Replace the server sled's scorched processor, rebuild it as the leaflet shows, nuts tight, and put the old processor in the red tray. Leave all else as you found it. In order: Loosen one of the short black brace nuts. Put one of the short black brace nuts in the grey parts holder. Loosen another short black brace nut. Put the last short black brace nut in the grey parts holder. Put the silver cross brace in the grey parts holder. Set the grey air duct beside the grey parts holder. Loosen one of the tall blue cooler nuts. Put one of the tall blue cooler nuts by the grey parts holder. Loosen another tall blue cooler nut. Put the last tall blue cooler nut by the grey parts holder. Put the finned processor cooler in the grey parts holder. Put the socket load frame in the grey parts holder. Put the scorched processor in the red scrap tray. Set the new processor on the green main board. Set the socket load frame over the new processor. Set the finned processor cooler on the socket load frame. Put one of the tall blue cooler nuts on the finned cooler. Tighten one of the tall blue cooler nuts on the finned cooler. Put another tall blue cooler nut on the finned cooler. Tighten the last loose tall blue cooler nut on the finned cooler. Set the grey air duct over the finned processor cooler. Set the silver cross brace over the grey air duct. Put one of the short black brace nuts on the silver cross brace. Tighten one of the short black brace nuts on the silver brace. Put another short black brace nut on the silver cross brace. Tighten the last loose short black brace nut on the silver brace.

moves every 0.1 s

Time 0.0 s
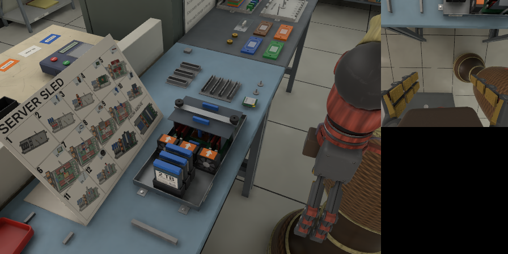C543 R556622332500600500537500593132e619487384

R501498501
B500501499
B499505496
R502499500 B498510492
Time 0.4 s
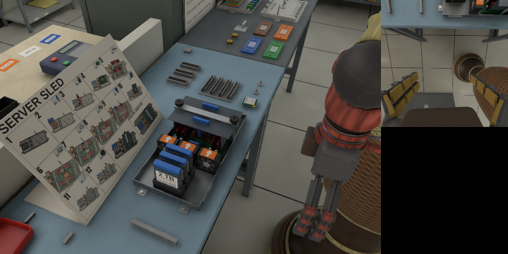C543 R555622332500600500538500593132e619487383

B497514488
B497519485
B496524481
B495528477
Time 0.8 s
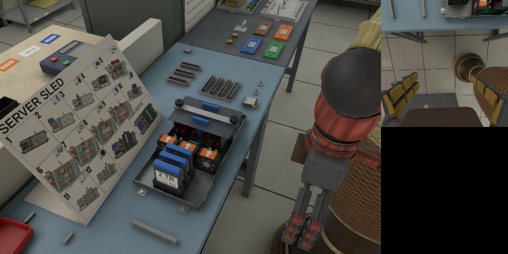C543 R549622328500600500542500591132e616487377

B495532474
B495535471
B494539468
B493542465
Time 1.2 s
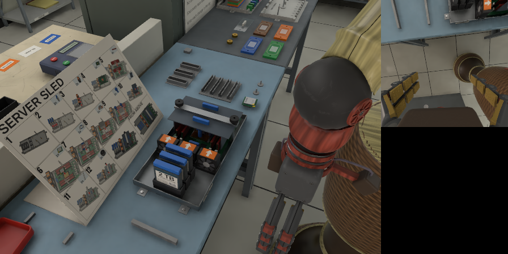C543 R539622323500600500550500586132e610487366

B493545463
B493547461
B493549460
B492551459
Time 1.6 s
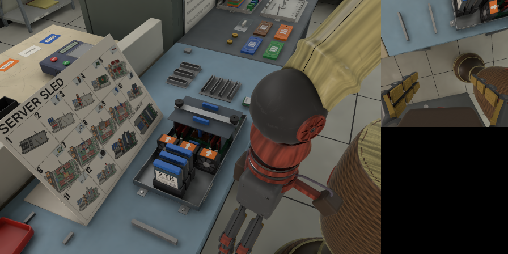C543 R525622317500600500560500580132e601487352

B492552458
B492552458
B493551458
B493551458
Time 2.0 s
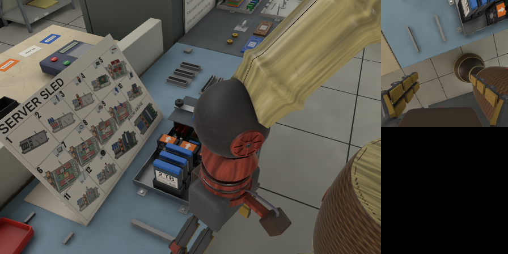C543 R511622313500600500568500573132e589487338

B492550459
R501498500 B492549461
B493547462
B494544464
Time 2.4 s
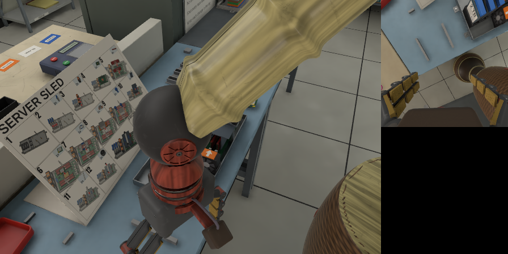C543 R496622310500600500577500564132e576487326

B494541466
B494539468
B494535471
B495531475
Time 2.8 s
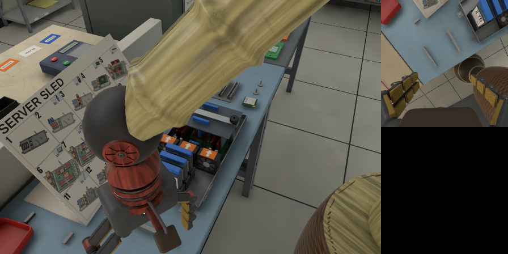C543 R482622310501600500583500556132e565487318

B496527478
B496523481
B497518485
B498513489
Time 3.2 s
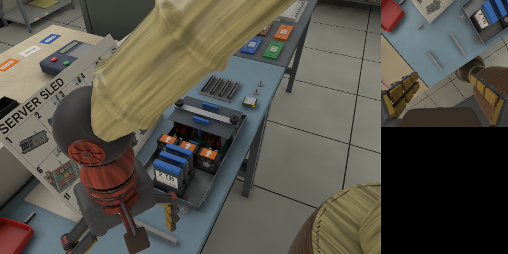C543 R475622310501600500586499552132e558487313

B498508493
B499504497
hold
hold
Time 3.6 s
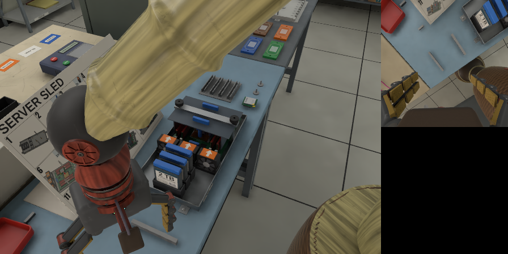C543 R474622310500600500586500551132e556487312

hold
hold
R501495509500499500500
R502492520500497500500
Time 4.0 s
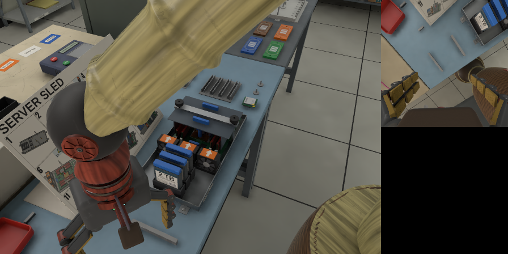C543 R474621312501600500585499552132e556487312

R503487535500495501500
R504485545500493500500
R506485550500492500500
R507487551501492500500
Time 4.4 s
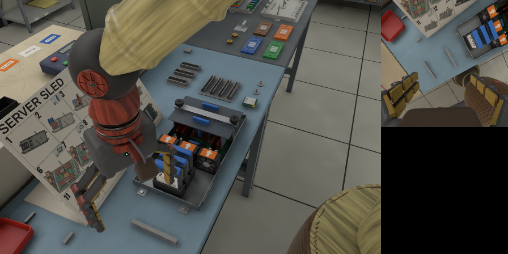C543 R475616332500600499580501561132e559486318

R510488550501492500500
R512488550501492500500
R515489550502492500500
R517490550502492500500
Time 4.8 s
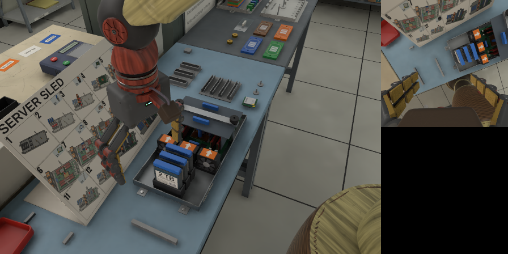C543 R480612353500600499572501570132e563485324

R519492550501492499500
R521493549501492499500
R523495548501492500500
R526495546502493500500
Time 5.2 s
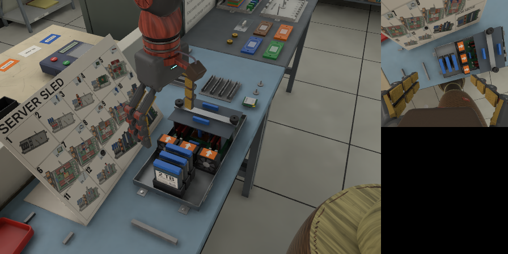C543 R488610374499600498563502578132e565485329

R529495545502493499500
R530496544501492499500
R532497544501492499500
R533497543502492500500
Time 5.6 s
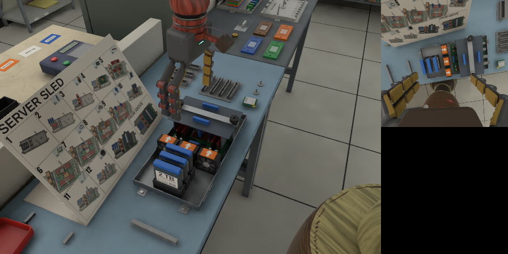C543 R501609393500600499553501585132e568485335

R535497540502492500500
R537498538501492499500
R537498535501493499500
R535499531501494499500
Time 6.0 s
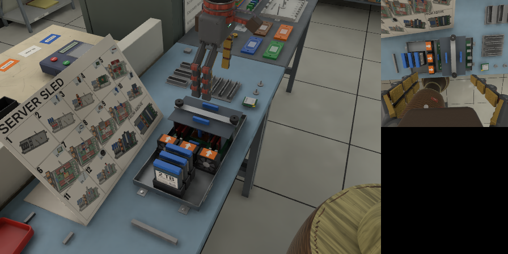C543 R513608407499600499544501590132e572485340

R527499522501495499500
R518499513501497499500
R509499506
hold
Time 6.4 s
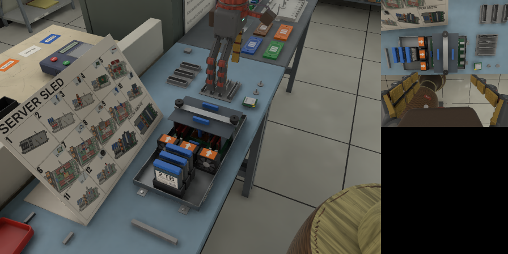C543 R521609414500600499540501592132e574485342

hold
hold
hold
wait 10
R502497499
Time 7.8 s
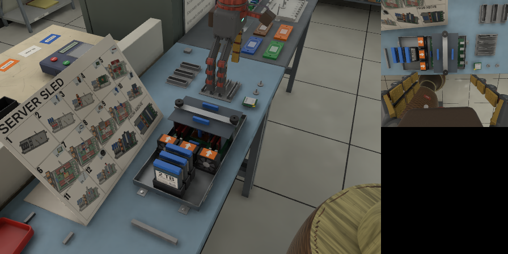C543 R521609414500600500540500592132e574485342

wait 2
R502498499
hold
R502498500500500500460
R503496499500506501460
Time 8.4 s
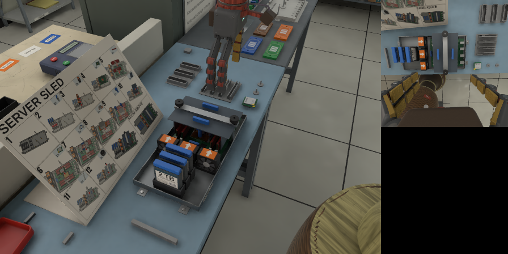C543 R522608414500600500540500592132e574485341

R504494499501514501460
R508493497501524500500
R512494496500531500500
R513499496499535500460
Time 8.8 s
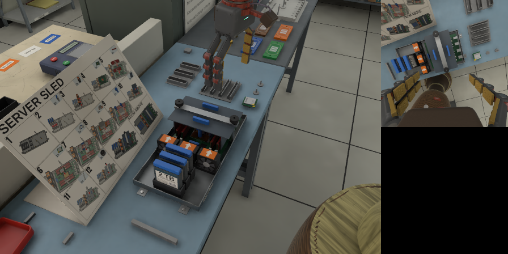C543 R524606413500600501563500578127e577484339

R513504496499536500460
R510509497500536500460
R507511498500536500460
R505512498500536500460
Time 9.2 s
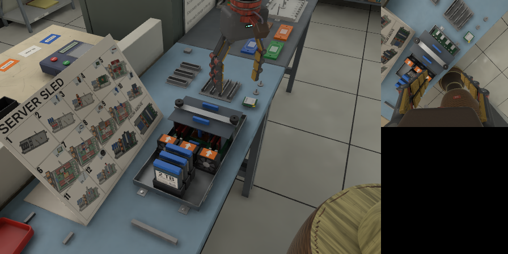C543 R528609412500600500594500535092e577484339

R504513499500536500460
R503513498500536500460
R503513498500536501467
R503513499500536501500
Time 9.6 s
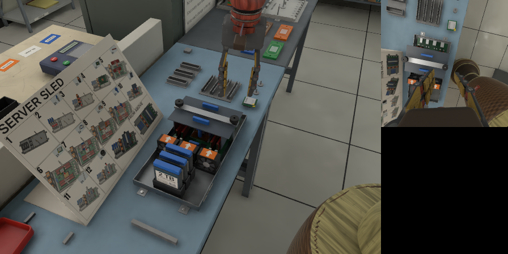C543 R529615412500600500598500481055e576485341

R503513499500536500500
R503513499500536500500
R502513499500536500500
R502513499500536501500
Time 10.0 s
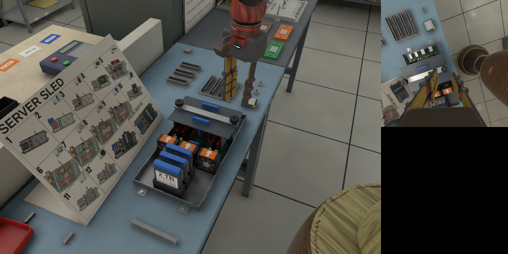C543 R529623411500600500570500429036e574487344

R502513500500536501500
R502513500500537500500
R502513500500537500500
R502513499500536500500
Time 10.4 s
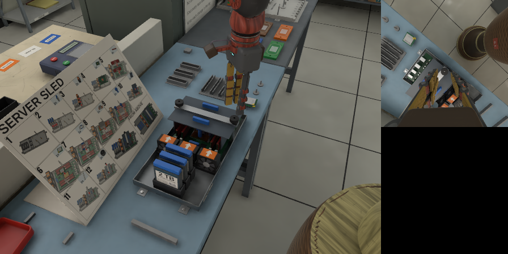C543 R529628412500600500529500404036e572489347

R502513499500536500500
R502512499501536500500
R501512500501535501500
R501510499500530501500
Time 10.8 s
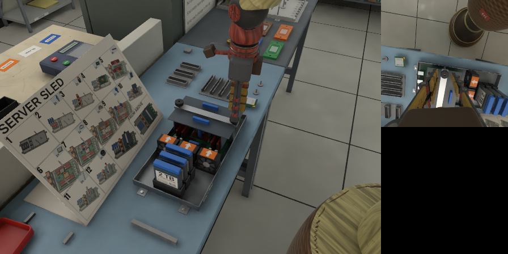C543 R530635411500600500471500404036e570491350

R501508499500523500500
R502507500500514500500
R502506500500507500500
R501503500
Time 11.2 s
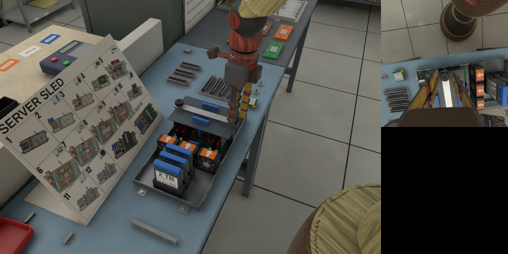C543 R530639411500600500449500414036e569493352

R501500499501500500464
hold
R501498499500500501500
R501498500
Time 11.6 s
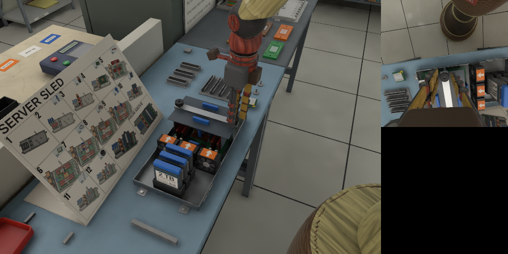C543 R530639411500600500448500414034e569493352

hold
hold
hold
hold
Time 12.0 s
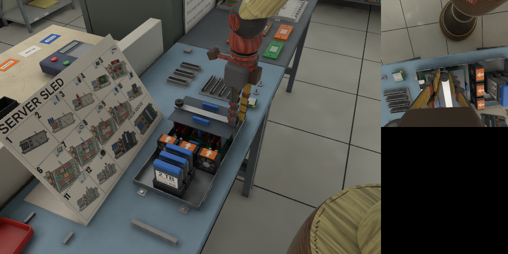C543 R529639411499600500448500414023e569493352

hold
hold
R501499501500485500500
R501499501500469500500
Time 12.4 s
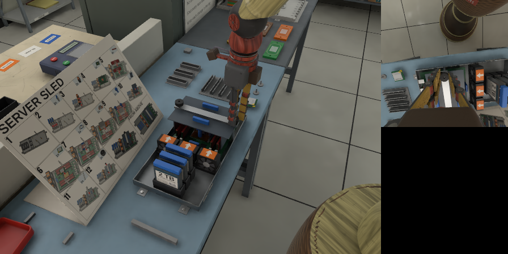C543 R529639411499600500455500411022e569493352

R501499501501454500500
R501498501501445500500
R501498501501440500500
R501498501501439500500
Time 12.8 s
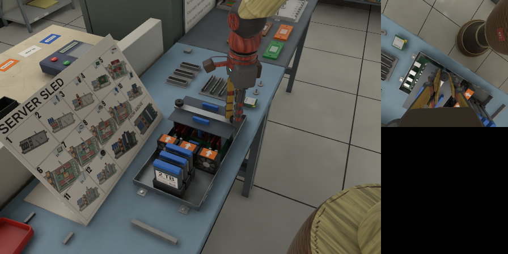C543 R529639411500600499517499401022e569493353

R501498501501439500500
R501498500501440500500
R501498500501440500500
R501498500501439501500
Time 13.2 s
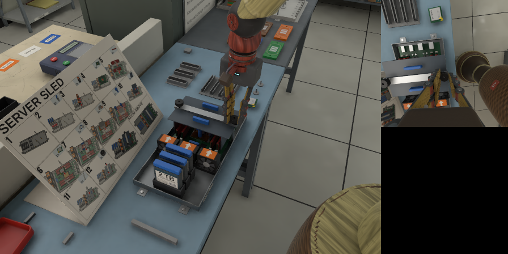C543 R529639412500600500592500461022e569493352

R501498500501440501500
R501498500501440501500
R501498500500440500500
R501498500500440500500
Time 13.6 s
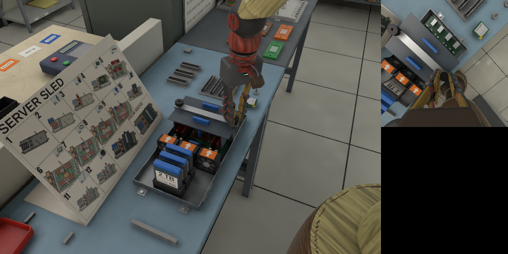C543 R529639412500600500593500537022e569493352

R501498499500440500500
R501498499500440500500
R502498499501440500500
R502498499501440500500
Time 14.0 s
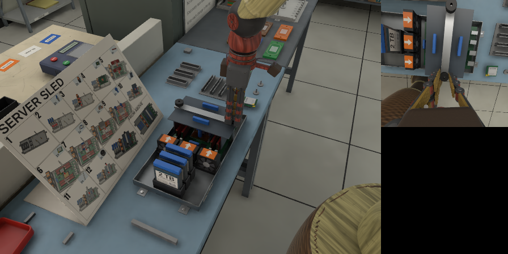C543 R529639412500600500519500598022e569493352

R502498499501440500500
R502498499501440500500
R502498500501440500500
R502498500501440500500
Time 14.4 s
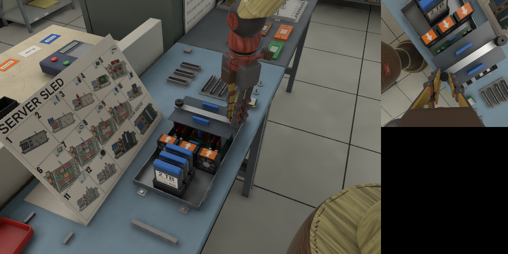C543 R529639412500600500436500577022e569493352

R502498500501440500500e497499504
R502498500501442500500
R502498500501450500500
R502498500501461500511
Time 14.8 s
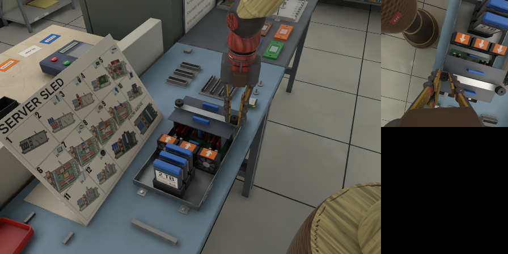C543 R529639411500600499400500505022e568493353

R502498500501478501500
R502498501501492501500
hold
hold
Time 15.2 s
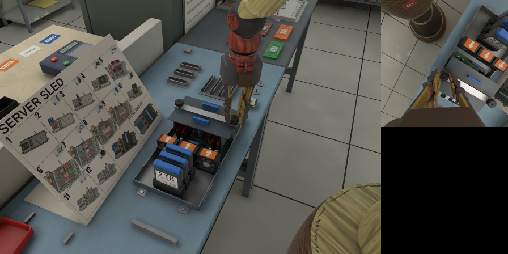C543 R529639412500600500401500485026e569493352

hold
hold
hold
hold
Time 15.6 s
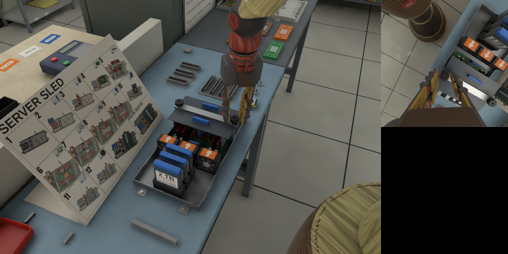C543 R529639412499600500401500485033e569493352

R502499499500515500500
R502499499500531500500
R501498499500545500500
R501498500499555500500
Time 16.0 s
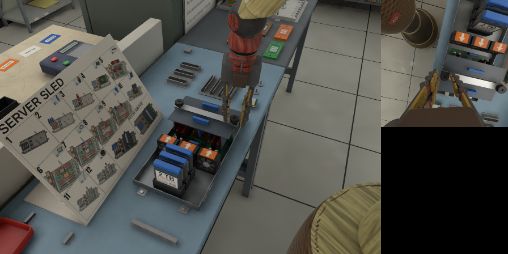C543 R529639412500600501403500525033e569493352

R501498500499559500500
R501499500500560500500
R501498500500560500500
R502498499500560501500
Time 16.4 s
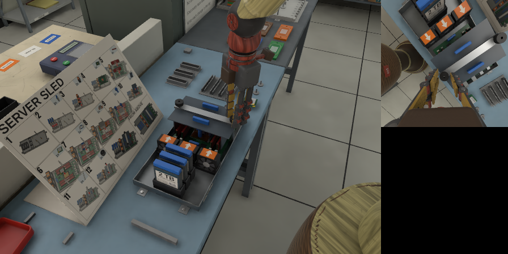C543 R529639412500600500458500591033e569493353

R502498500500560501500
R502499500500560500500
R501499500500560500500
R501499499500560500500
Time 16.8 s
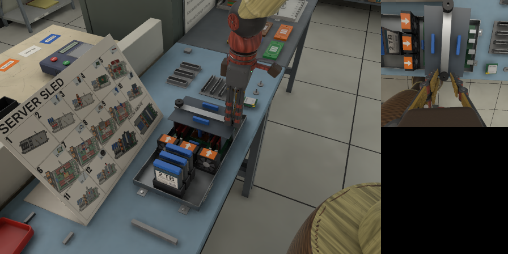C543 R529639412500600501544500590033e569493352

R501498499499560500500
R501498499499560501500
R501498500500560501500
R502499500500560500500
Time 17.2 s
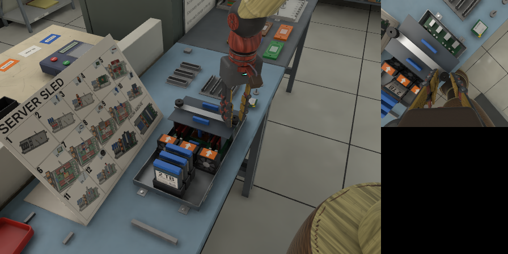C543 R529639412500600500594500533033e569493352

R502499499500560500500
R501499499500560500500
R501498500500560501500
R501498500500560501500
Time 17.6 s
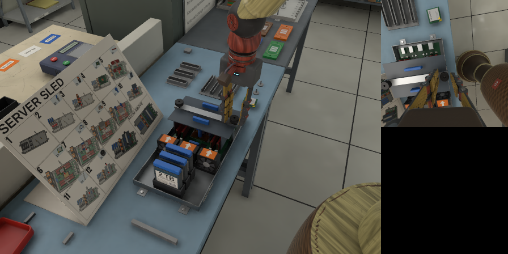C543 R529639412500600500585500448033e569493352

R502498499500560501500
R502499499499559500500
R501499499499559500500
R501499500500558500500
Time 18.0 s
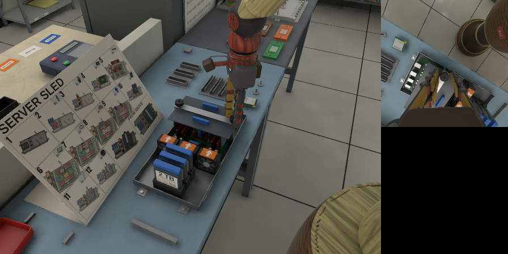C543 R529639412500600500503500400033e569493353

R501498500500550501500
R501498500500539501467
R502498500500522500500
hold
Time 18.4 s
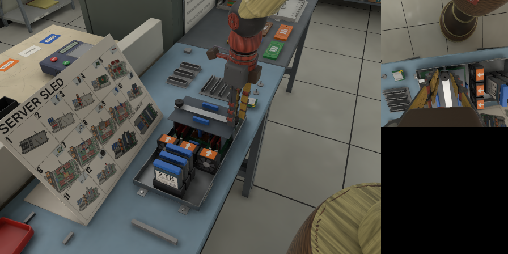C543 R529639412499600500450500414033e569493352

R501499499500501500500
hold
hold
R501498500
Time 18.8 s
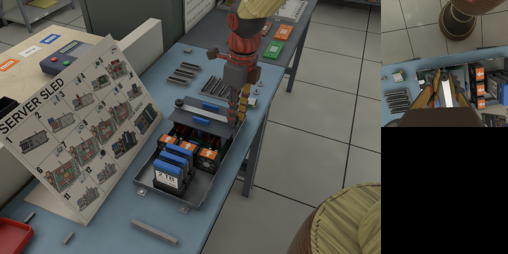C543 R529639411500600500447500415023e569493352

hold
hold
hold
hold
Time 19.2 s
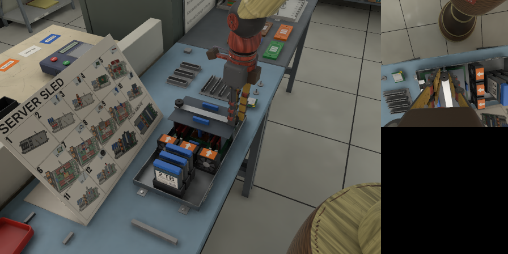C543 R529639411500600500447499415022e569493353

hold
R502498501501485500500
R502498501501469500500
R502498501501455500500
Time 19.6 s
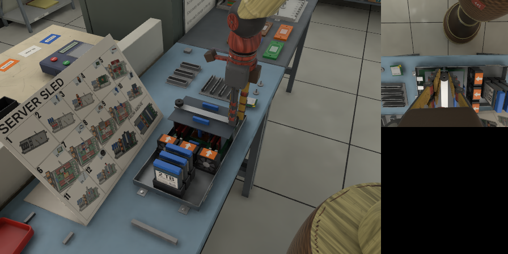C543 R529639411500600500467499406022e569493353

R502498501501445500500
R502497501501440500500
R502497501501439500500
R501497501501439500500
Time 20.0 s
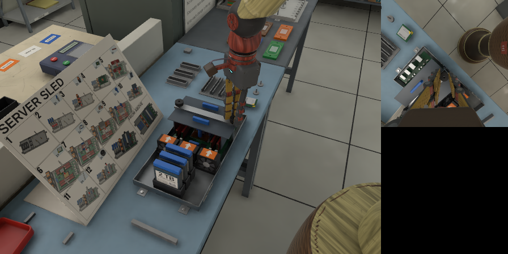C543 R529639411500600499538499407022e569493353

R501497501501439501500
R501497501501440501500
R501497501501440501500
R501497500501439501500
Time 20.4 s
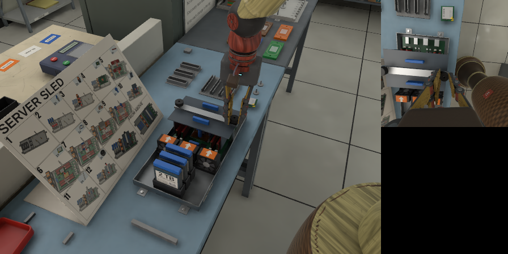C543 R529639411500600499598500481022e569493353

R501497500501439501500
R501497500501440501500
R501497500501440501500
R501497500501440500500
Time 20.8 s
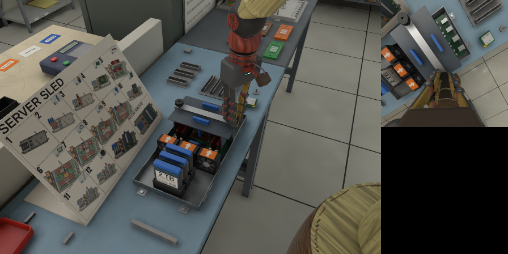C543 R529639412500600500576500565022e569493352

R501497500500440500500
R501497500500440500500
R501497499501440500500
R501497499501440500500
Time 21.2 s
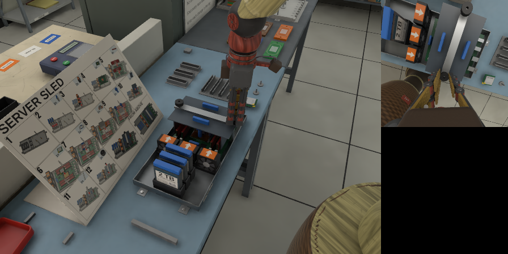C543 R529639412500600500498500600022e569493352

R502497499501440500500
R502497499501440500500
R502497499501440500500
R502497499501440500500
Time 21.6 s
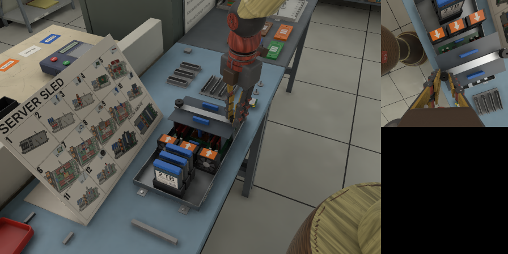C543 R529639412500600500421500562022e569493352

R502497500501442500500
R502497500501450500500
R502497500501461500500
R502497500501478500500
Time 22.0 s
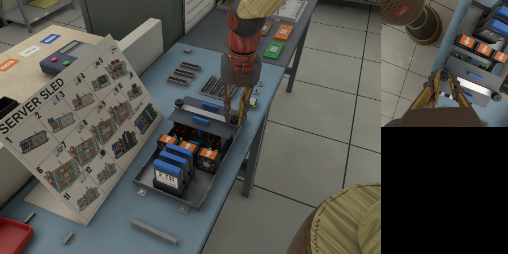C543 R529639411500600500400500493022e569493352

hold
hold
hold
R502497500500500500511
hold
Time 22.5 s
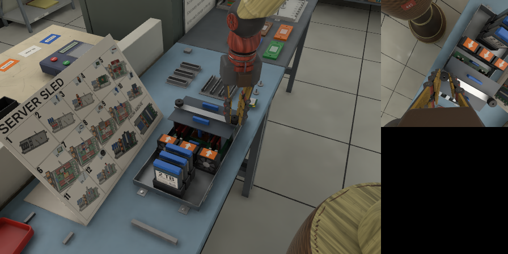C543 R529639411500600500401500486022e569493352

hold
hold
hold
hold
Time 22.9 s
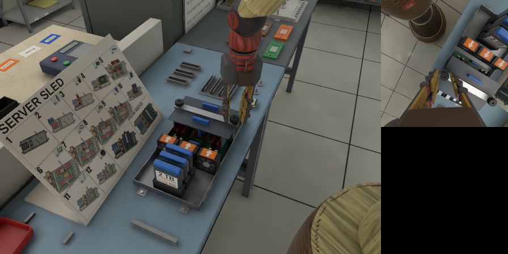C543 R529639412500600500401500486033e569493352

R501499499500508500500
R502499499500522501500
R502499499500538501500
R502498500500550500500
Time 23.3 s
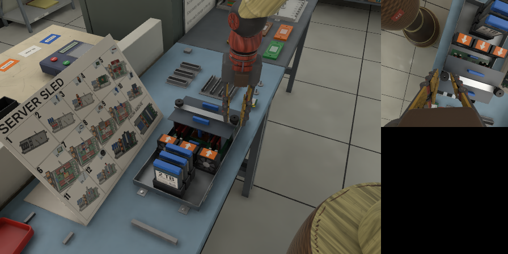C543 R529639411499600500401499517033e569493352

R501498500500557500500
R501498500500560500500
R502499500500560500500
R501498500500560500500
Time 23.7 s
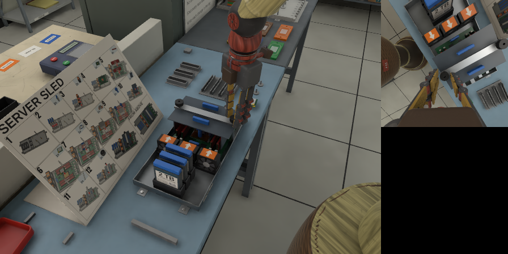C543 R529639412500600500449500586033e569493352

R501499499500560501500
R501498499500559501500
R502498500499559500500
R502498500499560500500
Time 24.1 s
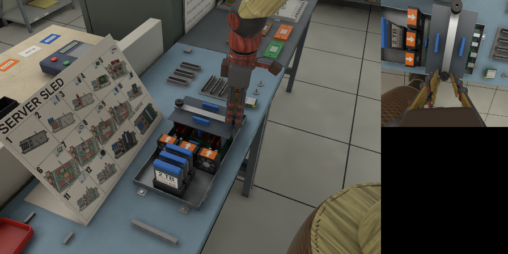C543 R529639412500600500534500594033e569493352

R501499500500560500500
R501499499500560501500
R501498499500560501500
R502498499500560500500
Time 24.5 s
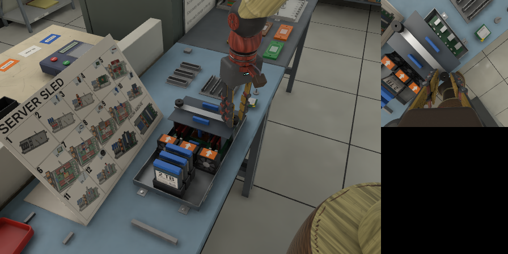C543 R529639411500600500594500533033e569493352

R502498500499559500500
R501499500499559501500
R501499500500560501500
R502499499500560500500
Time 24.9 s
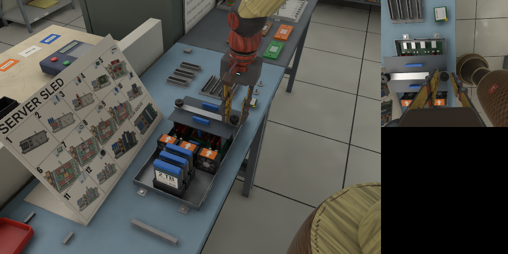C543 R529639412500600500591500458033e569493352

R502498499500560500500
R501498500500560500500
R501498500500560500500
R501499500500559501500
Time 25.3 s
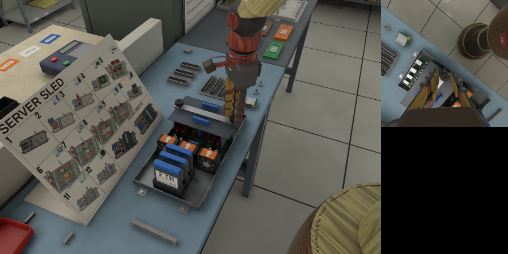C543 R529639412500600500525500403033e569493352

R501499499500554501500
R501498499500545500500
R501498499500531500467
R501498500500514500500
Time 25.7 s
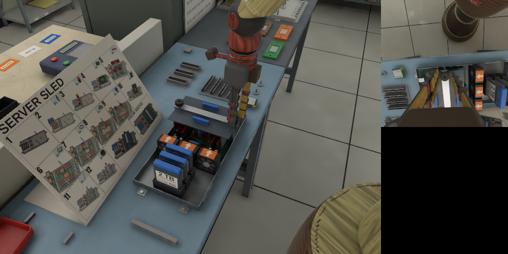C543 R529639412500600500450500413033e569493352

hold
hold
R502499499
hold
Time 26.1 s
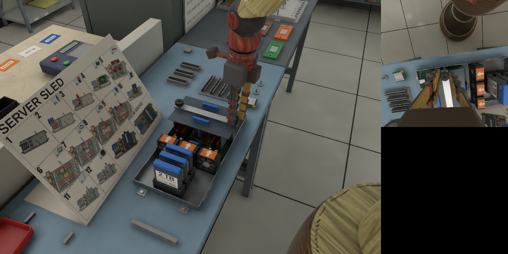C543 R529639412500600500448500415026e569493352

hold
hold
hold
hold
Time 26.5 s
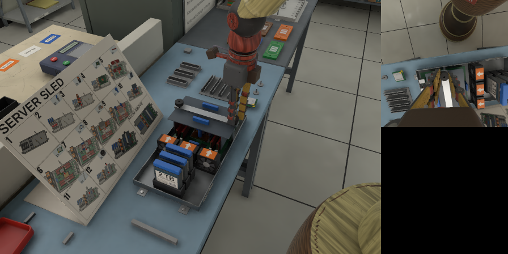C543 R529639411500600500448500415022e569493352

hold
hold
R502499500500485500500
R502499500500469500500
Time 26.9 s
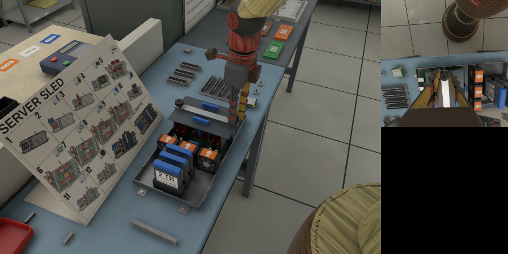C543 R529639411500600500461500408022e569493352

R502499500500455500500
R502499500501445500500
R502499500501440500500
R502499501501439500500
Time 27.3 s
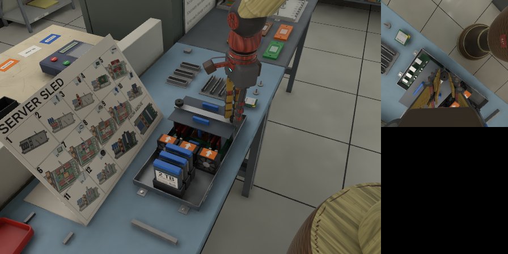C543 R529639411500600500538500408022e569493352

R502499501501440500500
R502499501501440500500
R502499501501439500500
R502499501501439500500
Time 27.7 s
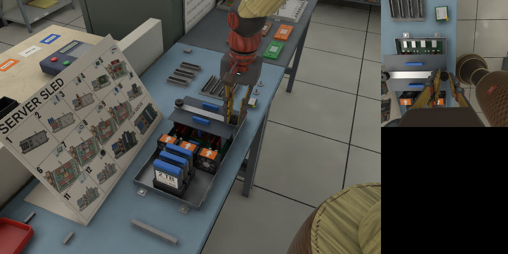C543 R529639411500600500596500471022e569493352

R501499500501439500500
R501499500501440500500
R501499500501440500500
R501499500501440500500
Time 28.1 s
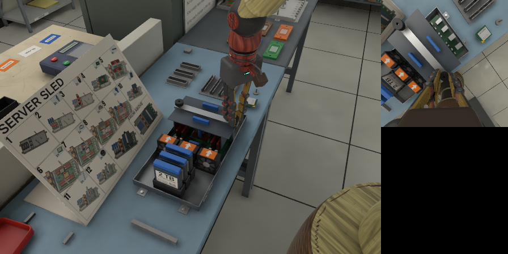C543 R529639411500600500589500546022e569493352

R501499500501440500500
R501499500500440500500
R501499500500440500500
R501499500500440500500
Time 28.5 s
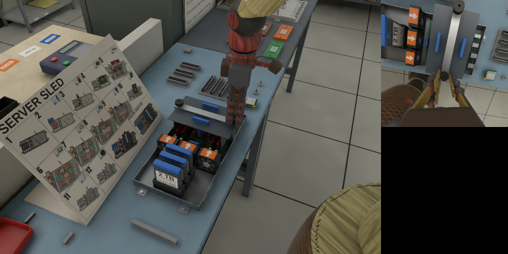C543 R529639412500600500520500598022e569493352

R501499499501440500500
R502499499501440500500
R502499499500440500500
R502499499501440500500
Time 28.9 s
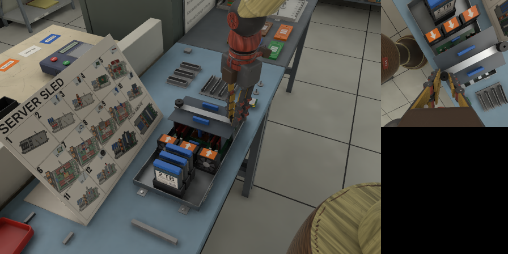C543 R529639412500600500429500570022e569493352

R502499499501440500500
R502499499500442500500
R502499499500450500500
R502499499500461500500
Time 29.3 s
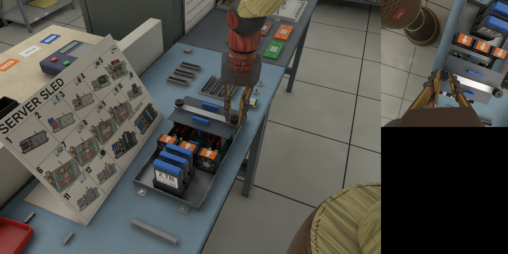C543 R529639412500600500400500499022e569493352

R502499499500478500500
hold
R502499500500499500500
Re497498505
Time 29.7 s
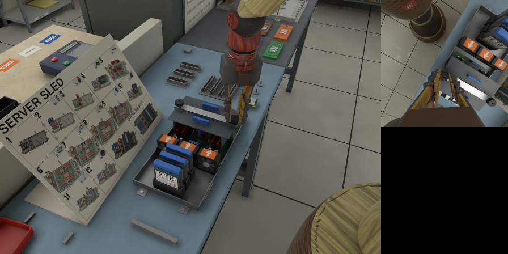C543 R529639412500600500401500486022e569493352

hold
hold
R502499500500500500511
hold
hold
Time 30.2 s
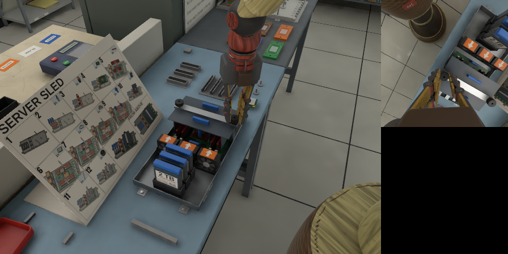C543 R529639412500600500401500486023e569493352

hold
hold
R501498499
R501498499500503501500
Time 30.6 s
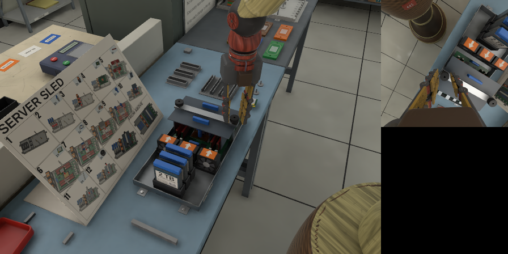C543 R529639412500600500401500486033e569493352

R501499499500515501500
R502499500500530500500
R502499500500544500500
R501499500500554500500
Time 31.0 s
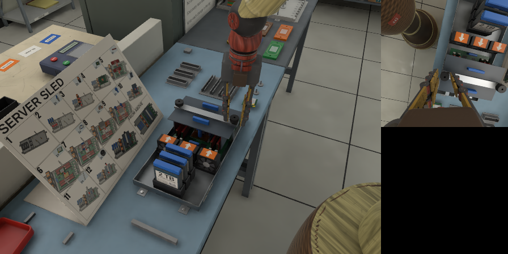C543 R529639412500600500403500526033e569493352

R501499499500559500500
R501498500500560500500
R502498500500560500500
R502498500500560500500
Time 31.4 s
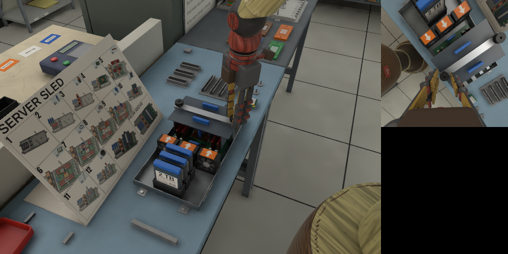C543 R529639412500600500458500591033e569493352

R501499499500560501500
R501499499500560501500
R502498499499560500500
R501498500499560500500
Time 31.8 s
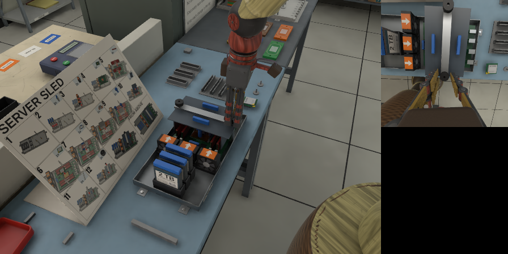C543 R529639411500600501534500594033e569493352

R501499500500560501500
R501499500500560501500
R502498499500559500500
R502498499499559500500
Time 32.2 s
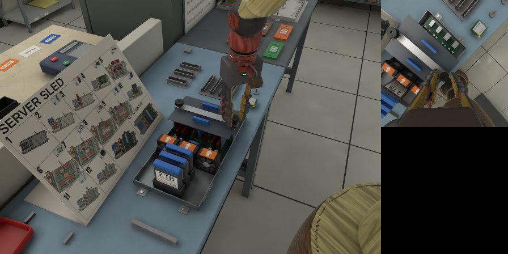C543 R529639412500600500594500533033e569493352

R501498499499560501500
R501498500500560501500
R501499500500560500500
R501499500500560500500
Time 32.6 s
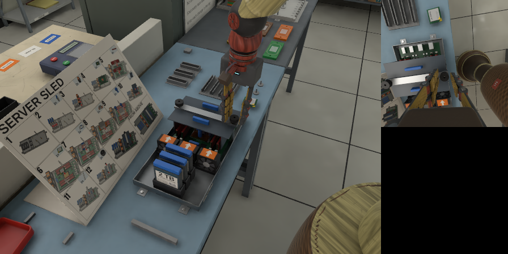C543 R529639412500600500579500439033e569493352

R501498500500560500500
R502498499500560501500
R502499499500560501500
R502499499499558500500
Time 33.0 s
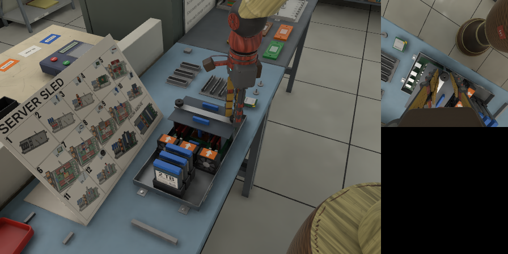C543 R529639411500600500503500400033e569493352

R501498500499550500500
R501498500500538500467
R501499499501522500500
R501499499
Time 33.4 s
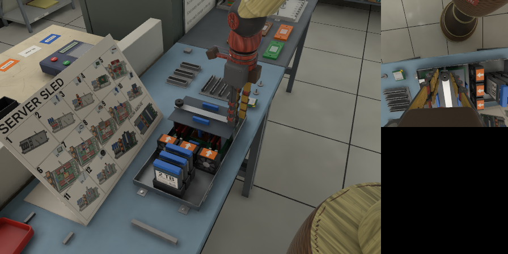C543 R529639412500600500448500414033e569493352

hold
hold
hold
hold
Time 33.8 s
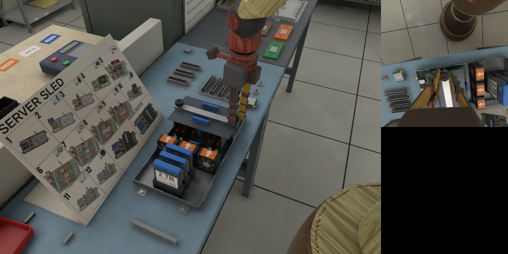C543 R529639411500600500448500415023e569493352

hold
hold
hold
R502498500500485500500
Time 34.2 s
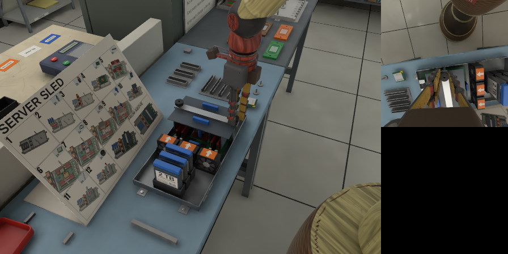C543 R529639411500600500448500415022e569493352

R502498500500469500500
R502498501500454500500
R502498501500445500500
R502498500500441500500
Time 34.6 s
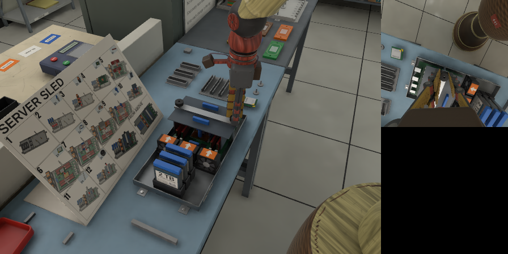C543 R529639411500600500506500400022e569493352

R501498500500440500500
R501498500500439500500
R501498500501439500500
R501498500501440500500
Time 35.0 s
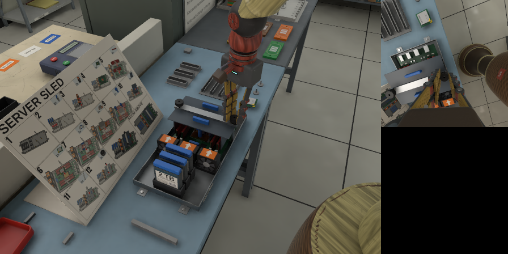C543 R529639411500600500581500442022e569493352

R501498500501440500500
R501498500501440500500
R501498500501440500500
R501498500501440500500
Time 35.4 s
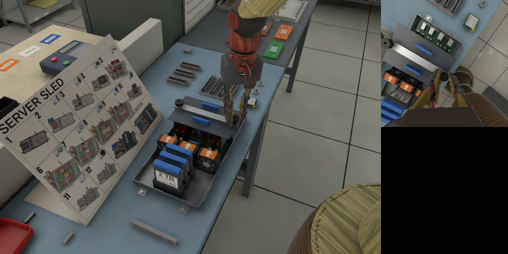C543 R529639412500600500597500526022e569493352

R501498500501440500500
R501498499501440500500
R501498499501440500500
R502498499501440500500
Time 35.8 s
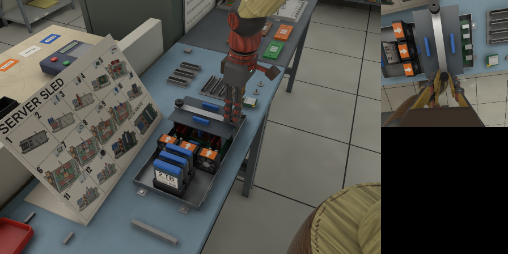C543 R529639412500600500541500591022e569493352

R502498499501441500500
R502498499501441500500
R502498499501440500500
R502498499501440500500
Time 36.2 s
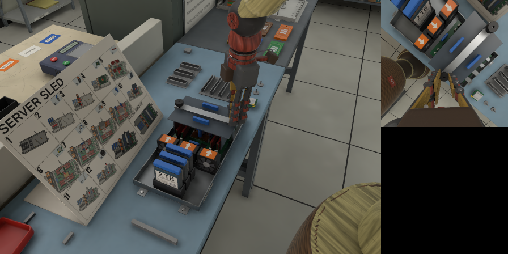C543 R529639412500600500456500590022e569493352

R502498499501440500500
R502498500501440500500
R502498500501441500500
R502498500501450500500
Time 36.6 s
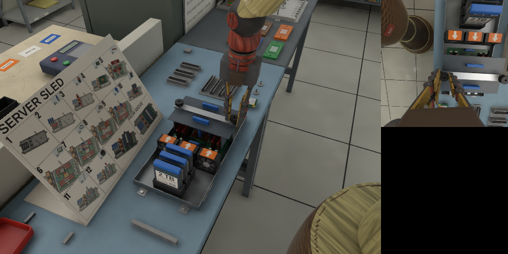C543 R529639411500600500403500523022e569493352

R502498500501461500511
R502498500501478501500
R502498500501492501500
hold
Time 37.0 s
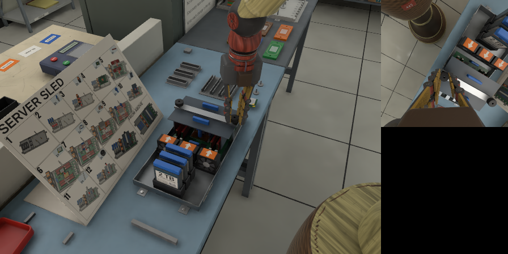C543 R529639411500600500401500486022e569493352

hold
hold
hold
hold
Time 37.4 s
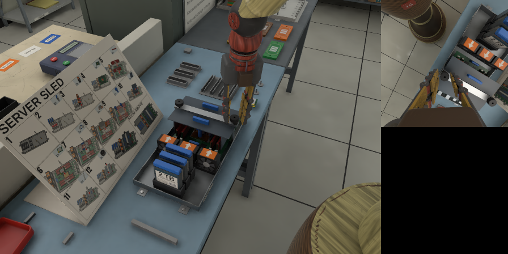C543 R529639412499600500401500486033e569493352

hold
hold
R502498500500515500500
R502498500500531500500
R501498500500545500500
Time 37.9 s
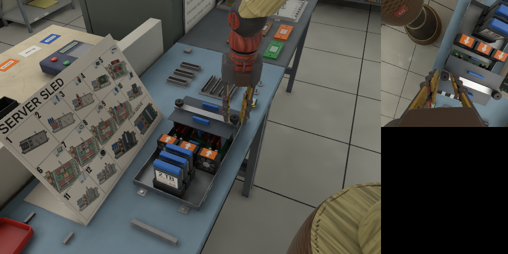C543 R529639412500600500400500501033e569493351

R501499499499555500500
R501499499499559501500
R501499500500560500500
R502498500500560500500
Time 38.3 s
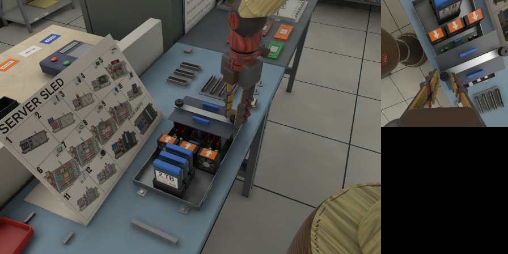C543 R529639412500600500439500580033e569493352

R501498499500560500500
R502498499500560500500
R502499500500560500500
R501499500500560501500
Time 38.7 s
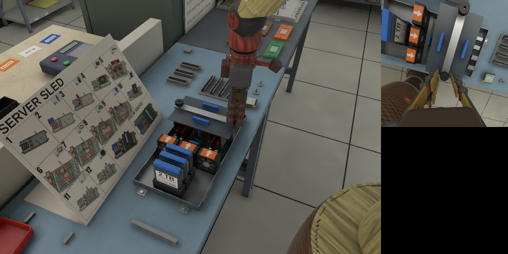C543 R529639412500600500524499597033e569493352

R501498500500560501500
R501498499499559501500
R501498499499559500500
R502499500500560500500
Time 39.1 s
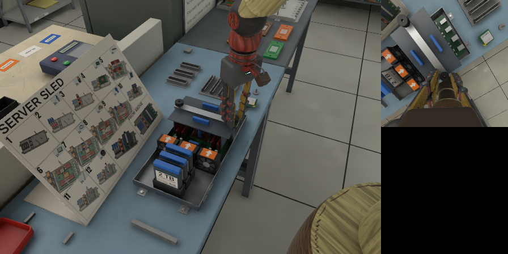C543 R529639411500600500590500544033e569493352

R502499500500560500500
R502498499500560501500
R501498499500560501500
R501498499500560500500
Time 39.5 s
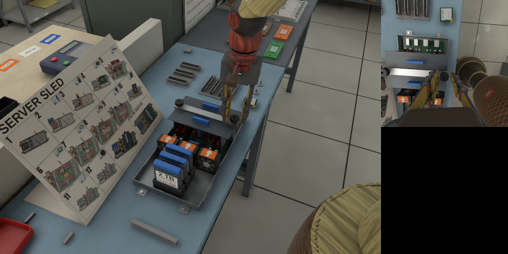C543 R529638412500600501591501458033e569493351

R501499500499560500500
R501499500500560501500
R502499500500560501500
R502498499500559500500
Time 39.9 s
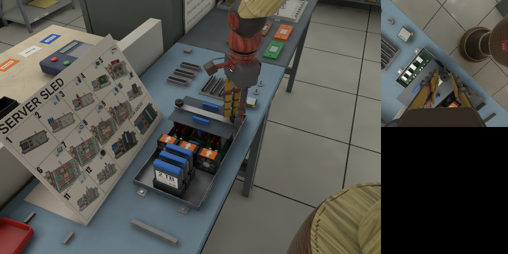C543 R529639412500600500535500406033e569493352

R501498499500558500500
R501498499500550501500
R501498500500539501467
R501498500500522500500
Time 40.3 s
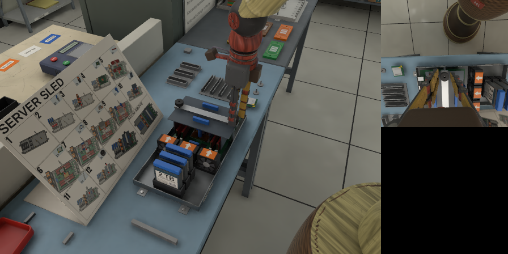C543 R529638412500600500453500412033e569493351

hold
hold
hold
hold
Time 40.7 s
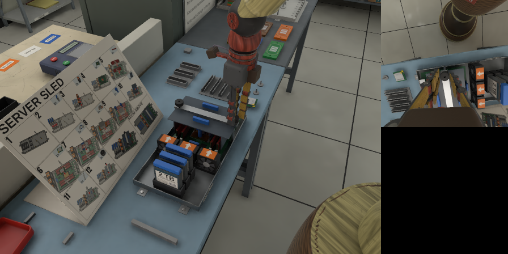C543 R529638412500600500448500415025e569493351

hold
hold
hold
hold
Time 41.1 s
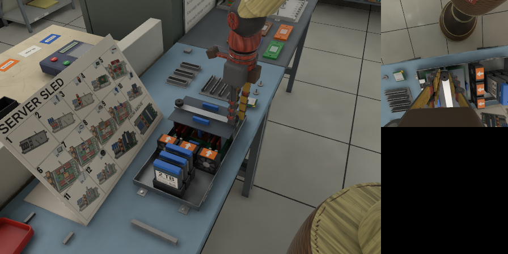C543 R529638412500600500448500415023e569493351

hold
hold
R502499500500486500500
R502499500500469500500
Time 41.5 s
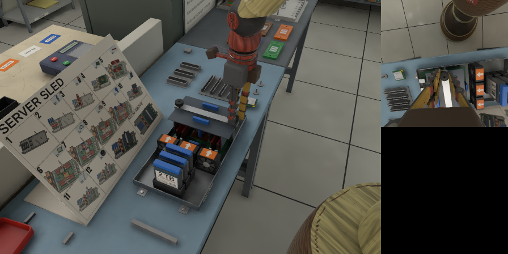C543 R529638412500600500454500411022e569493351

R502499500500454500500
R502499500500445500500
R502499500500441500500
R502499500500440500500
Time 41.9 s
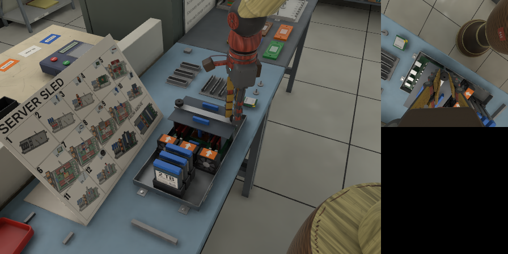C543 R529638411500600500527500404022e569493352

R502499500500439500500
R502499500501439500500
R502499500501440500500
R502498500501440500500
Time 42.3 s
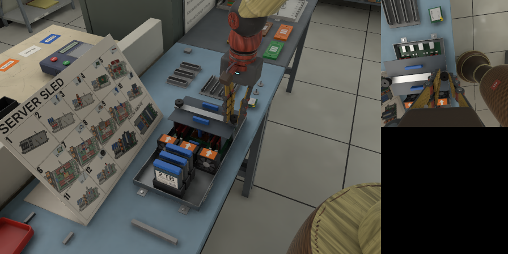C543 R529638411499600500592500460022e569493352

R502498500501440500500
R502498500501440500500
R502498500501440500500
R502498500501440500500
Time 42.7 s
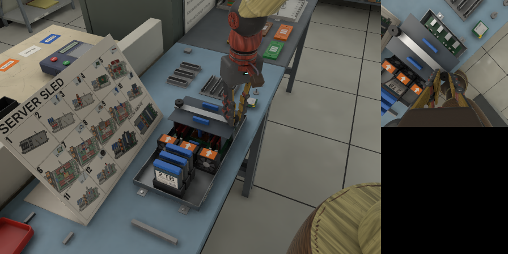C543 R529638411499600500589500546022e569493351

R501498500501440500500
R501498500501440500500
R501498500501440500500
R501498500501440500500
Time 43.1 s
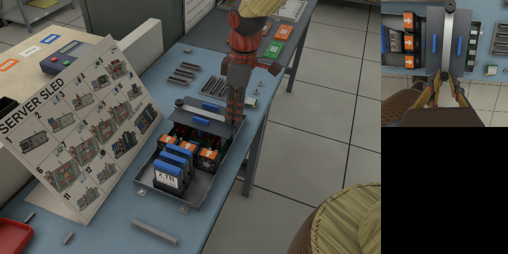C543 R529638411499600500520500598022e569493351

R501498500501440500500
R501498500501440500500
R502498499501440500500
R502498499501440500500
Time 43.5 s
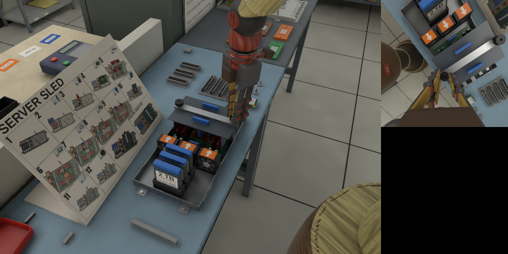C543 R529638412500600500437500578022e569493351

R502498499500440500500
R501499500500442500500
R501499500500450500500
R501498499500461500500
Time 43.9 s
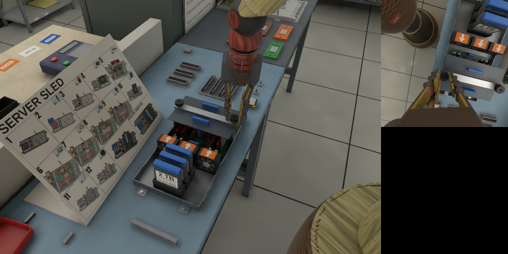C543 R529638412500600500400500506022e569493351

R502498499501478500500
hold
R501499499500499500500
hold
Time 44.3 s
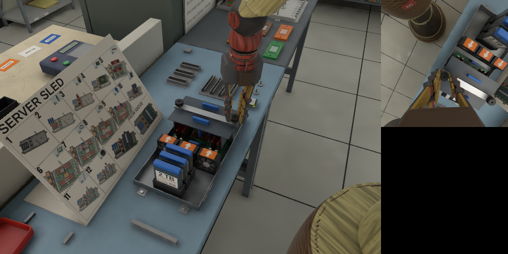C543 R529638411500600501401500487022e570493351

R502498500
R502493500
R501488499
R501486499
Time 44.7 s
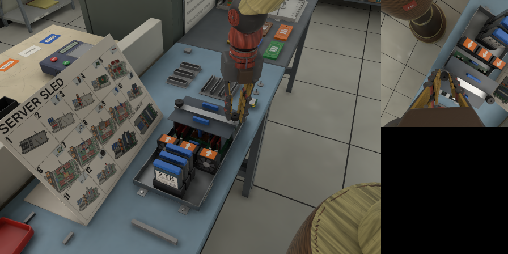C543 R529636412500600500401500486022e570492350

R502486500
R501490500
R501495500
hold
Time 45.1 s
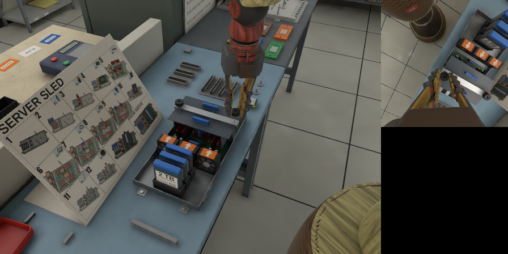C543 R529632411500600500401500486022e571491348

hold
R497495504500507500500
R491491510500515500500
R482491518499525500500
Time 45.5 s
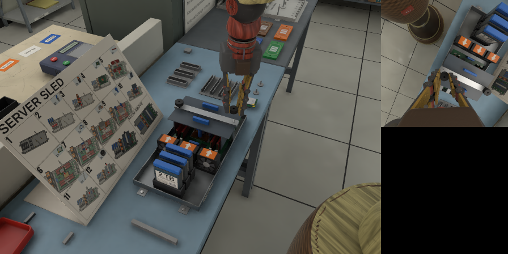C543 R528631413500600500400500493022e570491349

R475495525499532501500
R471498529500535501500
R471499529501535500500
R472498528501536500500
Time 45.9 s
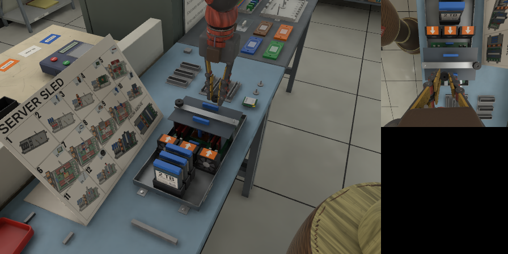C543 R515630425500600499411501545022e563496358

R472497528501536501500
R472498528500536501500
R472499529500536501500
R472500529501536501500
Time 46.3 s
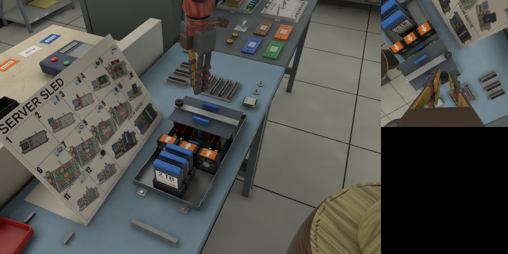C543 R502630437500600499446501584022e555503367

R472500529501536501500
R472501528501536500500
R472504528500536500500
R472508528500536501500
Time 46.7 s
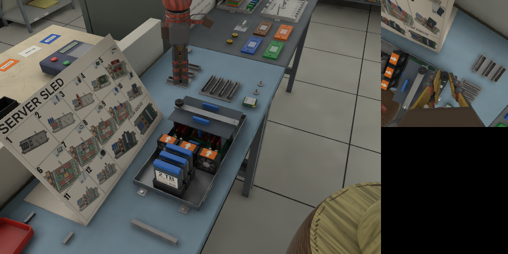C543 R489631450501600499497501600022e546513376

R473511527501536501500
R475516525501535501500
R478521522501535501500
R483528518501536501500
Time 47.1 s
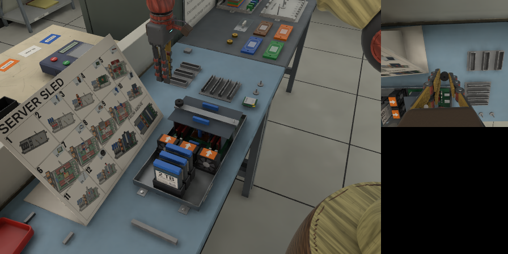C543 R478639461500600499548501588022e538527385

R489534512501534501500
R495537506501525501500
R500536502501515501500
R502529499500507501500
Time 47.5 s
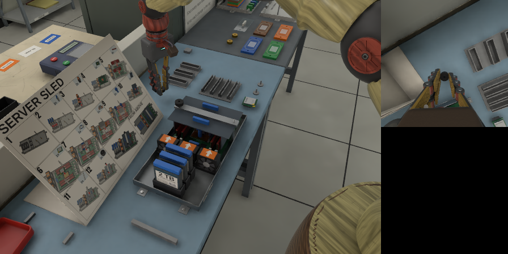C543 R474654465500600500577500564022e533539390

R502519499
R502511499
R502507499501500500500
R502503499
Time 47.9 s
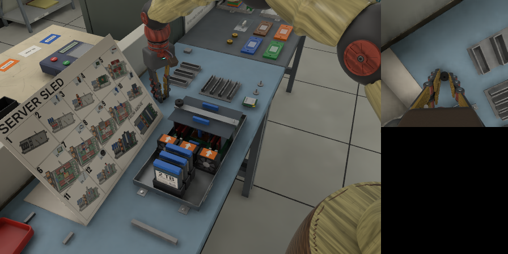C543 R474660464499600499578501562022e533542391

hold
hold
R502500499
R502498499500500500514
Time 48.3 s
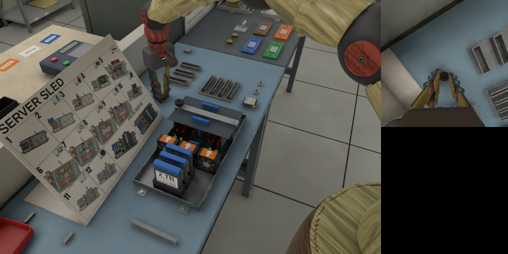C543 R474660464499600500578500562022e532542391

hold
hold
hold
hold
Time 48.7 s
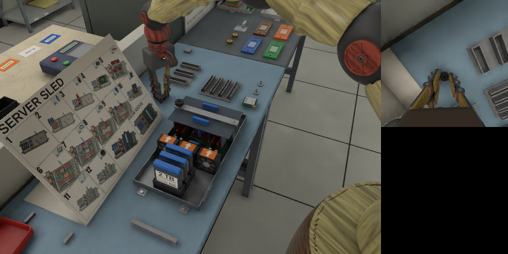C543 R474661464500600500578500562026e533542391

hold
hold
hold
R502496500
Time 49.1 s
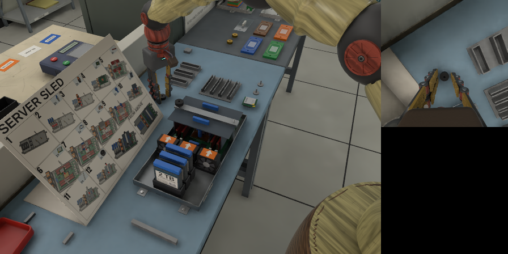C543 R474660464500600500578500562036e533542391

R502487500
R502477499500501500500
R502468499500509500500
R503465498500519500500
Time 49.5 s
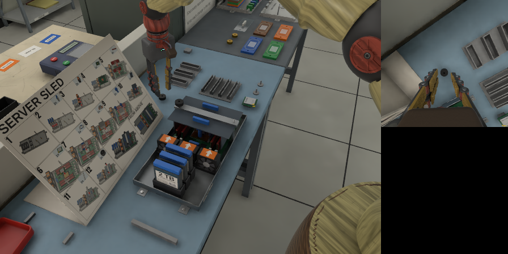C543 R474651464500600500584500555036e534537389

R506465497499528500500
R510467496499533500500
R516471494499535500500
R520475491500536500500
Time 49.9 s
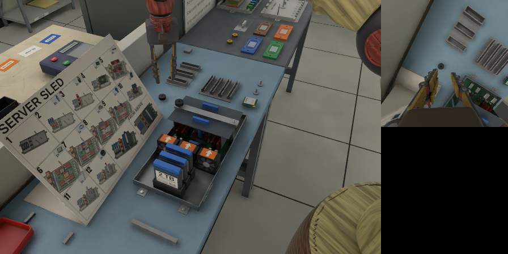C543 R479638462499600500600501509036e538528386

R524479489500536500500
R526483487499536500500
R527488485499536500500
R527491484499536500500
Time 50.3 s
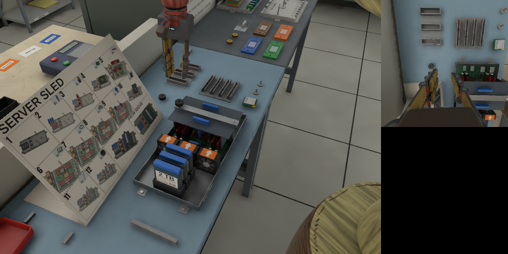C543 R490633457499600500590501457036e545517381

R527494482499535499500
R526495481499535499500
R524497477499536500500
R520498475500536500500
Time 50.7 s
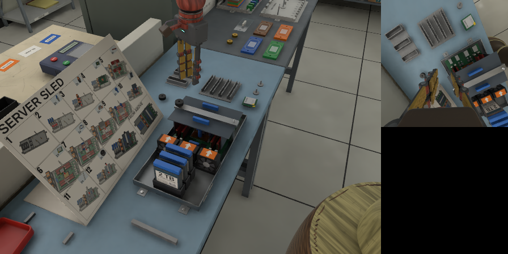C543 R500631448499600500556501417036e552509374

R512498471499536499500
R503498470499536500500
R492499472499536500500
R484499475499535500500
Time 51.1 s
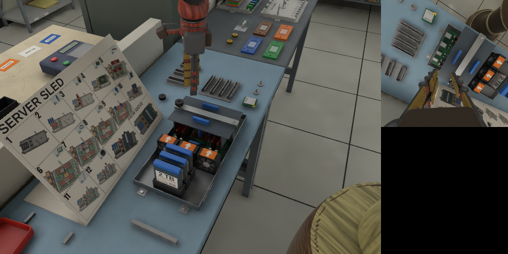C543 R500632437499600500512500401036e554504367

R478500479499535500500
R477504483500534500500
R484511489500526500500
R493517495499515500500
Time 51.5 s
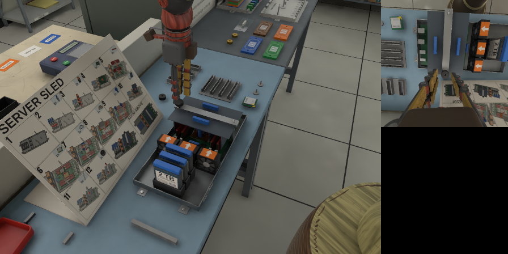C543 R491635430500600500464500407036e549505365

R499515498499507501500
R501509500500502501500
R502503499
R501500499500500500464
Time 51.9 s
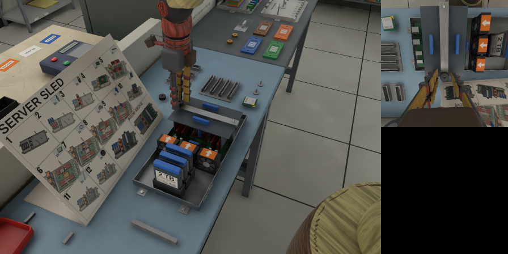C543 R490639430500600500461500408036e547508367

R501498499
hold
hold
hold
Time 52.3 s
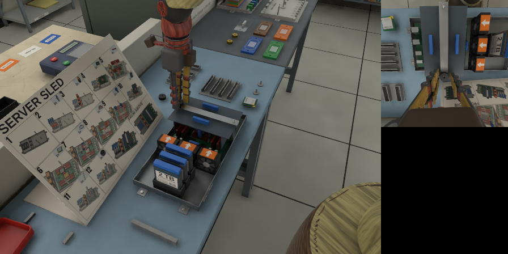C543 R490639430500600500460500408026e547508367

hold
hold
hold
hold
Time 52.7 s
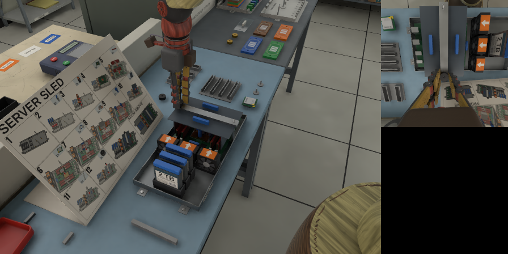C543 R490639430500600499460499408022e547508367

hold
hold
hold
R502498500501485500500
R502498500501468500500
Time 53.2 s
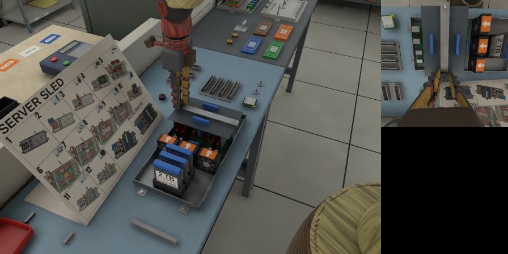C543 R490639430500600500468500405022e547508367

R502498500501454500500
R502498500501445500500
R502498500501441500500
R501498500501441501500
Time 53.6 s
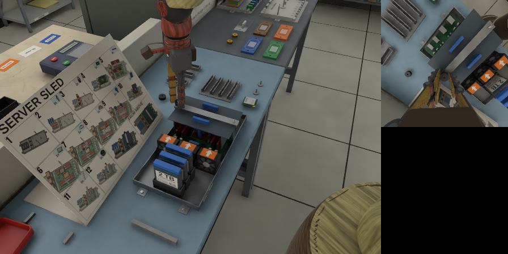C543 R490639430500600499532499405022e547508367

R501498500501440501500
R501498500501440501500
R501498500501440501500
R501498500501440501500
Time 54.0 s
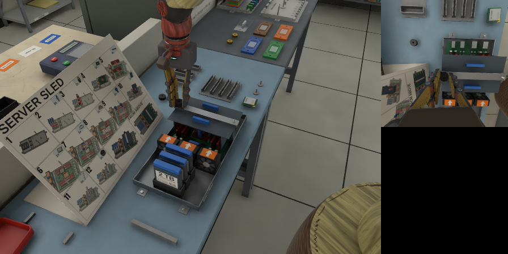C543 R491639430500600499597500475022e547508367

R501498500501440501500
R501498499501440501500
R501498499500440501500
R501498499500441501500
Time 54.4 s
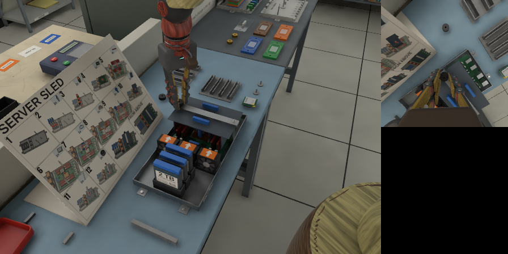C543 R491639430500600500580500559022e547508366

R501498499500441501500
R501498499500440500500
R501498499500440500500
R502498499500440500500
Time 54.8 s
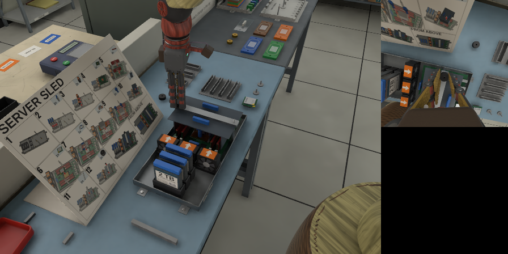C543 R490639430500600500505500600022e547508366

R502498499500440500500
R502498499500440501500
R502498499501440501500
R502498499501440500500
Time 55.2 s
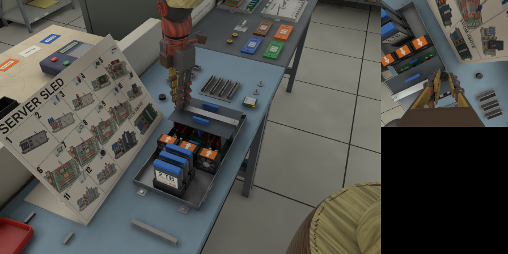C543 R490639430500600499434500575022e547508367

R502498499501440500500
R502498499501442500500
R502498499501450500500
R502498499500461501511
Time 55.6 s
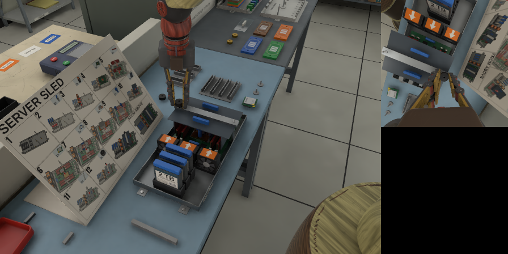C543 R490639430500600500400500499022e547508366

R502498499500478501500
hold
R502498500500499500500
hold
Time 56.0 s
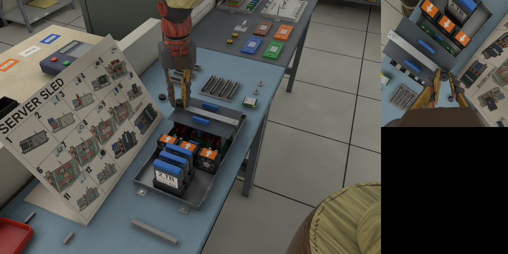C543 R490639430500600500404500471024e547508366

hold
hold
hold
hold
hold
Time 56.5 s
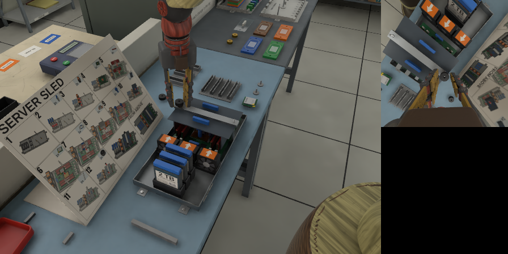C543 R490639430500600500404500472033e547508367

R502498499500515500500
R502498499500531500500
R502498499500545500500
R501498500500554500500
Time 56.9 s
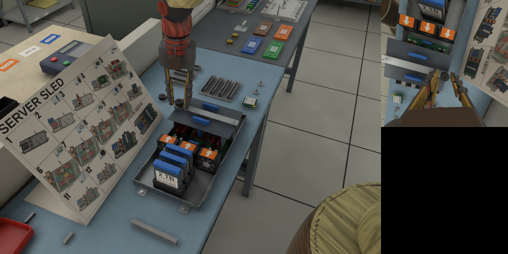C543 R491639430500600500401500511033e547508366

R501498500500559500500
R501499500500560500500
R501499499500560500500
R502498499500560500500
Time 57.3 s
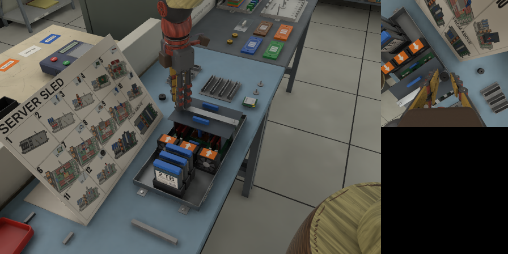C543 R490639430500600500445500584033e547508366

R502498499500560500500
R502498500500560501500
R501498500499560501500
R501498500499560500500
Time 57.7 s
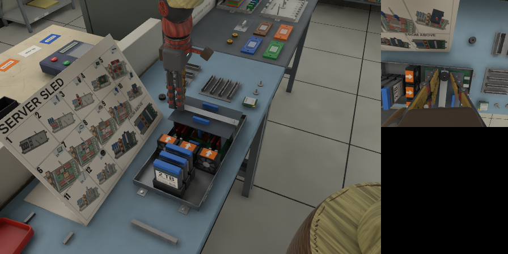C543 R490639430499600500541500591033e547508366

R501499500499560500500
R501499499500560500500
R502498499500560500500
R502497499500559500500
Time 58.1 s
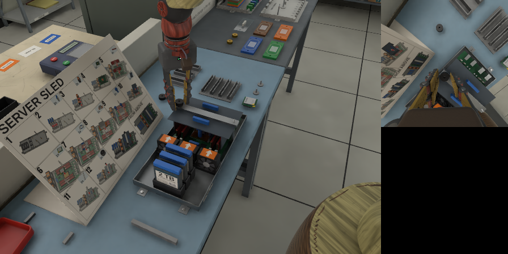C543 R490639430500600500593500536033e547508366

R502498500499560500500
R501498500499560500500
R501499500500560500500
R501498499500560500500
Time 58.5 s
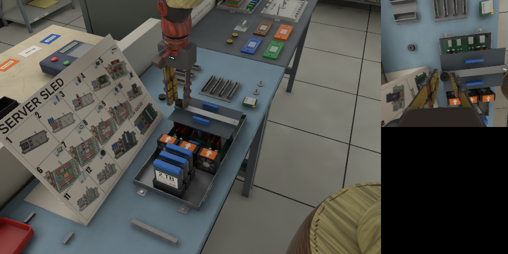C543 R490639430500600500581500442033e547508367

R502498499500560500500
R502498499500560500500
R502498499500560501500
R501498500500558501500
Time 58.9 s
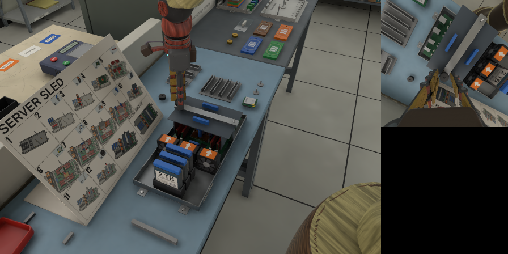C543 R491639430500600500517500401033e547508366

R501498500500550500500
R501499499500538500467
R501499499500522500500
hold
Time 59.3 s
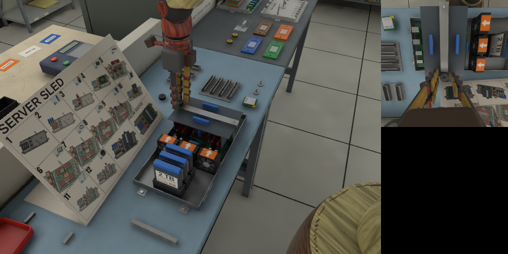C543 R490639430500600500460500408033e547508366

hold
hold
hold
hold
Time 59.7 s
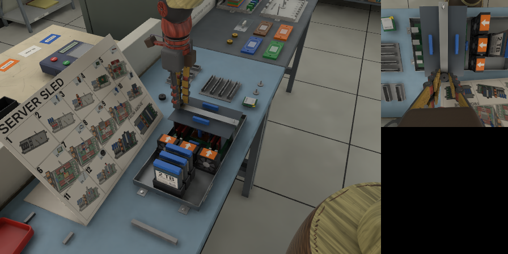C543 R490639430500600500460500408023e547508366

hold
hold
hold
R502498500500485500500
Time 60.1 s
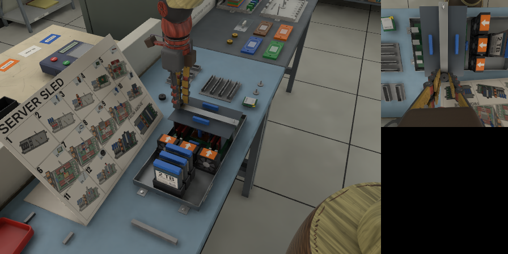C543 R490639430500600500462500407022e547508366

R502498500500469500500
R502498500500455500500
R502498500500445500500
R501498500501441500500
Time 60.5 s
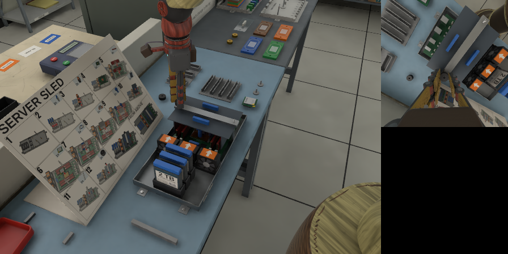C543 R490639430500600500531500405022e547508366

R501498500501440500500
R501498500501440501500
R501498500501440501500
R501498500501440501500
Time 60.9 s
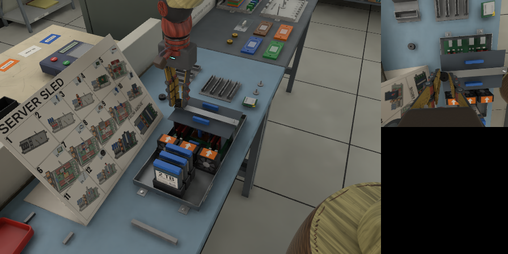C543 R491639430500600500589500454022e547508367

R501498500501440501500
R501498499501440501500
R501498499501441501500
R501498499500441501500
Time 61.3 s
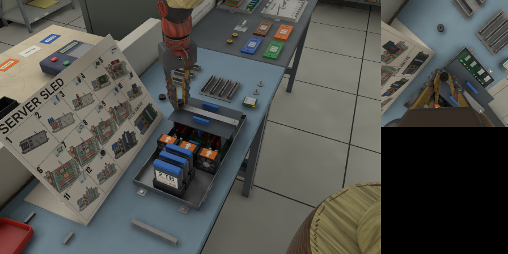C543 R491639430500600500587500549022e547508366

R501498499500440500500
R501497499500440500500
R502497499500440500500
R502497499500440500500
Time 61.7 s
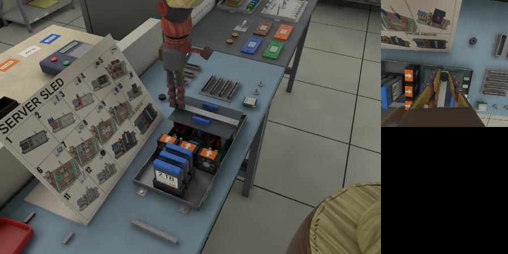C543 R490639430500600500517500599022e547508366

R502497499501440500500
R502497499501440500500
R502497499501440500500
R502497499501440500500
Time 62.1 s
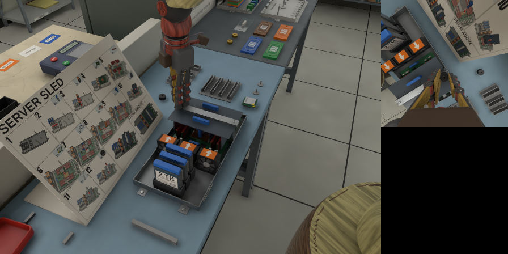C543 R490639430500600500434500575022e547508366

R502497499501440501500
R502497499501440501500
R502497499501442500500
R502497499501450500500
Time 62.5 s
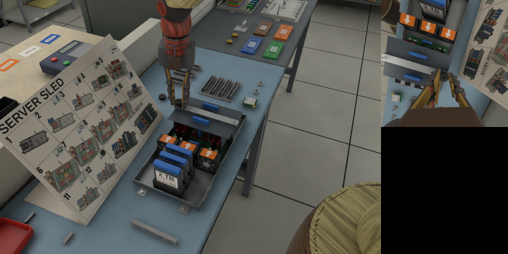C543 R490639430500600500400500499022e547508366

R502497500500461501500
R502497500500478500500
hold
hold
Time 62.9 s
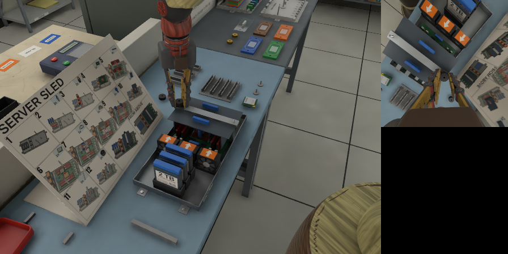C543 R490639430500600500404500472022e547508366

R502497500500500500511
hold
hold
hold
hold
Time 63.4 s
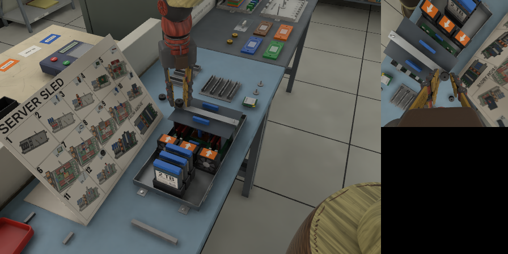C543 R491639430500600500404500472033e547508366

hold
R501499499500502500500
R501499499500515500500
R502499499500530500500
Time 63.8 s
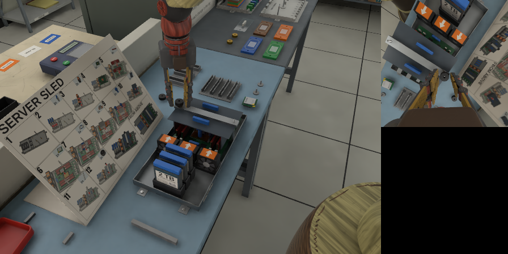C543 R490639430500600500402500481033e547508366

R502498500500544500500
R502498500500554501500
R501498500500559501500
R501498499500560500500
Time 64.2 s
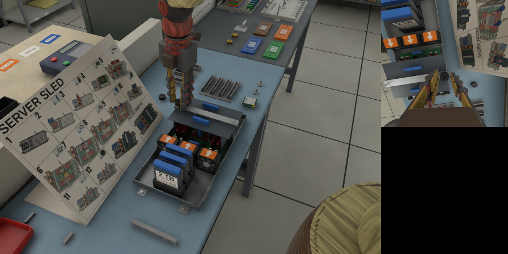C543 R491639430499600500415499553033e548508366

R501498499499560500500
R501499499499560500500
R502499500500560500500
R502498500500560500500
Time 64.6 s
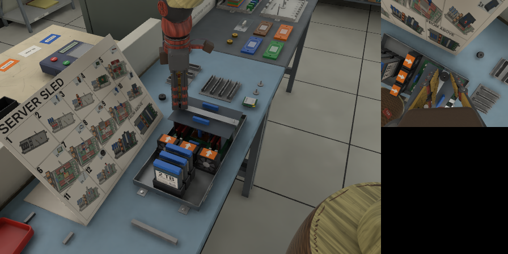C543 R490639430500600500498500600033e547508366

R502498499499560500500
R501498499499559500500
R501498500500559500500
R501498500500560500500
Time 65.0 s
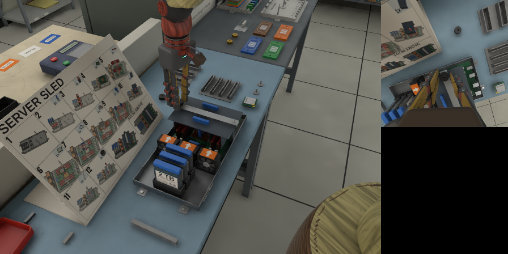C543 R490639430500600500568500573033e547508366

R502498499500560500500
R502498499499560500500
R501498500499560500500
R501498500500560500500
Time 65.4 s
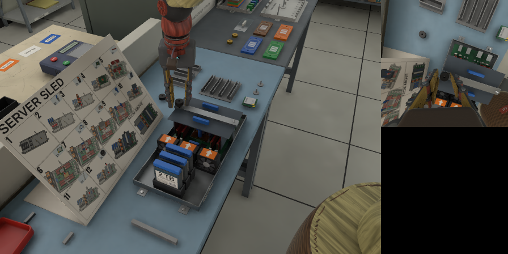C543 R490639430500600500598500482033e547508366

R501499500500559500500
R502498499500559501500
R502498499500560501500
R502498499500560500500
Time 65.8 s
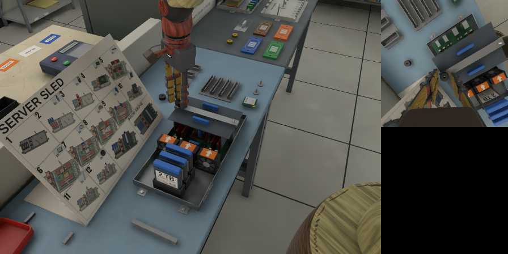C543 R491639430499600500548500413033e548508366

R501499499499560500500
R501498500500558500500
R501498500500550500500
R501498499500539500467
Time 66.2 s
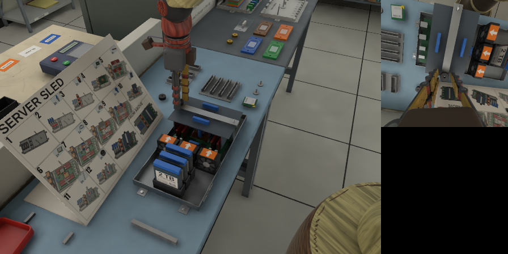C543 R490639430500600500472500404033e547508366

R502498499500522500500
hold
hold
R501499500
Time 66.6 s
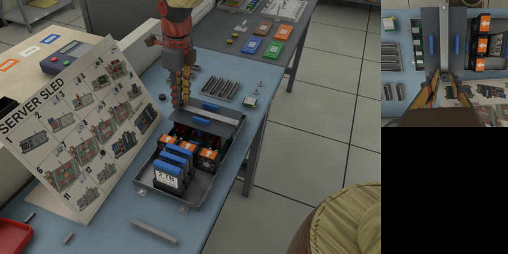C543 R491639430500600500461500408027e547508366

hold
hold
hold
hold
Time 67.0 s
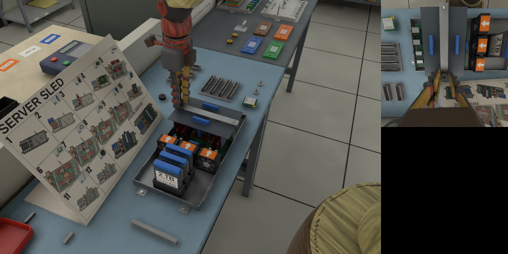C543 R490639430500600500461500408022e547508366

hold
hold
hold
R501498500500486501500
R501499500500469501500
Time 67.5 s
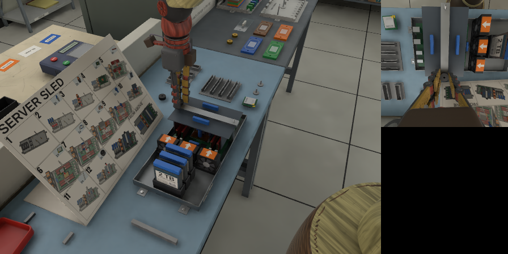C543 R490639430500600500468500405022e547508366

R501499500500454500500
R501498500500445500500
R501498500500441500500
R501498500500440501500
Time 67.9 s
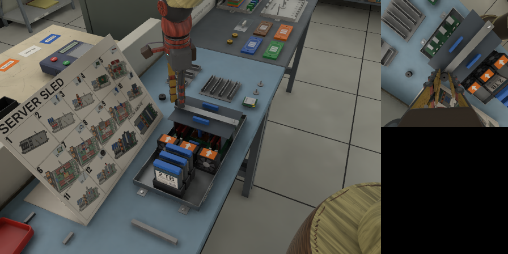C543 R491639430500600500541500409022e547508366

R501498500500440501500
R501498500501440500500
R501498499501440501500
R501498499500440501500
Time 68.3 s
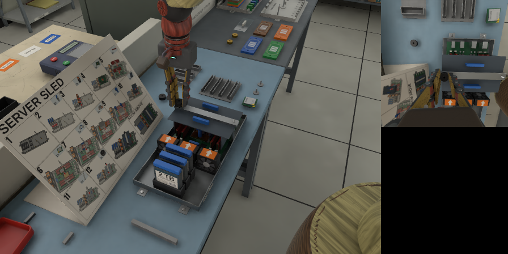C543 R491639430500600500593500464022e547508366

R501498499500440501500
R501498499500440501500
R501498499500440501500
R501498499500440501500
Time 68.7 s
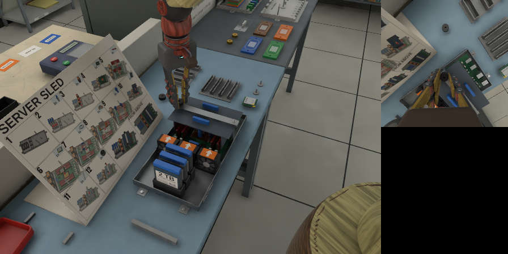C543 R490639430500600500581500559022e547508366

R501498499500440501500
R502498499500440501500
R502498499500440501500
R502498499500440500500
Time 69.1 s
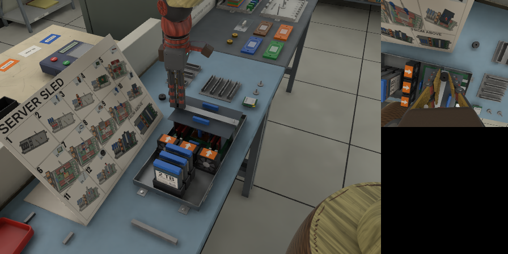C543 R490639430500600500505500600022e547508366

R502498499501440500500
R502498499501440500500
R502498499501440500500
R502498499501440501500
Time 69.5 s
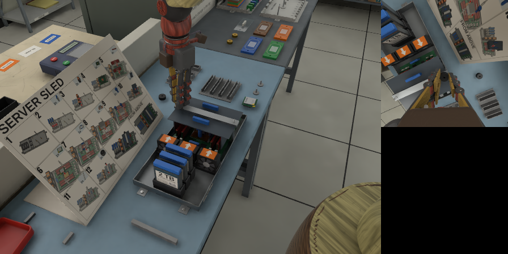C543 R490639430500600499426500567022e547508366

R502498499501440501500
R502498500501442501500
R502498500501450501500
R502498500501461501500
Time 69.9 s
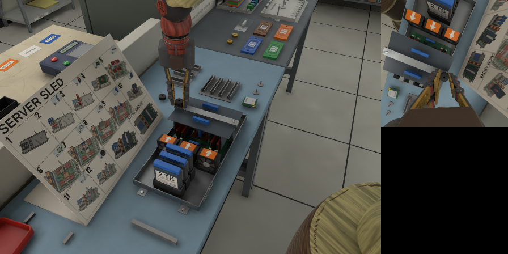C543 R490639430500600499400500491022e547508366

R502498500501478501500
hold
hold
R502498500500500500500
hold
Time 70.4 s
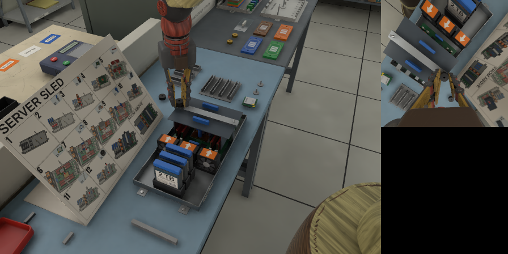C543 R490639430500600500404500472022e547508366

hold
R502498500500501500511
hold
hold
hold
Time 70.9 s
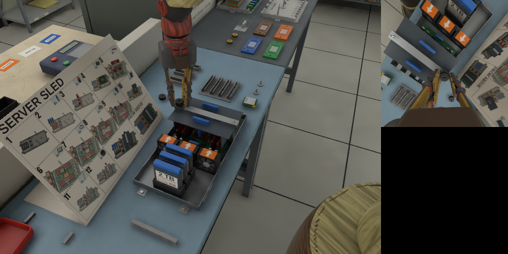C543 R491639430500600500404500472029e547508366

hold
hold
R501498499500502501500
R501498500500514501500
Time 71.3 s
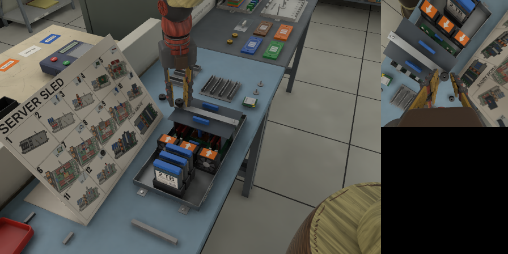C543 R490639430499600500403499476033e548508366

R502498500500530500500
R501498500500545500500
R501498499500554500500
R501498499500559500500
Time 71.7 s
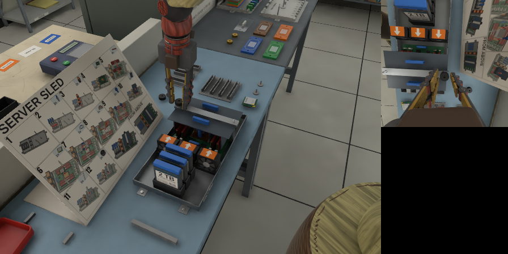C543 R490639430500600500410500543033e548508366

R502498499499560500500
R502499500499560500500
R501499500500560500500
R501498500500560500500
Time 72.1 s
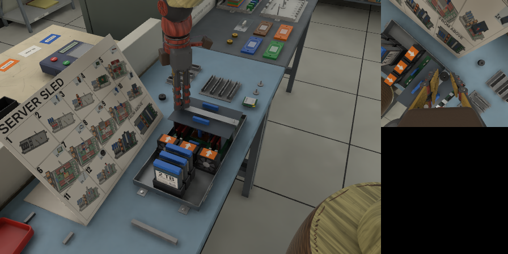C543 R490639430500600500476500597033e547508366

R501498499500560500500
R502498499499560500500
R502498499499560500500
R502498500500560500500
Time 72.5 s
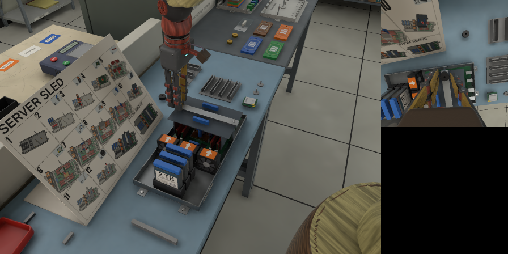C543 R490639430500600500551500586033e547508366

R501498500500559500500
R501498499500559500500
R501498500500560500500
R502499500500560501500
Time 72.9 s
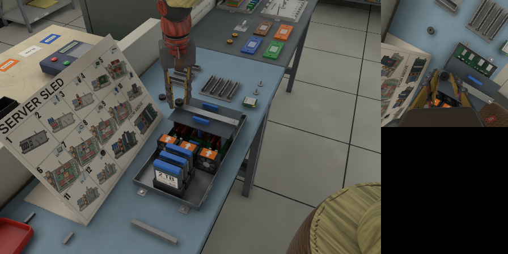C543 R490639430500600500600500504033e547508366

R502499500500560501500
R502498499499560500500
R501498499499560500500
R501498499500560500500
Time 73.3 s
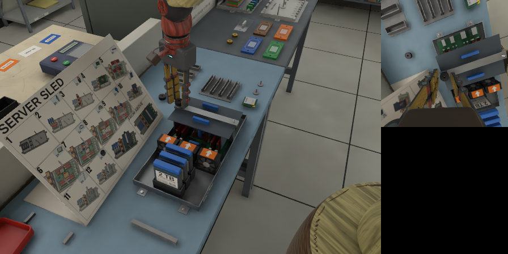C543 R490639430500600500566500425033e547508366

R501498499500560500500
R501498499500560500500
R502498500500558500500
R502498500500550500500
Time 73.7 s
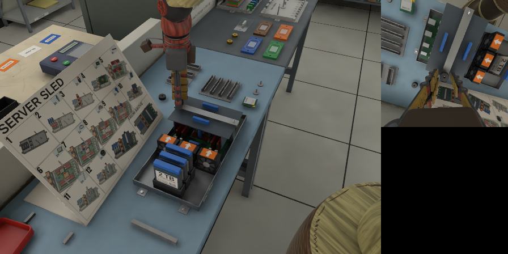C543 R491639430500600500486500401033e547508366

R501498500500538501467
R501498499500522501500
hold
hold
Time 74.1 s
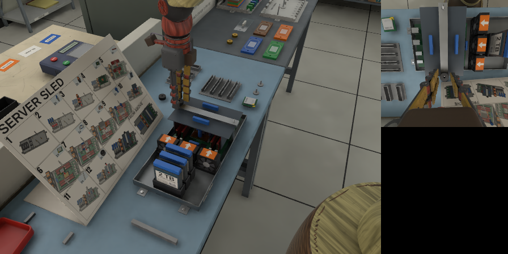C543 R490639430499600500460500408033e548508366

R501499500
hold
hold
hold
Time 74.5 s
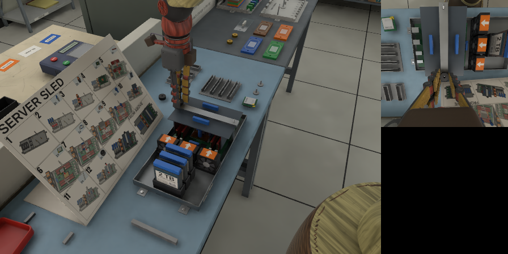C543 R490639430499600500460500408023e548508366

hold
hold
hold
hold
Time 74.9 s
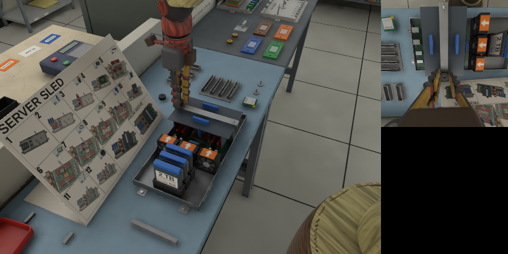C543 R490639430499600500460500408022e548508366

R502498500500485500500
R502498500500469500500
R502498500501455500500
R502498500501446500500
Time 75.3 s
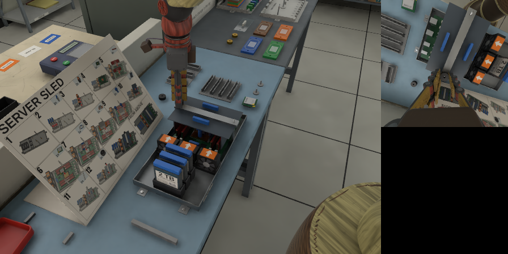C543 R490639430499600500510500400022e548508366

R501498500501441500500
R501498500501440500500
R501498500501440500500
R501498500501440500500
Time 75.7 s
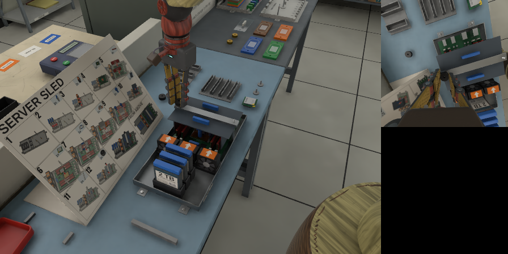C543 R490639430500600499583500444022e547508366

R501498500501440501500
R501498500501440501500
R501498500501440501500
R501498499501440501500
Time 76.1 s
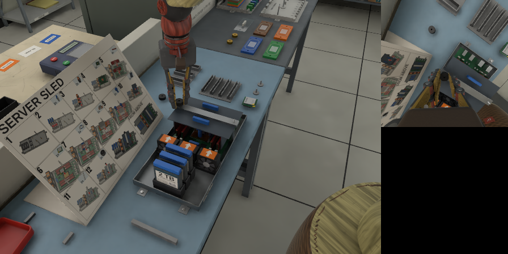C543 R490639430500600499598500518022e547508366

R501498499501440501500
R501498499501441501500
R502498499500441501500
R502498499500440500500
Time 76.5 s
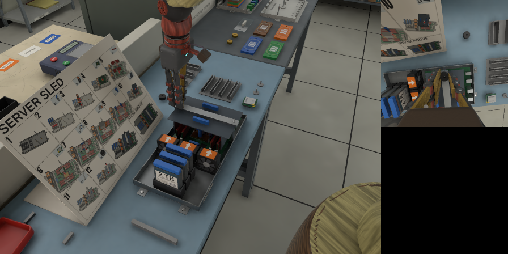C543 R490639430500600500539500592022e547508366

R502498499500440500500
R502498499500440500500
R502498499500440500500
R502498499500440500500
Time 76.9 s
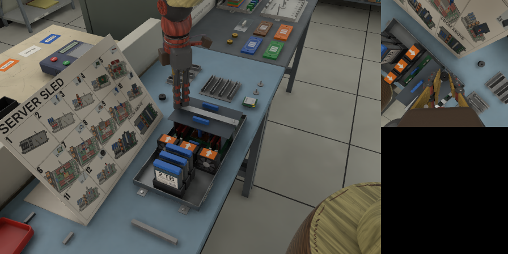C543 R490639430500600500453500588022e548508366

R502498499500440500500
R502498499501440501500
R502498499501440501500
R502498499500442500500
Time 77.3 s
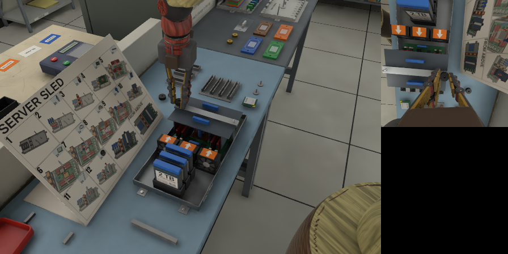C543 R490639430500600500402500519022e548508366

R502498500500450500500
R502498500501461500511
R502498500501478500500
hold
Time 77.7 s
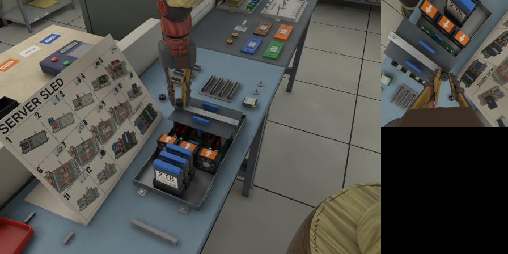C543 R490639430500600500404500473023e548508366

hold
R501498499500500501500
hold
R501498500500500500500
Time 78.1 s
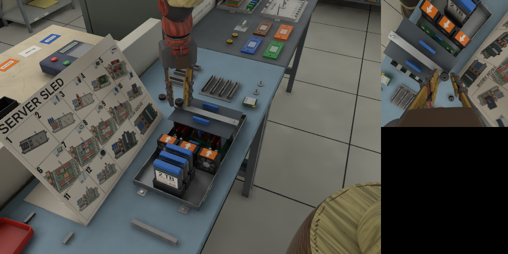C543 R491638430499600500404499473033e548508366

R501498500
hold
hold
hold
R502498499500515500500
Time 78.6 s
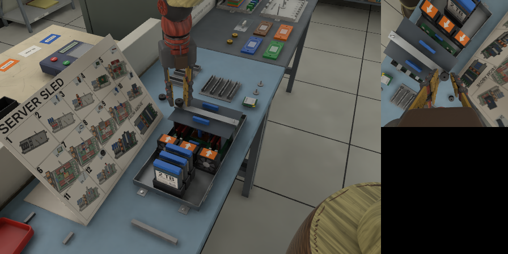C543 R490638430500600500404500473033e548508366

R502498500500531500500
R501499500500545500500
R501499500500554500500
R501498499499559500500
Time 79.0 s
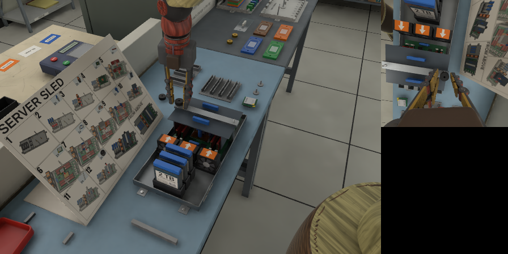C543 R490639430500600500406500533033e547508366

R502498499499560501500
R502498500500560500500
R502498500500560500500
R501498499500560500500
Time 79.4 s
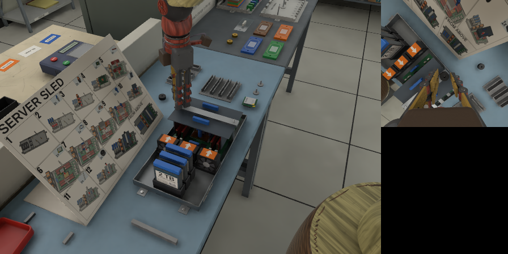C543 R490638430500600500466500594033e548508366

R501499499500560500500
R501498500499559500500
R501498500499559500500
R502498500500560500500
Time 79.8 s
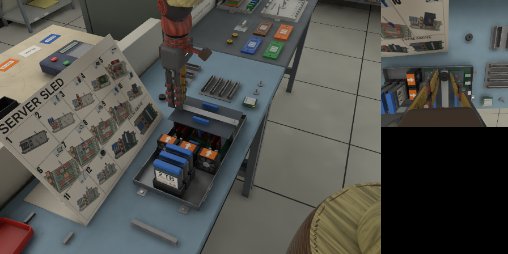C543 R490638430500600500541500591033e548508366

R502499499500560500500
R502498499500560500500
R501498499500560500500
R501498500500560501500
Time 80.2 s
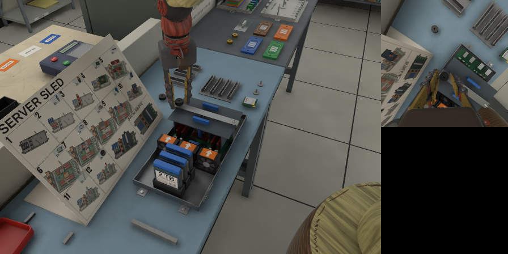C543 R490638430500600500599500515033e547508366

R501498500499559501500
R502498499499559500500
R502498499500560500500
R501499499500560500500
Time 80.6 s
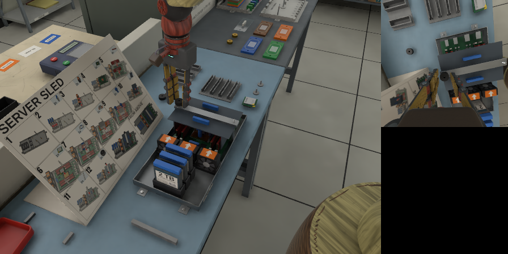C543 R490638430500600500574500433033e548508366

R501498499500560500500
R501498500500560500500
R501498500500558500500
R502498500500550501500
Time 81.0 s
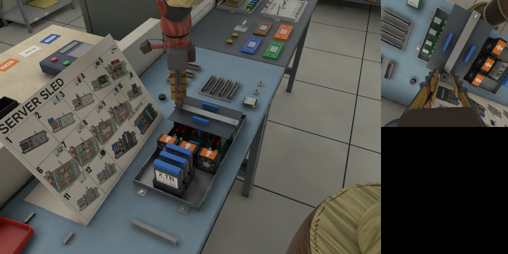C543 R490638430500600500496500400033e547508366

R502498499500539501467
R502498499500522500500
hold
hold
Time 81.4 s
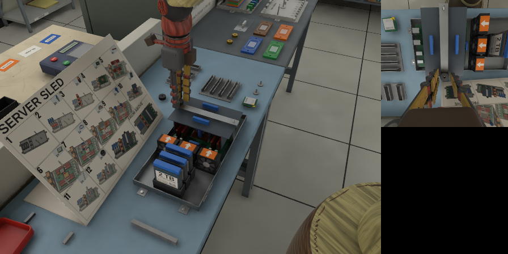C543 R491638430500600500460500408029e548508366

hold
hold
hold
hold
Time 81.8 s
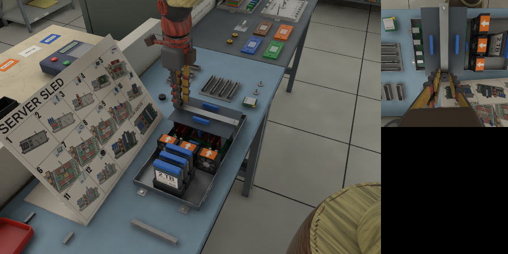C543 R490638430500600500461500408023e548508366

hold
hold
R501499500500485500500
R501499500500469500500
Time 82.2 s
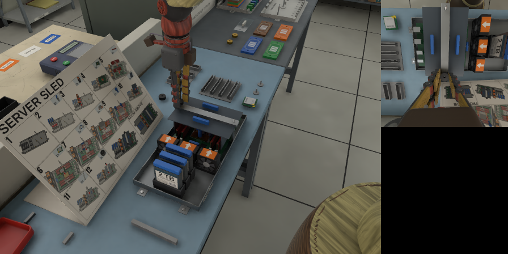C543 R490638430500600500463500407022e547508366

R501499500500455501500
R501499500500446501500
R501498499500441500500
R501498499500440500500
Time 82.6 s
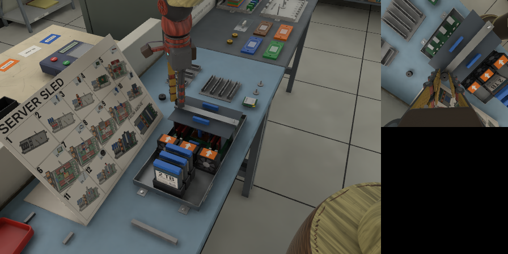C543 R490638430500600500542500409022e547508366

R501498499500440500500
R501498499501440500500
R502498499500440501500
R502498499500440501500
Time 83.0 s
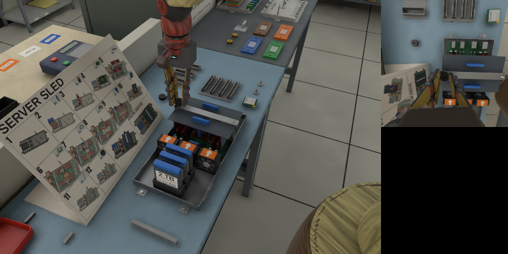C543 R490638430500600500597500475022e548508366

R502498499500440500500
R502498499500440500500
R502498499500441500500
R502498499500441500500
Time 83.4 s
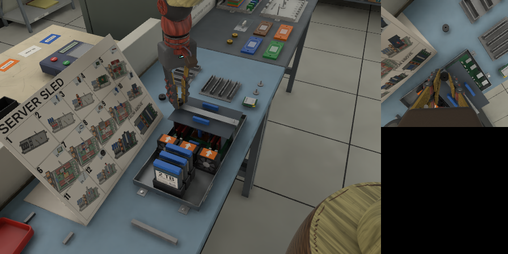C543 R490638430500600500581500559022e548508366

R502498499500440500500
R502498499501440500500
R502498499501440500500
R502498499501440500500
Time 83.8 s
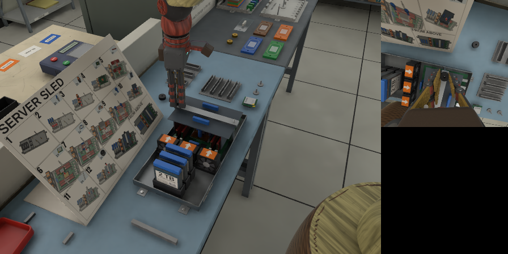C543 R490638430500600500506500600022e548508366

R502497500501440500500
R502497500501440501500
R501498500500440500500
R501499500500440500500
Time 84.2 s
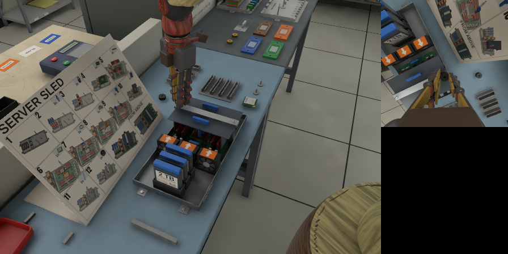C543 R490638430499600500426500568022e548508366

R501498500500440500500
R502498500501442500500
R502498499501450500500
R501498499500461500500
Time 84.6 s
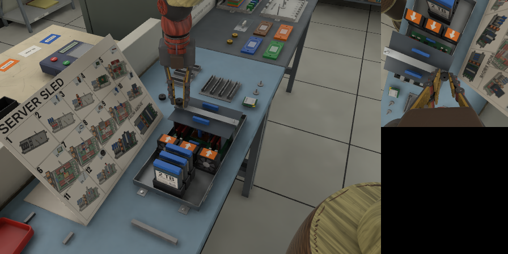C543 R490638430500600500400500491022e548508366

R501498500500478500500
hold
R502498499500499501500
hold
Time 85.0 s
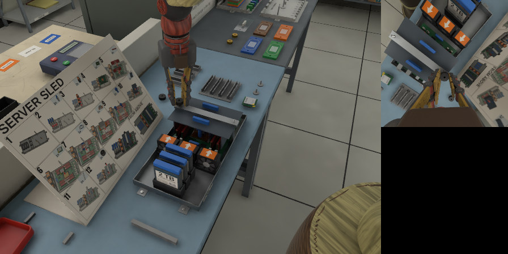C543 R490638430500600500404500472022e548508366

hold
R501493500
R501489500
R501485500
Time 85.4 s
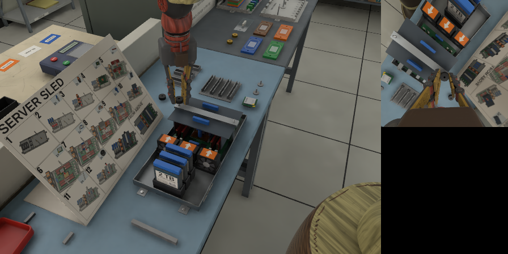C543 R490636430499600500404499472022e548507365

R502485499
hold
R501496500
R501498500
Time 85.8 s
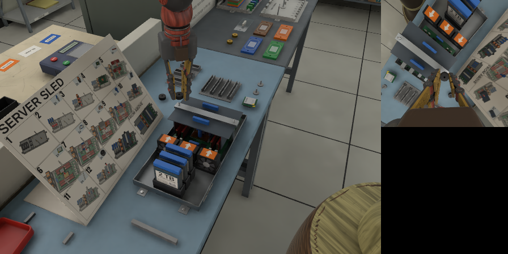C543 R491633430499600500404499472022e549505364

hold
R501497498500501500500
R498494491500503500500
R493491482500506500500
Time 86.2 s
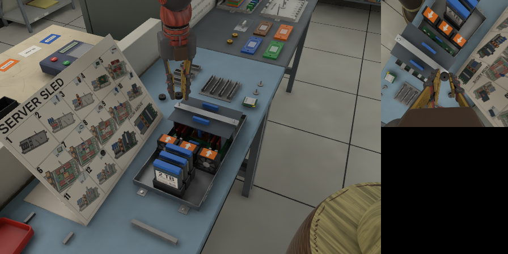C543 R490632429500600500403500474022e549505363

R487491469500511500500
R481495457500515500500
R478498451500517500500
R478498450499517500500
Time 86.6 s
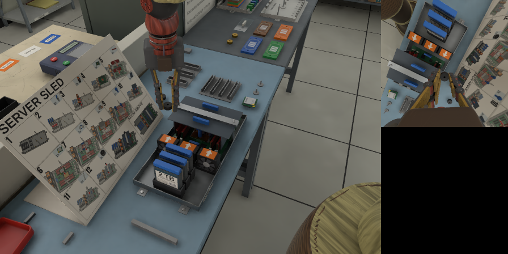C543 R483630415500600501400500491022e548501354

R479498451499516500500
R479499451499516501500
R479499451499517501500
R479500451499517500500
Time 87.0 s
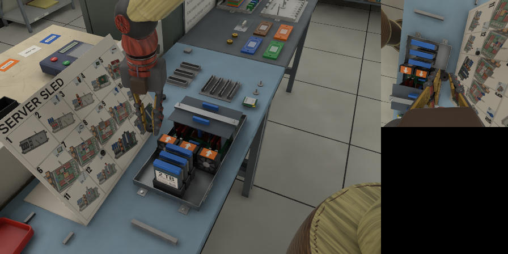C543 R473630391500600501402500519022e545499345

R478503451499517500500
R478508452499516501500
R480514454499516501500
R482520456499517501500
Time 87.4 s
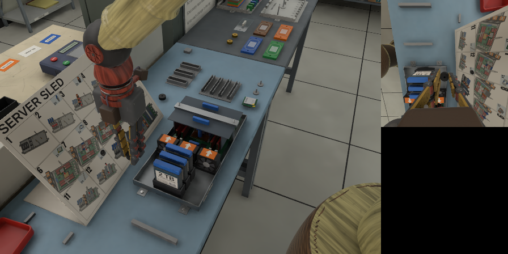C543 R463634371500600501409500542022e539500337

R485530463499517501500
R488539473499516501500
R494543485499512501500
R499541494499507501500
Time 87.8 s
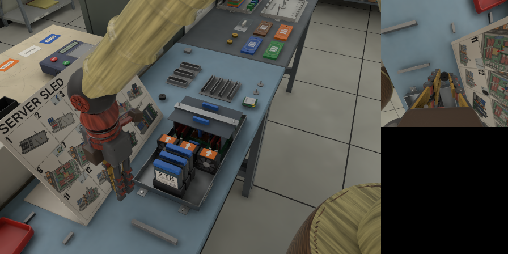C543 R458647359500600500420500560022e530508335

R501530499
R502520500500501501500
R502511500
R502507500
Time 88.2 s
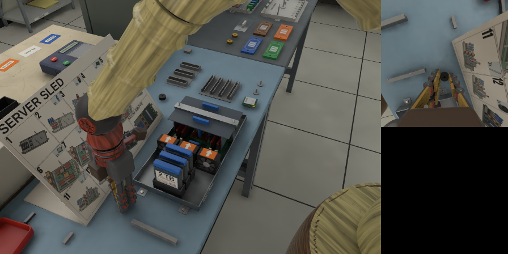C543 R458660358500600500423500563022e525513336

hold
hold
hold
R501498500500500500514
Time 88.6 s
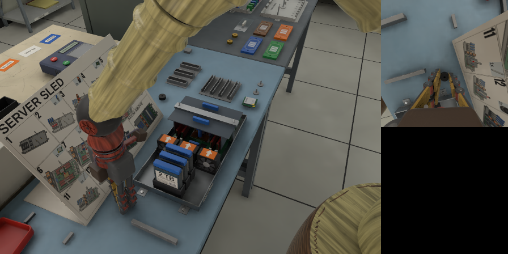C543 R458661358500600500423500563022e525514336

hold
hold
hold
hold
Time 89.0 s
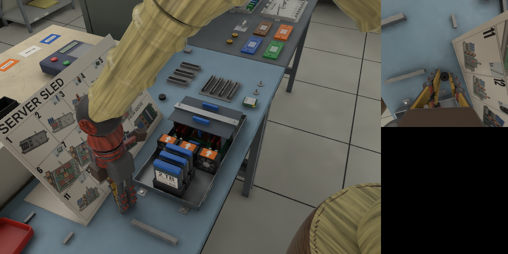C543 R457661358500600500423500563026e525514336

hold
hold
hold
R501496500
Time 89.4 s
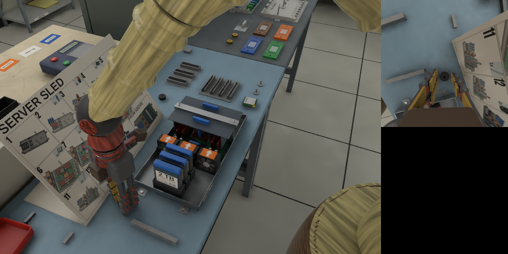C543 R457661358500600500423500563036e525513336

R501487500
R502475500500501500492
R504460502500506500500
R507451506500513500500
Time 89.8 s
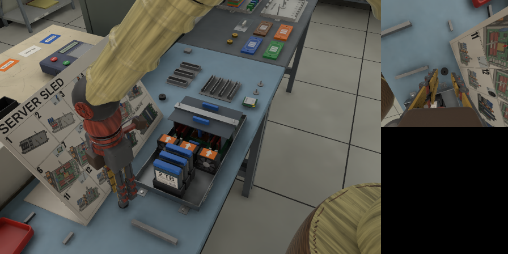C543 R458649359499600500427499568034e530508335

R514451516500518500500
R523457525500521499500
R531467534499523499500
R534476539500523499500
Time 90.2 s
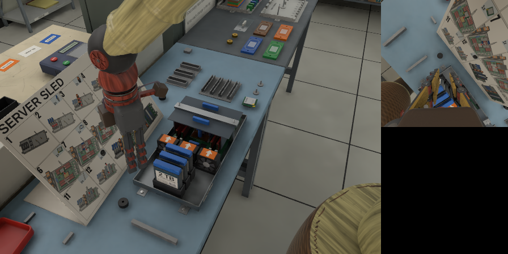C543 R468632371499600499451500587028e542499336

R537485542500523499500
R538490543500523499500
R539494543500523499500
R538496544501523500500
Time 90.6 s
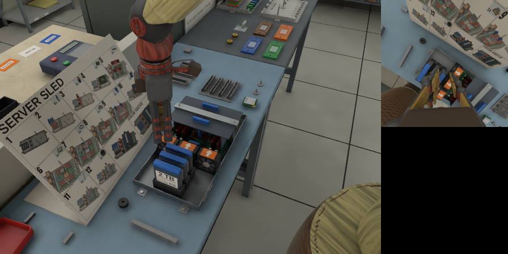C543 R482629387499600499479501598028e551495342

R539498544501523500500
R539499543501523499500
R539499543501523499500
R538502543501523499500
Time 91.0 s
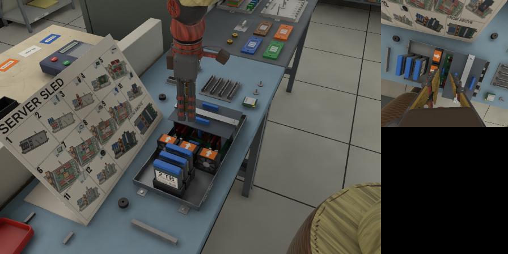C543 R499629408499600499517501598028e558495349

R536509542500522499500
R532517537500521499500
R521524523501515499500
R509525508501507500500
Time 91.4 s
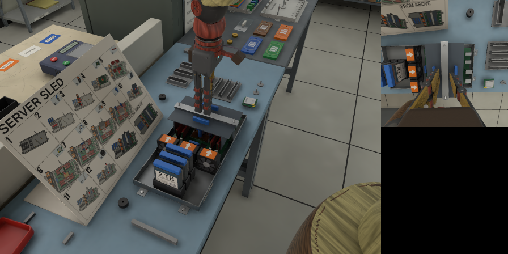C543 R510637421500600499542501591028e559499358

R502519500501502500500
R501511499
R501504499
R502500500501500500500
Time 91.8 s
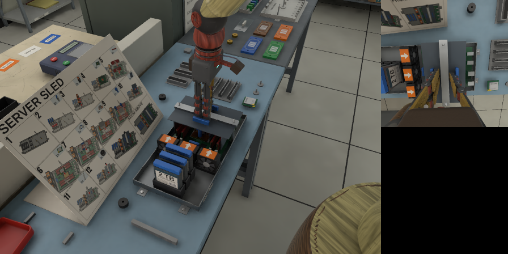C543 R510642421500600499543501590028e558501360

R502499500
hold
R501499499500500500472
hold
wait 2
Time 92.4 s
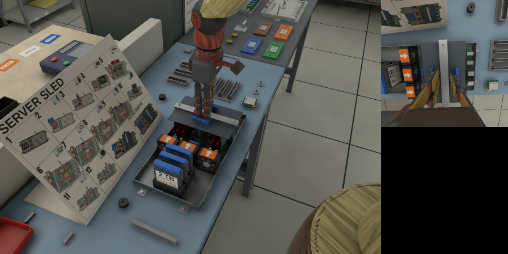C543 R510642421500600500543500590028e558501360

hold
hold
hold
hold
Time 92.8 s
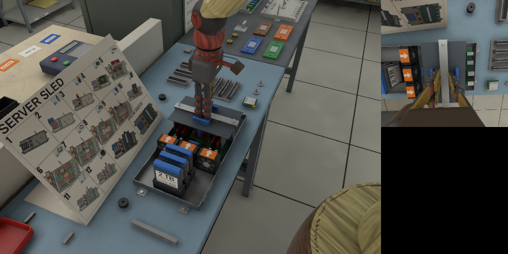C543 R510642421500600500543500590022e558501360

hold
hold
R502497500
R502494500
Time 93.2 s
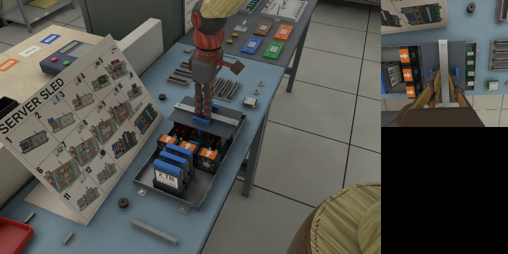C543 R510642421500600500543500590021e558501360

R501490500
R501488499
R501487499
R501487500
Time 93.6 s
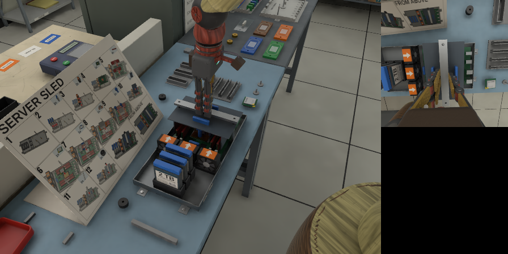C543 R510638421500600500543500590021e559499358

R501488500
R502492500
hold
hold
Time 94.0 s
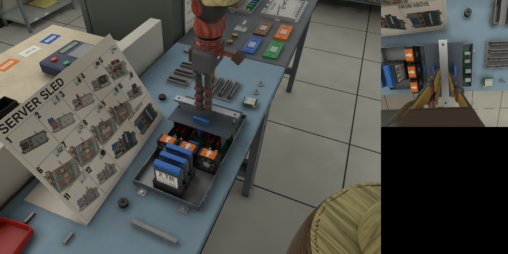C543 R510635421500600500543500590021e560498358

hold
R497494491
R492490480
R485490465
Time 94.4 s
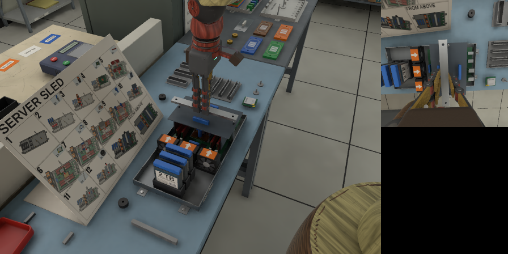C543 R507633415500600500543500590021e560497355

R480495453
R477498449
R476498449
R476498449
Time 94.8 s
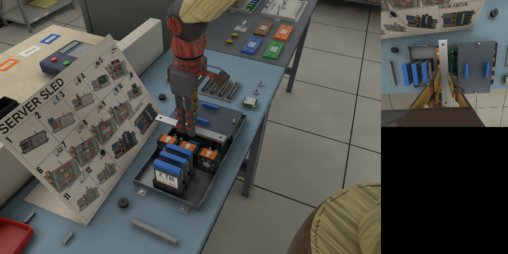C543 R497633394500600501543499590021e558494344

R477498449
R477498449
R477498449
R477498448
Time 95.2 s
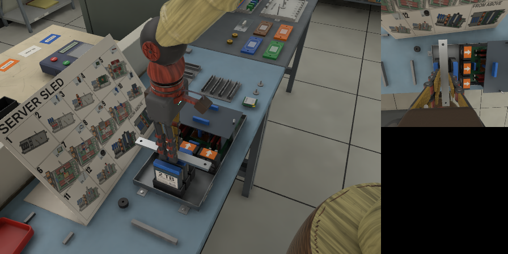C543 R487633372500600501543499590021e556493335

R477499448
R477501449
R477503449
R477508449
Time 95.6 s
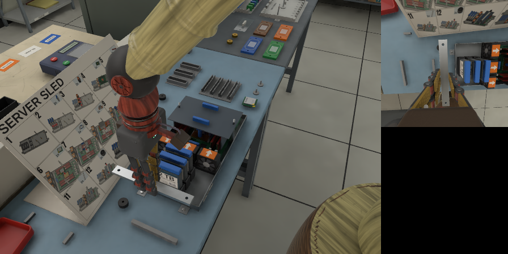C543 R478634353500600501543499590021e551493328

R478514451
R481524457
R484534465
R491541478
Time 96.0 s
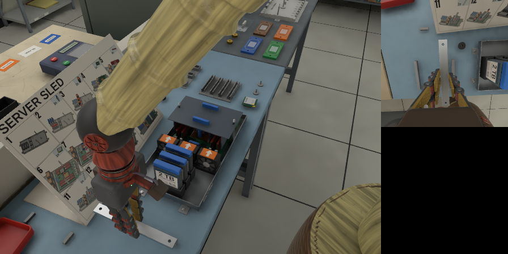C543 R470644334501600501543499590021e541499322

R496543490
R501534498
R501522500
R502513500
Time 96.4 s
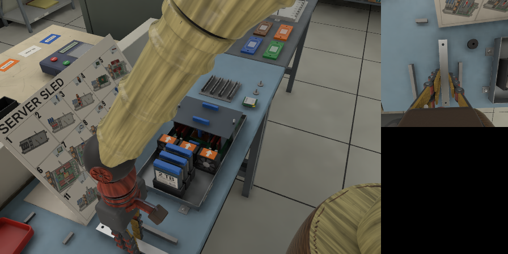C543 R468660332500600500543500590021e532507322

R502508500
R501503500
hold
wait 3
R501499500
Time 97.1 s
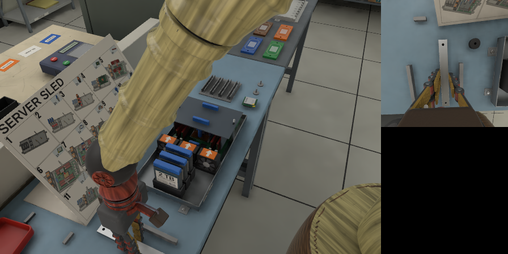C543 R468662332500600500543500590021e530508323

R501500500
R501498500
hold
hold
hold
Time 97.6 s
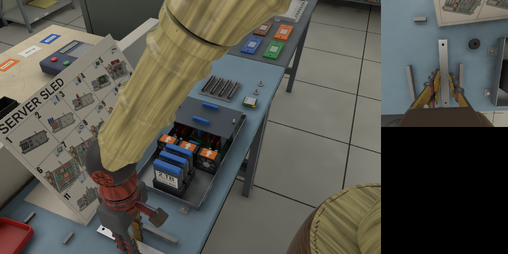C543 R468662332500600500543500590021e530508323

hold
hold
R502498499500500500512
hold
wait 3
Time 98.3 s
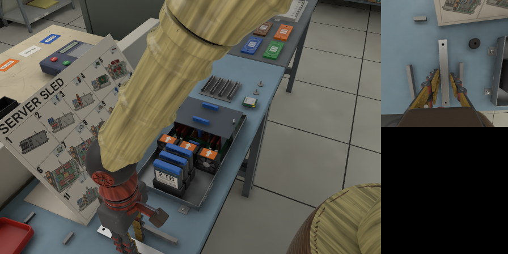C543 R468661332500600500543500590029e530508323

hold
R501497500
R501489500
R501477500
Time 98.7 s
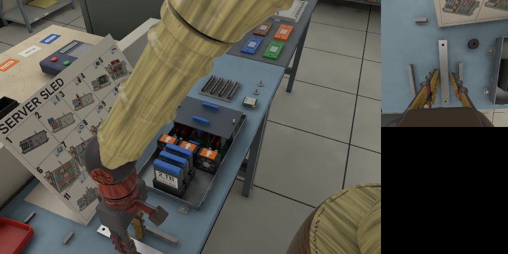C543 R468660332500600500543500590033e531507322

R502464502
R505455506500500500540
R509454516500500500540
R514459527500500500540
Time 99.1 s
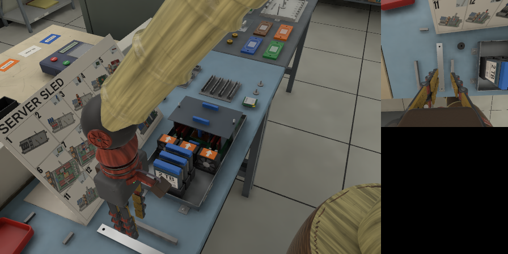C543 R471641337499600500543500590033e542498322

R518468537500500500540
R521476543500500499540
R523484546500500499540
R524490547501500499540
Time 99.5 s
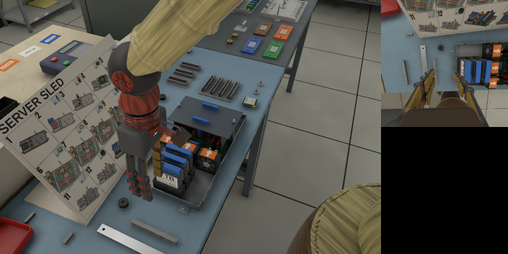C543 R479633355499600499543501590057e552493328

R525494548501500499535
R525496548
R525498548
R525499549
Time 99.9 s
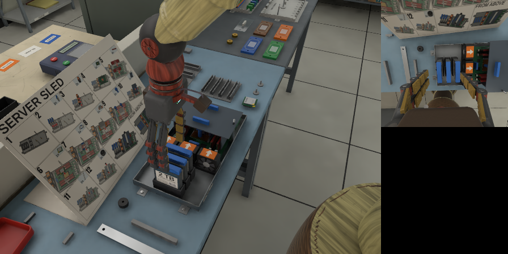C543 R489631375499600499543501590088e556492335

R525499549
R525499549
R524499548
R525499548
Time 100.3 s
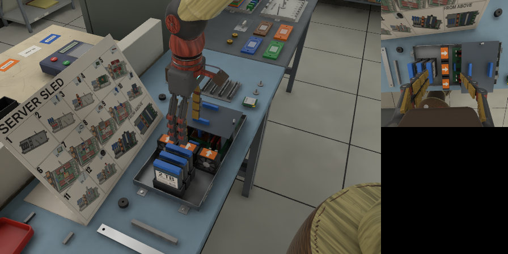C543 R498631396500600499543501590088e558493344

R525500549
R525501549
R523507546
R521514540
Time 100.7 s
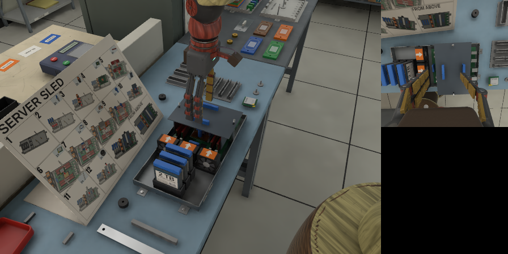C543 R507633414499600499543501590088e560496354

R513519524
R506520509
R502516501
R502510499
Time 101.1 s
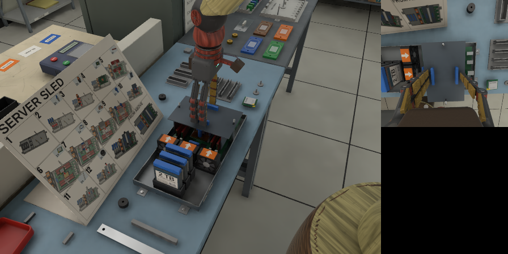C543 R510641421500600499543501590088e558501360

R501504500
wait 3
R502498499500500500460
R502498499500500500460
R501498500500500501460
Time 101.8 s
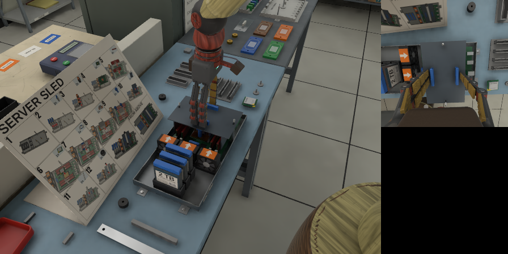C543 R510642421500600500543500590088e557501360

hold
hold
R502499499500500500460
R502498499500500500460
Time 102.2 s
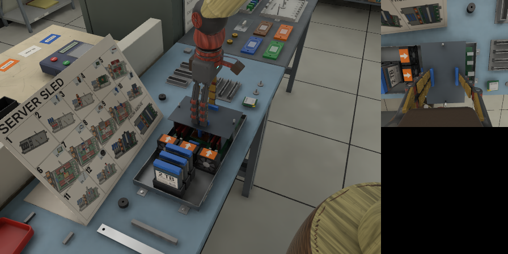C543 R510642421499600500543501590076e558501360

R502498499500500500490
R501498500500500500490
R501499500500500500490
R501498500
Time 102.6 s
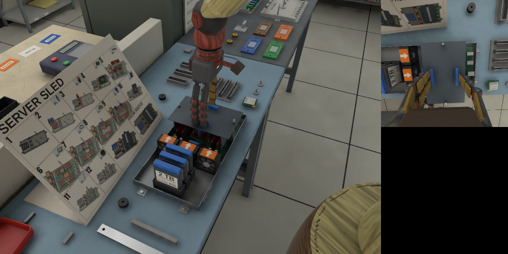C543 R510642421500600500543500590075e558501360

R501495499
R502491499
R502487500
R502485500
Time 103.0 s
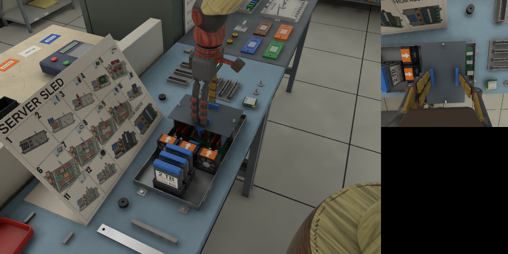C543 R510640421500600500543500590075e559500359

R501479500
R501473499
R501467499
R501466500
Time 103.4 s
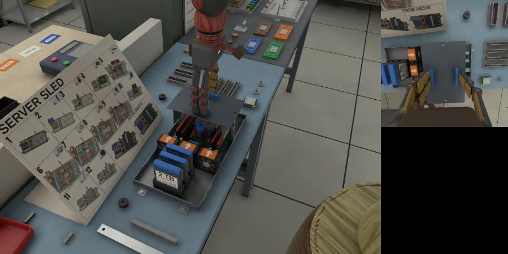C543 R510630420500600500543500590075e562496355

R501473500
R501483500
R501492500
hold
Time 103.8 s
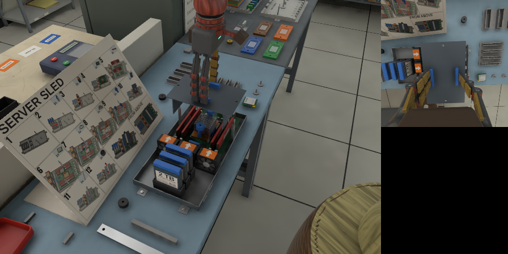C543 R510622421500600500543500590075e564493353

hold
R502498499
R503497501500501500500
R505493508500507500500
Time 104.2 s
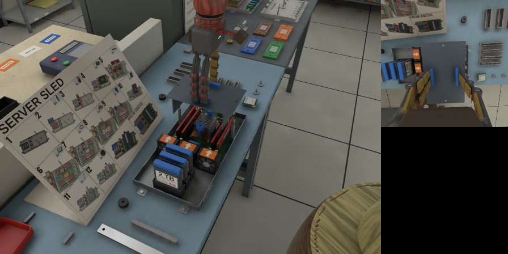C543 R510622421500600500543500590075e564493353

R508490519500515500500
R513492534500525500500
R517495546500532500500
R519497552500535500500
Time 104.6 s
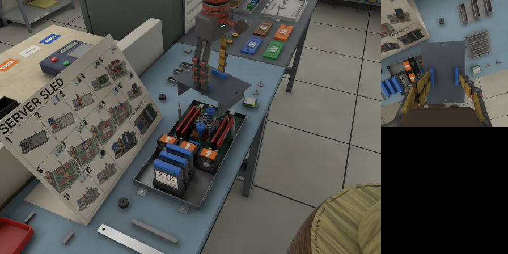C543 R514619434500600499571501571075e564496360

R519498553501535500500
R519500552501535500500
R519501551501535500500
R518507550501536500500
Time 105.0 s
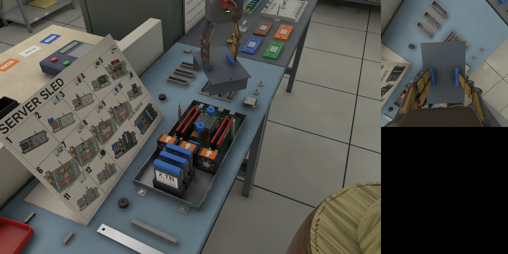C543 R522620457499600499597501525075e564503374

R518514548501536499500
R516526542501535499500
R512536533502534500500
R507542518502527500500
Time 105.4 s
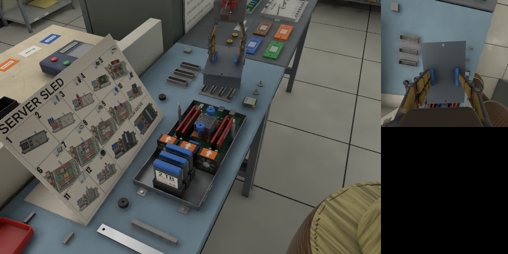C543 R528631476500600499596500473075e564515388

R503542506501518500500
R500532499501508500500
R499520498
R500511498
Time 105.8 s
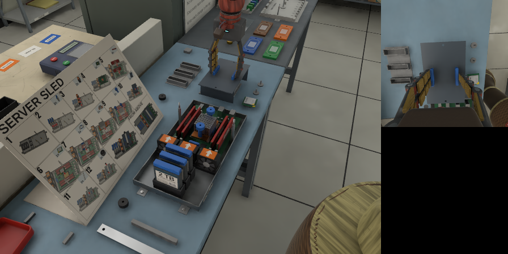C543 R528645478500600499590500457075e562523393

R501507498
R500503499
hold
R500499499
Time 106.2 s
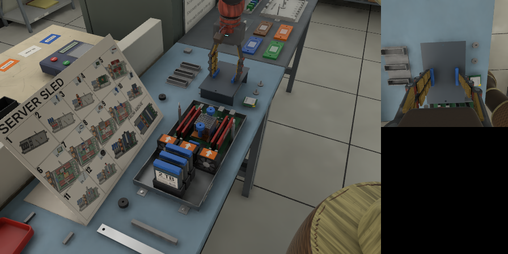C543 R528648477500600500591500458075e562523394

hold
R501500499499500500518
hold
hold
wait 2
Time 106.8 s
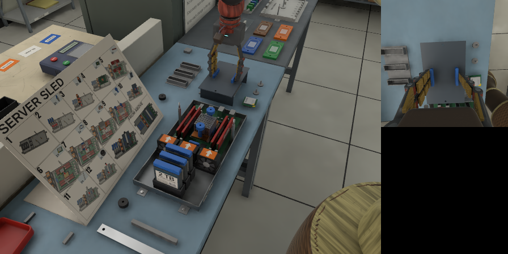C543 R528648477500600500591500458077e562524394

hold
hold
hold
R501496499
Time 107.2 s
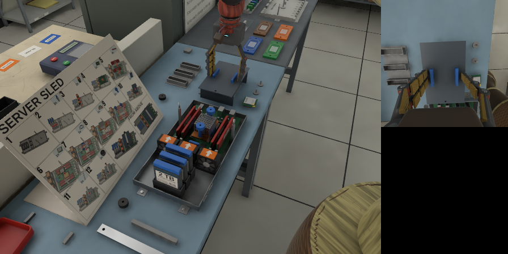C543 R528648477500600499591500458093e562524394

R500488499501501500500
R499480497501504500460
R496479486500515501460
R493484473499527501460
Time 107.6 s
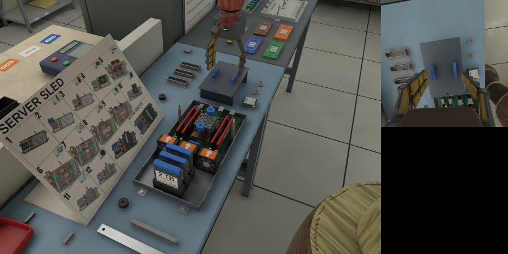C543 R527642474499600500583501444093e563520391

R491491465499533500500
R489495463499534499500
R489499462499535500460
R489498463500535500460
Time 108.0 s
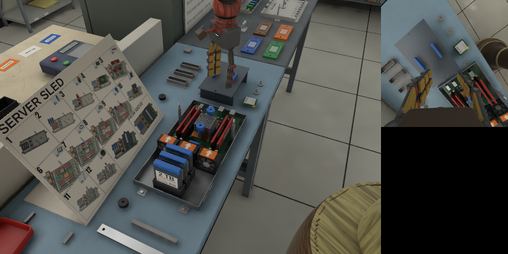C543 R523640458500600500544500410067e561512382

R490498463499534500464
R490498463499534500500
R490499463499535500500
R490499463499535501500
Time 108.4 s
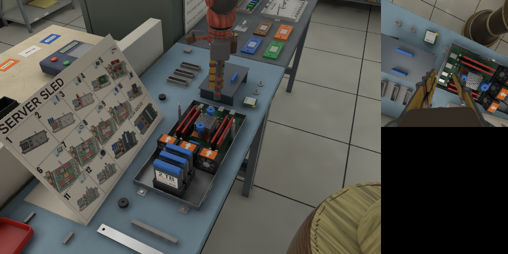C543 R518640443500600500495500400042e560507373

R490499464500534501500
R491502465499532500500
R493507474499526500500
R497512485499517500500
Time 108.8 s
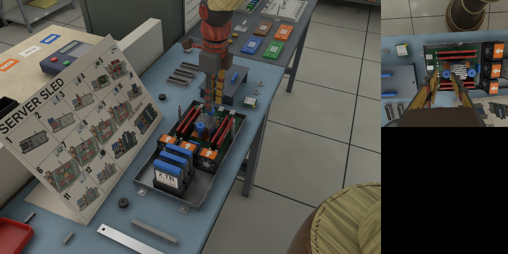C543 R514643430500600500454500411035e559503366

R500513494499508500500
R501509499500503501500
R501503500
R502499499500500500465
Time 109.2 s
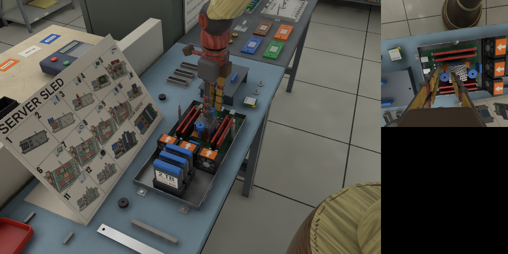C543 R514647429500600500450500414035e558505367

hold
hold
hold
hold
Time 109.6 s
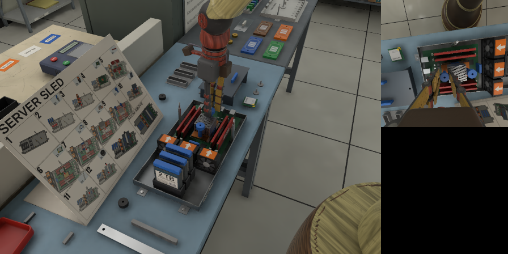C543 R514647429500600500450500413024e558505367

hold
hold
hold
hold
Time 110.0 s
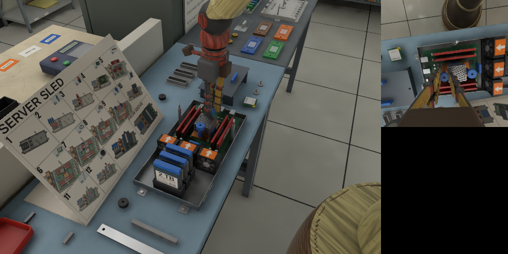C543 R514647429500600500450500414023e558505367

hold
R502498500500485500500
R502498500500468501500
R502498500501454501500
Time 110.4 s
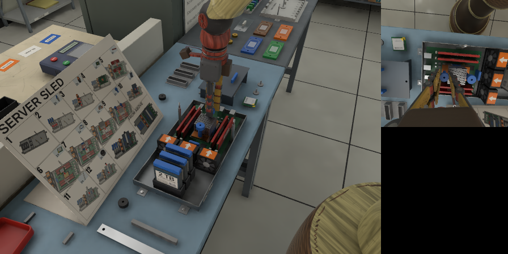C543 R514647429500600500478499403022e558505367

R501498500501445500500
R501498500501441500500
R501498500501440500500
R501498499500440500500
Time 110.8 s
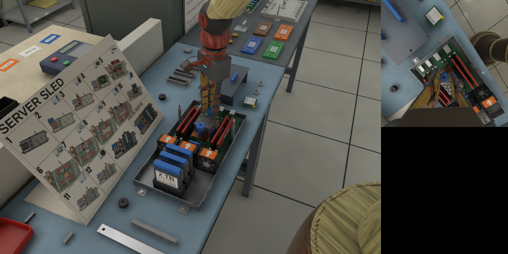C543 R514647429500600500560500420022e558505367

R501498499500440500500
R501498499500440501500
R501497499500440501500
R501497499500440500500
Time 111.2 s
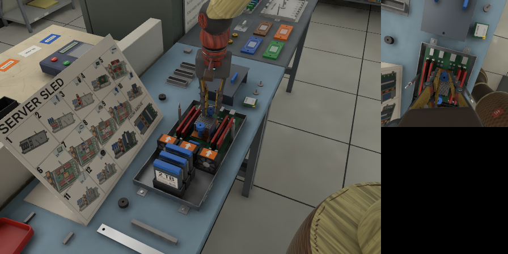C543 R514647430500600500600500496022e558505367

R502497498500440500500
R502497498500440501500
R502497498500440500500
R502497498500441500500
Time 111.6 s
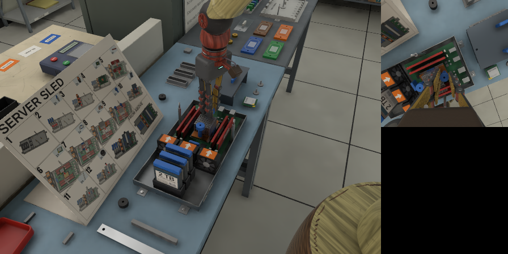C543 R514647430500600500566500575022e558505366

R502497498500441500500
R502497498500440500500
R503497498500440500500
R503497498501440500500
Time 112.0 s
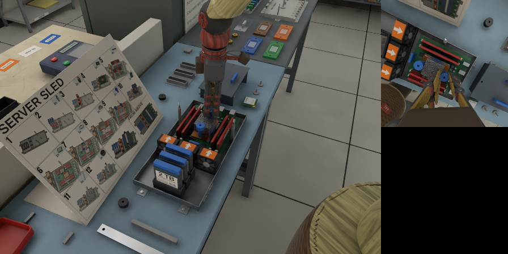C543 R514647429499600499484500599022e558505366

R503497498501440500500
R503497499501440499500
R503497499501440499500
R503497499501440500500
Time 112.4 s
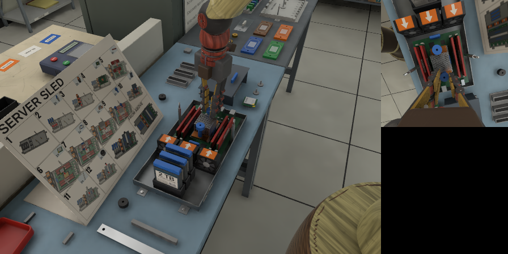C543 R514647429500600500413500550022e558505366

R503497499500442500500
R503497499500450500500
R503497499500461500511
R503497500500478500500
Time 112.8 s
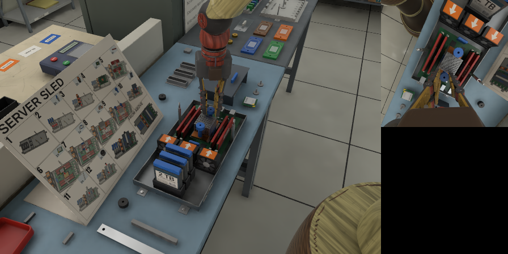C543 R514647429500600500401500486022e558505366

hold
hold
R501499499500500500500
hold
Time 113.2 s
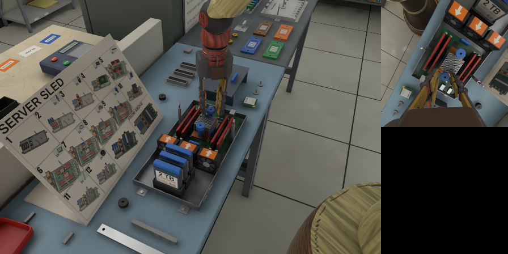C543 R514646429500600500401500483033e558505366

hold
hold
hold
R502498500500515500500
R502498500500531500500
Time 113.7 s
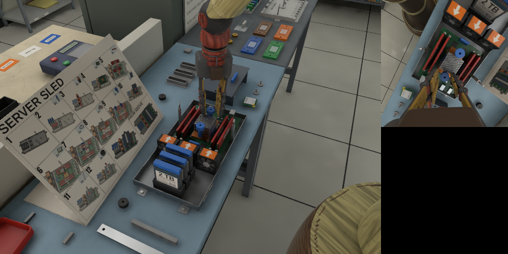C543 R514646429500600500401500486033e558505366

R501498500500546500500
R501498499500555500500
R501499499500559500500
R501499500500560500500
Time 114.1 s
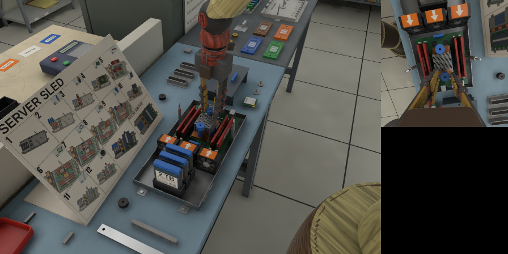C543 R514646429500600500422500562033e558505366

R502498500500560500500
R502498500500560500500
R501498499500560500500
R501498499500559500500
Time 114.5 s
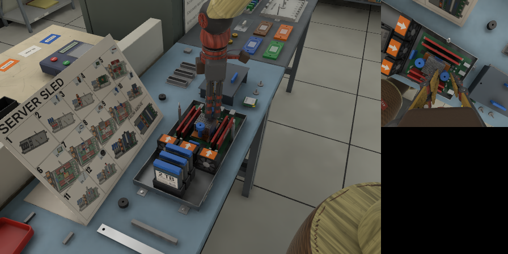C543 R514646429500600500499500600033e558505366

R501498500500559500500
R502499500500560501500
R502499500500560501500
R502498499500560500500
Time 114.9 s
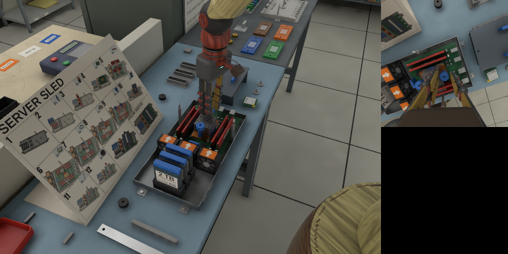C543 R514646429500600500577500564033e558505366

R501498499499560500500
R501498499499560500500
R501498500500560500500
R501498500500560500500
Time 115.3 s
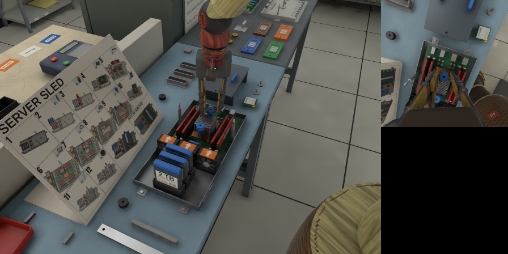C543 R514646429500600500598500481033e558505366

R501499499500560501500
R501499500500560500500
R502498500500560500500
R501498500500559500500
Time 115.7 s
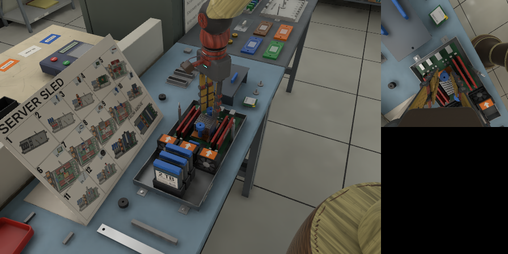C543 R514646429500600500547500412033e558505366

R501498499500559501500
R501498499500558500500
R502498499500551500500
R501499500500539500467
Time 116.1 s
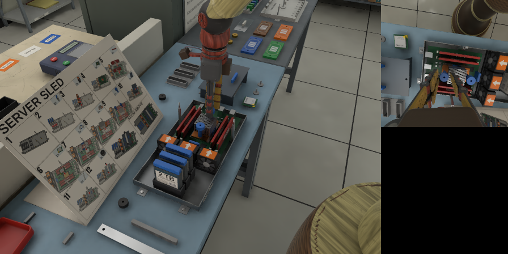C543 R514646429500600500467500406033e558505366

R501499500500522500500
hold
hold
hold
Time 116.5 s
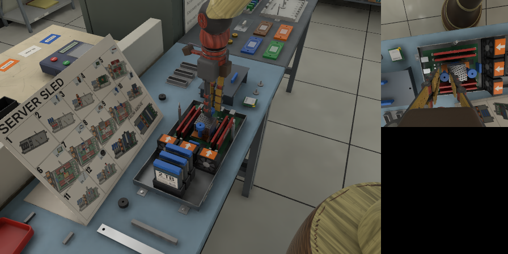C543 R514646429500600500449500414025e558505367

hold
hold
hold
hold
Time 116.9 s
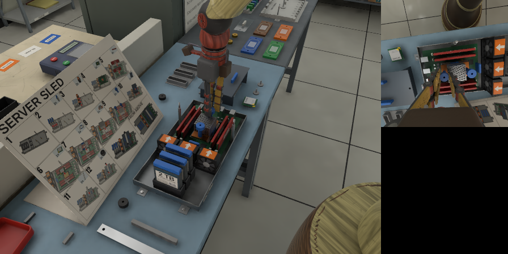C543 R514646429500600500450500414022e558505367

hold
R502497500500485501500
R502497500500469501500
R502497500500455500500
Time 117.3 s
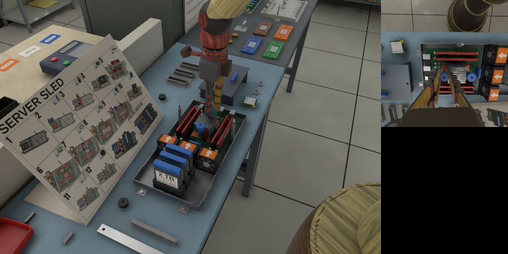C543 R514646429500600500463500407022e558505366

R502497500500445500500
R502497500501441500500
R502497500501440500500
R501497500500440500500
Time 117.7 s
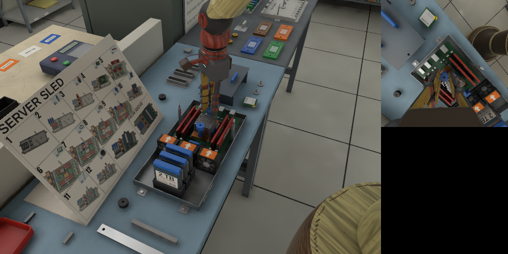C543 R514646429500600500550500414022e558505366

R501497499500440500500
R501497499501440501500
R501497499500440501500
R501497499500440500500
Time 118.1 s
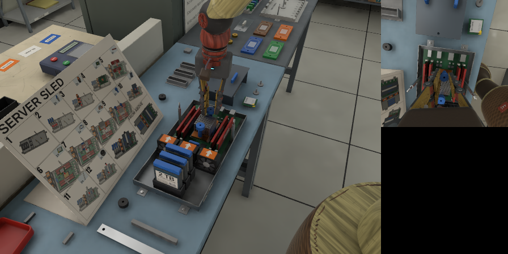C543 R514646429500600500599500485022e558505366

R502497499500440500500
R502497499500440500500
R502497498500441500500
R502497498500441500500
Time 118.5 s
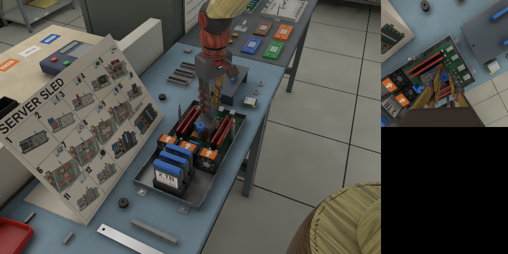C543 R514646430500600500575500566022e558505366

R502497498500440500500
R502497498500440500500
R502497498500440500500
R503497498500440500500
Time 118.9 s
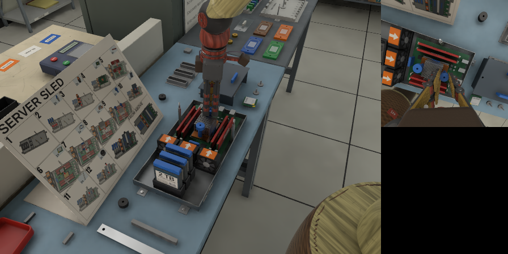C543 R514646430500600500507500600022e558505366

R503497498501440500500
R503497498501440500500
R503497499501440500500
R503497499500440500500
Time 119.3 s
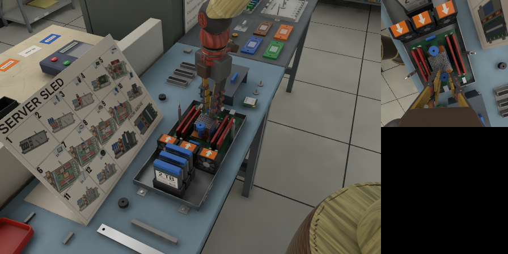C543 R514646429500600500420500560022e558505366

R503497499500442500500
R503497499501450500500
R503497499501461500500
R503497499500478500500
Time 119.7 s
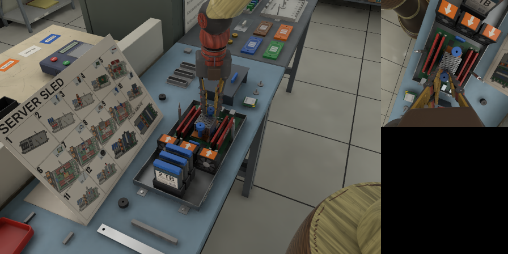C543 R514646429500600500400500491022e558505366

hold
R503497500500499500500
hold
hold
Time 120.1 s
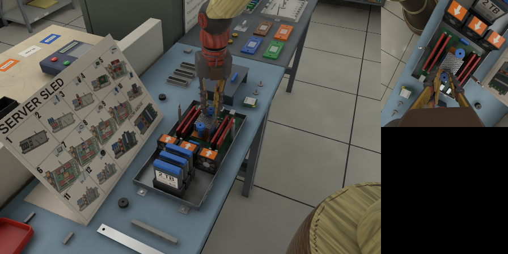C543 R514646429500600500401500483022e558505366

R502498500500500500500
hold
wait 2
R501498500500500500500
hold
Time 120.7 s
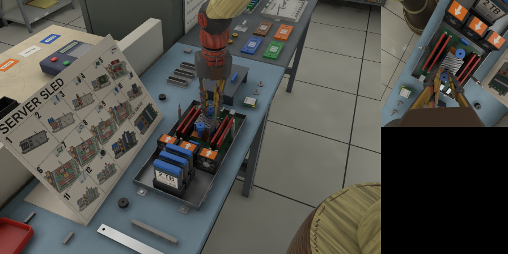C543 R514646429500600500402500482022e558505366

hold
hold
R501498500500500500511
hold
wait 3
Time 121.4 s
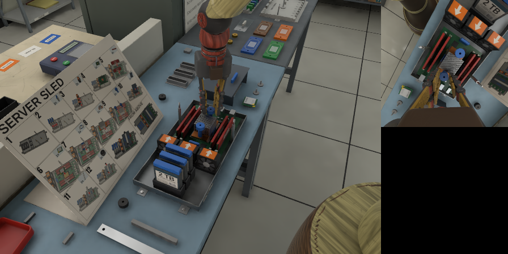C543 R513646429500600500402500482028e558505366

hold
R502499499
R502498499500511500500
R503498499500525500500
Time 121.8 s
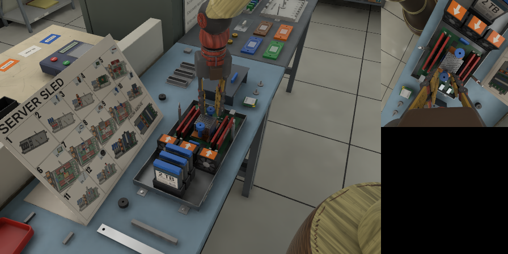C543 R514646429500600500401500484033e557505366

R503497499500540500500
R502498499500552501500
R501498500500558501500
R502499500500559500500
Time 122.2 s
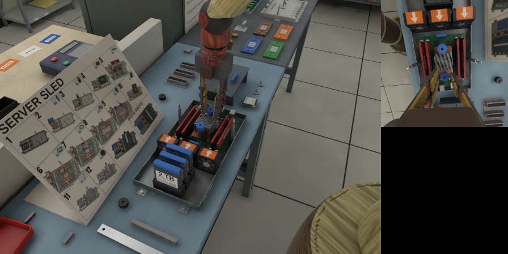C543 R514646429499600500417499556033e558505366

R502498500499560500500
R501498500499560500500
R501498500500560500500
R501499499500560500500
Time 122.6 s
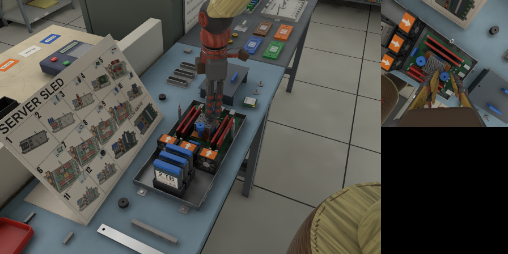C543 R514646429500600500491500600033e558505366

R501498499500560500500
R502498500500560500500
R502498500500559500500
R501499499499559500500
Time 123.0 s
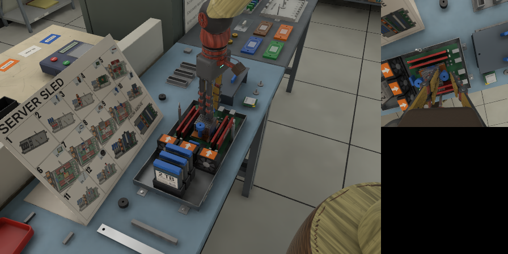C543 R514646429500600500571500570033e558505366

R501499499499560501500
R501498500500560501500
R502498500500560500500
R502498499500560500500
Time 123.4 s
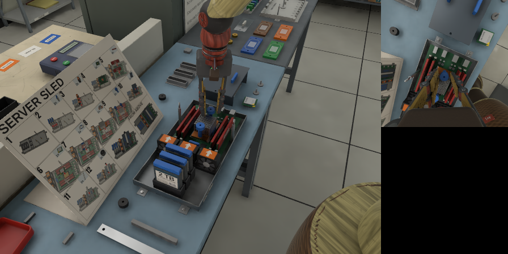C543 R514646429500600500599500490033e558505366

R501498499500560500500
R501498500500560500500
R501499500500560500500
R501499500500560501500
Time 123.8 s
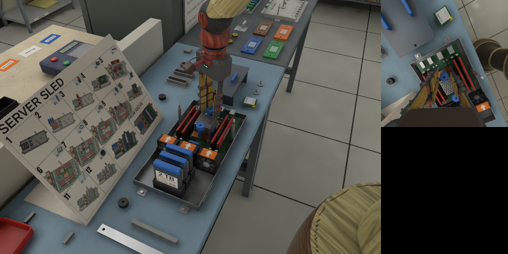C543 R514646429500600500564500423033e558505366

R501498499500560501500
R502498499499559500500
R502498499499553500500
R501498500500544500467
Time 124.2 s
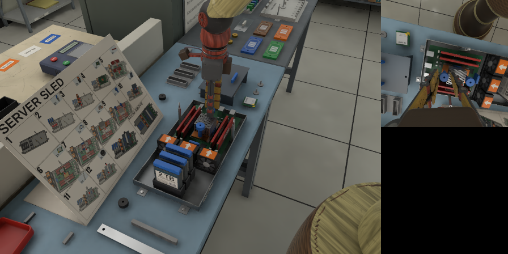C543 R514646429500600499482499402033e558505366

R501498500500529500500
R501498499500513500500
hold
hold
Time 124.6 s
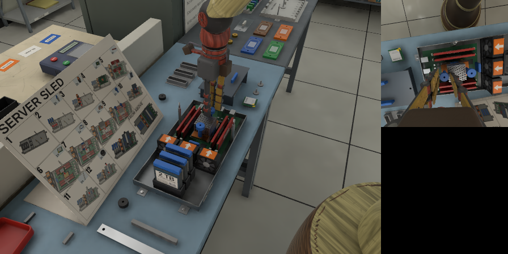C543 R514646429500600500449500414029e558505366

hold
hold
hold
hold
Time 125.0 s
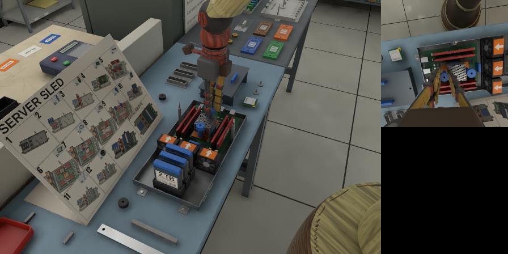C543 R514646429500600500449500414022e558505366

hold
R502499500500485500500
R502499500501468500500
R501499500501454500500
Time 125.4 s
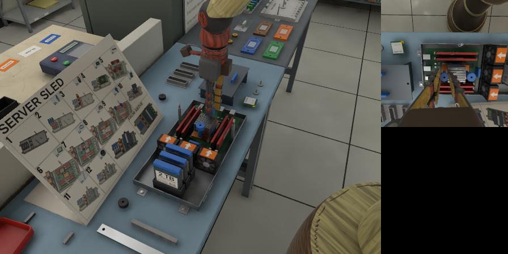C543 R514646429500600500469500405022e558505366

R501499500501446500500
R501499500501442500500
R501499500501440501500
R501499499500440501500
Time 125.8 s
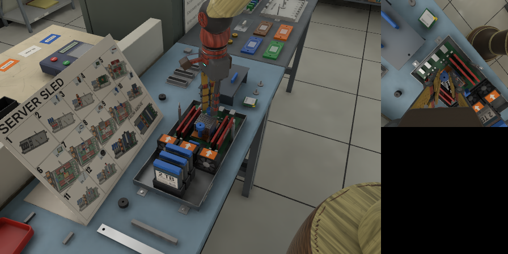C543 R514646429500600500550500413022e558505366

R501499499500440500500
R501499499501440500500
R501499499500440501500
R501499498500440501500
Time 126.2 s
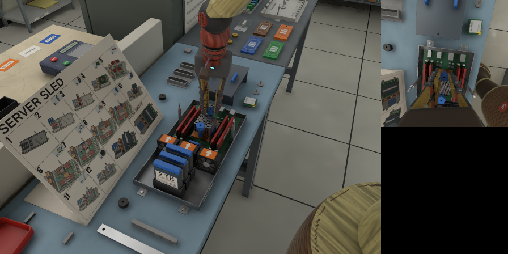C543 R514646430500600500599500484022e558505366

R501499498500440500500
R502499498500440500500
R502499498500440500500
R502499498500440500500
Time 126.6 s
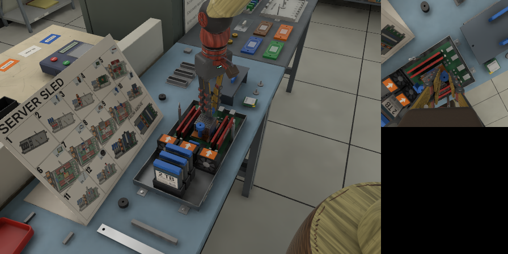C543 R514646430500600500575500566022e558505366

R502499498500441500500
R502499498500441500500
R503499498500440500500
R503499498500440500500
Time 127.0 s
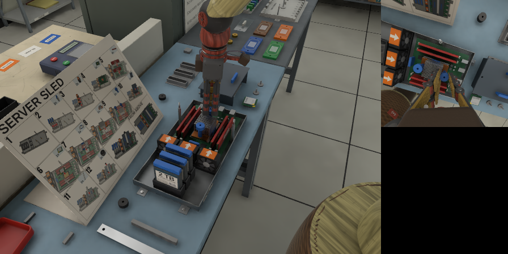C543 R514646429499600500496500600022e558505366

R503499498501440499500
R503499499501440500500
R503499499501440500500
R503499499500440500500
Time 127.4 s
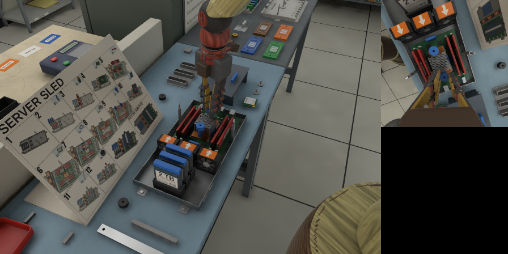C543 R514646429499600500420500560022e558505366

R503498499501442500500
R503499499501450500500
R503499500500461500500
R503499500500478500500
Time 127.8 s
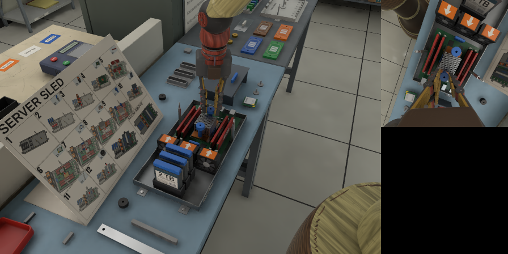C543 R514646429500600500400500491022e558505366

hold
R503499500500499500500
hold
hold
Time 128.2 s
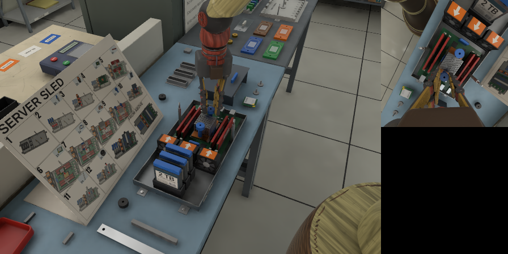C543 R514646429500600500401500484022e558505366

R501498500500500500500
hold
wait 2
R502498500500500500511
hold
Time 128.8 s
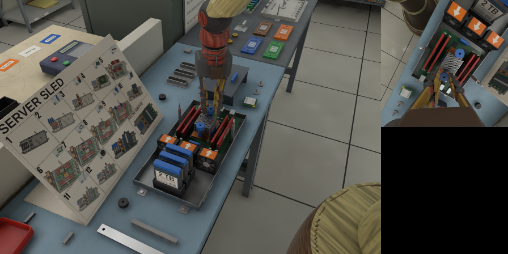C543 R514646429500600500401500484022e558505366

hold
hold
R501499499
hold
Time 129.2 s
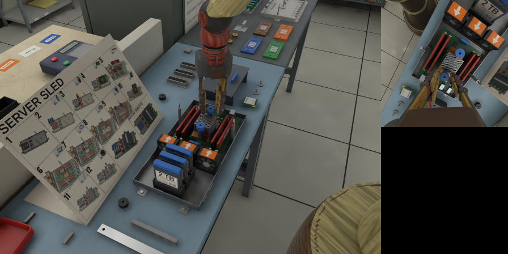C543 R514646429500600500401500484033e558505366

R501499499500502500500
R502498500500513500500
R503498500500527500500
R502498500500542500500
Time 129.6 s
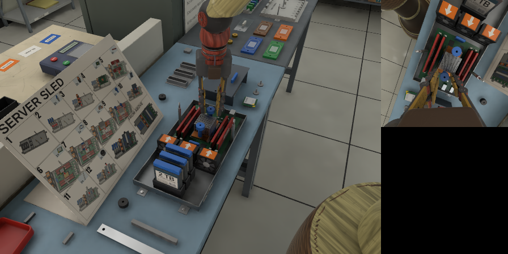C543 R514646429500600500400500503033e558505366

R502499500500553500500
R501499500500558500500
R501498499500560500500
R501498499500560500500
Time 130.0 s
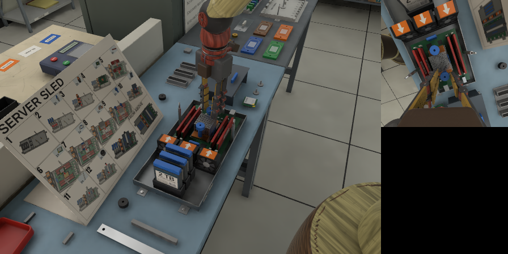C543 R514646429500600500435500576033e558505366

R502498499500560500500
R502499500500560500500
R501498500500560500500
R501498500500560500500
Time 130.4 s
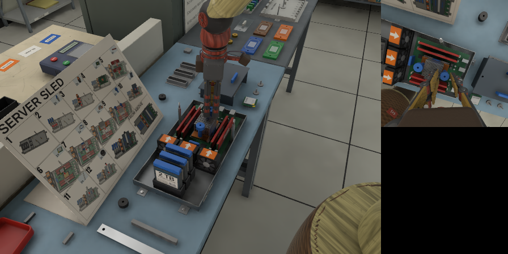C543 R514646429500600500507500600033e558505366

R501498500500560501500
R501499499500559501500
R502498499499559500500
R502498499499560500500
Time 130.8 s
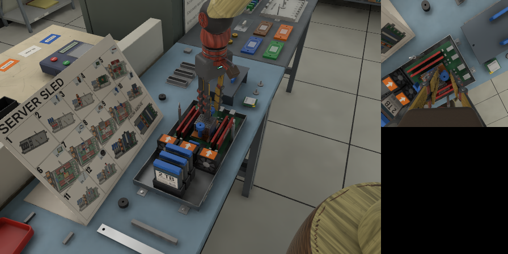C543 R514646429500600500587500549033e558505366

R501498500500560500500
R501499500500560500500
R501498500500560500500
R502498499500560501500
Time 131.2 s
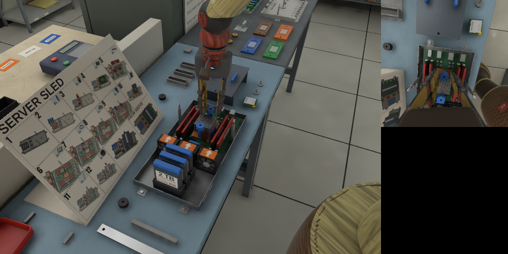C543 R514646429500600500593500463033e558505366

R501498499500560501500
R501499499500560500500
R501499500499560500500
R501498500500560500500
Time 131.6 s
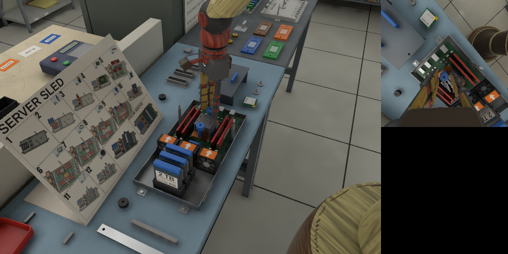C543 R514646429500600500541500409033e558505366

R502498500500559500500
R502498499500551500500
R502498499500541500467
R501498500500525500500
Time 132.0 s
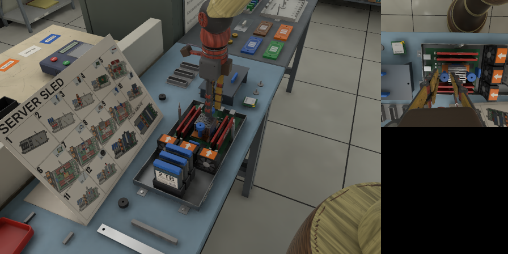C543 R514646429500600500457500410033e558505366

R501499500500510501500
hold
hold
hold
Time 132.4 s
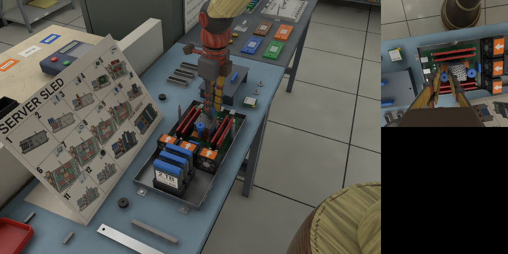C543 R514646429499600500449499414023e558505366

hold
hold
hold
hold
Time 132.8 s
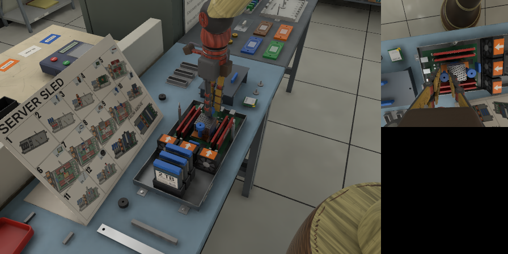C543 R514646429499600499449499414022e558505366

R501497500501485500500
R501497500501469500500
R501497500501455500500
R501497500501446500500
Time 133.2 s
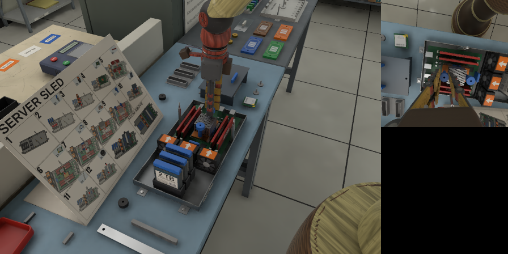C543 R514646429500600499486499401022e558505366

R501497500501441500500
R501497500501440500500
R501497499501440500500
R501497499501440501500
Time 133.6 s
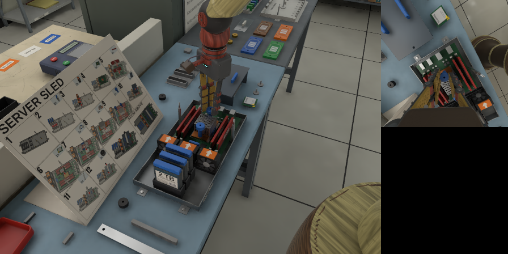C543 R514646429501600500567499426022e558505366

R501497499500440501500
R501497499500440501500
R501497498500440501500
R501497498500440501500
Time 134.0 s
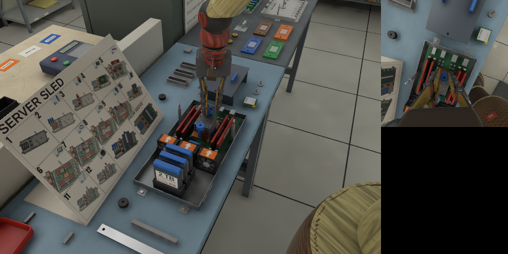C543 R514646430500600500600500506022e558505366

R502497498500440500500
R502497498500441500500
R502497498500441500500
R502497498500440500500
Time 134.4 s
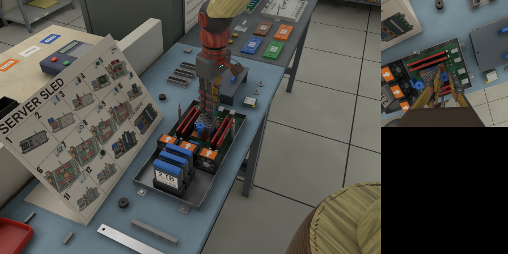C543 R514646430500600500559500581022e558504366

R503497498500440500500
R503497498500440500500
R503497498500440499500
R503497499501440499500
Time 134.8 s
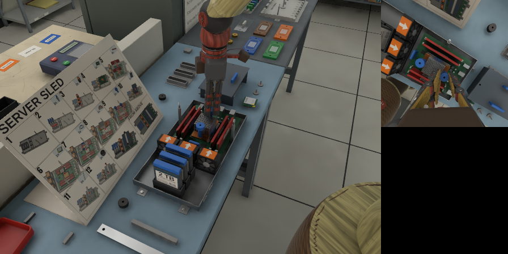C543 R514646429499600500485500599022e558505366

R503497499501440500500
R503497499501440500500
R503497499501440500500
R503497499501442500500
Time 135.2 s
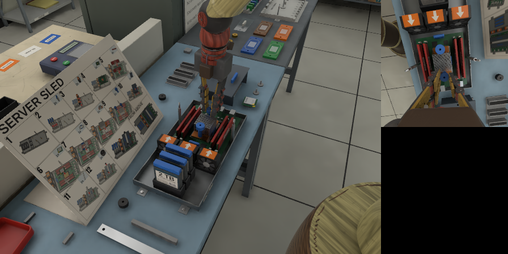C543 R514646429500600500409500541022e558505366

R503497500501450500500
R503497500501461500511
R503497500501478500500
hold
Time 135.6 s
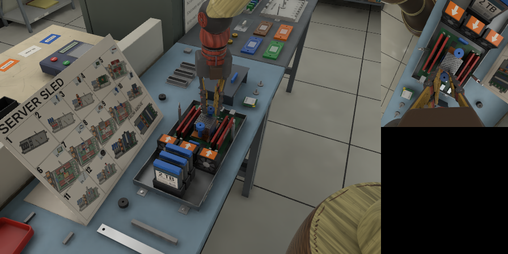C543 R514646429500600500401500485023e558505366

hold
hold
hold
hold
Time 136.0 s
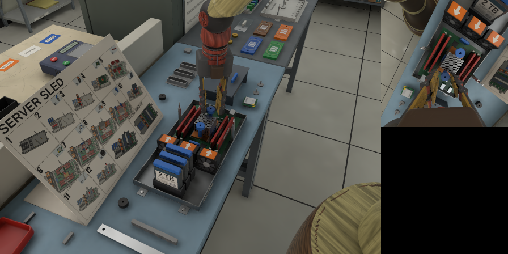C543 R514645429500600500401500485033e558504366

hold
hold
R501498499499515500500
R501498500499531500500
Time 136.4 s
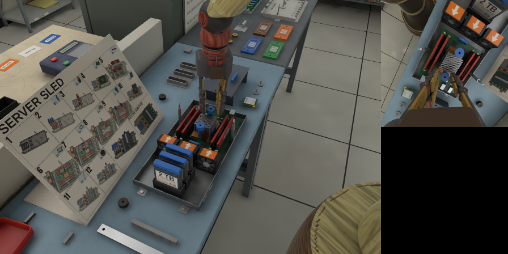C543 R514645429500600500400500493033e558505366

R501499500500545500500
R502499499500554500500
R502498499500558500500
R502498500500560500500
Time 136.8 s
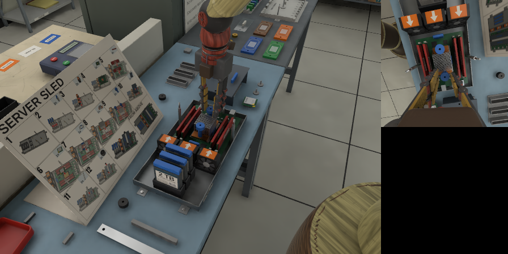C543 R514646429500600500416500554033e558505366

R501498500500560500500
R501498500500560500500
R501498499500559500500
R501499499500559500500
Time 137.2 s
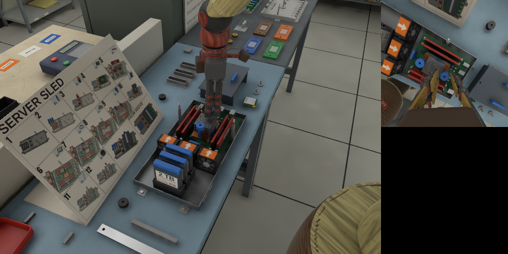C543 R514645429500600500499500600033e558505366

R501499499500560500500
R502498500500560501500
R502498500500560501500
R502498500499560500500
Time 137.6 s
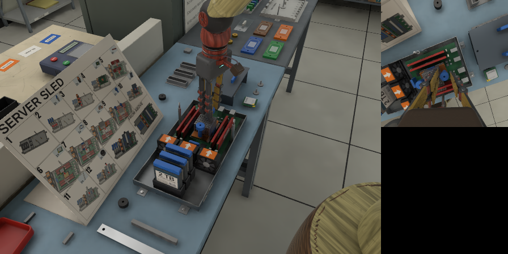C543 R514645429500600500577500564033e558504366

R501499499499559500500
R501498500500559500500
R501498499500560500500
R501498499500560500500
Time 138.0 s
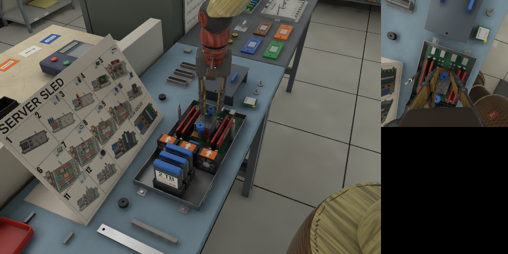C543 R514645429500600500598500481033e558505366

R502499499500560500500
R502498500500559500500
R501498500500559501500
R501498500500560501500
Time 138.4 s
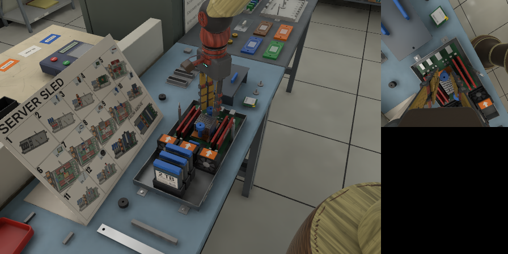C543 R514645429500600500557500418033e558505366

R501498499500560500500
R501498500500558500500
R501499500500550500500
R502499499500539500467
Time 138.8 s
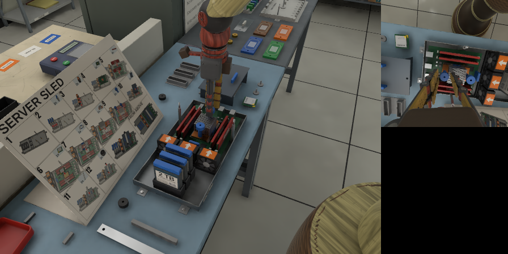C543 R514646429500600500468500405033e558505366

R502498499500522500500
hold
R501498500
hold
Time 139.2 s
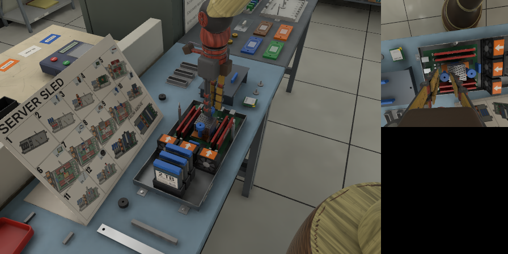C543 R514645429500600500450500413031e558504366

hold
hold
hold
hold
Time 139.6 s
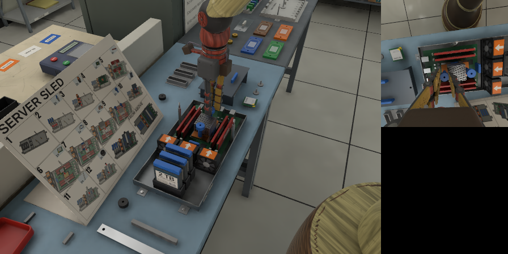C543 R514645429500600500450500413022e558505366

hold
hold
hold
R501499500500485501500
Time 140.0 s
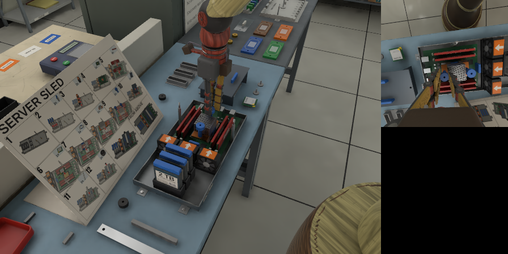C543 R514645429500600500450500413022e558505366

R501499500500469501500
R501499500500455500500
R501499500500446500500
R501499499500441500500
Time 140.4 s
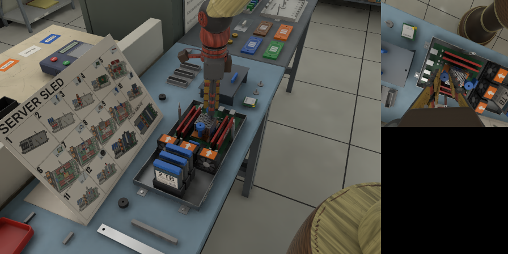C543 R514645429500600500509500400022e558505366

R501498499500440500500
R501498499500440501500
R501498499500440501500
R501498499500440500500
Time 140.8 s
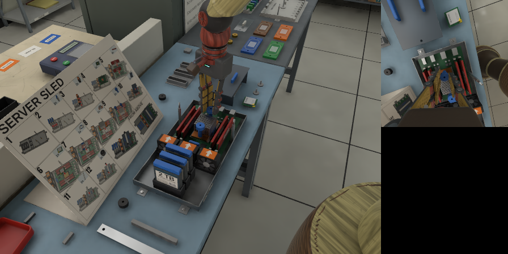C543 R514645429500600500583500444022e558505366

R502498499500440500500
R502498498500440500500
R502498498500440500500
R502498498500440500500
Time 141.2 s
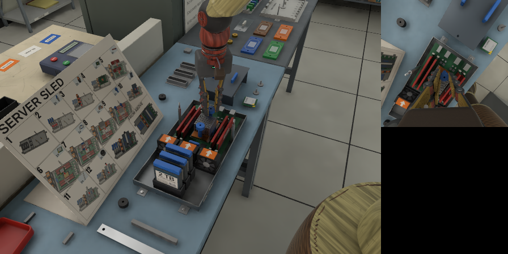C543 R514645430500600500598500518022e558504366

R502498498500440500500
R502498498500440500500
R503498498500441500500
R503498498500441500500
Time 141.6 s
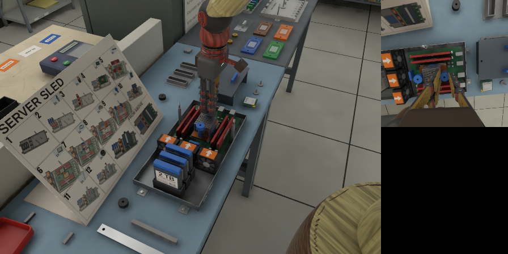C543 R514645429500600500548500588022e558504366

R503498499500440500500
R503498499500440500500
R503498499501440500500
R502498499501440499500
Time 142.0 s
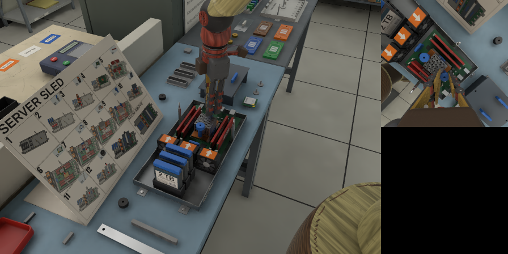C543 R514645429499600500453499588022e558504366

R502498499500440499500
R502498500500440499500
R502499500500442500500
R502498500500450500500
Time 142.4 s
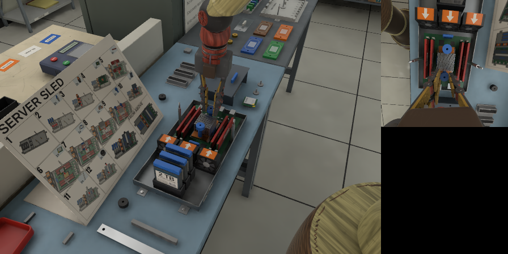C543 R514645429500600500402500520022e558504366

R502498500501461500500
R502498500501478500500
hold
R502498500500499500500
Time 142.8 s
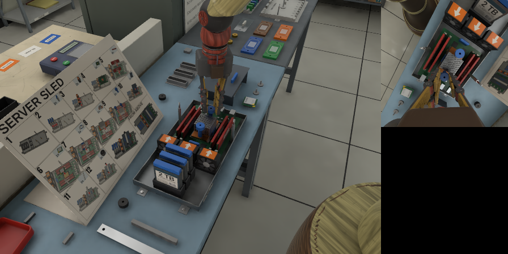C543 R514645429500600500401499484022e558504366

hold
hold
R502494500
R502489500
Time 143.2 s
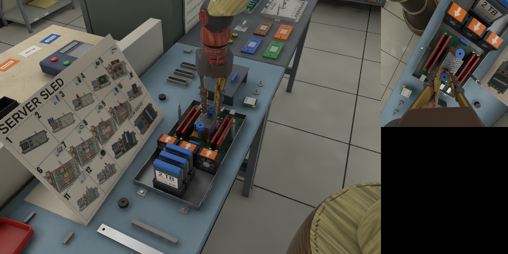C543 R514644429499600500401499483022e559504366

R501485500
R501485499
R501490499
R501495499
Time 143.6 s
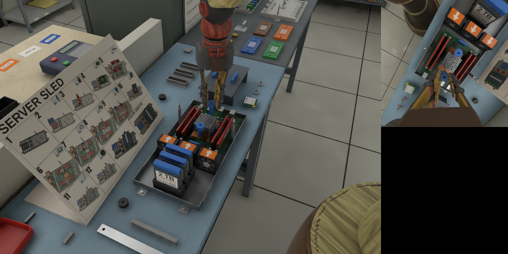C543 R514639429500600500401500484022e560502364

hold
hold
R502491500500504500500
R504483502500510500500
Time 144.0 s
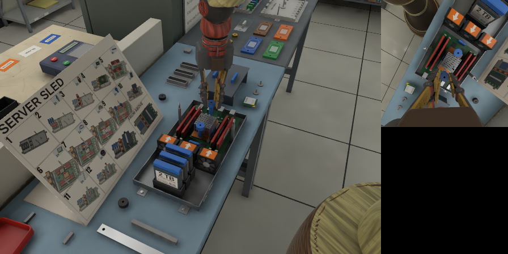C543 R514639429500600500401500486022e560501363

R509480508500521500500
R516484513500531500500
R519489518500536500500
R521493520500537500500
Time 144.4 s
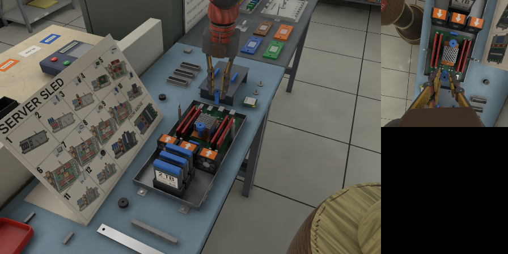C543 R519632434500600500403500526022e564499363

R521496520500537500500
R522498520500537500500
R522499520500536500500
R521498520500536500500
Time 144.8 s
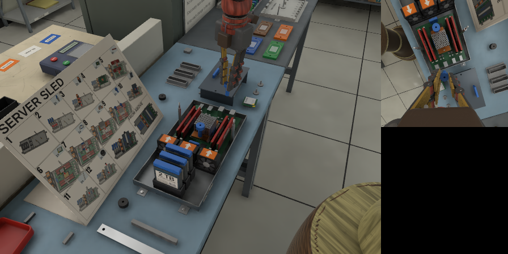C543 R528632443499600500431500573022e567501368

R521498519500537499500
R522498519500537499500
R522498520500537500500
R521498520500537500500
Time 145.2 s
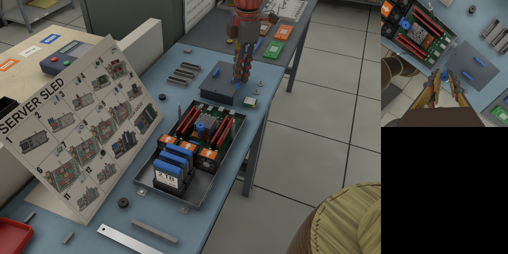C543 R537631452499600499480500598022e570502373

R521499519500536499500
R521500519500536499500
R521500520501537500500
R521502519501537500500
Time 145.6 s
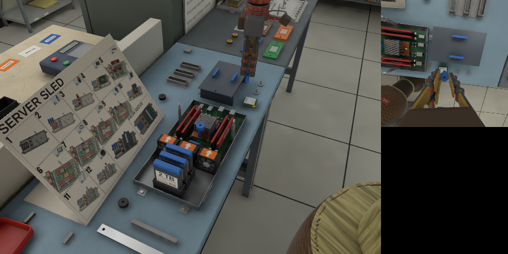C543 R545632461500600499533501594022e573505378

R521503519501537500500
R520506518500536500500
R519509517500536500500
R516514515500536499500
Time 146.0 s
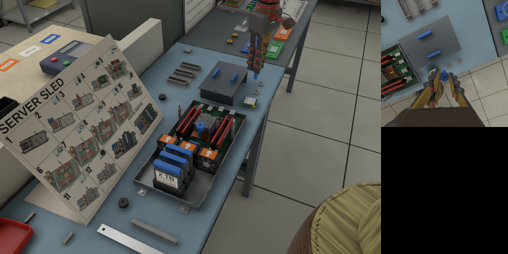C543 R554635469499600499577501563022e576509384

R512518511500535499500
R508520506501532500500
R504518502501521500500
R501514499501509500500
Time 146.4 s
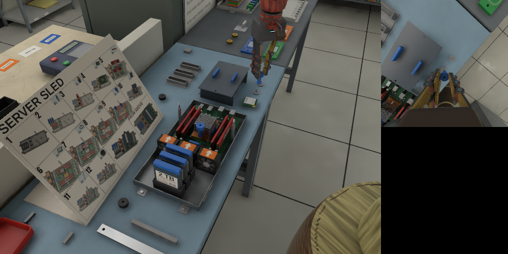C543 R557644473500600499597500524022e577514389

R500507499
hold
R500498499500500500500
hold
hold
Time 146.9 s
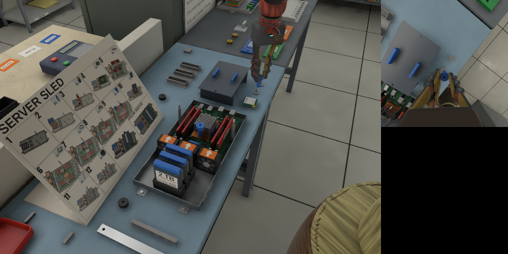C543 R557646473500600500597500522022e577515390

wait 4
R499497498
hold
R499498498
hold
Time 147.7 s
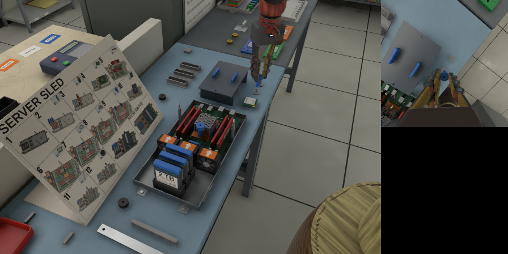C543 R557646473500600500597500523022e577515390

hold
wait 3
R500499499
R499500498
R498502498
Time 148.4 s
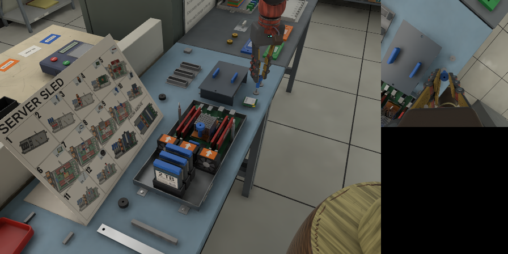C543 R557646473500600500597500523022e577516390

R498503498
R499504498
R500504498
R500504499
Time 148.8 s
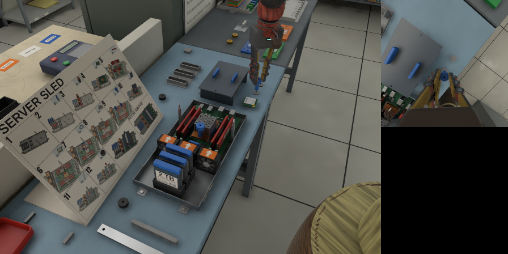C543 R556649473500600500597500523022e576517391

R500504499
R500504499
R500504498
R500504498
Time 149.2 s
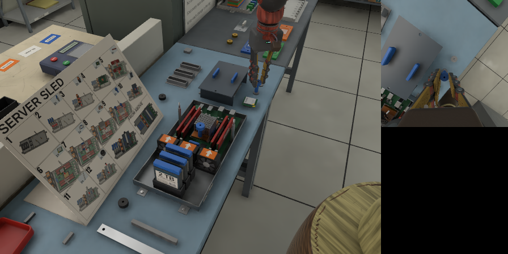C543 R556651473500600500597500523022e576518392

R500504498
R500502499
hold
hold
R500500499
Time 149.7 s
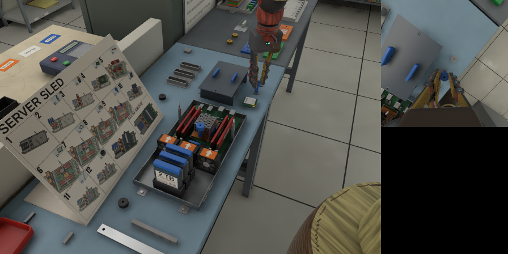C543 R556652473500600500597500523022e576518392

R500499499500500500513
R500498499
hold
hold
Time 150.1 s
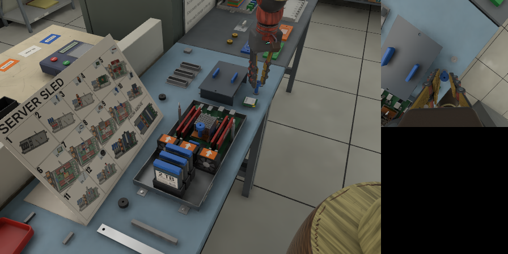C543 R556652473500600499597500523029e576518392

R501498498
hold
R500496498
R500487499
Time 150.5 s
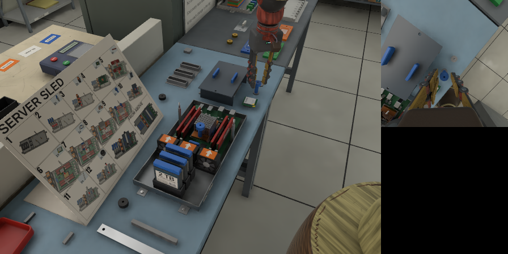C543 R556651473500600499597500523035e576518392

R499477498500501500500
R494469492500509500500
R488469484500518500500
R479478474500527500500
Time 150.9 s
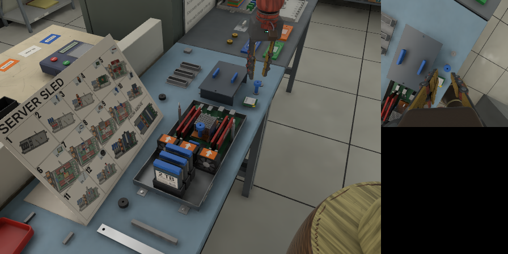C543 R554641470500600500600500510035e576511386

R472490467500534500500
R468497463500537500500
R468499462499537500500
R469499463499537500500
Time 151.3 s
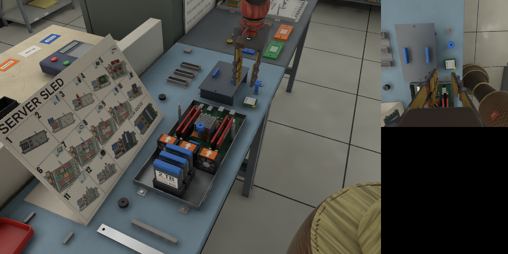C543 R541639455500600500591500459035e571506377

R470498463499537501500
R470498463500537501500
R471498463500538501500
R470498463499538501500
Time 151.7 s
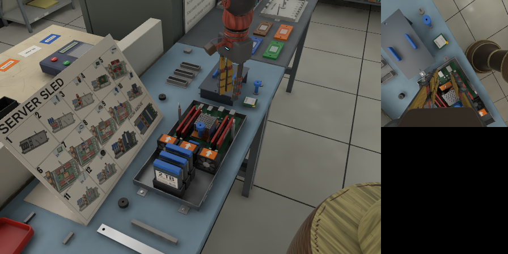C543 R527639437500600501550501413035e566502368

R470499463499537501500
R470499463499537501500
R470499463499537501500
R471499464499537501500
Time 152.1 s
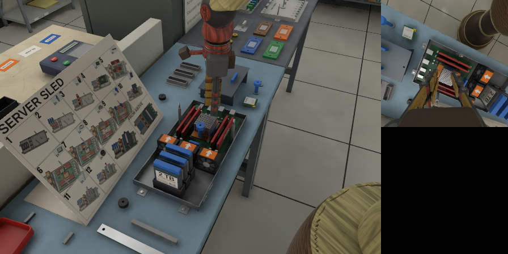C543 R513639421500600500497500400035e561500360

R473502466499536501500
R480509475499528501500
R489517484499518500500
R496516494499509500500
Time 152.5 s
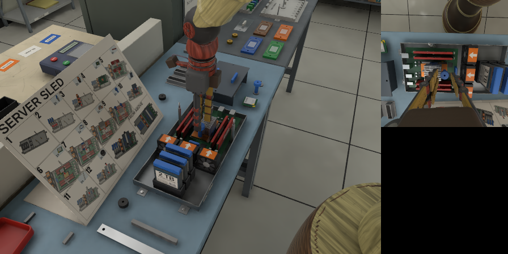C543 R506643412500600500464500407035e556501357

R500510499
R502504500500500501500
R502500499500500501465
hold
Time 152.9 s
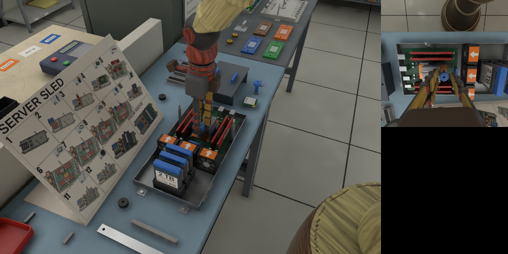C543 R506647412500600500461500408035e555502358

hold
hold
hold
hold
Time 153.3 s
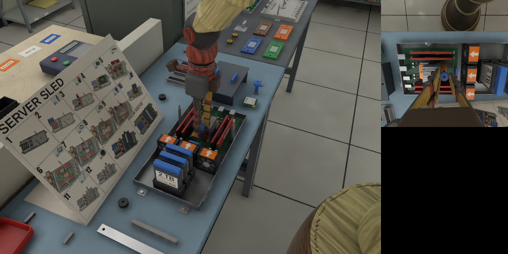C543 R506647412500600499461499408023e555502358

hold
hold
hold
hold
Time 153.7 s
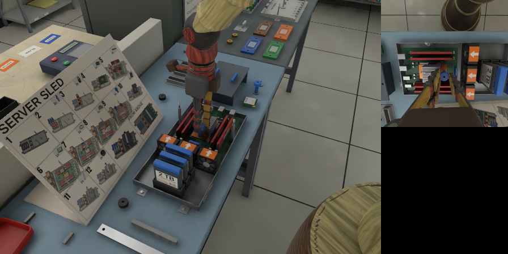C543 R506647412500600500461500408022e555502358

hold
hold
R501498499501485500500
R502498499501469500500
R502498499500454500500
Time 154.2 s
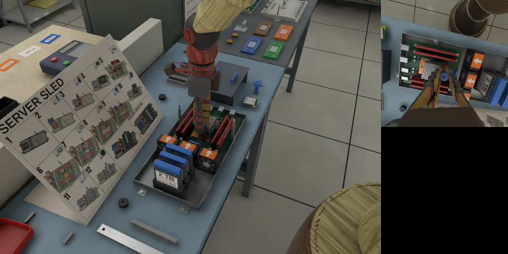C543 R506647412500600500482500402022e555502358

R501498500500445500500
R501498500500441500500
R501498500501440500500
R501498500501440500500
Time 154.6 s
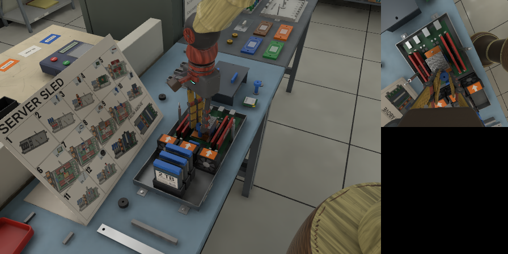C543 R506647412500600500570500429022e555502358

R501498500500440501500
R501498500500440501500
R500498500501441501500
R500498500501441501500
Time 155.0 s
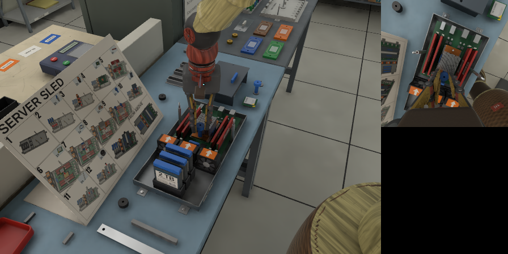C543 R506647412500600500600500508022e555502358

R500498500501440501500
R500498499500440501500
R500498499500440501500
R500498499500440501500
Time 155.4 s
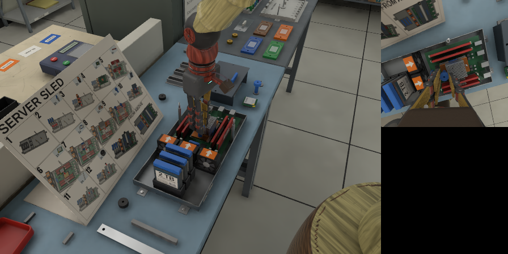C543 R506646412500600500556500583022e555502358

R500498499500440501500
R500498499500440501500
R500498498500440501500
R500498498500440501500
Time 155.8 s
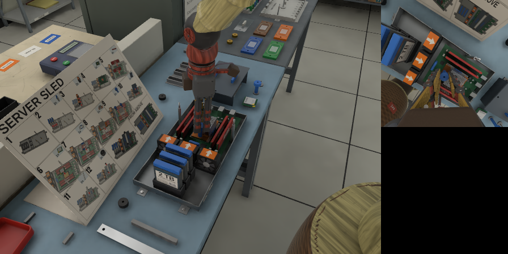C543 R506646412500600500471500596022e555502358

R500498498500440500500
R500498498500441500500
R501498498500441501500
R501498498500440501500
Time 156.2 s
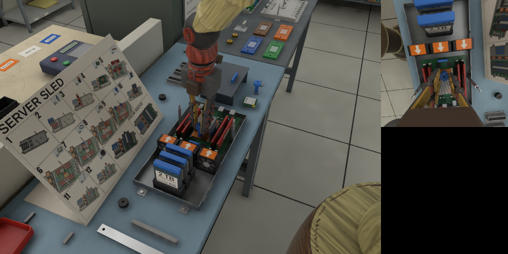C543 R506646412500600500408500539022e555502358

R501498498500441500500
R501498498500450500500
R501498498500462501511
R501498498500478500500
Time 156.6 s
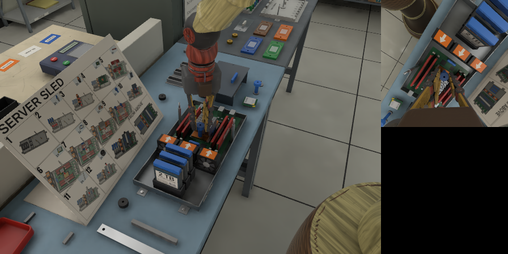C543 R506646412500600500403500474022e555502357

R501498498500492500500
hold
R502498499
hold
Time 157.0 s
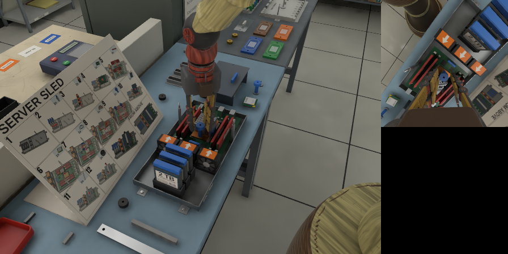C543 R505646412500600500404500471033e555502357

hold
hold
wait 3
R502498500
R503499500
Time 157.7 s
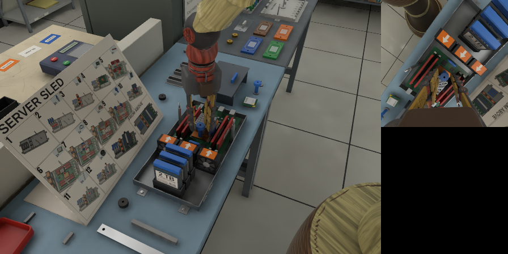C543 R506646412500600500404500471033e555502357

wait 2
R501498500
hold
R501498500500508500500
R502498500500522500500
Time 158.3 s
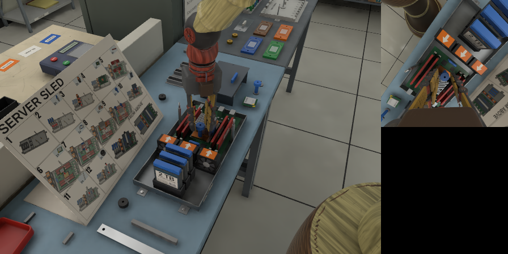C543 R506646412500600500403500475033e555502358

R501498499500537500500
R501498499500550501500
R501499500500557501500
R502499500499560500500
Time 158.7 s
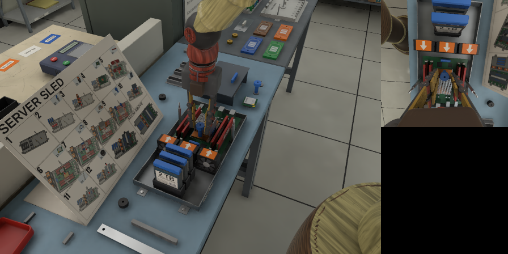C543 R506646412500600500405500531033e555502357

R502498500499560500500
R501498500500560500500
R501498499500560500500
R501498499500560500500
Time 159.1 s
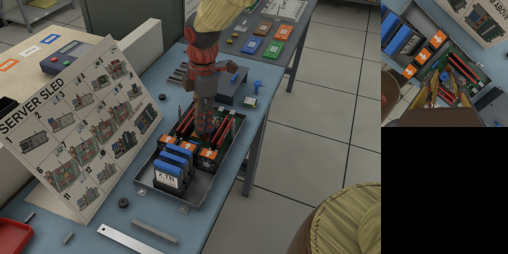C543 R506646412500600500475500597033e555502358

R502498500500560500500
R502499500500560500500
R501499499499560500500
R501498499499559500500
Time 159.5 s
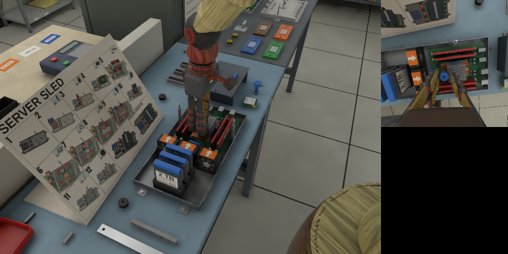C543 R506646412500600500559500580033e555502358

R501498500500559500500
R502498500500560500500
R502498499500560500500
R501498500500560500500
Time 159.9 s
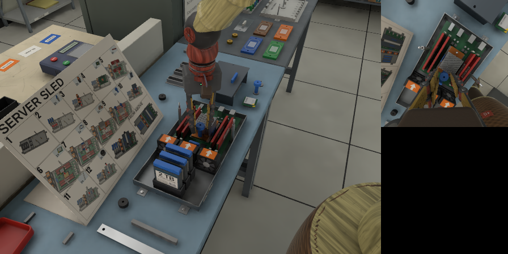C543 R506646412500600500600500505033e555502358

R501499500500560501500
R501499500500560501500
R502498499500560500500
R501498499500560500500
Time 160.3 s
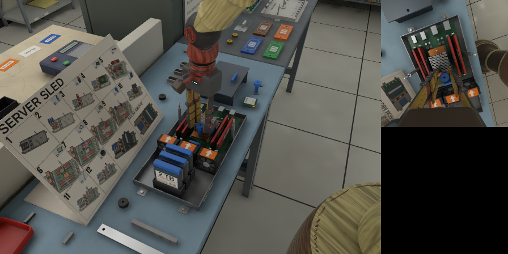C543 R506646412500600500567500426033e555502358

R501498499500560500500
R501498499500560500500
R501498500500554500500
R502499500500545501500
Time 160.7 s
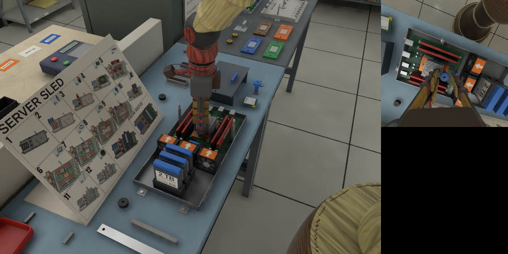C543 R506646412500600500488500401033e555502358

R502499500500530501467
R502498499500514500500
hold
hold
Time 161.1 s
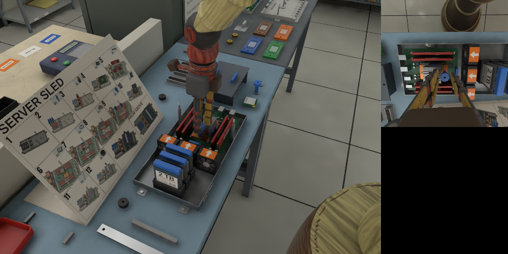C543 R506646412500600500461500408033e555502357

hold
hold
hold
hold
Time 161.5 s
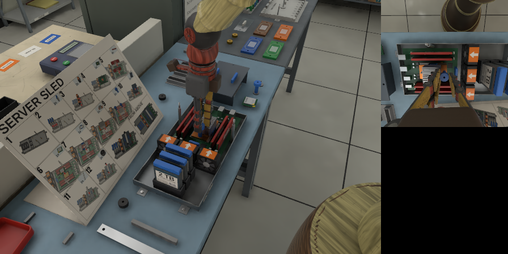C543 R506646412500600500461500408023e555502358

hold
hold
hold
hold
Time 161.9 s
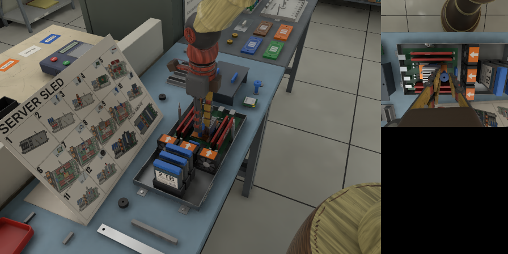C543 R506646412500600500461500408022e555502358

R501499501500485500500
R501499501500469500500
R501499500500454500500
R501499500500445500500
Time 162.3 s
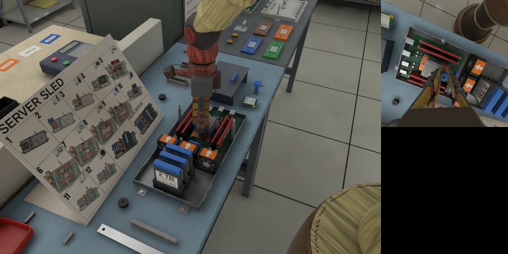C543 R506646412500600500511500401022e555502358

R501498500500441500500
R501498500500440500500
R501498500500440501500
R501498500500440501500
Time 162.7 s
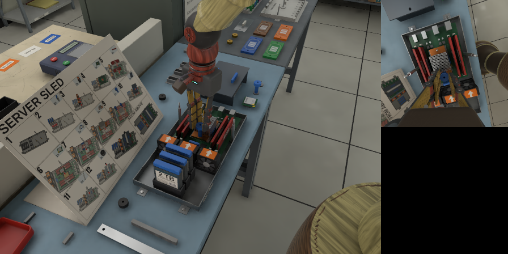C543 R506646412500600500583500445022e555502358

R501498499500440500500
R501498499501440500500
R501498499500440501500
R502498499500440500500
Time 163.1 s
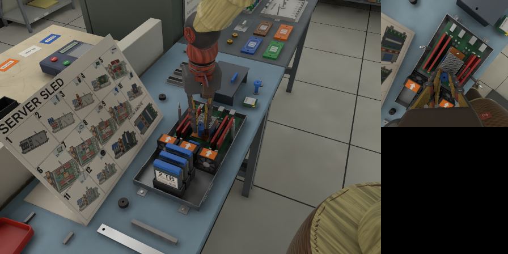C543 R506646412500600500595500530022e555502358

R502498499500440500500
R502498498500440500500
R502498498500441500500
R502498498500441500500
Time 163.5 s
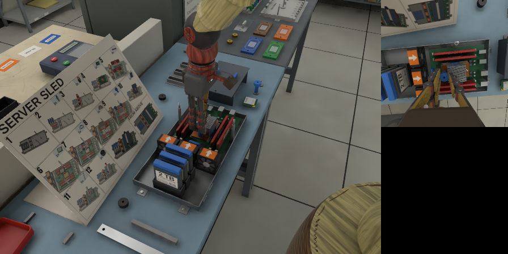C543 R506646412500600500547500588022e555502357

R503498499500440500500
R503498499500440500500
R503498499500440500500
R503498499501440500500
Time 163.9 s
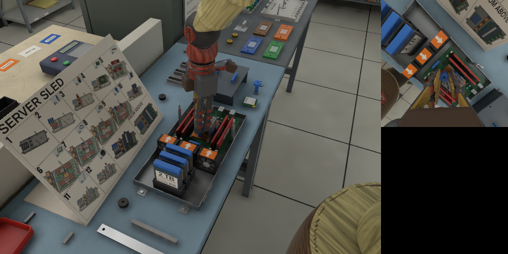C543 R505646412499600500452500588022e555502358

R503498499501440500500
R503498499501440500500
R503498500501440500500
R503498500501442500500
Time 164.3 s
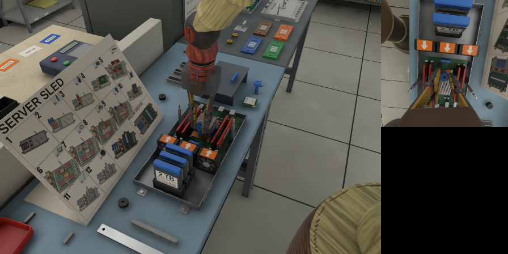C543 R506646412500600499402500518022e555502358

R503498500501450500500
R503498500501461500500
R503498500501478500500
R503498501500492500500
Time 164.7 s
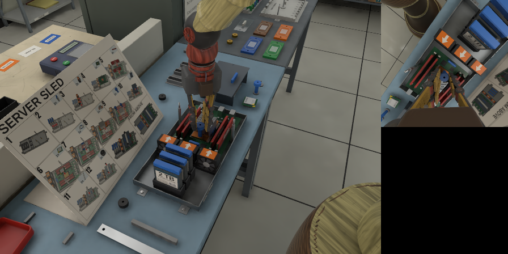C543 R506646412500600500404500472022e555502357

hold
hold
R502498500500500500500
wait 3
R501498499500500500500
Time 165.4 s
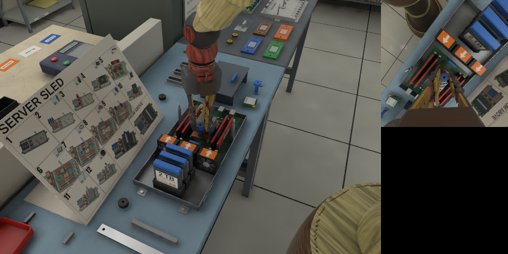C543 R506646412500600499404500470022e555502358

hold
hold
hold
R501498500500500500511
hold
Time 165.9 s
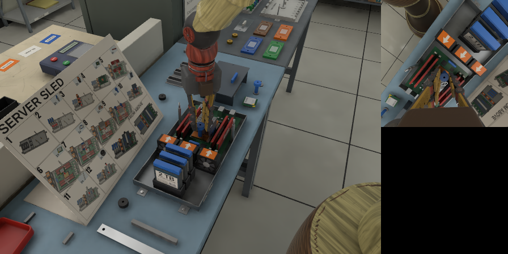C543 R506646412500600499405500470022e555502358

hold
hold
R502499499
hold
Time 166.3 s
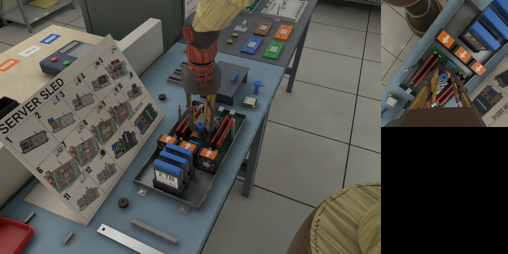C543 R506646412500600499405500470033e555502358

hold
R502498500500511501500
R502498501501525500500
R502498501500540500500
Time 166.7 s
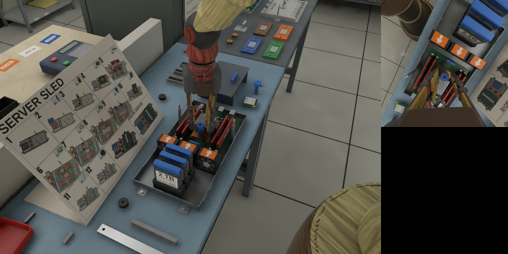C543 R506646412500600500400500494033e555502357

R502498500500551500500
R502499500500558500500
R501499499500560500500
R501498499500560500500
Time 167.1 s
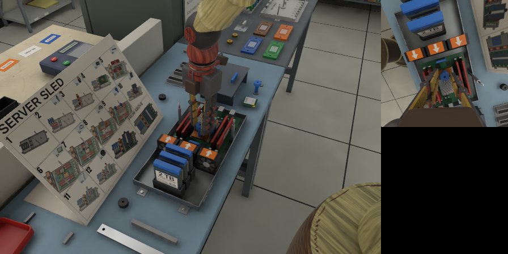C543 R506646412500600500430500571033e555502358

R501498499500560500500
R501498500500560500500
R502498500500560500500
R502498500500560500500
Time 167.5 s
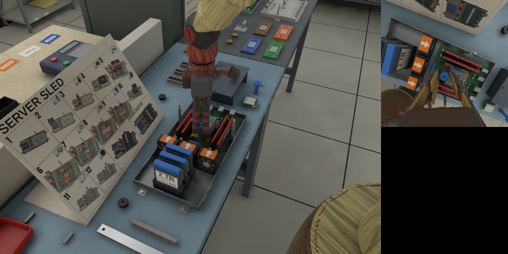C543 R506646412500600500511500599033e555502357

R502499499500560501500
R501499499500560501500
R501498500499560500500
R501498500499560500500
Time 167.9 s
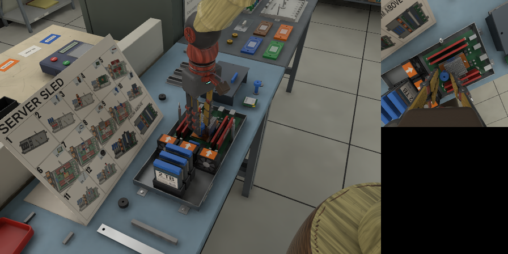C543 R506646412500600500584500554033e555502357

R501498500500560500500
R502498499500560500500
R502498499500560500500
R502499499500560501500
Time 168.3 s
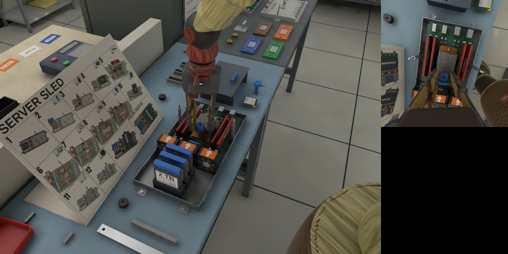C543 R506646412500600500595500469033e555502357

R501499500500560501500
R501498500500560500500
R501498500499560500500
R501498499500560500500
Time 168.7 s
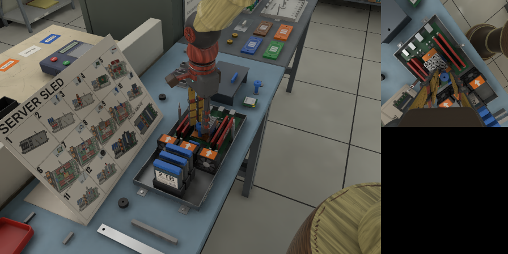C543 R506646412500600500536500407033e555502358

R501498499500560500500
R501498499500553500500
R502499500500544500467
R502499500500529500500
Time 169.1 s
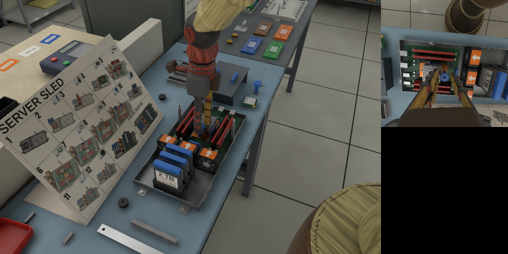C543 R506646412500600500465500406033e555502358

R501498500500513501500
hold
hold
hold
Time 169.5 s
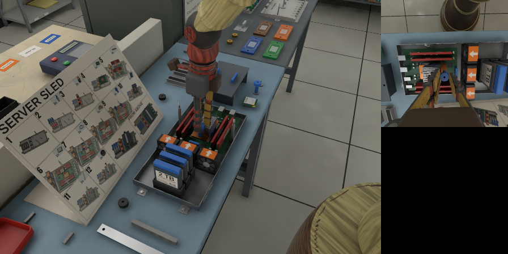C543 R506646412499600500459499409023e555502358

hold
hold
hold
hold
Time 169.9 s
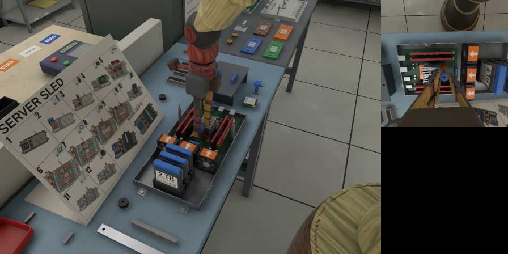C543 R506646412499600500459499409022e555502358

hold
hold
R502499500500485500500
R502499500501468500500
R502499500501454500500
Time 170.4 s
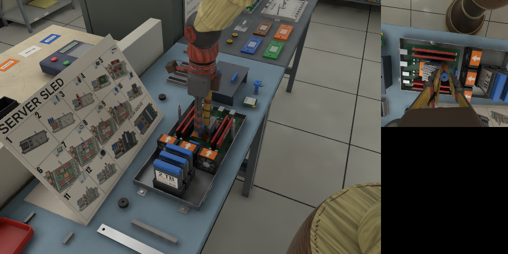C543 R506646412499600500480500402022e555502358

R502499500501445500500
R502499500501441500500
R501499500501440500500
R501499500501440500500
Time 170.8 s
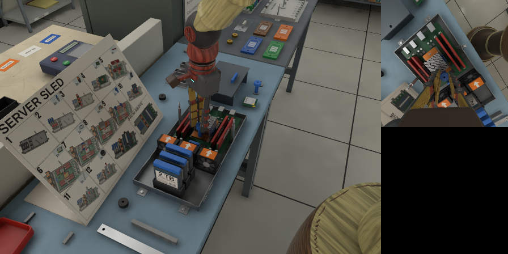C543 R506646412500600499560499420022e555502358

R501499500501440500500
R501499500501440501500
R501499499501440501500
R501498499501440501500
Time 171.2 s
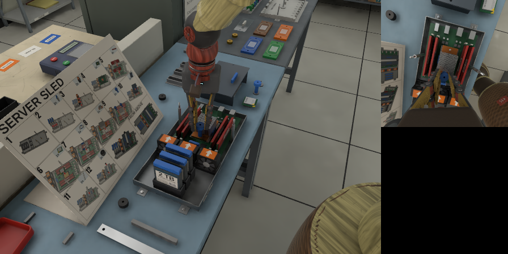C543 R506646412500600500599500485022e555502358

R502498499500440501500
R502498499500440500500
R502498499500440500500
R502498499500441500500
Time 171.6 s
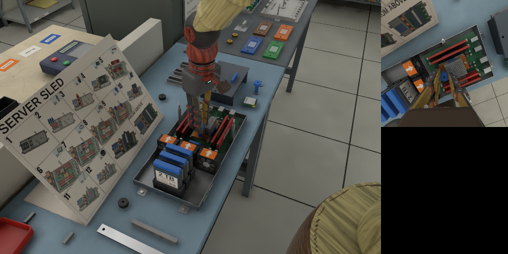C543 R506646412500600500566500575022e555502357

R502498499500441500500
R502498499500440500500
R502498499500440500500
R502498499500440500500
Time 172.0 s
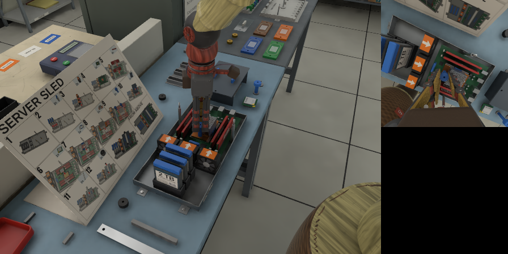C543 R506646412500600500485500599022e555502357

R503498499500440500500
R503498499500440500500
R503498499500440500500
R503498499500440500500
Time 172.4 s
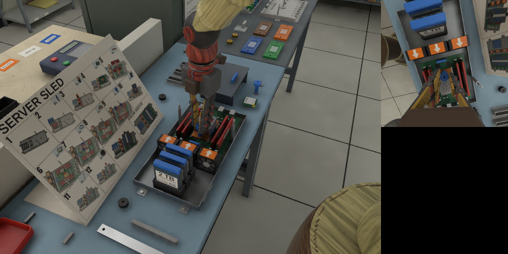C543 R506646412500600500414500550022e555502357

R503498500500442500500
R503498500500450500500
R503498500500461500500
R503498500500478501500
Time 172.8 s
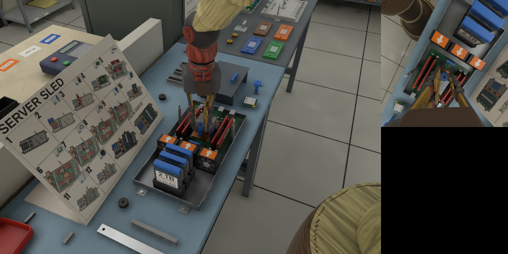C543 R506646412500600500402500479022e555502357

hold
hold
hold
R502498500500500500500
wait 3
R502498500500501500511
hold
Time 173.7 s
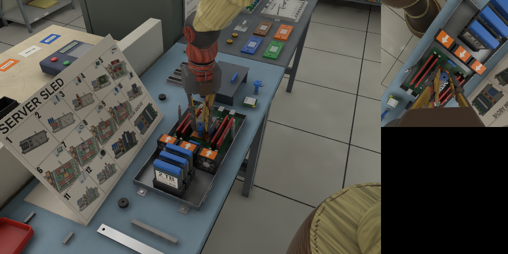C543 R506646412500600500404500473022e555502357

hold
hold
hold
hold
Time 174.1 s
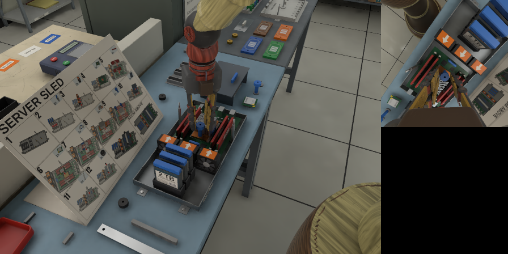C543 R506646412500600500404500473032e555502358

hold
hold
R501499499500505500500
R502499500500519500500
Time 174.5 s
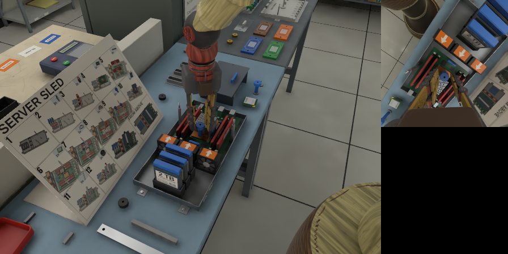C543 R506646412500600499402500479033e555502358

R502498500500535500500
R502498500500548500500
R501498500500556500500
R501498499500559500500
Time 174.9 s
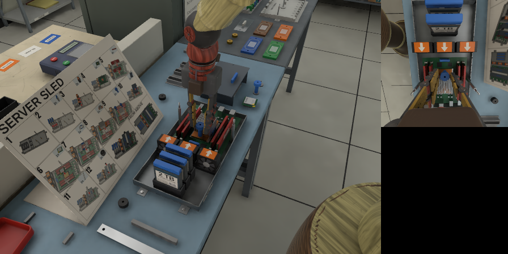C543 R506646412500600499413500549033e555502358

R501498499500560500500
R502499500500560500500
R502499500500560500500
R502498500500560500500
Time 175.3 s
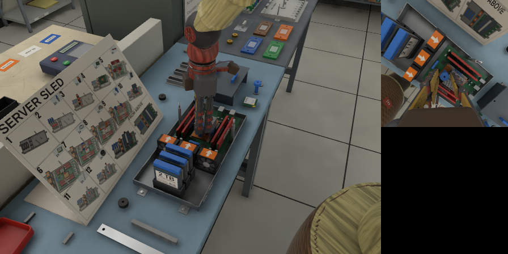C543 R506646412500600500483500599033e555502358

R501498499500560500500
R501498499500560500500
R501498500500559500500
R501498500500559500500
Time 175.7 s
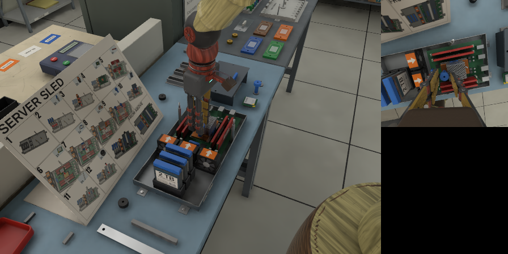C543 R506646412500600500565500576033e555502357

R501499500500560500500
R502499499500560501500
R502498499500560501500
R502498499499560500500
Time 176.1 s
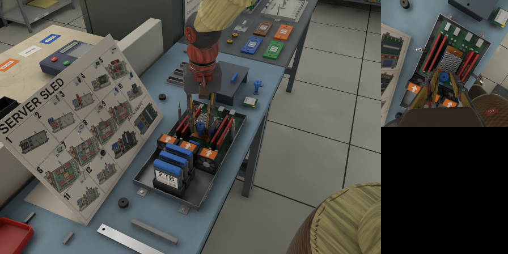C543 R506646412500600500600500497033e555501357

R501498500499560500500
R501499500500559500500
R501498500500559500500
R501498499500560500500
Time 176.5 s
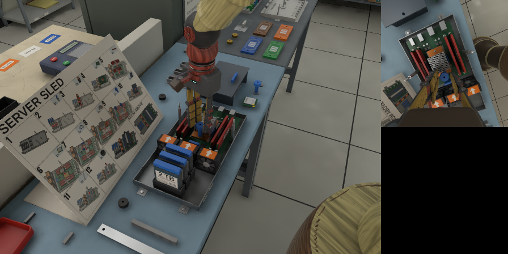C543 R506646412500600500561500421033e555502358

R501498499500560501500
R502499499500560500500
R502498500500556500500
R501498500500547500500
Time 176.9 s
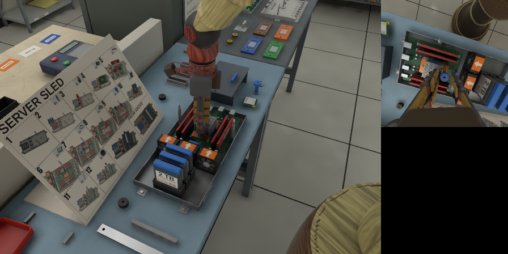C543 R506646412500600500481500402033e555502358

R501498500500534500467
R501499499500517500500
hold
hold
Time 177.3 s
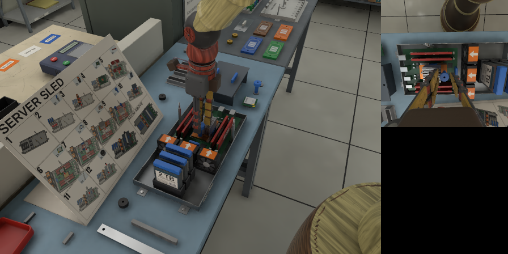C543 R506646412500600500460500408033e555502358

R502498500
hold
hold
hold
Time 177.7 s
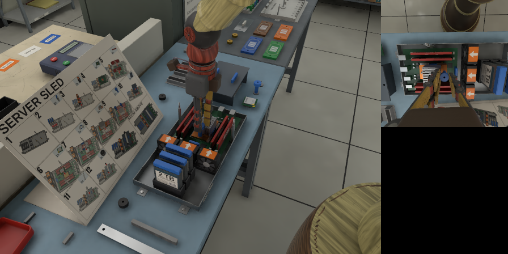C543 R506646412500600500460500408022e555502358

hold
hold
hold
hold
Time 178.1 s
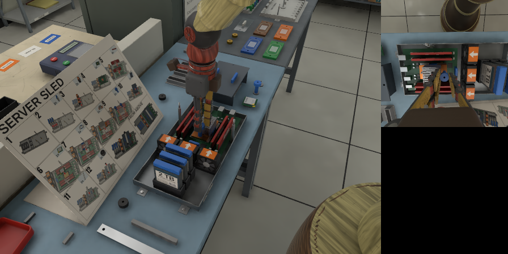C543 R506646412500600500460500408022e555502358

R501498500501485500500
R501498500501469500500
R501498500500455500500
R501498500501446500500
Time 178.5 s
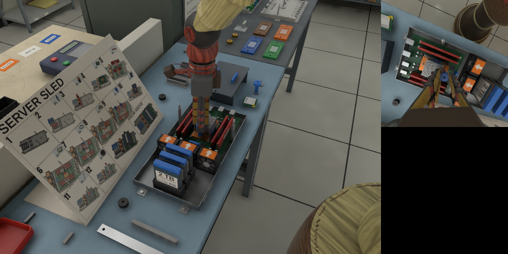C543 R506646412500600500509500400022e555502358

R501498500501441501500
R501498500500440501500
R501498500500440501500
R501498499501440500500
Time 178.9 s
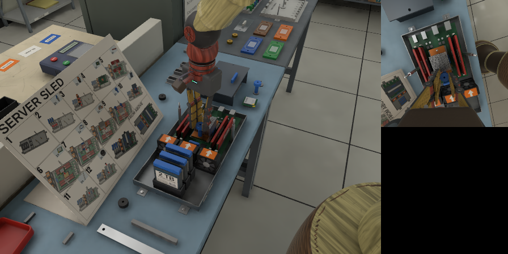C543 R506646412500600500583500444022e555502358

R501498499501440501500
R502498499500440501500
R502498499500440500500
R502498499500440500500
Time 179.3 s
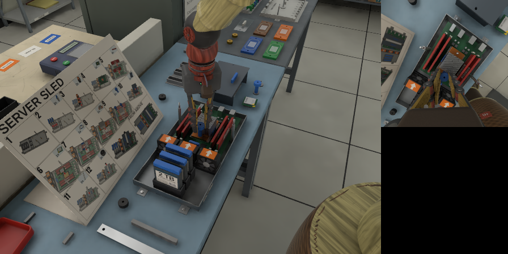C543 R506646412500600500596500529022e555502357

R502498499500440500500
R502498499500441500500
R502498499500441500500
R503498499500440500500
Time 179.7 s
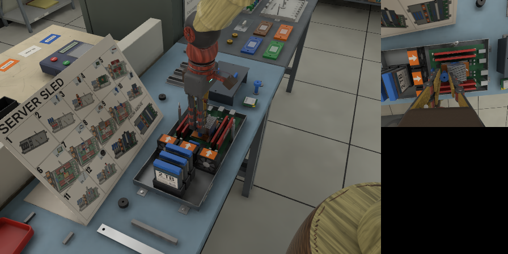C543 R506646412500600500539500592022e555502357

R503498499500440500500
R503498499500440500500
R503498499500440500500
R503498499500440500500
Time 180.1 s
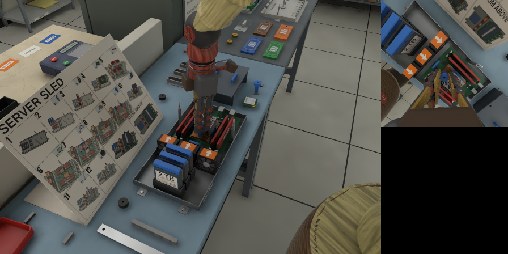C543 R506646412499600500453500588022e555502357

R503498499501440500500
R503497500501440500500
R503497500501440500500
R503497500501442500500
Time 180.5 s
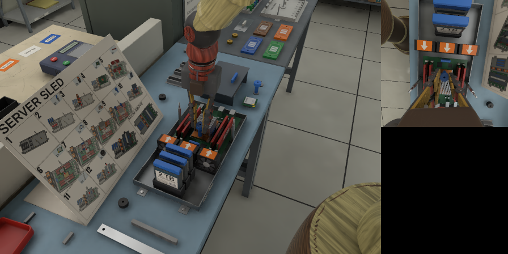C543 R506646412500600499402500520022e555502357

R503497500501450500500
R503498500501461500511
R502498500501478500500
hold
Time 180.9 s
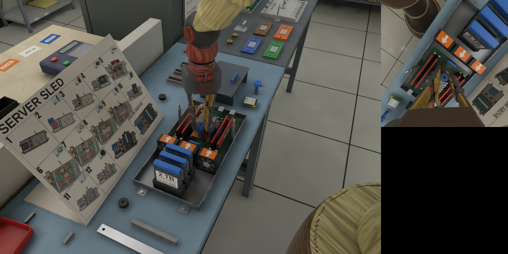C543 R506646412500600500404500473022e555502357

hold
R502498501500500500500
R502498500
hold
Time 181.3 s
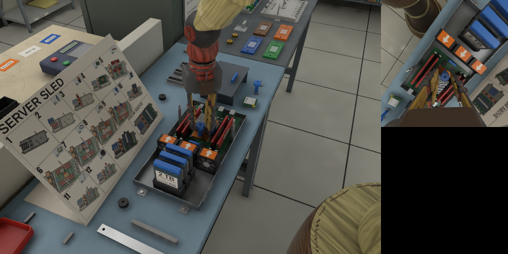C543 R506646412500600499404500473033e555502358

hold
R501498500500515500500
R501498500500531500500
R501498500500545500500
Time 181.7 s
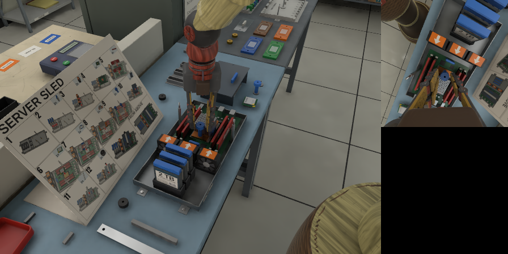C543 R506646412500600500400500502033e555502358

R501499499500555500500
R502499499500559500500
R502498499500560500500
R501498500500560500500
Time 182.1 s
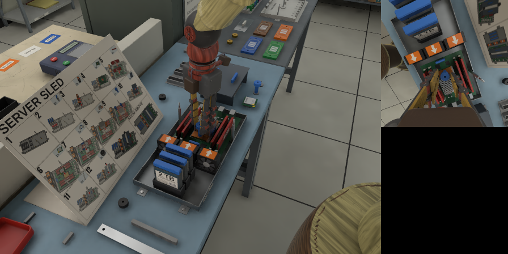C543 R506646412500600500437500578033e555502357

R501498500500560500500
R501499500500560500500
R501498500500559500500
R502498499500559500500
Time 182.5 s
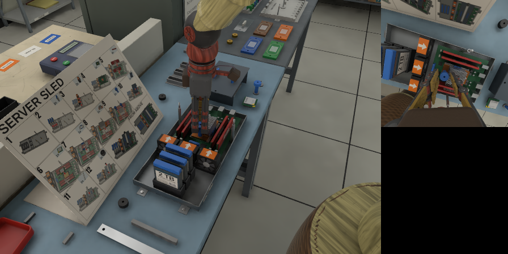C543 R506646412500600500520500598033e555502357

R502498499500560500500
R502499499500560500500
R501498500500560500500
R501498500500560501500
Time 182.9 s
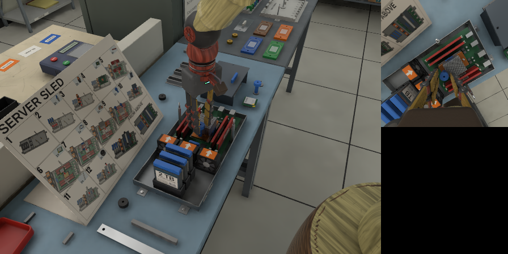C543 R506646412500600500583500556033e555501357

R501498500500560501500
R502499499499560500500
R501498500499560500500
R501498500500559500500
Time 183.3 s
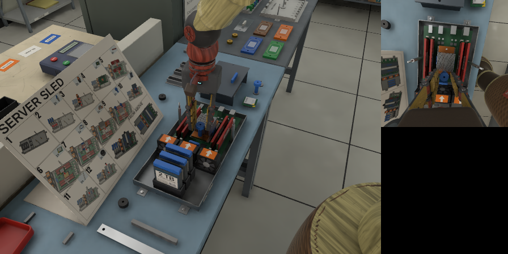C543 R506646412500600500592500460033e555502358

R501498499500559500500
R502499499500560500500
R502499500500560500500
R501498500500560500500
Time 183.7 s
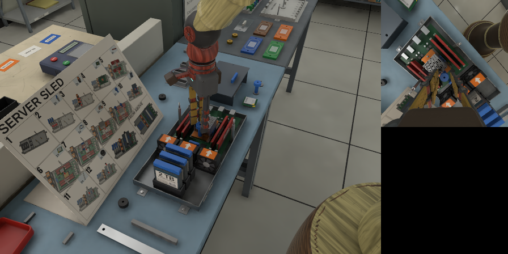C543 R506646412500600500528500404033e555502358

R501498499500558501500
R501498499500550501500
R502499499500539500467
R501498500500522500500
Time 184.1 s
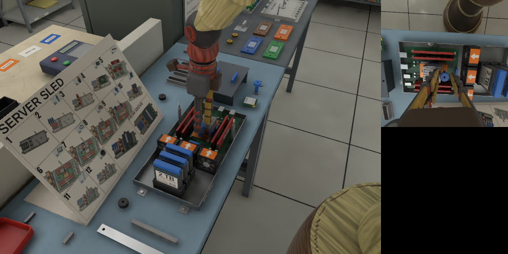C543 R506646412500600500462500407033e555501357

hold
hold
hold
hold
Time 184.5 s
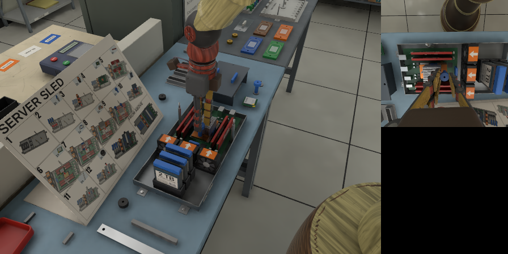C543 R506646412500600500460500408023e555501357

hold
hold
hold
hold
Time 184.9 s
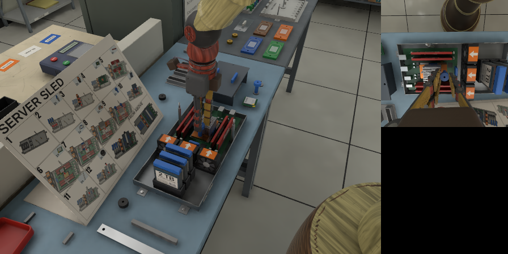C543 R506646412500600500460500408022e555501357

hold
hold
R502499500500485500500
R502499500500469500500
R502499500500455500500
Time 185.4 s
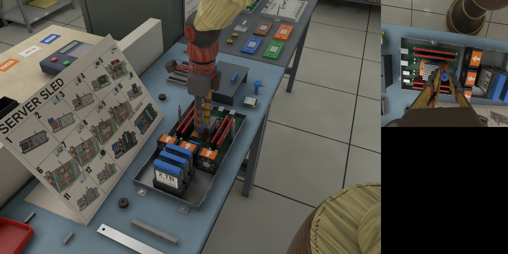C543 R506646412500600500481500402022e555501358

R502498499501446500500
R502498499501441500500
R502498499500440500500
R502498499500440500500
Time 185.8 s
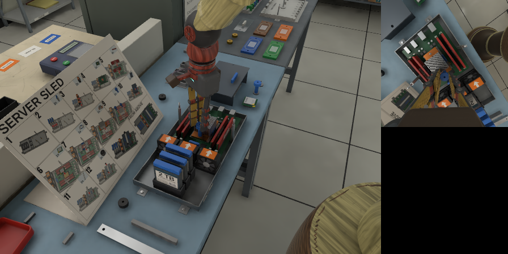C543 R506646412500600500551500414022e555501357

R502498499501440500500
R502498499501440500500
R502498499500440500500
R502498499500440500500
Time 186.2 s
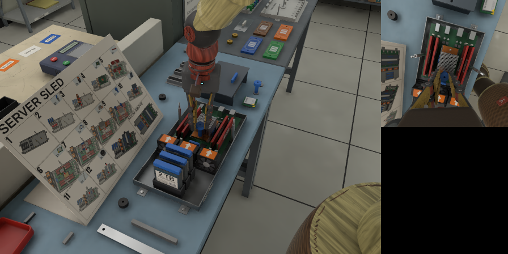C543 R506646412500600500600500496022e555501357

R502498499500440500500
R502498499500440500500
R502498499500440500500
R502498499500440500500
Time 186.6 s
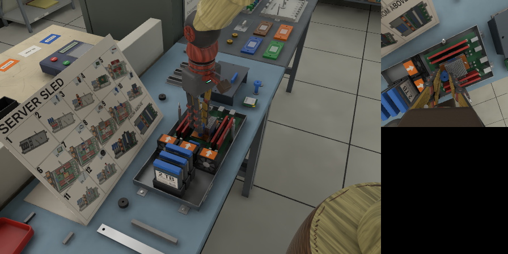C543 R506645412500600500566500575022e555501357

R502498499500441500500
R502498499500441500500
R503497500500440500500
R503497500500440500500
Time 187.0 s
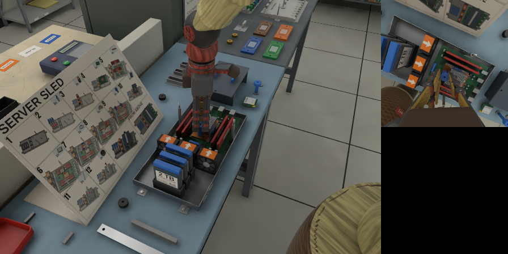C543 R506645412500600500484500599022e555501357

R502498500501440500500
R502498499501440500500
R502498500501440500500
R502498500500440500500
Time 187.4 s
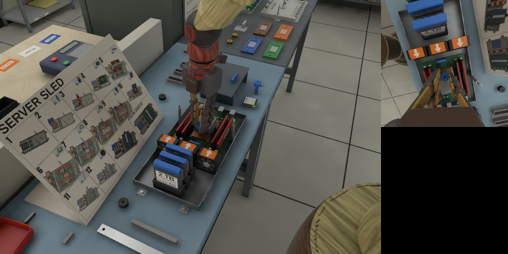C543 R506645412499600500413500550022e556501357

R502498500500442500500
R501498500501450500500
R501498499501461500500
R501498499501478500500
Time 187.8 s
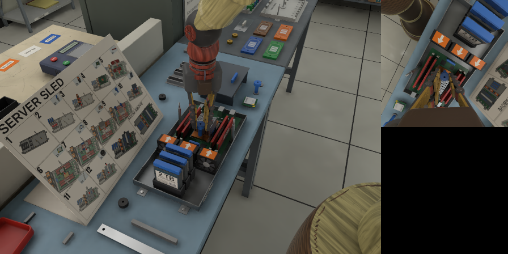C543 R506645412500600500402500479022e555501357

hold
R501498500500499500500
hold
hold
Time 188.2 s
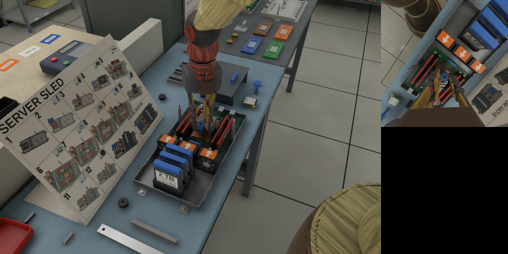C543 R506645412500600500404500472022e555501357

R502494500
R502489500
R502485499
R502485499
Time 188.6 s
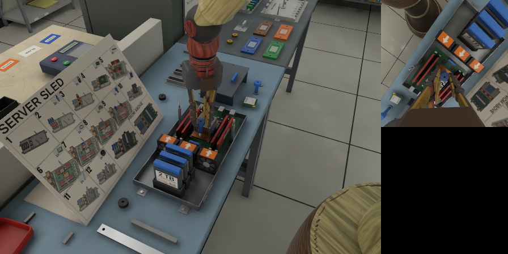C543 R506642412500600500404500472022e557500356

R501490499
hold
hold
hold
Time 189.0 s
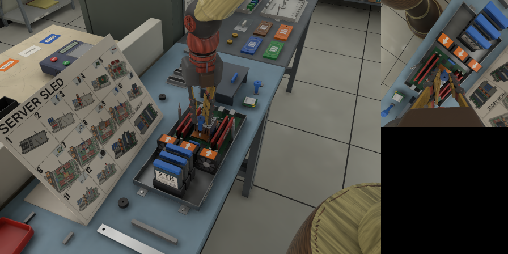C543 R506640412500600500404500472022e557499355

R503487502500504500500
R507477506500509500500
R518477520500519500500
R530484535499528500500
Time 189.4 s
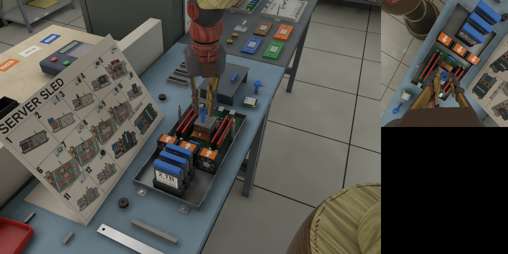C543 R509633416500600501401500487022e561496354

R536492544499533500500
R537497545500533500500
R536499544501533499500
R536498543501533499500
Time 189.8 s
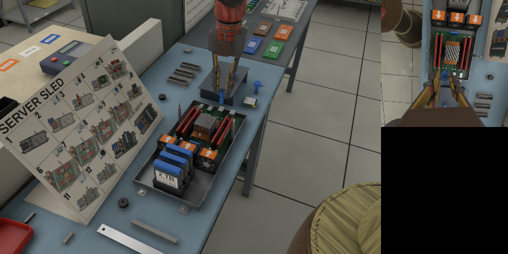C543 R522632433499600499404499529022e566498363

R537499543501533499500
R537499544501533499500
R537499544501533499500
R537499544501534499500
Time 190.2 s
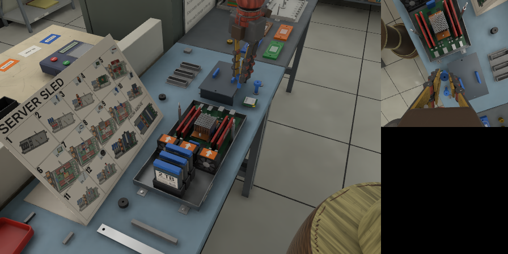C543 R539631454499600499434500575022e571503374

R537499543501534500500
R536499543501533500500
R535504543500533499500
R534510542500533499500
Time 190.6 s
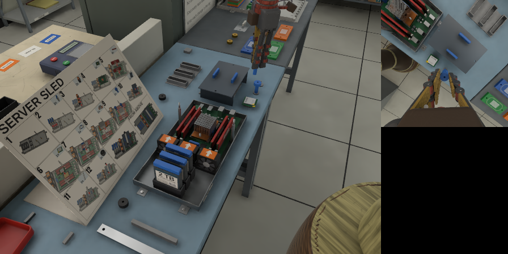C543 R554632473499600499478501598022e576510386

R529521535501531499500
R522529525501528499500
R511527512501519499500
R502519503502508500500
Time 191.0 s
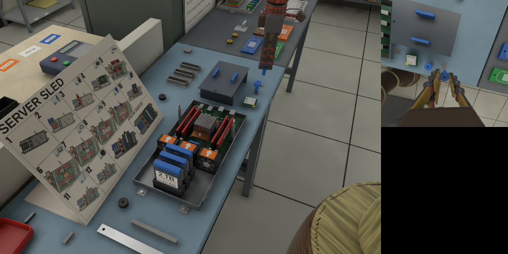C543 R564643486500600498518502598022e580521397

R498508498502502500500
hold
R500498498
R500499499
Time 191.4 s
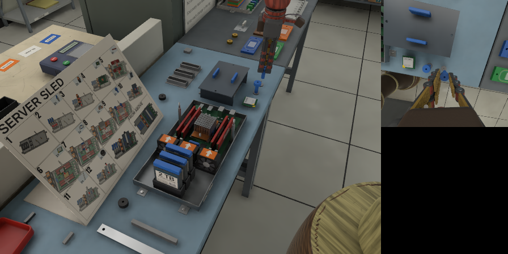C543 R563646485500600500520500598022e580521397

hold
hold
hold
hold
hold
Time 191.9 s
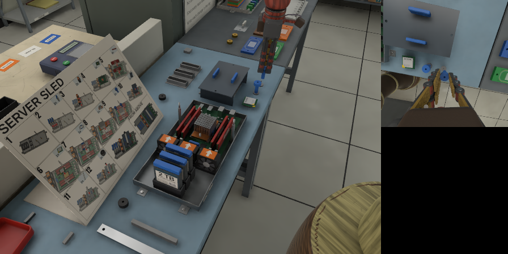C543 R563646486500600500519500598022e580521397

R499498498
R498498498
hold
R499498498
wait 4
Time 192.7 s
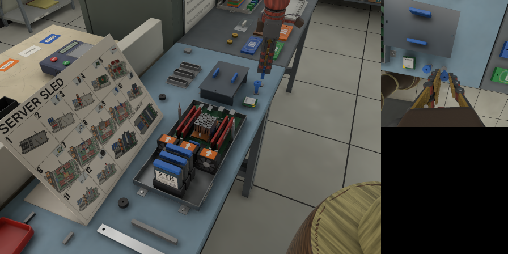C543 R563646485500600500519500598022e579521397

hold
R499499498
R498500498
R498502497
R498503497
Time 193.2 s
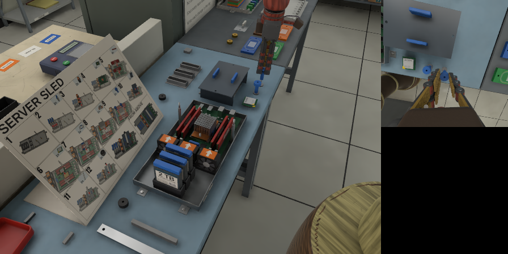C543 R562647485500600500519500598022e579522397

R499504498
R500504498
R500504498
R500504498
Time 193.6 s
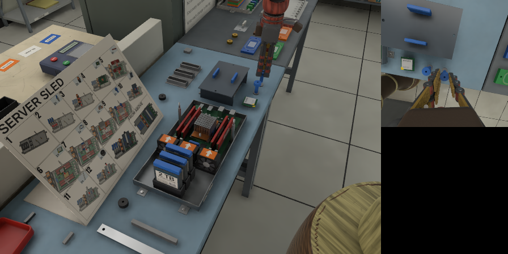C543 R562649485500600500519500598022e579523398

R499504499
R499504499
R500504499
R500503498
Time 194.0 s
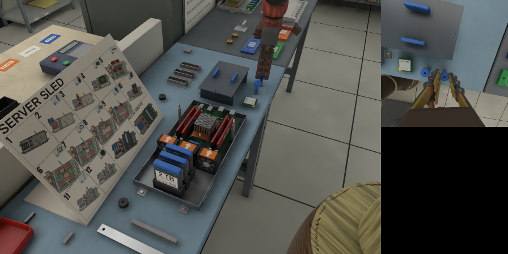C543 R562652485500600500519500598022e579524399

R500501498
R500501498
hold
hold
R500499498
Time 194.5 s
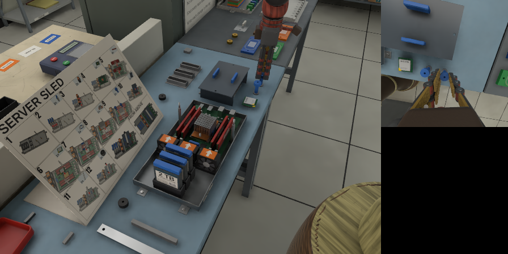C543 R562652485500600500519500598022e579524399

R500498498500500500513
hold
hold
hold
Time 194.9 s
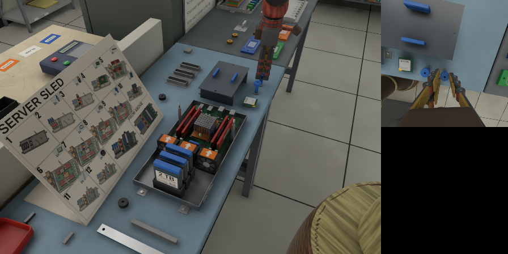C543 R562652485500600500519500598028e579524399

hold
hold
R499496499
R499486498
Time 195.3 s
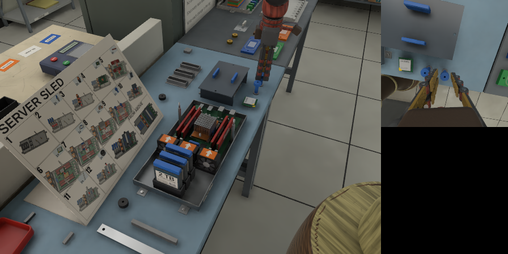C543 R562651485500600500519500598035e579524399

R497476495500501500530
R486472483500502500500
R474476468500504500500
R467484459500505500500
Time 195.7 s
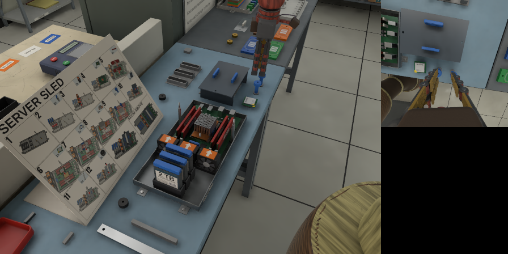C543 R555642476500600500524500597037e577516391

R464492456500504500500
R464498456499504500500
R464499456499505500500
R464499456499505500500
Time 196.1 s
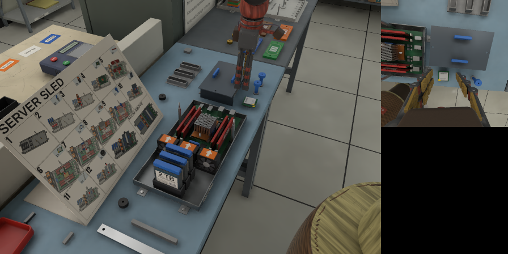C543 R539641457500600501530499595066e570508380

R464499456499505500500
R464498456499504501500
R464498456499504501500
R465498456499505501500
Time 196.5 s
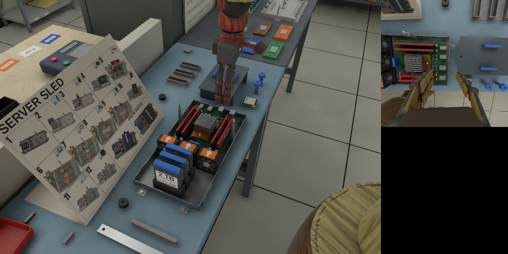C543 R524641438500600500536499593065e564504370

R465499457499505501500
R466504458499504501500
R469509462499504501500
R481517475499503500500
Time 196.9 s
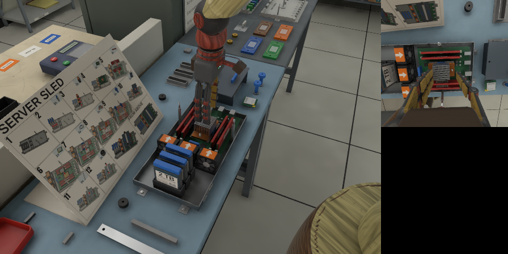C543 R510644421500600500542500591065e558502362

R494521491
R501518499
R502510501
R501503500
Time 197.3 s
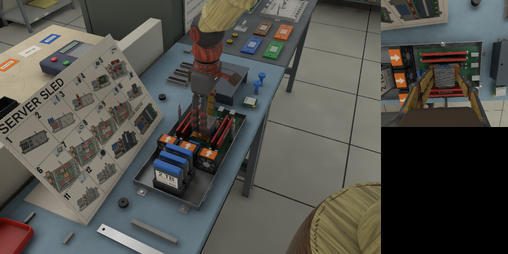C543 R509651421501600500543500590065e554506364

hold
hold
hold
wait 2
R502498500
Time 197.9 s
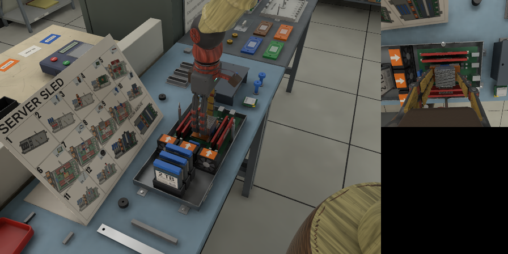C543 R509651421500600500543500590065e554506364

R503499501
R503499501
hold
hold
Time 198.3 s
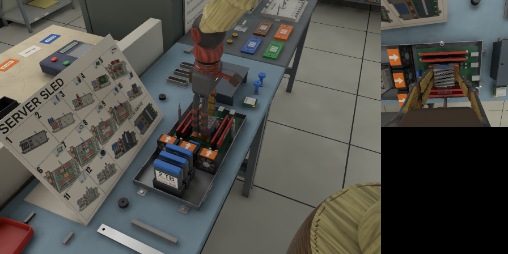C543 R510651421500600500543500590065e554506364

R501498499500500500460
R501498499500500500460
R502498500500500501460
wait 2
R501499499500500500460
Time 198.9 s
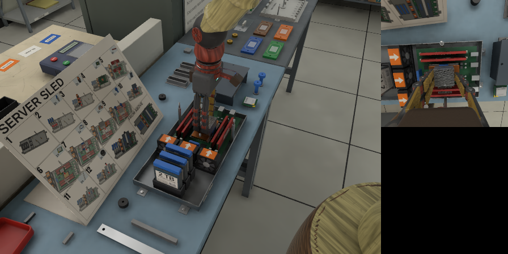C543 R510651421499600499543501590054e555506364

R501499500501500500490
R501499500501500500490
R501499500500500500490
R501496500
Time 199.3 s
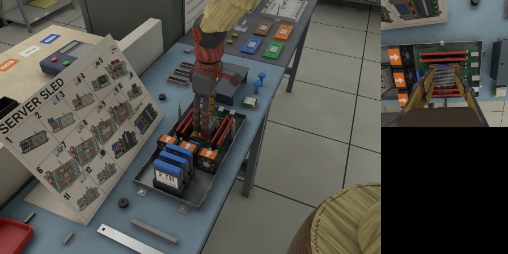C543 R510651421500600499543501590053e555506364

R501491500
R501486500
R502483500
R502481500
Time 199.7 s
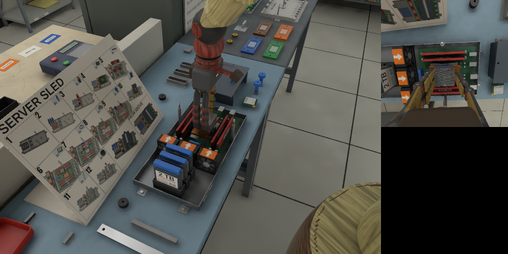C543 R510647421500600500543501590053e556504363

R501482500
R501487499
hold
hold
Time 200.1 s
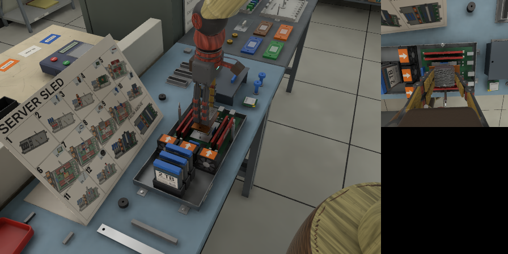C543 R510643421500600500543500590053e557502361

R500487502
R499475505
R492465517
R486465529
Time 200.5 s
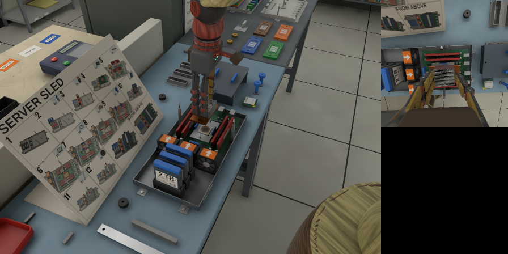C543 R508635424499600500543500590053e559499359

R479475541
R476489547
R475501548
R477510546
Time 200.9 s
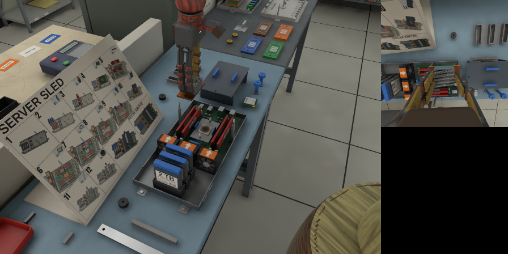C543 R498629443500600498543501590053e552507371

R482524537
R487536527
R493542515
R498542505
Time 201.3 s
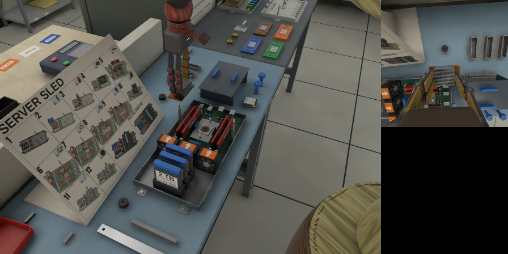C543 R491644456500600499543501590053e544521382

R501532500
R502520499
R502511499
R502508498
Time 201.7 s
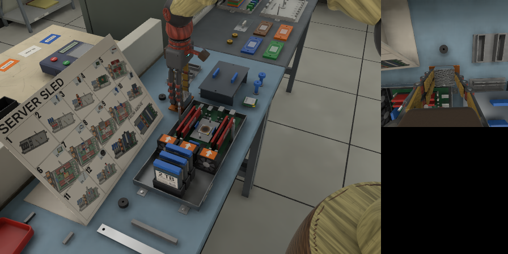C543 R491655456500600500543501590053e543527385

R501502499
hold
hold
R501497500
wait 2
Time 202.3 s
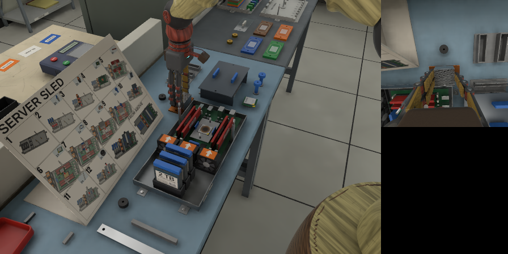C543 R491656456500600500543501590053e542527385

hold
R502498499500500500517
hold
hold
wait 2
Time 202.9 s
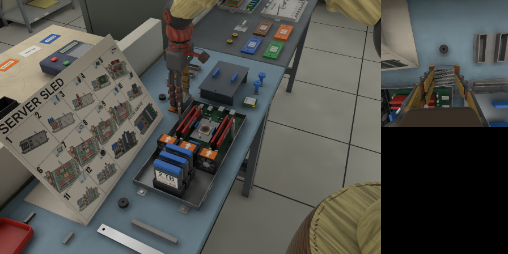C543 R491656456500600500543501590057e542527385

hold
hold
hold
hold
R501492499
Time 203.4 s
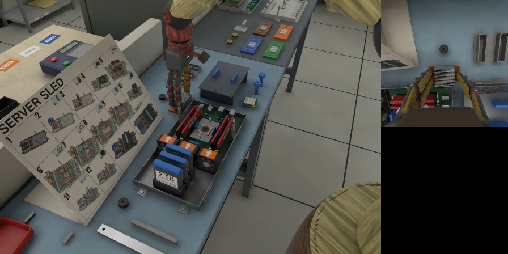C543 R491656456500600499543501590070e542527385

R501483499
R501470499
R502461499500500500529
R506460492
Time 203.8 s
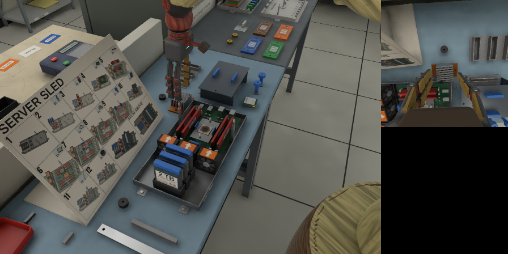C543 R491645456500600500543500590070e544522382

R511465481
R518477468
R523488459
R526498453
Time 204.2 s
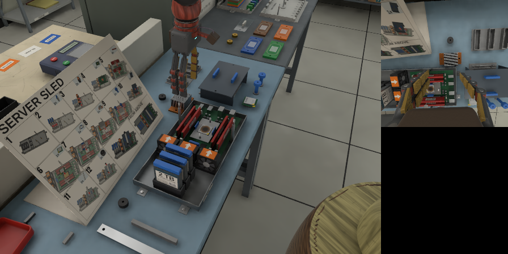C543 R497636444499600500543500590090e551509372

R526501453
R525510456
R522520460
R516532471
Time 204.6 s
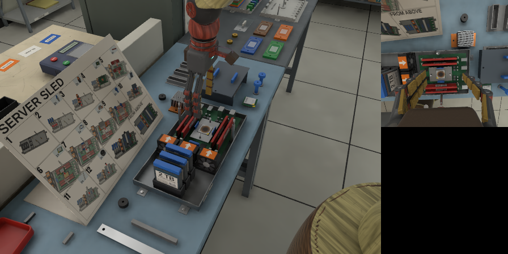C543 R508640425499600500543500590099e557502362

R510540484
R505538494
R502528498500500500500
R502516499
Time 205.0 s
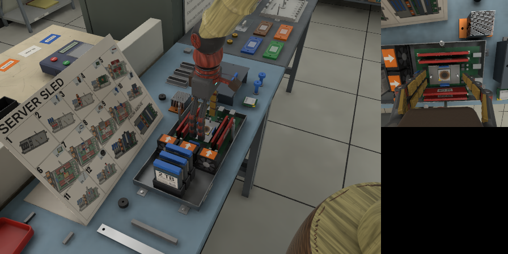C543 R510656421500600500543500590099e553508366

R503510498
R502504499
hold
hold
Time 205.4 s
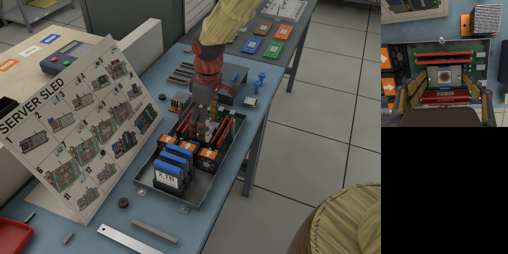C543 R510659421500600500543500590099e552510367

R501499500500500500460
R501498500500500500460
R501498500500500500460
hold
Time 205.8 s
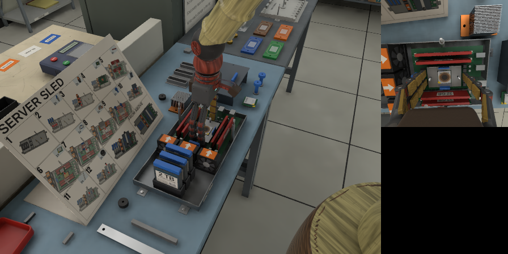C543 R510659421500600500543500590099e552510367

hold
R501498499500500500460
R501498499500500500460
R502498500500500500490
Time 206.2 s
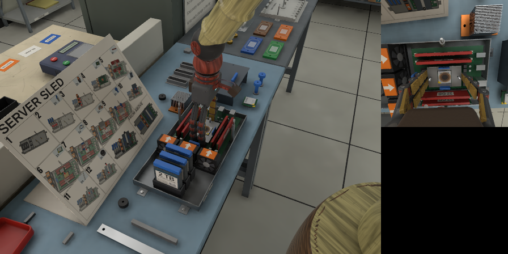C543 R510659421500600500543500590091e552510367

R502499500500500501490
R501499500500500501490
R501498499
R501495499
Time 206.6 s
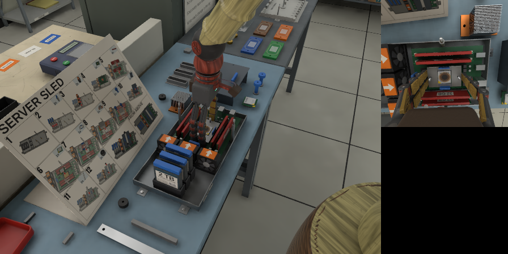C543 R510659421500600500543500590091e552510367

R501490499
R502485500
R502482500
R501480500
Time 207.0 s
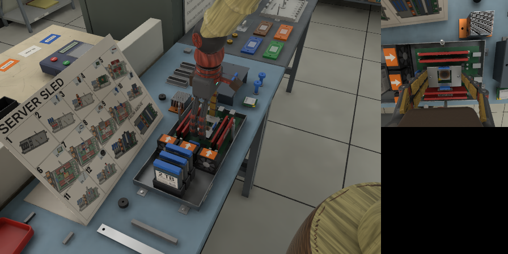C543 R510653421499600500543500590091e554507365

R501479500
R501485500
hold
hold
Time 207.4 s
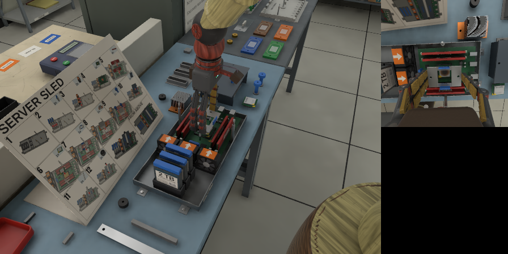C543 R510649421500600500543501590091e556505363

R502487501500504500500
R504474504500509500500
R511462512500515500500
R520460521500519500500
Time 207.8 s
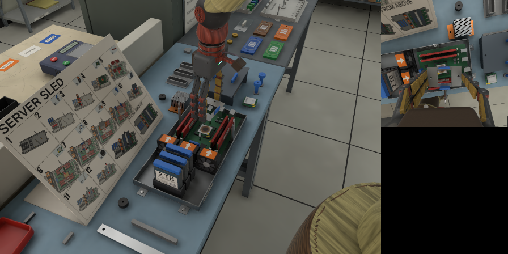C543 R513638424499600500557500582091e559501361

R526464533500521500500
R530474540499521499500
R532483544500521499500
R534489545500521499500
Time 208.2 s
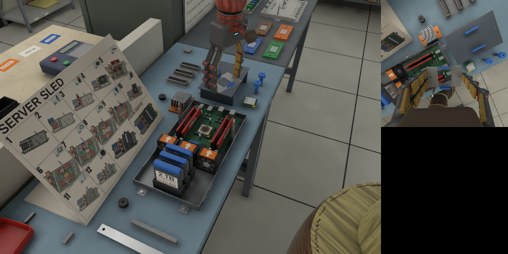C543 R525628442500600499580501561091e566499365

R535493545501521500500
R535496544501521500500
R535497544501521499500
R535498545501521499500
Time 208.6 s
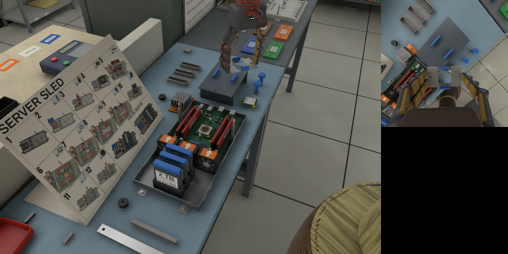C543 R537626459499600499593501537091e570503375

R535501545501521499500
R535504544501521500500
R534507543501521500500
R533510543501521500500
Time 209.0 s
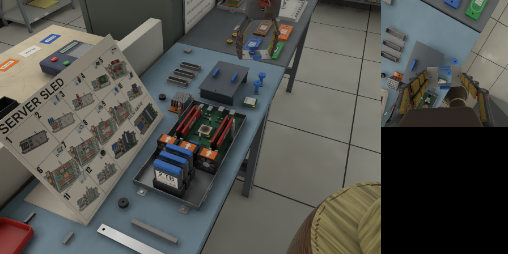C543 R553629481499600499600501502091e576511388

R532517541501521499500
R529525539501521499500
R524535532501521500500
R518542524501520500500
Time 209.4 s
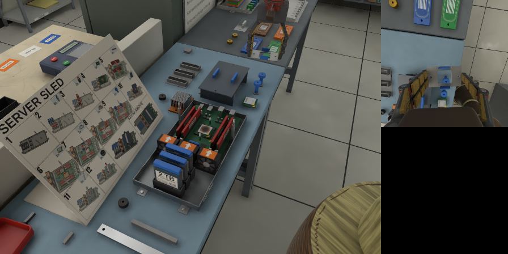C543 R565642497499600498596500470091e580526402

R510546512502516500500
R503544503502511499500
R499534499502506499500
R498522499
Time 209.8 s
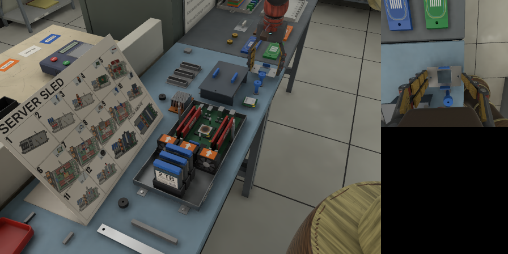C543 R567659500500600500590500457091e580537408

R499513498
R500508497
R499502498
hold
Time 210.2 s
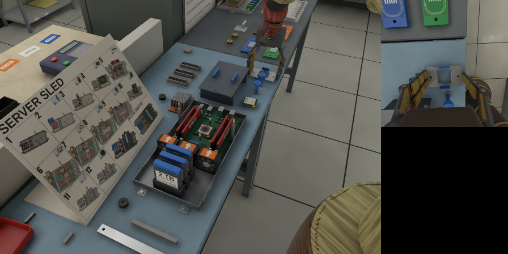C543 R567662499500600500590500457091e580539409

hold
hold
R500499498500500500513
hold
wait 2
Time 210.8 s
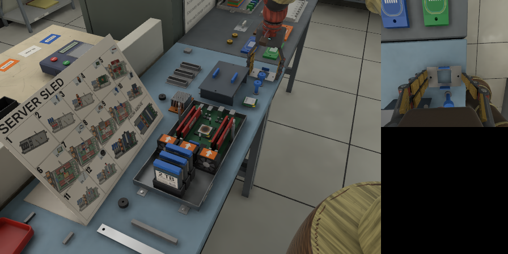C543 R567662499500600500590500457094e580539409

hold
hold
R499496499
R500487499
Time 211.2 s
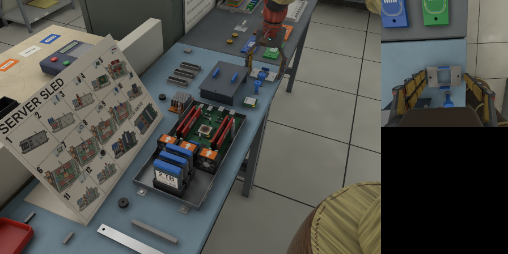C543 R567662499500600500590500457104e580539409

R500476499500498500460
R499461498500491500460
R498452496500482500460
R496446494500474500500
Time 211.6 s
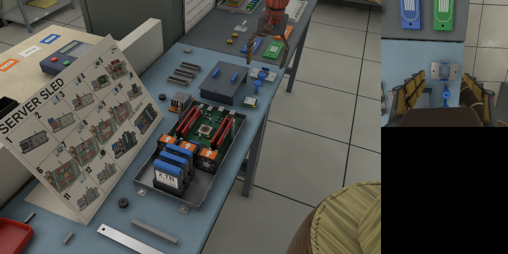C543 R567648499500600501595500470103e581531405

R494445491499469500460
R490445487499467500460
R487448481500467500460
R482453474500468500461
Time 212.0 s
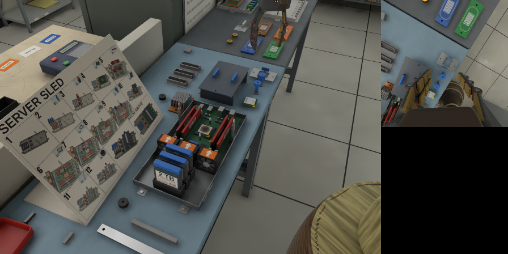C543 R563626494499600501599501516071e580518396

R479457470500468499500
R474464465499467499500
R471471461499467500500
R469479457499467500500
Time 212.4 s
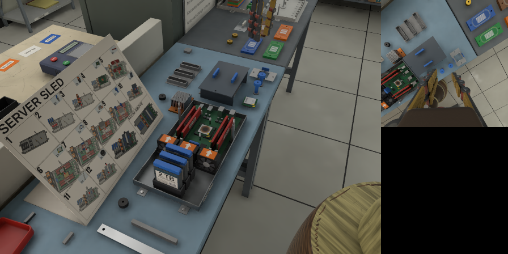C543 R553611480500600501580500560041e577506383

R468484455499467500500
R468490455499467500500
R467494455499467500500
R467499454499467500500
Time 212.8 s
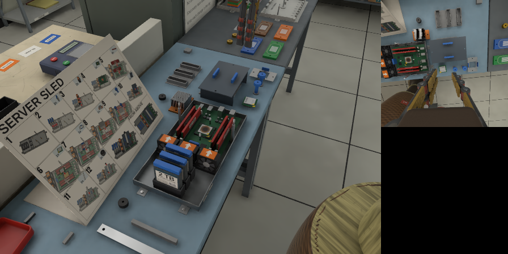C543 R539607461500600501542499591041e573497370

R467502454499467500500
R468507455499467500500
R469511456499467501500
R471517458499467501500
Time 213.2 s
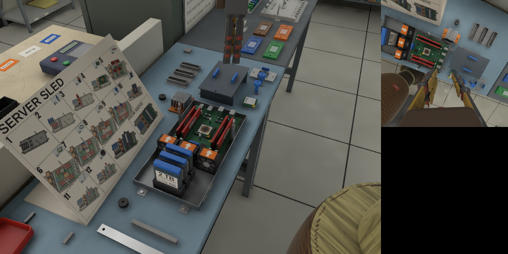C543 R527609444500600501501499600041e570493359

R473523460499467500500
R475530465500468500500
R479537470500468501500
R484543476499467501500
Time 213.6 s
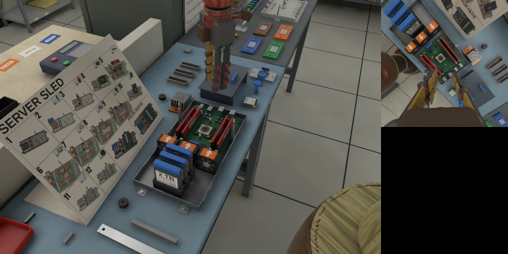C543 R514623427501600501449500586041e564495356

R489548481499467501500
R493549487500469501500
R496545492500472501500
R499533496500479501500
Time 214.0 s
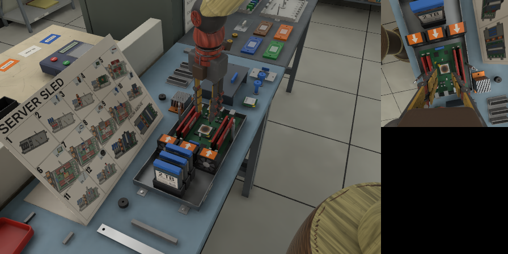C543 R510644421501600500416501554041e557502361

R501520499500487501500
R502508499501494501500
hold
R501498500
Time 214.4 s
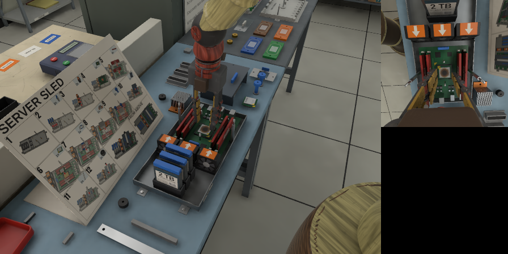C543 R510650421500600500410500543041e555505363

hold
hold
hold
hold
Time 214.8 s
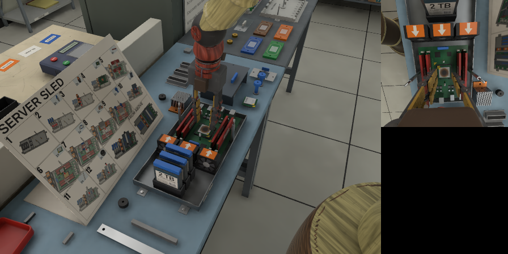C543 R510650421500600500410500543041e555505363

R502498499
hold
hold
hold
R501506500
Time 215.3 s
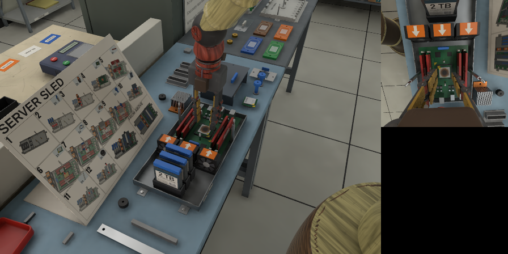C543 R510650421500600500410500543041e555505363

R502514499
R502516499
R501512500
R501507500
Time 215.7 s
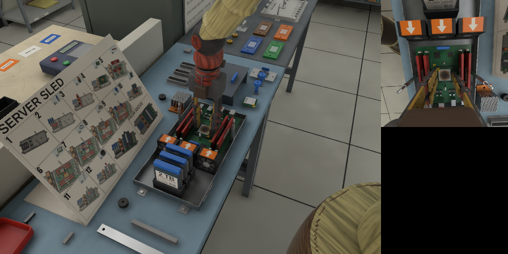C543 R510656421500600500410500543041e553508366

R502503499
R502500499
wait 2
R501500499
hold
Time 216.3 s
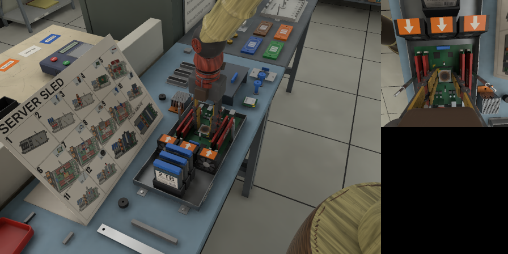C543 R510657421500600500410500543041e553509366

R501498500
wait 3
R502498499
hold
R501499499500500500460
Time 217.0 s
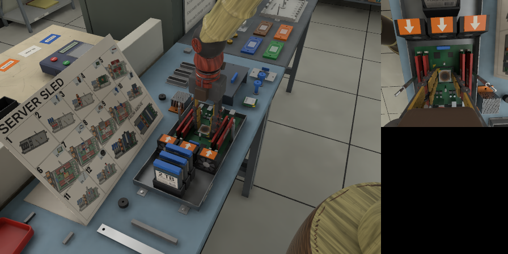C543 R510657421500600500410500543041e553509366

hold
hold
hold
hold
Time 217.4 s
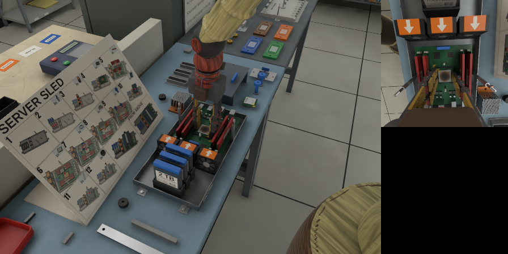C543 R510657421500600500410500543038e553509366

hold
R502499500
hold
R502498500
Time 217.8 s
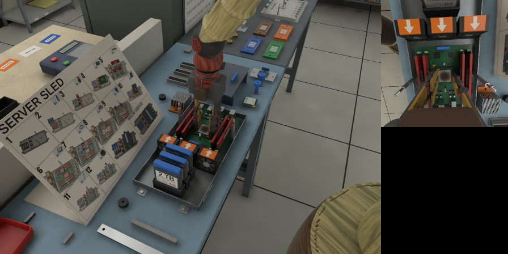C543 R510657421500600500410500543035e553509366

R501494500
R501489500
R501484499
R502482499
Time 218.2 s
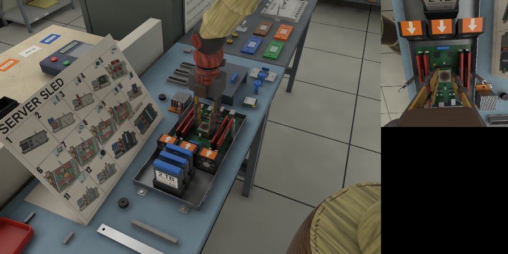C543 R510655421500600500410500543035e554507365

R501481500
R501482500
R501488500
hold
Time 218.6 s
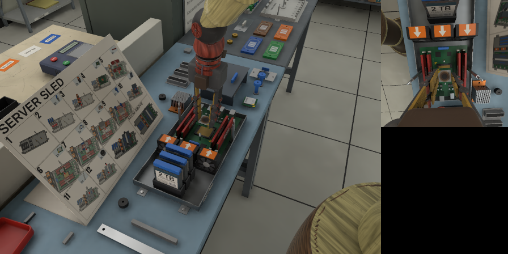C543 R510647421500600500410500543035e556504362

R501498500
R501498500
R501497499500501500500
R501488497500503500500
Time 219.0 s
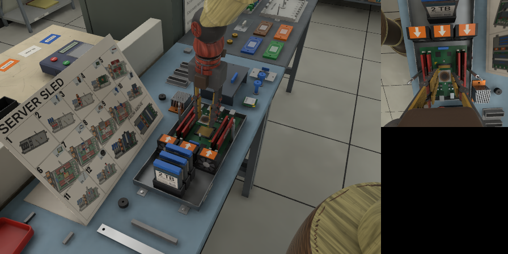C543 R510647421500600500410500543035e556504362

R498478495500505500500
R491469484500508500500
R483467471499511500500
R475472461499513500500
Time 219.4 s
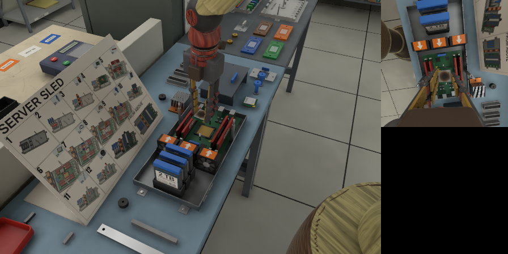C543 R506636414500600500416500554035e558498354

R471481457499513500500
R470490455499513500500
R469495456499513501500
R469498455499513501500
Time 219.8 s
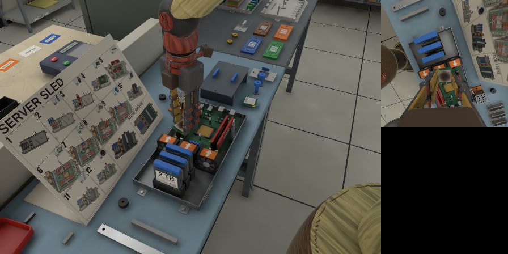C543 R493631396500600501428500569035e556495345

R468499455499513501500
R467499455499513501500
R467499455499513501500
R467499456499513500500
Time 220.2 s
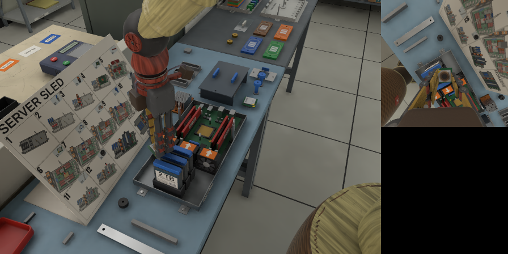C543 R479631376500600501442500582035e550495337

R466499456499513500500
R464499457499513501500
R464499458499513501500
R463498459499513501500
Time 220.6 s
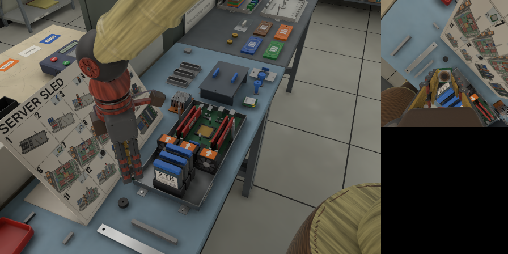C543 R463631358501600501459500591035e542497331

R462499460499513501500
R461499461499513501500
R459499462499513501500
R458499464499513501500
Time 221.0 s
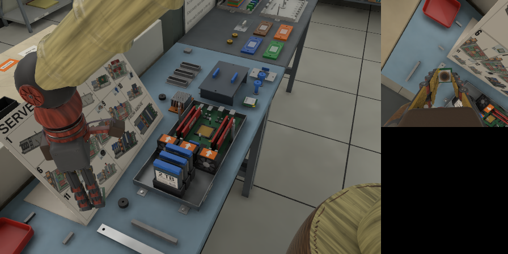C543 R447631341501600500478500598035e532502325

R456499466500513501500
R454499470500513501500
R453499474499513501500
R451501480499513501500
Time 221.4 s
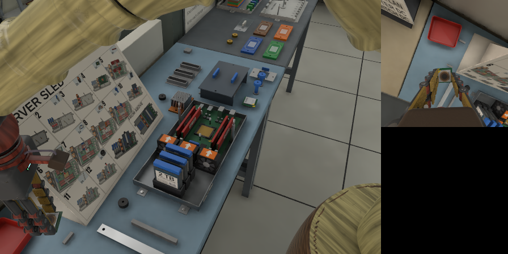C543 R429631330501600500495500600035e518511320

R449504486500513501500
R449510496500513501500
R452516505500513501500
R461525512500512502500
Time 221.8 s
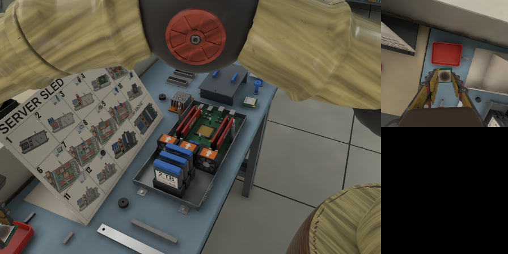C543 R404636325502600500517500599035e502529319

R472532514500511502500
R486529510500509502500
R495520505500506502500
R501508501
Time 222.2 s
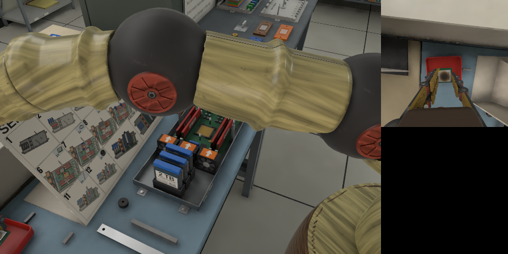C543 R396648329500600500530500596035e495541321

hold
hold
hold
hold
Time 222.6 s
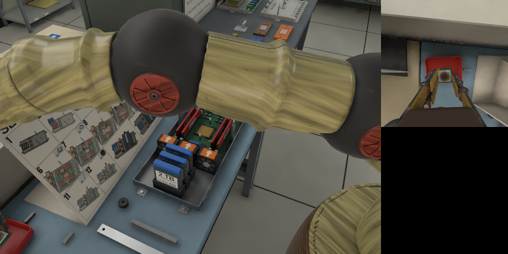C543 R396649329500600500530500595035e495542321

hold
R499502500
R497508500
R498517500
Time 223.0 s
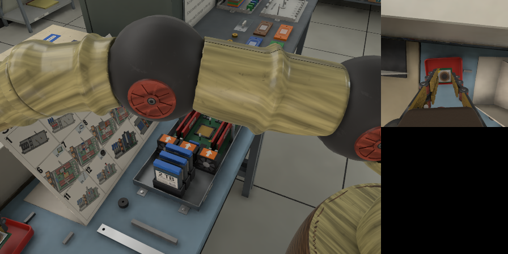C543 R395651330500600500530500595035e494544321

R500522500
R502517500
R502510500
R502504500
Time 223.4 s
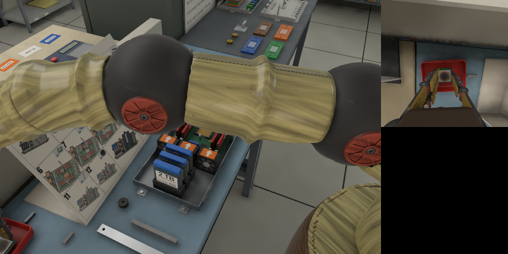C543 R394659330500600500530500595035e492548322

R503504499
R502502499
hold
hold
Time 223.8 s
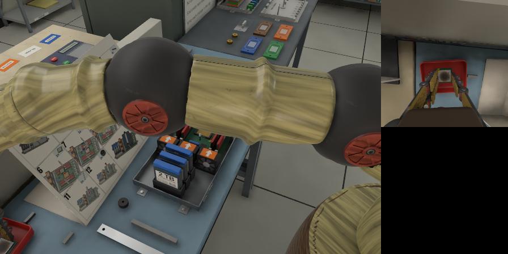C543 R394660330500600500530501595035e492549322

R502499500
R502499500500500500510
R502498500500500500506
hold
hold
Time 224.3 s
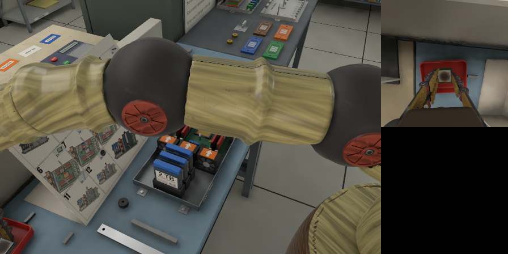C543 R394660330500600499530501595038e492549322

R502498499
hold
R502496499
R502487500
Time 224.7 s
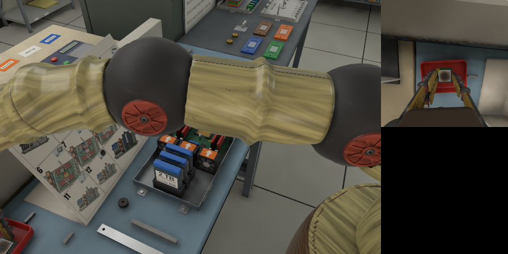C543 R394659330500600499530500595041e492549322

R503475500
R505461499500497500500
R511453496500494500500
R524454493500492500500
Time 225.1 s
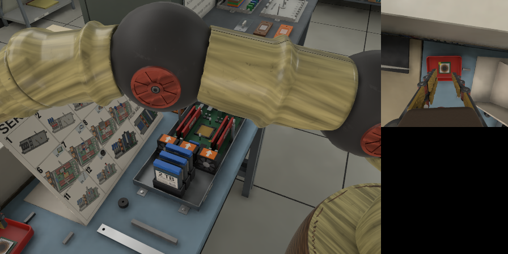C543 R397644329500600499524501597041e496540321

R536460492501490500500
R547471494501489500500
R552479498500490499500
R555488504499490499500
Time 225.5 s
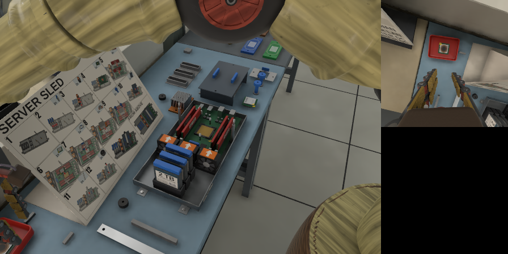C543 R417633327499600500509500600041e511519320

R554492509500490499500
R554496515500490499500
R553497519500489499500
R552498523500489499500
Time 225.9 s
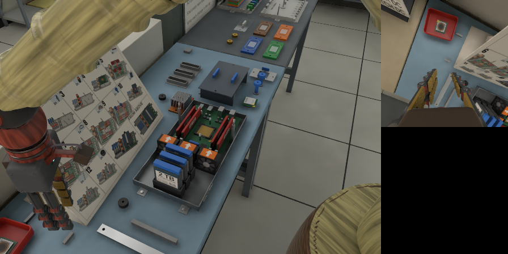C543 R440632335499600500493500600041e526506322

R550498525500490499500
R548498528500490499500
R547498531501490499500
R546498533501489499500
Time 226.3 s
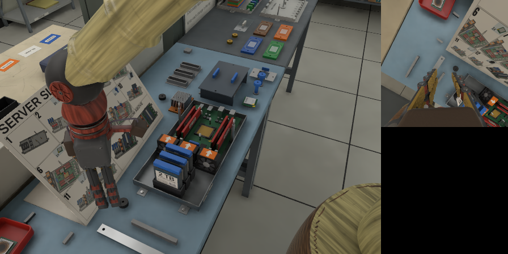C543 R459632347499600500478500598041e539498326

R544498534501489499500
R543499535500490499500
R543499537500490499500
R542498539501490499500
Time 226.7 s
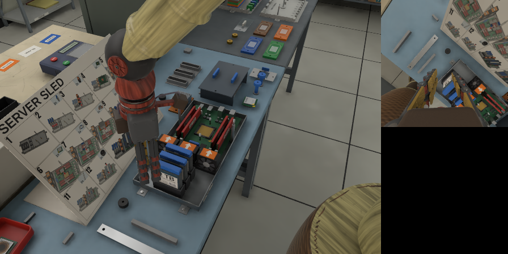C543 R475632361499600499465501594041e550494331

R540498539501490499500
R539499539501489499500
R539499541501489499500
R538498542501490499500
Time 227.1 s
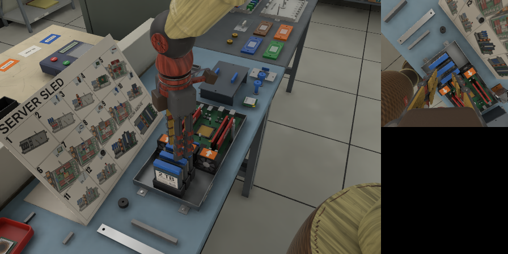C543 R493632380499600499449501586041e558492337

R538498542501490500500
R537498542501490500500
R537499543501490499500
R536499544501490499500
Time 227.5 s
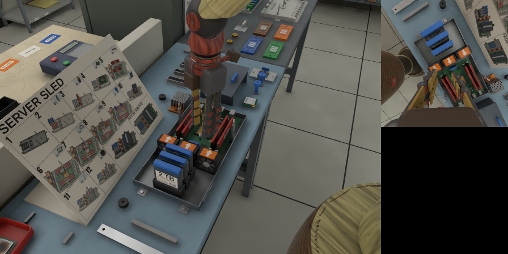C543 R509632398499600499437501578041e564492343

R535499545501489499500
R534498545502489499500
R534498545502490499500
R534498545501490500500
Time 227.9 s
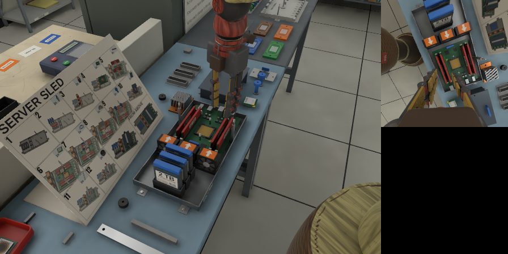C543 R523632417500600499426500567041e567493351

R534499545501490500500
R534499546501490499500
R533499547501489499500
R533500547501489499500
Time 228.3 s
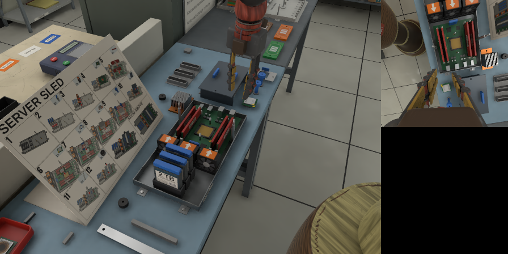C543 R536632436500600499416500554041e571497361

R532503546501490500500
R530509544501490500500
R528518541501490499500
R519531528502492499500
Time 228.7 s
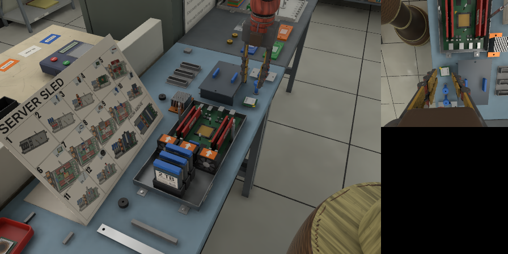C543 R547636453500600498410500543041e574503374

R509538513502495500500
R502532503
R500520500501499500500
R500509499
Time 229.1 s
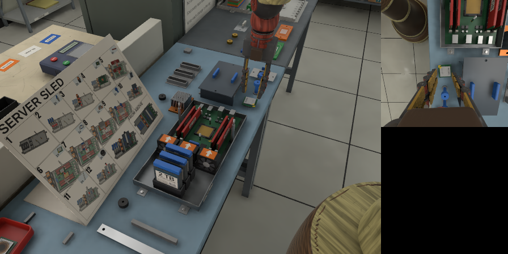C543 R549650456500600499407500538041e573510382

hold
hold
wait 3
R499499499
hold
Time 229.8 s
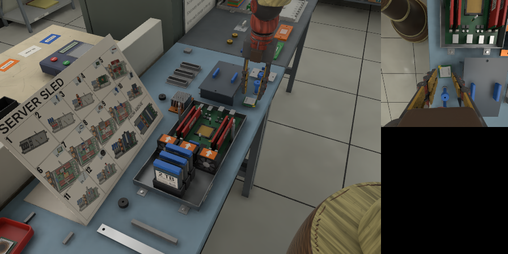C543 R549650456500600500408500538041e573511382

hold
hold
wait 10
R499506498500499500500
R498514498500498500500
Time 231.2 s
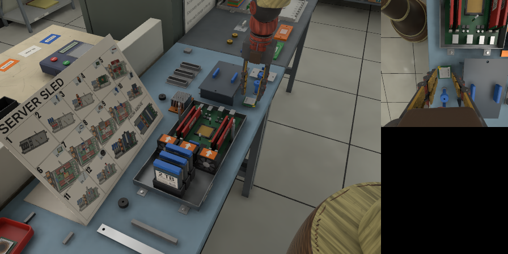C543 R549651456500600500407500538041e573511382

R499516499
R500512500
R501507499501500500500
R501503499
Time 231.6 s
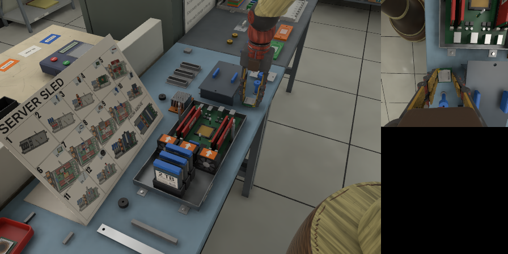C543 R548658456500600500407500536041e572515385

hold
R500499499
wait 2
R500499499500500500490
R500499499500500500490
R501499499500500500490
hold
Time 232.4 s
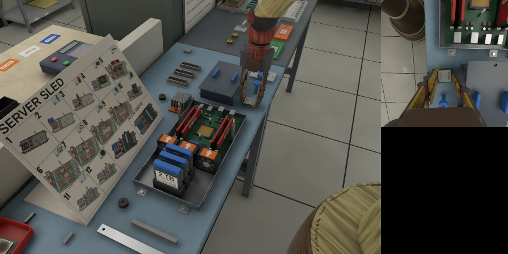C543 R548658456500600500407500536041e571515385

hold
R500499499500500500460
hold
hold
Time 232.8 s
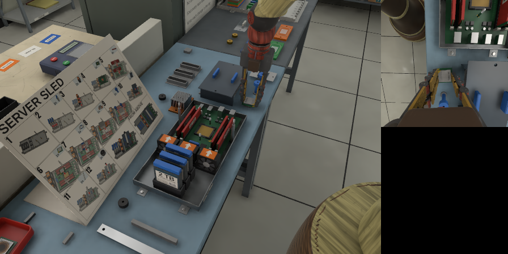C543 R548658456500600500407500536035e571515385

hold
hold
R500497499
R500491499
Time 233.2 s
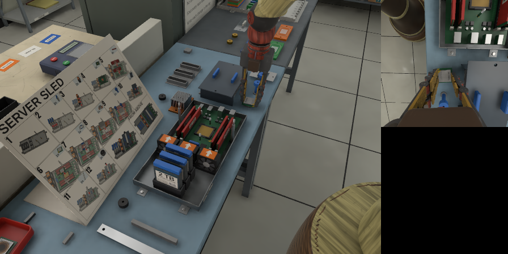C543 R548658456500600500407500536035e571515385

R501482499
R501470499
R501463499
R500468499
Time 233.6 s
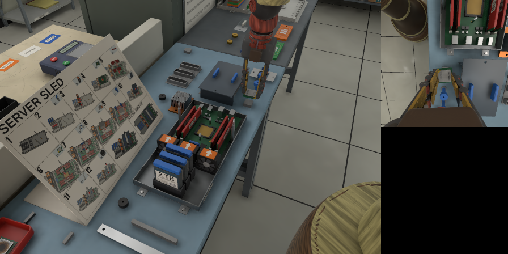C543 R548650456500600500407500536035e573509380

R500479499
R500490500
hold
hold
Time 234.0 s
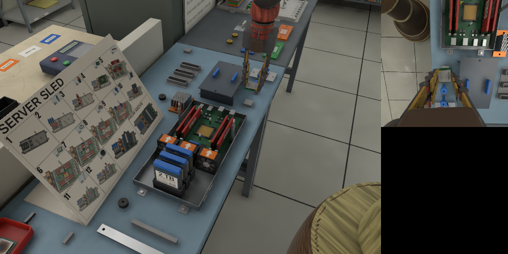C543 R548642456500600500407500536035e574507378

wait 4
R501498499
hold
hold
hold
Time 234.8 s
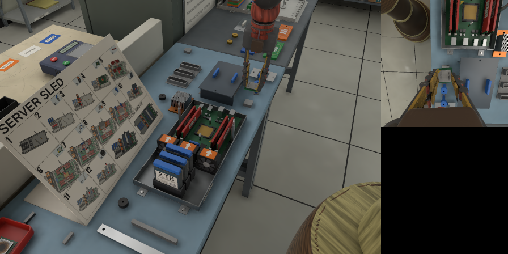C543 R549642456500600500407500536035e574507378

R494494493
R487490487
R476491477500501500500
R467495468500502500500
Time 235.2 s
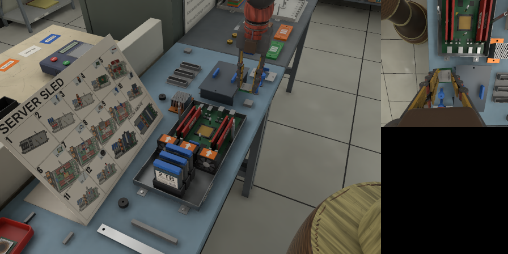C543 R541640449500600500407500537035e572504374

R462498464500502500500
R461498465499502500500
R462499465499502501500
R463499465499502501500
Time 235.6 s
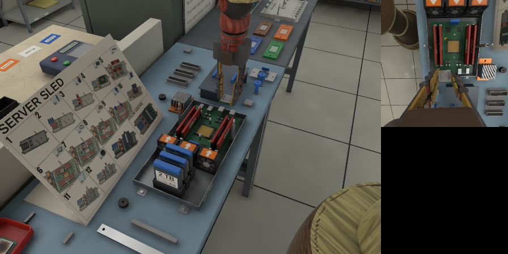C543 R525640434500600500408500540035e565502366

R464502465500502501500
R465507467500502501500
R472517474499502501500
R482525482
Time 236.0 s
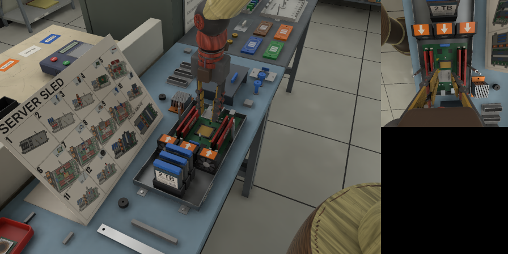C543 R511645421501600500410501543035e558502362

R493524492
R499516498
R502506500
hold
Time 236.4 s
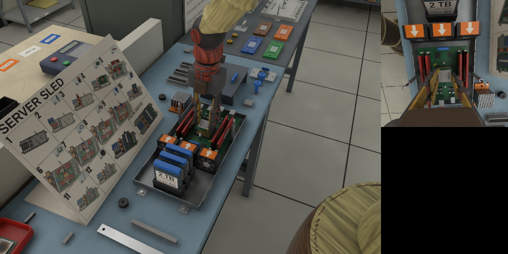C543 R510652420500600499410500543035e555506364

hold
hold
hold
hold
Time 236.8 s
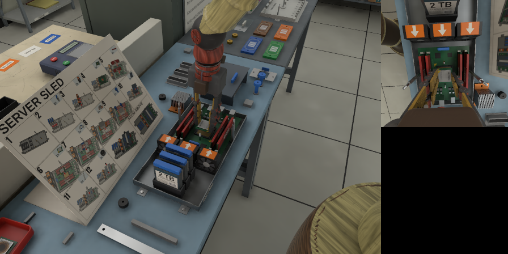C543 R510652420500600499410500543035e555506364

hold
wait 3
R502498501
hold
hold
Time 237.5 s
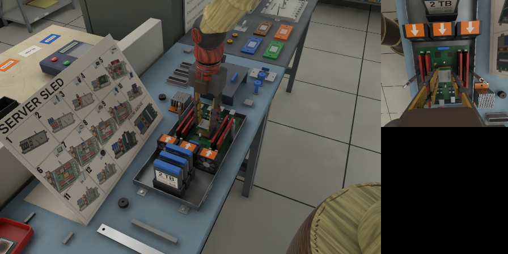C543 R510652421500600499410500543035e555506364

hold
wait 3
R501500499
R501502499
R501503500
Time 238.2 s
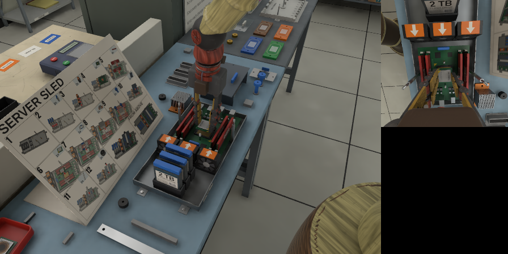C543 R510652420500600499410500543035e554506364

R501503500
R502504500
R502504500
R501504500
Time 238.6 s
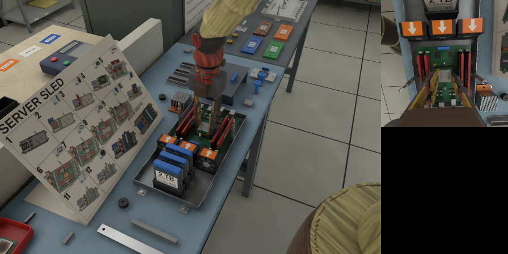C543 R510655421500600499410500543035e554508366

R501503500
R501503499
R501503499
R501502499
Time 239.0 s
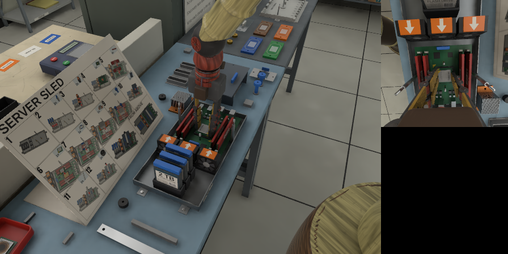C543 R510657421500600499410500543035e553509366

hold
hold
R502499500500500500510
R502499500500501500505
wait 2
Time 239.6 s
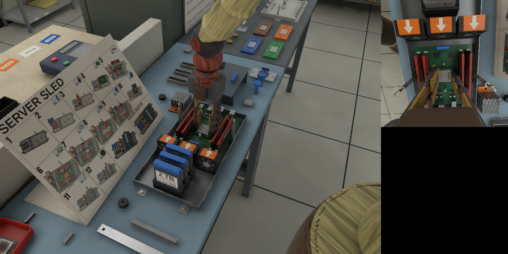C543 R510657421500600499410501544035e553509367

hold
hold
R501495499
R501485499
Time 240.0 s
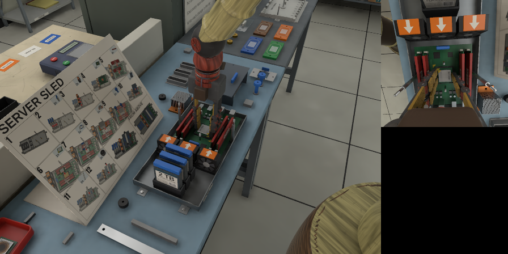C543 R510657421500600499410501544040e553509366

R501471500501504501540
R502457501501514500540
R504448503500523500540
R506445507499529500540
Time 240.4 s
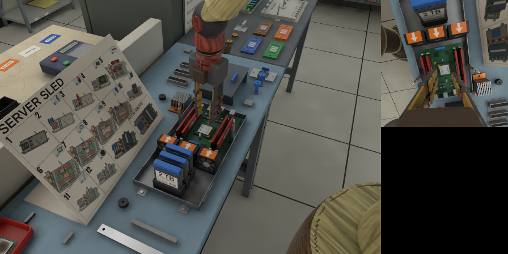C543 R510641421500600501420499559040e558501360

R509446512499532500540
R513448517499533500540
R518452523499533500540
R523457529499533500540
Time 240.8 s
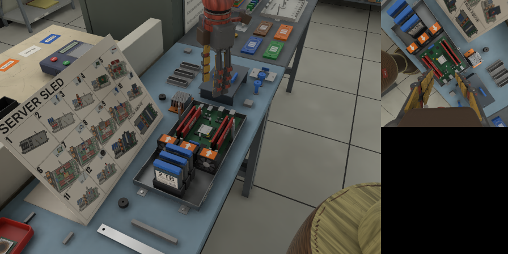C543 R515619428499600500456500590067e566494355

R527463534500532499537
R529471538500532499500
R531478541500532499500
R533485543500532500500
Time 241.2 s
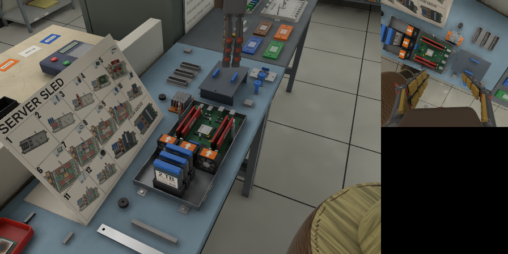C543 R527607444500600500503500600102e571493360

R535490543500532500500
R535494543500532499500
R535498543500532499500
R534503544501532499500
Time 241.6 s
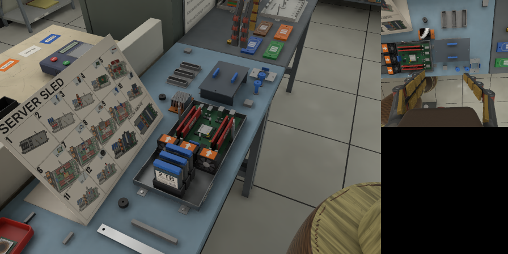C543 R541604463500600499549501587103e574498371

R533507543501532499500
R533512541501532500500
R531518540501532500500
R529525537501532499500
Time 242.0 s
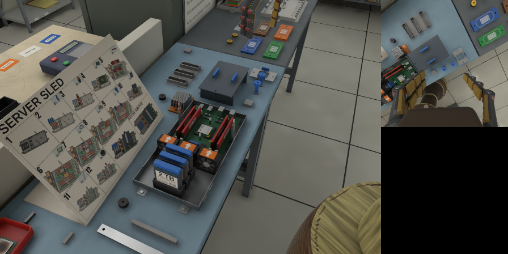C543 R554610482499600499584501554103e578507385

R526532533501532499500
R522539528501532499500
R518544523501531499500
R513549517502531500500
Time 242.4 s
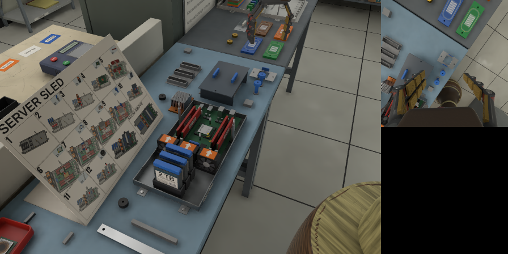C543 R563624494500600498599500515103e580520399

R509550511502531500500
R505550505501530500500
R502543502501526499500
R500532500501518499500
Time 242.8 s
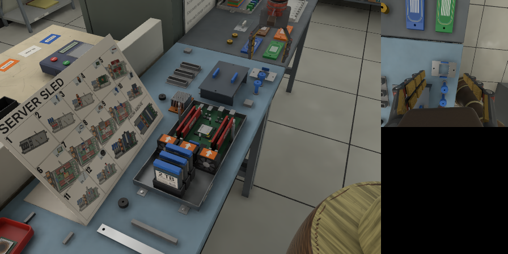C543 R568647499500600499594500466103e581532406

R498517499502510500500
R498506498501504500500
R499499498501501500500
hold
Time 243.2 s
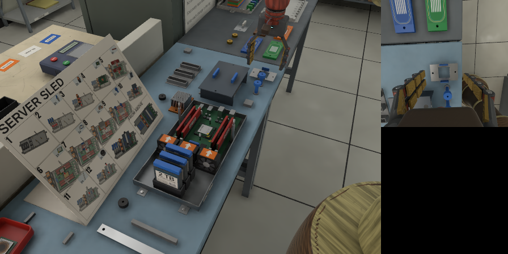C543 R567652500500600500590500457103e581534407

hold
hold
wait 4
R499498497
R498498497
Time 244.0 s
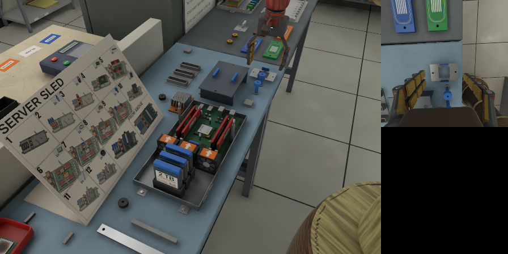C543 R567652499500600500590500457103e581534407

hold
hold
hold
R499505498
R499513498
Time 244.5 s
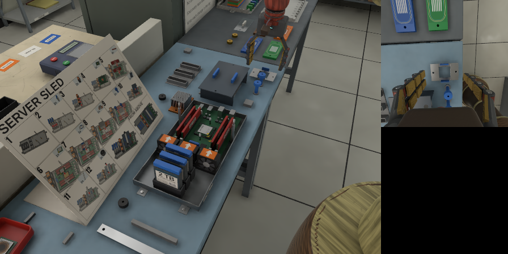C543 R567653499500600500590500457103e581534407

R499518498
R499517498
R499512498
R500506498
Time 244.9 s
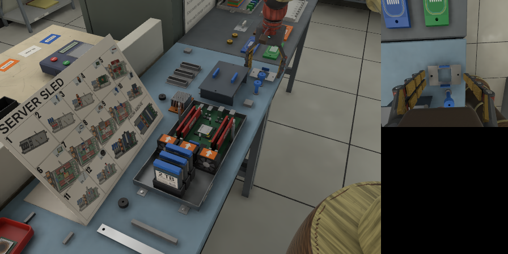C543 R566661499500600500590500457103e580538409

R500501498
hold
hold
hold
R500497499500500500460
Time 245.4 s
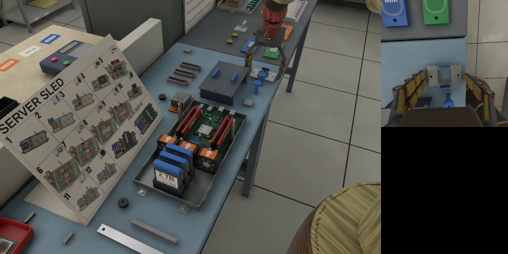C543 R566662499500600500590500457103e580539409

R500498499500500500460
R500498499500500500460
hold
hold
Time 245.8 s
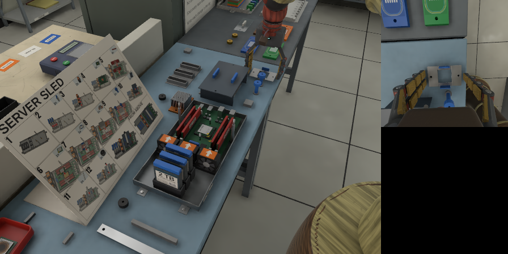C543 R566662499500600500590500457100e580539409

R500498498500500500460
R499498498500500500460
R499498498500500500490
R500498498500500500490
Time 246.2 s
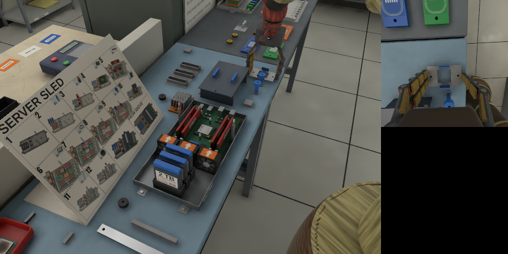C543 R566662499500600500590500457091e580539409

R500498499500500500490
R500496499
R500492499
R500485498
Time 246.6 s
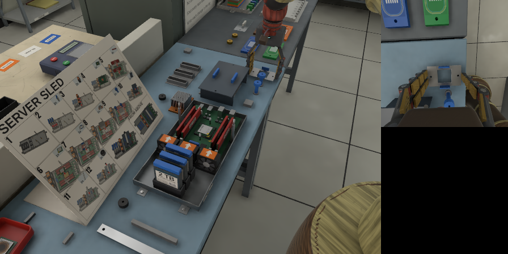C543 R566661499500600499590500457091e580538409

R500477498
R499476499
R499482499
R500491499
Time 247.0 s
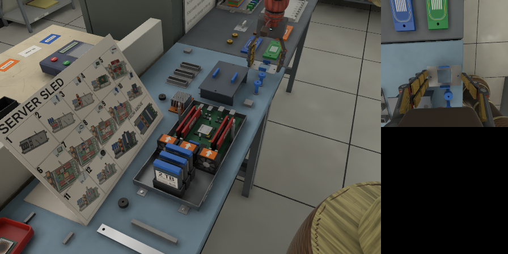C543 R566653499500600500590500457091e580534407

R500495499
hold
hold
R499487498501496500500
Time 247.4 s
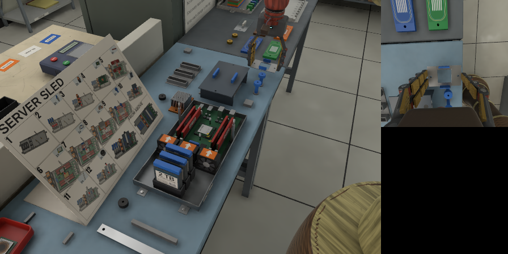C543 R566652499500600499590500457091e581534407

R498476496501492500500
R492463489500487500500
R486457479499482500500
R479459471500480500500
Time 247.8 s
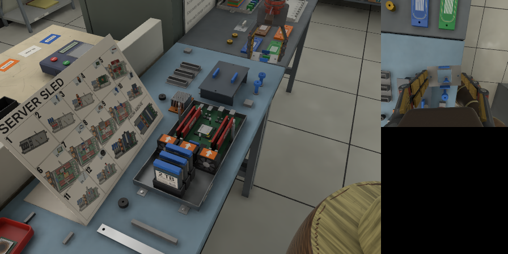C543 R563639495500600500597500475091e580524400

R475467464500480500500
R471477459499480499500
R469483457499479499500
R468489456499479500500
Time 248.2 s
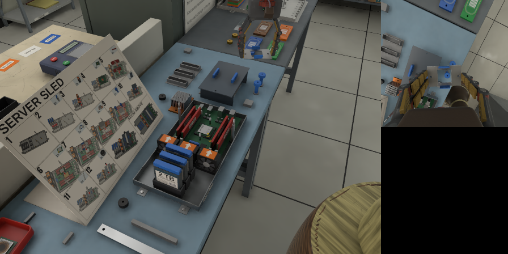C543 R554629481500600501600500501091e575511387

R468492455499480501500
R468495455499480500500
R468497455499479500500
R467498455499479500500
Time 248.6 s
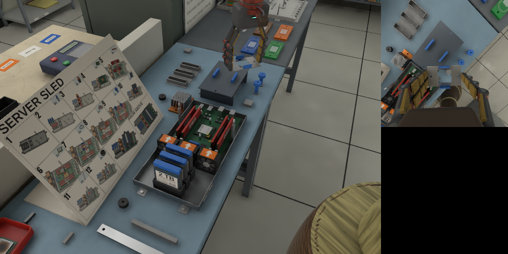C543 R540627462500600501595499531091e571503375

R468499455499480501500
R469501455499480500500
R469503456499480500500
R469508456499480500500
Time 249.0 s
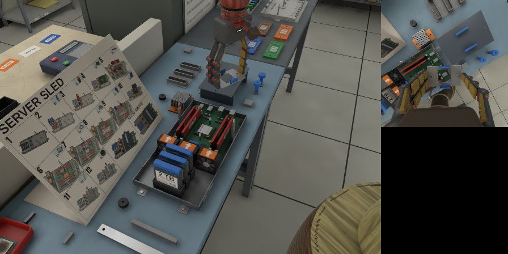C543 R526628443501600501581499558091e566499365

R470512458499479501500
R473520460499479501500
R476528465499480501500
R484535475500481501500
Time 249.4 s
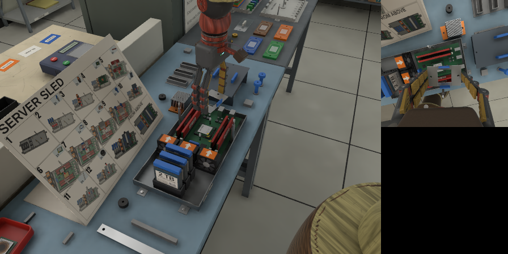C543 R512637424501600500557499582091e560500360

R491538486500483501500
R497530494500490501500
R500519498
R502507500500500501500
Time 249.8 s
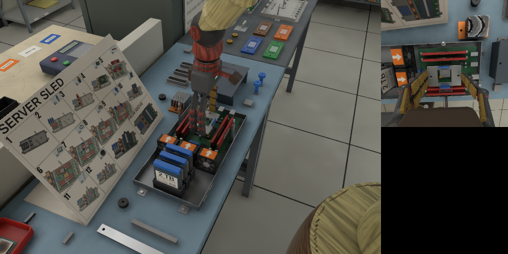C543 R510650420500600500543500590091e555505363

hold
hold
R501498499
hold
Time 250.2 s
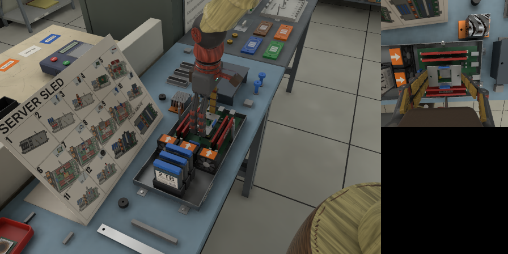C543 R510651420500600500543500590091e555505363

hold
hold
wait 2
R503499501
hold
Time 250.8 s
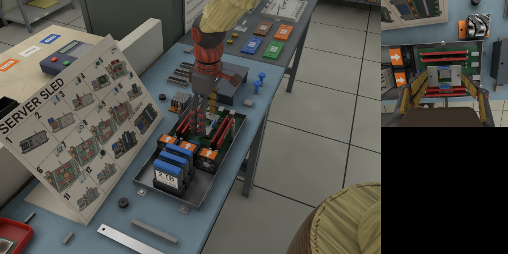C543 R510651420500600500543500590091e555506364

hold
hold
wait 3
R502499500
R502501499500499500500
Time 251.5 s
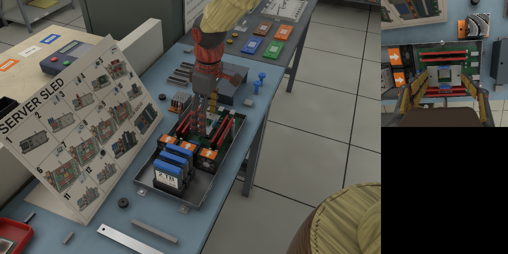C543 R510651421500600500543500590091e555506364

R501504499
R501505499
R501504500
R502504500
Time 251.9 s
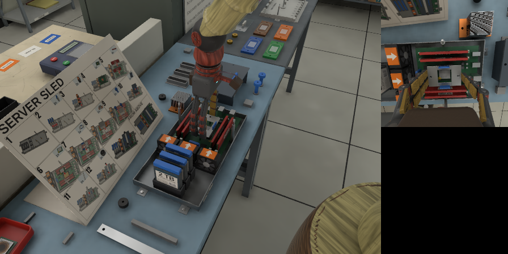C543 R510653421500600500542500591091e554507365

R502504500
R501504499
R501504499
R501505499
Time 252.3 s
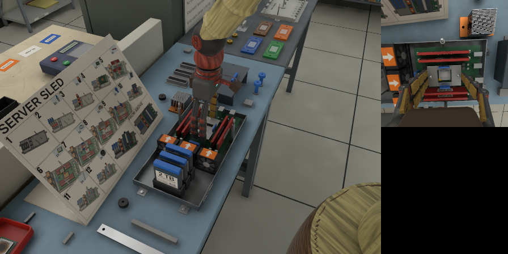C543 R510656421500600500542500591091e553508366

R501504500
R502503500
R502503500
R501503499
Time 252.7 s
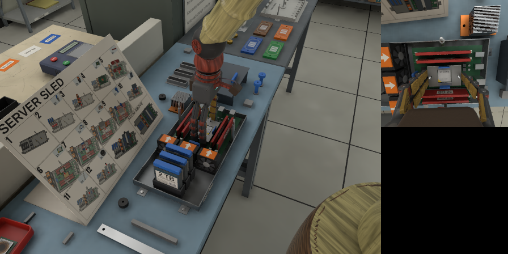C543 R510658421500600500542500591091e553509367

R501501499
hold
hold
hold
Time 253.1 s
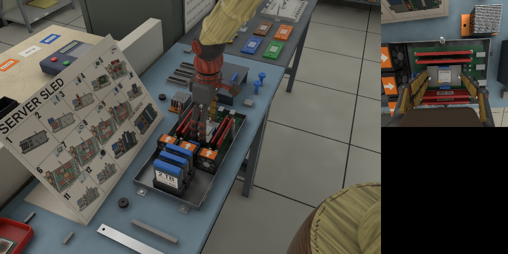C543 R510659421500600500542500591091e552510367

hold
R502498499500500500510
R502498499500500500508
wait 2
R501498500
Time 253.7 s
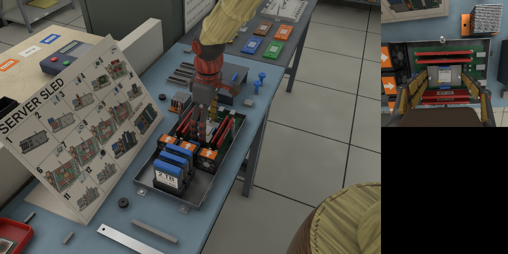C543 R510659420500600500542500591100e552510367

hold
R501496500
R501487500
R501475500500500501470
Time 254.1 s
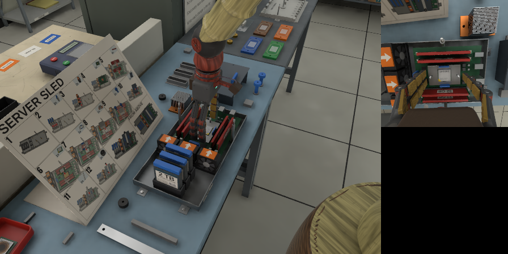C543 R510656421500600500542500591098e553509366

R499461503
R497453509
R489456522
R482467536
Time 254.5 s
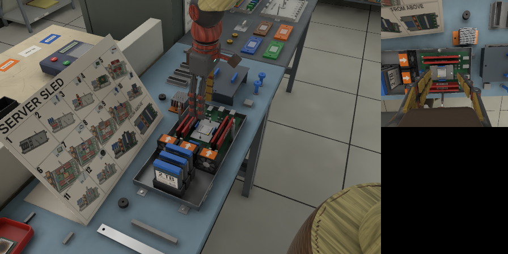C543 R507638427499600500542500591069e557502362

R476482546
R474492550500501499500
R474499550
R476503547
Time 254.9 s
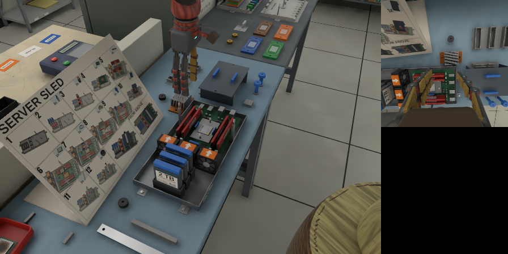C543 R495635448501600499543501590069e550511374

R483516535
R491529521
R497530508
R500520502
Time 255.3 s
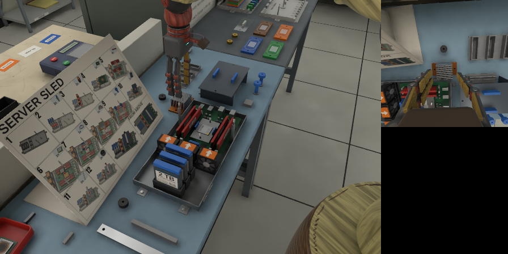C543 R491645456501600499543501590069e544522383

R501509499
hold
hold
hold
hold
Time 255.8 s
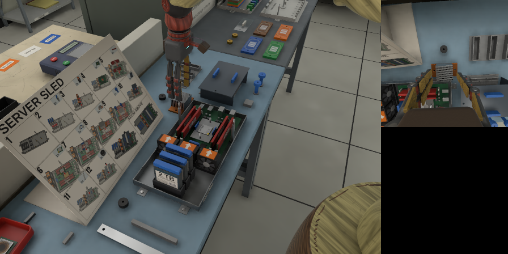C543 R491648456500600500543500590069e544523383

hold
hold
R501505500
R501512500
R501516499
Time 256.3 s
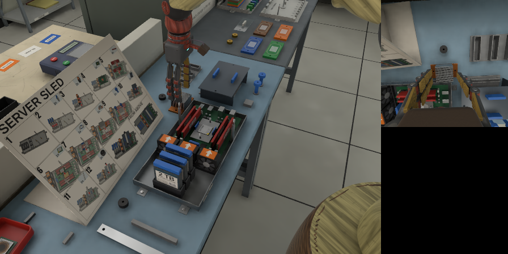C543 R491651456500600500543500590069e543525384

R501514500
R502510499
R502505499
hold
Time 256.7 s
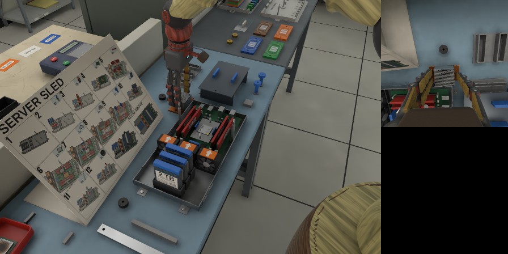C543 R491656456500600500543500590069e542528385

hold
R501498500
hold
R501499500500500500460
R502498499500500500460
R502498499500500501460
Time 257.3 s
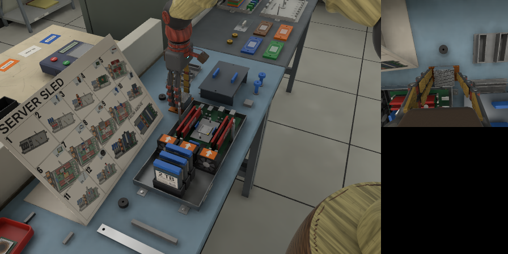C543 R491656456500600500543500590069e542528385

hold
R501498500500500500460
R501498500500500500460
R501498499500500500460
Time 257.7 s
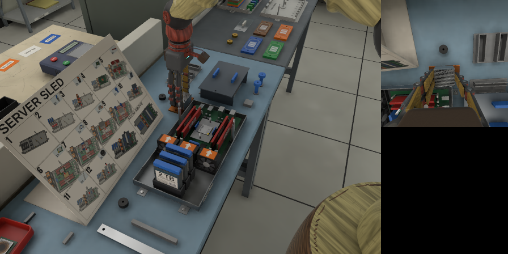C543 R491656456500600500543500590054e542528385

R501498499500500500490
R501498499500500500490
R501498500500500500490
hold
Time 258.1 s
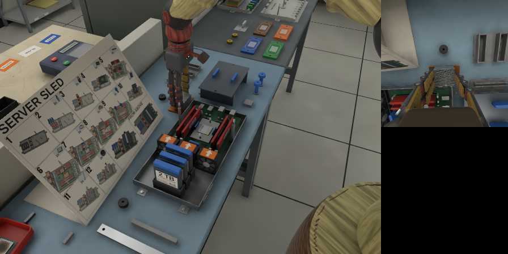C543 R491656456500600500543500590053e542528385

R502494500
R502488499
R501479499
R501473499
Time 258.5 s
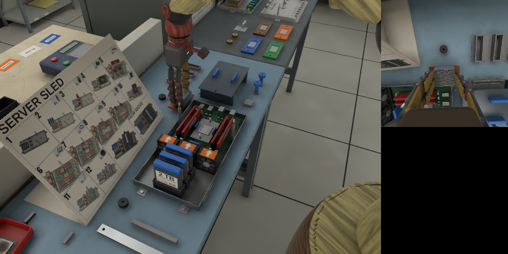C543 R491651456500600500543500590053e543526384

R501476500
R502484500
R501492500
hold
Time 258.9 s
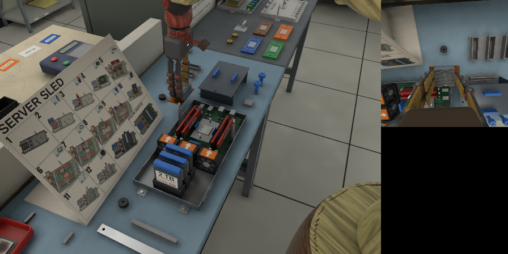C543 R491646456500600500543500590053e544523383

hold
hold
R502487499
R504476497
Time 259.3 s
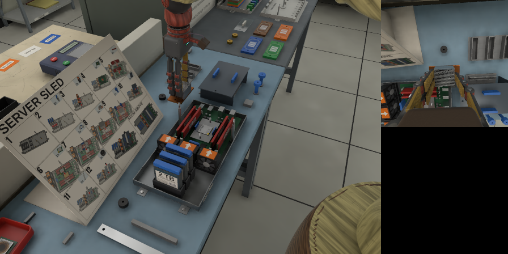C543 R491644456500600500543500590053e544522382

R507463489
R513459478
R518464468
R522476460
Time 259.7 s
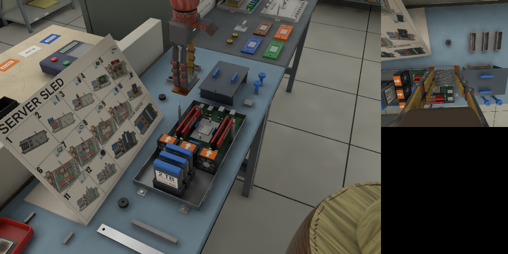C543 R496629446500600501543499590053e550510373

R525489455
R525498455
R525510456
R522519460499499500500
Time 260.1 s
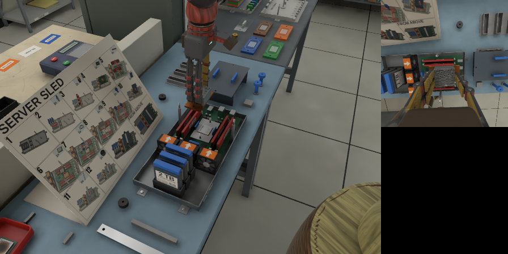C543 R507631427500600501543500590053e558500361

R517529471
R511533483
R505528493
R502517498
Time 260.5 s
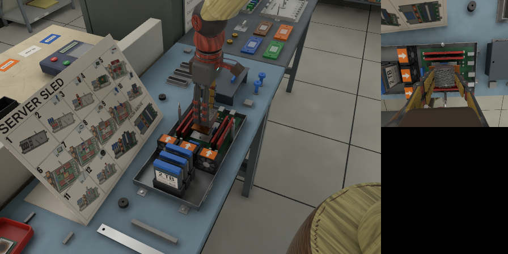C543 R510645421500600500542500591053e557502361

R502505499
hold
hold
hold
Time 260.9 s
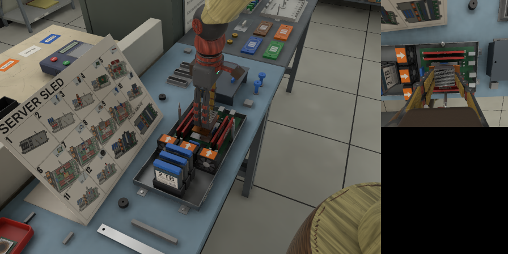C543 R510645420500600500542500591053e557503361

hold
hold
hold
hold
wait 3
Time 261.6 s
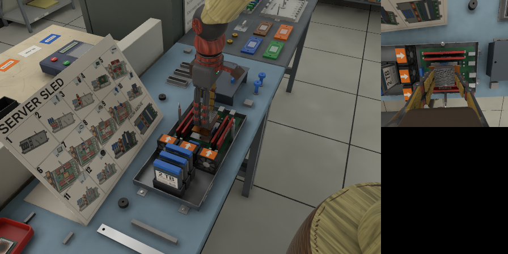C543 R510646421500600500542500591053e557503361

R501499500
R500501500
R501502499
R501503499
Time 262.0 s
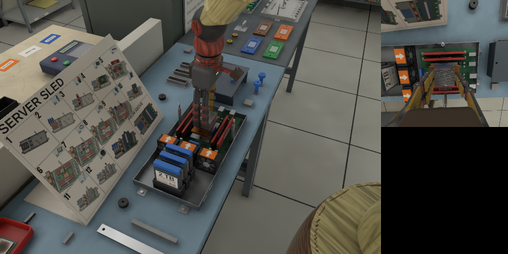C543 R510647421500600500542500591053e556504362

R501503499
R501503500
R501503500
R502503500
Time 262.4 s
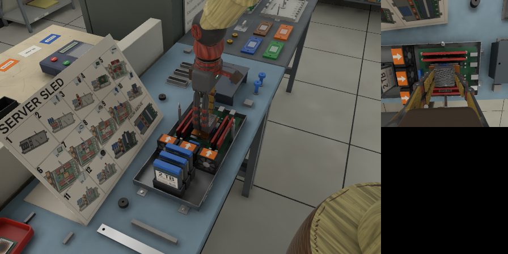C543 R510649421500600500542500591053e555505363

R502503500
R502503499
R501502499
hold
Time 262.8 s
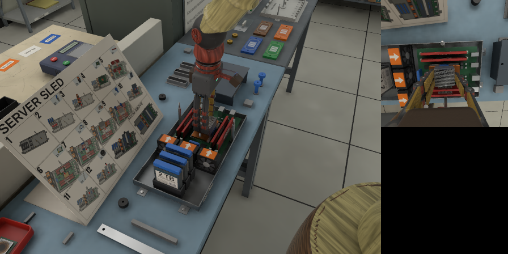C543 R510651421500600500542500591053e555506364

hold
R501498500
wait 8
R501498500500500500512
hold
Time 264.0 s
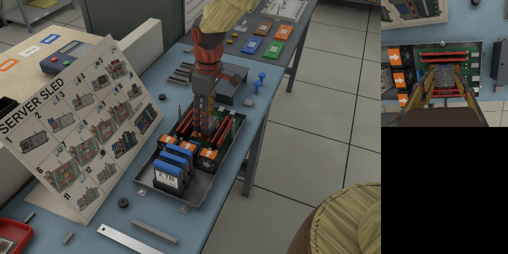C543 R510651421500600500543500591053e555506364

hold
hold
R502499499
hold
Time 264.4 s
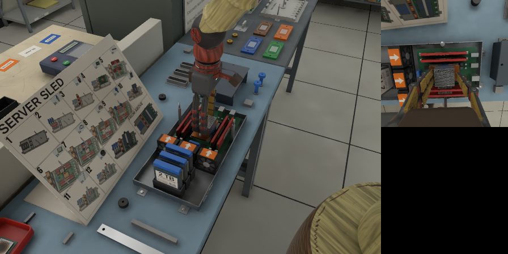C543 R510651421500600500543500591065e555506364

R502495499
R502486499
R506477504500499500470
R517474517500496500500
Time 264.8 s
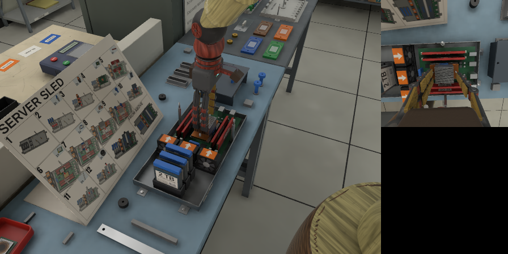C543 R511646421500600500542500591065e557503362

R528478529500493500500
R535487537500492500500
R538495540500491500500
R538499541501491500500
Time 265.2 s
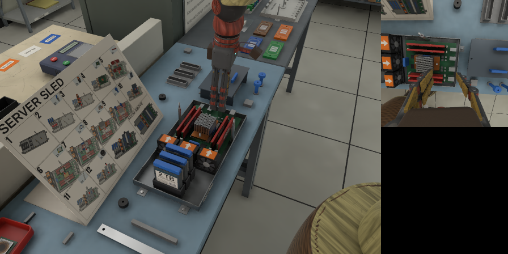C543 R524641436499600499531501595065e564503368

R538499540501491499500
R539499539501492499500
R539498540501492499500
R539498541501491500500
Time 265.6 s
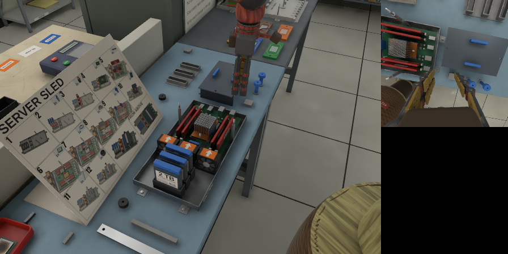C543 R540641454500600499519501598052e570507377

R538500540501491500500
R536503537501492499500
R530505531501493499500
R519508520501495500500
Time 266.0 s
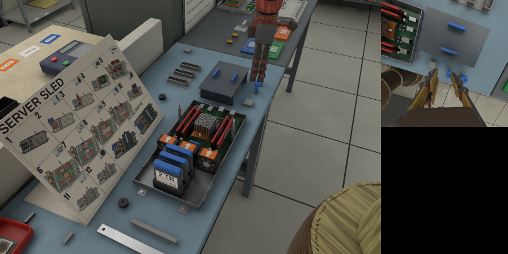C543 R554642470500600499507501600035e576513387

R509508509501497500500
R502503502
R500499499
hold
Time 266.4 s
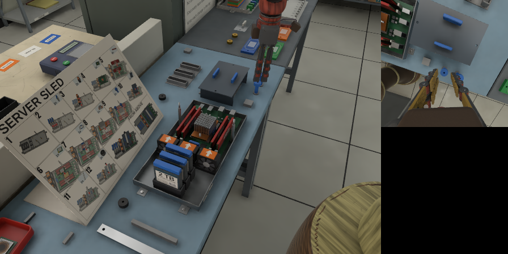C543 R557645473499600499504501600035e577515389

hold
hold
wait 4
R499498498
hold
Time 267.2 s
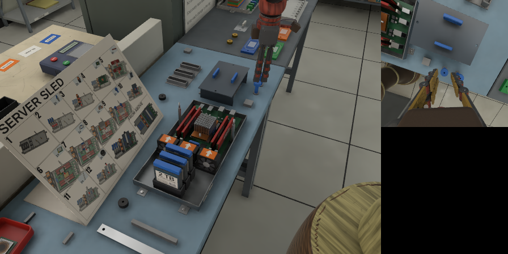C543 R557645473500600499504501600035e577515389

R499498498
hold
hold
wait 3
R500505499
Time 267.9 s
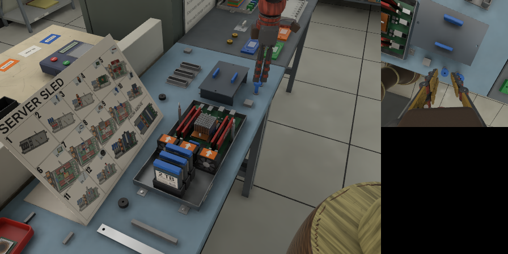C543 R556645472499600499504501600035e577515389

R500511499
R500514499
R499512499
R500509498501500500500
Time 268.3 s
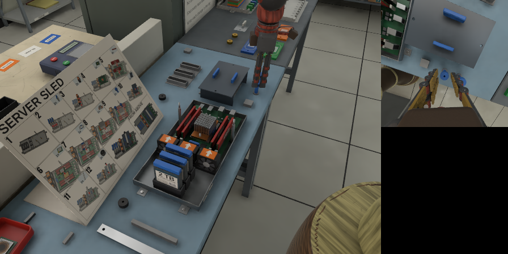C543 R556651473500600499504501600035e576518391

R500505498
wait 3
R500498499500500500465
hold
hold
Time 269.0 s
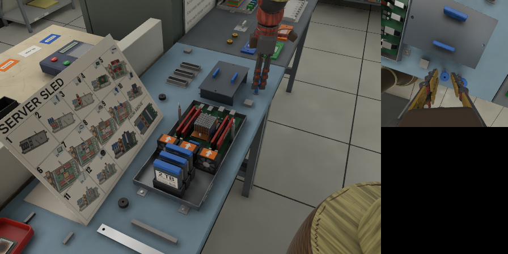C543 R556652472500600500504500600035e576518392

hold
hold
hold
hold
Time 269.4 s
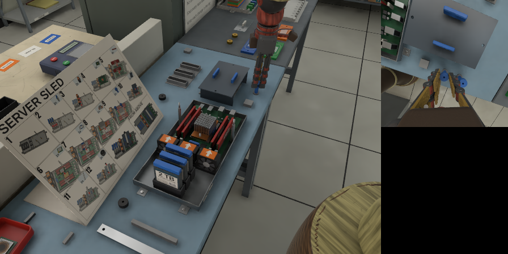C543 R556652472500600500504500600023e576518392

R500499499
hold
hold
R500496499
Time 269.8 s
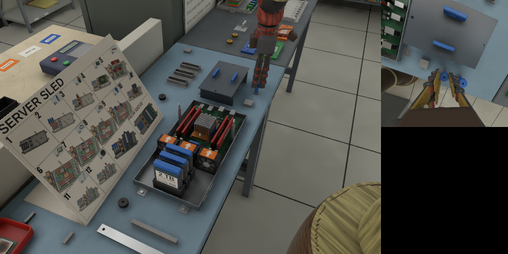C543 R556652472500600500504500600022e576518392

R500492499
R500487499
R500484499
R500483499
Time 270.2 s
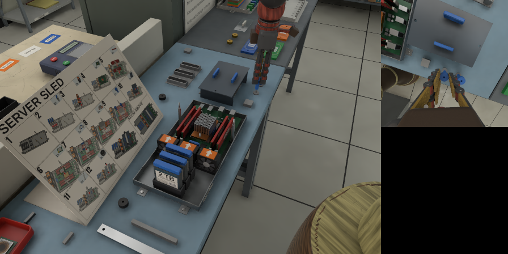C543 R556647472499600500504500600022e576516390

R500483499
R500487499
hold
hold
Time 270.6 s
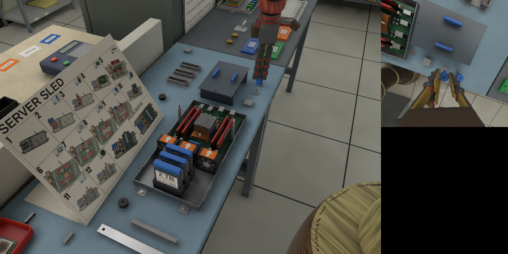C543 R556644472500600500504500600022e577514389

hold
hold
R499490497500494500500
R496482494500486500500
R487475486501477500500
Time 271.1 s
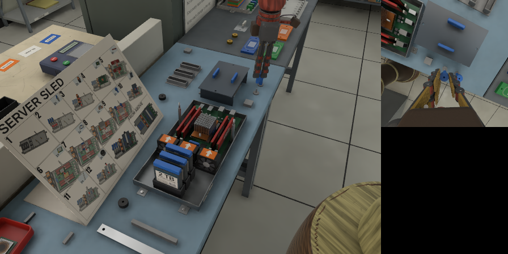C543 R556642472500600500498500600022e577512387

R478476476500470500500
R472481470500467499500
R469489468500466499500
R468495468499466500500
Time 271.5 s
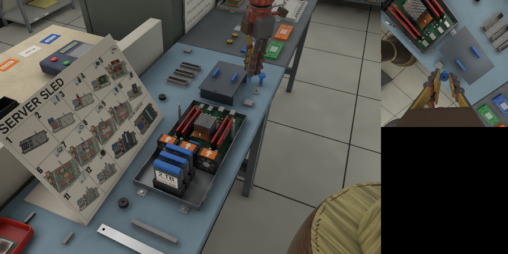C543 R545633460501600501450500586022e573505377

R469497468499466501500
R470498468499466501500
R469498467500466501500
R469498467500466500500
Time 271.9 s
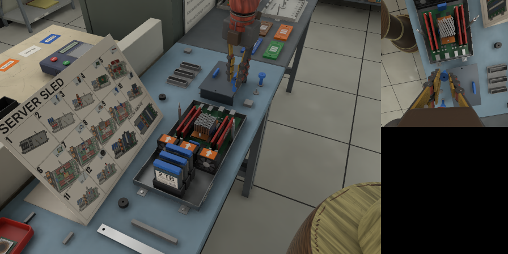C543 R531633447500600500414500551022e568502370

R469499467499466500500
R469500468499466500500
R471503470499467501500
R478512476500473501500
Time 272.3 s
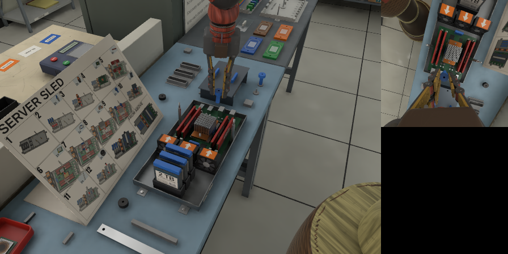C543 R518634433501600500400501503022e562500363

R486522483500480501500
R494522492499488501500
R500515498
R502506500
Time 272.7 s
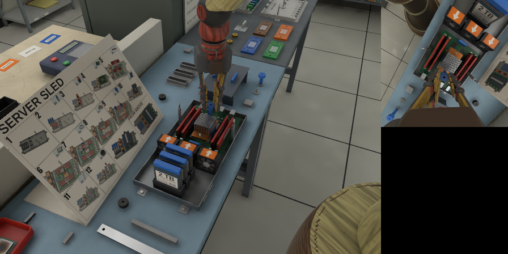C543 R513642429500600500402500483022e559503365

hold
hold
hold
hold
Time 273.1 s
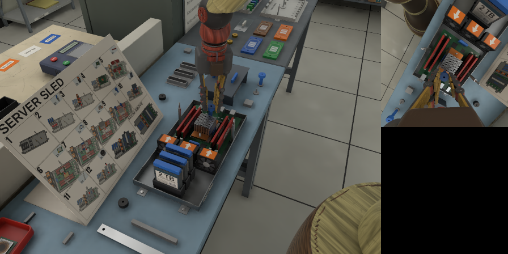C543 R514643429500600500401500483022e559503365

hold
hold
hold
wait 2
R502499501
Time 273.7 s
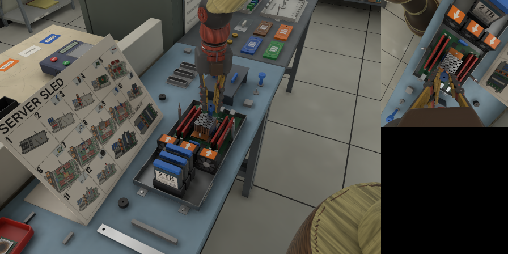C543 R514643429500600500401500483022e559504365

R503499501
hold
hold
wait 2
R501498500
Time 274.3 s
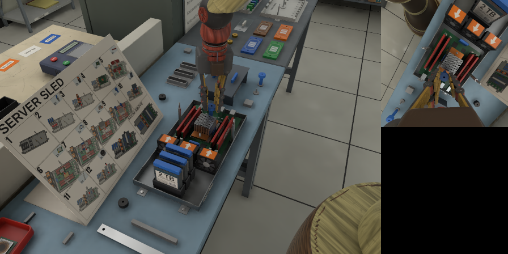C543 R514643429500600500401500483022e559504365

hold
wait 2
R501499499
R501502499
R501504499
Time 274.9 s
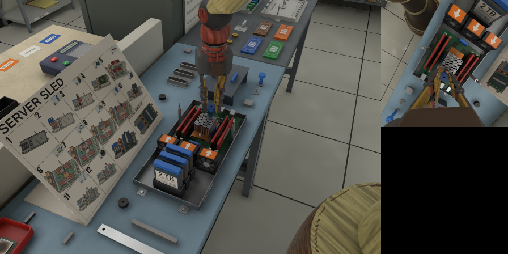C543 R514644429500600500401500483022e558504365

R501504499
R502504499
R502504499
R501504499
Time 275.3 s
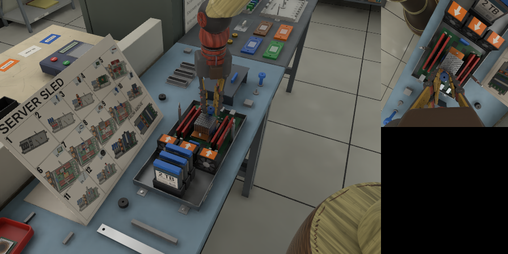C543 R514646429500600500401500483022e558505366

R502498499
hold
hold
hold
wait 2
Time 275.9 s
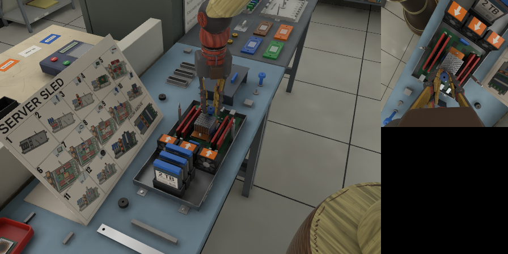C543 R514646429500600500401500483022e558505366

R503499499500515501500
R503499500500531501500
R502500500500545500500
R502500500500555500500
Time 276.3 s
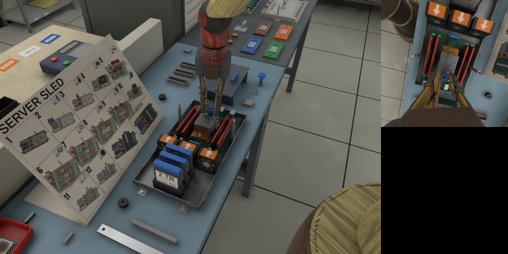C543 R514646429500600500401500513022e558505366

R502500499500560500500
R502500499499561500500
R502500499499560500500
R502500499500560500500
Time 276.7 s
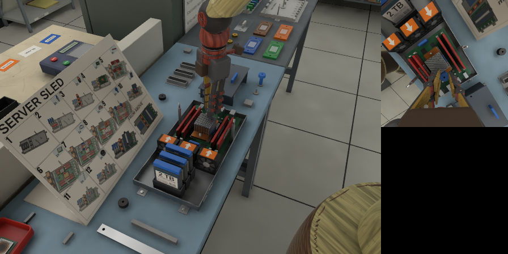C543 R514646429500600500455500589022e558505366

R502500499500561500500
R502500499499561501500
R502500499499560501500
R502500499499560500500
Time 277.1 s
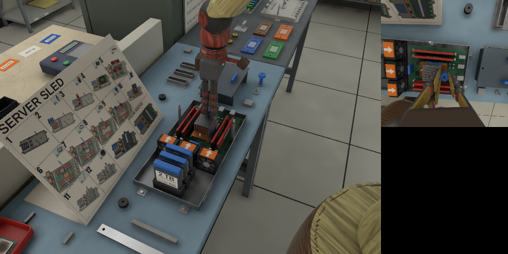C543 R514646430500600500531500595022e558505366

R502500499499560500500
R502500499499560500500
R501500499499561501500
R501500499500561501500
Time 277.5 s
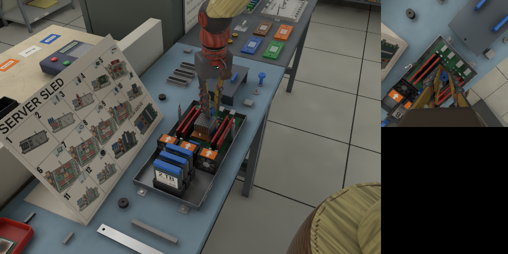C543 R514646429500600500597500526022e558505366

R501500499500560501500
R501500500499560501500
R501500500499560501500
R501500500500561501500
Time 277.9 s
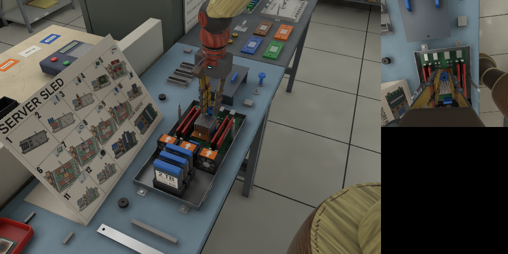C543 R514646429500600500582500442022e558505367

R501500500500561500500
R501500500500560500500
R501500500500560500500
R502500500500559500500
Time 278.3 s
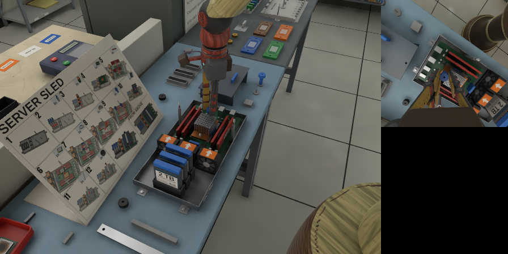C543 R514646429500600500507500400022e558505367

R502500500500551500500
R502500500500539500511
R502500500500522500500
R502500500500508500500
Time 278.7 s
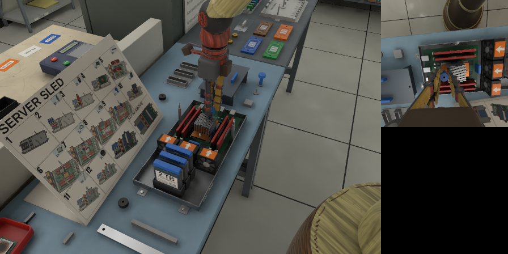C543 R514646429500600500451500413022e558505366

hold
hold
hold
hold
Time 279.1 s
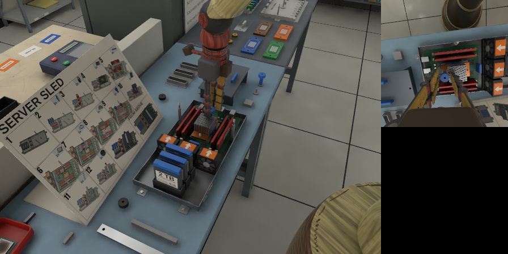C543 R514646429500600500450500413033e558505367

hold
hold
hold
R501498500500485500500
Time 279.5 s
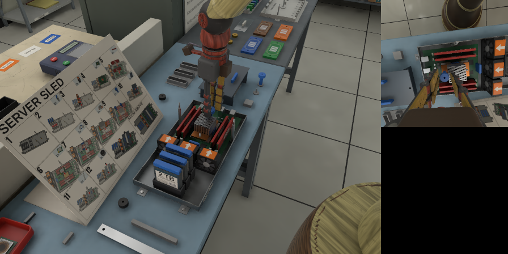C543 R514646429500600500452500412033e558505366

R501498500500469500500
R501498500500455500500
R501498499500446500500
R501498499500441500500
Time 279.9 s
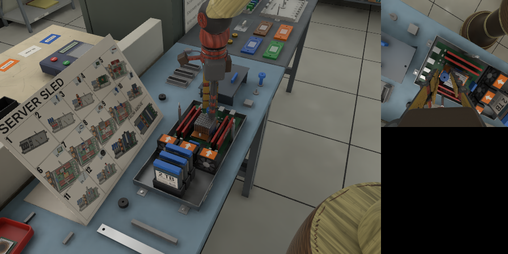C543 R514646429500600500509500400033e558505366

R502498499500440501500
R502498500500440501500
R502498500500441500500
R501499500501441500500
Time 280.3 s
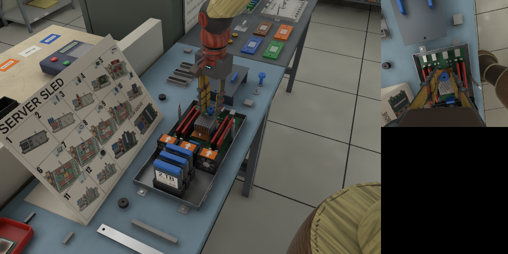C543 R514646429500600500588500453033e558505366

R501499500500440500500
R501498499500440500500
R501498500500440500500
R502499499500440500500
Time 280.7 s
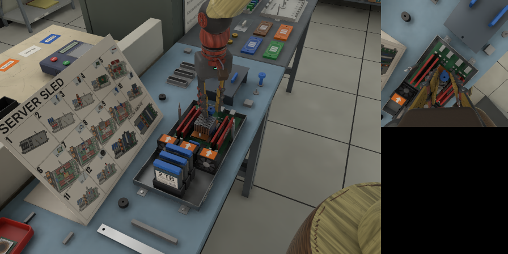C543 R514646429500600500592500539033e558505366

R502499500500441500500
R501498500500441500500
R501498500500440500500
R501498499500440500500
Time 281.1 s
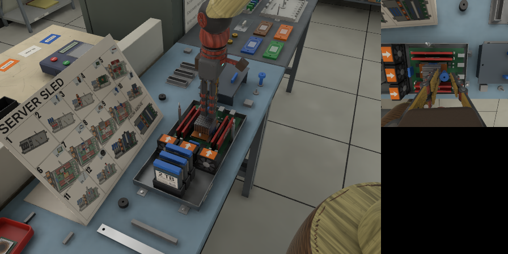C543 R514646429500600500528500596033e558505367

R502498499500440501500
R501498499500440501500
R502499500501441500500
R501499500501441500500
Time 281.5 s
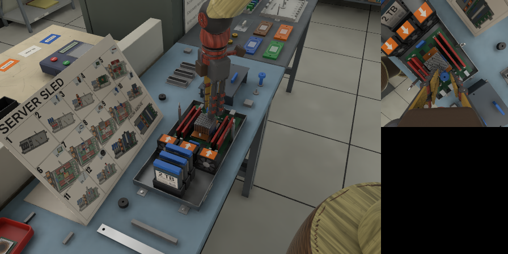C543 R514646429500600500444500583033e558505366

R501498499500440500500
R501498499500440500500
R501498500500442500500
R501499500500450500500
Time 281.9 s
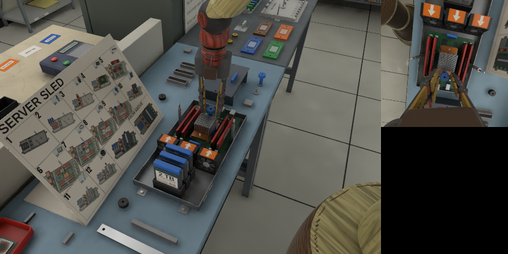C543 R514646429500600500401500511033e558505366

R502499500500461501467
R502498499500478501500
hold
hold
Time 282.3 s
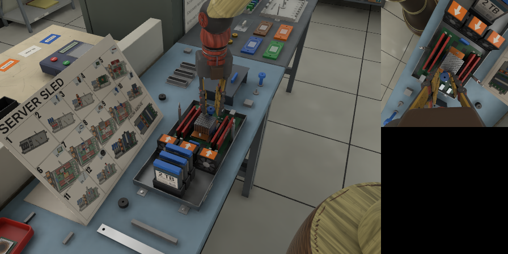C543 R514646429500600500401500484026e558505366

hold
R502499500
hold
hold
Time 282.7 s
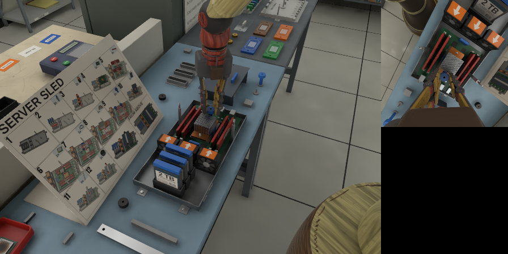C543 R514646429500600500401499484022e558505366

hold
hold
R502499500500515500500
R502498500500531500500
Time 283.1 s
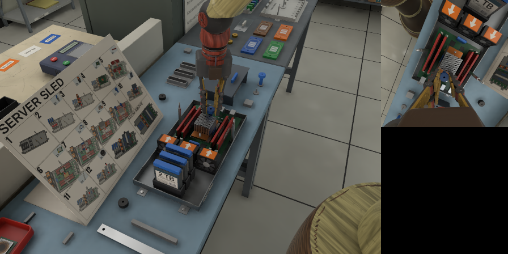C543 R514646429499600500400499499022e558505366

R502498500500545500500
R502499500500555500500
R502499500500560500500
R502499500500561500500
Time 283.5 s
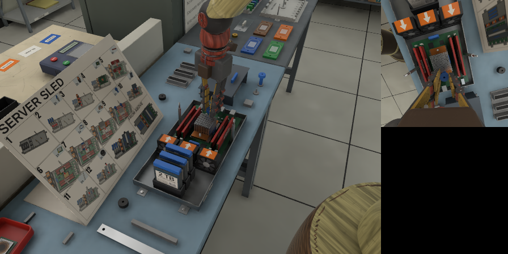C543 R514646429500600500429499570022e558505366

R503499500499560500500
R503499499499560500500
R503499499499561500500
R502499499499561500500
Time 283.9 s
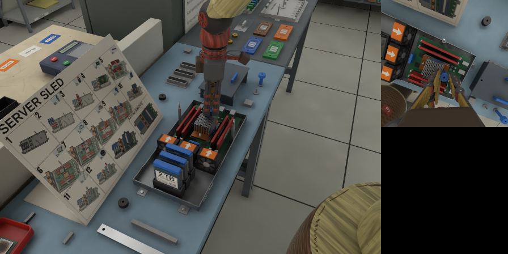C543 R514646430499600500509500600022e558505366

R502499499499561500500
R502499499499561500500
R502499499499560500500
R502499499499560500500
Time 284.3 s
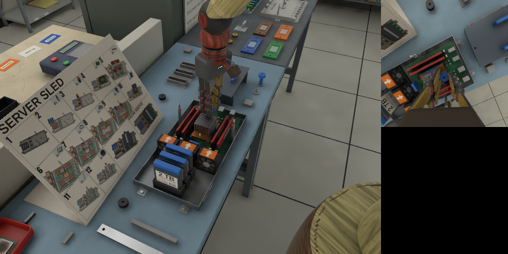C543 R514646430500600501577500564022e558505366

R502499499499560500500
R501499499499560501500
R501499499500560501500
R501499499500560501500
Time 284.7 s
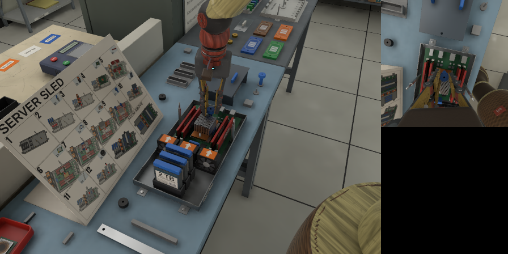C543 R514646429501600500595500470022e558505366

R501499499500560501500
R501499499500560501500
R501499500500560501500
R501499500500560501500
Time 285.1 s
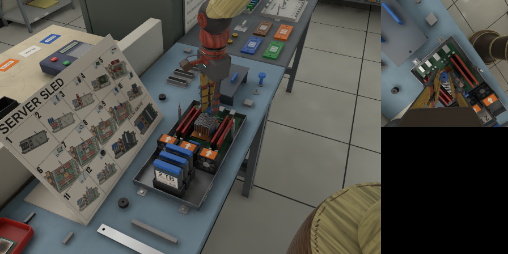C543 R514646429501600500537500407022e557505366

R501499500500560501500
R501499500500558501500
R501499500500550500500
R501499500500539500511
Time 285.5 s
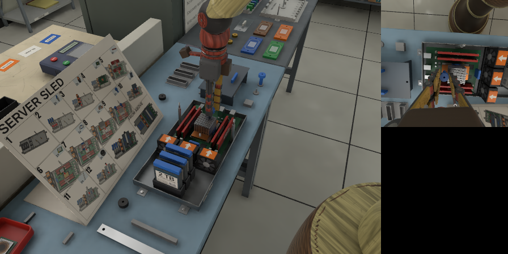C543 R514646429500600500461500408022e558505367

R501499500500522500500
hold
hold
hold
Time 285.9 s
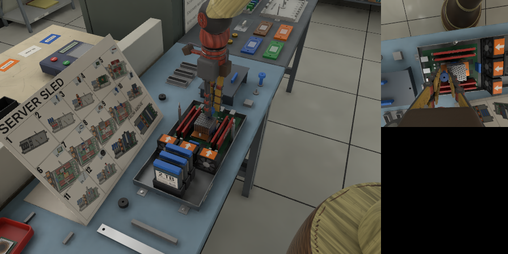C543 R514646429500600500449500414022e557505367

hold
hold
hold
hold
hold
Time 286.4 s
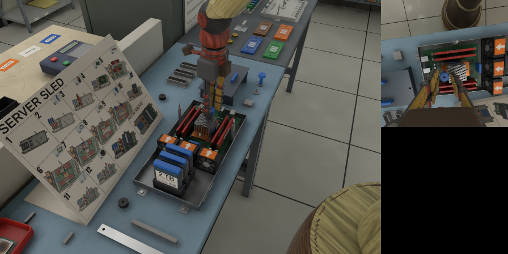C543 R514646429500600500450500414033e557505367

R502498500501485500500
R502498500501469500500
R501498499500455500500
R501498499500446500500
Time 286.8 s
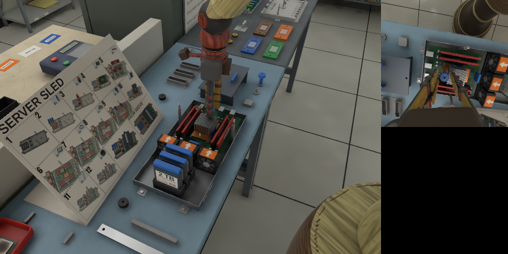C543 R514646429500600500487500401033e558505366

R501499500500441500500
R502499500500440500500
R502498500500440500500
R501498500500440500500
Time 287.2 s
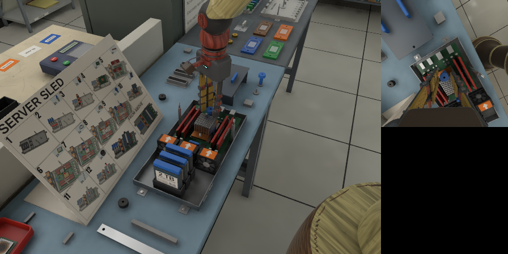C543 R514646429500600500568500427033e558505366

R501498500500440500500
R501499499500440500500
R501498499500441500500
R502498499500441500500
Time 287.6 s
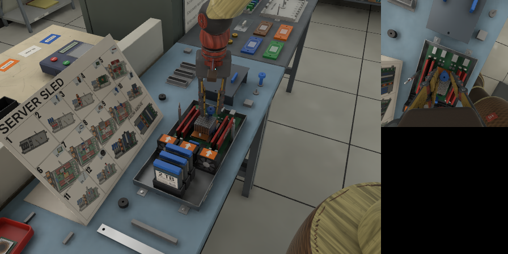C543 R514646429500600500600500506033e558505366

R502498500500440500500
R502499500500440500500
R501499500500440500500
R501498500500440500500
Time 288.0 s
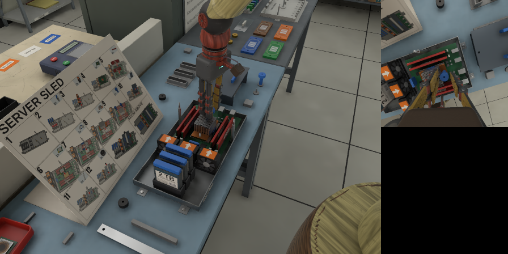C543 R514646429500600500558500581033e558505367

R501498500500440500500
R501498499500440500500
R501499499500440500500
R501498500501440500500
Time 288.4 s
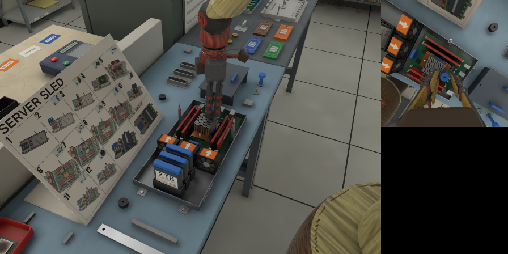C543 R514646429500600500473500596033e557505367

R502498500501441500500
R502498499500441500500
R501499499500440500500
R501499500500442501500
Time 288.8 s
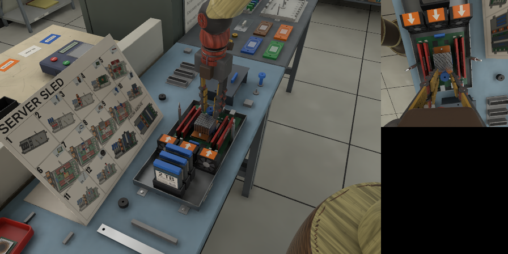C543 R514646429500600500409500541033e557505366

R501498500500450500500
R502498500500461500467
R501498499500478500500
hold
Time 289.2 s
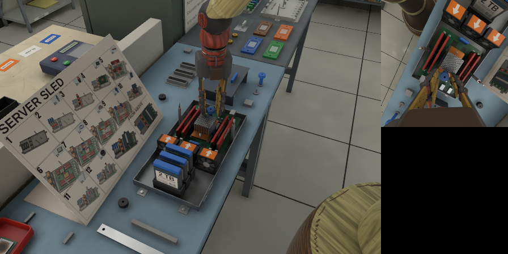C543 R514646429500600500401500485033e557505367

hold
hold
hold
hold
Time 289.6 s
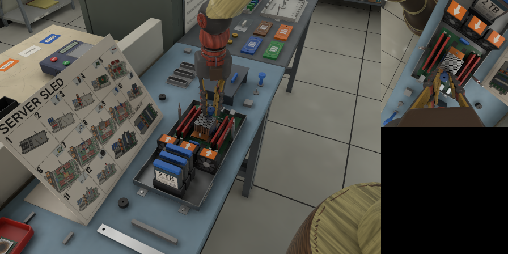C543 R514646429500600500401500484023e557505366

hold
hold
hold
R502498500500514500500
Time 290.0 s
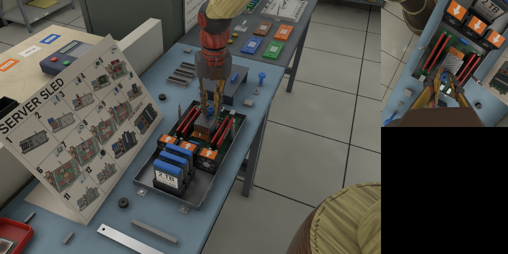C543 R514646429500600500401500485022e558505366

R502498500500530500500
R502498500500545500500
R502498500500555500500
R502498500500560500500
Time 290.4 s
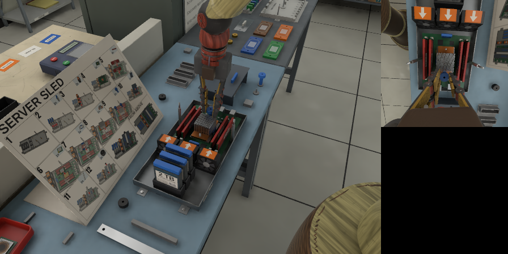C543 R514646429500600500410500543022e558505367

R502498500500561500500
R502498500500561500500
R502498499500560500500
R502498499500560500500
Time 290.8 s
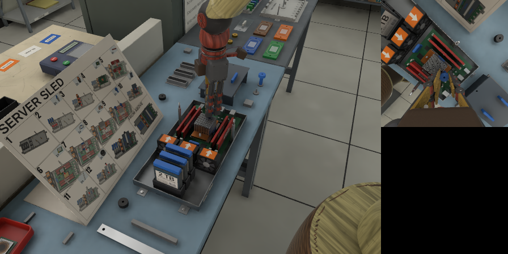C543 R514646429500600500476500597022e558505367

R502498499500561500500
R502498499500561500500
R502498499500561500500
R502498499500560500500
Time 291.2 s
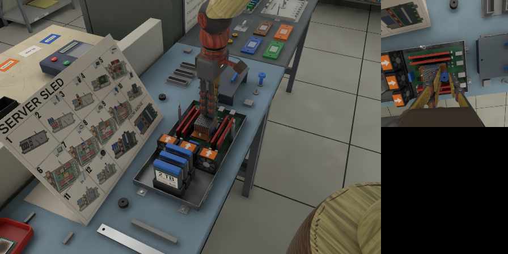C543 R514646430500600500551500586022e558505367

R502498499500560500500
R502498499500561500500
R502498499500561500500
R501498499500560500500
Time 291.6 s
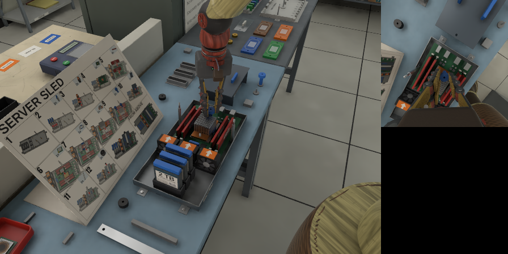C543 R514646429500600500599500514022e558505367

R501498499500560500500
R501498499500560500500
R501498499500560500500
R501498499500560500500
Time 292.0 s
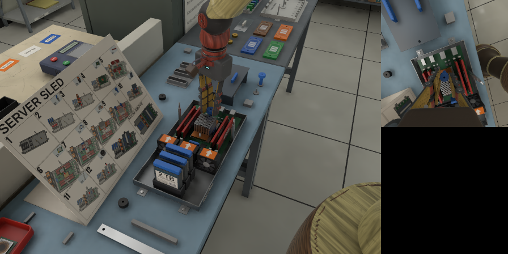C543 R514646429500600500574500432022e558505366

R501498500500559500500
R501498500500559501500
R501498500500558501500
R501498500500551500500
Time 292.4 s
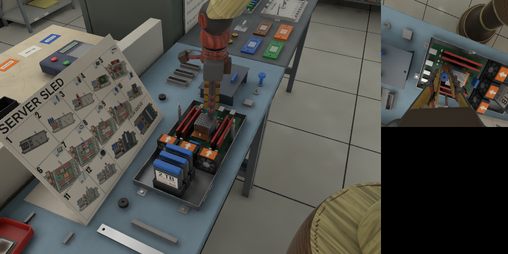C543 R514646429500600500485500401022e558505367

R501498500500539500511
R501498500500522500500
hold
hold
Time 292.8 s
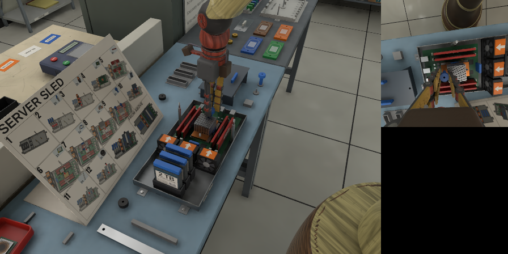C543 R514646429500600500450500414023e557505367

hold
R502499499
hold
hold
hold
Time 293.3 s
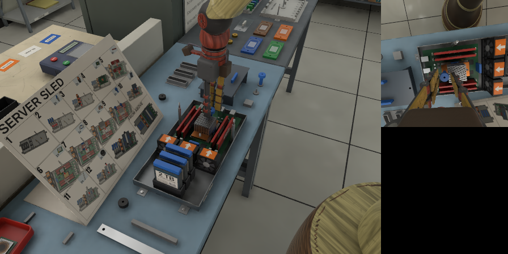C543 R514646429500600500450500413033e557505367

R501498500500486500500
R501498500500469500500
R501499500500455501500
R502499499500446501500
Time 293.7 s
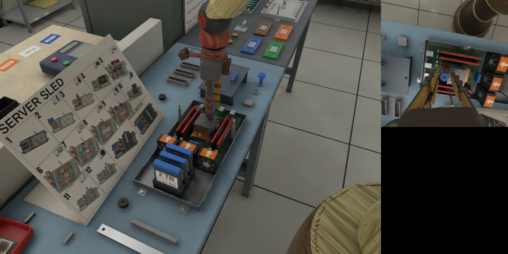C543 R514647429500600500487500401033e557505367

R502498499500441500500
R502498500500440500500
R501498500500440500500
R501499500500440500500
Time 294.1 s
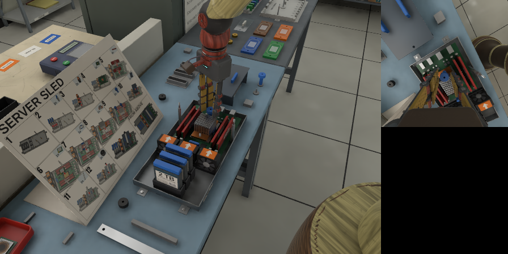C543 R514647429500600500568500427033e558505367

R501498499501440500500
R502498499500440500500
R502498499500440500500
R501499500500440500500
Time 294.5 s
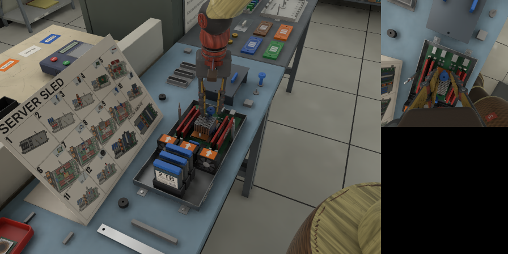C543 R514646429500600500600500507033e558505367

R501499500500441500500
R501498500500441500500
R502498500500440500500
R502498499500440500500
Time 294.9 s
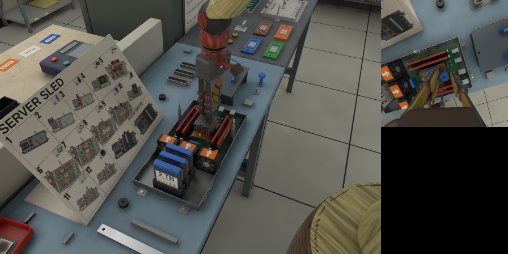C543 R514647429500600500567500574033e557505367

R501498499500440500500
R501498500500440501500
R501499500500440501500
R502499500501440500500
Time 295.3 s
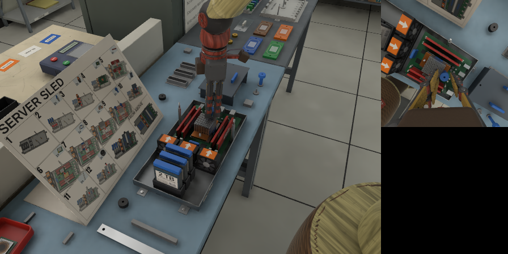C543 R514646429500600500473500596033e558505367

R501498499501440500500
R501498499500441500500
R501498499500441500500
R502499500500442500500
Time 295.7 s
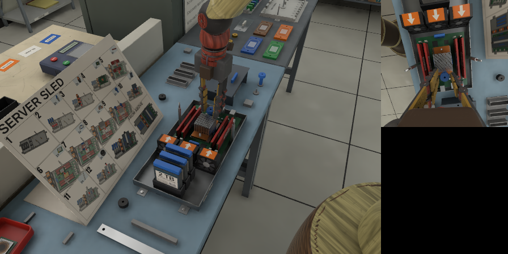C543 R514647429500600500409500541033e557505367

R502498500500450500500
R501498500500461500467
R501498499500478501500
R501499499500492501500
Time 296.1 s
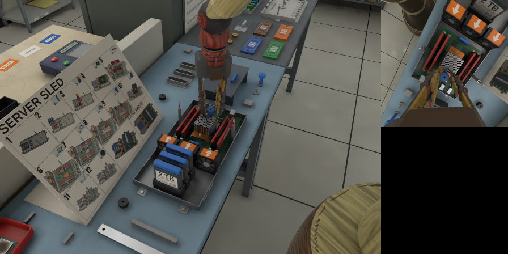C543 R514646429500600500401500485033e558505367

hold
hold
hold
hold
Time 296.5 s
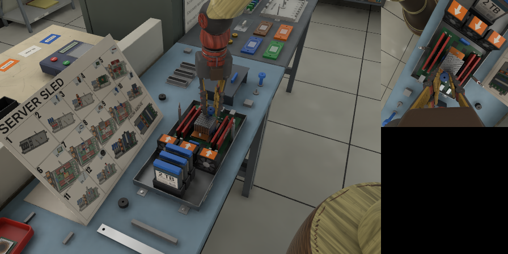C543 R514647429500600500401500484023e558505367

R502498500
hold
hold
R502498500500515500500
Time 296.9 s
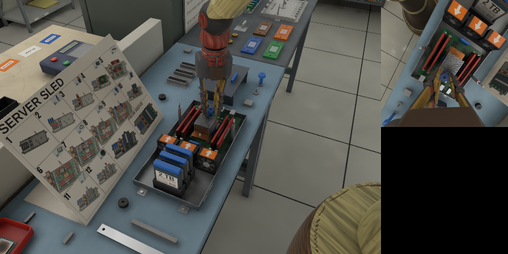C543 R514647429500600500401500484022e558505367

R502498500500531500500
R502498500500545500500
R502498500500555500500
R502498500500560500500
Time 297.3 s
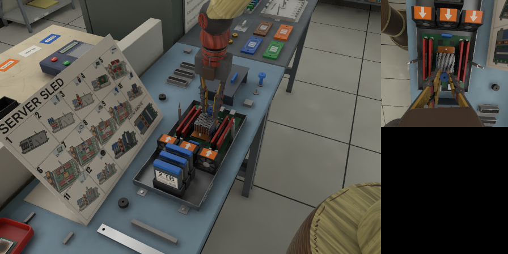C543 R514647429500600500406500533022e558505367

R502498500500560500500
R502498500500560500500
R502498500499561500500
R502498500499561500500
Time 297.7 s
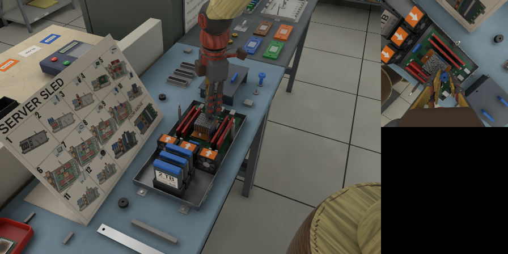C543 R514647429500600500476500597022e558505367

R502498499499560500500
R502498499500560500500
R502498499499561500500
R502498499499561500500
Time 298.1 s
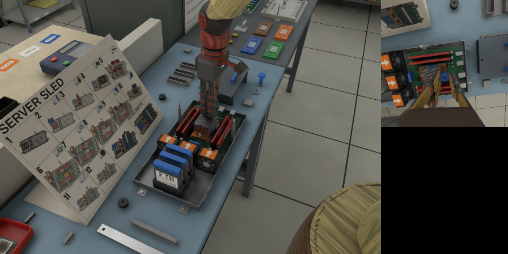C543 R514647429500600500551500586022e558505366

R502498499499560500500
R502498499499560500500
R502498499500560500500
R502498499500560500500
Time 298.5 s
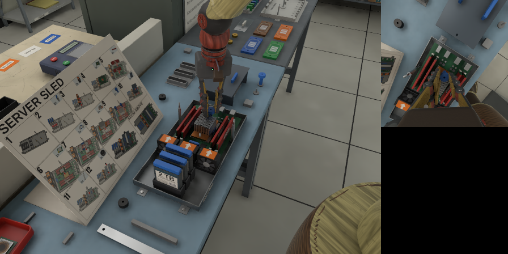C543 R514647429500600500599500515022e557505367

R502498499500560501500
R502498499500560501500
R501498499500560501500
R501498499500560501500
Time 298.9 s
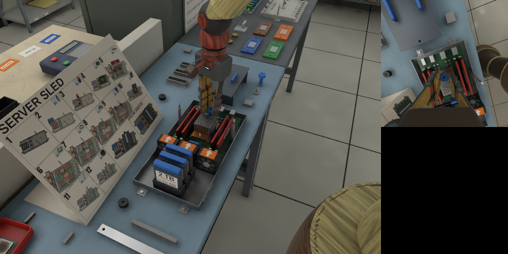C543 R514647429500600500566500425022e557505367

R501498499500560501500
R501498500500560501500
R501498500500558501500
R501498500500550500500
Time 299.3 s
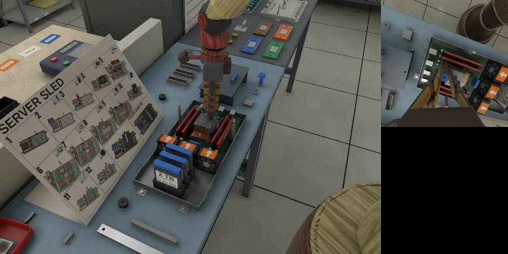C543 R514647429500600500485500401022e557505367

R501498500500539500511
R502498500500522500500
R502498500500508501500
hold
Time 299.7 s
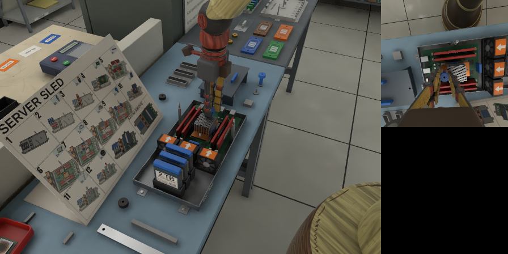C543 R514647429500600500450500414024e558505367

hold
hold
hold
hold
R501498499500485500500
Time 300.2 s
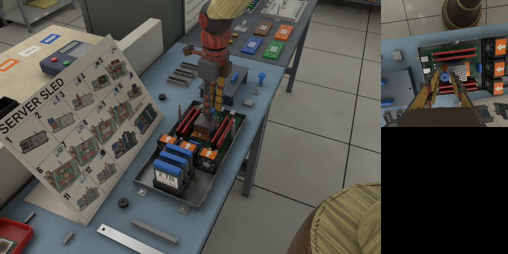C543 R514647429500600500450500414033e558505367

R501498499500469500500
R501498500500455500500
R501499500500445500500
R501499500501441500500
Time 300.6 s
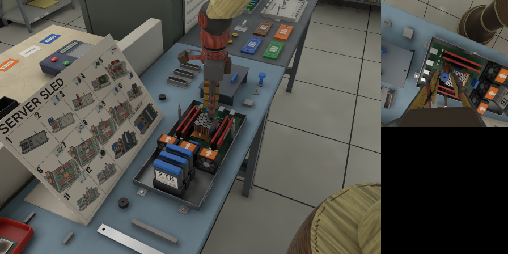C543 R514647429500600500498500400033e557505367

R502498499501440500500
R502498499500440500500
R502498499500441500500
R501499500500441500500
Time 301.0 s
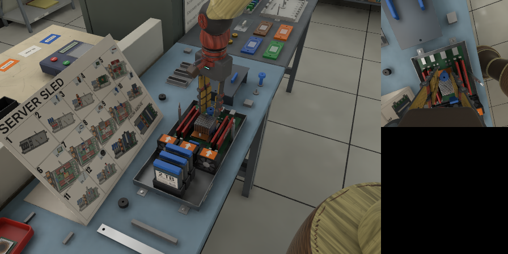C543 R514647429500600500583500444033e558505367

R501498500500440500500
R501498500500440500500
R501498500500440500500
R502499499500440500500
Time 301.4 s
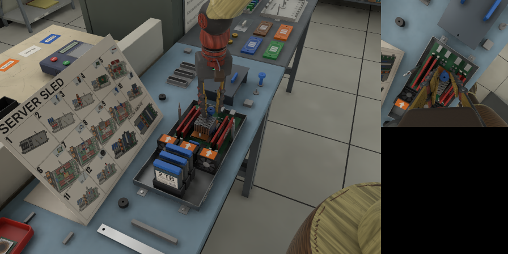C543 R514647429500600500596500528033e557505367

R502499499500440500500
R501498500500441500500
R501498500500441500500
R501498500500440500500
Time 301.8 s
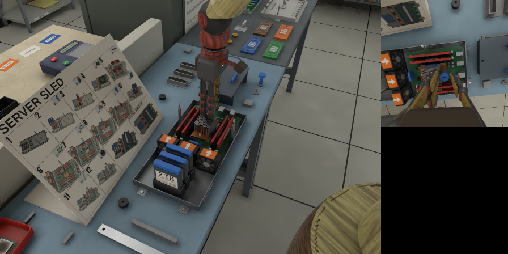C543 R514647429500600500539500592033e557505367

R502499499500440500500
R501498499501440501500
R501498499500440501500
R502498500500440500500
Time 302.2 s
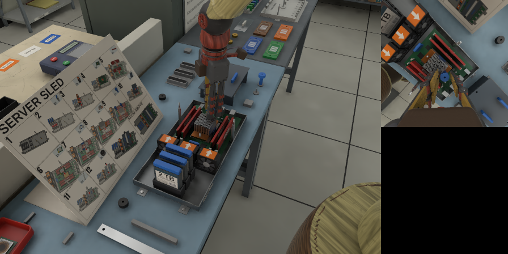C543 R514647429500600500453500588033e558505367

R502499500501441500500
R501499500501441500500
R501498499500442500500
R501498499500450500500
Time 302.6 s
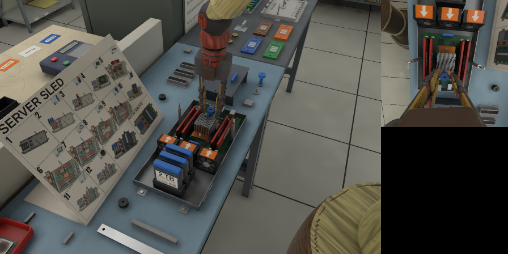C543 R514647429500600500402500521033e557505367

R501498500500461500467
R501498500500478500500
hold
R502499499500499501500
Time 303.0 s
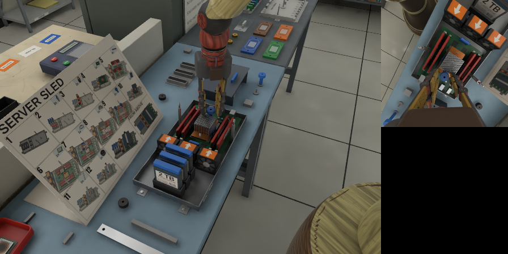C543 R514647429500600500401500484033e557505367

hold
hold
hold
R501498500
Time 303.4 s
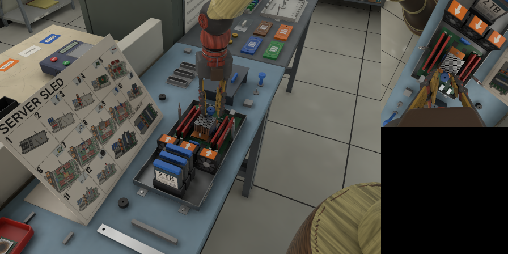C543 R514647429500600500401500484033e558505367

hold
hold
hold
hold
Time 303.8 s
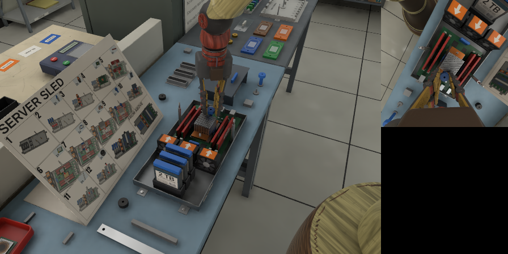C543 R514647429500600500401500484023e558505367

hold
hold
hold
hold
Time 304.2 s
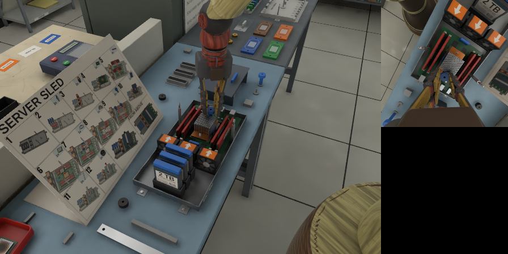C543 R514647429500600500401500484022e558505367

R502498499500514500500
R502498499500530500500
R502498500500543500500
R502498500500551500500
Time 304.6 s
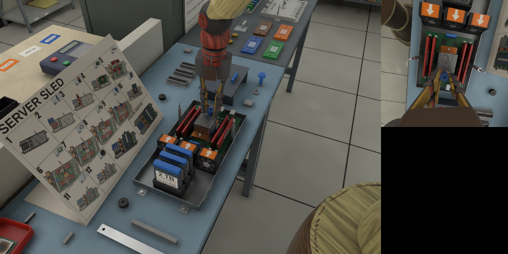C543 R514647429500600500405500532022e558505366

R502498500500555500500
R502498500500556500500
R502498500499557500500
R502498500499557500500
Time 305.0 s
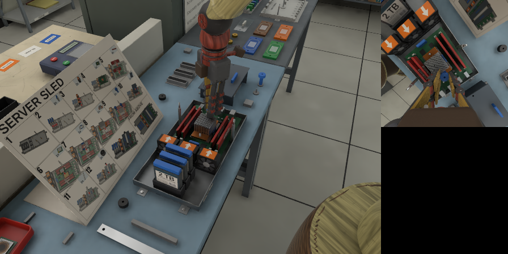C543 R514647429500600500450500587022e558505367

R502498500500557500500
R502498500500556500500
R502498500500556500500
R502498500500557500500
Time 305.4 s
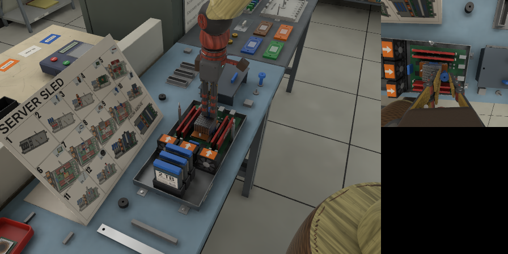C543 R514647429500600500540500591022e558505367

R502498500499557500500
R502498500500557500500
R502498499500556501500
R502498499500556501500
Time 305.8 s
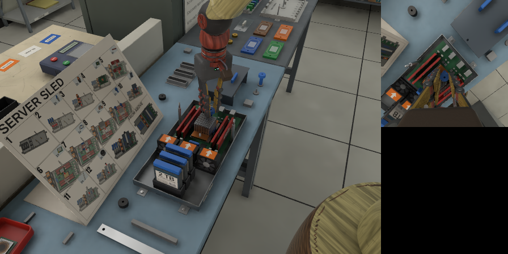C543 R514647429500600500595500531022e557505367

R502498499500557501500
R502498500500557501500
R502498500500557501500
R502498500500557501500
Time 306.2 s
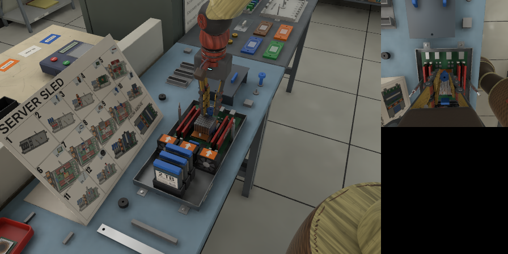C543 R514647429500600500587500450022e557505367

R502498499500557501500
R502498499500557501500
R502498499500557501500
R502498499500555500500
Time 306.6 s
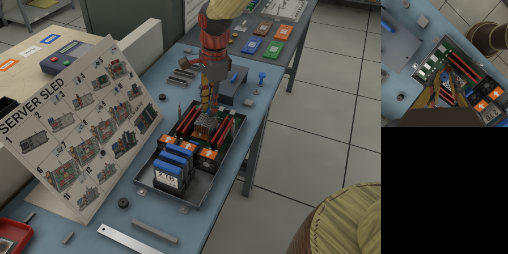C543 R514647429500600500532500405022e558505367

R502498499500548500500
R502498499500538500500
R502498499500523500500
hold
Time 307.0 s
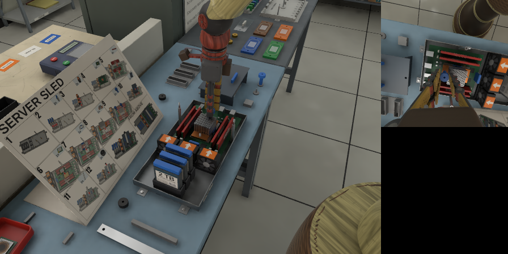C543 R514647429500600500478500402022e558505367

hold
hold
R501497500500500500511
hold
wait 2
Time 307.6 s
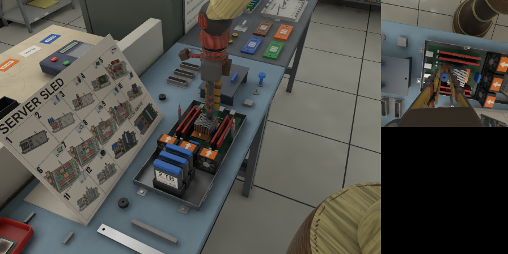C543 R514647429500600500477500403024e558505367

hold
hold
hold
hold
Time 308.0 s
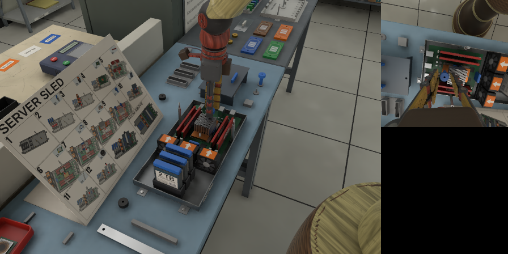C543 R514646429500600500477500403033e558505367

R501499499500496500500
R502499499500483500500
R502499499500468500500
R501498500500454500500
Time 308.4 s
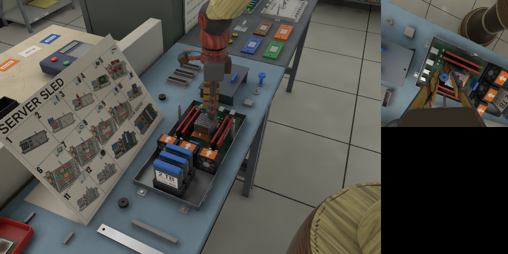C543 R514647429500600500502500400033e557505367

R501498500500445500500
R501498500500442500500
R502498499500441500500
R502498499500441500500
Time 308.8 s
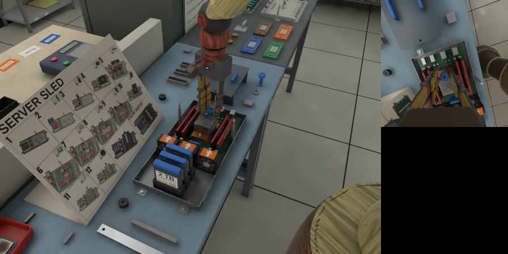C543 R514647429500600500582500443033e557505366

R502499500500441500500
R501499500500441500500
R501498500500444500500
R501498500500453500500
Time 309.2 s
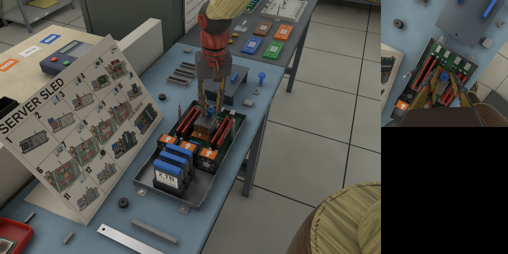C543 R514647429500600500597500522033e557505367

R501498500500465500467
R501498499500482500500
hold
R502499499
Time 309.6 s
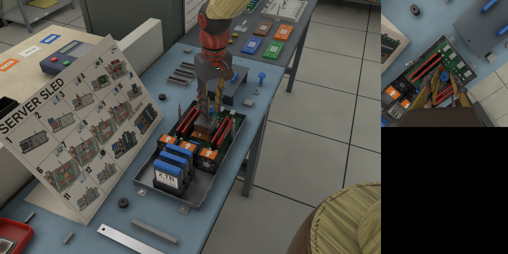C543 R514646429500600500590500544030e557505366

R502499500
hold
hold
hold
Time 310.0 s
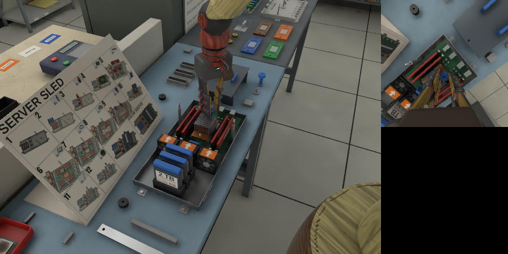C543 R514647429500600500590500544023e557505367

hold
hold
hold
hold
R501498500500511501500
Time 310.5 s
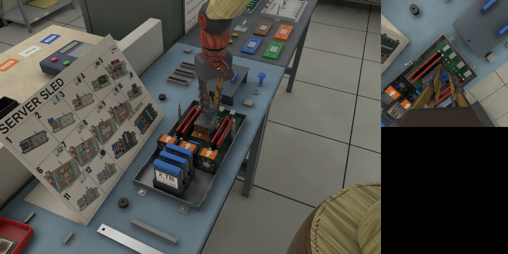C543 R514647429500600500590500543022e557505367

R501498500500523501500
R501498499500534500500
R501498499500540500500
R501498499500533500500
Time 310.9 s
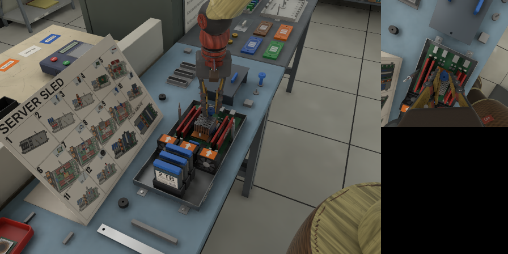C543 R514647429500600500600500496023e557505367

R501498500500523501500
R501498501500517501500
R502498501500516500500
R502498501500516500500
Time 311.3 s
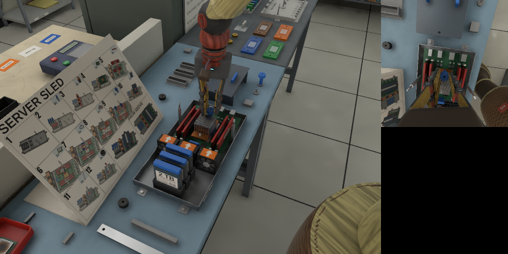C543 R514647429500600500596500472022e557505367

R502498500500516500500
R502498500501515500500
R502498500501512500500
R502498500500511500500
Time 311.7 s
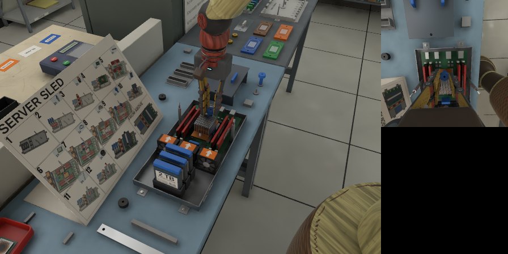C543 R514647429500600500590500456022e557505367

R502498500500511500500
R502498501500511500500
R502498501500510500500
R502498501500507500500
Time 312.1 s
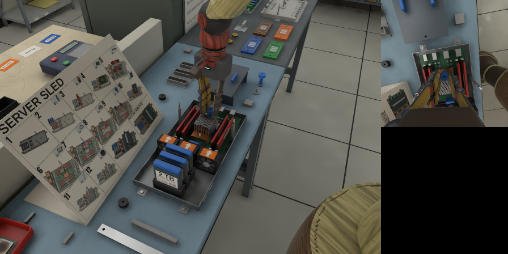C543 R514647429500600500584500445023e557505367

hold
hold
R501498500500500500500
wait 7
R501498499500500500512
hold
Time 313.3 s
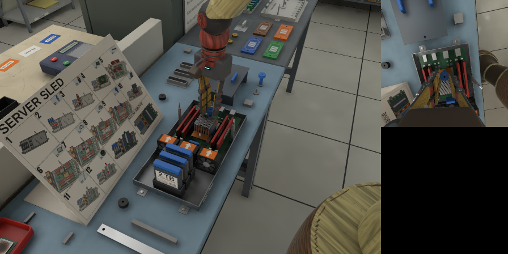C543 R514647429500600499583500444023e557505367

hold
hold
hold
hold
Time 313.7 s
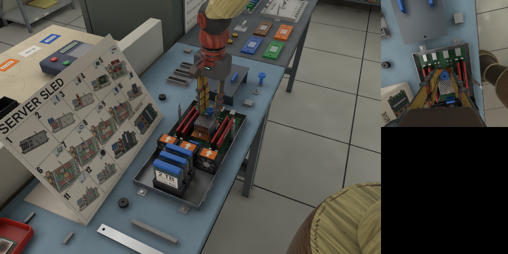C543 R513646429500600499583500444035e557505367

R502499500
R503492501
R504481502501499500500
R513478512501493500500
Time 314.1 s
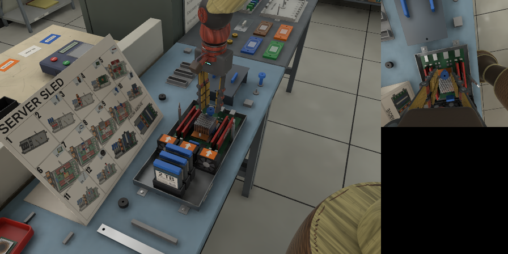C543 R514643430500600500583500445035e559503365

R527485527500485500500
R537494539499479500500
R539498544500477500500
R538498543500477500500
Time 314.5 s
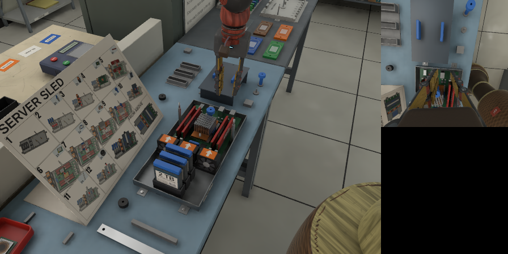C543 R527640445500600500595500469035e565505372

R539498540501477500500
R539498540501477500500
R539498541501477499500
R538499542501477499500
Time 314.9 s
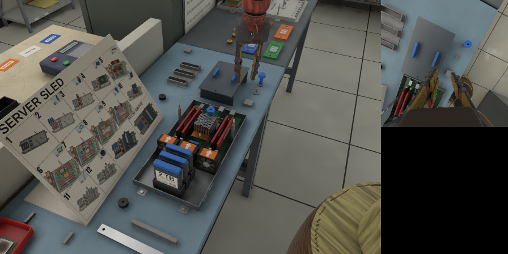C543 R543639463499600499600501503035e571509382

R538500542501477499500
R537501540501478500500
R535504537501478500500
R526508528501482499500
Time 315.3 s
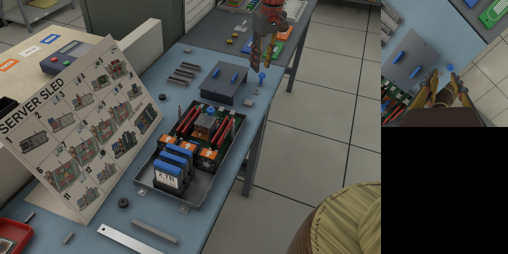C543 R560641482499600499592501539035e578517393

R515511516501488499500
R506509505502494499500
hold
R499498498501500500500
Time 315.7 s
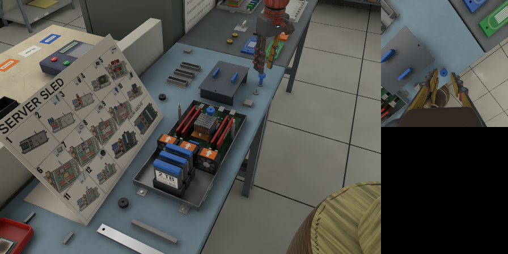C543 R563645485500600500589500546035e579521396

hold
hold
hold
hold
hold
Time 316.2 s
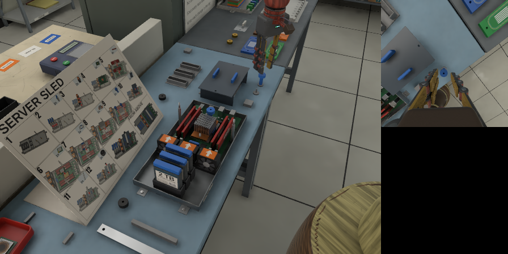C543 R563645485500600500589500546035e579521397

hold
hold
R498498498
hold
hold
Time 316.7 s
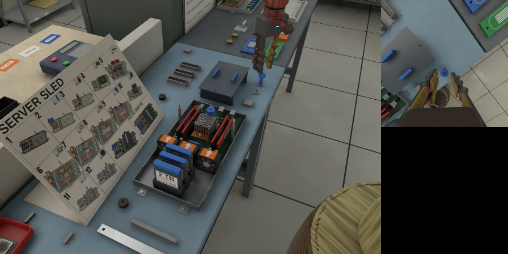C543 R562645485500600500589500546035e579521396

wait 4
R499504498
R499510498
R499514498
R500513498
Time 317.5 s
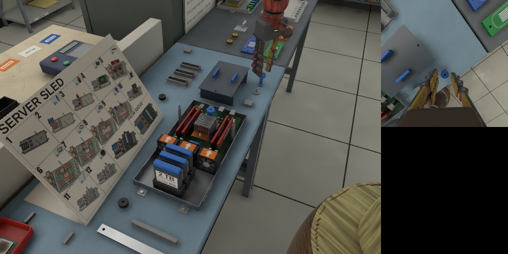C543 R562649485500600500589500546035e579523398

R500509498
R500504498
R500500498
R500499498
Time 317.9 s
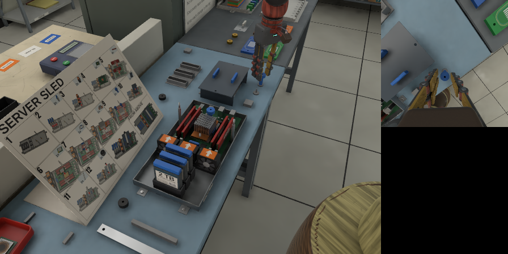C543 R562652485500600500589500546035e578524399

hold
hold
R500498499500500500465
hold
hold
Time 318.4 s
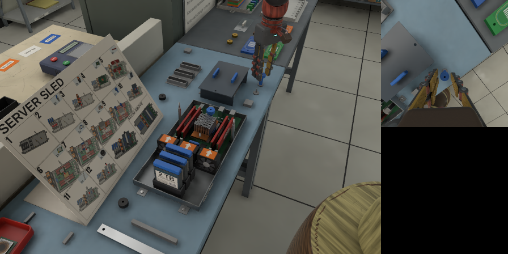C543 R562652485500600500589500546035e579524399

hold
R499498498
hold
hold
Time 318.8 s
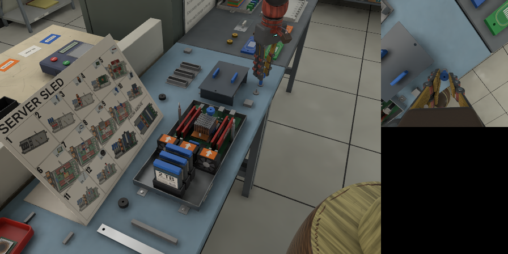C543 R562652485500600500589500546023e578524399

hold
hold
hold
R499496498
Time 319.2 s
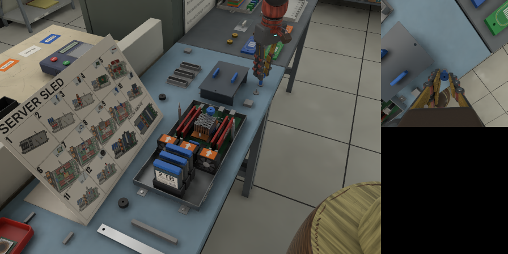C543 R562652485500600500589500546022e578524399

R499492498
R499487499
R499484498
R500483498
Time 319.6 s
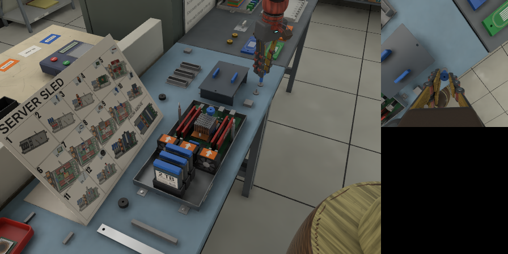C543 R562648485500600500589500546022e579522397

R500482499
R500485500
hold
hold
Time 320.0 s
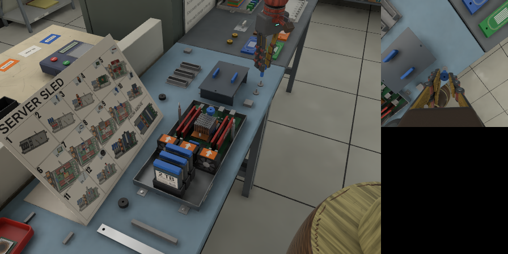C543 R562643485500600500589500546022e579520396

hold
hold
R499490496500493500500
R496482493500485500500
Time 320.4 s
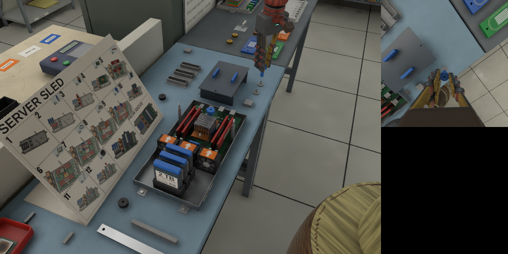C543 R562643485500600500587501549022e579519395

R489476486501475500500
R483477476500468500500
R478481470500465499500
R475488468500464500500
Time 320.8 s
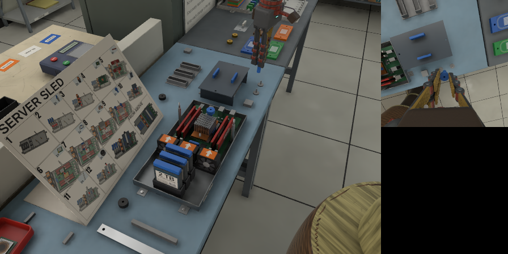C543 R555634476500600501558500581022e577511387

R474494467499464500500
R474496467499465500500
R474497467500465500500
R475498466500464500500
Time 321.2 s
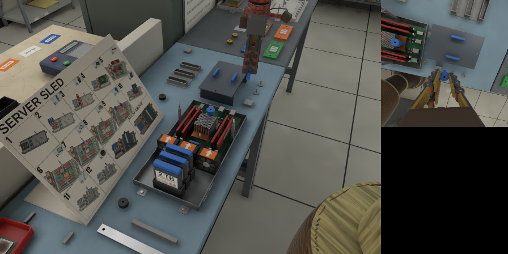C543 R544632462500600501509499600022e573506378

R475499466499464500500
R475498467499465500500
R475499467499465501500
R475498467500464501500
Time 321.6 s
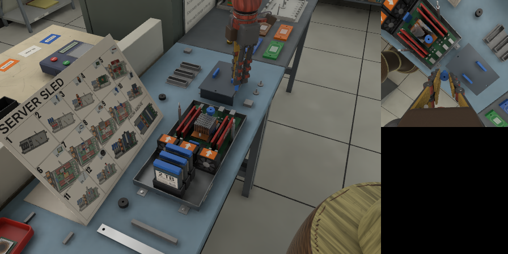C543 R533633448500600500457500590022e569502370

R475498466500464500500
R475498466500464500500
R475499467499465500500
R476499467499465501500
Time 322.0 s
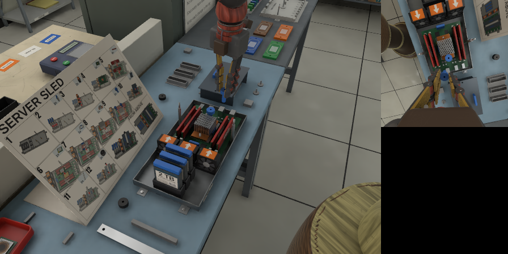C543 R522633434501600501417500556022e565499363

R476498468499464501500
R476499467499464501500
R476499467500465500500
R477503468500466500500
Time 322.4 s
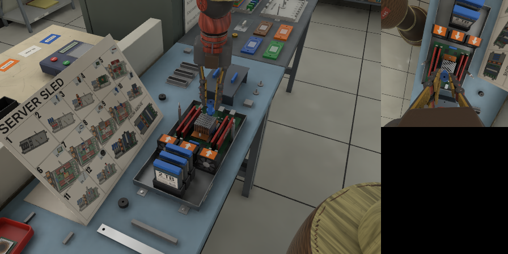C543 R512633420501600501400501506022e561497356

R481512475499470501500
R488521483499476501500
R495522492499486501500
R500516498
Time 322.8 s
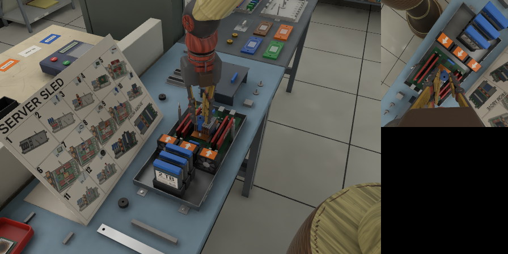C543 R505640412500600500404500471022e557499355

R502507499
hold
hold
hold
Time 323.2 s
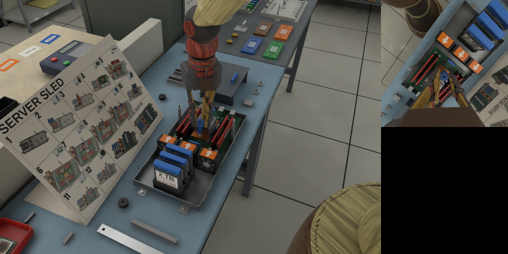C543 R505643412500600500404500471022e556500356

hold
hold
hold
hold
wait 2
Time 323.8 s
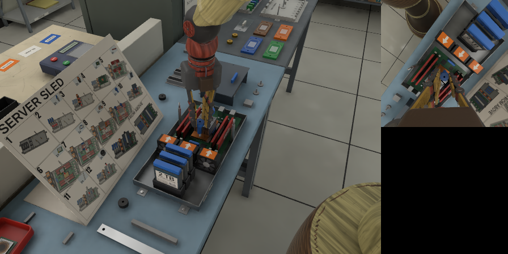C543 R505643412500600500404500471022e556500356

R503499501
hold
hold
hold
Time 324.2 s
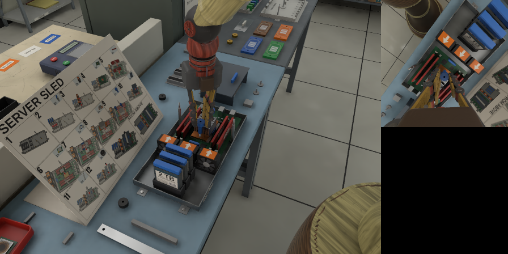C543 R506643412500600500404500471022e556500356

hold
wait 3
R502499499
R502501499
R502503500
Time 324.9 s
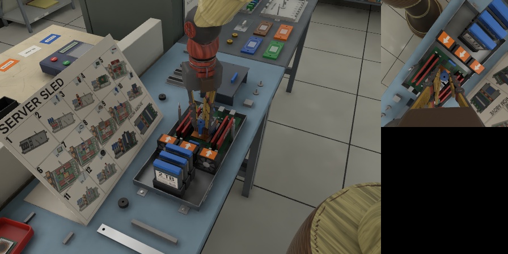C543 R506644412500600500404500471022e556500356

R501504500
R501504500
R501504499
R502503499
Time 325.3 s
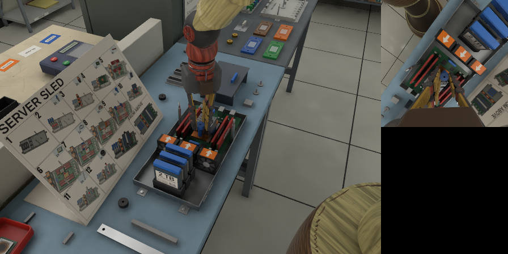C543 R506645412500600500404500471022e555502357

R502498499
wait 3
R502498500
hold
R502498500500502500500
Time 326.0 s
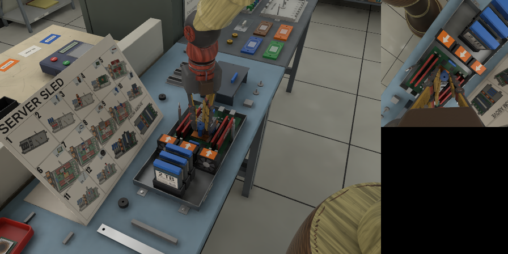C543 R506645412500600500404500471022e555501357

R503499500500513500500
R503499500500528500500
R503499500500544500500
R503499500500554500500
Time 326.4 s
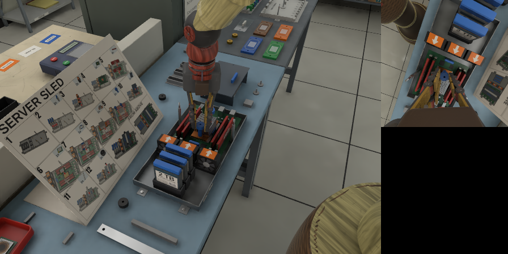C543 R506645412500600500400500508022e555501357

R503499499500559500500
R503499499500560500500
R503499499500561500500
R503499499500561500500
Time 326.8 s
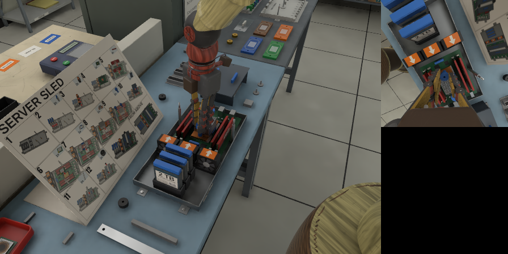C543 R506646412500600500442500582022e555501357

R502499499500560500500
R502500499500560500500
R502500499500561500500
R502500499500561500500
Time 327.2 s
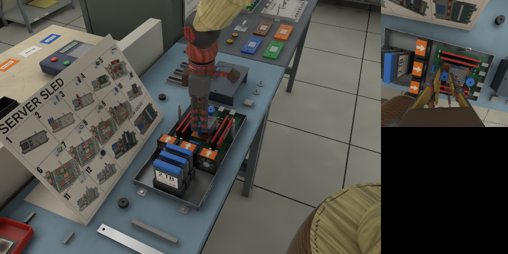C543 R506646412500600500527500596022e555502357

R502500499500560500500
R502500499500560501500
R502500499500561501500
R502500499500561500500
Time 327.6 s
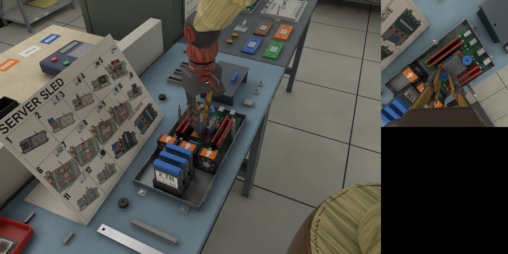C543 R506646412500600501591500540022e555501357

R502500499499561500500
R502500499499561501500
R502500500500560501500
R501500500500560500500
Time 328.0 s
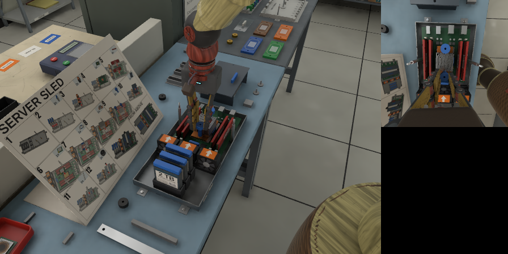C543 R506646412500600500589500455022e555502357

R501500500500561500500
R502500500500561500500
R502500500500560500500
R502500500500559500500
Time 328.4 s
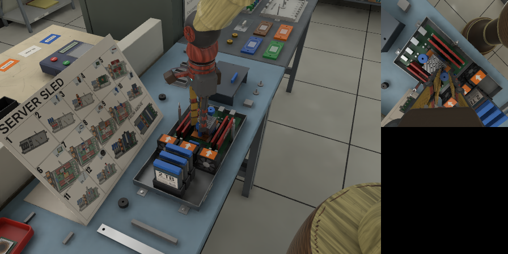C543 R506646412500600500522500402022e555502358

R502500500500552500500
R502500500500541500511
R502500500500524500500
R502500500500510500500
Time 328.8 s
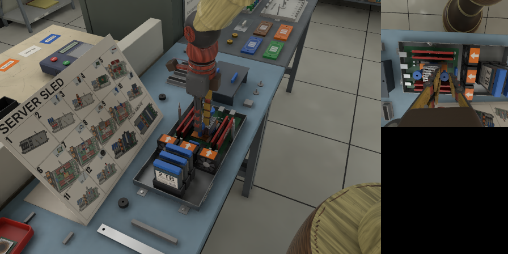C543 R506646412500600500464500407023e555502358

hold
hold
hold
hold
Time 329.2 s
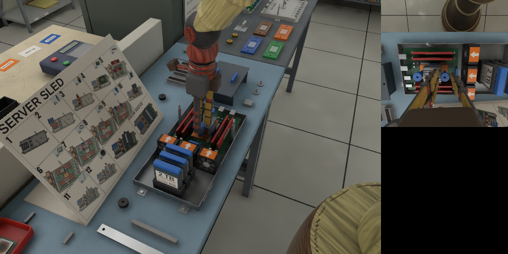C543 R506646412500600500461500408033e555502358

hold
hold
R501498500500485500500
R501498500500469500500
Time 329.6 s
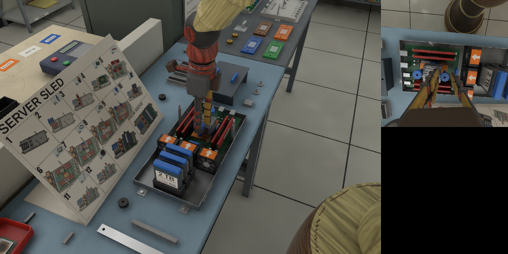C543 R506646412500600500469500405033e555502358

R501498499500455500500
R502499499500445500500
R502499499500441500500
R502498500500441501500
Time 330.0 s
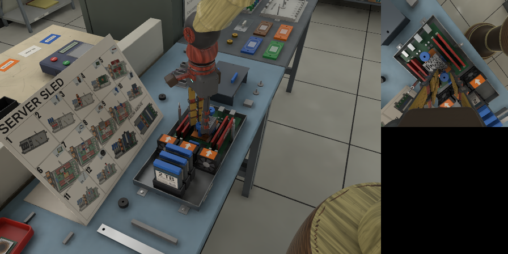C543 R506646412500600500552500415033e555502358

R501498500500440501500
R501498500500440500500
R501499499500440500500
R501499500500440500500
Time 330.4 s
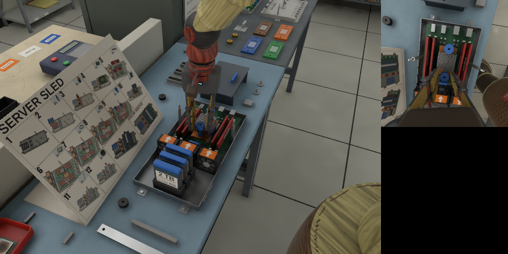C543 R506646412500600500597500476033e555502358

R502498500500440500500
R502498500500441500500
R502498499500441500500
R501499499501440500500
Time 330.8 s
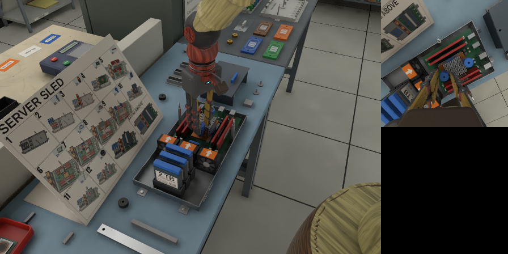C543 R506646412500600500573500568033e555502358

R501498500500440501500
R501498500500440500500
R502498500500440500500
R501499499500440500500
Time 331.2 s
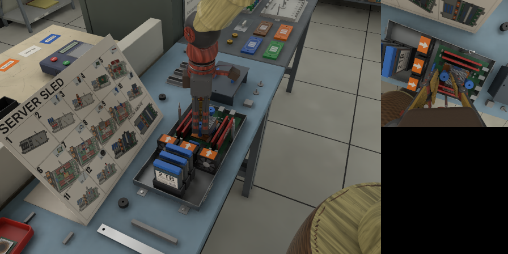C543 R506646412500600500493500600033e555502358

R501499499500441500500
R501498500501441501500
R502498500500440501500
R502498499500440500500
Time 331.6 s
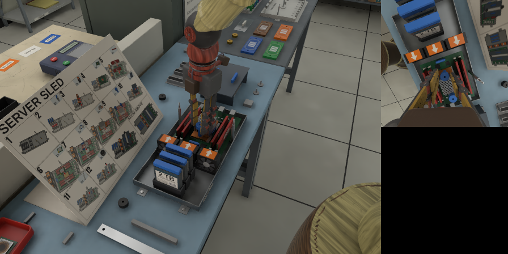C543 R506646412500600500419500558033e555502358

R501499499500440500500
R501498500501442500500
R501498500501450500500
R501498499500462500467
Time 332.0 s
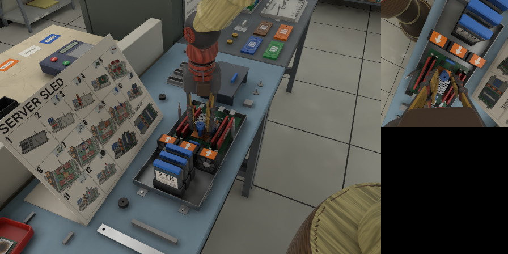C543 R506646412500600500401500484033e555502357

R502499499500478500500
hold
hold
hold
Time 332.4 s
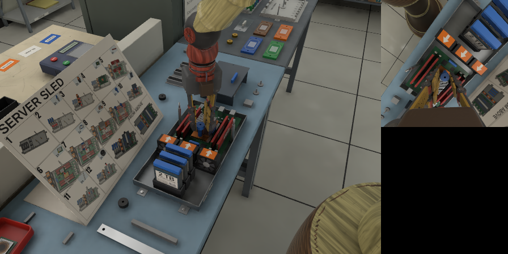C543 R506646412500600500404500472026e555502357

hold
hold
hold
hold
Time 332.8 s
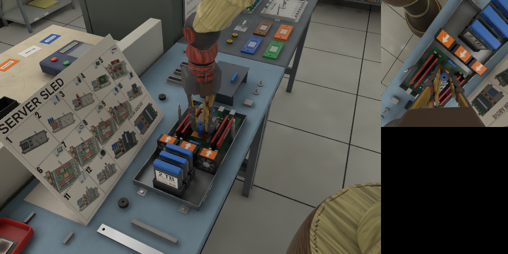C543 R506646412500600500404500472022e555502357

hold
hold
hold
R503497500500515500500
R503497500500531500500
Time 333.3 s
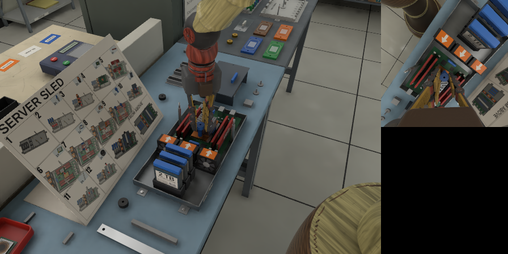C543 R506646412500600500402500479022e555502357

R503497500500545500500
R503497500500555500500
R503497500500560500500
R503497500500561500500
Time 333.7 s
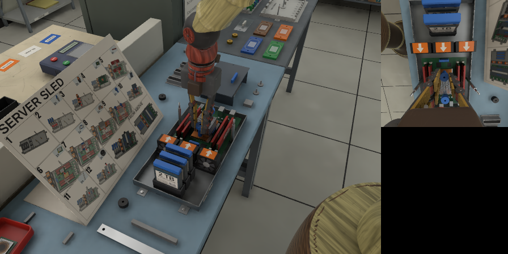C543 R506646412500600500414500551022e555502357

R503497500500561501500
R503497499500561501500
R503497499500561500500
R502497499500561500500
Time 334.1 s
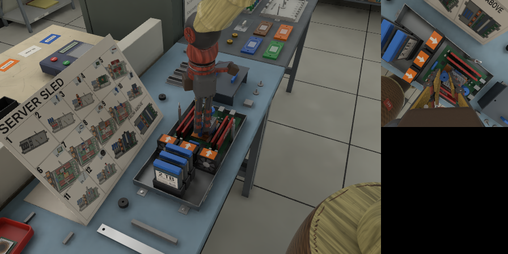C543 R506646412500600500486500599022e555502357

R502497499500561500500
R502497499499560500500
R502497499499560500500
R502497499499561500500
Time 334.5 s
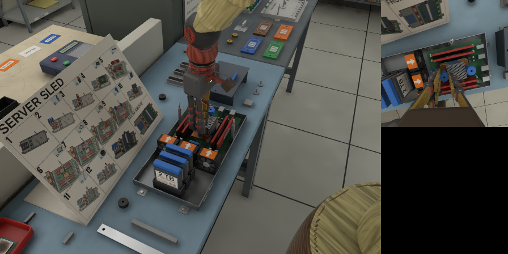C543 R506646412500600500567500574022e555502357

R502497499499561500500
R502497499500561500500
R502497499500561500500
R502497500500561501500
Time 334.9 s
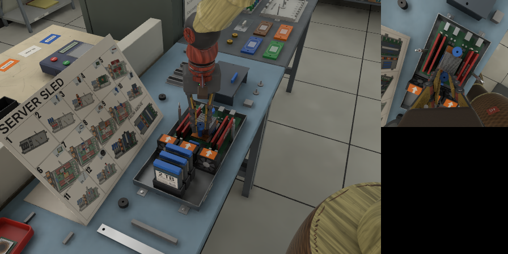C543 R506646412500600500600500506022e555502357

R502497500500561501500
R501497500500561500500
R501497500500561500500
R502497500500560501500
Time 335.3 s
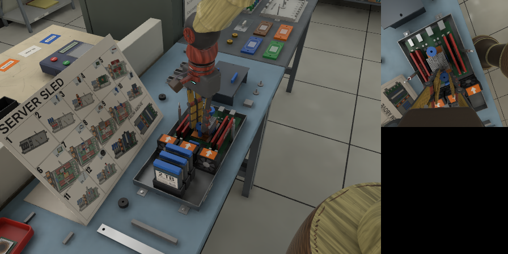C543 R506646412500600500567500426022e555502358

R502497500500560501500
R502498500500559500500
R502497500500550500500
R502497500500539500511
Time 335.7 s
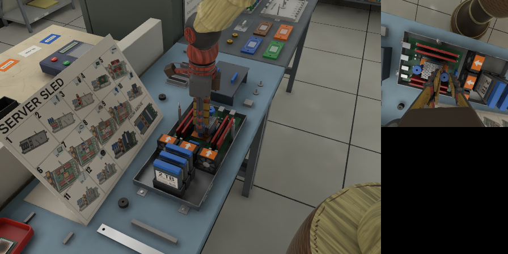C543 R506646412500600500480500402022e555502357

R502497500500522500500
R502497500500508500500
hold
hold
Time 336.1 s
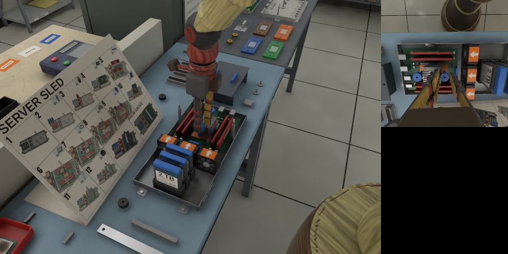C543 R506646412500600500461500408030e555502357

R501499500
hold
hold
hold
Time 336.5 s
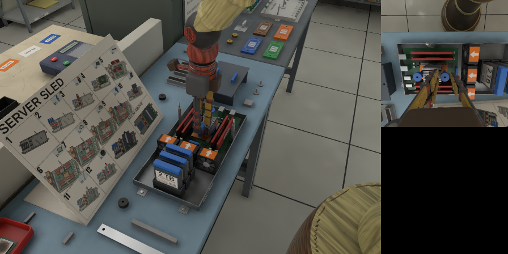C543 R506646412500600500461500408033e555502358

R502498499500485500500
R501498499500469500500
R501498500500455500500
R501499500500445500500
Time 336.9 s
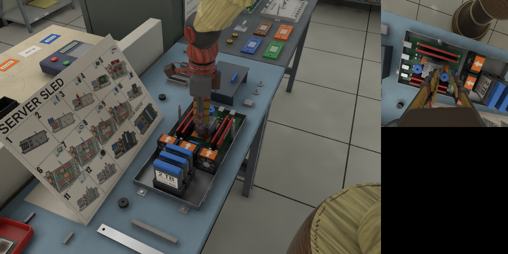C543 R506646412500600500500500400033e555502358

R502499500500441500500
R502498499500440500500
R501498499500440500500
R501498499500440500500
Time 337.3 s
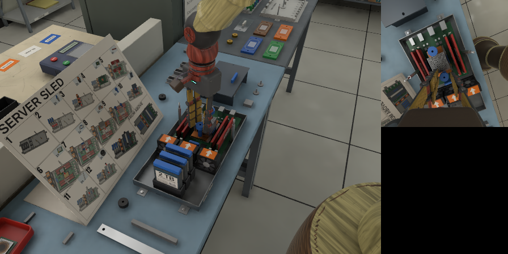C543 R506646412500600500577500436033e555502357

R501499500500441500500
R502498500500441500500
R502498500500440500500
R501498500500440501500
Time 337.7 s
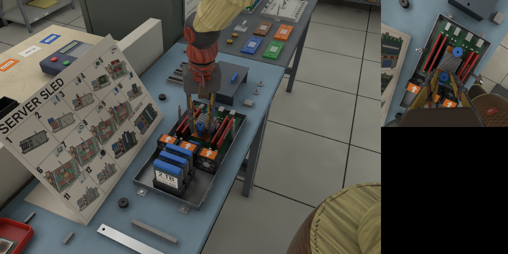C543 R506646412500600500598500519033e555502357

R501499500500440501500
R502499499500440500500
R502498499500440500500
R501498500501440500500
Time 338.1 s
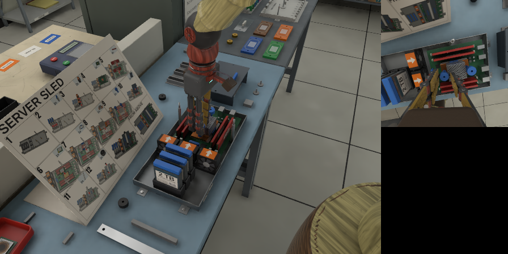C543 R506646412500600499547500588033e555502358

R501498500501441500500
R501498499500441500500
R501498499500440500500
R501499500500440500500
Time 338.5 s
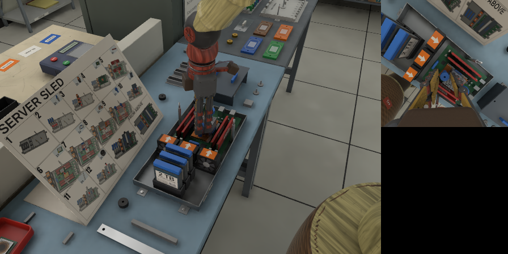C543 R506646412500600500462500592033e555502358

R502499500500440500500
R502498500500440500500
R501498500500440501500
R501498499500442501500
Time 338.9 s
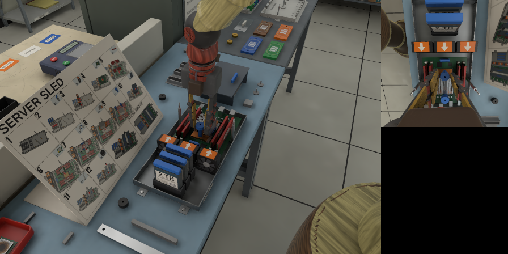C543 R506646412500600500404500529033e555502358

R501498499501450500500
R501498499501461500467
R501499499500478500500
R502499500
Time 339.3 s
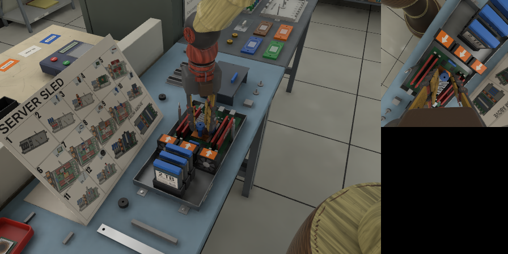C543 R506646412500600500404500472033e555502357

hold
hold
hold
hold
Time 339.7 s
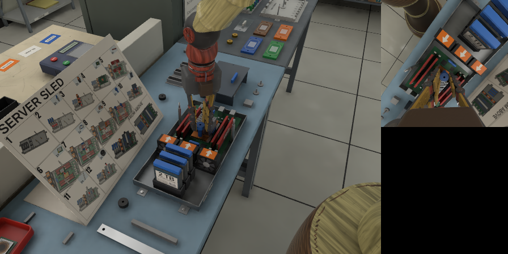C543 R506646412500600500404500472023e555502358

hold
hold
hold
hold
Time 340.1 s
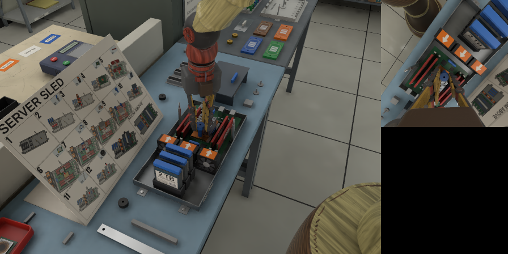C543 R506646412500600500404500472022e555502358

hold
R503498500500515500500
R503498500500531500500
R503498500500546500500
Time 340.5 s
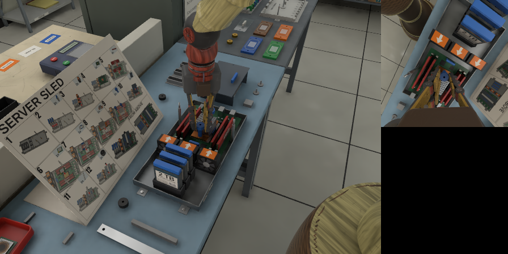C543 R506646412500600500400500493022e555502358

R503498499500555500500
R503498499500559500500
R503498499500560500500
R503498499500561500500
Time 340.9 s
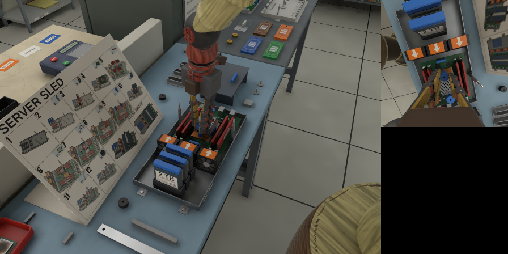C543 R506646412500600500420500560022e555502358

R502498499500561500500
R502498499500561500500
R502498499500561500500
R502498499500561500500
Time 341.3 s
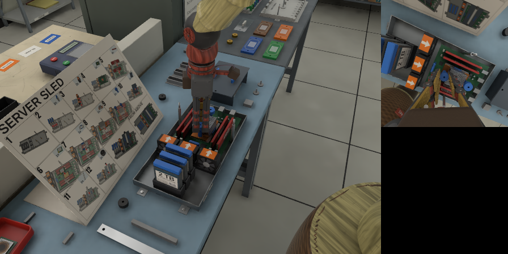C543 R506646412500600500508500600022e555502358

R502498499500560500500
R502498499500560500500
R502498499500560500500
R501498499500560500500
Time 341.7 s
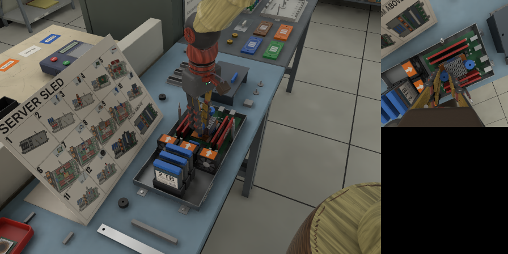C543 R506646412500600500583500556022e555502358

R501498500500560500500
R501498500500560500500
R501498500500560500500
R501498500500560500500
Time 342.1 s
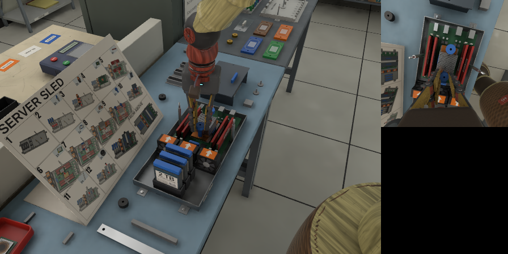C543 R506646412500600500596500472022e555502358

R502498500500560500500
R502498500500560500500
R502498500500559500500
R502498500500559500500
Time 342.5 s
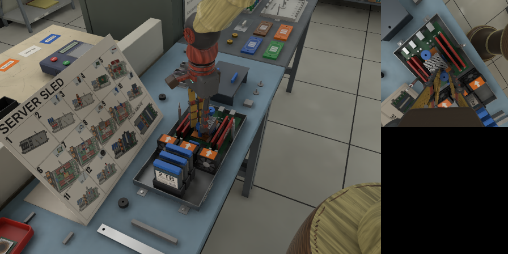C543 R506646412500600500539500408022e555502358

R502498500500558500500
R502498500500551500500
R502498500500539500511
R502498500500522500500
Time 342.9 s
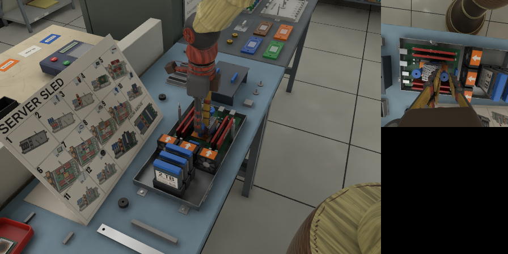C543 R506646412500600500473500404022e555502358

hold
R502498500500501500500
hold
hold
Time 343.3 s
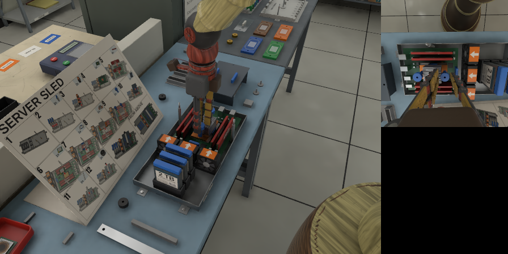C543 R506646412500600500461500408033e555502358

hold
hold
R502498500500485500500
R502498500500469500500
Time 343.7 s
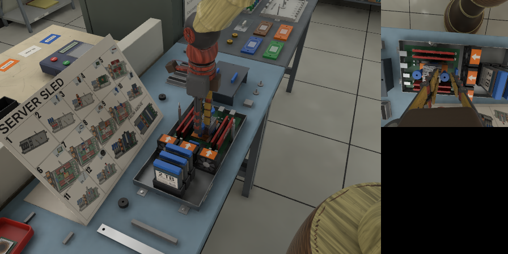C543 R506646412500600500475500403033e555502358

R502499500500455500500
R501499499500445501500
R501498499500441501500
R502498500500440500500
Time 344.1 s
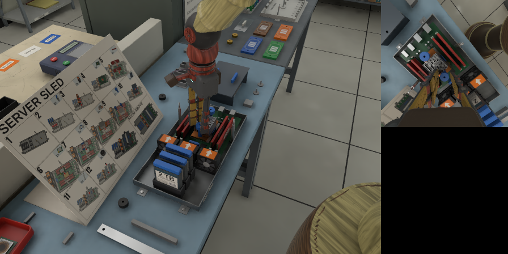C543 R506646412500600500552500414033e555502358

R502498500500440500500
R501499500500440500500
R501498500500440500500
R501498499500440500500
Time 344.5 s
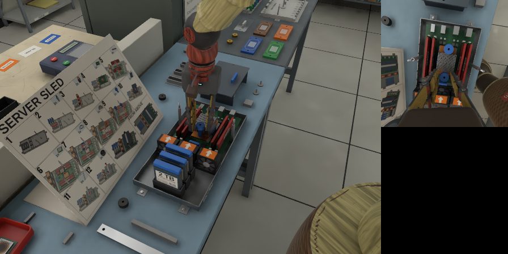C543 R506646412500600500599500486033e555502358

R501498499500441500500
R502499499500441500500
R502499500500440501500
R502498500500440501500
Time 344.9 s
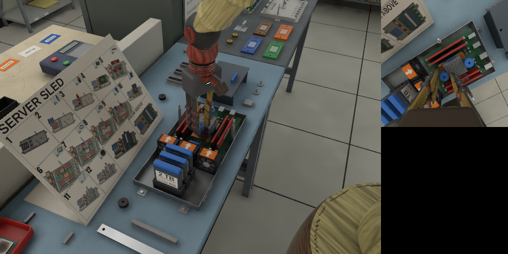C543 R506646412500600500573501568033e555502358

R501498500501440500500
R501498499501440500500
R501499499500440500500
R502498500500440500500
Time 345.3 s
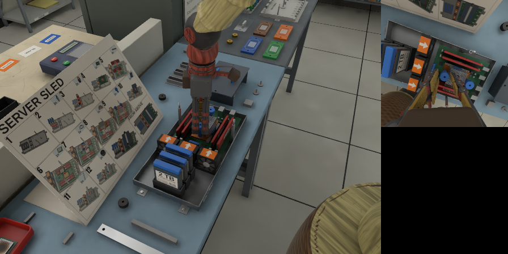C543 R506646412500600500494500600033e555502358

R502498500500440500500
R501498500500440500500
R501499499500440500500
R501499499501441500500
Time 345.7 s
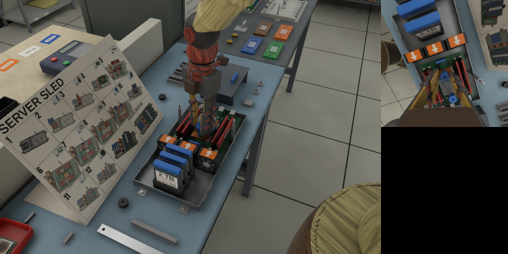C543 R506646412500600500426501567033e555502358

R501498499501441501500
R501498500500442501500
R502498500500450500500
R502499500500461500467
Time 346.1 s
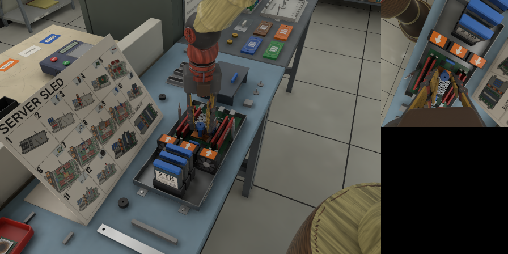C543 R506646412500600500401500484033e555502358

R501498499500478500500
R501498499500492500500
hold
hold
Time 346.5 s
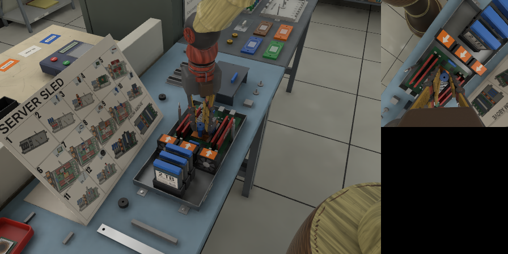C543 R506646412500600500404500471023e555502358

hold
hold
hold
hold
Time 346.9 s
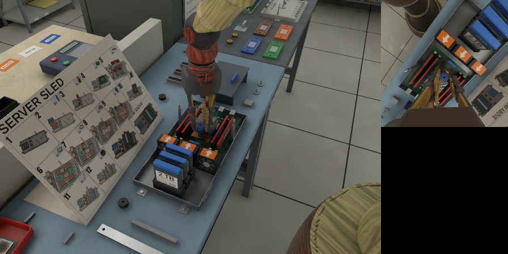C543 R506646412500600500404500471022e555502358

hold
R503498500500515500500
R503498500500531500500
R503498500500546500500
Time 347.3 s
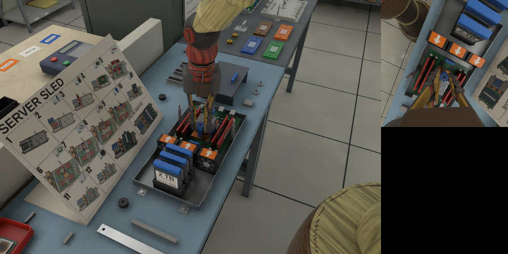C543 R506646412500600500400500500022e555502358

R503498500500555500500
R503498500500560500500
R503498500500561500500
R503498500500561500500
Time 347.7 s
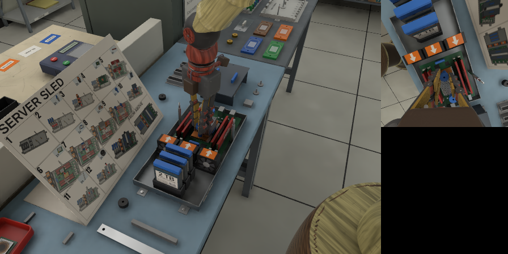C543 R506646412500600500428500569022e555502358

R503499500500561500500
R503499499500561500500
R503499499500560500500
R503499499500560500500
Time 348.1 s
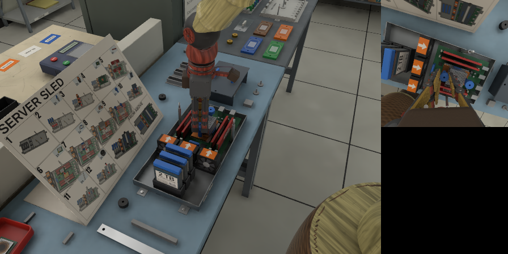C543 R506646412500600500518500598022e555502358

R503499499500561500500
R502499499500561500500
R502499499500561500500
R502499499500561501500
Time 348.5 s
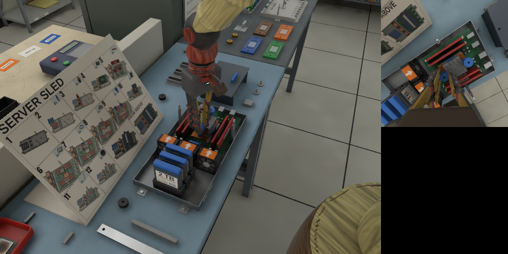C543 R506646412500600500588500547022e555502358

R502499499500560501500
R502499499500560500500
R501499499499560500500
R501499499500560501500
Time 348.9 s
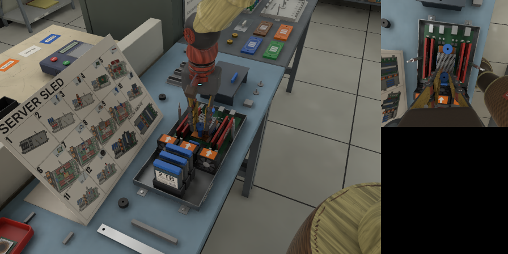C543 R506646412500600500592500462022e555502358

R501499500500560501500
R501499500500560501500
R501499500500560501500
R501499500500560500500
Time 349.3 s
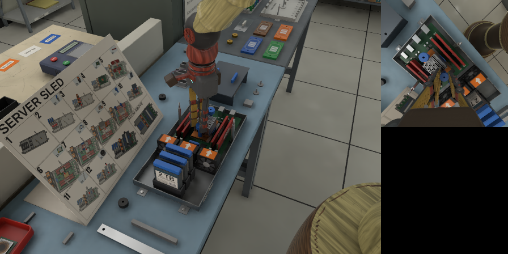C543 R506647412500600500529500404022e555502358

R501499500500558500500
R502499500500550500500
R502499500500539500511
R502499500500522500500
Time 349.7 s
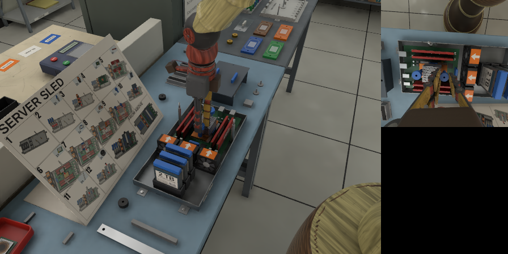C543 R506647412500600500464500407022e555502358

hold
hold
hold
R501498500
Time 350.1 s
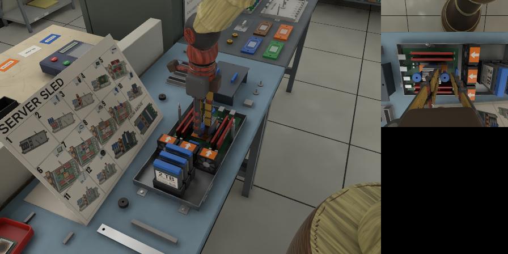C543 R506647412500600500461500408033e555502358

hold
hold
hold
hold
R502498500500486501500
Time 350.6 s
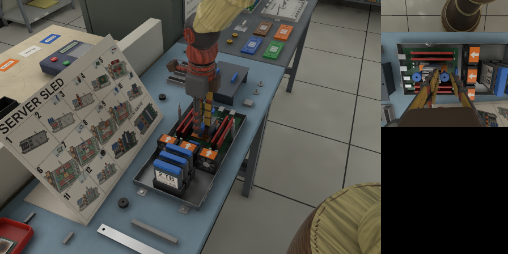C543 R506647412500600500462500408033e555502358

R502498500500469501500
R502499500500455500500
R501499499501446500500
R501498499501441500500
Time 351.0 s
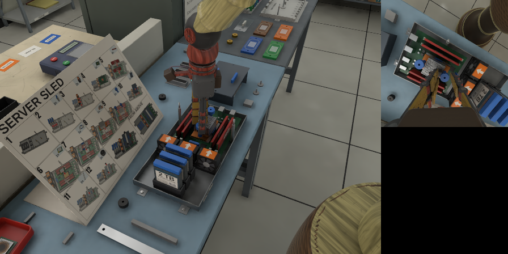C543 R506647412500600500521500402033e555502358

R501498499500440500500
R501498500500440500500
R502499500500440500500
R502498500500440500500
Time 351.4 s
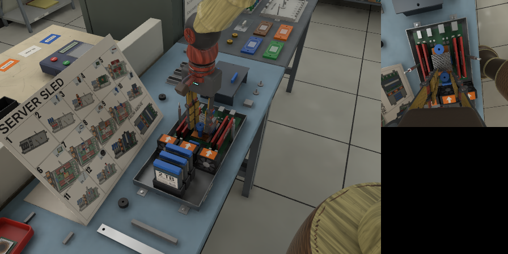C543 R506647412500600500584500445033e555502358

R502498499500441500500
R501498500500441500500
R501499500500440500500
R501499500500440500500
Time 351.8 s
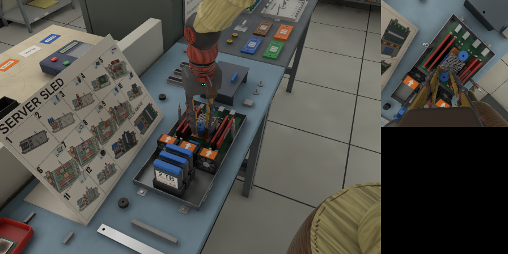C543 R506647412500600500592500540033e555502358

R501498499500440500500
R501498499500440500500
R502498500501440500500
R502499500501440501500
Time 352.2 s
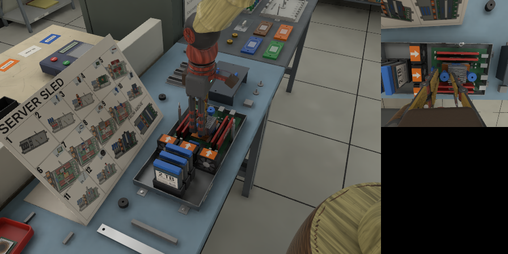C543 R506647412500600500527500596033e555502358

R501498499500440500500
R501498499500441500500
R501498500500441500500
R502499500500440500500
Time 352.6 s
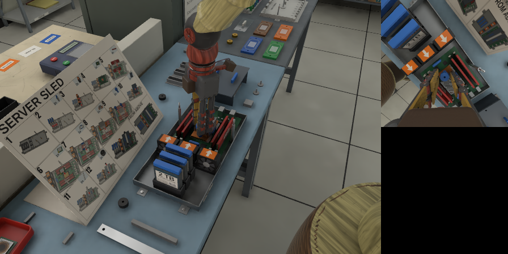C543 R506647412500600500452500588033e555502358

R502499500500440500500
R501498499500440500500
R501498499500442501500
R501498500500450501500
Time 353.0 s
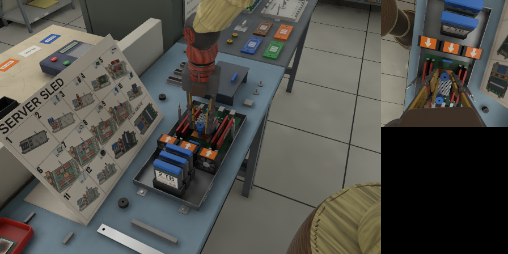C543 R506647412500600500400500508033e555502358

R502499500501461500467
R501498500501478500500
R501498499
hold
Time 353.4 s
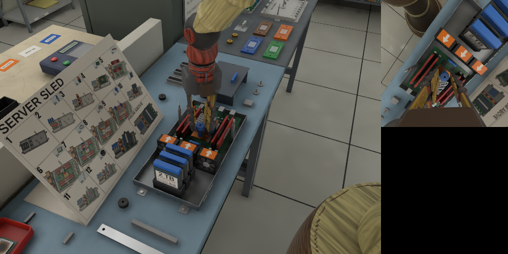C543 R506647412500600500404500472029e555502358

hold
hold
hold
hold
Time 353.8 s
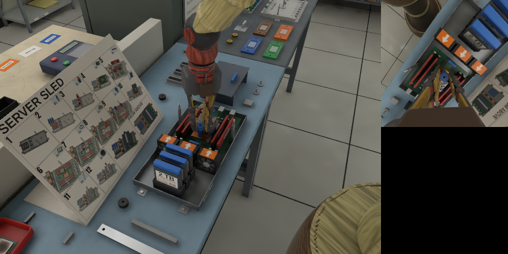C543 R506647412500600500404500472022e555502358

hold
hold
R503498500500514500500
R503498500500529500500
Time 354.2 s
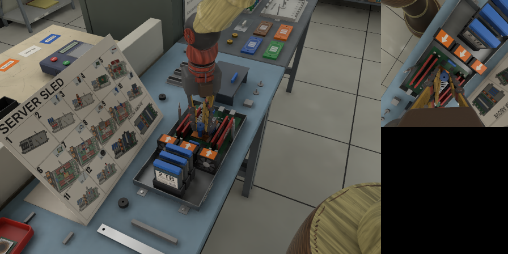C543 R506647412500600500402500479022e555502358

R503498500500543500500
R503498500499552500500
R503498500499556500500
R503498499500557500500
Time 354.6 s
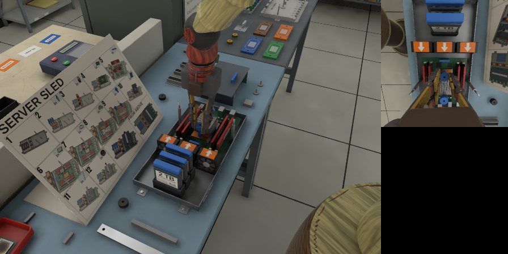C543 R506647412500600500412500547022e555502358

R503498499500557500500
R502498499500558500500
R502498499500558500500
R502498499500557500500
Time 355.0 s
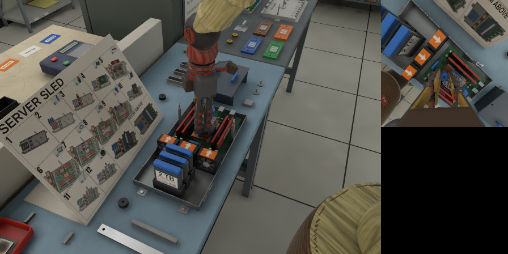C543 R506647412500600500476500597022e555502358

R502498499500557500500
R502498499500557500500
R502498499500557500500
R502498499500556500500
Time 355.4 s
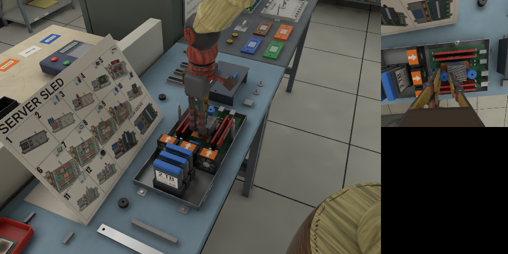C543 R506647412500600500547500588022e555502358

R502498499500556500500
R502498499500557501500
R501498500500557501500
R501498500500556500500
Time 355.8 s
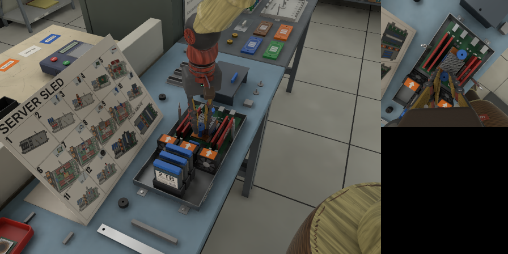C543 R506647412500600500599500514022e555502358

R501498500500556501500
R501498500500557501500
R501498500500557501500
R502498500500557501500
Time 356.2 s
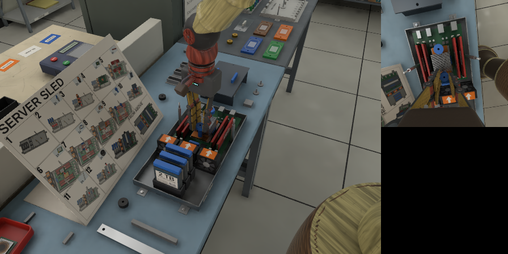C543 R506647412500600500577500437022e555502358

R502498500500557501500
R502498500500554500500
R502498500500539500500
R503498500500523500500
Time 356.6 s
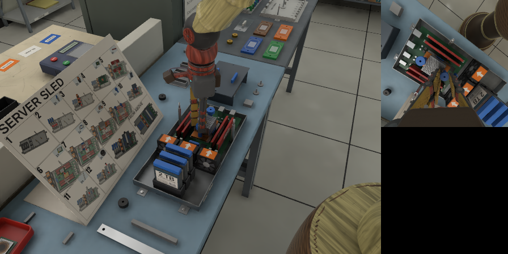C543 R506647412500600500517500401022e555502358

R503498500500515500500
R503498500500513500500
R503498500500512500500
R503498500500512500500
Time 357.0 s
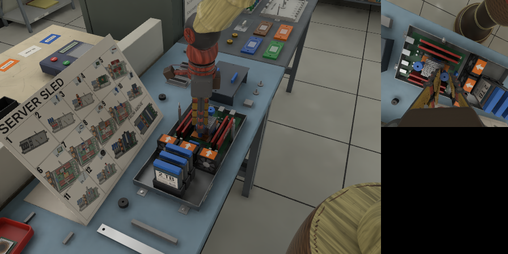C543 R506647412500600500499500400022e555502358

hold
hold
hold
R501498500500500500500
hold
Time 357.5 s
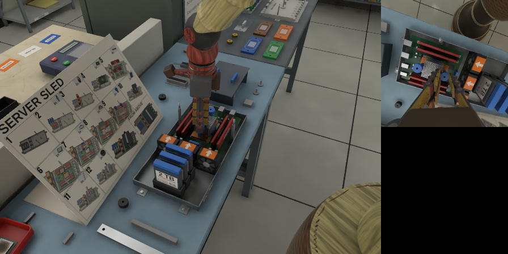C543 R506647412499600500493500400022e555502358

hold
hold
hold
hold
hold
hold
R501498500500500500513
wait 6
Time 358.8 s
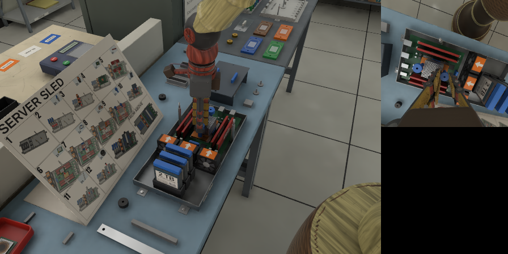C543 R506647412500600500493500400022e555502358

hold
hold
R502499499
hold
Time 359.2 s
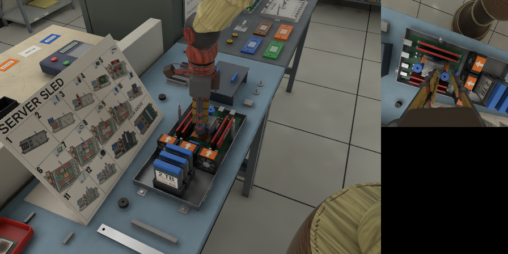C543 R505647412500600500493500400035e555502358

hold
R502496499
R503487500500499500500
R505479505500496500540
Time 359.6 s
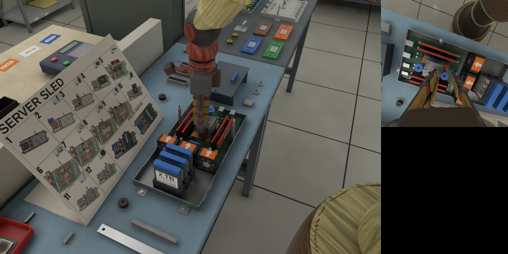C543 R506644413500600500494500400035e555501357

R510477522500487500540
R515481538500478500540
R518489548500474500540
R519496550500474500540
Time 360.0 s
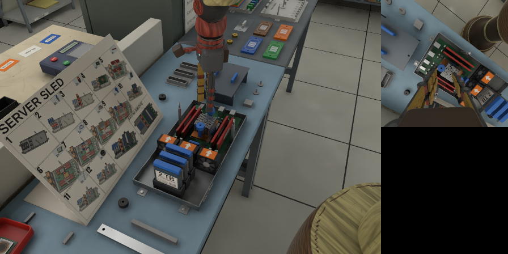C543 R512638429499600499525499403046e559501362

R519499550501475499540
R519498549501474500540
R519498548501474500534
R519498549501474500500
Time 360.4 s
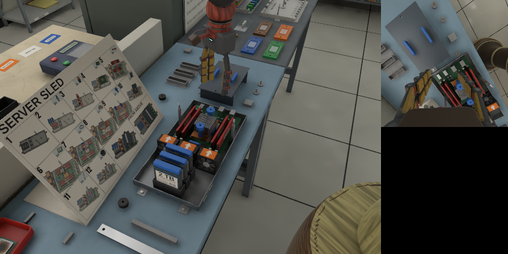C543 R519637450500600499560499420080e560507374

R519498550501474500500
R519499549501475500500
R518500546501476500500
R516501541502479500500
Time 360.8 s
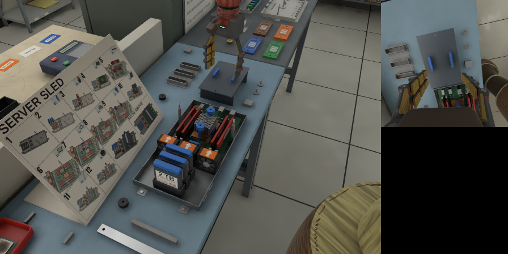C543 R525638469500600499582499443092e562515386

R512504528502484500500
R507505515501490500500
R503503504
hold
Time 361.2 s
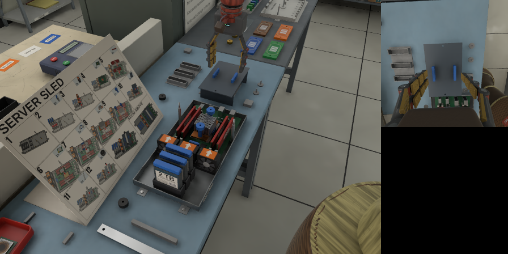C543 R529640478500600499591500458092e563520392

hold
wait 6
R500498499
hold
hold
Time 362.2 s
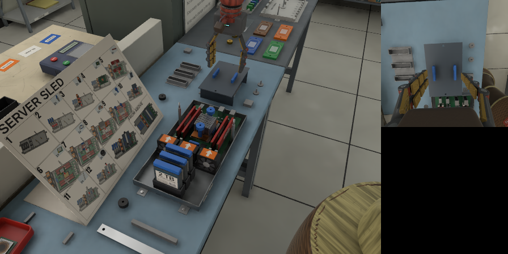C543 R528640478500600500590500457092e563520392

R500499499
R500505498
R500511498
R501514499
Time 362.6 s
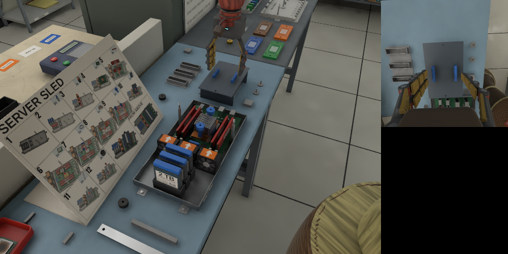C543 R528643477500600500590500457092e563521392

R501513500
R501509499
R500505499
hold
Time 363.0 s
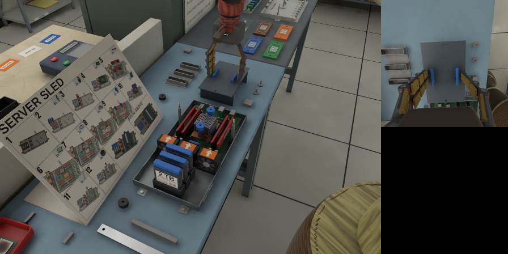C543 R528648477500600500590500457092e562524394

hold
R501498499
hold
R501498499500500500460
R501498499500500500460
R500498499500500500460
hold
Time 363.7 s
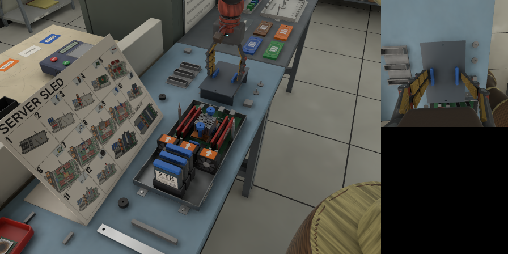C543 R528648477500600500590500457092e562524394

hold
R501498499501500500460
R501498499501500500460
R501498499500500500460
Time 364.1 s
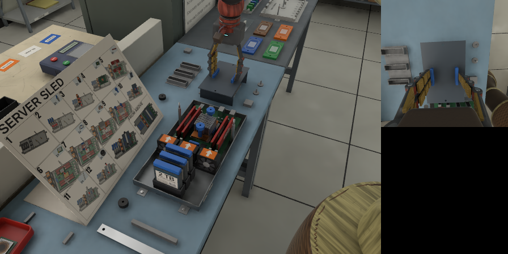C543 R528648477500600500590500457076e562523394

R501498499500500500490
R501498500500500500490
R501498499500500500490
R500494499
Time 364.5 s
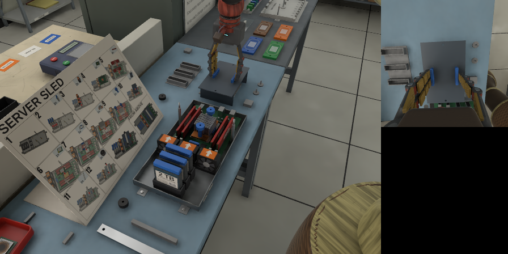C543 R528648477500600500590500457075e562524394

R500488499
R500480499
R501476499
R501479499
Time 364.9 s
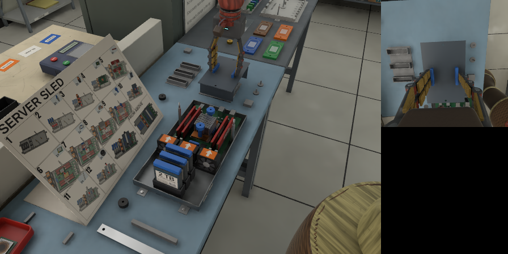C543 R528641477500600500590500457075e563520392

R501486499
hold
hold
R501498499
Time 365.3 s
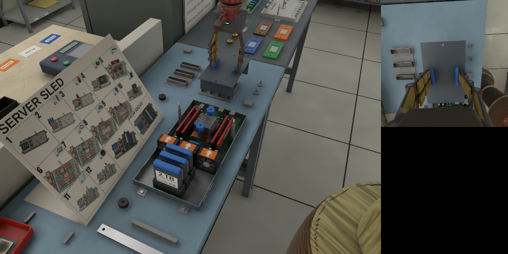C543 R528638477500600500590500457075e563519391

hold
hold
hold
R500488498500493500500
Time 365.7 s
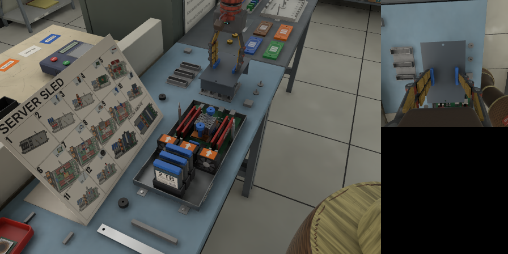C543 R528638477500600500590500457075e563519391

R499477495500486500500
R496464486500477500500
R493460474500470500500
R488464463500467500500
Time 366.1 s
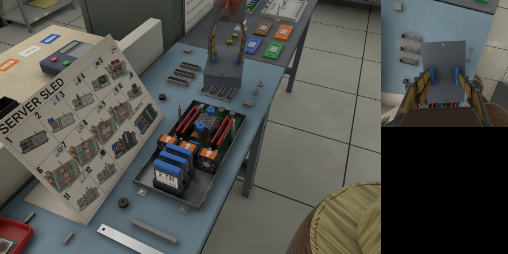C543 R527626472500600500599500488075e564511384

R485475454500467500500
R484486450499466500500
R483492449499466500500
R483496449499466500500
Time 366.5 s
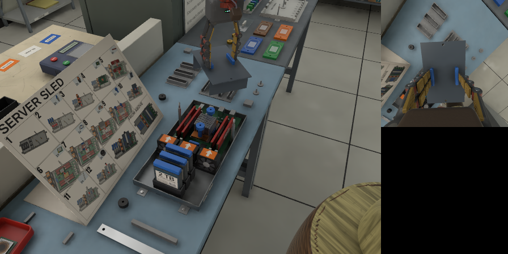C543 R520619452500600501593500538075e564500369

R484498449499466499500
R485498449499467500500
R485499449499467500500
R487507455499470500500
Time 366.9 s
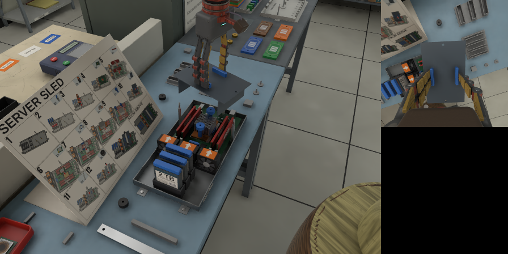C543 R513619430500600501563499578075e564494356

R490517464499475500500
R495529480499485500500
R499534494
R502529500
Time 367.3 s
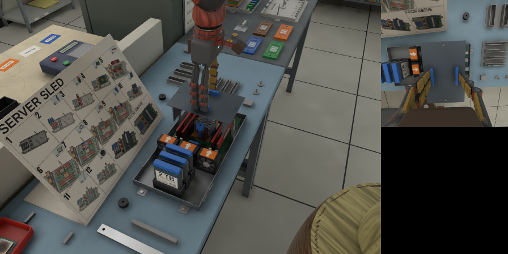C543 R510628420501600500542499591075e561497356

R502517501
R502505499
hold
R501497499
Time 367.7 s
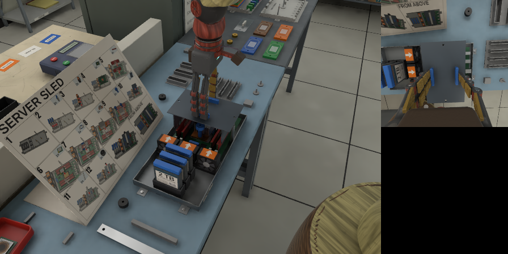C543 R510635420500600500543500590075e560498357

hold
R501499500
hold
hold
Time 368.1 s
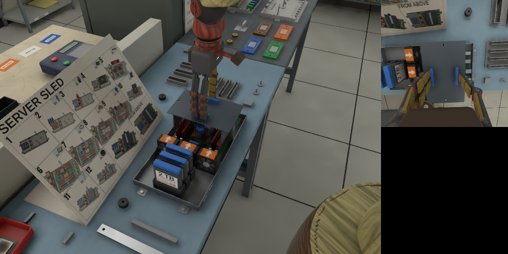C543 R510636420500600500543500590075e560499357

hold
hold
hold
R502498501
hold
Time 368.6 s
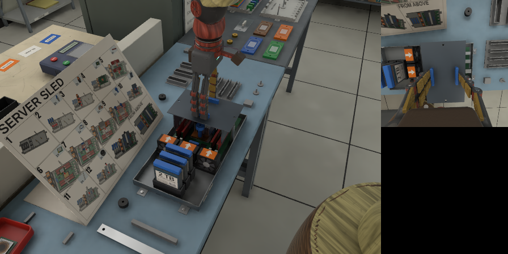C543 R510636421500600500543500590075e560499357

hold
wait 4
R501499499
R501502499
R501504499
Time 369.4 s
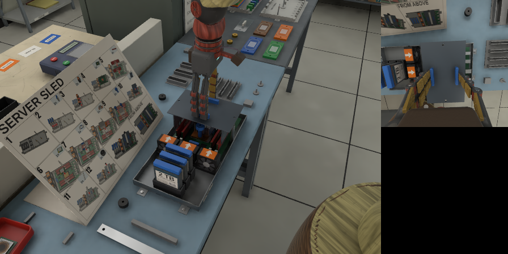C543 R510636421500600500543500590075e559499358

R502504500500500501500
R502503500
R502503499
R501503499
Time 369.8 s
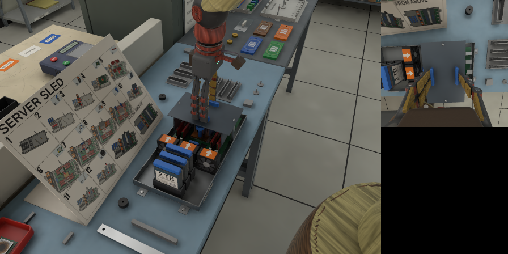C543 R510639421500600500543500590075e559500359

R501504500
R501504500
R502504500
R502504499
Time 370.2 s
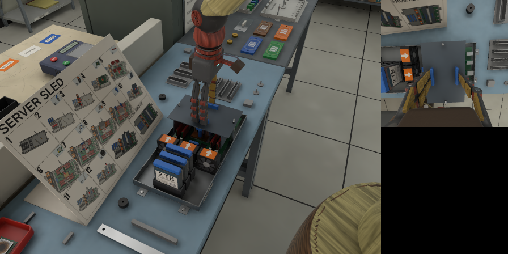C543 R510641421500600500543500590075e558501360

R502503499
R501501499
hold
hold
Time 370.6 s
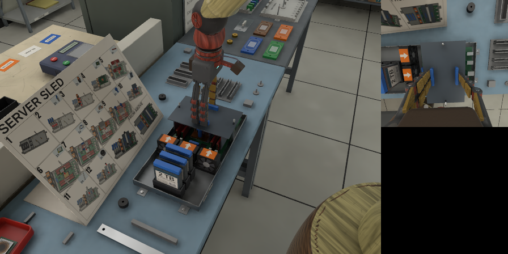C543 R510642421500600500543500590075e558501360

R501500499
R502499499500500500513
hold
hold
hold
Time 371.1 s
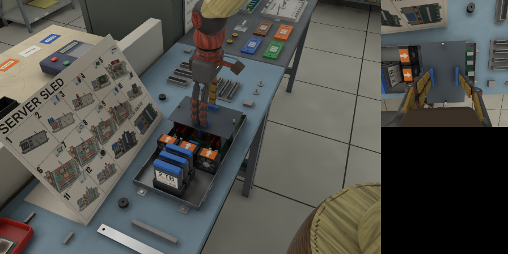C543 R510642421500600500543500590077e558501360

hold
R501498500
hold
hold
R501497499
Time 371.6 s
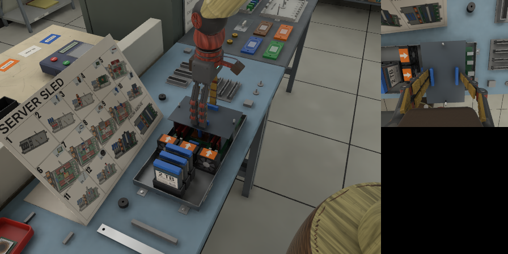C543 R510642421500600500543500590088e558501360

R501488499
R500478496500500500460
R492475480500500500460
R483479462500500500460
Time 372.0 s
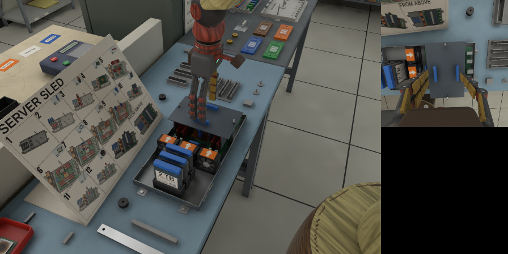C543 R509636417500600500543500590088e560498356

R477487452
R476494449
R477499450
R477499450
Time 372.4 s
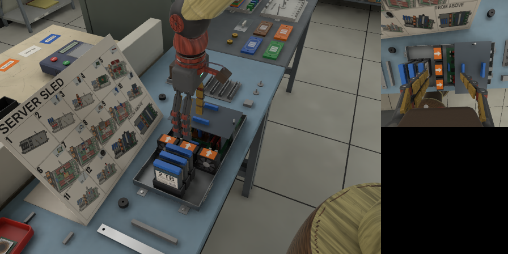C543 R498632396501600501543499590088e558494344

R478499450
R477499449
R477499449
R476499449499500501460
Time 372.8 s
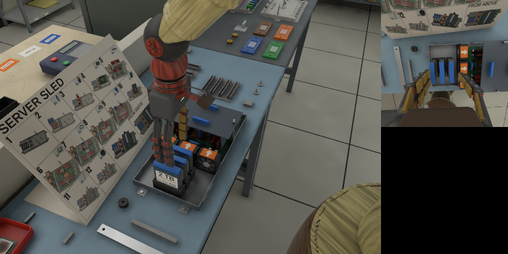C543 R488632375501600501543499590074e556493335

R477500449499500501460
R477502449499500501466
R477505449
R477509450498500500500
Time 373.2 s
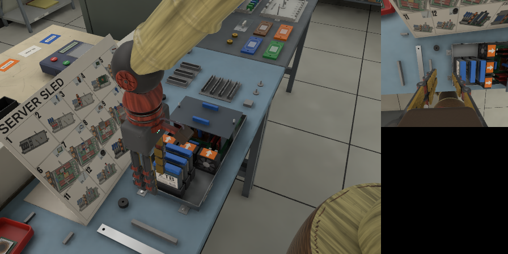C543 R478634353500600502543499590039e551493328

R478516453
R480524457
R485534466
R490538476
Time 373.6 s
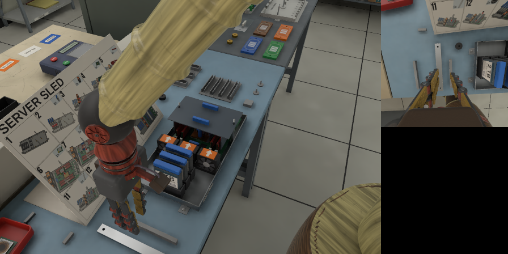C543 R470644335501600501543499590032e541499322

R496533488
R499521496
R501509500
hold
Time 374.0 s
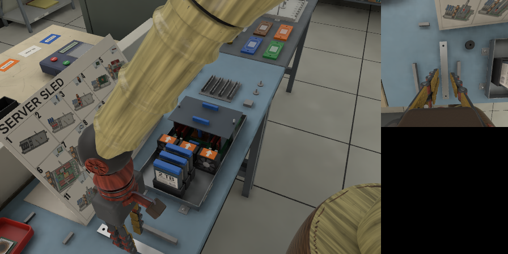C543 R468654332501600500543500590032e534504322

hold
hold
hold
R501499500
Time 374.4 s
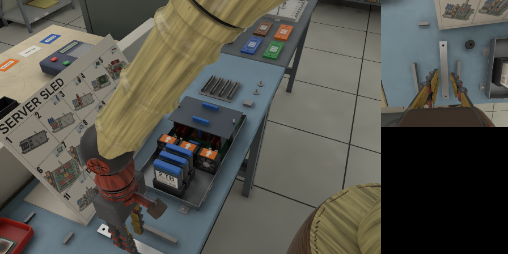C543 R468655332500600500543500590032e534504322

hold
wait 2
R501504500
R501510500
R501514500
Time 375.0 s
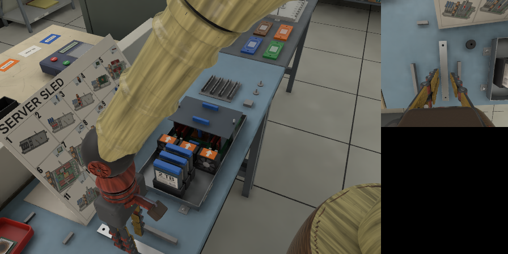C543 R468657332500600500543500590032e533506322

R501512500
R502508500
R501504500
R501501499
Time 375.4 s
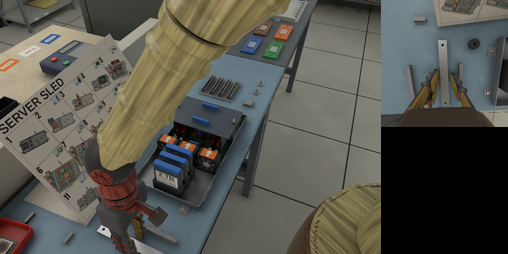C543 R468662332500600500543500590032e530508323

hold
hold
R501499499500500500468
hold
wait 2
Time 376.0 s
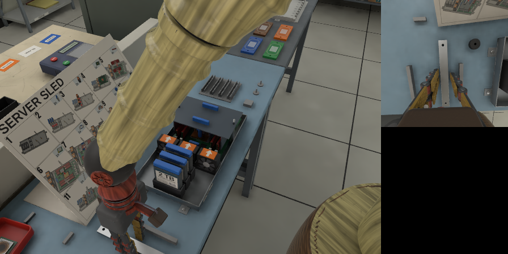C543 R468662332500600500543500590031e530508323

hold
R502499500
hold
hold
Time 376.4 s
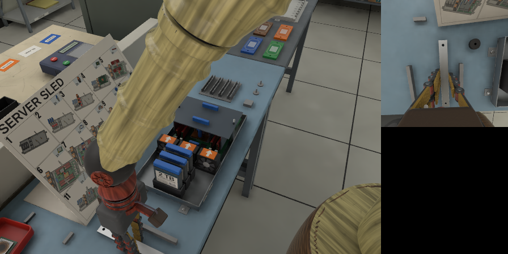C543 R468662332500600500543500590022e530508323

hold
hold
R501496499
R501492499
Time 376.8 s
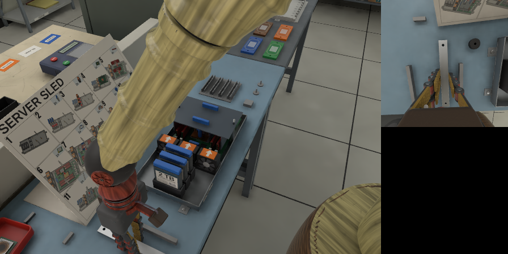C543 R468662332500600500543500590021e530508323

R501484500
R501476500
R501475500
R501481500
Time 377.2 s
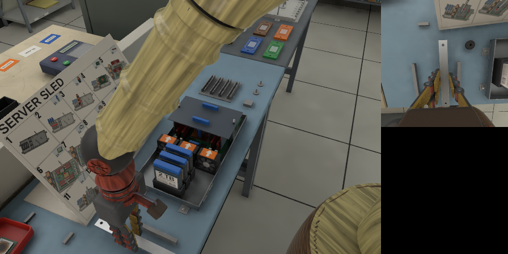C543 R468655332500600500543500590021e535504322

R501490500500500500500
hold
hold
hold
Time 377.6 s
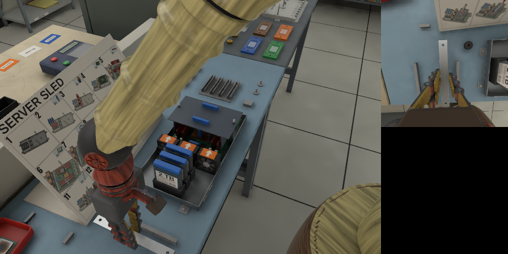C543 R468652332500600500543500590021e536503322

R502497499
R502492500
R502483501
R505472509
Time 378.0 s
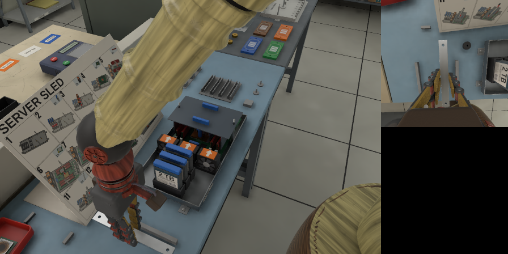C543 R468649332500600500543500590021e538501322

R511464520
R517464531
R521472540
R523481545
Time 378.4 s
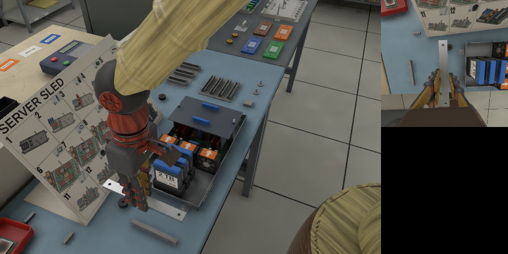C543 R475635347499600499543501590021e549494325

R524488547
R524492548
R525495548
R525498548
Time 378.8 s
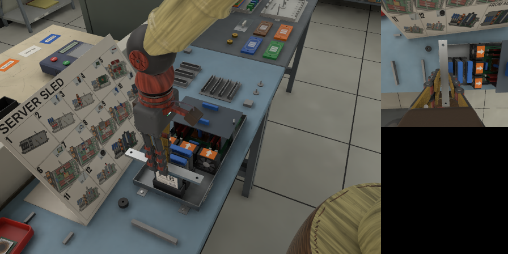C543 R485632367499600499543501590021e554493332

R525499548
R525499549
R525499549
R525499549
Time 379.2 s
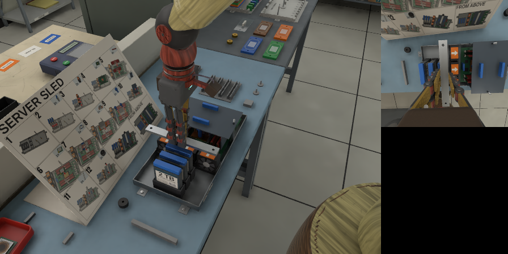C543 R494632388499600499543501590021e557493340

R525499548
R525499548
R525499549
R524500547
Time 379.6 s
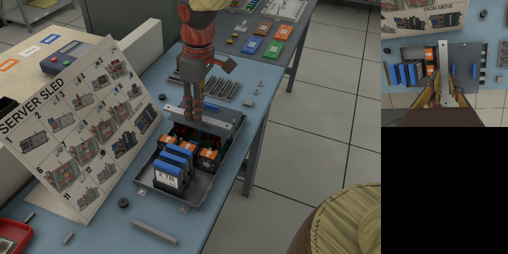C543 R504632409499600499543501590021e559495350

R523502544
R518506533
R511510518
R504509506
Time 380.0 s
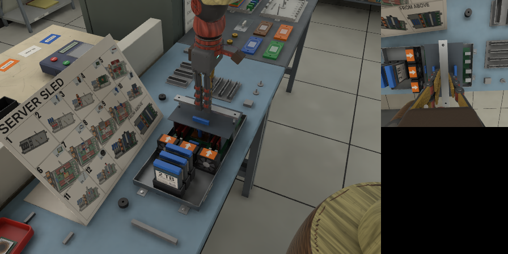C543 R510635421500600499543501590021e560498357

hold
hold
hold
hold
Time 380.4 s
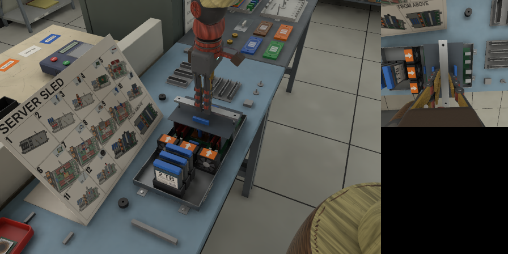C543 R510636421500600500543500590021e559499358

hold
hold
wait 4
R502499500
R502501500500499500500
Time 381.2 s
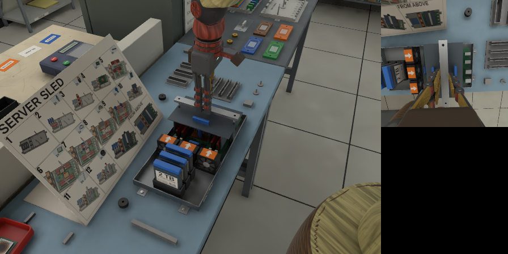C543 R510636421500600500543500590021e559499358

R501503499
R501504499
R501504499
R502504500
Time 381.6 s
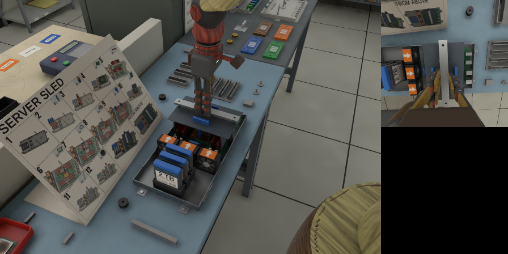C543 R510639421500600500542500591021e558500359

R502504500
R501504500
R501504500
R501504499
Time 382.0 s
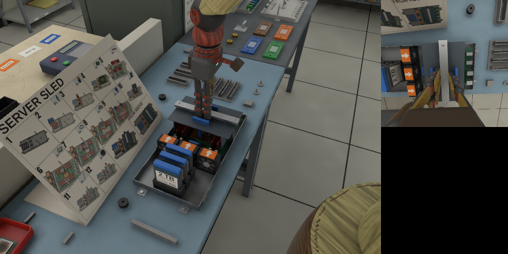C543 R510641421501600499542500591021e557501360

R501505499
hold
R501498500500500500500
R502498500500500501500
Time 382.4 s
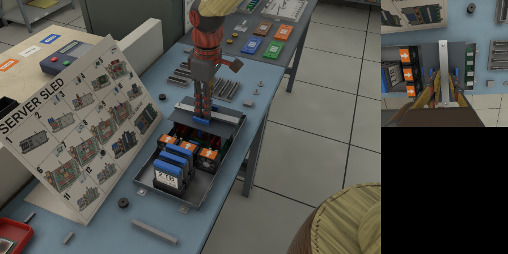C543 R510641421501600499542500591021e557502360

hold
R502498499
hold
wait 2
R502499499501500501500
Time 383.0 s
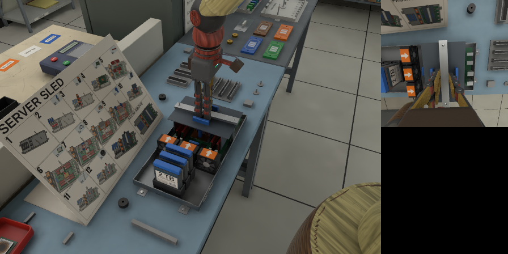C543 R510641421501600499542500591021e557501360

hold
hold
R503499500
hold
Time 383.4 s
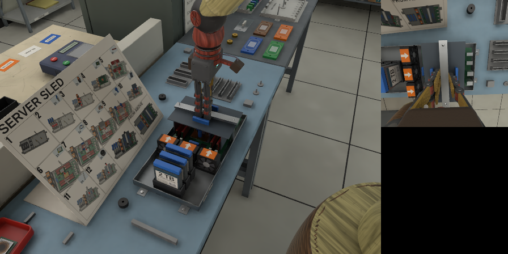C543 R510641421500600500542500591021e558501360

R502500501500501501500
hold
R501499500
R500499500501499500500
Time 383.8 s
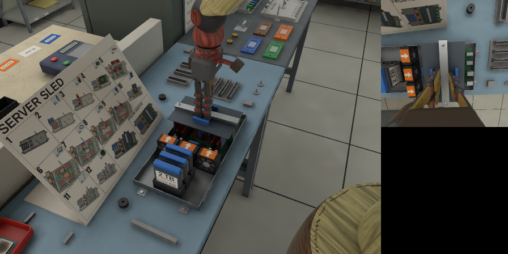C543 R510641421500600499543501590021e558501360

hold
R500498499
R501498499500501501500
R501499499500501501500
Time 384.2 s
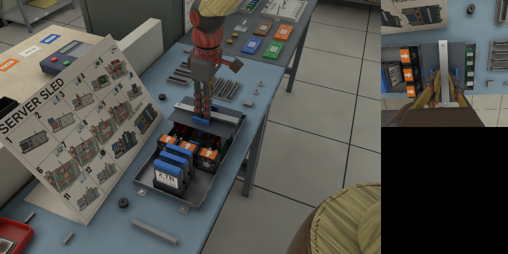C543 R509641421500600500542500591021e557501360

R502499499
R502499499500499500500
R503499499500499500500
hold
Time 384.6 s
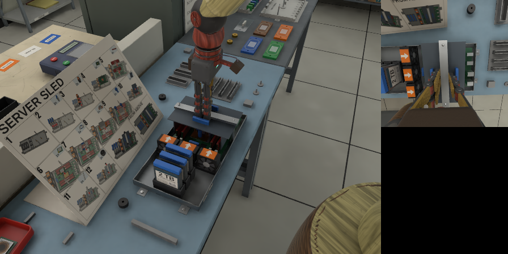C543 R510642421500600500542500591021e558501360

R503499499500501500500
R502500500
R502500500500500500500
hold
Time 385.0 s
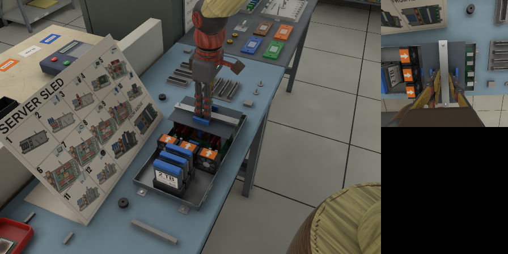C543 R510642421499600500542500591021e558501360

R501499500
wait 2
R501498500500500500510
R501498500500500500507
hold
R502498499
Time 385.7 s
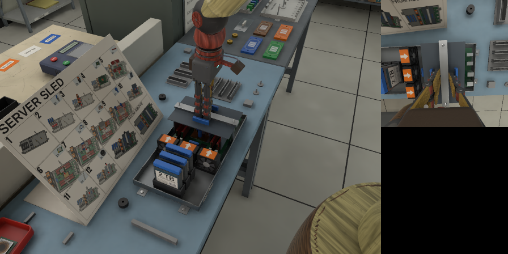C543 R510642421499600500542500591027e558501360

hold
hold
R501495500
R501486500499500499500
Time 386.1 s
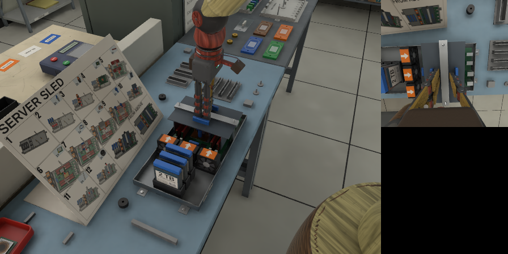C543 R510641421499600500542500591028e558501360

R497476495499496499508
R487471483499487499500
R477474470500479500500
R469483461500476500500
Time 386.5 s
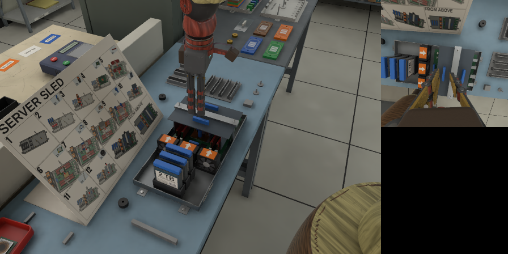C543 R504631414500600500526500596028e559496353

R466493458500476500500
R465498458499477500500
R465499458499477501500
R466499458499476501500
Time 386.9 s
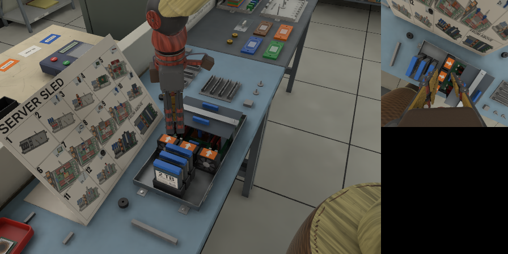C543 R487630394501600500487500599036e554496345

R466499457499476501500
R466501457499476501500
R466504458499476501500
R466507458499476501500
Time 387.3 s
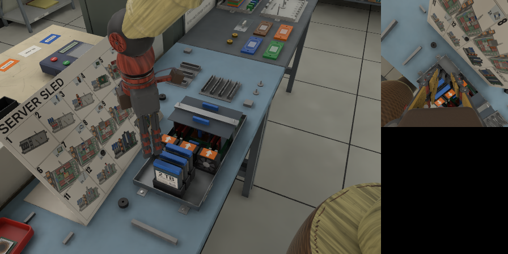C543 R472631376501600500453500588036e547497339

R467513459499477501500
R469521462499477501500
R474530467499477501500
R481537476499477501500
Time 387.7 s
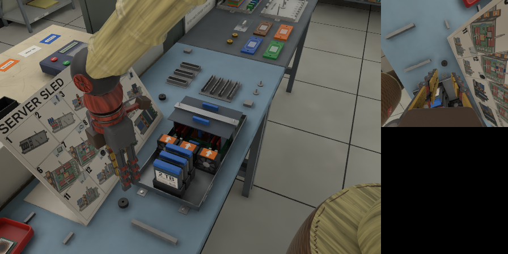C543 R460642361502600500426501567036e536503335

R490538485499481501500
R497530494499488502500
R500517499500495502500
R502506500
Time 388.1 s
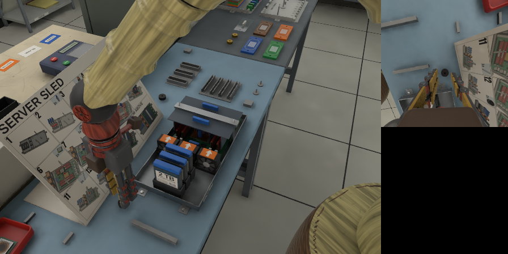C543 R458653358501600500417501555036e528509335

hold
hold
hold
hold
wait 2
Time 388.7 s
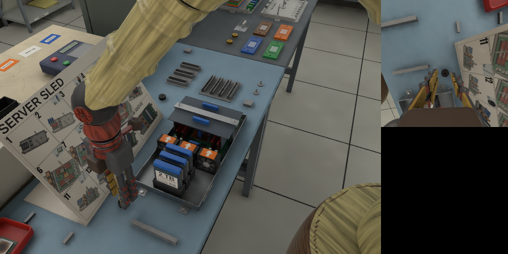C543 R458653358500600500417500555036e528510335

R501505500
R501511501
R501514501
R500512501
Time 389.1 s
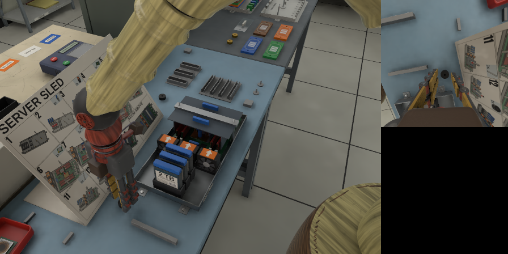C543 R458658358500600500417501555036e526512336

R501509500
R501504500
R501500500
hold
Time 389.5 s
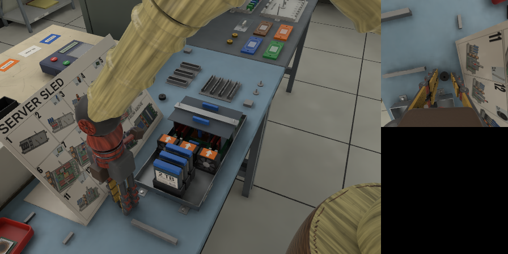C543 R458661359500600500417501555036e525514336

hold
R501498499500499500464
hold
hold
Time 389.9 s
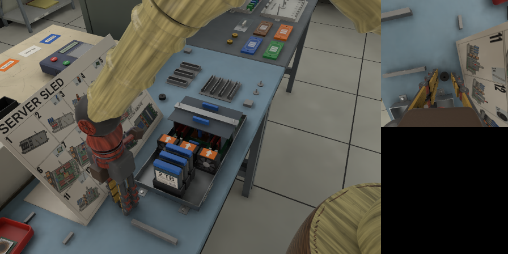C543 R457661358500600500416501555036e525514336

hold
hold
hold
hold
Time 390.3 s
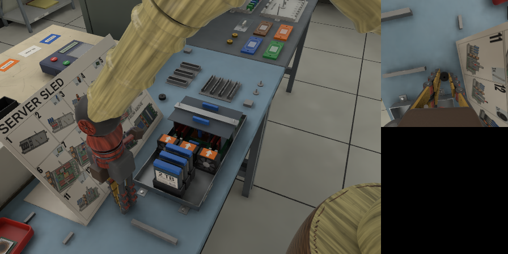C543 R457661358500600500416501555023e525514336

hold
hold
hold
R502496500
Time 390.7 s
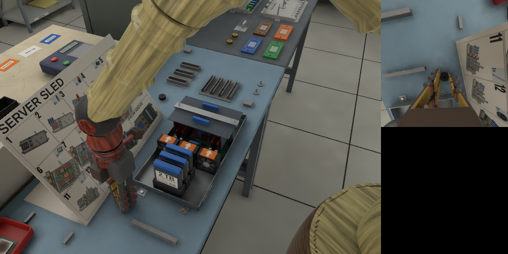C543 R457661358500600500416501555022e525514336

R502491500
R501484500500500501500
R501478500
R501478499
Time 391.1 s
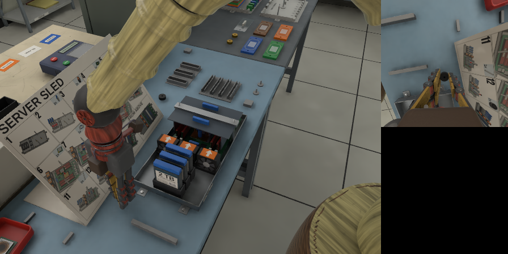C543 R457656359499600500416500555022e528511336

R502483499
R501490500
R501496500
hold
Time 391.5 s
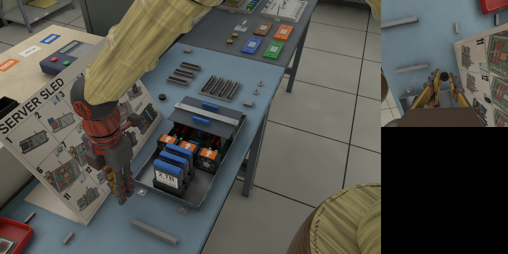C543 R457651359500600499416500555022e529509335

hold
hold
R503487501500497500500
R504475505500494500500
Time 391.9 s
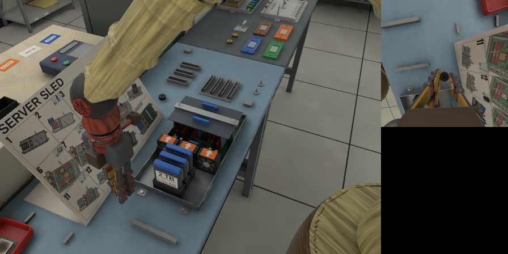C543 R458648359500600499415500552022e530508335

R508465516500490500500
R514462527500486500500
R519467539500485500500
R523477545501485500500
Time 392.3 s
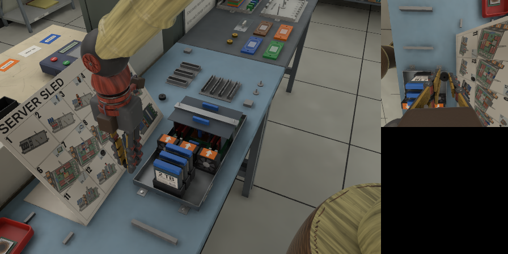C543 R464635372499600499406500535022e539501337

R524486548501485500500
R524491549501484499500
R525495550501484499500
R525498550501485500500
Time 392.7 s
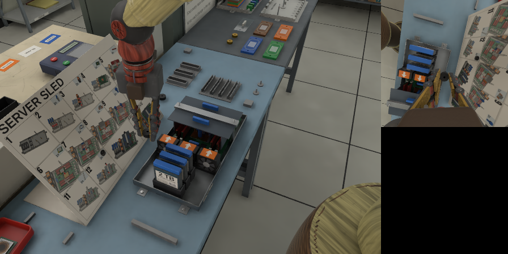C543 R473632393500600499401500512022e544500345

R525499550501485500500
R525498550501484500500
R525499550501484500500
R525499550501485500500
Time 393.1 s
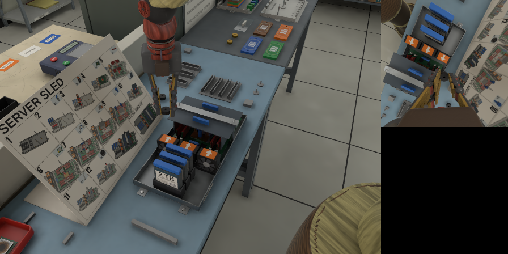C543 R482632412499600499400499491022e547502355

R524501547501486500500
R521503541501487500500
R515507527501491500500
R508509512501495499500
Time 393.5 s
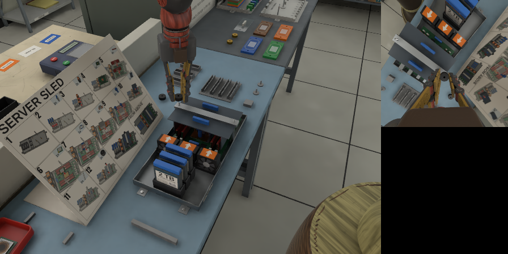C543 R490635430499600499404499473022e549506365

R503506502
R501501499501500500500
hold
hold
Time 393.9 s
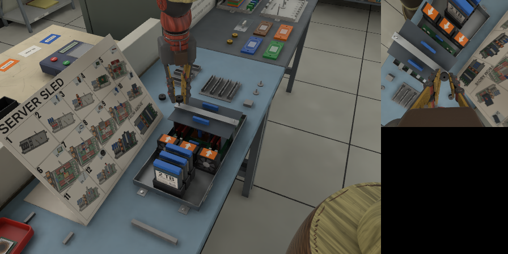C543 R490636430500600500404500472022e548507365

hold
hold
hold
hold
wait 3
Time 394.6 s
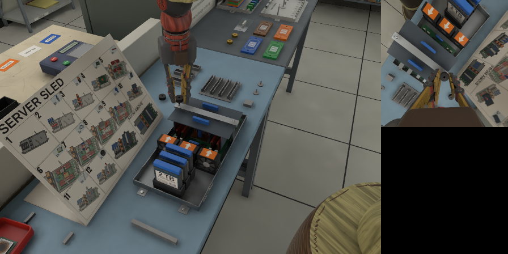C543 R490636430500600500404500472022e548507365

R501499500
R501501499
R501503499
R501504499
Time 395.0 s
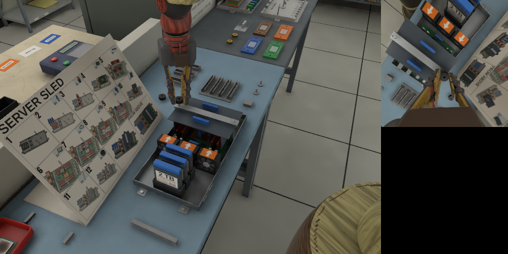C543 R490637430500600500404500472022e548507366

R501504500
R502504500
R502503499
R501503499
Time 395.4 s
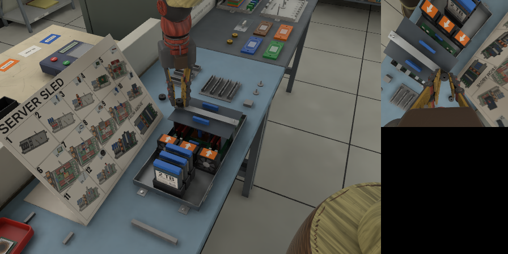C543 R490639430500600500404500472022e547508366

R501504499
R501499500
hold
hold
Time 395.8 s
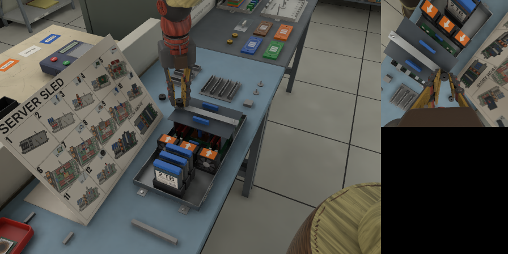C543 R490639430500600500404500472022e547508366

hold
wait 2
R501499499500515501500
R501499500500531501500
R501499500500545500500
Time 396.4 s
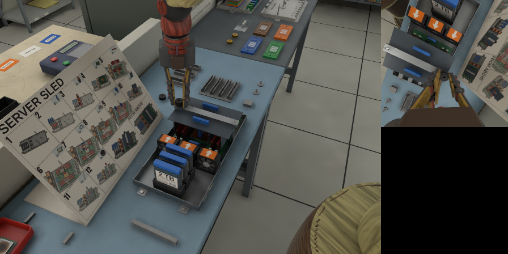C543 R490639430500600500400500502022e547508366

R501499500500554500500
R501499500500559500500
R501499500500561500500
R502499500500561500500
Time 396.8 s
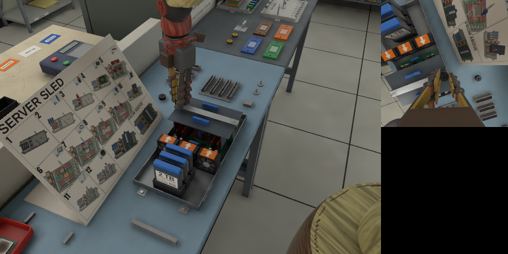C543 R490639430500600500436500577022e547508366

R502499500500560500500
R502499500500560500500
R502499500500560500500
R502499500500560501500
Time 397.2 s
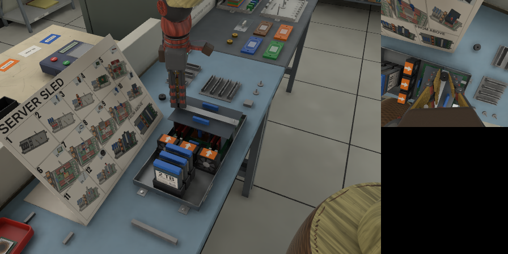C543 R490639430500600500519500598022e547508366

R502499500499560501500
R502499500499560500500
R502499500500560500500
R501499500500560500500
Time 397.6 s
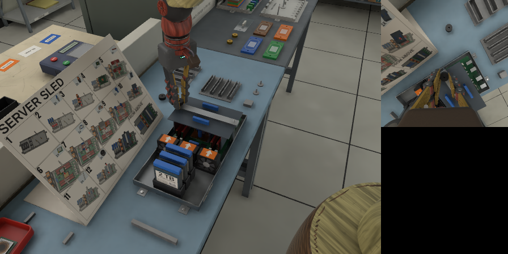C543 R491639430500600500582500557022e547508366

R502499500499560500500
R502499500500560500500
R502499500500560500500
R502499500500560500500
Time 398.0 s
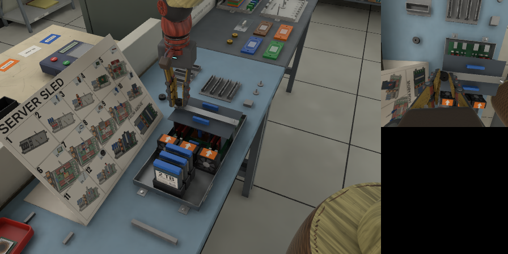C543 R490639430500600500592500461022e547508366

R502499500500560500500
R501499500500560500500
R501499500500560500500
R501499500500560500500
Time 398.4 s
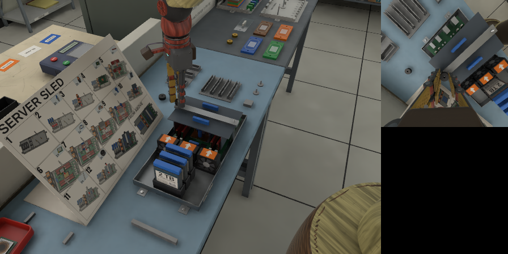C543 R490639430500600500528500404022e547508366

R501499500500558500500
R501499500500550500500
R502499500500539500511
R502499500500522500500
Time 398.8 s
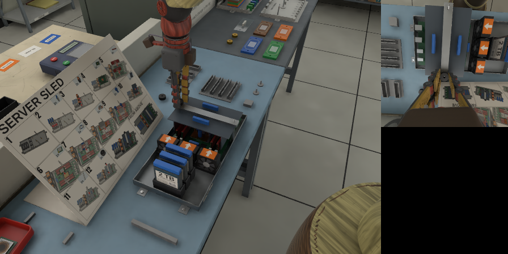C543 R490639430500600500463500407022e547508366

hold
R502499499500501500500
hold
R501498499
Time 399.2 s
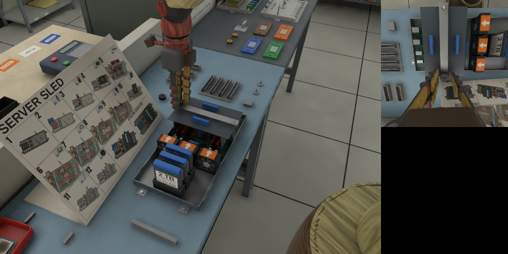C543 R490639430500600500460500408033e547508366

hold
hold
R501498500500485501500
R502498500500469501500
R502498500500455500500
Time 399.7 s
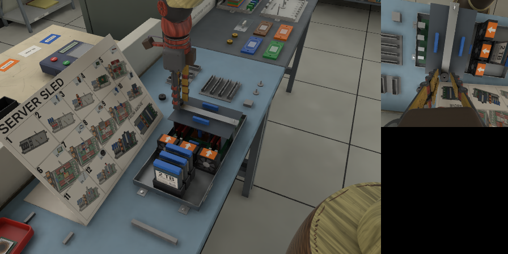C543 R490639430500600500482500402033e547508366

R502498500500445500500
R501498500500441500500
R501498500500440500500
R501498499500440500500
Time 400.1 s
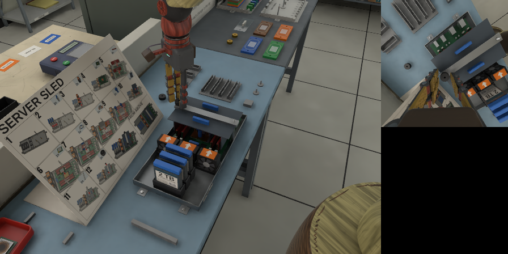C543 R490639430500600500561500421033e547508366

R502498499500440500500
R502498499500440501500
R502498500500440501500
R502499500501440500500
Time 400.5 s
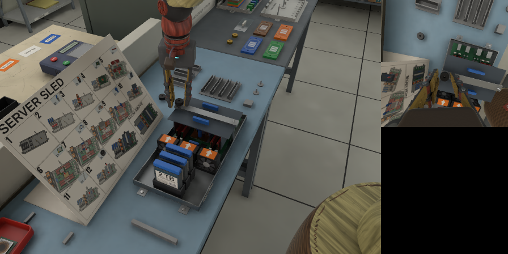C543 R490639430500600499600500497033e548508366

R501499500501440500500
R501498499500441500500
R501498500500441500500
R502498500500440500500
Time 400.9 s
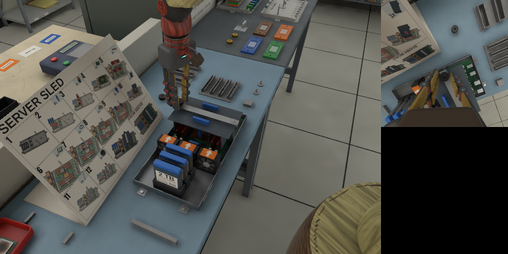C543 R490639430500600500566500575033e547508366

R502498499500440500500
R501498499500440501500
R501498499500440501500
R502498500501440500500
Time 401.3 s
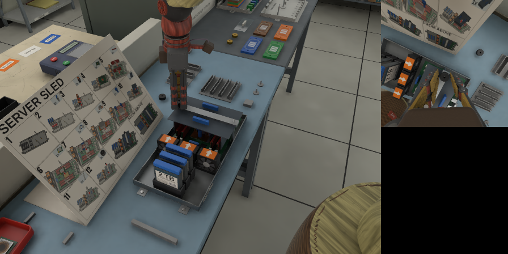C543 R490639430500600499483501599033e547508366

R502498500501440500500
R501499499500440500500
R501499499500440500500
R501498500500440501500
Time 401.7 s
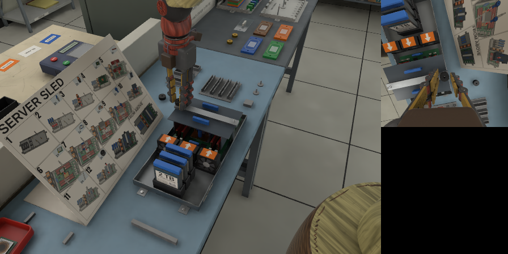C543 R490639430500600500413501549033e547508366

R502498499500442501500
R502498499501450501500
R502498499501461500467
R501498500500478500500
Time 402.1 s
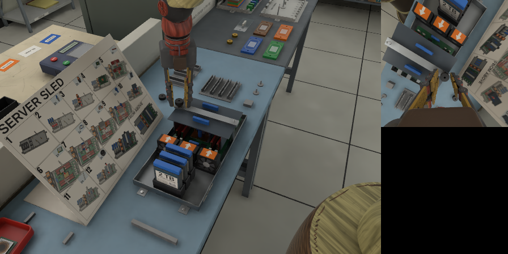C543 R491639430500600500403500478033e548508366

hold
hold
hold
hold
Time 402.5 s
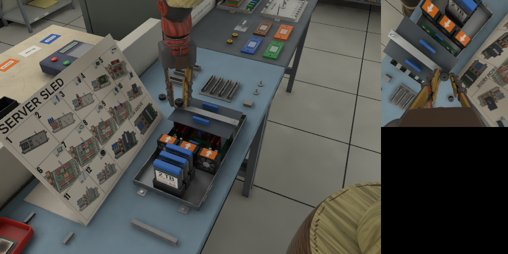C543 R490639430500600500404500471030e547508366

hold
hold
hold
hold
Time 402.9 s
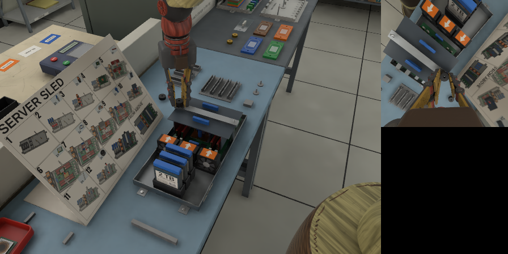C543 R490639430500600500404500472022e547508366

hold
hold
R502498499500515500500
R502498499500531500500
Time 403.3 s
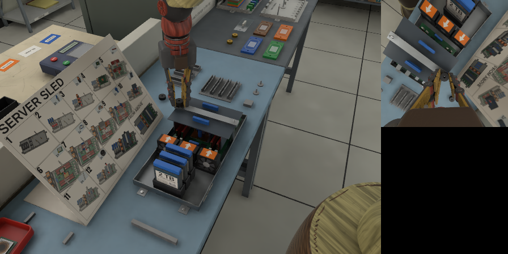C543 R490639430500600500402500479022e547508366

R502498499500545500500
R502498499500554500500
R501498499500559500500
R501498499499560500500
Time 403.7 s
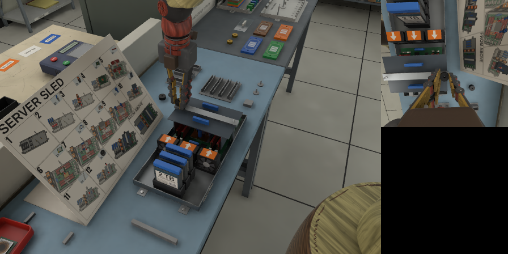C543 R490639430500600500415500552022e548508366

R501498499499560500500
R501498500499560500500
R501498500499560500500
R501498500499560500500
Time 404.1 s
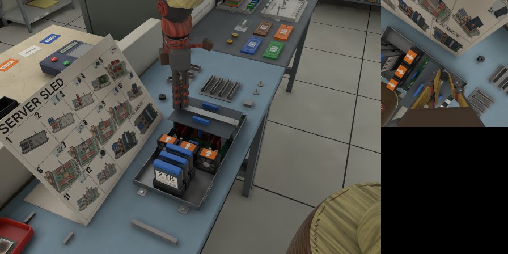C543 R490639430500600500486500599022e547508366

R501498500499560500500
R501498500499560500500
R501498500499560500500
R501498500499560500500
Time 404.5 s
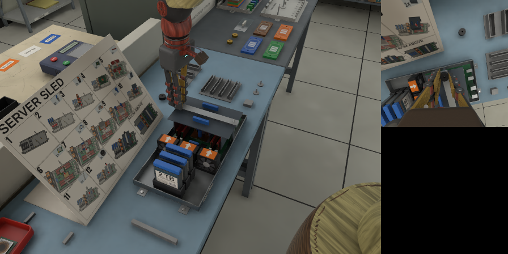C543 R490639430500600500568500573022e547508366

R501498500499560501500
R501498500500560501500
R501498500500560501500
R501498500500560501500
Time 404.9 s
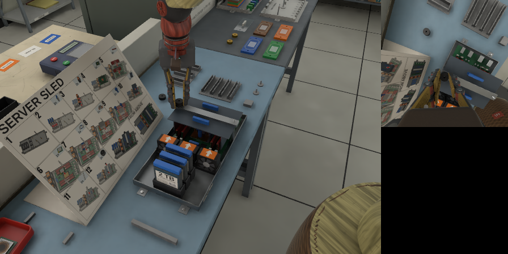C543 R490639430500600500600500505022e547508366

R501498500500560501500
R502498500500560501500
R502498500500560501500
R502498500500559500500
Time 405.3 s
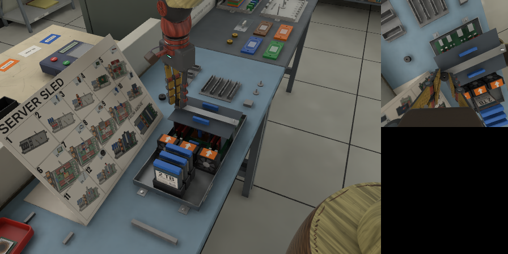C543 R490639430500600500558500419022e547508366

R502498500500559500500
R502498500500558500500
R502498500500551500500
R502498500500539500511
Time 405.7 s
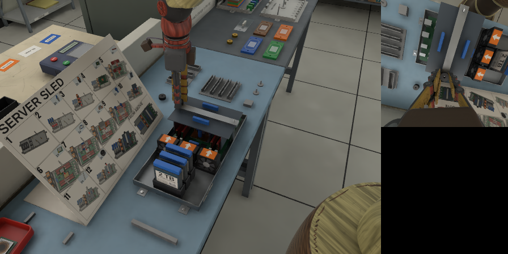C543 R490639430500600500480500402022e547508366

R502498500500522500500
hold
hold
hold
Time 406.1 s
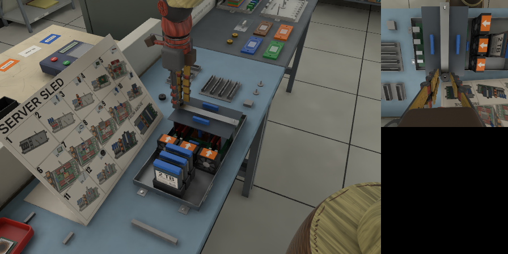C543 R491639430500600500461500408033e547508366

hold
hold
hold
R501499499500486500500
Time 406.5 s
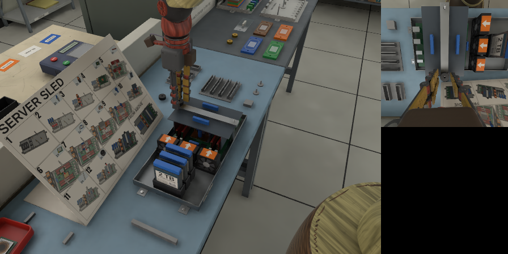C543 R490639430500600500463500407033e547508366

R501498499500469500500
R502498499500455500500
R502498500500446501500
R502499500500441501500
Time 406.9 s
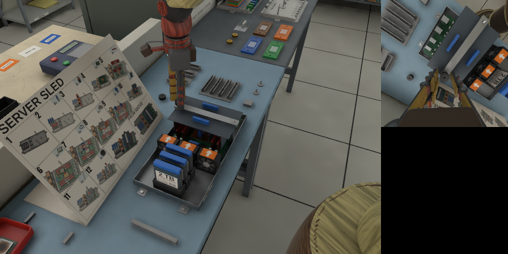C543 R490639430500600500532500405033e547508366

R501498500500440500500
R501498499500440500500
R501498499500440500500
R502499499500440500500
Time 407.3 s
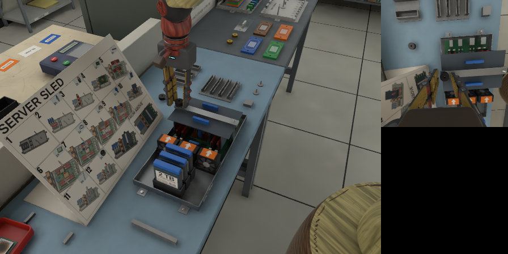C543 R490639430500600500594500465033e547508366

R502498500501441501500
R502498500500441501500
R502498500500440500500
R501498500501440500500
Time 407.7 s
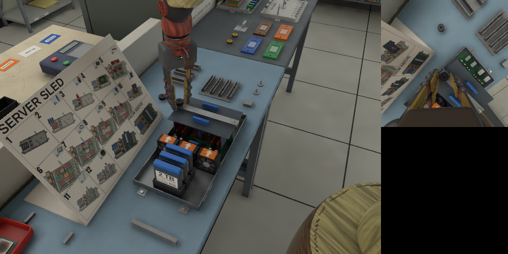C543 R491639430500600499592500540033e547508366

R501498499501440500500
R501498499500440500500
R501498500500440500500
R501499500500441500500
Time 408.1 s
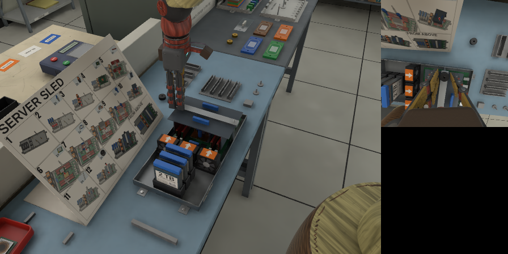C543 R490639430500600500516500599033e547508366

R502499499500441500500
R502498499500440501500
R502498499500440501500
R502498500501440500500
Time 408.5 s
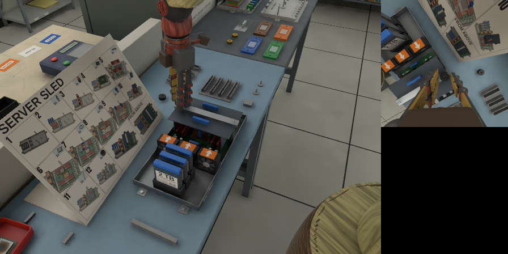C543 R491639430500600499434500575033e547508366

R501498500501440500500
R501498499500441500500
R501498499500442501500
R501498500500450501500
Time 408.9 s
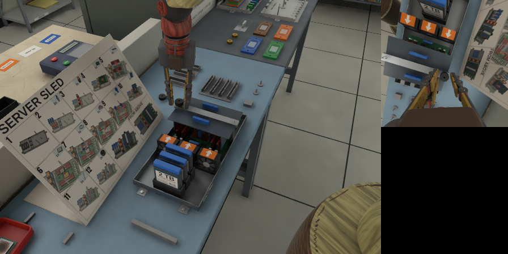C543 R490639430500600500400500499033e547508366

R502498500500462500467
R502498500500478500500
R501499499
hold
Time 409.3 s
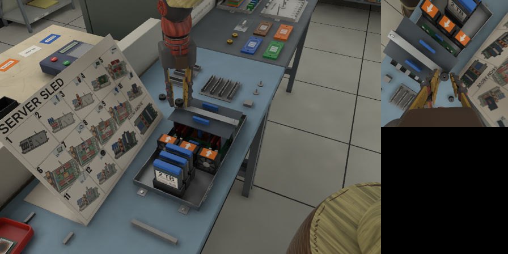C543 R490639430500600499404500472032e547508366

hold
hold
hold
hold
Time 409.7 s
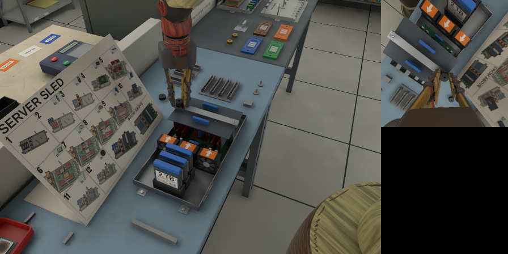C543 R490639430500600499404500472023e547508366

hold
hold
R502498500500515500500
R502498500500531500500
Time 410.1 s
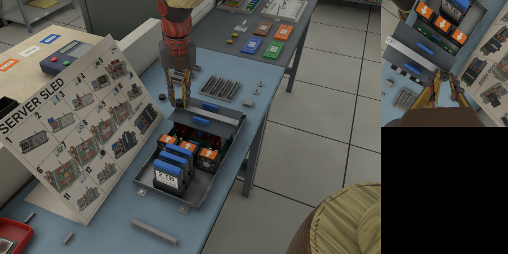C543 R490639430500600499401500487022e547508366

R502498500500545500500
R502498500500554500500
R501498500500559500500
R501498500500560500500
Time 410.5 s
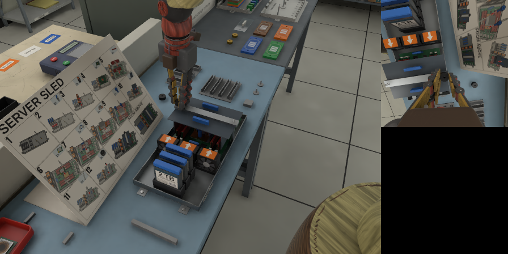C543 R490639430499600500421500562022e547508366

R501498500500560500500
R501498500499560500500
R501498500499560500500
R501498500499560500500
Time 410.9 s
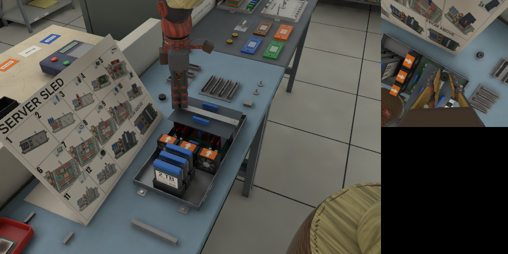C543 R490639430500600500487500599022e547508366

R501498500499560500500
R501498500499560500500
R501498500499560500500
R501498500500560501500
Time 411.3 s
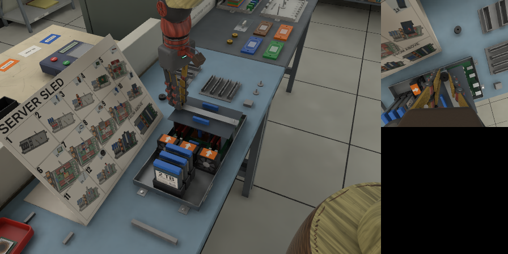C543 R490639430500600500576500565022e547508366

R501498500500560501500
R501498500500560501500
R501498500500560500500
R501498500500560500500
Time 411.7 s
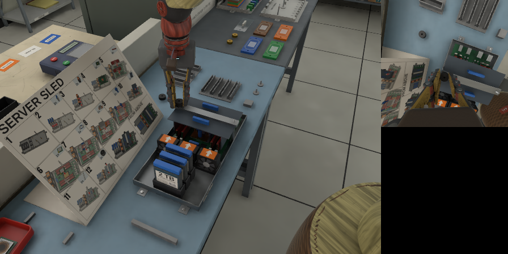C543 R490639430500600500598500482022e547508366

R501498500500560500500
R501498500500560500500
R501498500500560500500
R501498500500560500500
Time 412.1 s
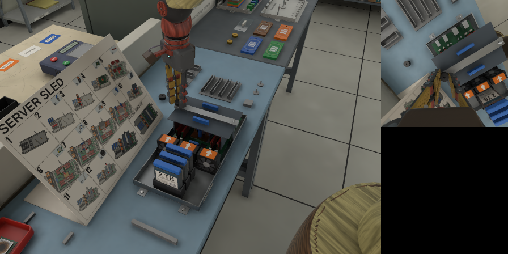C543 R490639430500600500558500418022e547508366

R501498500500560500500
R501498500500558500500
R501498500500550500500
R501498500500539500511
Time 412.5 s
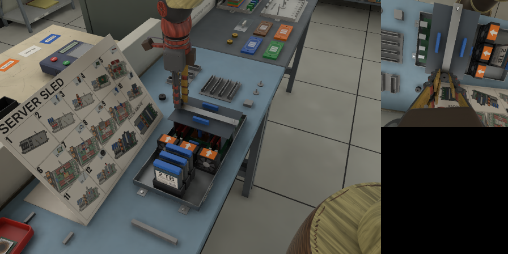C543 R490639430500600500472500404022e547508366

R502498500500522500500
hold
hold
hold
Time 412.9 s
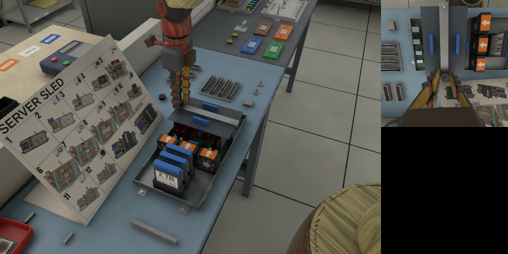C543 R490639430500600500460500408030e547508366

hold
hold
hold
hold
R501499499500486501500
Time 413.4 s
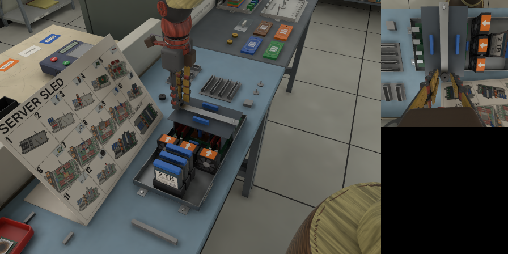C543 R490639430500600500463500407033e547508366

R501499499500469501500
R501498500500455500500
R501497500500446500500
R501498500500441500500
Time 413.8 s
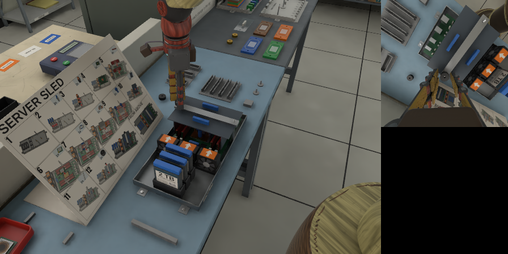C543 R490639430500600500520500402033e547508366

R502499499500440500500
R502499499500440500500
R502498499500440501500
R502498500500440501500
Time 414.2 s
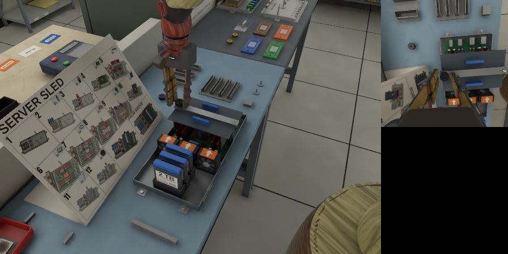C543 R490639430500600499593500464033e547508366

R502498500501440500500
R501498500501440500500
R501498499500440500500
R501498500500440500500
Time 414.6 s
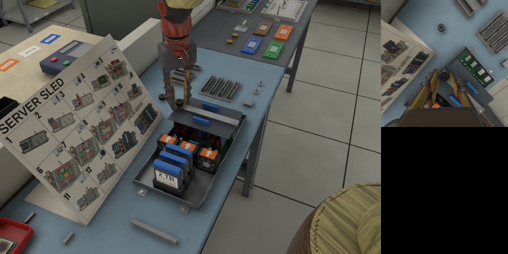C543 R490639430500600500592500540033e547508366

R502498500500441500500
R502498500500441500500
R501499499500440501500
R501499499500440501500
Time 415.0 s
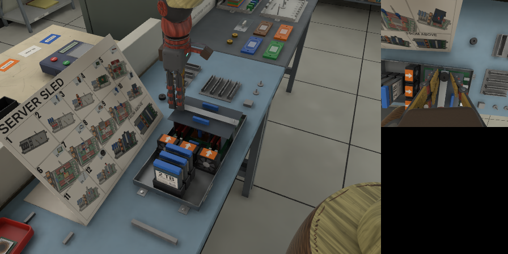C543 R490639430500600499517501599033e547508367

R502498499501440500500
R502498500501440500500
R501498499500440500500
R501498500500440500500
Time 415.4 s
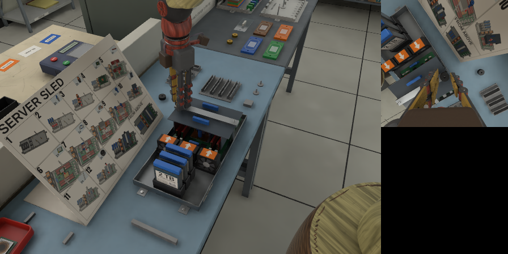C543 R490639430500600500434500575033e547508366

R501498500500440501500
R502499499500441501500
R502498499501442500500
R501498499501450500500
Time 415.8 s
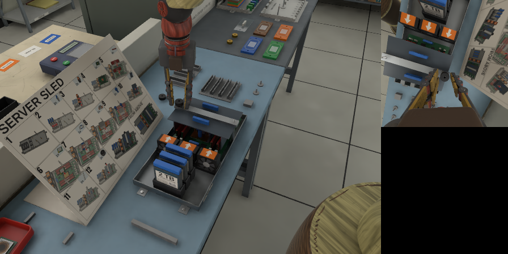C543 R490639430500600500400500499033e547508366

R501498500500461500467
R501498500500478501500
hold
R502498499500499500500
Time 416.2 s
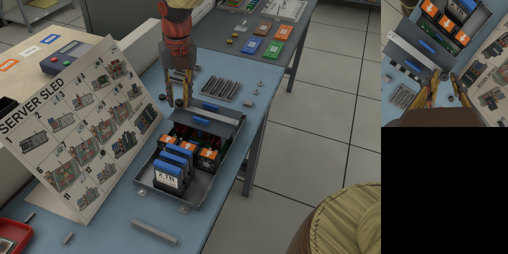C543 R490639430500600500404500472031e547508366

hold
hold
hold
hold
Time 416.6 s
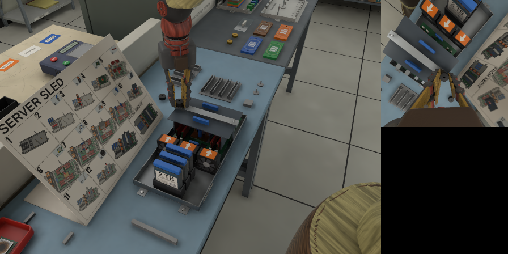C543 R490639430500600500404500472022e547508366

hold
hold
hold
hold
R502498500500515500500
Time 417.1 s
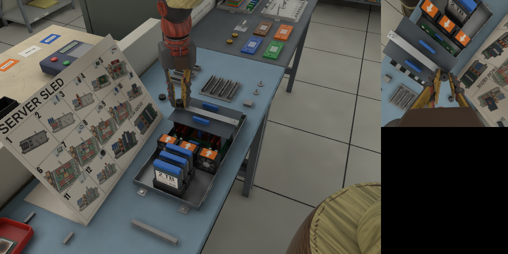C543 R490639430500600500404500472022e547508366

R502498500500531500500
R502498500500546500500
R502498500500555500500
R502498500500559500500
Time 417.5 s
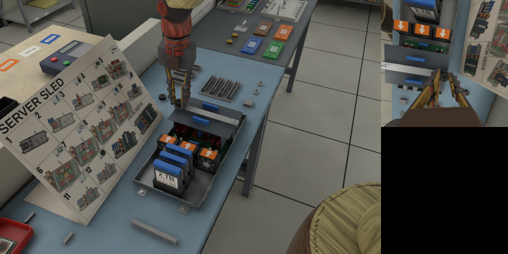C543 R490639430500600500402500522022e547508366

R502498500500560500500
R502498499499560500500
R502498499499560500500
R502499499499560500500
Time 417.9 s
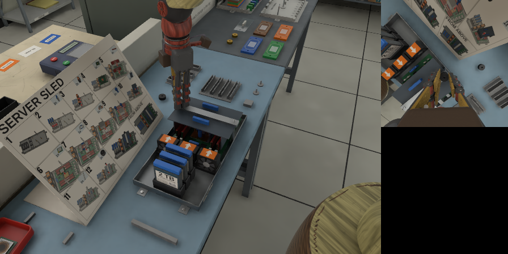C543 R490639430500600500465500594022e547508366

R502499499499560500500
R502499499499560500500
R501499499499560500500
R501499499499560500500
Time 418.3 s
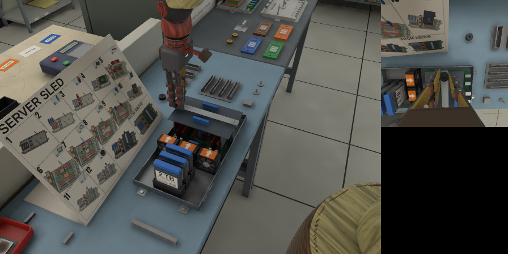C543 R490639430500600500551500586022e547508366

R501499500499560500500
R501499500499560501500
R501499500500560501500
R501499500500560500500
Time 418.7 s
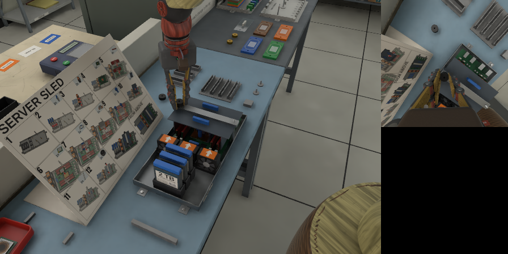C543 R490639430500600500599500515022e547508367

R501499500500560500500
R501499500500560500500
R501499500500560500500
R501499500500560500500
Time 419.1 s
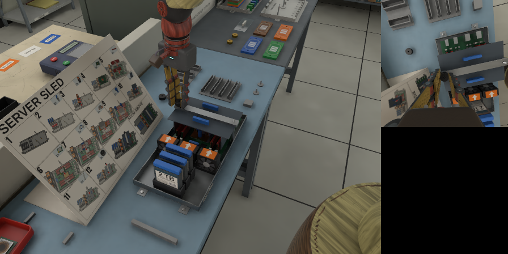C543 R490639430500600500581500442022e547508367

R501499500500560500500
R501499500500559500500
R501499500500558500500
R501499500500550500500
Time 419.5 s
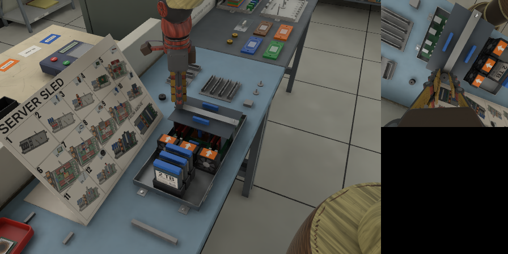C543 R490639430500600500496500400022e547508366

R501499500500539500511
R502499500500522500500
hold
R502499500500501500500
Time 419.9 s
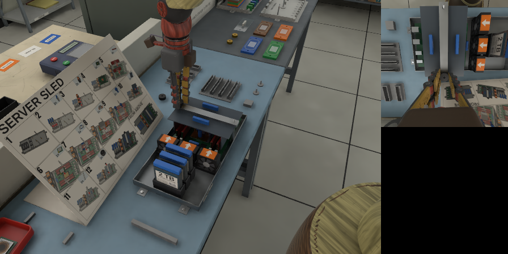C543 R490639430500600500461500408022e547508366

hold
hold
hold
hold
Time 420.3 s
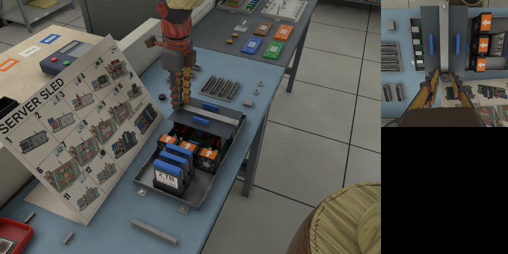C543 R491640430500600500460500408033e547508366

hold
hold
R501498500500485500500
R501498500500469500500
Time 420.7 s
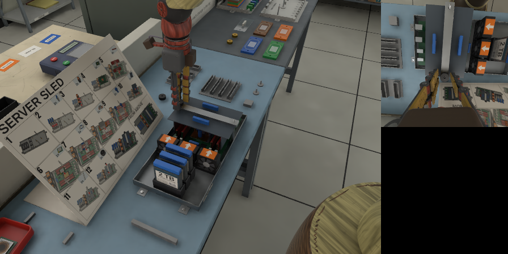C543 R490640430500600500468500405033e547508366

R501498500500455501500
R502498499500446501500
R502498499500441500500
R501498500500440500500
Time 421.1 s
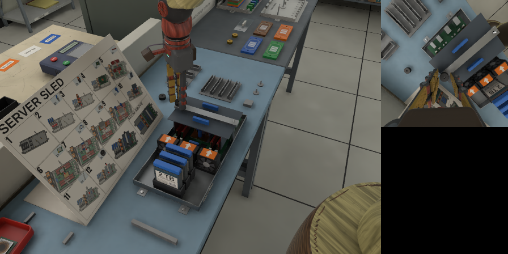C543 R490639430500600500552500414033e547508366

R501498500500440500500
R502499500500440500500
R502499499500440500500
R502498499500440501500
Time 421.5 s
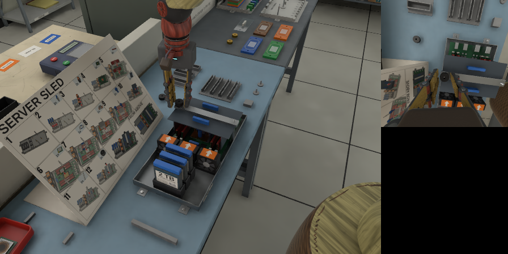C543 R490640430500600500597500475033e547509367

R501498499500440501500
R501498500501440500500
R501498500501440500500
R501498499500440500500
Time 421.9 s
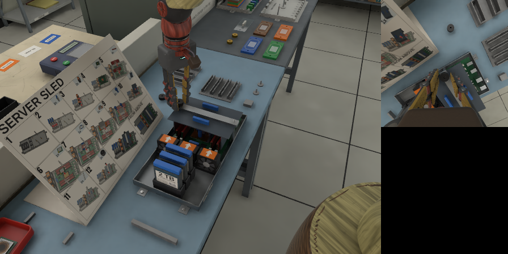C543 R490640430500600500573500568033e547508366

R502498499500441500500
R502499500500441500500
R502499500500440501500
R501498500500440501500
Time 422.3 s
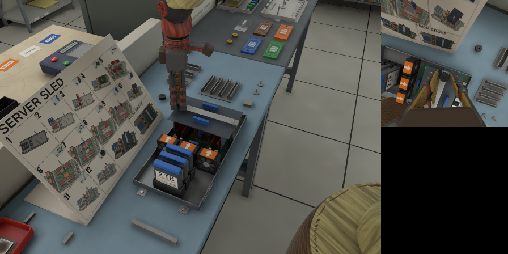C543 R490640430500600499494501600033e547509367

R501498499501440500500
R501498499501440500500
R502498499500440500500
R502498500500440501500
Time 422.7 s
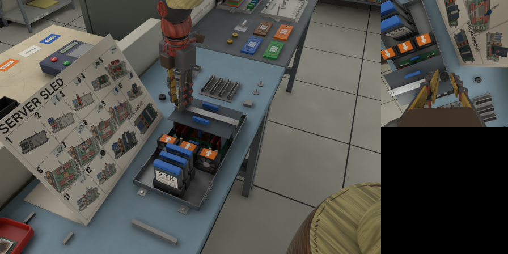C543 R490639430500600500419500559033e547508366

R501499500500440501500
R501499500501442500500
R501498499501450500500
R502498499500461500467
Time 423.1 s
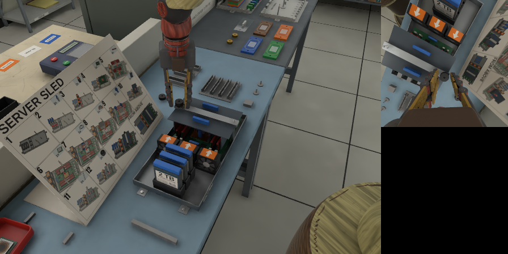C543 R490640430500600500401500484033e547509366

R502498499500478500500
hold
hold
R501498500
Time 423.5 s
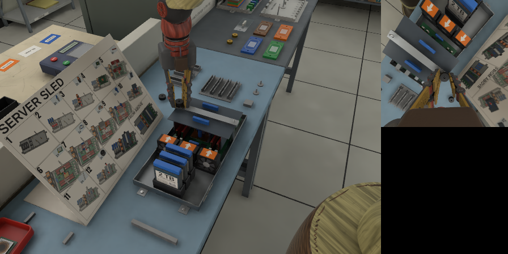C543 R490640430500600500404500472023e547508366

hold
hold
hold
hold
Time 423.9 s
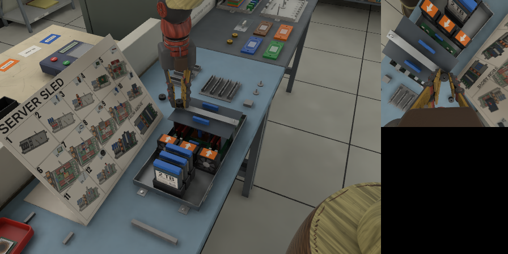C543 R490640430500600500404500472022e547509366

hold
R502497500500514500500
R502497500500529500500
R502497500500543500500
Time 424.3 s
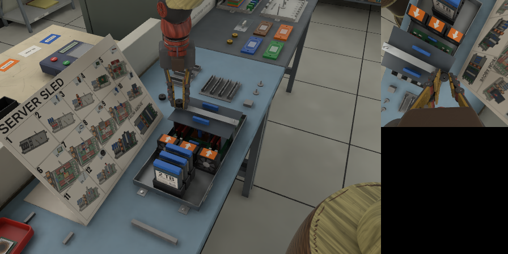C543 R490640430500600500400500499022e547508366

R502497500500552500500
R502497500500556500500
R502497500500557500500
R502497500500557500500
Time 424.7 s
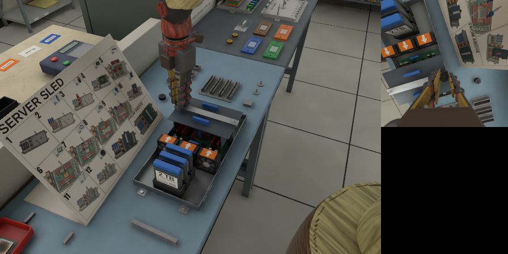C543 R490640430500600500431500572022e547508366

R502497500500557500500
R502497499500557500500
R502497499500557500500
R502497499499557500500
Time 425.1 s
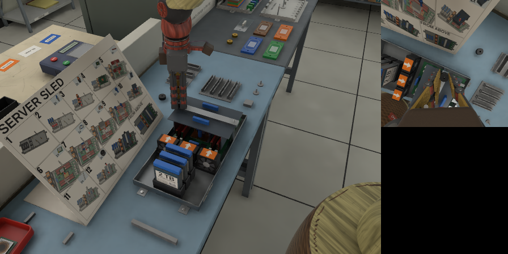C543 R490640430500600500507500600022e547508366

R502497499499557500500
R502497499499557500500
R502497499499557500500
R501497499499556500500
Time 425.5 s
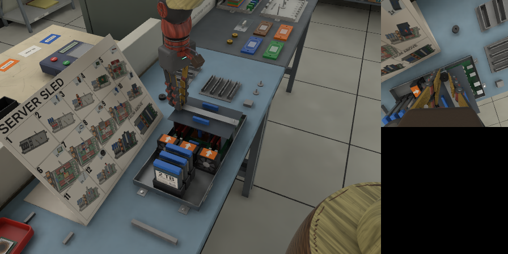C543 R490640430500600500579500561022e547508366

R501497499499556500500
R501497499500556501500
R501497499500557501500
R501497499500557501500
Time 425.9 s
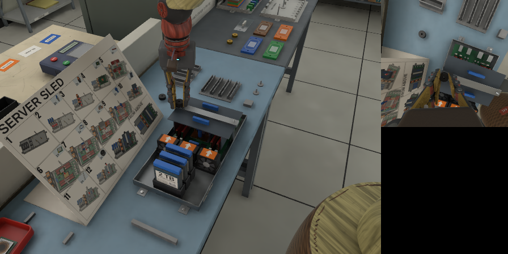C543 R491640430500600500599500483022e547508366

R501497500500556501500
R501497500499556501500
R501497500500557501500
R501497500500558500500
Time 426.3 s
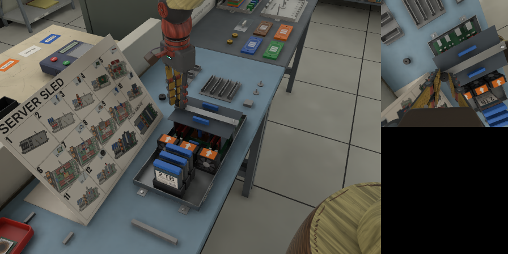C543 R491640430500600500555500416022e547508366

R501497500500555500500
R501497500500539500500
R501496500500523500500
R502496500500514500500
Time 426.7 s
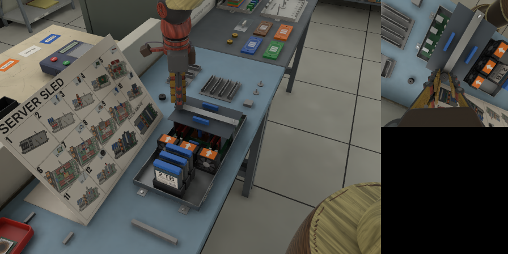C543 R490640430500600500511500401022e547509366

R502496500500512500500
R503496500500512500500
R503496500500512500500
R503496500500508500500
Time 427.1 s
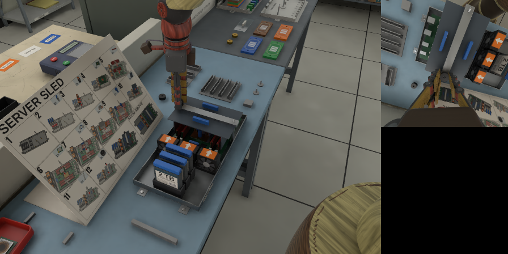C543 R490640430500600500494500400022e547508366

hold
hold
R502498499500500500500
hold
hold
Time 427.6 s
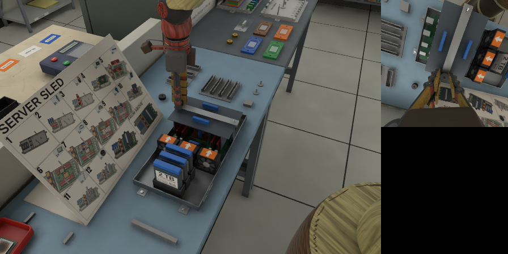C543 R490640430499600500492500400022e547508367

hold
R501498499
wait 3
R501498500500500500514
hold
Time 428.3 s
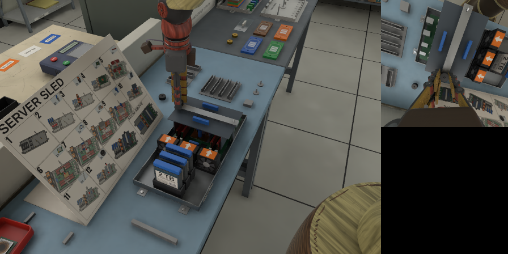C543 R490640430499600500492500400022e547509367

hold
hold
R502499499
hold
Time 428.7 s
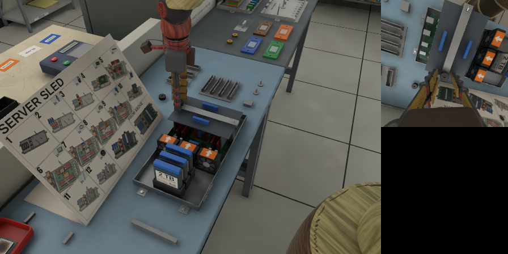C543 R490640430500600500493500400036e547509367

hold
R502491499
R503481500
R506477505500491500500
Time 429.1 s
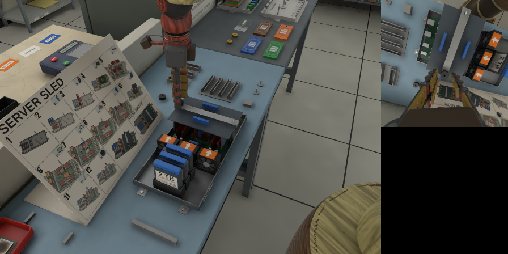C543 R490636430500600500494500400036e548507366

R510482513500477500500
R511490521500468500500
R510496524500465500500
R508498526500465500500
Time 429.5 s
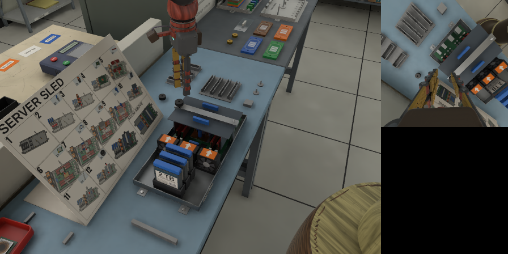C543 R494632438499600500533500406036e550507369

R505498525500465500500
R500498526501464500500
R496498525501464500500
R491499523501465500500
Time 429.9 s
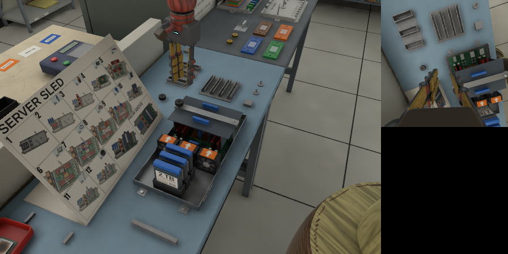C543 R493632450500600499580500440036e549512375

R487499521501465500500
R484501519501465500500
R482502517500465501500
R481505515500465501500
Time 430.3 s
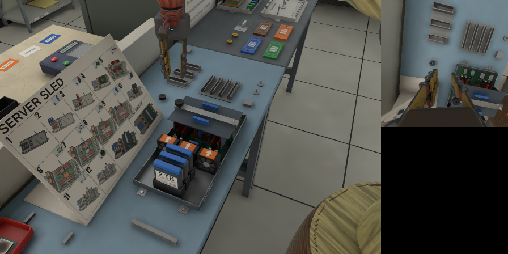C543 R486633458500600499598500482036e544520381

R481508513501465501500
R482512510501465501500
R483515508501465500500
R486518506501465500500
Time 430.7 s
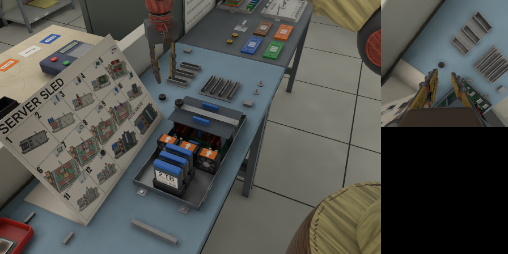C543 R478639463500600499594500534036e538529386

R489520505501465501500
R494522503500466501500
R497522501500468501500
R499519500501476501500
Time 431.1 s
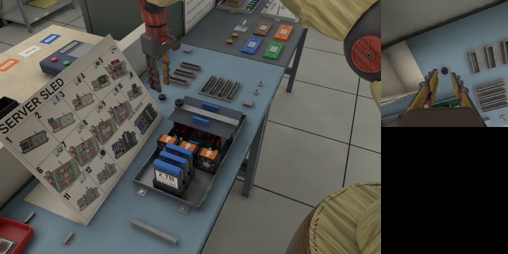C543 R474650464500600499563501578036e534537389

R501515499501486501500
R502508499
R502501499500499500500
hold
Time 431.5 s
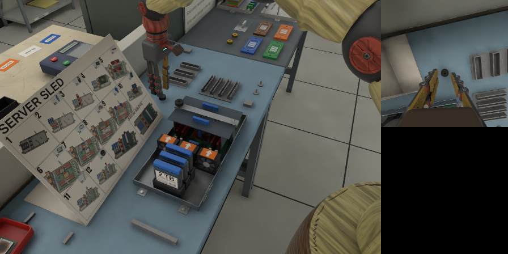C543 R474653464500600500556500583036e534539390

hold
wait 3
R502505500
R502511500
R502515500
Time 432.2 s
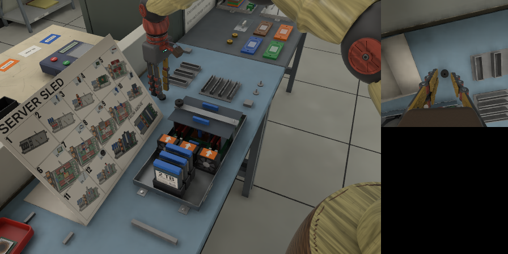C543 R474656464500600499556500583036e533540390

R501513500
R502509499
R502504499
hold
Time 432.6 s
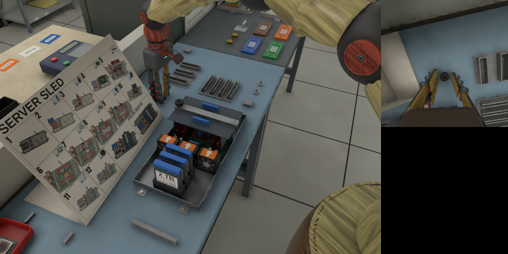C543 R474661464500600500556500583036e533543391

hold
hold
R501498499500500500464
hold
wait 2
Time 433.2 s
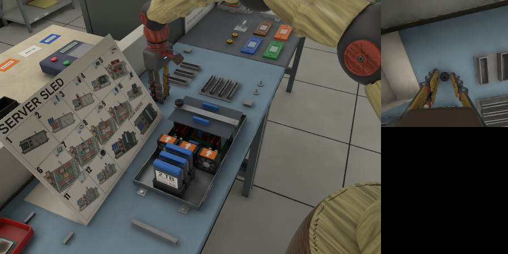C543 R474661464500600500556500583031e532543391

hold
hold
hold
hold
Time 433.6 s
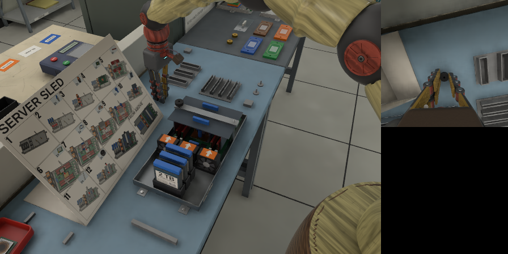C543 R474661464500600500556500583023e532543391

hold
hold
R501496500
R502492500
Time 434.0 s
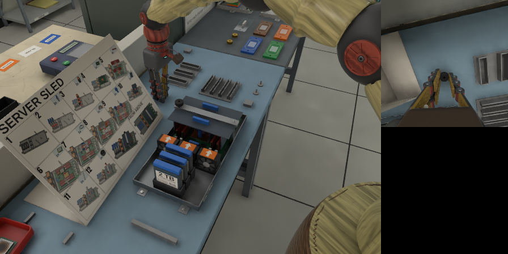C543 R474660464500600500556500583022e532543391

R502485499
R502477499
R501476499
R501483499
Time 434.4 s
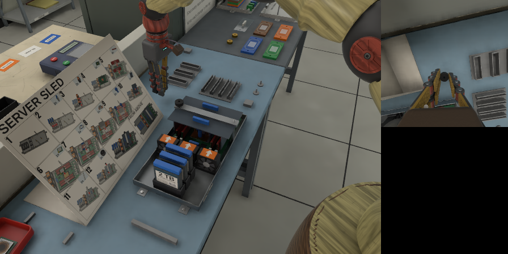C543 R474652464500600500556500583022e534539390

R501491500
hold
hold
R502498499
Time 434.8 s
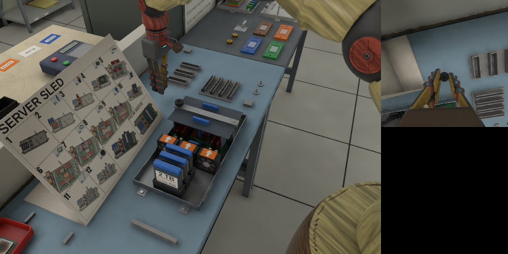C543 R474651465500600499556500583022e534538389

hold
hold
R503489499500492501500
R505478498500484501500
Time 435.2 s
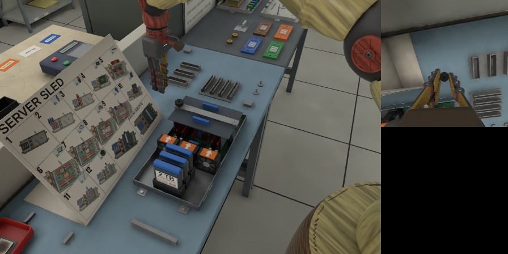C543 R474650464500600499553501585022e534537389

R514467494501475500500
R524464489500468500500
R533467483500464500500
R538475479500464499500
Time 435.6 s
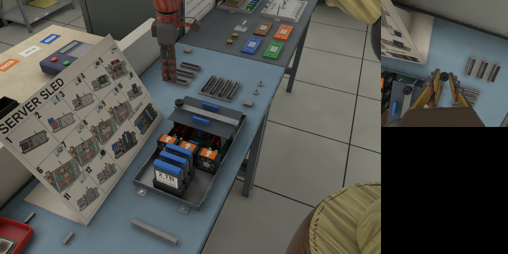C543 R485636459499600501505500600022e542523383

R540484475500464499500
R539489472499463499500
R538494470499463499500
R537496468500464499500
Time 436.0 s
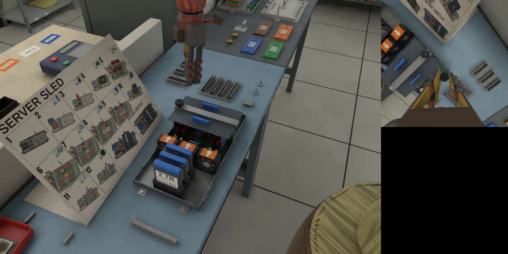C543 R501632447499600500453499588022e552510374

R536497466500464499500
R535497464499463499500
R533498462499463499500
R532499462499464500500
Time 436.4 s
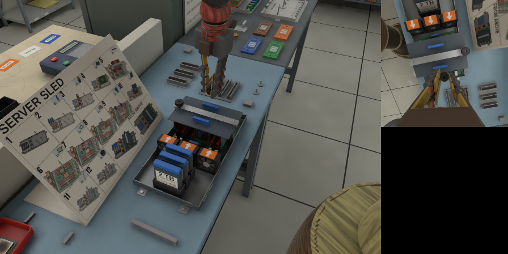C543 R515632432499600500414499551022e561500363

R530499461500464500500
R528499460500464500500
R526500461500465499500
R523503466499469499500
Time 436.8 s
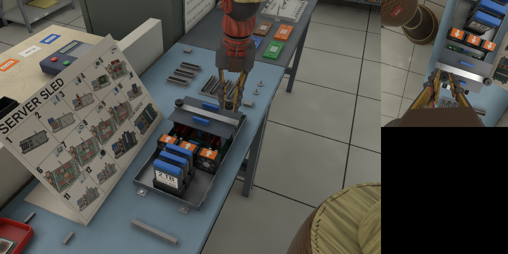C543 R527632416499600501400499501022e569493352

R515507478499479499500
R507509490499489500500
R502506497499495500500
R502502499
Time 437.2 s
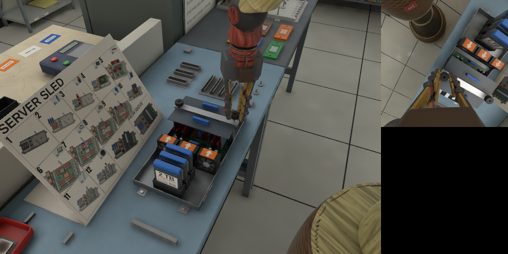C543 R529636412500600499401500485022e570493350

hold
hold
hold
hold
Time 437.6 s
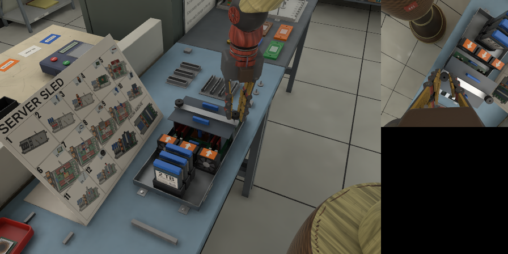C543 R529636411500600500401500485022e571493350

hold
hold
hold
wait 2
R501500499
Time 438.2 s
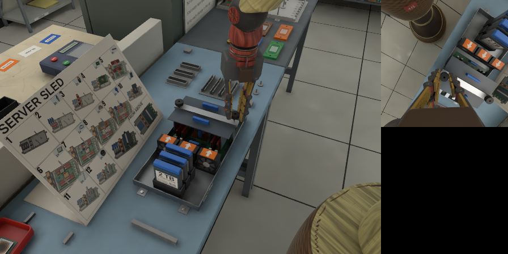C543 R529636411500600500401500485022e571493350

R501502499
R501503499
R501503500
R501504500
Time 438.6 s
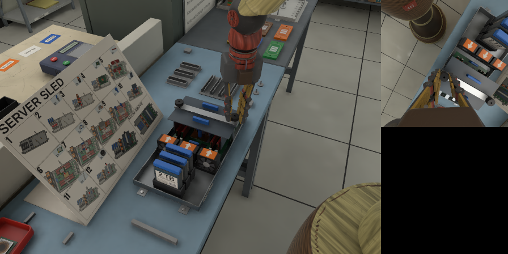C543 R529638411500600499401500485022e570494350

R501504500
R501503500
R501503499
R501499500
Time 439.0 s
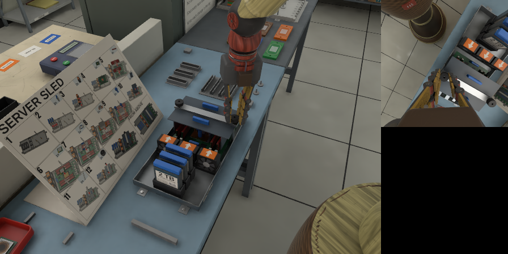C543 R529639411500600500401500485022e569494351

hold
hold
hold
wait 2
R501499500500515500500
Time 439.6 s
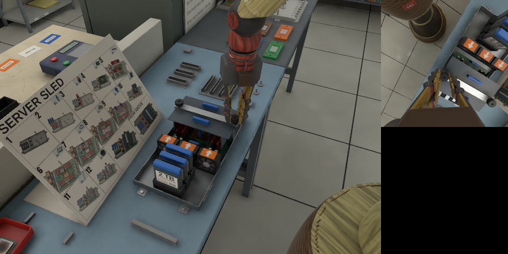C543 R529639411500600499401500488022e569494351

R501499500500531500500
R501499500500545500500
R501499500500555500500
R501499500500559500500
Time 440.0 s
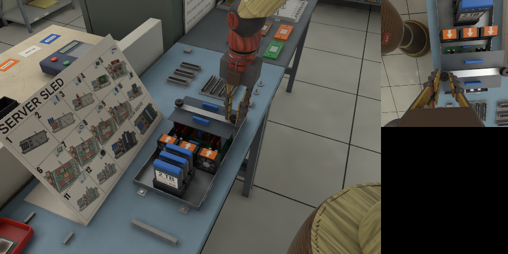C543 R529639411500600500417500555022e569494351

R501499500500560500500
R502499500500560500500
R502499500500560500500
R502499500500560500500
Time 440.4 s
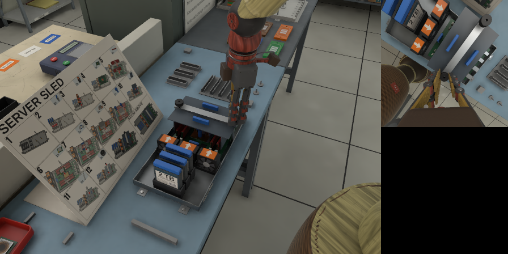C543 R529639412500600500490500599022e569494351

R502499500499560500500
R502499500499560500500
R502499500500560500500
R502499500500560500500
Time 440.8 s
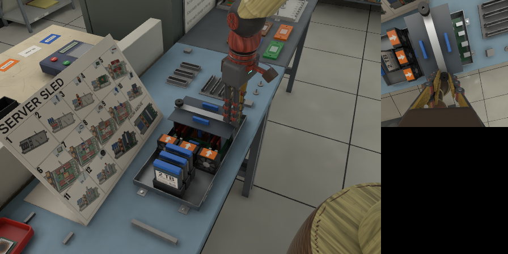C543 R529639412500600500571500571022e569494351

R502499500499560501500
R502499500500559501500
R502499500500559500500
R502499500500560500500
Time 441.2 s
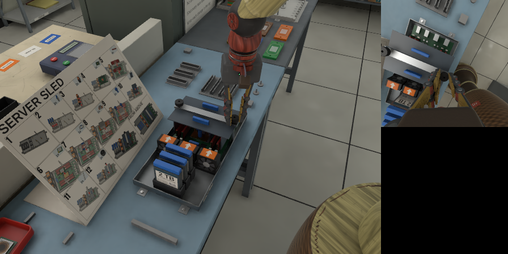C543 R529639412500600500600500502022e569494351

R502499500500560501500
R502499500500560501500
R502499500500560500500
R502499499500560500500
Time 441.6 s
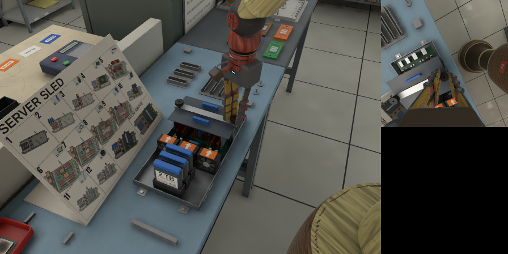C543 R529639411500600500556500417022e569494351

R502499499500560501500
R502499499500560500500
R502499499500558500500
R502499499500550500500
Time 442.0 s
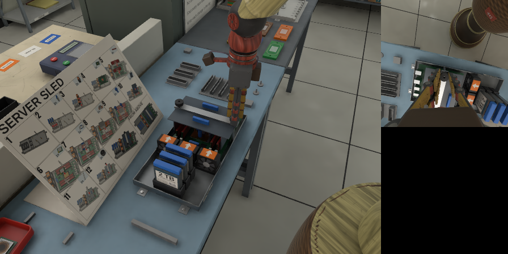C543 R529639411500600500483500401022e570494351

R502499500500539500511
R502499500500522500500
R502499500500508500500
hold
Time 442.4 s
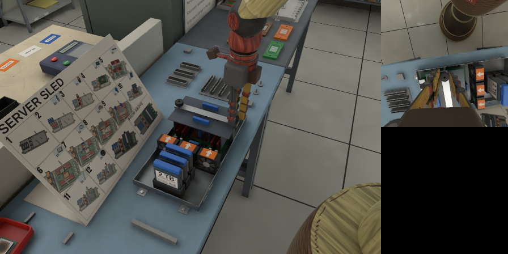C543 R529639411500600500448500415026e570494351

hold
hold
hold
hold
hold
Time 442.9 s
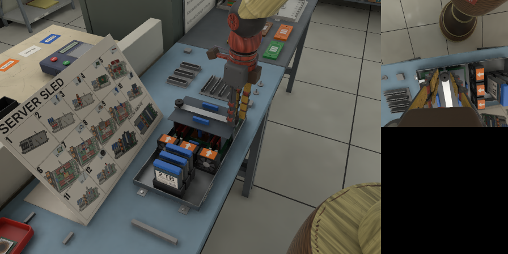C543 R529639411500600500448500415033e569494351

R501498500500485500500
R501498500500469500500
R501498500500455500500
R502498500500445500500
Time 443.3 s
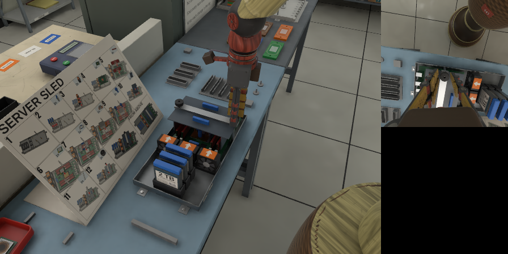C543 R529639412500600500476500403033e569494351

R502498500500441500500
R501499499500440501500
R501499499500440501500
R502499499500440500500
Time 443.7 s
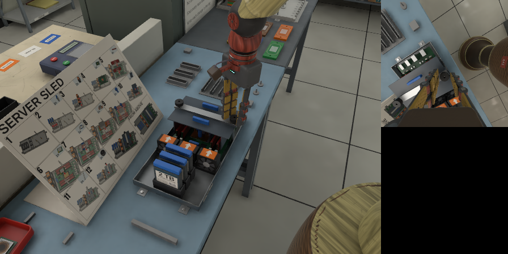C543 R529639411499600500567500426033e570494351

R502498500500440500500
R501498500500440500500
R501498500501441500500
R502499499501441500500
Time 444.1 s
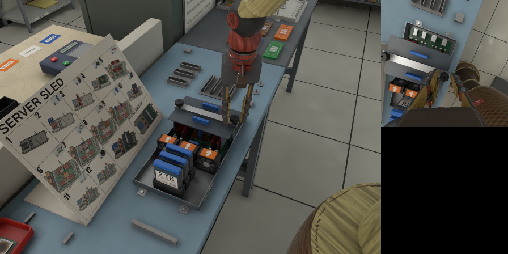C543 R529639412500600500600500494033e569494351

R502499499500440500500
R501498500500440500500
R501498500500440500500
R501499500500440500500
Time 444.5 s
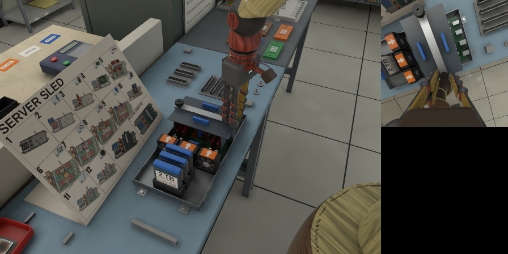C543 R529639412500600500559500580033e569494351

R501499499500440500500
R501498499500440501500
R502498499500440501500
R502499500501441500500
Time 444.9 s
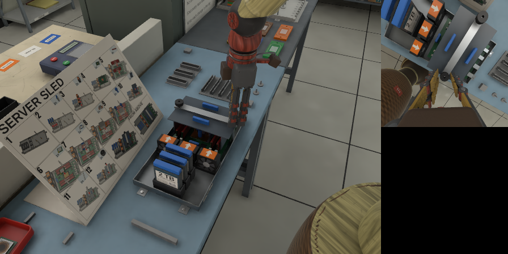C543 R529639411500600499486501599033e570494351

R502499500501441500500
R501498500500440500500
R501498500500440500500
R501499500500442500500
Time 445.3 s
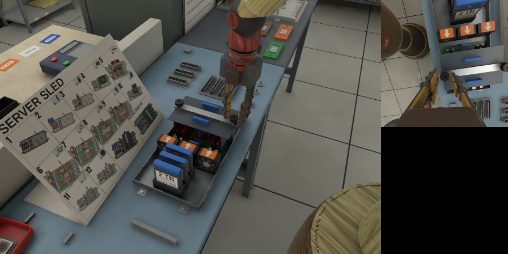C543 R529639412500600500409500542033e569494351

R501499499500450501500
R501498499500461501467
R502498499501478500500
hold
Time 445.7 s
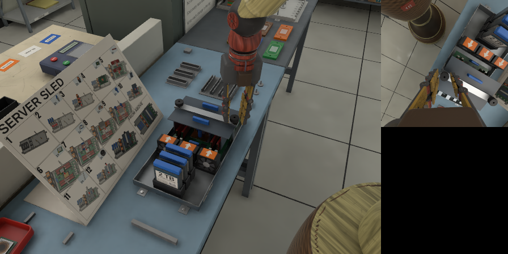C543 R529639412500600500401500486033e569494351

R501499499500499500500
R501499500
hold
hold
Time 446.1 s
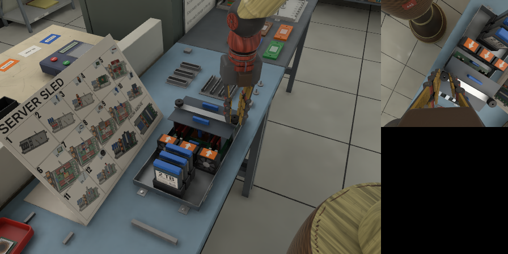C543 R529639412500600500401500485023e569494351

R502498500
hold
hold
hold
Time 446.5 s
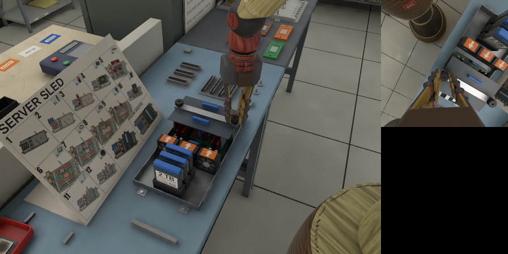C543 R529639412500600500401500486022e569494351

hold
R502498500500515500500
R502498500500531500500
R502498500500546500500
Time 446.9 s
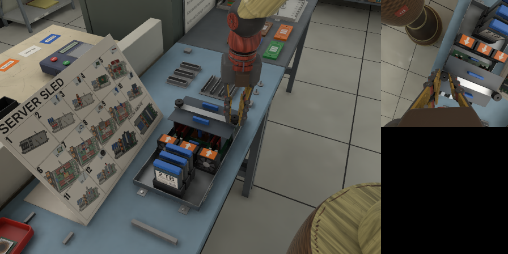C543 R529639412500600500400500507022e569494351

R502498500500555500500
R502498500500559500500
R502498500500560500500
R502498500500561500500
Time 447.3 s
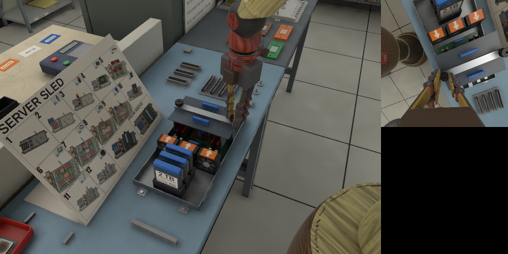C543 R529639412500600500438500579022e569494351

R502498500500561500500
R502498500500560500500
R502498500500560500500
R502498500500561500500
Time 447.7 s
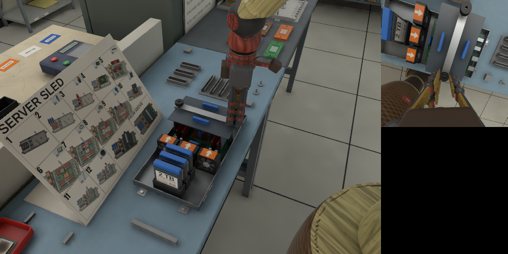C543 R529639412500600500522500598022e569494351

R502498500499561500500
R502498500499561501500
R502498500500560501500
R502498500500560500500
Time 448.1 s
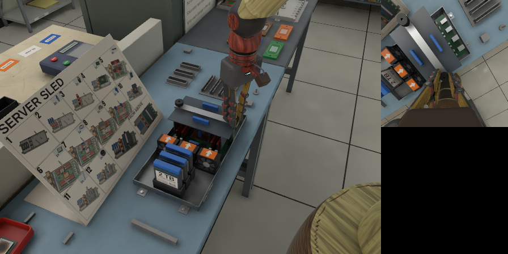C543 R529639411500600500589500545022e569494351

R501498500499561500500
R502498500500561500500
R502498500500560500500
R502498500500560500500
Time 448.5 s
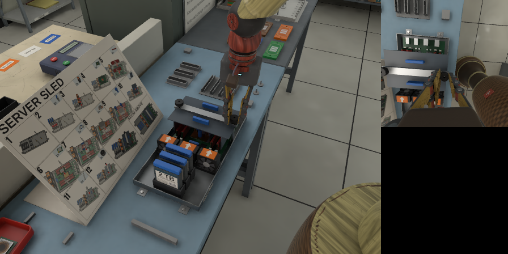C543 R529639411500600500591500459022e569494351

R502498500500560500500
R502498500500560500500
R502498500500560500500
R502498500500560500500
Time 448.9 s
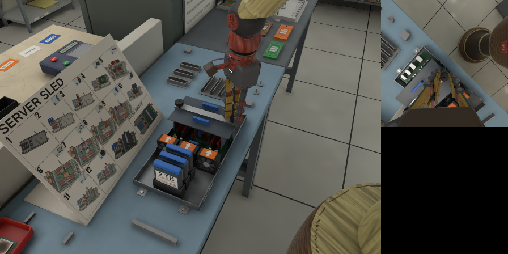C543 R529639411500600500536500407022e569494351

R502498500500559500500
R502498500500551500500
R502498500500539500511
R502498500500522500500
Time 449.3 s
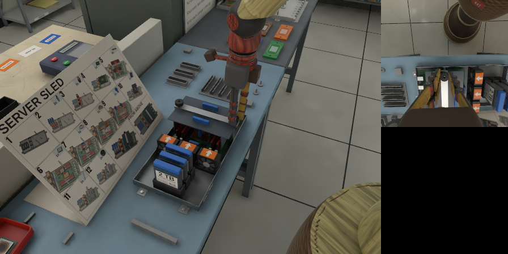C543 R529639411500600500454500411022e569494351

hold
hold
hold
hold
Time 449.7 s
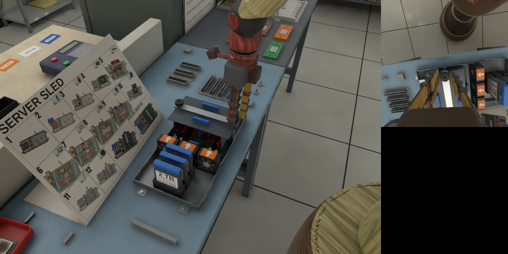C543 R530639412500600500448500414033e569494351

hold
hold
hold
R502499500500486501500
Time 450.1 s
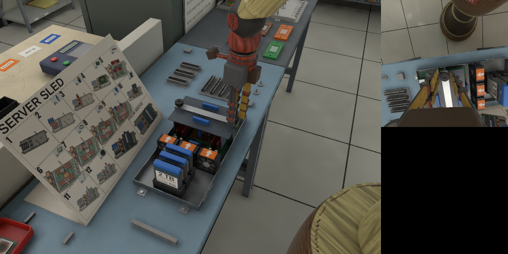C543 R529639412500600500450500413033e569494351

R502499500500469500500
R501498499500455500500
R501498499500446500500
R501499499500441500500
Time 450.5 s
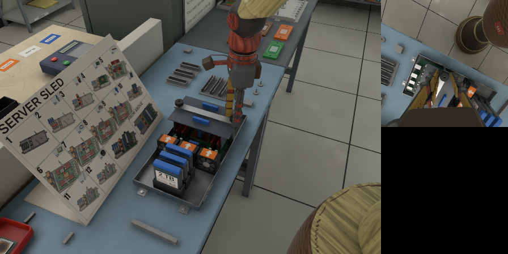C543 R529639412500600500518500402033e569494351

R502499500500440500500
R501498500500440500500
R501498500500440500500
R502498499500440501500
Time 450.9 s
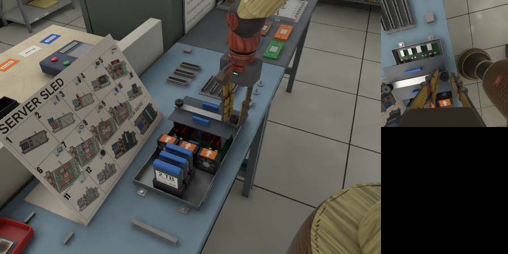C543 R529639412500600500588500452033e569494351

R502499499500440501500
R502499500500440500500
R501499500501440500500
R501498500501441500500
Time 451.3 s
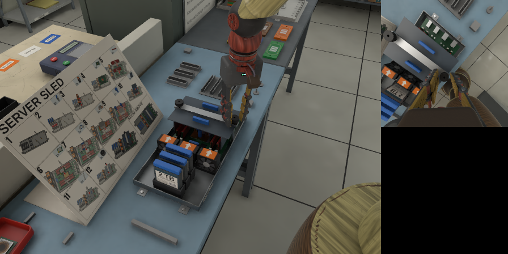C543 R529639412500600500593500537033e569494351

R502498499500441500500
R501498500500440500500
R501499500500440500500
R501499500500440500500
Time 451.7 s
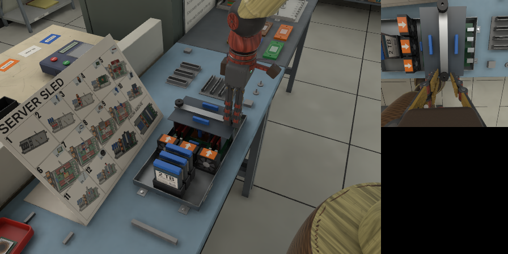C543 R529639412500600500530500595033e569494352

R502499499500440500500
R502498499501440501500
R502498499501440501500
R501498500501441500500
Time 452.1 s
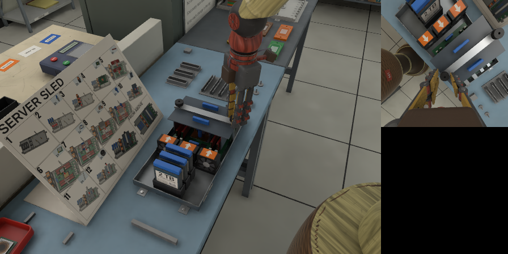C543 R529639411499600500455500589033e570494351

R501499500500441500500
R501499500500440500500
R501499500500442500500
R501498499501450500500
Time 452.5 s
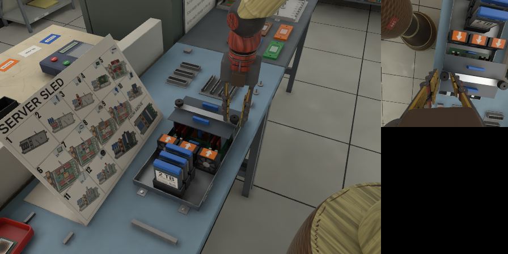C543 R529639412500600500403500523033e569494352

R502498499500461500467
R502498499500478500500
hold
R501499499500499501500
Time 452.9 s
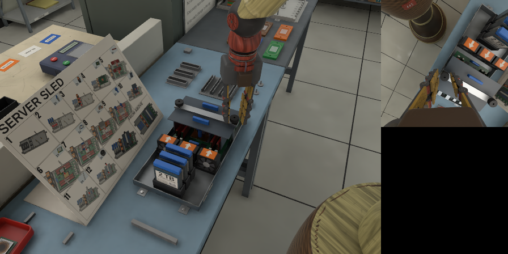C543 R529639412500600500401500486033e569494351

hold
hold
hold
hold
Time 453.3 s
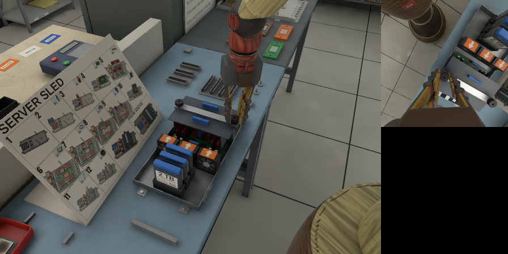C543 R529639411500600500401499486023e569494351

hold
hold
hold
hold
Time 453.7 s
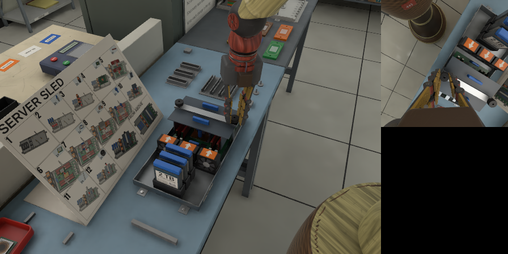C543 R529639411500600500401500486022e569494351

R502498500500515500500
R502498500500531500500
R502498500500545500500
R502498500500555500500
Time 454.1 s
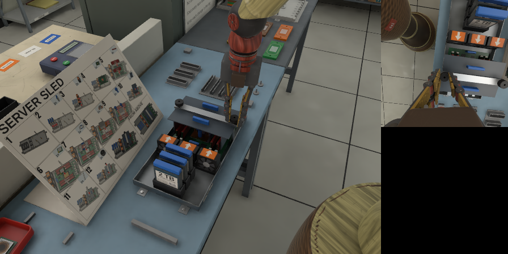C543 R529639411500600500407500536022e570494351

R502498500500559500500
R502498500499560500500
R502498500499560500500
R502498500499560500500
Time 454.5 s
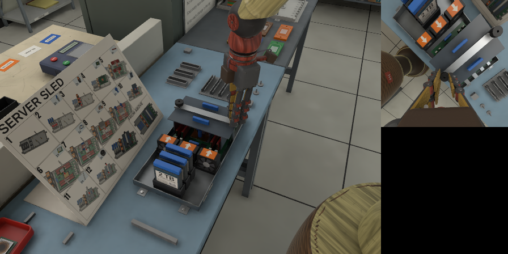C543 R529639411500600500468500595022e569494351

R502498500499560500500
R502498500499560500500
R502498500499560500500
R502498500499560500500
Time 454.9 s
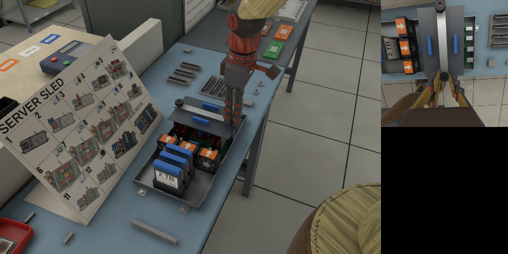C543 R529639411500600500553500585022e569494351

R502498500499560500500
R502498500499560500500
R502498500499560500500
R502498500500560500500
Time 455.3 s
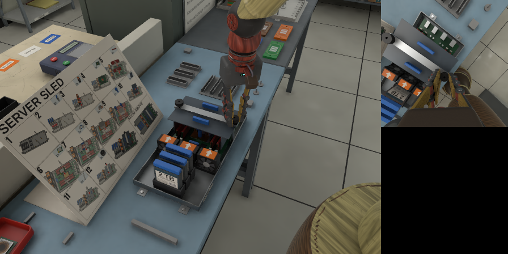C543 R529639412500600500597500523022e569494352

R502498500500560500500
R502498500500560500500
R502498500500559500500
R502498500500559501500
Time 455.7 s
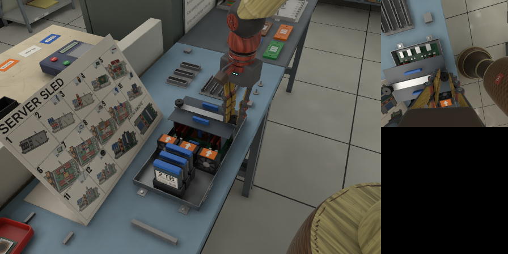C543 R529639412500600500573500431022e569494352

R502498500500560500500
R502498500500560500500
R502499500500560500500
R502499500500559500500
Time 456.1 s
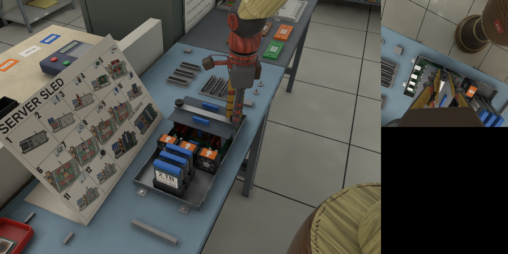C543 R529639412500600500493500400022e569494352

R502499500500550500500
R502498500500539500511
R502498500500522500500
hold
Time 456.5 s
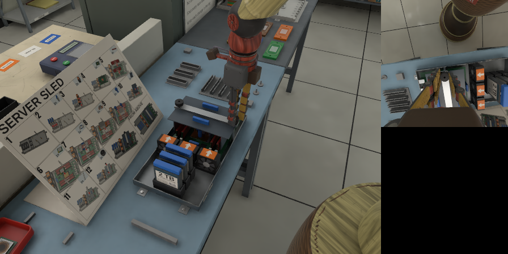C543 R529639412500600500448500415025e569494352

R501498500500501500500
hold
hold
R501499499
hold
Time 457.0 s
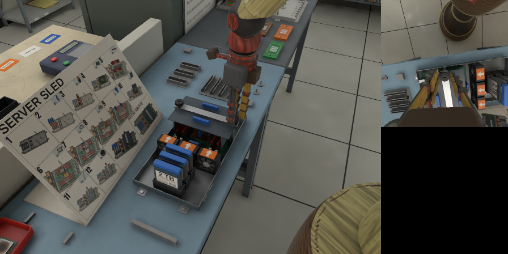C543 R529639412500600500448500415033e569494352

hold
hold
R501498500500485500500
R501498500500469500500
R502499500500455500500
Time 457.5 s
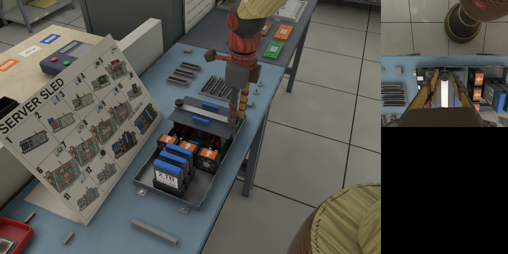C543 R529639412500600500468500405033e569494352

R502499499500445500500
R502499499500441501500
R501498499500440501500
R501498500500440500500
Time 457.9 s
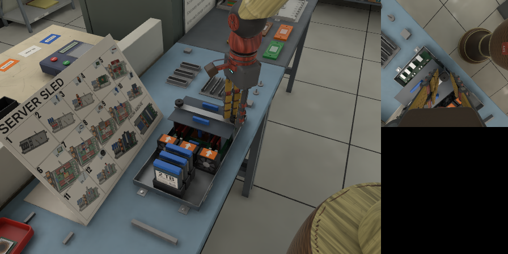C543 R529639411499600500549500413033e569494352

R501498500500440500500
R502499500500440500500
R502499500501440500500
R502498499501441500500
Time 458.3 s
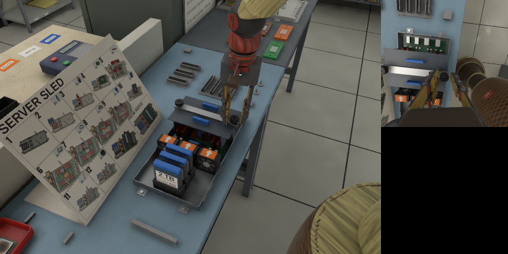C543 R529639412500600500596500472033e569494352

R501498499500441500500
R501499500500440500500
R501499500500440500500
R501498499500440500500
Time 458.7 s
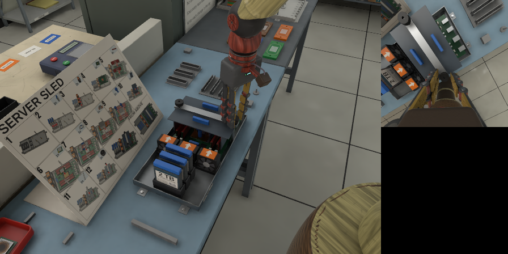C543 R529639412500600500582500557033e569494352

R501498499500440500500
R502499500500440500500
R502499500500440500500
R501498500500440501500
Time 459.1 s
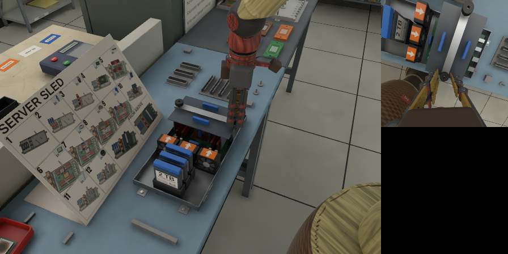C543 R529639412500600500508500600033e569494352

R501498499500440501500
R502498499501441500500
R502499499501441500500
R501499500500440500500
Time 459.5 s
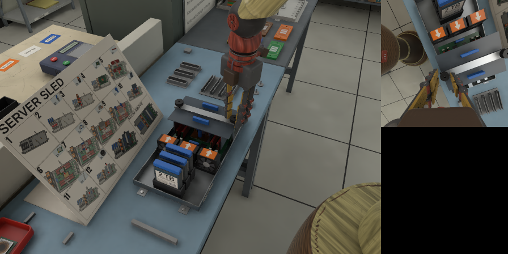C543 R529639411500600500421500561033e569494351

R501499500500441500500
R501498500500450501500
R502498499500462501467
R502498499500478500500
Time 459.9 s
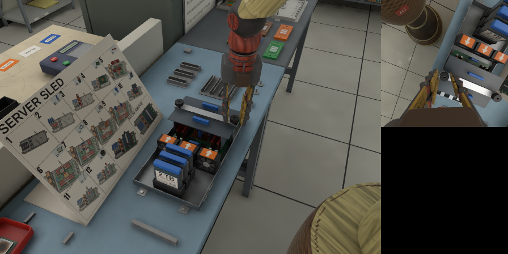C543 R529639412500600499400500493033e569494352

hold
hold
hold
hold
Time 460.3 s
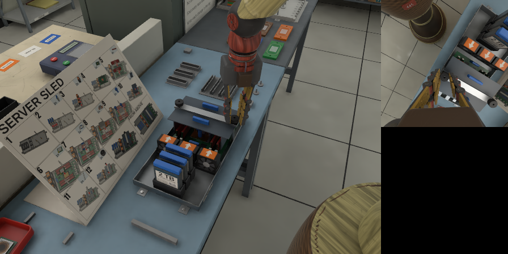C543 R529639412500600499401500486023e569494352

hold
hold
hold
hold
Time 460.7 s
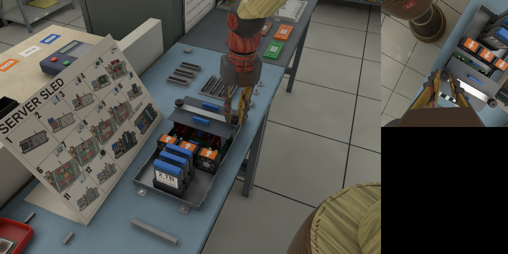C543 R529639412500600499401500486022e569494352

hold
hold
R502498500500515500500
R502498500500531500500
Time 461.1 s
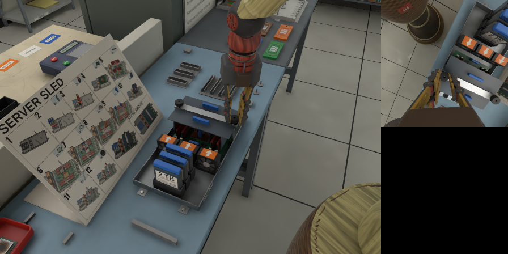C543 R529639412500600500400500500022e569494352

R502498500500545500500
R502498500500555500500
R502499500500559500500
R502499500500560500500
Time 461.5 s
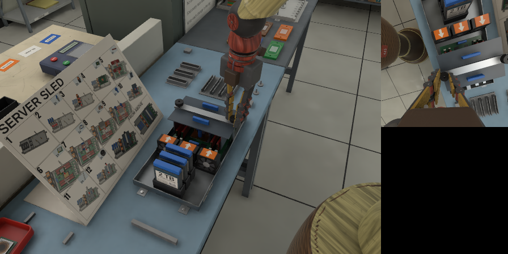C543 R529639412500600500430500571022e569494352

R502499500500560500500
R502499500500560500500
R502499500500561500500
R502499500500561500500
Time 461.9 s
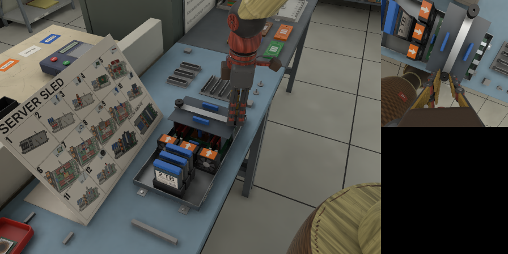C543 R529639412500600500500500600022e569494352

R502499500500560500500
R501499500500560500500
R501499500499560500500
R502499500499560500500
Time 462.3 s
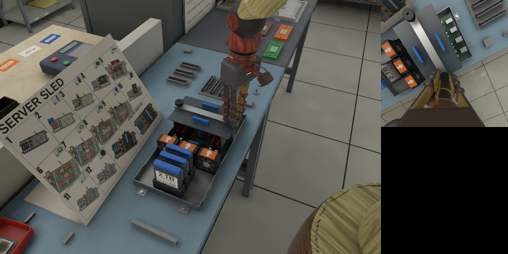C543 R529639411500600500584500554022e569494352

R502499500500560500500
R502499500500560500500
R502499500500560500500
R502499500500560500500
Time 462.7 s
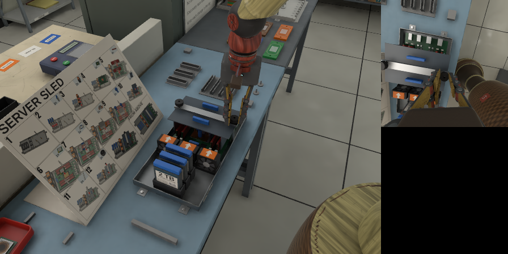C543 R529639411500600500595500469022e569494352

R502499500500560500500
R502499500500560500500
R502499500500560500500
R502499500500559500500
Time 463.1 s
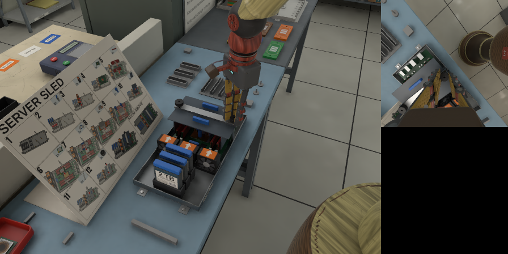C543 R529639411500600500536500407022e569494352

R502499500500559500500
R502499500499558500500
R502499500499550500500
R502499500500539500511
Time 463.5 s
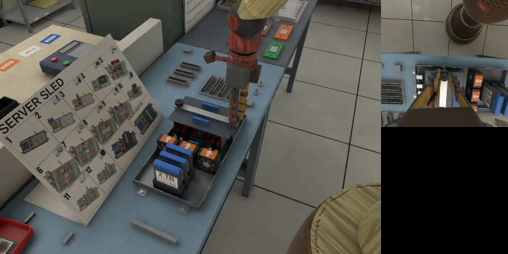C543 R529639411500600500460500408022e569494352

R502499500500522500500
R502499500500508500500
hold
hold
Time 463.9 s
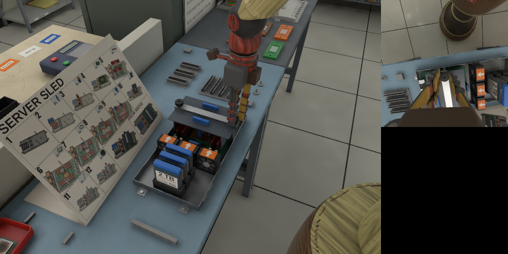C543 R529640411500600500448500415026e569494352

hold
hold
hold
hold
hold
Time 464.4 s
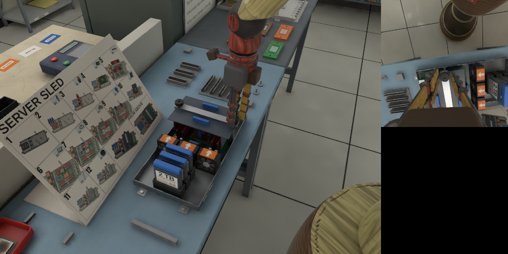C543 R529640412500600500448500414033e569494352

R501498500500485500500
R501498500500469500500
R501498500500455500500
R502499499500446500500
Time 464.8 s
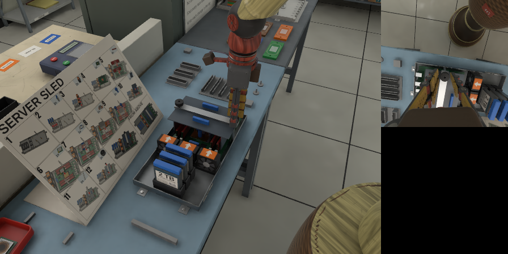C543 R529640412500600500486500401033e569494352

R502499499500441500500
R502498499500440500500
R501498500500440500500
R501498500500440500500
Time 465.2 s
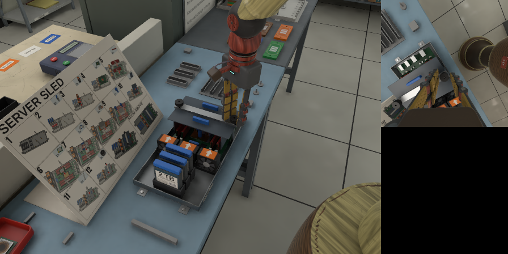C543 R529639412500600500567500426033e569494352

R501499500500440500500
R501499500500440501500
R502499499500441501500
R502498499500441500500
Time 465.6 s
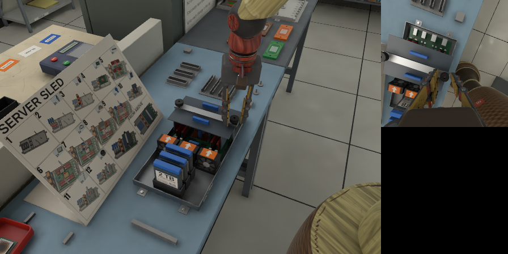C543 R529640412499600500600501494033e569494352

R502498500501440500500
R501498500501440500500
R501499499500440500500
R501499499500440500500
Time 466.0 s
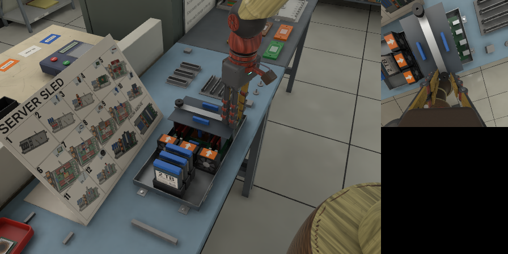C543 R529639411500600500560500580033e569494352

R502499500500440500500
R502498500501440500500
R501498500501440500500
R501498499500441500500
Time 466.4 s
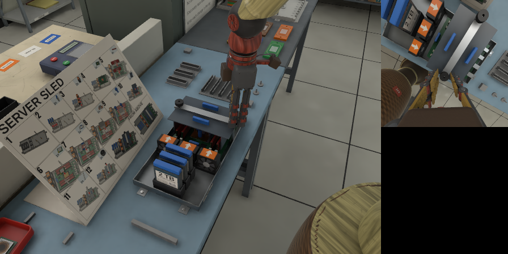C543 R529639412500600500475500597033e569494352

R501499499500441500500
R501499500500440500500
R502499500500440500500
R502498500500442501500
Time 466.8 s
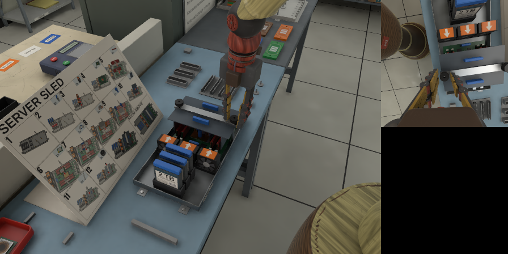C543 R529640412500600500415500552033e569494352

R502498499500450501500
R501498499501461500467
R501499499501478500500
hold
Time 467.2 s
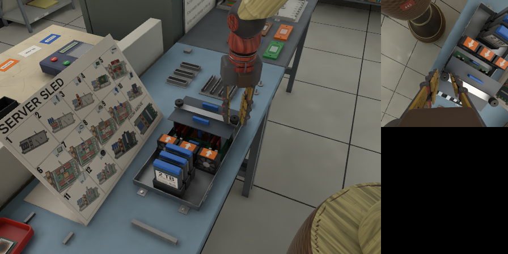C543 R529640412500600500401500487033e569494352

hold
hold
R502498500
hold
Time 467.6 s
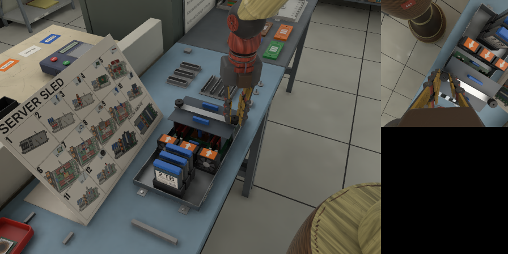C543 R529640411500600500401500486023e569494352

hold
hold
hold
R502498500500514500500
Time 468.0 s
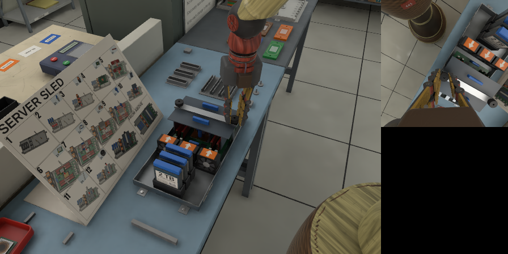C543 R529640412500600500401500486022e569494352

R502498500500529500500
R502498500500542500500
R502498500499552500500
R502497500499556500500
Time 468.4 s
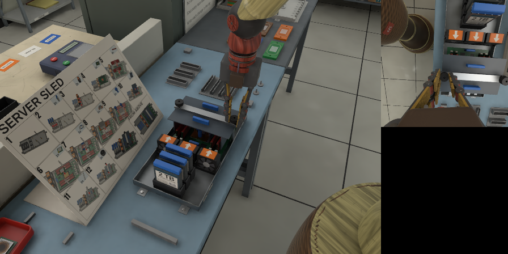C543 R529640412500600500409500542022e569494352

R502497500500557500500
R502497500500557500500
R502497499499557500500
R502497499499556500500
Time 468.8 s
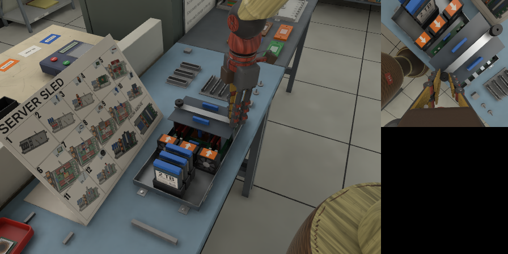C543 R529640412500600500460500592022e569494352

R502497499499556500500
R502497500499557500500
R502497500499557500500
R502497500499557500500
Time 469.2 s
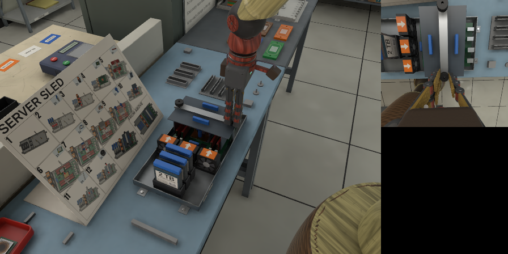C543 R529640412500600500550500587022e569494352

R501497500499557501500
R501497500500556501500
R501497500500556501500
R501497500500556501500
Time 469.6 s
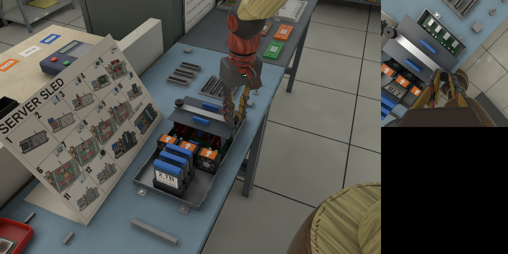C543 R529640411500600500595500532022e569494352

R501497500500556501500
R501497500500557501500
R501497500500557501500
R502497500500556500500
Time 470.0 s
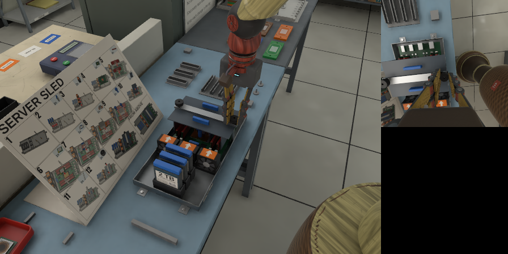C543 R529640411500600500582500442022e569494352

R502497500500556500500
R501497500500557500500
R501497500500555500500
R501497501500539500500
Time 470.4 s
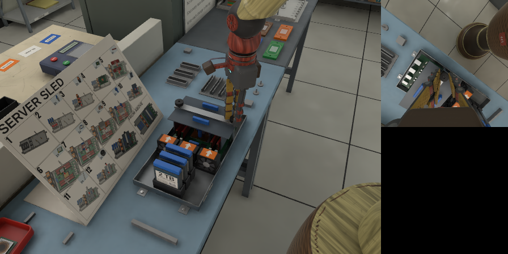C543 R529640411500600499515499401023e569494352

R502498500501522501500
R503498500501514500500
R503498500500513500500
R503498500500512500500
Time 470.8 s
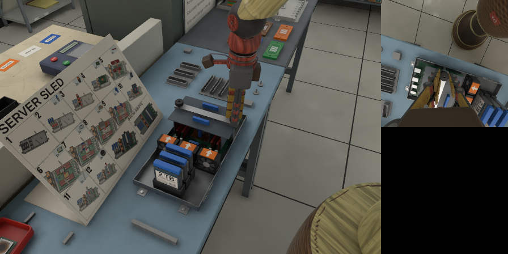C543 R529640412499600500489500401022e569494352

R503498500500511500500
R503498500500508499500
hold
hold
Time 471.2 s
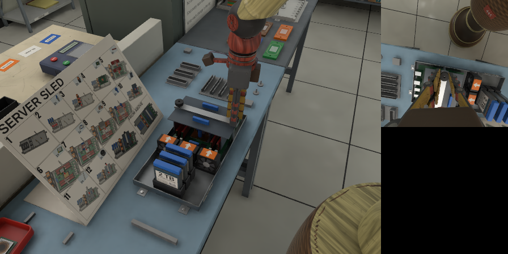C543 R529640412500600500479500402022e569494352

R502498500500500500500
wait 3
R501499500
hold
hold
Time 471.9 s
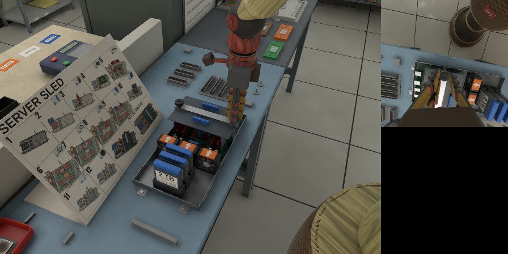C543 R529640412500600500479500402022e569494352

hold
R501499500500500500514
hold
hold
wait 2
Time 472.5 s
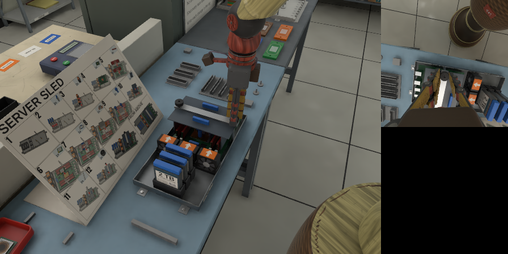C543 R529640412500600500479500402027e569494352

hold
R502498498
hold
hold
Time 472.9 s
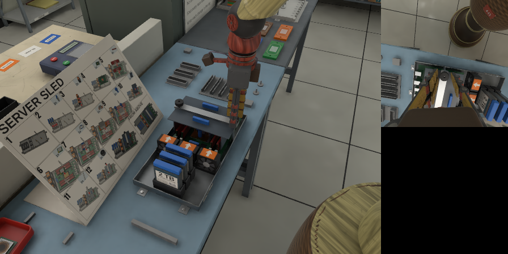C543 R529640411500600500479500402036e569494352

R502492500
R503481500500500500540
R503465500500501500540
R503452499500501500540
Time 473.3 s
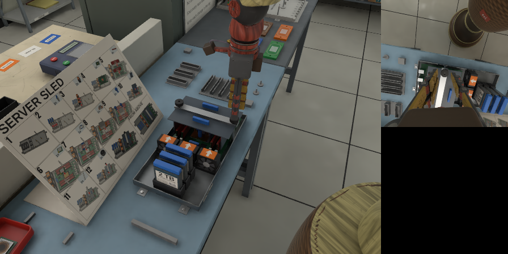C543 R529630412500600500478500402036e572491348

R504445498500500500540
R506444497500500500540
R513452494499500500540
R523463490499500500540
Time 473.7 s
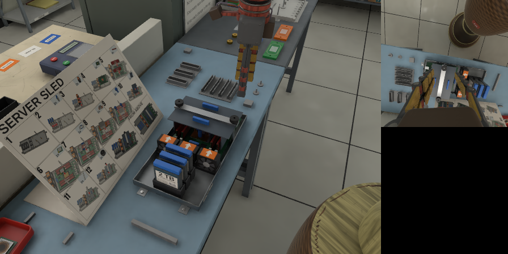C543 R533609410499600500479500402063e580484336

R525481489
R519496491
R511505495
hold
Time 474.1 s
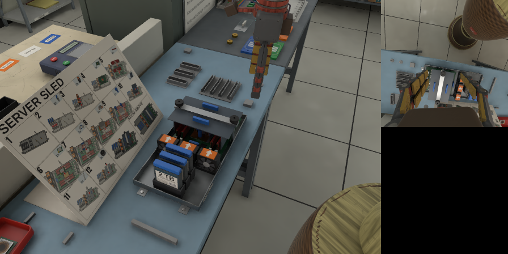C543 R540607407499600500478500402090e585482330

hold
hold
R502498498
hold
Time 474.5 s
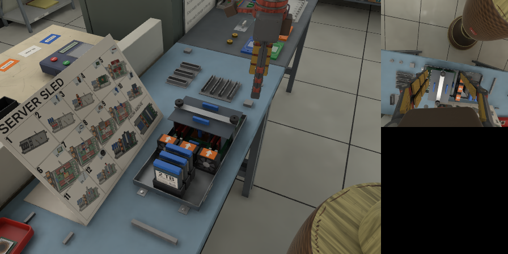C543 R539607407499600500478500402090e585482330

hold
R502499499
hold
hold
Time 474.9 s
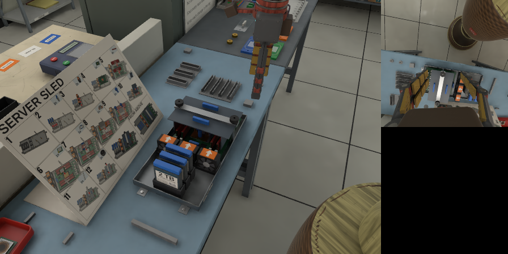C543 R540607407499600500478500402090e585482330

hold
hold
hold
hold
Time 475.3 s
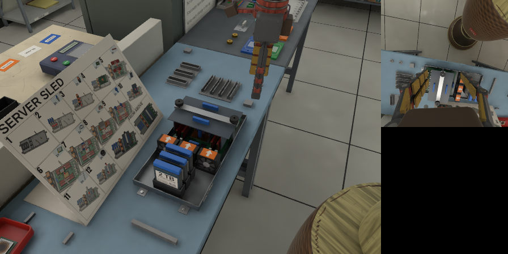C543 R540607407499600500478500402090e585482330

done
